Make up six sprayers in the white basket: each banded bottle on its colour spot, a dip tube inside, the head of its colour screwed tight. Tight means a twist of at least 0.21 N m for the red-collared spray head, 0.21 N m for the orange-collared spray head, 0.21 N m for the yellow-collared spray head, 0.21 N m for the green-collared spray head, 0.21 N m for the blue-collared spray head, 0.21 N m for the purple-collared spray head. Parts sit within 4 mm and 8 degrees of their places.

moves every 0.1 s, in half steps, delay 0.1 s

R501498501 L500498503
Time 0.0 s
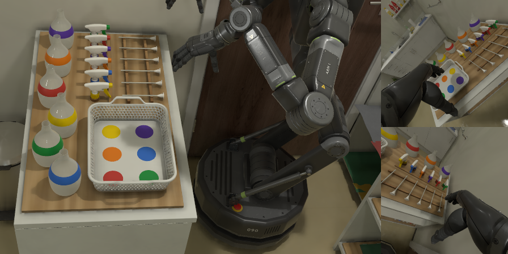C546 R529759651500600500400500506096t515488623i521606624m504606625r487607622l472604602e591770682 L535740547500600500600500494096t515512623i521394624m504394625r487393622l472396602e608726494

B501502501
B502508504
B505517509
B507525513
B509534518
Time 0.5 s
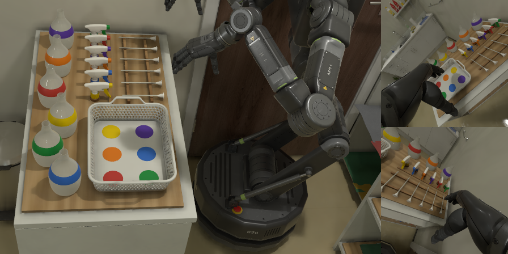C546 R527759644500600500400500504096t515488623i521606624m504606625r487607622l472604602e588770675 L535739540500600500600500496096t515512623i521394624m504394625r487393622l472396602e609726487

R497500494 B511541521
B513547525
B514552527
B514556529
B515559531
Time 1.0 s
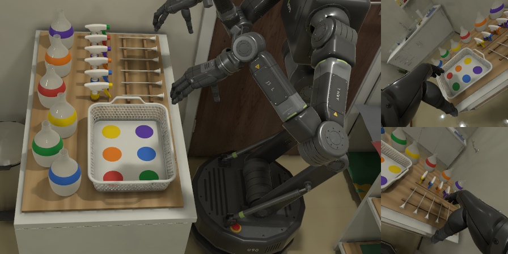C546 R517759609500600500400500495096t515488623i521606624m504606625r487607622l472604602e576770646 L535740506500600500600500505096t515512623i521394624m504394625r487393622l472396602e614726461

B516560532
B516561533
B516562533
L501498501 B515559531
B514556529
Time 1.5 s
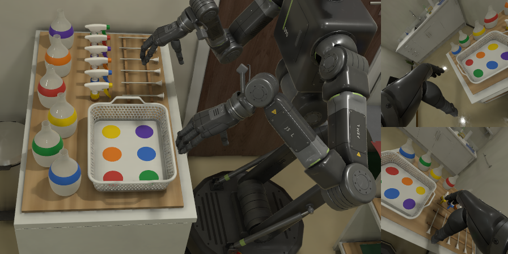C546 R511759563500600501401500483096t515488623i521606624m504606625r487607622l472604602e565770609 L540740464500600501599500517096t515512623i521394624m504394625r487393622l472396602e624726429

B513551527
B512545523
B511539520
B509532517
B507524513
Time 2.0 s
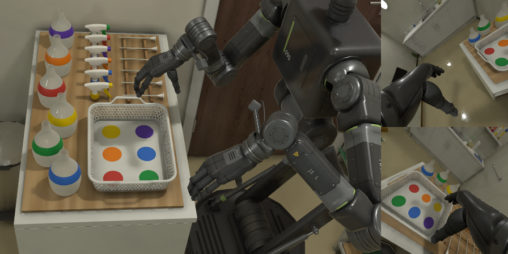C546 R510759532500600501403500475096t515488623i521606624m504606625r487607622l472604602e559770581 L547740435500600501597500525096t515512623i521394624m504394625r487393622l472396602e632726407

B505516508
hold
hold
hold
hold
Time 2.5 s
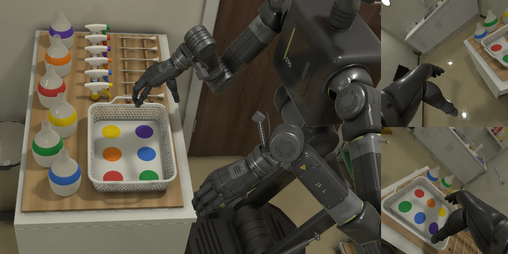C546 R509759527500600500403500474096t515488623i521606624m504606625r487607622l472604602e559770576 L549739430500600500597500526096t515512623i521394624m504394625r487393622l472396602e634726402

hold
hold
hold
hold
hold
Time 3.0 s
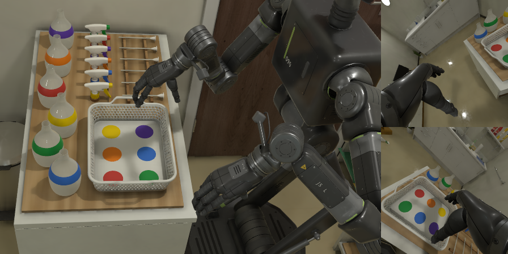C546 R510759526500600501403500474096t515488623i521606624m504606625r487607622l472604602e559770576 L549740429500600500596500526096t515512623i521394624m504394625r487393622l472396602e635726403

hold
hold
R501502501 L501502501
R500514500e505516491 L500512500e506504497
R500530503e508536486 L500528503e506516494
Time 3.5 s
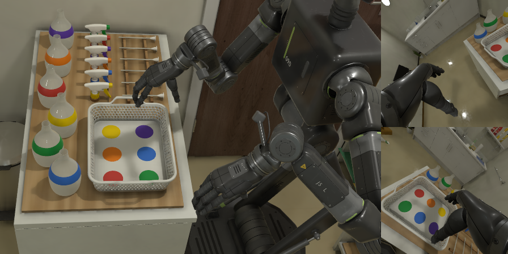C546 R510760526500600500403500474096t515488623i521606624m504606625r487607622l472604602e559771576 L549741430500600500596500526096t515512623i521394624m504394625r487393622l472396602e635726402

R500548503e509552484 L500546503e507528496
R500556503e518558484 L500556503e510532495
R500556503e523558478 L499558501e510532495
R501548501e520554473 L499548501e507530496
R500544500e516552471 L500544503e504530496
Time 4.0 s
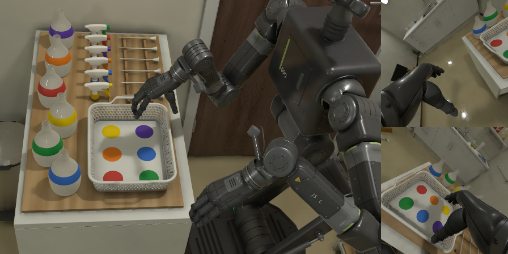C546 R510772526500600500403500474096t515488623i521606624m504606625r487607622l472604602e563782572 L549753430500600500596500526096t515512623i521394624m504394625r487393622l472396602e637732401

R499544501e513550471 L500542503e504528496
R499536501e509546470 L499536504e503524494
R500522503e499536472 L499520501e501514493
Re498518482 L500506503e501502496
Le504494498
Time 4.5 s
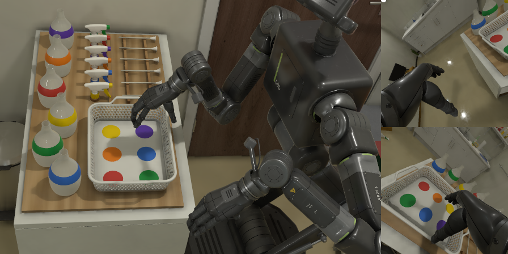C546 R510781526500600500403500474096t515488623i521606624m504606625r487607622l472604602e565795565 L549762430500600500596500526096t515512623i521394624m504394625r487393622l472396602e638739400

R499496501
hold
hold
hold
Ri499500500m500496500
Ri497500500m500476497r500484501l500495502
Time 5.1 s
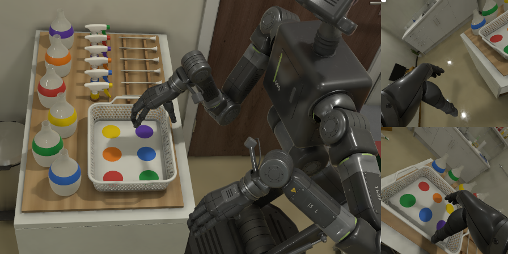C546 R510781526500600500403500474096t515488623i521606624m504606625r487607622l472604602e566795565 L549762430500600500596500526096t515512623i521394624m504394625r487393622l472396602e638738400

Ri496500500m501449480r500456492l502471507
Ri495500500m502445456r502438465l506442491
Rm502466456r503452448l507442463
Rm501488473r502478457l505467455
Rl501493467
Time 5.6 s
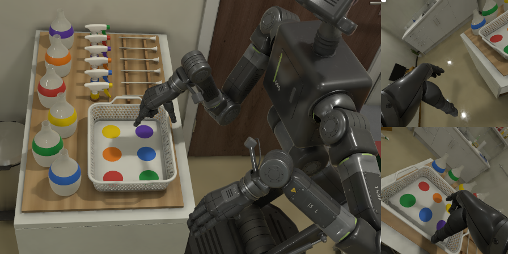C546 R510781526500600500403500474072t515488623i515605624m506545579r490540574l479538573e566795565 L549762430500600500596500526096t515512623i521394624m504394625r487393622l472396602e638738400

Rm500499495r500500495l500500489
Rr500500498l501500498
Rr500500498l501500498
Lm500502500
Rl500500498 Li498500500m500519499r500511501l500502501
Rr500501499l500500499 Li496500500m500544485r500542494l502524507
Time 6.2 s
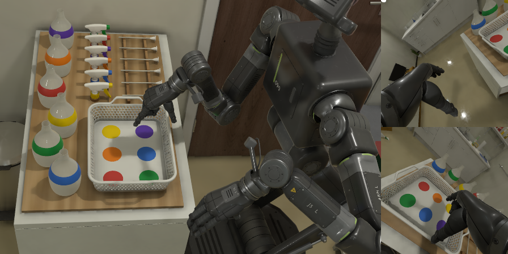C546 R510781526500600500403500474072t515488623i515605624m506544574r490539567l479539561e566795565 L549762430500600500596500526096t515512623i521394624m504395625r487393622l472396602e638738400

Li495500500m502555462r502564467l506554496
Rr500501499 Lm502541456r503551448l507561468
Li498500500m502518469r502524456l505539455
Lr501504479l501511465
Lm500501493l500499483
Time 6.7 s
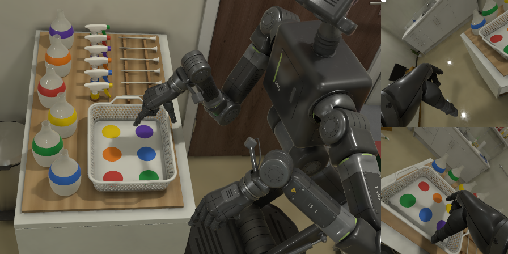C546 R510781526500600500403500474072t515488623i515605624m506544574r490540566l479539560e566795565 L549762430500600500596500526071t515512623i516396624m506456580r490460572l479462570e638738400

Lr500500498
Lr500499496l501500497
Lr500499496
Lr500500498
R497498503501504501500t500503501i500491502 L496498504503500500500t500497501i500503501r500500499
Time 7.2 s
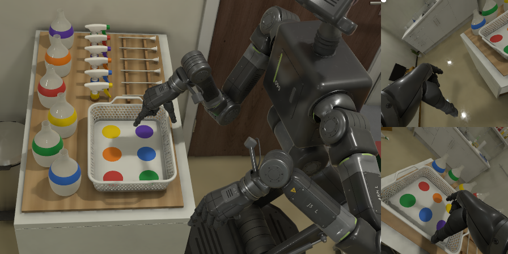C546 R510781526500600500403500474072t515488623i515605624m506544574r490540566l479539560e566795565 L549762430500600500596500526072t515512623i516395624m506457575r490460567l479461560e638738400

R488496510507516513500t500509502i500486502e479500525 L485502519514504505500t500491502i500508502
R475494518515532525500t500511501i500484501e460496551 L473508538530510512500t500489501i500511501
R460494528519546538500t500511500i500488500e460494551 L460514553547514517500t500494500i500507500
R451492534521552545500t500510500i500489500e478494529 L452516562556516520500t500497500i500504500
R444492538521556550500t500511500i500495500 L447520568561516522500
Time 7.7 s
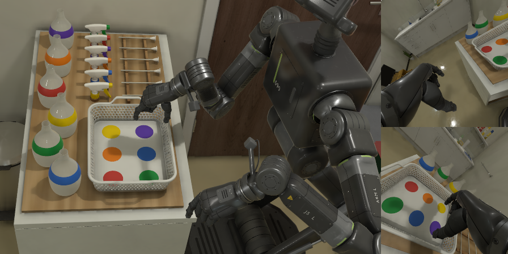C546 R503780531482598513402482497050t515501624i515587625m506544574r490540566l479539560e559794573 L543764438492597524598503519056t515502624i516406625m506457575r490460566l479461560e637748402

R437490540518554553500t500511500i500495500 L445520569561516522500t500491501i500509501m500500498r500500499l500500499
R426490549513552559500t500505500i500495500l500500499 L444522571561518522500t500498500i500502500m500500499l500500499
R417490556509546561500t501518498i502480497m500500497r500500497l500500498 L444522571561518522500t500494500i500507500
R404488566500540564500t500502500i500500499m500499500r500500499l501500500e476490540 L445522572561516522500t500483500i500516500m500500498r500499498l500500498
R394486574489530561500t500511499i500494499m500499500l501500500e463480550 L449522568557514521500t500501500i500497500m500500501r500500501l500500501
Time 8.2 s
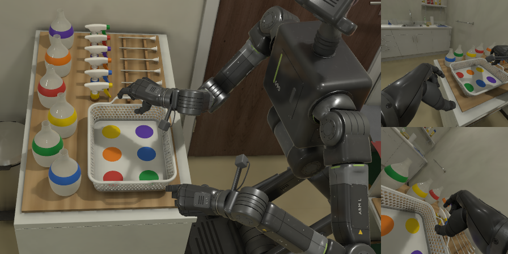C546 R484777543450577539429438533025t516518624i516570624m506544573r490540565l479539559e555792580 L528768457484568572599514508046t515496625i516413626m506457574r490460566l479461559e630774415

R389482582475518553500t499494500i499511501m500500502r500500502l500500501e465478558 L458518556547512517500t500506499r500500501l500500501
R388480584460504539500r500500501e473482554 L470514540534510513500
R388478586443492526500e487490546 L486506523
R393480583432482510500i500502500 L497500509506502503500
R404480578425478498500
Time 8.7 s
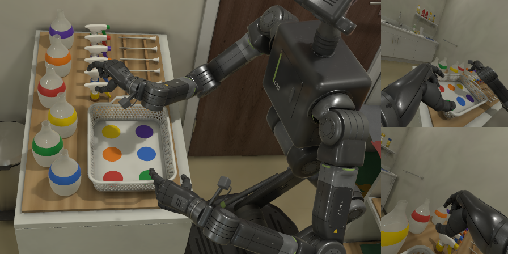C546 R454772563428567521456433560033t515514624i515580625m506544574r490540566l478539559e549788592 L520771468485541590597523506051t515499624i516408626m506457574r490460566l479461559e624785426

R417480570426476488500
R424482563427474481500
R434484556431474476500e460460531
R450486541443478476500e462460525
R465488528457484481500e469464515
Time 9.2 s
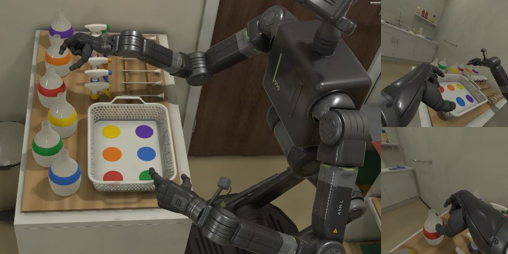C546 R434769576440572465437485576034t515514624i515580625m506544574r490540566l478539560e540780599 L520771468485541590597523506051t515499624i516408626m506457574r490460566l479461559e624786426

R483492512477490489500
hold
hold
hold
hold
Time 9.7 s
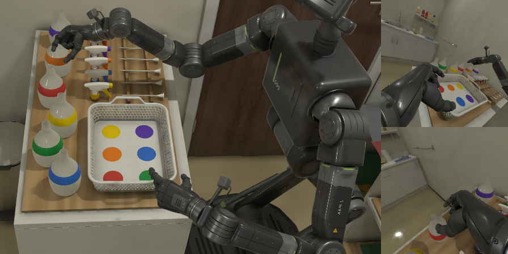C546 R431768578448570451432500573034t515513624i515580625m506544574r490540566l478539560e538777600 L520771468485541590597523506051t515499624i516408626m506457574r490460566l479461559e624785427

hold
hold
R504496501 L504496501
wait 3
R493512490t500504500i500497500
R481526479t500506500i500495500
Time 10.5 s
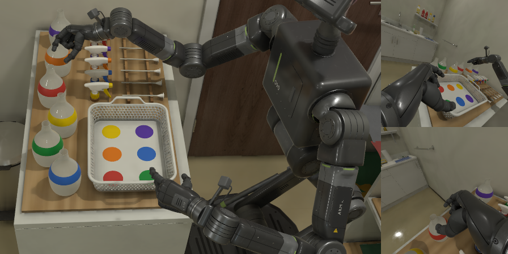C546 R431768578447570451432500573034t515514624i515580625m506544574r490540566l478539560e538777600 L521771468485541590597523506051t515499624i516408626m506457574r490460566l479461559e624785426

R477534472
R477530475t500504500i500495500
R480528478t500503500i500496500
R481522482t500503500i500496500
R490514490t500503500i500496500
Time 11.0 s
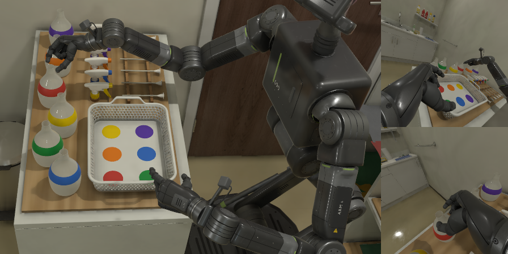C546 R425776572448570451432500573023t515520624i515573625m506544574r490540566l478539560e537777595 L521771468485541590597523506051t515499624i516408626m506457574r490460566l479461559e624785426

Rt500503500i500496500
Rt500503500i500496500
Rt500503500i499496500
Rt500503500i499496500 L501498501
Rt500503500i500496500
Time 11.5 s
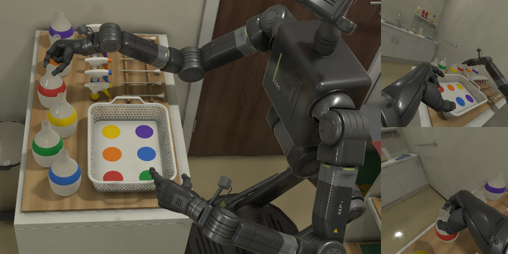C546 R424777571448570451432500573016t515525624i515568625m506544574r490540566l478539560e537777594 L521771468485541590597523506051t515499624i516408626m506457574r490460566l479461559e624785426

Rt500503500i500495500
Rt500503500i501495500
Rt500499500i500499500
R506482500499496501500t500504499i500496499m500500499r500500499l501500499
R513456498499488501500t501509498i501492497m500500497r500500497l501500497
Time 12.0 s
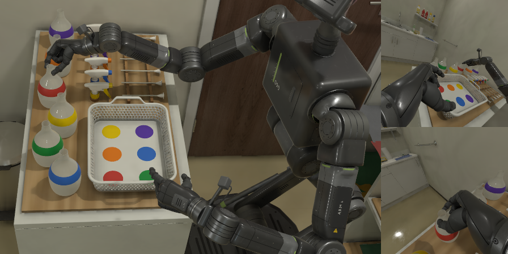C546 R424777571448570451432500573014t515526624i515564626m506544574r490540566l478539559e537777594 L520771468485541590597523506051t515499624i516408626m506457574r490460566l479461559e624785426

R532430495500476500500t501511497i501491497
R561414488500460500500m500500497r500500497l501500497
R581412478500450500500t501511498i501491498m500500497r500500497l501500497
R592414466500448500500t501510498m500500497e501490545
R591426448500454500500m500500497r500500497l500500498
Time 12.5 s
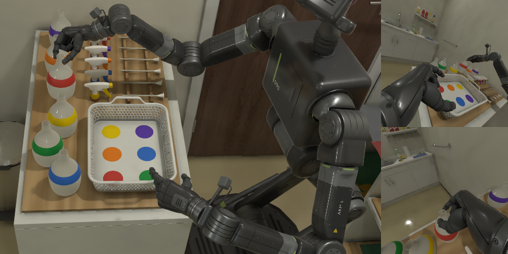C546 R435761568461569440416500554011t515528624i515563625m506544570r490540562l479539556e537775601 L521771469485541590597524506051t515499624i516408626m506457574r490460566l479461559e624785426

R589442427499458499500i502490497m500500497r500501497l500500498
R582462407499464499500
R575480395500470500500m500500497r500501498l500501498
R569492386500476500500
R565500382499480499500m500500497r500501498
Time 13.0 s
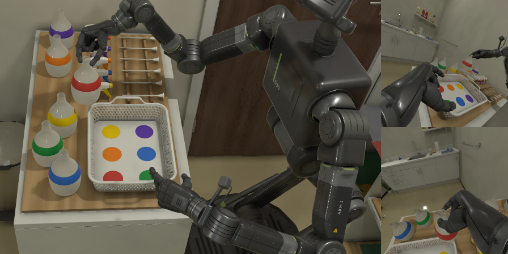C546 R459749546484570430402499522011t515528624i516563625m506544566r490541558l479540552e536776598 L521771469485541590597523506051t515499624i516408626m506457574r490460566l479461559e624785426

R559506382499486499500
R555512381m500501498r499501499l500501499
R555514381e498500465
R556514380500504500500e487486482
R552518387500510500500r500502499l500501500e481478485
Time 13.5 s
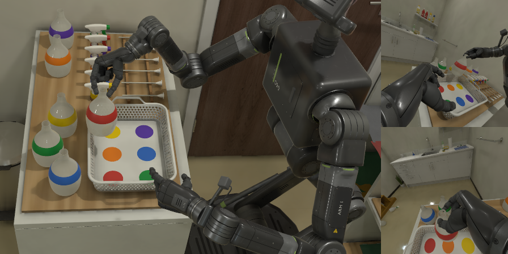C546 R473752515489570429401500515012t515528624i516563625m506545563r490542556l478541551e536777587 L521771468485540590597523506051t515499624i516408626m506457574r490460566l479461559e624785426

R552524390500514500500e479474472
R540534414500514500500e483478483
R524546451e496494499
R508542486497504500500e506510508
Re507510507
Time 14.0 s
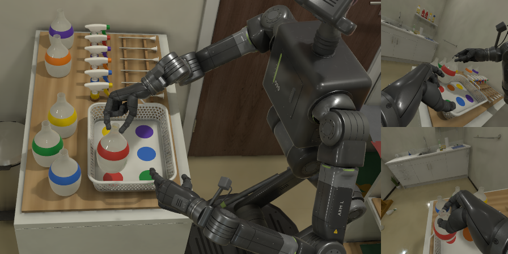C546 R483761494483570431403500524012t515528624i516563625m506545563r490543556l478542551e534774584 L521771468485540590597524506051t515499624i516408626m506457574r490460566l479461559e624785426

R502504504
hold
hold
R501516501503500497500
R500536503504500496500
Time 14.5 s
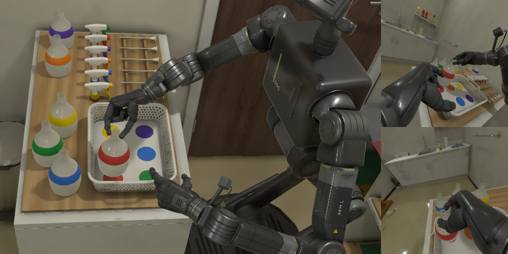C546 R483763494482569430403500524012t515528624i516563625m506545563r490543556l478542551e535775584 L521771468485541590597524506051t515499624i516408626m506457574r490460566l479461559e624785426

R500552503
R499554504501500499500
R500546503
R501532501
R501516501
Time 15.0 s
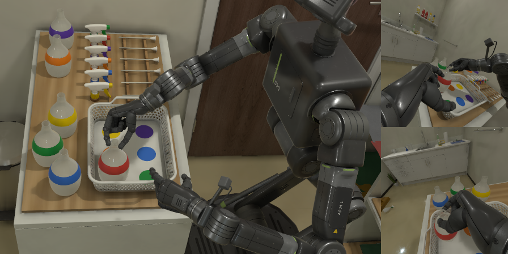C546 R482775494484571432403502524012t515528624i516563625m506545563r490543556l478542551e539780586 L521771468485541590597523506051t515499624i516408626m506457574r490460566l479461559e624785426

hold
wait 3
R502498504
R500498506
hold
hold
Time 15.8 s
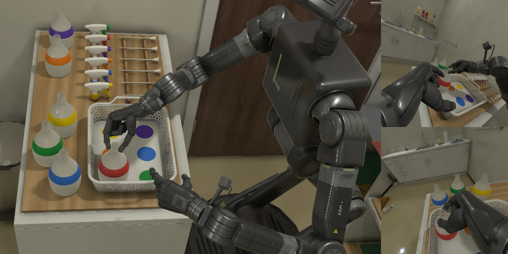C546 R482777495484571432403502524012t516528624i516563625m506545563r490543556l478542551e539780587 L521771468485540590597523506051t515499624i516408626m506457574r490460566l479461559e624785426

hold
Rt500505499i500495499
Rt499500500i500499500
Rt500499500i500501500
Rt500499500i500502500
Rt500498500i500502500
Rt500497500i500503500
Rt500492500i500509500m500499504r500498504l501498502
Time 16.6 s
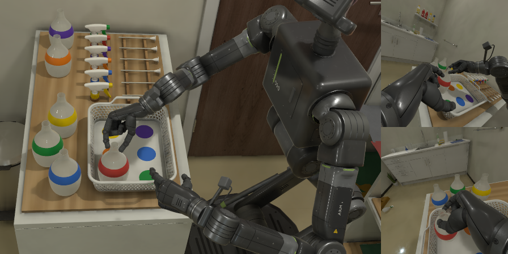C546 R482777495484571432403502524016t515525624i516566626m506545563r490543556l478542551e539780587 L521771468485541590597523506051t515499624i516408626m506457574r490460566l479461559e624785426

Rt500491500i500511500m500499506r500499503l500499503
Rt500494500m500500506r500498507l501498506
Rm500500506r500500504l500500504
Rm500500505r500500504l500500502
Rm500499504r500500502l500500502
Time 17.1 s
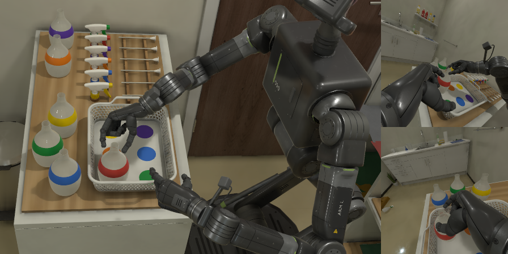C546 R482777495484571432403502524029t515517624i516577626m506544571r490541562l478540557e539780587 L521771468485541590597523506051t515499624i516408626m506457574r490460566l479461559e624785426

R503486508m500500503r500500502
R506466522e488486516
R511454546506488497500m500500501r500499501l501500501
R516460573515464490500r500499501
R527478594522444485500l500500501
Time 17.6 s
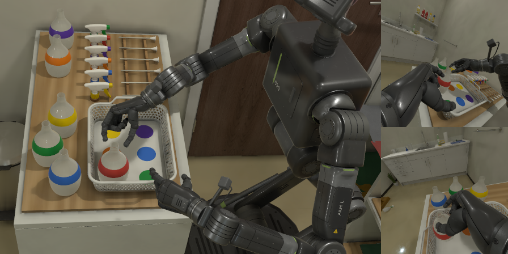C546 R484771500489573433402502519029t515517624i516577626m506544574r490541565l479540558e536776594 L521771468485540590597524506051t515499624i516408626m506457574r490460566l479461559e624785426

R533500608522432485500r500499501l500499501
R537516612521426490500
R538524611520422494500
R540524612518420501500
R543524612517420505500
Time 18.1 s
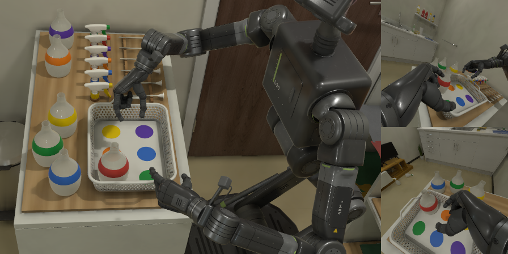C546 R494774527530584455408513462029t515517624i516577626m506544574r490540566l479539560e538767621 L521771469485541590597524506051t515499624i516408626m506457574r490460566l479461559e624785426

R544524611516422509500
R544524608515424514500
R542526606516424518500
R544530605518424522500
R547532599519428526500
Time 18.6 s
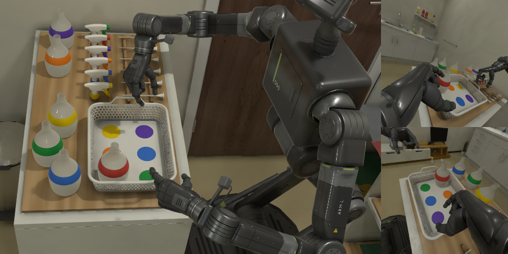C546 R505780556538592491449513415029t515517624i516577626m506544574r490540566l479539560e545761637 L521771469485541590597523506051t515499624i516408626m506457574r490460566l479461559e624785426

R546538596521428531500
R545546589522432535500
R542556581524436536500
R534558563525444535500
R522556538521456528500
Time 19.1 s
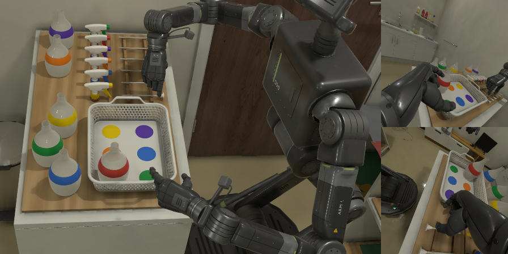C546 R514792580505597524499524403029t515517624i516577626m506544574r490540566l479539560e557754651 L521770469485541590597524506051t515499624i516408626m506457574r490460566l479461559e624785426

R510542515515470519500
R504520504
hold
R501498499500500500500
hold
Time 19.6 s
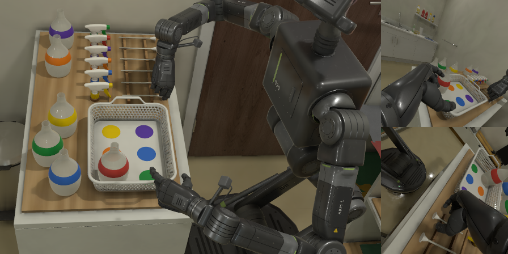C546 R516799583489594531513533406029t515517624i516577626m506544574r490540566l479539560e559754653 L521770469485541590597524506051t515499624i516408626m506457574r490460566l479461559e624785426

hold
hold
R499500499
R498500496 L499500499
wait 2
R500498500
hold
R500500500t500503500i500497500
R499512504t500505500i500495500
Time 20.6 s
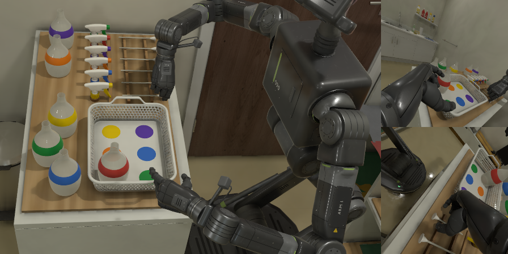C546 R516799583489594531513533406029t515517624i516577626m506544574r490540566l479539560e558754652 L520771469485541590597524506051t515499624i516408626m506457574r490460566l479461559e624785426

R497524509i499495500
R497532511t499504500i499495500
R497532511t500504500i500495500
R499530510t500504500i500494500
R497524509t500504500i500494500
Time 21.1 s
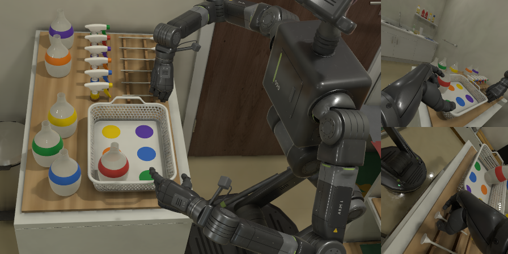C546 R515806585489594531513533406019t515523624i515570626m506544574r490540566l479539560e561755653 L520771469485541590597524506051t515499624i516408626m506457574r490460566l479461559e624785426

R499514504t500504500i500494500
R499504501t500504500i500494500
Rt500504500i501494500
Rt500505500i501494500
Rt500505500i501494500
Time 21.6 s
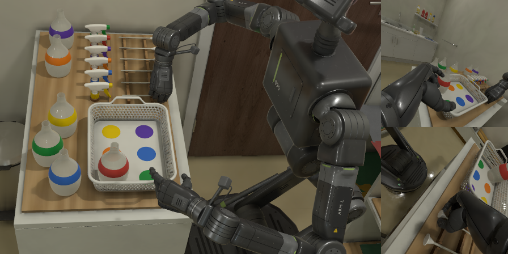C546 R515809586489594531513533406008t515529624i516561626m506544574r490540566l479539560e561755653 L521771469485541590597524506051t515499624i516408626m506457574r490460566l479461559e624785426

Rt500505500i501494500
Rt500502500i500497500
Rt500504499i500495498m500500499r500500499
Rt501507498i501493497m500500497r500500497l501500498
hold
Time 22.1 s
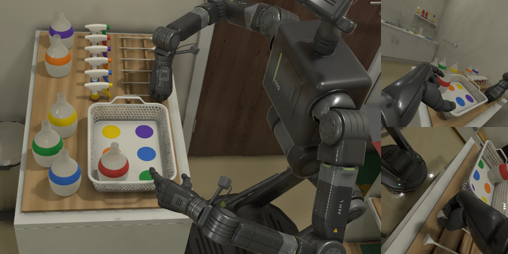C546 R515808586489594531513533406004t515531625i516557626m506544574r490540566l479539560e561755653 L521771469485541590597524506051t515499624i516408626m506457574r490460566l479461559e624785426

Rt500509498i501492498m500500497r500500497l501500497
Rm500500497r500500497l501500497
Ri501491498m500500497r500500497
R500484497m500500497r500500497l500500498
R498460496498502496500m500500497r500501498l500501498
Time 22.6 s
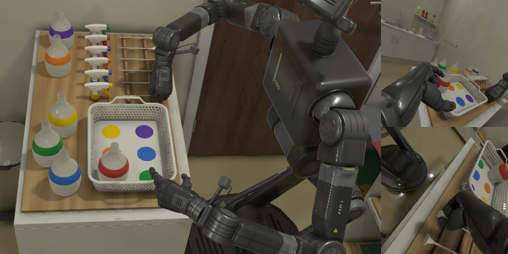C546 R515808586489594531513533406002t515533625i516556626m506544569r490540561l479539555e561755653 L520771469485541590597524506051t515499624i516408626m506457574r490460566l479461559e624785426

R493438490493514485500m500500497r500501498
R488436483485528466500
R481436476478540454500m500501498r499501499l500501499
R478436474476546447500
R478434474477548448500
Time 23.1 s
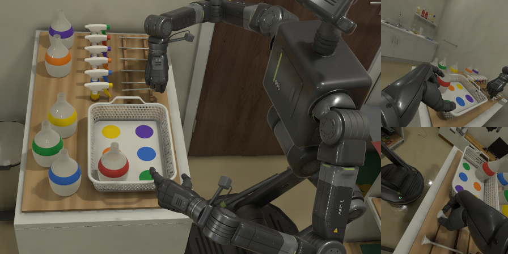C546 R513794582517597519499520402003t515532625i516556626m507544565r490541559l479540553e554756649 L521771469485541590597524506051t515499624i516408626m506457574r490460566l479461559e624785426

R482434472476550450500t501509498r500501499l500501499
R481432471477552451500
R482430469479554452500
R481430465479554455500
R480430457479556458500
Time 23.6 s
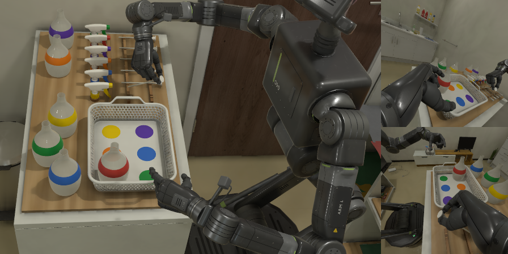C546 R509776573557580484462509408003t515532625i516556626m506545565r490542558l478541552e551757645 L520771469485541590597523506051t515499624i516408626m506457574r490460566l479461559e624785426

R479432447479558458500
R477434437479560461500
R474436426479562464500
R471438414479564467500
R468442403479564472500
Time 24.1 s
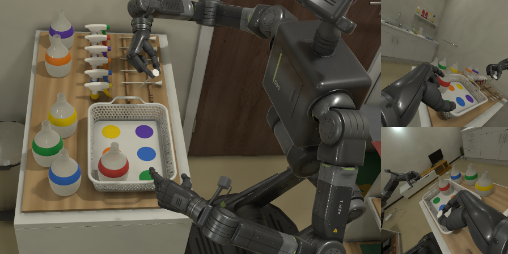C546 R503759556560553440424514436003t515532625i516556626m506545565r490542557l478542552e551758645 L520771469485541590597523506051t515499624i516408626m506457574r490460566l479461559e624785426

R467448395478562479500
R467454389476560488500
R467460386474556495500
R466462382473550502500
R466464382469544509500
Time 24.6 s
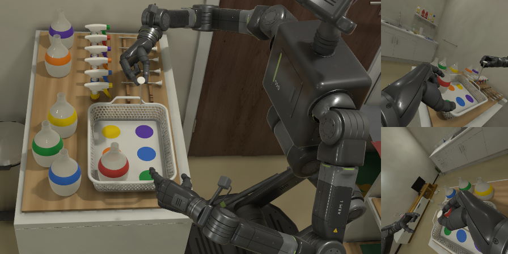C546 R493747528528530409404518477003t515532625i516556626m506545565r490542557l478542552e544762635 L520771469485541590597524506051t515499624i516408626m506457574r490460566l479461559e624785426

R464466378465538516500
R464468381464530524500
R467474395472522521500
R474480417485512513500
R482484447
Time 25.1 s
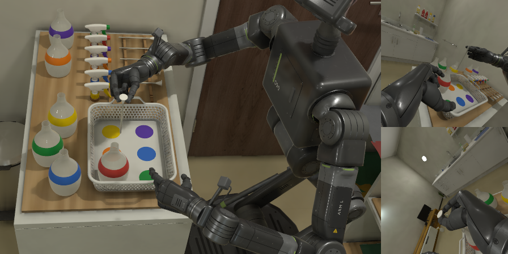C546 R484738499501506400400501499003t515532625i516556626m507545565r490542557l478542552e540779603 L520771468485541590597523506051t515499624i516408626m506457574r490460566l479461559e624785426

R491492478
R498498496
hold
hold
L501498501
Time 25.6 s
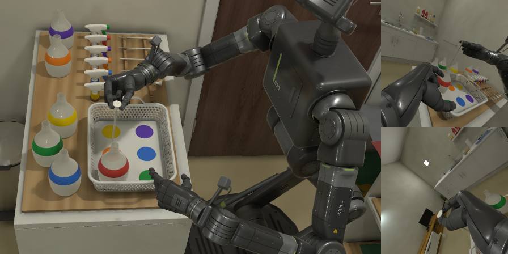C546 R482737494500505400400500500003t515532625i516556626m506545565r490542557l478542552e539779599 L520771468485541590597523506051t515499624i516408626m506457574r490460566l479461559e624785426

Rt502509497r500501500
R502498504
hold
hold
hold
R500502503503500500500
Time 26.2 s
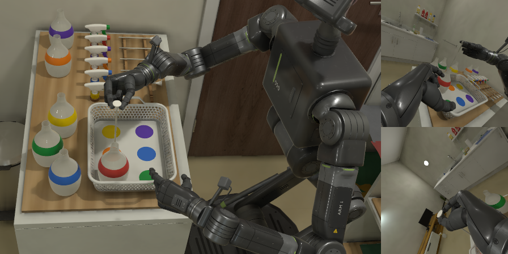C546 R482737494500505400400500500003t516533624i516556626m506545565r490543557l478542552e539779599 L520771468485541590597523506051t515499624i516408626m506457574r490460566l479461559e624785426

R499506501504500498500
R499508501
R501508501
R503510503
R503512503
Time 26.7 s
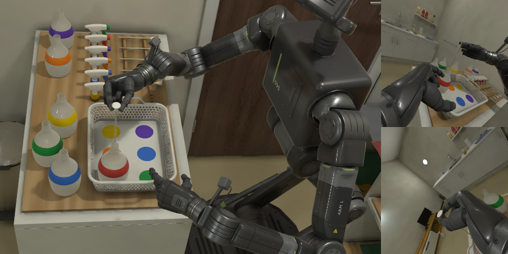C546 R482739494500507400400501500003t516533624i516556626m506545565r490543557l478542552e540779599 L520771468485541590597523506051t515499624i516408626m506457574r490460566l479461559e624785426

R500516503
R500518503
R500518503
R501516501
R501510501
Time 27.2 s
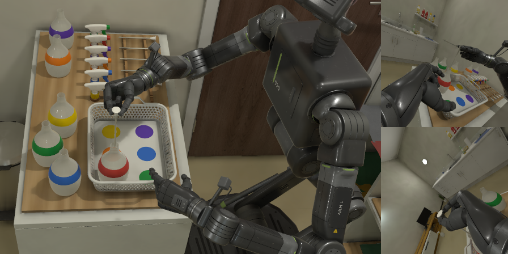C546 R482743495500507400400501500003t516533624i516556626m506545565r490543557l478542552e542781600 L520771468485541590597523506051t515499624i516408626m506457574r490460566l479461559e624785426

hold
hold
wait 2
R501526501
R501556501
R500582503
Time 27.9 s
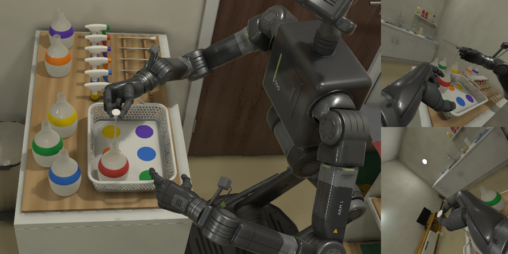C546 R482748494500507400400501500003t516533624i516556626m507545565r490543557l478542552e544784601 L520771468485541590597524506051t515499624i516408626m506457574r490460566l479461559e624785426

R500588503e531524513
R500588503e530522512
R503576503e526518508
R503554503e518512504
R501538501e511508503
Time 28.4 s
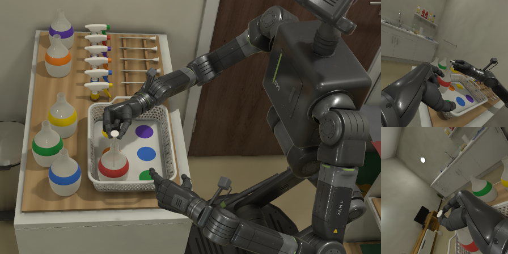C546 R482768495500507400400501500003t516533624i516556626m506545565r490543557l478542552e551789603 L520771468485541590597523506051t515499624i516408626m506457574r490460566l479461559e624785426

R500518503t500508498e506504500
Re501502499
R501498501
hold
hold
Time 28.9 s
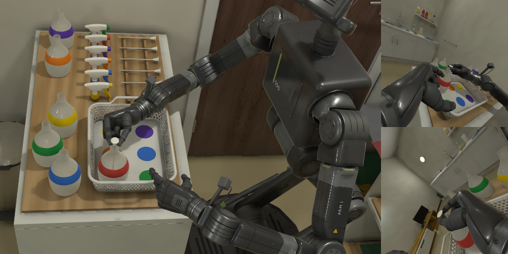C546 R482772494500507400400500500003t515532625i516556626m506545565r490543557l478542552e552789603 L520771468485541590597523506051t515499624i516408626m506457574r490460566l479461559e624785426

hold
Rt500506499i501493498
Rt500502499i500498499
Rt500499500i500501500
Ri500502500
Rt500498500i500502500
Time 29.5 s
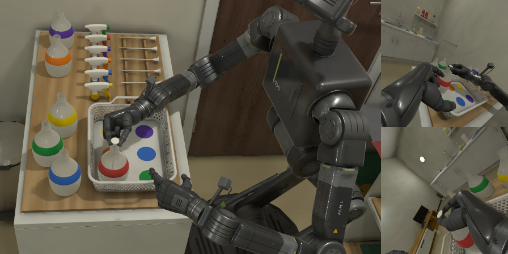C546 R482772494500507400400501500005t515531625i516557626m507545565r490543557l478542552e552789603 L520771468485541590597524506051t515499624i516408626m506457574r490460566l479461559e624785426

Rt500498500i499502500
Rt500495500i499507500m500500501r500499501l500499501
Rt500491499i499512499m500498504r500500503l500498504
Rt500486500i499516499m500499503r500500504l500500503
Rt501484500i500517500m500497505r500500504l500500503
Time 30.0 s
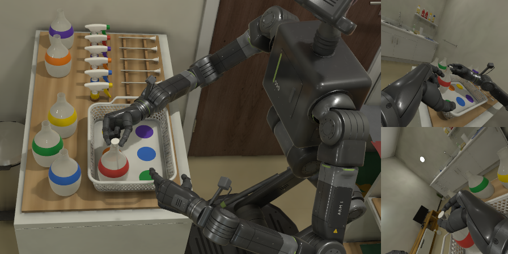C546 R482772494500507400400501500013t515526625i515563626m507544566r490542559l478540553e552789603 L520771468485541590597524506051t515499624i516408626m506457574r490460566l479461559e624785426

Rt500490500i500512500m500499504r500500503l500500503
Rt500497500i500506500m500501505l500500502
Rr500500502l500500502
Rm500501502
R500494506
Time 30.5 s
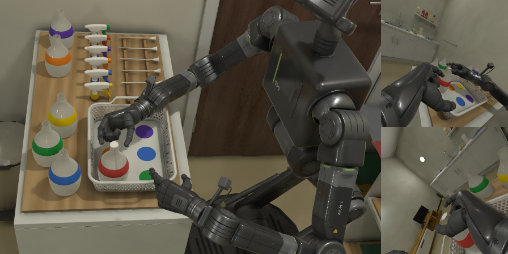C546 R482772494500507400400501500034t515513625i515580626m507544573r490542564l478540558e552789603 L520771468485541590597524506051t515499624i516408626m506457574r490460566l479461559e624785426

R499480521500502500500m500500501r500499501l501499501
R497466541501506499500
R491462568507522496500
R480470591513538493500r500499501e542526502
R468482610515550490500e544528495
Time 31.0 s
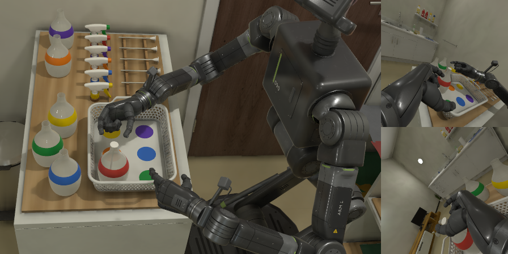C546 R480767504490510401401502510034t515513625i515580626m507544574r490541565l479539559e556791606 L520771468485541590597523506051t515499624i516408626m506457574r490460566l479461559e624785426

R458492620517554488500e532520495
R452498623517552485500e520512497
R451498622517550485500e504502501
R448500624517546485500e492492509
R447500623517542485500e482486516
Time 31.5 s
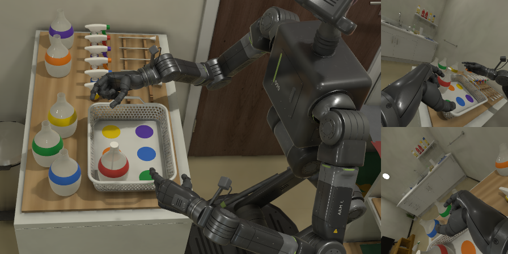C546 R468766534452527417415508552034t515513625i515580626m507544574r490540566l479539559e560794607 L521771468485541590597524506051t515499624i516408626m506457574r490460566l479461559e624786426

R445498622515538484500e475478520
R448498622517536483500e471474525
R448498622517530483500e470470529
R448500622517526485500e468468533
R445498622517522485500e470462538
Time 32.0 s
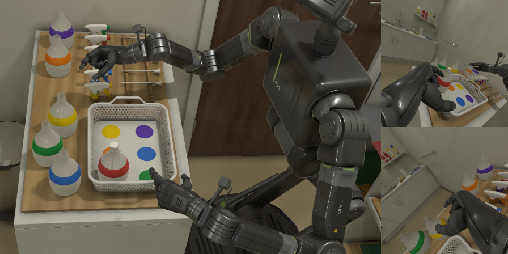C546 R453766566435546439435510576034t515513625i515580626m507544574r490540566l479539559e554787614 L520771468485541590597524506051t515499624i516408626m506457574r490460566l479461559e624785426

R445498622517520485500e470458538
R445496622517516485500e471454539
R447500623517514485500e471454539
R447498620518508487500
R449498617518506487500
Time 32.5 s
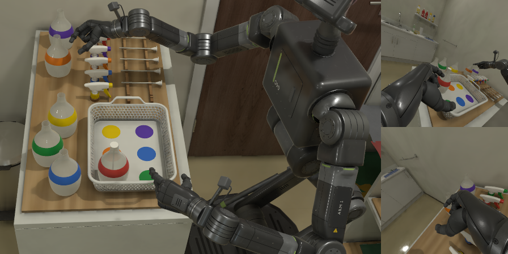C546 R439767597434561456448505585034t515513625i515580626m507544574r490540566l479539559e547776624 L520771468485541590597523506051t515499624i516408626m506457574r490460566l479461559e624786426

R459498596514502491500
R469498570511500494500
R484498540
R496496513
hold
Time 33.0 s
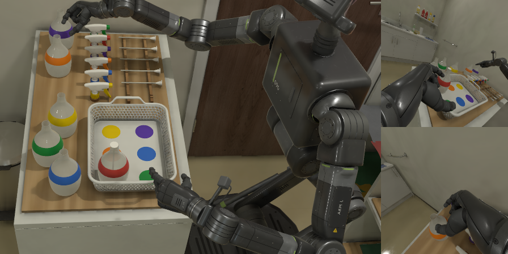C546 R431768616438569463449500586034t515513625i515580626m507544574r490540566l479539559e543769627 L520771469485541590597523506051t515499624i516408626m506457574r490460566l479461559e624785426

hold
hold
hold
hold
R503498497
hold
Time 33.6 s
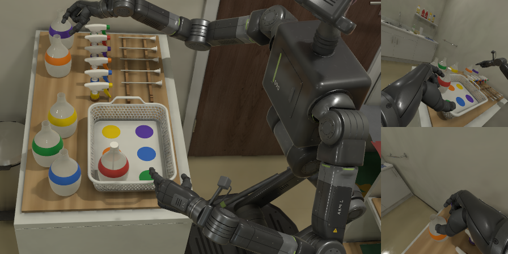C546 R431768616438569463449500586034t515513625i515580626m507544574r490540566l479539559e543770627 L520771469485541590597523506051t515499624i516408626m506457574r490460566l479461559e624785426

hold
R501496499
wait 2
R488512492t500505500i500495500
R477524484
R470534480t500505500i500495500
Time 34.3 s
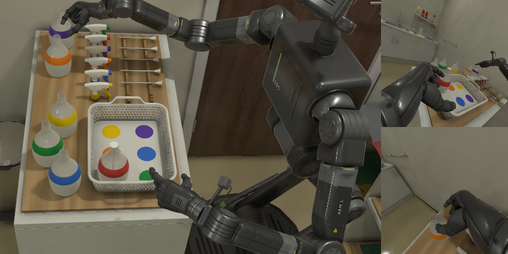C546 R429770614438569463449500586029t515516625i515577626m507544574r490540566l479539559e542770625 L520771469485541590597524506051t515499624i516408626m506457574r490460566l479461559e624785426

R471532481t500504500i500494500
R474530484t500504500i500494500
R480522486t500504500i500494500
R488512492t500505500i500494500
Rt500505500i500494500
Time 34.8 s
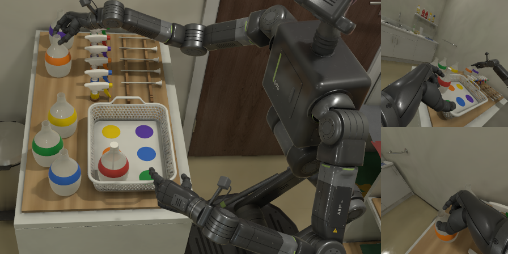C546 R422777610438569463449500586019t515522625i515569626m507544574r490540566l479539559e539770619 L520771468485541590597523506051t515499624i516408626m506457574r490460566l479461559e624785426

Rt500505500i500494500
Rt500505500i501494500
R503498500t500506500i501493500
Rt500502499i501496499
Rt500506498i501493497m500500499r500500499l500500499
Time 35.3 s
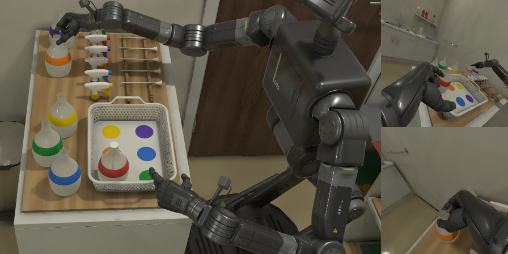C546 R422777610438569463449500586012t515527625i516563626m507544574r490540566l479539559e539770619 L520771468485541590597523506051t515499624i516408626m506457574r490460566l479461559e624785426

Rt500511497i501489496m500500497r500500497l500500497
Rt501512497l501500497
R504482496500496500500t501512497m500500497r500500497e499492510
R511458486500490500500m500500497r500500497l501501498e498486514
R524436463500480500500i502489497m500500497l500500498e499486518
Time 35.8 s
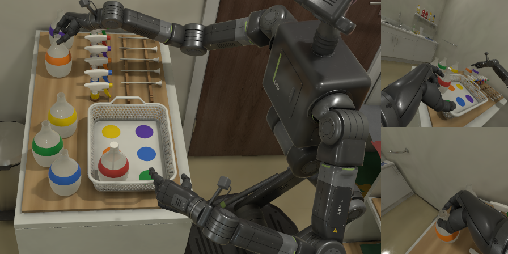C546 R423774609439569462447500585011t515528624i515562625m507544570r490540562l479540556e539769621 L520771468485541590597523506051t515499624i516408626m506457574r490460566l479461559e624786426

R543432431500468500500m500500497r500500497l500500498e508494518
R558436409500462500500m500500497r500500497l500500498e509498517
R564436398500460500500m500500497l500501498e506498511
R565440396500460500500
R564442395500462500500m500500497r500501498l500501498
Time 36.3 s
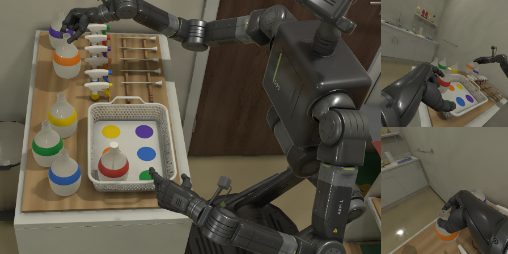C546 R437758587453569445424500565011t515528624i516562626m507544566r490540558l479540553e540768624 L520771468485541590597523506051t515499624i516408626m506457574r490460566l479461559e624785426

R566448392500466500500
R568456388499468499500
R569468384499472499500m500501498r499501499l500501499
R569478384500474500500e486504468
R569492384500476500500
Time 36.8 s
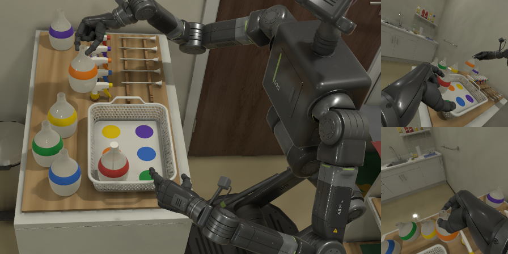C546 R454749559468569435410500543011t515528624i516562626m507545563r490542556l478542551e537769618 L520771468485541590597523506051t515499624i516408626m506457574r490460566l479461559e624785426

R569502386500480500500r500502499
R571512388499484499500
R572518386499486499500
R571524388500488500500
R565530394500490500500e504522443
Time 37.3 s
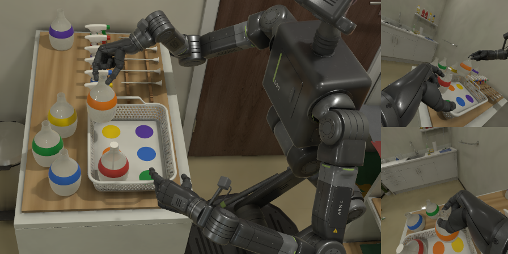C546 R472753530478570432405500531011t515528624i516562626m507545562r490543555l478542551e536774604 L520771468485541590597523506051t515499624i516408626m506457574r490460566l479461559e624785426

R550538418
R530548454
R512544484
R504524498
hold
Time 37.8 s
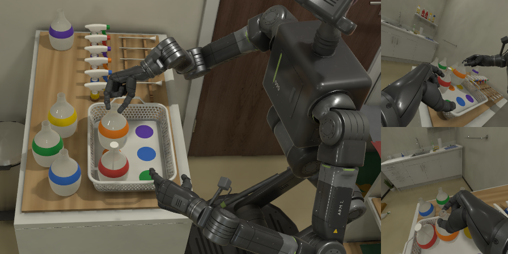C546 R479763518480570431404500528011t515528624i516562626m507545562r490543555l478542551e540780599 L520771468485541590597523506051t515499624i516408626m506457574r490460566l479461559e624785426

hold
hold
hold
hold
R500498506
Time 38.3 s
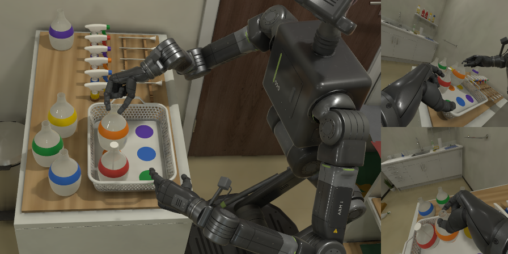C546 R479762518480569431404500528011t515528624i516562626m507545562r490543555l478542551e540780599 L520771468485541590597523506051t515499624i516408626m506457574r490460566l479461559e624785426

hold
hold
hold
R501518501497500500500t502511497
R499538501
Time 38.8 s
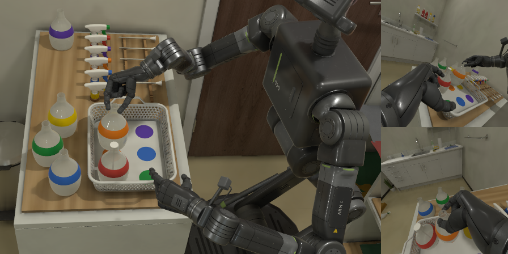C546 R479763518480569430404500528011t515528624i516562626m507545562r490543555l478542551e541780600 L520771468485541590597524506051t515499624i516408626m506457574r490460566l479461559e624785426

R499554501
R499552501
R501548501
R503534503
R501516501
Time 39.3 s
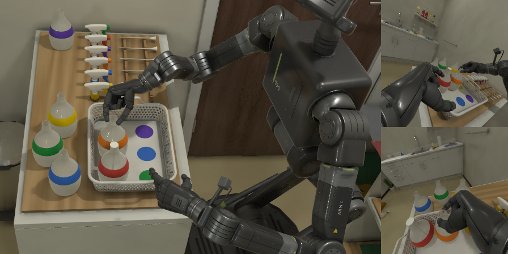C546 R479776518480569430404501528011t516528624i516562626m507545562r490543555l478542551e547786602 L520771468485541590597523506051t515499624i516408626m506457574r490460566l479461559e624785426

hold
hold
hold
Rt500506499i500494498
Rt499500500i500499500
Rt500499500i500501500
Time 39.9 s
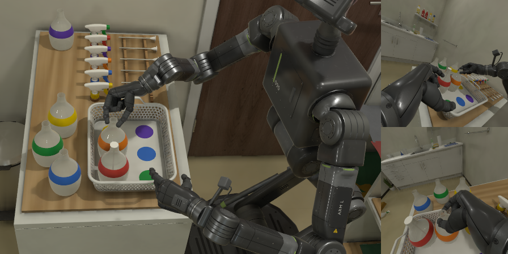C546 R479776518480569430404500528012t516527624i515563626m507545562r490543555l478542551e548786602 L520771468485541590597524506051t515499624i516408626m506457574r490460566l479461559e624785426

Rt500499500i500502500
Rt500498500i500502500
Rt500498500i500503500
Rt500492500i500510500m500499504r500498504l500499503
Rt499490500i500512500m500498507
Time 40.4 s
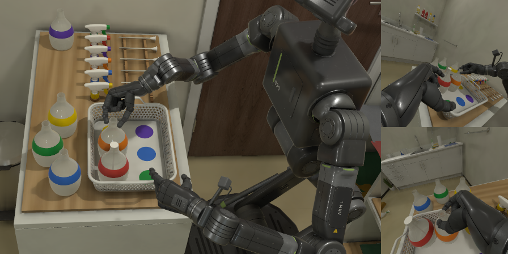C546 R479776518480569430404500528019t516523624i515568626m507545563r490543556l478542551e548786602 L520771468485541590597523506051t515499624i516408626m506457574r490460566l479461559e624785426

Rm499499508r500498507l501498506
Rt499496500m499499507r500500504l500499504
Rt499500500m500500505r500500504l500500503
Rm500500503r500500502l500500502
R503488508t500501500r500500502e495494511
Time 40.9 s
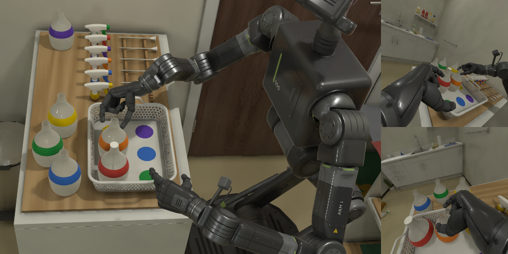C546 R479776518480569430404500528030t515516624i515577626m506543573r490541564l478540557e548786602 L520771468485541590597524506051t515499624i516408626m506457574r490460566l479461559e624785426

R508470521r500500502
R511460544497488497500l501500501
R519466567497464492500r500499501
R526486588498444493500r500499501
R534510601498432496500l500499501
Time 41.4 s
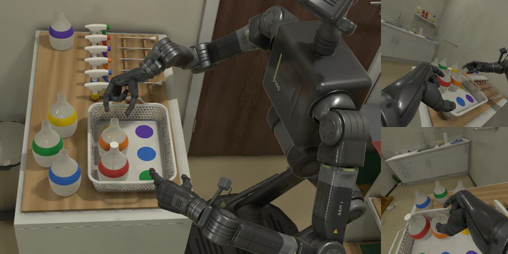C546 R483770530497568427400504508029t515516624i515577626m506543574r490540566l479540559e547780618 L520771468485540590597524506051t515499624i516408626m506457574r490460566l479461559e624785426

R538526602500428503500
R538530602502426510500
R538530599506428517500e539464573
R536530595508430524500
R538530588511432527500
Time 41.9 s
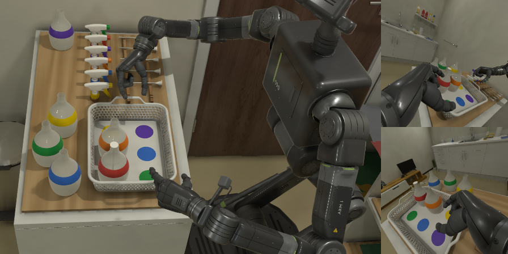C546 R494778555532573440414496449029t515516624i515577626m506543574r490540566l479539560e558770641 L521771469485541590597524506051t515499624i516408626m506457574r490460566l479461559e624785426

R538530585515432531500
R539530581521434533500
R539532578525438535500
R539532573529440536500
R537532568532444536500
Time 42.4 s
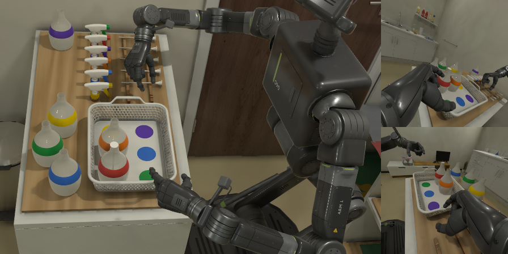C546 R503786577532591474456490411029t515516624i515577626m506543574r490540566l479539560e561764648 L520771469485541590597524506051t515499624i516408626m506457574r490460566l479461559e624785426

R537532566535446536500
R536532561538448536500
R536532558541448536500
R534534554543450536500
R531530546540456530500
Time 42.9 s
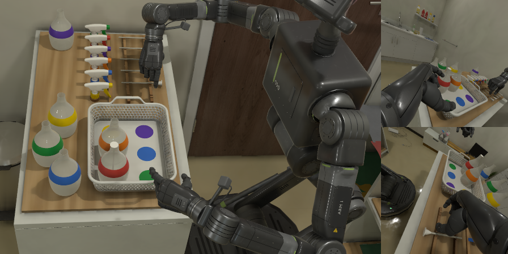C546 R511795594504599515500516401029t515516624i515577626m506543574r490540566l479539560e566755656 L521771469485541590597524506051t515499624i516408626m506457574r490460566l479461559e624785426

R525524535533468523500
R515516522522480515500
R507506510510490507500
R501500501
hold
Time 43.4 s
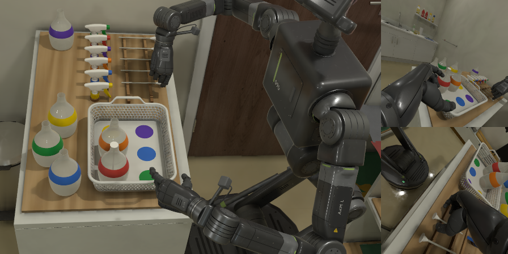C546 R514799600488594531513532406029t515516624i515577626m506543574r490540566l479539560e568751659 L521771469485541590597524506051t515499624i516408626m506457574r490460566l479461559e624785426

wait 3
R500500497
hold
R500500497
hold
hold
R497512503t500505500i500495500
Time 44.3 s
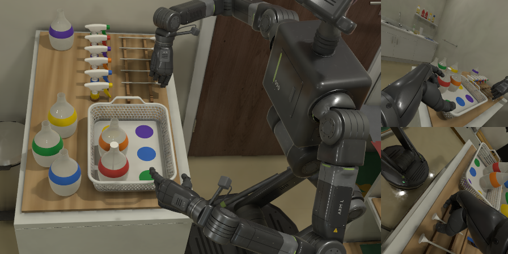C546 R514799599488594531513532406029t515516624i515577626m506543574r490540566l479539560e568751659 L521771469485541590597524506051t515499624i516408626m506457574r490460566l479461559e624785426

R496524507
R496534510t500505500i500494500
R496532510t500504500i500494500
R497530509t500504500i500494500
R497522509t500504500i500494500
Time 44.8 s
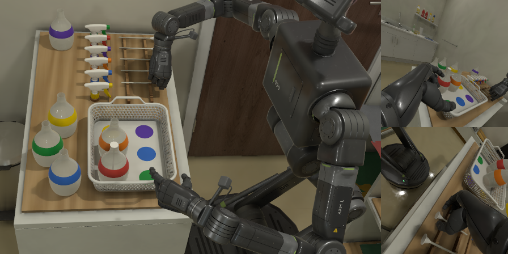C546 R513806601489594531513532406020t515522625i516570626m506543574r490540566l479539560e570753658 L521771469485541590597524506051t515499624i516408626m506457574r490460566l479461559e624785426

R499514504t500504500i500494500
Rt500505500i500494500
Rt500505500i500493500
Rt499505500i500493500
Rt500505500i501493500
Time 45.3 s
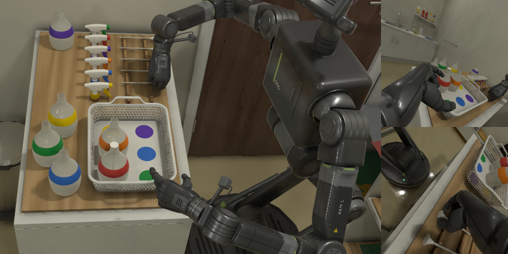C546 R512809602488594531513532406008t515529625i516561626m506543574r490540566l479539560e570753658 L521771469485541590597524506051t515499624i516408626m506457574r490460566l479461559e624785426

Rt500505500i501493500
Rt500501500i501494500
Rt501505498i501493497r500500499
Rt501508497i501492496m500500497r500500497l501500497
Rt501509497i501494497
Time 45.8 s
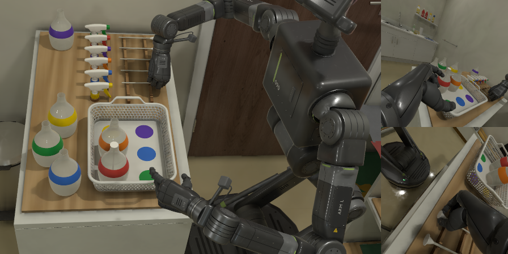C546 R512809602488594531513532406004t515530625i516555626m506543574r490540566l479539559e570753658 L521771469485541590597524506051t515499624i516408626m506457574r490460566l479461559e624785426

Rt501511498i501492498m500500497r500500497
Rt500509498m500500497r500500497l500500497
Rm500500497r500500497
R500484497500502497500i502490497m500500497r500500497
R497458492497504494500m500500497r500501498l500501498
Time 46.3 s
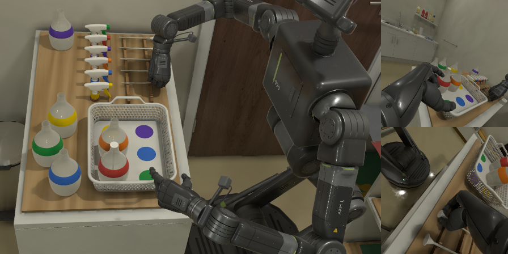C546 R513808602489594531513532406002t515533624i516556626m506544568r490540561l479539555e570753658 L521771469485541590597524506051t515499624i516408626m506457574r490460566l479461559e624785426

R487436479491512483500m500500497r500501498
R476428464478526465500
R470430450469536451500
R466430443467542447500t502509498m500501499r499501499l500501499
R466430440469544448500
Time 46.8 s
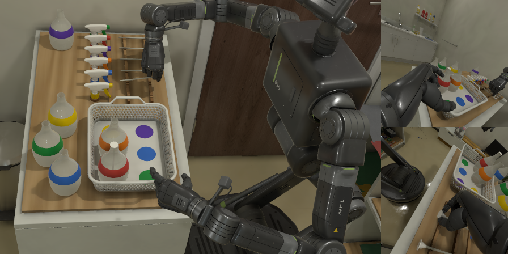C546 R509793594518597515500515401002t515532624i517555626m506544565r490541559l479540553e558759650 L521771469485541590597524506051t515499624i516408626m506457574r490460566l479461559e624785426

R466428440469546448500
R467428439469548451500
R469428437469550454500
R468428432471554456500
R468430429472556457500
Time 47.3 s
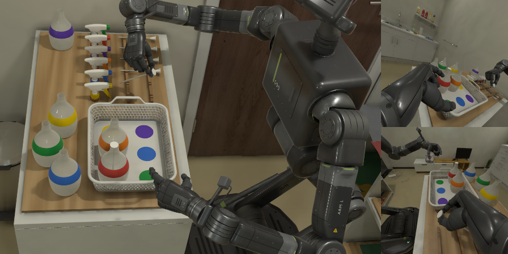C546 R502774577555579474461496408003t515532625i517555626m506545565r490541558l478541552e549763640 L520771469485541590597523506051t515499624i516408626m506457574r490460566l479461559e624785426

R468432423471558458500
R468432420469560463500
R468436415468560467500
R468436409467562468500
R468440403465562473500
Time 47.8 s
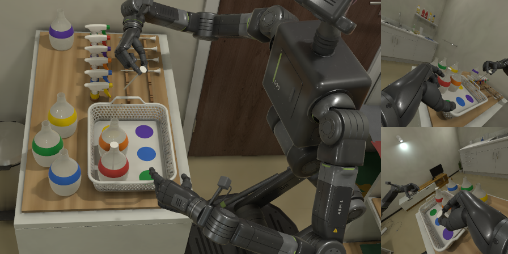C546 R493756554552547428420496440003t515532625i517555626m506545565r490541558l478541552e550769636 L520771469485541590597523506051t515499624i516408626m506457574r490460566l479461559e624785426

R466442399464564477500
R468448398463560484500
R472454407463552490500
R478460416466544495500
R480464426474532498500e484542418
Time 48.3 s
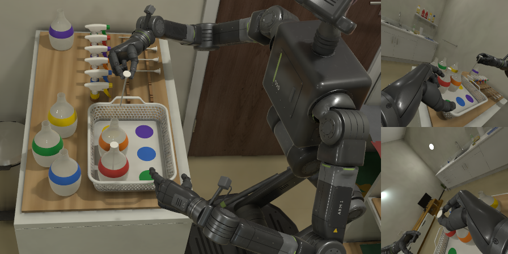C546 R483742529515514402401500485003t515532625i517555626m506545564r490541558l478541552e549777625 L520771468485541590597524506051t515499624i516408626m506457574r490460566l479461559e624785426

R481468435487518499500e477524423
R485478458e479508450
R494490483500504500500e492504476
R500500500500502500500
hold
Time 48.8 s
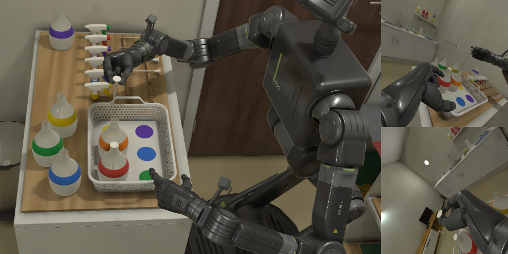C546 R479737518503506400400500497003t516532625i517555626m506545565r490541558l478541552e546780615 L520771468485541590597523506051t515499624i516408626m506457574r490460566l479461559e624785426

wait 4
R500498503
hold
hold
hold
R501502501501500493500
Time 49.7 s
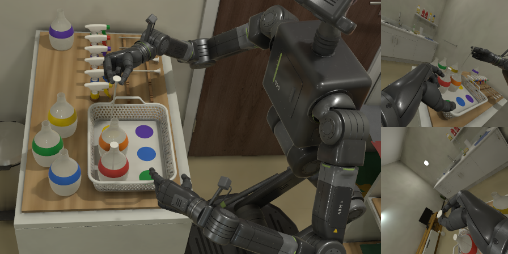C546 R479737518503505400400500497003t516532625i517555626m506545565r490541558l478541552e546780615 L520771468485541590597523506051t515499624i516408626m506457574r490460566l479461559e624785426

R500506500502500486500
R500508500503500489500
R500508500
R501512501
R501514501
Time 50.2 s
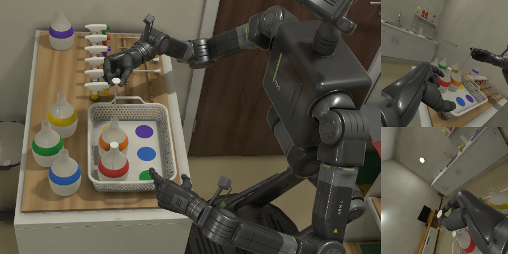C546 R479739518504507400400507497003t516532625i517555626m506545565r490541558l478541552e546780614 L520771468485541590597523506051t515499624i516408626m506457574r490460566l479461559e624785426

R500518503
R500518503
R501518501
R503516500
R501510501
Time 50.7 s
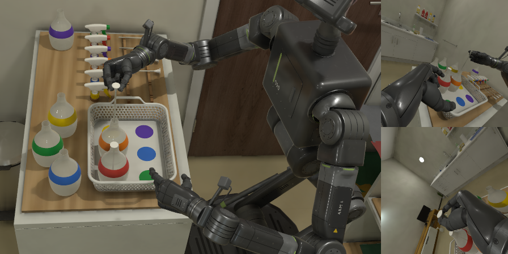C546 R479744518504507400400507497003t515532625i517555626m506545565r490541558l478541552e548782615 L520771468485541590597523506051t515499624i516408626m506457574r490460566l479461559e624785426

hold
hold
hold
R500526500
R500554500
R503582500
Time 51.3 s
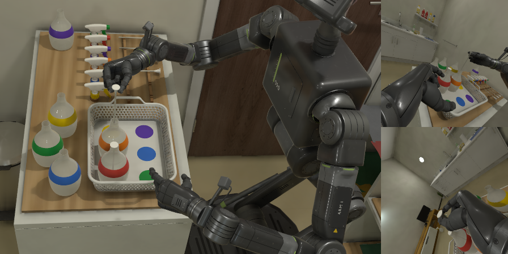C546 R479748518504507400400507497003t516532625i517555626m506545565r490541558l478541552e550783616 L520771468485541590597524506051t515499624i516408626m506457574r490460566l479461559e624785426

R501590501
R501588501
R501574501
R501556501
R500538503
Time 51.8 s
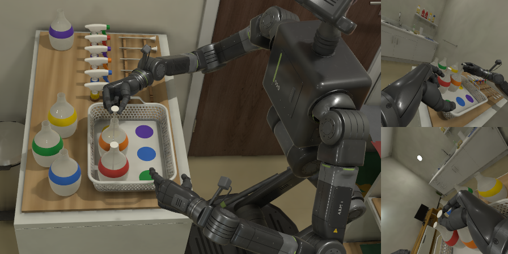C546 R479768518504507400400507497003t516532625i517555626m506545565r490541558l478541552e557787619 L520771468485541590597524506051t515499624i516408626m506457574r490460566l479461559e624785426

R500518503
hold
hold
hold
hold
hold
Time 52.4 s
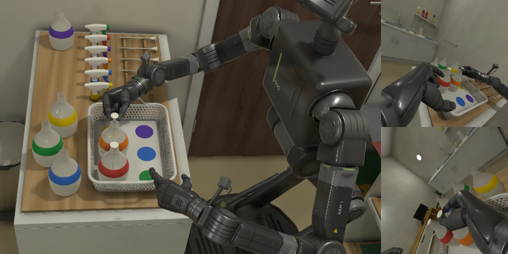C546 R479772518504507400400507497003t516532625i517555626m506545565r490541558l478541552e557787619 L520771468485541590597524506051t515499624i516408626m506457574r490460566l479461559e624785426

R501496499
hold
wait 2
Rt502507498i501493498r500501499
Rt500502499i500498499r500501500
Rt500499500i500501500r500499500
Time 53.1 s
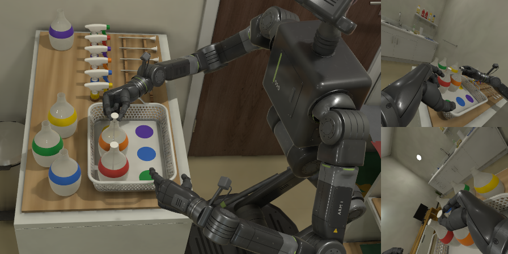C546 R479772518504507400400507497003t516532625i517555626m506545564r490542557l478541552e557787619 L520771468485541590597524506051t515499624i516408626m506457574r490460566l479461559e624785426

Rt500499500i500501500r500499500
Rt500498500i500502500
Rt500498500i500502500
Rt500495500i499507500m500500502r500500501l500500501
Rt500491500i499513499m500501503r500498503
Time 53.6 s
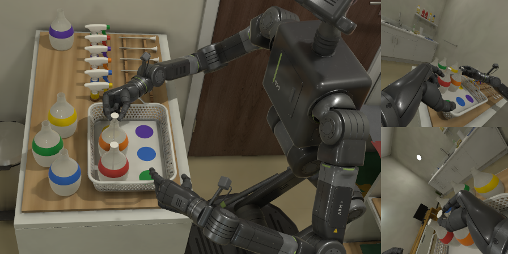C546 R479772518504507400400507497007t516529625i517558626m506545565r490541558l478541552e557787619 L520771468485541590597524506051t515499624i516408626m506457574r490460566l479461559e624785426

Rt500486500i499516499m500499507r500499506l501498505
Rt499484499i499518499
Rt499490500i499512500m500500503l500500503
Rt500496500m500500503r500500502l500500502
Rt500501500r500500502l500500502
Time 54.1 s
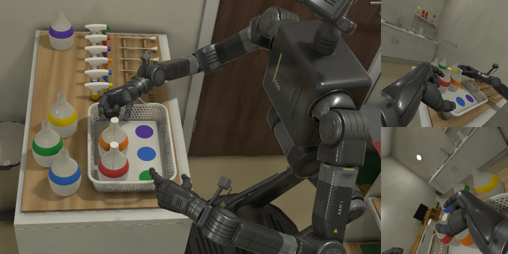C546 R479772518504507400400507497035t515512624i515580625m506544571r490540564l478540557e557787619 L520771468485541590597524506051t515499624i516408626m506457574r490460566l479461559e624785426

Rl501499502
R499494504m500500501
R498480520500502500500
R491466538499506499500r500500501
R470468555496518496500
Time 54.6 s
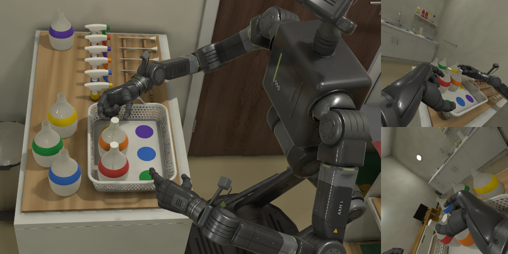C546 R479770520503507400400507498034t515513624i515580626m506544574r490540566l479539559e558786621 L520771468485541590597523506051t515499624i516408626m506457574r490460566l479461559e624785426

R445474567497532492500
R423488570512542484500
R410496569531546479500e472506451
R410496560548544479500e444480458
R418496552559540481500e424460467
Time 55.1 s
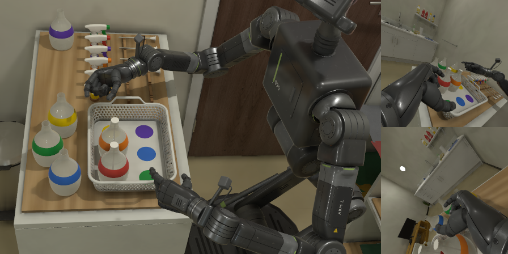C546 R461766537474520405406516529034t515513624i515581626m506544574r490540566l479539559e554788613 L521771468485541590597524506051t515499624i516408626m506457574r490460566l479461559e624785426

R433494541565534484500e419446470
R443496534566530486500
R457492525556524490500
R469494518542518493500
R486496509524508498500
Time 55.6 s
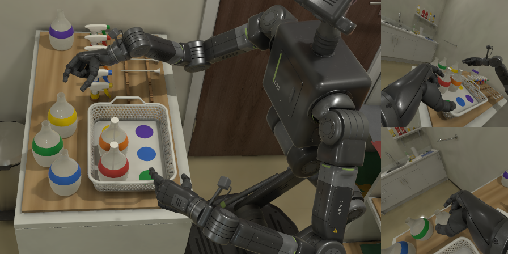C546 R445767547458565436418503557034t515513624i515581626m506544574r490540566l479539559e538776606 L520771468485541590597523506051t515499624i516408626m506457574r490460566l479461559e624785426

R496496504510502498500
hold
hold
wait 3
L503496503
hold
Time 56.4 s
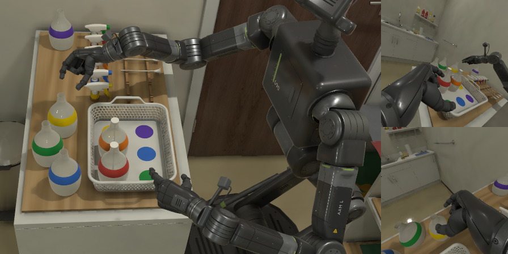C546 R444767548458570442419500559034t515513624i515581626m506544574r490540566l479539559e537774605 L520771468485541590597523506051t515499624i516408626m506457574r490460566l479461559e624785426

hold
hold
R494512489t500505500i500495500
R485526478
R481534471i500495500
R481530474t500504500i500494500
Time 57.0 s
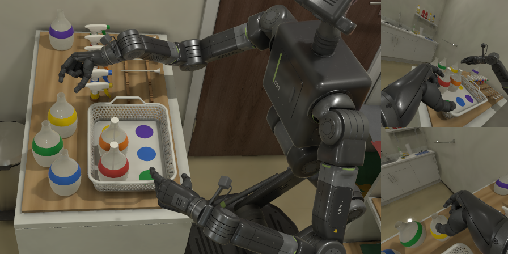C546 R442771545458570442419500559028t515517624i515576626m506544574r490540566l479539559e536775602 L521770469485541590597523506051t515499624i516408626m506457574r490460566l479461559e624785426

R482528475t500504500i500494500
R485524481i500494500
R491514489t500504500i500494500
Rt500504500i500494500
Rt500504500i500494500
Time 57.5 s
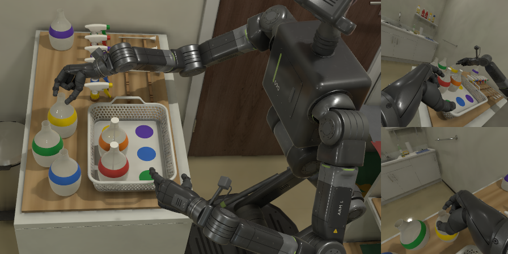C546 R438777540458570442419500559019t515522624i515568626m506544574r490540566l479539559e536776598 L520771468485541590597523506051t515499624i516408626m506457574r490460566l479461559e624785426

Rt500504500i500494500
Rt500504500i501494500
Rt500505500i500498500
Rt500504499i501495498r500500499
Rt500508498i501490497m500500498r500501498l500501498
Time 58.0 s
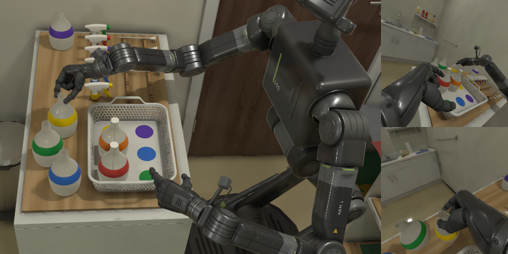C546 R438777540458570442419500559013t515526625i515564626m506544574r490540566l479539559e536776598 L521771468485541590597523506051t515499624i516408626m506457574r490460566l479461559e624785426

Rt501511497i502486496m500500497r500500497l501500497
Ri502488496m500500497r500500497l501500497
Rt501513497i502488496m500500497r500500497l501500497
R503498503m500500497r500500497
Rm500500497r500500497l500500498
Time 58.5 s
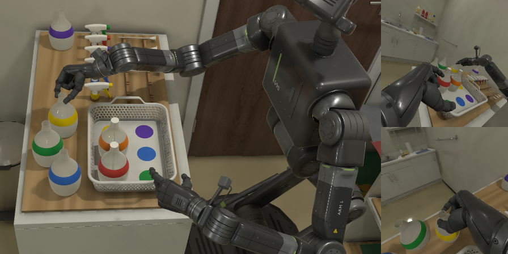C546 R438777540458570442419500559011t515526624i516561625m506544570r490540562l479539555e536776598 L520771468485541590597523506051t515499624i516408626m506457574r490460566l479461559e624785426

Rt500509498i501492498m500500497r500500497l500500498
Rt500506499i500495499m500500497l500501498
Rm500500497r500501499l500501499
Rm500500499r500502500l500501500
R504484501500496500500
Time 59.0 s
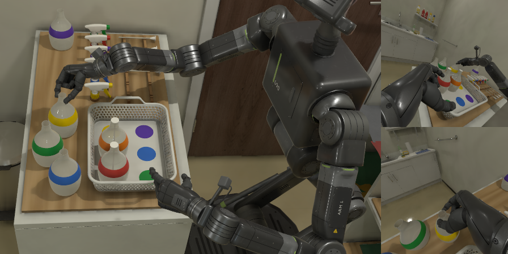C546 R438777540458570442419500559012t515526625i515562626m507544566r490541559l479540553e536776598 L521771468485541590597523506051t515499624i516408626m506457574r490460566l479461559e624785426

R509460503500490500500
R523428505499478501500e485474533
R543408507499464501500e487468551
R563400510500460500500i501493498m500500501l500500501e492468555
R575402508500462500500t501508498i502492498m499500500e493470548
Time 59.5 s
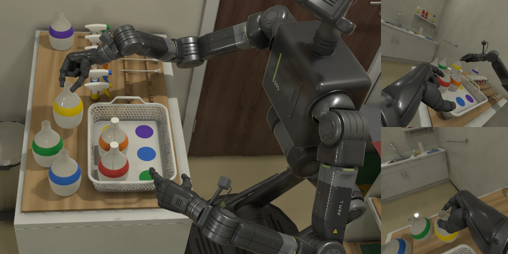C546 R446760540471569434409500541012t515526625i515562626m507544566r490542559l479541553e534770606 L520770469485541590597524506051t515499624i516408626m506457574r490460566l479461559e624785426

R589422508500472500500t501509498i502490497m500500499r500501499l500500499
R606454507500482500500t501510498m500500498r499501498l500501498
R610498506t501511497i501488496m500501497
R601536504499500499500t501512497i501488496r500501498
R576556504499506499500l500500499
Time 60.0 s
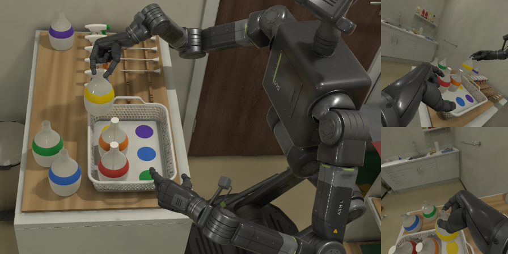C546 R471753542479569431404500529012t515527624i515561625m506545564r490543557l478542552e540773616 L521770468485541590597523506051t515499624i516408626m506457574r490460566l479461559e624785426

R542560502
R516546501r500500499
R504524501501500499500t501509498i501492498
Rt501506499i501495499m500499501r499500500
Rm500499502r500499502l501500501
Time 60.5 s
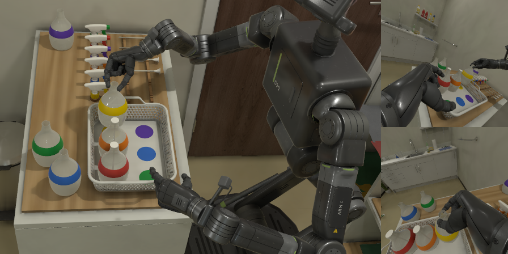C546 R476762542478570432405500531012t516527624i515562626m506545563r490543556l478541551e546778619 L521770469485541590597523506051t515499624i516408626m506457574r490460566l479461559e624785426

Rl501499502
R501502501t500506499m500500502r500499502
R499518501497500500500
R496536502494500500500e523514511
R496552502e530518512
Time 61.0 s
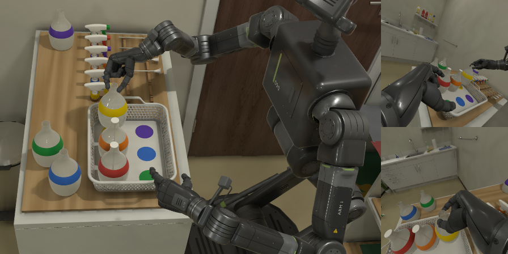C546 R476766542478569431405501531012t515526625i516562626m506544566r490542559l479540553e548780619 L521770468485541590597524506051t515499624i516408626m506457574r490460566l479461559e624785426

R499556501e531520510
R501546501e526518505
R501532501e518512504
R500514500
R500506500
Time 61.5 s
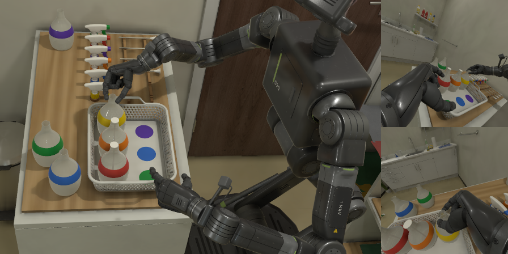C546 R475776542478568430405501531012t515526625i516562626m506544566r490542559l479540553e554783621 L521770469485541590597524506051t515499624i516408626m506457574r490460566l479461559e624785426

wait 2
Rt500504499i500495499m500500501l500500501
Rt500501500i500498500l500500501
Rt500499500i500501500m500500499l500500499
Rt500499500i500501500m500500499l500500499
Rt500498500i500502500
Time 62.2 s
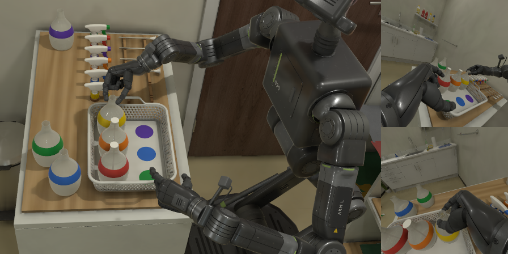C546 R475776542478568430405501531015t516524625i516563626m506544566r490542559l478540553e554784621 L521770469485541590597524506051t515499624i516408626m506457574r490460566l479461559e624785426

Rt500498500i500503500
Rt500495500i500507500m500500502r500500501l501500501
Rt500491499i500512499r500500502l501499502
Ri500511499m500500502l501498503
Rt499496500m500500506r500500502l501498503
Ri499503500r500500502l500500502
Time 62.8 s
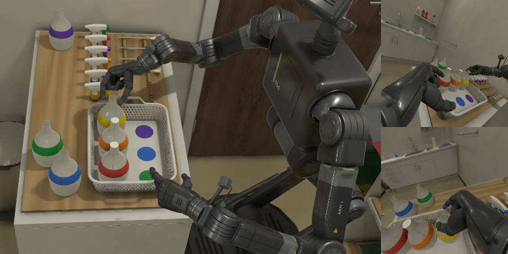C546 R475776542478568430405501531029t515516624i516576625m506544568r490542561l479539555e554784621 L521770469485541590597524506051t515499624i516408626m506457574r490460566l479461559e624785426

Rm500499505r500500502l500500502
R503496503t500501500r500500502
R506478514r500500502l500500502
R511462529500496500500r500500502
R517464552498476496500
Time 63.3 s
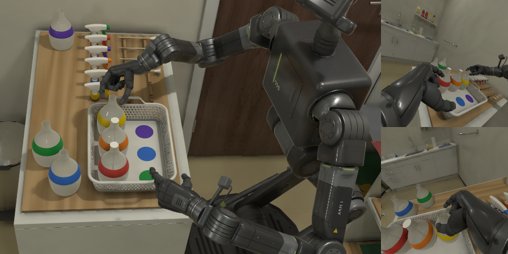C546 R476774544478568430405501531029t515516624i515578625m506543574r490542564l478538558e554782623 L521770468485541590597523506051t515499624i516408626m506457574r490460566l479461559e624785426

R525482570498452490500r500499501l500501501
R531506587500436492500r500499501
R535524591499428499500
R538536591502426507500e544460567
R538536588503426514500l501500500e532480536
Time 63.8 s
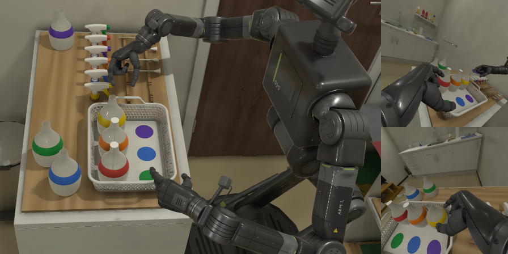C546 R484774562514568428401505485029t515516624i515578625m506543574r490541565l478539559e562768646 L521770469485541590597524506051t515499624i516408626m506457574r490460566l479461559e624785426

R538536582508428521500
R537534580509430525500
R539536575515432528500
R539534573519434532500
R540532568522436535500
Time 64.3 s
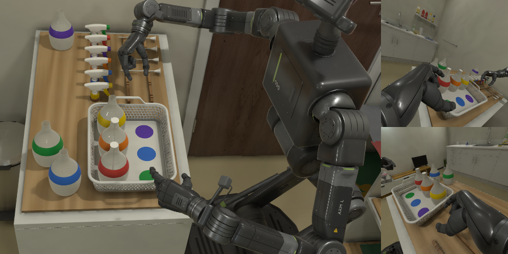C546 R495784583536579451427491432029t515516624i515578625m506543574r490541566l479539559e565766649 L521770469485541590597524506051t515499624i516408626m506457574r490460566l479461559e624785426

R540530565526438536500
R538528561532442536500
R538528558535442536500
R538528556538444536500
R537528554538448536500
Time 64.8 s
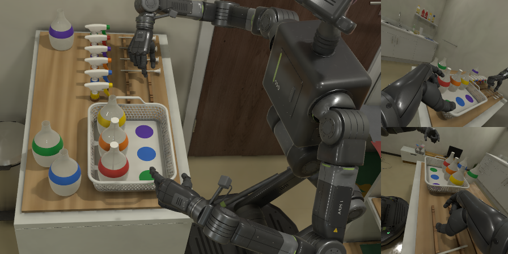C546 R504792601524597490474496404029t515516624i515578625m506543574r490541566l479539559e567759654 L521770469485541590597524506051t515499624i516408626m506457574r490460566l479461559e624785426

R538526553542450534500
R537524549543452533500
R528520537538462527500
R521514528529472519500
R512508514516486509500
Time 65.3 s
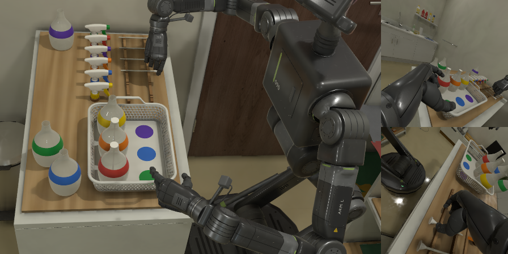C546 R511798615493596527509528404029t515516624i515578625m506543574r490541566l479539559e575750662 L521770469485541590597524506051t515499624i516408626m506457574r490460566l479461559e624785426

hold
hold
R499498499500500500500
hold
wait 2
R498498496 L498500496
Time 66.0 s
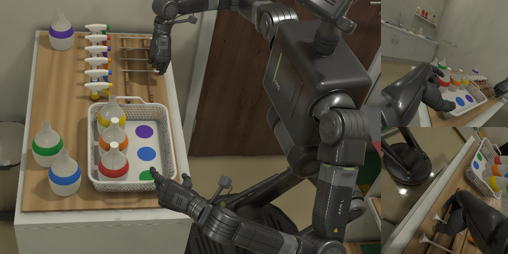C546 R512799616489594531513533406029t515516624i515578625m506543574r490541566l479539559e576749662 L521770469485541590597524506051t515499624i516408626m506457574r490460566l479461559e624785426

L498502496
hold
hold
hold
R499512504t500505500i500495500
R496526507
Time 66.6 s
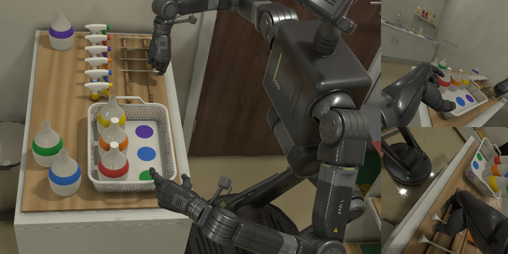C546 R511800616489594531513533406028t515517624i515577625m506543574r490541566l479539559e575749662 L521771468485541590597524506051t515499624i516408626m506457574r490460566l479461559e624785426

R496534510t500505500i500495500
R496532510t500504500i500494500
R497530509t500504500
R499524507t500504500i500494500
R499514504t500504500i500494500
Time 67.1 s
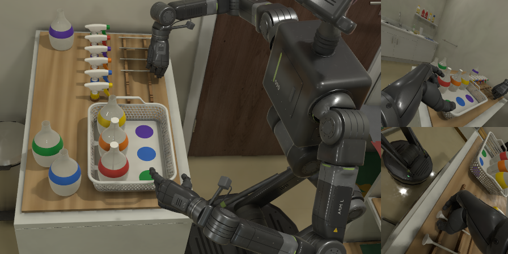C546 R511808618489594531513532406017t515524624i515568626m506543574r490541566l479539559e577752661 L521771468485541590597524506051t515499624i516408626m506457574r490460566l479461559e624785426

Rt500504500i500494500
Rt500505500i501494500
Rt500505500i501494500
Rt500505500i501494500
Rt500504500i501494500
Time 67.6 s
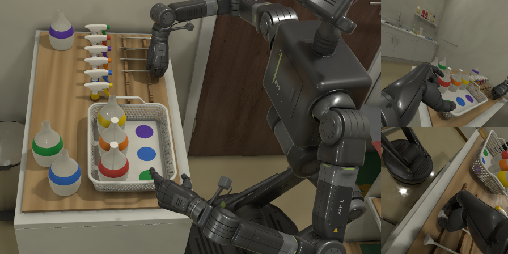C546 R510809619489594531513532406006t515531625i516560626m506543574r490541566l479539559e577753661 L521771469485541590597524506051t515499624i516408626m506457574r490460566l479461559e624785426

Rt500505500i501494500
Rt500502499i500497499
Rt500506498i500494497m500500499r500500499l500500499
Rt501507498i501493497m500500497r500500497l500500497
Rt500508498i501493498
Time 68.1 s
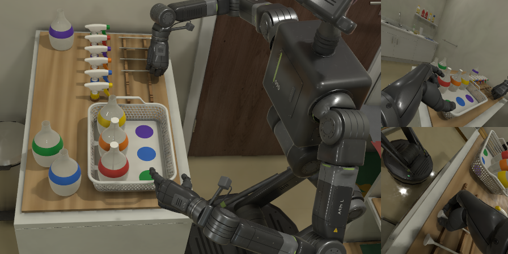C546 R510809619489594531513532406003t515532624i516556625m506543573r490541564l479539558e577753661 L521771468485541590597524506051t515499624i516408626m506457574r490460566l479461559e624785426

Rm500500497r500500497
Rm500500497r500500497l501501498
R498484496499502499500t501508498i501493498m500500497l501501498
R497460492497504497500m500500497r500500497l500501498
R488438481491518492500m500500497l500500498
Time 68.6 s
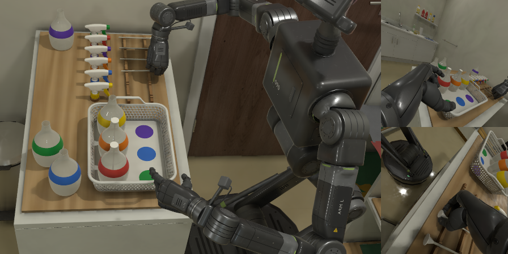C546 R510805618490595530512531406002t515533624i516556626m507543568r490541560l479540555e576751661 L521771469485541590597524506051t515499624i516408626m506457574r490460566l479461559e624785426

R479432469480538484500m500500497r500501498l500500498
R471430458468554475500
R470432453462558473500m500501498r500501499l500501499
R470432450461558474500
R469430448458558474500
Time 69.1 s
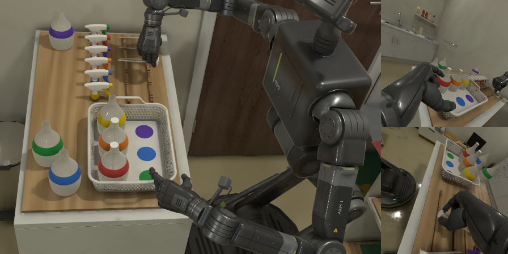C546 R505788607517599503474508404002t515533624i516556626m507544565r490541558l478541552e569754658 L520771468485541590597524506051t515499624i516408626m506457574r490460566l479461559e624785426

R469428448457556476500
R470428447456554477500
R470428441453554477500
R469428437450552474500
R466430432448550473500
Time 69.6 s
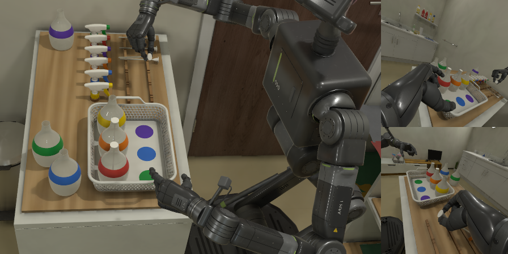C546 R497770591527585455432484429003t515533624i516556626m507545564r490542558l478541552e568760654 L521771468485541590597524506051t515499624i516408626m506457574r490460566l479461559e624785426

R466434429448548476500
R465434420447546475500
R462434415444544472500
R458436408443540470500
R456440401440536468500
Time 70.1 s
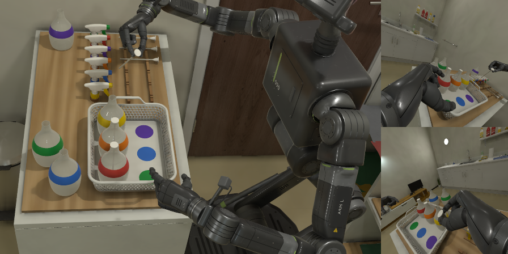C546 R488752569518548414407480470003t515533624i516556626m507545564r490542558l478541552e565769647 L521771468485541590597524506051t515499624i516408626m506457574r490460566l479461559e624785426

R456444398442530465500
R456446395445526462500
R459452406458518469500
R467462422474510481500
R479476450
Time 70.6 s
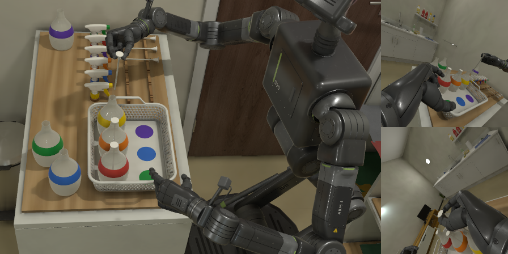C546 R477738545508506400400499492003t515533624i516556626m507545564r490542558l478541552e554775633 L520771468485541590597523506051t515499624i516408626m506457574r490460566l479461559e624785426

R491490478
R498496496500502500500
hold
hold
hold
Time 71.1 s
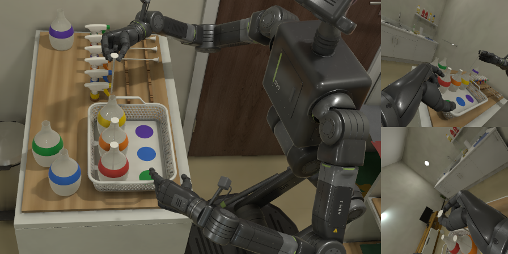C546 R476736542507505400400500493003t515533624i516556626m507545564r490542558l478541552e552775631 L520771468485541590597523506051t515499624i516408626m506457574r490460566l479461559e624785426

hold
R500500500
R501500501
R501500501
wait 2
R500502500501500496500
R499504499501500493500
R499506499501500493500
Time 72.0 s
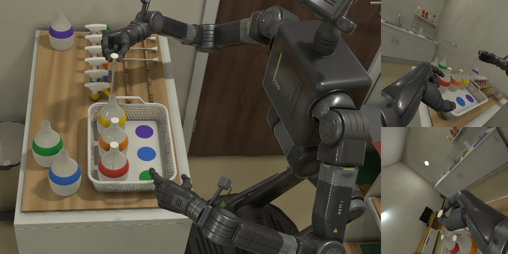C546 R475737542507505400400502493003t515533624i516556626m507545564r490542558l478541552e552775631 L520771468485541590597524506051t515499624i516408626m506457574r490460566l479461559e624785426

R500508500
R501512501
R501516501
R503516500
R501516499
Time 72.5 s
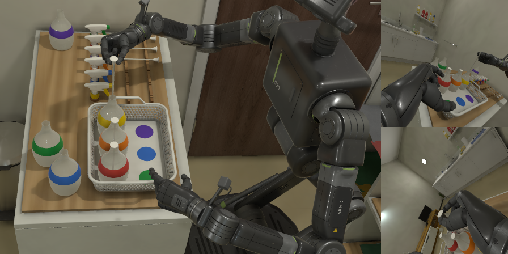C546 R475740542507506400400504493003t515533624i516556626m507545564r490542558l478541552e553776631 L520771468485541590597524506051t515499624i516408626m506457574r490460566l479461559e624785426

R500518500
R500518500
R501510501
hold
hold
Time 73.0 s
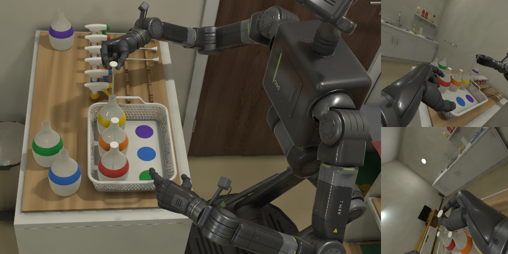C546 R475744542507505400400504493003t515533624i516556626m507545564r490542558l478541552e555777631 L520771468485541590597523506051t515499624i516408626m506457574r490460566l479461559e624785426

hold
hold
R501526499
R501556499
R501584499
R500590500
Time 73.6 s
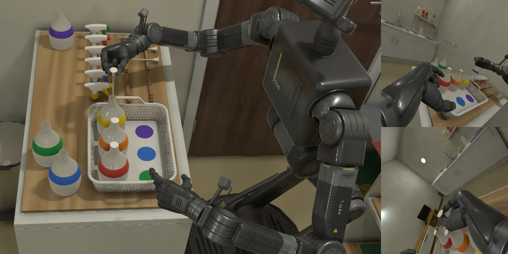C546 R475754542507506400400504493003t515533624i516556626m507545564r490542558l478541552e558781630 L520771468485541590597524506051t515499624i516408626m506457574r490460566l479461559e624785426

R500590500
R501576501
R501556501
R500538500
R500518500
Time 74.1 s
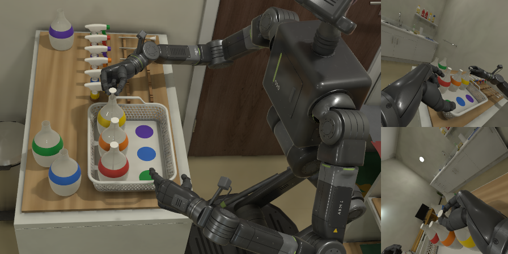C546 R475771542507505400400504493003t515533624i516556626m507545564r490542558l478541552e565788625 L520771468485541590597524506051t515499624i516408626m506457574r490460566l479461559e624785426

hold
hold
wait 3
R500496500
hold
hold
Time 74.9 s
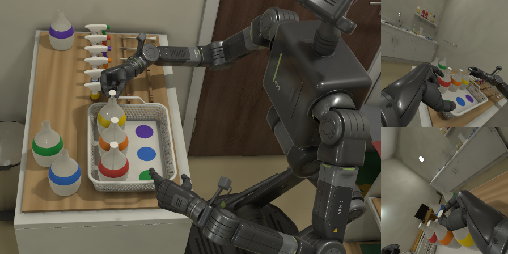C546 R475772542507505400400504493003t515533624i516556626m507545564r490542558l478541552e565788625 L520771468485541590597524506051t515499624i516408626m506457574r490460566l479461559e624785426

hold
Rt501504499i501496499
Rt501500500i500499500
Rt500499500i500501500
Rt500498500i500501500
Rt500498500i500502500
Rt500497500i500503500
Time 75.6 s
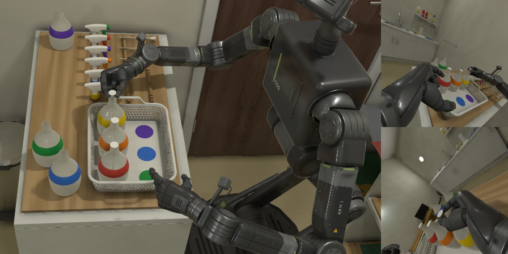C546 R475772542507505400400504493006t515531625i516558626m507545564r490542558l478541552e565788625 L520771468485541590597524506051t515499624i516408626m506457574r490460566l479461559e624785426

Rt500492500i499510500m500500502r500500502l500499502
Rt500488500i499515500m500501504r500498503l500499504
Rt500488500i499515500m500500505r500499506
Rt500493500m500501504l500500503
Ri500504499m500499505
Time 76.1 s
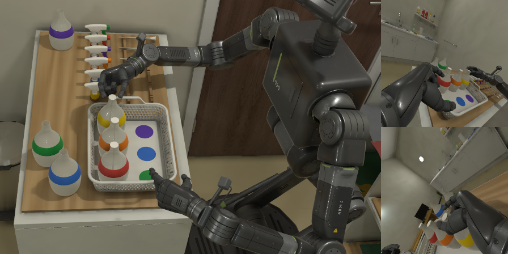C546 R475772542507505400400504493026t515518625i515574626m507545569r490540562l478540556e565788625 L520771468485541590597524506051t515499624i516408626m506457574r490460566l479461559e624785426

Rm500499504r500500502l500500502
Rm500499504r500500502
hold
R500486511l501499501
R498466531l501499501
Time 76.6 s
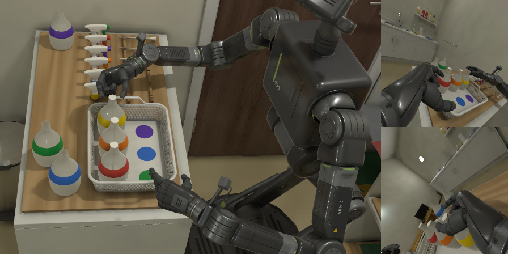C546 R475772542507505400400504493028t515517625i515576625m507544574r490540566l478540558e565788626 L520771468485541590597524506051t515499624i516408626m506457574r490460566l479461559e624785426

R497450547
R497448550
R498460537
R500478517
hold
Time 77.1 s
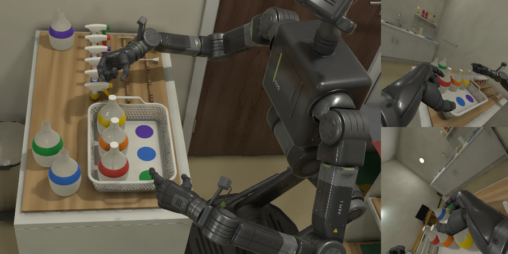C546 R475762552507506400400504493029t515517625i515576625m507544574r490540566l479539559e564783632 L520771468485541590597524506051t515499624i516408626m506457574r490460566l479461559e624785426

hold
R500500500
hold
Rt500497500i500505501m499500504r500500501
Rt500489501i502513502m499501520r500498512l501498506
Rt500479500i504523500m498522541r498512541l501500525
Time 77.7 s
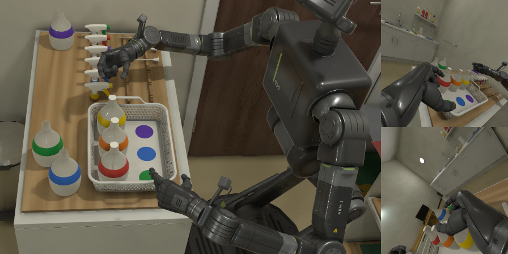C546 R475762552507505400400504493031t515515625i515579626m506544577r490540567l479539559e564783632 L520771468485541590597524506051t515499624i516408626m506457574r490460566l479461559e624785426

Rt500475498i505522498m498555544r496544553l497523545
Ri504515498m499553529r496564540l491557539
Rt500490498i502508498m500539509r499548516l492559519
Ri501503499m500518500r501527501l496542497
Rr501512498l500516494
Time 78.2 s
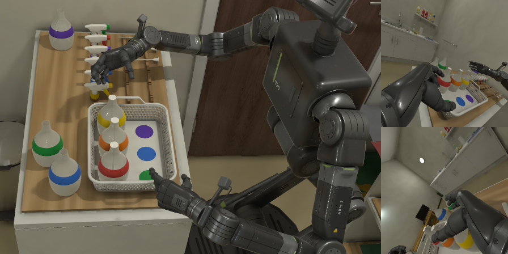C546 R475762552507505400400504493096t515488623i521605624m504600626r487598623l472593608e564783632 L520771468485541590597524506051t515499624i516408626m506457574r490460566l479461559e624785426

Rl501507496
R500500503501502499500t500503501i500493501m500496500r500499499l500496502 L500498500500498497500
R498502514504504484500t500508501i500487501m500490500r500491500l500491504e497472533 L494500503498494482500
R495504528509508464500t500511501i500484501m500487500r500488500l500490505e492448555 L486502506496488463500
R490504543516512449500t500512500i500487500m500488500r500488500l500490503 L476504511491484445500e459454459
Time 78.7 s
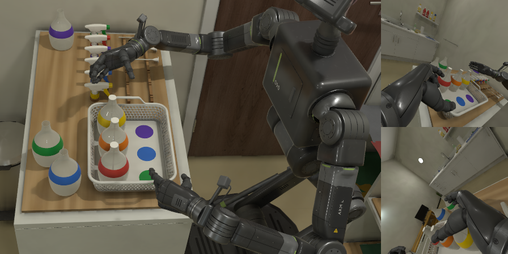C546 R474762554506507400401511495089t515493624i521595625m504599625r488600622l472594607e563778638 L520771469486542589598516508051t515499624i516408626m506457574r490460566l479461559e623782423

R487508551521514437500t500512500i500487500m500488500r500488500l500489501 L471508514488478434500e437452465
R485510560525516433500t500513500i500488500m500488500r500488500l500491500 L464512515483470431500
R480512564528514430500t500514500i500494500m500488500r500488500 L455518518479464438500
R479512568531512433500t500505500i500496500m500495500r500495500 L443522523473454461500
R479512571534510433500t500504500m500496500r500495500 L437526529471446487500
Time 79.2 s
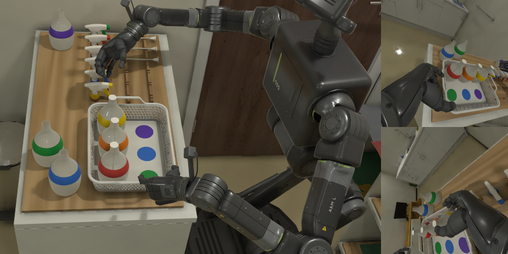C546 R470766568502525403422561514052t515513624i521579625m504580625r487581622l473580609e555759647 L511775472492559580589467533051t515499624i516408626m506457574r490460566l479461559e603773419

R478514576539506435500t500499500i500499500m500499500 L446524528478448523500
R477512580542502438500t500505500i500498500m500498500 L460520522487458548500
R474514586547500442500t500502500i501500500 L479516516493472554500
R473518590552498448500t500503500i500499500 L490512510498482545500
R469520597558496456500i500501500 L497506506501490528500
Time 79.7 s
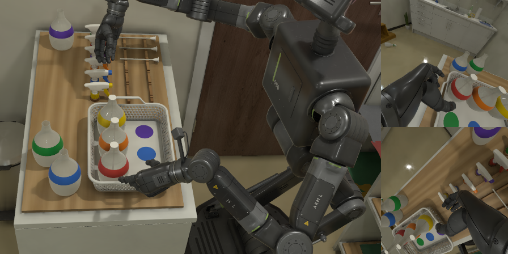C546 R465771587516549415460582540047t515516624i521577625m504578625r488578622l473580609e540749640 L498781477454563563576491565051t515499624i516408626m506457574r490460566l479461559e603782428

R467522601560494466500 L500502500
R467522607565496478500
R469524611569500494500
R472522611570504514500
R475524611567508528500
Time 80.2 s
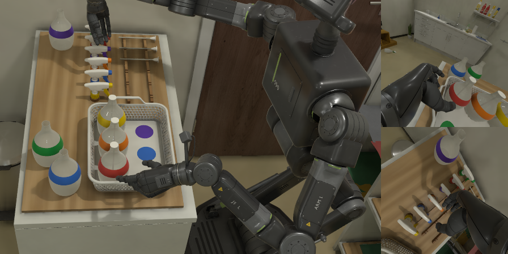C546 R456778618532583454480554582046t515517624i521577625m504578625r488578622l473580609e525733623 L497781477444556561573500568051t515499624i516408626m506457574r490460566l479461559e607786432

R479524601562514539500
R483524588554518545500e541526561
R486520567541518544500e538520553
R493514545528516535500
R496506521515510522500
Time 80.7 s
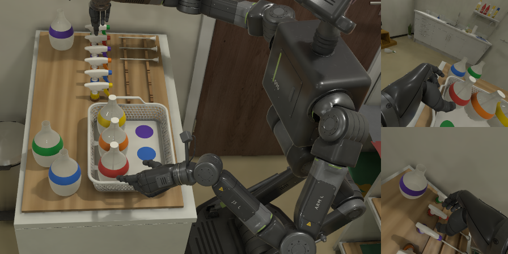C546 R450784643498600494484505599046t515517624i521577625m504578625r488578622l473580609e534738636 L497781478444556561573500568051t515499624i516408626m506457574r490460566l479461559e607786432

R499500507
hold
hold
hold
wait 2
R506496497
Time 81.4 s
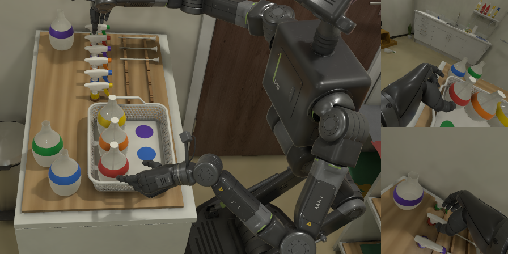C546 R449785645491600498486500599046t515517624i521577625m504578625r488578622l473580609e535739637 L497781477444556561573500568051t515499624i516408626m506457574r490460566l479461559e607786432

hold
hold
hold
R501514499t500505500i500495500m500495500r500495500l500495500
R499532499
R499544499m500495500r500495500l500495500
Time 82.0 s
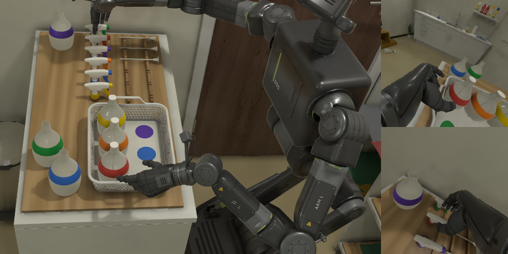C546 R449787645491600498486500599041t515519624i521575625m504575625r488575622l472577609e535740636 L497781477444556561573500568051t515499624i516408626m506457574r490460566l479461559e607786432

R499544499t500504500i500496500m500495500r500495500l500495500
R500538497t500504500i500496500m500495500r500495500l500495500
R500532497i500496500m500495500r500495500l500495500 L504496498
R500516497t500504500i500496500m500495500r500495500l500495500
Rt500504500i500496500m500495500r500495500l500495500
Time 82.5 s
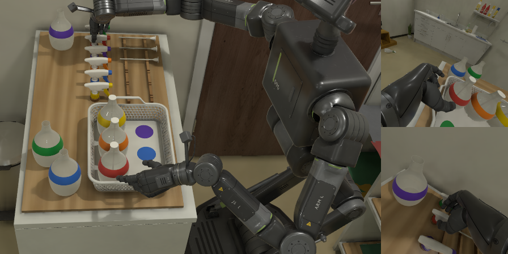C546 R448798645491600498486500599029t515524624i521569625m504568625r488568622l472570609e534744634 L497781478444556561573500568051t515499624i516408626m506457574r490460566l479461559e607786432

Rt500504500i500496500m500495500r500495500l500495500
Rt500504500i500496500m500495500r500495500l500495500
Rt500505500i500496500m500495500r500495500l500495500
Ri500496500m500495500r500495500l500495500
Rt499505500i500496500m500495500r500495500l500495500
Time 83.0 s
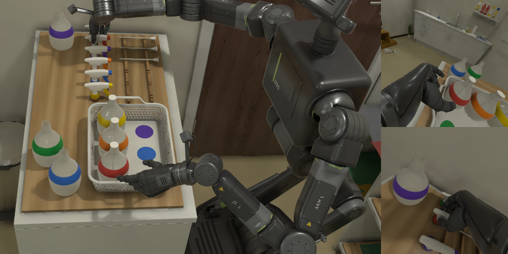C546 R448798645491600498486500599016t516530625i521562625m504560625r488560622l472562609e534744634 L497781477444556561573500568051t515499624i516408626m506457574r490460566l479461559e607786432

Rt499500500i500495500m500500499r500495500l500495500
Ri500495500m500501499r500495500l500494500
R504482496500496500500t500504499i500499500m500498499r500497500l500497500
R505454489503488500500t500510498i500499499m500496500r500499499
R509424470504468501500t500512497i500499499r500499499
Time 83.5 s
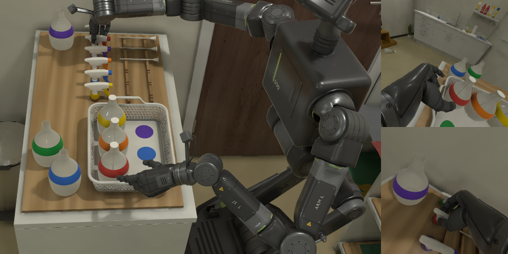C546 R448796644491600498485500599013t516530625i521559626m504558625r487555622l472555609e535743636 L497781477444556561573500568051t515499624i516408626m506457574r490460566l479461559e607786432

R515404443506446503500i500497498
R523398423507430504500i500495499m500496499e540462557
R526396412507422504500t499508498i500495498m500496498e537460549
R526400406509420503500e531464537
R526404400509420503500
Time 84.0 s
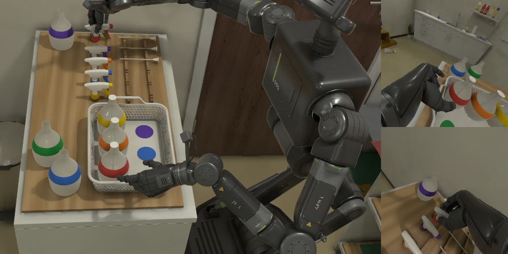C546 R453773628489599500437494578011t516532625i521560625m504558626r487555622l472555609e544735648 L497781477444556561573500568051t515499624i516408626m506457574r490460566l479461559e607786431

R527416393509420503500
R530428387506422503500
R529442379506420503500 L501498499
R531452375507420504500
R532466370507420504500
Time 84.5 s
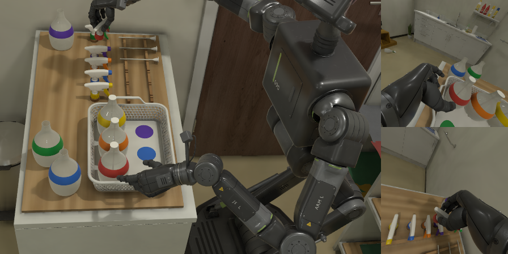C546 R459755601487599499403488519012t516532625i521560625m504557625r487555622l472555609e545731649 L497781478444556561573500568051t515499624i516408626m506457574r490460566l479461559e607786432

R535476368507422504500e478494482
R535486368506422503500
R533494366506422503500
R533500366507420504500
R533504366509420503500
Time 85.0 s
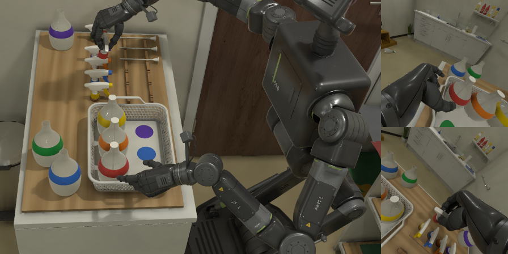C546 R468751568486599496413486452012t516532625i521560625m504557625r487555622l472555609e537732641 L497781478444556561573500568051t515499624i516408626m506457574r490460566l479461559e607787431

R533504369509422503500
R533502369506422503500
R533502369507422504500
R535502368507422504500e449500399
R535504368507422504500
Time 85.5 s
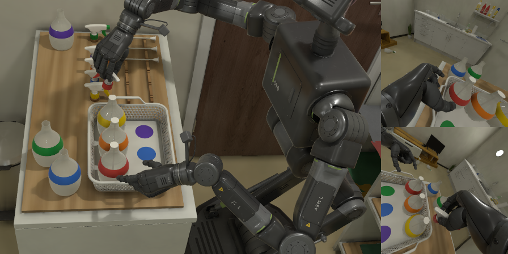C546 R476753535487599494464490407012t516532625i521560625m504557625r487555622l472555609e524734620 L497781477444556561573500568051t515499624i516408626m506457574r490460566l479461559e607787432

R533504372507422504500
R536506369507426504500
R533502369507434504500
R530510390504454504500
R523526423501476501500
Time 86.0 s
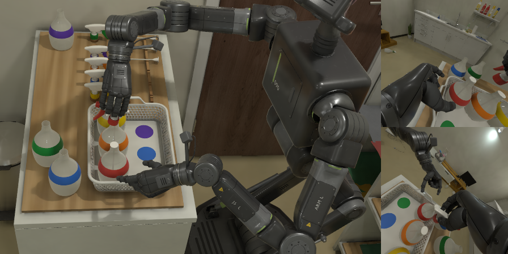C546 R483754505488599493521495402012t516532625i521560625m504557625r487555622l472555609e517733594 L497781477444556561573500568051t515499624i516408626m506457574r490460566l479461559e607786432

R512530464
R504518490
hold
hold
hold
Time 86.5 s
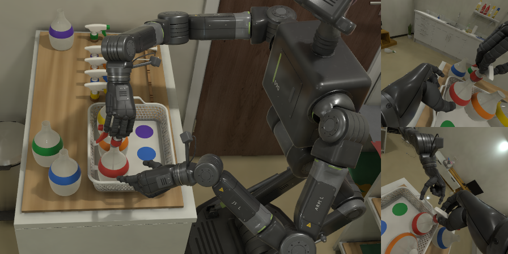C546 R486759494489599492531496405012t516532625i521560625m504557625r487555622l472555609e517734583 L497781477444556561573500568051t515499624i516408626m506457574r490460566l479461559e607786432

hold
hold
Rt498509498i499497500m501496498
R500498506
hold
hold
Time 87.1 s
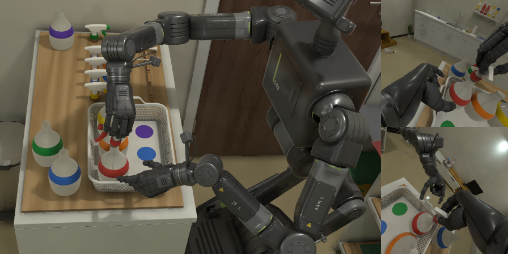C546 R486759494489599492531496405012t516532625i520560626m504558625r487555622l472555609e517734584 L497781477444556561573500568051t515499624i516408626m506457574r490460566l479461559e607786432

hold
R503502503501500501500t498510497i500495498m500495498
R504508504t499516494i500492497m500493497r501498499e499496504
R504510504t499519494i500491497
R503508503
R501506501t499518494
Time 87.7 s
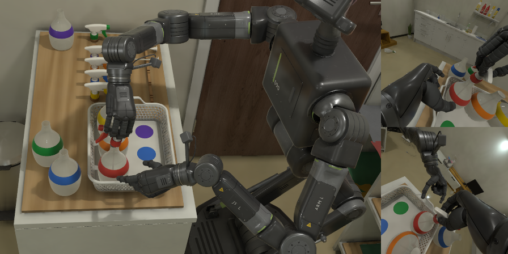C546 R486761494488599493531497405011t516533625i521559625m504557625r488555622l472555609e517734585 L497781477444556561573500568051t515499624i516408626m506457574r490460566l479461559e607786432

R500504500
R499502499501500499500
R496500499503500497500
R491498497507500490500
R489500495511502480500
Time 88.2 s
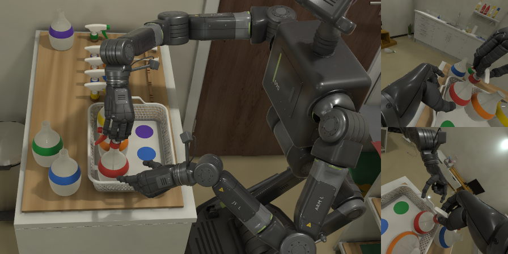C546 R485762494491600495531498405011t516533625i521559626m504557625r488555622l472555609e517734582 L497781477444556561573500568051t515499624i516408626m506457574r490460566l479461559e607786432

R488502492513500474500
R489504495513500474500
R496504499509500484500 L501498501
R499506501
R502504504
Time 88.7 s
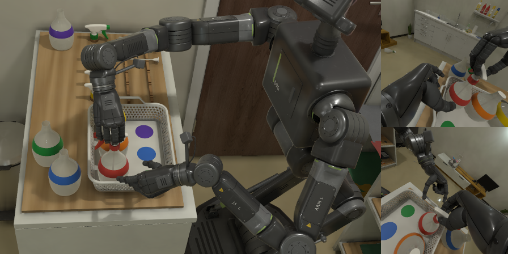C546 R483764493508600504531502405011t516533625i521559626m504557625r488555622l472555609e519730570 L497781477444556561573500568051t515499624i516408626m506457574r490460566l479461559e607786432

R502504504500500500500
hold
hold
R501504501
R501506501500504500500
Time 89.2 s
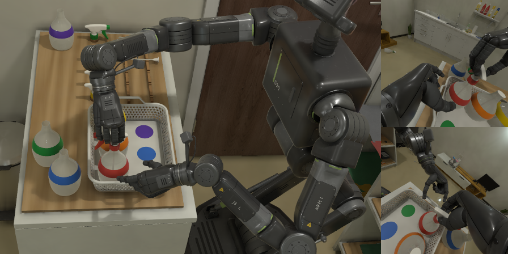C546 R483764493508600504531502405011t516533625i521559625m504557625r488554621l472555609e519730570 L497781477444556561573500568051t515499624i516408626m506457574r490460566l479461559e607786432

R501506501500528500500
R501506501500556500500
R500506503500580500500
R499506501500594500500m500492496r500499500e495506578
R500506500500600500500
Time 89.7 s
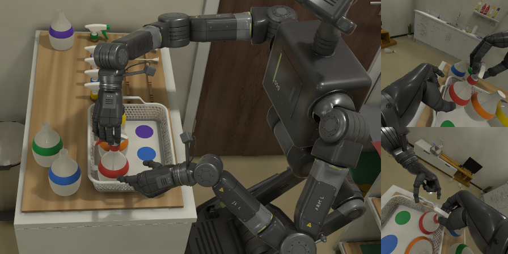C546 R483764492509600500481502402010t515533625i521559625m504557625r488555622l472555609e517733583 L497781477444556561573500568051t515499624i516408626m506457574r490460566l479461559e607786432

R501506501499602499500e498498537
R501506501499602499500
R499506501500606500500
R499506501500608500500
R499506501500614500500
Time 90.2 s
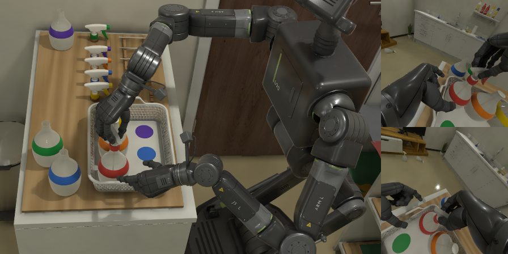C546 R482765492506600493412502453010t515533625i521559625m503557625r488555622l472555609e517730584 L497781477444556561573500568051t515499624i516408626m506457574r490460566l479461559e607786432

R500508503500618500500
R499506504501622501500e516492402
R500506506501618501500e521484393
R502508504501606501500e526474403
R502506504501582501500e523462423
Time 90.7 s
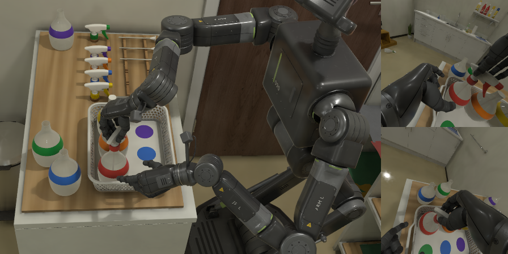C546 R481765492496600491413501549010t515533625i521559625m503557625r488555622l472555609e521727562 L497781477444556561573500568051t515499624i516408626m506457574r490460566l479461559e607786432

R503498506501548499500
R503494506501514499500e505472489
R502492504500476500500e492464526
R503494503499444501500e482466557
R503496503500414500500
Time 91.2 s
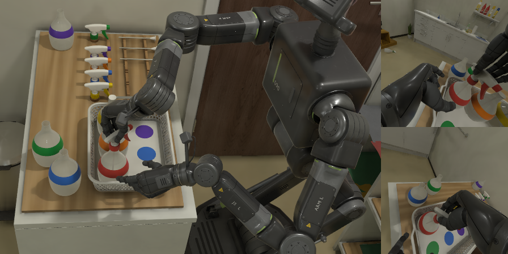C546 R481764493496600492414501551010t515533625i521559625m503557625r488555622l472555609e521718562 L497781477444556561573500568051t515499624i516408626m506457574r490460566l479461559e607786432

R504498501500392500500
R503496500500382500500
R506496500499380499500
R504496501499386499500
R504496501497390500500
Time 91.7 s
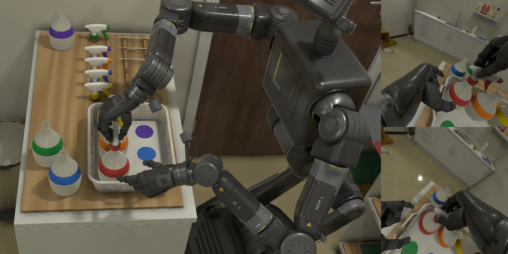C546 R483764492506600493410502457010t515533625i521559625m503557625r488555622l472555609e517721584 L497781477444556561573500568051t515499624i516408626m506457574r490460566l479461559e607786432

R503496503497396500500
R503496503497400500500
R501496501499402501500
R503496500500404500500
R503496503500404500500
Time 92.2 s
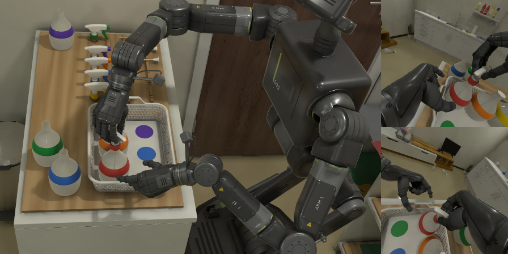C546 R483764493509600500474502403010t515533625i521559625m503557625r488555622l472555609e517728586 L497781477444556561573500568051t515499624i516408626m506457574r490460566l479461559e607786432

R504498504499408499500
R504498504497420500500
R504502501499446501500
R503508503
R500508503501514501500
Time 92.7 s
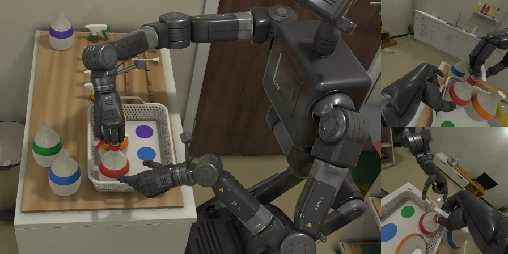C546 R484765493508600504530501405010t515533625i521559625m503557625r488555622l472555609e518729572 L497781477444556561573500568051t515499624i516408626m506457574r490460566l479461559e607786432

R499506504500546500500e491508553
R497506503500572500500
R497506503500590500500
R499506501500596500500
R500506503500594500500e498472545
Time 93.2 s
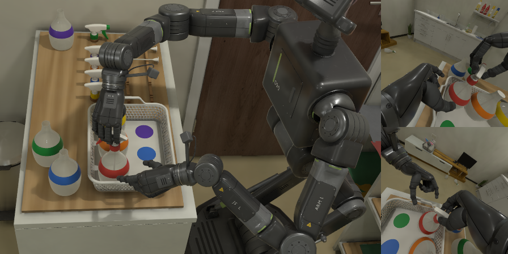C546 R483765493509600499471502404010t515533625i521559625m503557625r488555622l472555609e517728586 L497781477444556561573500568051t515499624i516408626m506457574r490460566l479461559e607786432

R501506501500592500500e499458524
R500506503500594500500
R500506503500596500500
R500508503500602500500e502474460
R500508503500610500500e504476438
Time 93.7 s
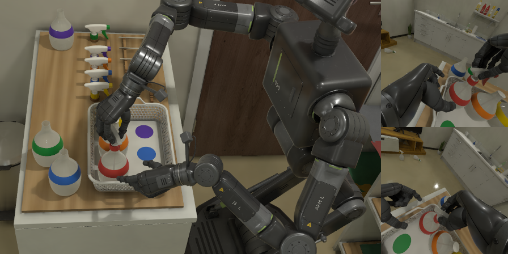C546 R483765492506600493411502455010t515533625i521559625m503557625r488555622l472555609e517719585 L497781477444556561573500568051t515499624i516408626m506457574r490460566l479461559e607786432

R499506501499618501500e508486413
R497508503501620501500
R500506503501618501500e523502392
R502506504501604501500
R502506504500580503500
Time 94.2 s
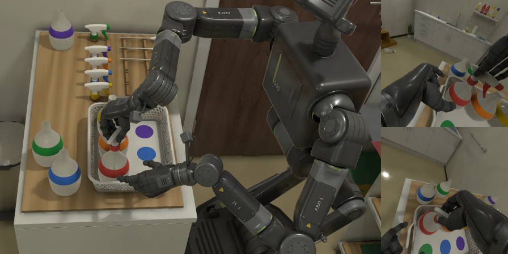C546 R482765493497600491413502549010t515533625i521559625m503557625r488555622l472555609e521717562 L497781477444556561573500568051t515499624i516408626m506457574r490460566l479461559e607787432

R502506504500546500500
R503506503500518500500t501518494
hold
R501506501
hold
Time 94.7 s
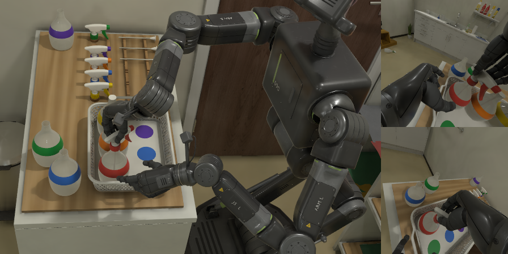C546 R482765493495600493425501566010t515533625i521559625m503557625r488555622l472555609e523718557 L497781477444556561573500568051t515499624i516408626m506457574r490460566l479461559e607787432

R501502501
R501496501
R501492501499482501500e493490516
R501494501499456501500e486484544
R501494501499424501500
R503496503500398500500
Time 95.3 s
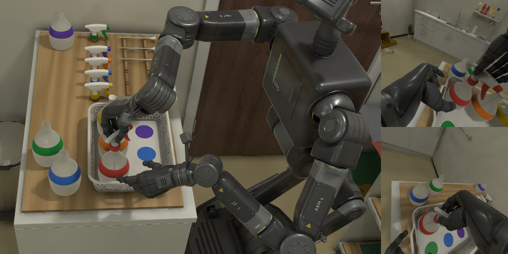C546 R482764492497600492410501543010t516533625i521559625m503557625r488555622l472555609e520716564 L497781477444556561573500568051t515499624i516408626m506457574r490460566l479461559e607786432

R504498501500384500500
R504498501499382499500e484514598
R504496498497384500500
R504496501497392500500e496510568
R504496501497398500500
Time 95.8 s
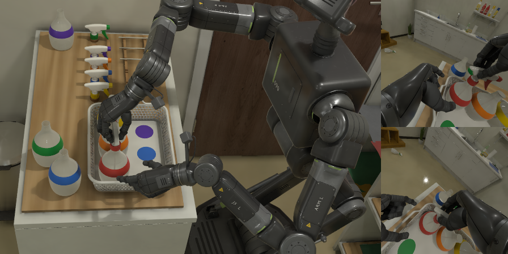C546 R483765492506600494415502448010t516533625i521559625m503557625r488555622l472555609e516719586 L497781477444556561573500568051t515499624i516408626m506457574r490460566l479461559e607787432

R503496503499402501500
R503496503497404500500
R503496503499408499500
R503498503499404499500
R504498501499406501500
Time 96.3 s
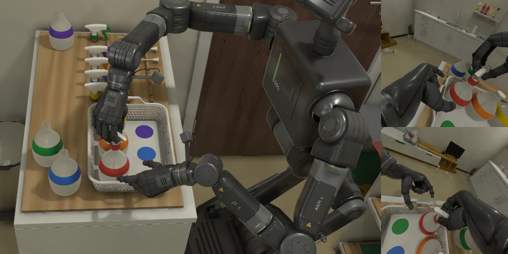C546 R484764493510600500481502402010t516533625i521559625m503557625r488555622l472555609e516726585 L497781477444556561573500568051t515499624i516408626m506457574r490460566l479461559e607786432

R504498501499414501500e505502425
R504498501499428501500
R503504503500456500500
R502510504500490500500
R499508504501528501500
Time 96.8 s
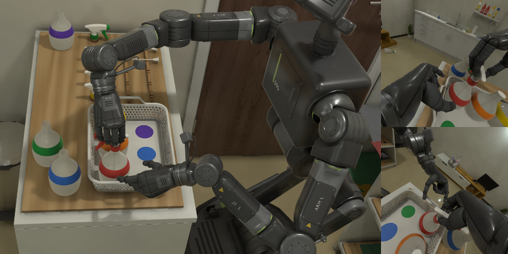C546 R484765493509600504530501404010t516533625i521559625m503557625r488555622l472555609e518727572 L497781477444556561573500568051t515499624i516408626m506457574r490460566l479461559e607786432

R499506504501558501500
R499506504501580501500
R500506503500590500500e495484572
R499506501500592500500
R499506501500592500500
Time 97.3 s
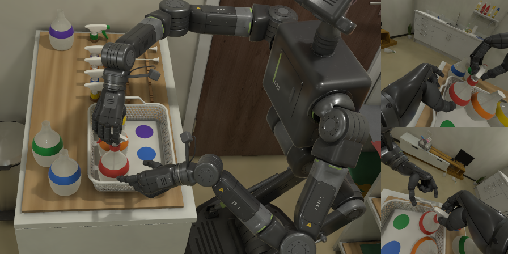C546 R483765493509600500474502403010t516533625i521559625m503557625r488555622l472555609e516726585 L497781477444556561573500568051t515499624i516408626m506457574r490460566l479461559e607786432

R501506501500590500500e500484514
R500506503499594501500
R500506503499598501500
R500506503500604500500
R500508503500614500500
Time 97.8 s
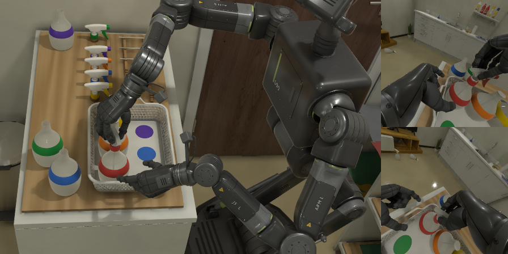C546 R483765493505600492408502461010t516533625i521559625m503557625r488555622l472555609e517719585 L497781477444556561573500568051t515499624i516408626m506457574r490460566l479461559e607786432

R499508501500620500500t499518494i500491497m501493497
R500506503501622501500e518492393
R500506503501614501500
R502506504501596501500
R502504504501568501500
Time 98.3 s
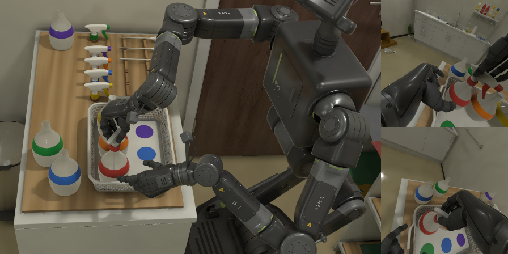C546 R482765493497600491416502554010t515533625i521559625m504557625r488555622l472555609e521718561 L497781477444556561573500568051t515499624i516408626m506457574r490460566l479461559e607786432

R502496504500536503500
R501494501500498503500
R501494501499462501500
R501494501500430500500e479488568
R501494501500404500500
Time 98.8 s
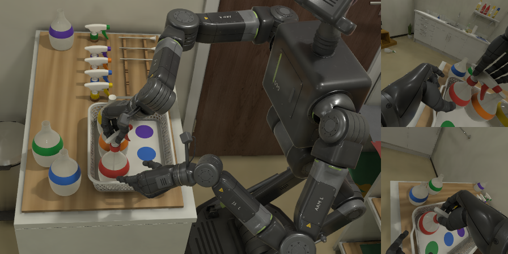C546 R482765493497600492411502545011t515533625i521559625m504557625r488555622l472555609e520718564 L497781477444556561573500568051t515499624i516408626m506457574r490460566l479461559e607786432

R504496501500388500500
R504496501497382500500
R504498501497380500500
R504496501497386500500
R506496500497394500500
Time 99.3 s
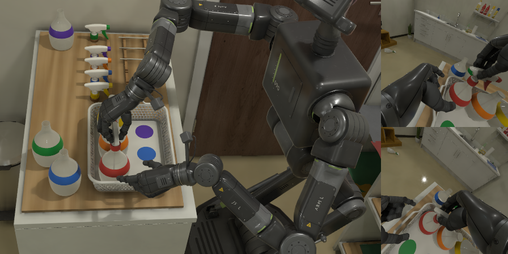C546 R483765493506600494413502450011t515533625i521559625m504557625r488555622l472555609e516721586 L497781477444556561573500568051t515499624i516408626m506457574r490460566l479461559e607786432

R504496501497400500500
R501496501497404500500
R501498501499408501500
R504498501500406500500
R504498504500406500500
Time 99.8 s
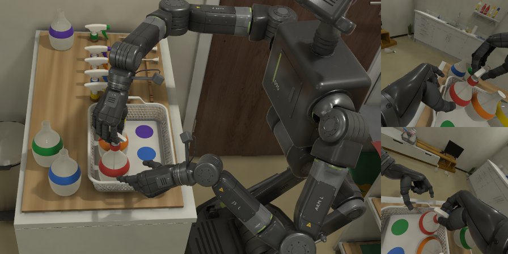C546 R484765493509600500479502402011t515533625i521559625m504557625r488555622l472555609e517728585 L497781477444556561573500568051t515499624i516408626m506457574r490460566l479461559e607786432

R504498504499412499500
R503498503499426501500t501518494r500497499
R504504501499454501500
R503508503499486501500
R500508503501524501500e497502530
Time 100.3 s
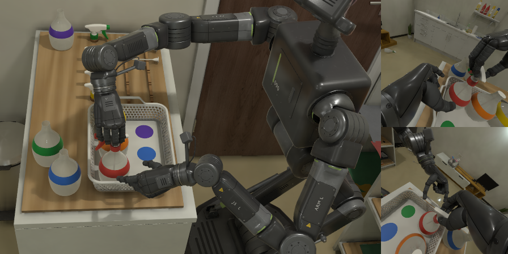C546 R484765493509600503530501405010t516533625i521559625m504557625r487554622l472555609e518729572 L497781477444556561573500568051t515499624i516408626m506457574r490460566l479461559e607786432

R499506504501556501500e490502560
R499506504500580500500
R499506504500592500500
R499506501500596500500
R500506500500594500500e498466534
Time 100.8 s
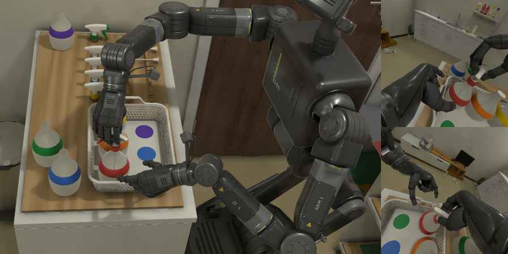C546 R483765493509600499467502406010t516533625i521559625m504557625r487554622l472555609e516727587 L497781477444556561573500568051t515499624i516408626m506457574r490460566l479461559e607786432

R500506500499592499500e499456516
R500506503500594500500
R500508503500598500500
R501508501500604500500
R500508503500612500500e505480428
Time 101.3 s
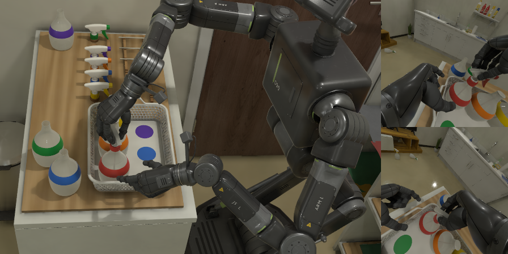C546 R483766493506600492408502461010t516533625i521559625m504557625r487554622l472555609e517718584 L497781477444556561573500568051t515499624i516408626m506457574r490460566l479461559e607786432

R500508503501618501500e510486408
R500506503501622501500e518492393
R500506503501616501500
R500506503500598503500
R502506504500568503500
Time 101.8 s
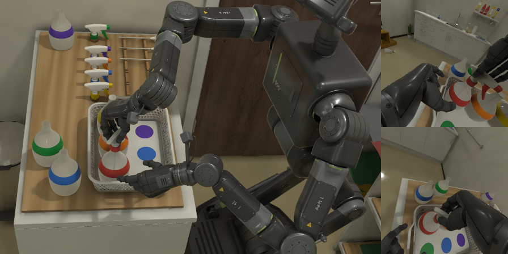C546 R482766493497600491415502553010t516532625i521559625m504557625r487554622l472555609e521717561 L497781477444556561573500568051t515499624i516408626m506457574r490460566l479461559e607786432

R502506504501536501500
hold
hold
hold
R501500501
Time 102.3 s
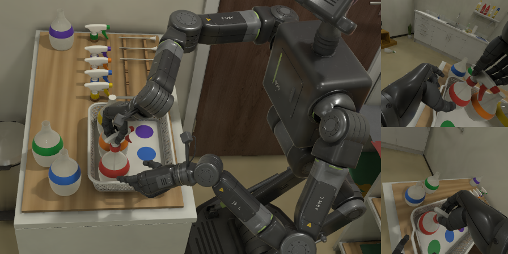C546 R482766493495600493425501566010t516533625i521559625m504557625r487554622l472555609e523718557 L497781477444556561573500568051t515499624i516408626m506457574r490460566l479461559e607786432

R501494501499496501500
R501492501499472501500
R501494501499444501500e482484557
R501494501500412500500t499518494
R503496503500392500500
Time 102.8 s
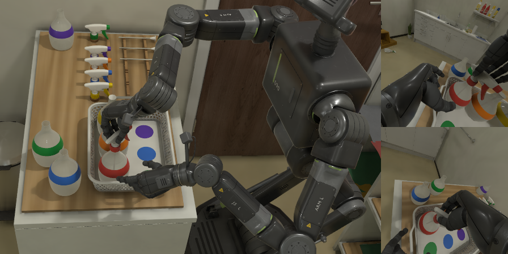C546 R482765493498600492407501536011t516533625i521559625m504557625r487554622l472555609e520715566 L497781477444556561573500568051t515499624i516408626m506457574r490460566l479461559e607786432

R504496501499382499500
R504498501499380499500e487514598
R504498501497386500500
R504496501497396500500e497510558
R504496501497400500500
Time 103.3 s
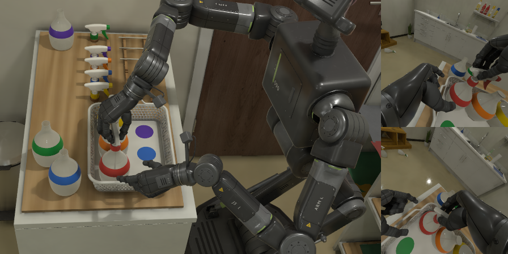C546 R483765493507600495419503442011t516533625i521559625m504557625r487554622l472555609e517718587 L497781477444556561573500568051t515499624i516408626m506457574r490460566l479461559e607787432

R503496500497404500500
R503498503497406500500
R503496503497406500500
R503498503500408500500
R503498503500410500500
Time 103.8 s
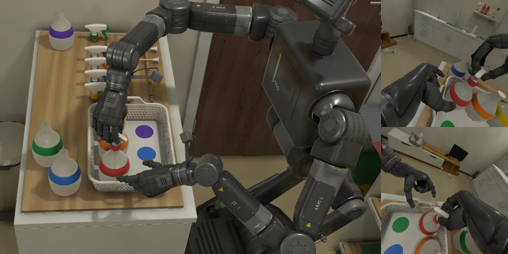C546 R484765493509600501487502401011t516533625i521559625m504557625r487554622l472555609e516726585 L497781477444556561573500568051t515499624i516408626m506457574r490460566l479461559e607787432

R504498501499418501500
R504500501499436501500
R503508503500466500500
R502510504500500500500
R500508506501538501500
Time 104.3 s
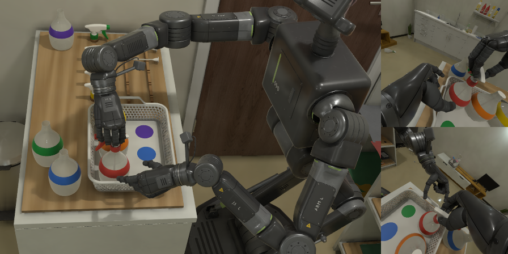C546 R484766493509600504529501404011t516532625i521559625m504557625r487554622l472555609e518728573 L497781477444556561573500568051t515499624i516408626m506457574r490460566l479461559e607787432

R499506504501566501500
R499506504500584500500e494494577
R499506501500592500500
R500506500500592500500
R500506500500592500500
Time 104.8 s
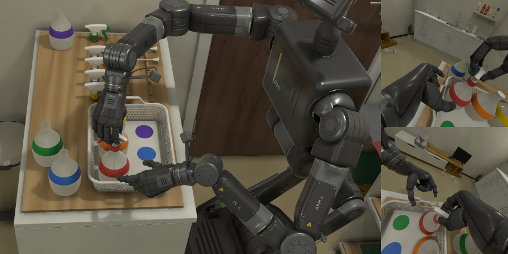C546 R483766493509600499462502407010t516532625i521559625m504557625r487555622l472555609e516725588 L497781477444556561573500568051t515499624i516408626m506457574r490460566l479461559e607786432

R501506501499592501500
R501506501499594501500
R501506501500600500500
R499506501500608500500
R499506501500616500500
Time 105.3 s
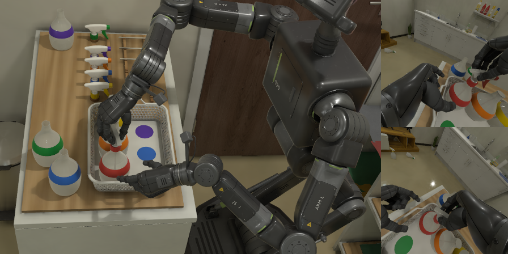C546 R483766493505600492406502467011t515532625i521558625m504557625r487555622l472555609e517719583 L497781477444556561573500568051t515499624i516408626m506457574r490460566l479461559e607786432

R499506501500620503500
R500506503500620503500e520494395
R502506504501608501500
R500506506501590501500
R500500506500560500500
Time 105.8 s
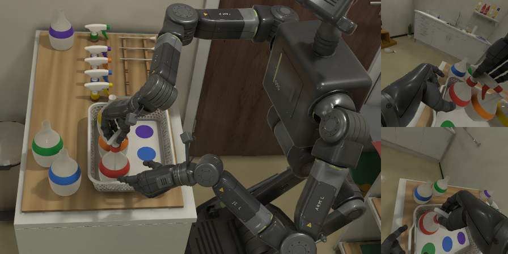C546 R482766493496600492417502556011t515532625i521558625m504557625r487555622l472555609e521718560 L497781477444556561573500568051t515499624i516408626m506457574r490460566l479461559e607786432

R502494504
R500492503499490501500
R501494501500458503500
R501494501500428503500e479488571
R504496501500404500500
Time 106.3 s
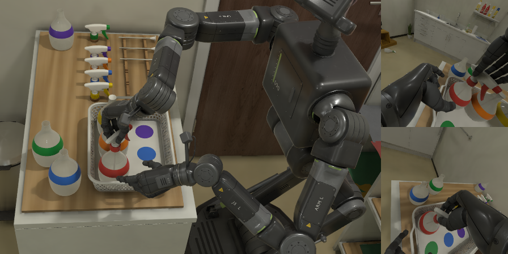C546 R482765493497600492410501543011t515532625i521558625m504557625r487555622l472555609e520717564 L497781477444556561573500568051t515499624i516408626m506457574r490460566l479461559e607786432

R504496501500394500500
R503496500499390499500
R503496500497390500500
R504496501497390500500
R504498501497394500500 L492502512
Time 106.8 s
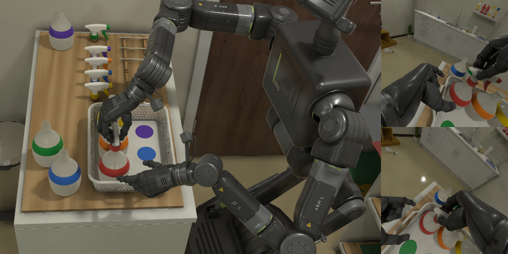C546 R483765493506600494412502452011t515532625i521558625m504557625r487555622l472555609e516721586 L497781477444556561573500568051t515499624i516408626m506457574r490460566l479461559e607786432

R504496501497402500500t501518495m501494498r500496498 L481506526
R503496503497408500500 L471510536
R502496504499410499500 L470510538
R503498503500408500500 L470510538
R504498501499402501500 L470510538e468506531
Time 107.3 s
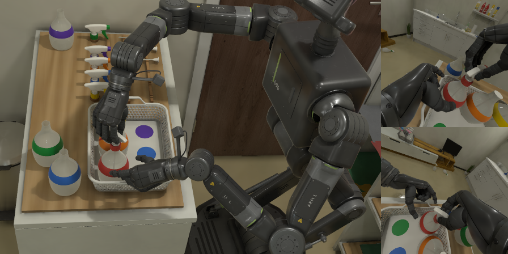C546 R484765493510600500476502403011t516532625i521558625m505557625r487554621l472555609e517728586 L490784485444556561573500568051t515499624i516408626m506457574r490460566l479461559e600789439

R504498501499398501500 L470510535e470504529
R503498503499406501500 L473510532e472502529
R503498503500422500500 L474508530e475504529
R503496503500450500500 L484504520
hold
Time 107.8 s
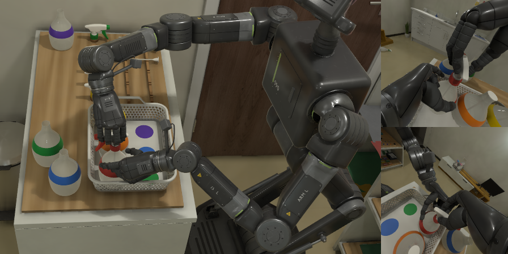C546 R484765493508600505545501411011t516532625i521559625m505557625r487554621l472555609e520726565 L483787492444556561573500568051t515499624i516408626m506457574r490460566l479461559e594790446

L503498503
Rt499518493i499491496r501498499
hold
hold
hold
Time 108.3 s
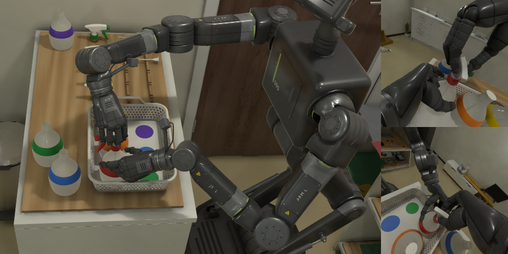C546 R484765494508600506546501411011t516532625i521559625m505557625r487554621l472555609e520726564 L483787492444556561573500568051t515499624i516408626m506457574r490460566l479461559e594790446

L500498503
hold
hold
hold
R500500500t499522492i499489496m500493496 Lt500494500i500503499
R499502499t501534485i499482493m500489495r501496499
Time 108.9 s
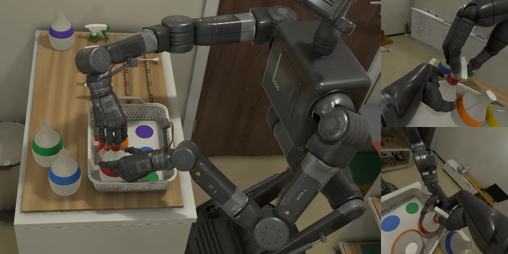C546 R484765494508600506546501411011t516533625i521559625m505557625r487554621l472555609e520726564 L483787493444556561573500568051t515499624i516408626m506457574r490460566l479461559e594790446

R499504499t503540480i499479491m500487494r501496498 Lt500494500i500504500
R500504500m500487494r501496498 Lt500495500i500506500
R501504501i501478490m500487493r500496498 Lt500495500i500507500
Rt502539480m501487493r500498499 Lt500495500
Ri501477490 Lt500496500i500505500
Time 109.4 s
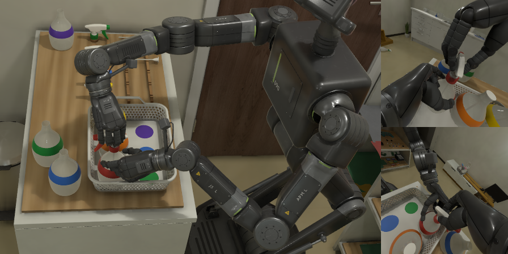C546 R483766493508600505546501411009t518534624i522559625m504556625r488552621l472555609e520726563 L483787493444556561573500568038t515490624i516417625m506457574r490460566l479461559e594790446

Lt500497500i500505500
Lt500501500
Lt501486499i501514499m500500498r500500499l500500499
Lt502470494i503529494m500500497r500500497l501500497
Lt503457487i504540487
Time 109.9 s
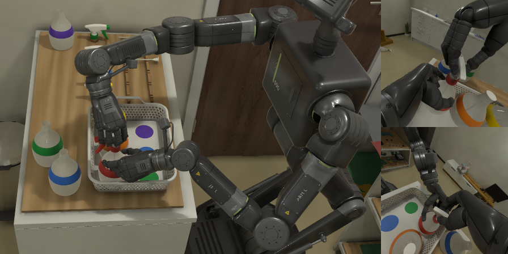C546 R483766493507600506546502411009t518533625i525558625m506556625r488553621l472555609e520726563 L483787493444556561573500568032t516486624i516421625m506457573r490460566l478461559e594790446

Lm500500497r500500497l501499497
R502502504500502500500 L501500501t503457486i505542485m500500497r500500497l501500498
R502502504500518500500 Li507542485m500500497r500500497l500500498
R500502503500538500500 Lm500500497r500500497l500500498
R500502503500558500500 Li506542484m501500497r500500497l500500498
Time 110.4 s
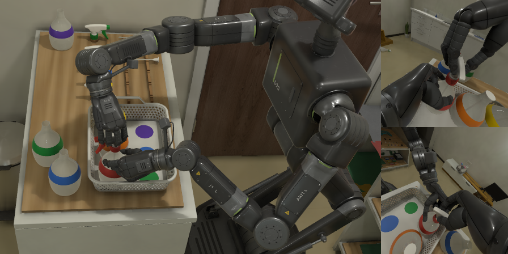C546 R484766493507600505540502408009t517533625i525557625m506557625r488555621l472555609e519727568 L483786493444556561573500568028t515483624i514422625m506456569r490460561l479461555e594790446

R499502504499570499500e487512587 L503502500
R499504504499572499500t504541479m498487494r501492497l502496499 Li507543484m500500497r500499498l500499498
R499504504499570499500i495484492r501491496
R500504503499558499500 L503506497t509462487m500499497r500499498
R499504504500546497500t509543478i496486493m501487493l503493498
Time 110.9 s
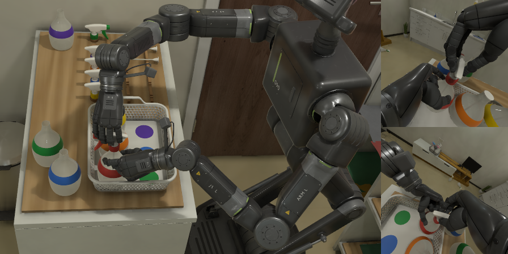C546 R483766493508600500487501401010t511531625i522553624m503557625r487559622l471559611e517728585 L483785493444555562574500567025t509480623i517422625m506456564r490459558l479459552e593789445

R499504504500530497500t511543478i499488494l504491497 Lt512463487r499499499l500499499
Rt513544478i501490495r502490496
Ri502492496m501488494l503491497
Lt514463487r500498499
Rt513544478i500490496r501491496l501492498
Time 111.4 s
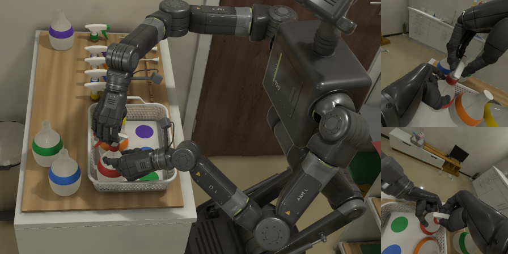C546 R483766493508600499473501404010t510530625i520553623m505557625r488560622l472561610e517727586 L484785493445556562575500566025t510479623i518423626m507455563r490458556l478458551e593789445

Rt507524492i500495498m500494497r500495498l501495499 Lt507481496i500523495r500499500
Rt499500500i499500500m499500500r500499500l500499500 Lt499500500i500500501r500501500
Rt500499500i499501500m500501500r500501500l500501500 Lt499501500i500499500
Rt500499500i500502500m500501500r500501500l500501500 Lt499501500i499498500r500501500
Rt501499500i500502500m500502500r500502500l500502500 Lt499500499i499499499
Rt501498500i500503500m500503500r500503500l500503500 Lt498501500i499498500
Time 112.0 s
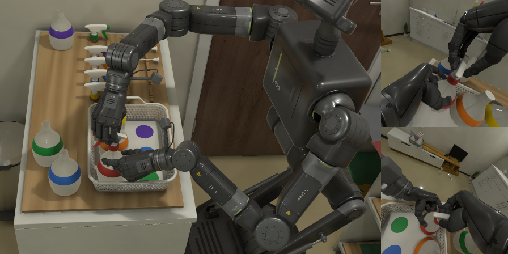C546 R483766493508600499471501404015t509527625i520555624m504559625r488562622l472563611e517727587 L484786492444556561574500567031t511483623i519419626m507455563r490458556l478458551e594790445

Rt503494500i500511501m500509500r500506499l501506499 Lt500510500i498492499m500501504r500501502l500501503
R503500503t504491499i501517501m500513499r500510499l500512499 Lt502517500i497485499m500502507r500501506
Rt504490499i501519501m500517499r500514500l501512499 Lt504519500i496483499m500501508r500501505l501502506
Rm500511500r500510500l500511499 Lt504509501i498493500m500500506
Rt501497500l500505499 Lt502501501i499502500m500499504r500500502l500500503
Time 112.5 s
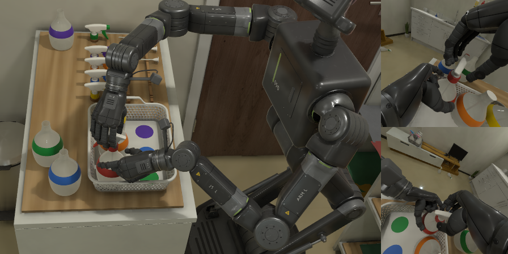C546 R483767493509600499470502405045t514517624i521575625m504577624r488577622l473578609e517728587 L483787492444556561573500568058t514502624i515401625m507457571r490460562l479461557e594790446

Li500506500r500500502l500500502
Lm500500502r500500502l500500502
Rt501501500 Lr500500502
R501486501 L510496493t501499500r500500502
R501462501e500476500 L526490475r500500502
R500440508500508500500 L540484464496502493500
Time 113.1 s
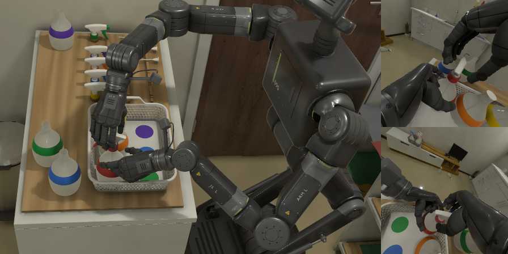C546 R483765493509600499470502405046t515516624i521577625m504578625r488578622l473580609e516726587 L484787491444556561573500568052t515499625i515408625m507457574r490460565l478461559e596790444

R498428523500522500500 L549478463488506481500
R490450554500538500500 L553476473478510465500
R480486594499548501500 L565478484466516449500
R472518622500554500500e516498611 L583482499460514443500e440436465
R472530631500556500500e524502611 L605486517459510447500
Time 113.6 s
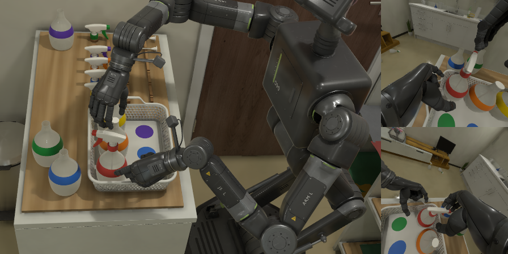C546 R480755506508600496445501416046t515516624i521577625m504578625r488578622l473580609e518720604 L499783484466578552577491563051t515499625i515407625m507457574r490460566l478461559e590779433

R472530628500560500500e528504598 L599490541467498466500
R475532625500562500500e531506587 L560490573480484492500
R474534624500566500500 L508494590496470518500
R472536622500570500500 L466498586511462541500
R472534622500572500500 L447500568521458553500
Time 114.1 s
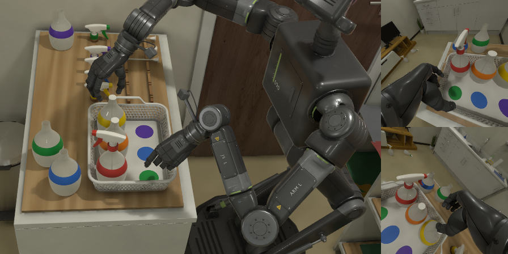C546 R472764538504600492410501457046t515516624i521577625m504578625r488578622l473580609e526722626 L513781498469589535567494574052t515499625i515407625m507457574r490460566l478461559e580780445

R475530617503572500500 L448502549527458556500e511540558
R476530612503574500500 L459502538527462553500e517536549
R477530608503574500500 L470502526524470545500
R477528605500574500500e512504517 L483502515516480529500
R477528602500574500500 L493500504
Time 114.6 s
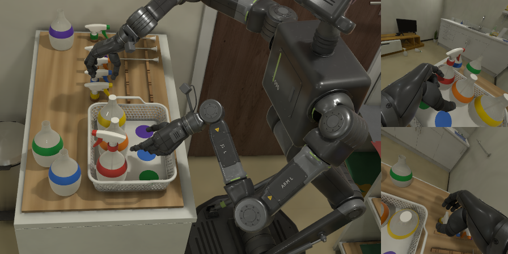C546 R465772568499600491402501520046t515516624i521577625m504578625r488578622l473580609e532725635 L500781509426559533542500591052t515499625i515407625m507457574r490460566l478461559e583788456

R479526598501574501500
R478526595503574500500
R480524591501574499500
R481524590500574500500e493506490
R483524588501572501500 L503498500
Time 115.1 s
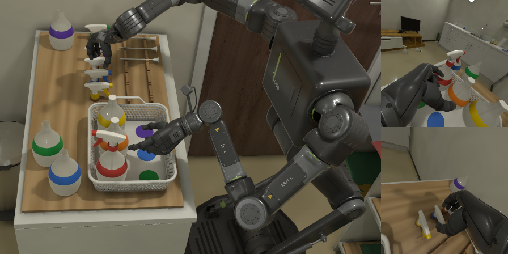C546 R459779593494600494434501575046t515516624i521577625m504578625r488578622l473580609e532727635 L499781509424556533539500592052t515499625i515407625m507457574r490460566l478461559e583789457

R481522587501572501500
R484518575503566500500
R487514557501552499500
R494508536501534501500
hold
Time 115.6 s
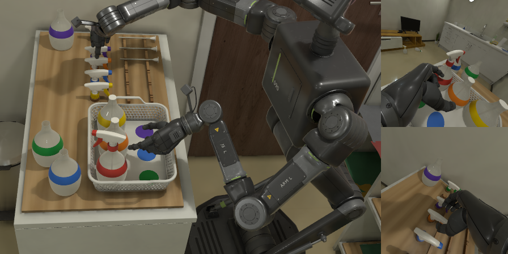C546 R454785612492600498483501599046t515516624i521577625m504578625r488578622l473580609e529730630 L499781509424556533539500592052t515499625i515407625m507457574r490460566l478461559e583789457

hold
hold
hold
hold
R501496496 L501498496
hold
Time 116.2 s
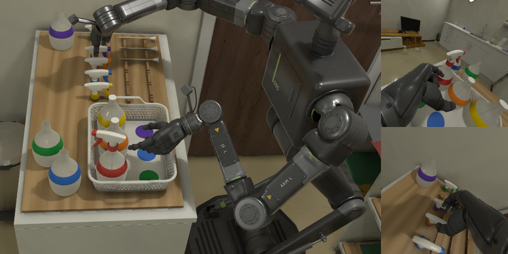C546 R454785613491600499486500599046t515516624i521577625m504578625r488578622l473580609e528730630 L499781509424556533539500592052t515499625i515407625m507457574r490460566l478461559e583789457

R501496496
hold
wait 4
R501514499t500504500i500497500m500497500r500496500l500495500
R500534497t500505500i500496500m500496500r500495500l500494500
R497546497m500496500r500495500l500493500
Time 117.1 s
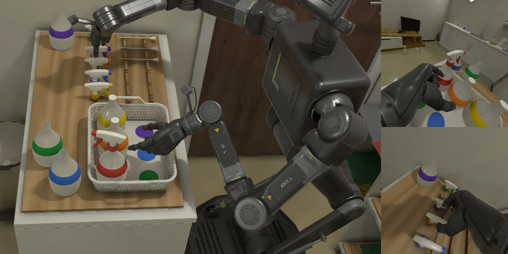C546 R454787612491600499486500599043t515518624i521576625m504576625r488576622l473577609e528732629 L499781509424556533539500592052t515499625i515407625m507457574r490460566l478461559e583789457

R497542497t500504500i500496500m500496500r500495500l500494500e495514487
R497536497500500500500t500503500i500496500m500496500r500495500l500494500e497510489
R500530497t500503500m500496500r500495500l500495500
R501520499t500503500i500496500m500496500r500495500l500495500
Rt500504500m500496500r500495500l500495500
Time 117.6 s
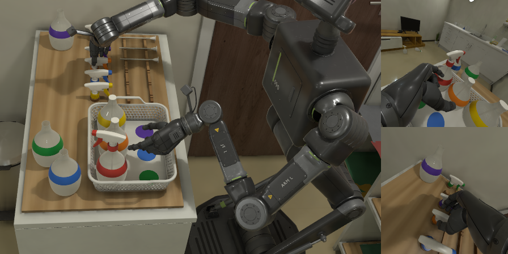C546 R453798612491600499486500599032t515523624i521570625m504570625r488568622l473568609e527735627 L499781509424556533539500592052t515499625i515407625m507457574r490460566l478461559e584789457

Rt500504500i500497500m500496500r500495500l500496500
Rt500504500i500497500m500496500r500495500l500496500
Rt500504500i500497500m500496500r500495500l500496500
Rt500504500i500497500m500496500r500495500l500496500
Rt500504500i500497500m500496500r500495500l500496500
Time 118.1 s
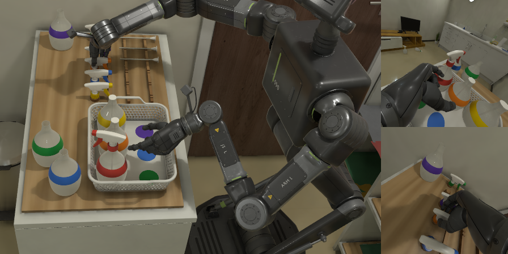C546 R453798612491600499486500599020t515529624i521565625m504564625r488560622l473561609e527735627 L499781509424556533539500592052t515499625i515407625m507457574r490460566l478461559e584789457

Rt500504500i500497500m500496500r500495500l500496500
Rt499504500i500496500m500496500r500495500l500496500
Rt499500500m500496500r500495500l500496500
R504486498499496499500t499501500i500501500m499500500r500501500
R507466496501490496500t500506498i500499499l500502500
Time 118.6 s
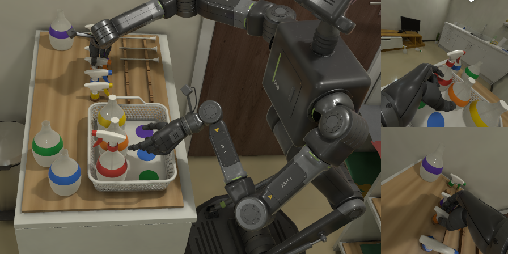C546 R453798612491600499486500599014t516531625i521561625m504558625r488554622l473555609e527735627 L499781509424556533539500592052t515499625i515407625m507457574r490460566l478461559e584789457

R511448491501474490500t500510497i500498499m500500499
R522440482501454484500
R532442475498436479500t500506498i500496499m501497499r500498499
R539446468497430477500m500497499e528468543
R543448466495428479500e531470543
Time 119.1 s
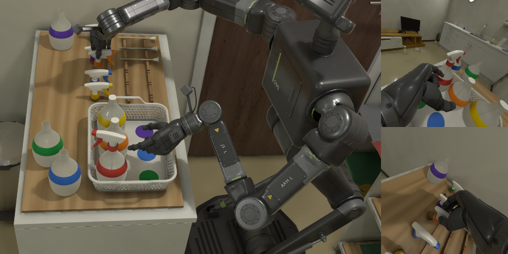C546 R458786608504600498452504588012t516534624i521562625m504560625r488556622l473558609e532728635 L499781509424556533539500592052t515499625i515407625m507457574r490460566l478461559e584789457

R544448465491428480500e534474543
R544448462488428483500e532480542
R541448456485426486500e529484533
R540454449484428488500e523490525
R534454441481428491500e519490518
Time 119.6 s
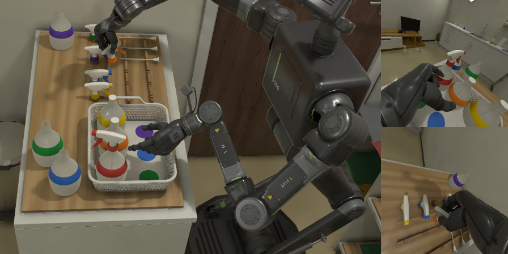C546 R469774599520598498411520542012t516533624i521562625m504559625r488556622l473558609e539723644 L499781509424556533539500592052t515499625i515407625m507457574r490460566l478461559e584788457

R532464434481428491500e507494510
R528462427479426493500 Le496504502
R526468426479428496500
R522468422476430502500
R521478420476430502500
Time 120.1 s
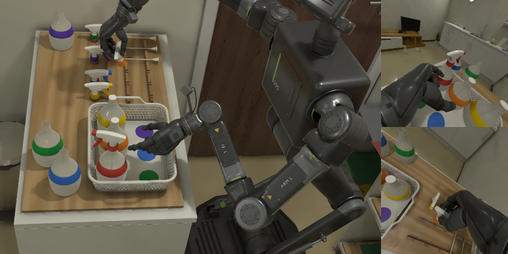C546 R476765582528596497406526478012t516533624i521562625m504559625r488556622l473558609e540721645 L499781509424556533539500592052t515499625i515407625m507457574r490460566l478461559e584789457

R518478415476428505500
R516480413478428509500
R513482413479430513500
R513484413479432516500
R513484411479430519500
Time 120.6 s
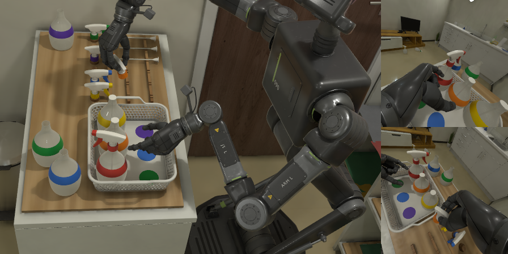C546 R480760561524597494436511424012t516533624i521562625m504559625r488556622l473558609e533725638 L499781509424556533539500592052t515499625i515407625m507457574r490460566l478461559e584789457

R513486411484430523500
R513486411487430526500
R513486413489432529500
R513486413495434531500e466502432
R515486412498436534500e465494426
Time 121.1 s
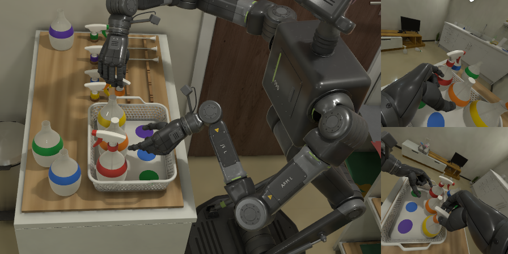C546 R482757538507599492492492401012t516533624i521562625m504559625r488556622l473558609e524729622 L499781509424556533539500592052t515499625i515407625m507457574r490460566l478461559e584789457

R515486409502440535500e467488419
R513496419504454528500e475492430
R510512437502476516500
R506524462
hold
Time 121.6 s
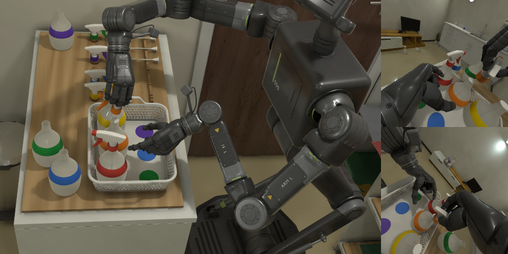C546 R484758519489599492531496405012t516533624i521562625m504559625r488556622l473558609e519728607 L499781508424556533539500592052t515499625i515407625m507457574r490460566l478461559e584789457

R501502496499500501500
hold
hold
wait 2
R503498500
hold
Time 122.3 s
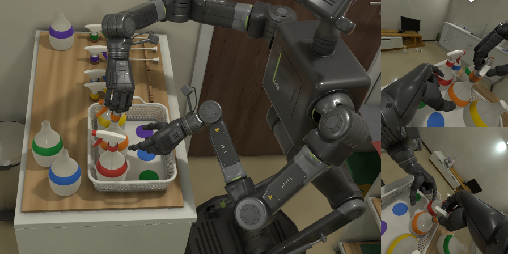C546 R484759518488599492531496405012t516533624i521562625m504559625r488556622l473558609e519728607 L499781509424556533539500592052t515499625i515407625m507457574r490460566l478461559e584789457

hold
R504504501
R504510504497500500500t501510497i499494498m501496498
R504512504t501516496i499491498m501495498r500498499
R503508500t501516495
R501504499m500495498
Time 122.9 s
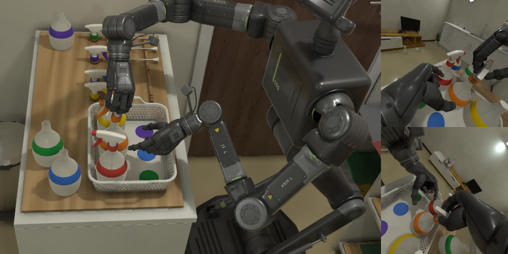C546 R484762519488599491531495405011t516534624i521561625m505559625r487555621l473558609e519730608 L499781509424556533539500592052t515499625i515407625m507457574r490460566l478461559e584789457

R501504499i500491497
R500502497
R496500496503500497500
R493500493507498487500
R490500490511498480500
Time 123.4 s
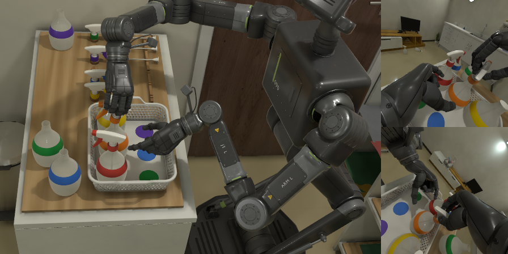C546 R483763518492599493531495405011t516535624i521561625m504559625r487555621l473558609e519730606 L499781509424556533539500592052t515499625i515407625m507457574r490460566l478461559e584789457

R490502490513500474500
R490502493515500476500
R496506496509500484500
R500506497 L503498500
R503506500
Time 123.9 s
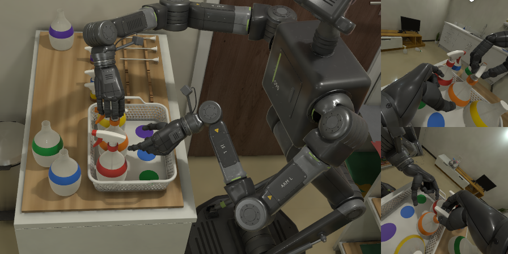C546 R481764517508600501531499405011t516534624i521561625m504559625r487555621l473558609e517729595 L499781508424556533539500592052t515499625i515407625m507457574r490460566l478461559e584789457

hold
R503504500
R503504500501500499500
hold
hold
hold
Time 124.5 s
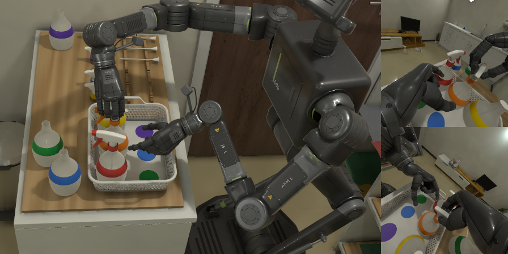C546 R481764517508600501531499405011t516534624i521561625m504559625r487555621l473558609e517729595 L499781509424556533539500592052t515499625i515407625m507457574r490460566l478461559e584789457

hold
R503506500
R503508500500506500500
R503508500500528500500
R503508500500556500500e507504556
R503508500500578500500e512494572
R503508500500590500500e515484572
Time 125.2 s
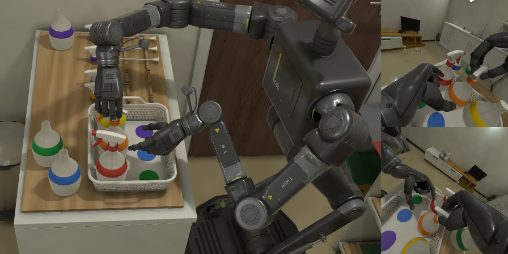C546 R481765517508600498498499400011t516534624i521561625m504559625r487555621l473558609e518729604 L499781509424556533540500592052t515499625i515407625m507457574r490460566l478461559e584789457

R503508500500594500500
R501508499500592500500
R503508497500590500500e505486515
R501508499500594500500
R503508500500596500500t500515495r500499500
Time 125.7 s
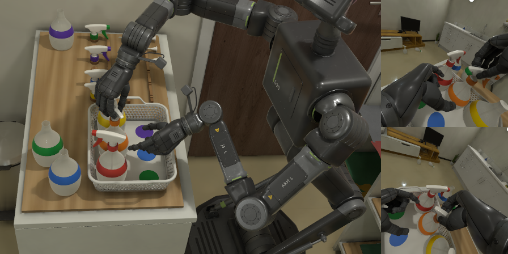C546 R481765516504600493427499431011t516534624i521561625m504559625r487555621l473558609e520724611 L499781509424556533539500592052t515499625i515407625m507457574r490460566l478461559e584788457

R501508499500600500500
R501508499500610500500
R501508499501618499500e483488410
R500508500501622499500e486490390
R501508501501616501500e493496391
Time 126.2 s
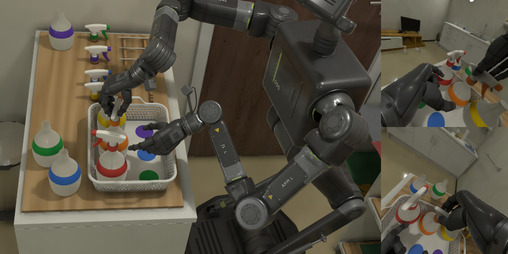C546 R480765516497600492402499519011t516534624i521561625m504559625r487556622l473558609e517721594 L499781509424556533539500592052t515499625i515407625m507457574r490460566l478461559e584789457

R503508500501598501500e500486407
R501506501501572499500e505470433
R500500503501538499500
R499494501500502500500e503470497
R499494501500466500500e501470531
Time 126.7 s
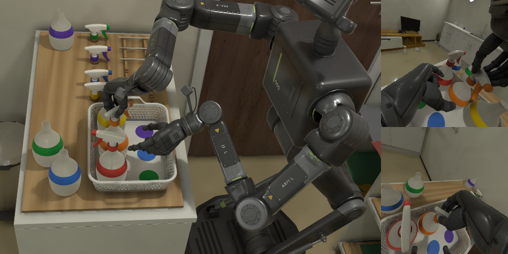C546 R479765516494600495424499565011t515534624i521561625m504559625r487556622l473558609e517716580 L499781508424556533539500592052t515499625i515407625m507457574r490460566l478461559e584788457

R501496501500434500500
R504496501500406500500
R504496501500388500500
R504496501500380500500
R504496501499384501500
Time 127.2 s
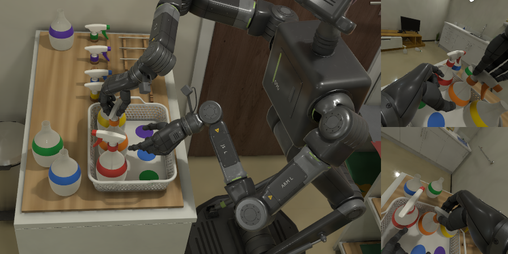C546 R480764516500600493401499490011t516534624i521561625m504559625r487556622l473558609e518714601 L499781509424556533540500592052t515499625i515407625m507457574r490460566l478461559e584789457

R504496501497394500500
R503496500497402500500
R501496499497408500500e508516529
R501496499499408501500
R503496500499410501500
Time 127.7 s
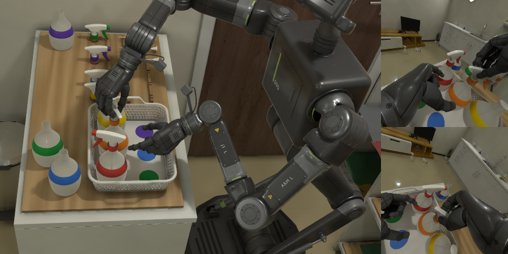C546 R480764517506600495443499418011t515534624i521561625m504559625r487556622l473558609e520720612 L499781509424556533539500592052t515499625i515407625m507457574r490460566l478461559e584788457

R503498500499410499500e491528472
R501498499499408499500
R501496499500410500500
R504496498499418501500
R503500500499436501500
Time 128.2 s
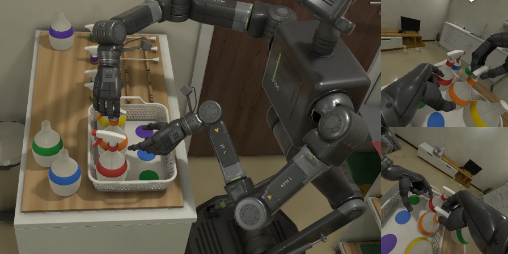C546 R480764517508600500516499401011t515534624i521561625m504559625r487556622l473558609e517726600 L499781509424556533539500592052t515499625i515407625m507457574r490460566l478461559e583789457

R503508500500466500500
R503510500501502501500i499491496e500500500
R501510501501538501500e505496541
R501508501501566501500e509490563
R501508499500582500500e513464570
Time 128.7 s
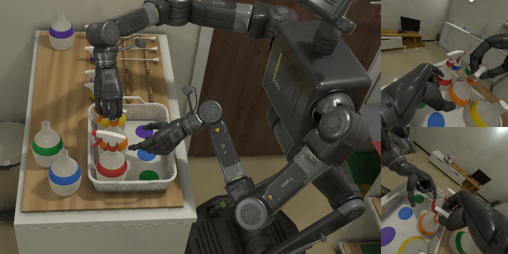C546 R480765517508600499508499400011t515534624i520561624m504559625r487556622l473558609e518725602 L499781509424556533540500592052t515499625i515407625m507457574r490460566l478461559e584789457

R501508499500590500500e514444560
R501508499500588500500e515438545
R503508500499584499500e514448529
R501508499499584499500
R501508499500586500500
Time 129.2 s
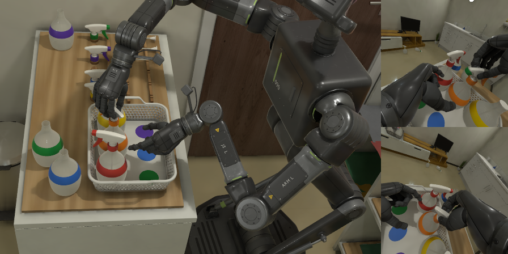C546 R480765517506600494439499421011t515534624i520561624m504559625r487556622l473558609e521711611 L499781509424556533539500592052t515499625i515407625m507457574r490460566l478461559e584788457

R503508500500586500500e497478477
R503508500500590500500e493484463
R500508500500604500500e488486439
R500508500500614500500e488482414
R500508500500620500500e489488396
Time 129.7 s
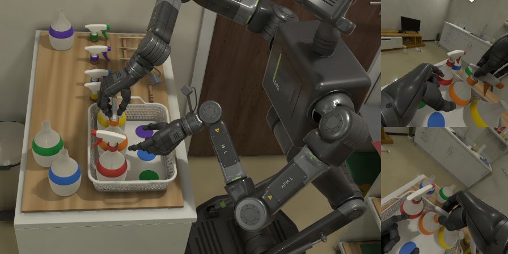C546 R479765516500600491400499493011t515534624i520561624m504559625r487556622l473558609e519705599 L499781509424556533539500592052t515499625i515407625m507457574r490460566l478461559e584789457

R500508500501618501500e493500391
R501508501501604501500e497506398
R501508501501582501500e501512421
R503508503501548501500e502508452
hold
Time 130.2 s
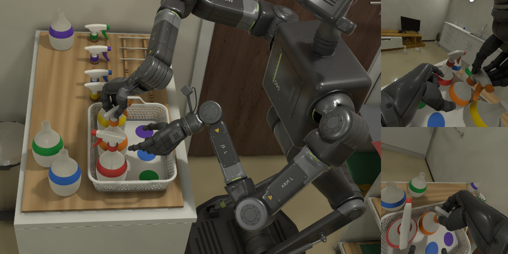C546 R479765517494600495424499564011t515534624i520561624m504559625r487556622l473558609e519706579 L499781508424556533539500592052t515499625i515407625m507457574r490460566l478461559e584789457

hold
hold
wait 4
R503500500
R503496500499496501500
R501494501499474501500
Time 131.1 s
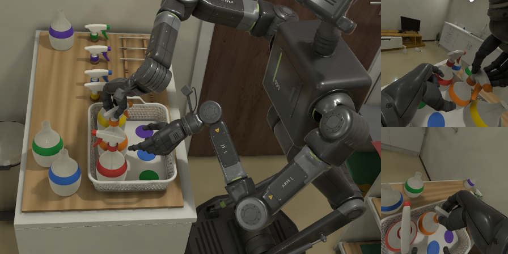C546 R479765517494600495424498565011t515534624i520561624m504559625r487556622l473558609e519705578 L499781508424556533539500592052t515499625i515407625m507457574r490460566l478461559e584788457

R501496501499444501500
R503496500500412500500t499515495i500491498e499494585
R504498501500392500500
R504498501500382500500e509508610
R504496501497380500500
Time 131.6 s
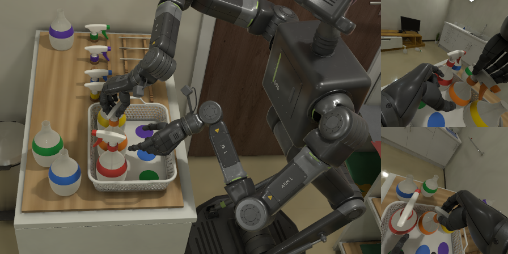C546 R479765516498600493400499507011t515534624i520561625m504559625r487556622l473558609e519705598 L499781508424556533539500592052t515499625i515407625m507457574r490460566l478461559e584789457

R504496501497394500500e513510576
R503496500497404500500
R503496497499412501500
R503498500499416501500
R501496499497420500500
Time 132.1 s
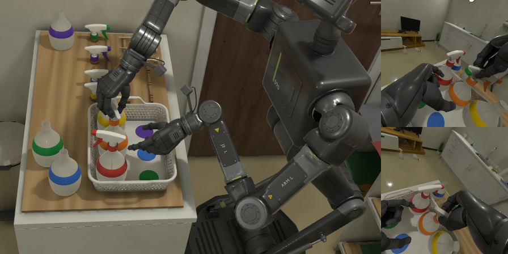C546 R480765516505600494431499428011t515534624i520561625m504559625r487556622l473558609e521711611 L499781509424556533539500592052t515499625i515407625m507457574r490460566l478461559e584788457

R500496500499418499500e490566490
R503498500500412500500e484588465
R504500501500406500500e484588444
R503498500499408501500
R504498498499418501500
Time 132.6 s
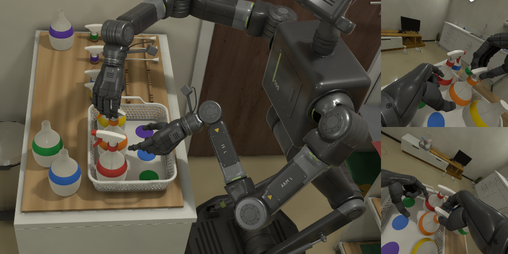C546 R480765517509600499499499400011t515534624i520561625m504559625r487556622l473558609e518728602 L499781509424556533539500592052t515499625i515407625m507457574r490460566l478461559e584788457

R504502498501446501500
R504508498
R501510501501514501500
R501510501500546500500
R500508503500572500500
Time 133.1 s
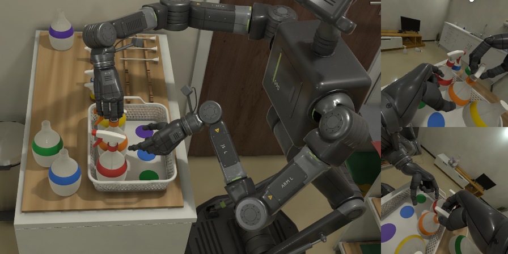C546 R481765517508600500522498403011t515534624i520560625m504559625r487556622l473558609e517729599 L499781509424556533539500592052t515499625i515407625m507457574r490460566l478461559e584788457

R500508500500588500500e513486573
R500508500500596500500
R501508499500594500500
R501508499500590500500e506464522
R501510499500590500500e503460506
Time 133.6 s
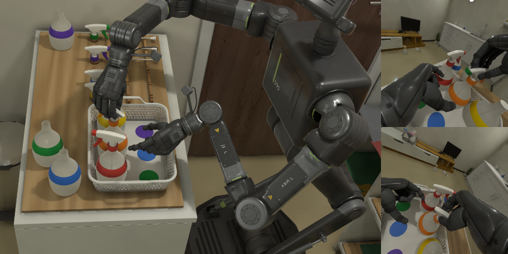C546 R480765516506600495450499413011t515534624i520560625m504559625r487556622l473558609e520722611 L499781509424556533539500592052t515499625i515407625m507457574r490460566l478461559e584789457

R501510501500592500500
R503510500500594500500
R501510499500602500500
R501510499500612500500t501514496r501497499e484486418
R501510499500620500500e485488400
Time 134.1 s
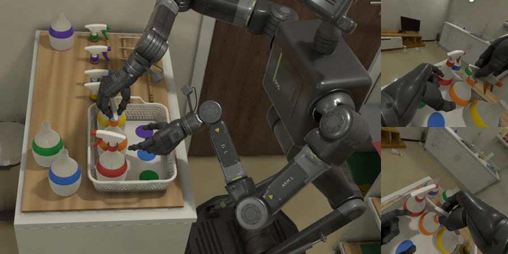C546 R479765516501600491402499478011t515534624i520560625m504559625r487556622l473558609e518717602 L499781509424556533539500592052t515499625i515407625m507457574r490460566l478461559e584789457

R501510501501622501500e490494389
R503508500503608500500e497500398
R503508500503586500500e502500414
R503504500500554500500e504488446
R501496501
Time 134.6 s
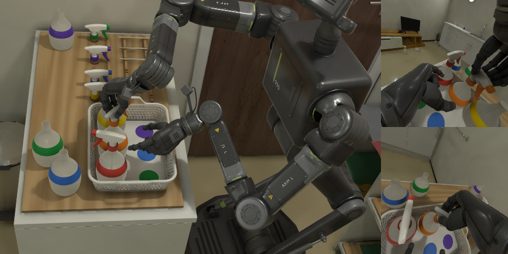C546 R479765516494600494421499562011t515534624i520560625m504559625r488556622l473558609e517714580 L499781508424556533539500592052t515499625i515407625m507457574r490460566l478461559e584789457

R501496501499484501500
R501496501500450503500e498488545
R504496501501418501500
R504496501500396500500
R504496501500384500500t500515495i500491497r500499500
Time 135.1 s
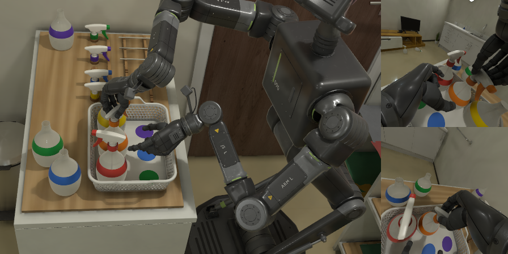C546 R479765516496600493405499531011t515534624i520561625m504559625r488555622l473558609e517712593 L499781508424556533539500592052t515499625i515407625m507457574r490460566l478461559e584789457

R504498501499380501500
R503496500499386501500
R503496500497398500500
R503496500497406500500
R503496500497410500500
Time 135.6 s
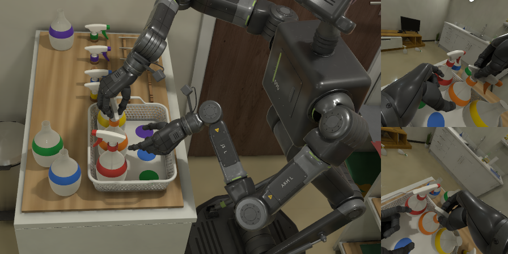C546 R480765517504600493420499440011t515534624i521560625m504559625r488556622l473558609e520718611 L499781509424556533539500592052t515499625i515407625m507457574r490460566l478461559e584789457

R501496499499412501500
R501496499500412500500
R501498499500410500500
R503498500500408500500
R503498500499414501500
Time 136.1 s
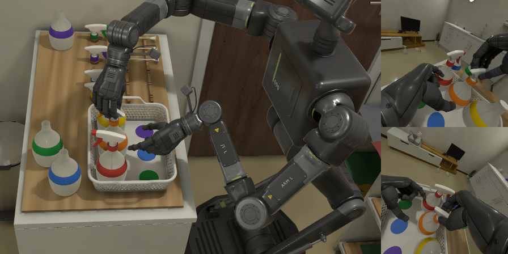C546 R480765517508600498485499401011t515534624i521560625m504559625r488556622l473558609e518726605 L499781509424556533539500592052t515499625i515407625m507457574r490460566l478461559e584789457

R503498500499422501500
R503502500500448500500
R504510498
R503510500500518500500
R501510501501550501500e507500554
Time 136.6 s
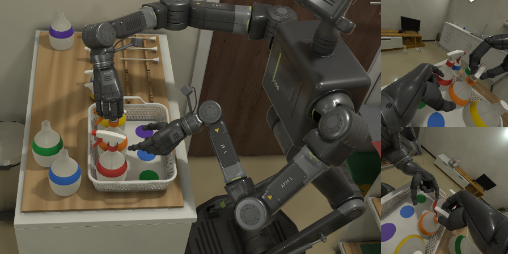C546 R480765517508600501530498405011t515534624i521560625m504559625r488556622l473558609e517728596 L499781509424556533539500592052t515499625i515407625m507457574r490460566l478461559e584789457

R500510503501576501500e510482573
R500508500500588500500e513472570
R500508500500592500500e516468562
R503510500500588500500e512466542
R503510500500586500500e509464525
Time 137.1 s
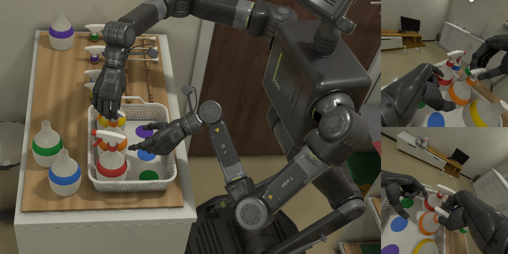C546 R480766516507600496463499407011t515534624i521560625m504559625r487556622l473558609e520721611 L499781509424556533539500592052t515499625i515407625m507457574r490460566l478461559e584789457

R503510500499586499500e504456504
R503510500499588499500e500464489
R503510500500588500500e495470470
R501510499500598500500
R501510499500610500500
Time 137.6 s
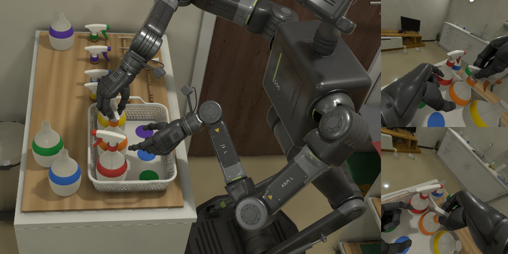C546 R480766516502600492410499457011t515534624i521560625m504559625r487556622l473558609e519712606 L499781509424556533539500592052t515499625i515407625m507457574r490460566l478461559e584789457

R501510499500618500500e486488404
R501510499500622500500e490492391
R503510500501610501500e494504393
R503510500503592500500e500508409
R503510500503562500500e503510439
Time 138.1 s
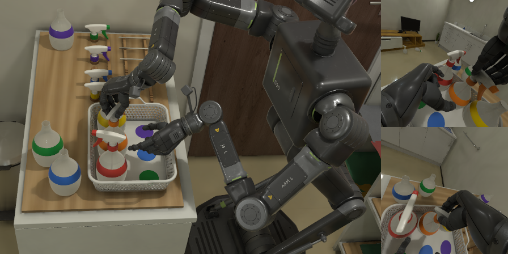C546 R479766516494600493413499550011t515534624i521560625m504559625r487556622l473558609e518711583 L499781508424556533539500592052t515499625i515407625m507457574r490460566l478461559e583789457

R503508500500528500500t502515495r500498499
hold
hold
hold
R503502500
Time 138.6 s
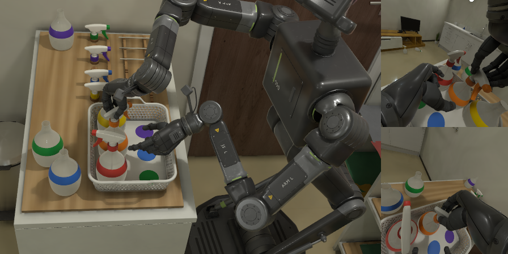C546 R479766517494600495425499566011t516534624i521560625m504559625r487556622l473558609e518711579 L499781509424556533539500592052t515499625i515407625m507457574r490460566l478461559e584789457

R503496500500496500500
R501496499500474500500
R501496499499444501500
R503496503499412501500e499492585
R503496503499392501500
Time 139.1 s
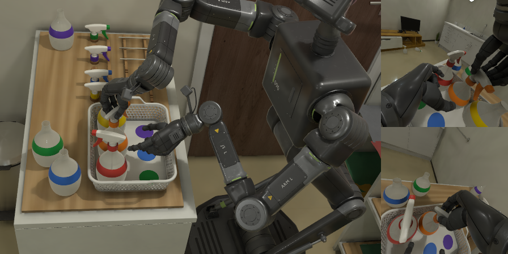C546 R479766516496600493407499536011t516534624i521560625m504559625r487556622l473558609e517710588 L499781508424556533539500592052t515499625i515407625m507457574r490460566l478461559e584789457

R504498501500382500500
R506498500499382501500e514512599
R504498501499390501500e516506582
R503496500499402501500
R503496500497410500500
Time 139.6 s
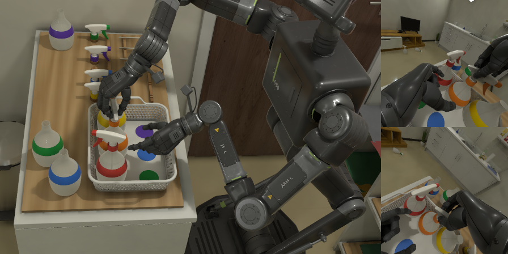C546 R480766517503600494417499444011t516534624i521560625m504559625r487556622l473558609e520712609 L499781509424556533539500592052t515499625i515407625m507457574r490460566l478461559e584789457

R503498500497414500500
R503498500497416500500
R501496499500414500500
R501496499500410500500e488564461
R501496499500406500500e486572437
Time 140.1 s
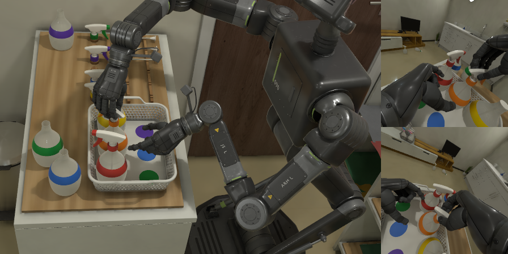C546 R480765517508600497477499403011t516534624i521560625m504559625r487556622l473558609e519722608 L499781509424556533539500592052t515499625i515407625m507457574r490460566l478461559e584789457

R504502501500412500500
R503498500499422501500
R503504500500450503500t500515495m500496498r501498499
R504510498501482501500
R503510500503522500500
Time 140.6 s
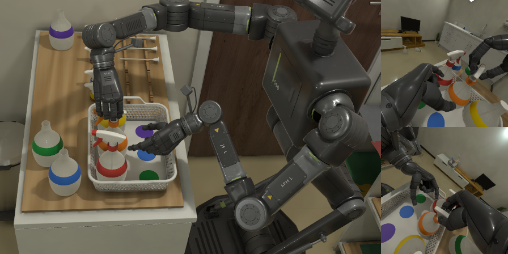C546 R481766517508600501530498405011t516534624i521561625m504559625r488556622l473558609e517729595 L499781508424556533539500592052t515499625i515407625m507457574r490460566l478461559e584789457

R501508501500554500500
R500508503500578500500e512496575
R501508501500592500500e513484573
R501508499500596500500e513474559
R501508499500592500500
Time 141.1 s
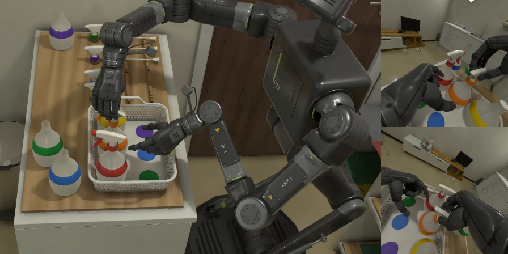C546 R480766517507600496468499405011t515534624i521560625m504559624r488556622l473558609e519726609 L499781509424556533539500592052t515499625i515407625m507457574r490460566l478461559e584789457

R501508499500590500500e506462522
R501508499500590500500e502462504
R503508500500592500500
R504508498500594500500
R501508499500604500500
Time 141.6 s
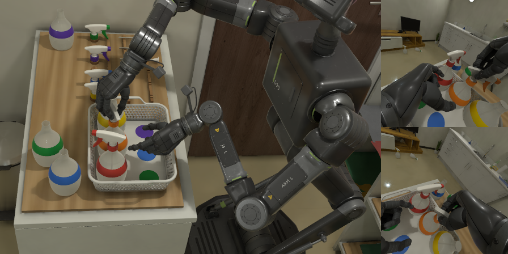C546 R480766516503600492411499455011t515534624i521560625m504559624r488557622l473558609e519719608 L499781509424556533539500592052t515499625i515407625m507457574r490460566l478461559e584789457

R500508497500616500500e484486413
R500508497501620501500e486488396
R501508499501620501500e491496390
R501508499501604501500e497506401
R501506501501582501500e502498419
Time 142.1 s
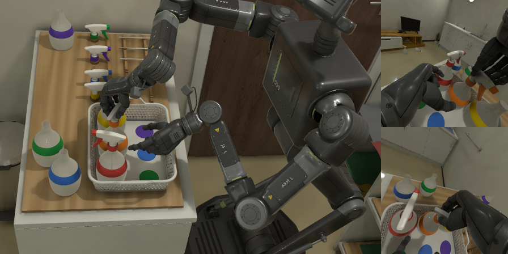C546 R479766516495600493412499548011t514534624i521560625m504559624r488557622l473558609e517717586 L499781508424556533539500592052t515499625i515407625m507457574r490460566l478461559e584789457

R501500501501550501500e504486449
R501496501501516501500t503515495m500496499
R501494501499478501500e501482520
R501496501499448501500
R503496503499420501500
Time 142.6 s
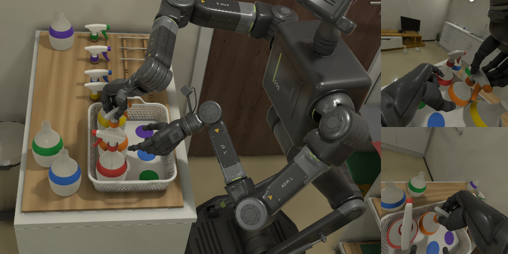C546 R479766516495600494415499552011t516534624i521560625m504559625r488556622l473558609e517713584 L499781508424556533539500592052t515499625i515407625m507457574r490460566l478461559e584788457

R504498501500402500500
R503498500500392500500
R503498500500390500500
R504498501499392501500
R504498501499396501500 L500498500
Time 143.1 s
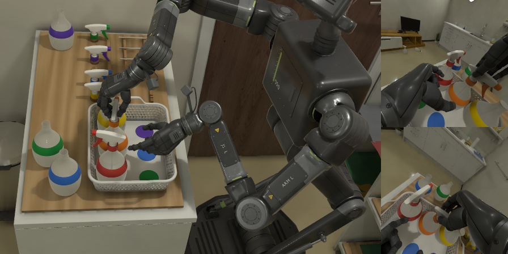C546 R480766516502600493406499465011t516534624i521560625m504559625r488555622l473558609e519716606 L499781509424556533540500592052t515499625i515407625m507457574r490460566l478461559e584788457

R503498500497402500500 L489502506
R503498500497408500500 L475506512
R501498499497412500500 L464510515
R503498500500412500500 L459510517
R503498500500412500500e489540465 L459510519501500501500
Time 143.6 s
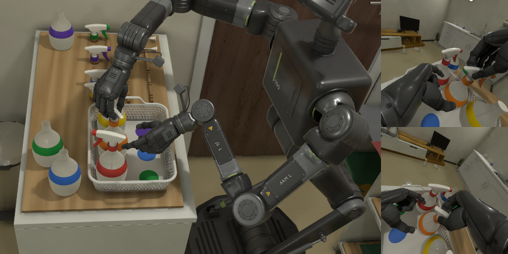C546 R480766517507600496460499408011t516534624i521560625m504559625r488555621l473558609e520723610 L492783512424556533539500592052t515499625i515407625m507457574r490460566l478461559e581787461

R503498500500406500500 L461510518e475492520
R503498500500400500500t500515495 L462510517
R503498500499406501500 L464506515
R504498498500420500500 L466510515
R504498498500448500500 L476504511
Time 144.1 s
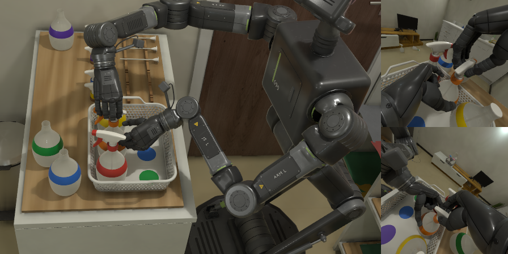C546 R480766517508600501537498407011t516534624i521561625m504559625r488555621l473558609e517728593 L482786516424556533539500592052t515499625i515407625m507457574r490460566l478461559e576785466

R504498498501476501500
R501498501
hold
R501498499500500500500
hold
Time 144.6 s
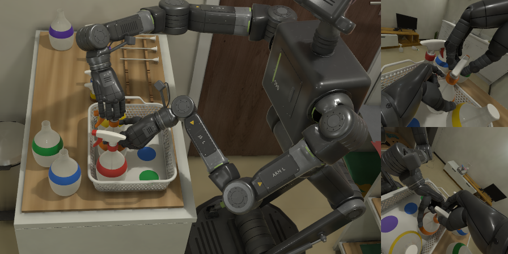C546 R480766517508600503547499412011t516534624i521561625m504559625r488555621l473558609e516727589 L480787517424556533539500592052t515499625i515407625m507457574r490460566l478461559e575785467

Rt499515495i500490496r499500500
R503498500
Rt500519493i500488495m500495498r500499500 Lt500498500i500504500
R504500501t502531486i499482492m500492496r501496499 Lt500496500i500506500
R504502501t504537481i499479490m501490495r501495498 Lt500496500i500506500
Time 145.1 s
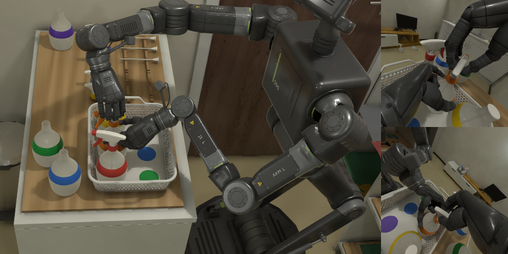C546 R480766517508600503547499412010t516534624i521560624m504559625r488556622l473558609e517728589 L480787517424556533539500592048t515497625i515411625m507457574r490460566l478461559e575785467

R504504501t504537481m501489495 Lt500496500i500506500
R503506500 Lt500496500i500506500
Rt503537481i496480491 Lt500496500i500506500
Lt500496500i500506500
Lt500496500i500505500
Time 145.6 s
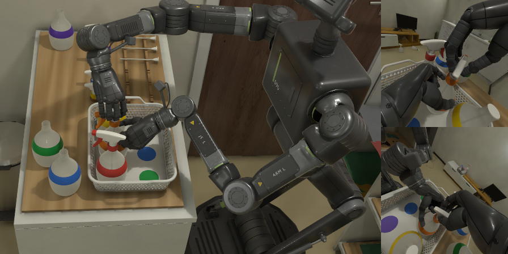C546 R481766518508600502547498412009t516535624i524559624m504558625r488556622l473558609e517728589 L480787517424556533539500592037t515491624i515420625m507457574r490460566l478461559e575785467

Lt500496500i500500501
Lt500496500i500499500
Lt500501500
Lt501486499i502517498m500500499r500500499
Lt502470494i504532493m500500497r500500497l500500497
Lt503458488i505542486l501500497
R501504499500504500500 Lm500500497r500500497
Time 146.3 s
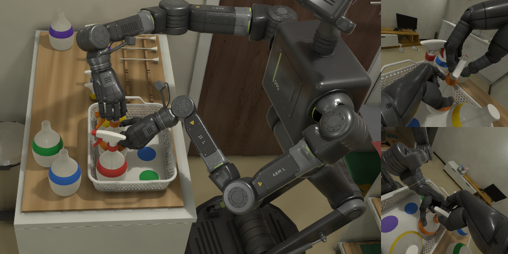C546 R481766518508600502547498412009t516535624i524559624m504558625r488556622l473558609e517728589 L480787517424556533539500592029t516485624i517424626m507457572r490460563l479461557e575785467

R501504499500520500500 Lt503457485i504541483m500500497r500500497l501499498
R503504500500538500500 Lt503457485i504542483m500500497l501499498
R503504500500558500500 Lm500500497r500500497l500500498
R500504500500568500500t505537481i496480491r501492497 Lt505458485m500500497r500500497l500500498
R500506500500572500500r501490496l501498499e512494569 L504502498
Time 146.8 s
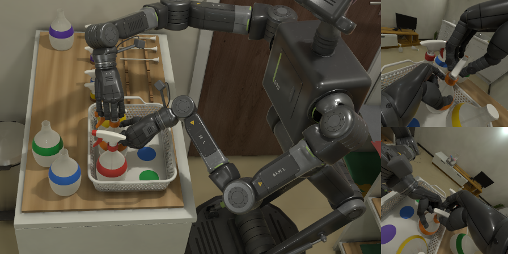C546 R481766517508600500514499401009t512533624i524556624m504559625r487560623l472561610e518729600 L480786517424556534540499592027t514482624i517423626m507457567r490460559l479460554e575785467

R500506500499570499500t509539480i496484492 Lt506460486i504544482m500500497r500499498l500499498
R500506500500560497500t511540480i497487493m500489495
R499506501500546497500
R499506501499528499500t515542479i500491496m500491496l499493498 Lt508463487m500499498r499499499l500499499
R499508501499516499500t516543479 Lt510463487i503545481
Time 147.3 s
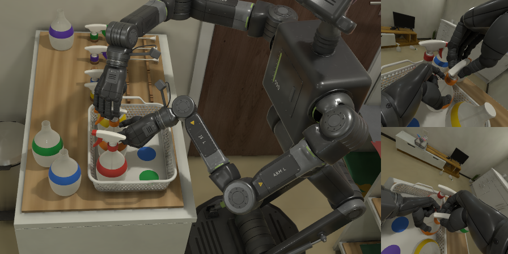C546 R481766517507600496474498404010t509531624i521553622m504558625r488562623l473564610e519727609 L480785518424555535542499591024t511480623i519424626m507456564r490459557l479459552e575785467

R500506503t516542479r501488495l499494499
R500506503501506499500 Lt512463487m500499499r500499499
Rt517542478
Rt509523493i500495498m500495498r500494498l500497499 Lt506480496i500524494
Rt499500500i500499500m500499500r500500501l500500499 Lt498500500i501499500m500501501r500501500
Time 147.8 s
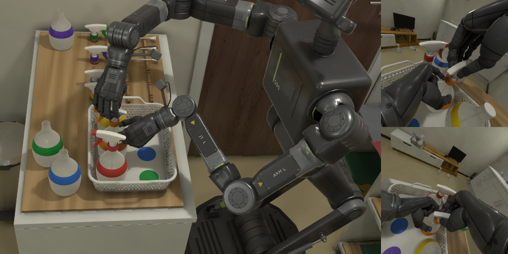C546 R481766517507600496473498404010t510532624i521554623m504559625r488562623l473565610e519727609 L480785517424555535542500591025t513480623i518426626m507455562r490458556l478458551e575785467

Rt499499500i500501500m500501500r500501500l500501500 Lt498501500i501498500
Rt500499500i500502500m500501500r500501500l499502500 Lt498501500i500497500
Rt501499500i500502500m500502500r500502500l499502500 Lt497501499i499498500
Rt501498500i500503500m500503500r500503500l500503500 Lt497501499i500498500
Rt504492500i500512501m500509500r500508499l500507500 Lt498508500i498492500m500500504r500501502l500502502
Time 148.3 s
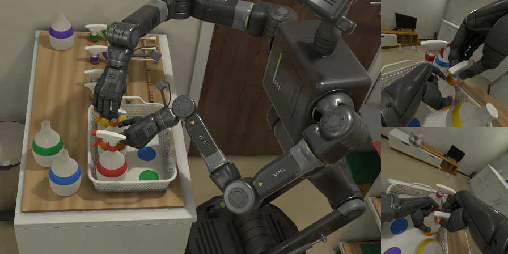C546 R481767517507600496471498404016t509529624i521557623m504562625r488566623l472568609e520727610 L481786517424556533540500592031t514485623i519421626m507456563r490459557l478458551e575785467

Rt504488499i500521501m500516499r500508498l500511500 Lt499514500i497485499m500500506r500501506l501502503
Rt504488500i500520501m500516499r500510499l500511500 Lt501518500i497481498m500501507r500501505l501502506
Rt503493500i500510501m500509500r500507499l500506500 Lt502510500i498491499m500500506
Ri500502501m500502501 Lt502502501i499501500m499500505r500500502
Rt501500500 Lr500500502l500500502
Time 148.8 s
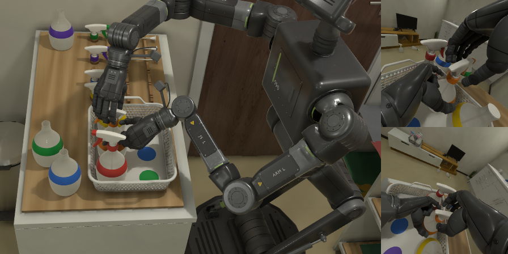C546 R481767517507600496471498404048t514516624i521578625m504579625r488577621l473580609e520727610 L481787517424556533539500592056t514501624i515404625m506456572r490460562l479461557e575785467

R501486499 L511494494r500500502l500500502
R501462501 L529490486m500500501r500500502
R499444510500514500500 L551484487t500499500r500500502l500500501e518510478
R495440523500540500500 L565478495e518512484
R490452540500562500500 L563476527e509510511
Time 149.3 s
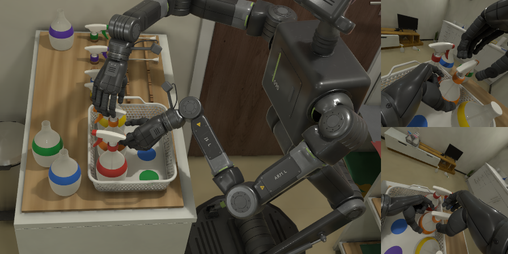C546 R480758519507600495460499409047t514516624i521577625m504578626r488578621l473580609e520722613 L489784515424556533539500592052t515499625i515407625m506456574r490460565l479461559e578787464

R483466556500570500500 L547482567e496506548
R480486564500572500500 L528486587e479494566
R478506567499574499500 L515490580e469482553
R479518563499574499500 L507492551e472480529
R479526560501574499500
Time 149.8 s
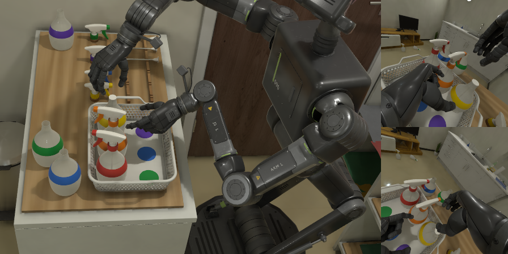C546 R474756535503600491413498450047t514516624i521577625m504578626r488578621l473580609e525717624 L496781532424556533539500592052t515499625i515407625m506456574r490460566l479461559e574785475

R483528558501576499500
R483532558501576499500e503500506 L503498497
R482534560500574500500
R482536560500574500500
R483538558500574500500
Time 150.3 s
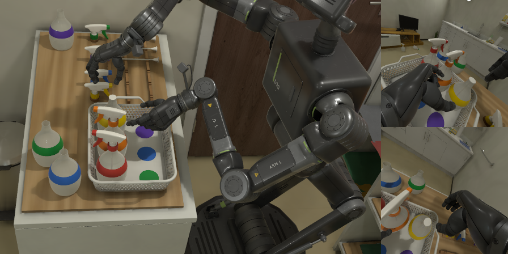C546 R469764550498600490401499512047t514516624i521577625m504578626r488578621l473580609e526718625 L496781533424556533539500592052t515499625i515407625m506456574r490460566l479461559e574785475

R483540556501576499500
R482540554501576499500e488512478
R482540554501576499500e488512475
R482538554501574499500e486516471
R484540554501574499500e486522468
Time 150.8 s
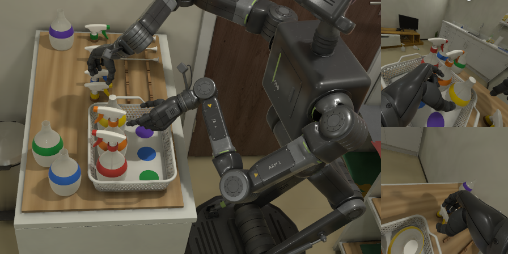C546 R463775565493600494429500571047t514516624i521577625m504578626r488578621l473580609e523722619 L496781533424556533539500592052t515499625i515407625m506456574r490460566l479461559e574785475

R484540554500572500500e486524468
R482538554500572500500
R486534547500566500500
R490526537500552500500
R495516523500534500500
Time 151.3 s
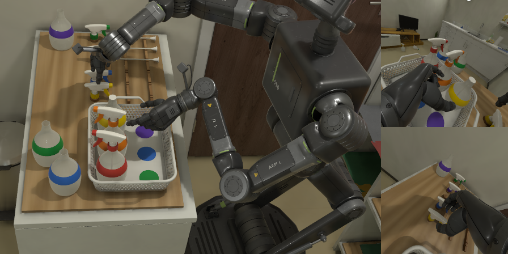C546 R459784578491600498480500598047t514516624i521577625m504578626r488578621l473580609e520728612 L496781533424556533539500592052t515499625i515407625m506456574r490460566l479461559e574785475

R499506510
hold
R501496499501500501500
hold
R501500499t501503500i500497500m500496500r500498500l500498500
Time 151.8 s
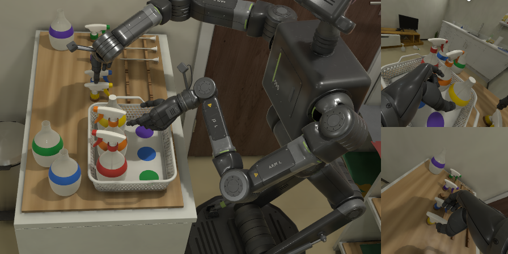C546 R459786579491600499487500599047t514516624i521577625m504578626r488578621l473580609e520729611 L496781533424556533539500592052t515499625i515407625m506456574r490460566l479461559e574785475

R500514500t501505500i500495500m500494500r500495500l500496500
R497532500i500495500m500494500l500496500
R497542500t500504500i500495500m500494500r500495500l500496500
R499542499t500503500i500495500m500494500r500495500l500496500
R497536497t500503500i500495500m500494500l500496500
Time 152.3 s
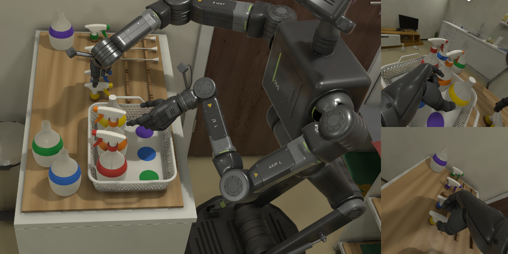C546 R458793580491600499487500599033t515522624i521570625m504569626r488571621l473574609e520733610 L496781533424556533539500592052t515499625i515407625m506456574r490460566l479461559e574785475

R499530499t500503500i500495500m500494500r500496500l500495500e498510490
R501518499t500504500i500495500m500494500r500496500l500495500
Rt500504500i500495500m500494499r500496500l500495500
Rt500504500i500494500m500494499r500496500l500495500
Rt500504500i500494500m500494500r500496500l500495500
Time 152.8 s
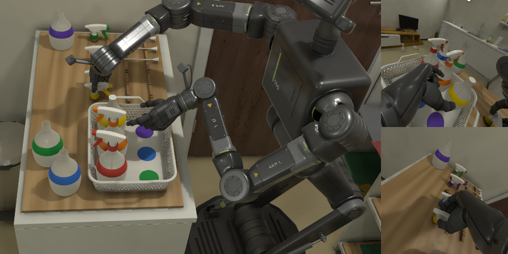C546 R457798579491600499487500599019t515527624i521562626m504560625r488565621l473567609e520734608 L496781533424556533539500592052t515499625i515407625m506456574r490460566l479461559e574785475

R501496499t500504500i500494500r500496500l500495500
Rt499504500i500494500r500496500l500494500
Rt499500500i500494500m500501500r500496500l500495500
Rt500503499i500498499m500498499r500493500l500493500
Rt500507498i500497498m500496498r500490500l500492500
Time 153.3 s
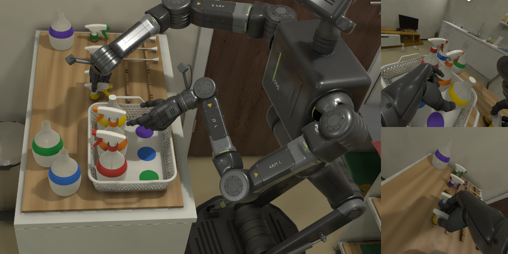C546 R457798579491600499487500599014t515528625i521556626m504558626r488558621l473558609e520734608 L496781533424556533539500592052t515499625i515407625m506456574r490460566l479461559e574785475

R503488497500494497500t501509498i500497498
R504468496500486494500t501509498i500496498m500497499r500499500
R504454493501470490500t500509498r500499500
R505456489501448482500
R508464483499432477500t499508498r500499499
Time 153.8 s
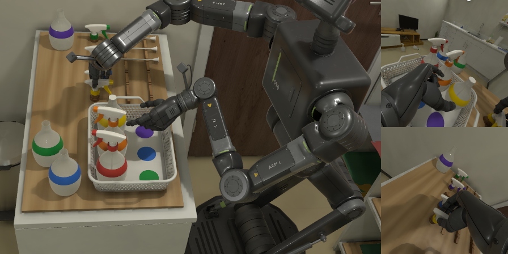C546 R458791578499600498467501594012t516530624i521557625m504556626r487553622l473552609e520730611 L496781533424556533539500592052t515499625i515407625m506456574r490460566l479461559e574785475

R509468479495426476500r500498499e509472534
R513470474492424479500e514474541
R515470473490424482500e515478542
R518472473487424485500e517486541
R515470473485424486500
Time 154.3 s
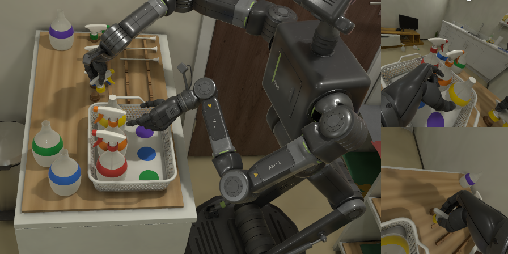C546 R461785572518598497418517554012t516530624i521557625m504556625r487553622l473552609e523725621 L496781533424556533539500592052t515499625i515407625m506456574r490460566l479461559e574785475

R516468471483424489500
R518472473480426492500
R519470471477426495500
R519468471476426496500
R519468471476424499500
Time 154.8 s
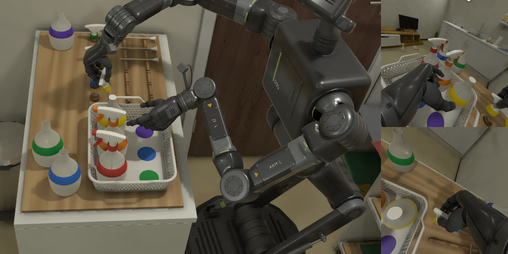C546 R466777565527596496404527489012t516530624i521557625m504556625r487553622l473552609e528725630 L496781533424556533539500592052t515499625i515407625m506456574r490460566l479461559e574785475

R520468470477424503500e512504519
R520468470476426508500e507508513
R520466470476426511500e506512508
R520466470476426513500e503514503
R523468470479426516500
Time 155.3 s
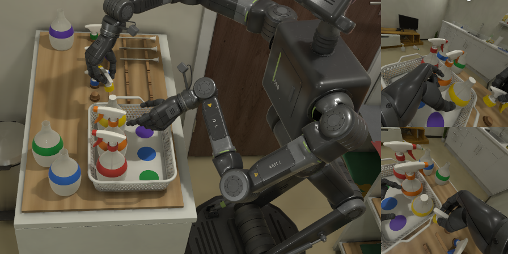C546 R470770558524597494431513429012t516530624i521557625m504556625r487553622l473552609e530727632 L496781533424556533539500592052t515499625i515407625m506456574r490460566l479461559e574785475

R525466468482426522500t498508498r501498499
R525468468485426524500
R525466468487428529500
R526468467491428530500
R525468468495430534500e485496475
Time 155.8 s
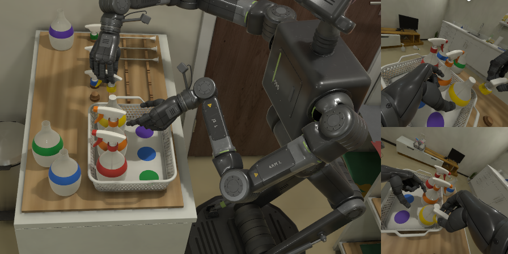C546 R475762550507599492487493401012t516529624i521557625m504556625r488553622l473552609e528730629 L496781533424556533539500592052t515499625i515407625m506456574r490460566l479461559e574785475

R526468467501430537500e485488475
R525476468502446532500
R523496470503468520500
R516506477502486510500
hold
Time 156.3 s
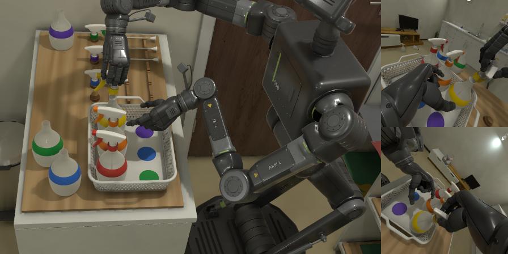C546 R479759543488599492527495404012t516529624i521557625m504556625r488553622l473552609e525729624 L496781533424556533539500592052t515499625i515407625m506456574r490460566l479461559e574785475

hold
hold
R506504497506502506500t498510497i499495499
R507508496509504511500t499516496i499492498m501496499r500497498
R507510496506502511500t499518494i499491497m501496498
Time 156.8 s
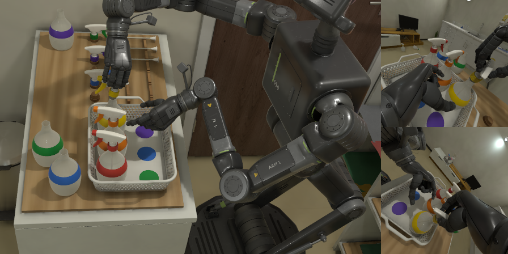C546 R480761542485599495527499404011t516530624i521557626m504556626r488553622l473552609e525729624 L496781533424556533539500592052t515499625i515407625m506456574r490460566l479461559e574785475

R504508498t499519494i500489496m501494498l500499500
R503506500
R501504499
R498502496501500499500
R496500496501500496500
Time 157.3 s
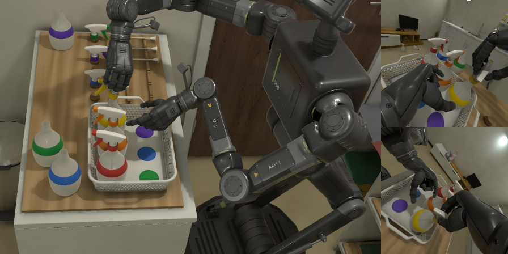C546 R480763542483598496527500404011t516531624i521557626m504556626r487553621l473551609e526730625 L496781533424556533539500592052t515499625i515407625m506456574r490460566l479461559e574785475

R493498493505500489500
R491500492511500480500
R490502490513500474500
R488504492515500476500
R494504494509500484500
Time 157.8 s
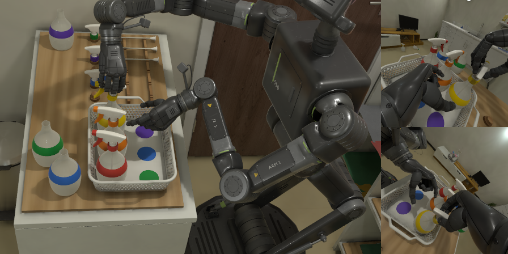C546 R477764541499600504527504404011t516531624i521557626m504556626r487553621l473551609e521728614 L496781533424556533539500592052t515499625i515407625m506456574r490460566l479461559e574785475

R500506497
R503504500
R503504500
hold
hold
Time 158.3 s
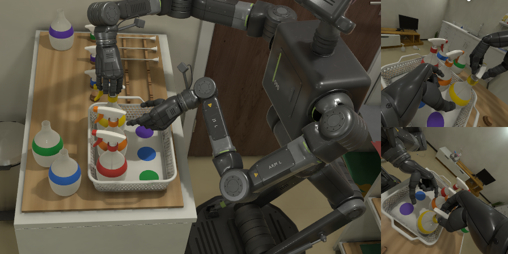C546 R477764541502600505527505404011t516530624i521556626m504555626r487553621l473551609e520728612 L496781533424556533539500592052t515499625i515407625m506456574r490460566l479461559e574785475

R503506497
R504508498501504499500
R504508498501528499500e508498524
R501508499501556501500
R499508499501582501500
R499506499500596500500
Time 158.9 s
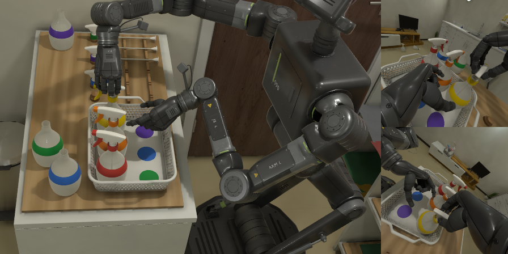C546 R477765540503600505502505400011t515530624i521556625m505555626r487553621l473551609e523727619 L496781533424556533539500592052t515499625i515407625m506456574r490460566l479461559e574785475

R500506497499604499500
R500506497499604501500e518478536
R500506497500602500500
R499506499500602500500e497492494
R499508499500606500500
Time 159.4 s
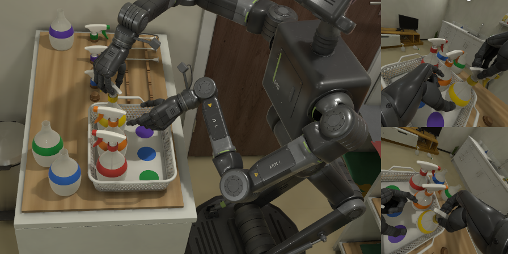C546 R476765540507600501425505434011t515530624i521556625m505555626r487553621l473551609e525723625 L496781533424556533539500592052t515499625i515407625m506456574r490460566l479461559e574785475

R497508500500614500500
R499506501500618500500
R499506501501620501500e471490423
R500506503501620501500
R500506503501602501500e478494421
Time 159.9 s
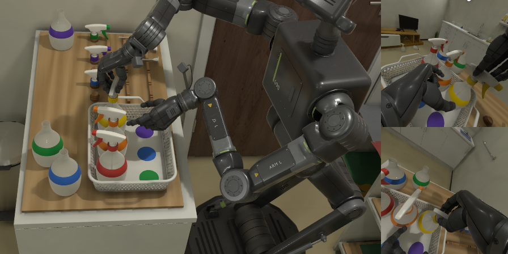C546 R475765541504600494404505527011t515530624i521556625m505555626r487553621l473551609e520721610 L496781533424556533539500592052t515499625i515407625m506456574r490460566l479461559e574785475

R503506503503582500500e486482437
R503500500503548500500e493470461
R503494500501516499500
R503494497500476500500
R503494497500444500500t501519494r501496498e510494545
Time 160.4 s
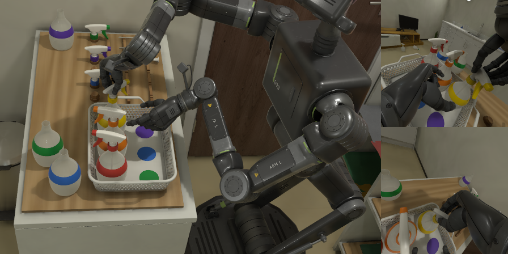C546 R474765541501600494426505567011t515530624i521556625m505555626r487553621l473551609e518717603 L496781533424556533539500592052t515499625i515407625m506456574r490460566l479461559e574785475

R506494494500412500500
R506496494500392500500
R506496494500382500500r501498499
R506498494500380500500
R508496494499384501500
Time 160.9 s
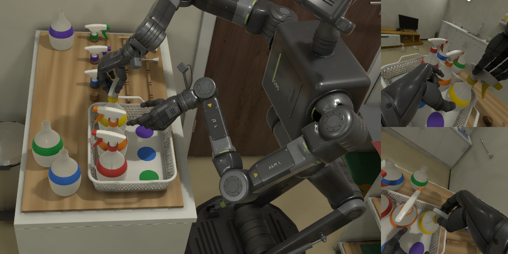C546 R475764540505600497400505500011t516530624i521556625m505555626r488553621l473551609e522718617 L496781533424556533539500592052t515499625i515407625m506456574r490460566l479461559e573785475

R507496496499392501500
R506496497499398501500e510514521
R506496497499398499500
R507496498499398499500
R508498500499396499500
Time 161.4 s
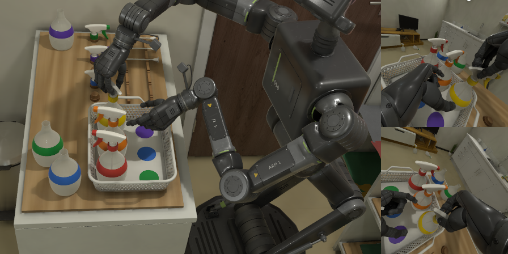C546 R477764540506600503449506414011t516530624i521556625m505555626r488553621l473551609e525724624 L496781533424556533539500592052t515499625i515407625m506456574r490460566l479461559e574785475

R507498501499398501500
R506498500499406501500
R506498500500424500500e480498448
R506504500500454500500
R503508500500486500500
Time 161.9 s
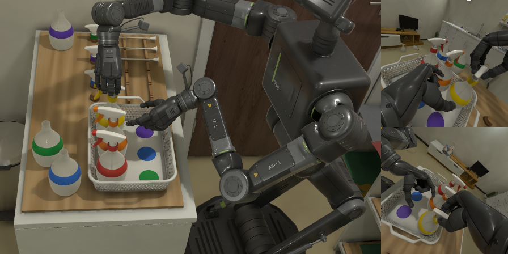C546 R477764540503600506524505403011t516530624i521556625m505555626r488553621l473551609e521726613 L496781533424556533539500592052t515499625i515407625m506456574r490460566l479461559e573785475

R501508499500524500500
R500508500503556500500
R500508500503584500500
R499508499500600500500
R498508496500602500500
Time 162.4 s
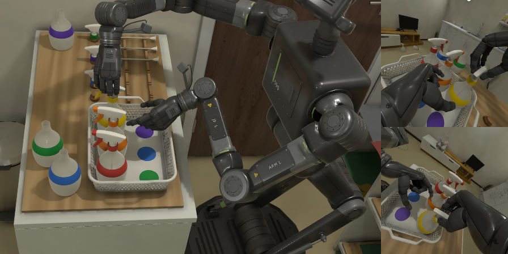C546 R477765540505600505486506401011t516530624i521556625m505555626r488553621l473551609e524725622 L496781533424556533539500592052t515499625i515407625m506456574r490460566l479461559e573785475

R498508496500602500500e516476532
R500506497499598501500e509472517
R499508499499598501500e501472501
R499508499500598500500e494476486
R497506500500604500500e483478462
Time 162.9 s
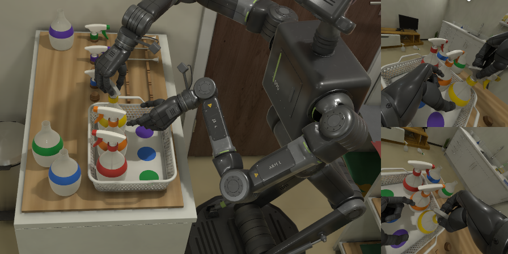C546 R476765540507600499416505446011t516530624i522556625m505555626r488553621l473551609e525719624 L496781533424556533539500592052t515499625i515407625m506456574r490460566l479461559e574785475

R499506501500614500500
R497508503501622501500
R497506503501620501500i499491497r500499499e471492414
R499506501501608501500
R501506501501590501500
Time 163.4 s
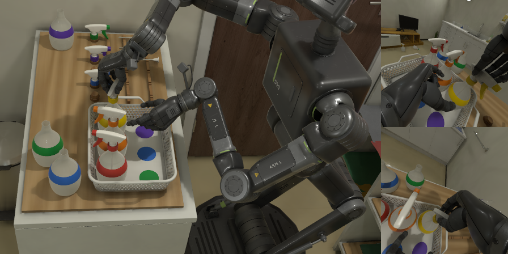C546 R475765541503600494408506540011t516530624i521556625m505555626r488554621l473551609e519716607 L496781533424556533539500592052t515499625i515407625m506456574r490460566l479461559e574785475

R501506501501558501500
R503506500501528501500
hold
hold
hold
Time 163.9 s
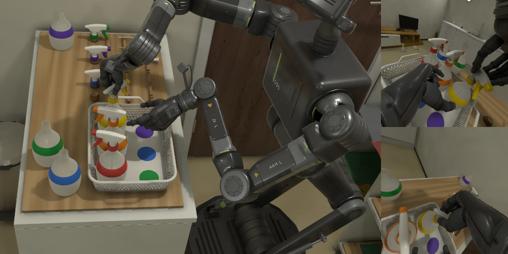C546 R475765541501600494427505568011t516530624i521556626m505555626r488554621l473551609e518716601 L496781533424556533539500592052t515499625i515407625m506456574r490460566l479461559e574785475

R501500499e500492497
R500494497500496500500e503478503
R500494497500472500500t502519494r500499500e508474524
R501494496499444501500
R504496496499414501500
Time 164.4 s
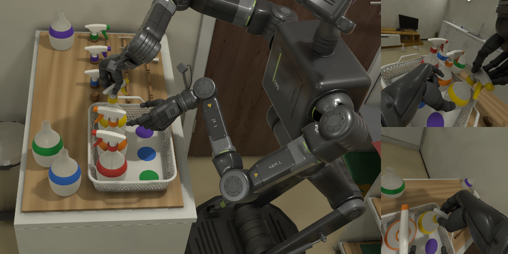C546 R474765541502600494416505554011t516530624i521556626m505556626r488554621l473551609e519713605 L496781532424556533539500592052t515499625i515407625m506456574r490460566l479461559e574785475

R506496494500394500500
R506498494500380500500
R507496493499380501500
R507496496499388501500
R507496496499394501500
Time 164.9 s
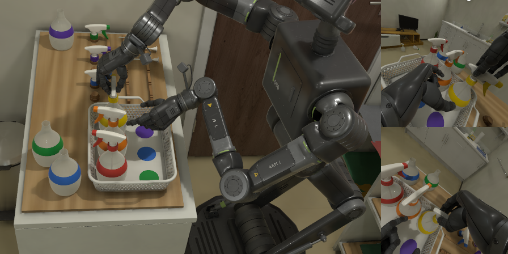C546 R476765540506600499408506461011t516530624i521556626m505556626r488554621l473551609e525717623 L496781533424556533539500592052t515499625i515407625m506456574r490460566l479461559e574785475

R506496497499398501500e512514525
R506498497499402499500
R507496498499404499500
R507498498499400499500e485520472
R507498501499398501500
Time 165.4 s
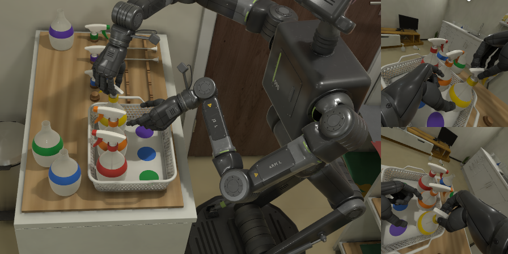C546 R477765540506600504470506405011t516530624i521556626m505556626r488554621l473551609e525722623 L496781533424556533539500592052t515499625i515407625m506456574r490460566l479461559e574785475

R506498500499404501500
R506498500500418500500
R506502500500446500500t501519494i499489496m500493497r500498499
R503508500e495498485
R503510500501518501500
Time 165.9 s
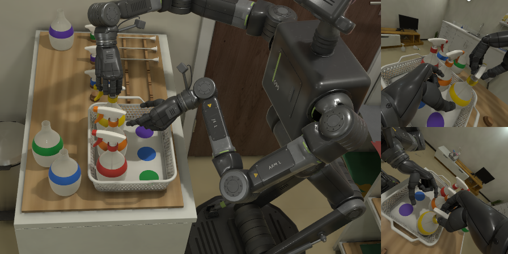C546 R477765540503600505527504404010t517530624i521556626m504555626r488553621l473551609e521724613 L496781532424556533539500592052t515499625i515407625m506456574r490460566l479461559e574785475

R500510500503552500500
R499510499501578499500
R497508497500592500500
R500508497500598500500
R500508497500598500500e518470533
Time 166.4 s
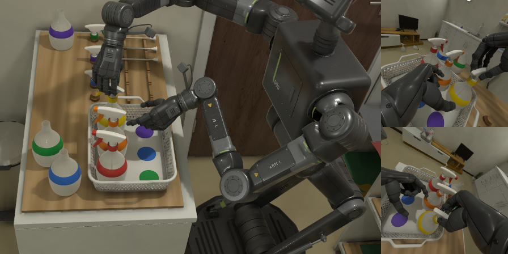C546 R477765540506600503465505406010t516530624i521556626m504555626r488553621l473551609e525721624 L496781533424556533539500592052t515499625i515407625m506456574r490460566l479461559e574785475

R500508497500596500500
R499508499500594500500t500519494i499490496m500494497r501500500
R499508499500596500500
R499508499500600500500
R497508500501610501500e480480454
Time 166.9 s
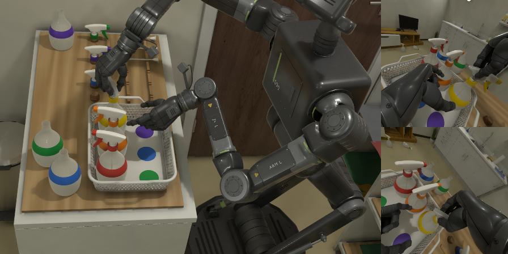C546 R476765540507600498407506463011t515530624i521555625m504555626r489554621l473551609e525715623 L496781533424556533539500592052t515499625i515407625m506456574r490460566l479461559e574785475

R497508500501618501500e473482430
R497508503501622501500i499491497r499500500e471486417
R499508504501616501500e474494414
R499506504501598501500e481498427
R500504503501574501500
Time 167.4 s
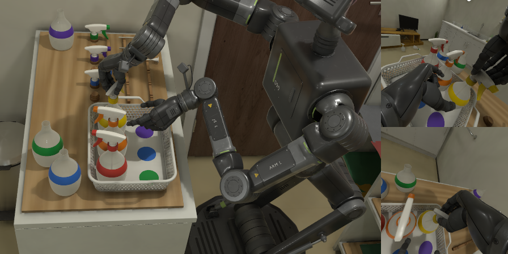C546 R475765541502600493417506555011t515530624i520556626m504555626r488554621l473551609e519711605 L496781532424556533539500592052t515499625i515407625m506456574r490460566l479461559e574785475

R501498501501538501500
R503494500501504501500
R501494499501466501500
R503494497499434501500t503520494r500499500
R506496494500406500500e519500573
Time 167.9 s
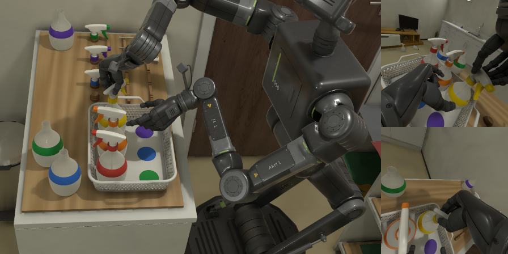C546 R475765541502600494413505550011t516530624i520556626m504555626r488554621l473551609e519711606 L496781533424556533539500592052t515499625i515407625m506456574r490460566l479461559e574785475

R506496494500388500500e525506581
R506496494500380500500e529512583
R506496494497382500500e529516574
R507498496499392501500e524504553
R507498496499400501500t500518494i500489496r500499500e516504535
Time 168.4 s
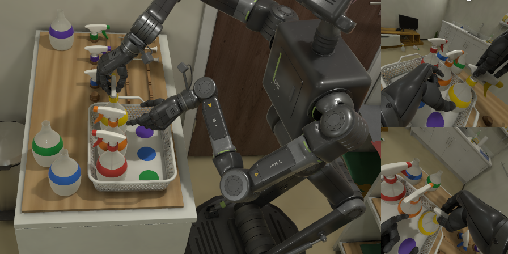C546 R476765540506600500410506456010t517531624i520557626m504555626r488553621l473551609e526713624 L496781533424556533539500592052t515499625i515407625m506456574r490460566l479461559e574785475

R507498496499404501500e509508520
R506498497499406499500
R506498500499406499500
R506498500499404499500r500498499
R507498501500400500500
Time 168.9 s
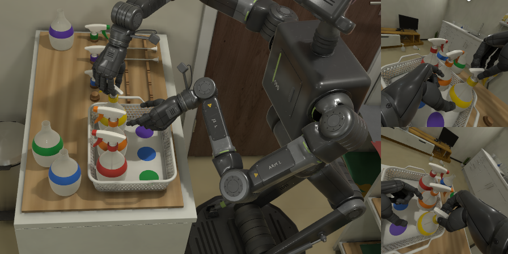C546 R477765540506600504471506405010t517531624i520557626m504555626r487553621l473551609e525718624 L496781533424556533539500592052t515499625i515407625m506456574r490460566l479461559e574785475

R507498498499406501500
R506498500499420501500e477512445
R504504501500448500500
R503510500
R503512500501516501500
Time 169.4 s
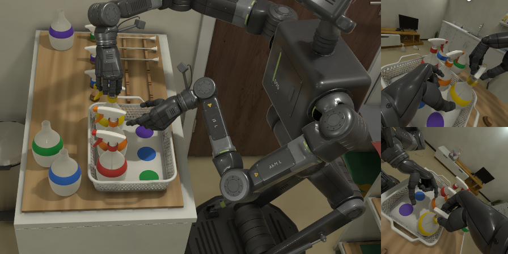C546 R477765540503600505526504404010t517531624i520557626m504555626r487552621l473551609e521722614 L496781533424556533539500592052t515499625i515407625m506456574r490460566l479461559e574784475

R501510499501550501500t499519494
R499510499503578500500e521486553
R497510497501592499500e526468554
R500510497500598500500e525462549
R500508497499596501500e519466532
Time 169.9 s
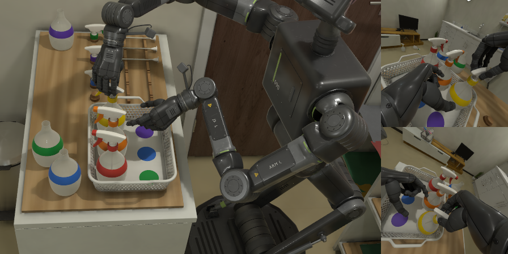C546 R477765540505600504474505404010t516530624i520556626m504555626r487553621l473551609e524718622 L496781533424556533539500592052t515499625i515407625m506456574r490460566l479461559e574785475

R500508497500594500500e512464514
R497508497500592500500e507460501
R497508500499592501500e500462486
R499508501499596501500e492468471
R499508501500604500500
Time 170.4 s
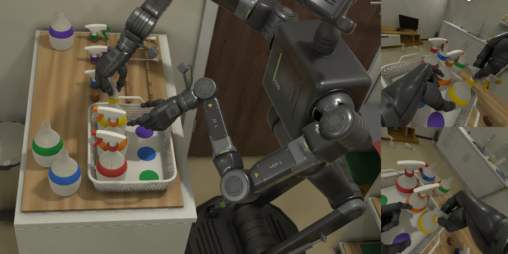C546 R476766540506600498409505459011t516530625i520556626m504555626r487553621l473551609e526707623 L496781533424556533539500592052t515499625i515407625m506456574r490460566l479461559e574785475

R497508503500614500500
R497508503501620501500e474480417
R499508501501618501500
R500508503501604501500
R500508503501582501500
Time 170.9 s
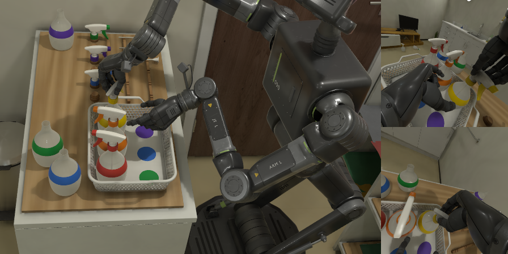C546 R475766541502600493414505551011t515530625i520556626m504555626r487553621l473551609e521703605 L496781533424556533539500592052t515499625i515407625m506456574r490460566l479461559e574785475

R501506501503548500500
R503506500500520500500
R501506501500506500500
hold
hold
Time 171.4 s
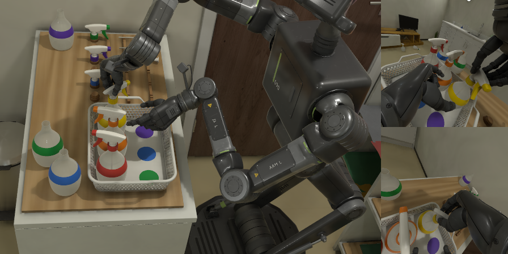C546 R475766541501600494427505569011t516530625i520556626m504555626r487553621l473551609e520704600 L496781533424556533539500592052t515499625i515407625m506456574r490460566l479461559e574785475

hold
R501500499
R501494499500494500500
R503494497500472500500e508488524
R503494497499444501500
R504496496499412501500
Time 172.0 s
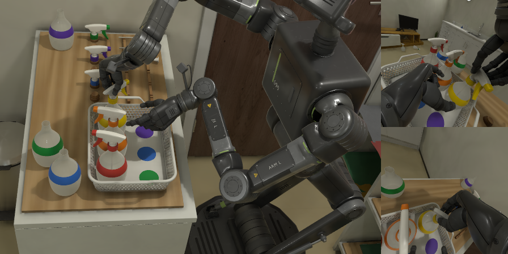C546 R475765541502600494416505554011t516530624i520556626m504555626r487553621l473551609e521703604 L496781533424556533539500592052t515499625i515407625m506456574r490460566l479461559e573785475

R506496494500392500500e522510587
R506498494500382500500e525516584
R506496494499380501500e526518577
R506498494499390501500
R507496496499402501500
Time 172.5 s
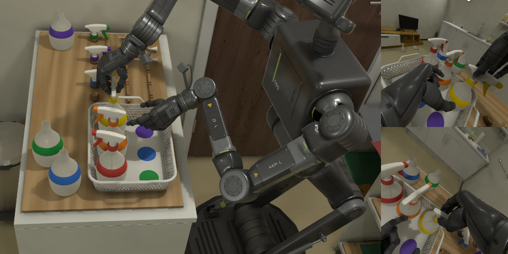C546 R476765540506600499408505461011t516530624i520556626m504555626r487553621l473551609e526706622 L496781533424556533539500592052t515499625i515407625m506456574r490460566l479461559e574785475

R507498496499408501500
R506496497499408499500
R506496497500410500500
R506496500500408500500e485570486
R507498501499402501500e478582468
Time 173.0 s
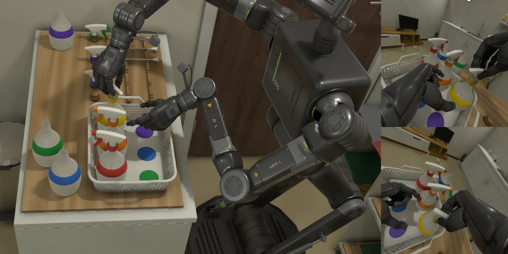C546 R477765540505600504464506407011t516530624i520556626m504555626r487553621l473551609e525717624 L496781533424556533539500592052t515499625i515407625m506456574r490460566l479461559e574785475

R507502504499402499500
R506496500500412500500
R506500500500434500500
R504506498501466501500
R503510500501502501500
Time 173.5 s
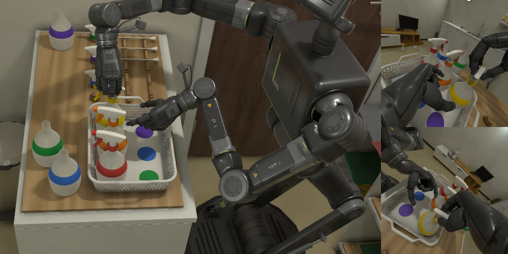C546 R477765540503600505526505404011t516530624i520556626m504555626r487553621l473551609e521725613 L496781532424556533539500592052t515499625i515407625m506456574r490460566l479461559e573785475

R501510499501538501500
R500510500501568499500
R499510499501590499500e523486555
R498508496500600500500e526476554
R498508496499602501500
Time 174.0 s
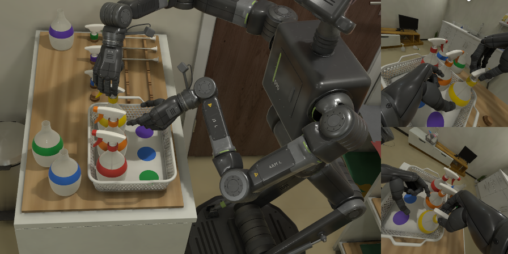C546 R477766540506600504470506405011t515530625i520556626m504555626r487553621l473551609e525722623 L496781533424556533539500592052t515499625i515407625m506456574r490460566l479461559e574785475

R497508497499600501500
R497508497500598500500
R497508497500600500500
R499508499500604500500
R499508501501612501500
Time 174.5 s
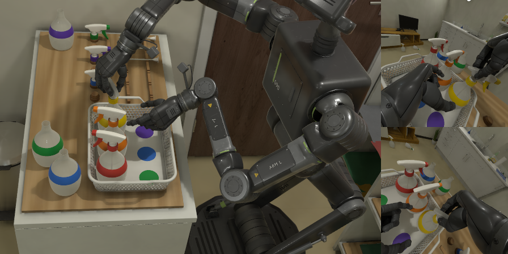C546 R476766540507600498408505461011t515530625i520556626m504555626r487553621l473551609e525718624 L496781533424556533539500592052t515499625i515407625m506456574r490460566l479461559e574785475

R497508503501620501500
R497506503501622501500
R499506504501618501500e472498413
R500506503501600501500
R501504501501576501500
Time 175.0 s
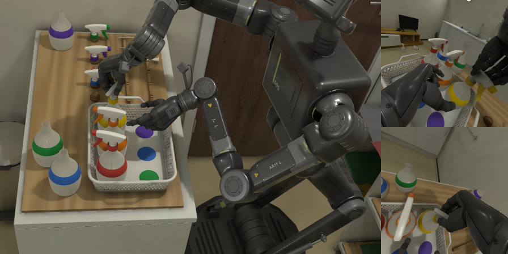C546 R475766541502600494416505554011t515530625i520556626m504555626r487553621l473551609e519716606 L496781533424556533539500592052t515499625i515407625m506456574r490460566l479461559e573785475

R501498501501542501500
R503494500501508501500
R503492497500472500500
R503494497499442501500
R504496496499414501500
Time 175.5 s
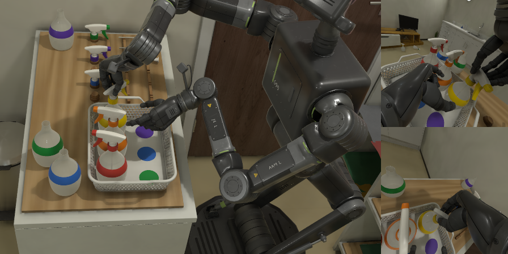C546 R475765541502600494415505552011t515530625i520556626m504555626r487553621l473551609e519717606 L496781533424556533539500592052t515499625i515407625m506456574r490460566l479461559e574785475

R504496496500398500500
R506496494500390500500t499519494m500495498
R506496494500388500500e527510570
R506498494499390501500e526506557
R506496494499392501500e521514545 L499500499
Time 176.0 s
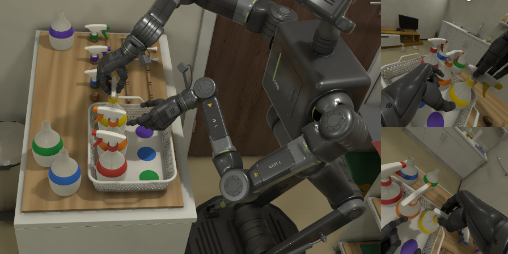C546 R476765540507600499407506463011t515530624i520556626m503555626r487553621l473551609e525719623 L496781533424556533539500592052t515499625i515407625m506456574r490460566l479461559e574785475

R507496496497398500500e512518525 L483504506e483486503
R508496497499400499500 L466508515e470474505
R506496500500400500500 L457510520e463464509
R506498500499400501500 L455514518e465464511
R506498500499396501500 L455512518e466462512
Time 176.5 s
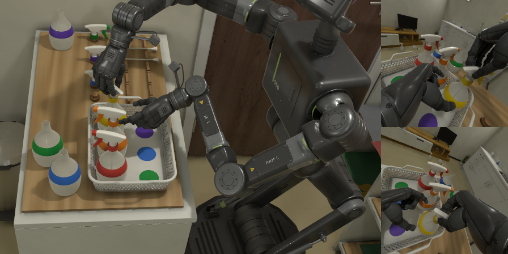C546 R477765540505600504469506405011t515530624i520556626m503555626r487553621l473551609e525723624 L487784536424556533539500592052t515499625i515407625m506456574r490460566l479461559e567779477

R508498500500392500500 L458510518e466462515
R507496501500398500500 L462508517e469462515
R506498500500416500500 L465508514e471464514
R506496500500444500500 L476504511e479472510
L490502505
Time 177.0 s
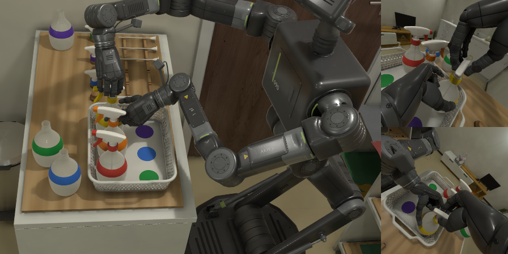C546 R478765540501600506544505410011t515530624i520556626m503555626r487553621l473551609e519725609 L477787540424556533539500592052t515499625i515407625m506456574r490460566l479461559e560770480

hold
R503498500501500501500
hold
Rt500525491i500487495m501493497r501498499 Lt500497500i500504500
R507500496500500500500t503537483i499480491m501490495r501496499 Lt500496500i500506500
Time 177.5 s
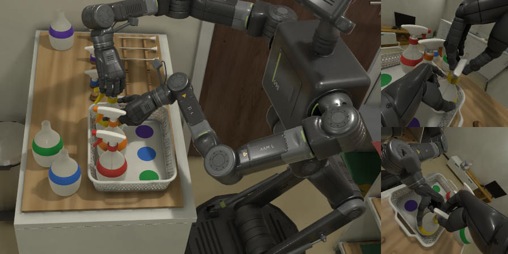C546 R478765541501600506546505411011t515530624i521556626m503555626r487553621l473551609e519725608 L477787541424556533539500592051t515498625i515408625m506456574r490460566l479461559e560770480

R511502497t504541479i499477489m501488494r501496498 Lt500496500
R510506498t504542478i497476488m501486493r501495498l500499500 Lt500496500i500506500
R506506500i497475488l500498500 Lt500496500i500506500
R503506497 Lt500496500i500505500
Rm504488494 Lt500496500i500505500
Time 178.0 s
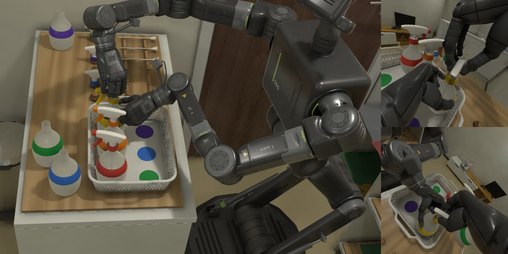C546 R479766540501600506546505411009t516532624i521556626m501554626r488552621l473550609e519726609 L477787541424556533539500592040t515492625i515418625m506456574r490460566l479461559e560770480

Lt500497500i500505500
Lt500496500i500501500
Lt501491499i501509499m500500499
Lt502475496i503525495m500500497r500499498l500500498
Lt503461490i504539488r500500497l501500497
Lt503459489i505541487m500500497
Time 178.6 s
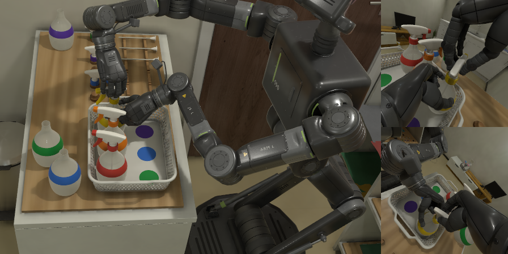C546 R479766540501600506546505411009t517532624i521556626m505555626r488552621l473549609e519726608 L477787541424556533539500592034t515488624i516421625m506456572r490460565l478461558e560770480

Lt503457487i506543485m500500497r500500497l501499497
R503506500501504499500 Lm500500497r500500497
R501504499501522499500 Lm500500497l500500498
R500504497500540500500 Lm500500497r500500497l500500498e491488497
R500504494501558501500
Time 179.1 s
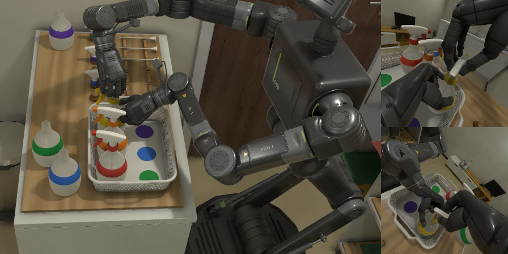C546 R479766540502600506538505408009t516531624i521556626m505555626r488552621l473549609e520726611 L477787541424556533540499592031t516485624i516422625m506456568r490460560l479460554e559769479

R500504494500570500500 Li505543484m500500497r500499497l500499498e490484496
R500504494500572500500 L503498497
R498504496500568500500 Lm500500497l500499498
R498504496500554500500t502542479m500486493 Lm500499498r499499499
R501502496500540500500
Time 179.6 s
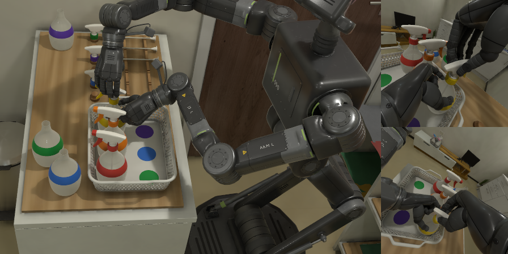C546 R478766539505600504483505402009t516531624i521556626m505555626r488552621l473549609e524725622 L477787541424556533540499592030t516485624i515422625m506456564r490459557l478459552e558767478

R503502497500522500500
Lr500498499l500499500
hold
L503498500
hold
R501502499501522501500
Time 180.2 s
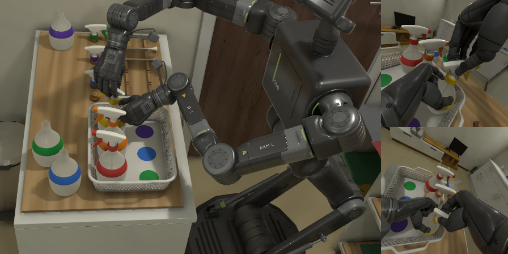C546 R478766539505600503471505405009t516531624i521556626m504555626r488552621l473549610e525725623 L477787540424556533540499592031t516485624i515422625m506455563r490457556l478458551e558767478

R497502497501552501500e509482517
R497502497500576500500
R497502497500584500500i499477488m501487493l501498499
R496502496500576500500i499480490m500488494l502496498
R496502496500562500500
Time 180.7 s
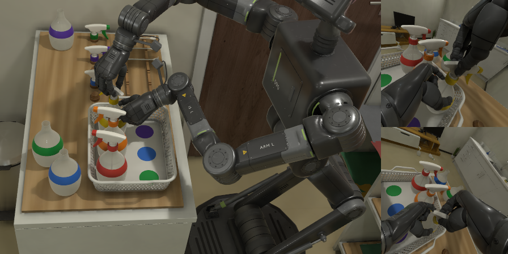C546 R477766539506600501429505430010t511528625i520551624m505554626r488555622l471554611e526720625 L478786541424556534540499591030t511484624i516422625m506455563r490457556l478458551e558767478

R497500497499542501500t509545477i499484492l503492497
R499500499
Rt511546477i499486493m502490495 Lt510461488
hold
hold
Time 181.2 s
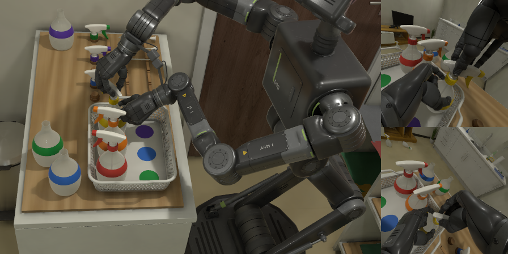C546 R476766539506600500415505447010t510527625i520550624m503554626r488555622l472555611e525720624 L478786541425556535541499591029t510483623i517422625m506455563r490457556l478458551e558767478

Rt508535487i501490496m501493497r500495498l501495498 Lt507472494i502532491
Rt503511498i502496499m500498499r500499499l501498500 Lt502492499i500510499
Rt500499500i501500500m500501500r500501500l500501500 Lt500501500i500499500
Rt500499500i500501500m500501500r501501500l500501500 Lt500501500i500499500
Rt501499500i500502500m500502500r500502500l500502500 Lt500501500i500498500
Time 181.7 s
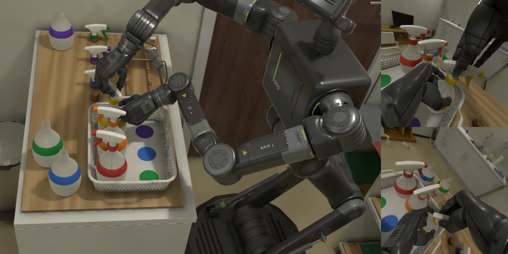C546 R476766539506600499415505448013t509524625i520551624m503555626r487557622l472557611e525720624 L478786541424556534541499591033t510486624i517420626m506455563r490457556l478458551e558767478

Rt501499500i500503500m500503500r500503500l501502500 Lt500501500i500498500
Rt502497499i500508500m500508500r500508500l501508499 Lt500506500i499494500m500501502r500501502l500501501
Rt504495499i500514501m500513499r500509499l499517498 Lt502512500i498487499m500501506r500502504l500502503
Rt504492499i501519501m501513499r500515499l500518498 Lt504516500i499486500m500502507r500503505l501502506
Rt503492500i501518501m501515500r500511500l501511499 Lt504509501i499493500m500501507r500501506l501501503
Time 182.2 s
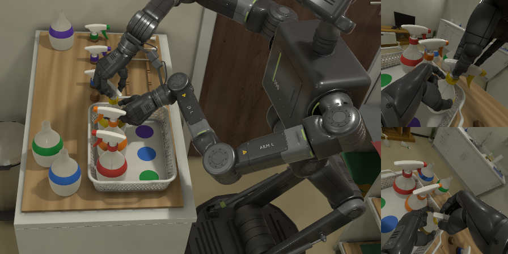C546 R476767539506600499414505449028t512520624i520562625m503565625r488565622l472569610e525720624 L477787541424556533540500592047t512495624i516410625m506457567r490459559l478459553e558767479

Rt502497500m501510500r500510500l500508499 Lt502502500i499500500m500500505
Rl500504500 Lt501497500i500503500m500499504r500500504l500500502
Ri500502500 Lt500497500i500502500r500500502l500500502
Lr500500502
R503492500 L506496497l500500502
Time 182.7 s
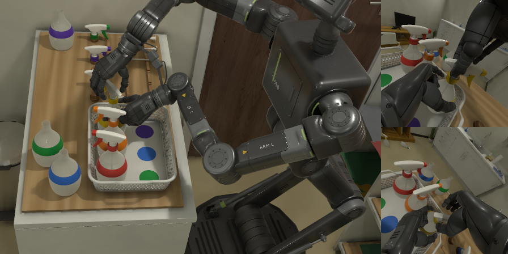C546 R476766539506600499414505449046t515516624i521577626m504578625r487578621l473580609e525720624 L477787541424556533539500592052t515499624i515407625m506457574r490460565l478460557e558767479

R503468500 L524492489
R503442497 L543486480
R503432497e500468494 L563480471l501501501
R504442496e500472494 L568478468
R504464498e501480499 L562482473
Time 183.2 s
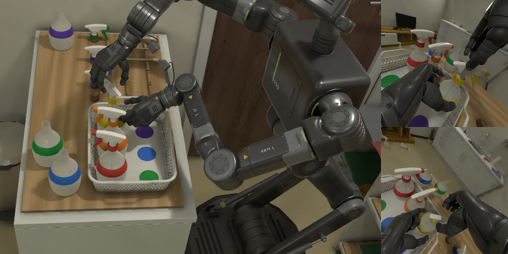C546 R476756539506600499414504449046t515516624i521577626m504578625r487578621l473580609e525714624 L487784537424556533540500592051t515499624i515408626m506456574r490459566l479461560e561770471

Re501494501 L543486480
L522492491
L510496495
hold
hold
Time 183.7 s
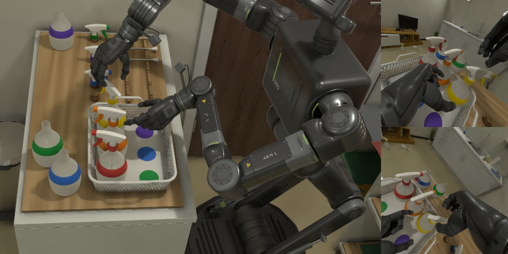C546 R476753539506600499414505449046t515516624i521577626m504578625r487578621l473580609e525713624 L494782534424556533539500592051t515499624i515408626m506456574r490460566l479461560e562771468

L501498499
hold
hold
hold
hold
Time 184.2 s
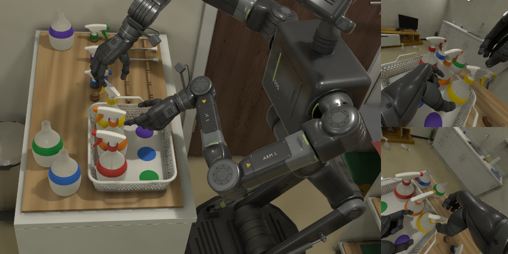C546 R476753539506600499414505449046t515516624i521577626m504578625r487578621l473580609e525713624 L494782533424556533539500592051t515499624i515408626m506456574r490460566l479461560e562771468

hold
hold
hold
hold
hold
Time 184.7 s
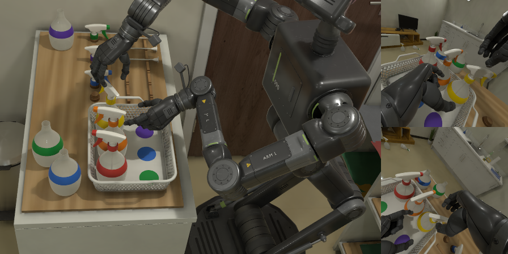C546 R476753539506600499414505449046t515516624i521577626m504578625r487578621l473580609e525713624 L494782534424556533539500592051t515499624i515408626m506456574r490460566l479461560e562771468

hold
hold
hold
hold
hold
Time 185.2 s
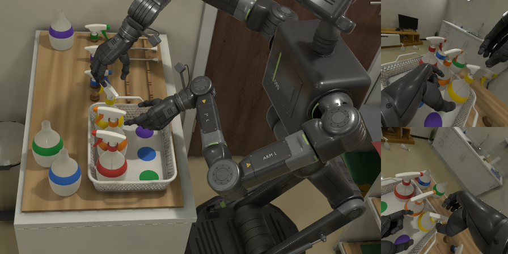C546 R476753539506600499414505449046t515516624i521577626m504578625r487578621l473580609e525713624 L494782534424556533539500592051t515499624i515408626m506456574r490460566l479461560e562771468

hold
hold
hold
hold
hold
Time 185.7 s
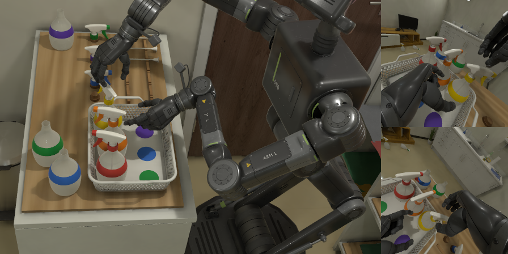C546 R476753539506600499414505449046t515516624i521577626m504578625r487578621l473580609e525713624 L494782534424556533539500592051t515499624i515408626m506456574r490460566l479461560e562771468

hold
hold
hold
hold
hold
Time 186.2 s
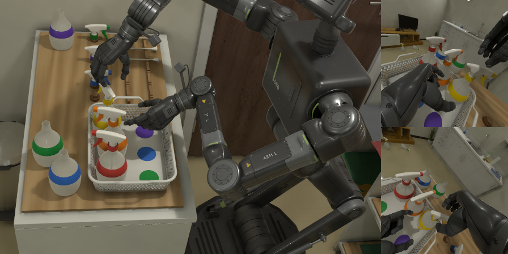C546 R476753539506600499414505449046t515516624i521577626m504578625r487578621l473580609e525713624 L494782534424556533539500592051t515499624i515408626m506456574r490460566l479461560e562771468

hold
hold
hold
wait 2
Rt500498501i500504501m500496499
Rt500490502i498513502m501483490r500490498l500495500
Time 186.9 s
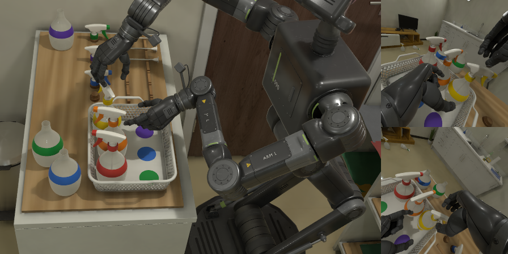C546 R476753539506600499414505449047t515516624i521578626m504577625r487578621l473580609e525713624 L494782534424556533539500592051t515499624i515408626m506456574r490460566l479461560e562771468

Rt500480501i496521500m502469471r501470480l503477493
Rt500476498i495523497m502471460r502465459l506460474
Rt500482497m502486465r503475454l505467458
Rm501498480r502491469l503483462
Ri499502499m500499490l500499478
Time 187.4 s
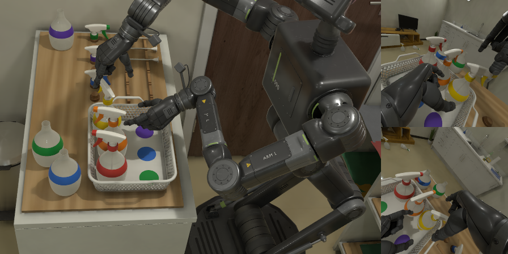C546 R476753539506600499414505449071t515489623i516605624m506545579r490540573l479538570e525713624 L494782534424556533539500592051t515499624i515408626m506456574r490460566l479461560e562771468

Rm500499495l500500494
R501496499t500506501i499498500r500501495l500500495 L503498497
R497492497486500509500t500512501i500494501 L504494487504508487500e497492477
R490484496472498521500t500515501i500490501 L506492476508520474500e502488452
R483480495456496532500t500513500i500491499 L509488459513530460500e509484426
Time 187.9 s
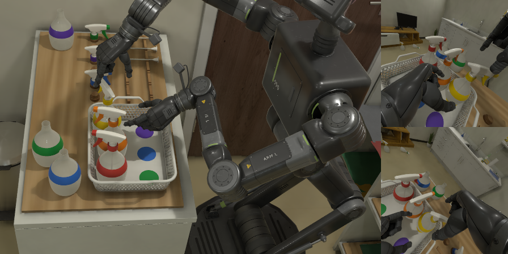C546 R475752538500600490414495449056t515499624i515596627m506544575r490540566l479539559e527716627 L495782532431561539544494589051t515499624i515408626m506456574r490460566l479461560e562770464

R477472492444496538500t500512500i500495499 L511488450519538451500e518484415
R471474489436494538500t500506500i500493499 L515486440524544448500e523482406
R464474485433494536500t500507500i500490500 L517488436528546450500e529482409
R453478480429494529500t500509500i500492500m500500499 L519488427534546452500e539484410
R440484473427494522500t500501500i499500500m500500499 L522488419538546457500
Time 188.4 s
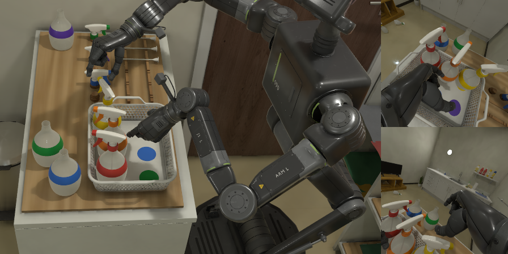C546 R465745533474577441425445462035t515513624i515582626m506544574r490540566l479539559e534730638 L500780519479569569562454564051t515499624i515408626m506456574r490460566l479461560e568765442

R421502467428498506500t500499500i500498500m500499500 L530486404543546469500
R408522460432504488500t501513498i502483498m500500499r500500499l500501499 L538486390546546483500
R413548458447518466500t500501500i500499500m500500501r499500500l500500501 L546484381544540509500
R427564464466528449500t500498500i500503500l500500501 L548484383539530534500
R447568472487536438500m500500501r500500501 L547484395528522554500
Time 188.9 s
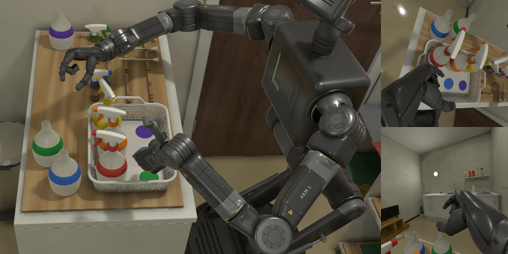C546 R445752523475545414415448498029t515517624i515578625m506543574r490540566l478539560e530754622 L510775493511541591576438519051t515499624i515408626m506456574r490460566l479461560e591768421

R461558477501540438500 L543486411516514565500
R471552481511542439500e481516421 L538488428506510569500
R476548485517544442500e472490422 L532492437501508572500
R480534489519538451500e470476430 L528492444496506571500
R487526490517528464500e476476441 L526494453493502568500
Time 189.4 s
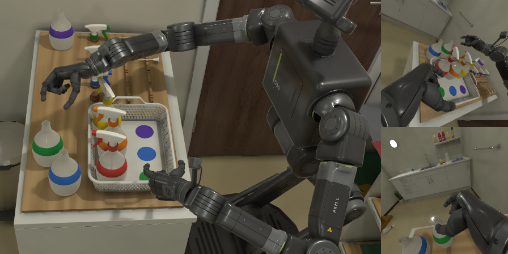C546 R437765519474564427404492528034t515513624i515581625m506543575r490540566l478539560e525757603 L518772474497539592599491507051t515499624i515408626m506456574r490460566l479461560e618773416

R496512496511518480500 L522494463492500558500
R500502500505508491500 L516496474491500544500
L510498490495502526500
L504500498
L500500503499500501500
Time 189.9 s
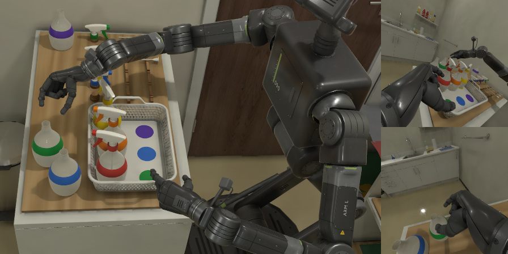C546 R436767518475570433406500535034t515513624i515581625m506543575r490540566l478539560e524755598 L521771468484540590597524506051t515499624i515408626m506456574r490460566l479461560e627779420

hold
hold
hold
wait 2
R502498504 L503498506
L502496507
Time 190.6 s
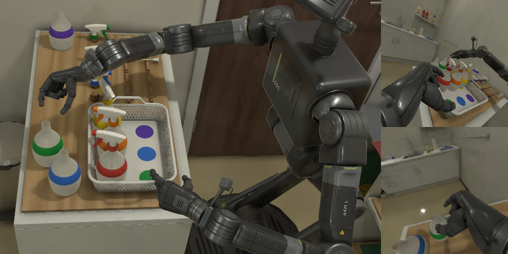C546 R436767518475570433406500535034t515513624i515581625m506543575r490540566l478539560e524755598 L521771468484541590597524506051t515499624i515408626m506456574r490460566l479461560e627779420

hold
hold
hold
R497512489t500505500i500496500
R492524476t500506500i500495500
R489534468i500495500
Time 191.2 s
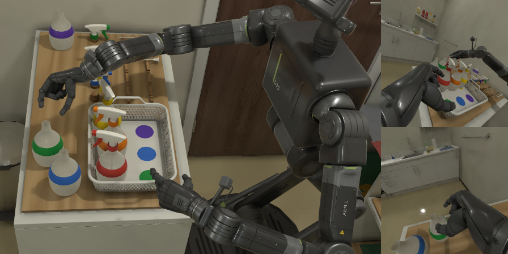C546 R435770516475570433406500535029t515517624i515578625m506543575r490540566l478539560e524756596 L521771469484541590597524506051t515499624i515408626m506456574r490460566l479461560e627779420

R489532468t500504500i500495500
R491530469t500504500i500495500
R494522478i500495500
R497510489t500504500i500495500
R500502497t500504500i500495500
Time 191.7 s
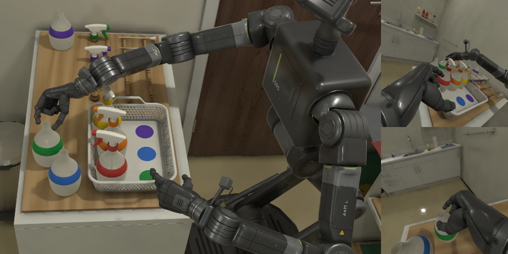C546 R433777509475570433406500534020t515522624i516570625m506543574r490540566l478539560e524757588 L521771468484541590597523506051t515499624i515408626m506456574r490460566l479461560e627779420

Rt500504500i500495500
Rt500504500i500495500
Rt500504500i500495500
Rt500504500i500495500
Rt500501500i500498500
Rt500505499i500494498m500500499r500500499l501500499
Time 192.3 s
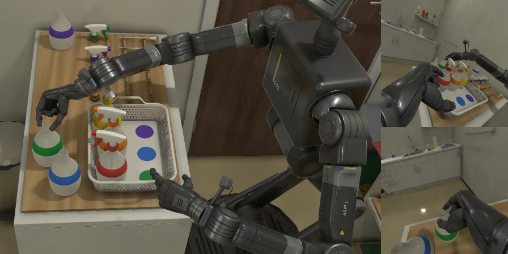C546 R432777509475570433406500535012t516527625i516565626m506543574r490540566l478539560e524757588 L521771468484541590597523506051t515499624i515408626m506456574r490460566l479461560e627779420

Rt500509498i501490497m500500497r500500497l501500497
R504482501t500511497i501490497
R507456501500498500500t501512497i502489497m500500497r500500497l501500497
R520420499499496501500m500500497r500500497l501500497e489472514
R540396496500494500500i502488497m500500497r500500497e488466522
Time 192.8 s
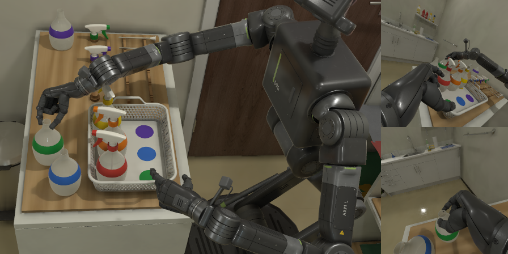C546 R433772509476570433406500534010t515528624i516563625m506544571r490540563l479539557e523754590 L521771468484541590597523506051t515499624i515408626m506456574r490460566l479461560e627779420

R555384494500494500500t501512497m500500497r500500497l500500498e486462520 L503498503
R559378493500494500500m500500497r500500497l500500498e486460515
R559380493500492500500m500500497l500500498e486454509
R562378493500492500500m500500497r500501498l500501498e486450503
R565384493500492500500e487450499
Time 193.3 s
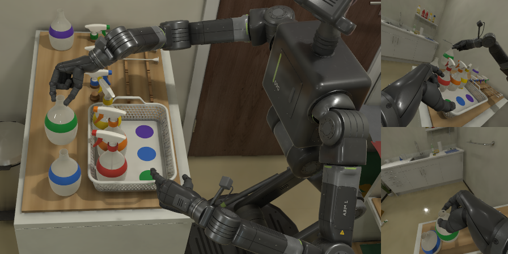C546 R447743507479570431404499529010t515528624i516563626m506544566r491540559l479539553e519744593 L521771468484541590597524506051t515499624i515408626m506456574r490460566l479461560e627779420

R573386490499492499500m500500497r499501498e489450495
R582394489500492497500
R594402488500492500500t502512497m500501498r499501499l500501499
R604420486500492500500
R616438486500492500500
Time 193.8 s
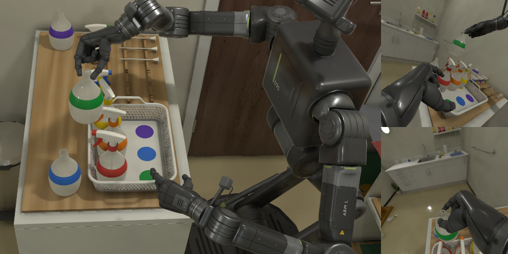C546 R467717504483569430403499523011t515528624i516563626m507544563r490541557l478541551e517733591 L521771468484541590597524506051t515499624i515408626m506456574r490460566l479461560e627779420

R623460484501492499500r500502499l500501499e497478486
R627486482501492499500e498490484
R627514482500492500500e501508484
R620546484499492499500e504530484
R594578488500492497500e507552496
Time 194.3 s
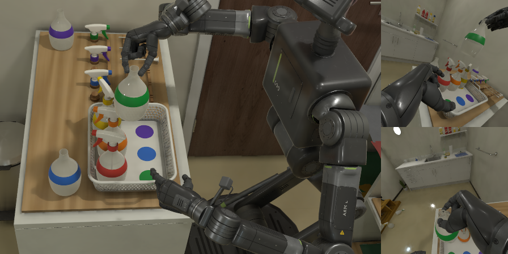C546 R497713500487569429402499517011t515528624i516563626m507545563r490543556l478542550e517733588 L521771468484541590597524506051t515499624i515408626m506456574r490460566l479461560e627779420

R563606491501492499500e512572511
R532624498501492499500e519584532
R513630501499492499500e527588545
R504630504499492499500e532586550
R503620503500492500500e535576547
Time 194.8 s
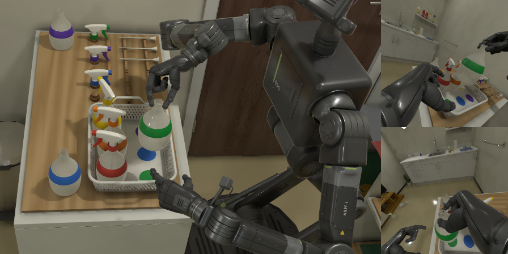C546 R509741498492569428401500511011t515528624i516563626m507545563r490543556l478542550e522753595 L521771468484541590597523506051t515499624i515408626m506456574r490460566l479461560e627779420

R501604501e532560539
R501582501500496500500
R500552503
R500522503
hold
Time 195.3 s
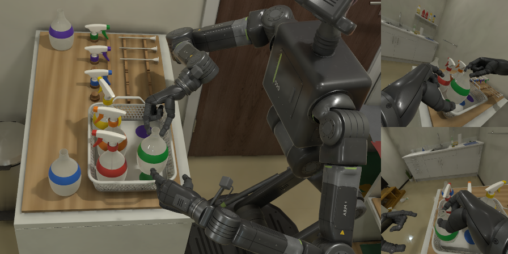C546 R509762498495570428400500507011t515528624i516563626m507545563r490543556l478542550e528763602 L521771468484541590597524506051t515499624i515408626m506456574r490460566l479461560e627779420

hold
hold
hold
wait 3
R499516501
R499536501497500500500
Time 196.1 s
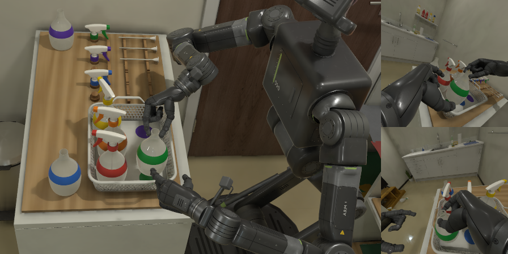C546 R509763498495570428400500507011t515528624i516563626m507545563r490543556l478542550e528763602 L521771468484541590597524506051t515499624i515408626m506456574r490460566l479461560e627779420

R497554503
R500556503e520524516
R500546503
R501534501
R500516503
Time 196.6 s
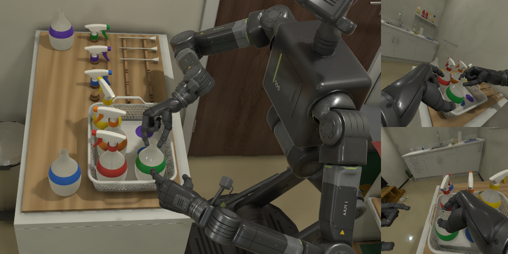C546 R509775498495569428400500507011t515528624i516563626m507545563r490543556l478542550e533769606 L521771468484541590597524506051t515499624i515408626m506456574r490460566l479461560e627779420

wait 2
Rt501506499i501494499
Rt499500500i500499500
Rt500499500i500501500
Rt500498500i500501500
Rt500498500i500502500
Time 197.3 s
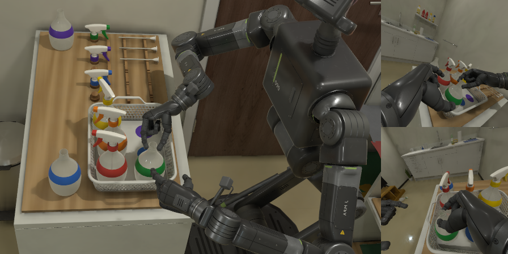C546 R509776498495569428400500507014t516526625i516564626m507545563r490543556l478542550e533770606 L521771468484541590597524506051t515499624i515408626m506456574r490460566l479461560e627779420

Rt500498500i500503500
Rt499492500i499510499m500499504r500498504l500499503
Rt499490500i499512499m500499506r500499504
Rt499493500m500500506r500498507l501498506
Ri500504500m500500506l501499503
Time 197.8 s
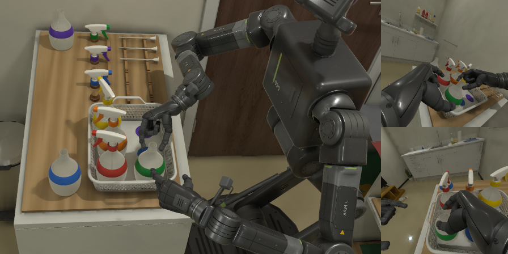C546 R509776498495569428400500507027t515518625i515575625m507544567r490542559l478541553e533770606 L521771468484541590597524506051t515499624i515408626m506456574r490460566l479461560e627779420

Rm500500506r500500504
Rr500500502l501499503
R502486510r500500502
R502466524
R501456542509490505500r500500501l500500502
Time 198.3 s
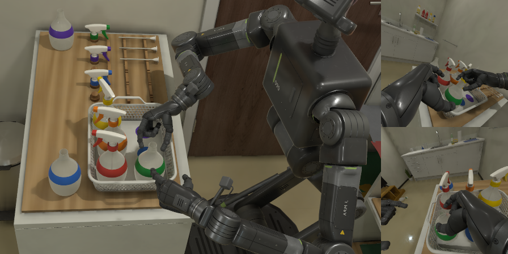C546 R509776498495569428400500507030t515516625i515577625m507544574r490541565l479539558e533769606 L521771468484541590597524506051t515499624i515408626m506456574r490460566l479461560e627779420

R500460561522470515500
R499476579536454523500e494420596
R500496591542444526500e509414610
R501512598545442526500
R501520600545442526500
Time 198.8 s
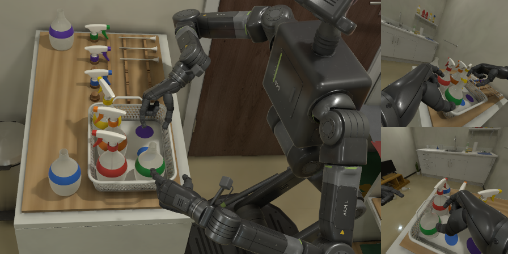C546 R509770517503585447404487474030t515516625i515577625m506544574r490541566l479539560e533751629 L521771469484541590597524506051t515499624i515408626m506456574r490460566l479461560e627779420

R500522608546440524500
R502526612547440523500
R500528619547442520500
R502530623549442519500
R502530626546444516500
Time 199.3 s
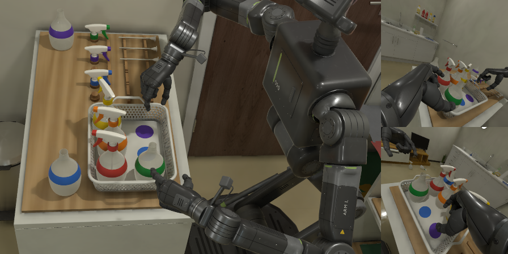C546 R509777547502599486433491426030t515516625i515577625m506544574r490541566l479539560e546736649 L521771469484541590597524506051t515499624i515408626m506456574r490460566l479461560e627779420

R503534630546446513500
R503534630540450510500
R502534632537452508500
R502534632533456503500
R502534634530460501500
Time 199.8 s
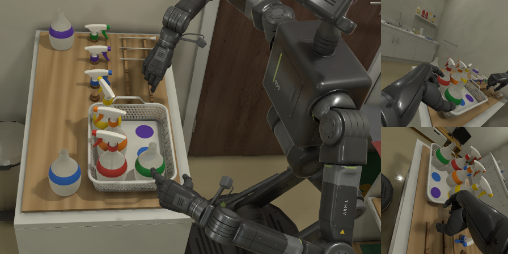C546 R509786581490598519471516406030t515516625i515577625m506544574r490541566l479539560e562729661 L521771469484541590597524506051t515499624i515408626m506456574r490460566l479461560e627779420

R502534632524464495500
R501532633520466494500
R499532632514468491500
R499532632510472490500
R499528617504476490500
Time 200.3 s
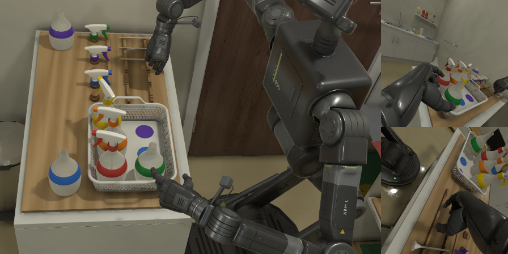C546 R509794615487594532501532405030t515516625i515577625m506544574r490541566l479539560e574723666 L521771469484541590597524506051t515499624i515408626m506456574r490460566l479461560e627779420

R501522595503482491500
R500514561500490494500
R499506527500496497500
hold
hold
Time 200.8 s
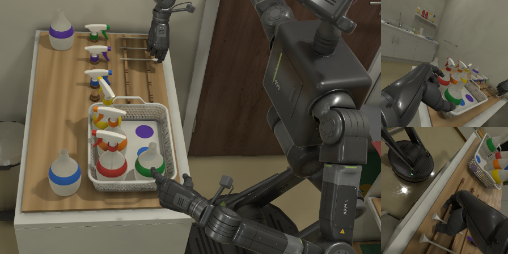C546 R510799633488594531513532406030t515516625i515577625m506544574r490541566l479539560e576722667 L521771469484541590597524506051t515499624i515408626m506456574r490460566l479461560e627779420

hold
hold
hold
R500498494 L498500496
L498500493
R498498496
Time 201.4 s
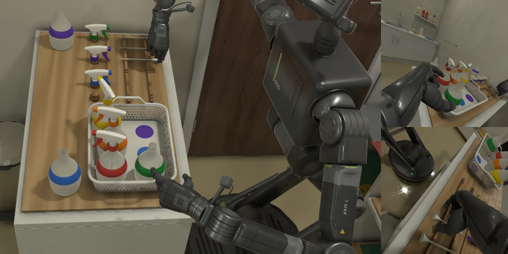C546 R510799632488594531513532406030t515516625i515577625m506544574r490541566l479539560e576722666 L521771469484541590597524506051t515499624i515408626m506456574r490460566l479461560e627779420

hold
hold
hold
R499512504t500505500i499496500
R496526507i499495500
R496534510t500505500i500495500
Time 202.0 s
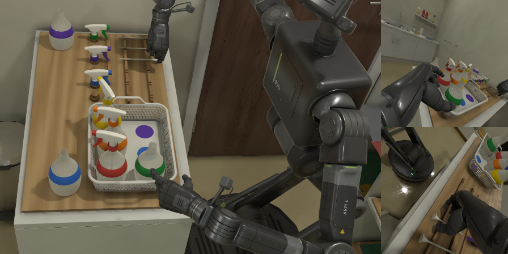C546 R509800633488594531513532406026t515518625i515575625m507544574r490541566l479539560e575723666 L521771468484541590597524506051t515499624i515408626m506456574r490460566l479461560e627779420

R497532509t500505500i500494500
R497528509t500505500i500494500
R497524506t500505500i500494500
R499514504t500505500i500494500
Rt500505500i500494500
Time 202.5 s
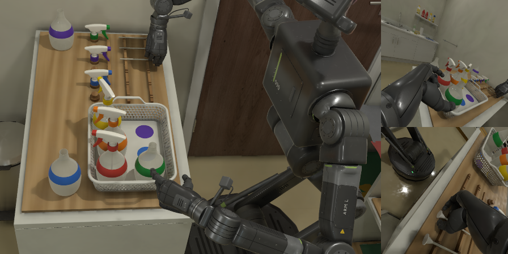C546 R508808635489594531513532406015t515526625i515567626m507544574r490541566l479539560e573725666 L521771468484541590597524506051t515499624i515408626m506456574r490460566l479461560e627779420

Rt500505500i500494500
Rt500505500i501494500
Rt500505500i501494500
Rt500505500i501494500
Rt500502499i500498499
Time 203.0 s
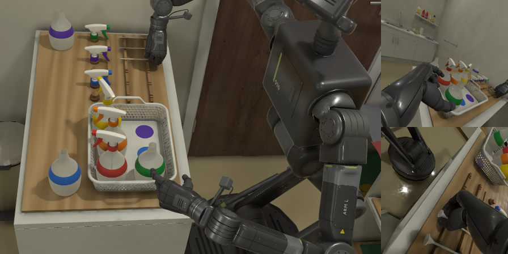C546 R508808635488594531513532406004t515532625i516559626m507544574r490541566l479539560e573725666 L521771468484541590597524506051t515499624i515408626m506456574r490460566l479461560e627779420

Rt501505498i501494498m500500499l500500499
Rt501507497i501493497m500500497r500500497l501500497
Rt500508498
Rm500500497r500500497
Rm500500497r500500497l500500497
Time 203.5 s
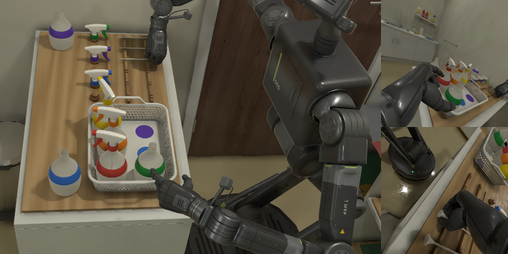C546 R508808635488594531513532406002t515533624i516557625m507544571r490541563l479539557e573725666 L521771468484541590597524506051t515499624i515408626m506456574r490460566l479461560e627779420

Rt501507498i501493498m500500497
R498484493501500499500m500500497r500500497
R498458484503502497500m500500497r500501497l500501498
R497442459510516493500m500500497
R495444427524536484500
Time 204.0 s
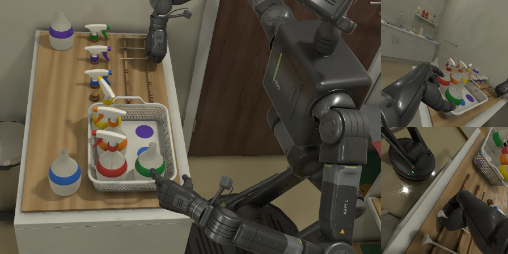C546 R508803633490594532512533406002t515533624i516557625m507544567r490541559l479540554e573724666 L521771468484541590597524506051t515499624i515408626m506456574r490460566l479461560e627779420

R493446397531554479500
R491446384532564481500m500500499r500501499l500501499e410530459
R491444379527570487500 L499500499
R491442379520570491500
R497442378511568497500
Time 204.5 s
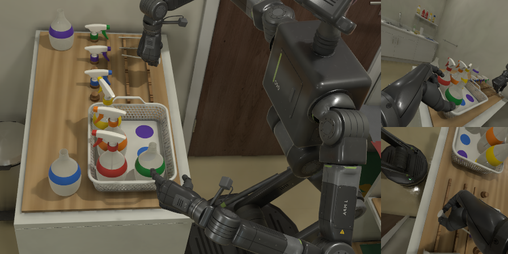C546 R508789608524584549474555420002t515533624i516557625m507544565r490542558l478541552e553731656 L521771468484541590597524506051t515499624i515408626m506456574r490460566l479461560e627779420

R497438378503566503500
R500438381493562507500
R500438384485558510500
R503438384476556513500e467488468
R503438384468552516500
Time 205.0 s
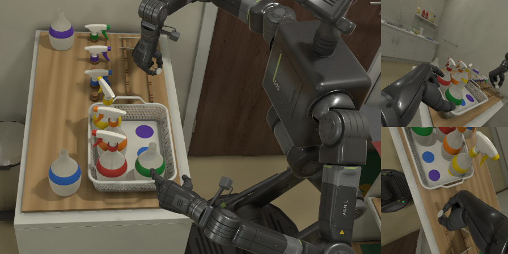C546 R508774577542586528435550443002t515533624i516557625m507544565r490542557l478541552e540731645 L521771468484541590597524506051t515499624i515408626m506456574r490460566l479461560e627779420

R504438385459550517500
R506440390449546515500
R504442394442544514500
R503446398437540512500
R504450402434536509500
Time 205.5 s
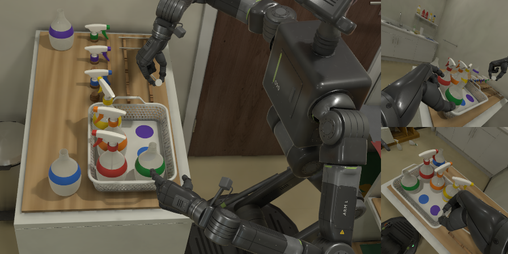C546 R508760547531592475410521462002t515533624i516557625m507544565r490542557l478541552e537732642 L521771468484541590597523506051t515499624i515408626m506456574r490460566l479461560e627779420

R505454408429530505500
R503460415428526503500e507538498
R502464419426524499500
R504468424426520496500
R504470424425518492500
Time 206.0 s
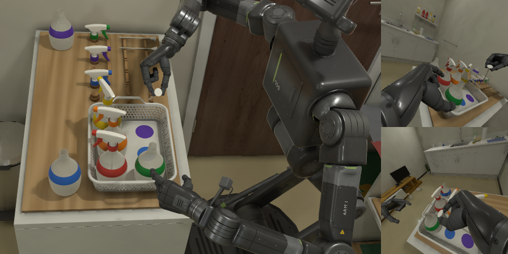C546 R508748522517560422402500480002t515533624i516557625m507544565r490542557l478541552e538743639 L521771468484541590597524506051t515499624i515408626m506456574r490460566l479461560e627779420

R502472425425514489500
R501474426426512488500
R500476431443510490500
R500474436472506495500e496570414
R499476452e481522438
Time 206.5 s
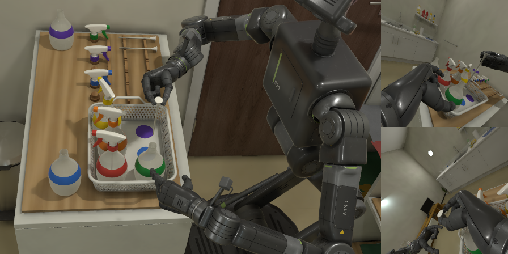C546 R509739502510507401401500490002t515533624i516557625m507544565r490542557l478541552e540771620 L521771468484541590597523506051t515499624i515408626m506456574r490460566l479461560e627779420

R499486477e486502471
Re498502490
hold
hold
hold
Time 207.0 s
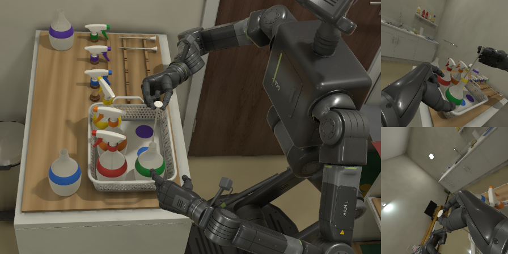C546 R509737498510506401400500490002t515533624i516557625m507544565r490542557l478541552e538771616 L521771468484541590597524506051t515499624i515408626m506456574r490460566l479461560e627779420

hold
R500500503
R502500504
hold
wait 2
R499506501501500499500
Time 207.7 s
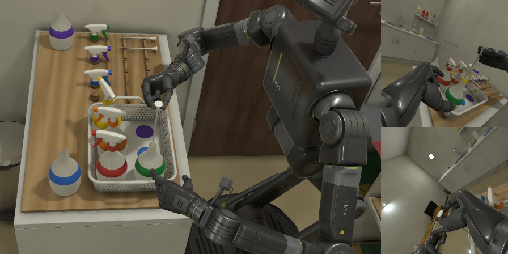C546 R509737498510506401400500490002t515533624i516557625m507544565r490542557l478541552e538771617 L521771468484541590597524506051t515499624i515408626m506456574r490460566l479461560e627779420

R497512500
R500516500501500499500
R501516501
R501518501
R500518503
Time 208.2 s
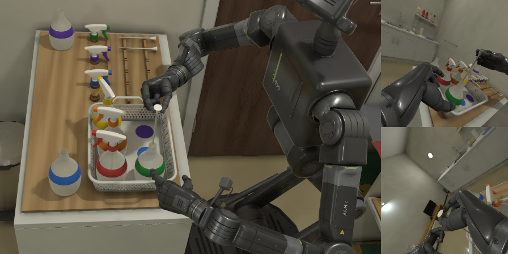C546 R508741498510507401400501490002t515533624i516557625m507544565r490542557l478541552e540773617 L521771468484541590597524506051t515499624i515408626m506456574r490460566l479461560e627779420

R501518501
R500518503
hold
hold
hold
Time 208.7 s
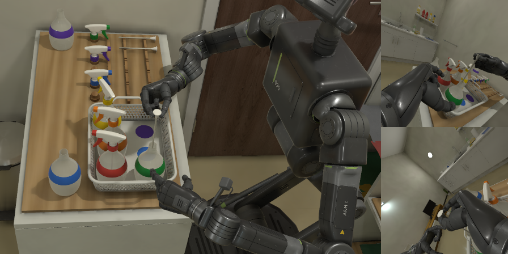C546 R509744498510507401400501490002t515533624i516557625m507544565r490542557l478541552e542775618 L521771468484541590597524506051t515499624i515408626m506456574r490460566l479461560e627779420

R500526500e509508505
R500556500
R501584501
R500590503
R500588503
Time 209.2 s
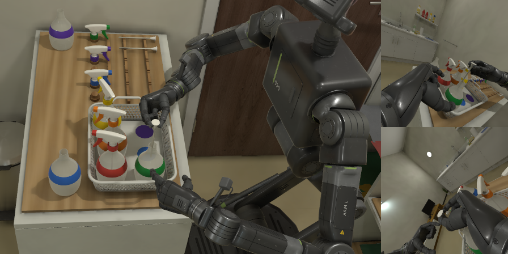C546 R508759498510507401400501490002t515533624i516557625m507544565r490542557l478541552e549781619 L521771468484541590597524506051t515499624i515408626m506456574r490460566l479461560e627779420

R500578503
R501556501
R501538501
R501516501
hold
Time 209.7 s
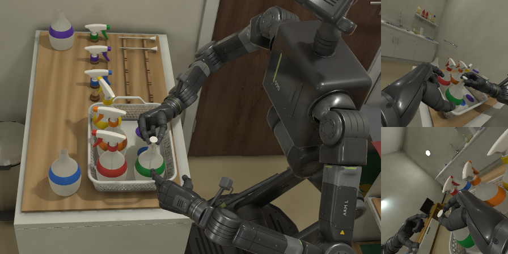C546 R509772498510507401400501490002t515533624i516557625m507544565r490542557l478541552e557787619 L521771468484541590597524506051t515499624i515408626m506456574r490460566l479461560e627779420

hold
R499498501
hold
Rt501504499i501497499 L485498505500494497500t500494500i500505500
Rt499500500i500499500 L459496508497484492500t500488500i500511500
Rt500499500i500501500 L430494513493470487500t500493500i500506500
Rt500498500i500502500 L409492518491460483500t501489500i501510500m500500499r500500499l500500499e432490499
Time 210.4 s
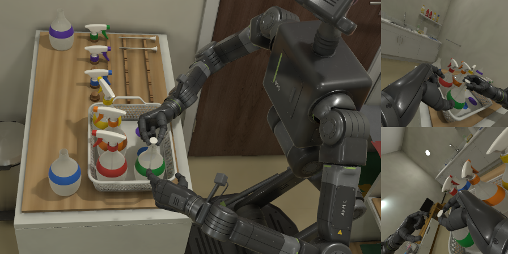C546 R509772498510507401400501490004t515532624i516558626m507544565r490542557l478541552e557787619 L513771469477544587597519516038t515490624i515416626m506456574r490460566l479461560e622777418

Rt500498500 L396490520490454482500t500499500i500502500m500500501r500500501l500499500e412510526
Rt500497500i499503500 L386488521491450480500t500492499i500509499m500500499r500500499l500500499
R500494508t500492500i499509500m500499503r500499502l500499502e492490509 L383486522488448481500t499502500i499500500m500500501r500500501l500500501
R499478524503500500500t500487500i499515500m500498504r500497504l500499504 L380488522490446479500t500501500
R497466544511498503500t500488500i499515500m500500507r500498506l500499503 L379488523490444479500
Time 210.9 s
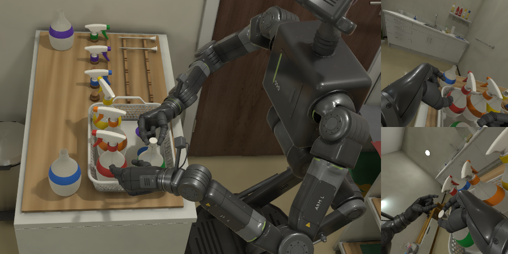C546 R508771500510508401400501490016t515524624i515567626m507543567r490541559l478540554e555785621 L484769473454556568585506553032t515486624i515421625m506456574r490460566l479461560e595781431

R496466568533494509500i500510500 L379488523490446479500
R498478589554490516500m499501505r500501503l500500502 L388488526488450481500e377456595
R497494605567486517500r500500502 L409490521490458482500e401444566
R499510612571480512500r500500502 L440492514493470487500e433448539
R499518617572476511500l501500502 L472496504e465470516
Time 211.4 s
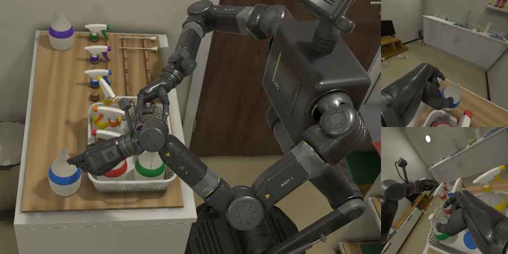C546 R507769522516550415402497480029t515516624i515577626m506544574r490540565l478540557e544749643 L459768477442569544560500580034t515487624i515420626m506456575r490460566l479461560e568771450

R499518617571472509500l501499502 L494496497499494499500
R499522620569468505500l501500501
R500522622565464501500l500500501
R500524622559460498500
R500526622554456499500
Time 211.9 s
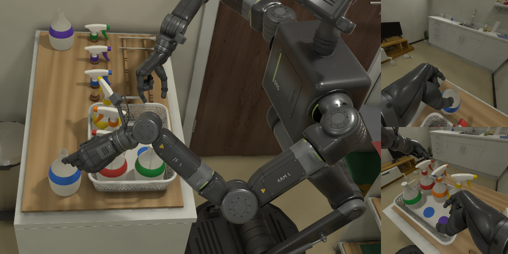C546 R507777554530587461411511457029t515516624i515577626m506544574r490540566l479539559e551728654 L458768477441569542558500582034t515487624i515420626m506456575r490460566l479461560e566770451

R499528620548454496500
R499528623544452497500
R499528623538450498500
R502530623532448498500
R503530624528446499500
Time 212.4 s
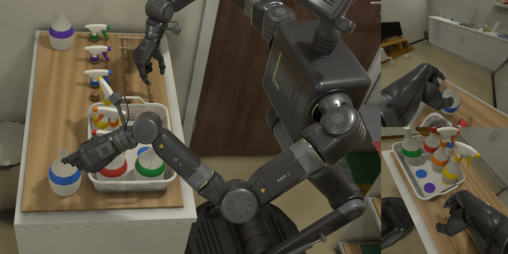C546 R507784587538592507435532431029t515516624i515577626m506544574r490540566l479539559e557727658 L457768477441570542558500582034t515487624i515420626m506456575r490460566l479461560e567770451

R503530624524444501500
R503528624518442504500
R505528626513440507500
R505528626507438510500
R506528627502434513500
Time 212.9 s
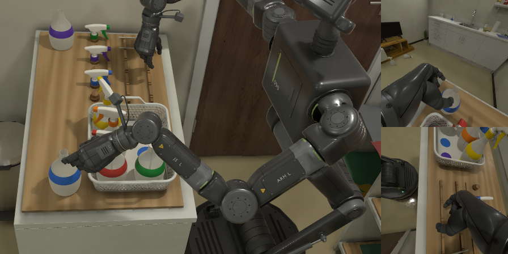C546 R507792620522591535473541413029t515516624i515577626m506544574r490540566l479539559e566726663 L457768477441570542558500582034t515487624i515420626m506456575r490460566l479461560e567770451

R508528626496434518500
R509524621492438523500
R510520600491448521500
R506512569492462517500
R502506535
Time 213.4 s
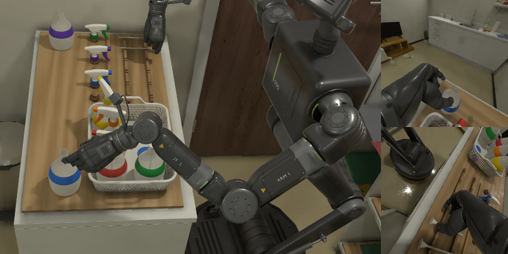C546 R507798646493594534508534406029t515516624i515577626m506544574r490540566l479539559e576723667 L458767477441569542558500582034t515487624i515420626m506456575r490460566l479461560e567770450

hold
hold
hold
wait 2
R503496497
R503496494500498500500 L503498500
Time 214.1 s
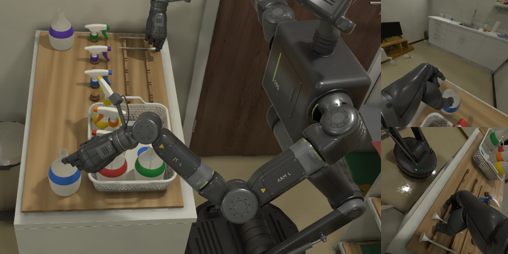C546 R507799649489594532512534407029t515516624i515577626m506544574r490540566l479539559e578723667 L458768477441570542558500582034t515487624i515420626m506456575r490460566l479461560e567770450

hold
R503496497
hold
hold
L490510507t500499500i500501500
L481524515t500495500i500505500
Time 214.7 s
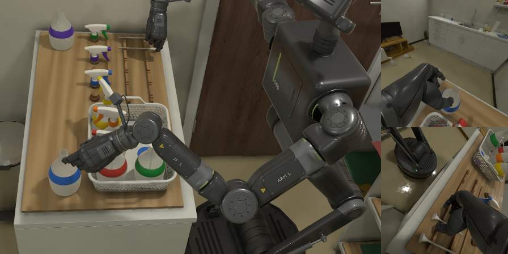C546 R507799648489594532513534407029t515516624i515577626m506544574r490540566l479539559e578723667 L458768477441569542558500582034t515487624i515420626m506456575r490460566l479461560e566770451

L474532519
L474532519t500495500i500506500
L475528518t500496500i500506500
L481524515t500496500i500506500
L490512507t500496500i500506500
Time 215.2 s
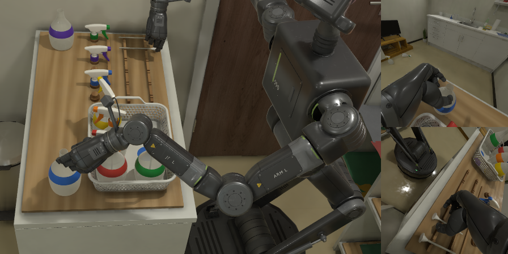C546 R507799648489594532513534407029t515516624i515577626m506544574r490540566l479539559e578723667 L451776482442570542558499582024t515481624i515427626m506456575r490460566l479461560e564770457

Lt500496500i500506500
Lt500496500i500506500
L503498497t500496500i500506500
Lt500496500i501507500
Lt500496500i501507500
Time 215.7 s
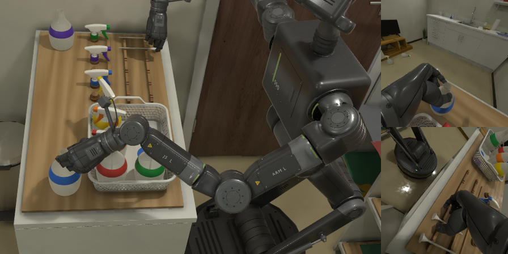C546 R507799648489594532513534407029t515516624i515577626m506544574r490540566l479539559e578723667 L450777483441569542558500582014t515475624i515436626m506456575r490460566l479461560e564770458

Lt500499500i500504499
Lt500494498i500507497m500500498r500500498l500500499
Lt500489497i501510496m500500497r500500497l501500497
L501480499500504500500t501487497i502511496
L500450497500512500500m500500497r500500497l501499497
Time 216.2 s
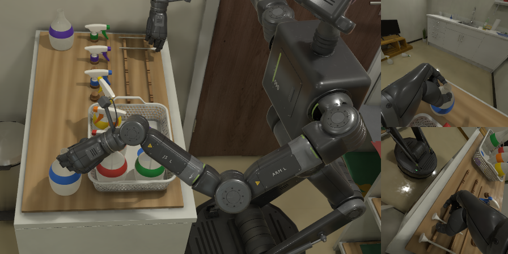C546 R507799648489594532513534407029t515516624i515577626m506544574r490540566l479539559e578723667 L450777483442570542558500582012t515474624i515439625m506456573r490460564l479461558e563769458

L498410496500524500500m500500497r500500497l501500497
L500382494500536500500m500500497r500500497e475436462
L500360494501542501500m500500497r500500497l500500498e471418461
L500352494500544500500
L507354501500540500500m500500497r500499497l500500498
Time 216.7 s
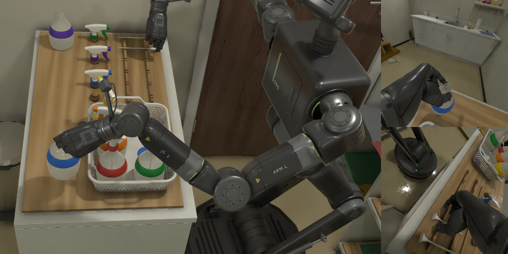C546 R507799648489594532513534407029t515516624i515577626m506544574r490540566l479539559e578723667 L449755483452569554574500567012t515474624i516439625m506456569r490460560l479461555e559758451

L520360511500532500500
L545372526501526501500m500500497r500499498l500499498
L570390542501522501500
L592420554500516500500m500500497r499499498e505476474
L608444566500512500500e512488467
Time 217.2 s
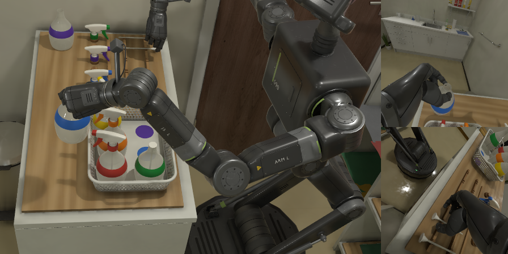C546 R507799648489594532513533407029t515516624i515577626m506544574r490540566l479539559e578723667 L460720490469569565590500543012t515474624i516439625m506456565r490459557l479459552e554739447

L617472572t502488497m500499498r499499499l500499499e513508474
L619490575
L622508577501496499500
L621520576500490500500
L612544571500484500500e506518500
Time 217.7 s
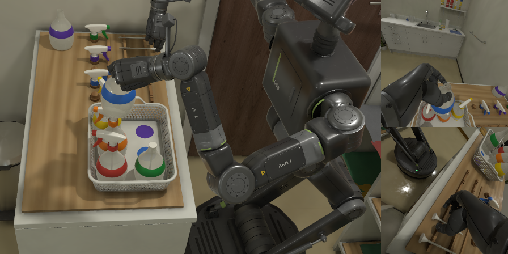C546 R507799648489594532513533407029t515516624i515577626m506544574r490540566l479539559e578723667 L489716508470569566591500541012t516474624i516439625m506455562r490458556l478458551e556744445

L601572562501480499500e507522501
L575602543501474499500e512544508
L543626524501470499500e519570518
L519636512501464499500e525576521
L509634505501462499500e525568521
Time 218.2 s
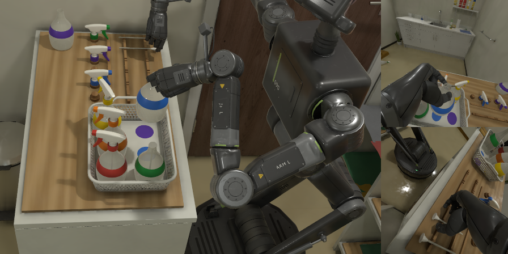C546 R507799648488594532513533407029t515516624i515577626m506544574r490540566l479539559e578723667 L507739520456569557580501560012t516474624i516439625m506455562r490458556l478458551e560757447

L506614503500466500500e517538508
L503590500500478500500e514522500
L503558497e511514497
L503528497
hold
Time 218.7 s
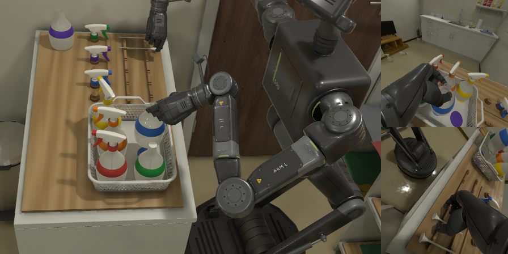C546 R507799648489594532513533407029t515516624i515577626m506544574r490540566l479539559e578723667 L507762520446569548566500575012t516474624i516439625m506455562r490458556l478458551e564764447

hold
L501498499499498499500
hold
L501498499500500500500
hold
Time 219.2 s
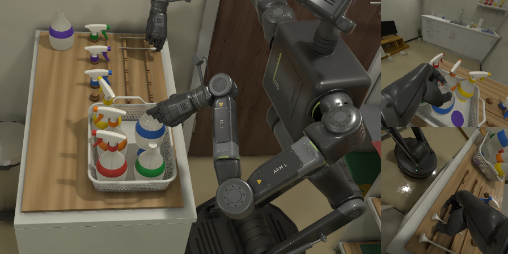C546 R507799648488594532513533407029t515516624i515577626m506544574r490540566l479539559e578723667 L507762520446570547566500575012t516474624i516439625m506455562r490458556l478458551e564764447

L500498497
R501500499t500503500i500497500 L500500497
R499510501t500505500i500495500 L498516496500500497500t500490498i501509498r500499500
R496524507t500505500i500495500 L497536494498500496500t500491498
R496532510t500505500i499494500 L496552496t500492498i501508498
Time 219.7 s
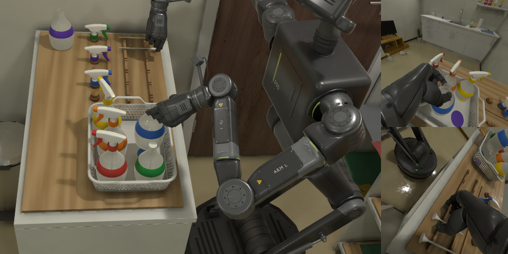C546 R507800649489594532513534407025t515519624i515574626m506544574r490540566l479539559e577723667 L507765520447570547566500575012t516474624i516438626m506455562r490457556l478458551e565765447

R496532510t500504500i499494500 L499556499499500499500e517520494
R499528507t500504500i500494500 L501546499m500500501
R499522507t500504500i500493500 L501534496
R499512504t500505500i500493500 L503516497t501493499i501508498
Rt500505500i500493500
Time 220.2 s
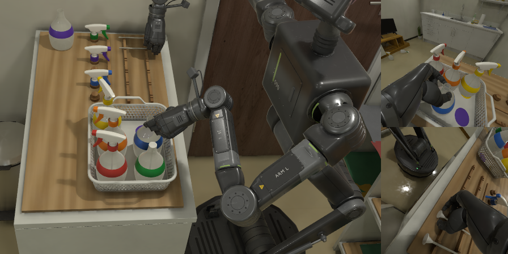C546 R506808652489594532513533407014t515525625i515566626m506544574r490540566l479539559e575724666 L506776520447571546566500575012t515474624i515438626m506455563r490457556l478458551e569769445

Rt500505500i501493500 L501500499
Rt500505500i501493500 Lm500500501r500500501l500500501
R501498499t500505500i501493500 Li501507498
Rt500505500i500496500
Rt501504499i501494498
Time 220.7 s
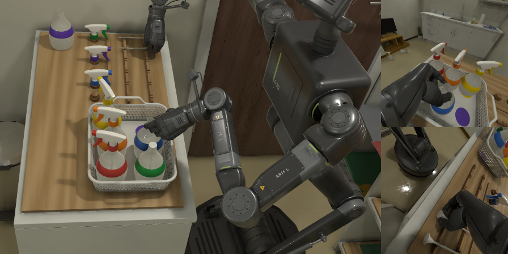C546 R506808652488594532513534407004t515531625i516558627m506544574r490540566l479539559e574724666 L506776520447571547566500575012t516474624i515438626m506455564r490457557l478458552e569769445

Rt501506498i502491497m500500497r500500498l500500498
Rr500500497
Rt500510497i501490497m500500497l501500497
Rm501500497r500500497
Rm501500497r500500497l501501498
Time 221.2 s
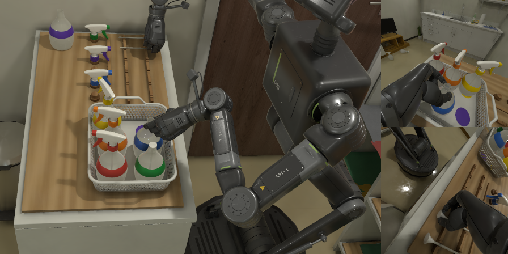C546 R506808652488594532513534407003t515532624i516556626m506544571r490540563l479539557e574724666 L506776520447571547566500575012t516474624i515438626m506455564r490457557l478458552e569769445

Rt501509498m500500497l500500498
Rm500500497r500501497l500500498
Rm500500497l500500498
L499500499
hold
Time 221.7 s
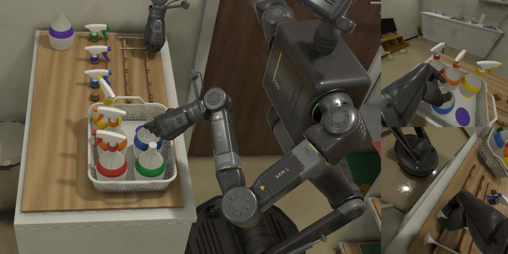C546 R506808652488594532513534407003t515532625i516556626m507544566r491541559l479540554e574724666 L506776520447571547566500575012t516474624i515438626m506455564r490457557l478458552e569769445

Rm500501499r499501499l500501499
hold
hold
R500470489501504499500 Lt500496499i501504499
R499444475503512494500 Lt499500500i500501500
R496436452507532481500 L500500497t500501500i500499500
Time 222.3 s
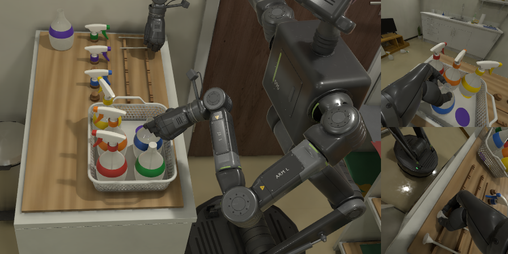C546 R506803650491594533510534407003t515532625i516556626m507545565r490542558l478541553e575724666 L506776520447571547566500575013t516475624i516438626m506455564r490457557l478458552e569769445

R494446434508552469500 Lt500502500i499498500
R489454421509566464500 Lt500502500i499498500
R488454417508570466500 L500496497t500503500i500497500
R491452414506572470500e456504483 L510476490t500507500i500489500m500500502r500500502l500500501
R495446410502576474500e463496484 L518456478503502497500t500512500i500485500m500503505r500503504l501503503
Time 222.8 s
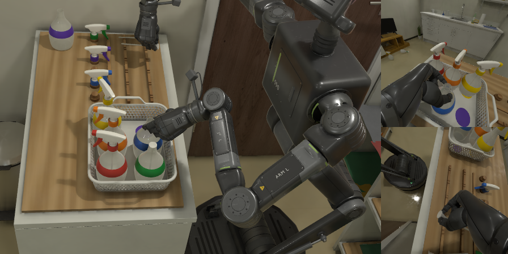C546 R505791631535588532471542414003t515532625i516556626m507545565r490542558l478541553e564727662 L507775519448571547566499575020t516479624i515433626m506455564r490457558l478458552e569769445

R498442407499576480500 L516452468512518484500t500516500i500482499m500502505r500503504l501501503
R499442402497578483500 L512458461523534467500t499518500i500483499m500500506r500501502l501503504
R499438394493578490500 L509462450533546460500i500487500m500499506r500500502
R498434388487578496500 L510464440540552458500t500506500i500492500r500500502l501501503
R503432384482574502500t502509498r500501499 L512468423547554465500t500500499r500500502
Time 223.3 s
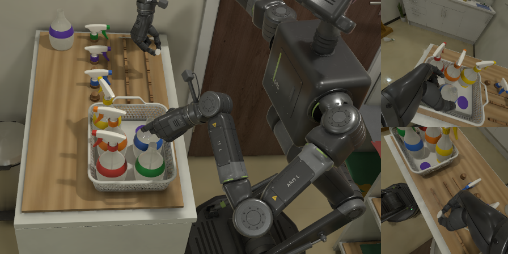C546 R505776605555583497429545446003t515532625i516556626m507545565r490542558l478541553e561725661 L511766510482568571580468551052t515500625i515408626m506456573r490460562l479462557e576763430

R505432384478570506500 L516472405552552475500t500499500r500500502
R507434382471562511500 L521490385551544499500r500500502l500500501
R507436382462556514500 L525508372549536524500r500500502
R508438381454550517500 L529526379534522551500r500500502l500499501
R507440382448542517500 L527534396517510569500
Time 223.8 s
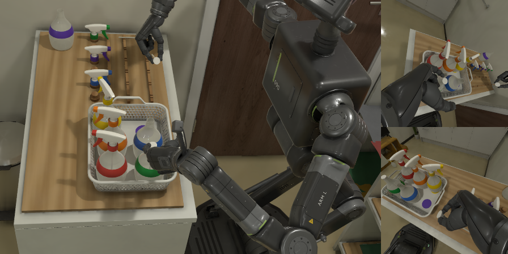C546 R505760573533580449406527480003t515532625i516556626m507545565r490542557l478541553e564724662 L517763484510537592593463505052t515499625i515408625m506456574r490460565l479461559e604767415

R507444382440534517500 L525536419502500576500
R504448385434526517500 L520532436495496572500
R503458401437516514500e477508489 L514524459492496555500
R502466416442508509500e470516482 L508518474491496538500
R501470426446504507500e465538478 L504510484494496527500
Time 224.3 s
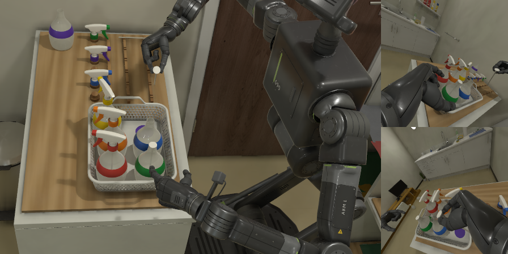C546 R506746545511545411401507491003t515532625i516556626m507545565r490542557l478541553e560726660 L521770469488540591598516506052t515499625i515408625m506456574r490460566l479461559e625777418

R499474428446500504500e461568471 L503506491496498516500
R499474425444494504500 L501502496499500507500
R498474426449494501500
R497472431467498499500
R496472444
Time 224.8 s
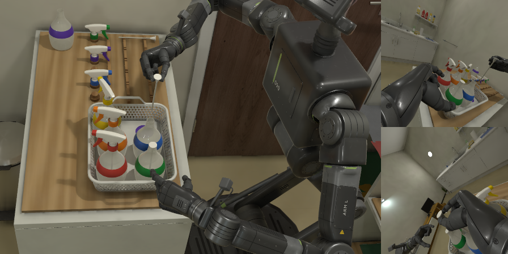C546 R506739526514506401401501486003t515532625i516556626m507545565r490542557l478541553e550747649 L521771468484541590597524506052t515499625i515408625m506456574r490460566l479461559e627780420

R498482468
hold
R501500501
hold
hold
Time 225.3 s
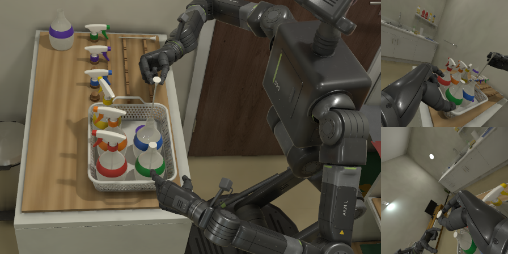C546 R506736522513505401401500487003t515532625i516556626m507545565r490542557l478541553e546749646 L521771468484541590597524506052t515499625i515408625m506456574r490460566l479461559e627780420

hold
hold
R499500501 L500498503
hold
R499500501
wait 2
R503500500499516501500
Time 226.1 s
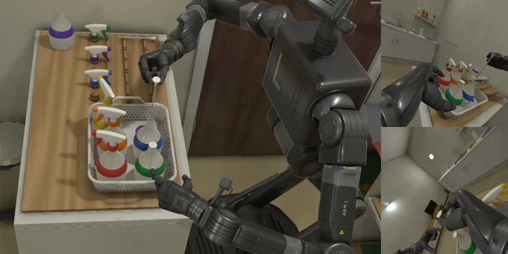C546 R506737522513506401401500487003t515532625i516556626m507545565r490542557l478541553e547749646 L521771468484541590597524506052t515499625i515408625m506456574r490460566l479461559e627780420

R507502501497534500500e506558476
R510500501496548499500
R508496500496550499500
R506498500494548497500
R506498500496542499500
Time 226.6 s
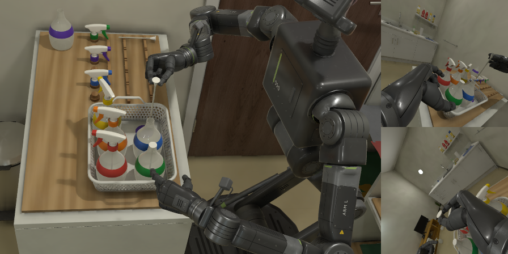C546 R506737522478503403402501522003t515532625i516556626m507545565r490542557l478541553e546766635 L521771468484541590597524506052t515499625i515408625m506456574r490460566l479461559e627780420

R503498500497526500500
hold
hold
hold
R501506501
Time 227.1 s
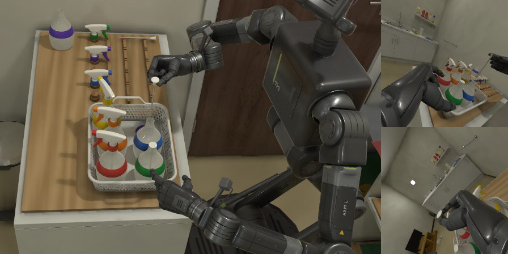C546 R506737523467502406406501533003t515532625i516556626m507545565r490542557l478541553e546771628 L521771468484541590597524506052t515499625i515408625m506456574r490460566l479461559e627780420

R501512501
R500518503
R500516503
R500518500
R500518500e509502505
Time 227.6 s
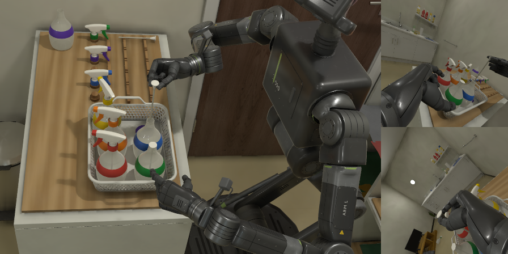C546 R506741523467502406406501533003t515532625i516556626m507545565r490542557l478541553e548773629 L521771468484541590597524506052t515499625i515408625m506456574r490460566l479461559e627780420

R499520501
R500516503
hold
R500504500
hold
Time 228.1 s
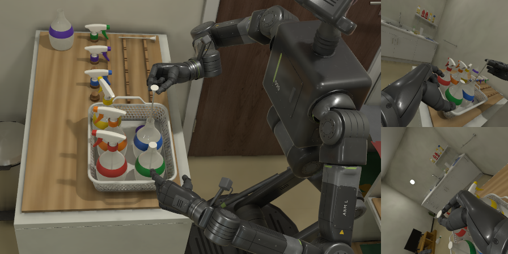C546 R506744523467502406406501533003t515532625i516556626m507545565r490542557l478541553e550774631 L521771468484541590597524506052t515499625i515408625m506456574r490460566l479461559e627779420

hold
hold
R500526503e530526498
R500556503e552544500
R500582503e576558498
R501588501e585560492
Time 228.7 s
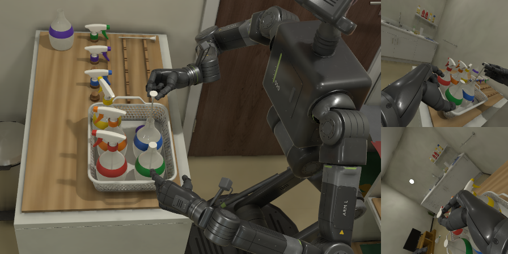C546 R506754523467502406406501533003t515532625i516556626m507545565r490542557l478541553e559781631 L521771468484541590597524506052t515499625i515408625m506456574r490460566l479461559e627780420

R501588501e593560483
R500578500e587552478
R499558501e565536481
R499538501
R499516501
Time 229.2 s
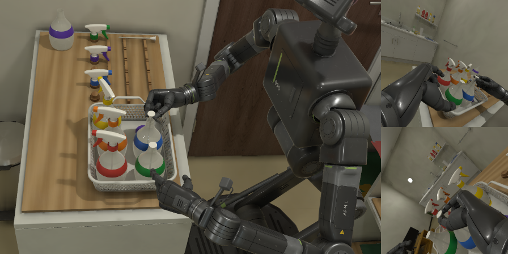C546 R506771523467502406406501533003t515532625i516556626m507545565r490542557l478541553e577792627 L521771468484541590597524506052t515499625i515408625m506456574r490460566l479461559e627780420

R499506501
hold
hold
hold
Rt500505499i501495499
Rt499500500i500499500
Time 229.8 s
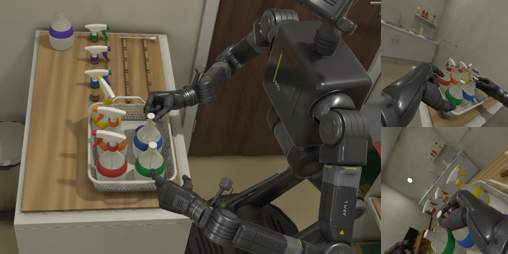C546 R506772523467502406406501533003t515532625i516556626m507545565r490542557l478541553e578792627 L521771468484541590597524506052t515499625i515408625m506456574r490460566l479461559e627779420

Rt500499500i500501500
Rt501498500i500501500
Rt501498500i500502500
Rt500497500i499503500
Rt500493500i499510499m500500502r500498502l500499502
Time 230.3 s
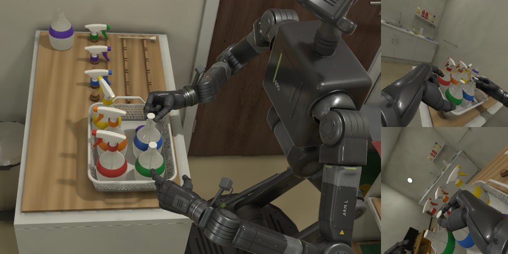C546 R506772523467502406406501533008t516529625i516558627m507545565r490542557l478541553e578792627 L521771468484541590597524506052t515499625i515408625m506456574r490460566l479461559e627779420

Rt500489499i499514499m500501504r500499504l500499504
Rt500486499i500517499m500499506
Rt500487499i500515499m500500504r500500502l500500503
Rt500493500i500509500r500500502
Rt500498500m500499504r500500502l500500502
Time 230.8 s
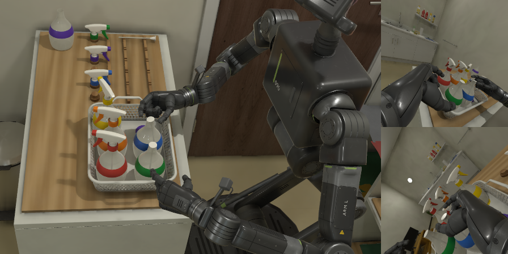C546 R506772523467502406406501533035t515512624i515579625m507545571r490541562l478540557e578792627 L521771468484541590597524506052t515499625i515408625m506456574r490460566l479461559e627779420

Ri500501500r500500502
Rr500500502l501500501
R502490510500502500500r500500502l501500501
R506474528499504499500r500500502
R503466547497518497500l500499501
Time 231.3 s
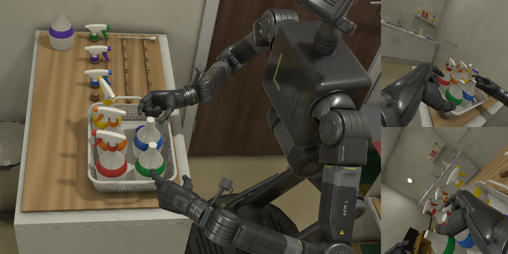C546 R506771524466502406406501534034t515513624i515580625m507543574r490541564l479540559e578792627 L521771468484541590597524506052t515499625i515408625m506456574r490460566l479461559e627779420

R492468564494542494500r500499501e533518482
R477480574493562490500e542540444
R461490582490570488500e537548420
R447498588488574483500l501500500e524546405
R437502595487574482500e502534402
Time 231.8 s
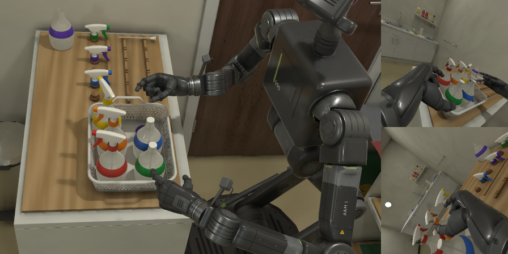C546 R498766545426502433433512573034t515513624i515580625m507543574r490540566l478539560e586799616 L521771468484541590597524506052t515499625i515408625m506456574r490460566l479461559e627780420

R435500601488570481500e481522410
R431500605488564478500e461512422
R428498608489556476500e445502436
R427498609489548476500e435492455
R427500609491540475500e430484475
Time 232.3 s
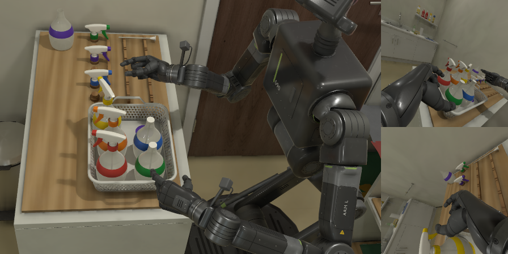C546 R480766572404513477481528594034t515513624i515580625m507543574r490540566l479539560e576801600 L521771468484541590597524506052t515499625i515408625m506456574r490460566l479461559e627779420

R425498611494532475500e428476492
R425498614496524475500e430470510
R427496615498516476500e434466526
R427496615501506476500e440462540
R427496615505498474500e445458552
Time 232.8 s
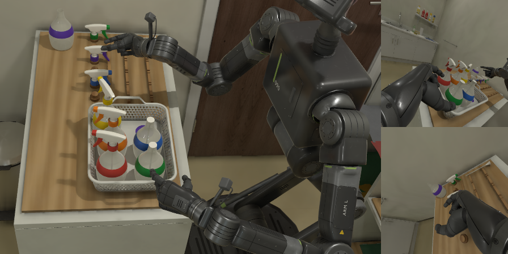C546 R461767600406533494505532595034t515513624i515580625m507543574r490540566l479539560e560794603 L521771468484541590597524506052t515499625i515408625m506456574r490460566l479461559e627779420

R427496618509490476500e452452565
R428496617512482476500e459448572
R427496618518474475500e467442576
R427496615522468477500e471436577
R427496615526462478500e475428578
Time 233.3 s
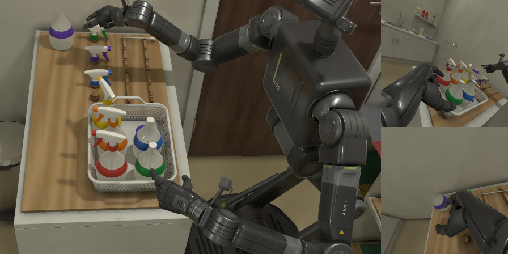C546 R443767629417554484494520598034t515513624i515580625m507543574r490540566l479539560e549780620 L521771468484541590597524506052t515499625i515408625m506456574r490460566l479461559e627779420

R425496617531454479500
R435496601531454482500
R450496582528460488500
R469496550520472494500
R488496522
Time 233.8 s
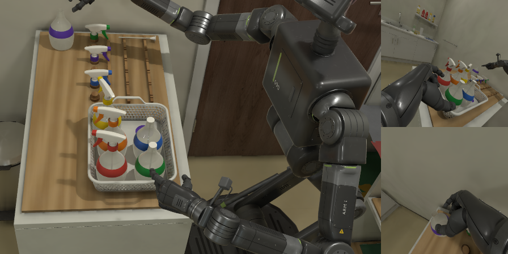C546 R429767652433569472463501593034t515513624i515580625m507543574r490540566l479539560e544764633 L521771468484541590597524506052t515499625i515408625m506456574r490460566l479461559e627779420

hold
R501498499
hold
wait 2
R503498497
L504498498
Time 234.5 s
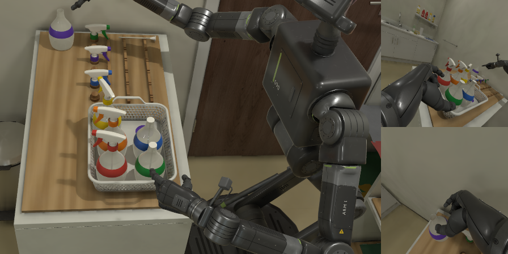C546 R428767652433569472462500592034t515513624i515580625m507543574r490540566l479539560e543763634 L521771468484541590597524506052t515499625i515408625m506456574r490460566l479461559e627779420

R503496497
hold
hold
hold
R488510492t500505500i500495500
R476524488
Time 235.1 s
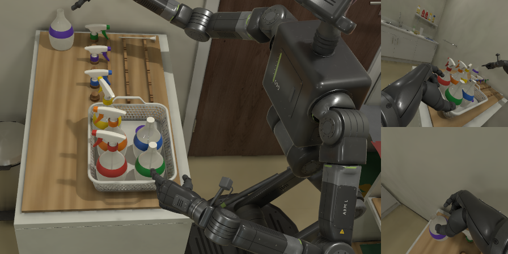C546 R428767652433569472462500592034t515513624i515580625m507543574r490540566l479539560e543763633 L521771468484541590597524506052t515499625i515408625m506456574r490460566l479461559e627779420

R468534484t500505500i500495500
R467532485t500504500i500495500
R471528487t500504500i500495500
R477522489i500495500 L501498499
R487512493t500504500i500495500
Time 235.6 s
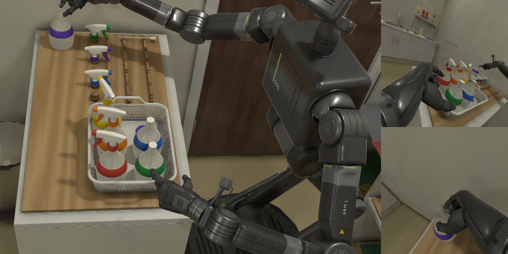C546 R420775649433569472462500592023t516520624i515572625m507543574r490540566l479539560e538762627 L521771468484541590597524506052t515499625i515408625m506456574r490460566l479461559e627779420

R497504497t500504500i500495500
Ri500495500
Rt499504500i500495500
Rt499504500i500495500
Rt499504500i500495500
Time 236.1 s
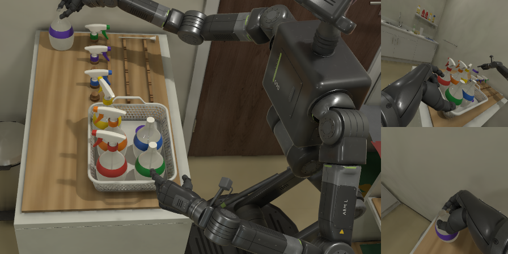C546 R419777648433569472462500592014t515525624i515565625m507543574r490540566l479539560e537762626 L521771468484541590597524506052t515499625i515408625m506456574r490460566l479461559e627779420

Rt500501500i500499500
Rt501505499i501495498m500500499l500500499
Rt501509498i502491497m500500497r500500497l500500497
Rt501511497i502488496
Ri501489497m500500497r500500497l501500497
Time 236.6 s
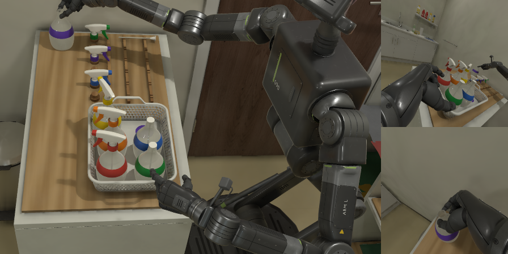C546 R419777648433569472462500592011t515527624i516563625m507544572r490540563l479539557e537762626 L521771468484541590597524506052t515499625i515408625m506456574r490460566l479461559e627779420

R503496500t500511497i501489497m500500497r500500497l501501497
Rt501511497m500500497
Rm500500497r500500497l500500498
Rm500500497r500501497l500500498
hold
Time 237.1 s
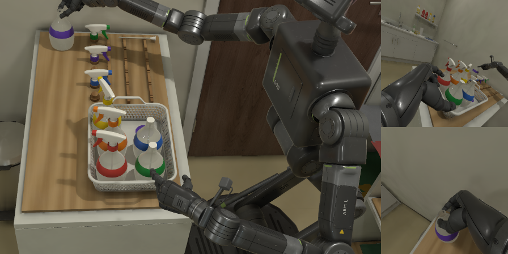C546 R419777648433569472462500592011t515527624i515562625m507544567r490540559l479540553e537762626 L521771468484541590597524506052t515499625i515408625m506456574r490460566l479461559e627779420

Rm500500497r500501498l500501498
R504480496500496500500
R508452491500490500500m500500497r500501498
R521424478500478500500
R537408458500466500500m500501498l500501499e521488539
R552400442500458500500r499501499
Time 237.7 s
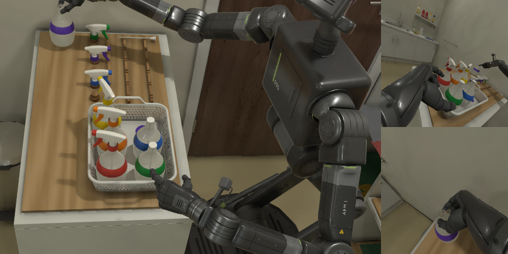C546 R422767645437569466453500588011t515527624i515563625m507544563r490542557l478541552e539760631 L521771468484541590597524506052t515499625i515408625m506456574r490460566l479461559e627779420

R558398433500454500500
R560404428500454500500
R563412419500454500500
R570426412500456500500
R574438407500458500500
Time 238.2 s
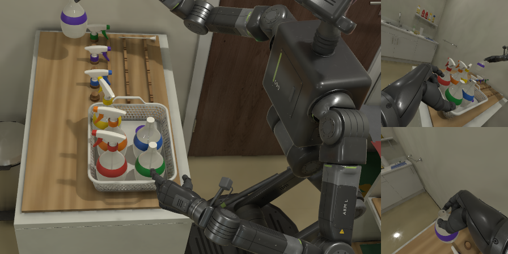C546 R437744627453570445424499565011t515527624i515563625m507545563r490542556l478542551e543757638 L521771468484541590597524506052t515499625i515408625m506456574r490460566l479461559e627779420

R578454403499460499500
R579466399499462499500
R581478397499462499500
R583488394500464500500
R583496394499466499500
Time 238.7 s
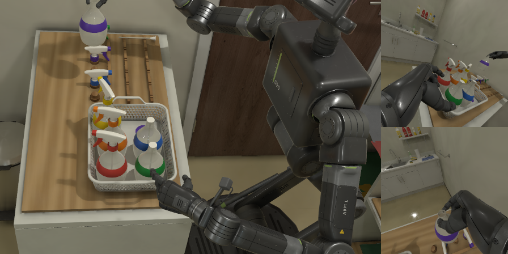C546 R457735602473570433407499537011t515527624i515563625m507545563r490542556l478542551e546760639 L521771468484541590597524506052t515499625i515408625m506456574r490460566l479461559e627779420

R582502393499468499500
R581508395499468499500
R581516395499470499500
R581524397499472499500
R581532397500474500500
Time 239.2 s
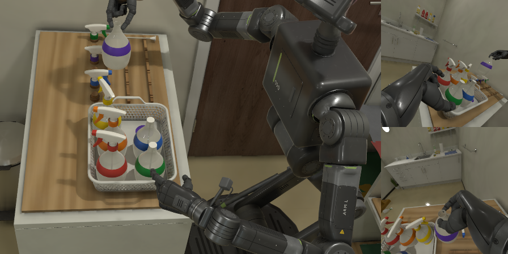C546 R478737576491570429401499512011t515527624i515563625m507545563r490542556l478542551e548767635 L521771468484541590597524506052t515499625i515408625m506456574r490460566l479461559e627779420

R578544400500476500500
R574554405499478499500
R570564412500478497500
R563568422500480500500
R548568441500486500500
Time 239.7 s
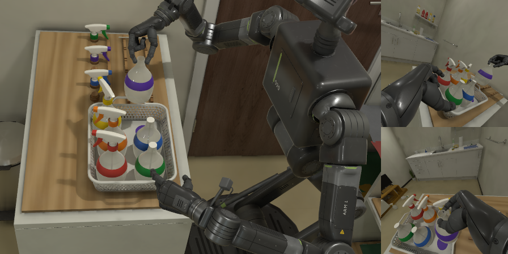C546 R498750552506570429400500492011t515527624i515563625m507545563r490542556l478542551e553778629 L521771468484541590597524506052t515499625i515408625m506456574r490460566l479461559e627779420

R527564468499492499500
R511548488
R501524499
hold
hold
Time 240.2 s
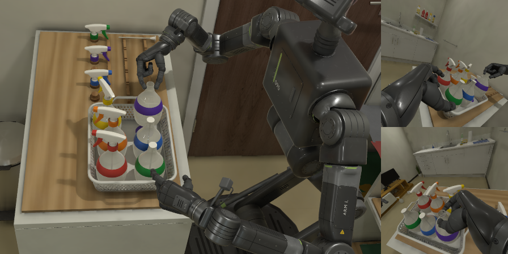C546 R503762546510569429401500487011t515527624i515563625m507545563r490542556l478542551e560783628 L521771468484541590597524506052t515499625i515408625m506456574r490460566l479461559e627779420

hold
hold
hold
R499500501
hold
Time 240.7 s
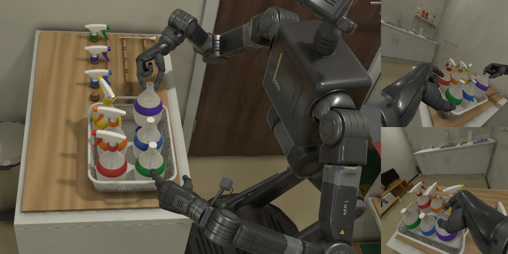C546 R503762546510569429401500487011t515527624i515563625m507545563r490542556l478542551e560783628 L521771468484541590597524506052t515499625i515408625m506456574r490460566l479461559e627779420

R499500501
hold
hold
R500518500499500501500
R497538500497500503500
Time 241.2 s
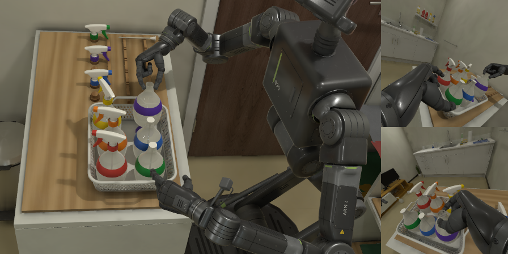C546 R502763546510569429401500487011t515527624i515563625m507545563r490542556l478542551e561784628 L521771468484541590597524506052t515499625i515408625m506456574r490460566l479461559e627779420

R497554500t500511498i502488497r500501500
R500554500
R503548500
R500534500
R499516501
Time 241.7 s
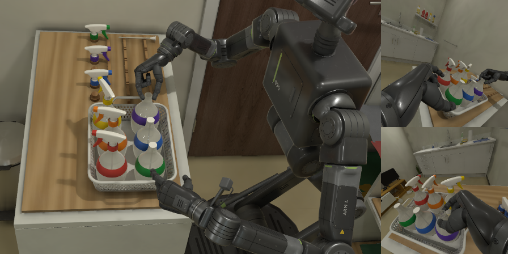C546 R502774546509569428401499487012t515527624i516562626m507545563r490543556l478542551e569788628 L521771468484541590597524506052t515499625i515408625m506456574r490460566l479461559e627779420

hold
hold
Rt500506499i501494499
Rt499500500i500499500
Rt500499500i500501500
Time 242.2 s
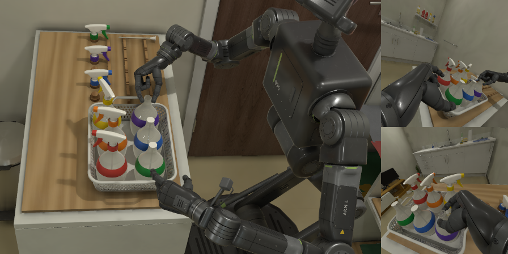C546 R502776546509569428401499487012t515527625i516563626m507545563r490543556l478542551e570788628 L521771468484541590597524506052t515499625i515408625m506456574r490460566l479461559e627779420

Rt500498500i500501500
Rt500498500i500502500
R500500500t500497500i500502500
Rt500493500i500510499m500499504r500498503l500499503
Rt500490500i499512499m499499506r500497504
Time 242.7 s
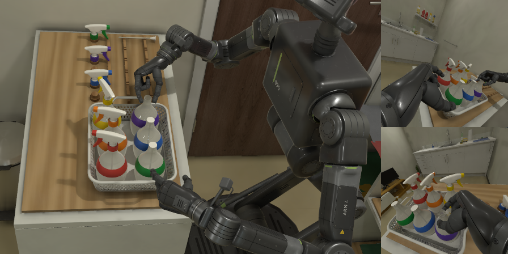C546 R502776546509569428401499487017t515523625i516566626m507545563r490543556l478542551e570789628 L521771468484541590597524506052t515499625i515408625m506456574r490460566l479461559e627779420

Rt500494500m499500507r500498506l501498506
Rm499500506
Ri500501500m500500505l500500503
Rm500500504r500500502l500500502
R500488508r500500502
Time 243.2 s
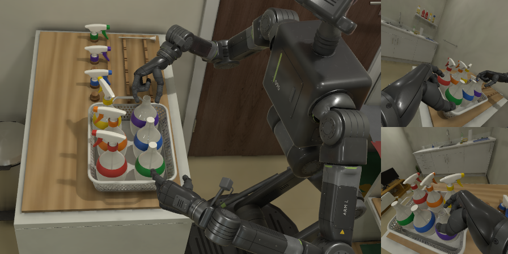C546 R502776546509569428401499487029t515516625i515577625m506544572r490540563l478540557e570789628 L521771468484541590597524506052t515499625i515408625m506456574r490460566l479461559e627779420

R498468523r500500502
R496458548506490503500r500500502l501500501
R495466578516474507500
R497488605526458511500e495436575
R499512620531448513500e509438569
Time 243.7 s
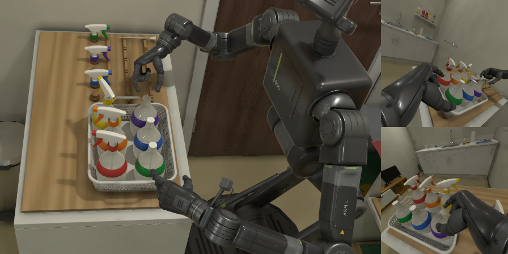C546 R502770557514574434403497476029t515516625i515577625m506544574r490540566l479539559e568779640 L521771468484541590597524506052t515499625i515408625m506456574r490460566l479461559e627779420

R501528630534444516500e514444560
R502534629534444516500e513448551
R503536630537442516500e508452541
R503536630537442516500e505450535
R505536629537442516500e505452532
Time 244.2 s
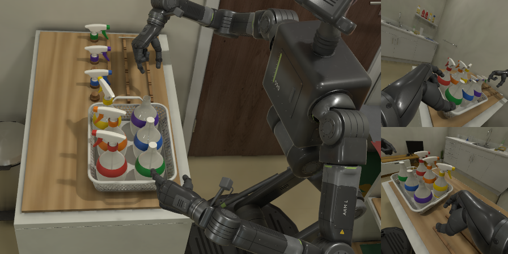C546 R503778591527592470426499432029t515516625i515577625m506544574r490540566l479539559e571766652 L521771468484541590597524506052t515499625i515408625m506456574r490460566l479461559e627779420

R506540627536444515500
R508538629537442516500
R508538629537442516500
R509538627537444516500
R508538629537444516500
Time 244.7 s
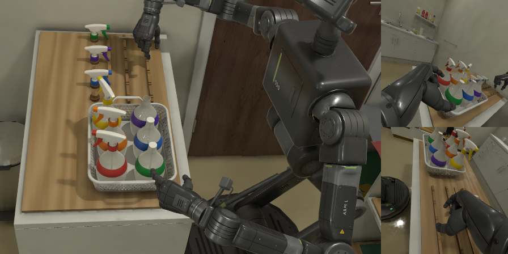C546 R504788625518598511466517408029t515516625i515577625m506544574r490540566l479539559e573756659 L521771468484541590597524506052t515499625i515408625m506456574r490460566l479461559e627779420

R508538629537442516500
R511540628537442516500
R509536616533448515500
R508528590526460511500
R504516559517474508500
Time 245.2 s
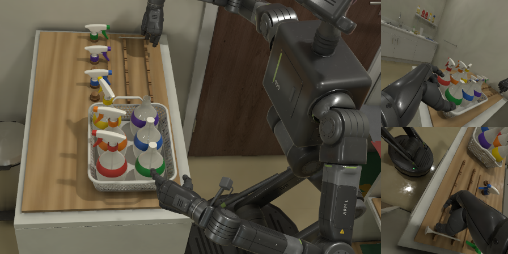C546 R505798658493591541505542409029t515516625i515577625m506544574r490540566l479539559e579751662 L521771468484541590597524506052t515499625i515408625m506456574r490460566l479461559e627779420

hold
R499500504504496501500
hold
hold
hold
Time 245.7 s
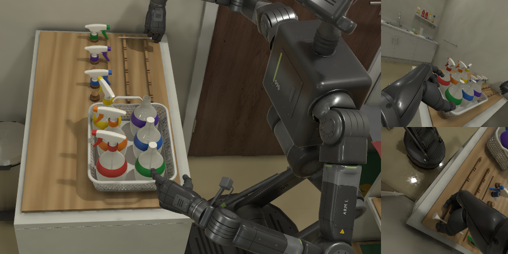C546 R505800664487588546512547413029t515516625i515577625m506544574r490540566l479539559e580751663 L521771468484541590597524506052t515499625i515408625m506456574r490460566l479461559e627779420

hold
R500498497
R501498496 L498500496
hold
L499500499
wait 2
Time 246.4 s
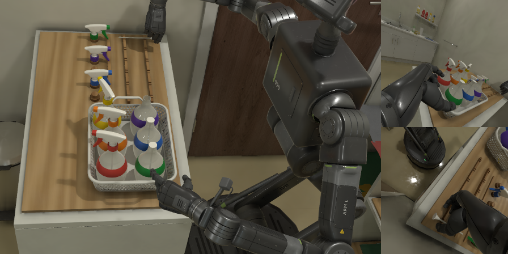C546 R505800663487588546512547413029t515516625i515577625m506544574r490540566l479539559e580751663 L521771468484541590597524506052t515499625i515408625m506456574r490460566l479461559e627779420

R497510503t500503500i500497500
R496524510t500505500i500495500
R495530514t500505500 L500500497
R493530516t500505500i500495500
R493526513t500505500i500495500
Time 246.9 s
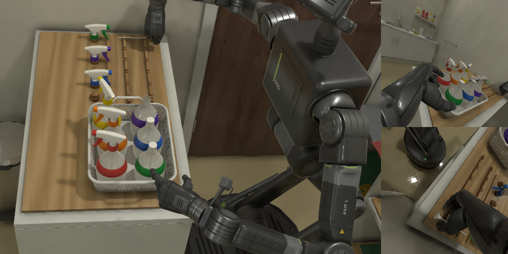C546 R504804666487588546512547413023t515521625i515573625m506544574r490540566l479539559e579752662 L521771468484541590597524506052t515499625i515408625m506456574r490460566l479461559e627779420

R496522510t500505500
R499512504t500505500i500495500
Rt500505499i500496500
Rt500505499i500496500
Rt500505500i500496500
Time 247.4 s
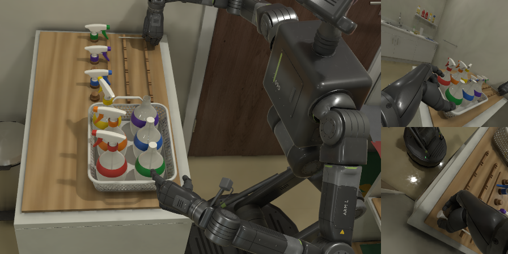C546 R504808667487588546512547413012t515528624i515566625m506544574r490540566l479539559e579753662 L521771468484541590597524506052t515499625i515408625m506456574r490460566l479461559e627779420

Ri500496500
Rt500503500
Rt500504500i500496500
Rt500505500
Ri501496500
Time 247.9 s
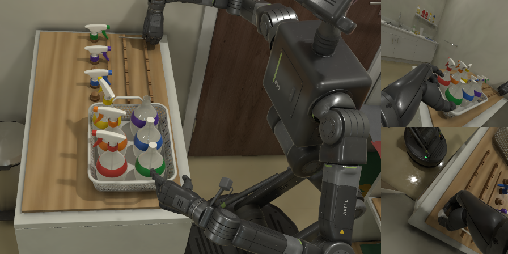C546 R504808668487588546512547413004t515533624i515561625m506544574r490540566l479539559e579753662 L521771468484541590597524506052t515499625i515408625m506456574r490460566l479461559e627779420

Rt500502499i500498499
Rt500506498i501494498m500500498r500500498l500500498
Rm500500497r500500497
Rt501508498i501493498l500500497
R500482494499502499500m500500497r500500497
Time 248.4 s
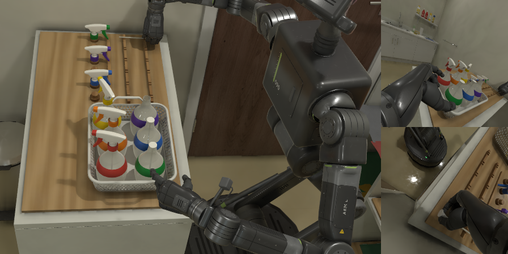C546 R504808668487588546512547413002t515535624i516559625m506544572r490540563l479540557e579753662 L521771468484541590597524506052t515499625i515408625m506456574r490460566l479461559e627779420

R500456486499504499500m500500497r500500497l501501498
R495436465490516493500m500500497l501501498
R493434438478538485500m500500497r500501497l500501498
R489434418467554477500
R492438410462560473500m500500497r500501498l500500498
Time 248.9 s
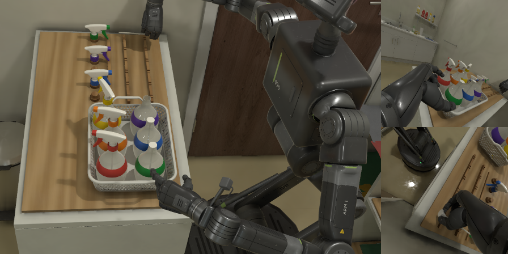C546 R503797659500593538499538407002t515535624i516559625m506544568r490541559l479541554e574750661 L521771468484541590597524506052t515499625i515408625m506456574r490460566l479461559e627779420

R492436407460560473500e474488495
R493436405458558477500e487490499
R495434404456558477500m500500499r500501499l500501499
R496434400453556477500
R499434397451554476500
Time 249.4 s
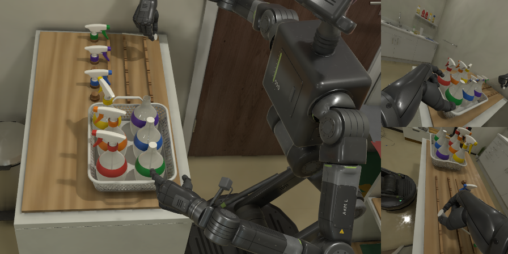C546 R503781633530595494456508411002t515535624i516559625m506545565r490542558l478541552e571751660 L521771468484541590597524506052t515499625i515408625m506456574r490460566l479461559e627779420

R499432394451552476500
R500432392450550477500
R500434392450548477500e519564474
R500436392450544477500
R500436390448540476500
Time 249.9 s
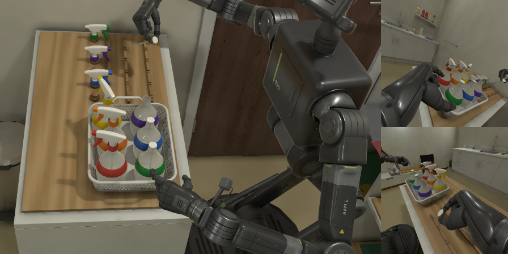C546 R503764605534574442422488439002t515535624i516559625m506545565r490542557l478542552e575764655 L521771468484541590597524506052t515499625i515408625m506456574r490460566l479461559e627779420

R500440387450536474500
R500444384450532474500
R500446381450530474500
R501448380451526473500
R501452377454524470500
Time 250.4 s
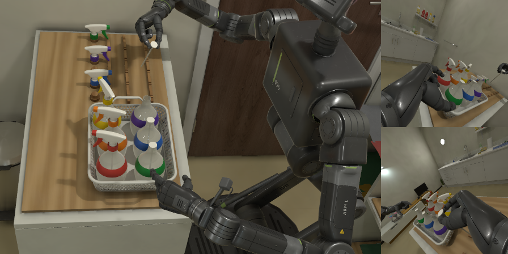C546 R503748575524535410406488470002t515535624i516559625m506545565r490542557l478542552e577776646 L521771468484541590597524506052t515499625i515408625m506456574r490460566l479461559e627779420

R500456376457520470500
R500464390467514477500
R500470409481508488500
R498480443
R498492473
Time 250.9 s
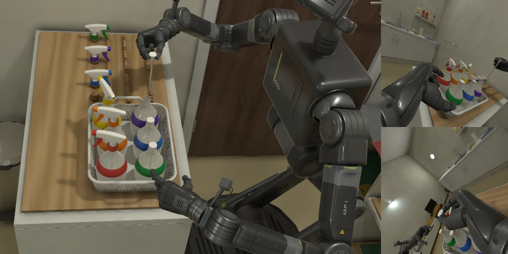C546 R503737547517505402401499483002t515535624i516559625m506545565r490542557l478542552e569779640 L521771468484541590597524506052t515499625i515408625m506456574r490460566l479461559e627779420

hold
R499500501500500500500
hold
hold
R500500500
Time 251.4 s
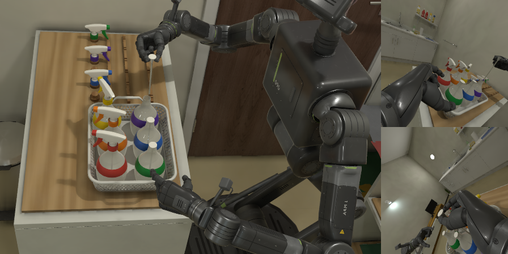C546 R503736546517505402401500483002t515535624i516559625m506545565r490542557l478542552e568779639 L521771468484541590597524506052t515499625i515408625m506456574r490460566l479461559e627779420

hold
R501502501
R500502503
hold
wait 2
R497502500500500503500
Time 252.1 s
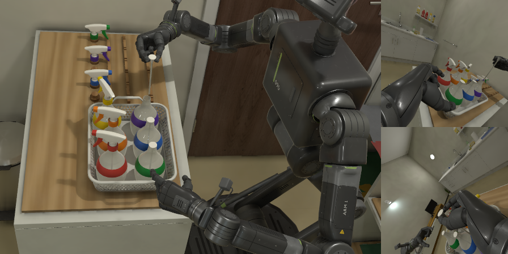C546 R503737546517505402401500483002t515535624i516559625m506545565r490542557l478542552e569780639 L521771468484541590597524506052t515499625i515408625m506456574r490460566l479461559e627779420

R496504499499500504500
R496508499
R499510499
R500512500
R500514500
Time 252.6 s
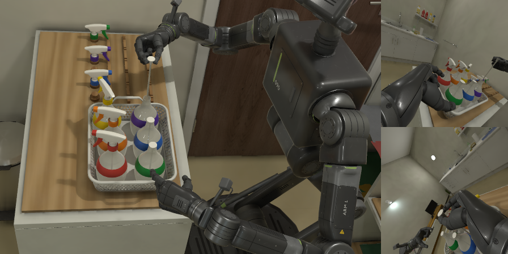C546 R502739546517505402401498483002t515535624i516559625m506545565r490542557l478542552e570781638 L521771468484541590597524506052t515499625i515408625m506456574r490460566l479461559e627779420

R500516500
R500518500
R500518500
R500518500
hold
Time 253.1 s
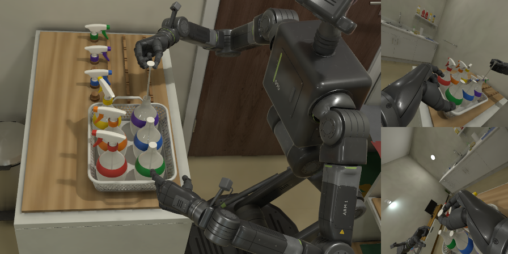C546 R502744546517505402401498483002t515535624i516559625m506545565r490542557l478542552e572783638 L521771468484541590597524506052t515499625i515408625m506456574r490460566l479461559e627779420

R500504500
hold
hold
R500526500
R500556500
R500584500
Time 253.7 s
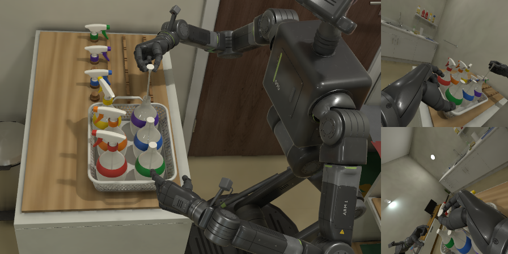C546 R502750546517505402401498483002t515535624i516559625m506545565r490542557l478542552e576785636 L521771468484541590597524506052t515499625i515408625m506456574r490460566l479461559e627779420

R501590501
R500590500
R500576500
R500556500
R499538501
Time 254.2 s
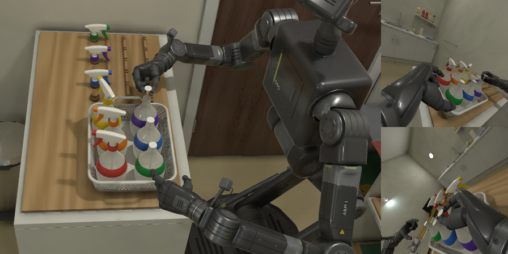C546 R502770546517505402401498483002t515535624i516559625m506545565r490542557l478542552e585792630 L521771468484541590597524506052t515499625i515408625m506456574r490460566l479461559e627779420

R499518501
R500506500
R500500500
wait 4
R499496501
Ri501495499
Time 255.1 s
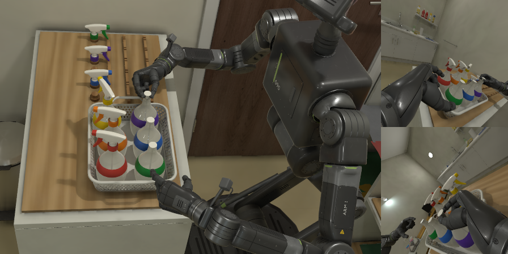C546 R502772546517505402401498483002t515535624i516559625m506545565r490542557l478542552e586793630 L521771468484541590597524506052t515499625i515408625m506456574r490460566l479461559e627779420

hold
hold
hold
Rt500503499i500497499
Rt500499500i500499500
Ri500501500
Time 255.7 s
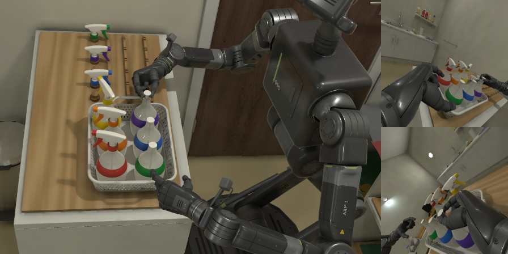C546 R502772546517505402401498483002t515535624i516560625m506545565r490542557l478542552e586793630 L521771468484541590597524506052t515499625i515408625m506456574r490460566l479461559e627779420

Rt500499500i500502500
Rt500498500i500503500
Rt500497500
Rt500491500i499508500m500499503r500499502l500499501
Rt500487500i499513500m500499505r500499504l501497503
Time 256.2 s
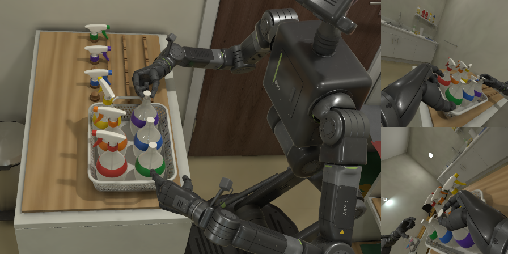C546 R502772546517505402401498483007t515532625i516563626m506544565r490542557l478542552e586793630 L521771468484541590597524506052t515499625i515408625m506456574r490460566l479461559e627779420

Rt500487500m500500504l501498504
Rm500501504l500499502
Rm500500505r500500502l500500502
Rr500500502l500500502
hold
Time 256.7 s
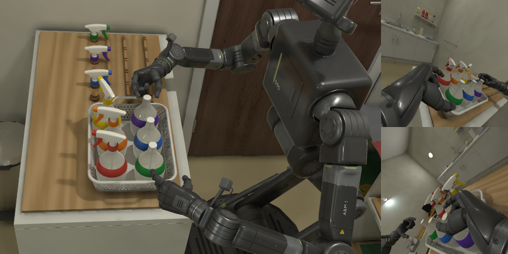C546 R502772546517505402401498483027t515518625i515576626m506544573r490541562l478539556e586793630 L521771468484541590597524506052t515499625i515408625m506456574r490460566l479461559e627779420

Rr500500502l501500502
R497488511r500500502
R494468530l500500502
R491452544r500499502
R490448548l500500501
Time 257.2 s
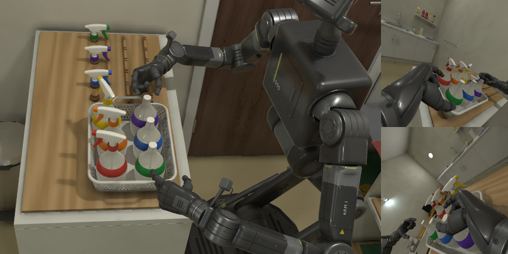C546 R501768550517505402401498483028t515517625i515576626m506544574r490541565l479539559e585790633 L521771468484541590597524506052t515499625i515408625m506456574r490460566l479461559e627779420

R494460536
R496478518
hold
hold
hold
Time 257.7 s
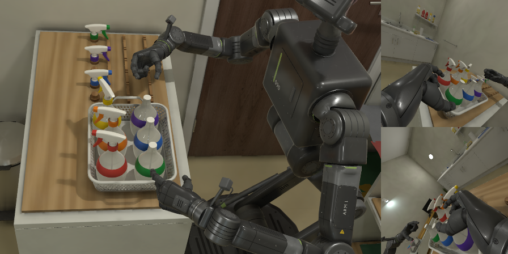C546 R500762556517505402401498483028t515517625i515576626m506544574r490540566l479539560e584788636 L521771468484541590597524506052t515499625i515408625m506456574r490460566l479461559e627779420

hold
hold
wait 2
Rt500498500i500503500m500500502
Rt500490501i501512501m499502517r500499509l501499503
Rt500480501i504519501m498521540r498507535l501498520
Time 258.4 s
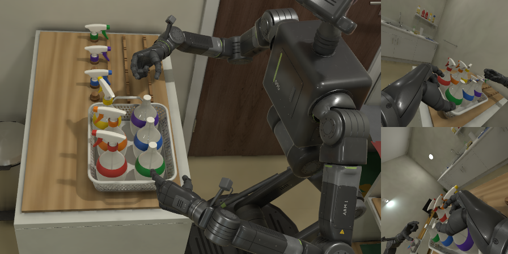C546 R500762556517505402401498483029t515516625i515578626m506543575r490540566l479539560e584788636 L521771468484541590597524506052t515499625i515408625m506456574r490460566l479461559e627779420

Rt500475499i505524499m498545547r496537553l498518543
Rt500480497i503515498m498554533r497565543l493554543
Ri503510497m500543511r496558520l491563522
Rt500496499i502504499m500523501r501529502l495544500
Rm500510499r501511498l499518494
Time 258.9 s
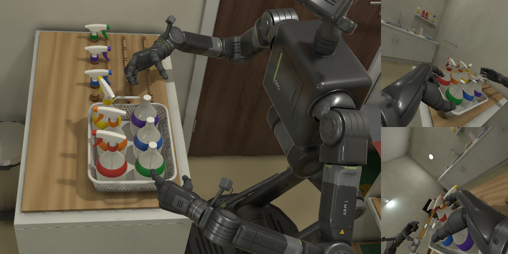C546 R500762556517505402401498483096t515488623i520604624m504600626r486600623l472592608e584788636 L521771468484541590597524506052t515499625i515408625m506456574r490460566l479461559e627779420

Rt500501500i500496501m500499499r502501499l501493502
R495502514505504486500t500507501i500487501m500491499r501495499l501490504 L495506509494494492500
R487506531509510467500t500512501i500488501m500489500r500488500l500494503 L489514520484484482500
R480508547516514451500t500515501i500488500m500487500r500488500l500496502 L487522531478476474500
R473510557520516441500t500513500i500489500m500487500r500488500l500492501 L485526539474470470500e473474480
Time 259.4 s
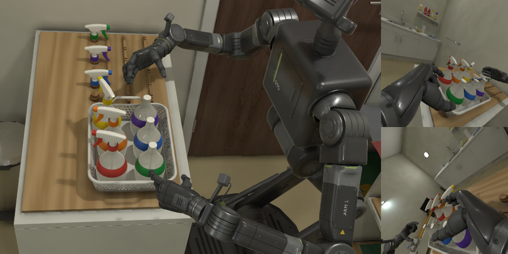C546 R498763559513507401402512488082t515497624i521593626m504596625r487595622l472592608e583780645 L520774470482548586598516511052t515499625i515408625m506456574r490460566l479461559e626774416

R468510563524516434500t500513500i500489500m500488500r500488500 L484524537474470470500
R462512569528516430500t500513500i500490500m500488500r500488500l500496500 L482520530477472475500
R458512576533514430500t500505500i500499500m500499500r500494500l500498500 L486514517483480483500
R457512580536512433500t500499500i500499500m500499500r500499500
R455512582538510437500t500502500i500497500m500497500r500498500l500496500e426444493
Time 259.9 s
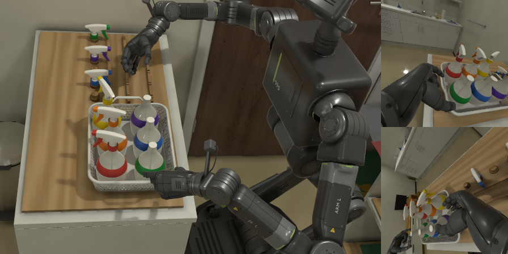C546 R489767577509525404424565509053t515514624i521581626m504581625r488580622l472583610e570753659 L516780477477567571595500530052t515499625i515408625m506456574r490460566l479461559e617776418

R454512583540506444500m500497500e417474471 L500498497
R454512583542504447500t500502500i500498500l500500499e408488454
R450516590547502451500t500501500i500499500m500499500l500500499
R443518598553500453500
R439520605557496460500t500503500i500498500l500499500
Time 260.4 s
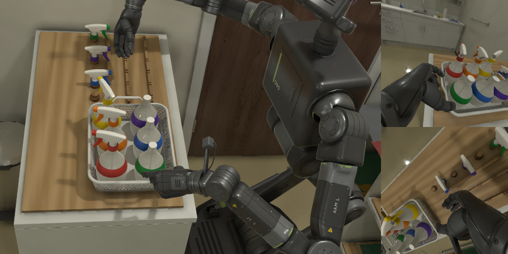C546 R478772601522551417463583541048t515515624i521577626m504578625r488578622l472580609e547747647 L516779477477567571595500530052t515499625i515408625m506456574r490460566l479461559e617776418

R438520606560496472500t500501500i500500499m500499500e406444425
R438520609562498484500i500501500e426440433
R438520612566502497500i500501500
R441522615568506509500
R442522613569510524500
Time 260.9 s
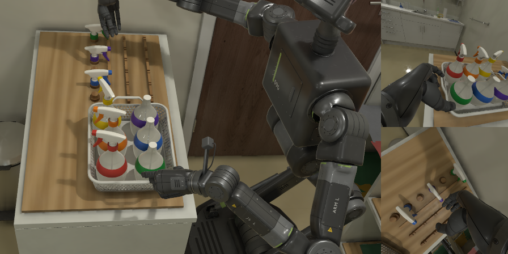C546 R462778631533581451478557579046t515516624i521577625m504577625r488578622l472579609e530734631 L516780477477567571595500530052t515499625i515408625m506456574r490460566l479461559e617775418

R446522612565516536500
R449522606559520545500
R458520585548520545500
R468516560536516540500
R481510529520510525500
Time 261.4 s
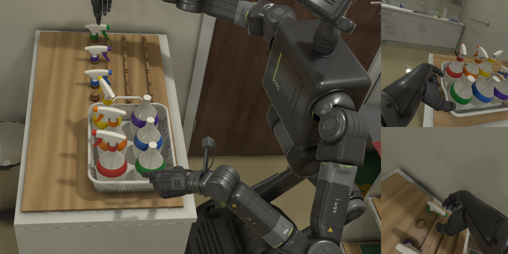C546 R449784659500600493484507598046t515516624i521577625m504577625r488578622l472579609e533738635 L516780477477567571595500530052t515499625i515408625m506456574r490460566l479461559e617775418

hold
R498500496502500504500
R501498496
hold
hold
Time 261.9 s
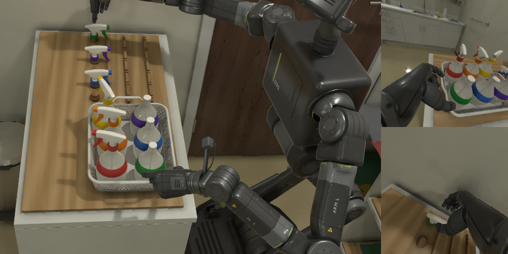C546 R447785662491600499487500599046t515516624i521577625m504577625r488578622l472579609e534739636 L516780477477567571595500530052t515499625i515408625m506456574r490460566l479461559e617775418

hold
R504496496
L504498498
hold
hold
hold
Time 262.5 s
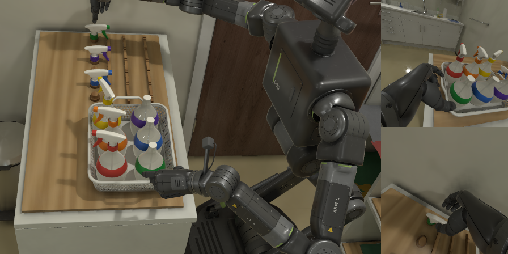C546 R447785661491600499487500599046t515516624i521577625m504577625r488578622l472579609e535739636 L516779477477567571595500530052t515499625i515408625m506456574r490460566l479461559e617775417

R500516497t500505500i500495500m500496500r500495500l500494500
R500534497m500495500
R499546499t500505500i500495500m500495500r500495500l500494500
R497542500t500504500i500495500m500495500r500495500l500494500
R499538499t500504500i500495500m500495500r500495500l500494500
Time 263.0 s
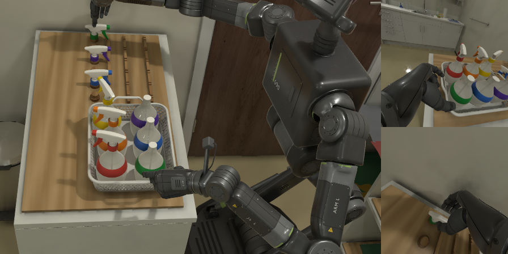C546 R447792661491600499487500599036t515521624i521572625m504572625r488573622l472573609e534742634 L516780477477567571595500530052t515499625i515408625m506456574r490460566l479461559e617775417

R500530497t500504500i500495500m500495500r500495500l500495500e494506492
R501516499t500504500i500495500m500495500r500495500l500495500e494500497
R501504499t500505500i500495500m500495500r500495500l500495500
Rt500505500i500495500m500495500r500495500l500495500
Rt500505500i500495500m500495500r500495500l500495500
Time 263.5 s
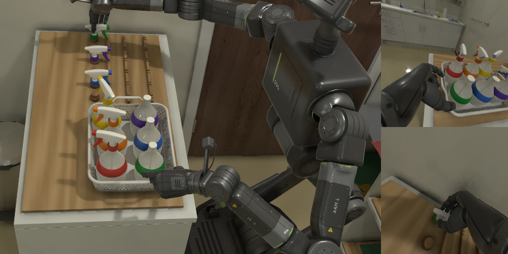C546 R446798661491600499487500599022t515527625i521564625m504564625r488565622l472564609e533743633 L516780477477567571595500530052t515499625i515408625m506456574r490460566l479461559e617776417

Rt500505500i500495500m500495500r500495500l500495500
Rt500505500i500494500m500495500r500495500l501495500
Rt500503500i500494500m500495500r500495500l501495500
Rt500503499i500498499m500499499r500494500
Rt500509497i500497498
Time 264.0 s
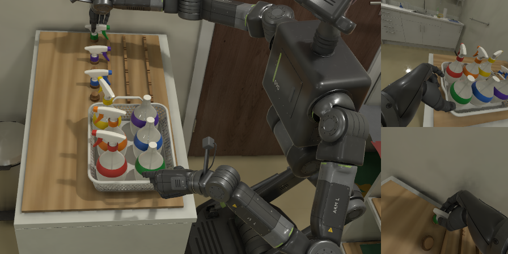C546 R446798661491600499487500599013t515530625i521558626m504558626r488557622l473557609e533743633 L516779477477567571595500530052t515499625i515408625m506456574r490460566l479461559e617775417

R504484496501498499500t500510497r500498499
R508458488504492498500t500510497i500495498m500498499r500498499l500499500
R519438468506482497500
R538440440508470494500t499508498r500498499
R553448418511462491500
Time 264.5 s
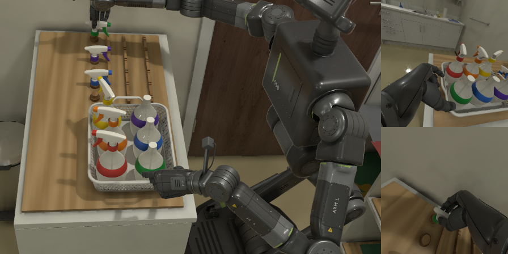C546 R448790657493600501478497598012t516532624i521559625m504558625r487556622l473555609e538741640 L516780477477567571595500530052t515499625i515408625m506456574r490460566l479461559e617775417

R563450405512454490500m500498500
R567448395511448488500
R569448392510444487500e538476539
R571446391507440487500e529472530
R572446392504438487500
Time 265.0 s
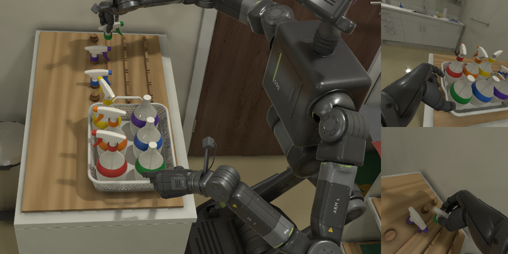C546 R464777633499599510439491579012t516532624i521559625m504558625r487555622l473555609e548736651 L516780477477567571595500530052t515499625i515408625m506456574r490460566l479461559e617776417

R569448392502438486500
R569448389501436487500
R565450388500434489500
R563454387498432490500
R561458384498430490500
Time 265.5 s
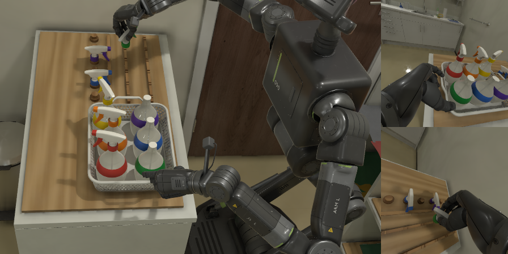C546 R482765606502599513406497535012t516532624i521559625m504558625r487555622l473555609e550733653 L516779477477567571595500530052t515499625i515408625m506456574r490460566l479461559e617775417

R556462380495428490500e478492485
R553466377494426492500e471494478
R550472374494424494500e465498470
R545478374494424494500
R539480374493424496500
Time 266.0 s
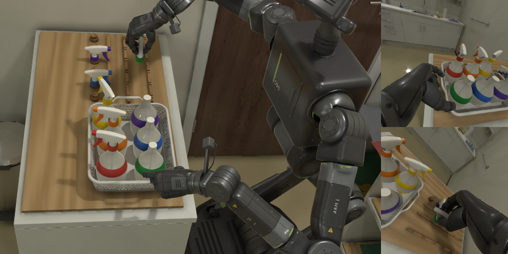C546 R495757576500599511404503473012t516532624i521559625m504558625r487555622l473555609e543733647 L516779477477567571595500530052t515499625i515408625m506456574r490460566l479461559e617775417

R535484376493424496500
R529490379493424499500
R528494380492424500500
R527496382493424502500t498509498i499495499m500498499
R524496385494424503500
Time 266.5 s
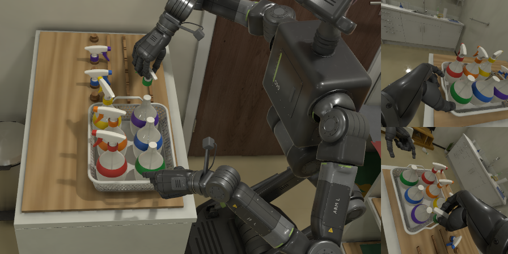C546 R503755546496600505441502419012t516532625i521559625m504558625r487555622l473555609e531737632 L516780477477567571595500530052t515499625i515408625m506456574r490460566l479461559e617775417

R523498389493426504500e458510422
R523500392494426506500
R523498395493426507500
R523498395495426509500
R523498392495436509500
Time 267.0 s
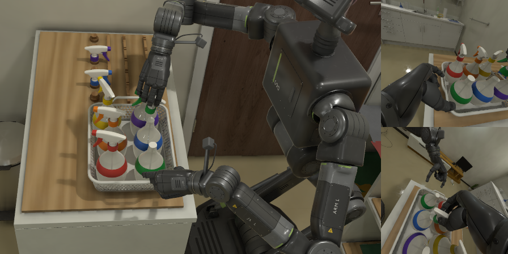C546 R509755517491600497503497400012t515532625i521559626m504558625r487556622l473555609e521740609 L516780477477567571595500530052t515499625i515408625m506456574r490460566l479461559e617776417

R523502398496452507500
R518518423497474506500
R511528453
R505522483
hold
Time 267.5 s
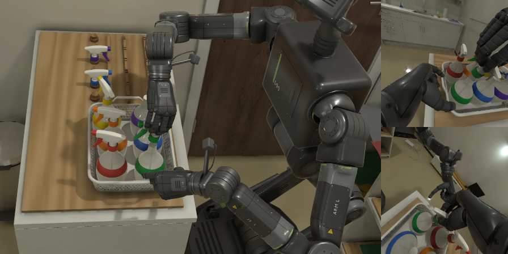C546 R513759497488599493531497405012t515532625i521559626m504558625r487556622l473555609e519742593 L516780477477567571595500530052t515499625i515408625m506456574r490460566l479461559e617776417

hold
hold
hold
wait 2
R502498507
hold
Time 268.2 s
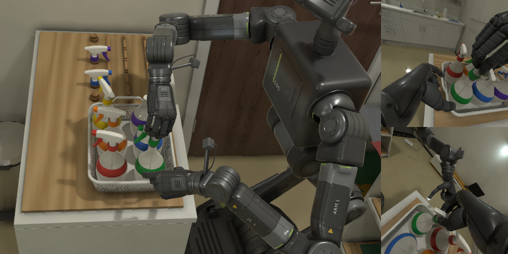C546 R513759497488599492531496405012t515532625i521559626m504558625r487556622l473555609e519742593 L516780477477567571595500530052t515499625i515408625m506456574r490460566l479461559e617776417

hold
hold
R503502503501500499500t498511497i500494498m501497499r501499500
R503508506t499516495i500491497m501495498r501498499
R504510504t499519493i500490496
R502508504i499489496m500494497l500499500
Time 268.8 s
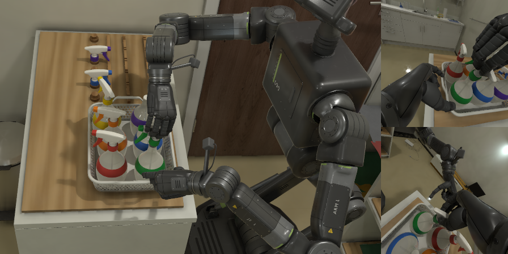C546 R513761498489599493531497405011t515532625i521558626m504558625r488556622l473555609e519743594 L516780477477567571595500530052t515499625i515408625m506456574r490460566l479461559e617776417

R501506501
R499506501
R499502501501500499500
R496500499503500497500
R493498496507500490500
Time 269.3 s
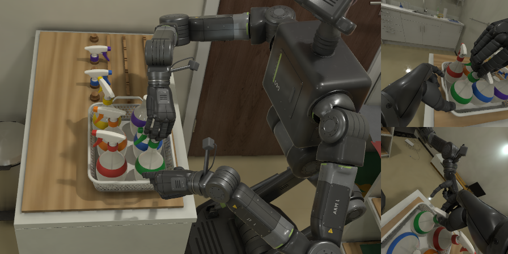C546 R512762498489599494531497405010t515533624i520558625m504558625r488556622l473554609e519743593 L516780477477567571595500530052t515499625i515408625m506456574r490460566l479461559e617776417

R490500496511500480500
R489502495513500474500
R490504496513500474500
R493504499508500483500
R499506501504500493500
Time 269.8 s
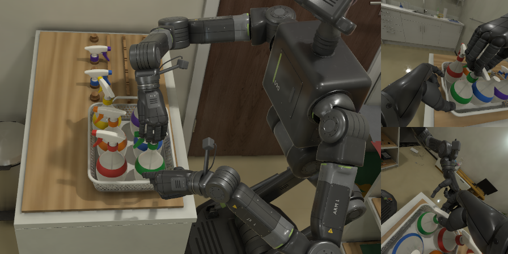C546 R510763496507600504531501405010t515533624i520558626m504558625r488556622l473554609e518741586 L516780477477567571595500530052t515499625i515408625m506456574r490460566l479461559e617776417

R502506504
R503504503
hold
R501502501
hold
hold
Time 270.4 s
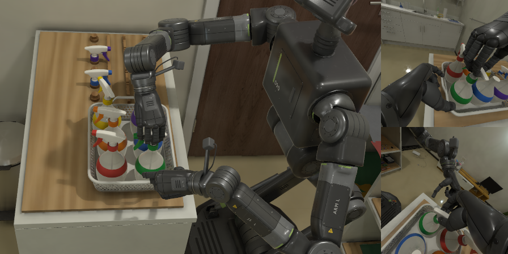C546 R510764497509600504531501405010t515532624i520558625m504557625r488556621l473554609e519742585 L516780477477567571595500530052t515499625i515408625m506456574r490460566l479461559e617776417

R500504503
R500506503500506500500
R501508501500528500500
R501506501500556500500
R500508503500584500500t500519494i500490497m500495498r500499500
R499508501500602500500
R500508500500608500500
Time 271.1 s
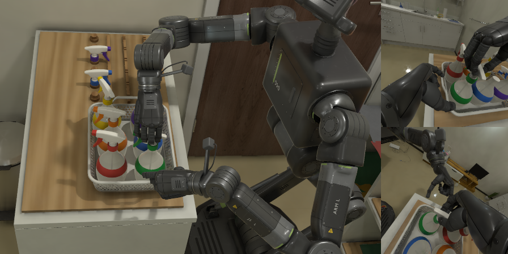C546 R510765496509600500488501401011t515532624i520558625m504557625r488556622l473554609e519742593 L516780477477567571595500530052t515499625i515408625m506456574r490460566l479461559e617776417

R500508500500610500500
R499508501500614500500
R499508501500618500500
R499508501500620500500
R499508501500622500500e499466411
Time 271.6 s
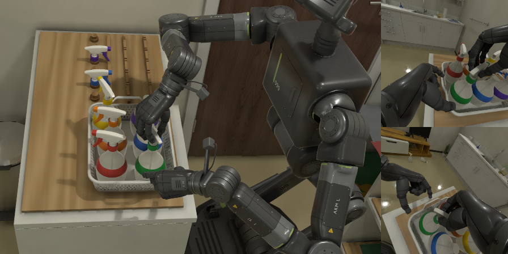C546 R509765496506600492411501454011t515532624i520558626m504557625r487556622l473554609e518741584 L516780477477567571595500530052t515499625i515408625m506456574r490460566l479461559e617776417

R500508503501622499500e498426412
R499508504503622500500e503408412
R499508504501610501500e512406418
R500508503501592501500e518410432
R502502507500562500500e516432454
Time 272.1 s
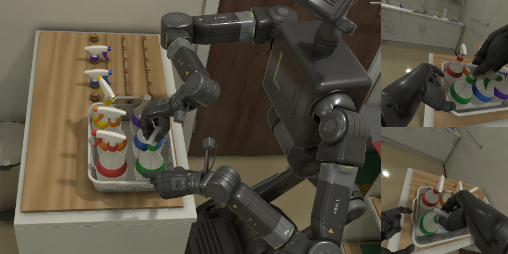C546 R508765496496599491413501550011t515532624i520558626m504557625r487556622l473554609e520720564 L516780477477567571595500530052t515499625i515408625m506456574r490460566l479461559e617775417

R504496507501530499500e509458481
R503494506500490500500e503456506
R503494503500456500500e499438530
R503496503500424500500e496436557
R503496503501400499500
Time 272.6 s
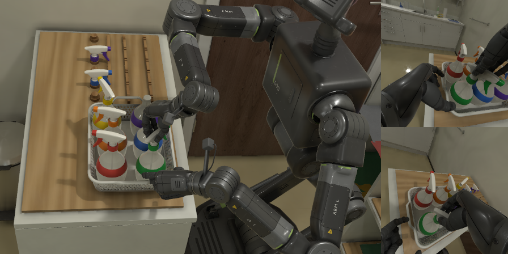C546 R508764496496600491413501549011t515532624i520558626m504558625r487556622l473554609e521706567 L516780477477567571595500530052t515499625i515408625m506456574r490460566l479461559e617776418

R503496500499386499500
R503498500499380499500
R504496501499382499500
R504496501499388501500
R504496501497392500500
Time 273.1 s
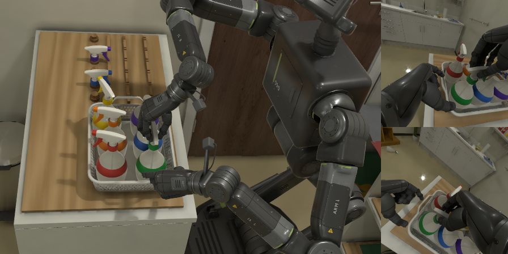C546 R510764496506600493411502455011t515532624i520558626m504558625r487556622l473554609e518709591 L516780477477567571595500530052t515499625i515408625m506456574r490460566l479461559e617775418

R503496503497402500500
R500496503497408500500
R501498501499412499500
R501498501499412499500
R503498503499412499500e494556475
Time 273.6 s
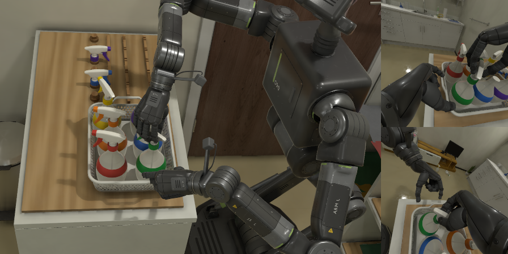C546 R510764496510600500473502404011t515532624i520558626m504558625r487556622l473554609e517718598 L516780477477567571595500530052t515499625i515408625m506456574r490460566l479461559e617775417

R502498504499416501500
R504500504499426501500
R503502503499454501500t502519494i500489496r500497499
R503510503500486500500
R500510503500524500500
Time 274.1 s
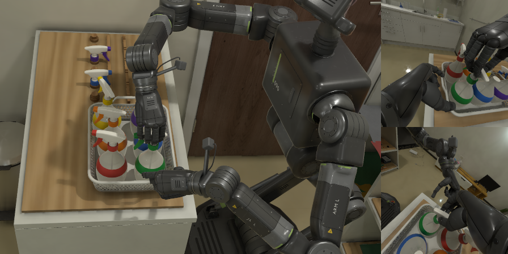C546 R510765497508600504530501405011t515532624i521558626m504558625r487556622l473554609e516726591 L516780477477567571595500530052t515499625i515408625m506456574r490460566l479461559e617776417

R500508503500556500500
R500508503500576500500
R501508501501586499500
R501508501501590499500
R500508500500592500500
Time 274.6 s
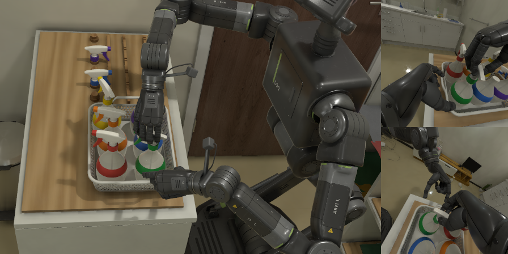C546 R510765496510600499477501403010t515532625i521558626m504557625r487556622l473554609e517720598 L516780477477567571595500530052t515499625i515408625m506456574r490460566l479461559e617776417

R500508500500594500500
R501508501500600500500
R500508503500608500500
R499508501501616501500
R499508501501620501500
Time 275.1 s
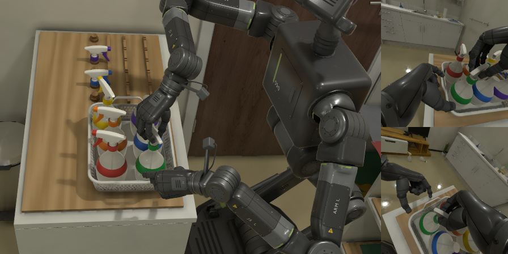C546 R509765496506600492411502455010t515532625i521558626m504557625r487556622l473554609e517714588 L516780477477567571595500530052t515499625i515408625m506456574r490460566l479461559e617776417

R500508503501622501500
R502510504500622500500e520476386
R503510503501610501500e528450397
R502508504501594501500e534440414
R500508503501562501500e527460443
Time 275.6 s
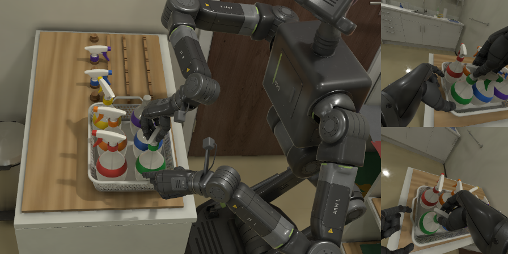C546 R509765497497600491413501550010t515532625i521558626m504557625r487556622l473554609e522706563 L516780477477567571595500530052t515499625i515408625m506456574r490460566l479461559e617776417

R500508503
R500508503499508501500
hold
hold
R500508500500500500500
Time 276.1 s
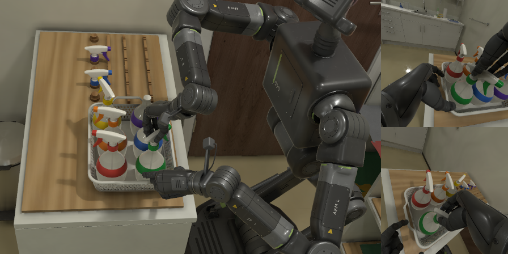C546 R508765497495600492425501566010t515532625i521558626m504557625r487556622l473554609e524703561 L516779477477567571595500530052t515499625i515408625m506456574r490460566l479461559e617776417

R501506499
R501500501
R501496501500494500500
R499496501499470501500
R500496500499440501500
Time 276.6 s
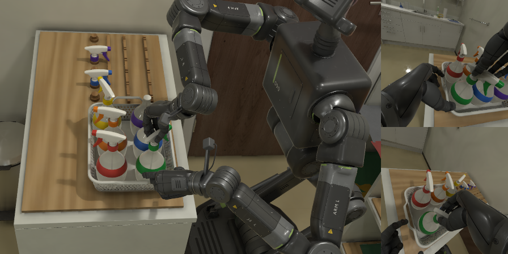C546 R509765497496600493423501563011t516532625i521558626m504557625r487555622l473554609e523703562 L516780477477567571595500530052t515499625i515408625m506456574r490460566l479461559e617776417

R501496501499410501500e485484571
R501496501500390500500
R504496501499380499500e483500608
R504498501499380499500
R504496501497382500500e493518601
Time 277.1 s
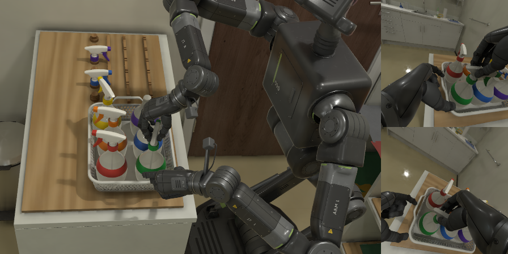C546 R509765496503600492401502483011t516532625i521558626m504557625r487555622l473554609e519702584 L516779477477567571595500530052t515499625i515408625m506456574r490460566l479461559e617776418

R504498501499386501500t500519494m501496499e498516584
R504496501497396500500
R503496503497408500500e500522541
R501496501499416499500
R501496501499418499500
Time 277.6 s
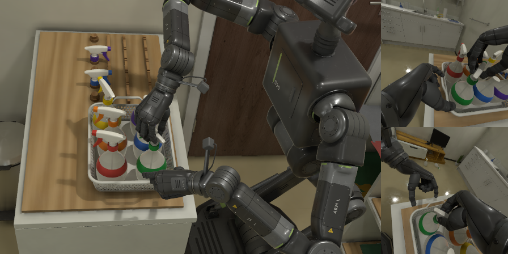C546 R510765496508600497452502412011t515532625i521558626m504558625r487556622l473554609e519707598 L516779477477567571595500530052t515499625i515408625m506456574r490460566l479461559e617775418

R501498501499418499500e489580495
R502498504497418500500e488600478
R503500506500422500500
R503500503499432501500
R503504503499460501500
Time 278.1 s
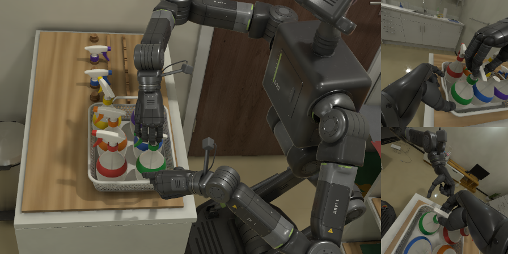C546 R510765497509600504519502402011t515532625i521558626m504558625r487556622l473554609e517724592 L516780477477567571595500530052t515499625i515408625m506456574r490460566l479461559e617775417

R503510503500494500500
R500510503500532500500
R500508503501560501500
R500508503501578501500
R499508501500586500500
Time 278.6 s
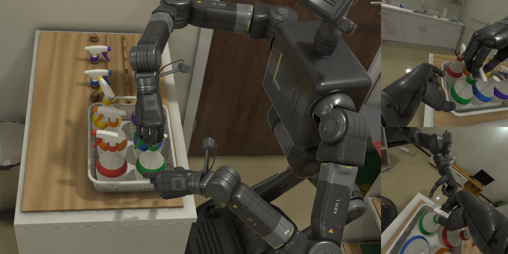C546 R510765497509600502504501400011t515532625i521558626m504558625r487556622l473554609e517722596 L516780477477567571595500530052t515499625i515408625m506456574r490460566l479461559e617775418

R499508501500592500500e503472517
R500508503500594500500e501478499
R500508503500596500500
R499510501500602500500
R499510501500608500500
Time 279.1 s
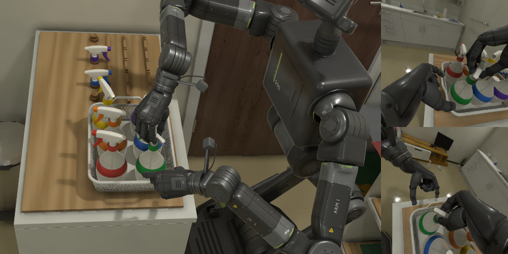C546 R510765496508600495431502427011t515532625i521558626m504558625r487556622l473554609e517716595 L516779477477567571595500530052t515499625i515408625m506456574r490460566l479461559e617775418

R499510501500616500500e499484414
R499510501500620500500e504488397
R499510501501624501500e511492387
R500510503501622501500e521476388
R500510503501606501500e530450402 Le499498499
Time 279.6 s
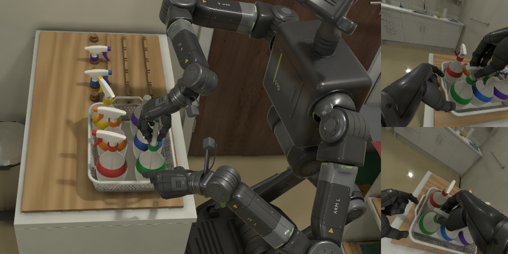C546 R509765496500600491402502520010t515532625i521558626m504557625r487556622l473554609e519711571 L516779477477567571595500530052t515499625i515408625m506456574r490460566l479461559e617775418

R499508504501586501500e533444421
R499502504500554503500e524462451
R499496504
R497496503499484501500
R499496501500450500500m500495498r501497499
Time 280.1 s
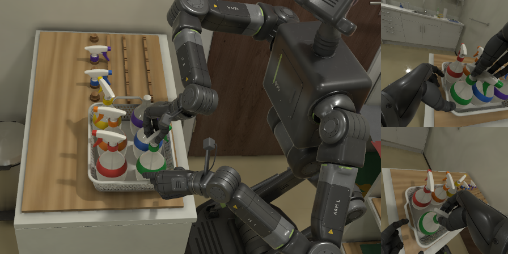C546 R509765496495600492424501565011t515532625i521558626m504558625r487556622l473554609e523703561 L516779477477567571595500530052t515499625i515408625m506456574r490460566l479461559e617775417

R501496501500418500500
R503496500500396500500
R504496501499384501500
R504498501497380500500
R504498501499382499500e490518606
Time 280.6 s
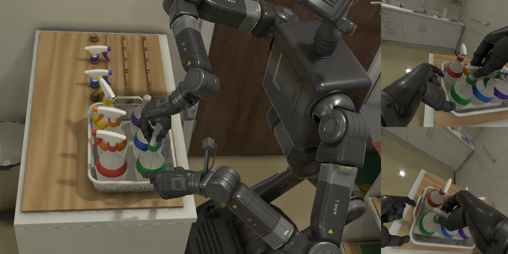C546 R509765496502600492401501490011t515532625i521558626m504558625r488556622l473554609e519704583 L516780477477567571595500530052t515499625i515408625m506456574r490460566l479461559e617775417

R503496503500386500500
R504496501499394501500
R504496501497404500500
R503498503499410499500e498528528
R500498503499416499500
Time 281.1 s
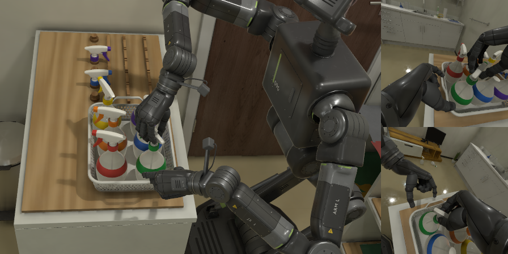C546 R510765496508600497448502415011t515532625i521558626m504558625r488556622l473554609e518710598 L516780477477567571595500530052t515499625i515408625m506456574r490460566l479461559e617775417

R501496501497418500500e493554499
R503498503499416499500e491580483
R504498504500420500500
R503498503500426500500
R503504503499452501500
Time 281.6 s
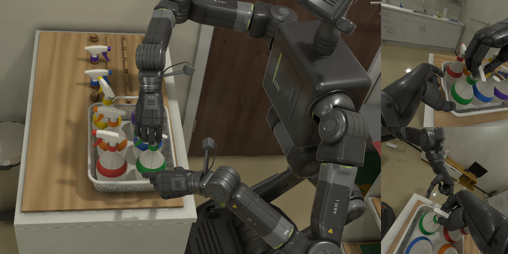C546 R510765497509600503516502401011t515532625i521558626m504558625r488556622l473554609e517723593 L516780477477567571595500530052t515499625i515408625m506456574r490460566l479461559e617775417

R503510503500482500500
R500510503500520500500
R500510503500552500500
R499508504500574500500 L500498503
R497508503500584500500
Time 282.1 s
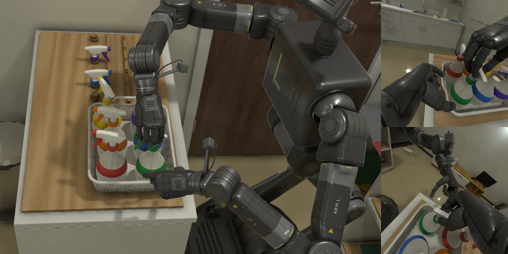C546 R510765496509600502508501400011t515532625i521558626m504557625r488555622l473554609e517722596 L516780477477567571595500530052t515499625i515408625m506456574r490460566l479461559e617775417

R499508501500586500500
R500510503500588500500
R500510503500590500500
R500510503500594500500t502519494m500495497r500498499
R499510501500602500500
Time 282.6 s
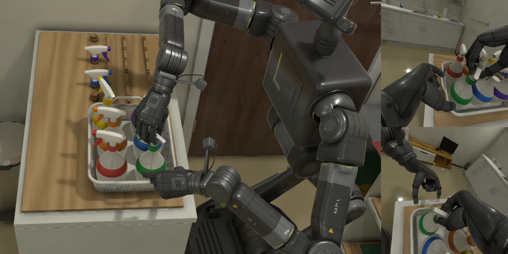C546 R510765496508600495438501422010t515532625i521558626m504557625r488556622l473554609e517714596 L516779477477567571595500530052t515499625i515408625m506456574r490460566l479461559e617775417

R499510501500610500500
R497508503500618500500
R497508503501620501500e507492394
R499510504501624501500e514494386
R500510503501616501500e524472393
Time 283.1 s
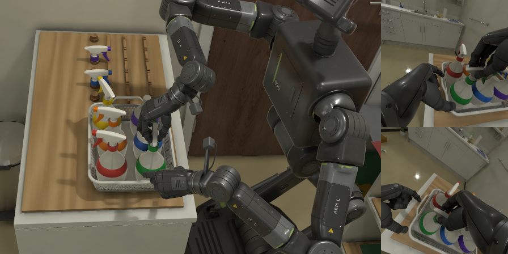C546 R509766496501600490400502507010t516532625i521558626m504557624r487555622l473554609e518711574 L516779477477567571595500530052t515499625i515408625m506456574r490460566l479461559e617775417

R500508506501598501500e530458410 Le499498499
R500508506501574501500e528464430
R499508504501542501500e516488460
hold
R499508504500504500500
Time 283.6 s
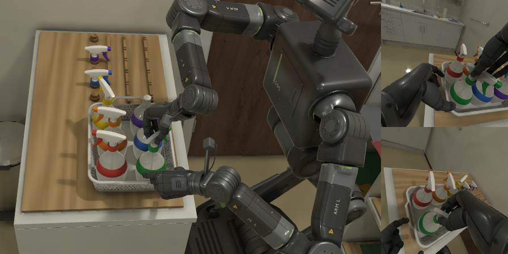C546 R509766496495600493424501565010t516532625i521558626m504557624r487556622l473554609e523705560 L516780477477567571595500530052t515499625i515408625m506456574r490460566l479461559e617776417

hold
hold
R499502504
R499496504e504486498
R499494501499480501500e505470510
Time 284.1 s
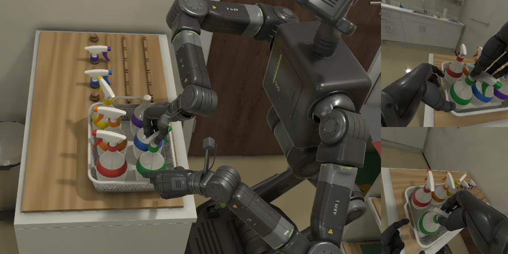C546 R509766496495600493425501566011t516532625i521558626m504557624r487556622l473554609e524704560 L516779477477567571595500530052t515499625i515408625m506456574r490460566l479461559e617775417

R499494501499452501500
R500496503499422501500
R501498501500398500500
R503496500500384500500
R504496501500380500500e484510607
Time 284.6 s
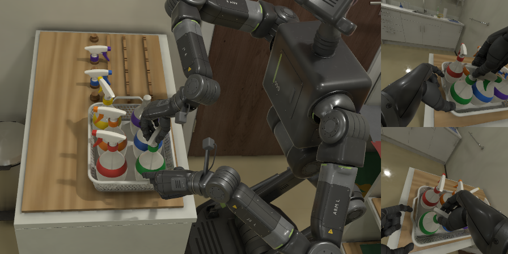C546 R509765496501600491401502512011t516532625i521558626m504557625r487555622l473554609e520701576 L516779477477567571595500530052t515499625i515408625m506456574r490460566l479461559e617775417

R504498501497384500500t500519494i499489496m500495499
R504498501497386500500e494524591
R504496501497396500500
R504496501497406500500
R503498503497414500500
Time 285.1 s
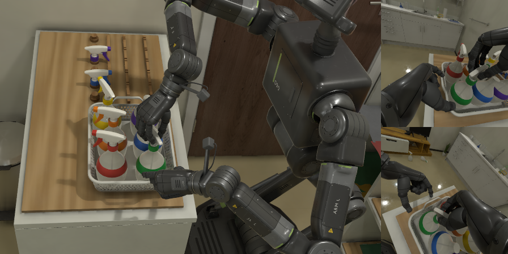C546 R510765496508600496433502425011t516532625i521558626m504557625r487556622l473554609e519706596 L516779477477567571595500530052t515499625i515408625m506456574r490460566l479461559e617775417

R501498501499416499500
R501496501499418499500e492560500
R503496503499418501500e490584485
R503498503499420501500e492588471
R502500504500424500500
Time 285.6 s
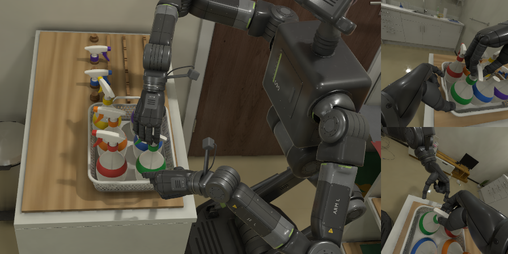C546 R510765496509600501500502400011t516532625i521558626m504557625r487555622l473554609e517723595 L516780477477567571595500530052t515499625i515408625m506456574r490460566l479461559e617775417

R503504503500446500500
R503510503
R503510503500514500500
R500508503500548500500
R499508504501572501500
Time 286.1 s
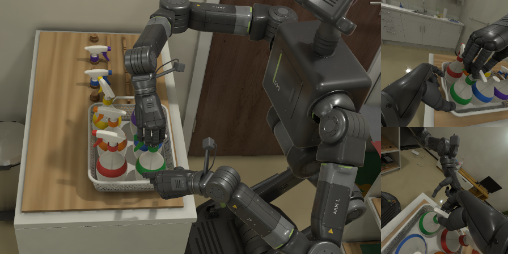C546 R510766496509600503522501402010t515532625i521558626m504557625r487556622l473554609e517726593 L516779477477567571595500530052t515499625i515408625m506456574r490460566l479461559e617775417

R499508504501584501500
R500508503500590500500
R500508503500590500500
R499508501500592500500
R499508501500598500500
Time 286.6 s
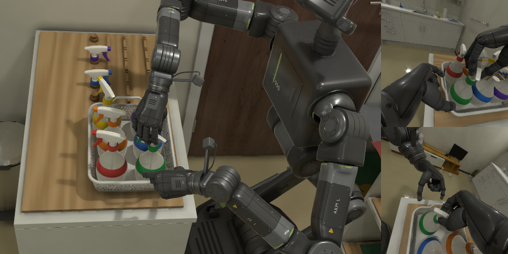C546 R510766496509600497452502412010t515532625i521558626m504557625r487556622l473554609e517718597 L516779477477567571595500530052t515499625i515408625m506456574r490460566l479461559e617775417

R499508501500608500500
R499508501500614500500
R499508501500620503500
R497508503500622503500
R499508504501622501500e515484391
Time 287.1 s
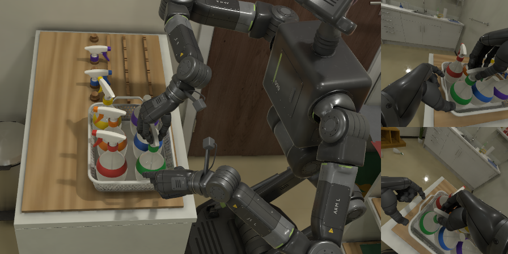C546 R509766496503600491401502488011t515532625i521557626m504557625r487556622l473554609e517715579 L516779477477567571595500530052t515499625i515408625m506456574r490460566l479461559e617775417

R500508506500616500500e525458395
R500508506501598501500e530442413
R499506504501572501500e529452437
R497498506501538501500
R499494504501506501500
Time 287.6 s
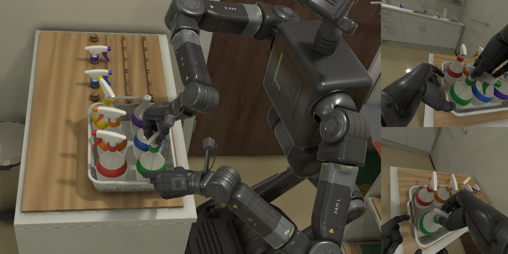C546 R509766496495600492423502564011t515532625i521557625m504557625r487556622l473554609e523705560 L516780477477567571595500530052t515499625i515408625m506456574r490460566l479461559e617776417

R497494503499470501500
R499496501499440501500e491480544
R501498501499414501500m501494497r501498500e483490570
R504496501500396500500
R504498501500390500500
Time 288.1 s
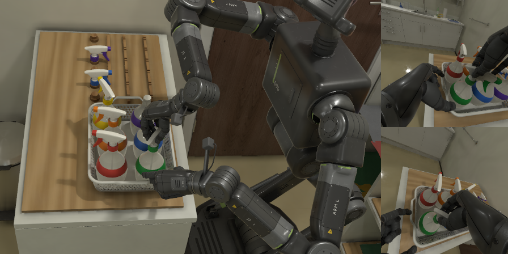C546 R509765496499600491403501525011t515532625i521558626m504557625r488556622l473554609e520703573 L516779477477567571595500530052t515499625i515408625m506456574r490460566l479461559e617775417

R503498500499390501500
R504498501497388500500e493518595
R504498501499392499500 L499500507
R503498503499400499500 L495504523
R503498503497408500500 L490510537
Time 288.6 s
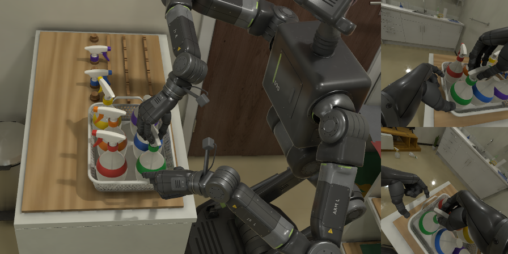C546 R510766496507600495424502436011t515532625i521558626m504557625r488556623l473554609e518708594 L516780478477567571595500530052t515499625i515408625m506456574r490460566l479461559e616776418

R503498503497412500500 L487514546
R502498504499416499500 L487514546
R501498501499416499500 L488514544
R501498501499410499500e492576476 L488514541
R503498503500406500500 L488514541
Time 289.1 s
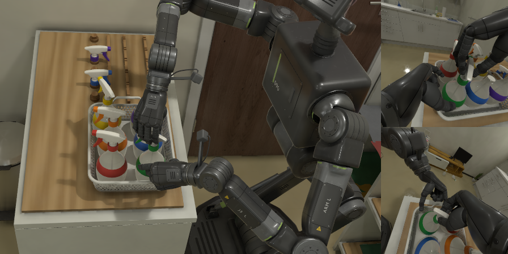C546 R510765496509600501489502401011t515532625i521558626m504557625r488556623l473554609e517719596 L512784488477567571595500530052t515499625i515408625m506456574r490460566l479461559e610782426

R504500504500414500500 L488512539
R503498503499428501500 L491512536
R503498503497454500500 L495506526
R503498503500480500500
hold
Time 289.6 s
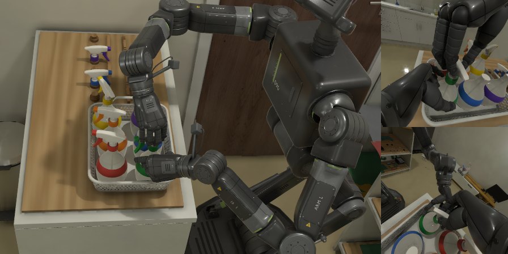C546 R510765497508600505546501411011t515532625i521558626m504557625r488556622l473554609e516727587 L510787496477567571595500530052t515499625i515408625m506456574r490460566l479461559e607786431

hold
hold
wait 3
L502498504
hold
Rt502520493i500490496m500495497r500497499
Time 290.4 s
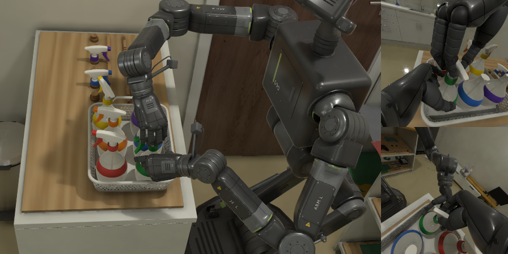C546 R511765497508600506547502412011t515532625i521558626m504557625r488556622l473554609e516726586 L510787496477567571595500530052t515499625i515408625m506456574r490460566l479461559e607786431

hold
hold
hold
hold
R501500501t501523491i499487495m500493497r500497499 Lt500497500i500504500
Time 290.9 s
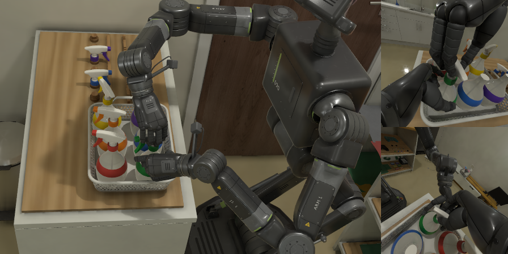C546 R510766497508600506547502412010t516533625i522558626m504557625r488555622l473554609e516727586 L510787496477567571595500530052t515499625i515408625m506456574r490460566l479461559e606786431

R501502501t503535483i498480491m500490495r500495498l500499500 Lt500496500i500505500
R501504501t504541478i498477489m501488494 Lt500496500i500505500
R501506501i499476489r501495498 Lt500496500i500505500
Ri500475489l500499500 Lt500496500i500505500
Lt500496500i500505500
Lt500496500i500505500
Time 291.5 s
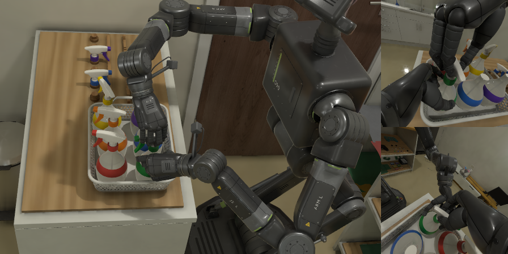C546 R510766497508600506547501412009t518534624i522559626m505557625r488554622l473552609e517727586 L510787496477567571595500530042t515493625i515416625m506456574r490460566l479461559e606786431

Lt500497500i500505500
Lt500497500i500505500
Rt501540479i497475488 Lt500497500i499500500
Lt500496500i500499500
Lt501494499i501508499
Lt502478497i503525495m500500497r500500497l500500498
R500504503500504500500 Lt503464491i505539488
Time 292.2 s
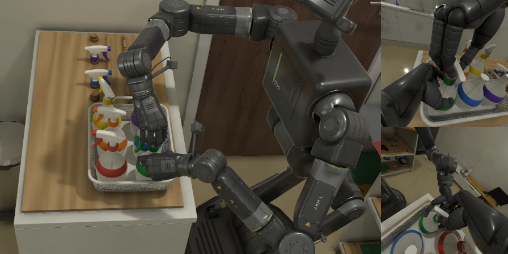C546 R511766497508600506547501412009t517534624i520559626m505557625r488554622l473552609e517727586 L510787496477567571595500530033t515487624i515422625m506456574r490460566l479461559e606786431

R501504501500520500500 Lt503460488i505541485m500500497r500500497l501500497
R501504501500538500500 L501498501t503458487i504542484m500500497r500500497
R501504501501556501500 L501498501t504458487m500500497r500500497l501499498
R499504501500568500500e503474549 Lm500500497r500500497l500500498
R499504501500574500500i499478490r501492497l501498499 Lm500500497r500500497l500500498
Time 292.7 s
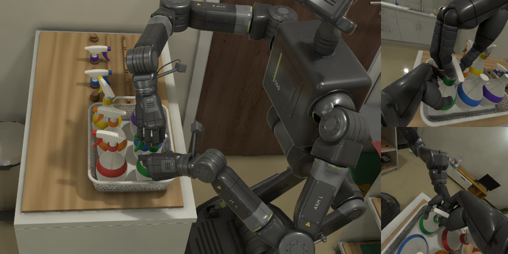C546 R511766496509600503515502401009t514532624i520556625m505557625r488557623l472556610e517724594 L510786496478567571596500530028t513484624i517424625m506456568r490460561l479460555e606785431

R499504501500572500500 L501502499500498500500
R501504501499558499500i499482491r501490496l502493498 Lt510461487i503542483m500500497r500499497l500499498
R501504501499546499500t508543478i498484493m500489495l502491497
R500504503499528499500 Lt513462488m500500497l500499498
Rt511544478i499487494m499490495
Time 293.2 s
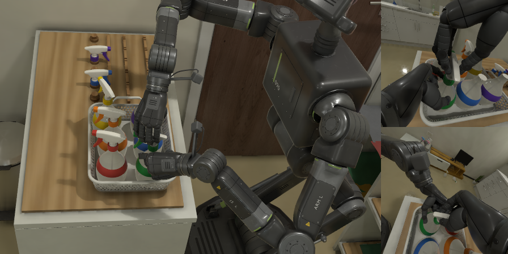C546 R511766496508600499474501404009t510530625i522552624m505557625r488560624l473561611e517718598 L510786497479566572596500528026t509481623i519424626m507456564r490459557l478459552e606785431

R500506503500508497500t512545478 Lt515462488i502542483m500499498r500499499l500499499
Rr501488495
Rt514545477m501491495 Lt516462488l500499499
Rt507525492i501493497m501495498r500494498l501495499 Lt509480496i500523494
Rt500501500i501500500m501500500r500500501l500501500 Lt499500500i500499500m500501500r500501500l500501500
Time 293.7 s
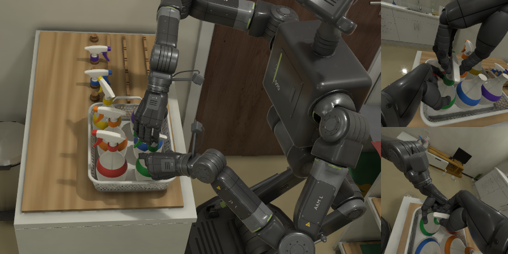C546 R511766496509600499473501404010t510530625i519552624m504557625r488560623l472561611e517718598 L510785496479566572596500528027t510482623i519425626m506455562r490458556l478458551e606785430

Rt500499500i500501500m500501500r500501500l500501500 Lt499501500
Rt500499500i500502500m500502500r501501500l500501500 Lt499501500i499498500
Rt501499500i500502500m499502500r500502499l500502500 Lt499501500i500499500
Rt501498500i500503500m499503500r500503500l500502500 Lt499501500i500498500
Rt504495500i500510501m500508500r500508499l500509499 Lt501509500i498491500m500500505r500501502l501500501
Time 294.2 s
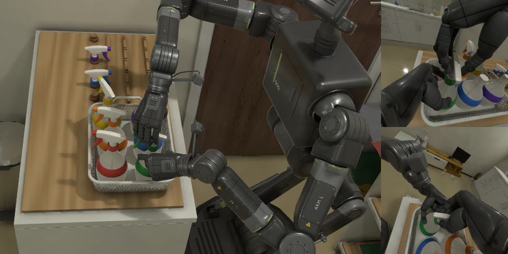C546 R511766496509600499471501404016t509526625i519555624m503560625r488563624l473565611e517718598 L510786496478567571595500530032t510486623i520421626m507456562r490459557l478459551e606785431

Rt505492499i501516501m500513500r500512498l498514498 Lt503515500i497484499m500501508r500499505l501501505
R500498503t504490499i501519501m501515500l501514498 Lt505517500i496483499m500500509r500500505
Rt503493500i501513500r500509499l500509499 Lt504508500i497493499m500500506r500500503l500501503
Ri501507500l501503500 Lt502501500i498501500m500500504r500500502l500500502
Rt501499500m500502500 Lt500497500i499504500m500500502r500500502
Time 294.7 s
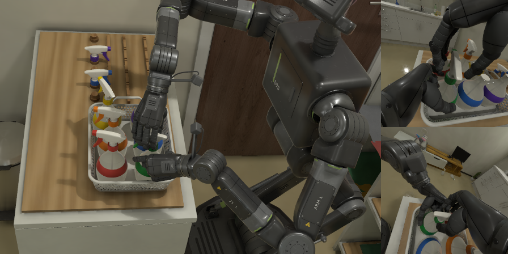C546 R510767496509600499470501404046t514516624i520576625m504577625r488577622l473581609e517718598 L510787496477567571595500530055t515501624i515405625m507457573r491460562l478460556e607786431

Rl500499500 Lt500498501l500500502
Lr499500502l500500502
R500484503 L505494489r499500502
R502460504499502501500 L512486470t500499500r500500502
R495438517494514506500 L526478455493500496500
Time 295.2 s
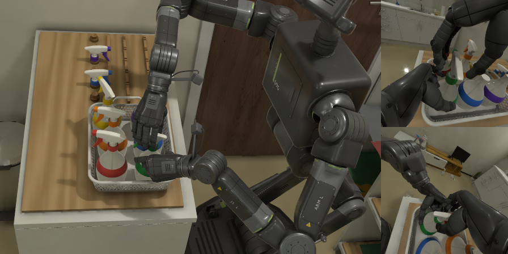C546 R510764496509600498470501405046t515516624i521577625m504577625r488578622l473580609e517717599 L511786493477567571595500530052t515499625i515407625m507457574r490459565l478460559e608785429

R487428537486538515500 L538474454483502486500l501501501
R475428564478558518500e523458583 L559474473468500478500
R466436586472566518500 L585478506458490474500
R456456599471568514500 L589488546463472484500
R449476606471572511500 L566492579479452505500e445540572
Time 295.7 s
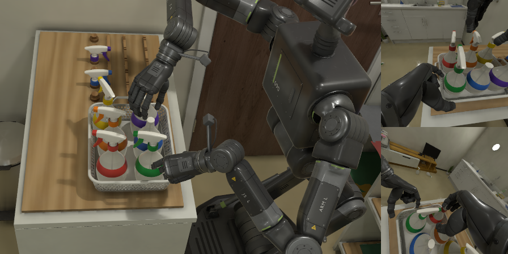C546 R502748512491597480432479430046t515516624i521577625m504577625r488578622l473580609e523711618 L527781490484585551592494539051t515498624i515407625m507457574r490459566l479461560e604779424

R448500607472572504500 L534498590499440521500e452560600
R448516607470572499500 L508498582515436531500e470564613
R446532606472572495500 L496502568525438532500e492564613
R448540602474572489500 L492502555529440533500e504556609
R448550602476574485500 L491502544529446530500
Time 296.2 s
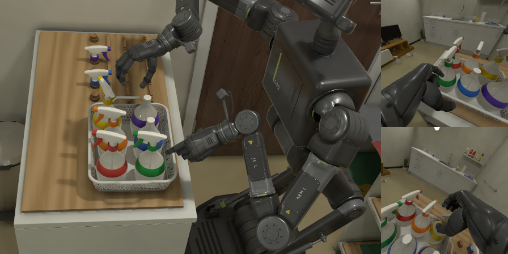C546 R488752538474591467405470490046t515516624i521577625m504577625r488578622l473580609e532719636 L528781508441570540559504580051t515499624i515407625m507457574r490460566l479461560e598794450

R447552599478574482500 L492500531523458525500
R446556598481572479500e512520514 L495500520517474517500
R445558596485574475500 L497500509509488508500
R446556592489572473500 L500500500
R449554589494572472500
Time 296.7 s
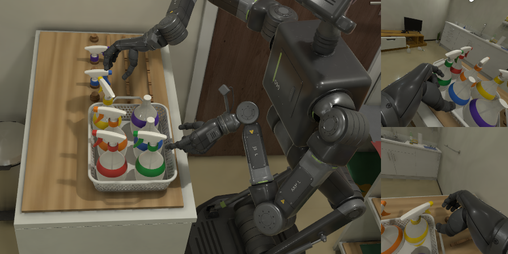C546 R474766564471591470416490553046t515516624i521577625m504577625r488578622l473580609e535725639 L526781513425557534541500591051t515499624i515407625m507457574r490460566l479461560e600798461

R449554589498572470500
R449554589502572469500e474506464
R447552588508572469500
R447550585512570470500
R457544572515562473500
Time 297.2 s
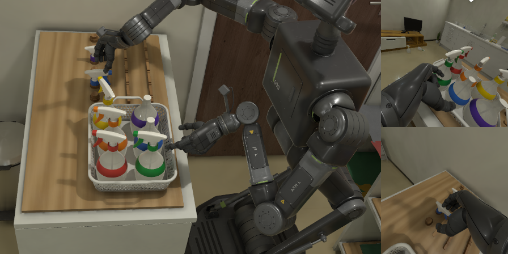C546 R461780587482598488462505593046t515516624i521577625m504577625r488578622l473580609e528728630 L526781513425557534541500591051t515499624i515407625m507457574r490460566l479461560e600798461

R466534556515550478500
R480520536512532487500
R491508516508514494500
R500500503503504500500
hold
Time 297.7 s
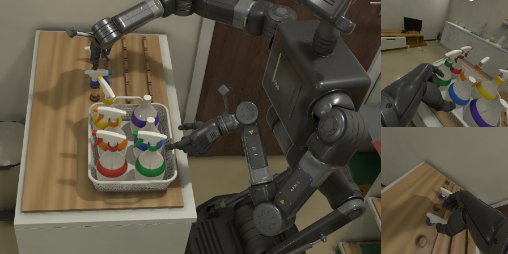C546 R456785596492600499487500599046t515516624i521577625m504577625r488578622l473580609e524730621 L526781512425557534541500591051t515499624i515407625m507457574r490460566l479461560e600798461

hold
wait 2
R500496497 L501498496
R500496494 L503498494
hold
hold
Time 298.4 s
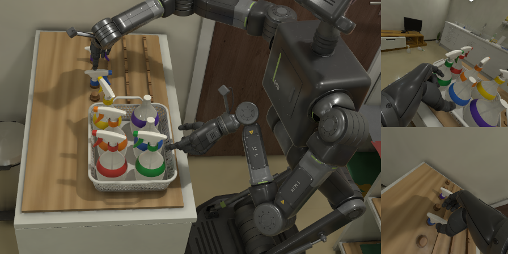C546 R456785595491600499487500599046t515516624i521577625m504577625r488578622l473580609e524730620 L526781512425557534541500591051t515499624i515407625m507457574r490460566l479461560e600798461

hold
R501516501t500502500i500498500m500498500r500498500l500498500
R501534501t500505500i500495500m500495500r500495500l500495500
R500546500i500495500m500495500e498514493
R499544499t500505500i500495500m500495500r500495500l500495500
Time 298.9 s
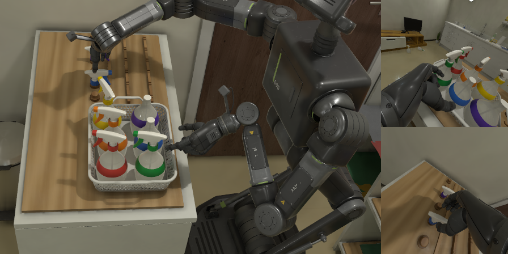C546 R455791596491600499487500599039t515519624i521573625m504573625r488574622l473576609e524732620 L526781512425557534541500591051t515499624i515407625m507457574r490460566l479461560e600798461

R499538499t500504500i500495500m500495500r500495500l500495500
R500530497t500504500i500495500m500495500r500495500l499495500
R501516499t500504500i500495500m500495500r500495500l499495500
Rt500504500i500495500m500495500r500495500l500495500
R503498500t500504500i500495500m500495500r500495500l500495500
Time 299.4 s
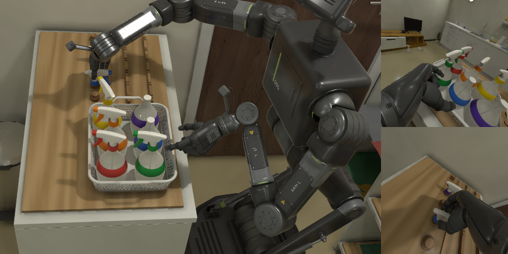C546 R455798596491600499487500599025t515525624i521565625m504566625r488567622l472568609e523735619 L526781512425557534541500591051t515499624i515407625m507457574r490460566l479461560e600798461

Rt500504500i500495500m500495500r500495500l500495500
Rt500504500i500494500m500495500r500495500l500495500
Rt500504500i500494500m500495500r500495500l500495500
Rt500504500i500494500m500495500r500495500l500495500
Rt499500500m500495500r500495500l500495500
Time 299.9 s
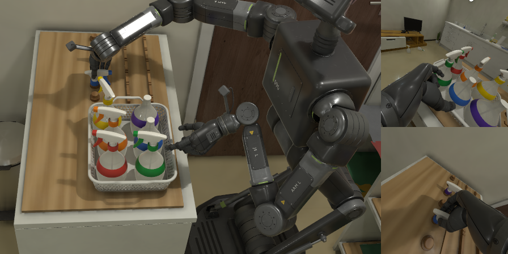C546 R455798596491600499487500599014t515530625i521558626m504559626r488559622l472560609e523735619 L526781512425557534541500591051t515499624i515407625m507457574r490460566l479461560e600798461

Rt500503499i500498499m500499499r500493500l500494500
R503486497500496497500t501509498i500496498m500499499r500495500
R504464493500488494500r500499499
R511448483503472489500t500510497i500495498m500498499r500499499l500498500
R520448470501452482500
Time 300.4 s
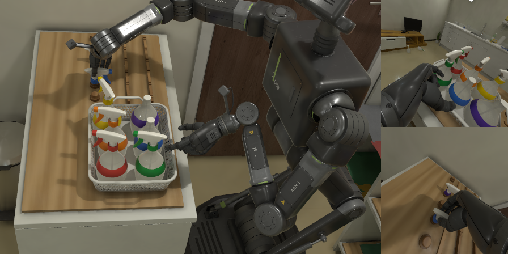C546 R456793594495600499478500598012t516531624i521557626m504558625r488555622l472554609e524732620 L526781512425557534541500591051t515499624i515407625m507457574r490460566l479461560e600798461

R530454457498438476500t499508498r500499500
R533460451495432476500e511472527
R534462447492428479500e511472527
R535464448490428482500
R540462447487428482500
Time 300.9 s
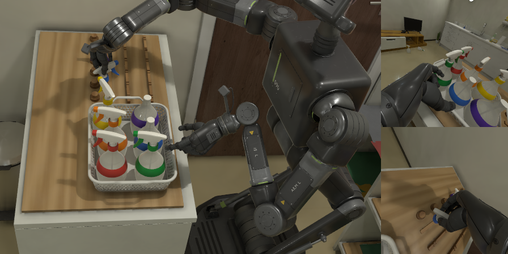C546 R464783583515599498429513569012t516530624i521557625m504557625r487556622l472553609e526726627 L526781512425558534541500591051t515499624i515407625m507457574r490460566l479461560e600799461

R540462447484428485500
R540464447483430489500
R538462445480428492500
R540462444479428496500e519490529
R540462447477430498500
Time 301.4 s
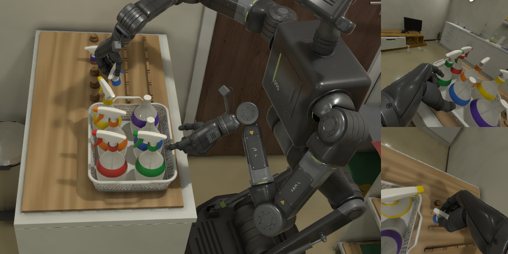C546 R474774569526596497404526512012t516530624i521557625m504557625r487556622l472553609e530724633 L526781512425557534541500591051t515499624i515407625m507457574r490460566l479461560e600799461

R542462444477428501500r500498499
R541462445477428503500
R541466445478430506500
R542466447478432509500
R544466445478430512500
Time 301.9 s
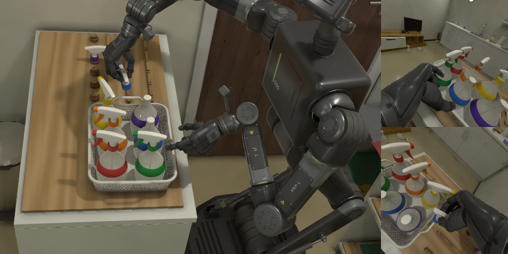C546 R485765556525597494416519449012t516530624i521557625m504557625r487555622l472553609e533725637 L526781512425557534541500591051t515499624i515407625m507457574r490460566l479461560e600799461

R544466445481430515500e501504501
R542468444483430517500e494502492
R544470442486430520500e491504489 L501500499
R545474444486430523500
R544476445489430526500
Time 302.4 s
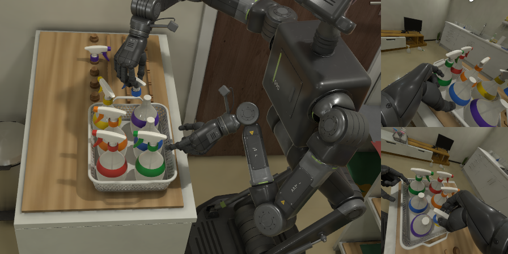C546 R495758542513599493461498408012t516530624i521557625m504557625r487555622l472553609e532726635 L526781512425557534541500591051t515499624i515407625m507457574r490460566l479461560e600799461

R544480445492432526500
R545484444496432527500
R547490442501432528500
R548494441504436531500
R542506447504452525500e478496457
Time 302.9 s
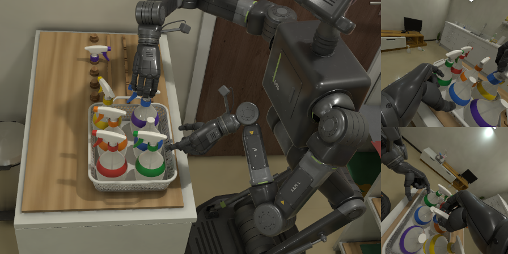C546 R505755528493599492520494402012t516530624i521557625m504557625r487555622l472553609e525728624 L526781512425557534541500591051t515499624i515407625m507457574r490460566l479461560e600799461

R534524458502474513500
R522530474
R511518488500500500500
hold
Rt498508498i499495499r501498499
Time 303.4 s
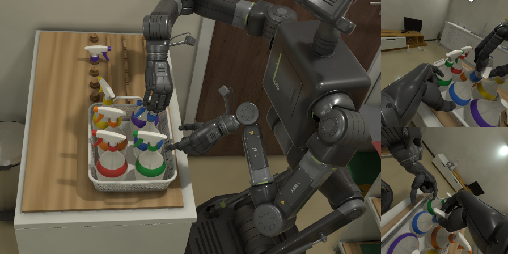C546 R510760522488599492531496405012t516530624i521557625m504557625r487555622l472553609e523729620 L526781512425557534541500591051t515499624i515407625m507457574r490460566l479461560e600798461

hold
R501498499t498511497
R503502497502502504500t499516495i500492497m501497499
R504508498506502508500t500519494i500490496m501496498
R504510498t500519494i500489496m500495498r500497499l500499500
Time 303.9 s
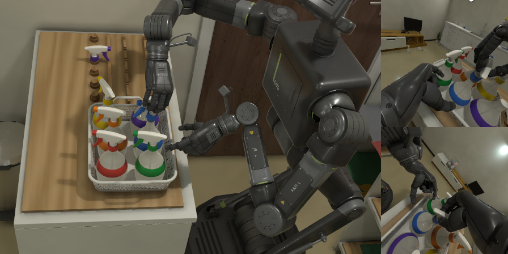C546 R510760522485599494530498405011t515531624i521557626m504557625r488555622l472553609e523729620 L526781512425557534541500591051t515499624i515407625m507457574r490460566l479461560e600798461

R503510497
R503508497
R501504499
R499502499
R496500496501500499500
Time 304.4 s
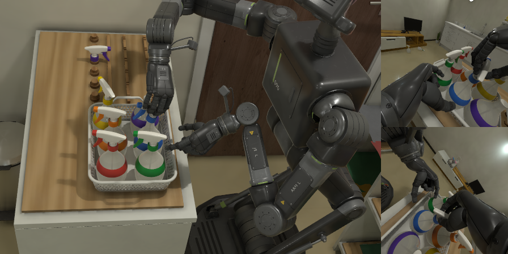C546 R510762522484599495530500405011t515531624i521557626m503557625r488555622l472553609e523729620 L526781512425557534541500591051t515499624i515407625m507457574r490460566l479461560e600798461

R493500493507500490500
R488500492511500480500
R487502490513500474500
R488504492513500474500
R494506494511500483500
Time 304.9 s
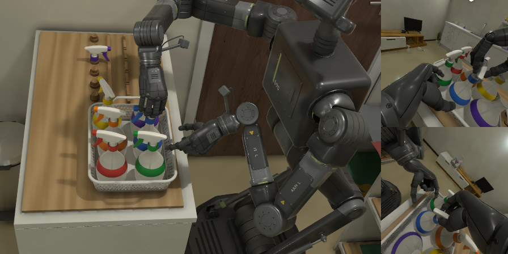C546 R508763520501600503530503405011t515531624i521557626m503557625r488555622l472553609e520729612 L526781512425557534541500591051t515499624i515407625m507457574r490460566l479461560e600798461

R499508499
R501506499
R503504500
hold
hold
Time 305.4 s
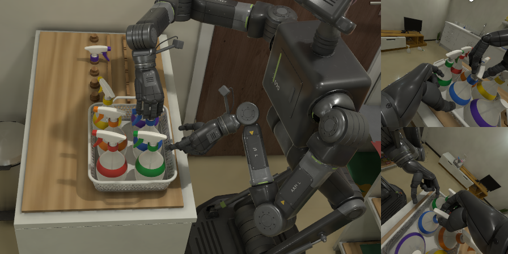C546 R507764520504600506530504405011t515531624i521557626m504557625r488555622l472553609e520730611 L526781512425557534541500591051t515499624i515407625m507457574r490460566l479461560e600798461

hold
R500506500
R500508500500506500500
R501508499500528500500
R501508499500556500500e511488535
R501508499500580500500
R499508499500592500500
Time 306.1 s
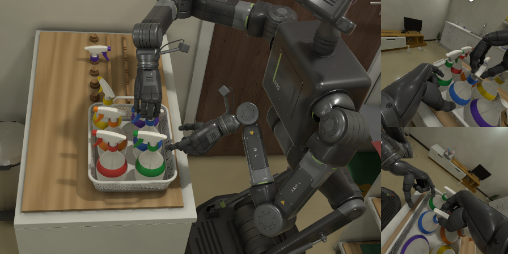C546 R507765520505600504497504400011t515531624i521556626m504557625r488555622l472553609e522727616 L526781512425557534541500591051t515499624i515407625m507457574r490460566l479461560e600798461

R500508497500598500500
R500508497500600500500e500492500
R500508497500602500500
R499508499500610500500
R499508499500614500500
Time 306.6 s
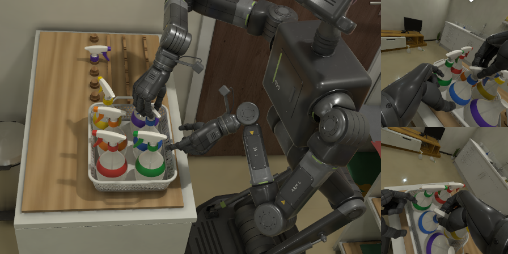C546 R506765520506600498422504438011t515531624i521556626m504557625r488555622l472553609e521724614 L526781512425557534541500591051t515499624i515407625m507457574r490460566l479461560e600798461

R500508500500620500500
R500508500500622500500e479482400
R500508500503622500500e485448397
R500508503503616500500e496420397
R500508503503602500500e505418414 Le500502500
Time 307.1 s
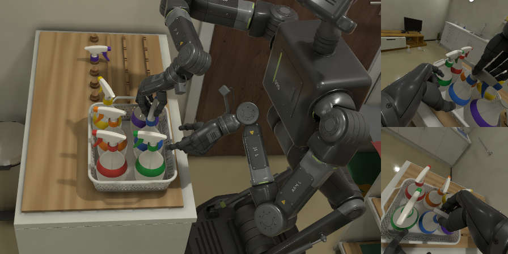C546 R505765520502600493406504534011t515531624i521556626m503557625r488555622l472553609e517715592 L526781512425557534541500591051t515499624i515407625m507457574r490460566l479461560e600798461

R500506503501580501500e511432433
R500500503501546501500e510452460 Le496500499
R501494501500512500500e510460490
R500494500500472500500t501519494m501496499r501496498e510460515
R501494499500440500500e510464539
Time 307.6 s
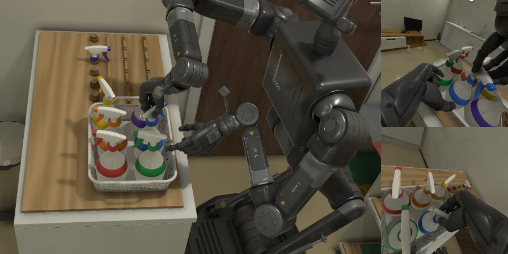C546 R505764520499600493420504560011t515531624i521557626m504557625r488555622l472553609e520701585 L526781512425557534541500591051t515499624i515407625m507457574r490460566l479461560e600798461

R503496500500410500500
R504498498501392499500
R504496498500380500500r500498499
R506496497500380500500
R506496497499386501500
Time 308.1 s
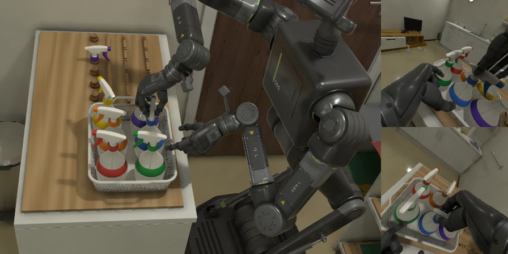C546 R506764520505600497403504474011t515531624i521557626m504557625r488555622l472553609e521702606 L526781512425557534541500591051t515499624i515407625m507457574r490460566l479461560e600798460

R506498497497390500500
R504496498499400499500e514524558
R504496498499406499500
R504496498499410499500
R506500500499410499500e496530504
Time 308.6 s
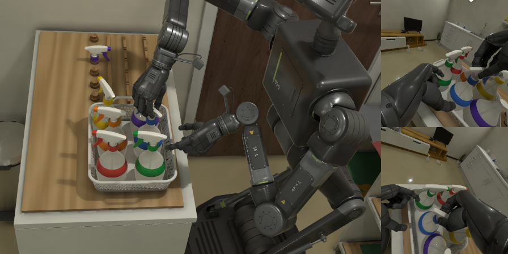C546 R507764520507600502458505410011t515531624i521557626m504557625r488555622l472553609e524709618 L526781512425557534541500591051t515499624i515407625m507457574r490460566l479461560e600798460

R503498500499410501500
R503496500499412501500e487528476
R504498501500418500500
R504500501500438500500
R503508500500466500500
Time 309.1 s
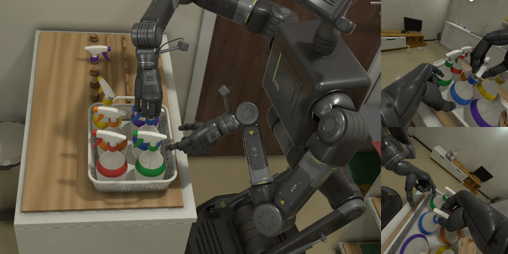C546 R507764520504600505522504402011t515531624i521557626m504557625r488555622l472553609e521715615 L526781512425557534541500591051t515499624i515407625m507457574r490460566l479461560e600798461

R501510499500502500500
R501508499500538500500
R501508499500564500500e515464531
R501508499500576500500e520430525
R501508499500580500500e522416515
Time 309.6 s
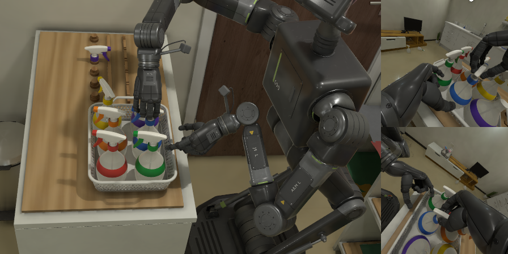C546 R507765520505600503495504400011t515531624i521556626m504557625r488555622l472553609e523710617 L526781512425557534541500591051t515499624i515407625m507457574r490460566l479461560e600798460

R501508499500582500500
R501508499500582500500
R499508499500582500500e502472483
R499508499500586500500e496478472
R499508499500594500500e490482455
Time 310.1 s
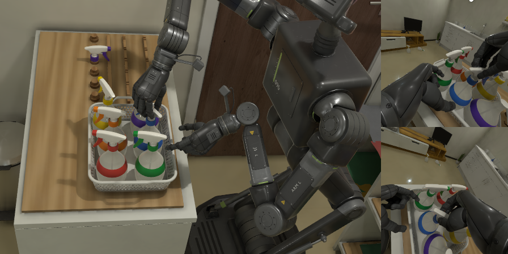C546 R506765520506600499431504428011t515531624i521556626m504557625r488555622l472553609e525698615 L526781512425557534541500591051t515499624i515407625m507457574r490460566l479461560e600798460

R499508499500600500500e488476437
R497508500500608500500e488474417
R497508500500618500500e487478400
R496508502501620501500t501519494l501499500e490486391
R497508503501620501500e494492393
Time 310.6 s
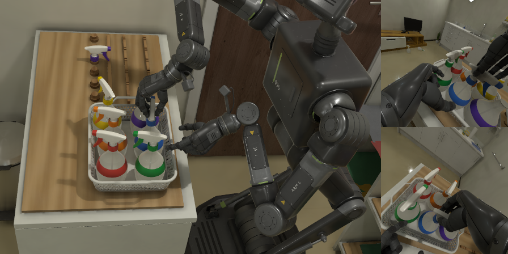C546 R505765520503600494401504513011t515531624i521556626m504557625r488555622l472553609e523692595 L526781512425557534541500591051t515499624i515407625m507457574r490460566l479461560e600798461

R500506503501604501500
R500506503501582501500
R499506501501548501500
R499506501500520500500
hold
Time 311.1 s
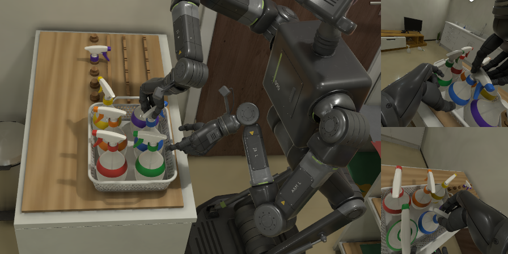C546 R505765520499600494425503566011t515531624i521556626m504557625r488555622l473552609e523693581 L526781512425557534541500591051t515499624i515407625m507457574r490460566l479461560e600798460

hold
R500500500
R500494500500496500500
R500494500501472501500
R500494500500444500500
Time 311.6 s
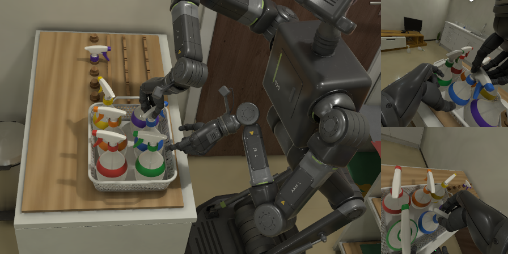C546 R505765520500600494420504561011t516531624i521557626m504557625r488555622l473552609e523692582 L526781512425557534541500591051t515499624i515407625m507457574r490460566l479461560e600798460

R501496499500414500500e503490569
R503496497499392501500
R506496497499380501500
R506498497499382499500e507526606
R504498498499388499500e512524592
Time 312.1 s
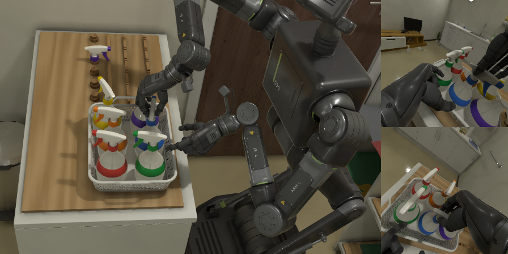C546 R506764520505600497403504476011t516531624i521557626m504557625r488555622l473552609e523694604 L526781512425557534541500591051t515499624i515407625m507457574r490460566l479461560e600798460

R504498498499394501500e516512573
R506496497499402501500
R504496498497412500500
R504498498499418499500
R503498500499420499500e492552520
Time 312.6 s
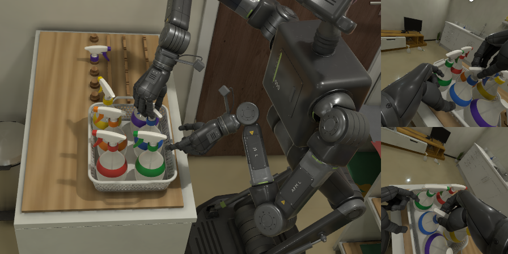C546 R507764520506600501452504412011t516531624i521557626m504557625r488555622l473552609e525700617 L526781512425557534541500591051t515499624i515407625m507457574r490460566l479461560e600798460

R503496500500416500500e480584506
R503498500500416500500e479602496
R504500501500418500500e478594477
R503498500500424500500
R503504500500448500500
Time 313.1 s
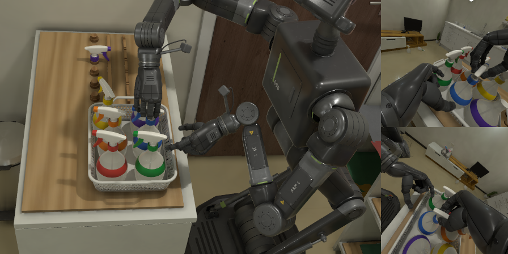C546 R507764520504600505520504402011t516531624i521557626m504557625r488555622l473552609e521720614 L526781512425558534541500591051t515499624i515407625m507457574r490460566l479461560e600798461

R504510498
R503510500500518500500
R501508499500550500500
R500508500501574499500e514472532
R500508497500586500500e515458531
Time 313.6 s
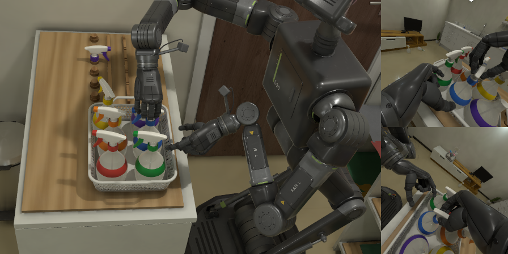C546 R507765520505600504509504401011t516531625i521556626m504557625r488555621l473552609e521720615 L526781512425557534541500591051t515499624i515407625m507457574r490460566l479461560e600798461

R500506497500590500500e512460519
R500506497500590500500e507460504
R497506497500590500500
R497506497500592500500e496462475
R499506499500600500500
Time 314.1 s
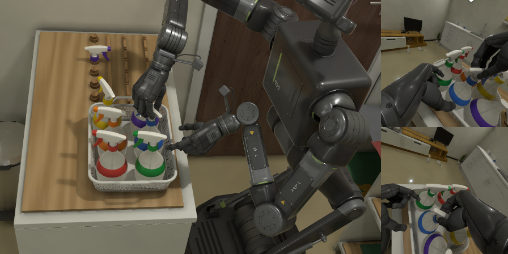C546 R506765520507600499432504427011t516531625i521556626m504556625r488555621l473552609e523709617 L526781512425557534541500591051t515499624i515407625m507457574r490460566l479461560e600798461

R497506500501606501500
R496506499501614501500
R497506500501618501500e482482397
R497506500501622501500
R499506501501618501500e492492396
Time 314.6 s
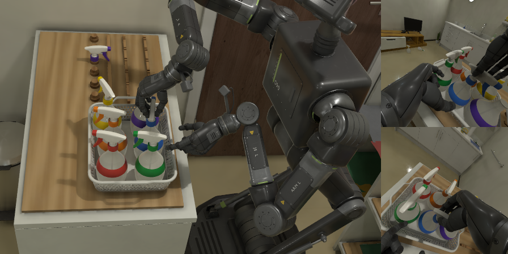C546 R505765520504600494400505505011t516531625i521556626m504557625r488555621l473552609e520704602 L526781512425557534541500591051t515499624i515407625m507457574r490460566l479461560e600798461

R500506503501602501500e500484409
R500504503501578501500m500495497r500499500e509466432
R500498503501546501500e513462457
R499492501501512501500
R499492501501474501500e505482518
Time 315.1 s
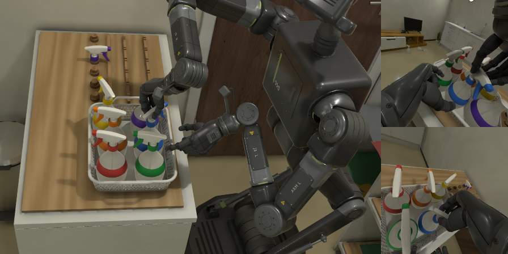C546 R505765520500600494424504565011t516531625i522557626m504557625r488555622l473552609e521697582 L526781512425557534541500591051t515499624i515407625m507457574r490460566l479461560e600798461

R500494500500440500500e504484545
R501496499500410500500e499504574
R504498496500390500500
R506498497497384500500
R506496497497380500500e513524606
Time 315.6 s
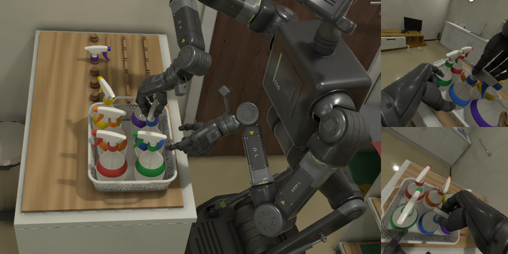C546 R506765519505600496400504495011t516531625i522557626m504557625r488555622l473552609e521699600 L526781512425557534541500591051t515499624i515407625m507457574r490460566l479461560e600798460

R504496498497384500500
R504496498499392501500e516524576
R504498498499402501500
R504496498499408499500
R504498498499412499500
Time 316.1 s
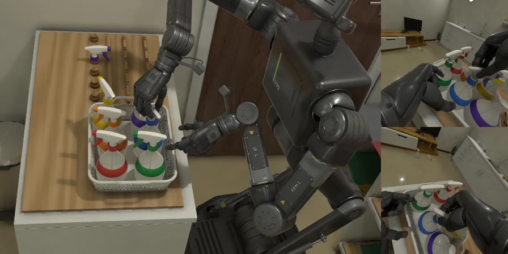C546 R507765520506600501444505417011t516531625i522557626m504557625r488555622l473552609e524705617 L526781512425557534541500591051t515499624i515407625m507457574r490460566l479461560e600798460

R504496498499416499500m500496498r500498499l502500499
R506498500499414499500
R503498500500416500500
R503498500500420500500i498489496l498501500
R503500500499432501500
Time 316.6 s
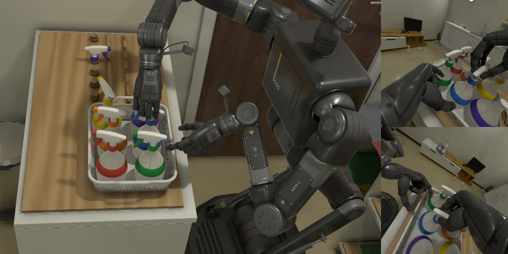C546 R507764520505600505513505401011t516531624i521557626m504557625r488555622l474552609e521715615 L526781512425557534541500591051t515499624i515407625m507457574r490460566l479461560e600798460

R503506500500458500500
R503510500500494500500
R503508500500532500500
R500508500501560501500e514472532
R500508500501578501500e516450529
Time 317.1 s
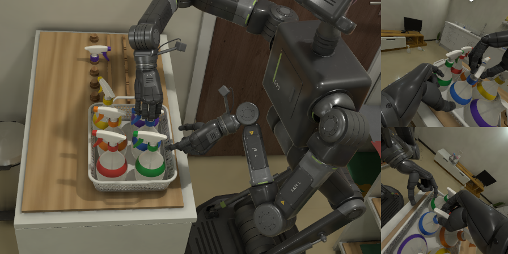C546 R507765520505600505510504401011t515531624i520557626m504557625r488555621l472553609e522716615 L526781512425557534541500591051t515499624i515407625m507457574r490460566l479461560e600798460

R500506497500584500500e516446521
R500506497500586500500
R497506497500586500500e508454497
R497506497500584500500e505450483
R499506499500588500500
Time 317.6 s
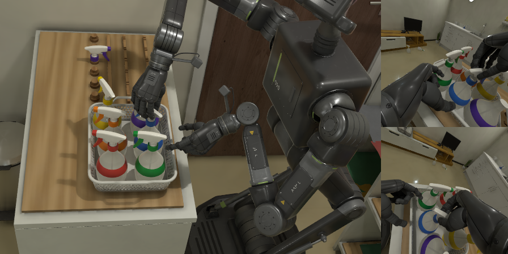C546 R507765519507600500442504419011t515531624i520557626m504557625r488555622l472553609e524703616 L526781512425557534541500591051t515499624i515407625m507457574r490460566l479461560e600798460

R497506500501594501500
R497506500501602501500e488472434
R497506500500610503500
R499506501500620503500e487474400
R497506503501622501500
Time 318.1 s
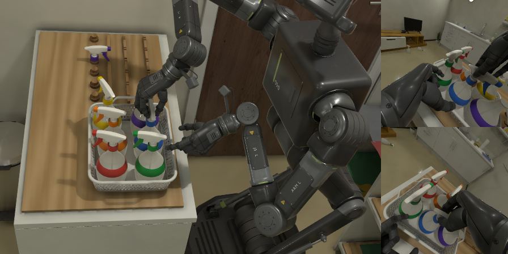C546 R506766520504600495400504495011t515531624i520557626m504557625r488555622l472553609e522696600 L526781512425557534541500591051t515499624i515407625m507457574r490460566l479461560e600798460

R497506503501618501500e494494393
R500506503501604501500
R500504503501578501500t500519493
R500504503500546500500
hold
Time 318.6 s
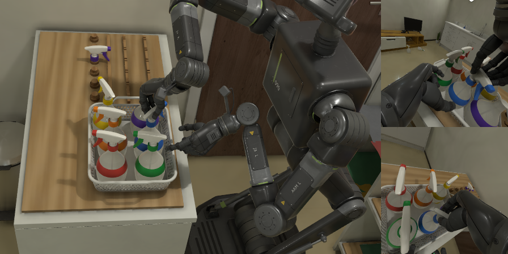C546 R505766520500600494424504565011t514531624i520557626m504557625r488555622l472553609e521696582 L526781512425557534541500591051t515499624i515407625m507457574r490460566l479461560e600798461

hold
hold
hold
R499498501
R499492501500496500500
R500492500500472500500
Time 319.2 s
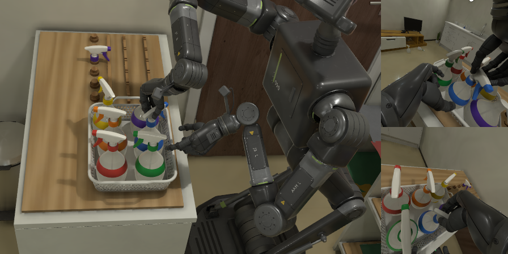C546 R505765520500600494424504565011t515531624i520557626m504557625r488555622l472553609e521696582 L526781512425557534541500591051t515499624i515407625m507457574r490460566l479461560e600798460

R501494499499444501500e503488544
R503496497499414501500
R503496497500392500500e505498590
R504496498500382500500
R504498498500380500500e510522606
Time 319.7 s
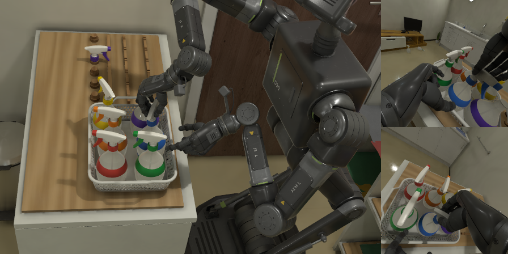C546 R505765519504600495400504507011t515531624i520557626m504557625r488555622l472553609e522695594 L526781512425557534541500591051t515499624i515407625m507457574r490460566l479461560e600798460

R506498497497388500500
R506498497497394500500e516516576
R504496498497402500500
R504496498499410501500e510516539
R504496498499414499500
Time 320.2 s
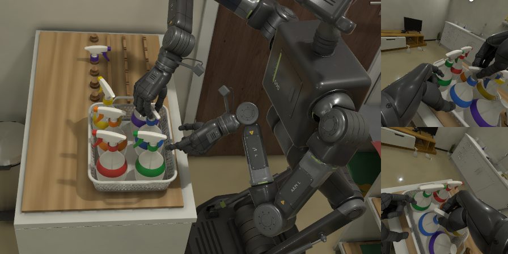C546 R507765520506600501440504420011t515532624i520557626m504557625r488555622l472553609e525701616 L526781512425557534541500591051t515499624i515407625m507457574r490460566l479461560e600798460

R504498498499416499500
R501496499499416499500e485570505
R503498500500418500500e480590492 Le500500500
R503500503500420500500
R504498501499426501500
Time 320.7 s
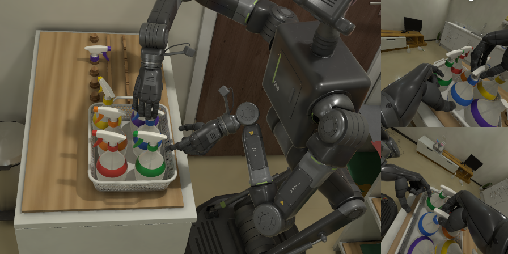C546 R507764520505600505507504400011t515532624i520557626m504557625r488555622l472553609e522716616 L526781512425557534541500591051t515499624i515407625m507457574r490460566l479461560e600798461

R503506500500448500500
R503510497
R501508499500518500500
R501504499501550501500
R500504500501572501500
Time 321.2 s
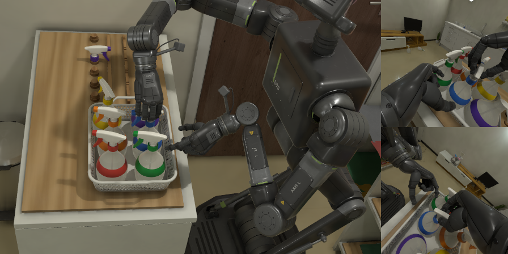C546 R507766520505600505515504401011t514531624i520557626m504557625r488555622l472553609e521719615 L526781512425557534541500591051t515499624i515407625m507457574r490460566l479461560e600798460

R499504499500584500500
R499504499500590500500
R499504499500590500500e509452503
R499504499500588500500e504450487
R499504499500590500500
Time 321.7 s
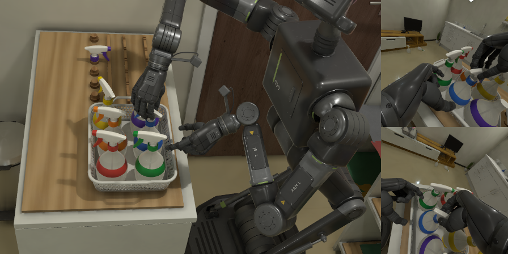C546 R507766520507600500445504417011t514531624i520557626m504557625r487555622l472553609e524709618 L526781512425557534541500591051t515499624i515407625m507457574r490460566l479461560e600798460

R499504499501598501500
R497504500501606501500e484476435
R497504500501612501500
R497504500501616501500e483478404
R499504501501622501500
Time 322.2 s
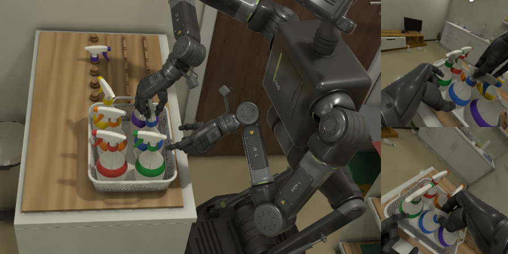C546 R506766519505600495400505492011t514531624i520557626m504557625r487555622l472553609e520703602 L526781512425557534541500591051t515499624i515407625m507457574r490460566l479461560e600798460

R497504503501620501500e492492396
R499504504501604501500
R499502504501584501500e505480433
R500496503501550501500
R501490501501516501500t502519494i501489496m500496499
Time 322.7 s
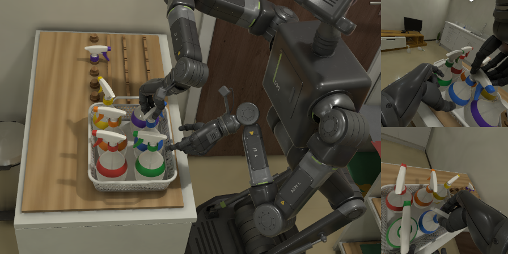C546 R505766520500600493423504563011t514531624i520557626m504557625r487556622l472553609e520701584 L526781512425557534541500591051t515499624i515407625m507457574r490460566l479461560e600798461

R501490501500478500500e503488514
R500492500500448500500e502488538
R501496499500420500500
R503498497500400500500
R504498496499390499500
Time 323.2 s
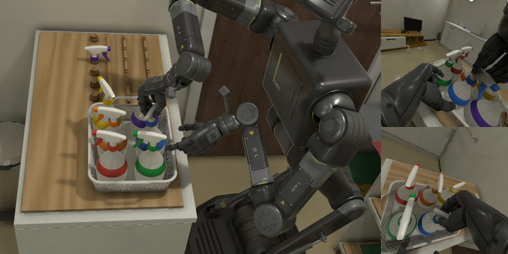C546 R505765520503600495402504522011t515531624i521557626m503557625r488555622l472553609e520698593 L526781512425557534541500591051t515499624i515407625m507457574r490460566l479461560e600798460

R506498497499388499500
R506498497497390500500
R504496498497392500500e516524584 L499498501
R506496500497400500500 L486504506
R504496498499408501500 L471508514
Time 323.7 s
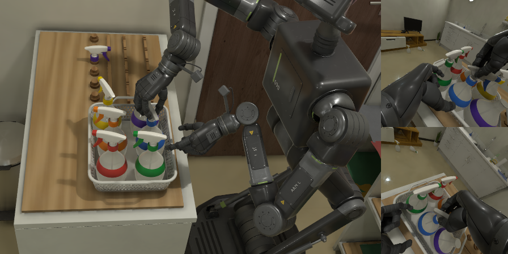C546 R506765519507600500425505434011t515531624i521557626m503557625r488555622l472553609e523704614 L525781513425557534541500591051t515499624i515407625m507457574r490460566l479461560e600798461

R504498498497412500500 L462512517
R503498500499412499500 L458510518
R503498500499412499500 L459510517
R504498498500410500500e484572482 L461510518
R506498500500404500500 L462510517
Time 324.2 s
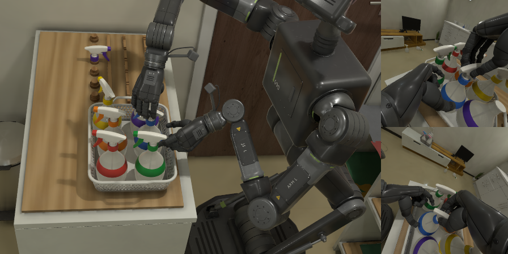C546 R507765520506600504492504400011t515531624i521557626m503557625r488555622l472553609e522715617 L514785517425558534541500591051t515499624i515407625m507457574r490460566l479461560e595797466

R504500501500408500500 L464510515e476494513
R501496501500420500500 L466508515e476494511
R503498500500448500500 L476506511
R504496498500476500500
hold
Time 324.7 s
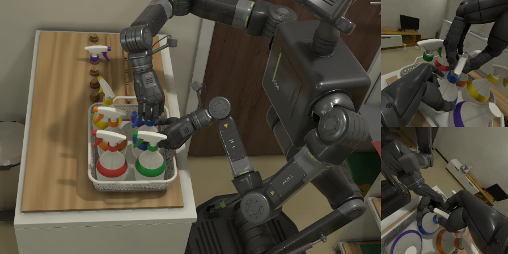C546 R507765520504600506546504412011t515531624i521557626m503557625r488555622l472553609e519722608 L507787520425558534541500591051t515499624i515407625m507457574r490460566l479461560e591796469

hold
hold
hold
R506500497t501523492i499486494m501494497 Lt500496500i500505500
R508502497t503535485i498480491m501491496r501496498 Lt500495500i500506500
R508504497t505540480i498476489m501489495r501495498l501499500 Li500506500
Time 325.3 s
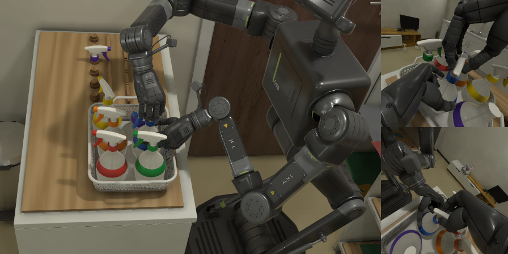C546 R508765520503600506547504412010t515531624i523556626m504557625r488556622l472553609e519723608 L507787520425557534541500591046t515496624i515411625m507457574r490460566l479461560e591796468

R506504500t505541479i496475488m501488495 Lt500496500i500506500
Lt500496500i500506500
Lt500496500i500506500
R501502499t504541479m500489494l500499500 Lt500496500i500506500
Lt500496500i500500501
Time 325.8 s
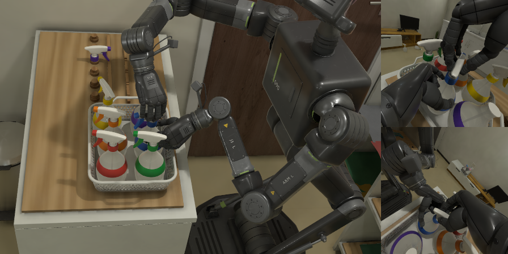C546 R508766520503600506546504412009t516532624i522556626m504556625r488555621l473552609e519723608 L507787520425557534541500591037t515490624i515419625m507457574r490460566l479461560e591796468

Lt500496500i500499500
Lt501493500i501509500
Lt502477497i503526495m500500498r500500498l500500498
Lt503463491i505540488m500500497r500500497
Lt503459488i505541485m500500497l501500497
R503502497499504501500 Lt503457486i503541484m500500497r500500497l501499497
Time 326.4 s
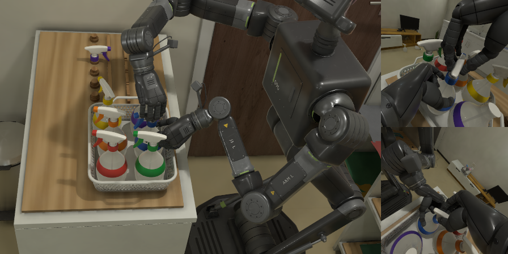C546 R508766520503600506547504412009t516532624i522556626m503556625r488554621l473552609e519723608 L507787520425557534541500591030t515486624i519424625m507457571r490460564l479461558e591796468

R503500497499520501500 Lt504457486i502540484m500500497r500500497
R500500497500538500500 Lt504459486m500500497l500500498
R498500496501556501500 Lm500500497r500500497l500500498
R497500494501568501500 L503502500
R497500494499572501500 Lt503461487i503541484m500500497r500499497l500499498
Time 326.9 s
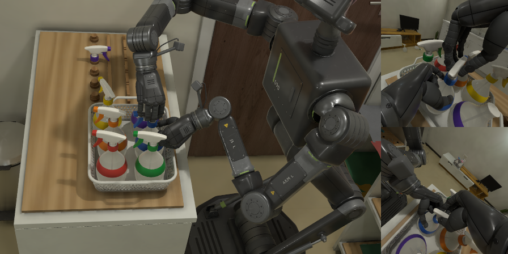C546 R508766520505600505519504402009t515531624i522556626m503556625r488554621l473552609e521721614 L507786520425557534541500591026t516482624i518425625m507457567r491460560l479460554e591796468

R498500496499566501500 L504502498
R498498496499554501500
R498498496500542500500e504478507 Lt504462487m500499498r499499498l500499498
R498498496500524500500
hold
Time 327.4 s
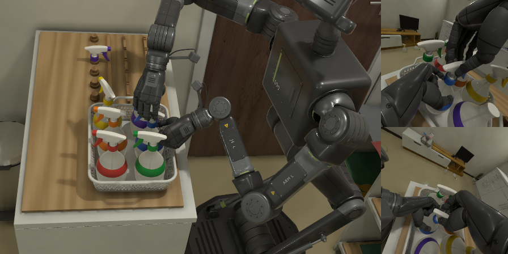C546 R508766519507600502472504404009t515531624i522555626m503556625r488555622l473553609e523716618 L507786520425557534542500591027t515482624i517424625m507456564r490458557l479459552e591796468

hold
hold
hold
R497500497500532500500l501498499
R496500499501566501500
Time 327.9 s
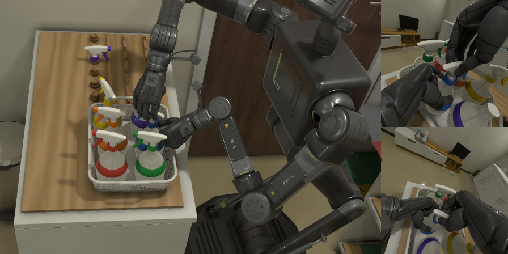C546 R508766519507600502469504405009t515531624i522555626m503556625r488555622l473553609e523715618 L507786520425557534542500591027t515482624i517424625m507456563r490458556l478459551e591796468

R496500499501584501500
R494498497500582500500 Lt505461487m500499500r500499500l500499500
R494498497500570500500
R494500500500554500500t509544478i498481490m502490495e492486471
R497500500500532500500 Lt508462487
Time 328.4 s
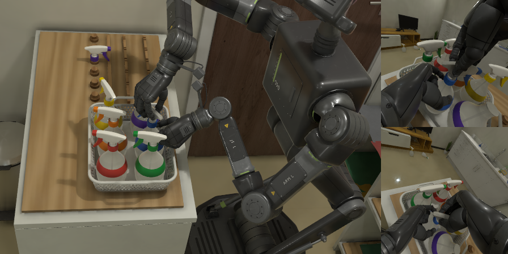C546 R507766518506600498420504440010t510528624i521550624m503555625r488558622l473558610e521711613 L507786521426557535543500590027t513482624i518423626m507455563r490457556l478458551e591796468

R497500500500516500500t512546478i499486493m501491496r501493497
hold
Rt514546477i501488494m500492496l500491497
Rt515547477i503490495r500494497l499491497
Lt509463488i503543483
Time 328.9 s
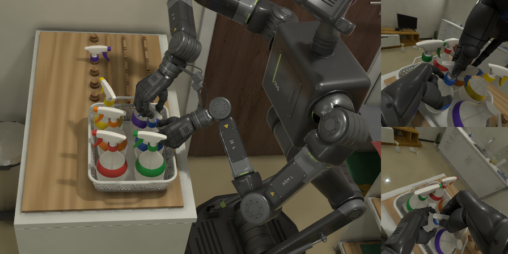C546 R506766518506600498415504447010t509527625i519550624m504555625r488558622l473559610e521710612 L507786521426557536543500590027t514481624i518423626m507455563r490457556l478458551e590796468

Rt508528491i500494497m500495497r500497499l500496499 Lt506479495i501526493
Rt500502500i498499500m500499500r500499500l499500500 Lt501498500i500503500
Rt499499500i497501500m500501500r500501500l499501500 Lt499501500i499499500
Rt500499500i498501500m500501500r500501500l499501500 Lt498501500i499499500
Rt500500499i499503500m500502500r500502500l499502500 Lt498501500i499498500
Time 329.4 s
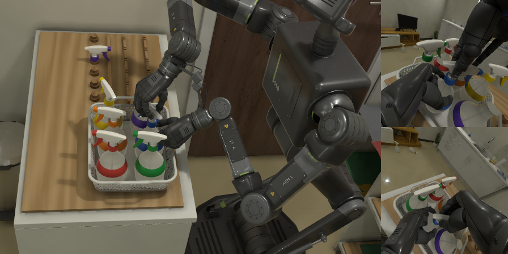C546 R506766518506600497415504448014t509524625i518551624m504556625r488559622l474561610e521710612 L507786521426557535543500591030t515484624i519421626m507455563r490457556l478458551e591796468

Rt501499499i499503500m500503500r500503500l499503500 Lt498501500i499498500
Rt503497499i499512500m500508500r500508499l498511499 Lt499509500i499493500m500501504r500502502l500501501
Rt505494500i501517501m500513500r500510499l501509499 Lt499515500i497486499m500500506r500502506l501502505
Rt504491500i502520501m500515500r500510499l500514499 Lt500517499i496482498m500500506r500500505l500501503
Rt503494500i503515501m500513500r499511500l500510500 Lt501508500i498492499m500500506r500500503l501502505
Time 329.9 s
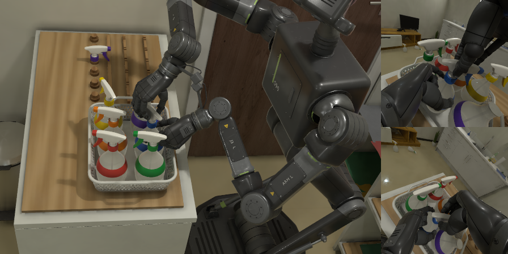C546 R506766519506600497414504449031t513520624i518565625m504567625r488569622l473571609e521711612 L507787520426558534541500591048t514495624i517409626m507455568r490459560l478459554e591797468

Lt501501500i499501500m500501505r500500502l500500503
Rt501500500 Li500505501m500501504r500500502
Ri501501500 Lr500500502l500500502
Lr500500502
R503488500 L510494495r500500502
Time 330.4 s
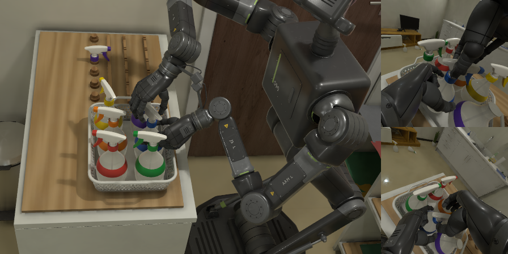C546 R506766519506600497414504449046t515516624i521577625m504577625r487578622l473580610e521711612 L507787520425557534541500591052t515499624i515407626m507456574r490459563l478460558e591797469

R501464501 L528490488r500500502l501500501
R493452521494510506500 L548484487e522502485
R479460554485528516500 L564480494r500501501l501501501e524504492
R467484587477544522500 L561478522e513506518
R455510612471556522500 L548482562e497506555
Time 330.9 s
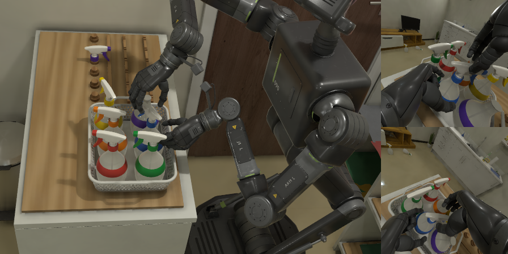C546 R503759525499600490409495460046t515516624i521577625m504577625r487578622l473580610e525709622 L517784519425557534541500591052t515499624i515407626m507456574r490459566l479461560e595798468

R449524620469558518500 L529482586e479498574
R447532620471558514500 L516488582e466488562
R447532617473558508500 L509494555e466484536
R445530613475558504500 L503496523
R446530612477558498500 L501498501
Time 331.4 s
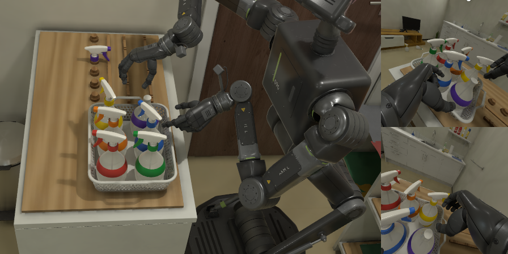C546 R489765555477593472403480513046t515516624i521577625m504577625r487578622l473580610e539720644 L523781536425557533541500591052t515499624i515407626m507456574r490460566l479461560e589796480

R446530612479556493500
R444528615481556491500e538508533
R444528615485556486500
R442528616490558482500
R444528612494556478500
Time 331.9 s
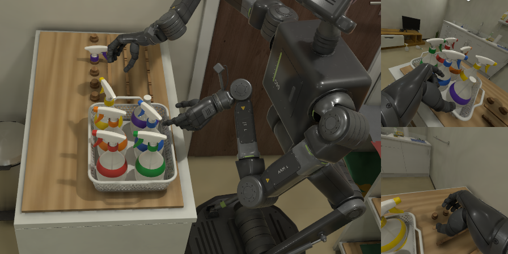C546 R474773584469590470420493560046t515516624i521577625m504577625r487578622l473580610e547723652 L523781536425557534541500591052t515499624i515407626m507456574r490460566l479461560e589795480

R441526612498558476500
R441528609504558473500e471496475
R441528609508558471500e458494463
R441524606513558471500e443498446
R447522596518554473500e439506437
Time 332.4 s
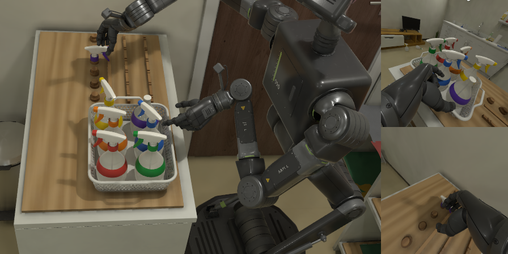C546 R459781613479597484460506591046t515516624i521577625m504577625r487578622l473580610e539723645 L523781536425557534541500591052t515499624i515407626m507456574r490460566l479461560e589796480

R458516576518542475500e443506435
R472512550515528484500e459506447
R486504523e478502471
R499498504504504498500
hold
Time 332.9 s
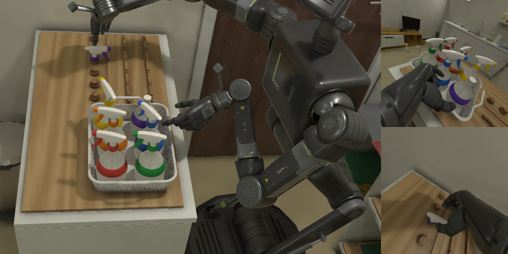C546 R451785628492600499486500599046t515516624i521577625m504577625r487578622l473580610e531724634 L522781536425557534541500591052t515499624i515407626m507456574r490460566l479461560e589796480

hold
R499516499t500502500i500498500m500498500r500498500l500499500
R499534499t500505500i500495500m500495500r500495500l500497500
R499546499m500495500
R497544497t500504500i500495500m500495500r500495500l500497500
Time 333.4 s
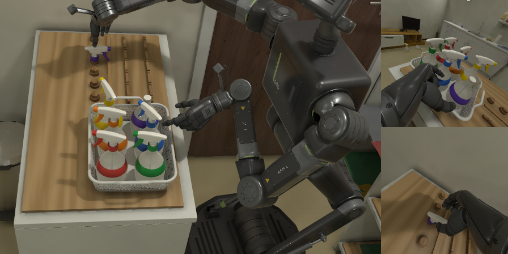C546 R451789628492600499487500599040t515519624i521574625m504574625r487575622l473578609e530727633 L523781536425557534541500591052t515499624i515407626m507456574r490460566l479461560e589796480

R497540497t500504500i500496500m500495500r500495500l500497500
R500532497i500495500m500495500r500495500l500496500
R501518499t500504500i500496500m500495500r500495500
R501504499t500504500i500496500m500495500r500495500l500496500
Rt500504500i500495500m500495500r500495500l500496500
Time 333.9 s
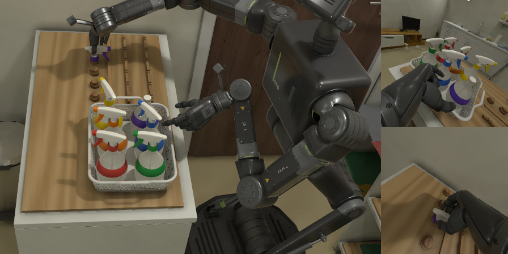C546 R451798628492600499487500599028t515524624i521567625m504566625r487567622l473573609e529730631 L523781536425557534541500591052t515499624i515407626m507456574r490460566l479461560e589796480

Rt500504500m500495500r500495500l500496500
Rt500504500i500495500m500495500r500495500l500495500
Rt500504500i500495500m500495500r500495500l500495500
Rt500504500i500495500m500495500r500495500l500495500
Rt500504500i500495500m500494500r500495500l500494500
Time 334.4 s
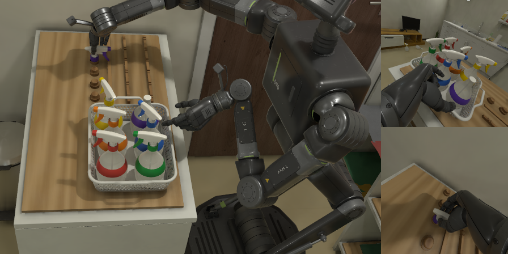C546 R450798628492600499487500599015t515530624i521560625m504559626r487559622l473566610e529730631 L523781536425557534541500591052t515499624i515407626m507456574r490460566l479461560e589796480

Rt500499500i500495500m500500499r500495500l499494500
R503486497500496500500t500504499i500498499m500499499r500495500l500491500
R505466491498488496500t500509497i500498498m500498498r500499499
R511452483497472492500r500499499
R520452470494450483500t500509498i500497499m500497499l500498500
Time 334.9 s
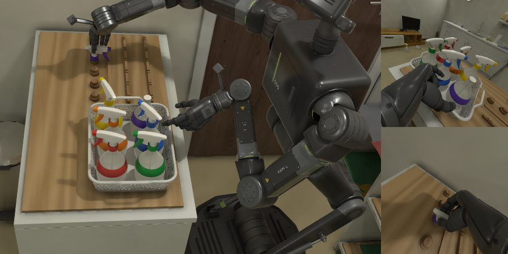C546 R451794627494600498481501598012t515531624i521558625m504557625r487555622l473555610e531728634 L523781536425557534541500591052t515499624i515407626m507456574r490460566l479461560e589796480

R529462458491436480500i499495499r500499500e527476539
R530470451488430481500e532476539
R534474447485428483500
R532472445483430486500
R535474445481430491500
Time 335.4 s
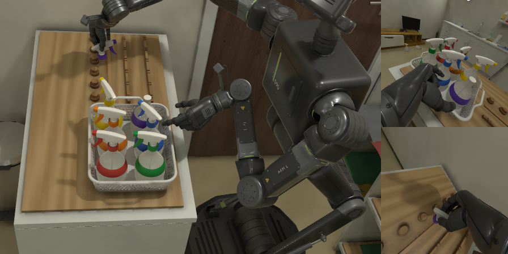C546 R459786616512599491433515572012t516531624i520558625m504557625r487555622l473554610e538723643 L523781536425557534541500591052t515499624i515407626m507456574r490460566l479461560e589795479

R535472442479428493500
R538472442479428496500
R539472441477430498500
R539472441477430501500
R541472439475430504500e525498521
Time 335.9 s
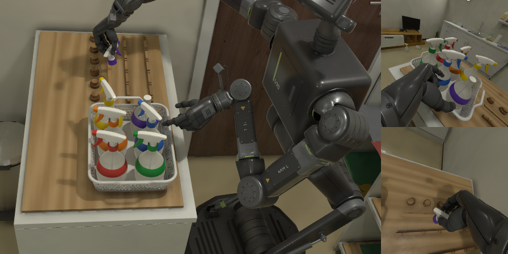C546 R468779602525596485405527516012t516531624i520558625m504557625r487555622l473554610e546723650 L523781536425557534541500591052t515499624i515407626m507456574r490460566l479461560e589795479

R541472439476430508500e522498518
R541470437476430511500
R542470435476430513500
R544470437478432515500
R544470437479432519500t499507498
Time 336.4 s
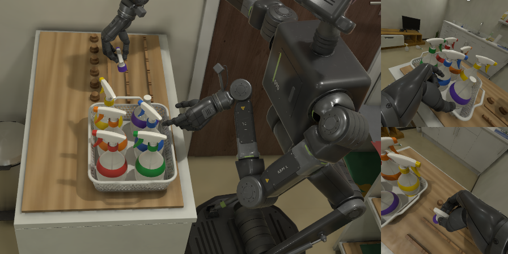C546 R479772586527595482413516453012t515531624i520558625m504557625r487555622l473554610e549724653 L523781536425557534541500591052t515499624i515407626m507456574r490460566l479461560e589796480

R544470434482432522500
R545470432485430524500
R548470432487430526500
R548470432489432529500e483500486
R546470434494434533500e480496484
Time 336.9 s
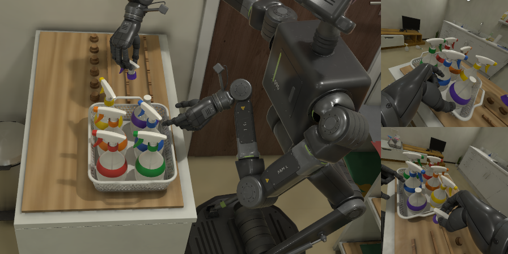C546 R489765570518597483455492411012t515531624i520558625m504557625r487555622l473554610e547725651 L523781536425557534541500591052t515499624i515407626m507456574r490460566l479461560e589796480

R546470434500434535500e474494478
R548470435504434534500
R546468434508438535500
R548470432512442534500
R542484438511458527500
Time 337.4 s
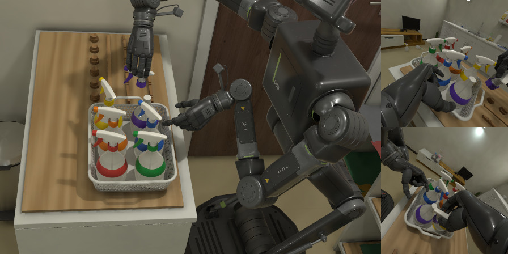C546 R500758554496599489513490401012t515531624i520558625m504557625r487555622l473554610e538723643 L523781536425557534541500591052t515499624i515407626m507456574r490460566l479461560e589796480

R533504454507478513500
R520516473
R511512486
hold
hold
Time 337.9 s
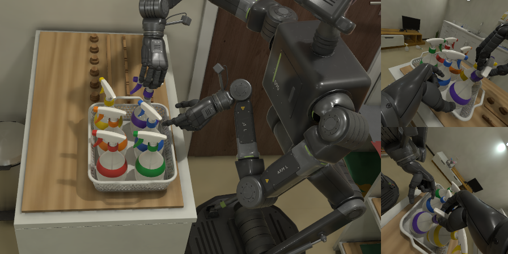C546 R506759546488599492528496404012t515531624i520558625m504557625r487555622l473554610e535723639 L523781536425557534541500591052t515499624i515407626m507456574r490460566l479461560e589796480

hold
R501502499500500503500t499512497i500494498m500496499r501498499
R503506500502500504500t499517495i500491497m500495498r501497499
R503510500
R503508500t499518494i500490496m501494497l500499500
R501506499
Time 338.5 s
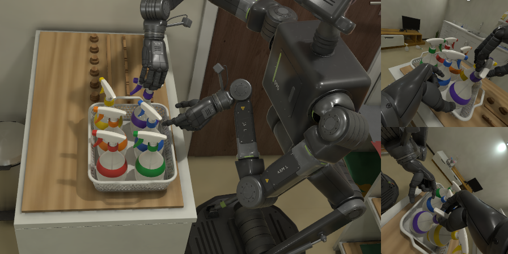C546 R506761546487599493528497404011t515532624i521558625m504557625r488555622l473554610e535724640 L523781536425557534541500591052t515499624i515407626m507456574r490460566l479461560e589796480

R500504497
R498502496
R497502494503500497500
R493500493505500489500
R488500492511500480500e477490470
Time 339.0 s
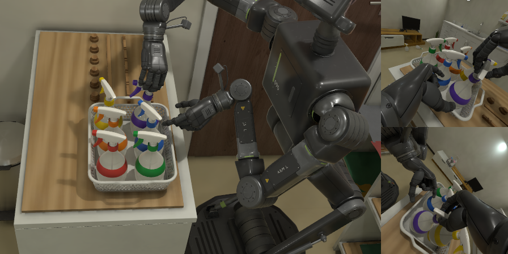C546 R505762545488599494528497404010t515532624i521557625m505557625r488555622l473553610e534724638 L523781536425557534541500591052t515499624i515407626m507456574r490460566l479461560e589796480

R486502489513500474500
R487504490515500473500
R493506493
R499508499504502493500
R503506500
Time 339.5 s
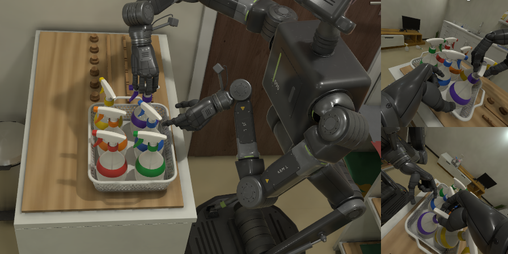C546 R503764544507600503527501404010t515532624i521557625m505557625r488555622l473553610e529723631 L523781536425558534541500591052t515499624i515407626m507456574r490460566l479461560e589796480

R503504500
hold
hold
R501506499
R501508499501504501500
R501508499501526501500
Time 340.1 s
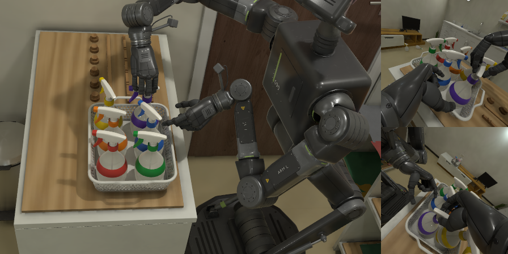C546 R503764544507600503526501404010t515532624i521557625m505557625r488555622l473553610e529724631 L523781536425557534541500591052t515499624i515407626m507456574r490460566l479461560e589796480

R500508497500554500500
R499508499500580500500t500518494i499492497
R499508499500590500500e531480540
R499508499500594500500e526474533
R499508499499596499500
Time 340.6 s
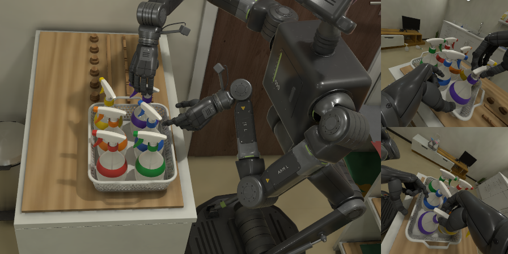C546 R503764544507600500471502404010t515532624i521557625m505557625r488555622l473553610e535720639 L523781536425557534541500591052t515499624i515407626m507456574r490460566l479461560e589796480

R499508499499596499500
R499508499500598500500e488502486
R499508499500598500500e475502468
R499508499500606500500e462492447
R499508499501612499500
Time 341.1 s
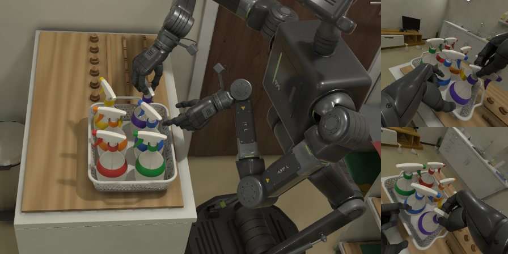C546 R502764544504600494409501458010t515532624i521558625m505557625r488554622l473553610e531717634 L523781536425557534541500591052t515499624i515407626m507456574r490460566l479461560e589796480

R497508500501620499500
R497508500500622500500e449484391
R500508500501612501500e462458395
R501508501503594500500e478442410 Le500500500
R503504500503566500500e491442439
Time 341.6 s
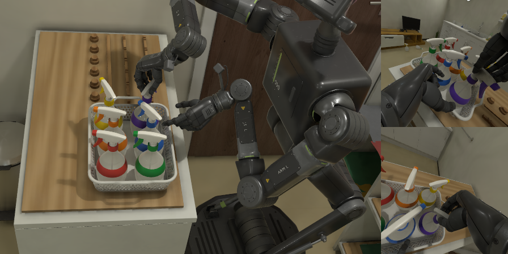C546 R501764544497600493414501551010t515532624i521558625m505557625r488554622l473553610e521709611 L523781536425557534541500591052t515499624i515407626m507456574r490460566l479461560e589795480

R507496501
R507494498500496500500e508464500
R506494497500460500500e518462525
R504496498500428500500
R506496497500400500500
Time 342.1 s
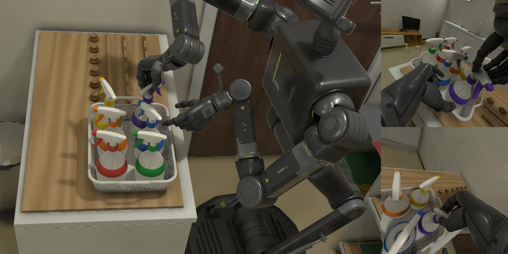C546 R502764544497600493416501554010t515532624i521558625m505557625r488555622l473553610e524701612 L523781536425557534541500591052t515499624i515407626m507456574r490460566l479461560e589796480

R506496497500386500500
R504496496500380500500
R504496496499384501500
R504496496499392501500e544526575
R504496498499400501500
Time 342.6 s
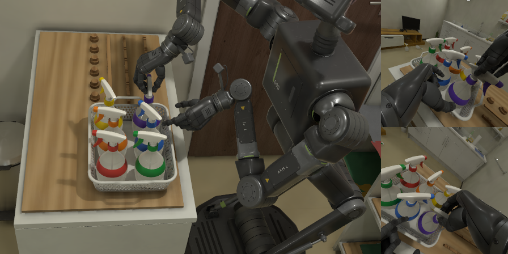C546 R503764544504600495408502461010t515532624i521558625m505557625r488555622l473553610e534708635 L523781536425557534541500591052t515499624i515407626m507456574r490460566l479461560e589796480

R503496497497408500500
R501496499497412500500
R501496499499414499500
R503498500500410500500
R503498500500408500500
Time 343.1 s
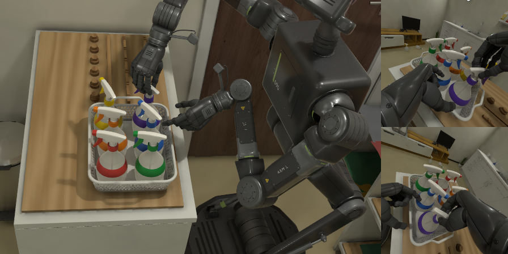C546 R504764544507600499463502407010t515532624i521558625m505557625r488555622l473553610e535713639 L523781536425557534541500591052t515499624i515407626m507456574r490460566l479461560e589796480

R503498500500412500500
R503498500499420499500
R504502498499442499500
R501508499500472500500
R501510499501510501500
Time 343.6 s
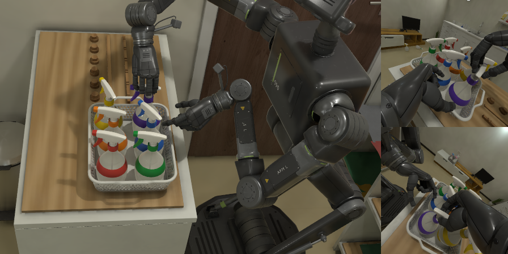C546 R504764544507600503526501403010t515532624i521558625m505557625r488554622l473553610e529718631 L523781536425557534541500591052t515499624i515407626m507456574r490460566l479461560e589796480

R500508500501544501500e519490526
R500508500500568500500e529478539
R499508499500582500500e535454536
R499508499500586500500e530446526
R499506499500586500500e523456516
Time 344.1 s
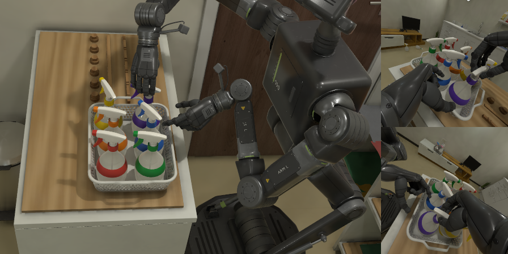C546 R504765544507600500480501402010t515532624i521558625m505557625r488554622l473553610e535710638 L523781536425557534541500591052t515499624i515407626m507456574r490460566l479461560e589796480

R500508497500584500500
R500508497500584500500e504468496
R499508499500584500500e494468480
R499508499500586500500e484474468
R499508499500592500500e472480451
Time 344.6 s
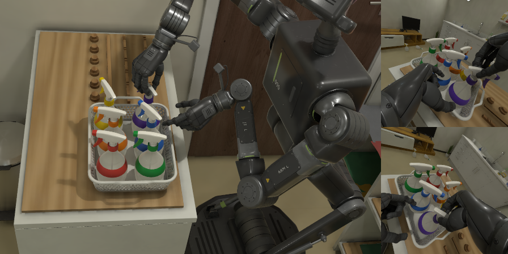C546 R503765544505600495420501440010t515532624i521558625m505557625r488554622l473553610e536702636 L523781536425557534541500591052t515499624i515407626m507456574r490460566l479461560e589796480

R499508499500606500500e461472430
R497508500500616500500e454472406
R499508501500620500500e455476391
R499508501501618501500e459482389
R500508500501602501500e469492405
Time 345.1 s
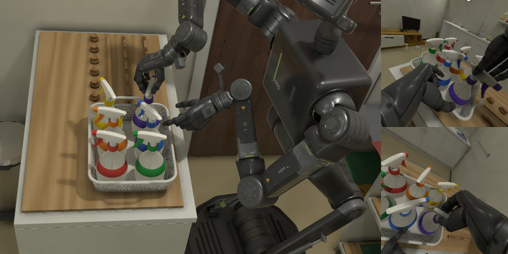C546 R502765544500600492404502529010t515532624i521558625m505557625r488554622l473553610e526695614 L523781536425557534541500591052t515499624i515407626m507456574r490460566l479461560e589796480

R500506500501578501500e478500430
R500508500500546500500
hold
hold
R501506499
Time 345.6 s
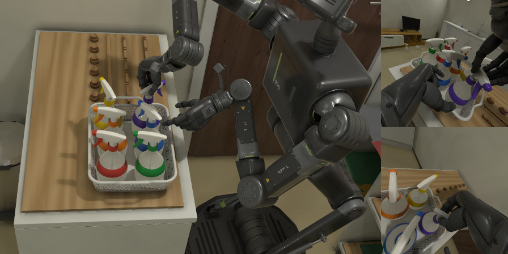C546 R502765544496600494427501569010t515532624i521558625m505557625r488554622l473553610e523695605 L523781536425557534541500591052t515499624i515407626m507456574r490460566l479461560e589795480

hold
R501502499
R501496499
R500494497500482500500
R500494497499456501500
R500496497499424501500e522498567
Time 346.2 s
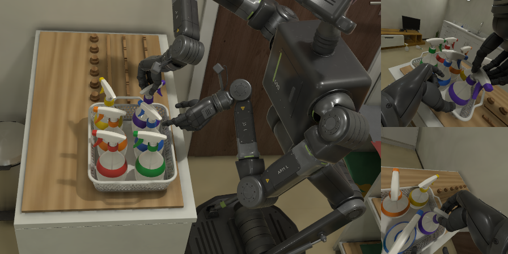C546 R502764544498600494419502558010t515532624i521558625m505557625r488554622l473553610e524695608 L523781536425557534541500591052t515499624i515407626m507456574r490460566l479461560e589795480

R503496497499400501500i500491498r500497498
R506496497500386500500
R506496497500380500500e545530609
R504498496499386501500
R504498496499398501500e540518568
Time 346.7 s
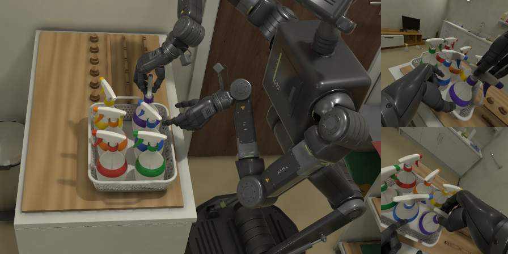C546 R503764544504600495405502469010t515532624i522558626m505557625r487554621l473553610e533700631 L523781536425557534541500591052t515499624i515407626m507456574r490460566l479461560e589796480

R506498497497406500500
R504498498499414499500
R501498499497418500500
R501498499499420501500
R501498499499418501500e487552502
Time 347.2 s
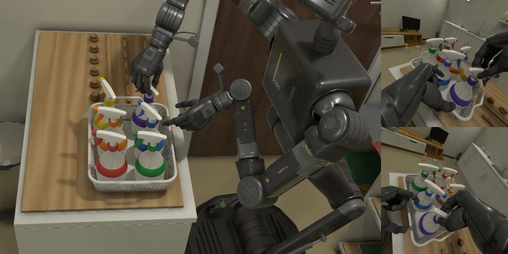C546 R504764544507600498452502412010t515532624i522558626m505557625r487554621l473553610e537705639 L523781536425557534541500591052t515499624i515407626m507456574r490460566l479461560e589796480

R503498497500412500500e476572488 Le500500500
R503498500499412499500e470574477
R503498500500416500500
R503500500500432500500r501498499
R503506497500460500500
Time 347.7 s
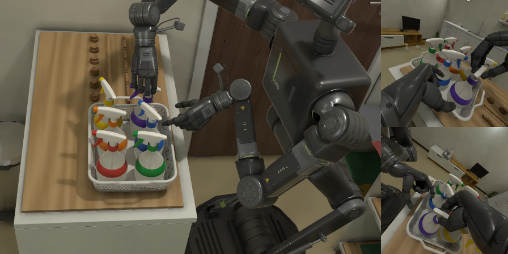C546 R504764544507600503521501402010t515532624i522558626m505557625r487554621l473553610e530718633 L523781536425558534541500591052t515499624i515407626m507456574r490460566l479461560e589796480

R501510499500494500500
R503510500501532501500
R501510501503560500500
R501510499501580499500t501517495r500499499e529484539
R501510499500586500500e531478537
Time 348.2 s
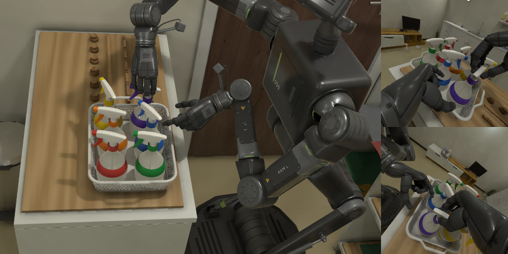C546 R504765544507600501493502400010t515532624i522557626m505557625r488555621l473553610e533717637 L523781536425557534541500591052t515499624i515407626m507456574r490460566l479461560e589796480

R503510497500590500500e525476526
R503510497500588500500
R500510497500588500500
R500510497500592500500
R500510497500596500500
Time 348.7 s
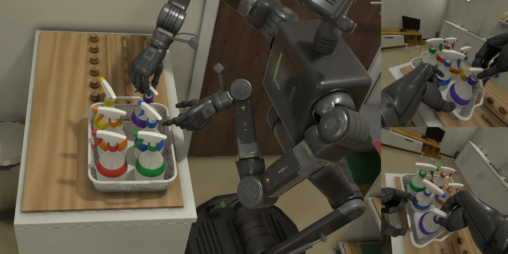C546 R503765544506600496426501433010t515531624i522557626m505557625r488555621l473553610e535712639 L523781536425557534541500591052t515499624i515407626m507456574r490460566l479461560e589796480

R500510497500600500500
R499510499500610500500i499492497r500499500
R499510499500618500500
R499508499500622500500e448484392
R499508499501616501500e456480392
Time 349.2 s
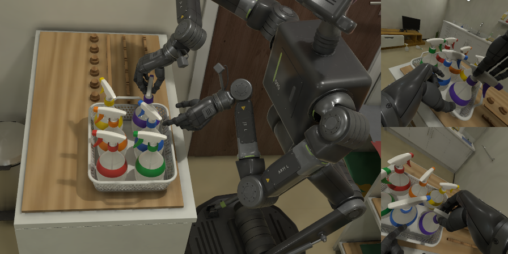C546 R502765544500600492402502521010t515531624i521557626m505557625r487556621l473553610e525709621 L523781536425557534541500591052t515499624i515407626m507456574r490460566l479461560e589796480

R500510500503600500500e472464402
R500506500501576501500e485466428
R500500500501542501500
R500496500501508501500
R499494499500470500500
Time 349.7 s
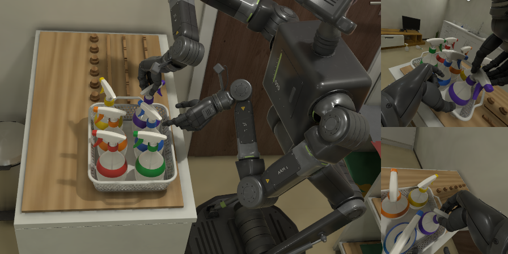C546 R502765544496600494426501567011t515532624i521557626m505557625r487556621l473553610e521703607 L523781536425557534541500591052t515499624i515407626m507456574r490460566l479461560e589796480

R500496497500438500500
R503496497500408500500e528502581
R506498497499390501500
R506498497499380501500e550518608
R506498497499382501500
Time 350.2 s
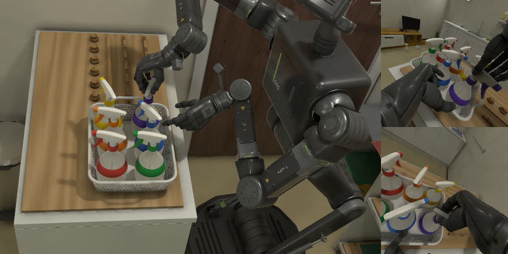C546 R502765544502600493400502495011t515532624i521557626m505557625r487556621l473553610e528705626 L523781536425557534541500591052t515499624i515407626m507456574r490460566l479461560e589796480

R504496496499390501500t502518494i499491496
R504496496497398500500
R503496497499406499500
R503498497499412499500e515514522
R503496497499414501500
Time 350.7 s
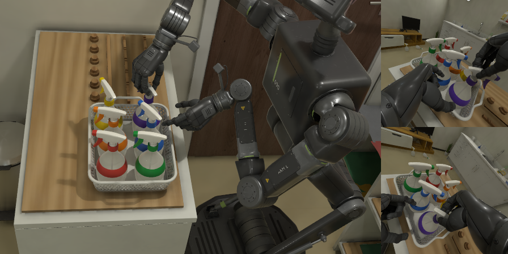C546 R503765544507600498439503421010t516532624i521558625m505557625r487555621l473553610e536711639 L523781536425557534541500591052t515499624i515407626m507456574r490460566l479461560e589796480

R503496500499412501500
R503498500499408499500
R503498500499410499500
R503498500500416500500
R503500500499434501500
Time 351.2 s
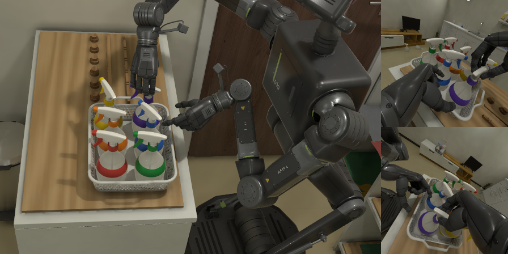C546 R504764544507600502511502401010t516532624i521558625m505557625r487555621l473553610e531716634 L523781536425558534541500591052t515499624i515407626m507456574r490460566l479461560e589796480

R503508497500464500500
R503512497500496500500
R501508499501534501500
R500508500501562501500e526484536
R500508497500580500500e532462539 Le500502500
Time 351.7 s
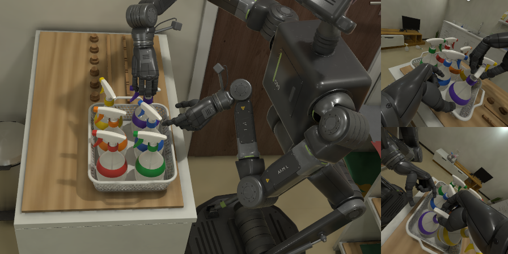C546 R504765544507600502506501400010t516532624i521558625m505557625r488555621l473553610e532717635 L523781536425557534541500591052t515499624i515407626m507456574r490460566l479461560e589796480

R500508497500586500500e530450529
R501508499500586500500e526454522
R501508499500582500500e516466509
R500508500500582497500e507468498
R500508500500584497500e498468487
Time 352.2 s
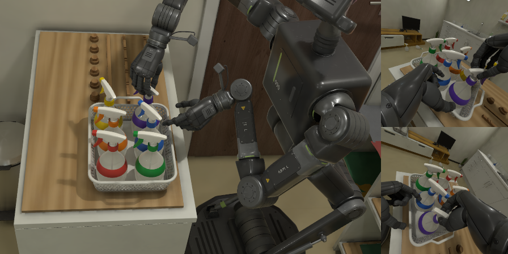C546 R503765544507600497439502421010t516532624i521558625m505557625r487555621l473553610e537706639 L523781536425557534541500591052t515499624i515407626m507456574r490460566l479461560e589796480

R499508499500586500500e487474473
R500508497501590501500e475478460
R499508499500602500500e463480437
R499508499500614500500e454474412
R500508500500620500500t500517495i500490497m500493498e453470395
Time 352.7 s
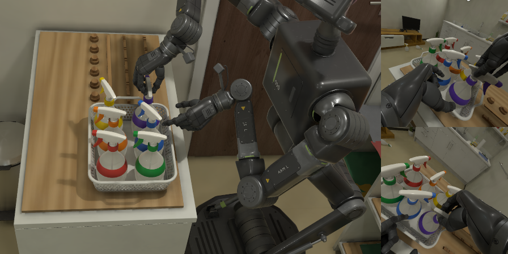C546 R502765544503600493400502492010t516532624i521558625m505557625r487555621l473553610e530699626 L523781536425557534541500591052t515499624i515407626m507456574r490460566l479461560e589796480

R500508500501620501500e456480387
R500508500501606501500e465494400
R500508500501586501500e475500421
R501508501501554501500
hold
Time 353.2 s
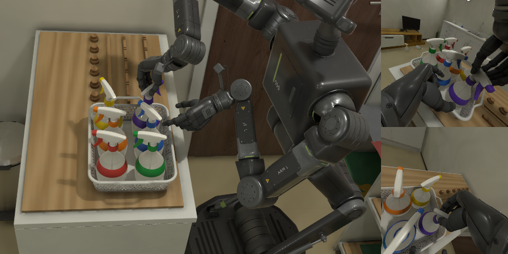C546 R502765544496600494425501566010t515531624i521557625m504556625r487556621l473553610e523696605 L523781536425557534541500591052t515499624i515407626m507456574r490460566l479461560e589796480

R500508500500506500500
R500508500
R500508500500502500500
R501506499
R501500499
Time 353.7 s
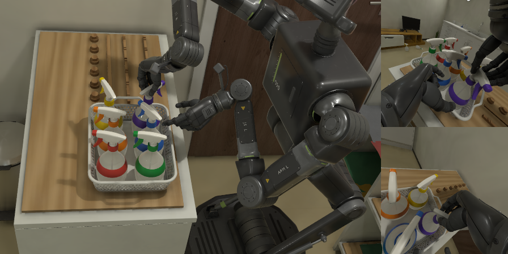C546 R502765544496600494427501569010t515531624i521557625m504556625r487556621l473553610e523696605 L523781536425557534541500591052t515499624i515407626m507456574r490460566l479461560e589796480

R501496499500490500500t502518494i499492497m500493497r500500501
R500496497500464500500
R500496497500434500500r500498499
R503496497499406501500e528504587
R506496497499388501500
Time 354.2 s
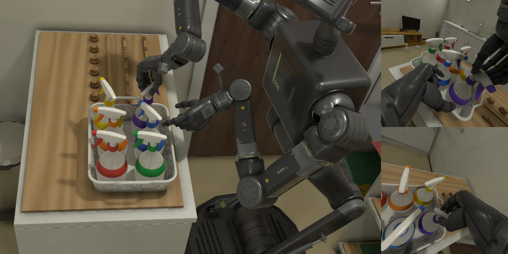C546 R502765544499600493406502535010t516532624i521558626m504556626r487555621l473553610e526697615 L523781536425557534541500591052t515499624i515407626m507456574r490460566l479461560e589796480

R506496497500378500500
R506498497500382500500e548530601
R503498497497396500500e544518575
R504498496497406500500
R504496496499412499500
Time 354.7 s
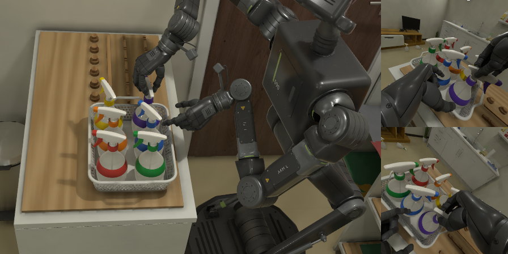C546 R503765544505600496417502444010t516532624i521558626m504556626r487555621l473553610e536702636 L523781536425557534541500591052t515499624i515407626m507456574r490460566l479461560e589796480

R503498497497416500500
R501496499497422500500
R501498499499420501500t500517494i500490496m500493496r500500501e492540503
R501498499500416500500e477562492
R503500500500412500500e473576482
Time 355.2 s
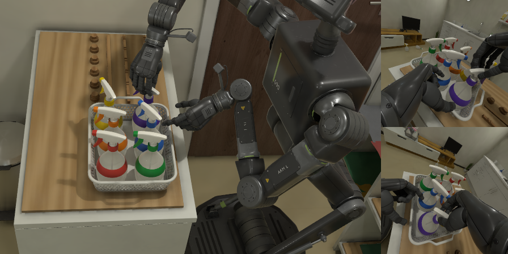C546 R504765544507600500475502403010t516532624i522557625m504556625r487555622l473553610e535711638 L523781536425557534541500591052t515499624i515407626m507456574r490460566l479461560e589796480

R504500501500416500500i499491497r500498499
R503498500500424500500
R501502499500448500500
R503510497
R503510500500518500500
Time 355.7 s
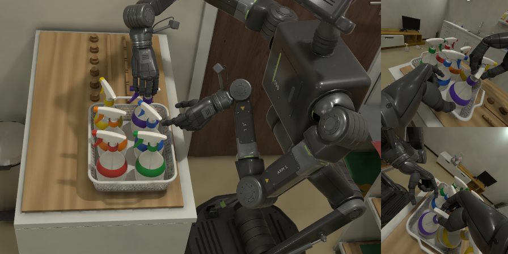C546 R504765544507600503527501404010t516532624i521557625m503556625r487554621l473553610e529719631 L523781536425557534541500591052t515499624i515407626m507456574r490460566l479461560e589796480

R501508499501550501500
R500508500501574501500
R500508500500584500500
R499508499500590500500e526478530
R500508497500590500500e519472518
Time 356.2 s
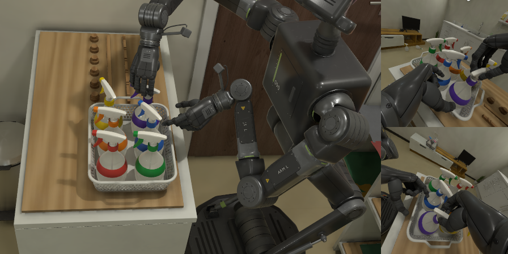C546 R503766544507600499469501405010t515532624i521557625m503556625r487554621l473553610e535716639 L523781536425557534541500591052t515499624i515407626m507456574r490460566l479461560e589796480

R500508497500588500500
R501508499500588500500e498476493
R500508497500588500500e487476479
R500506497500590500500
R499506499500598500500
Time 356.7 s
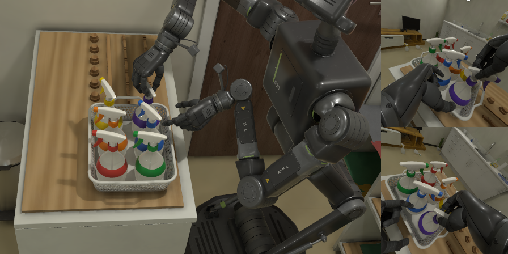C546 R503766544505600494412502453010t515531624i521557625m503556625r487555622l473553610e534710636 L523781536425557534541500591052t515499624i515407626m507456574r490460566l479461560e589796480

R497508500500610500500
R497508500500620500500e448478398
R497508500501622501500e450478387
R500506500501610501500e462484392
R500508500501592501500e478470413
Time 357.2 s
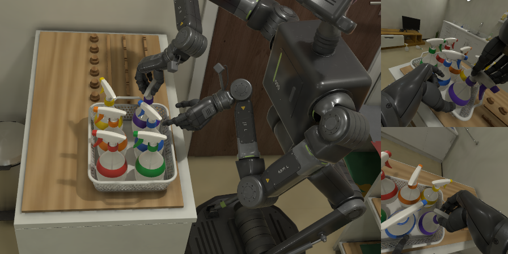C546 R502766544498600493411502545010t514531624i521556625m503556625r487555622l473553610e523705613 L523781536425557534541500591052t515499624i515407626m507456574r490460566l479461560e589796480

R500502503501564501500e493460438
R500496503501532501500e502462469
R500494500501494501500
R500494497500460500500
R501496496500428500500
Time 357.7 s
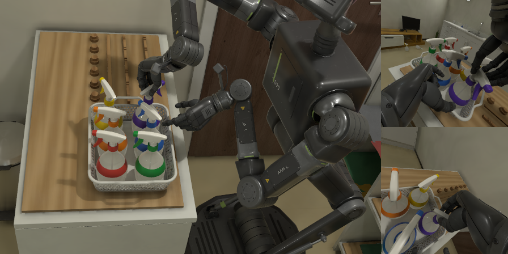C546 R502765544497600494419501559011t515531624i521557625m503556625r487555622l473553610e523699608 L523781536425557534541500591052t515499624i515407626m507456574r490460566l479461560e589796480

R503496497499406501500
R506498497499394501500
R506496497500388500500
R506498497500390500500e548524595
R504498496499398501500
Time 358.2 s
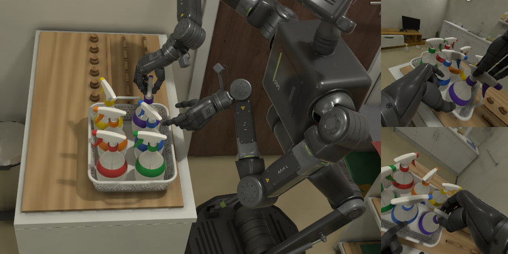C546 R503765544504600494403502475011t515531624i521557625m503556625r487555622l473553610e531704631 L523781536425557534541500591052t515499624i515407626m507456574r490460566l479461560e589796480

R504498496497404500500 L496500499
R503496497497410500500 L480506506e482490499
R501496499497414500500 L468510514e467482499
R501496499500416500500 L462510517e462478500
R501498499500418500500e493536499 L464510515e465478500
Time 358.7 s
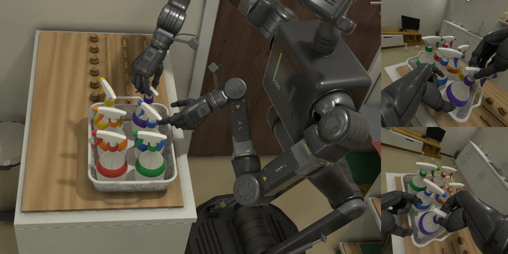C546 R503765544507600498450502414011t515531624i521557625m503556625r487555622l473553610e536709639 L517783538425557534541500591052t515499624i515407626m507456574r490460566l479461560e584793480

R503498497500416500500e480560489 L462510514e466476501
R503500500499406499500e470572474 L459510517e463472501
R504498501499396499500 L458510518e460470504
R504498501500406500500 L462510517e462470502
R504496498499422501500 L468510514e465470502
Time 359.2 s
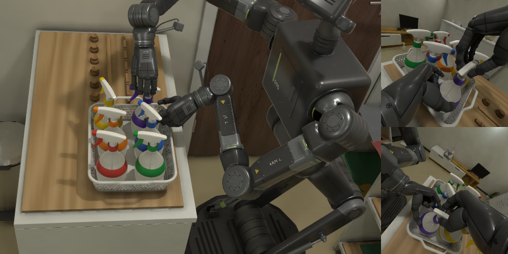C546 R504765545507600503527501404011t515531624i521557625m503556625r487555622l473553610e529721631 L507786543425557534541500591052t515499624i515407626m507456574r490460566l479461560e575786480

R504498498500452500500 L480504509e476478502
R503498500500480500500
hold
hold
hold
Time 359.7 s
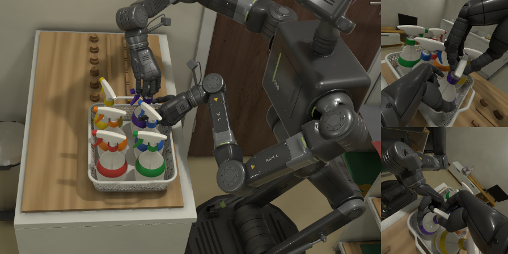C546 R504765545506600504547501411011t515531624i521557625m503556625r487555622l473553610e527721627 L504787544425557534541500591052t515499624i515407626m507456574r490460566l479461560e572783480

hold
R507500496 Lt500496501
R511502494t502529489i499486494m501491496r501498499l500498499 Lt500493501i500503500
R511504497t505540480i498479490m501488494r501496499 Lt500494500
R506506500t505541480m501487494 Li500503500
R503506500i497478490 Lt500498500i500503500
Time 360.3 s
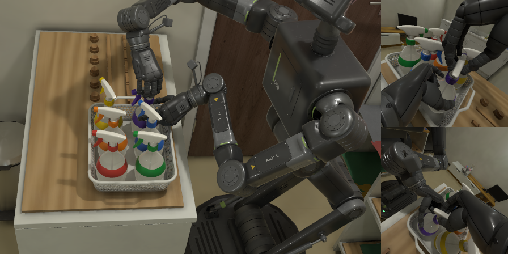C546 R505765544506600504546501411009t515532624i523556625m503556625r488554622l473552609e527722627 L504787544425557534541500591045t515493625i515410626m507456574r490460566l479461560e572783480

Rr501496498 Lt500496500i500503500
Rt504541479 Lt500496500i500503500
Li500503500
L501498499t500497500i500503500
Lt500497500i500504500
Lt500497500
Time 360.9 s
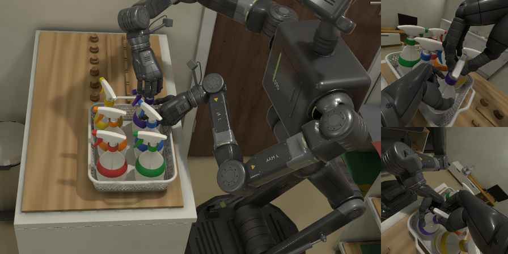C546 R505766544506600504546501411009t516532624i524556625m503555625r488554621l473552609e527722627 L504787544425557534541500591037t515488624i515415626m507456574r490460566l479461560e572783480

Lt500502500i500504500
Li500504500
R501504499500504500500 Li500504500
R501504499500520500500i496478488r500497499l500499500 Lt500492499i500507499e494494497
R501504496500538500500 Lt501475496i502522496m500500498r500500498l500500498
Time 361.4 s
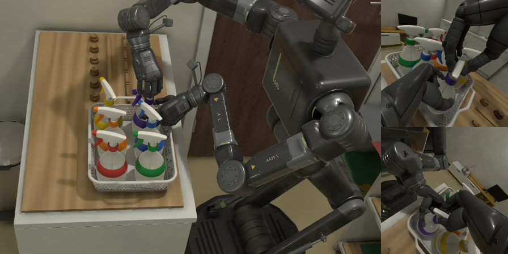C546 R505766544506600504545501411009t516532624i523556625m503555625r488554621l473552609e527722628 L504787544425557534541500591037t515490624i515419626m507456574r490460566l479461560e571783480

R501504496501556501500 Lt503461490i504536489m500500497r500500497e487488493
R498504496501568501500 Lt504459488i505540487m500500497l501500497
R497504497500572500500i499480490m502487493r501494498l502498499 L503500497t505459487i505543484m500500497r500500497e490490496
R497504497499572499500t508542479i499482491l502496498 Lt507459487i505543484m500500497r500500497l501499497
R497504497499560499500i499484493l502493498 Lm500500497
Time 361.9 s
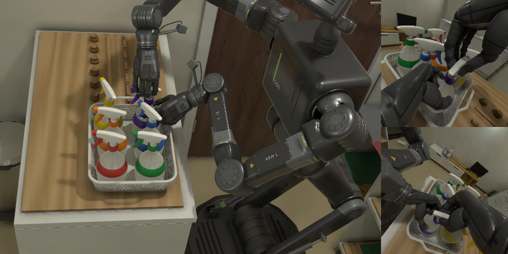C546 R505766543507600502496502400009t511530624i520553624m503556625r487557623l472557610e533719637 L504786545426557535542500591027t511482623i518422626m507456570r490460562l480461557e569781478

R499504499499546499500 Lt510461487m500500497r500500497l500500498
R497506500499528499500t512544478i502487494m502488494r501491496 Li502543483m500500497l500500498
Lt507465488m500500497r500499497l500500498
hold
Rr500492497l500491497 Lt507466488i504540484m500499497l500499498
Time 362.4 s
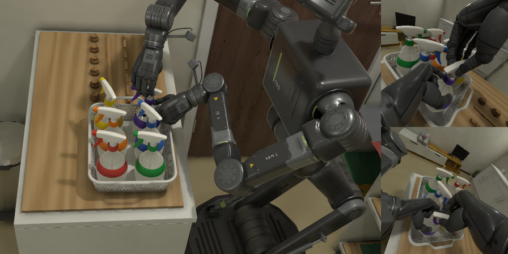C546 R505766542507600499473501404010t511529624i519552624m505555625r488558623l473558611e534718639 L504786545426557536543500590023t514478623i517424626m507456565r490460558l479461553e569780478

L506508494
Lt507465488r499499499
Rt508533487i500491496m500492496r501495498l501496499 Lt504475493i503528492
Rt502510498i500497499m500498499r500498499l500499500 Lt501492499i501509499m500500501r501500500
Rt500499500i500501500m500501500r500501500l500501500 Lt500501500i500499500r501501501l500500501
Rt500499500i500501500m500501500r500501500l499501500 Lt499501500i499499500
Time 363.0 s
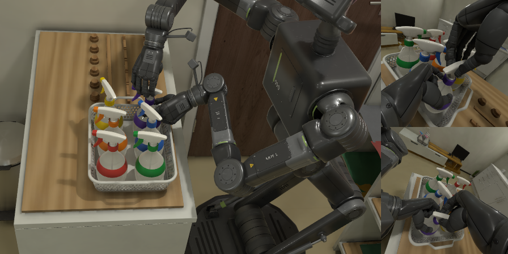C546 R505766543507600499472501404011t511528625i520553624m505556625r487558623l473559611e534718639 L504786545426557536543500590025t517479624i517424626m507455563r491459557l479460551e569780478

Rt501499500i500502500m500502500r500502500l500502500 Lt499501500i499499500
Rt501499500i500503500m500503500r500503500l500502500 Lt498501500i499499500
Rt501497499i500508500m500507500r500508500l499506499 Lt497507500i498495500m500501502r499500501l500501501
Rt502493499i500515501m500514500r500513499l496518498 Lt497514500i498489499m500501505r499500504l501501504
R501498499t502490499i501518501m499516500r500516498l498516498 Lt497521499i498483498m500501507r500501504l500501503
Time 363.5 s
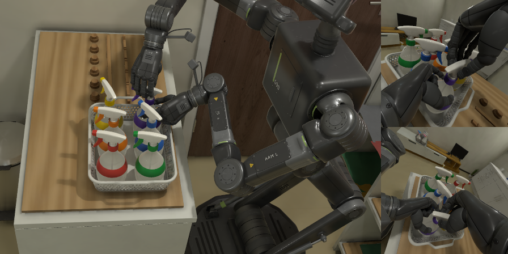C546 R504766543507600499471501404021t512525624i520559624m505562625r487565623l474564610e535718639 L504787544426557534542500591034t516485624i516417626m507456565r490460558l478460553e569781478

Rt502492500i501515501m499513500r500510499l500516498 Lt499514500i499487499m500501507r500502503
Rr500506500l501506500 Lt500505500i500496500m500500505r500500502l500500502
Rl500502500 Li501503501m500500503r500500502
Rt501500500r500501500l500498501 Lt501498501r500500502
Ri500501500 Li500503500r500500502l500500502
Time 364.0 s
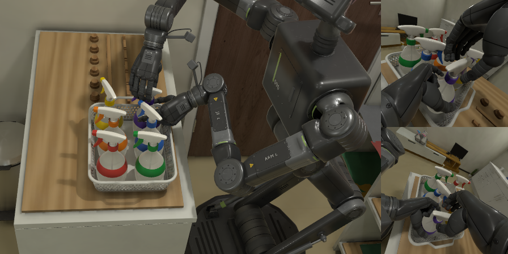C546 R504766543507600499470501405046t514515624i521576625m504577625r487578622l473581609e535718639 L504787544425557534541500591054t515500624i515406625m507457573r490460563l478461557e569781479

R501492499 L506496497t500499500m500500501
R501468499 L522492488r500499501
R501444499 L542486479r500499501l501500501
R503434497 L560480472
R504440498 L570478470
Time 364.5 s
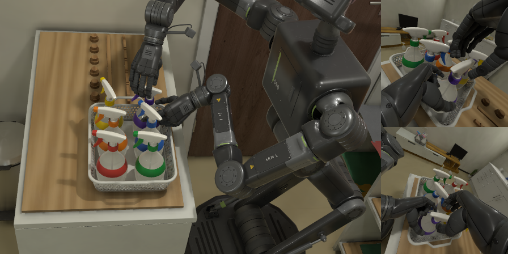C546 R504759543507600499470501405046t515516624i521577625m504577625r487578622l473580609e535716639 L510785542425557534541500591051t515499624i515408625m507457574r490460565l479461559e571783475

R504464498e500482497 L563480471
L545486479e528524496
R501498499 L524492489e526524505
hold
hold
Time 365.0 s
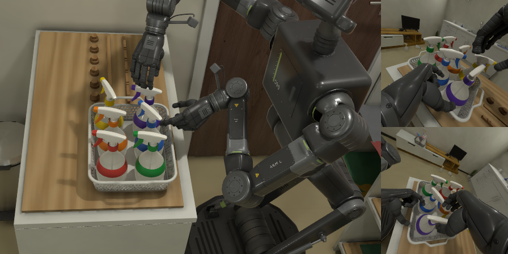C546 R505753543507600499470501405046t515516624i521577625m504577625r487578622l473580609e535714638 L521782537426558534541500591051t515499624i515408625m507457574r490460566l479461559e576787474

hold
hold
hold
R501512499500488500500t500503500i500497500m500497500r500497500l500498500
R500528500499476499500t500505500i500495500m500495500r500495500l500496500
R499542499499472499500r500495500
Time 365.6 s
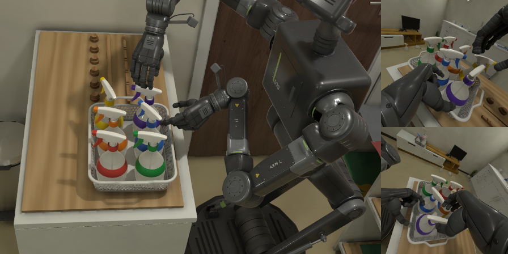C546 R505755543508600499475501403044t515517624i521576625m504576625r487577622l473579609e534715638 L521782537425557534541500591051t515499624i515408625m507457574r490460566l479461559e576787474

R499544499499474499500t500504500i500495500m500495500r500495500l499496500
R501540499499482499500t500503500i500496500m500495500r500495500l499496500
R504534498500490500500t500503500i500496500m500495500r500495500l500496500e499508499
R504520498t500503500i500496500m500495500r500495500l500495500e500502500
Rt500503500i500496500m500495500r500495500l500495500
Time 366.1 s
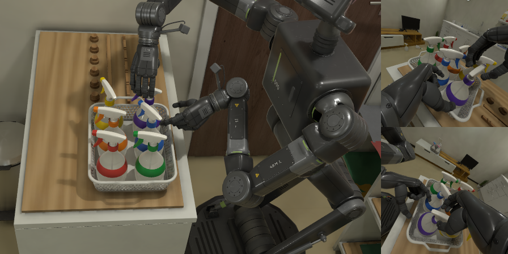C546 R504765543509600499491500400031t515523624i521569625m504568625r487569622l472572609e533719637 L521782537425557534541500591051t515499624i515408625m507457574r490460566l479461559e576787474

Rt500503500i500496500m500495500r500495500l500495500
Rt500504500i500496500m500495500r500495500l500495500
Ri500495500m500495500r500495500l500494500
Rt500504500i500495500m500495500r500495500l500494500
Rt500504500i500495500m500495500r500495500l500494500
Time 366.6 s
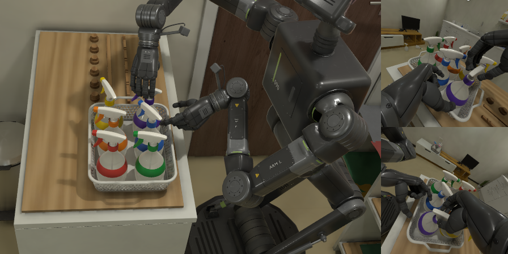C546 R504766543509600500491500400019t515527624i521562625m504560625r487561622l472564609e533720637 L521782537425557534541500591051t515499624i515408625m507457574r490460566l479461559e576787474

Rt500504500i500495500m500495500r500495500l500494500
Rt500499500i500495500m500499500r500495500l500494500
Ri500495500r500494500l500494500
Rt500503499i500499499m500498499
Rt500510498i500498499m500497499r500499499
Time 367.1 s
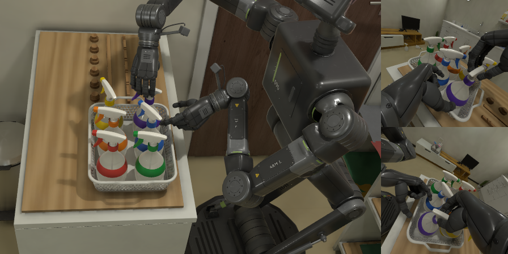C546 R504765543509600499491500400015t515527624i521556626m504557626r487554622l472555610e533720637 L521782537425557534541500591051t515499624i515408625m507457574r490460566l479461559e576787474

Rt500512498r500499499
R500494500500498500500t500510498i500497499
R499490501500494500500t499508498i500496498r500499500
R499490501500494500500i500495498m500497499
hold
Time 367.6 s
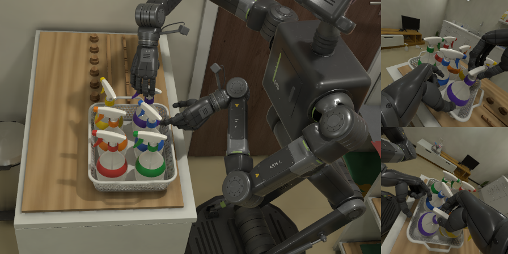C546 R504765544509600500493500400012t516530624i521557625m504556625r487554622l473553610e533720637 L521782537425557534541500591051t515499624i515408625m507457574r490460566l479461559e576787474

hold
hold
hold
R501502499500500503500
R501506499
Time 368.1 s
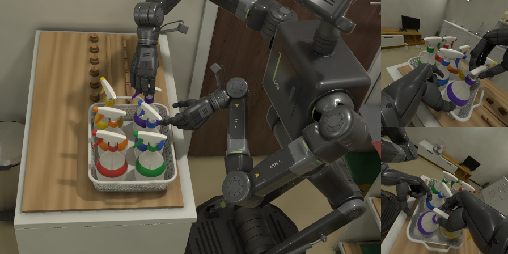C546 R504765544508600500494500400012t516530624i521557625m504556626r487554622l473553610e533720637 L521782537425557534541500591051t515499624i515408625m507457574r490460566l479461559e576787474

R501506499500500503500
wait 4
Rr501498499
R501500499
hold
hold
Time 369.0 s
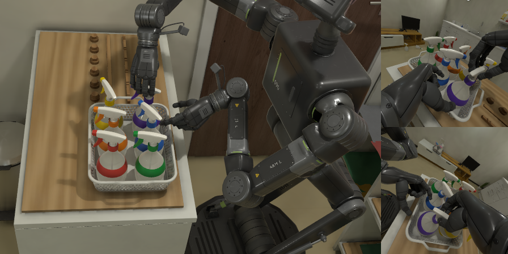C546 R504766544507600500494500400013t516529624i521557625m504556626r487554622l473553610e533720637 L521782537425557534541500591051t515499624i515408625m507457574r490460566l479461559e576787474

Rt499504499i500498499m500498499r500499500
Rt499500500i500499500m500499500r499500500
Rt500499500i500501500m500501500r500501500l500501500
Rt500499500i500502500m500502500r500502500l500502500
Rt500498500i500503500m500503500r501503500l500503500
Rt500497500i500503500m500503500r500504500l500504500
Rt500492500i500510500m500512500r500508499l499511500
Rt500488500i500515500m500517500r500519500l500519500
Rt499489500i500515500l500516500
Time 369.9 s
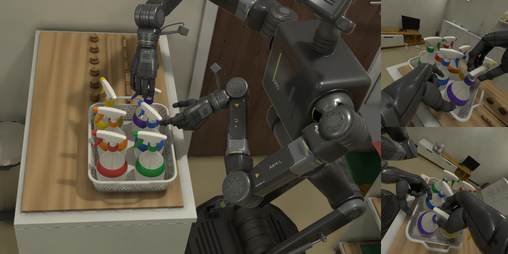C546 R504766544507600500494500400027t516523625i521565625m504565626r487561621l472562610e533720637 L521782537425557534541500591051t515499624i515408625m507457574r490460566l479461559e576787474

Rt499495500m500509500r500514500l500512500
Rl500508499
Rt500501500
hold
hold
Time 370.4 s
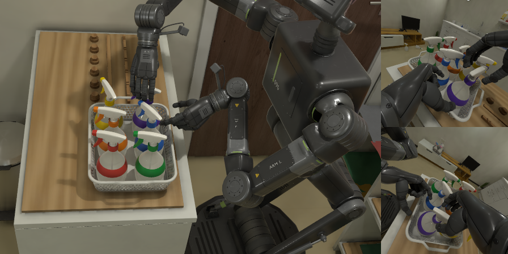C546 R504766544507600500494500400046t515516625i521577625m504577626r487578622l472580609e533720637 L521782537425557534541500591051t515499624i515408625m507457574r490460566l479461559e576787474

R503482497
R503456497
R501436499
R503434500
R504450498
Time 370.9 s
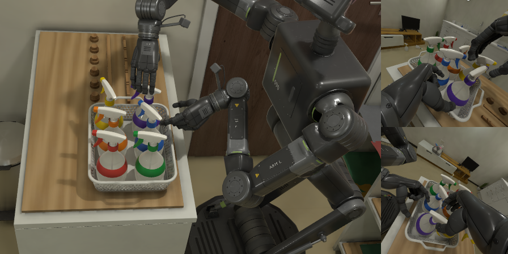C546 R504756544507600500494500400046t515516625i521577625m504577626r487578622l472580609e533717636 L521782537425557534541500591051t515499624i515408625m507457574r490460566l479461559e576787474

R503474497
hold
hold
hold
R504498487502508513500e504484504
R506498476501520525500
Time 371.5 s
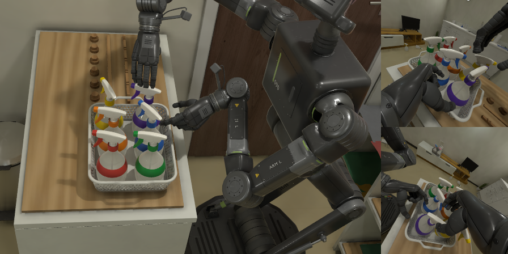C546 R504753544507600500494500400046t515516625i521577625m504577626r487578622l472580609e533715636 L521782537425557534541500591051t515499624i515408625m507457574r490460566l479461559e576787474

R512498459500534535500
R516500446495544537500
R515496432489552523500
R511496425485556505500
R505498431487554482500
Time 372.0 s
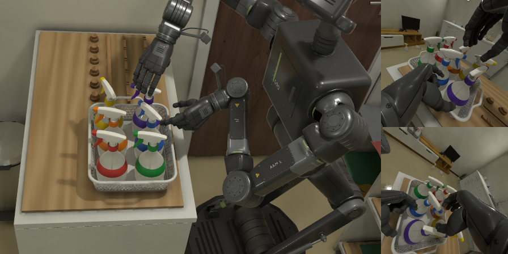C546 R505753531483598499460492409046t515516625i521577625m504577626r487578622l472580609e530709630 L521782537425557534541500591051t515499624i515408625m507457574r490460566l479461559e576787474

R501498441489548468500
R499498458492536465500
R501498470495524470500
R502498486498512484500
hold
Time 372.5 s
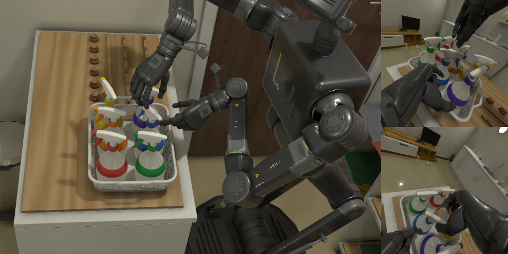C546 R506753520506600494432500427046t515516625i521577625m504577626r487578622l472580609e524708619 L521782537425557534541500591051t515499624i515408625m507457574r490460566l479461559e576787474

hold
R501498499500500500500
hold
R503508497t500506500i500495500m500494500r500495500l500493500
R504526496
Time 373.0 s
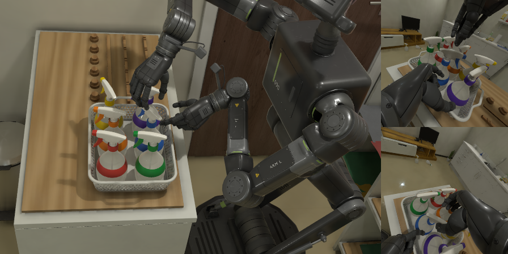C546 R506753519506600494431500427046t515516625i521577625m504577626r487578622l472580609e524708619 L521782537425557534541500591051t515499624i515408625m507457574r490460566l479461559e576787474

R506540497t500506500i500495500m500494500r500495500l500493500
R506546497t500505500i500495500m500494500r500495500l500494500
R504542496t500504500i500495500m500494500r500495500l500494500e497514500
R504536496t500505500i500495500m500494500r500495500l500495500
R504524496t500505500i500495500m500494500r500495500l500495500
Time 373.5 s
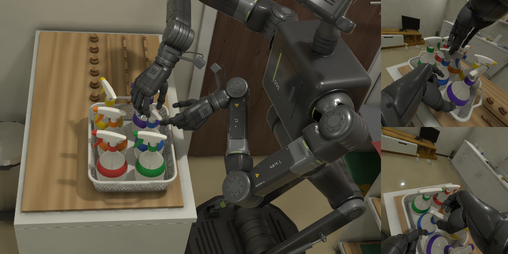C546 R507762519507600494431500427029t515524625i521569625m504567626r487570622l472570609e523712619 L521782537425558534541500591051t515499624i515408625m507457574r490460566l479461559e576787474

Rt500505500i500495500m500494500r500495500l500496500
Rt500505500i500495500m500494500r500495500l500495500
Rt500505500i500495500m500494500r500495500l500496500
Rt500505500i500495500m500494500r500495500l500496500
Rt499500499i500495500m500499499r500495500l500496500
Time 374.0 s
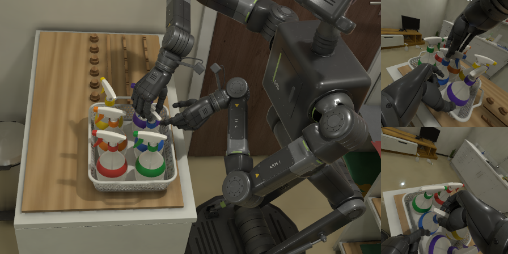C546 R507765519506600494431500427014t516531625i521561625m504559626r487562622l473562609e523713618 L521782537425557534541500591051t515499624i515408625m507457574r490460566l479461559e576787474

Ri500495500r500495500l500496500
Rt500506499i500499500m501496499r500493500l500494500
Rt501512498i500499499m501495499r500494500l500495500
Rt501513498i500499499r500497499
R500494503500496500500i499497498r500498499
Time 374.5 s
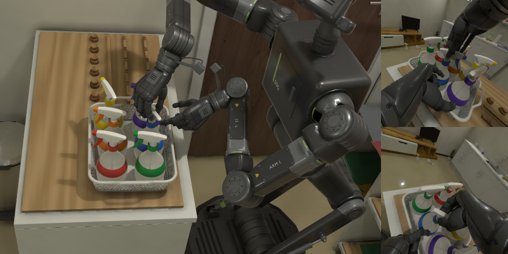C546 R507765519506600494431500427012t516531625i521559626m504557626r487554622l472555609e523713618 L521782537425557534541500591051t515499624i515408625m507457574r490460566l479461559e576787474

R499490507500494500500t499510497i499495498m500496498
Rt499509497m500495498r500499500
hold
R503496497
hold
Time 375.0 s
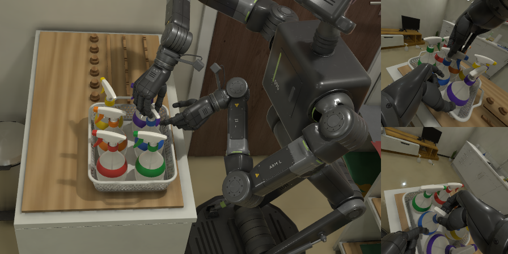C546 R507764520507600494433500426011t516532625i521560625m504557626r487554622l473554609e524713620 L521782537425557534541500591051t515499624i515408625m507457574r490460566l479461559e576787474

hold
hold
R501500499503500503500
R501502499503500506500
R503504497
R503504500t498509498
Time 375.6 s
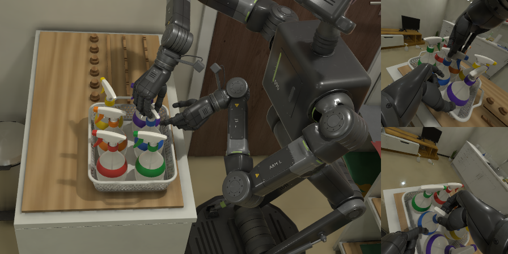C546 R506765520504600495433500426011t516532625i521560625m504557626r487554622l473554609e523713619 L521782537425557534541500591051t515499624i515408625m507457574r490460566l479461559e576787474

R503504500
hold
R503500497
hold
hold
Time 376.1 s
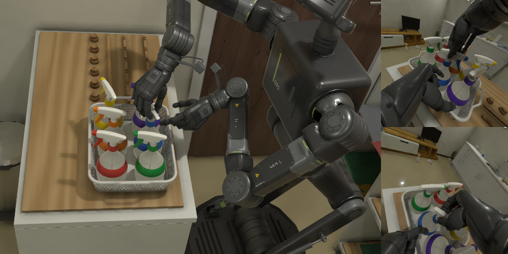C546 R506765520504600495433499426011t516532625i521559625m504557626r487554622l473554609e523713619 L521782537425557534541500591051t515499624i515408625m507457574r490460566l479461559e576787474

Rt499505499i500498500m500497499
Rt501500500i500501500m500499500r500499500
Rt500499500m500501500r500501500l500501500
Rt500498500i500502500m500502500r500502500l500502500
Rt500498500i500502500m500503500r500503500l500503500
Rt500497500i500503500m500503500r500504500l500504500
Rt499494499i500508500m500510499r501508499l500512500
Rt499490499i500513500m500514499r501513499l500517501
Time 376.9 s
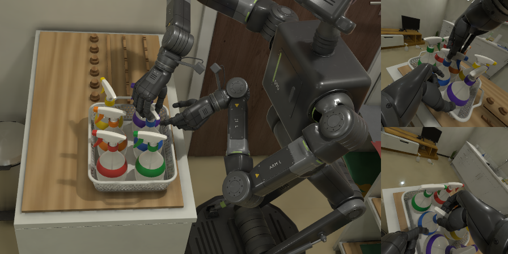C546 R506766520504600496433500426021t516527625i521564625m504562626r487559622l473560609e523714619 L521782537425557534541500591051t515499624i515408625m507457574r490460566l479461559e576787474

Rt499489499i500514500m500514499r500516500l500518501
Ri500508500m500510500l500513500
Rr500509500
hold
hold
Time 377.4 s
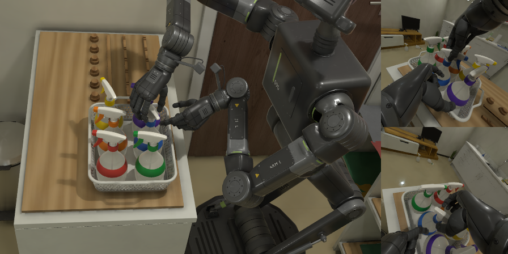C546 R506766520504600495433500426046t515516624i521577626m504577626r488577621l473579609e523714619 L521782537425557534541500591051t515499624i515408625m507457574r490460566l479461559e576787474

hold
R501482499
R501456499
R501436499
R504434498
R504450498
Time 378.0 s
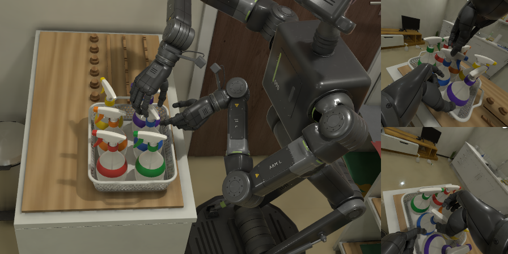C546 R506757520504600495433499426046t515516624i521577626m504577626r488578621l473580609e524709619 L521782537425557534541500591051t515499624i515408625m507457574r490460566l479461559e576787474

R503474497
R501492499
hold
hold
R478498512500506500500e505498510
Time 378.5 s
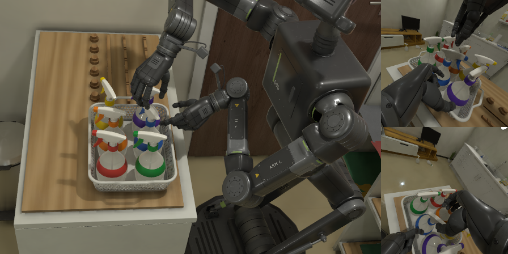C546 R506752520504600495433500426046t515516624i521577626m504577626r488578621l473580609e524708619 L521782537425558534541500591051t515499624i515408625m507457574r490460566l479461559e576787474

R450498527500512500500e507500515
R419498545499518499500e512504528
R404500555499524499500
R397498559499526499500
R398498558499526499500
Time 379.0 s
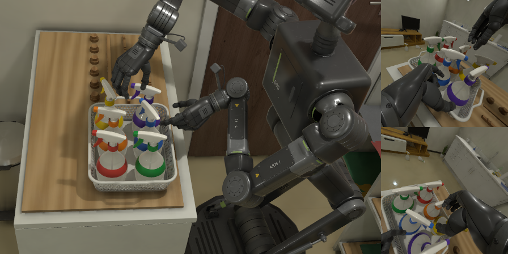C546 R487753531505600494422500437046t515516624i521577626m504577626r488578621l473580609e527709624 L521782537425558534541500591051t515499624i515408625m507457574r490460566l479461559e576787474

R418498546500520500500
R441496533500514500500
R471498516
hold
hold
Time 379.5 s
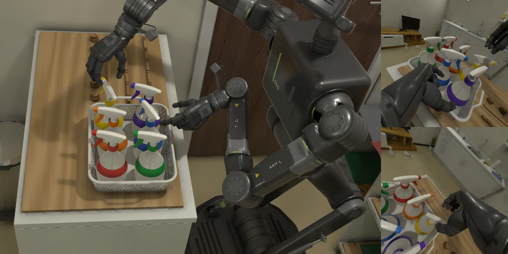C546 R473753539505600493416501446046t515516624i521577626m504577626r488578621l473580609e527711625 L521782537425557534541500591051t515499624i515408625m507457574r490460566l479461559e576787474

hold
hold
R503496497500502500500
hold
R504494496
hold
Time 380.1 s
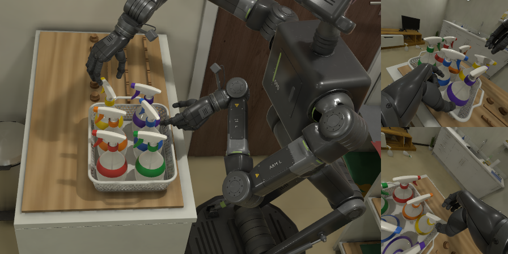C546 R473752538505600493415500447046t515516624i521577626m504577626r488578621l473580609e527711625 L521782537425557534541500591051t515499624i515408625m507457574r490460566l479461559e576787474

hold
hold
R504518498t500503500i500497500m500497500r500497500l500498500
R506536497t500506500i500495500m500495500r500495500l500495500
R504548496i500495500m500495500
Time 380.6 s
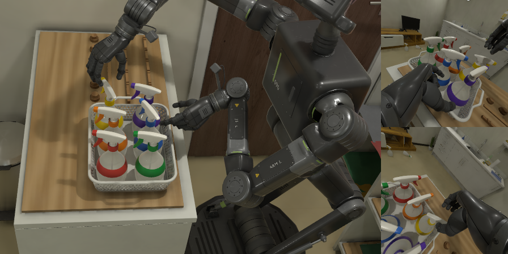C546 R474756538505600493415501447041t515519624i521574626m504575626r488575621l473577609e526712625 L521782537425557534541500591051t515499624i515408625m507457574r490460566l479461559e576787474

R504544496t500504500i500495500m500494500r500495500l500495500e499514501
R504540496t500504500i500494500m500495500r500495500l500495500e500510503
R504532496i500495500m500494500r500495500l500495500
R503518497t500503500i500494500m500494500r500495500l500495500
Rt500504500i500494500m500494500r500495500l500495500
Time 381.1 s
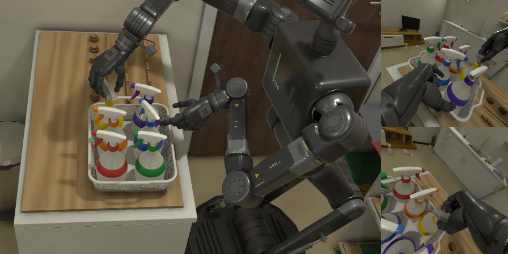C546 R474765537505600493415501447027t515524624i521566626m504566626r488568621l473570609e526715625 L521782537425558534541500591051t515499624i515408625m507457574r490460566l479461559e576787474

Ri500494500m500494500r500495500l500495500
Rt500504500i500494500m500494500r500495500l500495500
Rt500504500i500494500m500494500r500495500l500495500
Rt499504500i500494500m500494500r500495500l500495500
Rt499505500i500494500m500494500r500495500l500495500
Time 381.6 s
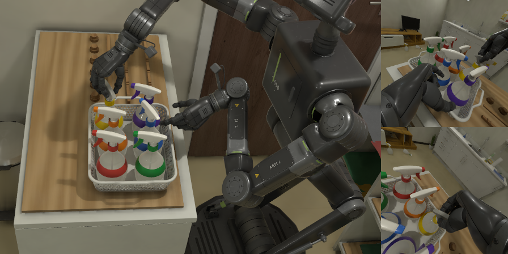C546 R474765537505600493415500447014t515529624i521557626m504557626r488560621l473562609e526715625 L521782537425557534541500591051t515499624i515408625m507457574r490460566l479461559e576787474

Rt500502499i500498499m500499499r500493500l500493500
Rt501507498i500497498m500499498r500493500l500493500
R504496498t501509497i500497498
R506492500500502500500t500510498i500495499m500498499r500499500l500496500
R507488504500510500500r500499500
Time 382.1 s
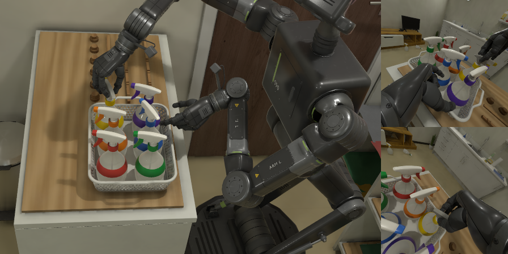C546 R474765537505600493415501447012t516530624i521557626m504556625r487553622l473553609e526715625 L521782537425558534541500591051t515499624i515408625m507457574r490460566l479461559e576787474

R509490508499522501500t499508498i500494498
R512494511501528501500r500498499
R513498510501526501500
R510496507500520500500
hold
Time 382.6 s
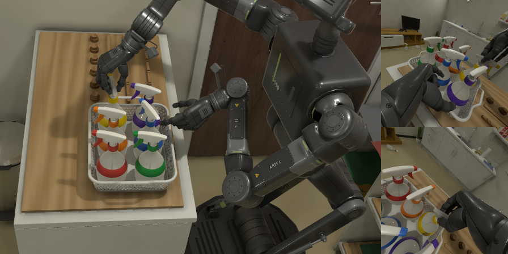C546 R476764540503600492406500465012t516530624i521556626m504556625r487553622l473552609e527714626 L521782537425557534541500591051t515499624i515408625m507457574r490460566l479461559e576787474

hold
hold
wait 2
R501502499501500501500
R501508499503500503500
hold
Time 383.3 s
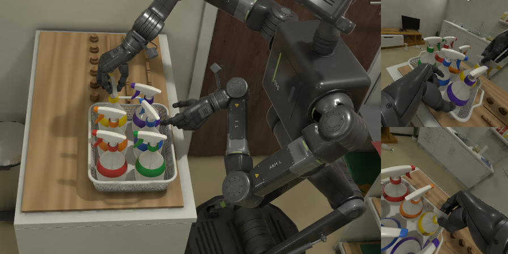C546 R476765540502600492406500466012t516530624i521556626m504556625r487553622l473552609e527714626 L521782537425557534541500591051t515499624i515408625m507457574r490460566l479461559e576787474

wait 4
R503500500
hold
hold
R501500499
hold
hold
Rt499506499i499496499m500499500
Rt500502500i500499500m500499500r500499500
Rt500499500i500501500m500501500r500501500l500501500
Rt500499500m500502500r500502500l500502500
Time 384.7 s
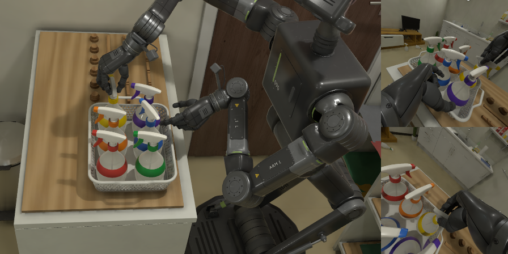C546 R476765540502600493406500466014t516528625i521557626m504556625r487554622l473552609e527715626 L521782537425557534541500591051t515499624i515408625m507457574r490460566l479461559e576787474

Rt500498500i500502500m500503500r500503500l500503500
Rt500498500i500503500m500503500r500503500l500503500
Rt500494500i500507500m500507500r500507500l500506500
Rt499491500i500513500m500513500r500517500l500515500
Rt499487500i500517500m500515500r500521500l500522500
Rt499492500m500513500
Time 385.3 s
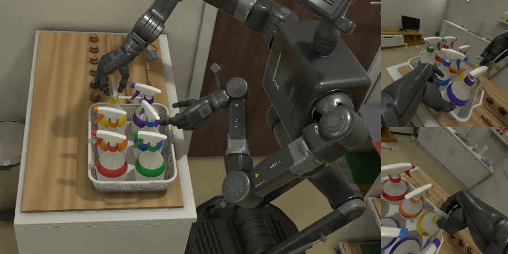C546 R476766540502600493406500466032t515521625i521568626m504567625r487567622l473564610e527715626 L521782537425557534541500591051t515499624i515408625m507457574r490460566l479461559e576787474

Rt500497500l500511499
Rr500502500
Rl500502500
hold
R503492500
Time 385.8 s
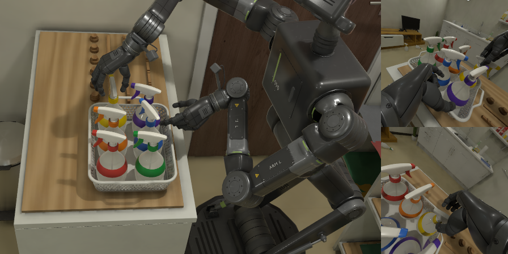C546 R476766540502600493406500466047t515516625i521578626m504578625r487578622l473580609e527715626 L521782537425557534541500591051t515499624i515408625m507457574r490460566l479461559e576787474

R503470500
R501444499
R503432497e506468500
R503440497e504470498
R504460498
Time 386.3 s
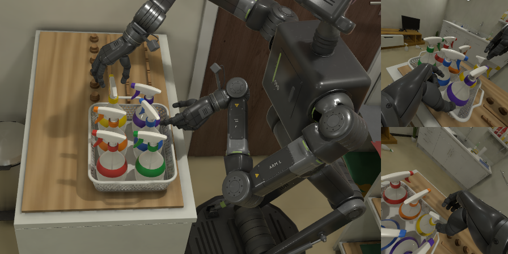C546 R476754540502600493406499466047t515516625i521578626m504578625r487578622l473580609e527709626 L521782537425557534541500591051t515499624i515408625m507457574r490460566l479461559e576787474

hold
hold
hold
R501498499
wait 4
R504498487500484500500
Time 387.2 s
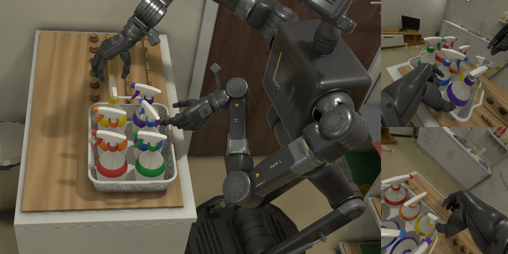C546 R476752540502600493406500466047t515516625i521578626m504578625r487578622l473580609e527709626 L521782537425557534541500591051t515499624i515408625m507457574r490460566l479461559e576787474

R505498474500468500500
R505498463500452500500
R506496456500442500500
R507498452499434499500
R507496449499432499500
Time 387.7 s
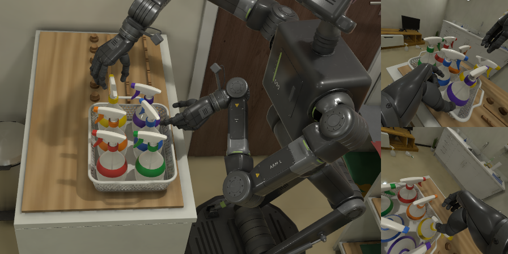C546 R477752533505600494424500435047t515516625i521578626m504578625r487578622l473580609e525712622 L521782537425557534541500591051t515499624i515408625m507457574r490460566l479461559e576787474

R507498449500434500500e481518459
R507498449499434501500e477518448
R507498452500434500500e479516441
R507496455500436500500
R509498462500448500500 L504498498
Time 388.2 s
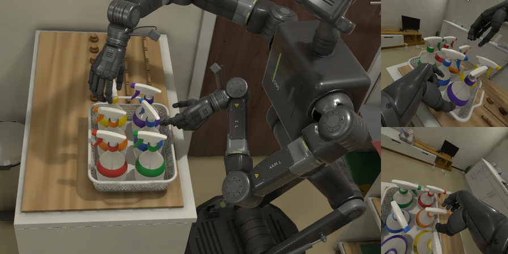C546 R478752521509600498472500404047t515516625i521578626m504578625r487578622l473580609e519716608 L521782537425557534541500591051t515499624i515408625m507457574r490460566l479461559e576787474

R506500470499462501500
R504498484499480501500
R503498494500492500500
hold
hold
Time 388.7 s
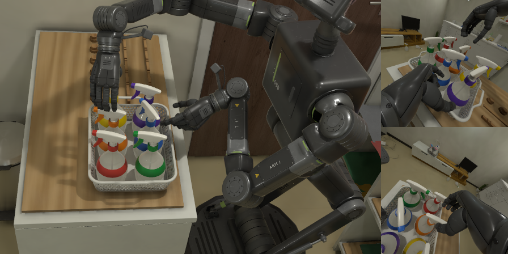C546 R479753516509600499495500400047t515516625i521578626m504578625r487578622l473580609e518718601 L521782537425557534541500591051t515499624i515408625m507457574r490460566l479461559e576787474

L501498499
R504508498t500506500i500494500m500495500r500494500l500496500
R506524500
R506540500t500506500i500493500m500495500r500494500l500496500
R507544498t500505500i500493500m500495500r500494500l500496500
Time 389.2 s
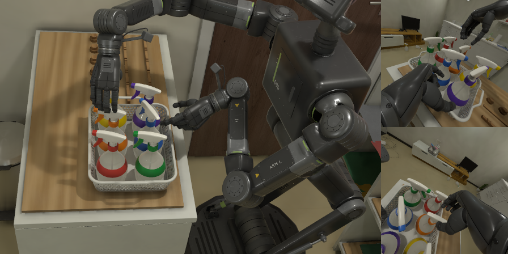C546 R479757516509600499495500400036t515521625i521572626m504573625r487573622l473576609e518720602 L521782537425557534541500591051t515499624i515408625m507457574r490460566l479461559e576787474

R507542498t500505500i500493500m500495500r500494500l500496500
R506538497t500505500i500493500m500495500r500494500l500496500
R504526498t500505500i500493500m500495500r500494500l500496500
R504510498t500506500i500493500m500495500r500494500l500495500
Rt500506500i500493500m500495500r500494500l500495500
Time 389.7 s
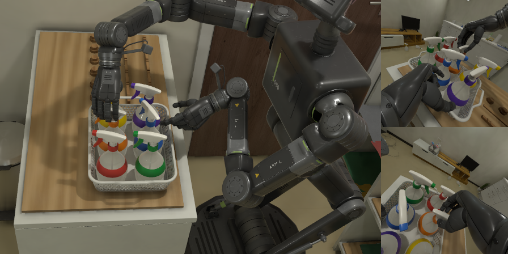C546 R480765516509600499495500400020t515529625i521561626m504565625r487563622l473569609e518725603 L521782537425557534541500591051t515499624i515408625m507457574r490460566l479461559e576787474

Rt500505499i500493499m500495500r500494499l500495500
Rt500501499i500497499m500495500r500494499l500495500
Rm500495500r500494500l500495500
Rm500495500r501500500l499495500
Rt500501500m500495500l499495500
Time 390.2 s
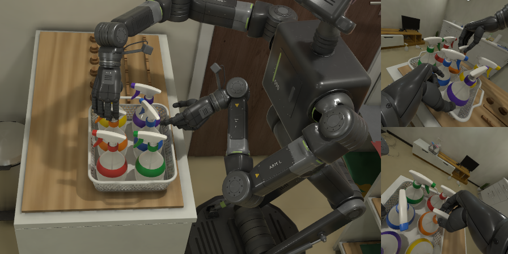C546 R480766516509600499495500400014t516529624i521557626m504558626r487556622l473561609e518725603 L521782537425557534541500591051t515499624i515408625m507457574r490460566l479461559e576787474

Rl500495500
Rt500506499i499497499m501499499r500499500l500493500
Rt500510498i499496499r500499500
hold
Rt500509498i500495499m500496499r500499500l500498500
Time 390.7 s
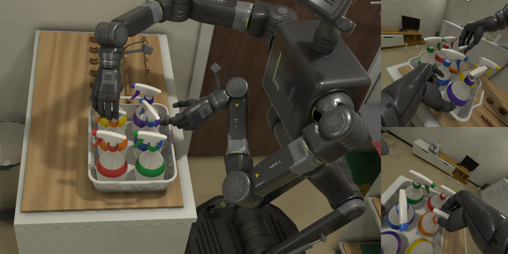C546 R480765516509600499495500400012t516530625i521557626m504557626r488557622l472553609e518725603 L521782537425557534541500591051t515499624i515408625m507457574r490460566l479461559e576787474

Ri500494498
hold
R503494500500496500500m500497498
R504490501500494500500
R506490500500494500500
hold
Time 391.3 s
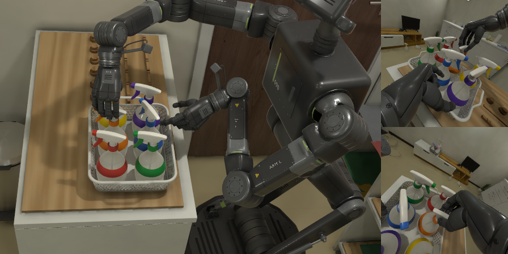C546 R480765516509600500498500400012t516530625i521556626m504557625r488556622l472552610e518725603 L521782537425557534541500591051t515499624i515408625m507457574r490460566l479461559e576787474

hold
R501496499
hold
R501500499e500492500
R501506499501500501500
R501506499
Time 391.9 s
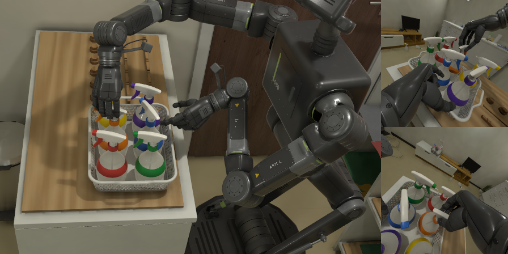C546 R480765516509600500498500400012t516530625i521556626m504557625r488556622l472552610e518724603 L521782537425557534541500591051t515499624i515408625m507457574r490460566l479461559e576787474

hold
hold
R503498500501500499500
hold
hold
Rt500507498i500497499m500498499r500499500
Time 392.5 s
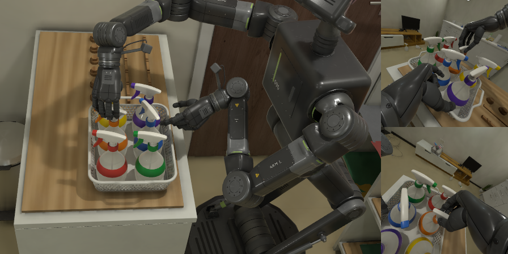C546 R480765517510600501498501400012t516530625i521556626m504557625r488556622l472552610e518724602 L521782537425557534541500591051t515499624i515408625m507457574r490460566l479461559e576787474

Rt500502500i500499500m500499500r500499500
Rt500499500i500501500m500501500r500501500l500501500
Rt500499500i500501500m500501500r500502500l500502500
Rt500498500i500502500m500502500r500503500l500503500
Rt500498500i500502500m500503500r500503500l500503500
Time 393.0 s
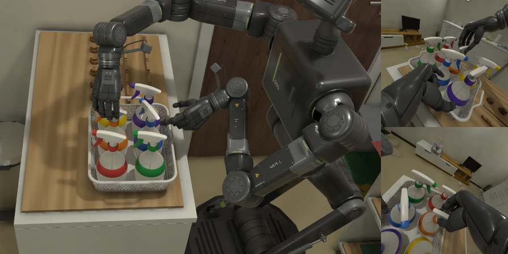C546 R480765517510600501498501400015t516528625i521558626m504558626r488557622l472554610e518724602 L521782537425557534541500591051t515499624i515408625m507457574r490460566l479461559e576787474

Rt500495500i500507500m500507500r500508500l500506500
Rt500491500i500512500m500512500r500509500l500514500
Rt500488500i500516500m500515500r500513500l500518500
Rt500492500i500513500m500513500r500511500l498518500
Rt500497499r500510500l500512500
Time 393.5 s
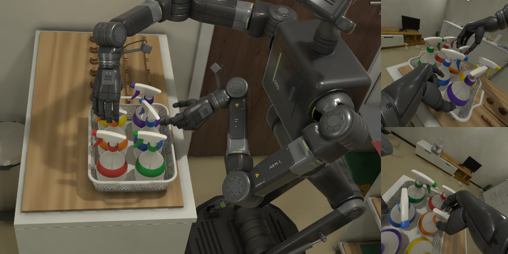C546 R480766517510600501498501400043t515516625i521575626m504574626r488572622l472573610e518724602 L521782537425557534541500591051t515499624i515408625m507457574r490460566l479461559e576787474

hold
Rl501502499
hold
R501494499
R503470497
R503444497
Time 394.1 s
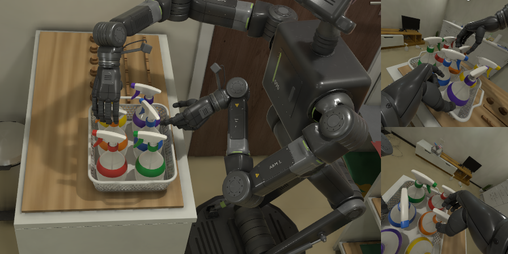C546 R480764517510600501498501400046t516517624i521578626m504578626r488577622l472579609e518723602 L521782537425558534541500591051t515499624i515408625m507457574r490460566l479461559e576787474

R504432498
R504440498
R503462497
R501484499
hold
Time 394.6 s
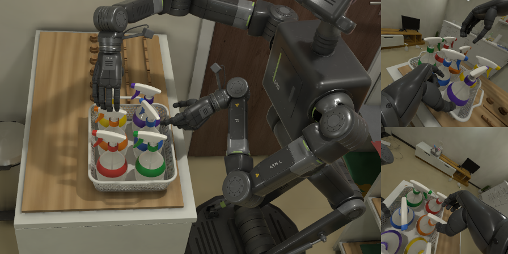C546 R480753516510600501498501400046t516517624i521578626m504578626r488577622l472579609e518718601 L521782537425557534541500591051t515499624i515408625m507457574r490460566l479461559e576787474

hold
hold
R504498473499502501500
R504498443499506501500
R505498411500508500500e494488431
R506498401501508501500e496484419
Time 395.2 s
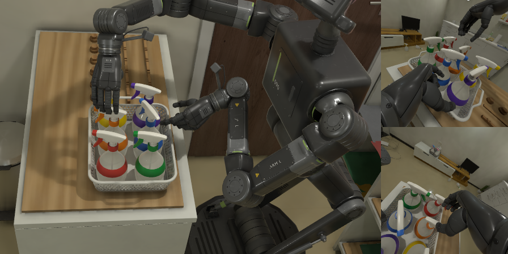C546 R480753509509600500496500400046t516517624i521578626m504578626r488577622l472579609e517717594 L521782537425558534541500591051t515499624i515408625m507457574r490460566l479461559e576787474

R506496409500506503500
R505496433499506501500
R502498466
R503498489
hold
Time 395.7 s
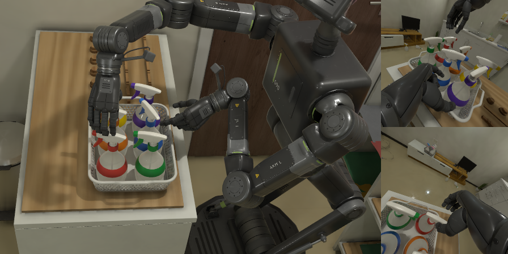C546 R481753493509600500491500400046t516517624i521578626m504578626r488577622l472579609e517716581 L521782536425557534541500591051t515499624i515408625m507457574r490460566l479461559e576787474

hold
hold
R504516498t499505500i500494499m500494499r500495500l500493500
R507534498
R508546500i500494500m500495500r500495500l500494500
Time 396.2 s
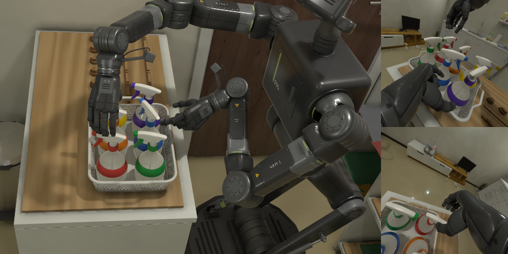C546 R481755493509600499491500400041t515519624i521575625m504575625r488575622l472576609e517718582 L521782537425557534541500591051t515499624i515408625m507457574r490460566l479461559e576787474

R506544500t500504500i500496500m500496500r500495500l500494500
R506540500i500496500m500496500r500495500l500495500
R506534500t500503500i500495500m500495500r500495500l500495500
R503518500t500504500i500496500m500495500r500495500l500495500e499504501
R503506500t500504500i500496500m500495500r500495500l500495500
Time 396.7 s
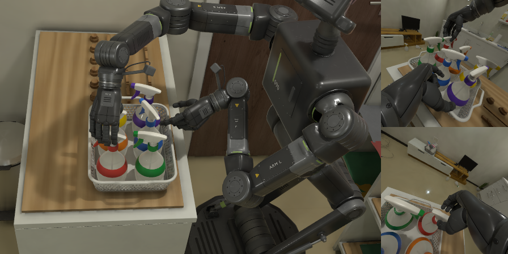C546 R482765493509600499491500400028t515524624i521567625m504568625r488567622l472567609e517723583 L521782537425557534541500591051t515499624i515408625m507457574r490460566l479461559e576787474

Rt500504500i500495500m500495500r500495500l500495500
Rt500504500m500495500r500495500l500495500
Rt500504500i500495500m500495500r500495500l500496500
Rt500504500i500495500m500495500r500495500l500495500
Rt500504500i500495500m500495500r500495500l500496500
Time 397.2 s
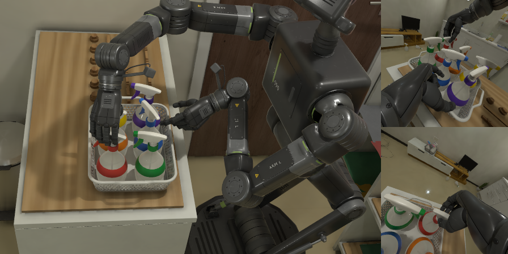C546 R482765493509600499491500400015t515530624i521560625m504560625r488559622l472560609e516722584 L521782537425557534541500591051t515499624i515408625m507457574r490460566l479461559e576787474

Rt500499500i500495500m500499500r500495500l500495500
Rt500503499i500499499l500498500
Rt500509498i500498499m500499499
hold
Rt500509498i499496499m500498499l500499500
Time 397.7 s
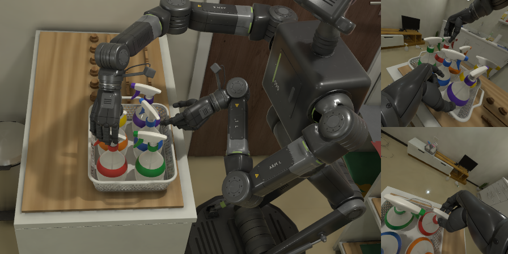C546 R482765493509600499491500400013t515531624i521559625m504558625r488555622l472555609e516722583 L521782537425557534541500591051t515499624i515408625m507457574r490460566l479461559e576787474

Ri499495498
R503494500500504500500r500498499
R504490498500508500500
R507488498500516500500
R510492498500522500500
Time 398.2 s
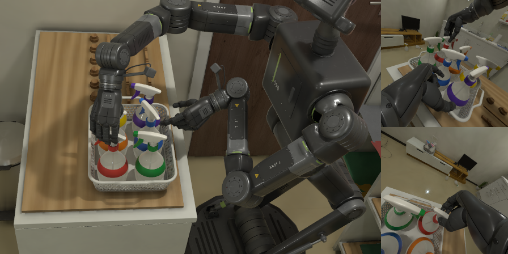C546 R482765493509600499488500401012t516531624i521559625m504558625r487555622l472554609e516721585 L521782537425557534541500591051t515499624i515408625m507457574r490460566l479461559e576787474

R510496501500518500500
hold
hold
hold
hold
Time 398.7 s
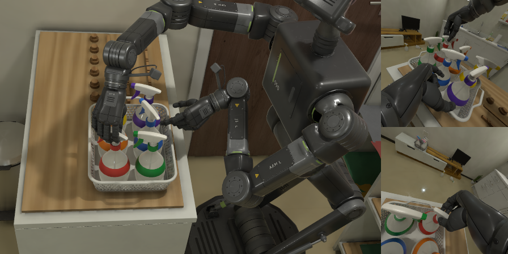C546 R483764493509600498478500403012t516531624i521559625m504558625r487555622l472554609e516720587 L521782537425557534541500591051t515499624i515408625m507457574r490460566l479461559e576787474

hold
R501502499501500501500
R501508499503500500500
Rt499508498
hold
hold
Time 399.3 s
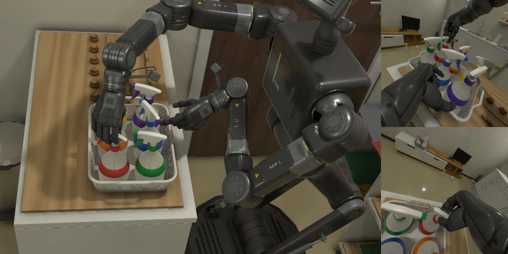C546 R483765493509600499478501403012t515531624i521559625m504558625r487555622l472554609e516721586 L521782537425557534541500591051t515499624i515408625m507457574r490460566l479461559e576787474

hold
Rt499506498i500497499r500499500
Rt500502500i500499500m500499500
Rt500499500i500501500m500501500r500501500l500501500
Rt500499500i500501500m500502500l500502500
Rt500498500i500502500m500503500r500503500l500503500
Rt500498500i500503500m500503500r500503500l500503500
Rt500495500i500506500m500507500r500507500l500507500
Rt500490500i500511500m500512500r500516500l499513501
Rt500487500i500514500m500515500l500519501
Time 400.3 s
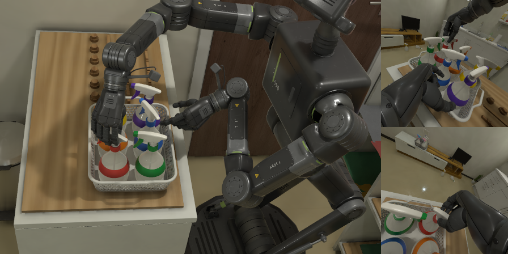C546 R483765493509600499478501403023t515526625i521564625m503564625r487561622l472561609e516721586 L521782537425557534541500591051t515499624i515408625m507457574r490460566l479461559e576787474

Rt500491500l500515500
Rr500508499l501510499
hold
hold
hold
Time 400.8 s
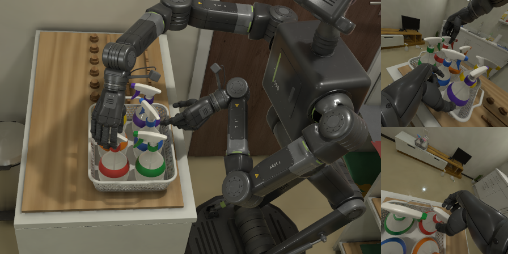C546 R483765493509600499478501403046t515516625i521577625m503577625r487577621l473580609e516721586 L521782537425557534541500591051t515499624i515408625m507457574r490460566l479461559e576787474

R501494499
R501470499
R501444499
R504432498
R504440498e504464496
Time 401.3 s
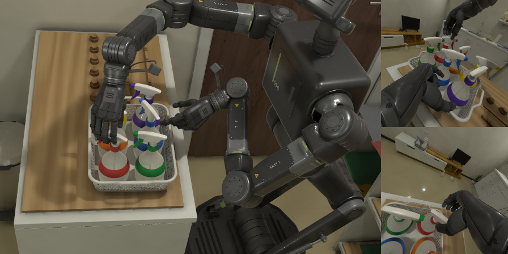C546 R483757493509600499478501403046t515516625i521577625m503577625r487578621l473580609e517717586 L521782537425557534541500591051t515499624i515408625m507457574r490460566l479461559e576787474

R503462500e503476497
hold
R503498500
R501498499
hold
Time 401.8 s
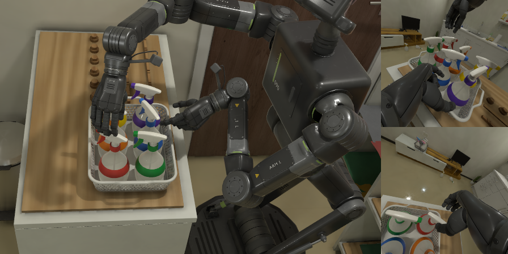C546 R483752493509600499478501403046t515516625i521577625m503577625r487578621l473580609e517714585 L521782537425557534541500591051t515499624i515408625m507457574r490460566l479461559e576787474

R505496515494506500500t500496500i500505500m501505500r500505500l500504500 L505494491503508494500t500504500i500495500e511508488
R508492546480518498500t500490500i500511500m501511500r500510500l500510500 L509490476509520484500t500507500i500493500e522512463
R511486585469530492500t500485500i500516500m500515500r500515500l500512499 L514486456518534473500i500494500
R514482616460538490500t500483500i500517500m500517500r500515500l500512497 L518482440524546463500
R519480628461542485500t500487500i500512500m500512500r500511500l500510496e553524677 L521480426530554462500
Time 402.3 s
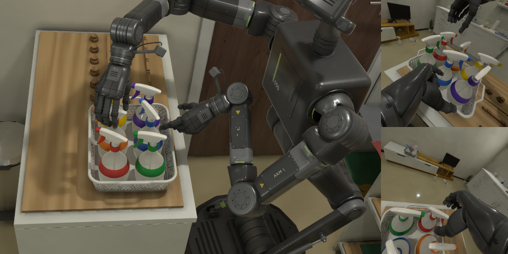C546 R485750506511597479461485409077t515501625i521593626m504593625r487593621l473593608e519717609 L524780530445564554558482580062t515506624i515401625m507457574r490460566l479461559e582789462

R520482627467544482500r500507500 L520480417533556468500
R522482620475542479500 L519480408535556475500
R520482618482540478500 L517480392539556482500
R519482623491540478500 L512478377541554495500e619474389
R519480623498542479500 L504480368537546516500e627480419
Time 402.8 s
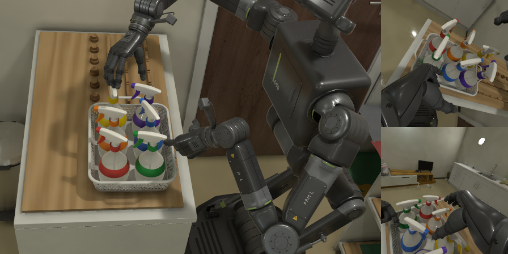C546 R489746537513588455427477435091t515494625i521599626m504599625r487600621l473600605e538720643 L529775507492548587580451534062t515506624i515401625m507457574r490460566l479461559e603783430

R519478625507544479500 L494482367531538537500e614482443
R519478625515546478500 L482486370517530558500e594488465
R517478616522542480500 L474490385506520569500e564504494
R512482592522534485500 L470496400495512572500e541520514
R509488563520524491500 L471500420489506570500
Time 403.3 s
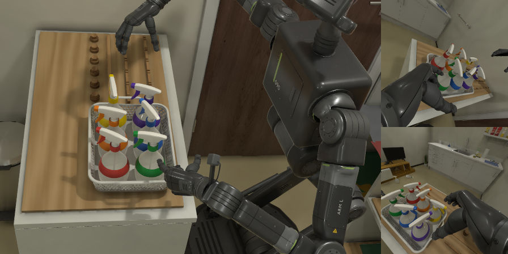C546 R493741565511590459407495463090t515494625i521599626m504599625r487600621l473600605e553718656 L526770479497536593599486508062t515506624i515401625m507457574r490460566l479461559e622781422

R502494532513512495500 L476500441486504558500
L483502462488502541500
R499498499 L492502482492500520500
hold
hold
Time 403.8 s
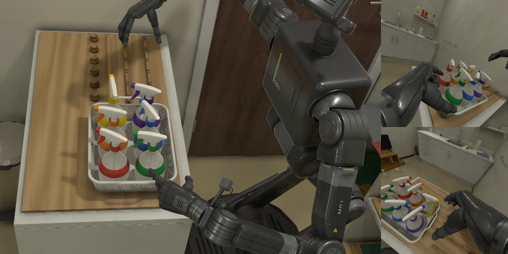C546 R494740571511593464405500470090t515494625i521599626m504599625r487600621l473600605e556718658 L521771468485541590597524506062t515506624i515401625m507457574r490460566l479461559e624786428

hold
hold
hold
R499498499 L499500501
hold
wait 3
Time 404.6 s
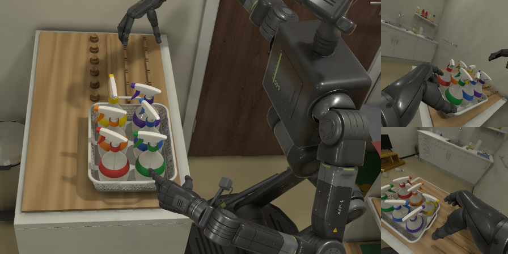C546 R494740571511593464405500470090t515494625i521599626m504599625r487600621l473600605e556717658 L521771468485541590597523506062t515506624i515401625m507457574r490460566l479461559e624787428

hold
hold
hold
hold
hold
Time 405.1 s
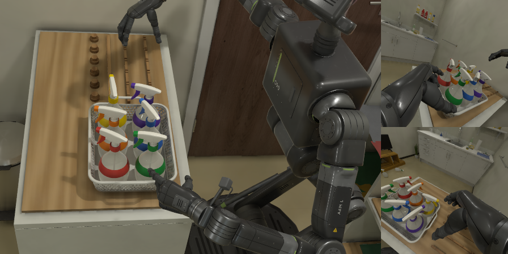C546 R494740571511593464405500470090t515494625i521599626m504599625r487600621l473600605e556717658 L521771468485541590597523506062t515506624i515401625m507457574r490460566l479461559e624787428

done
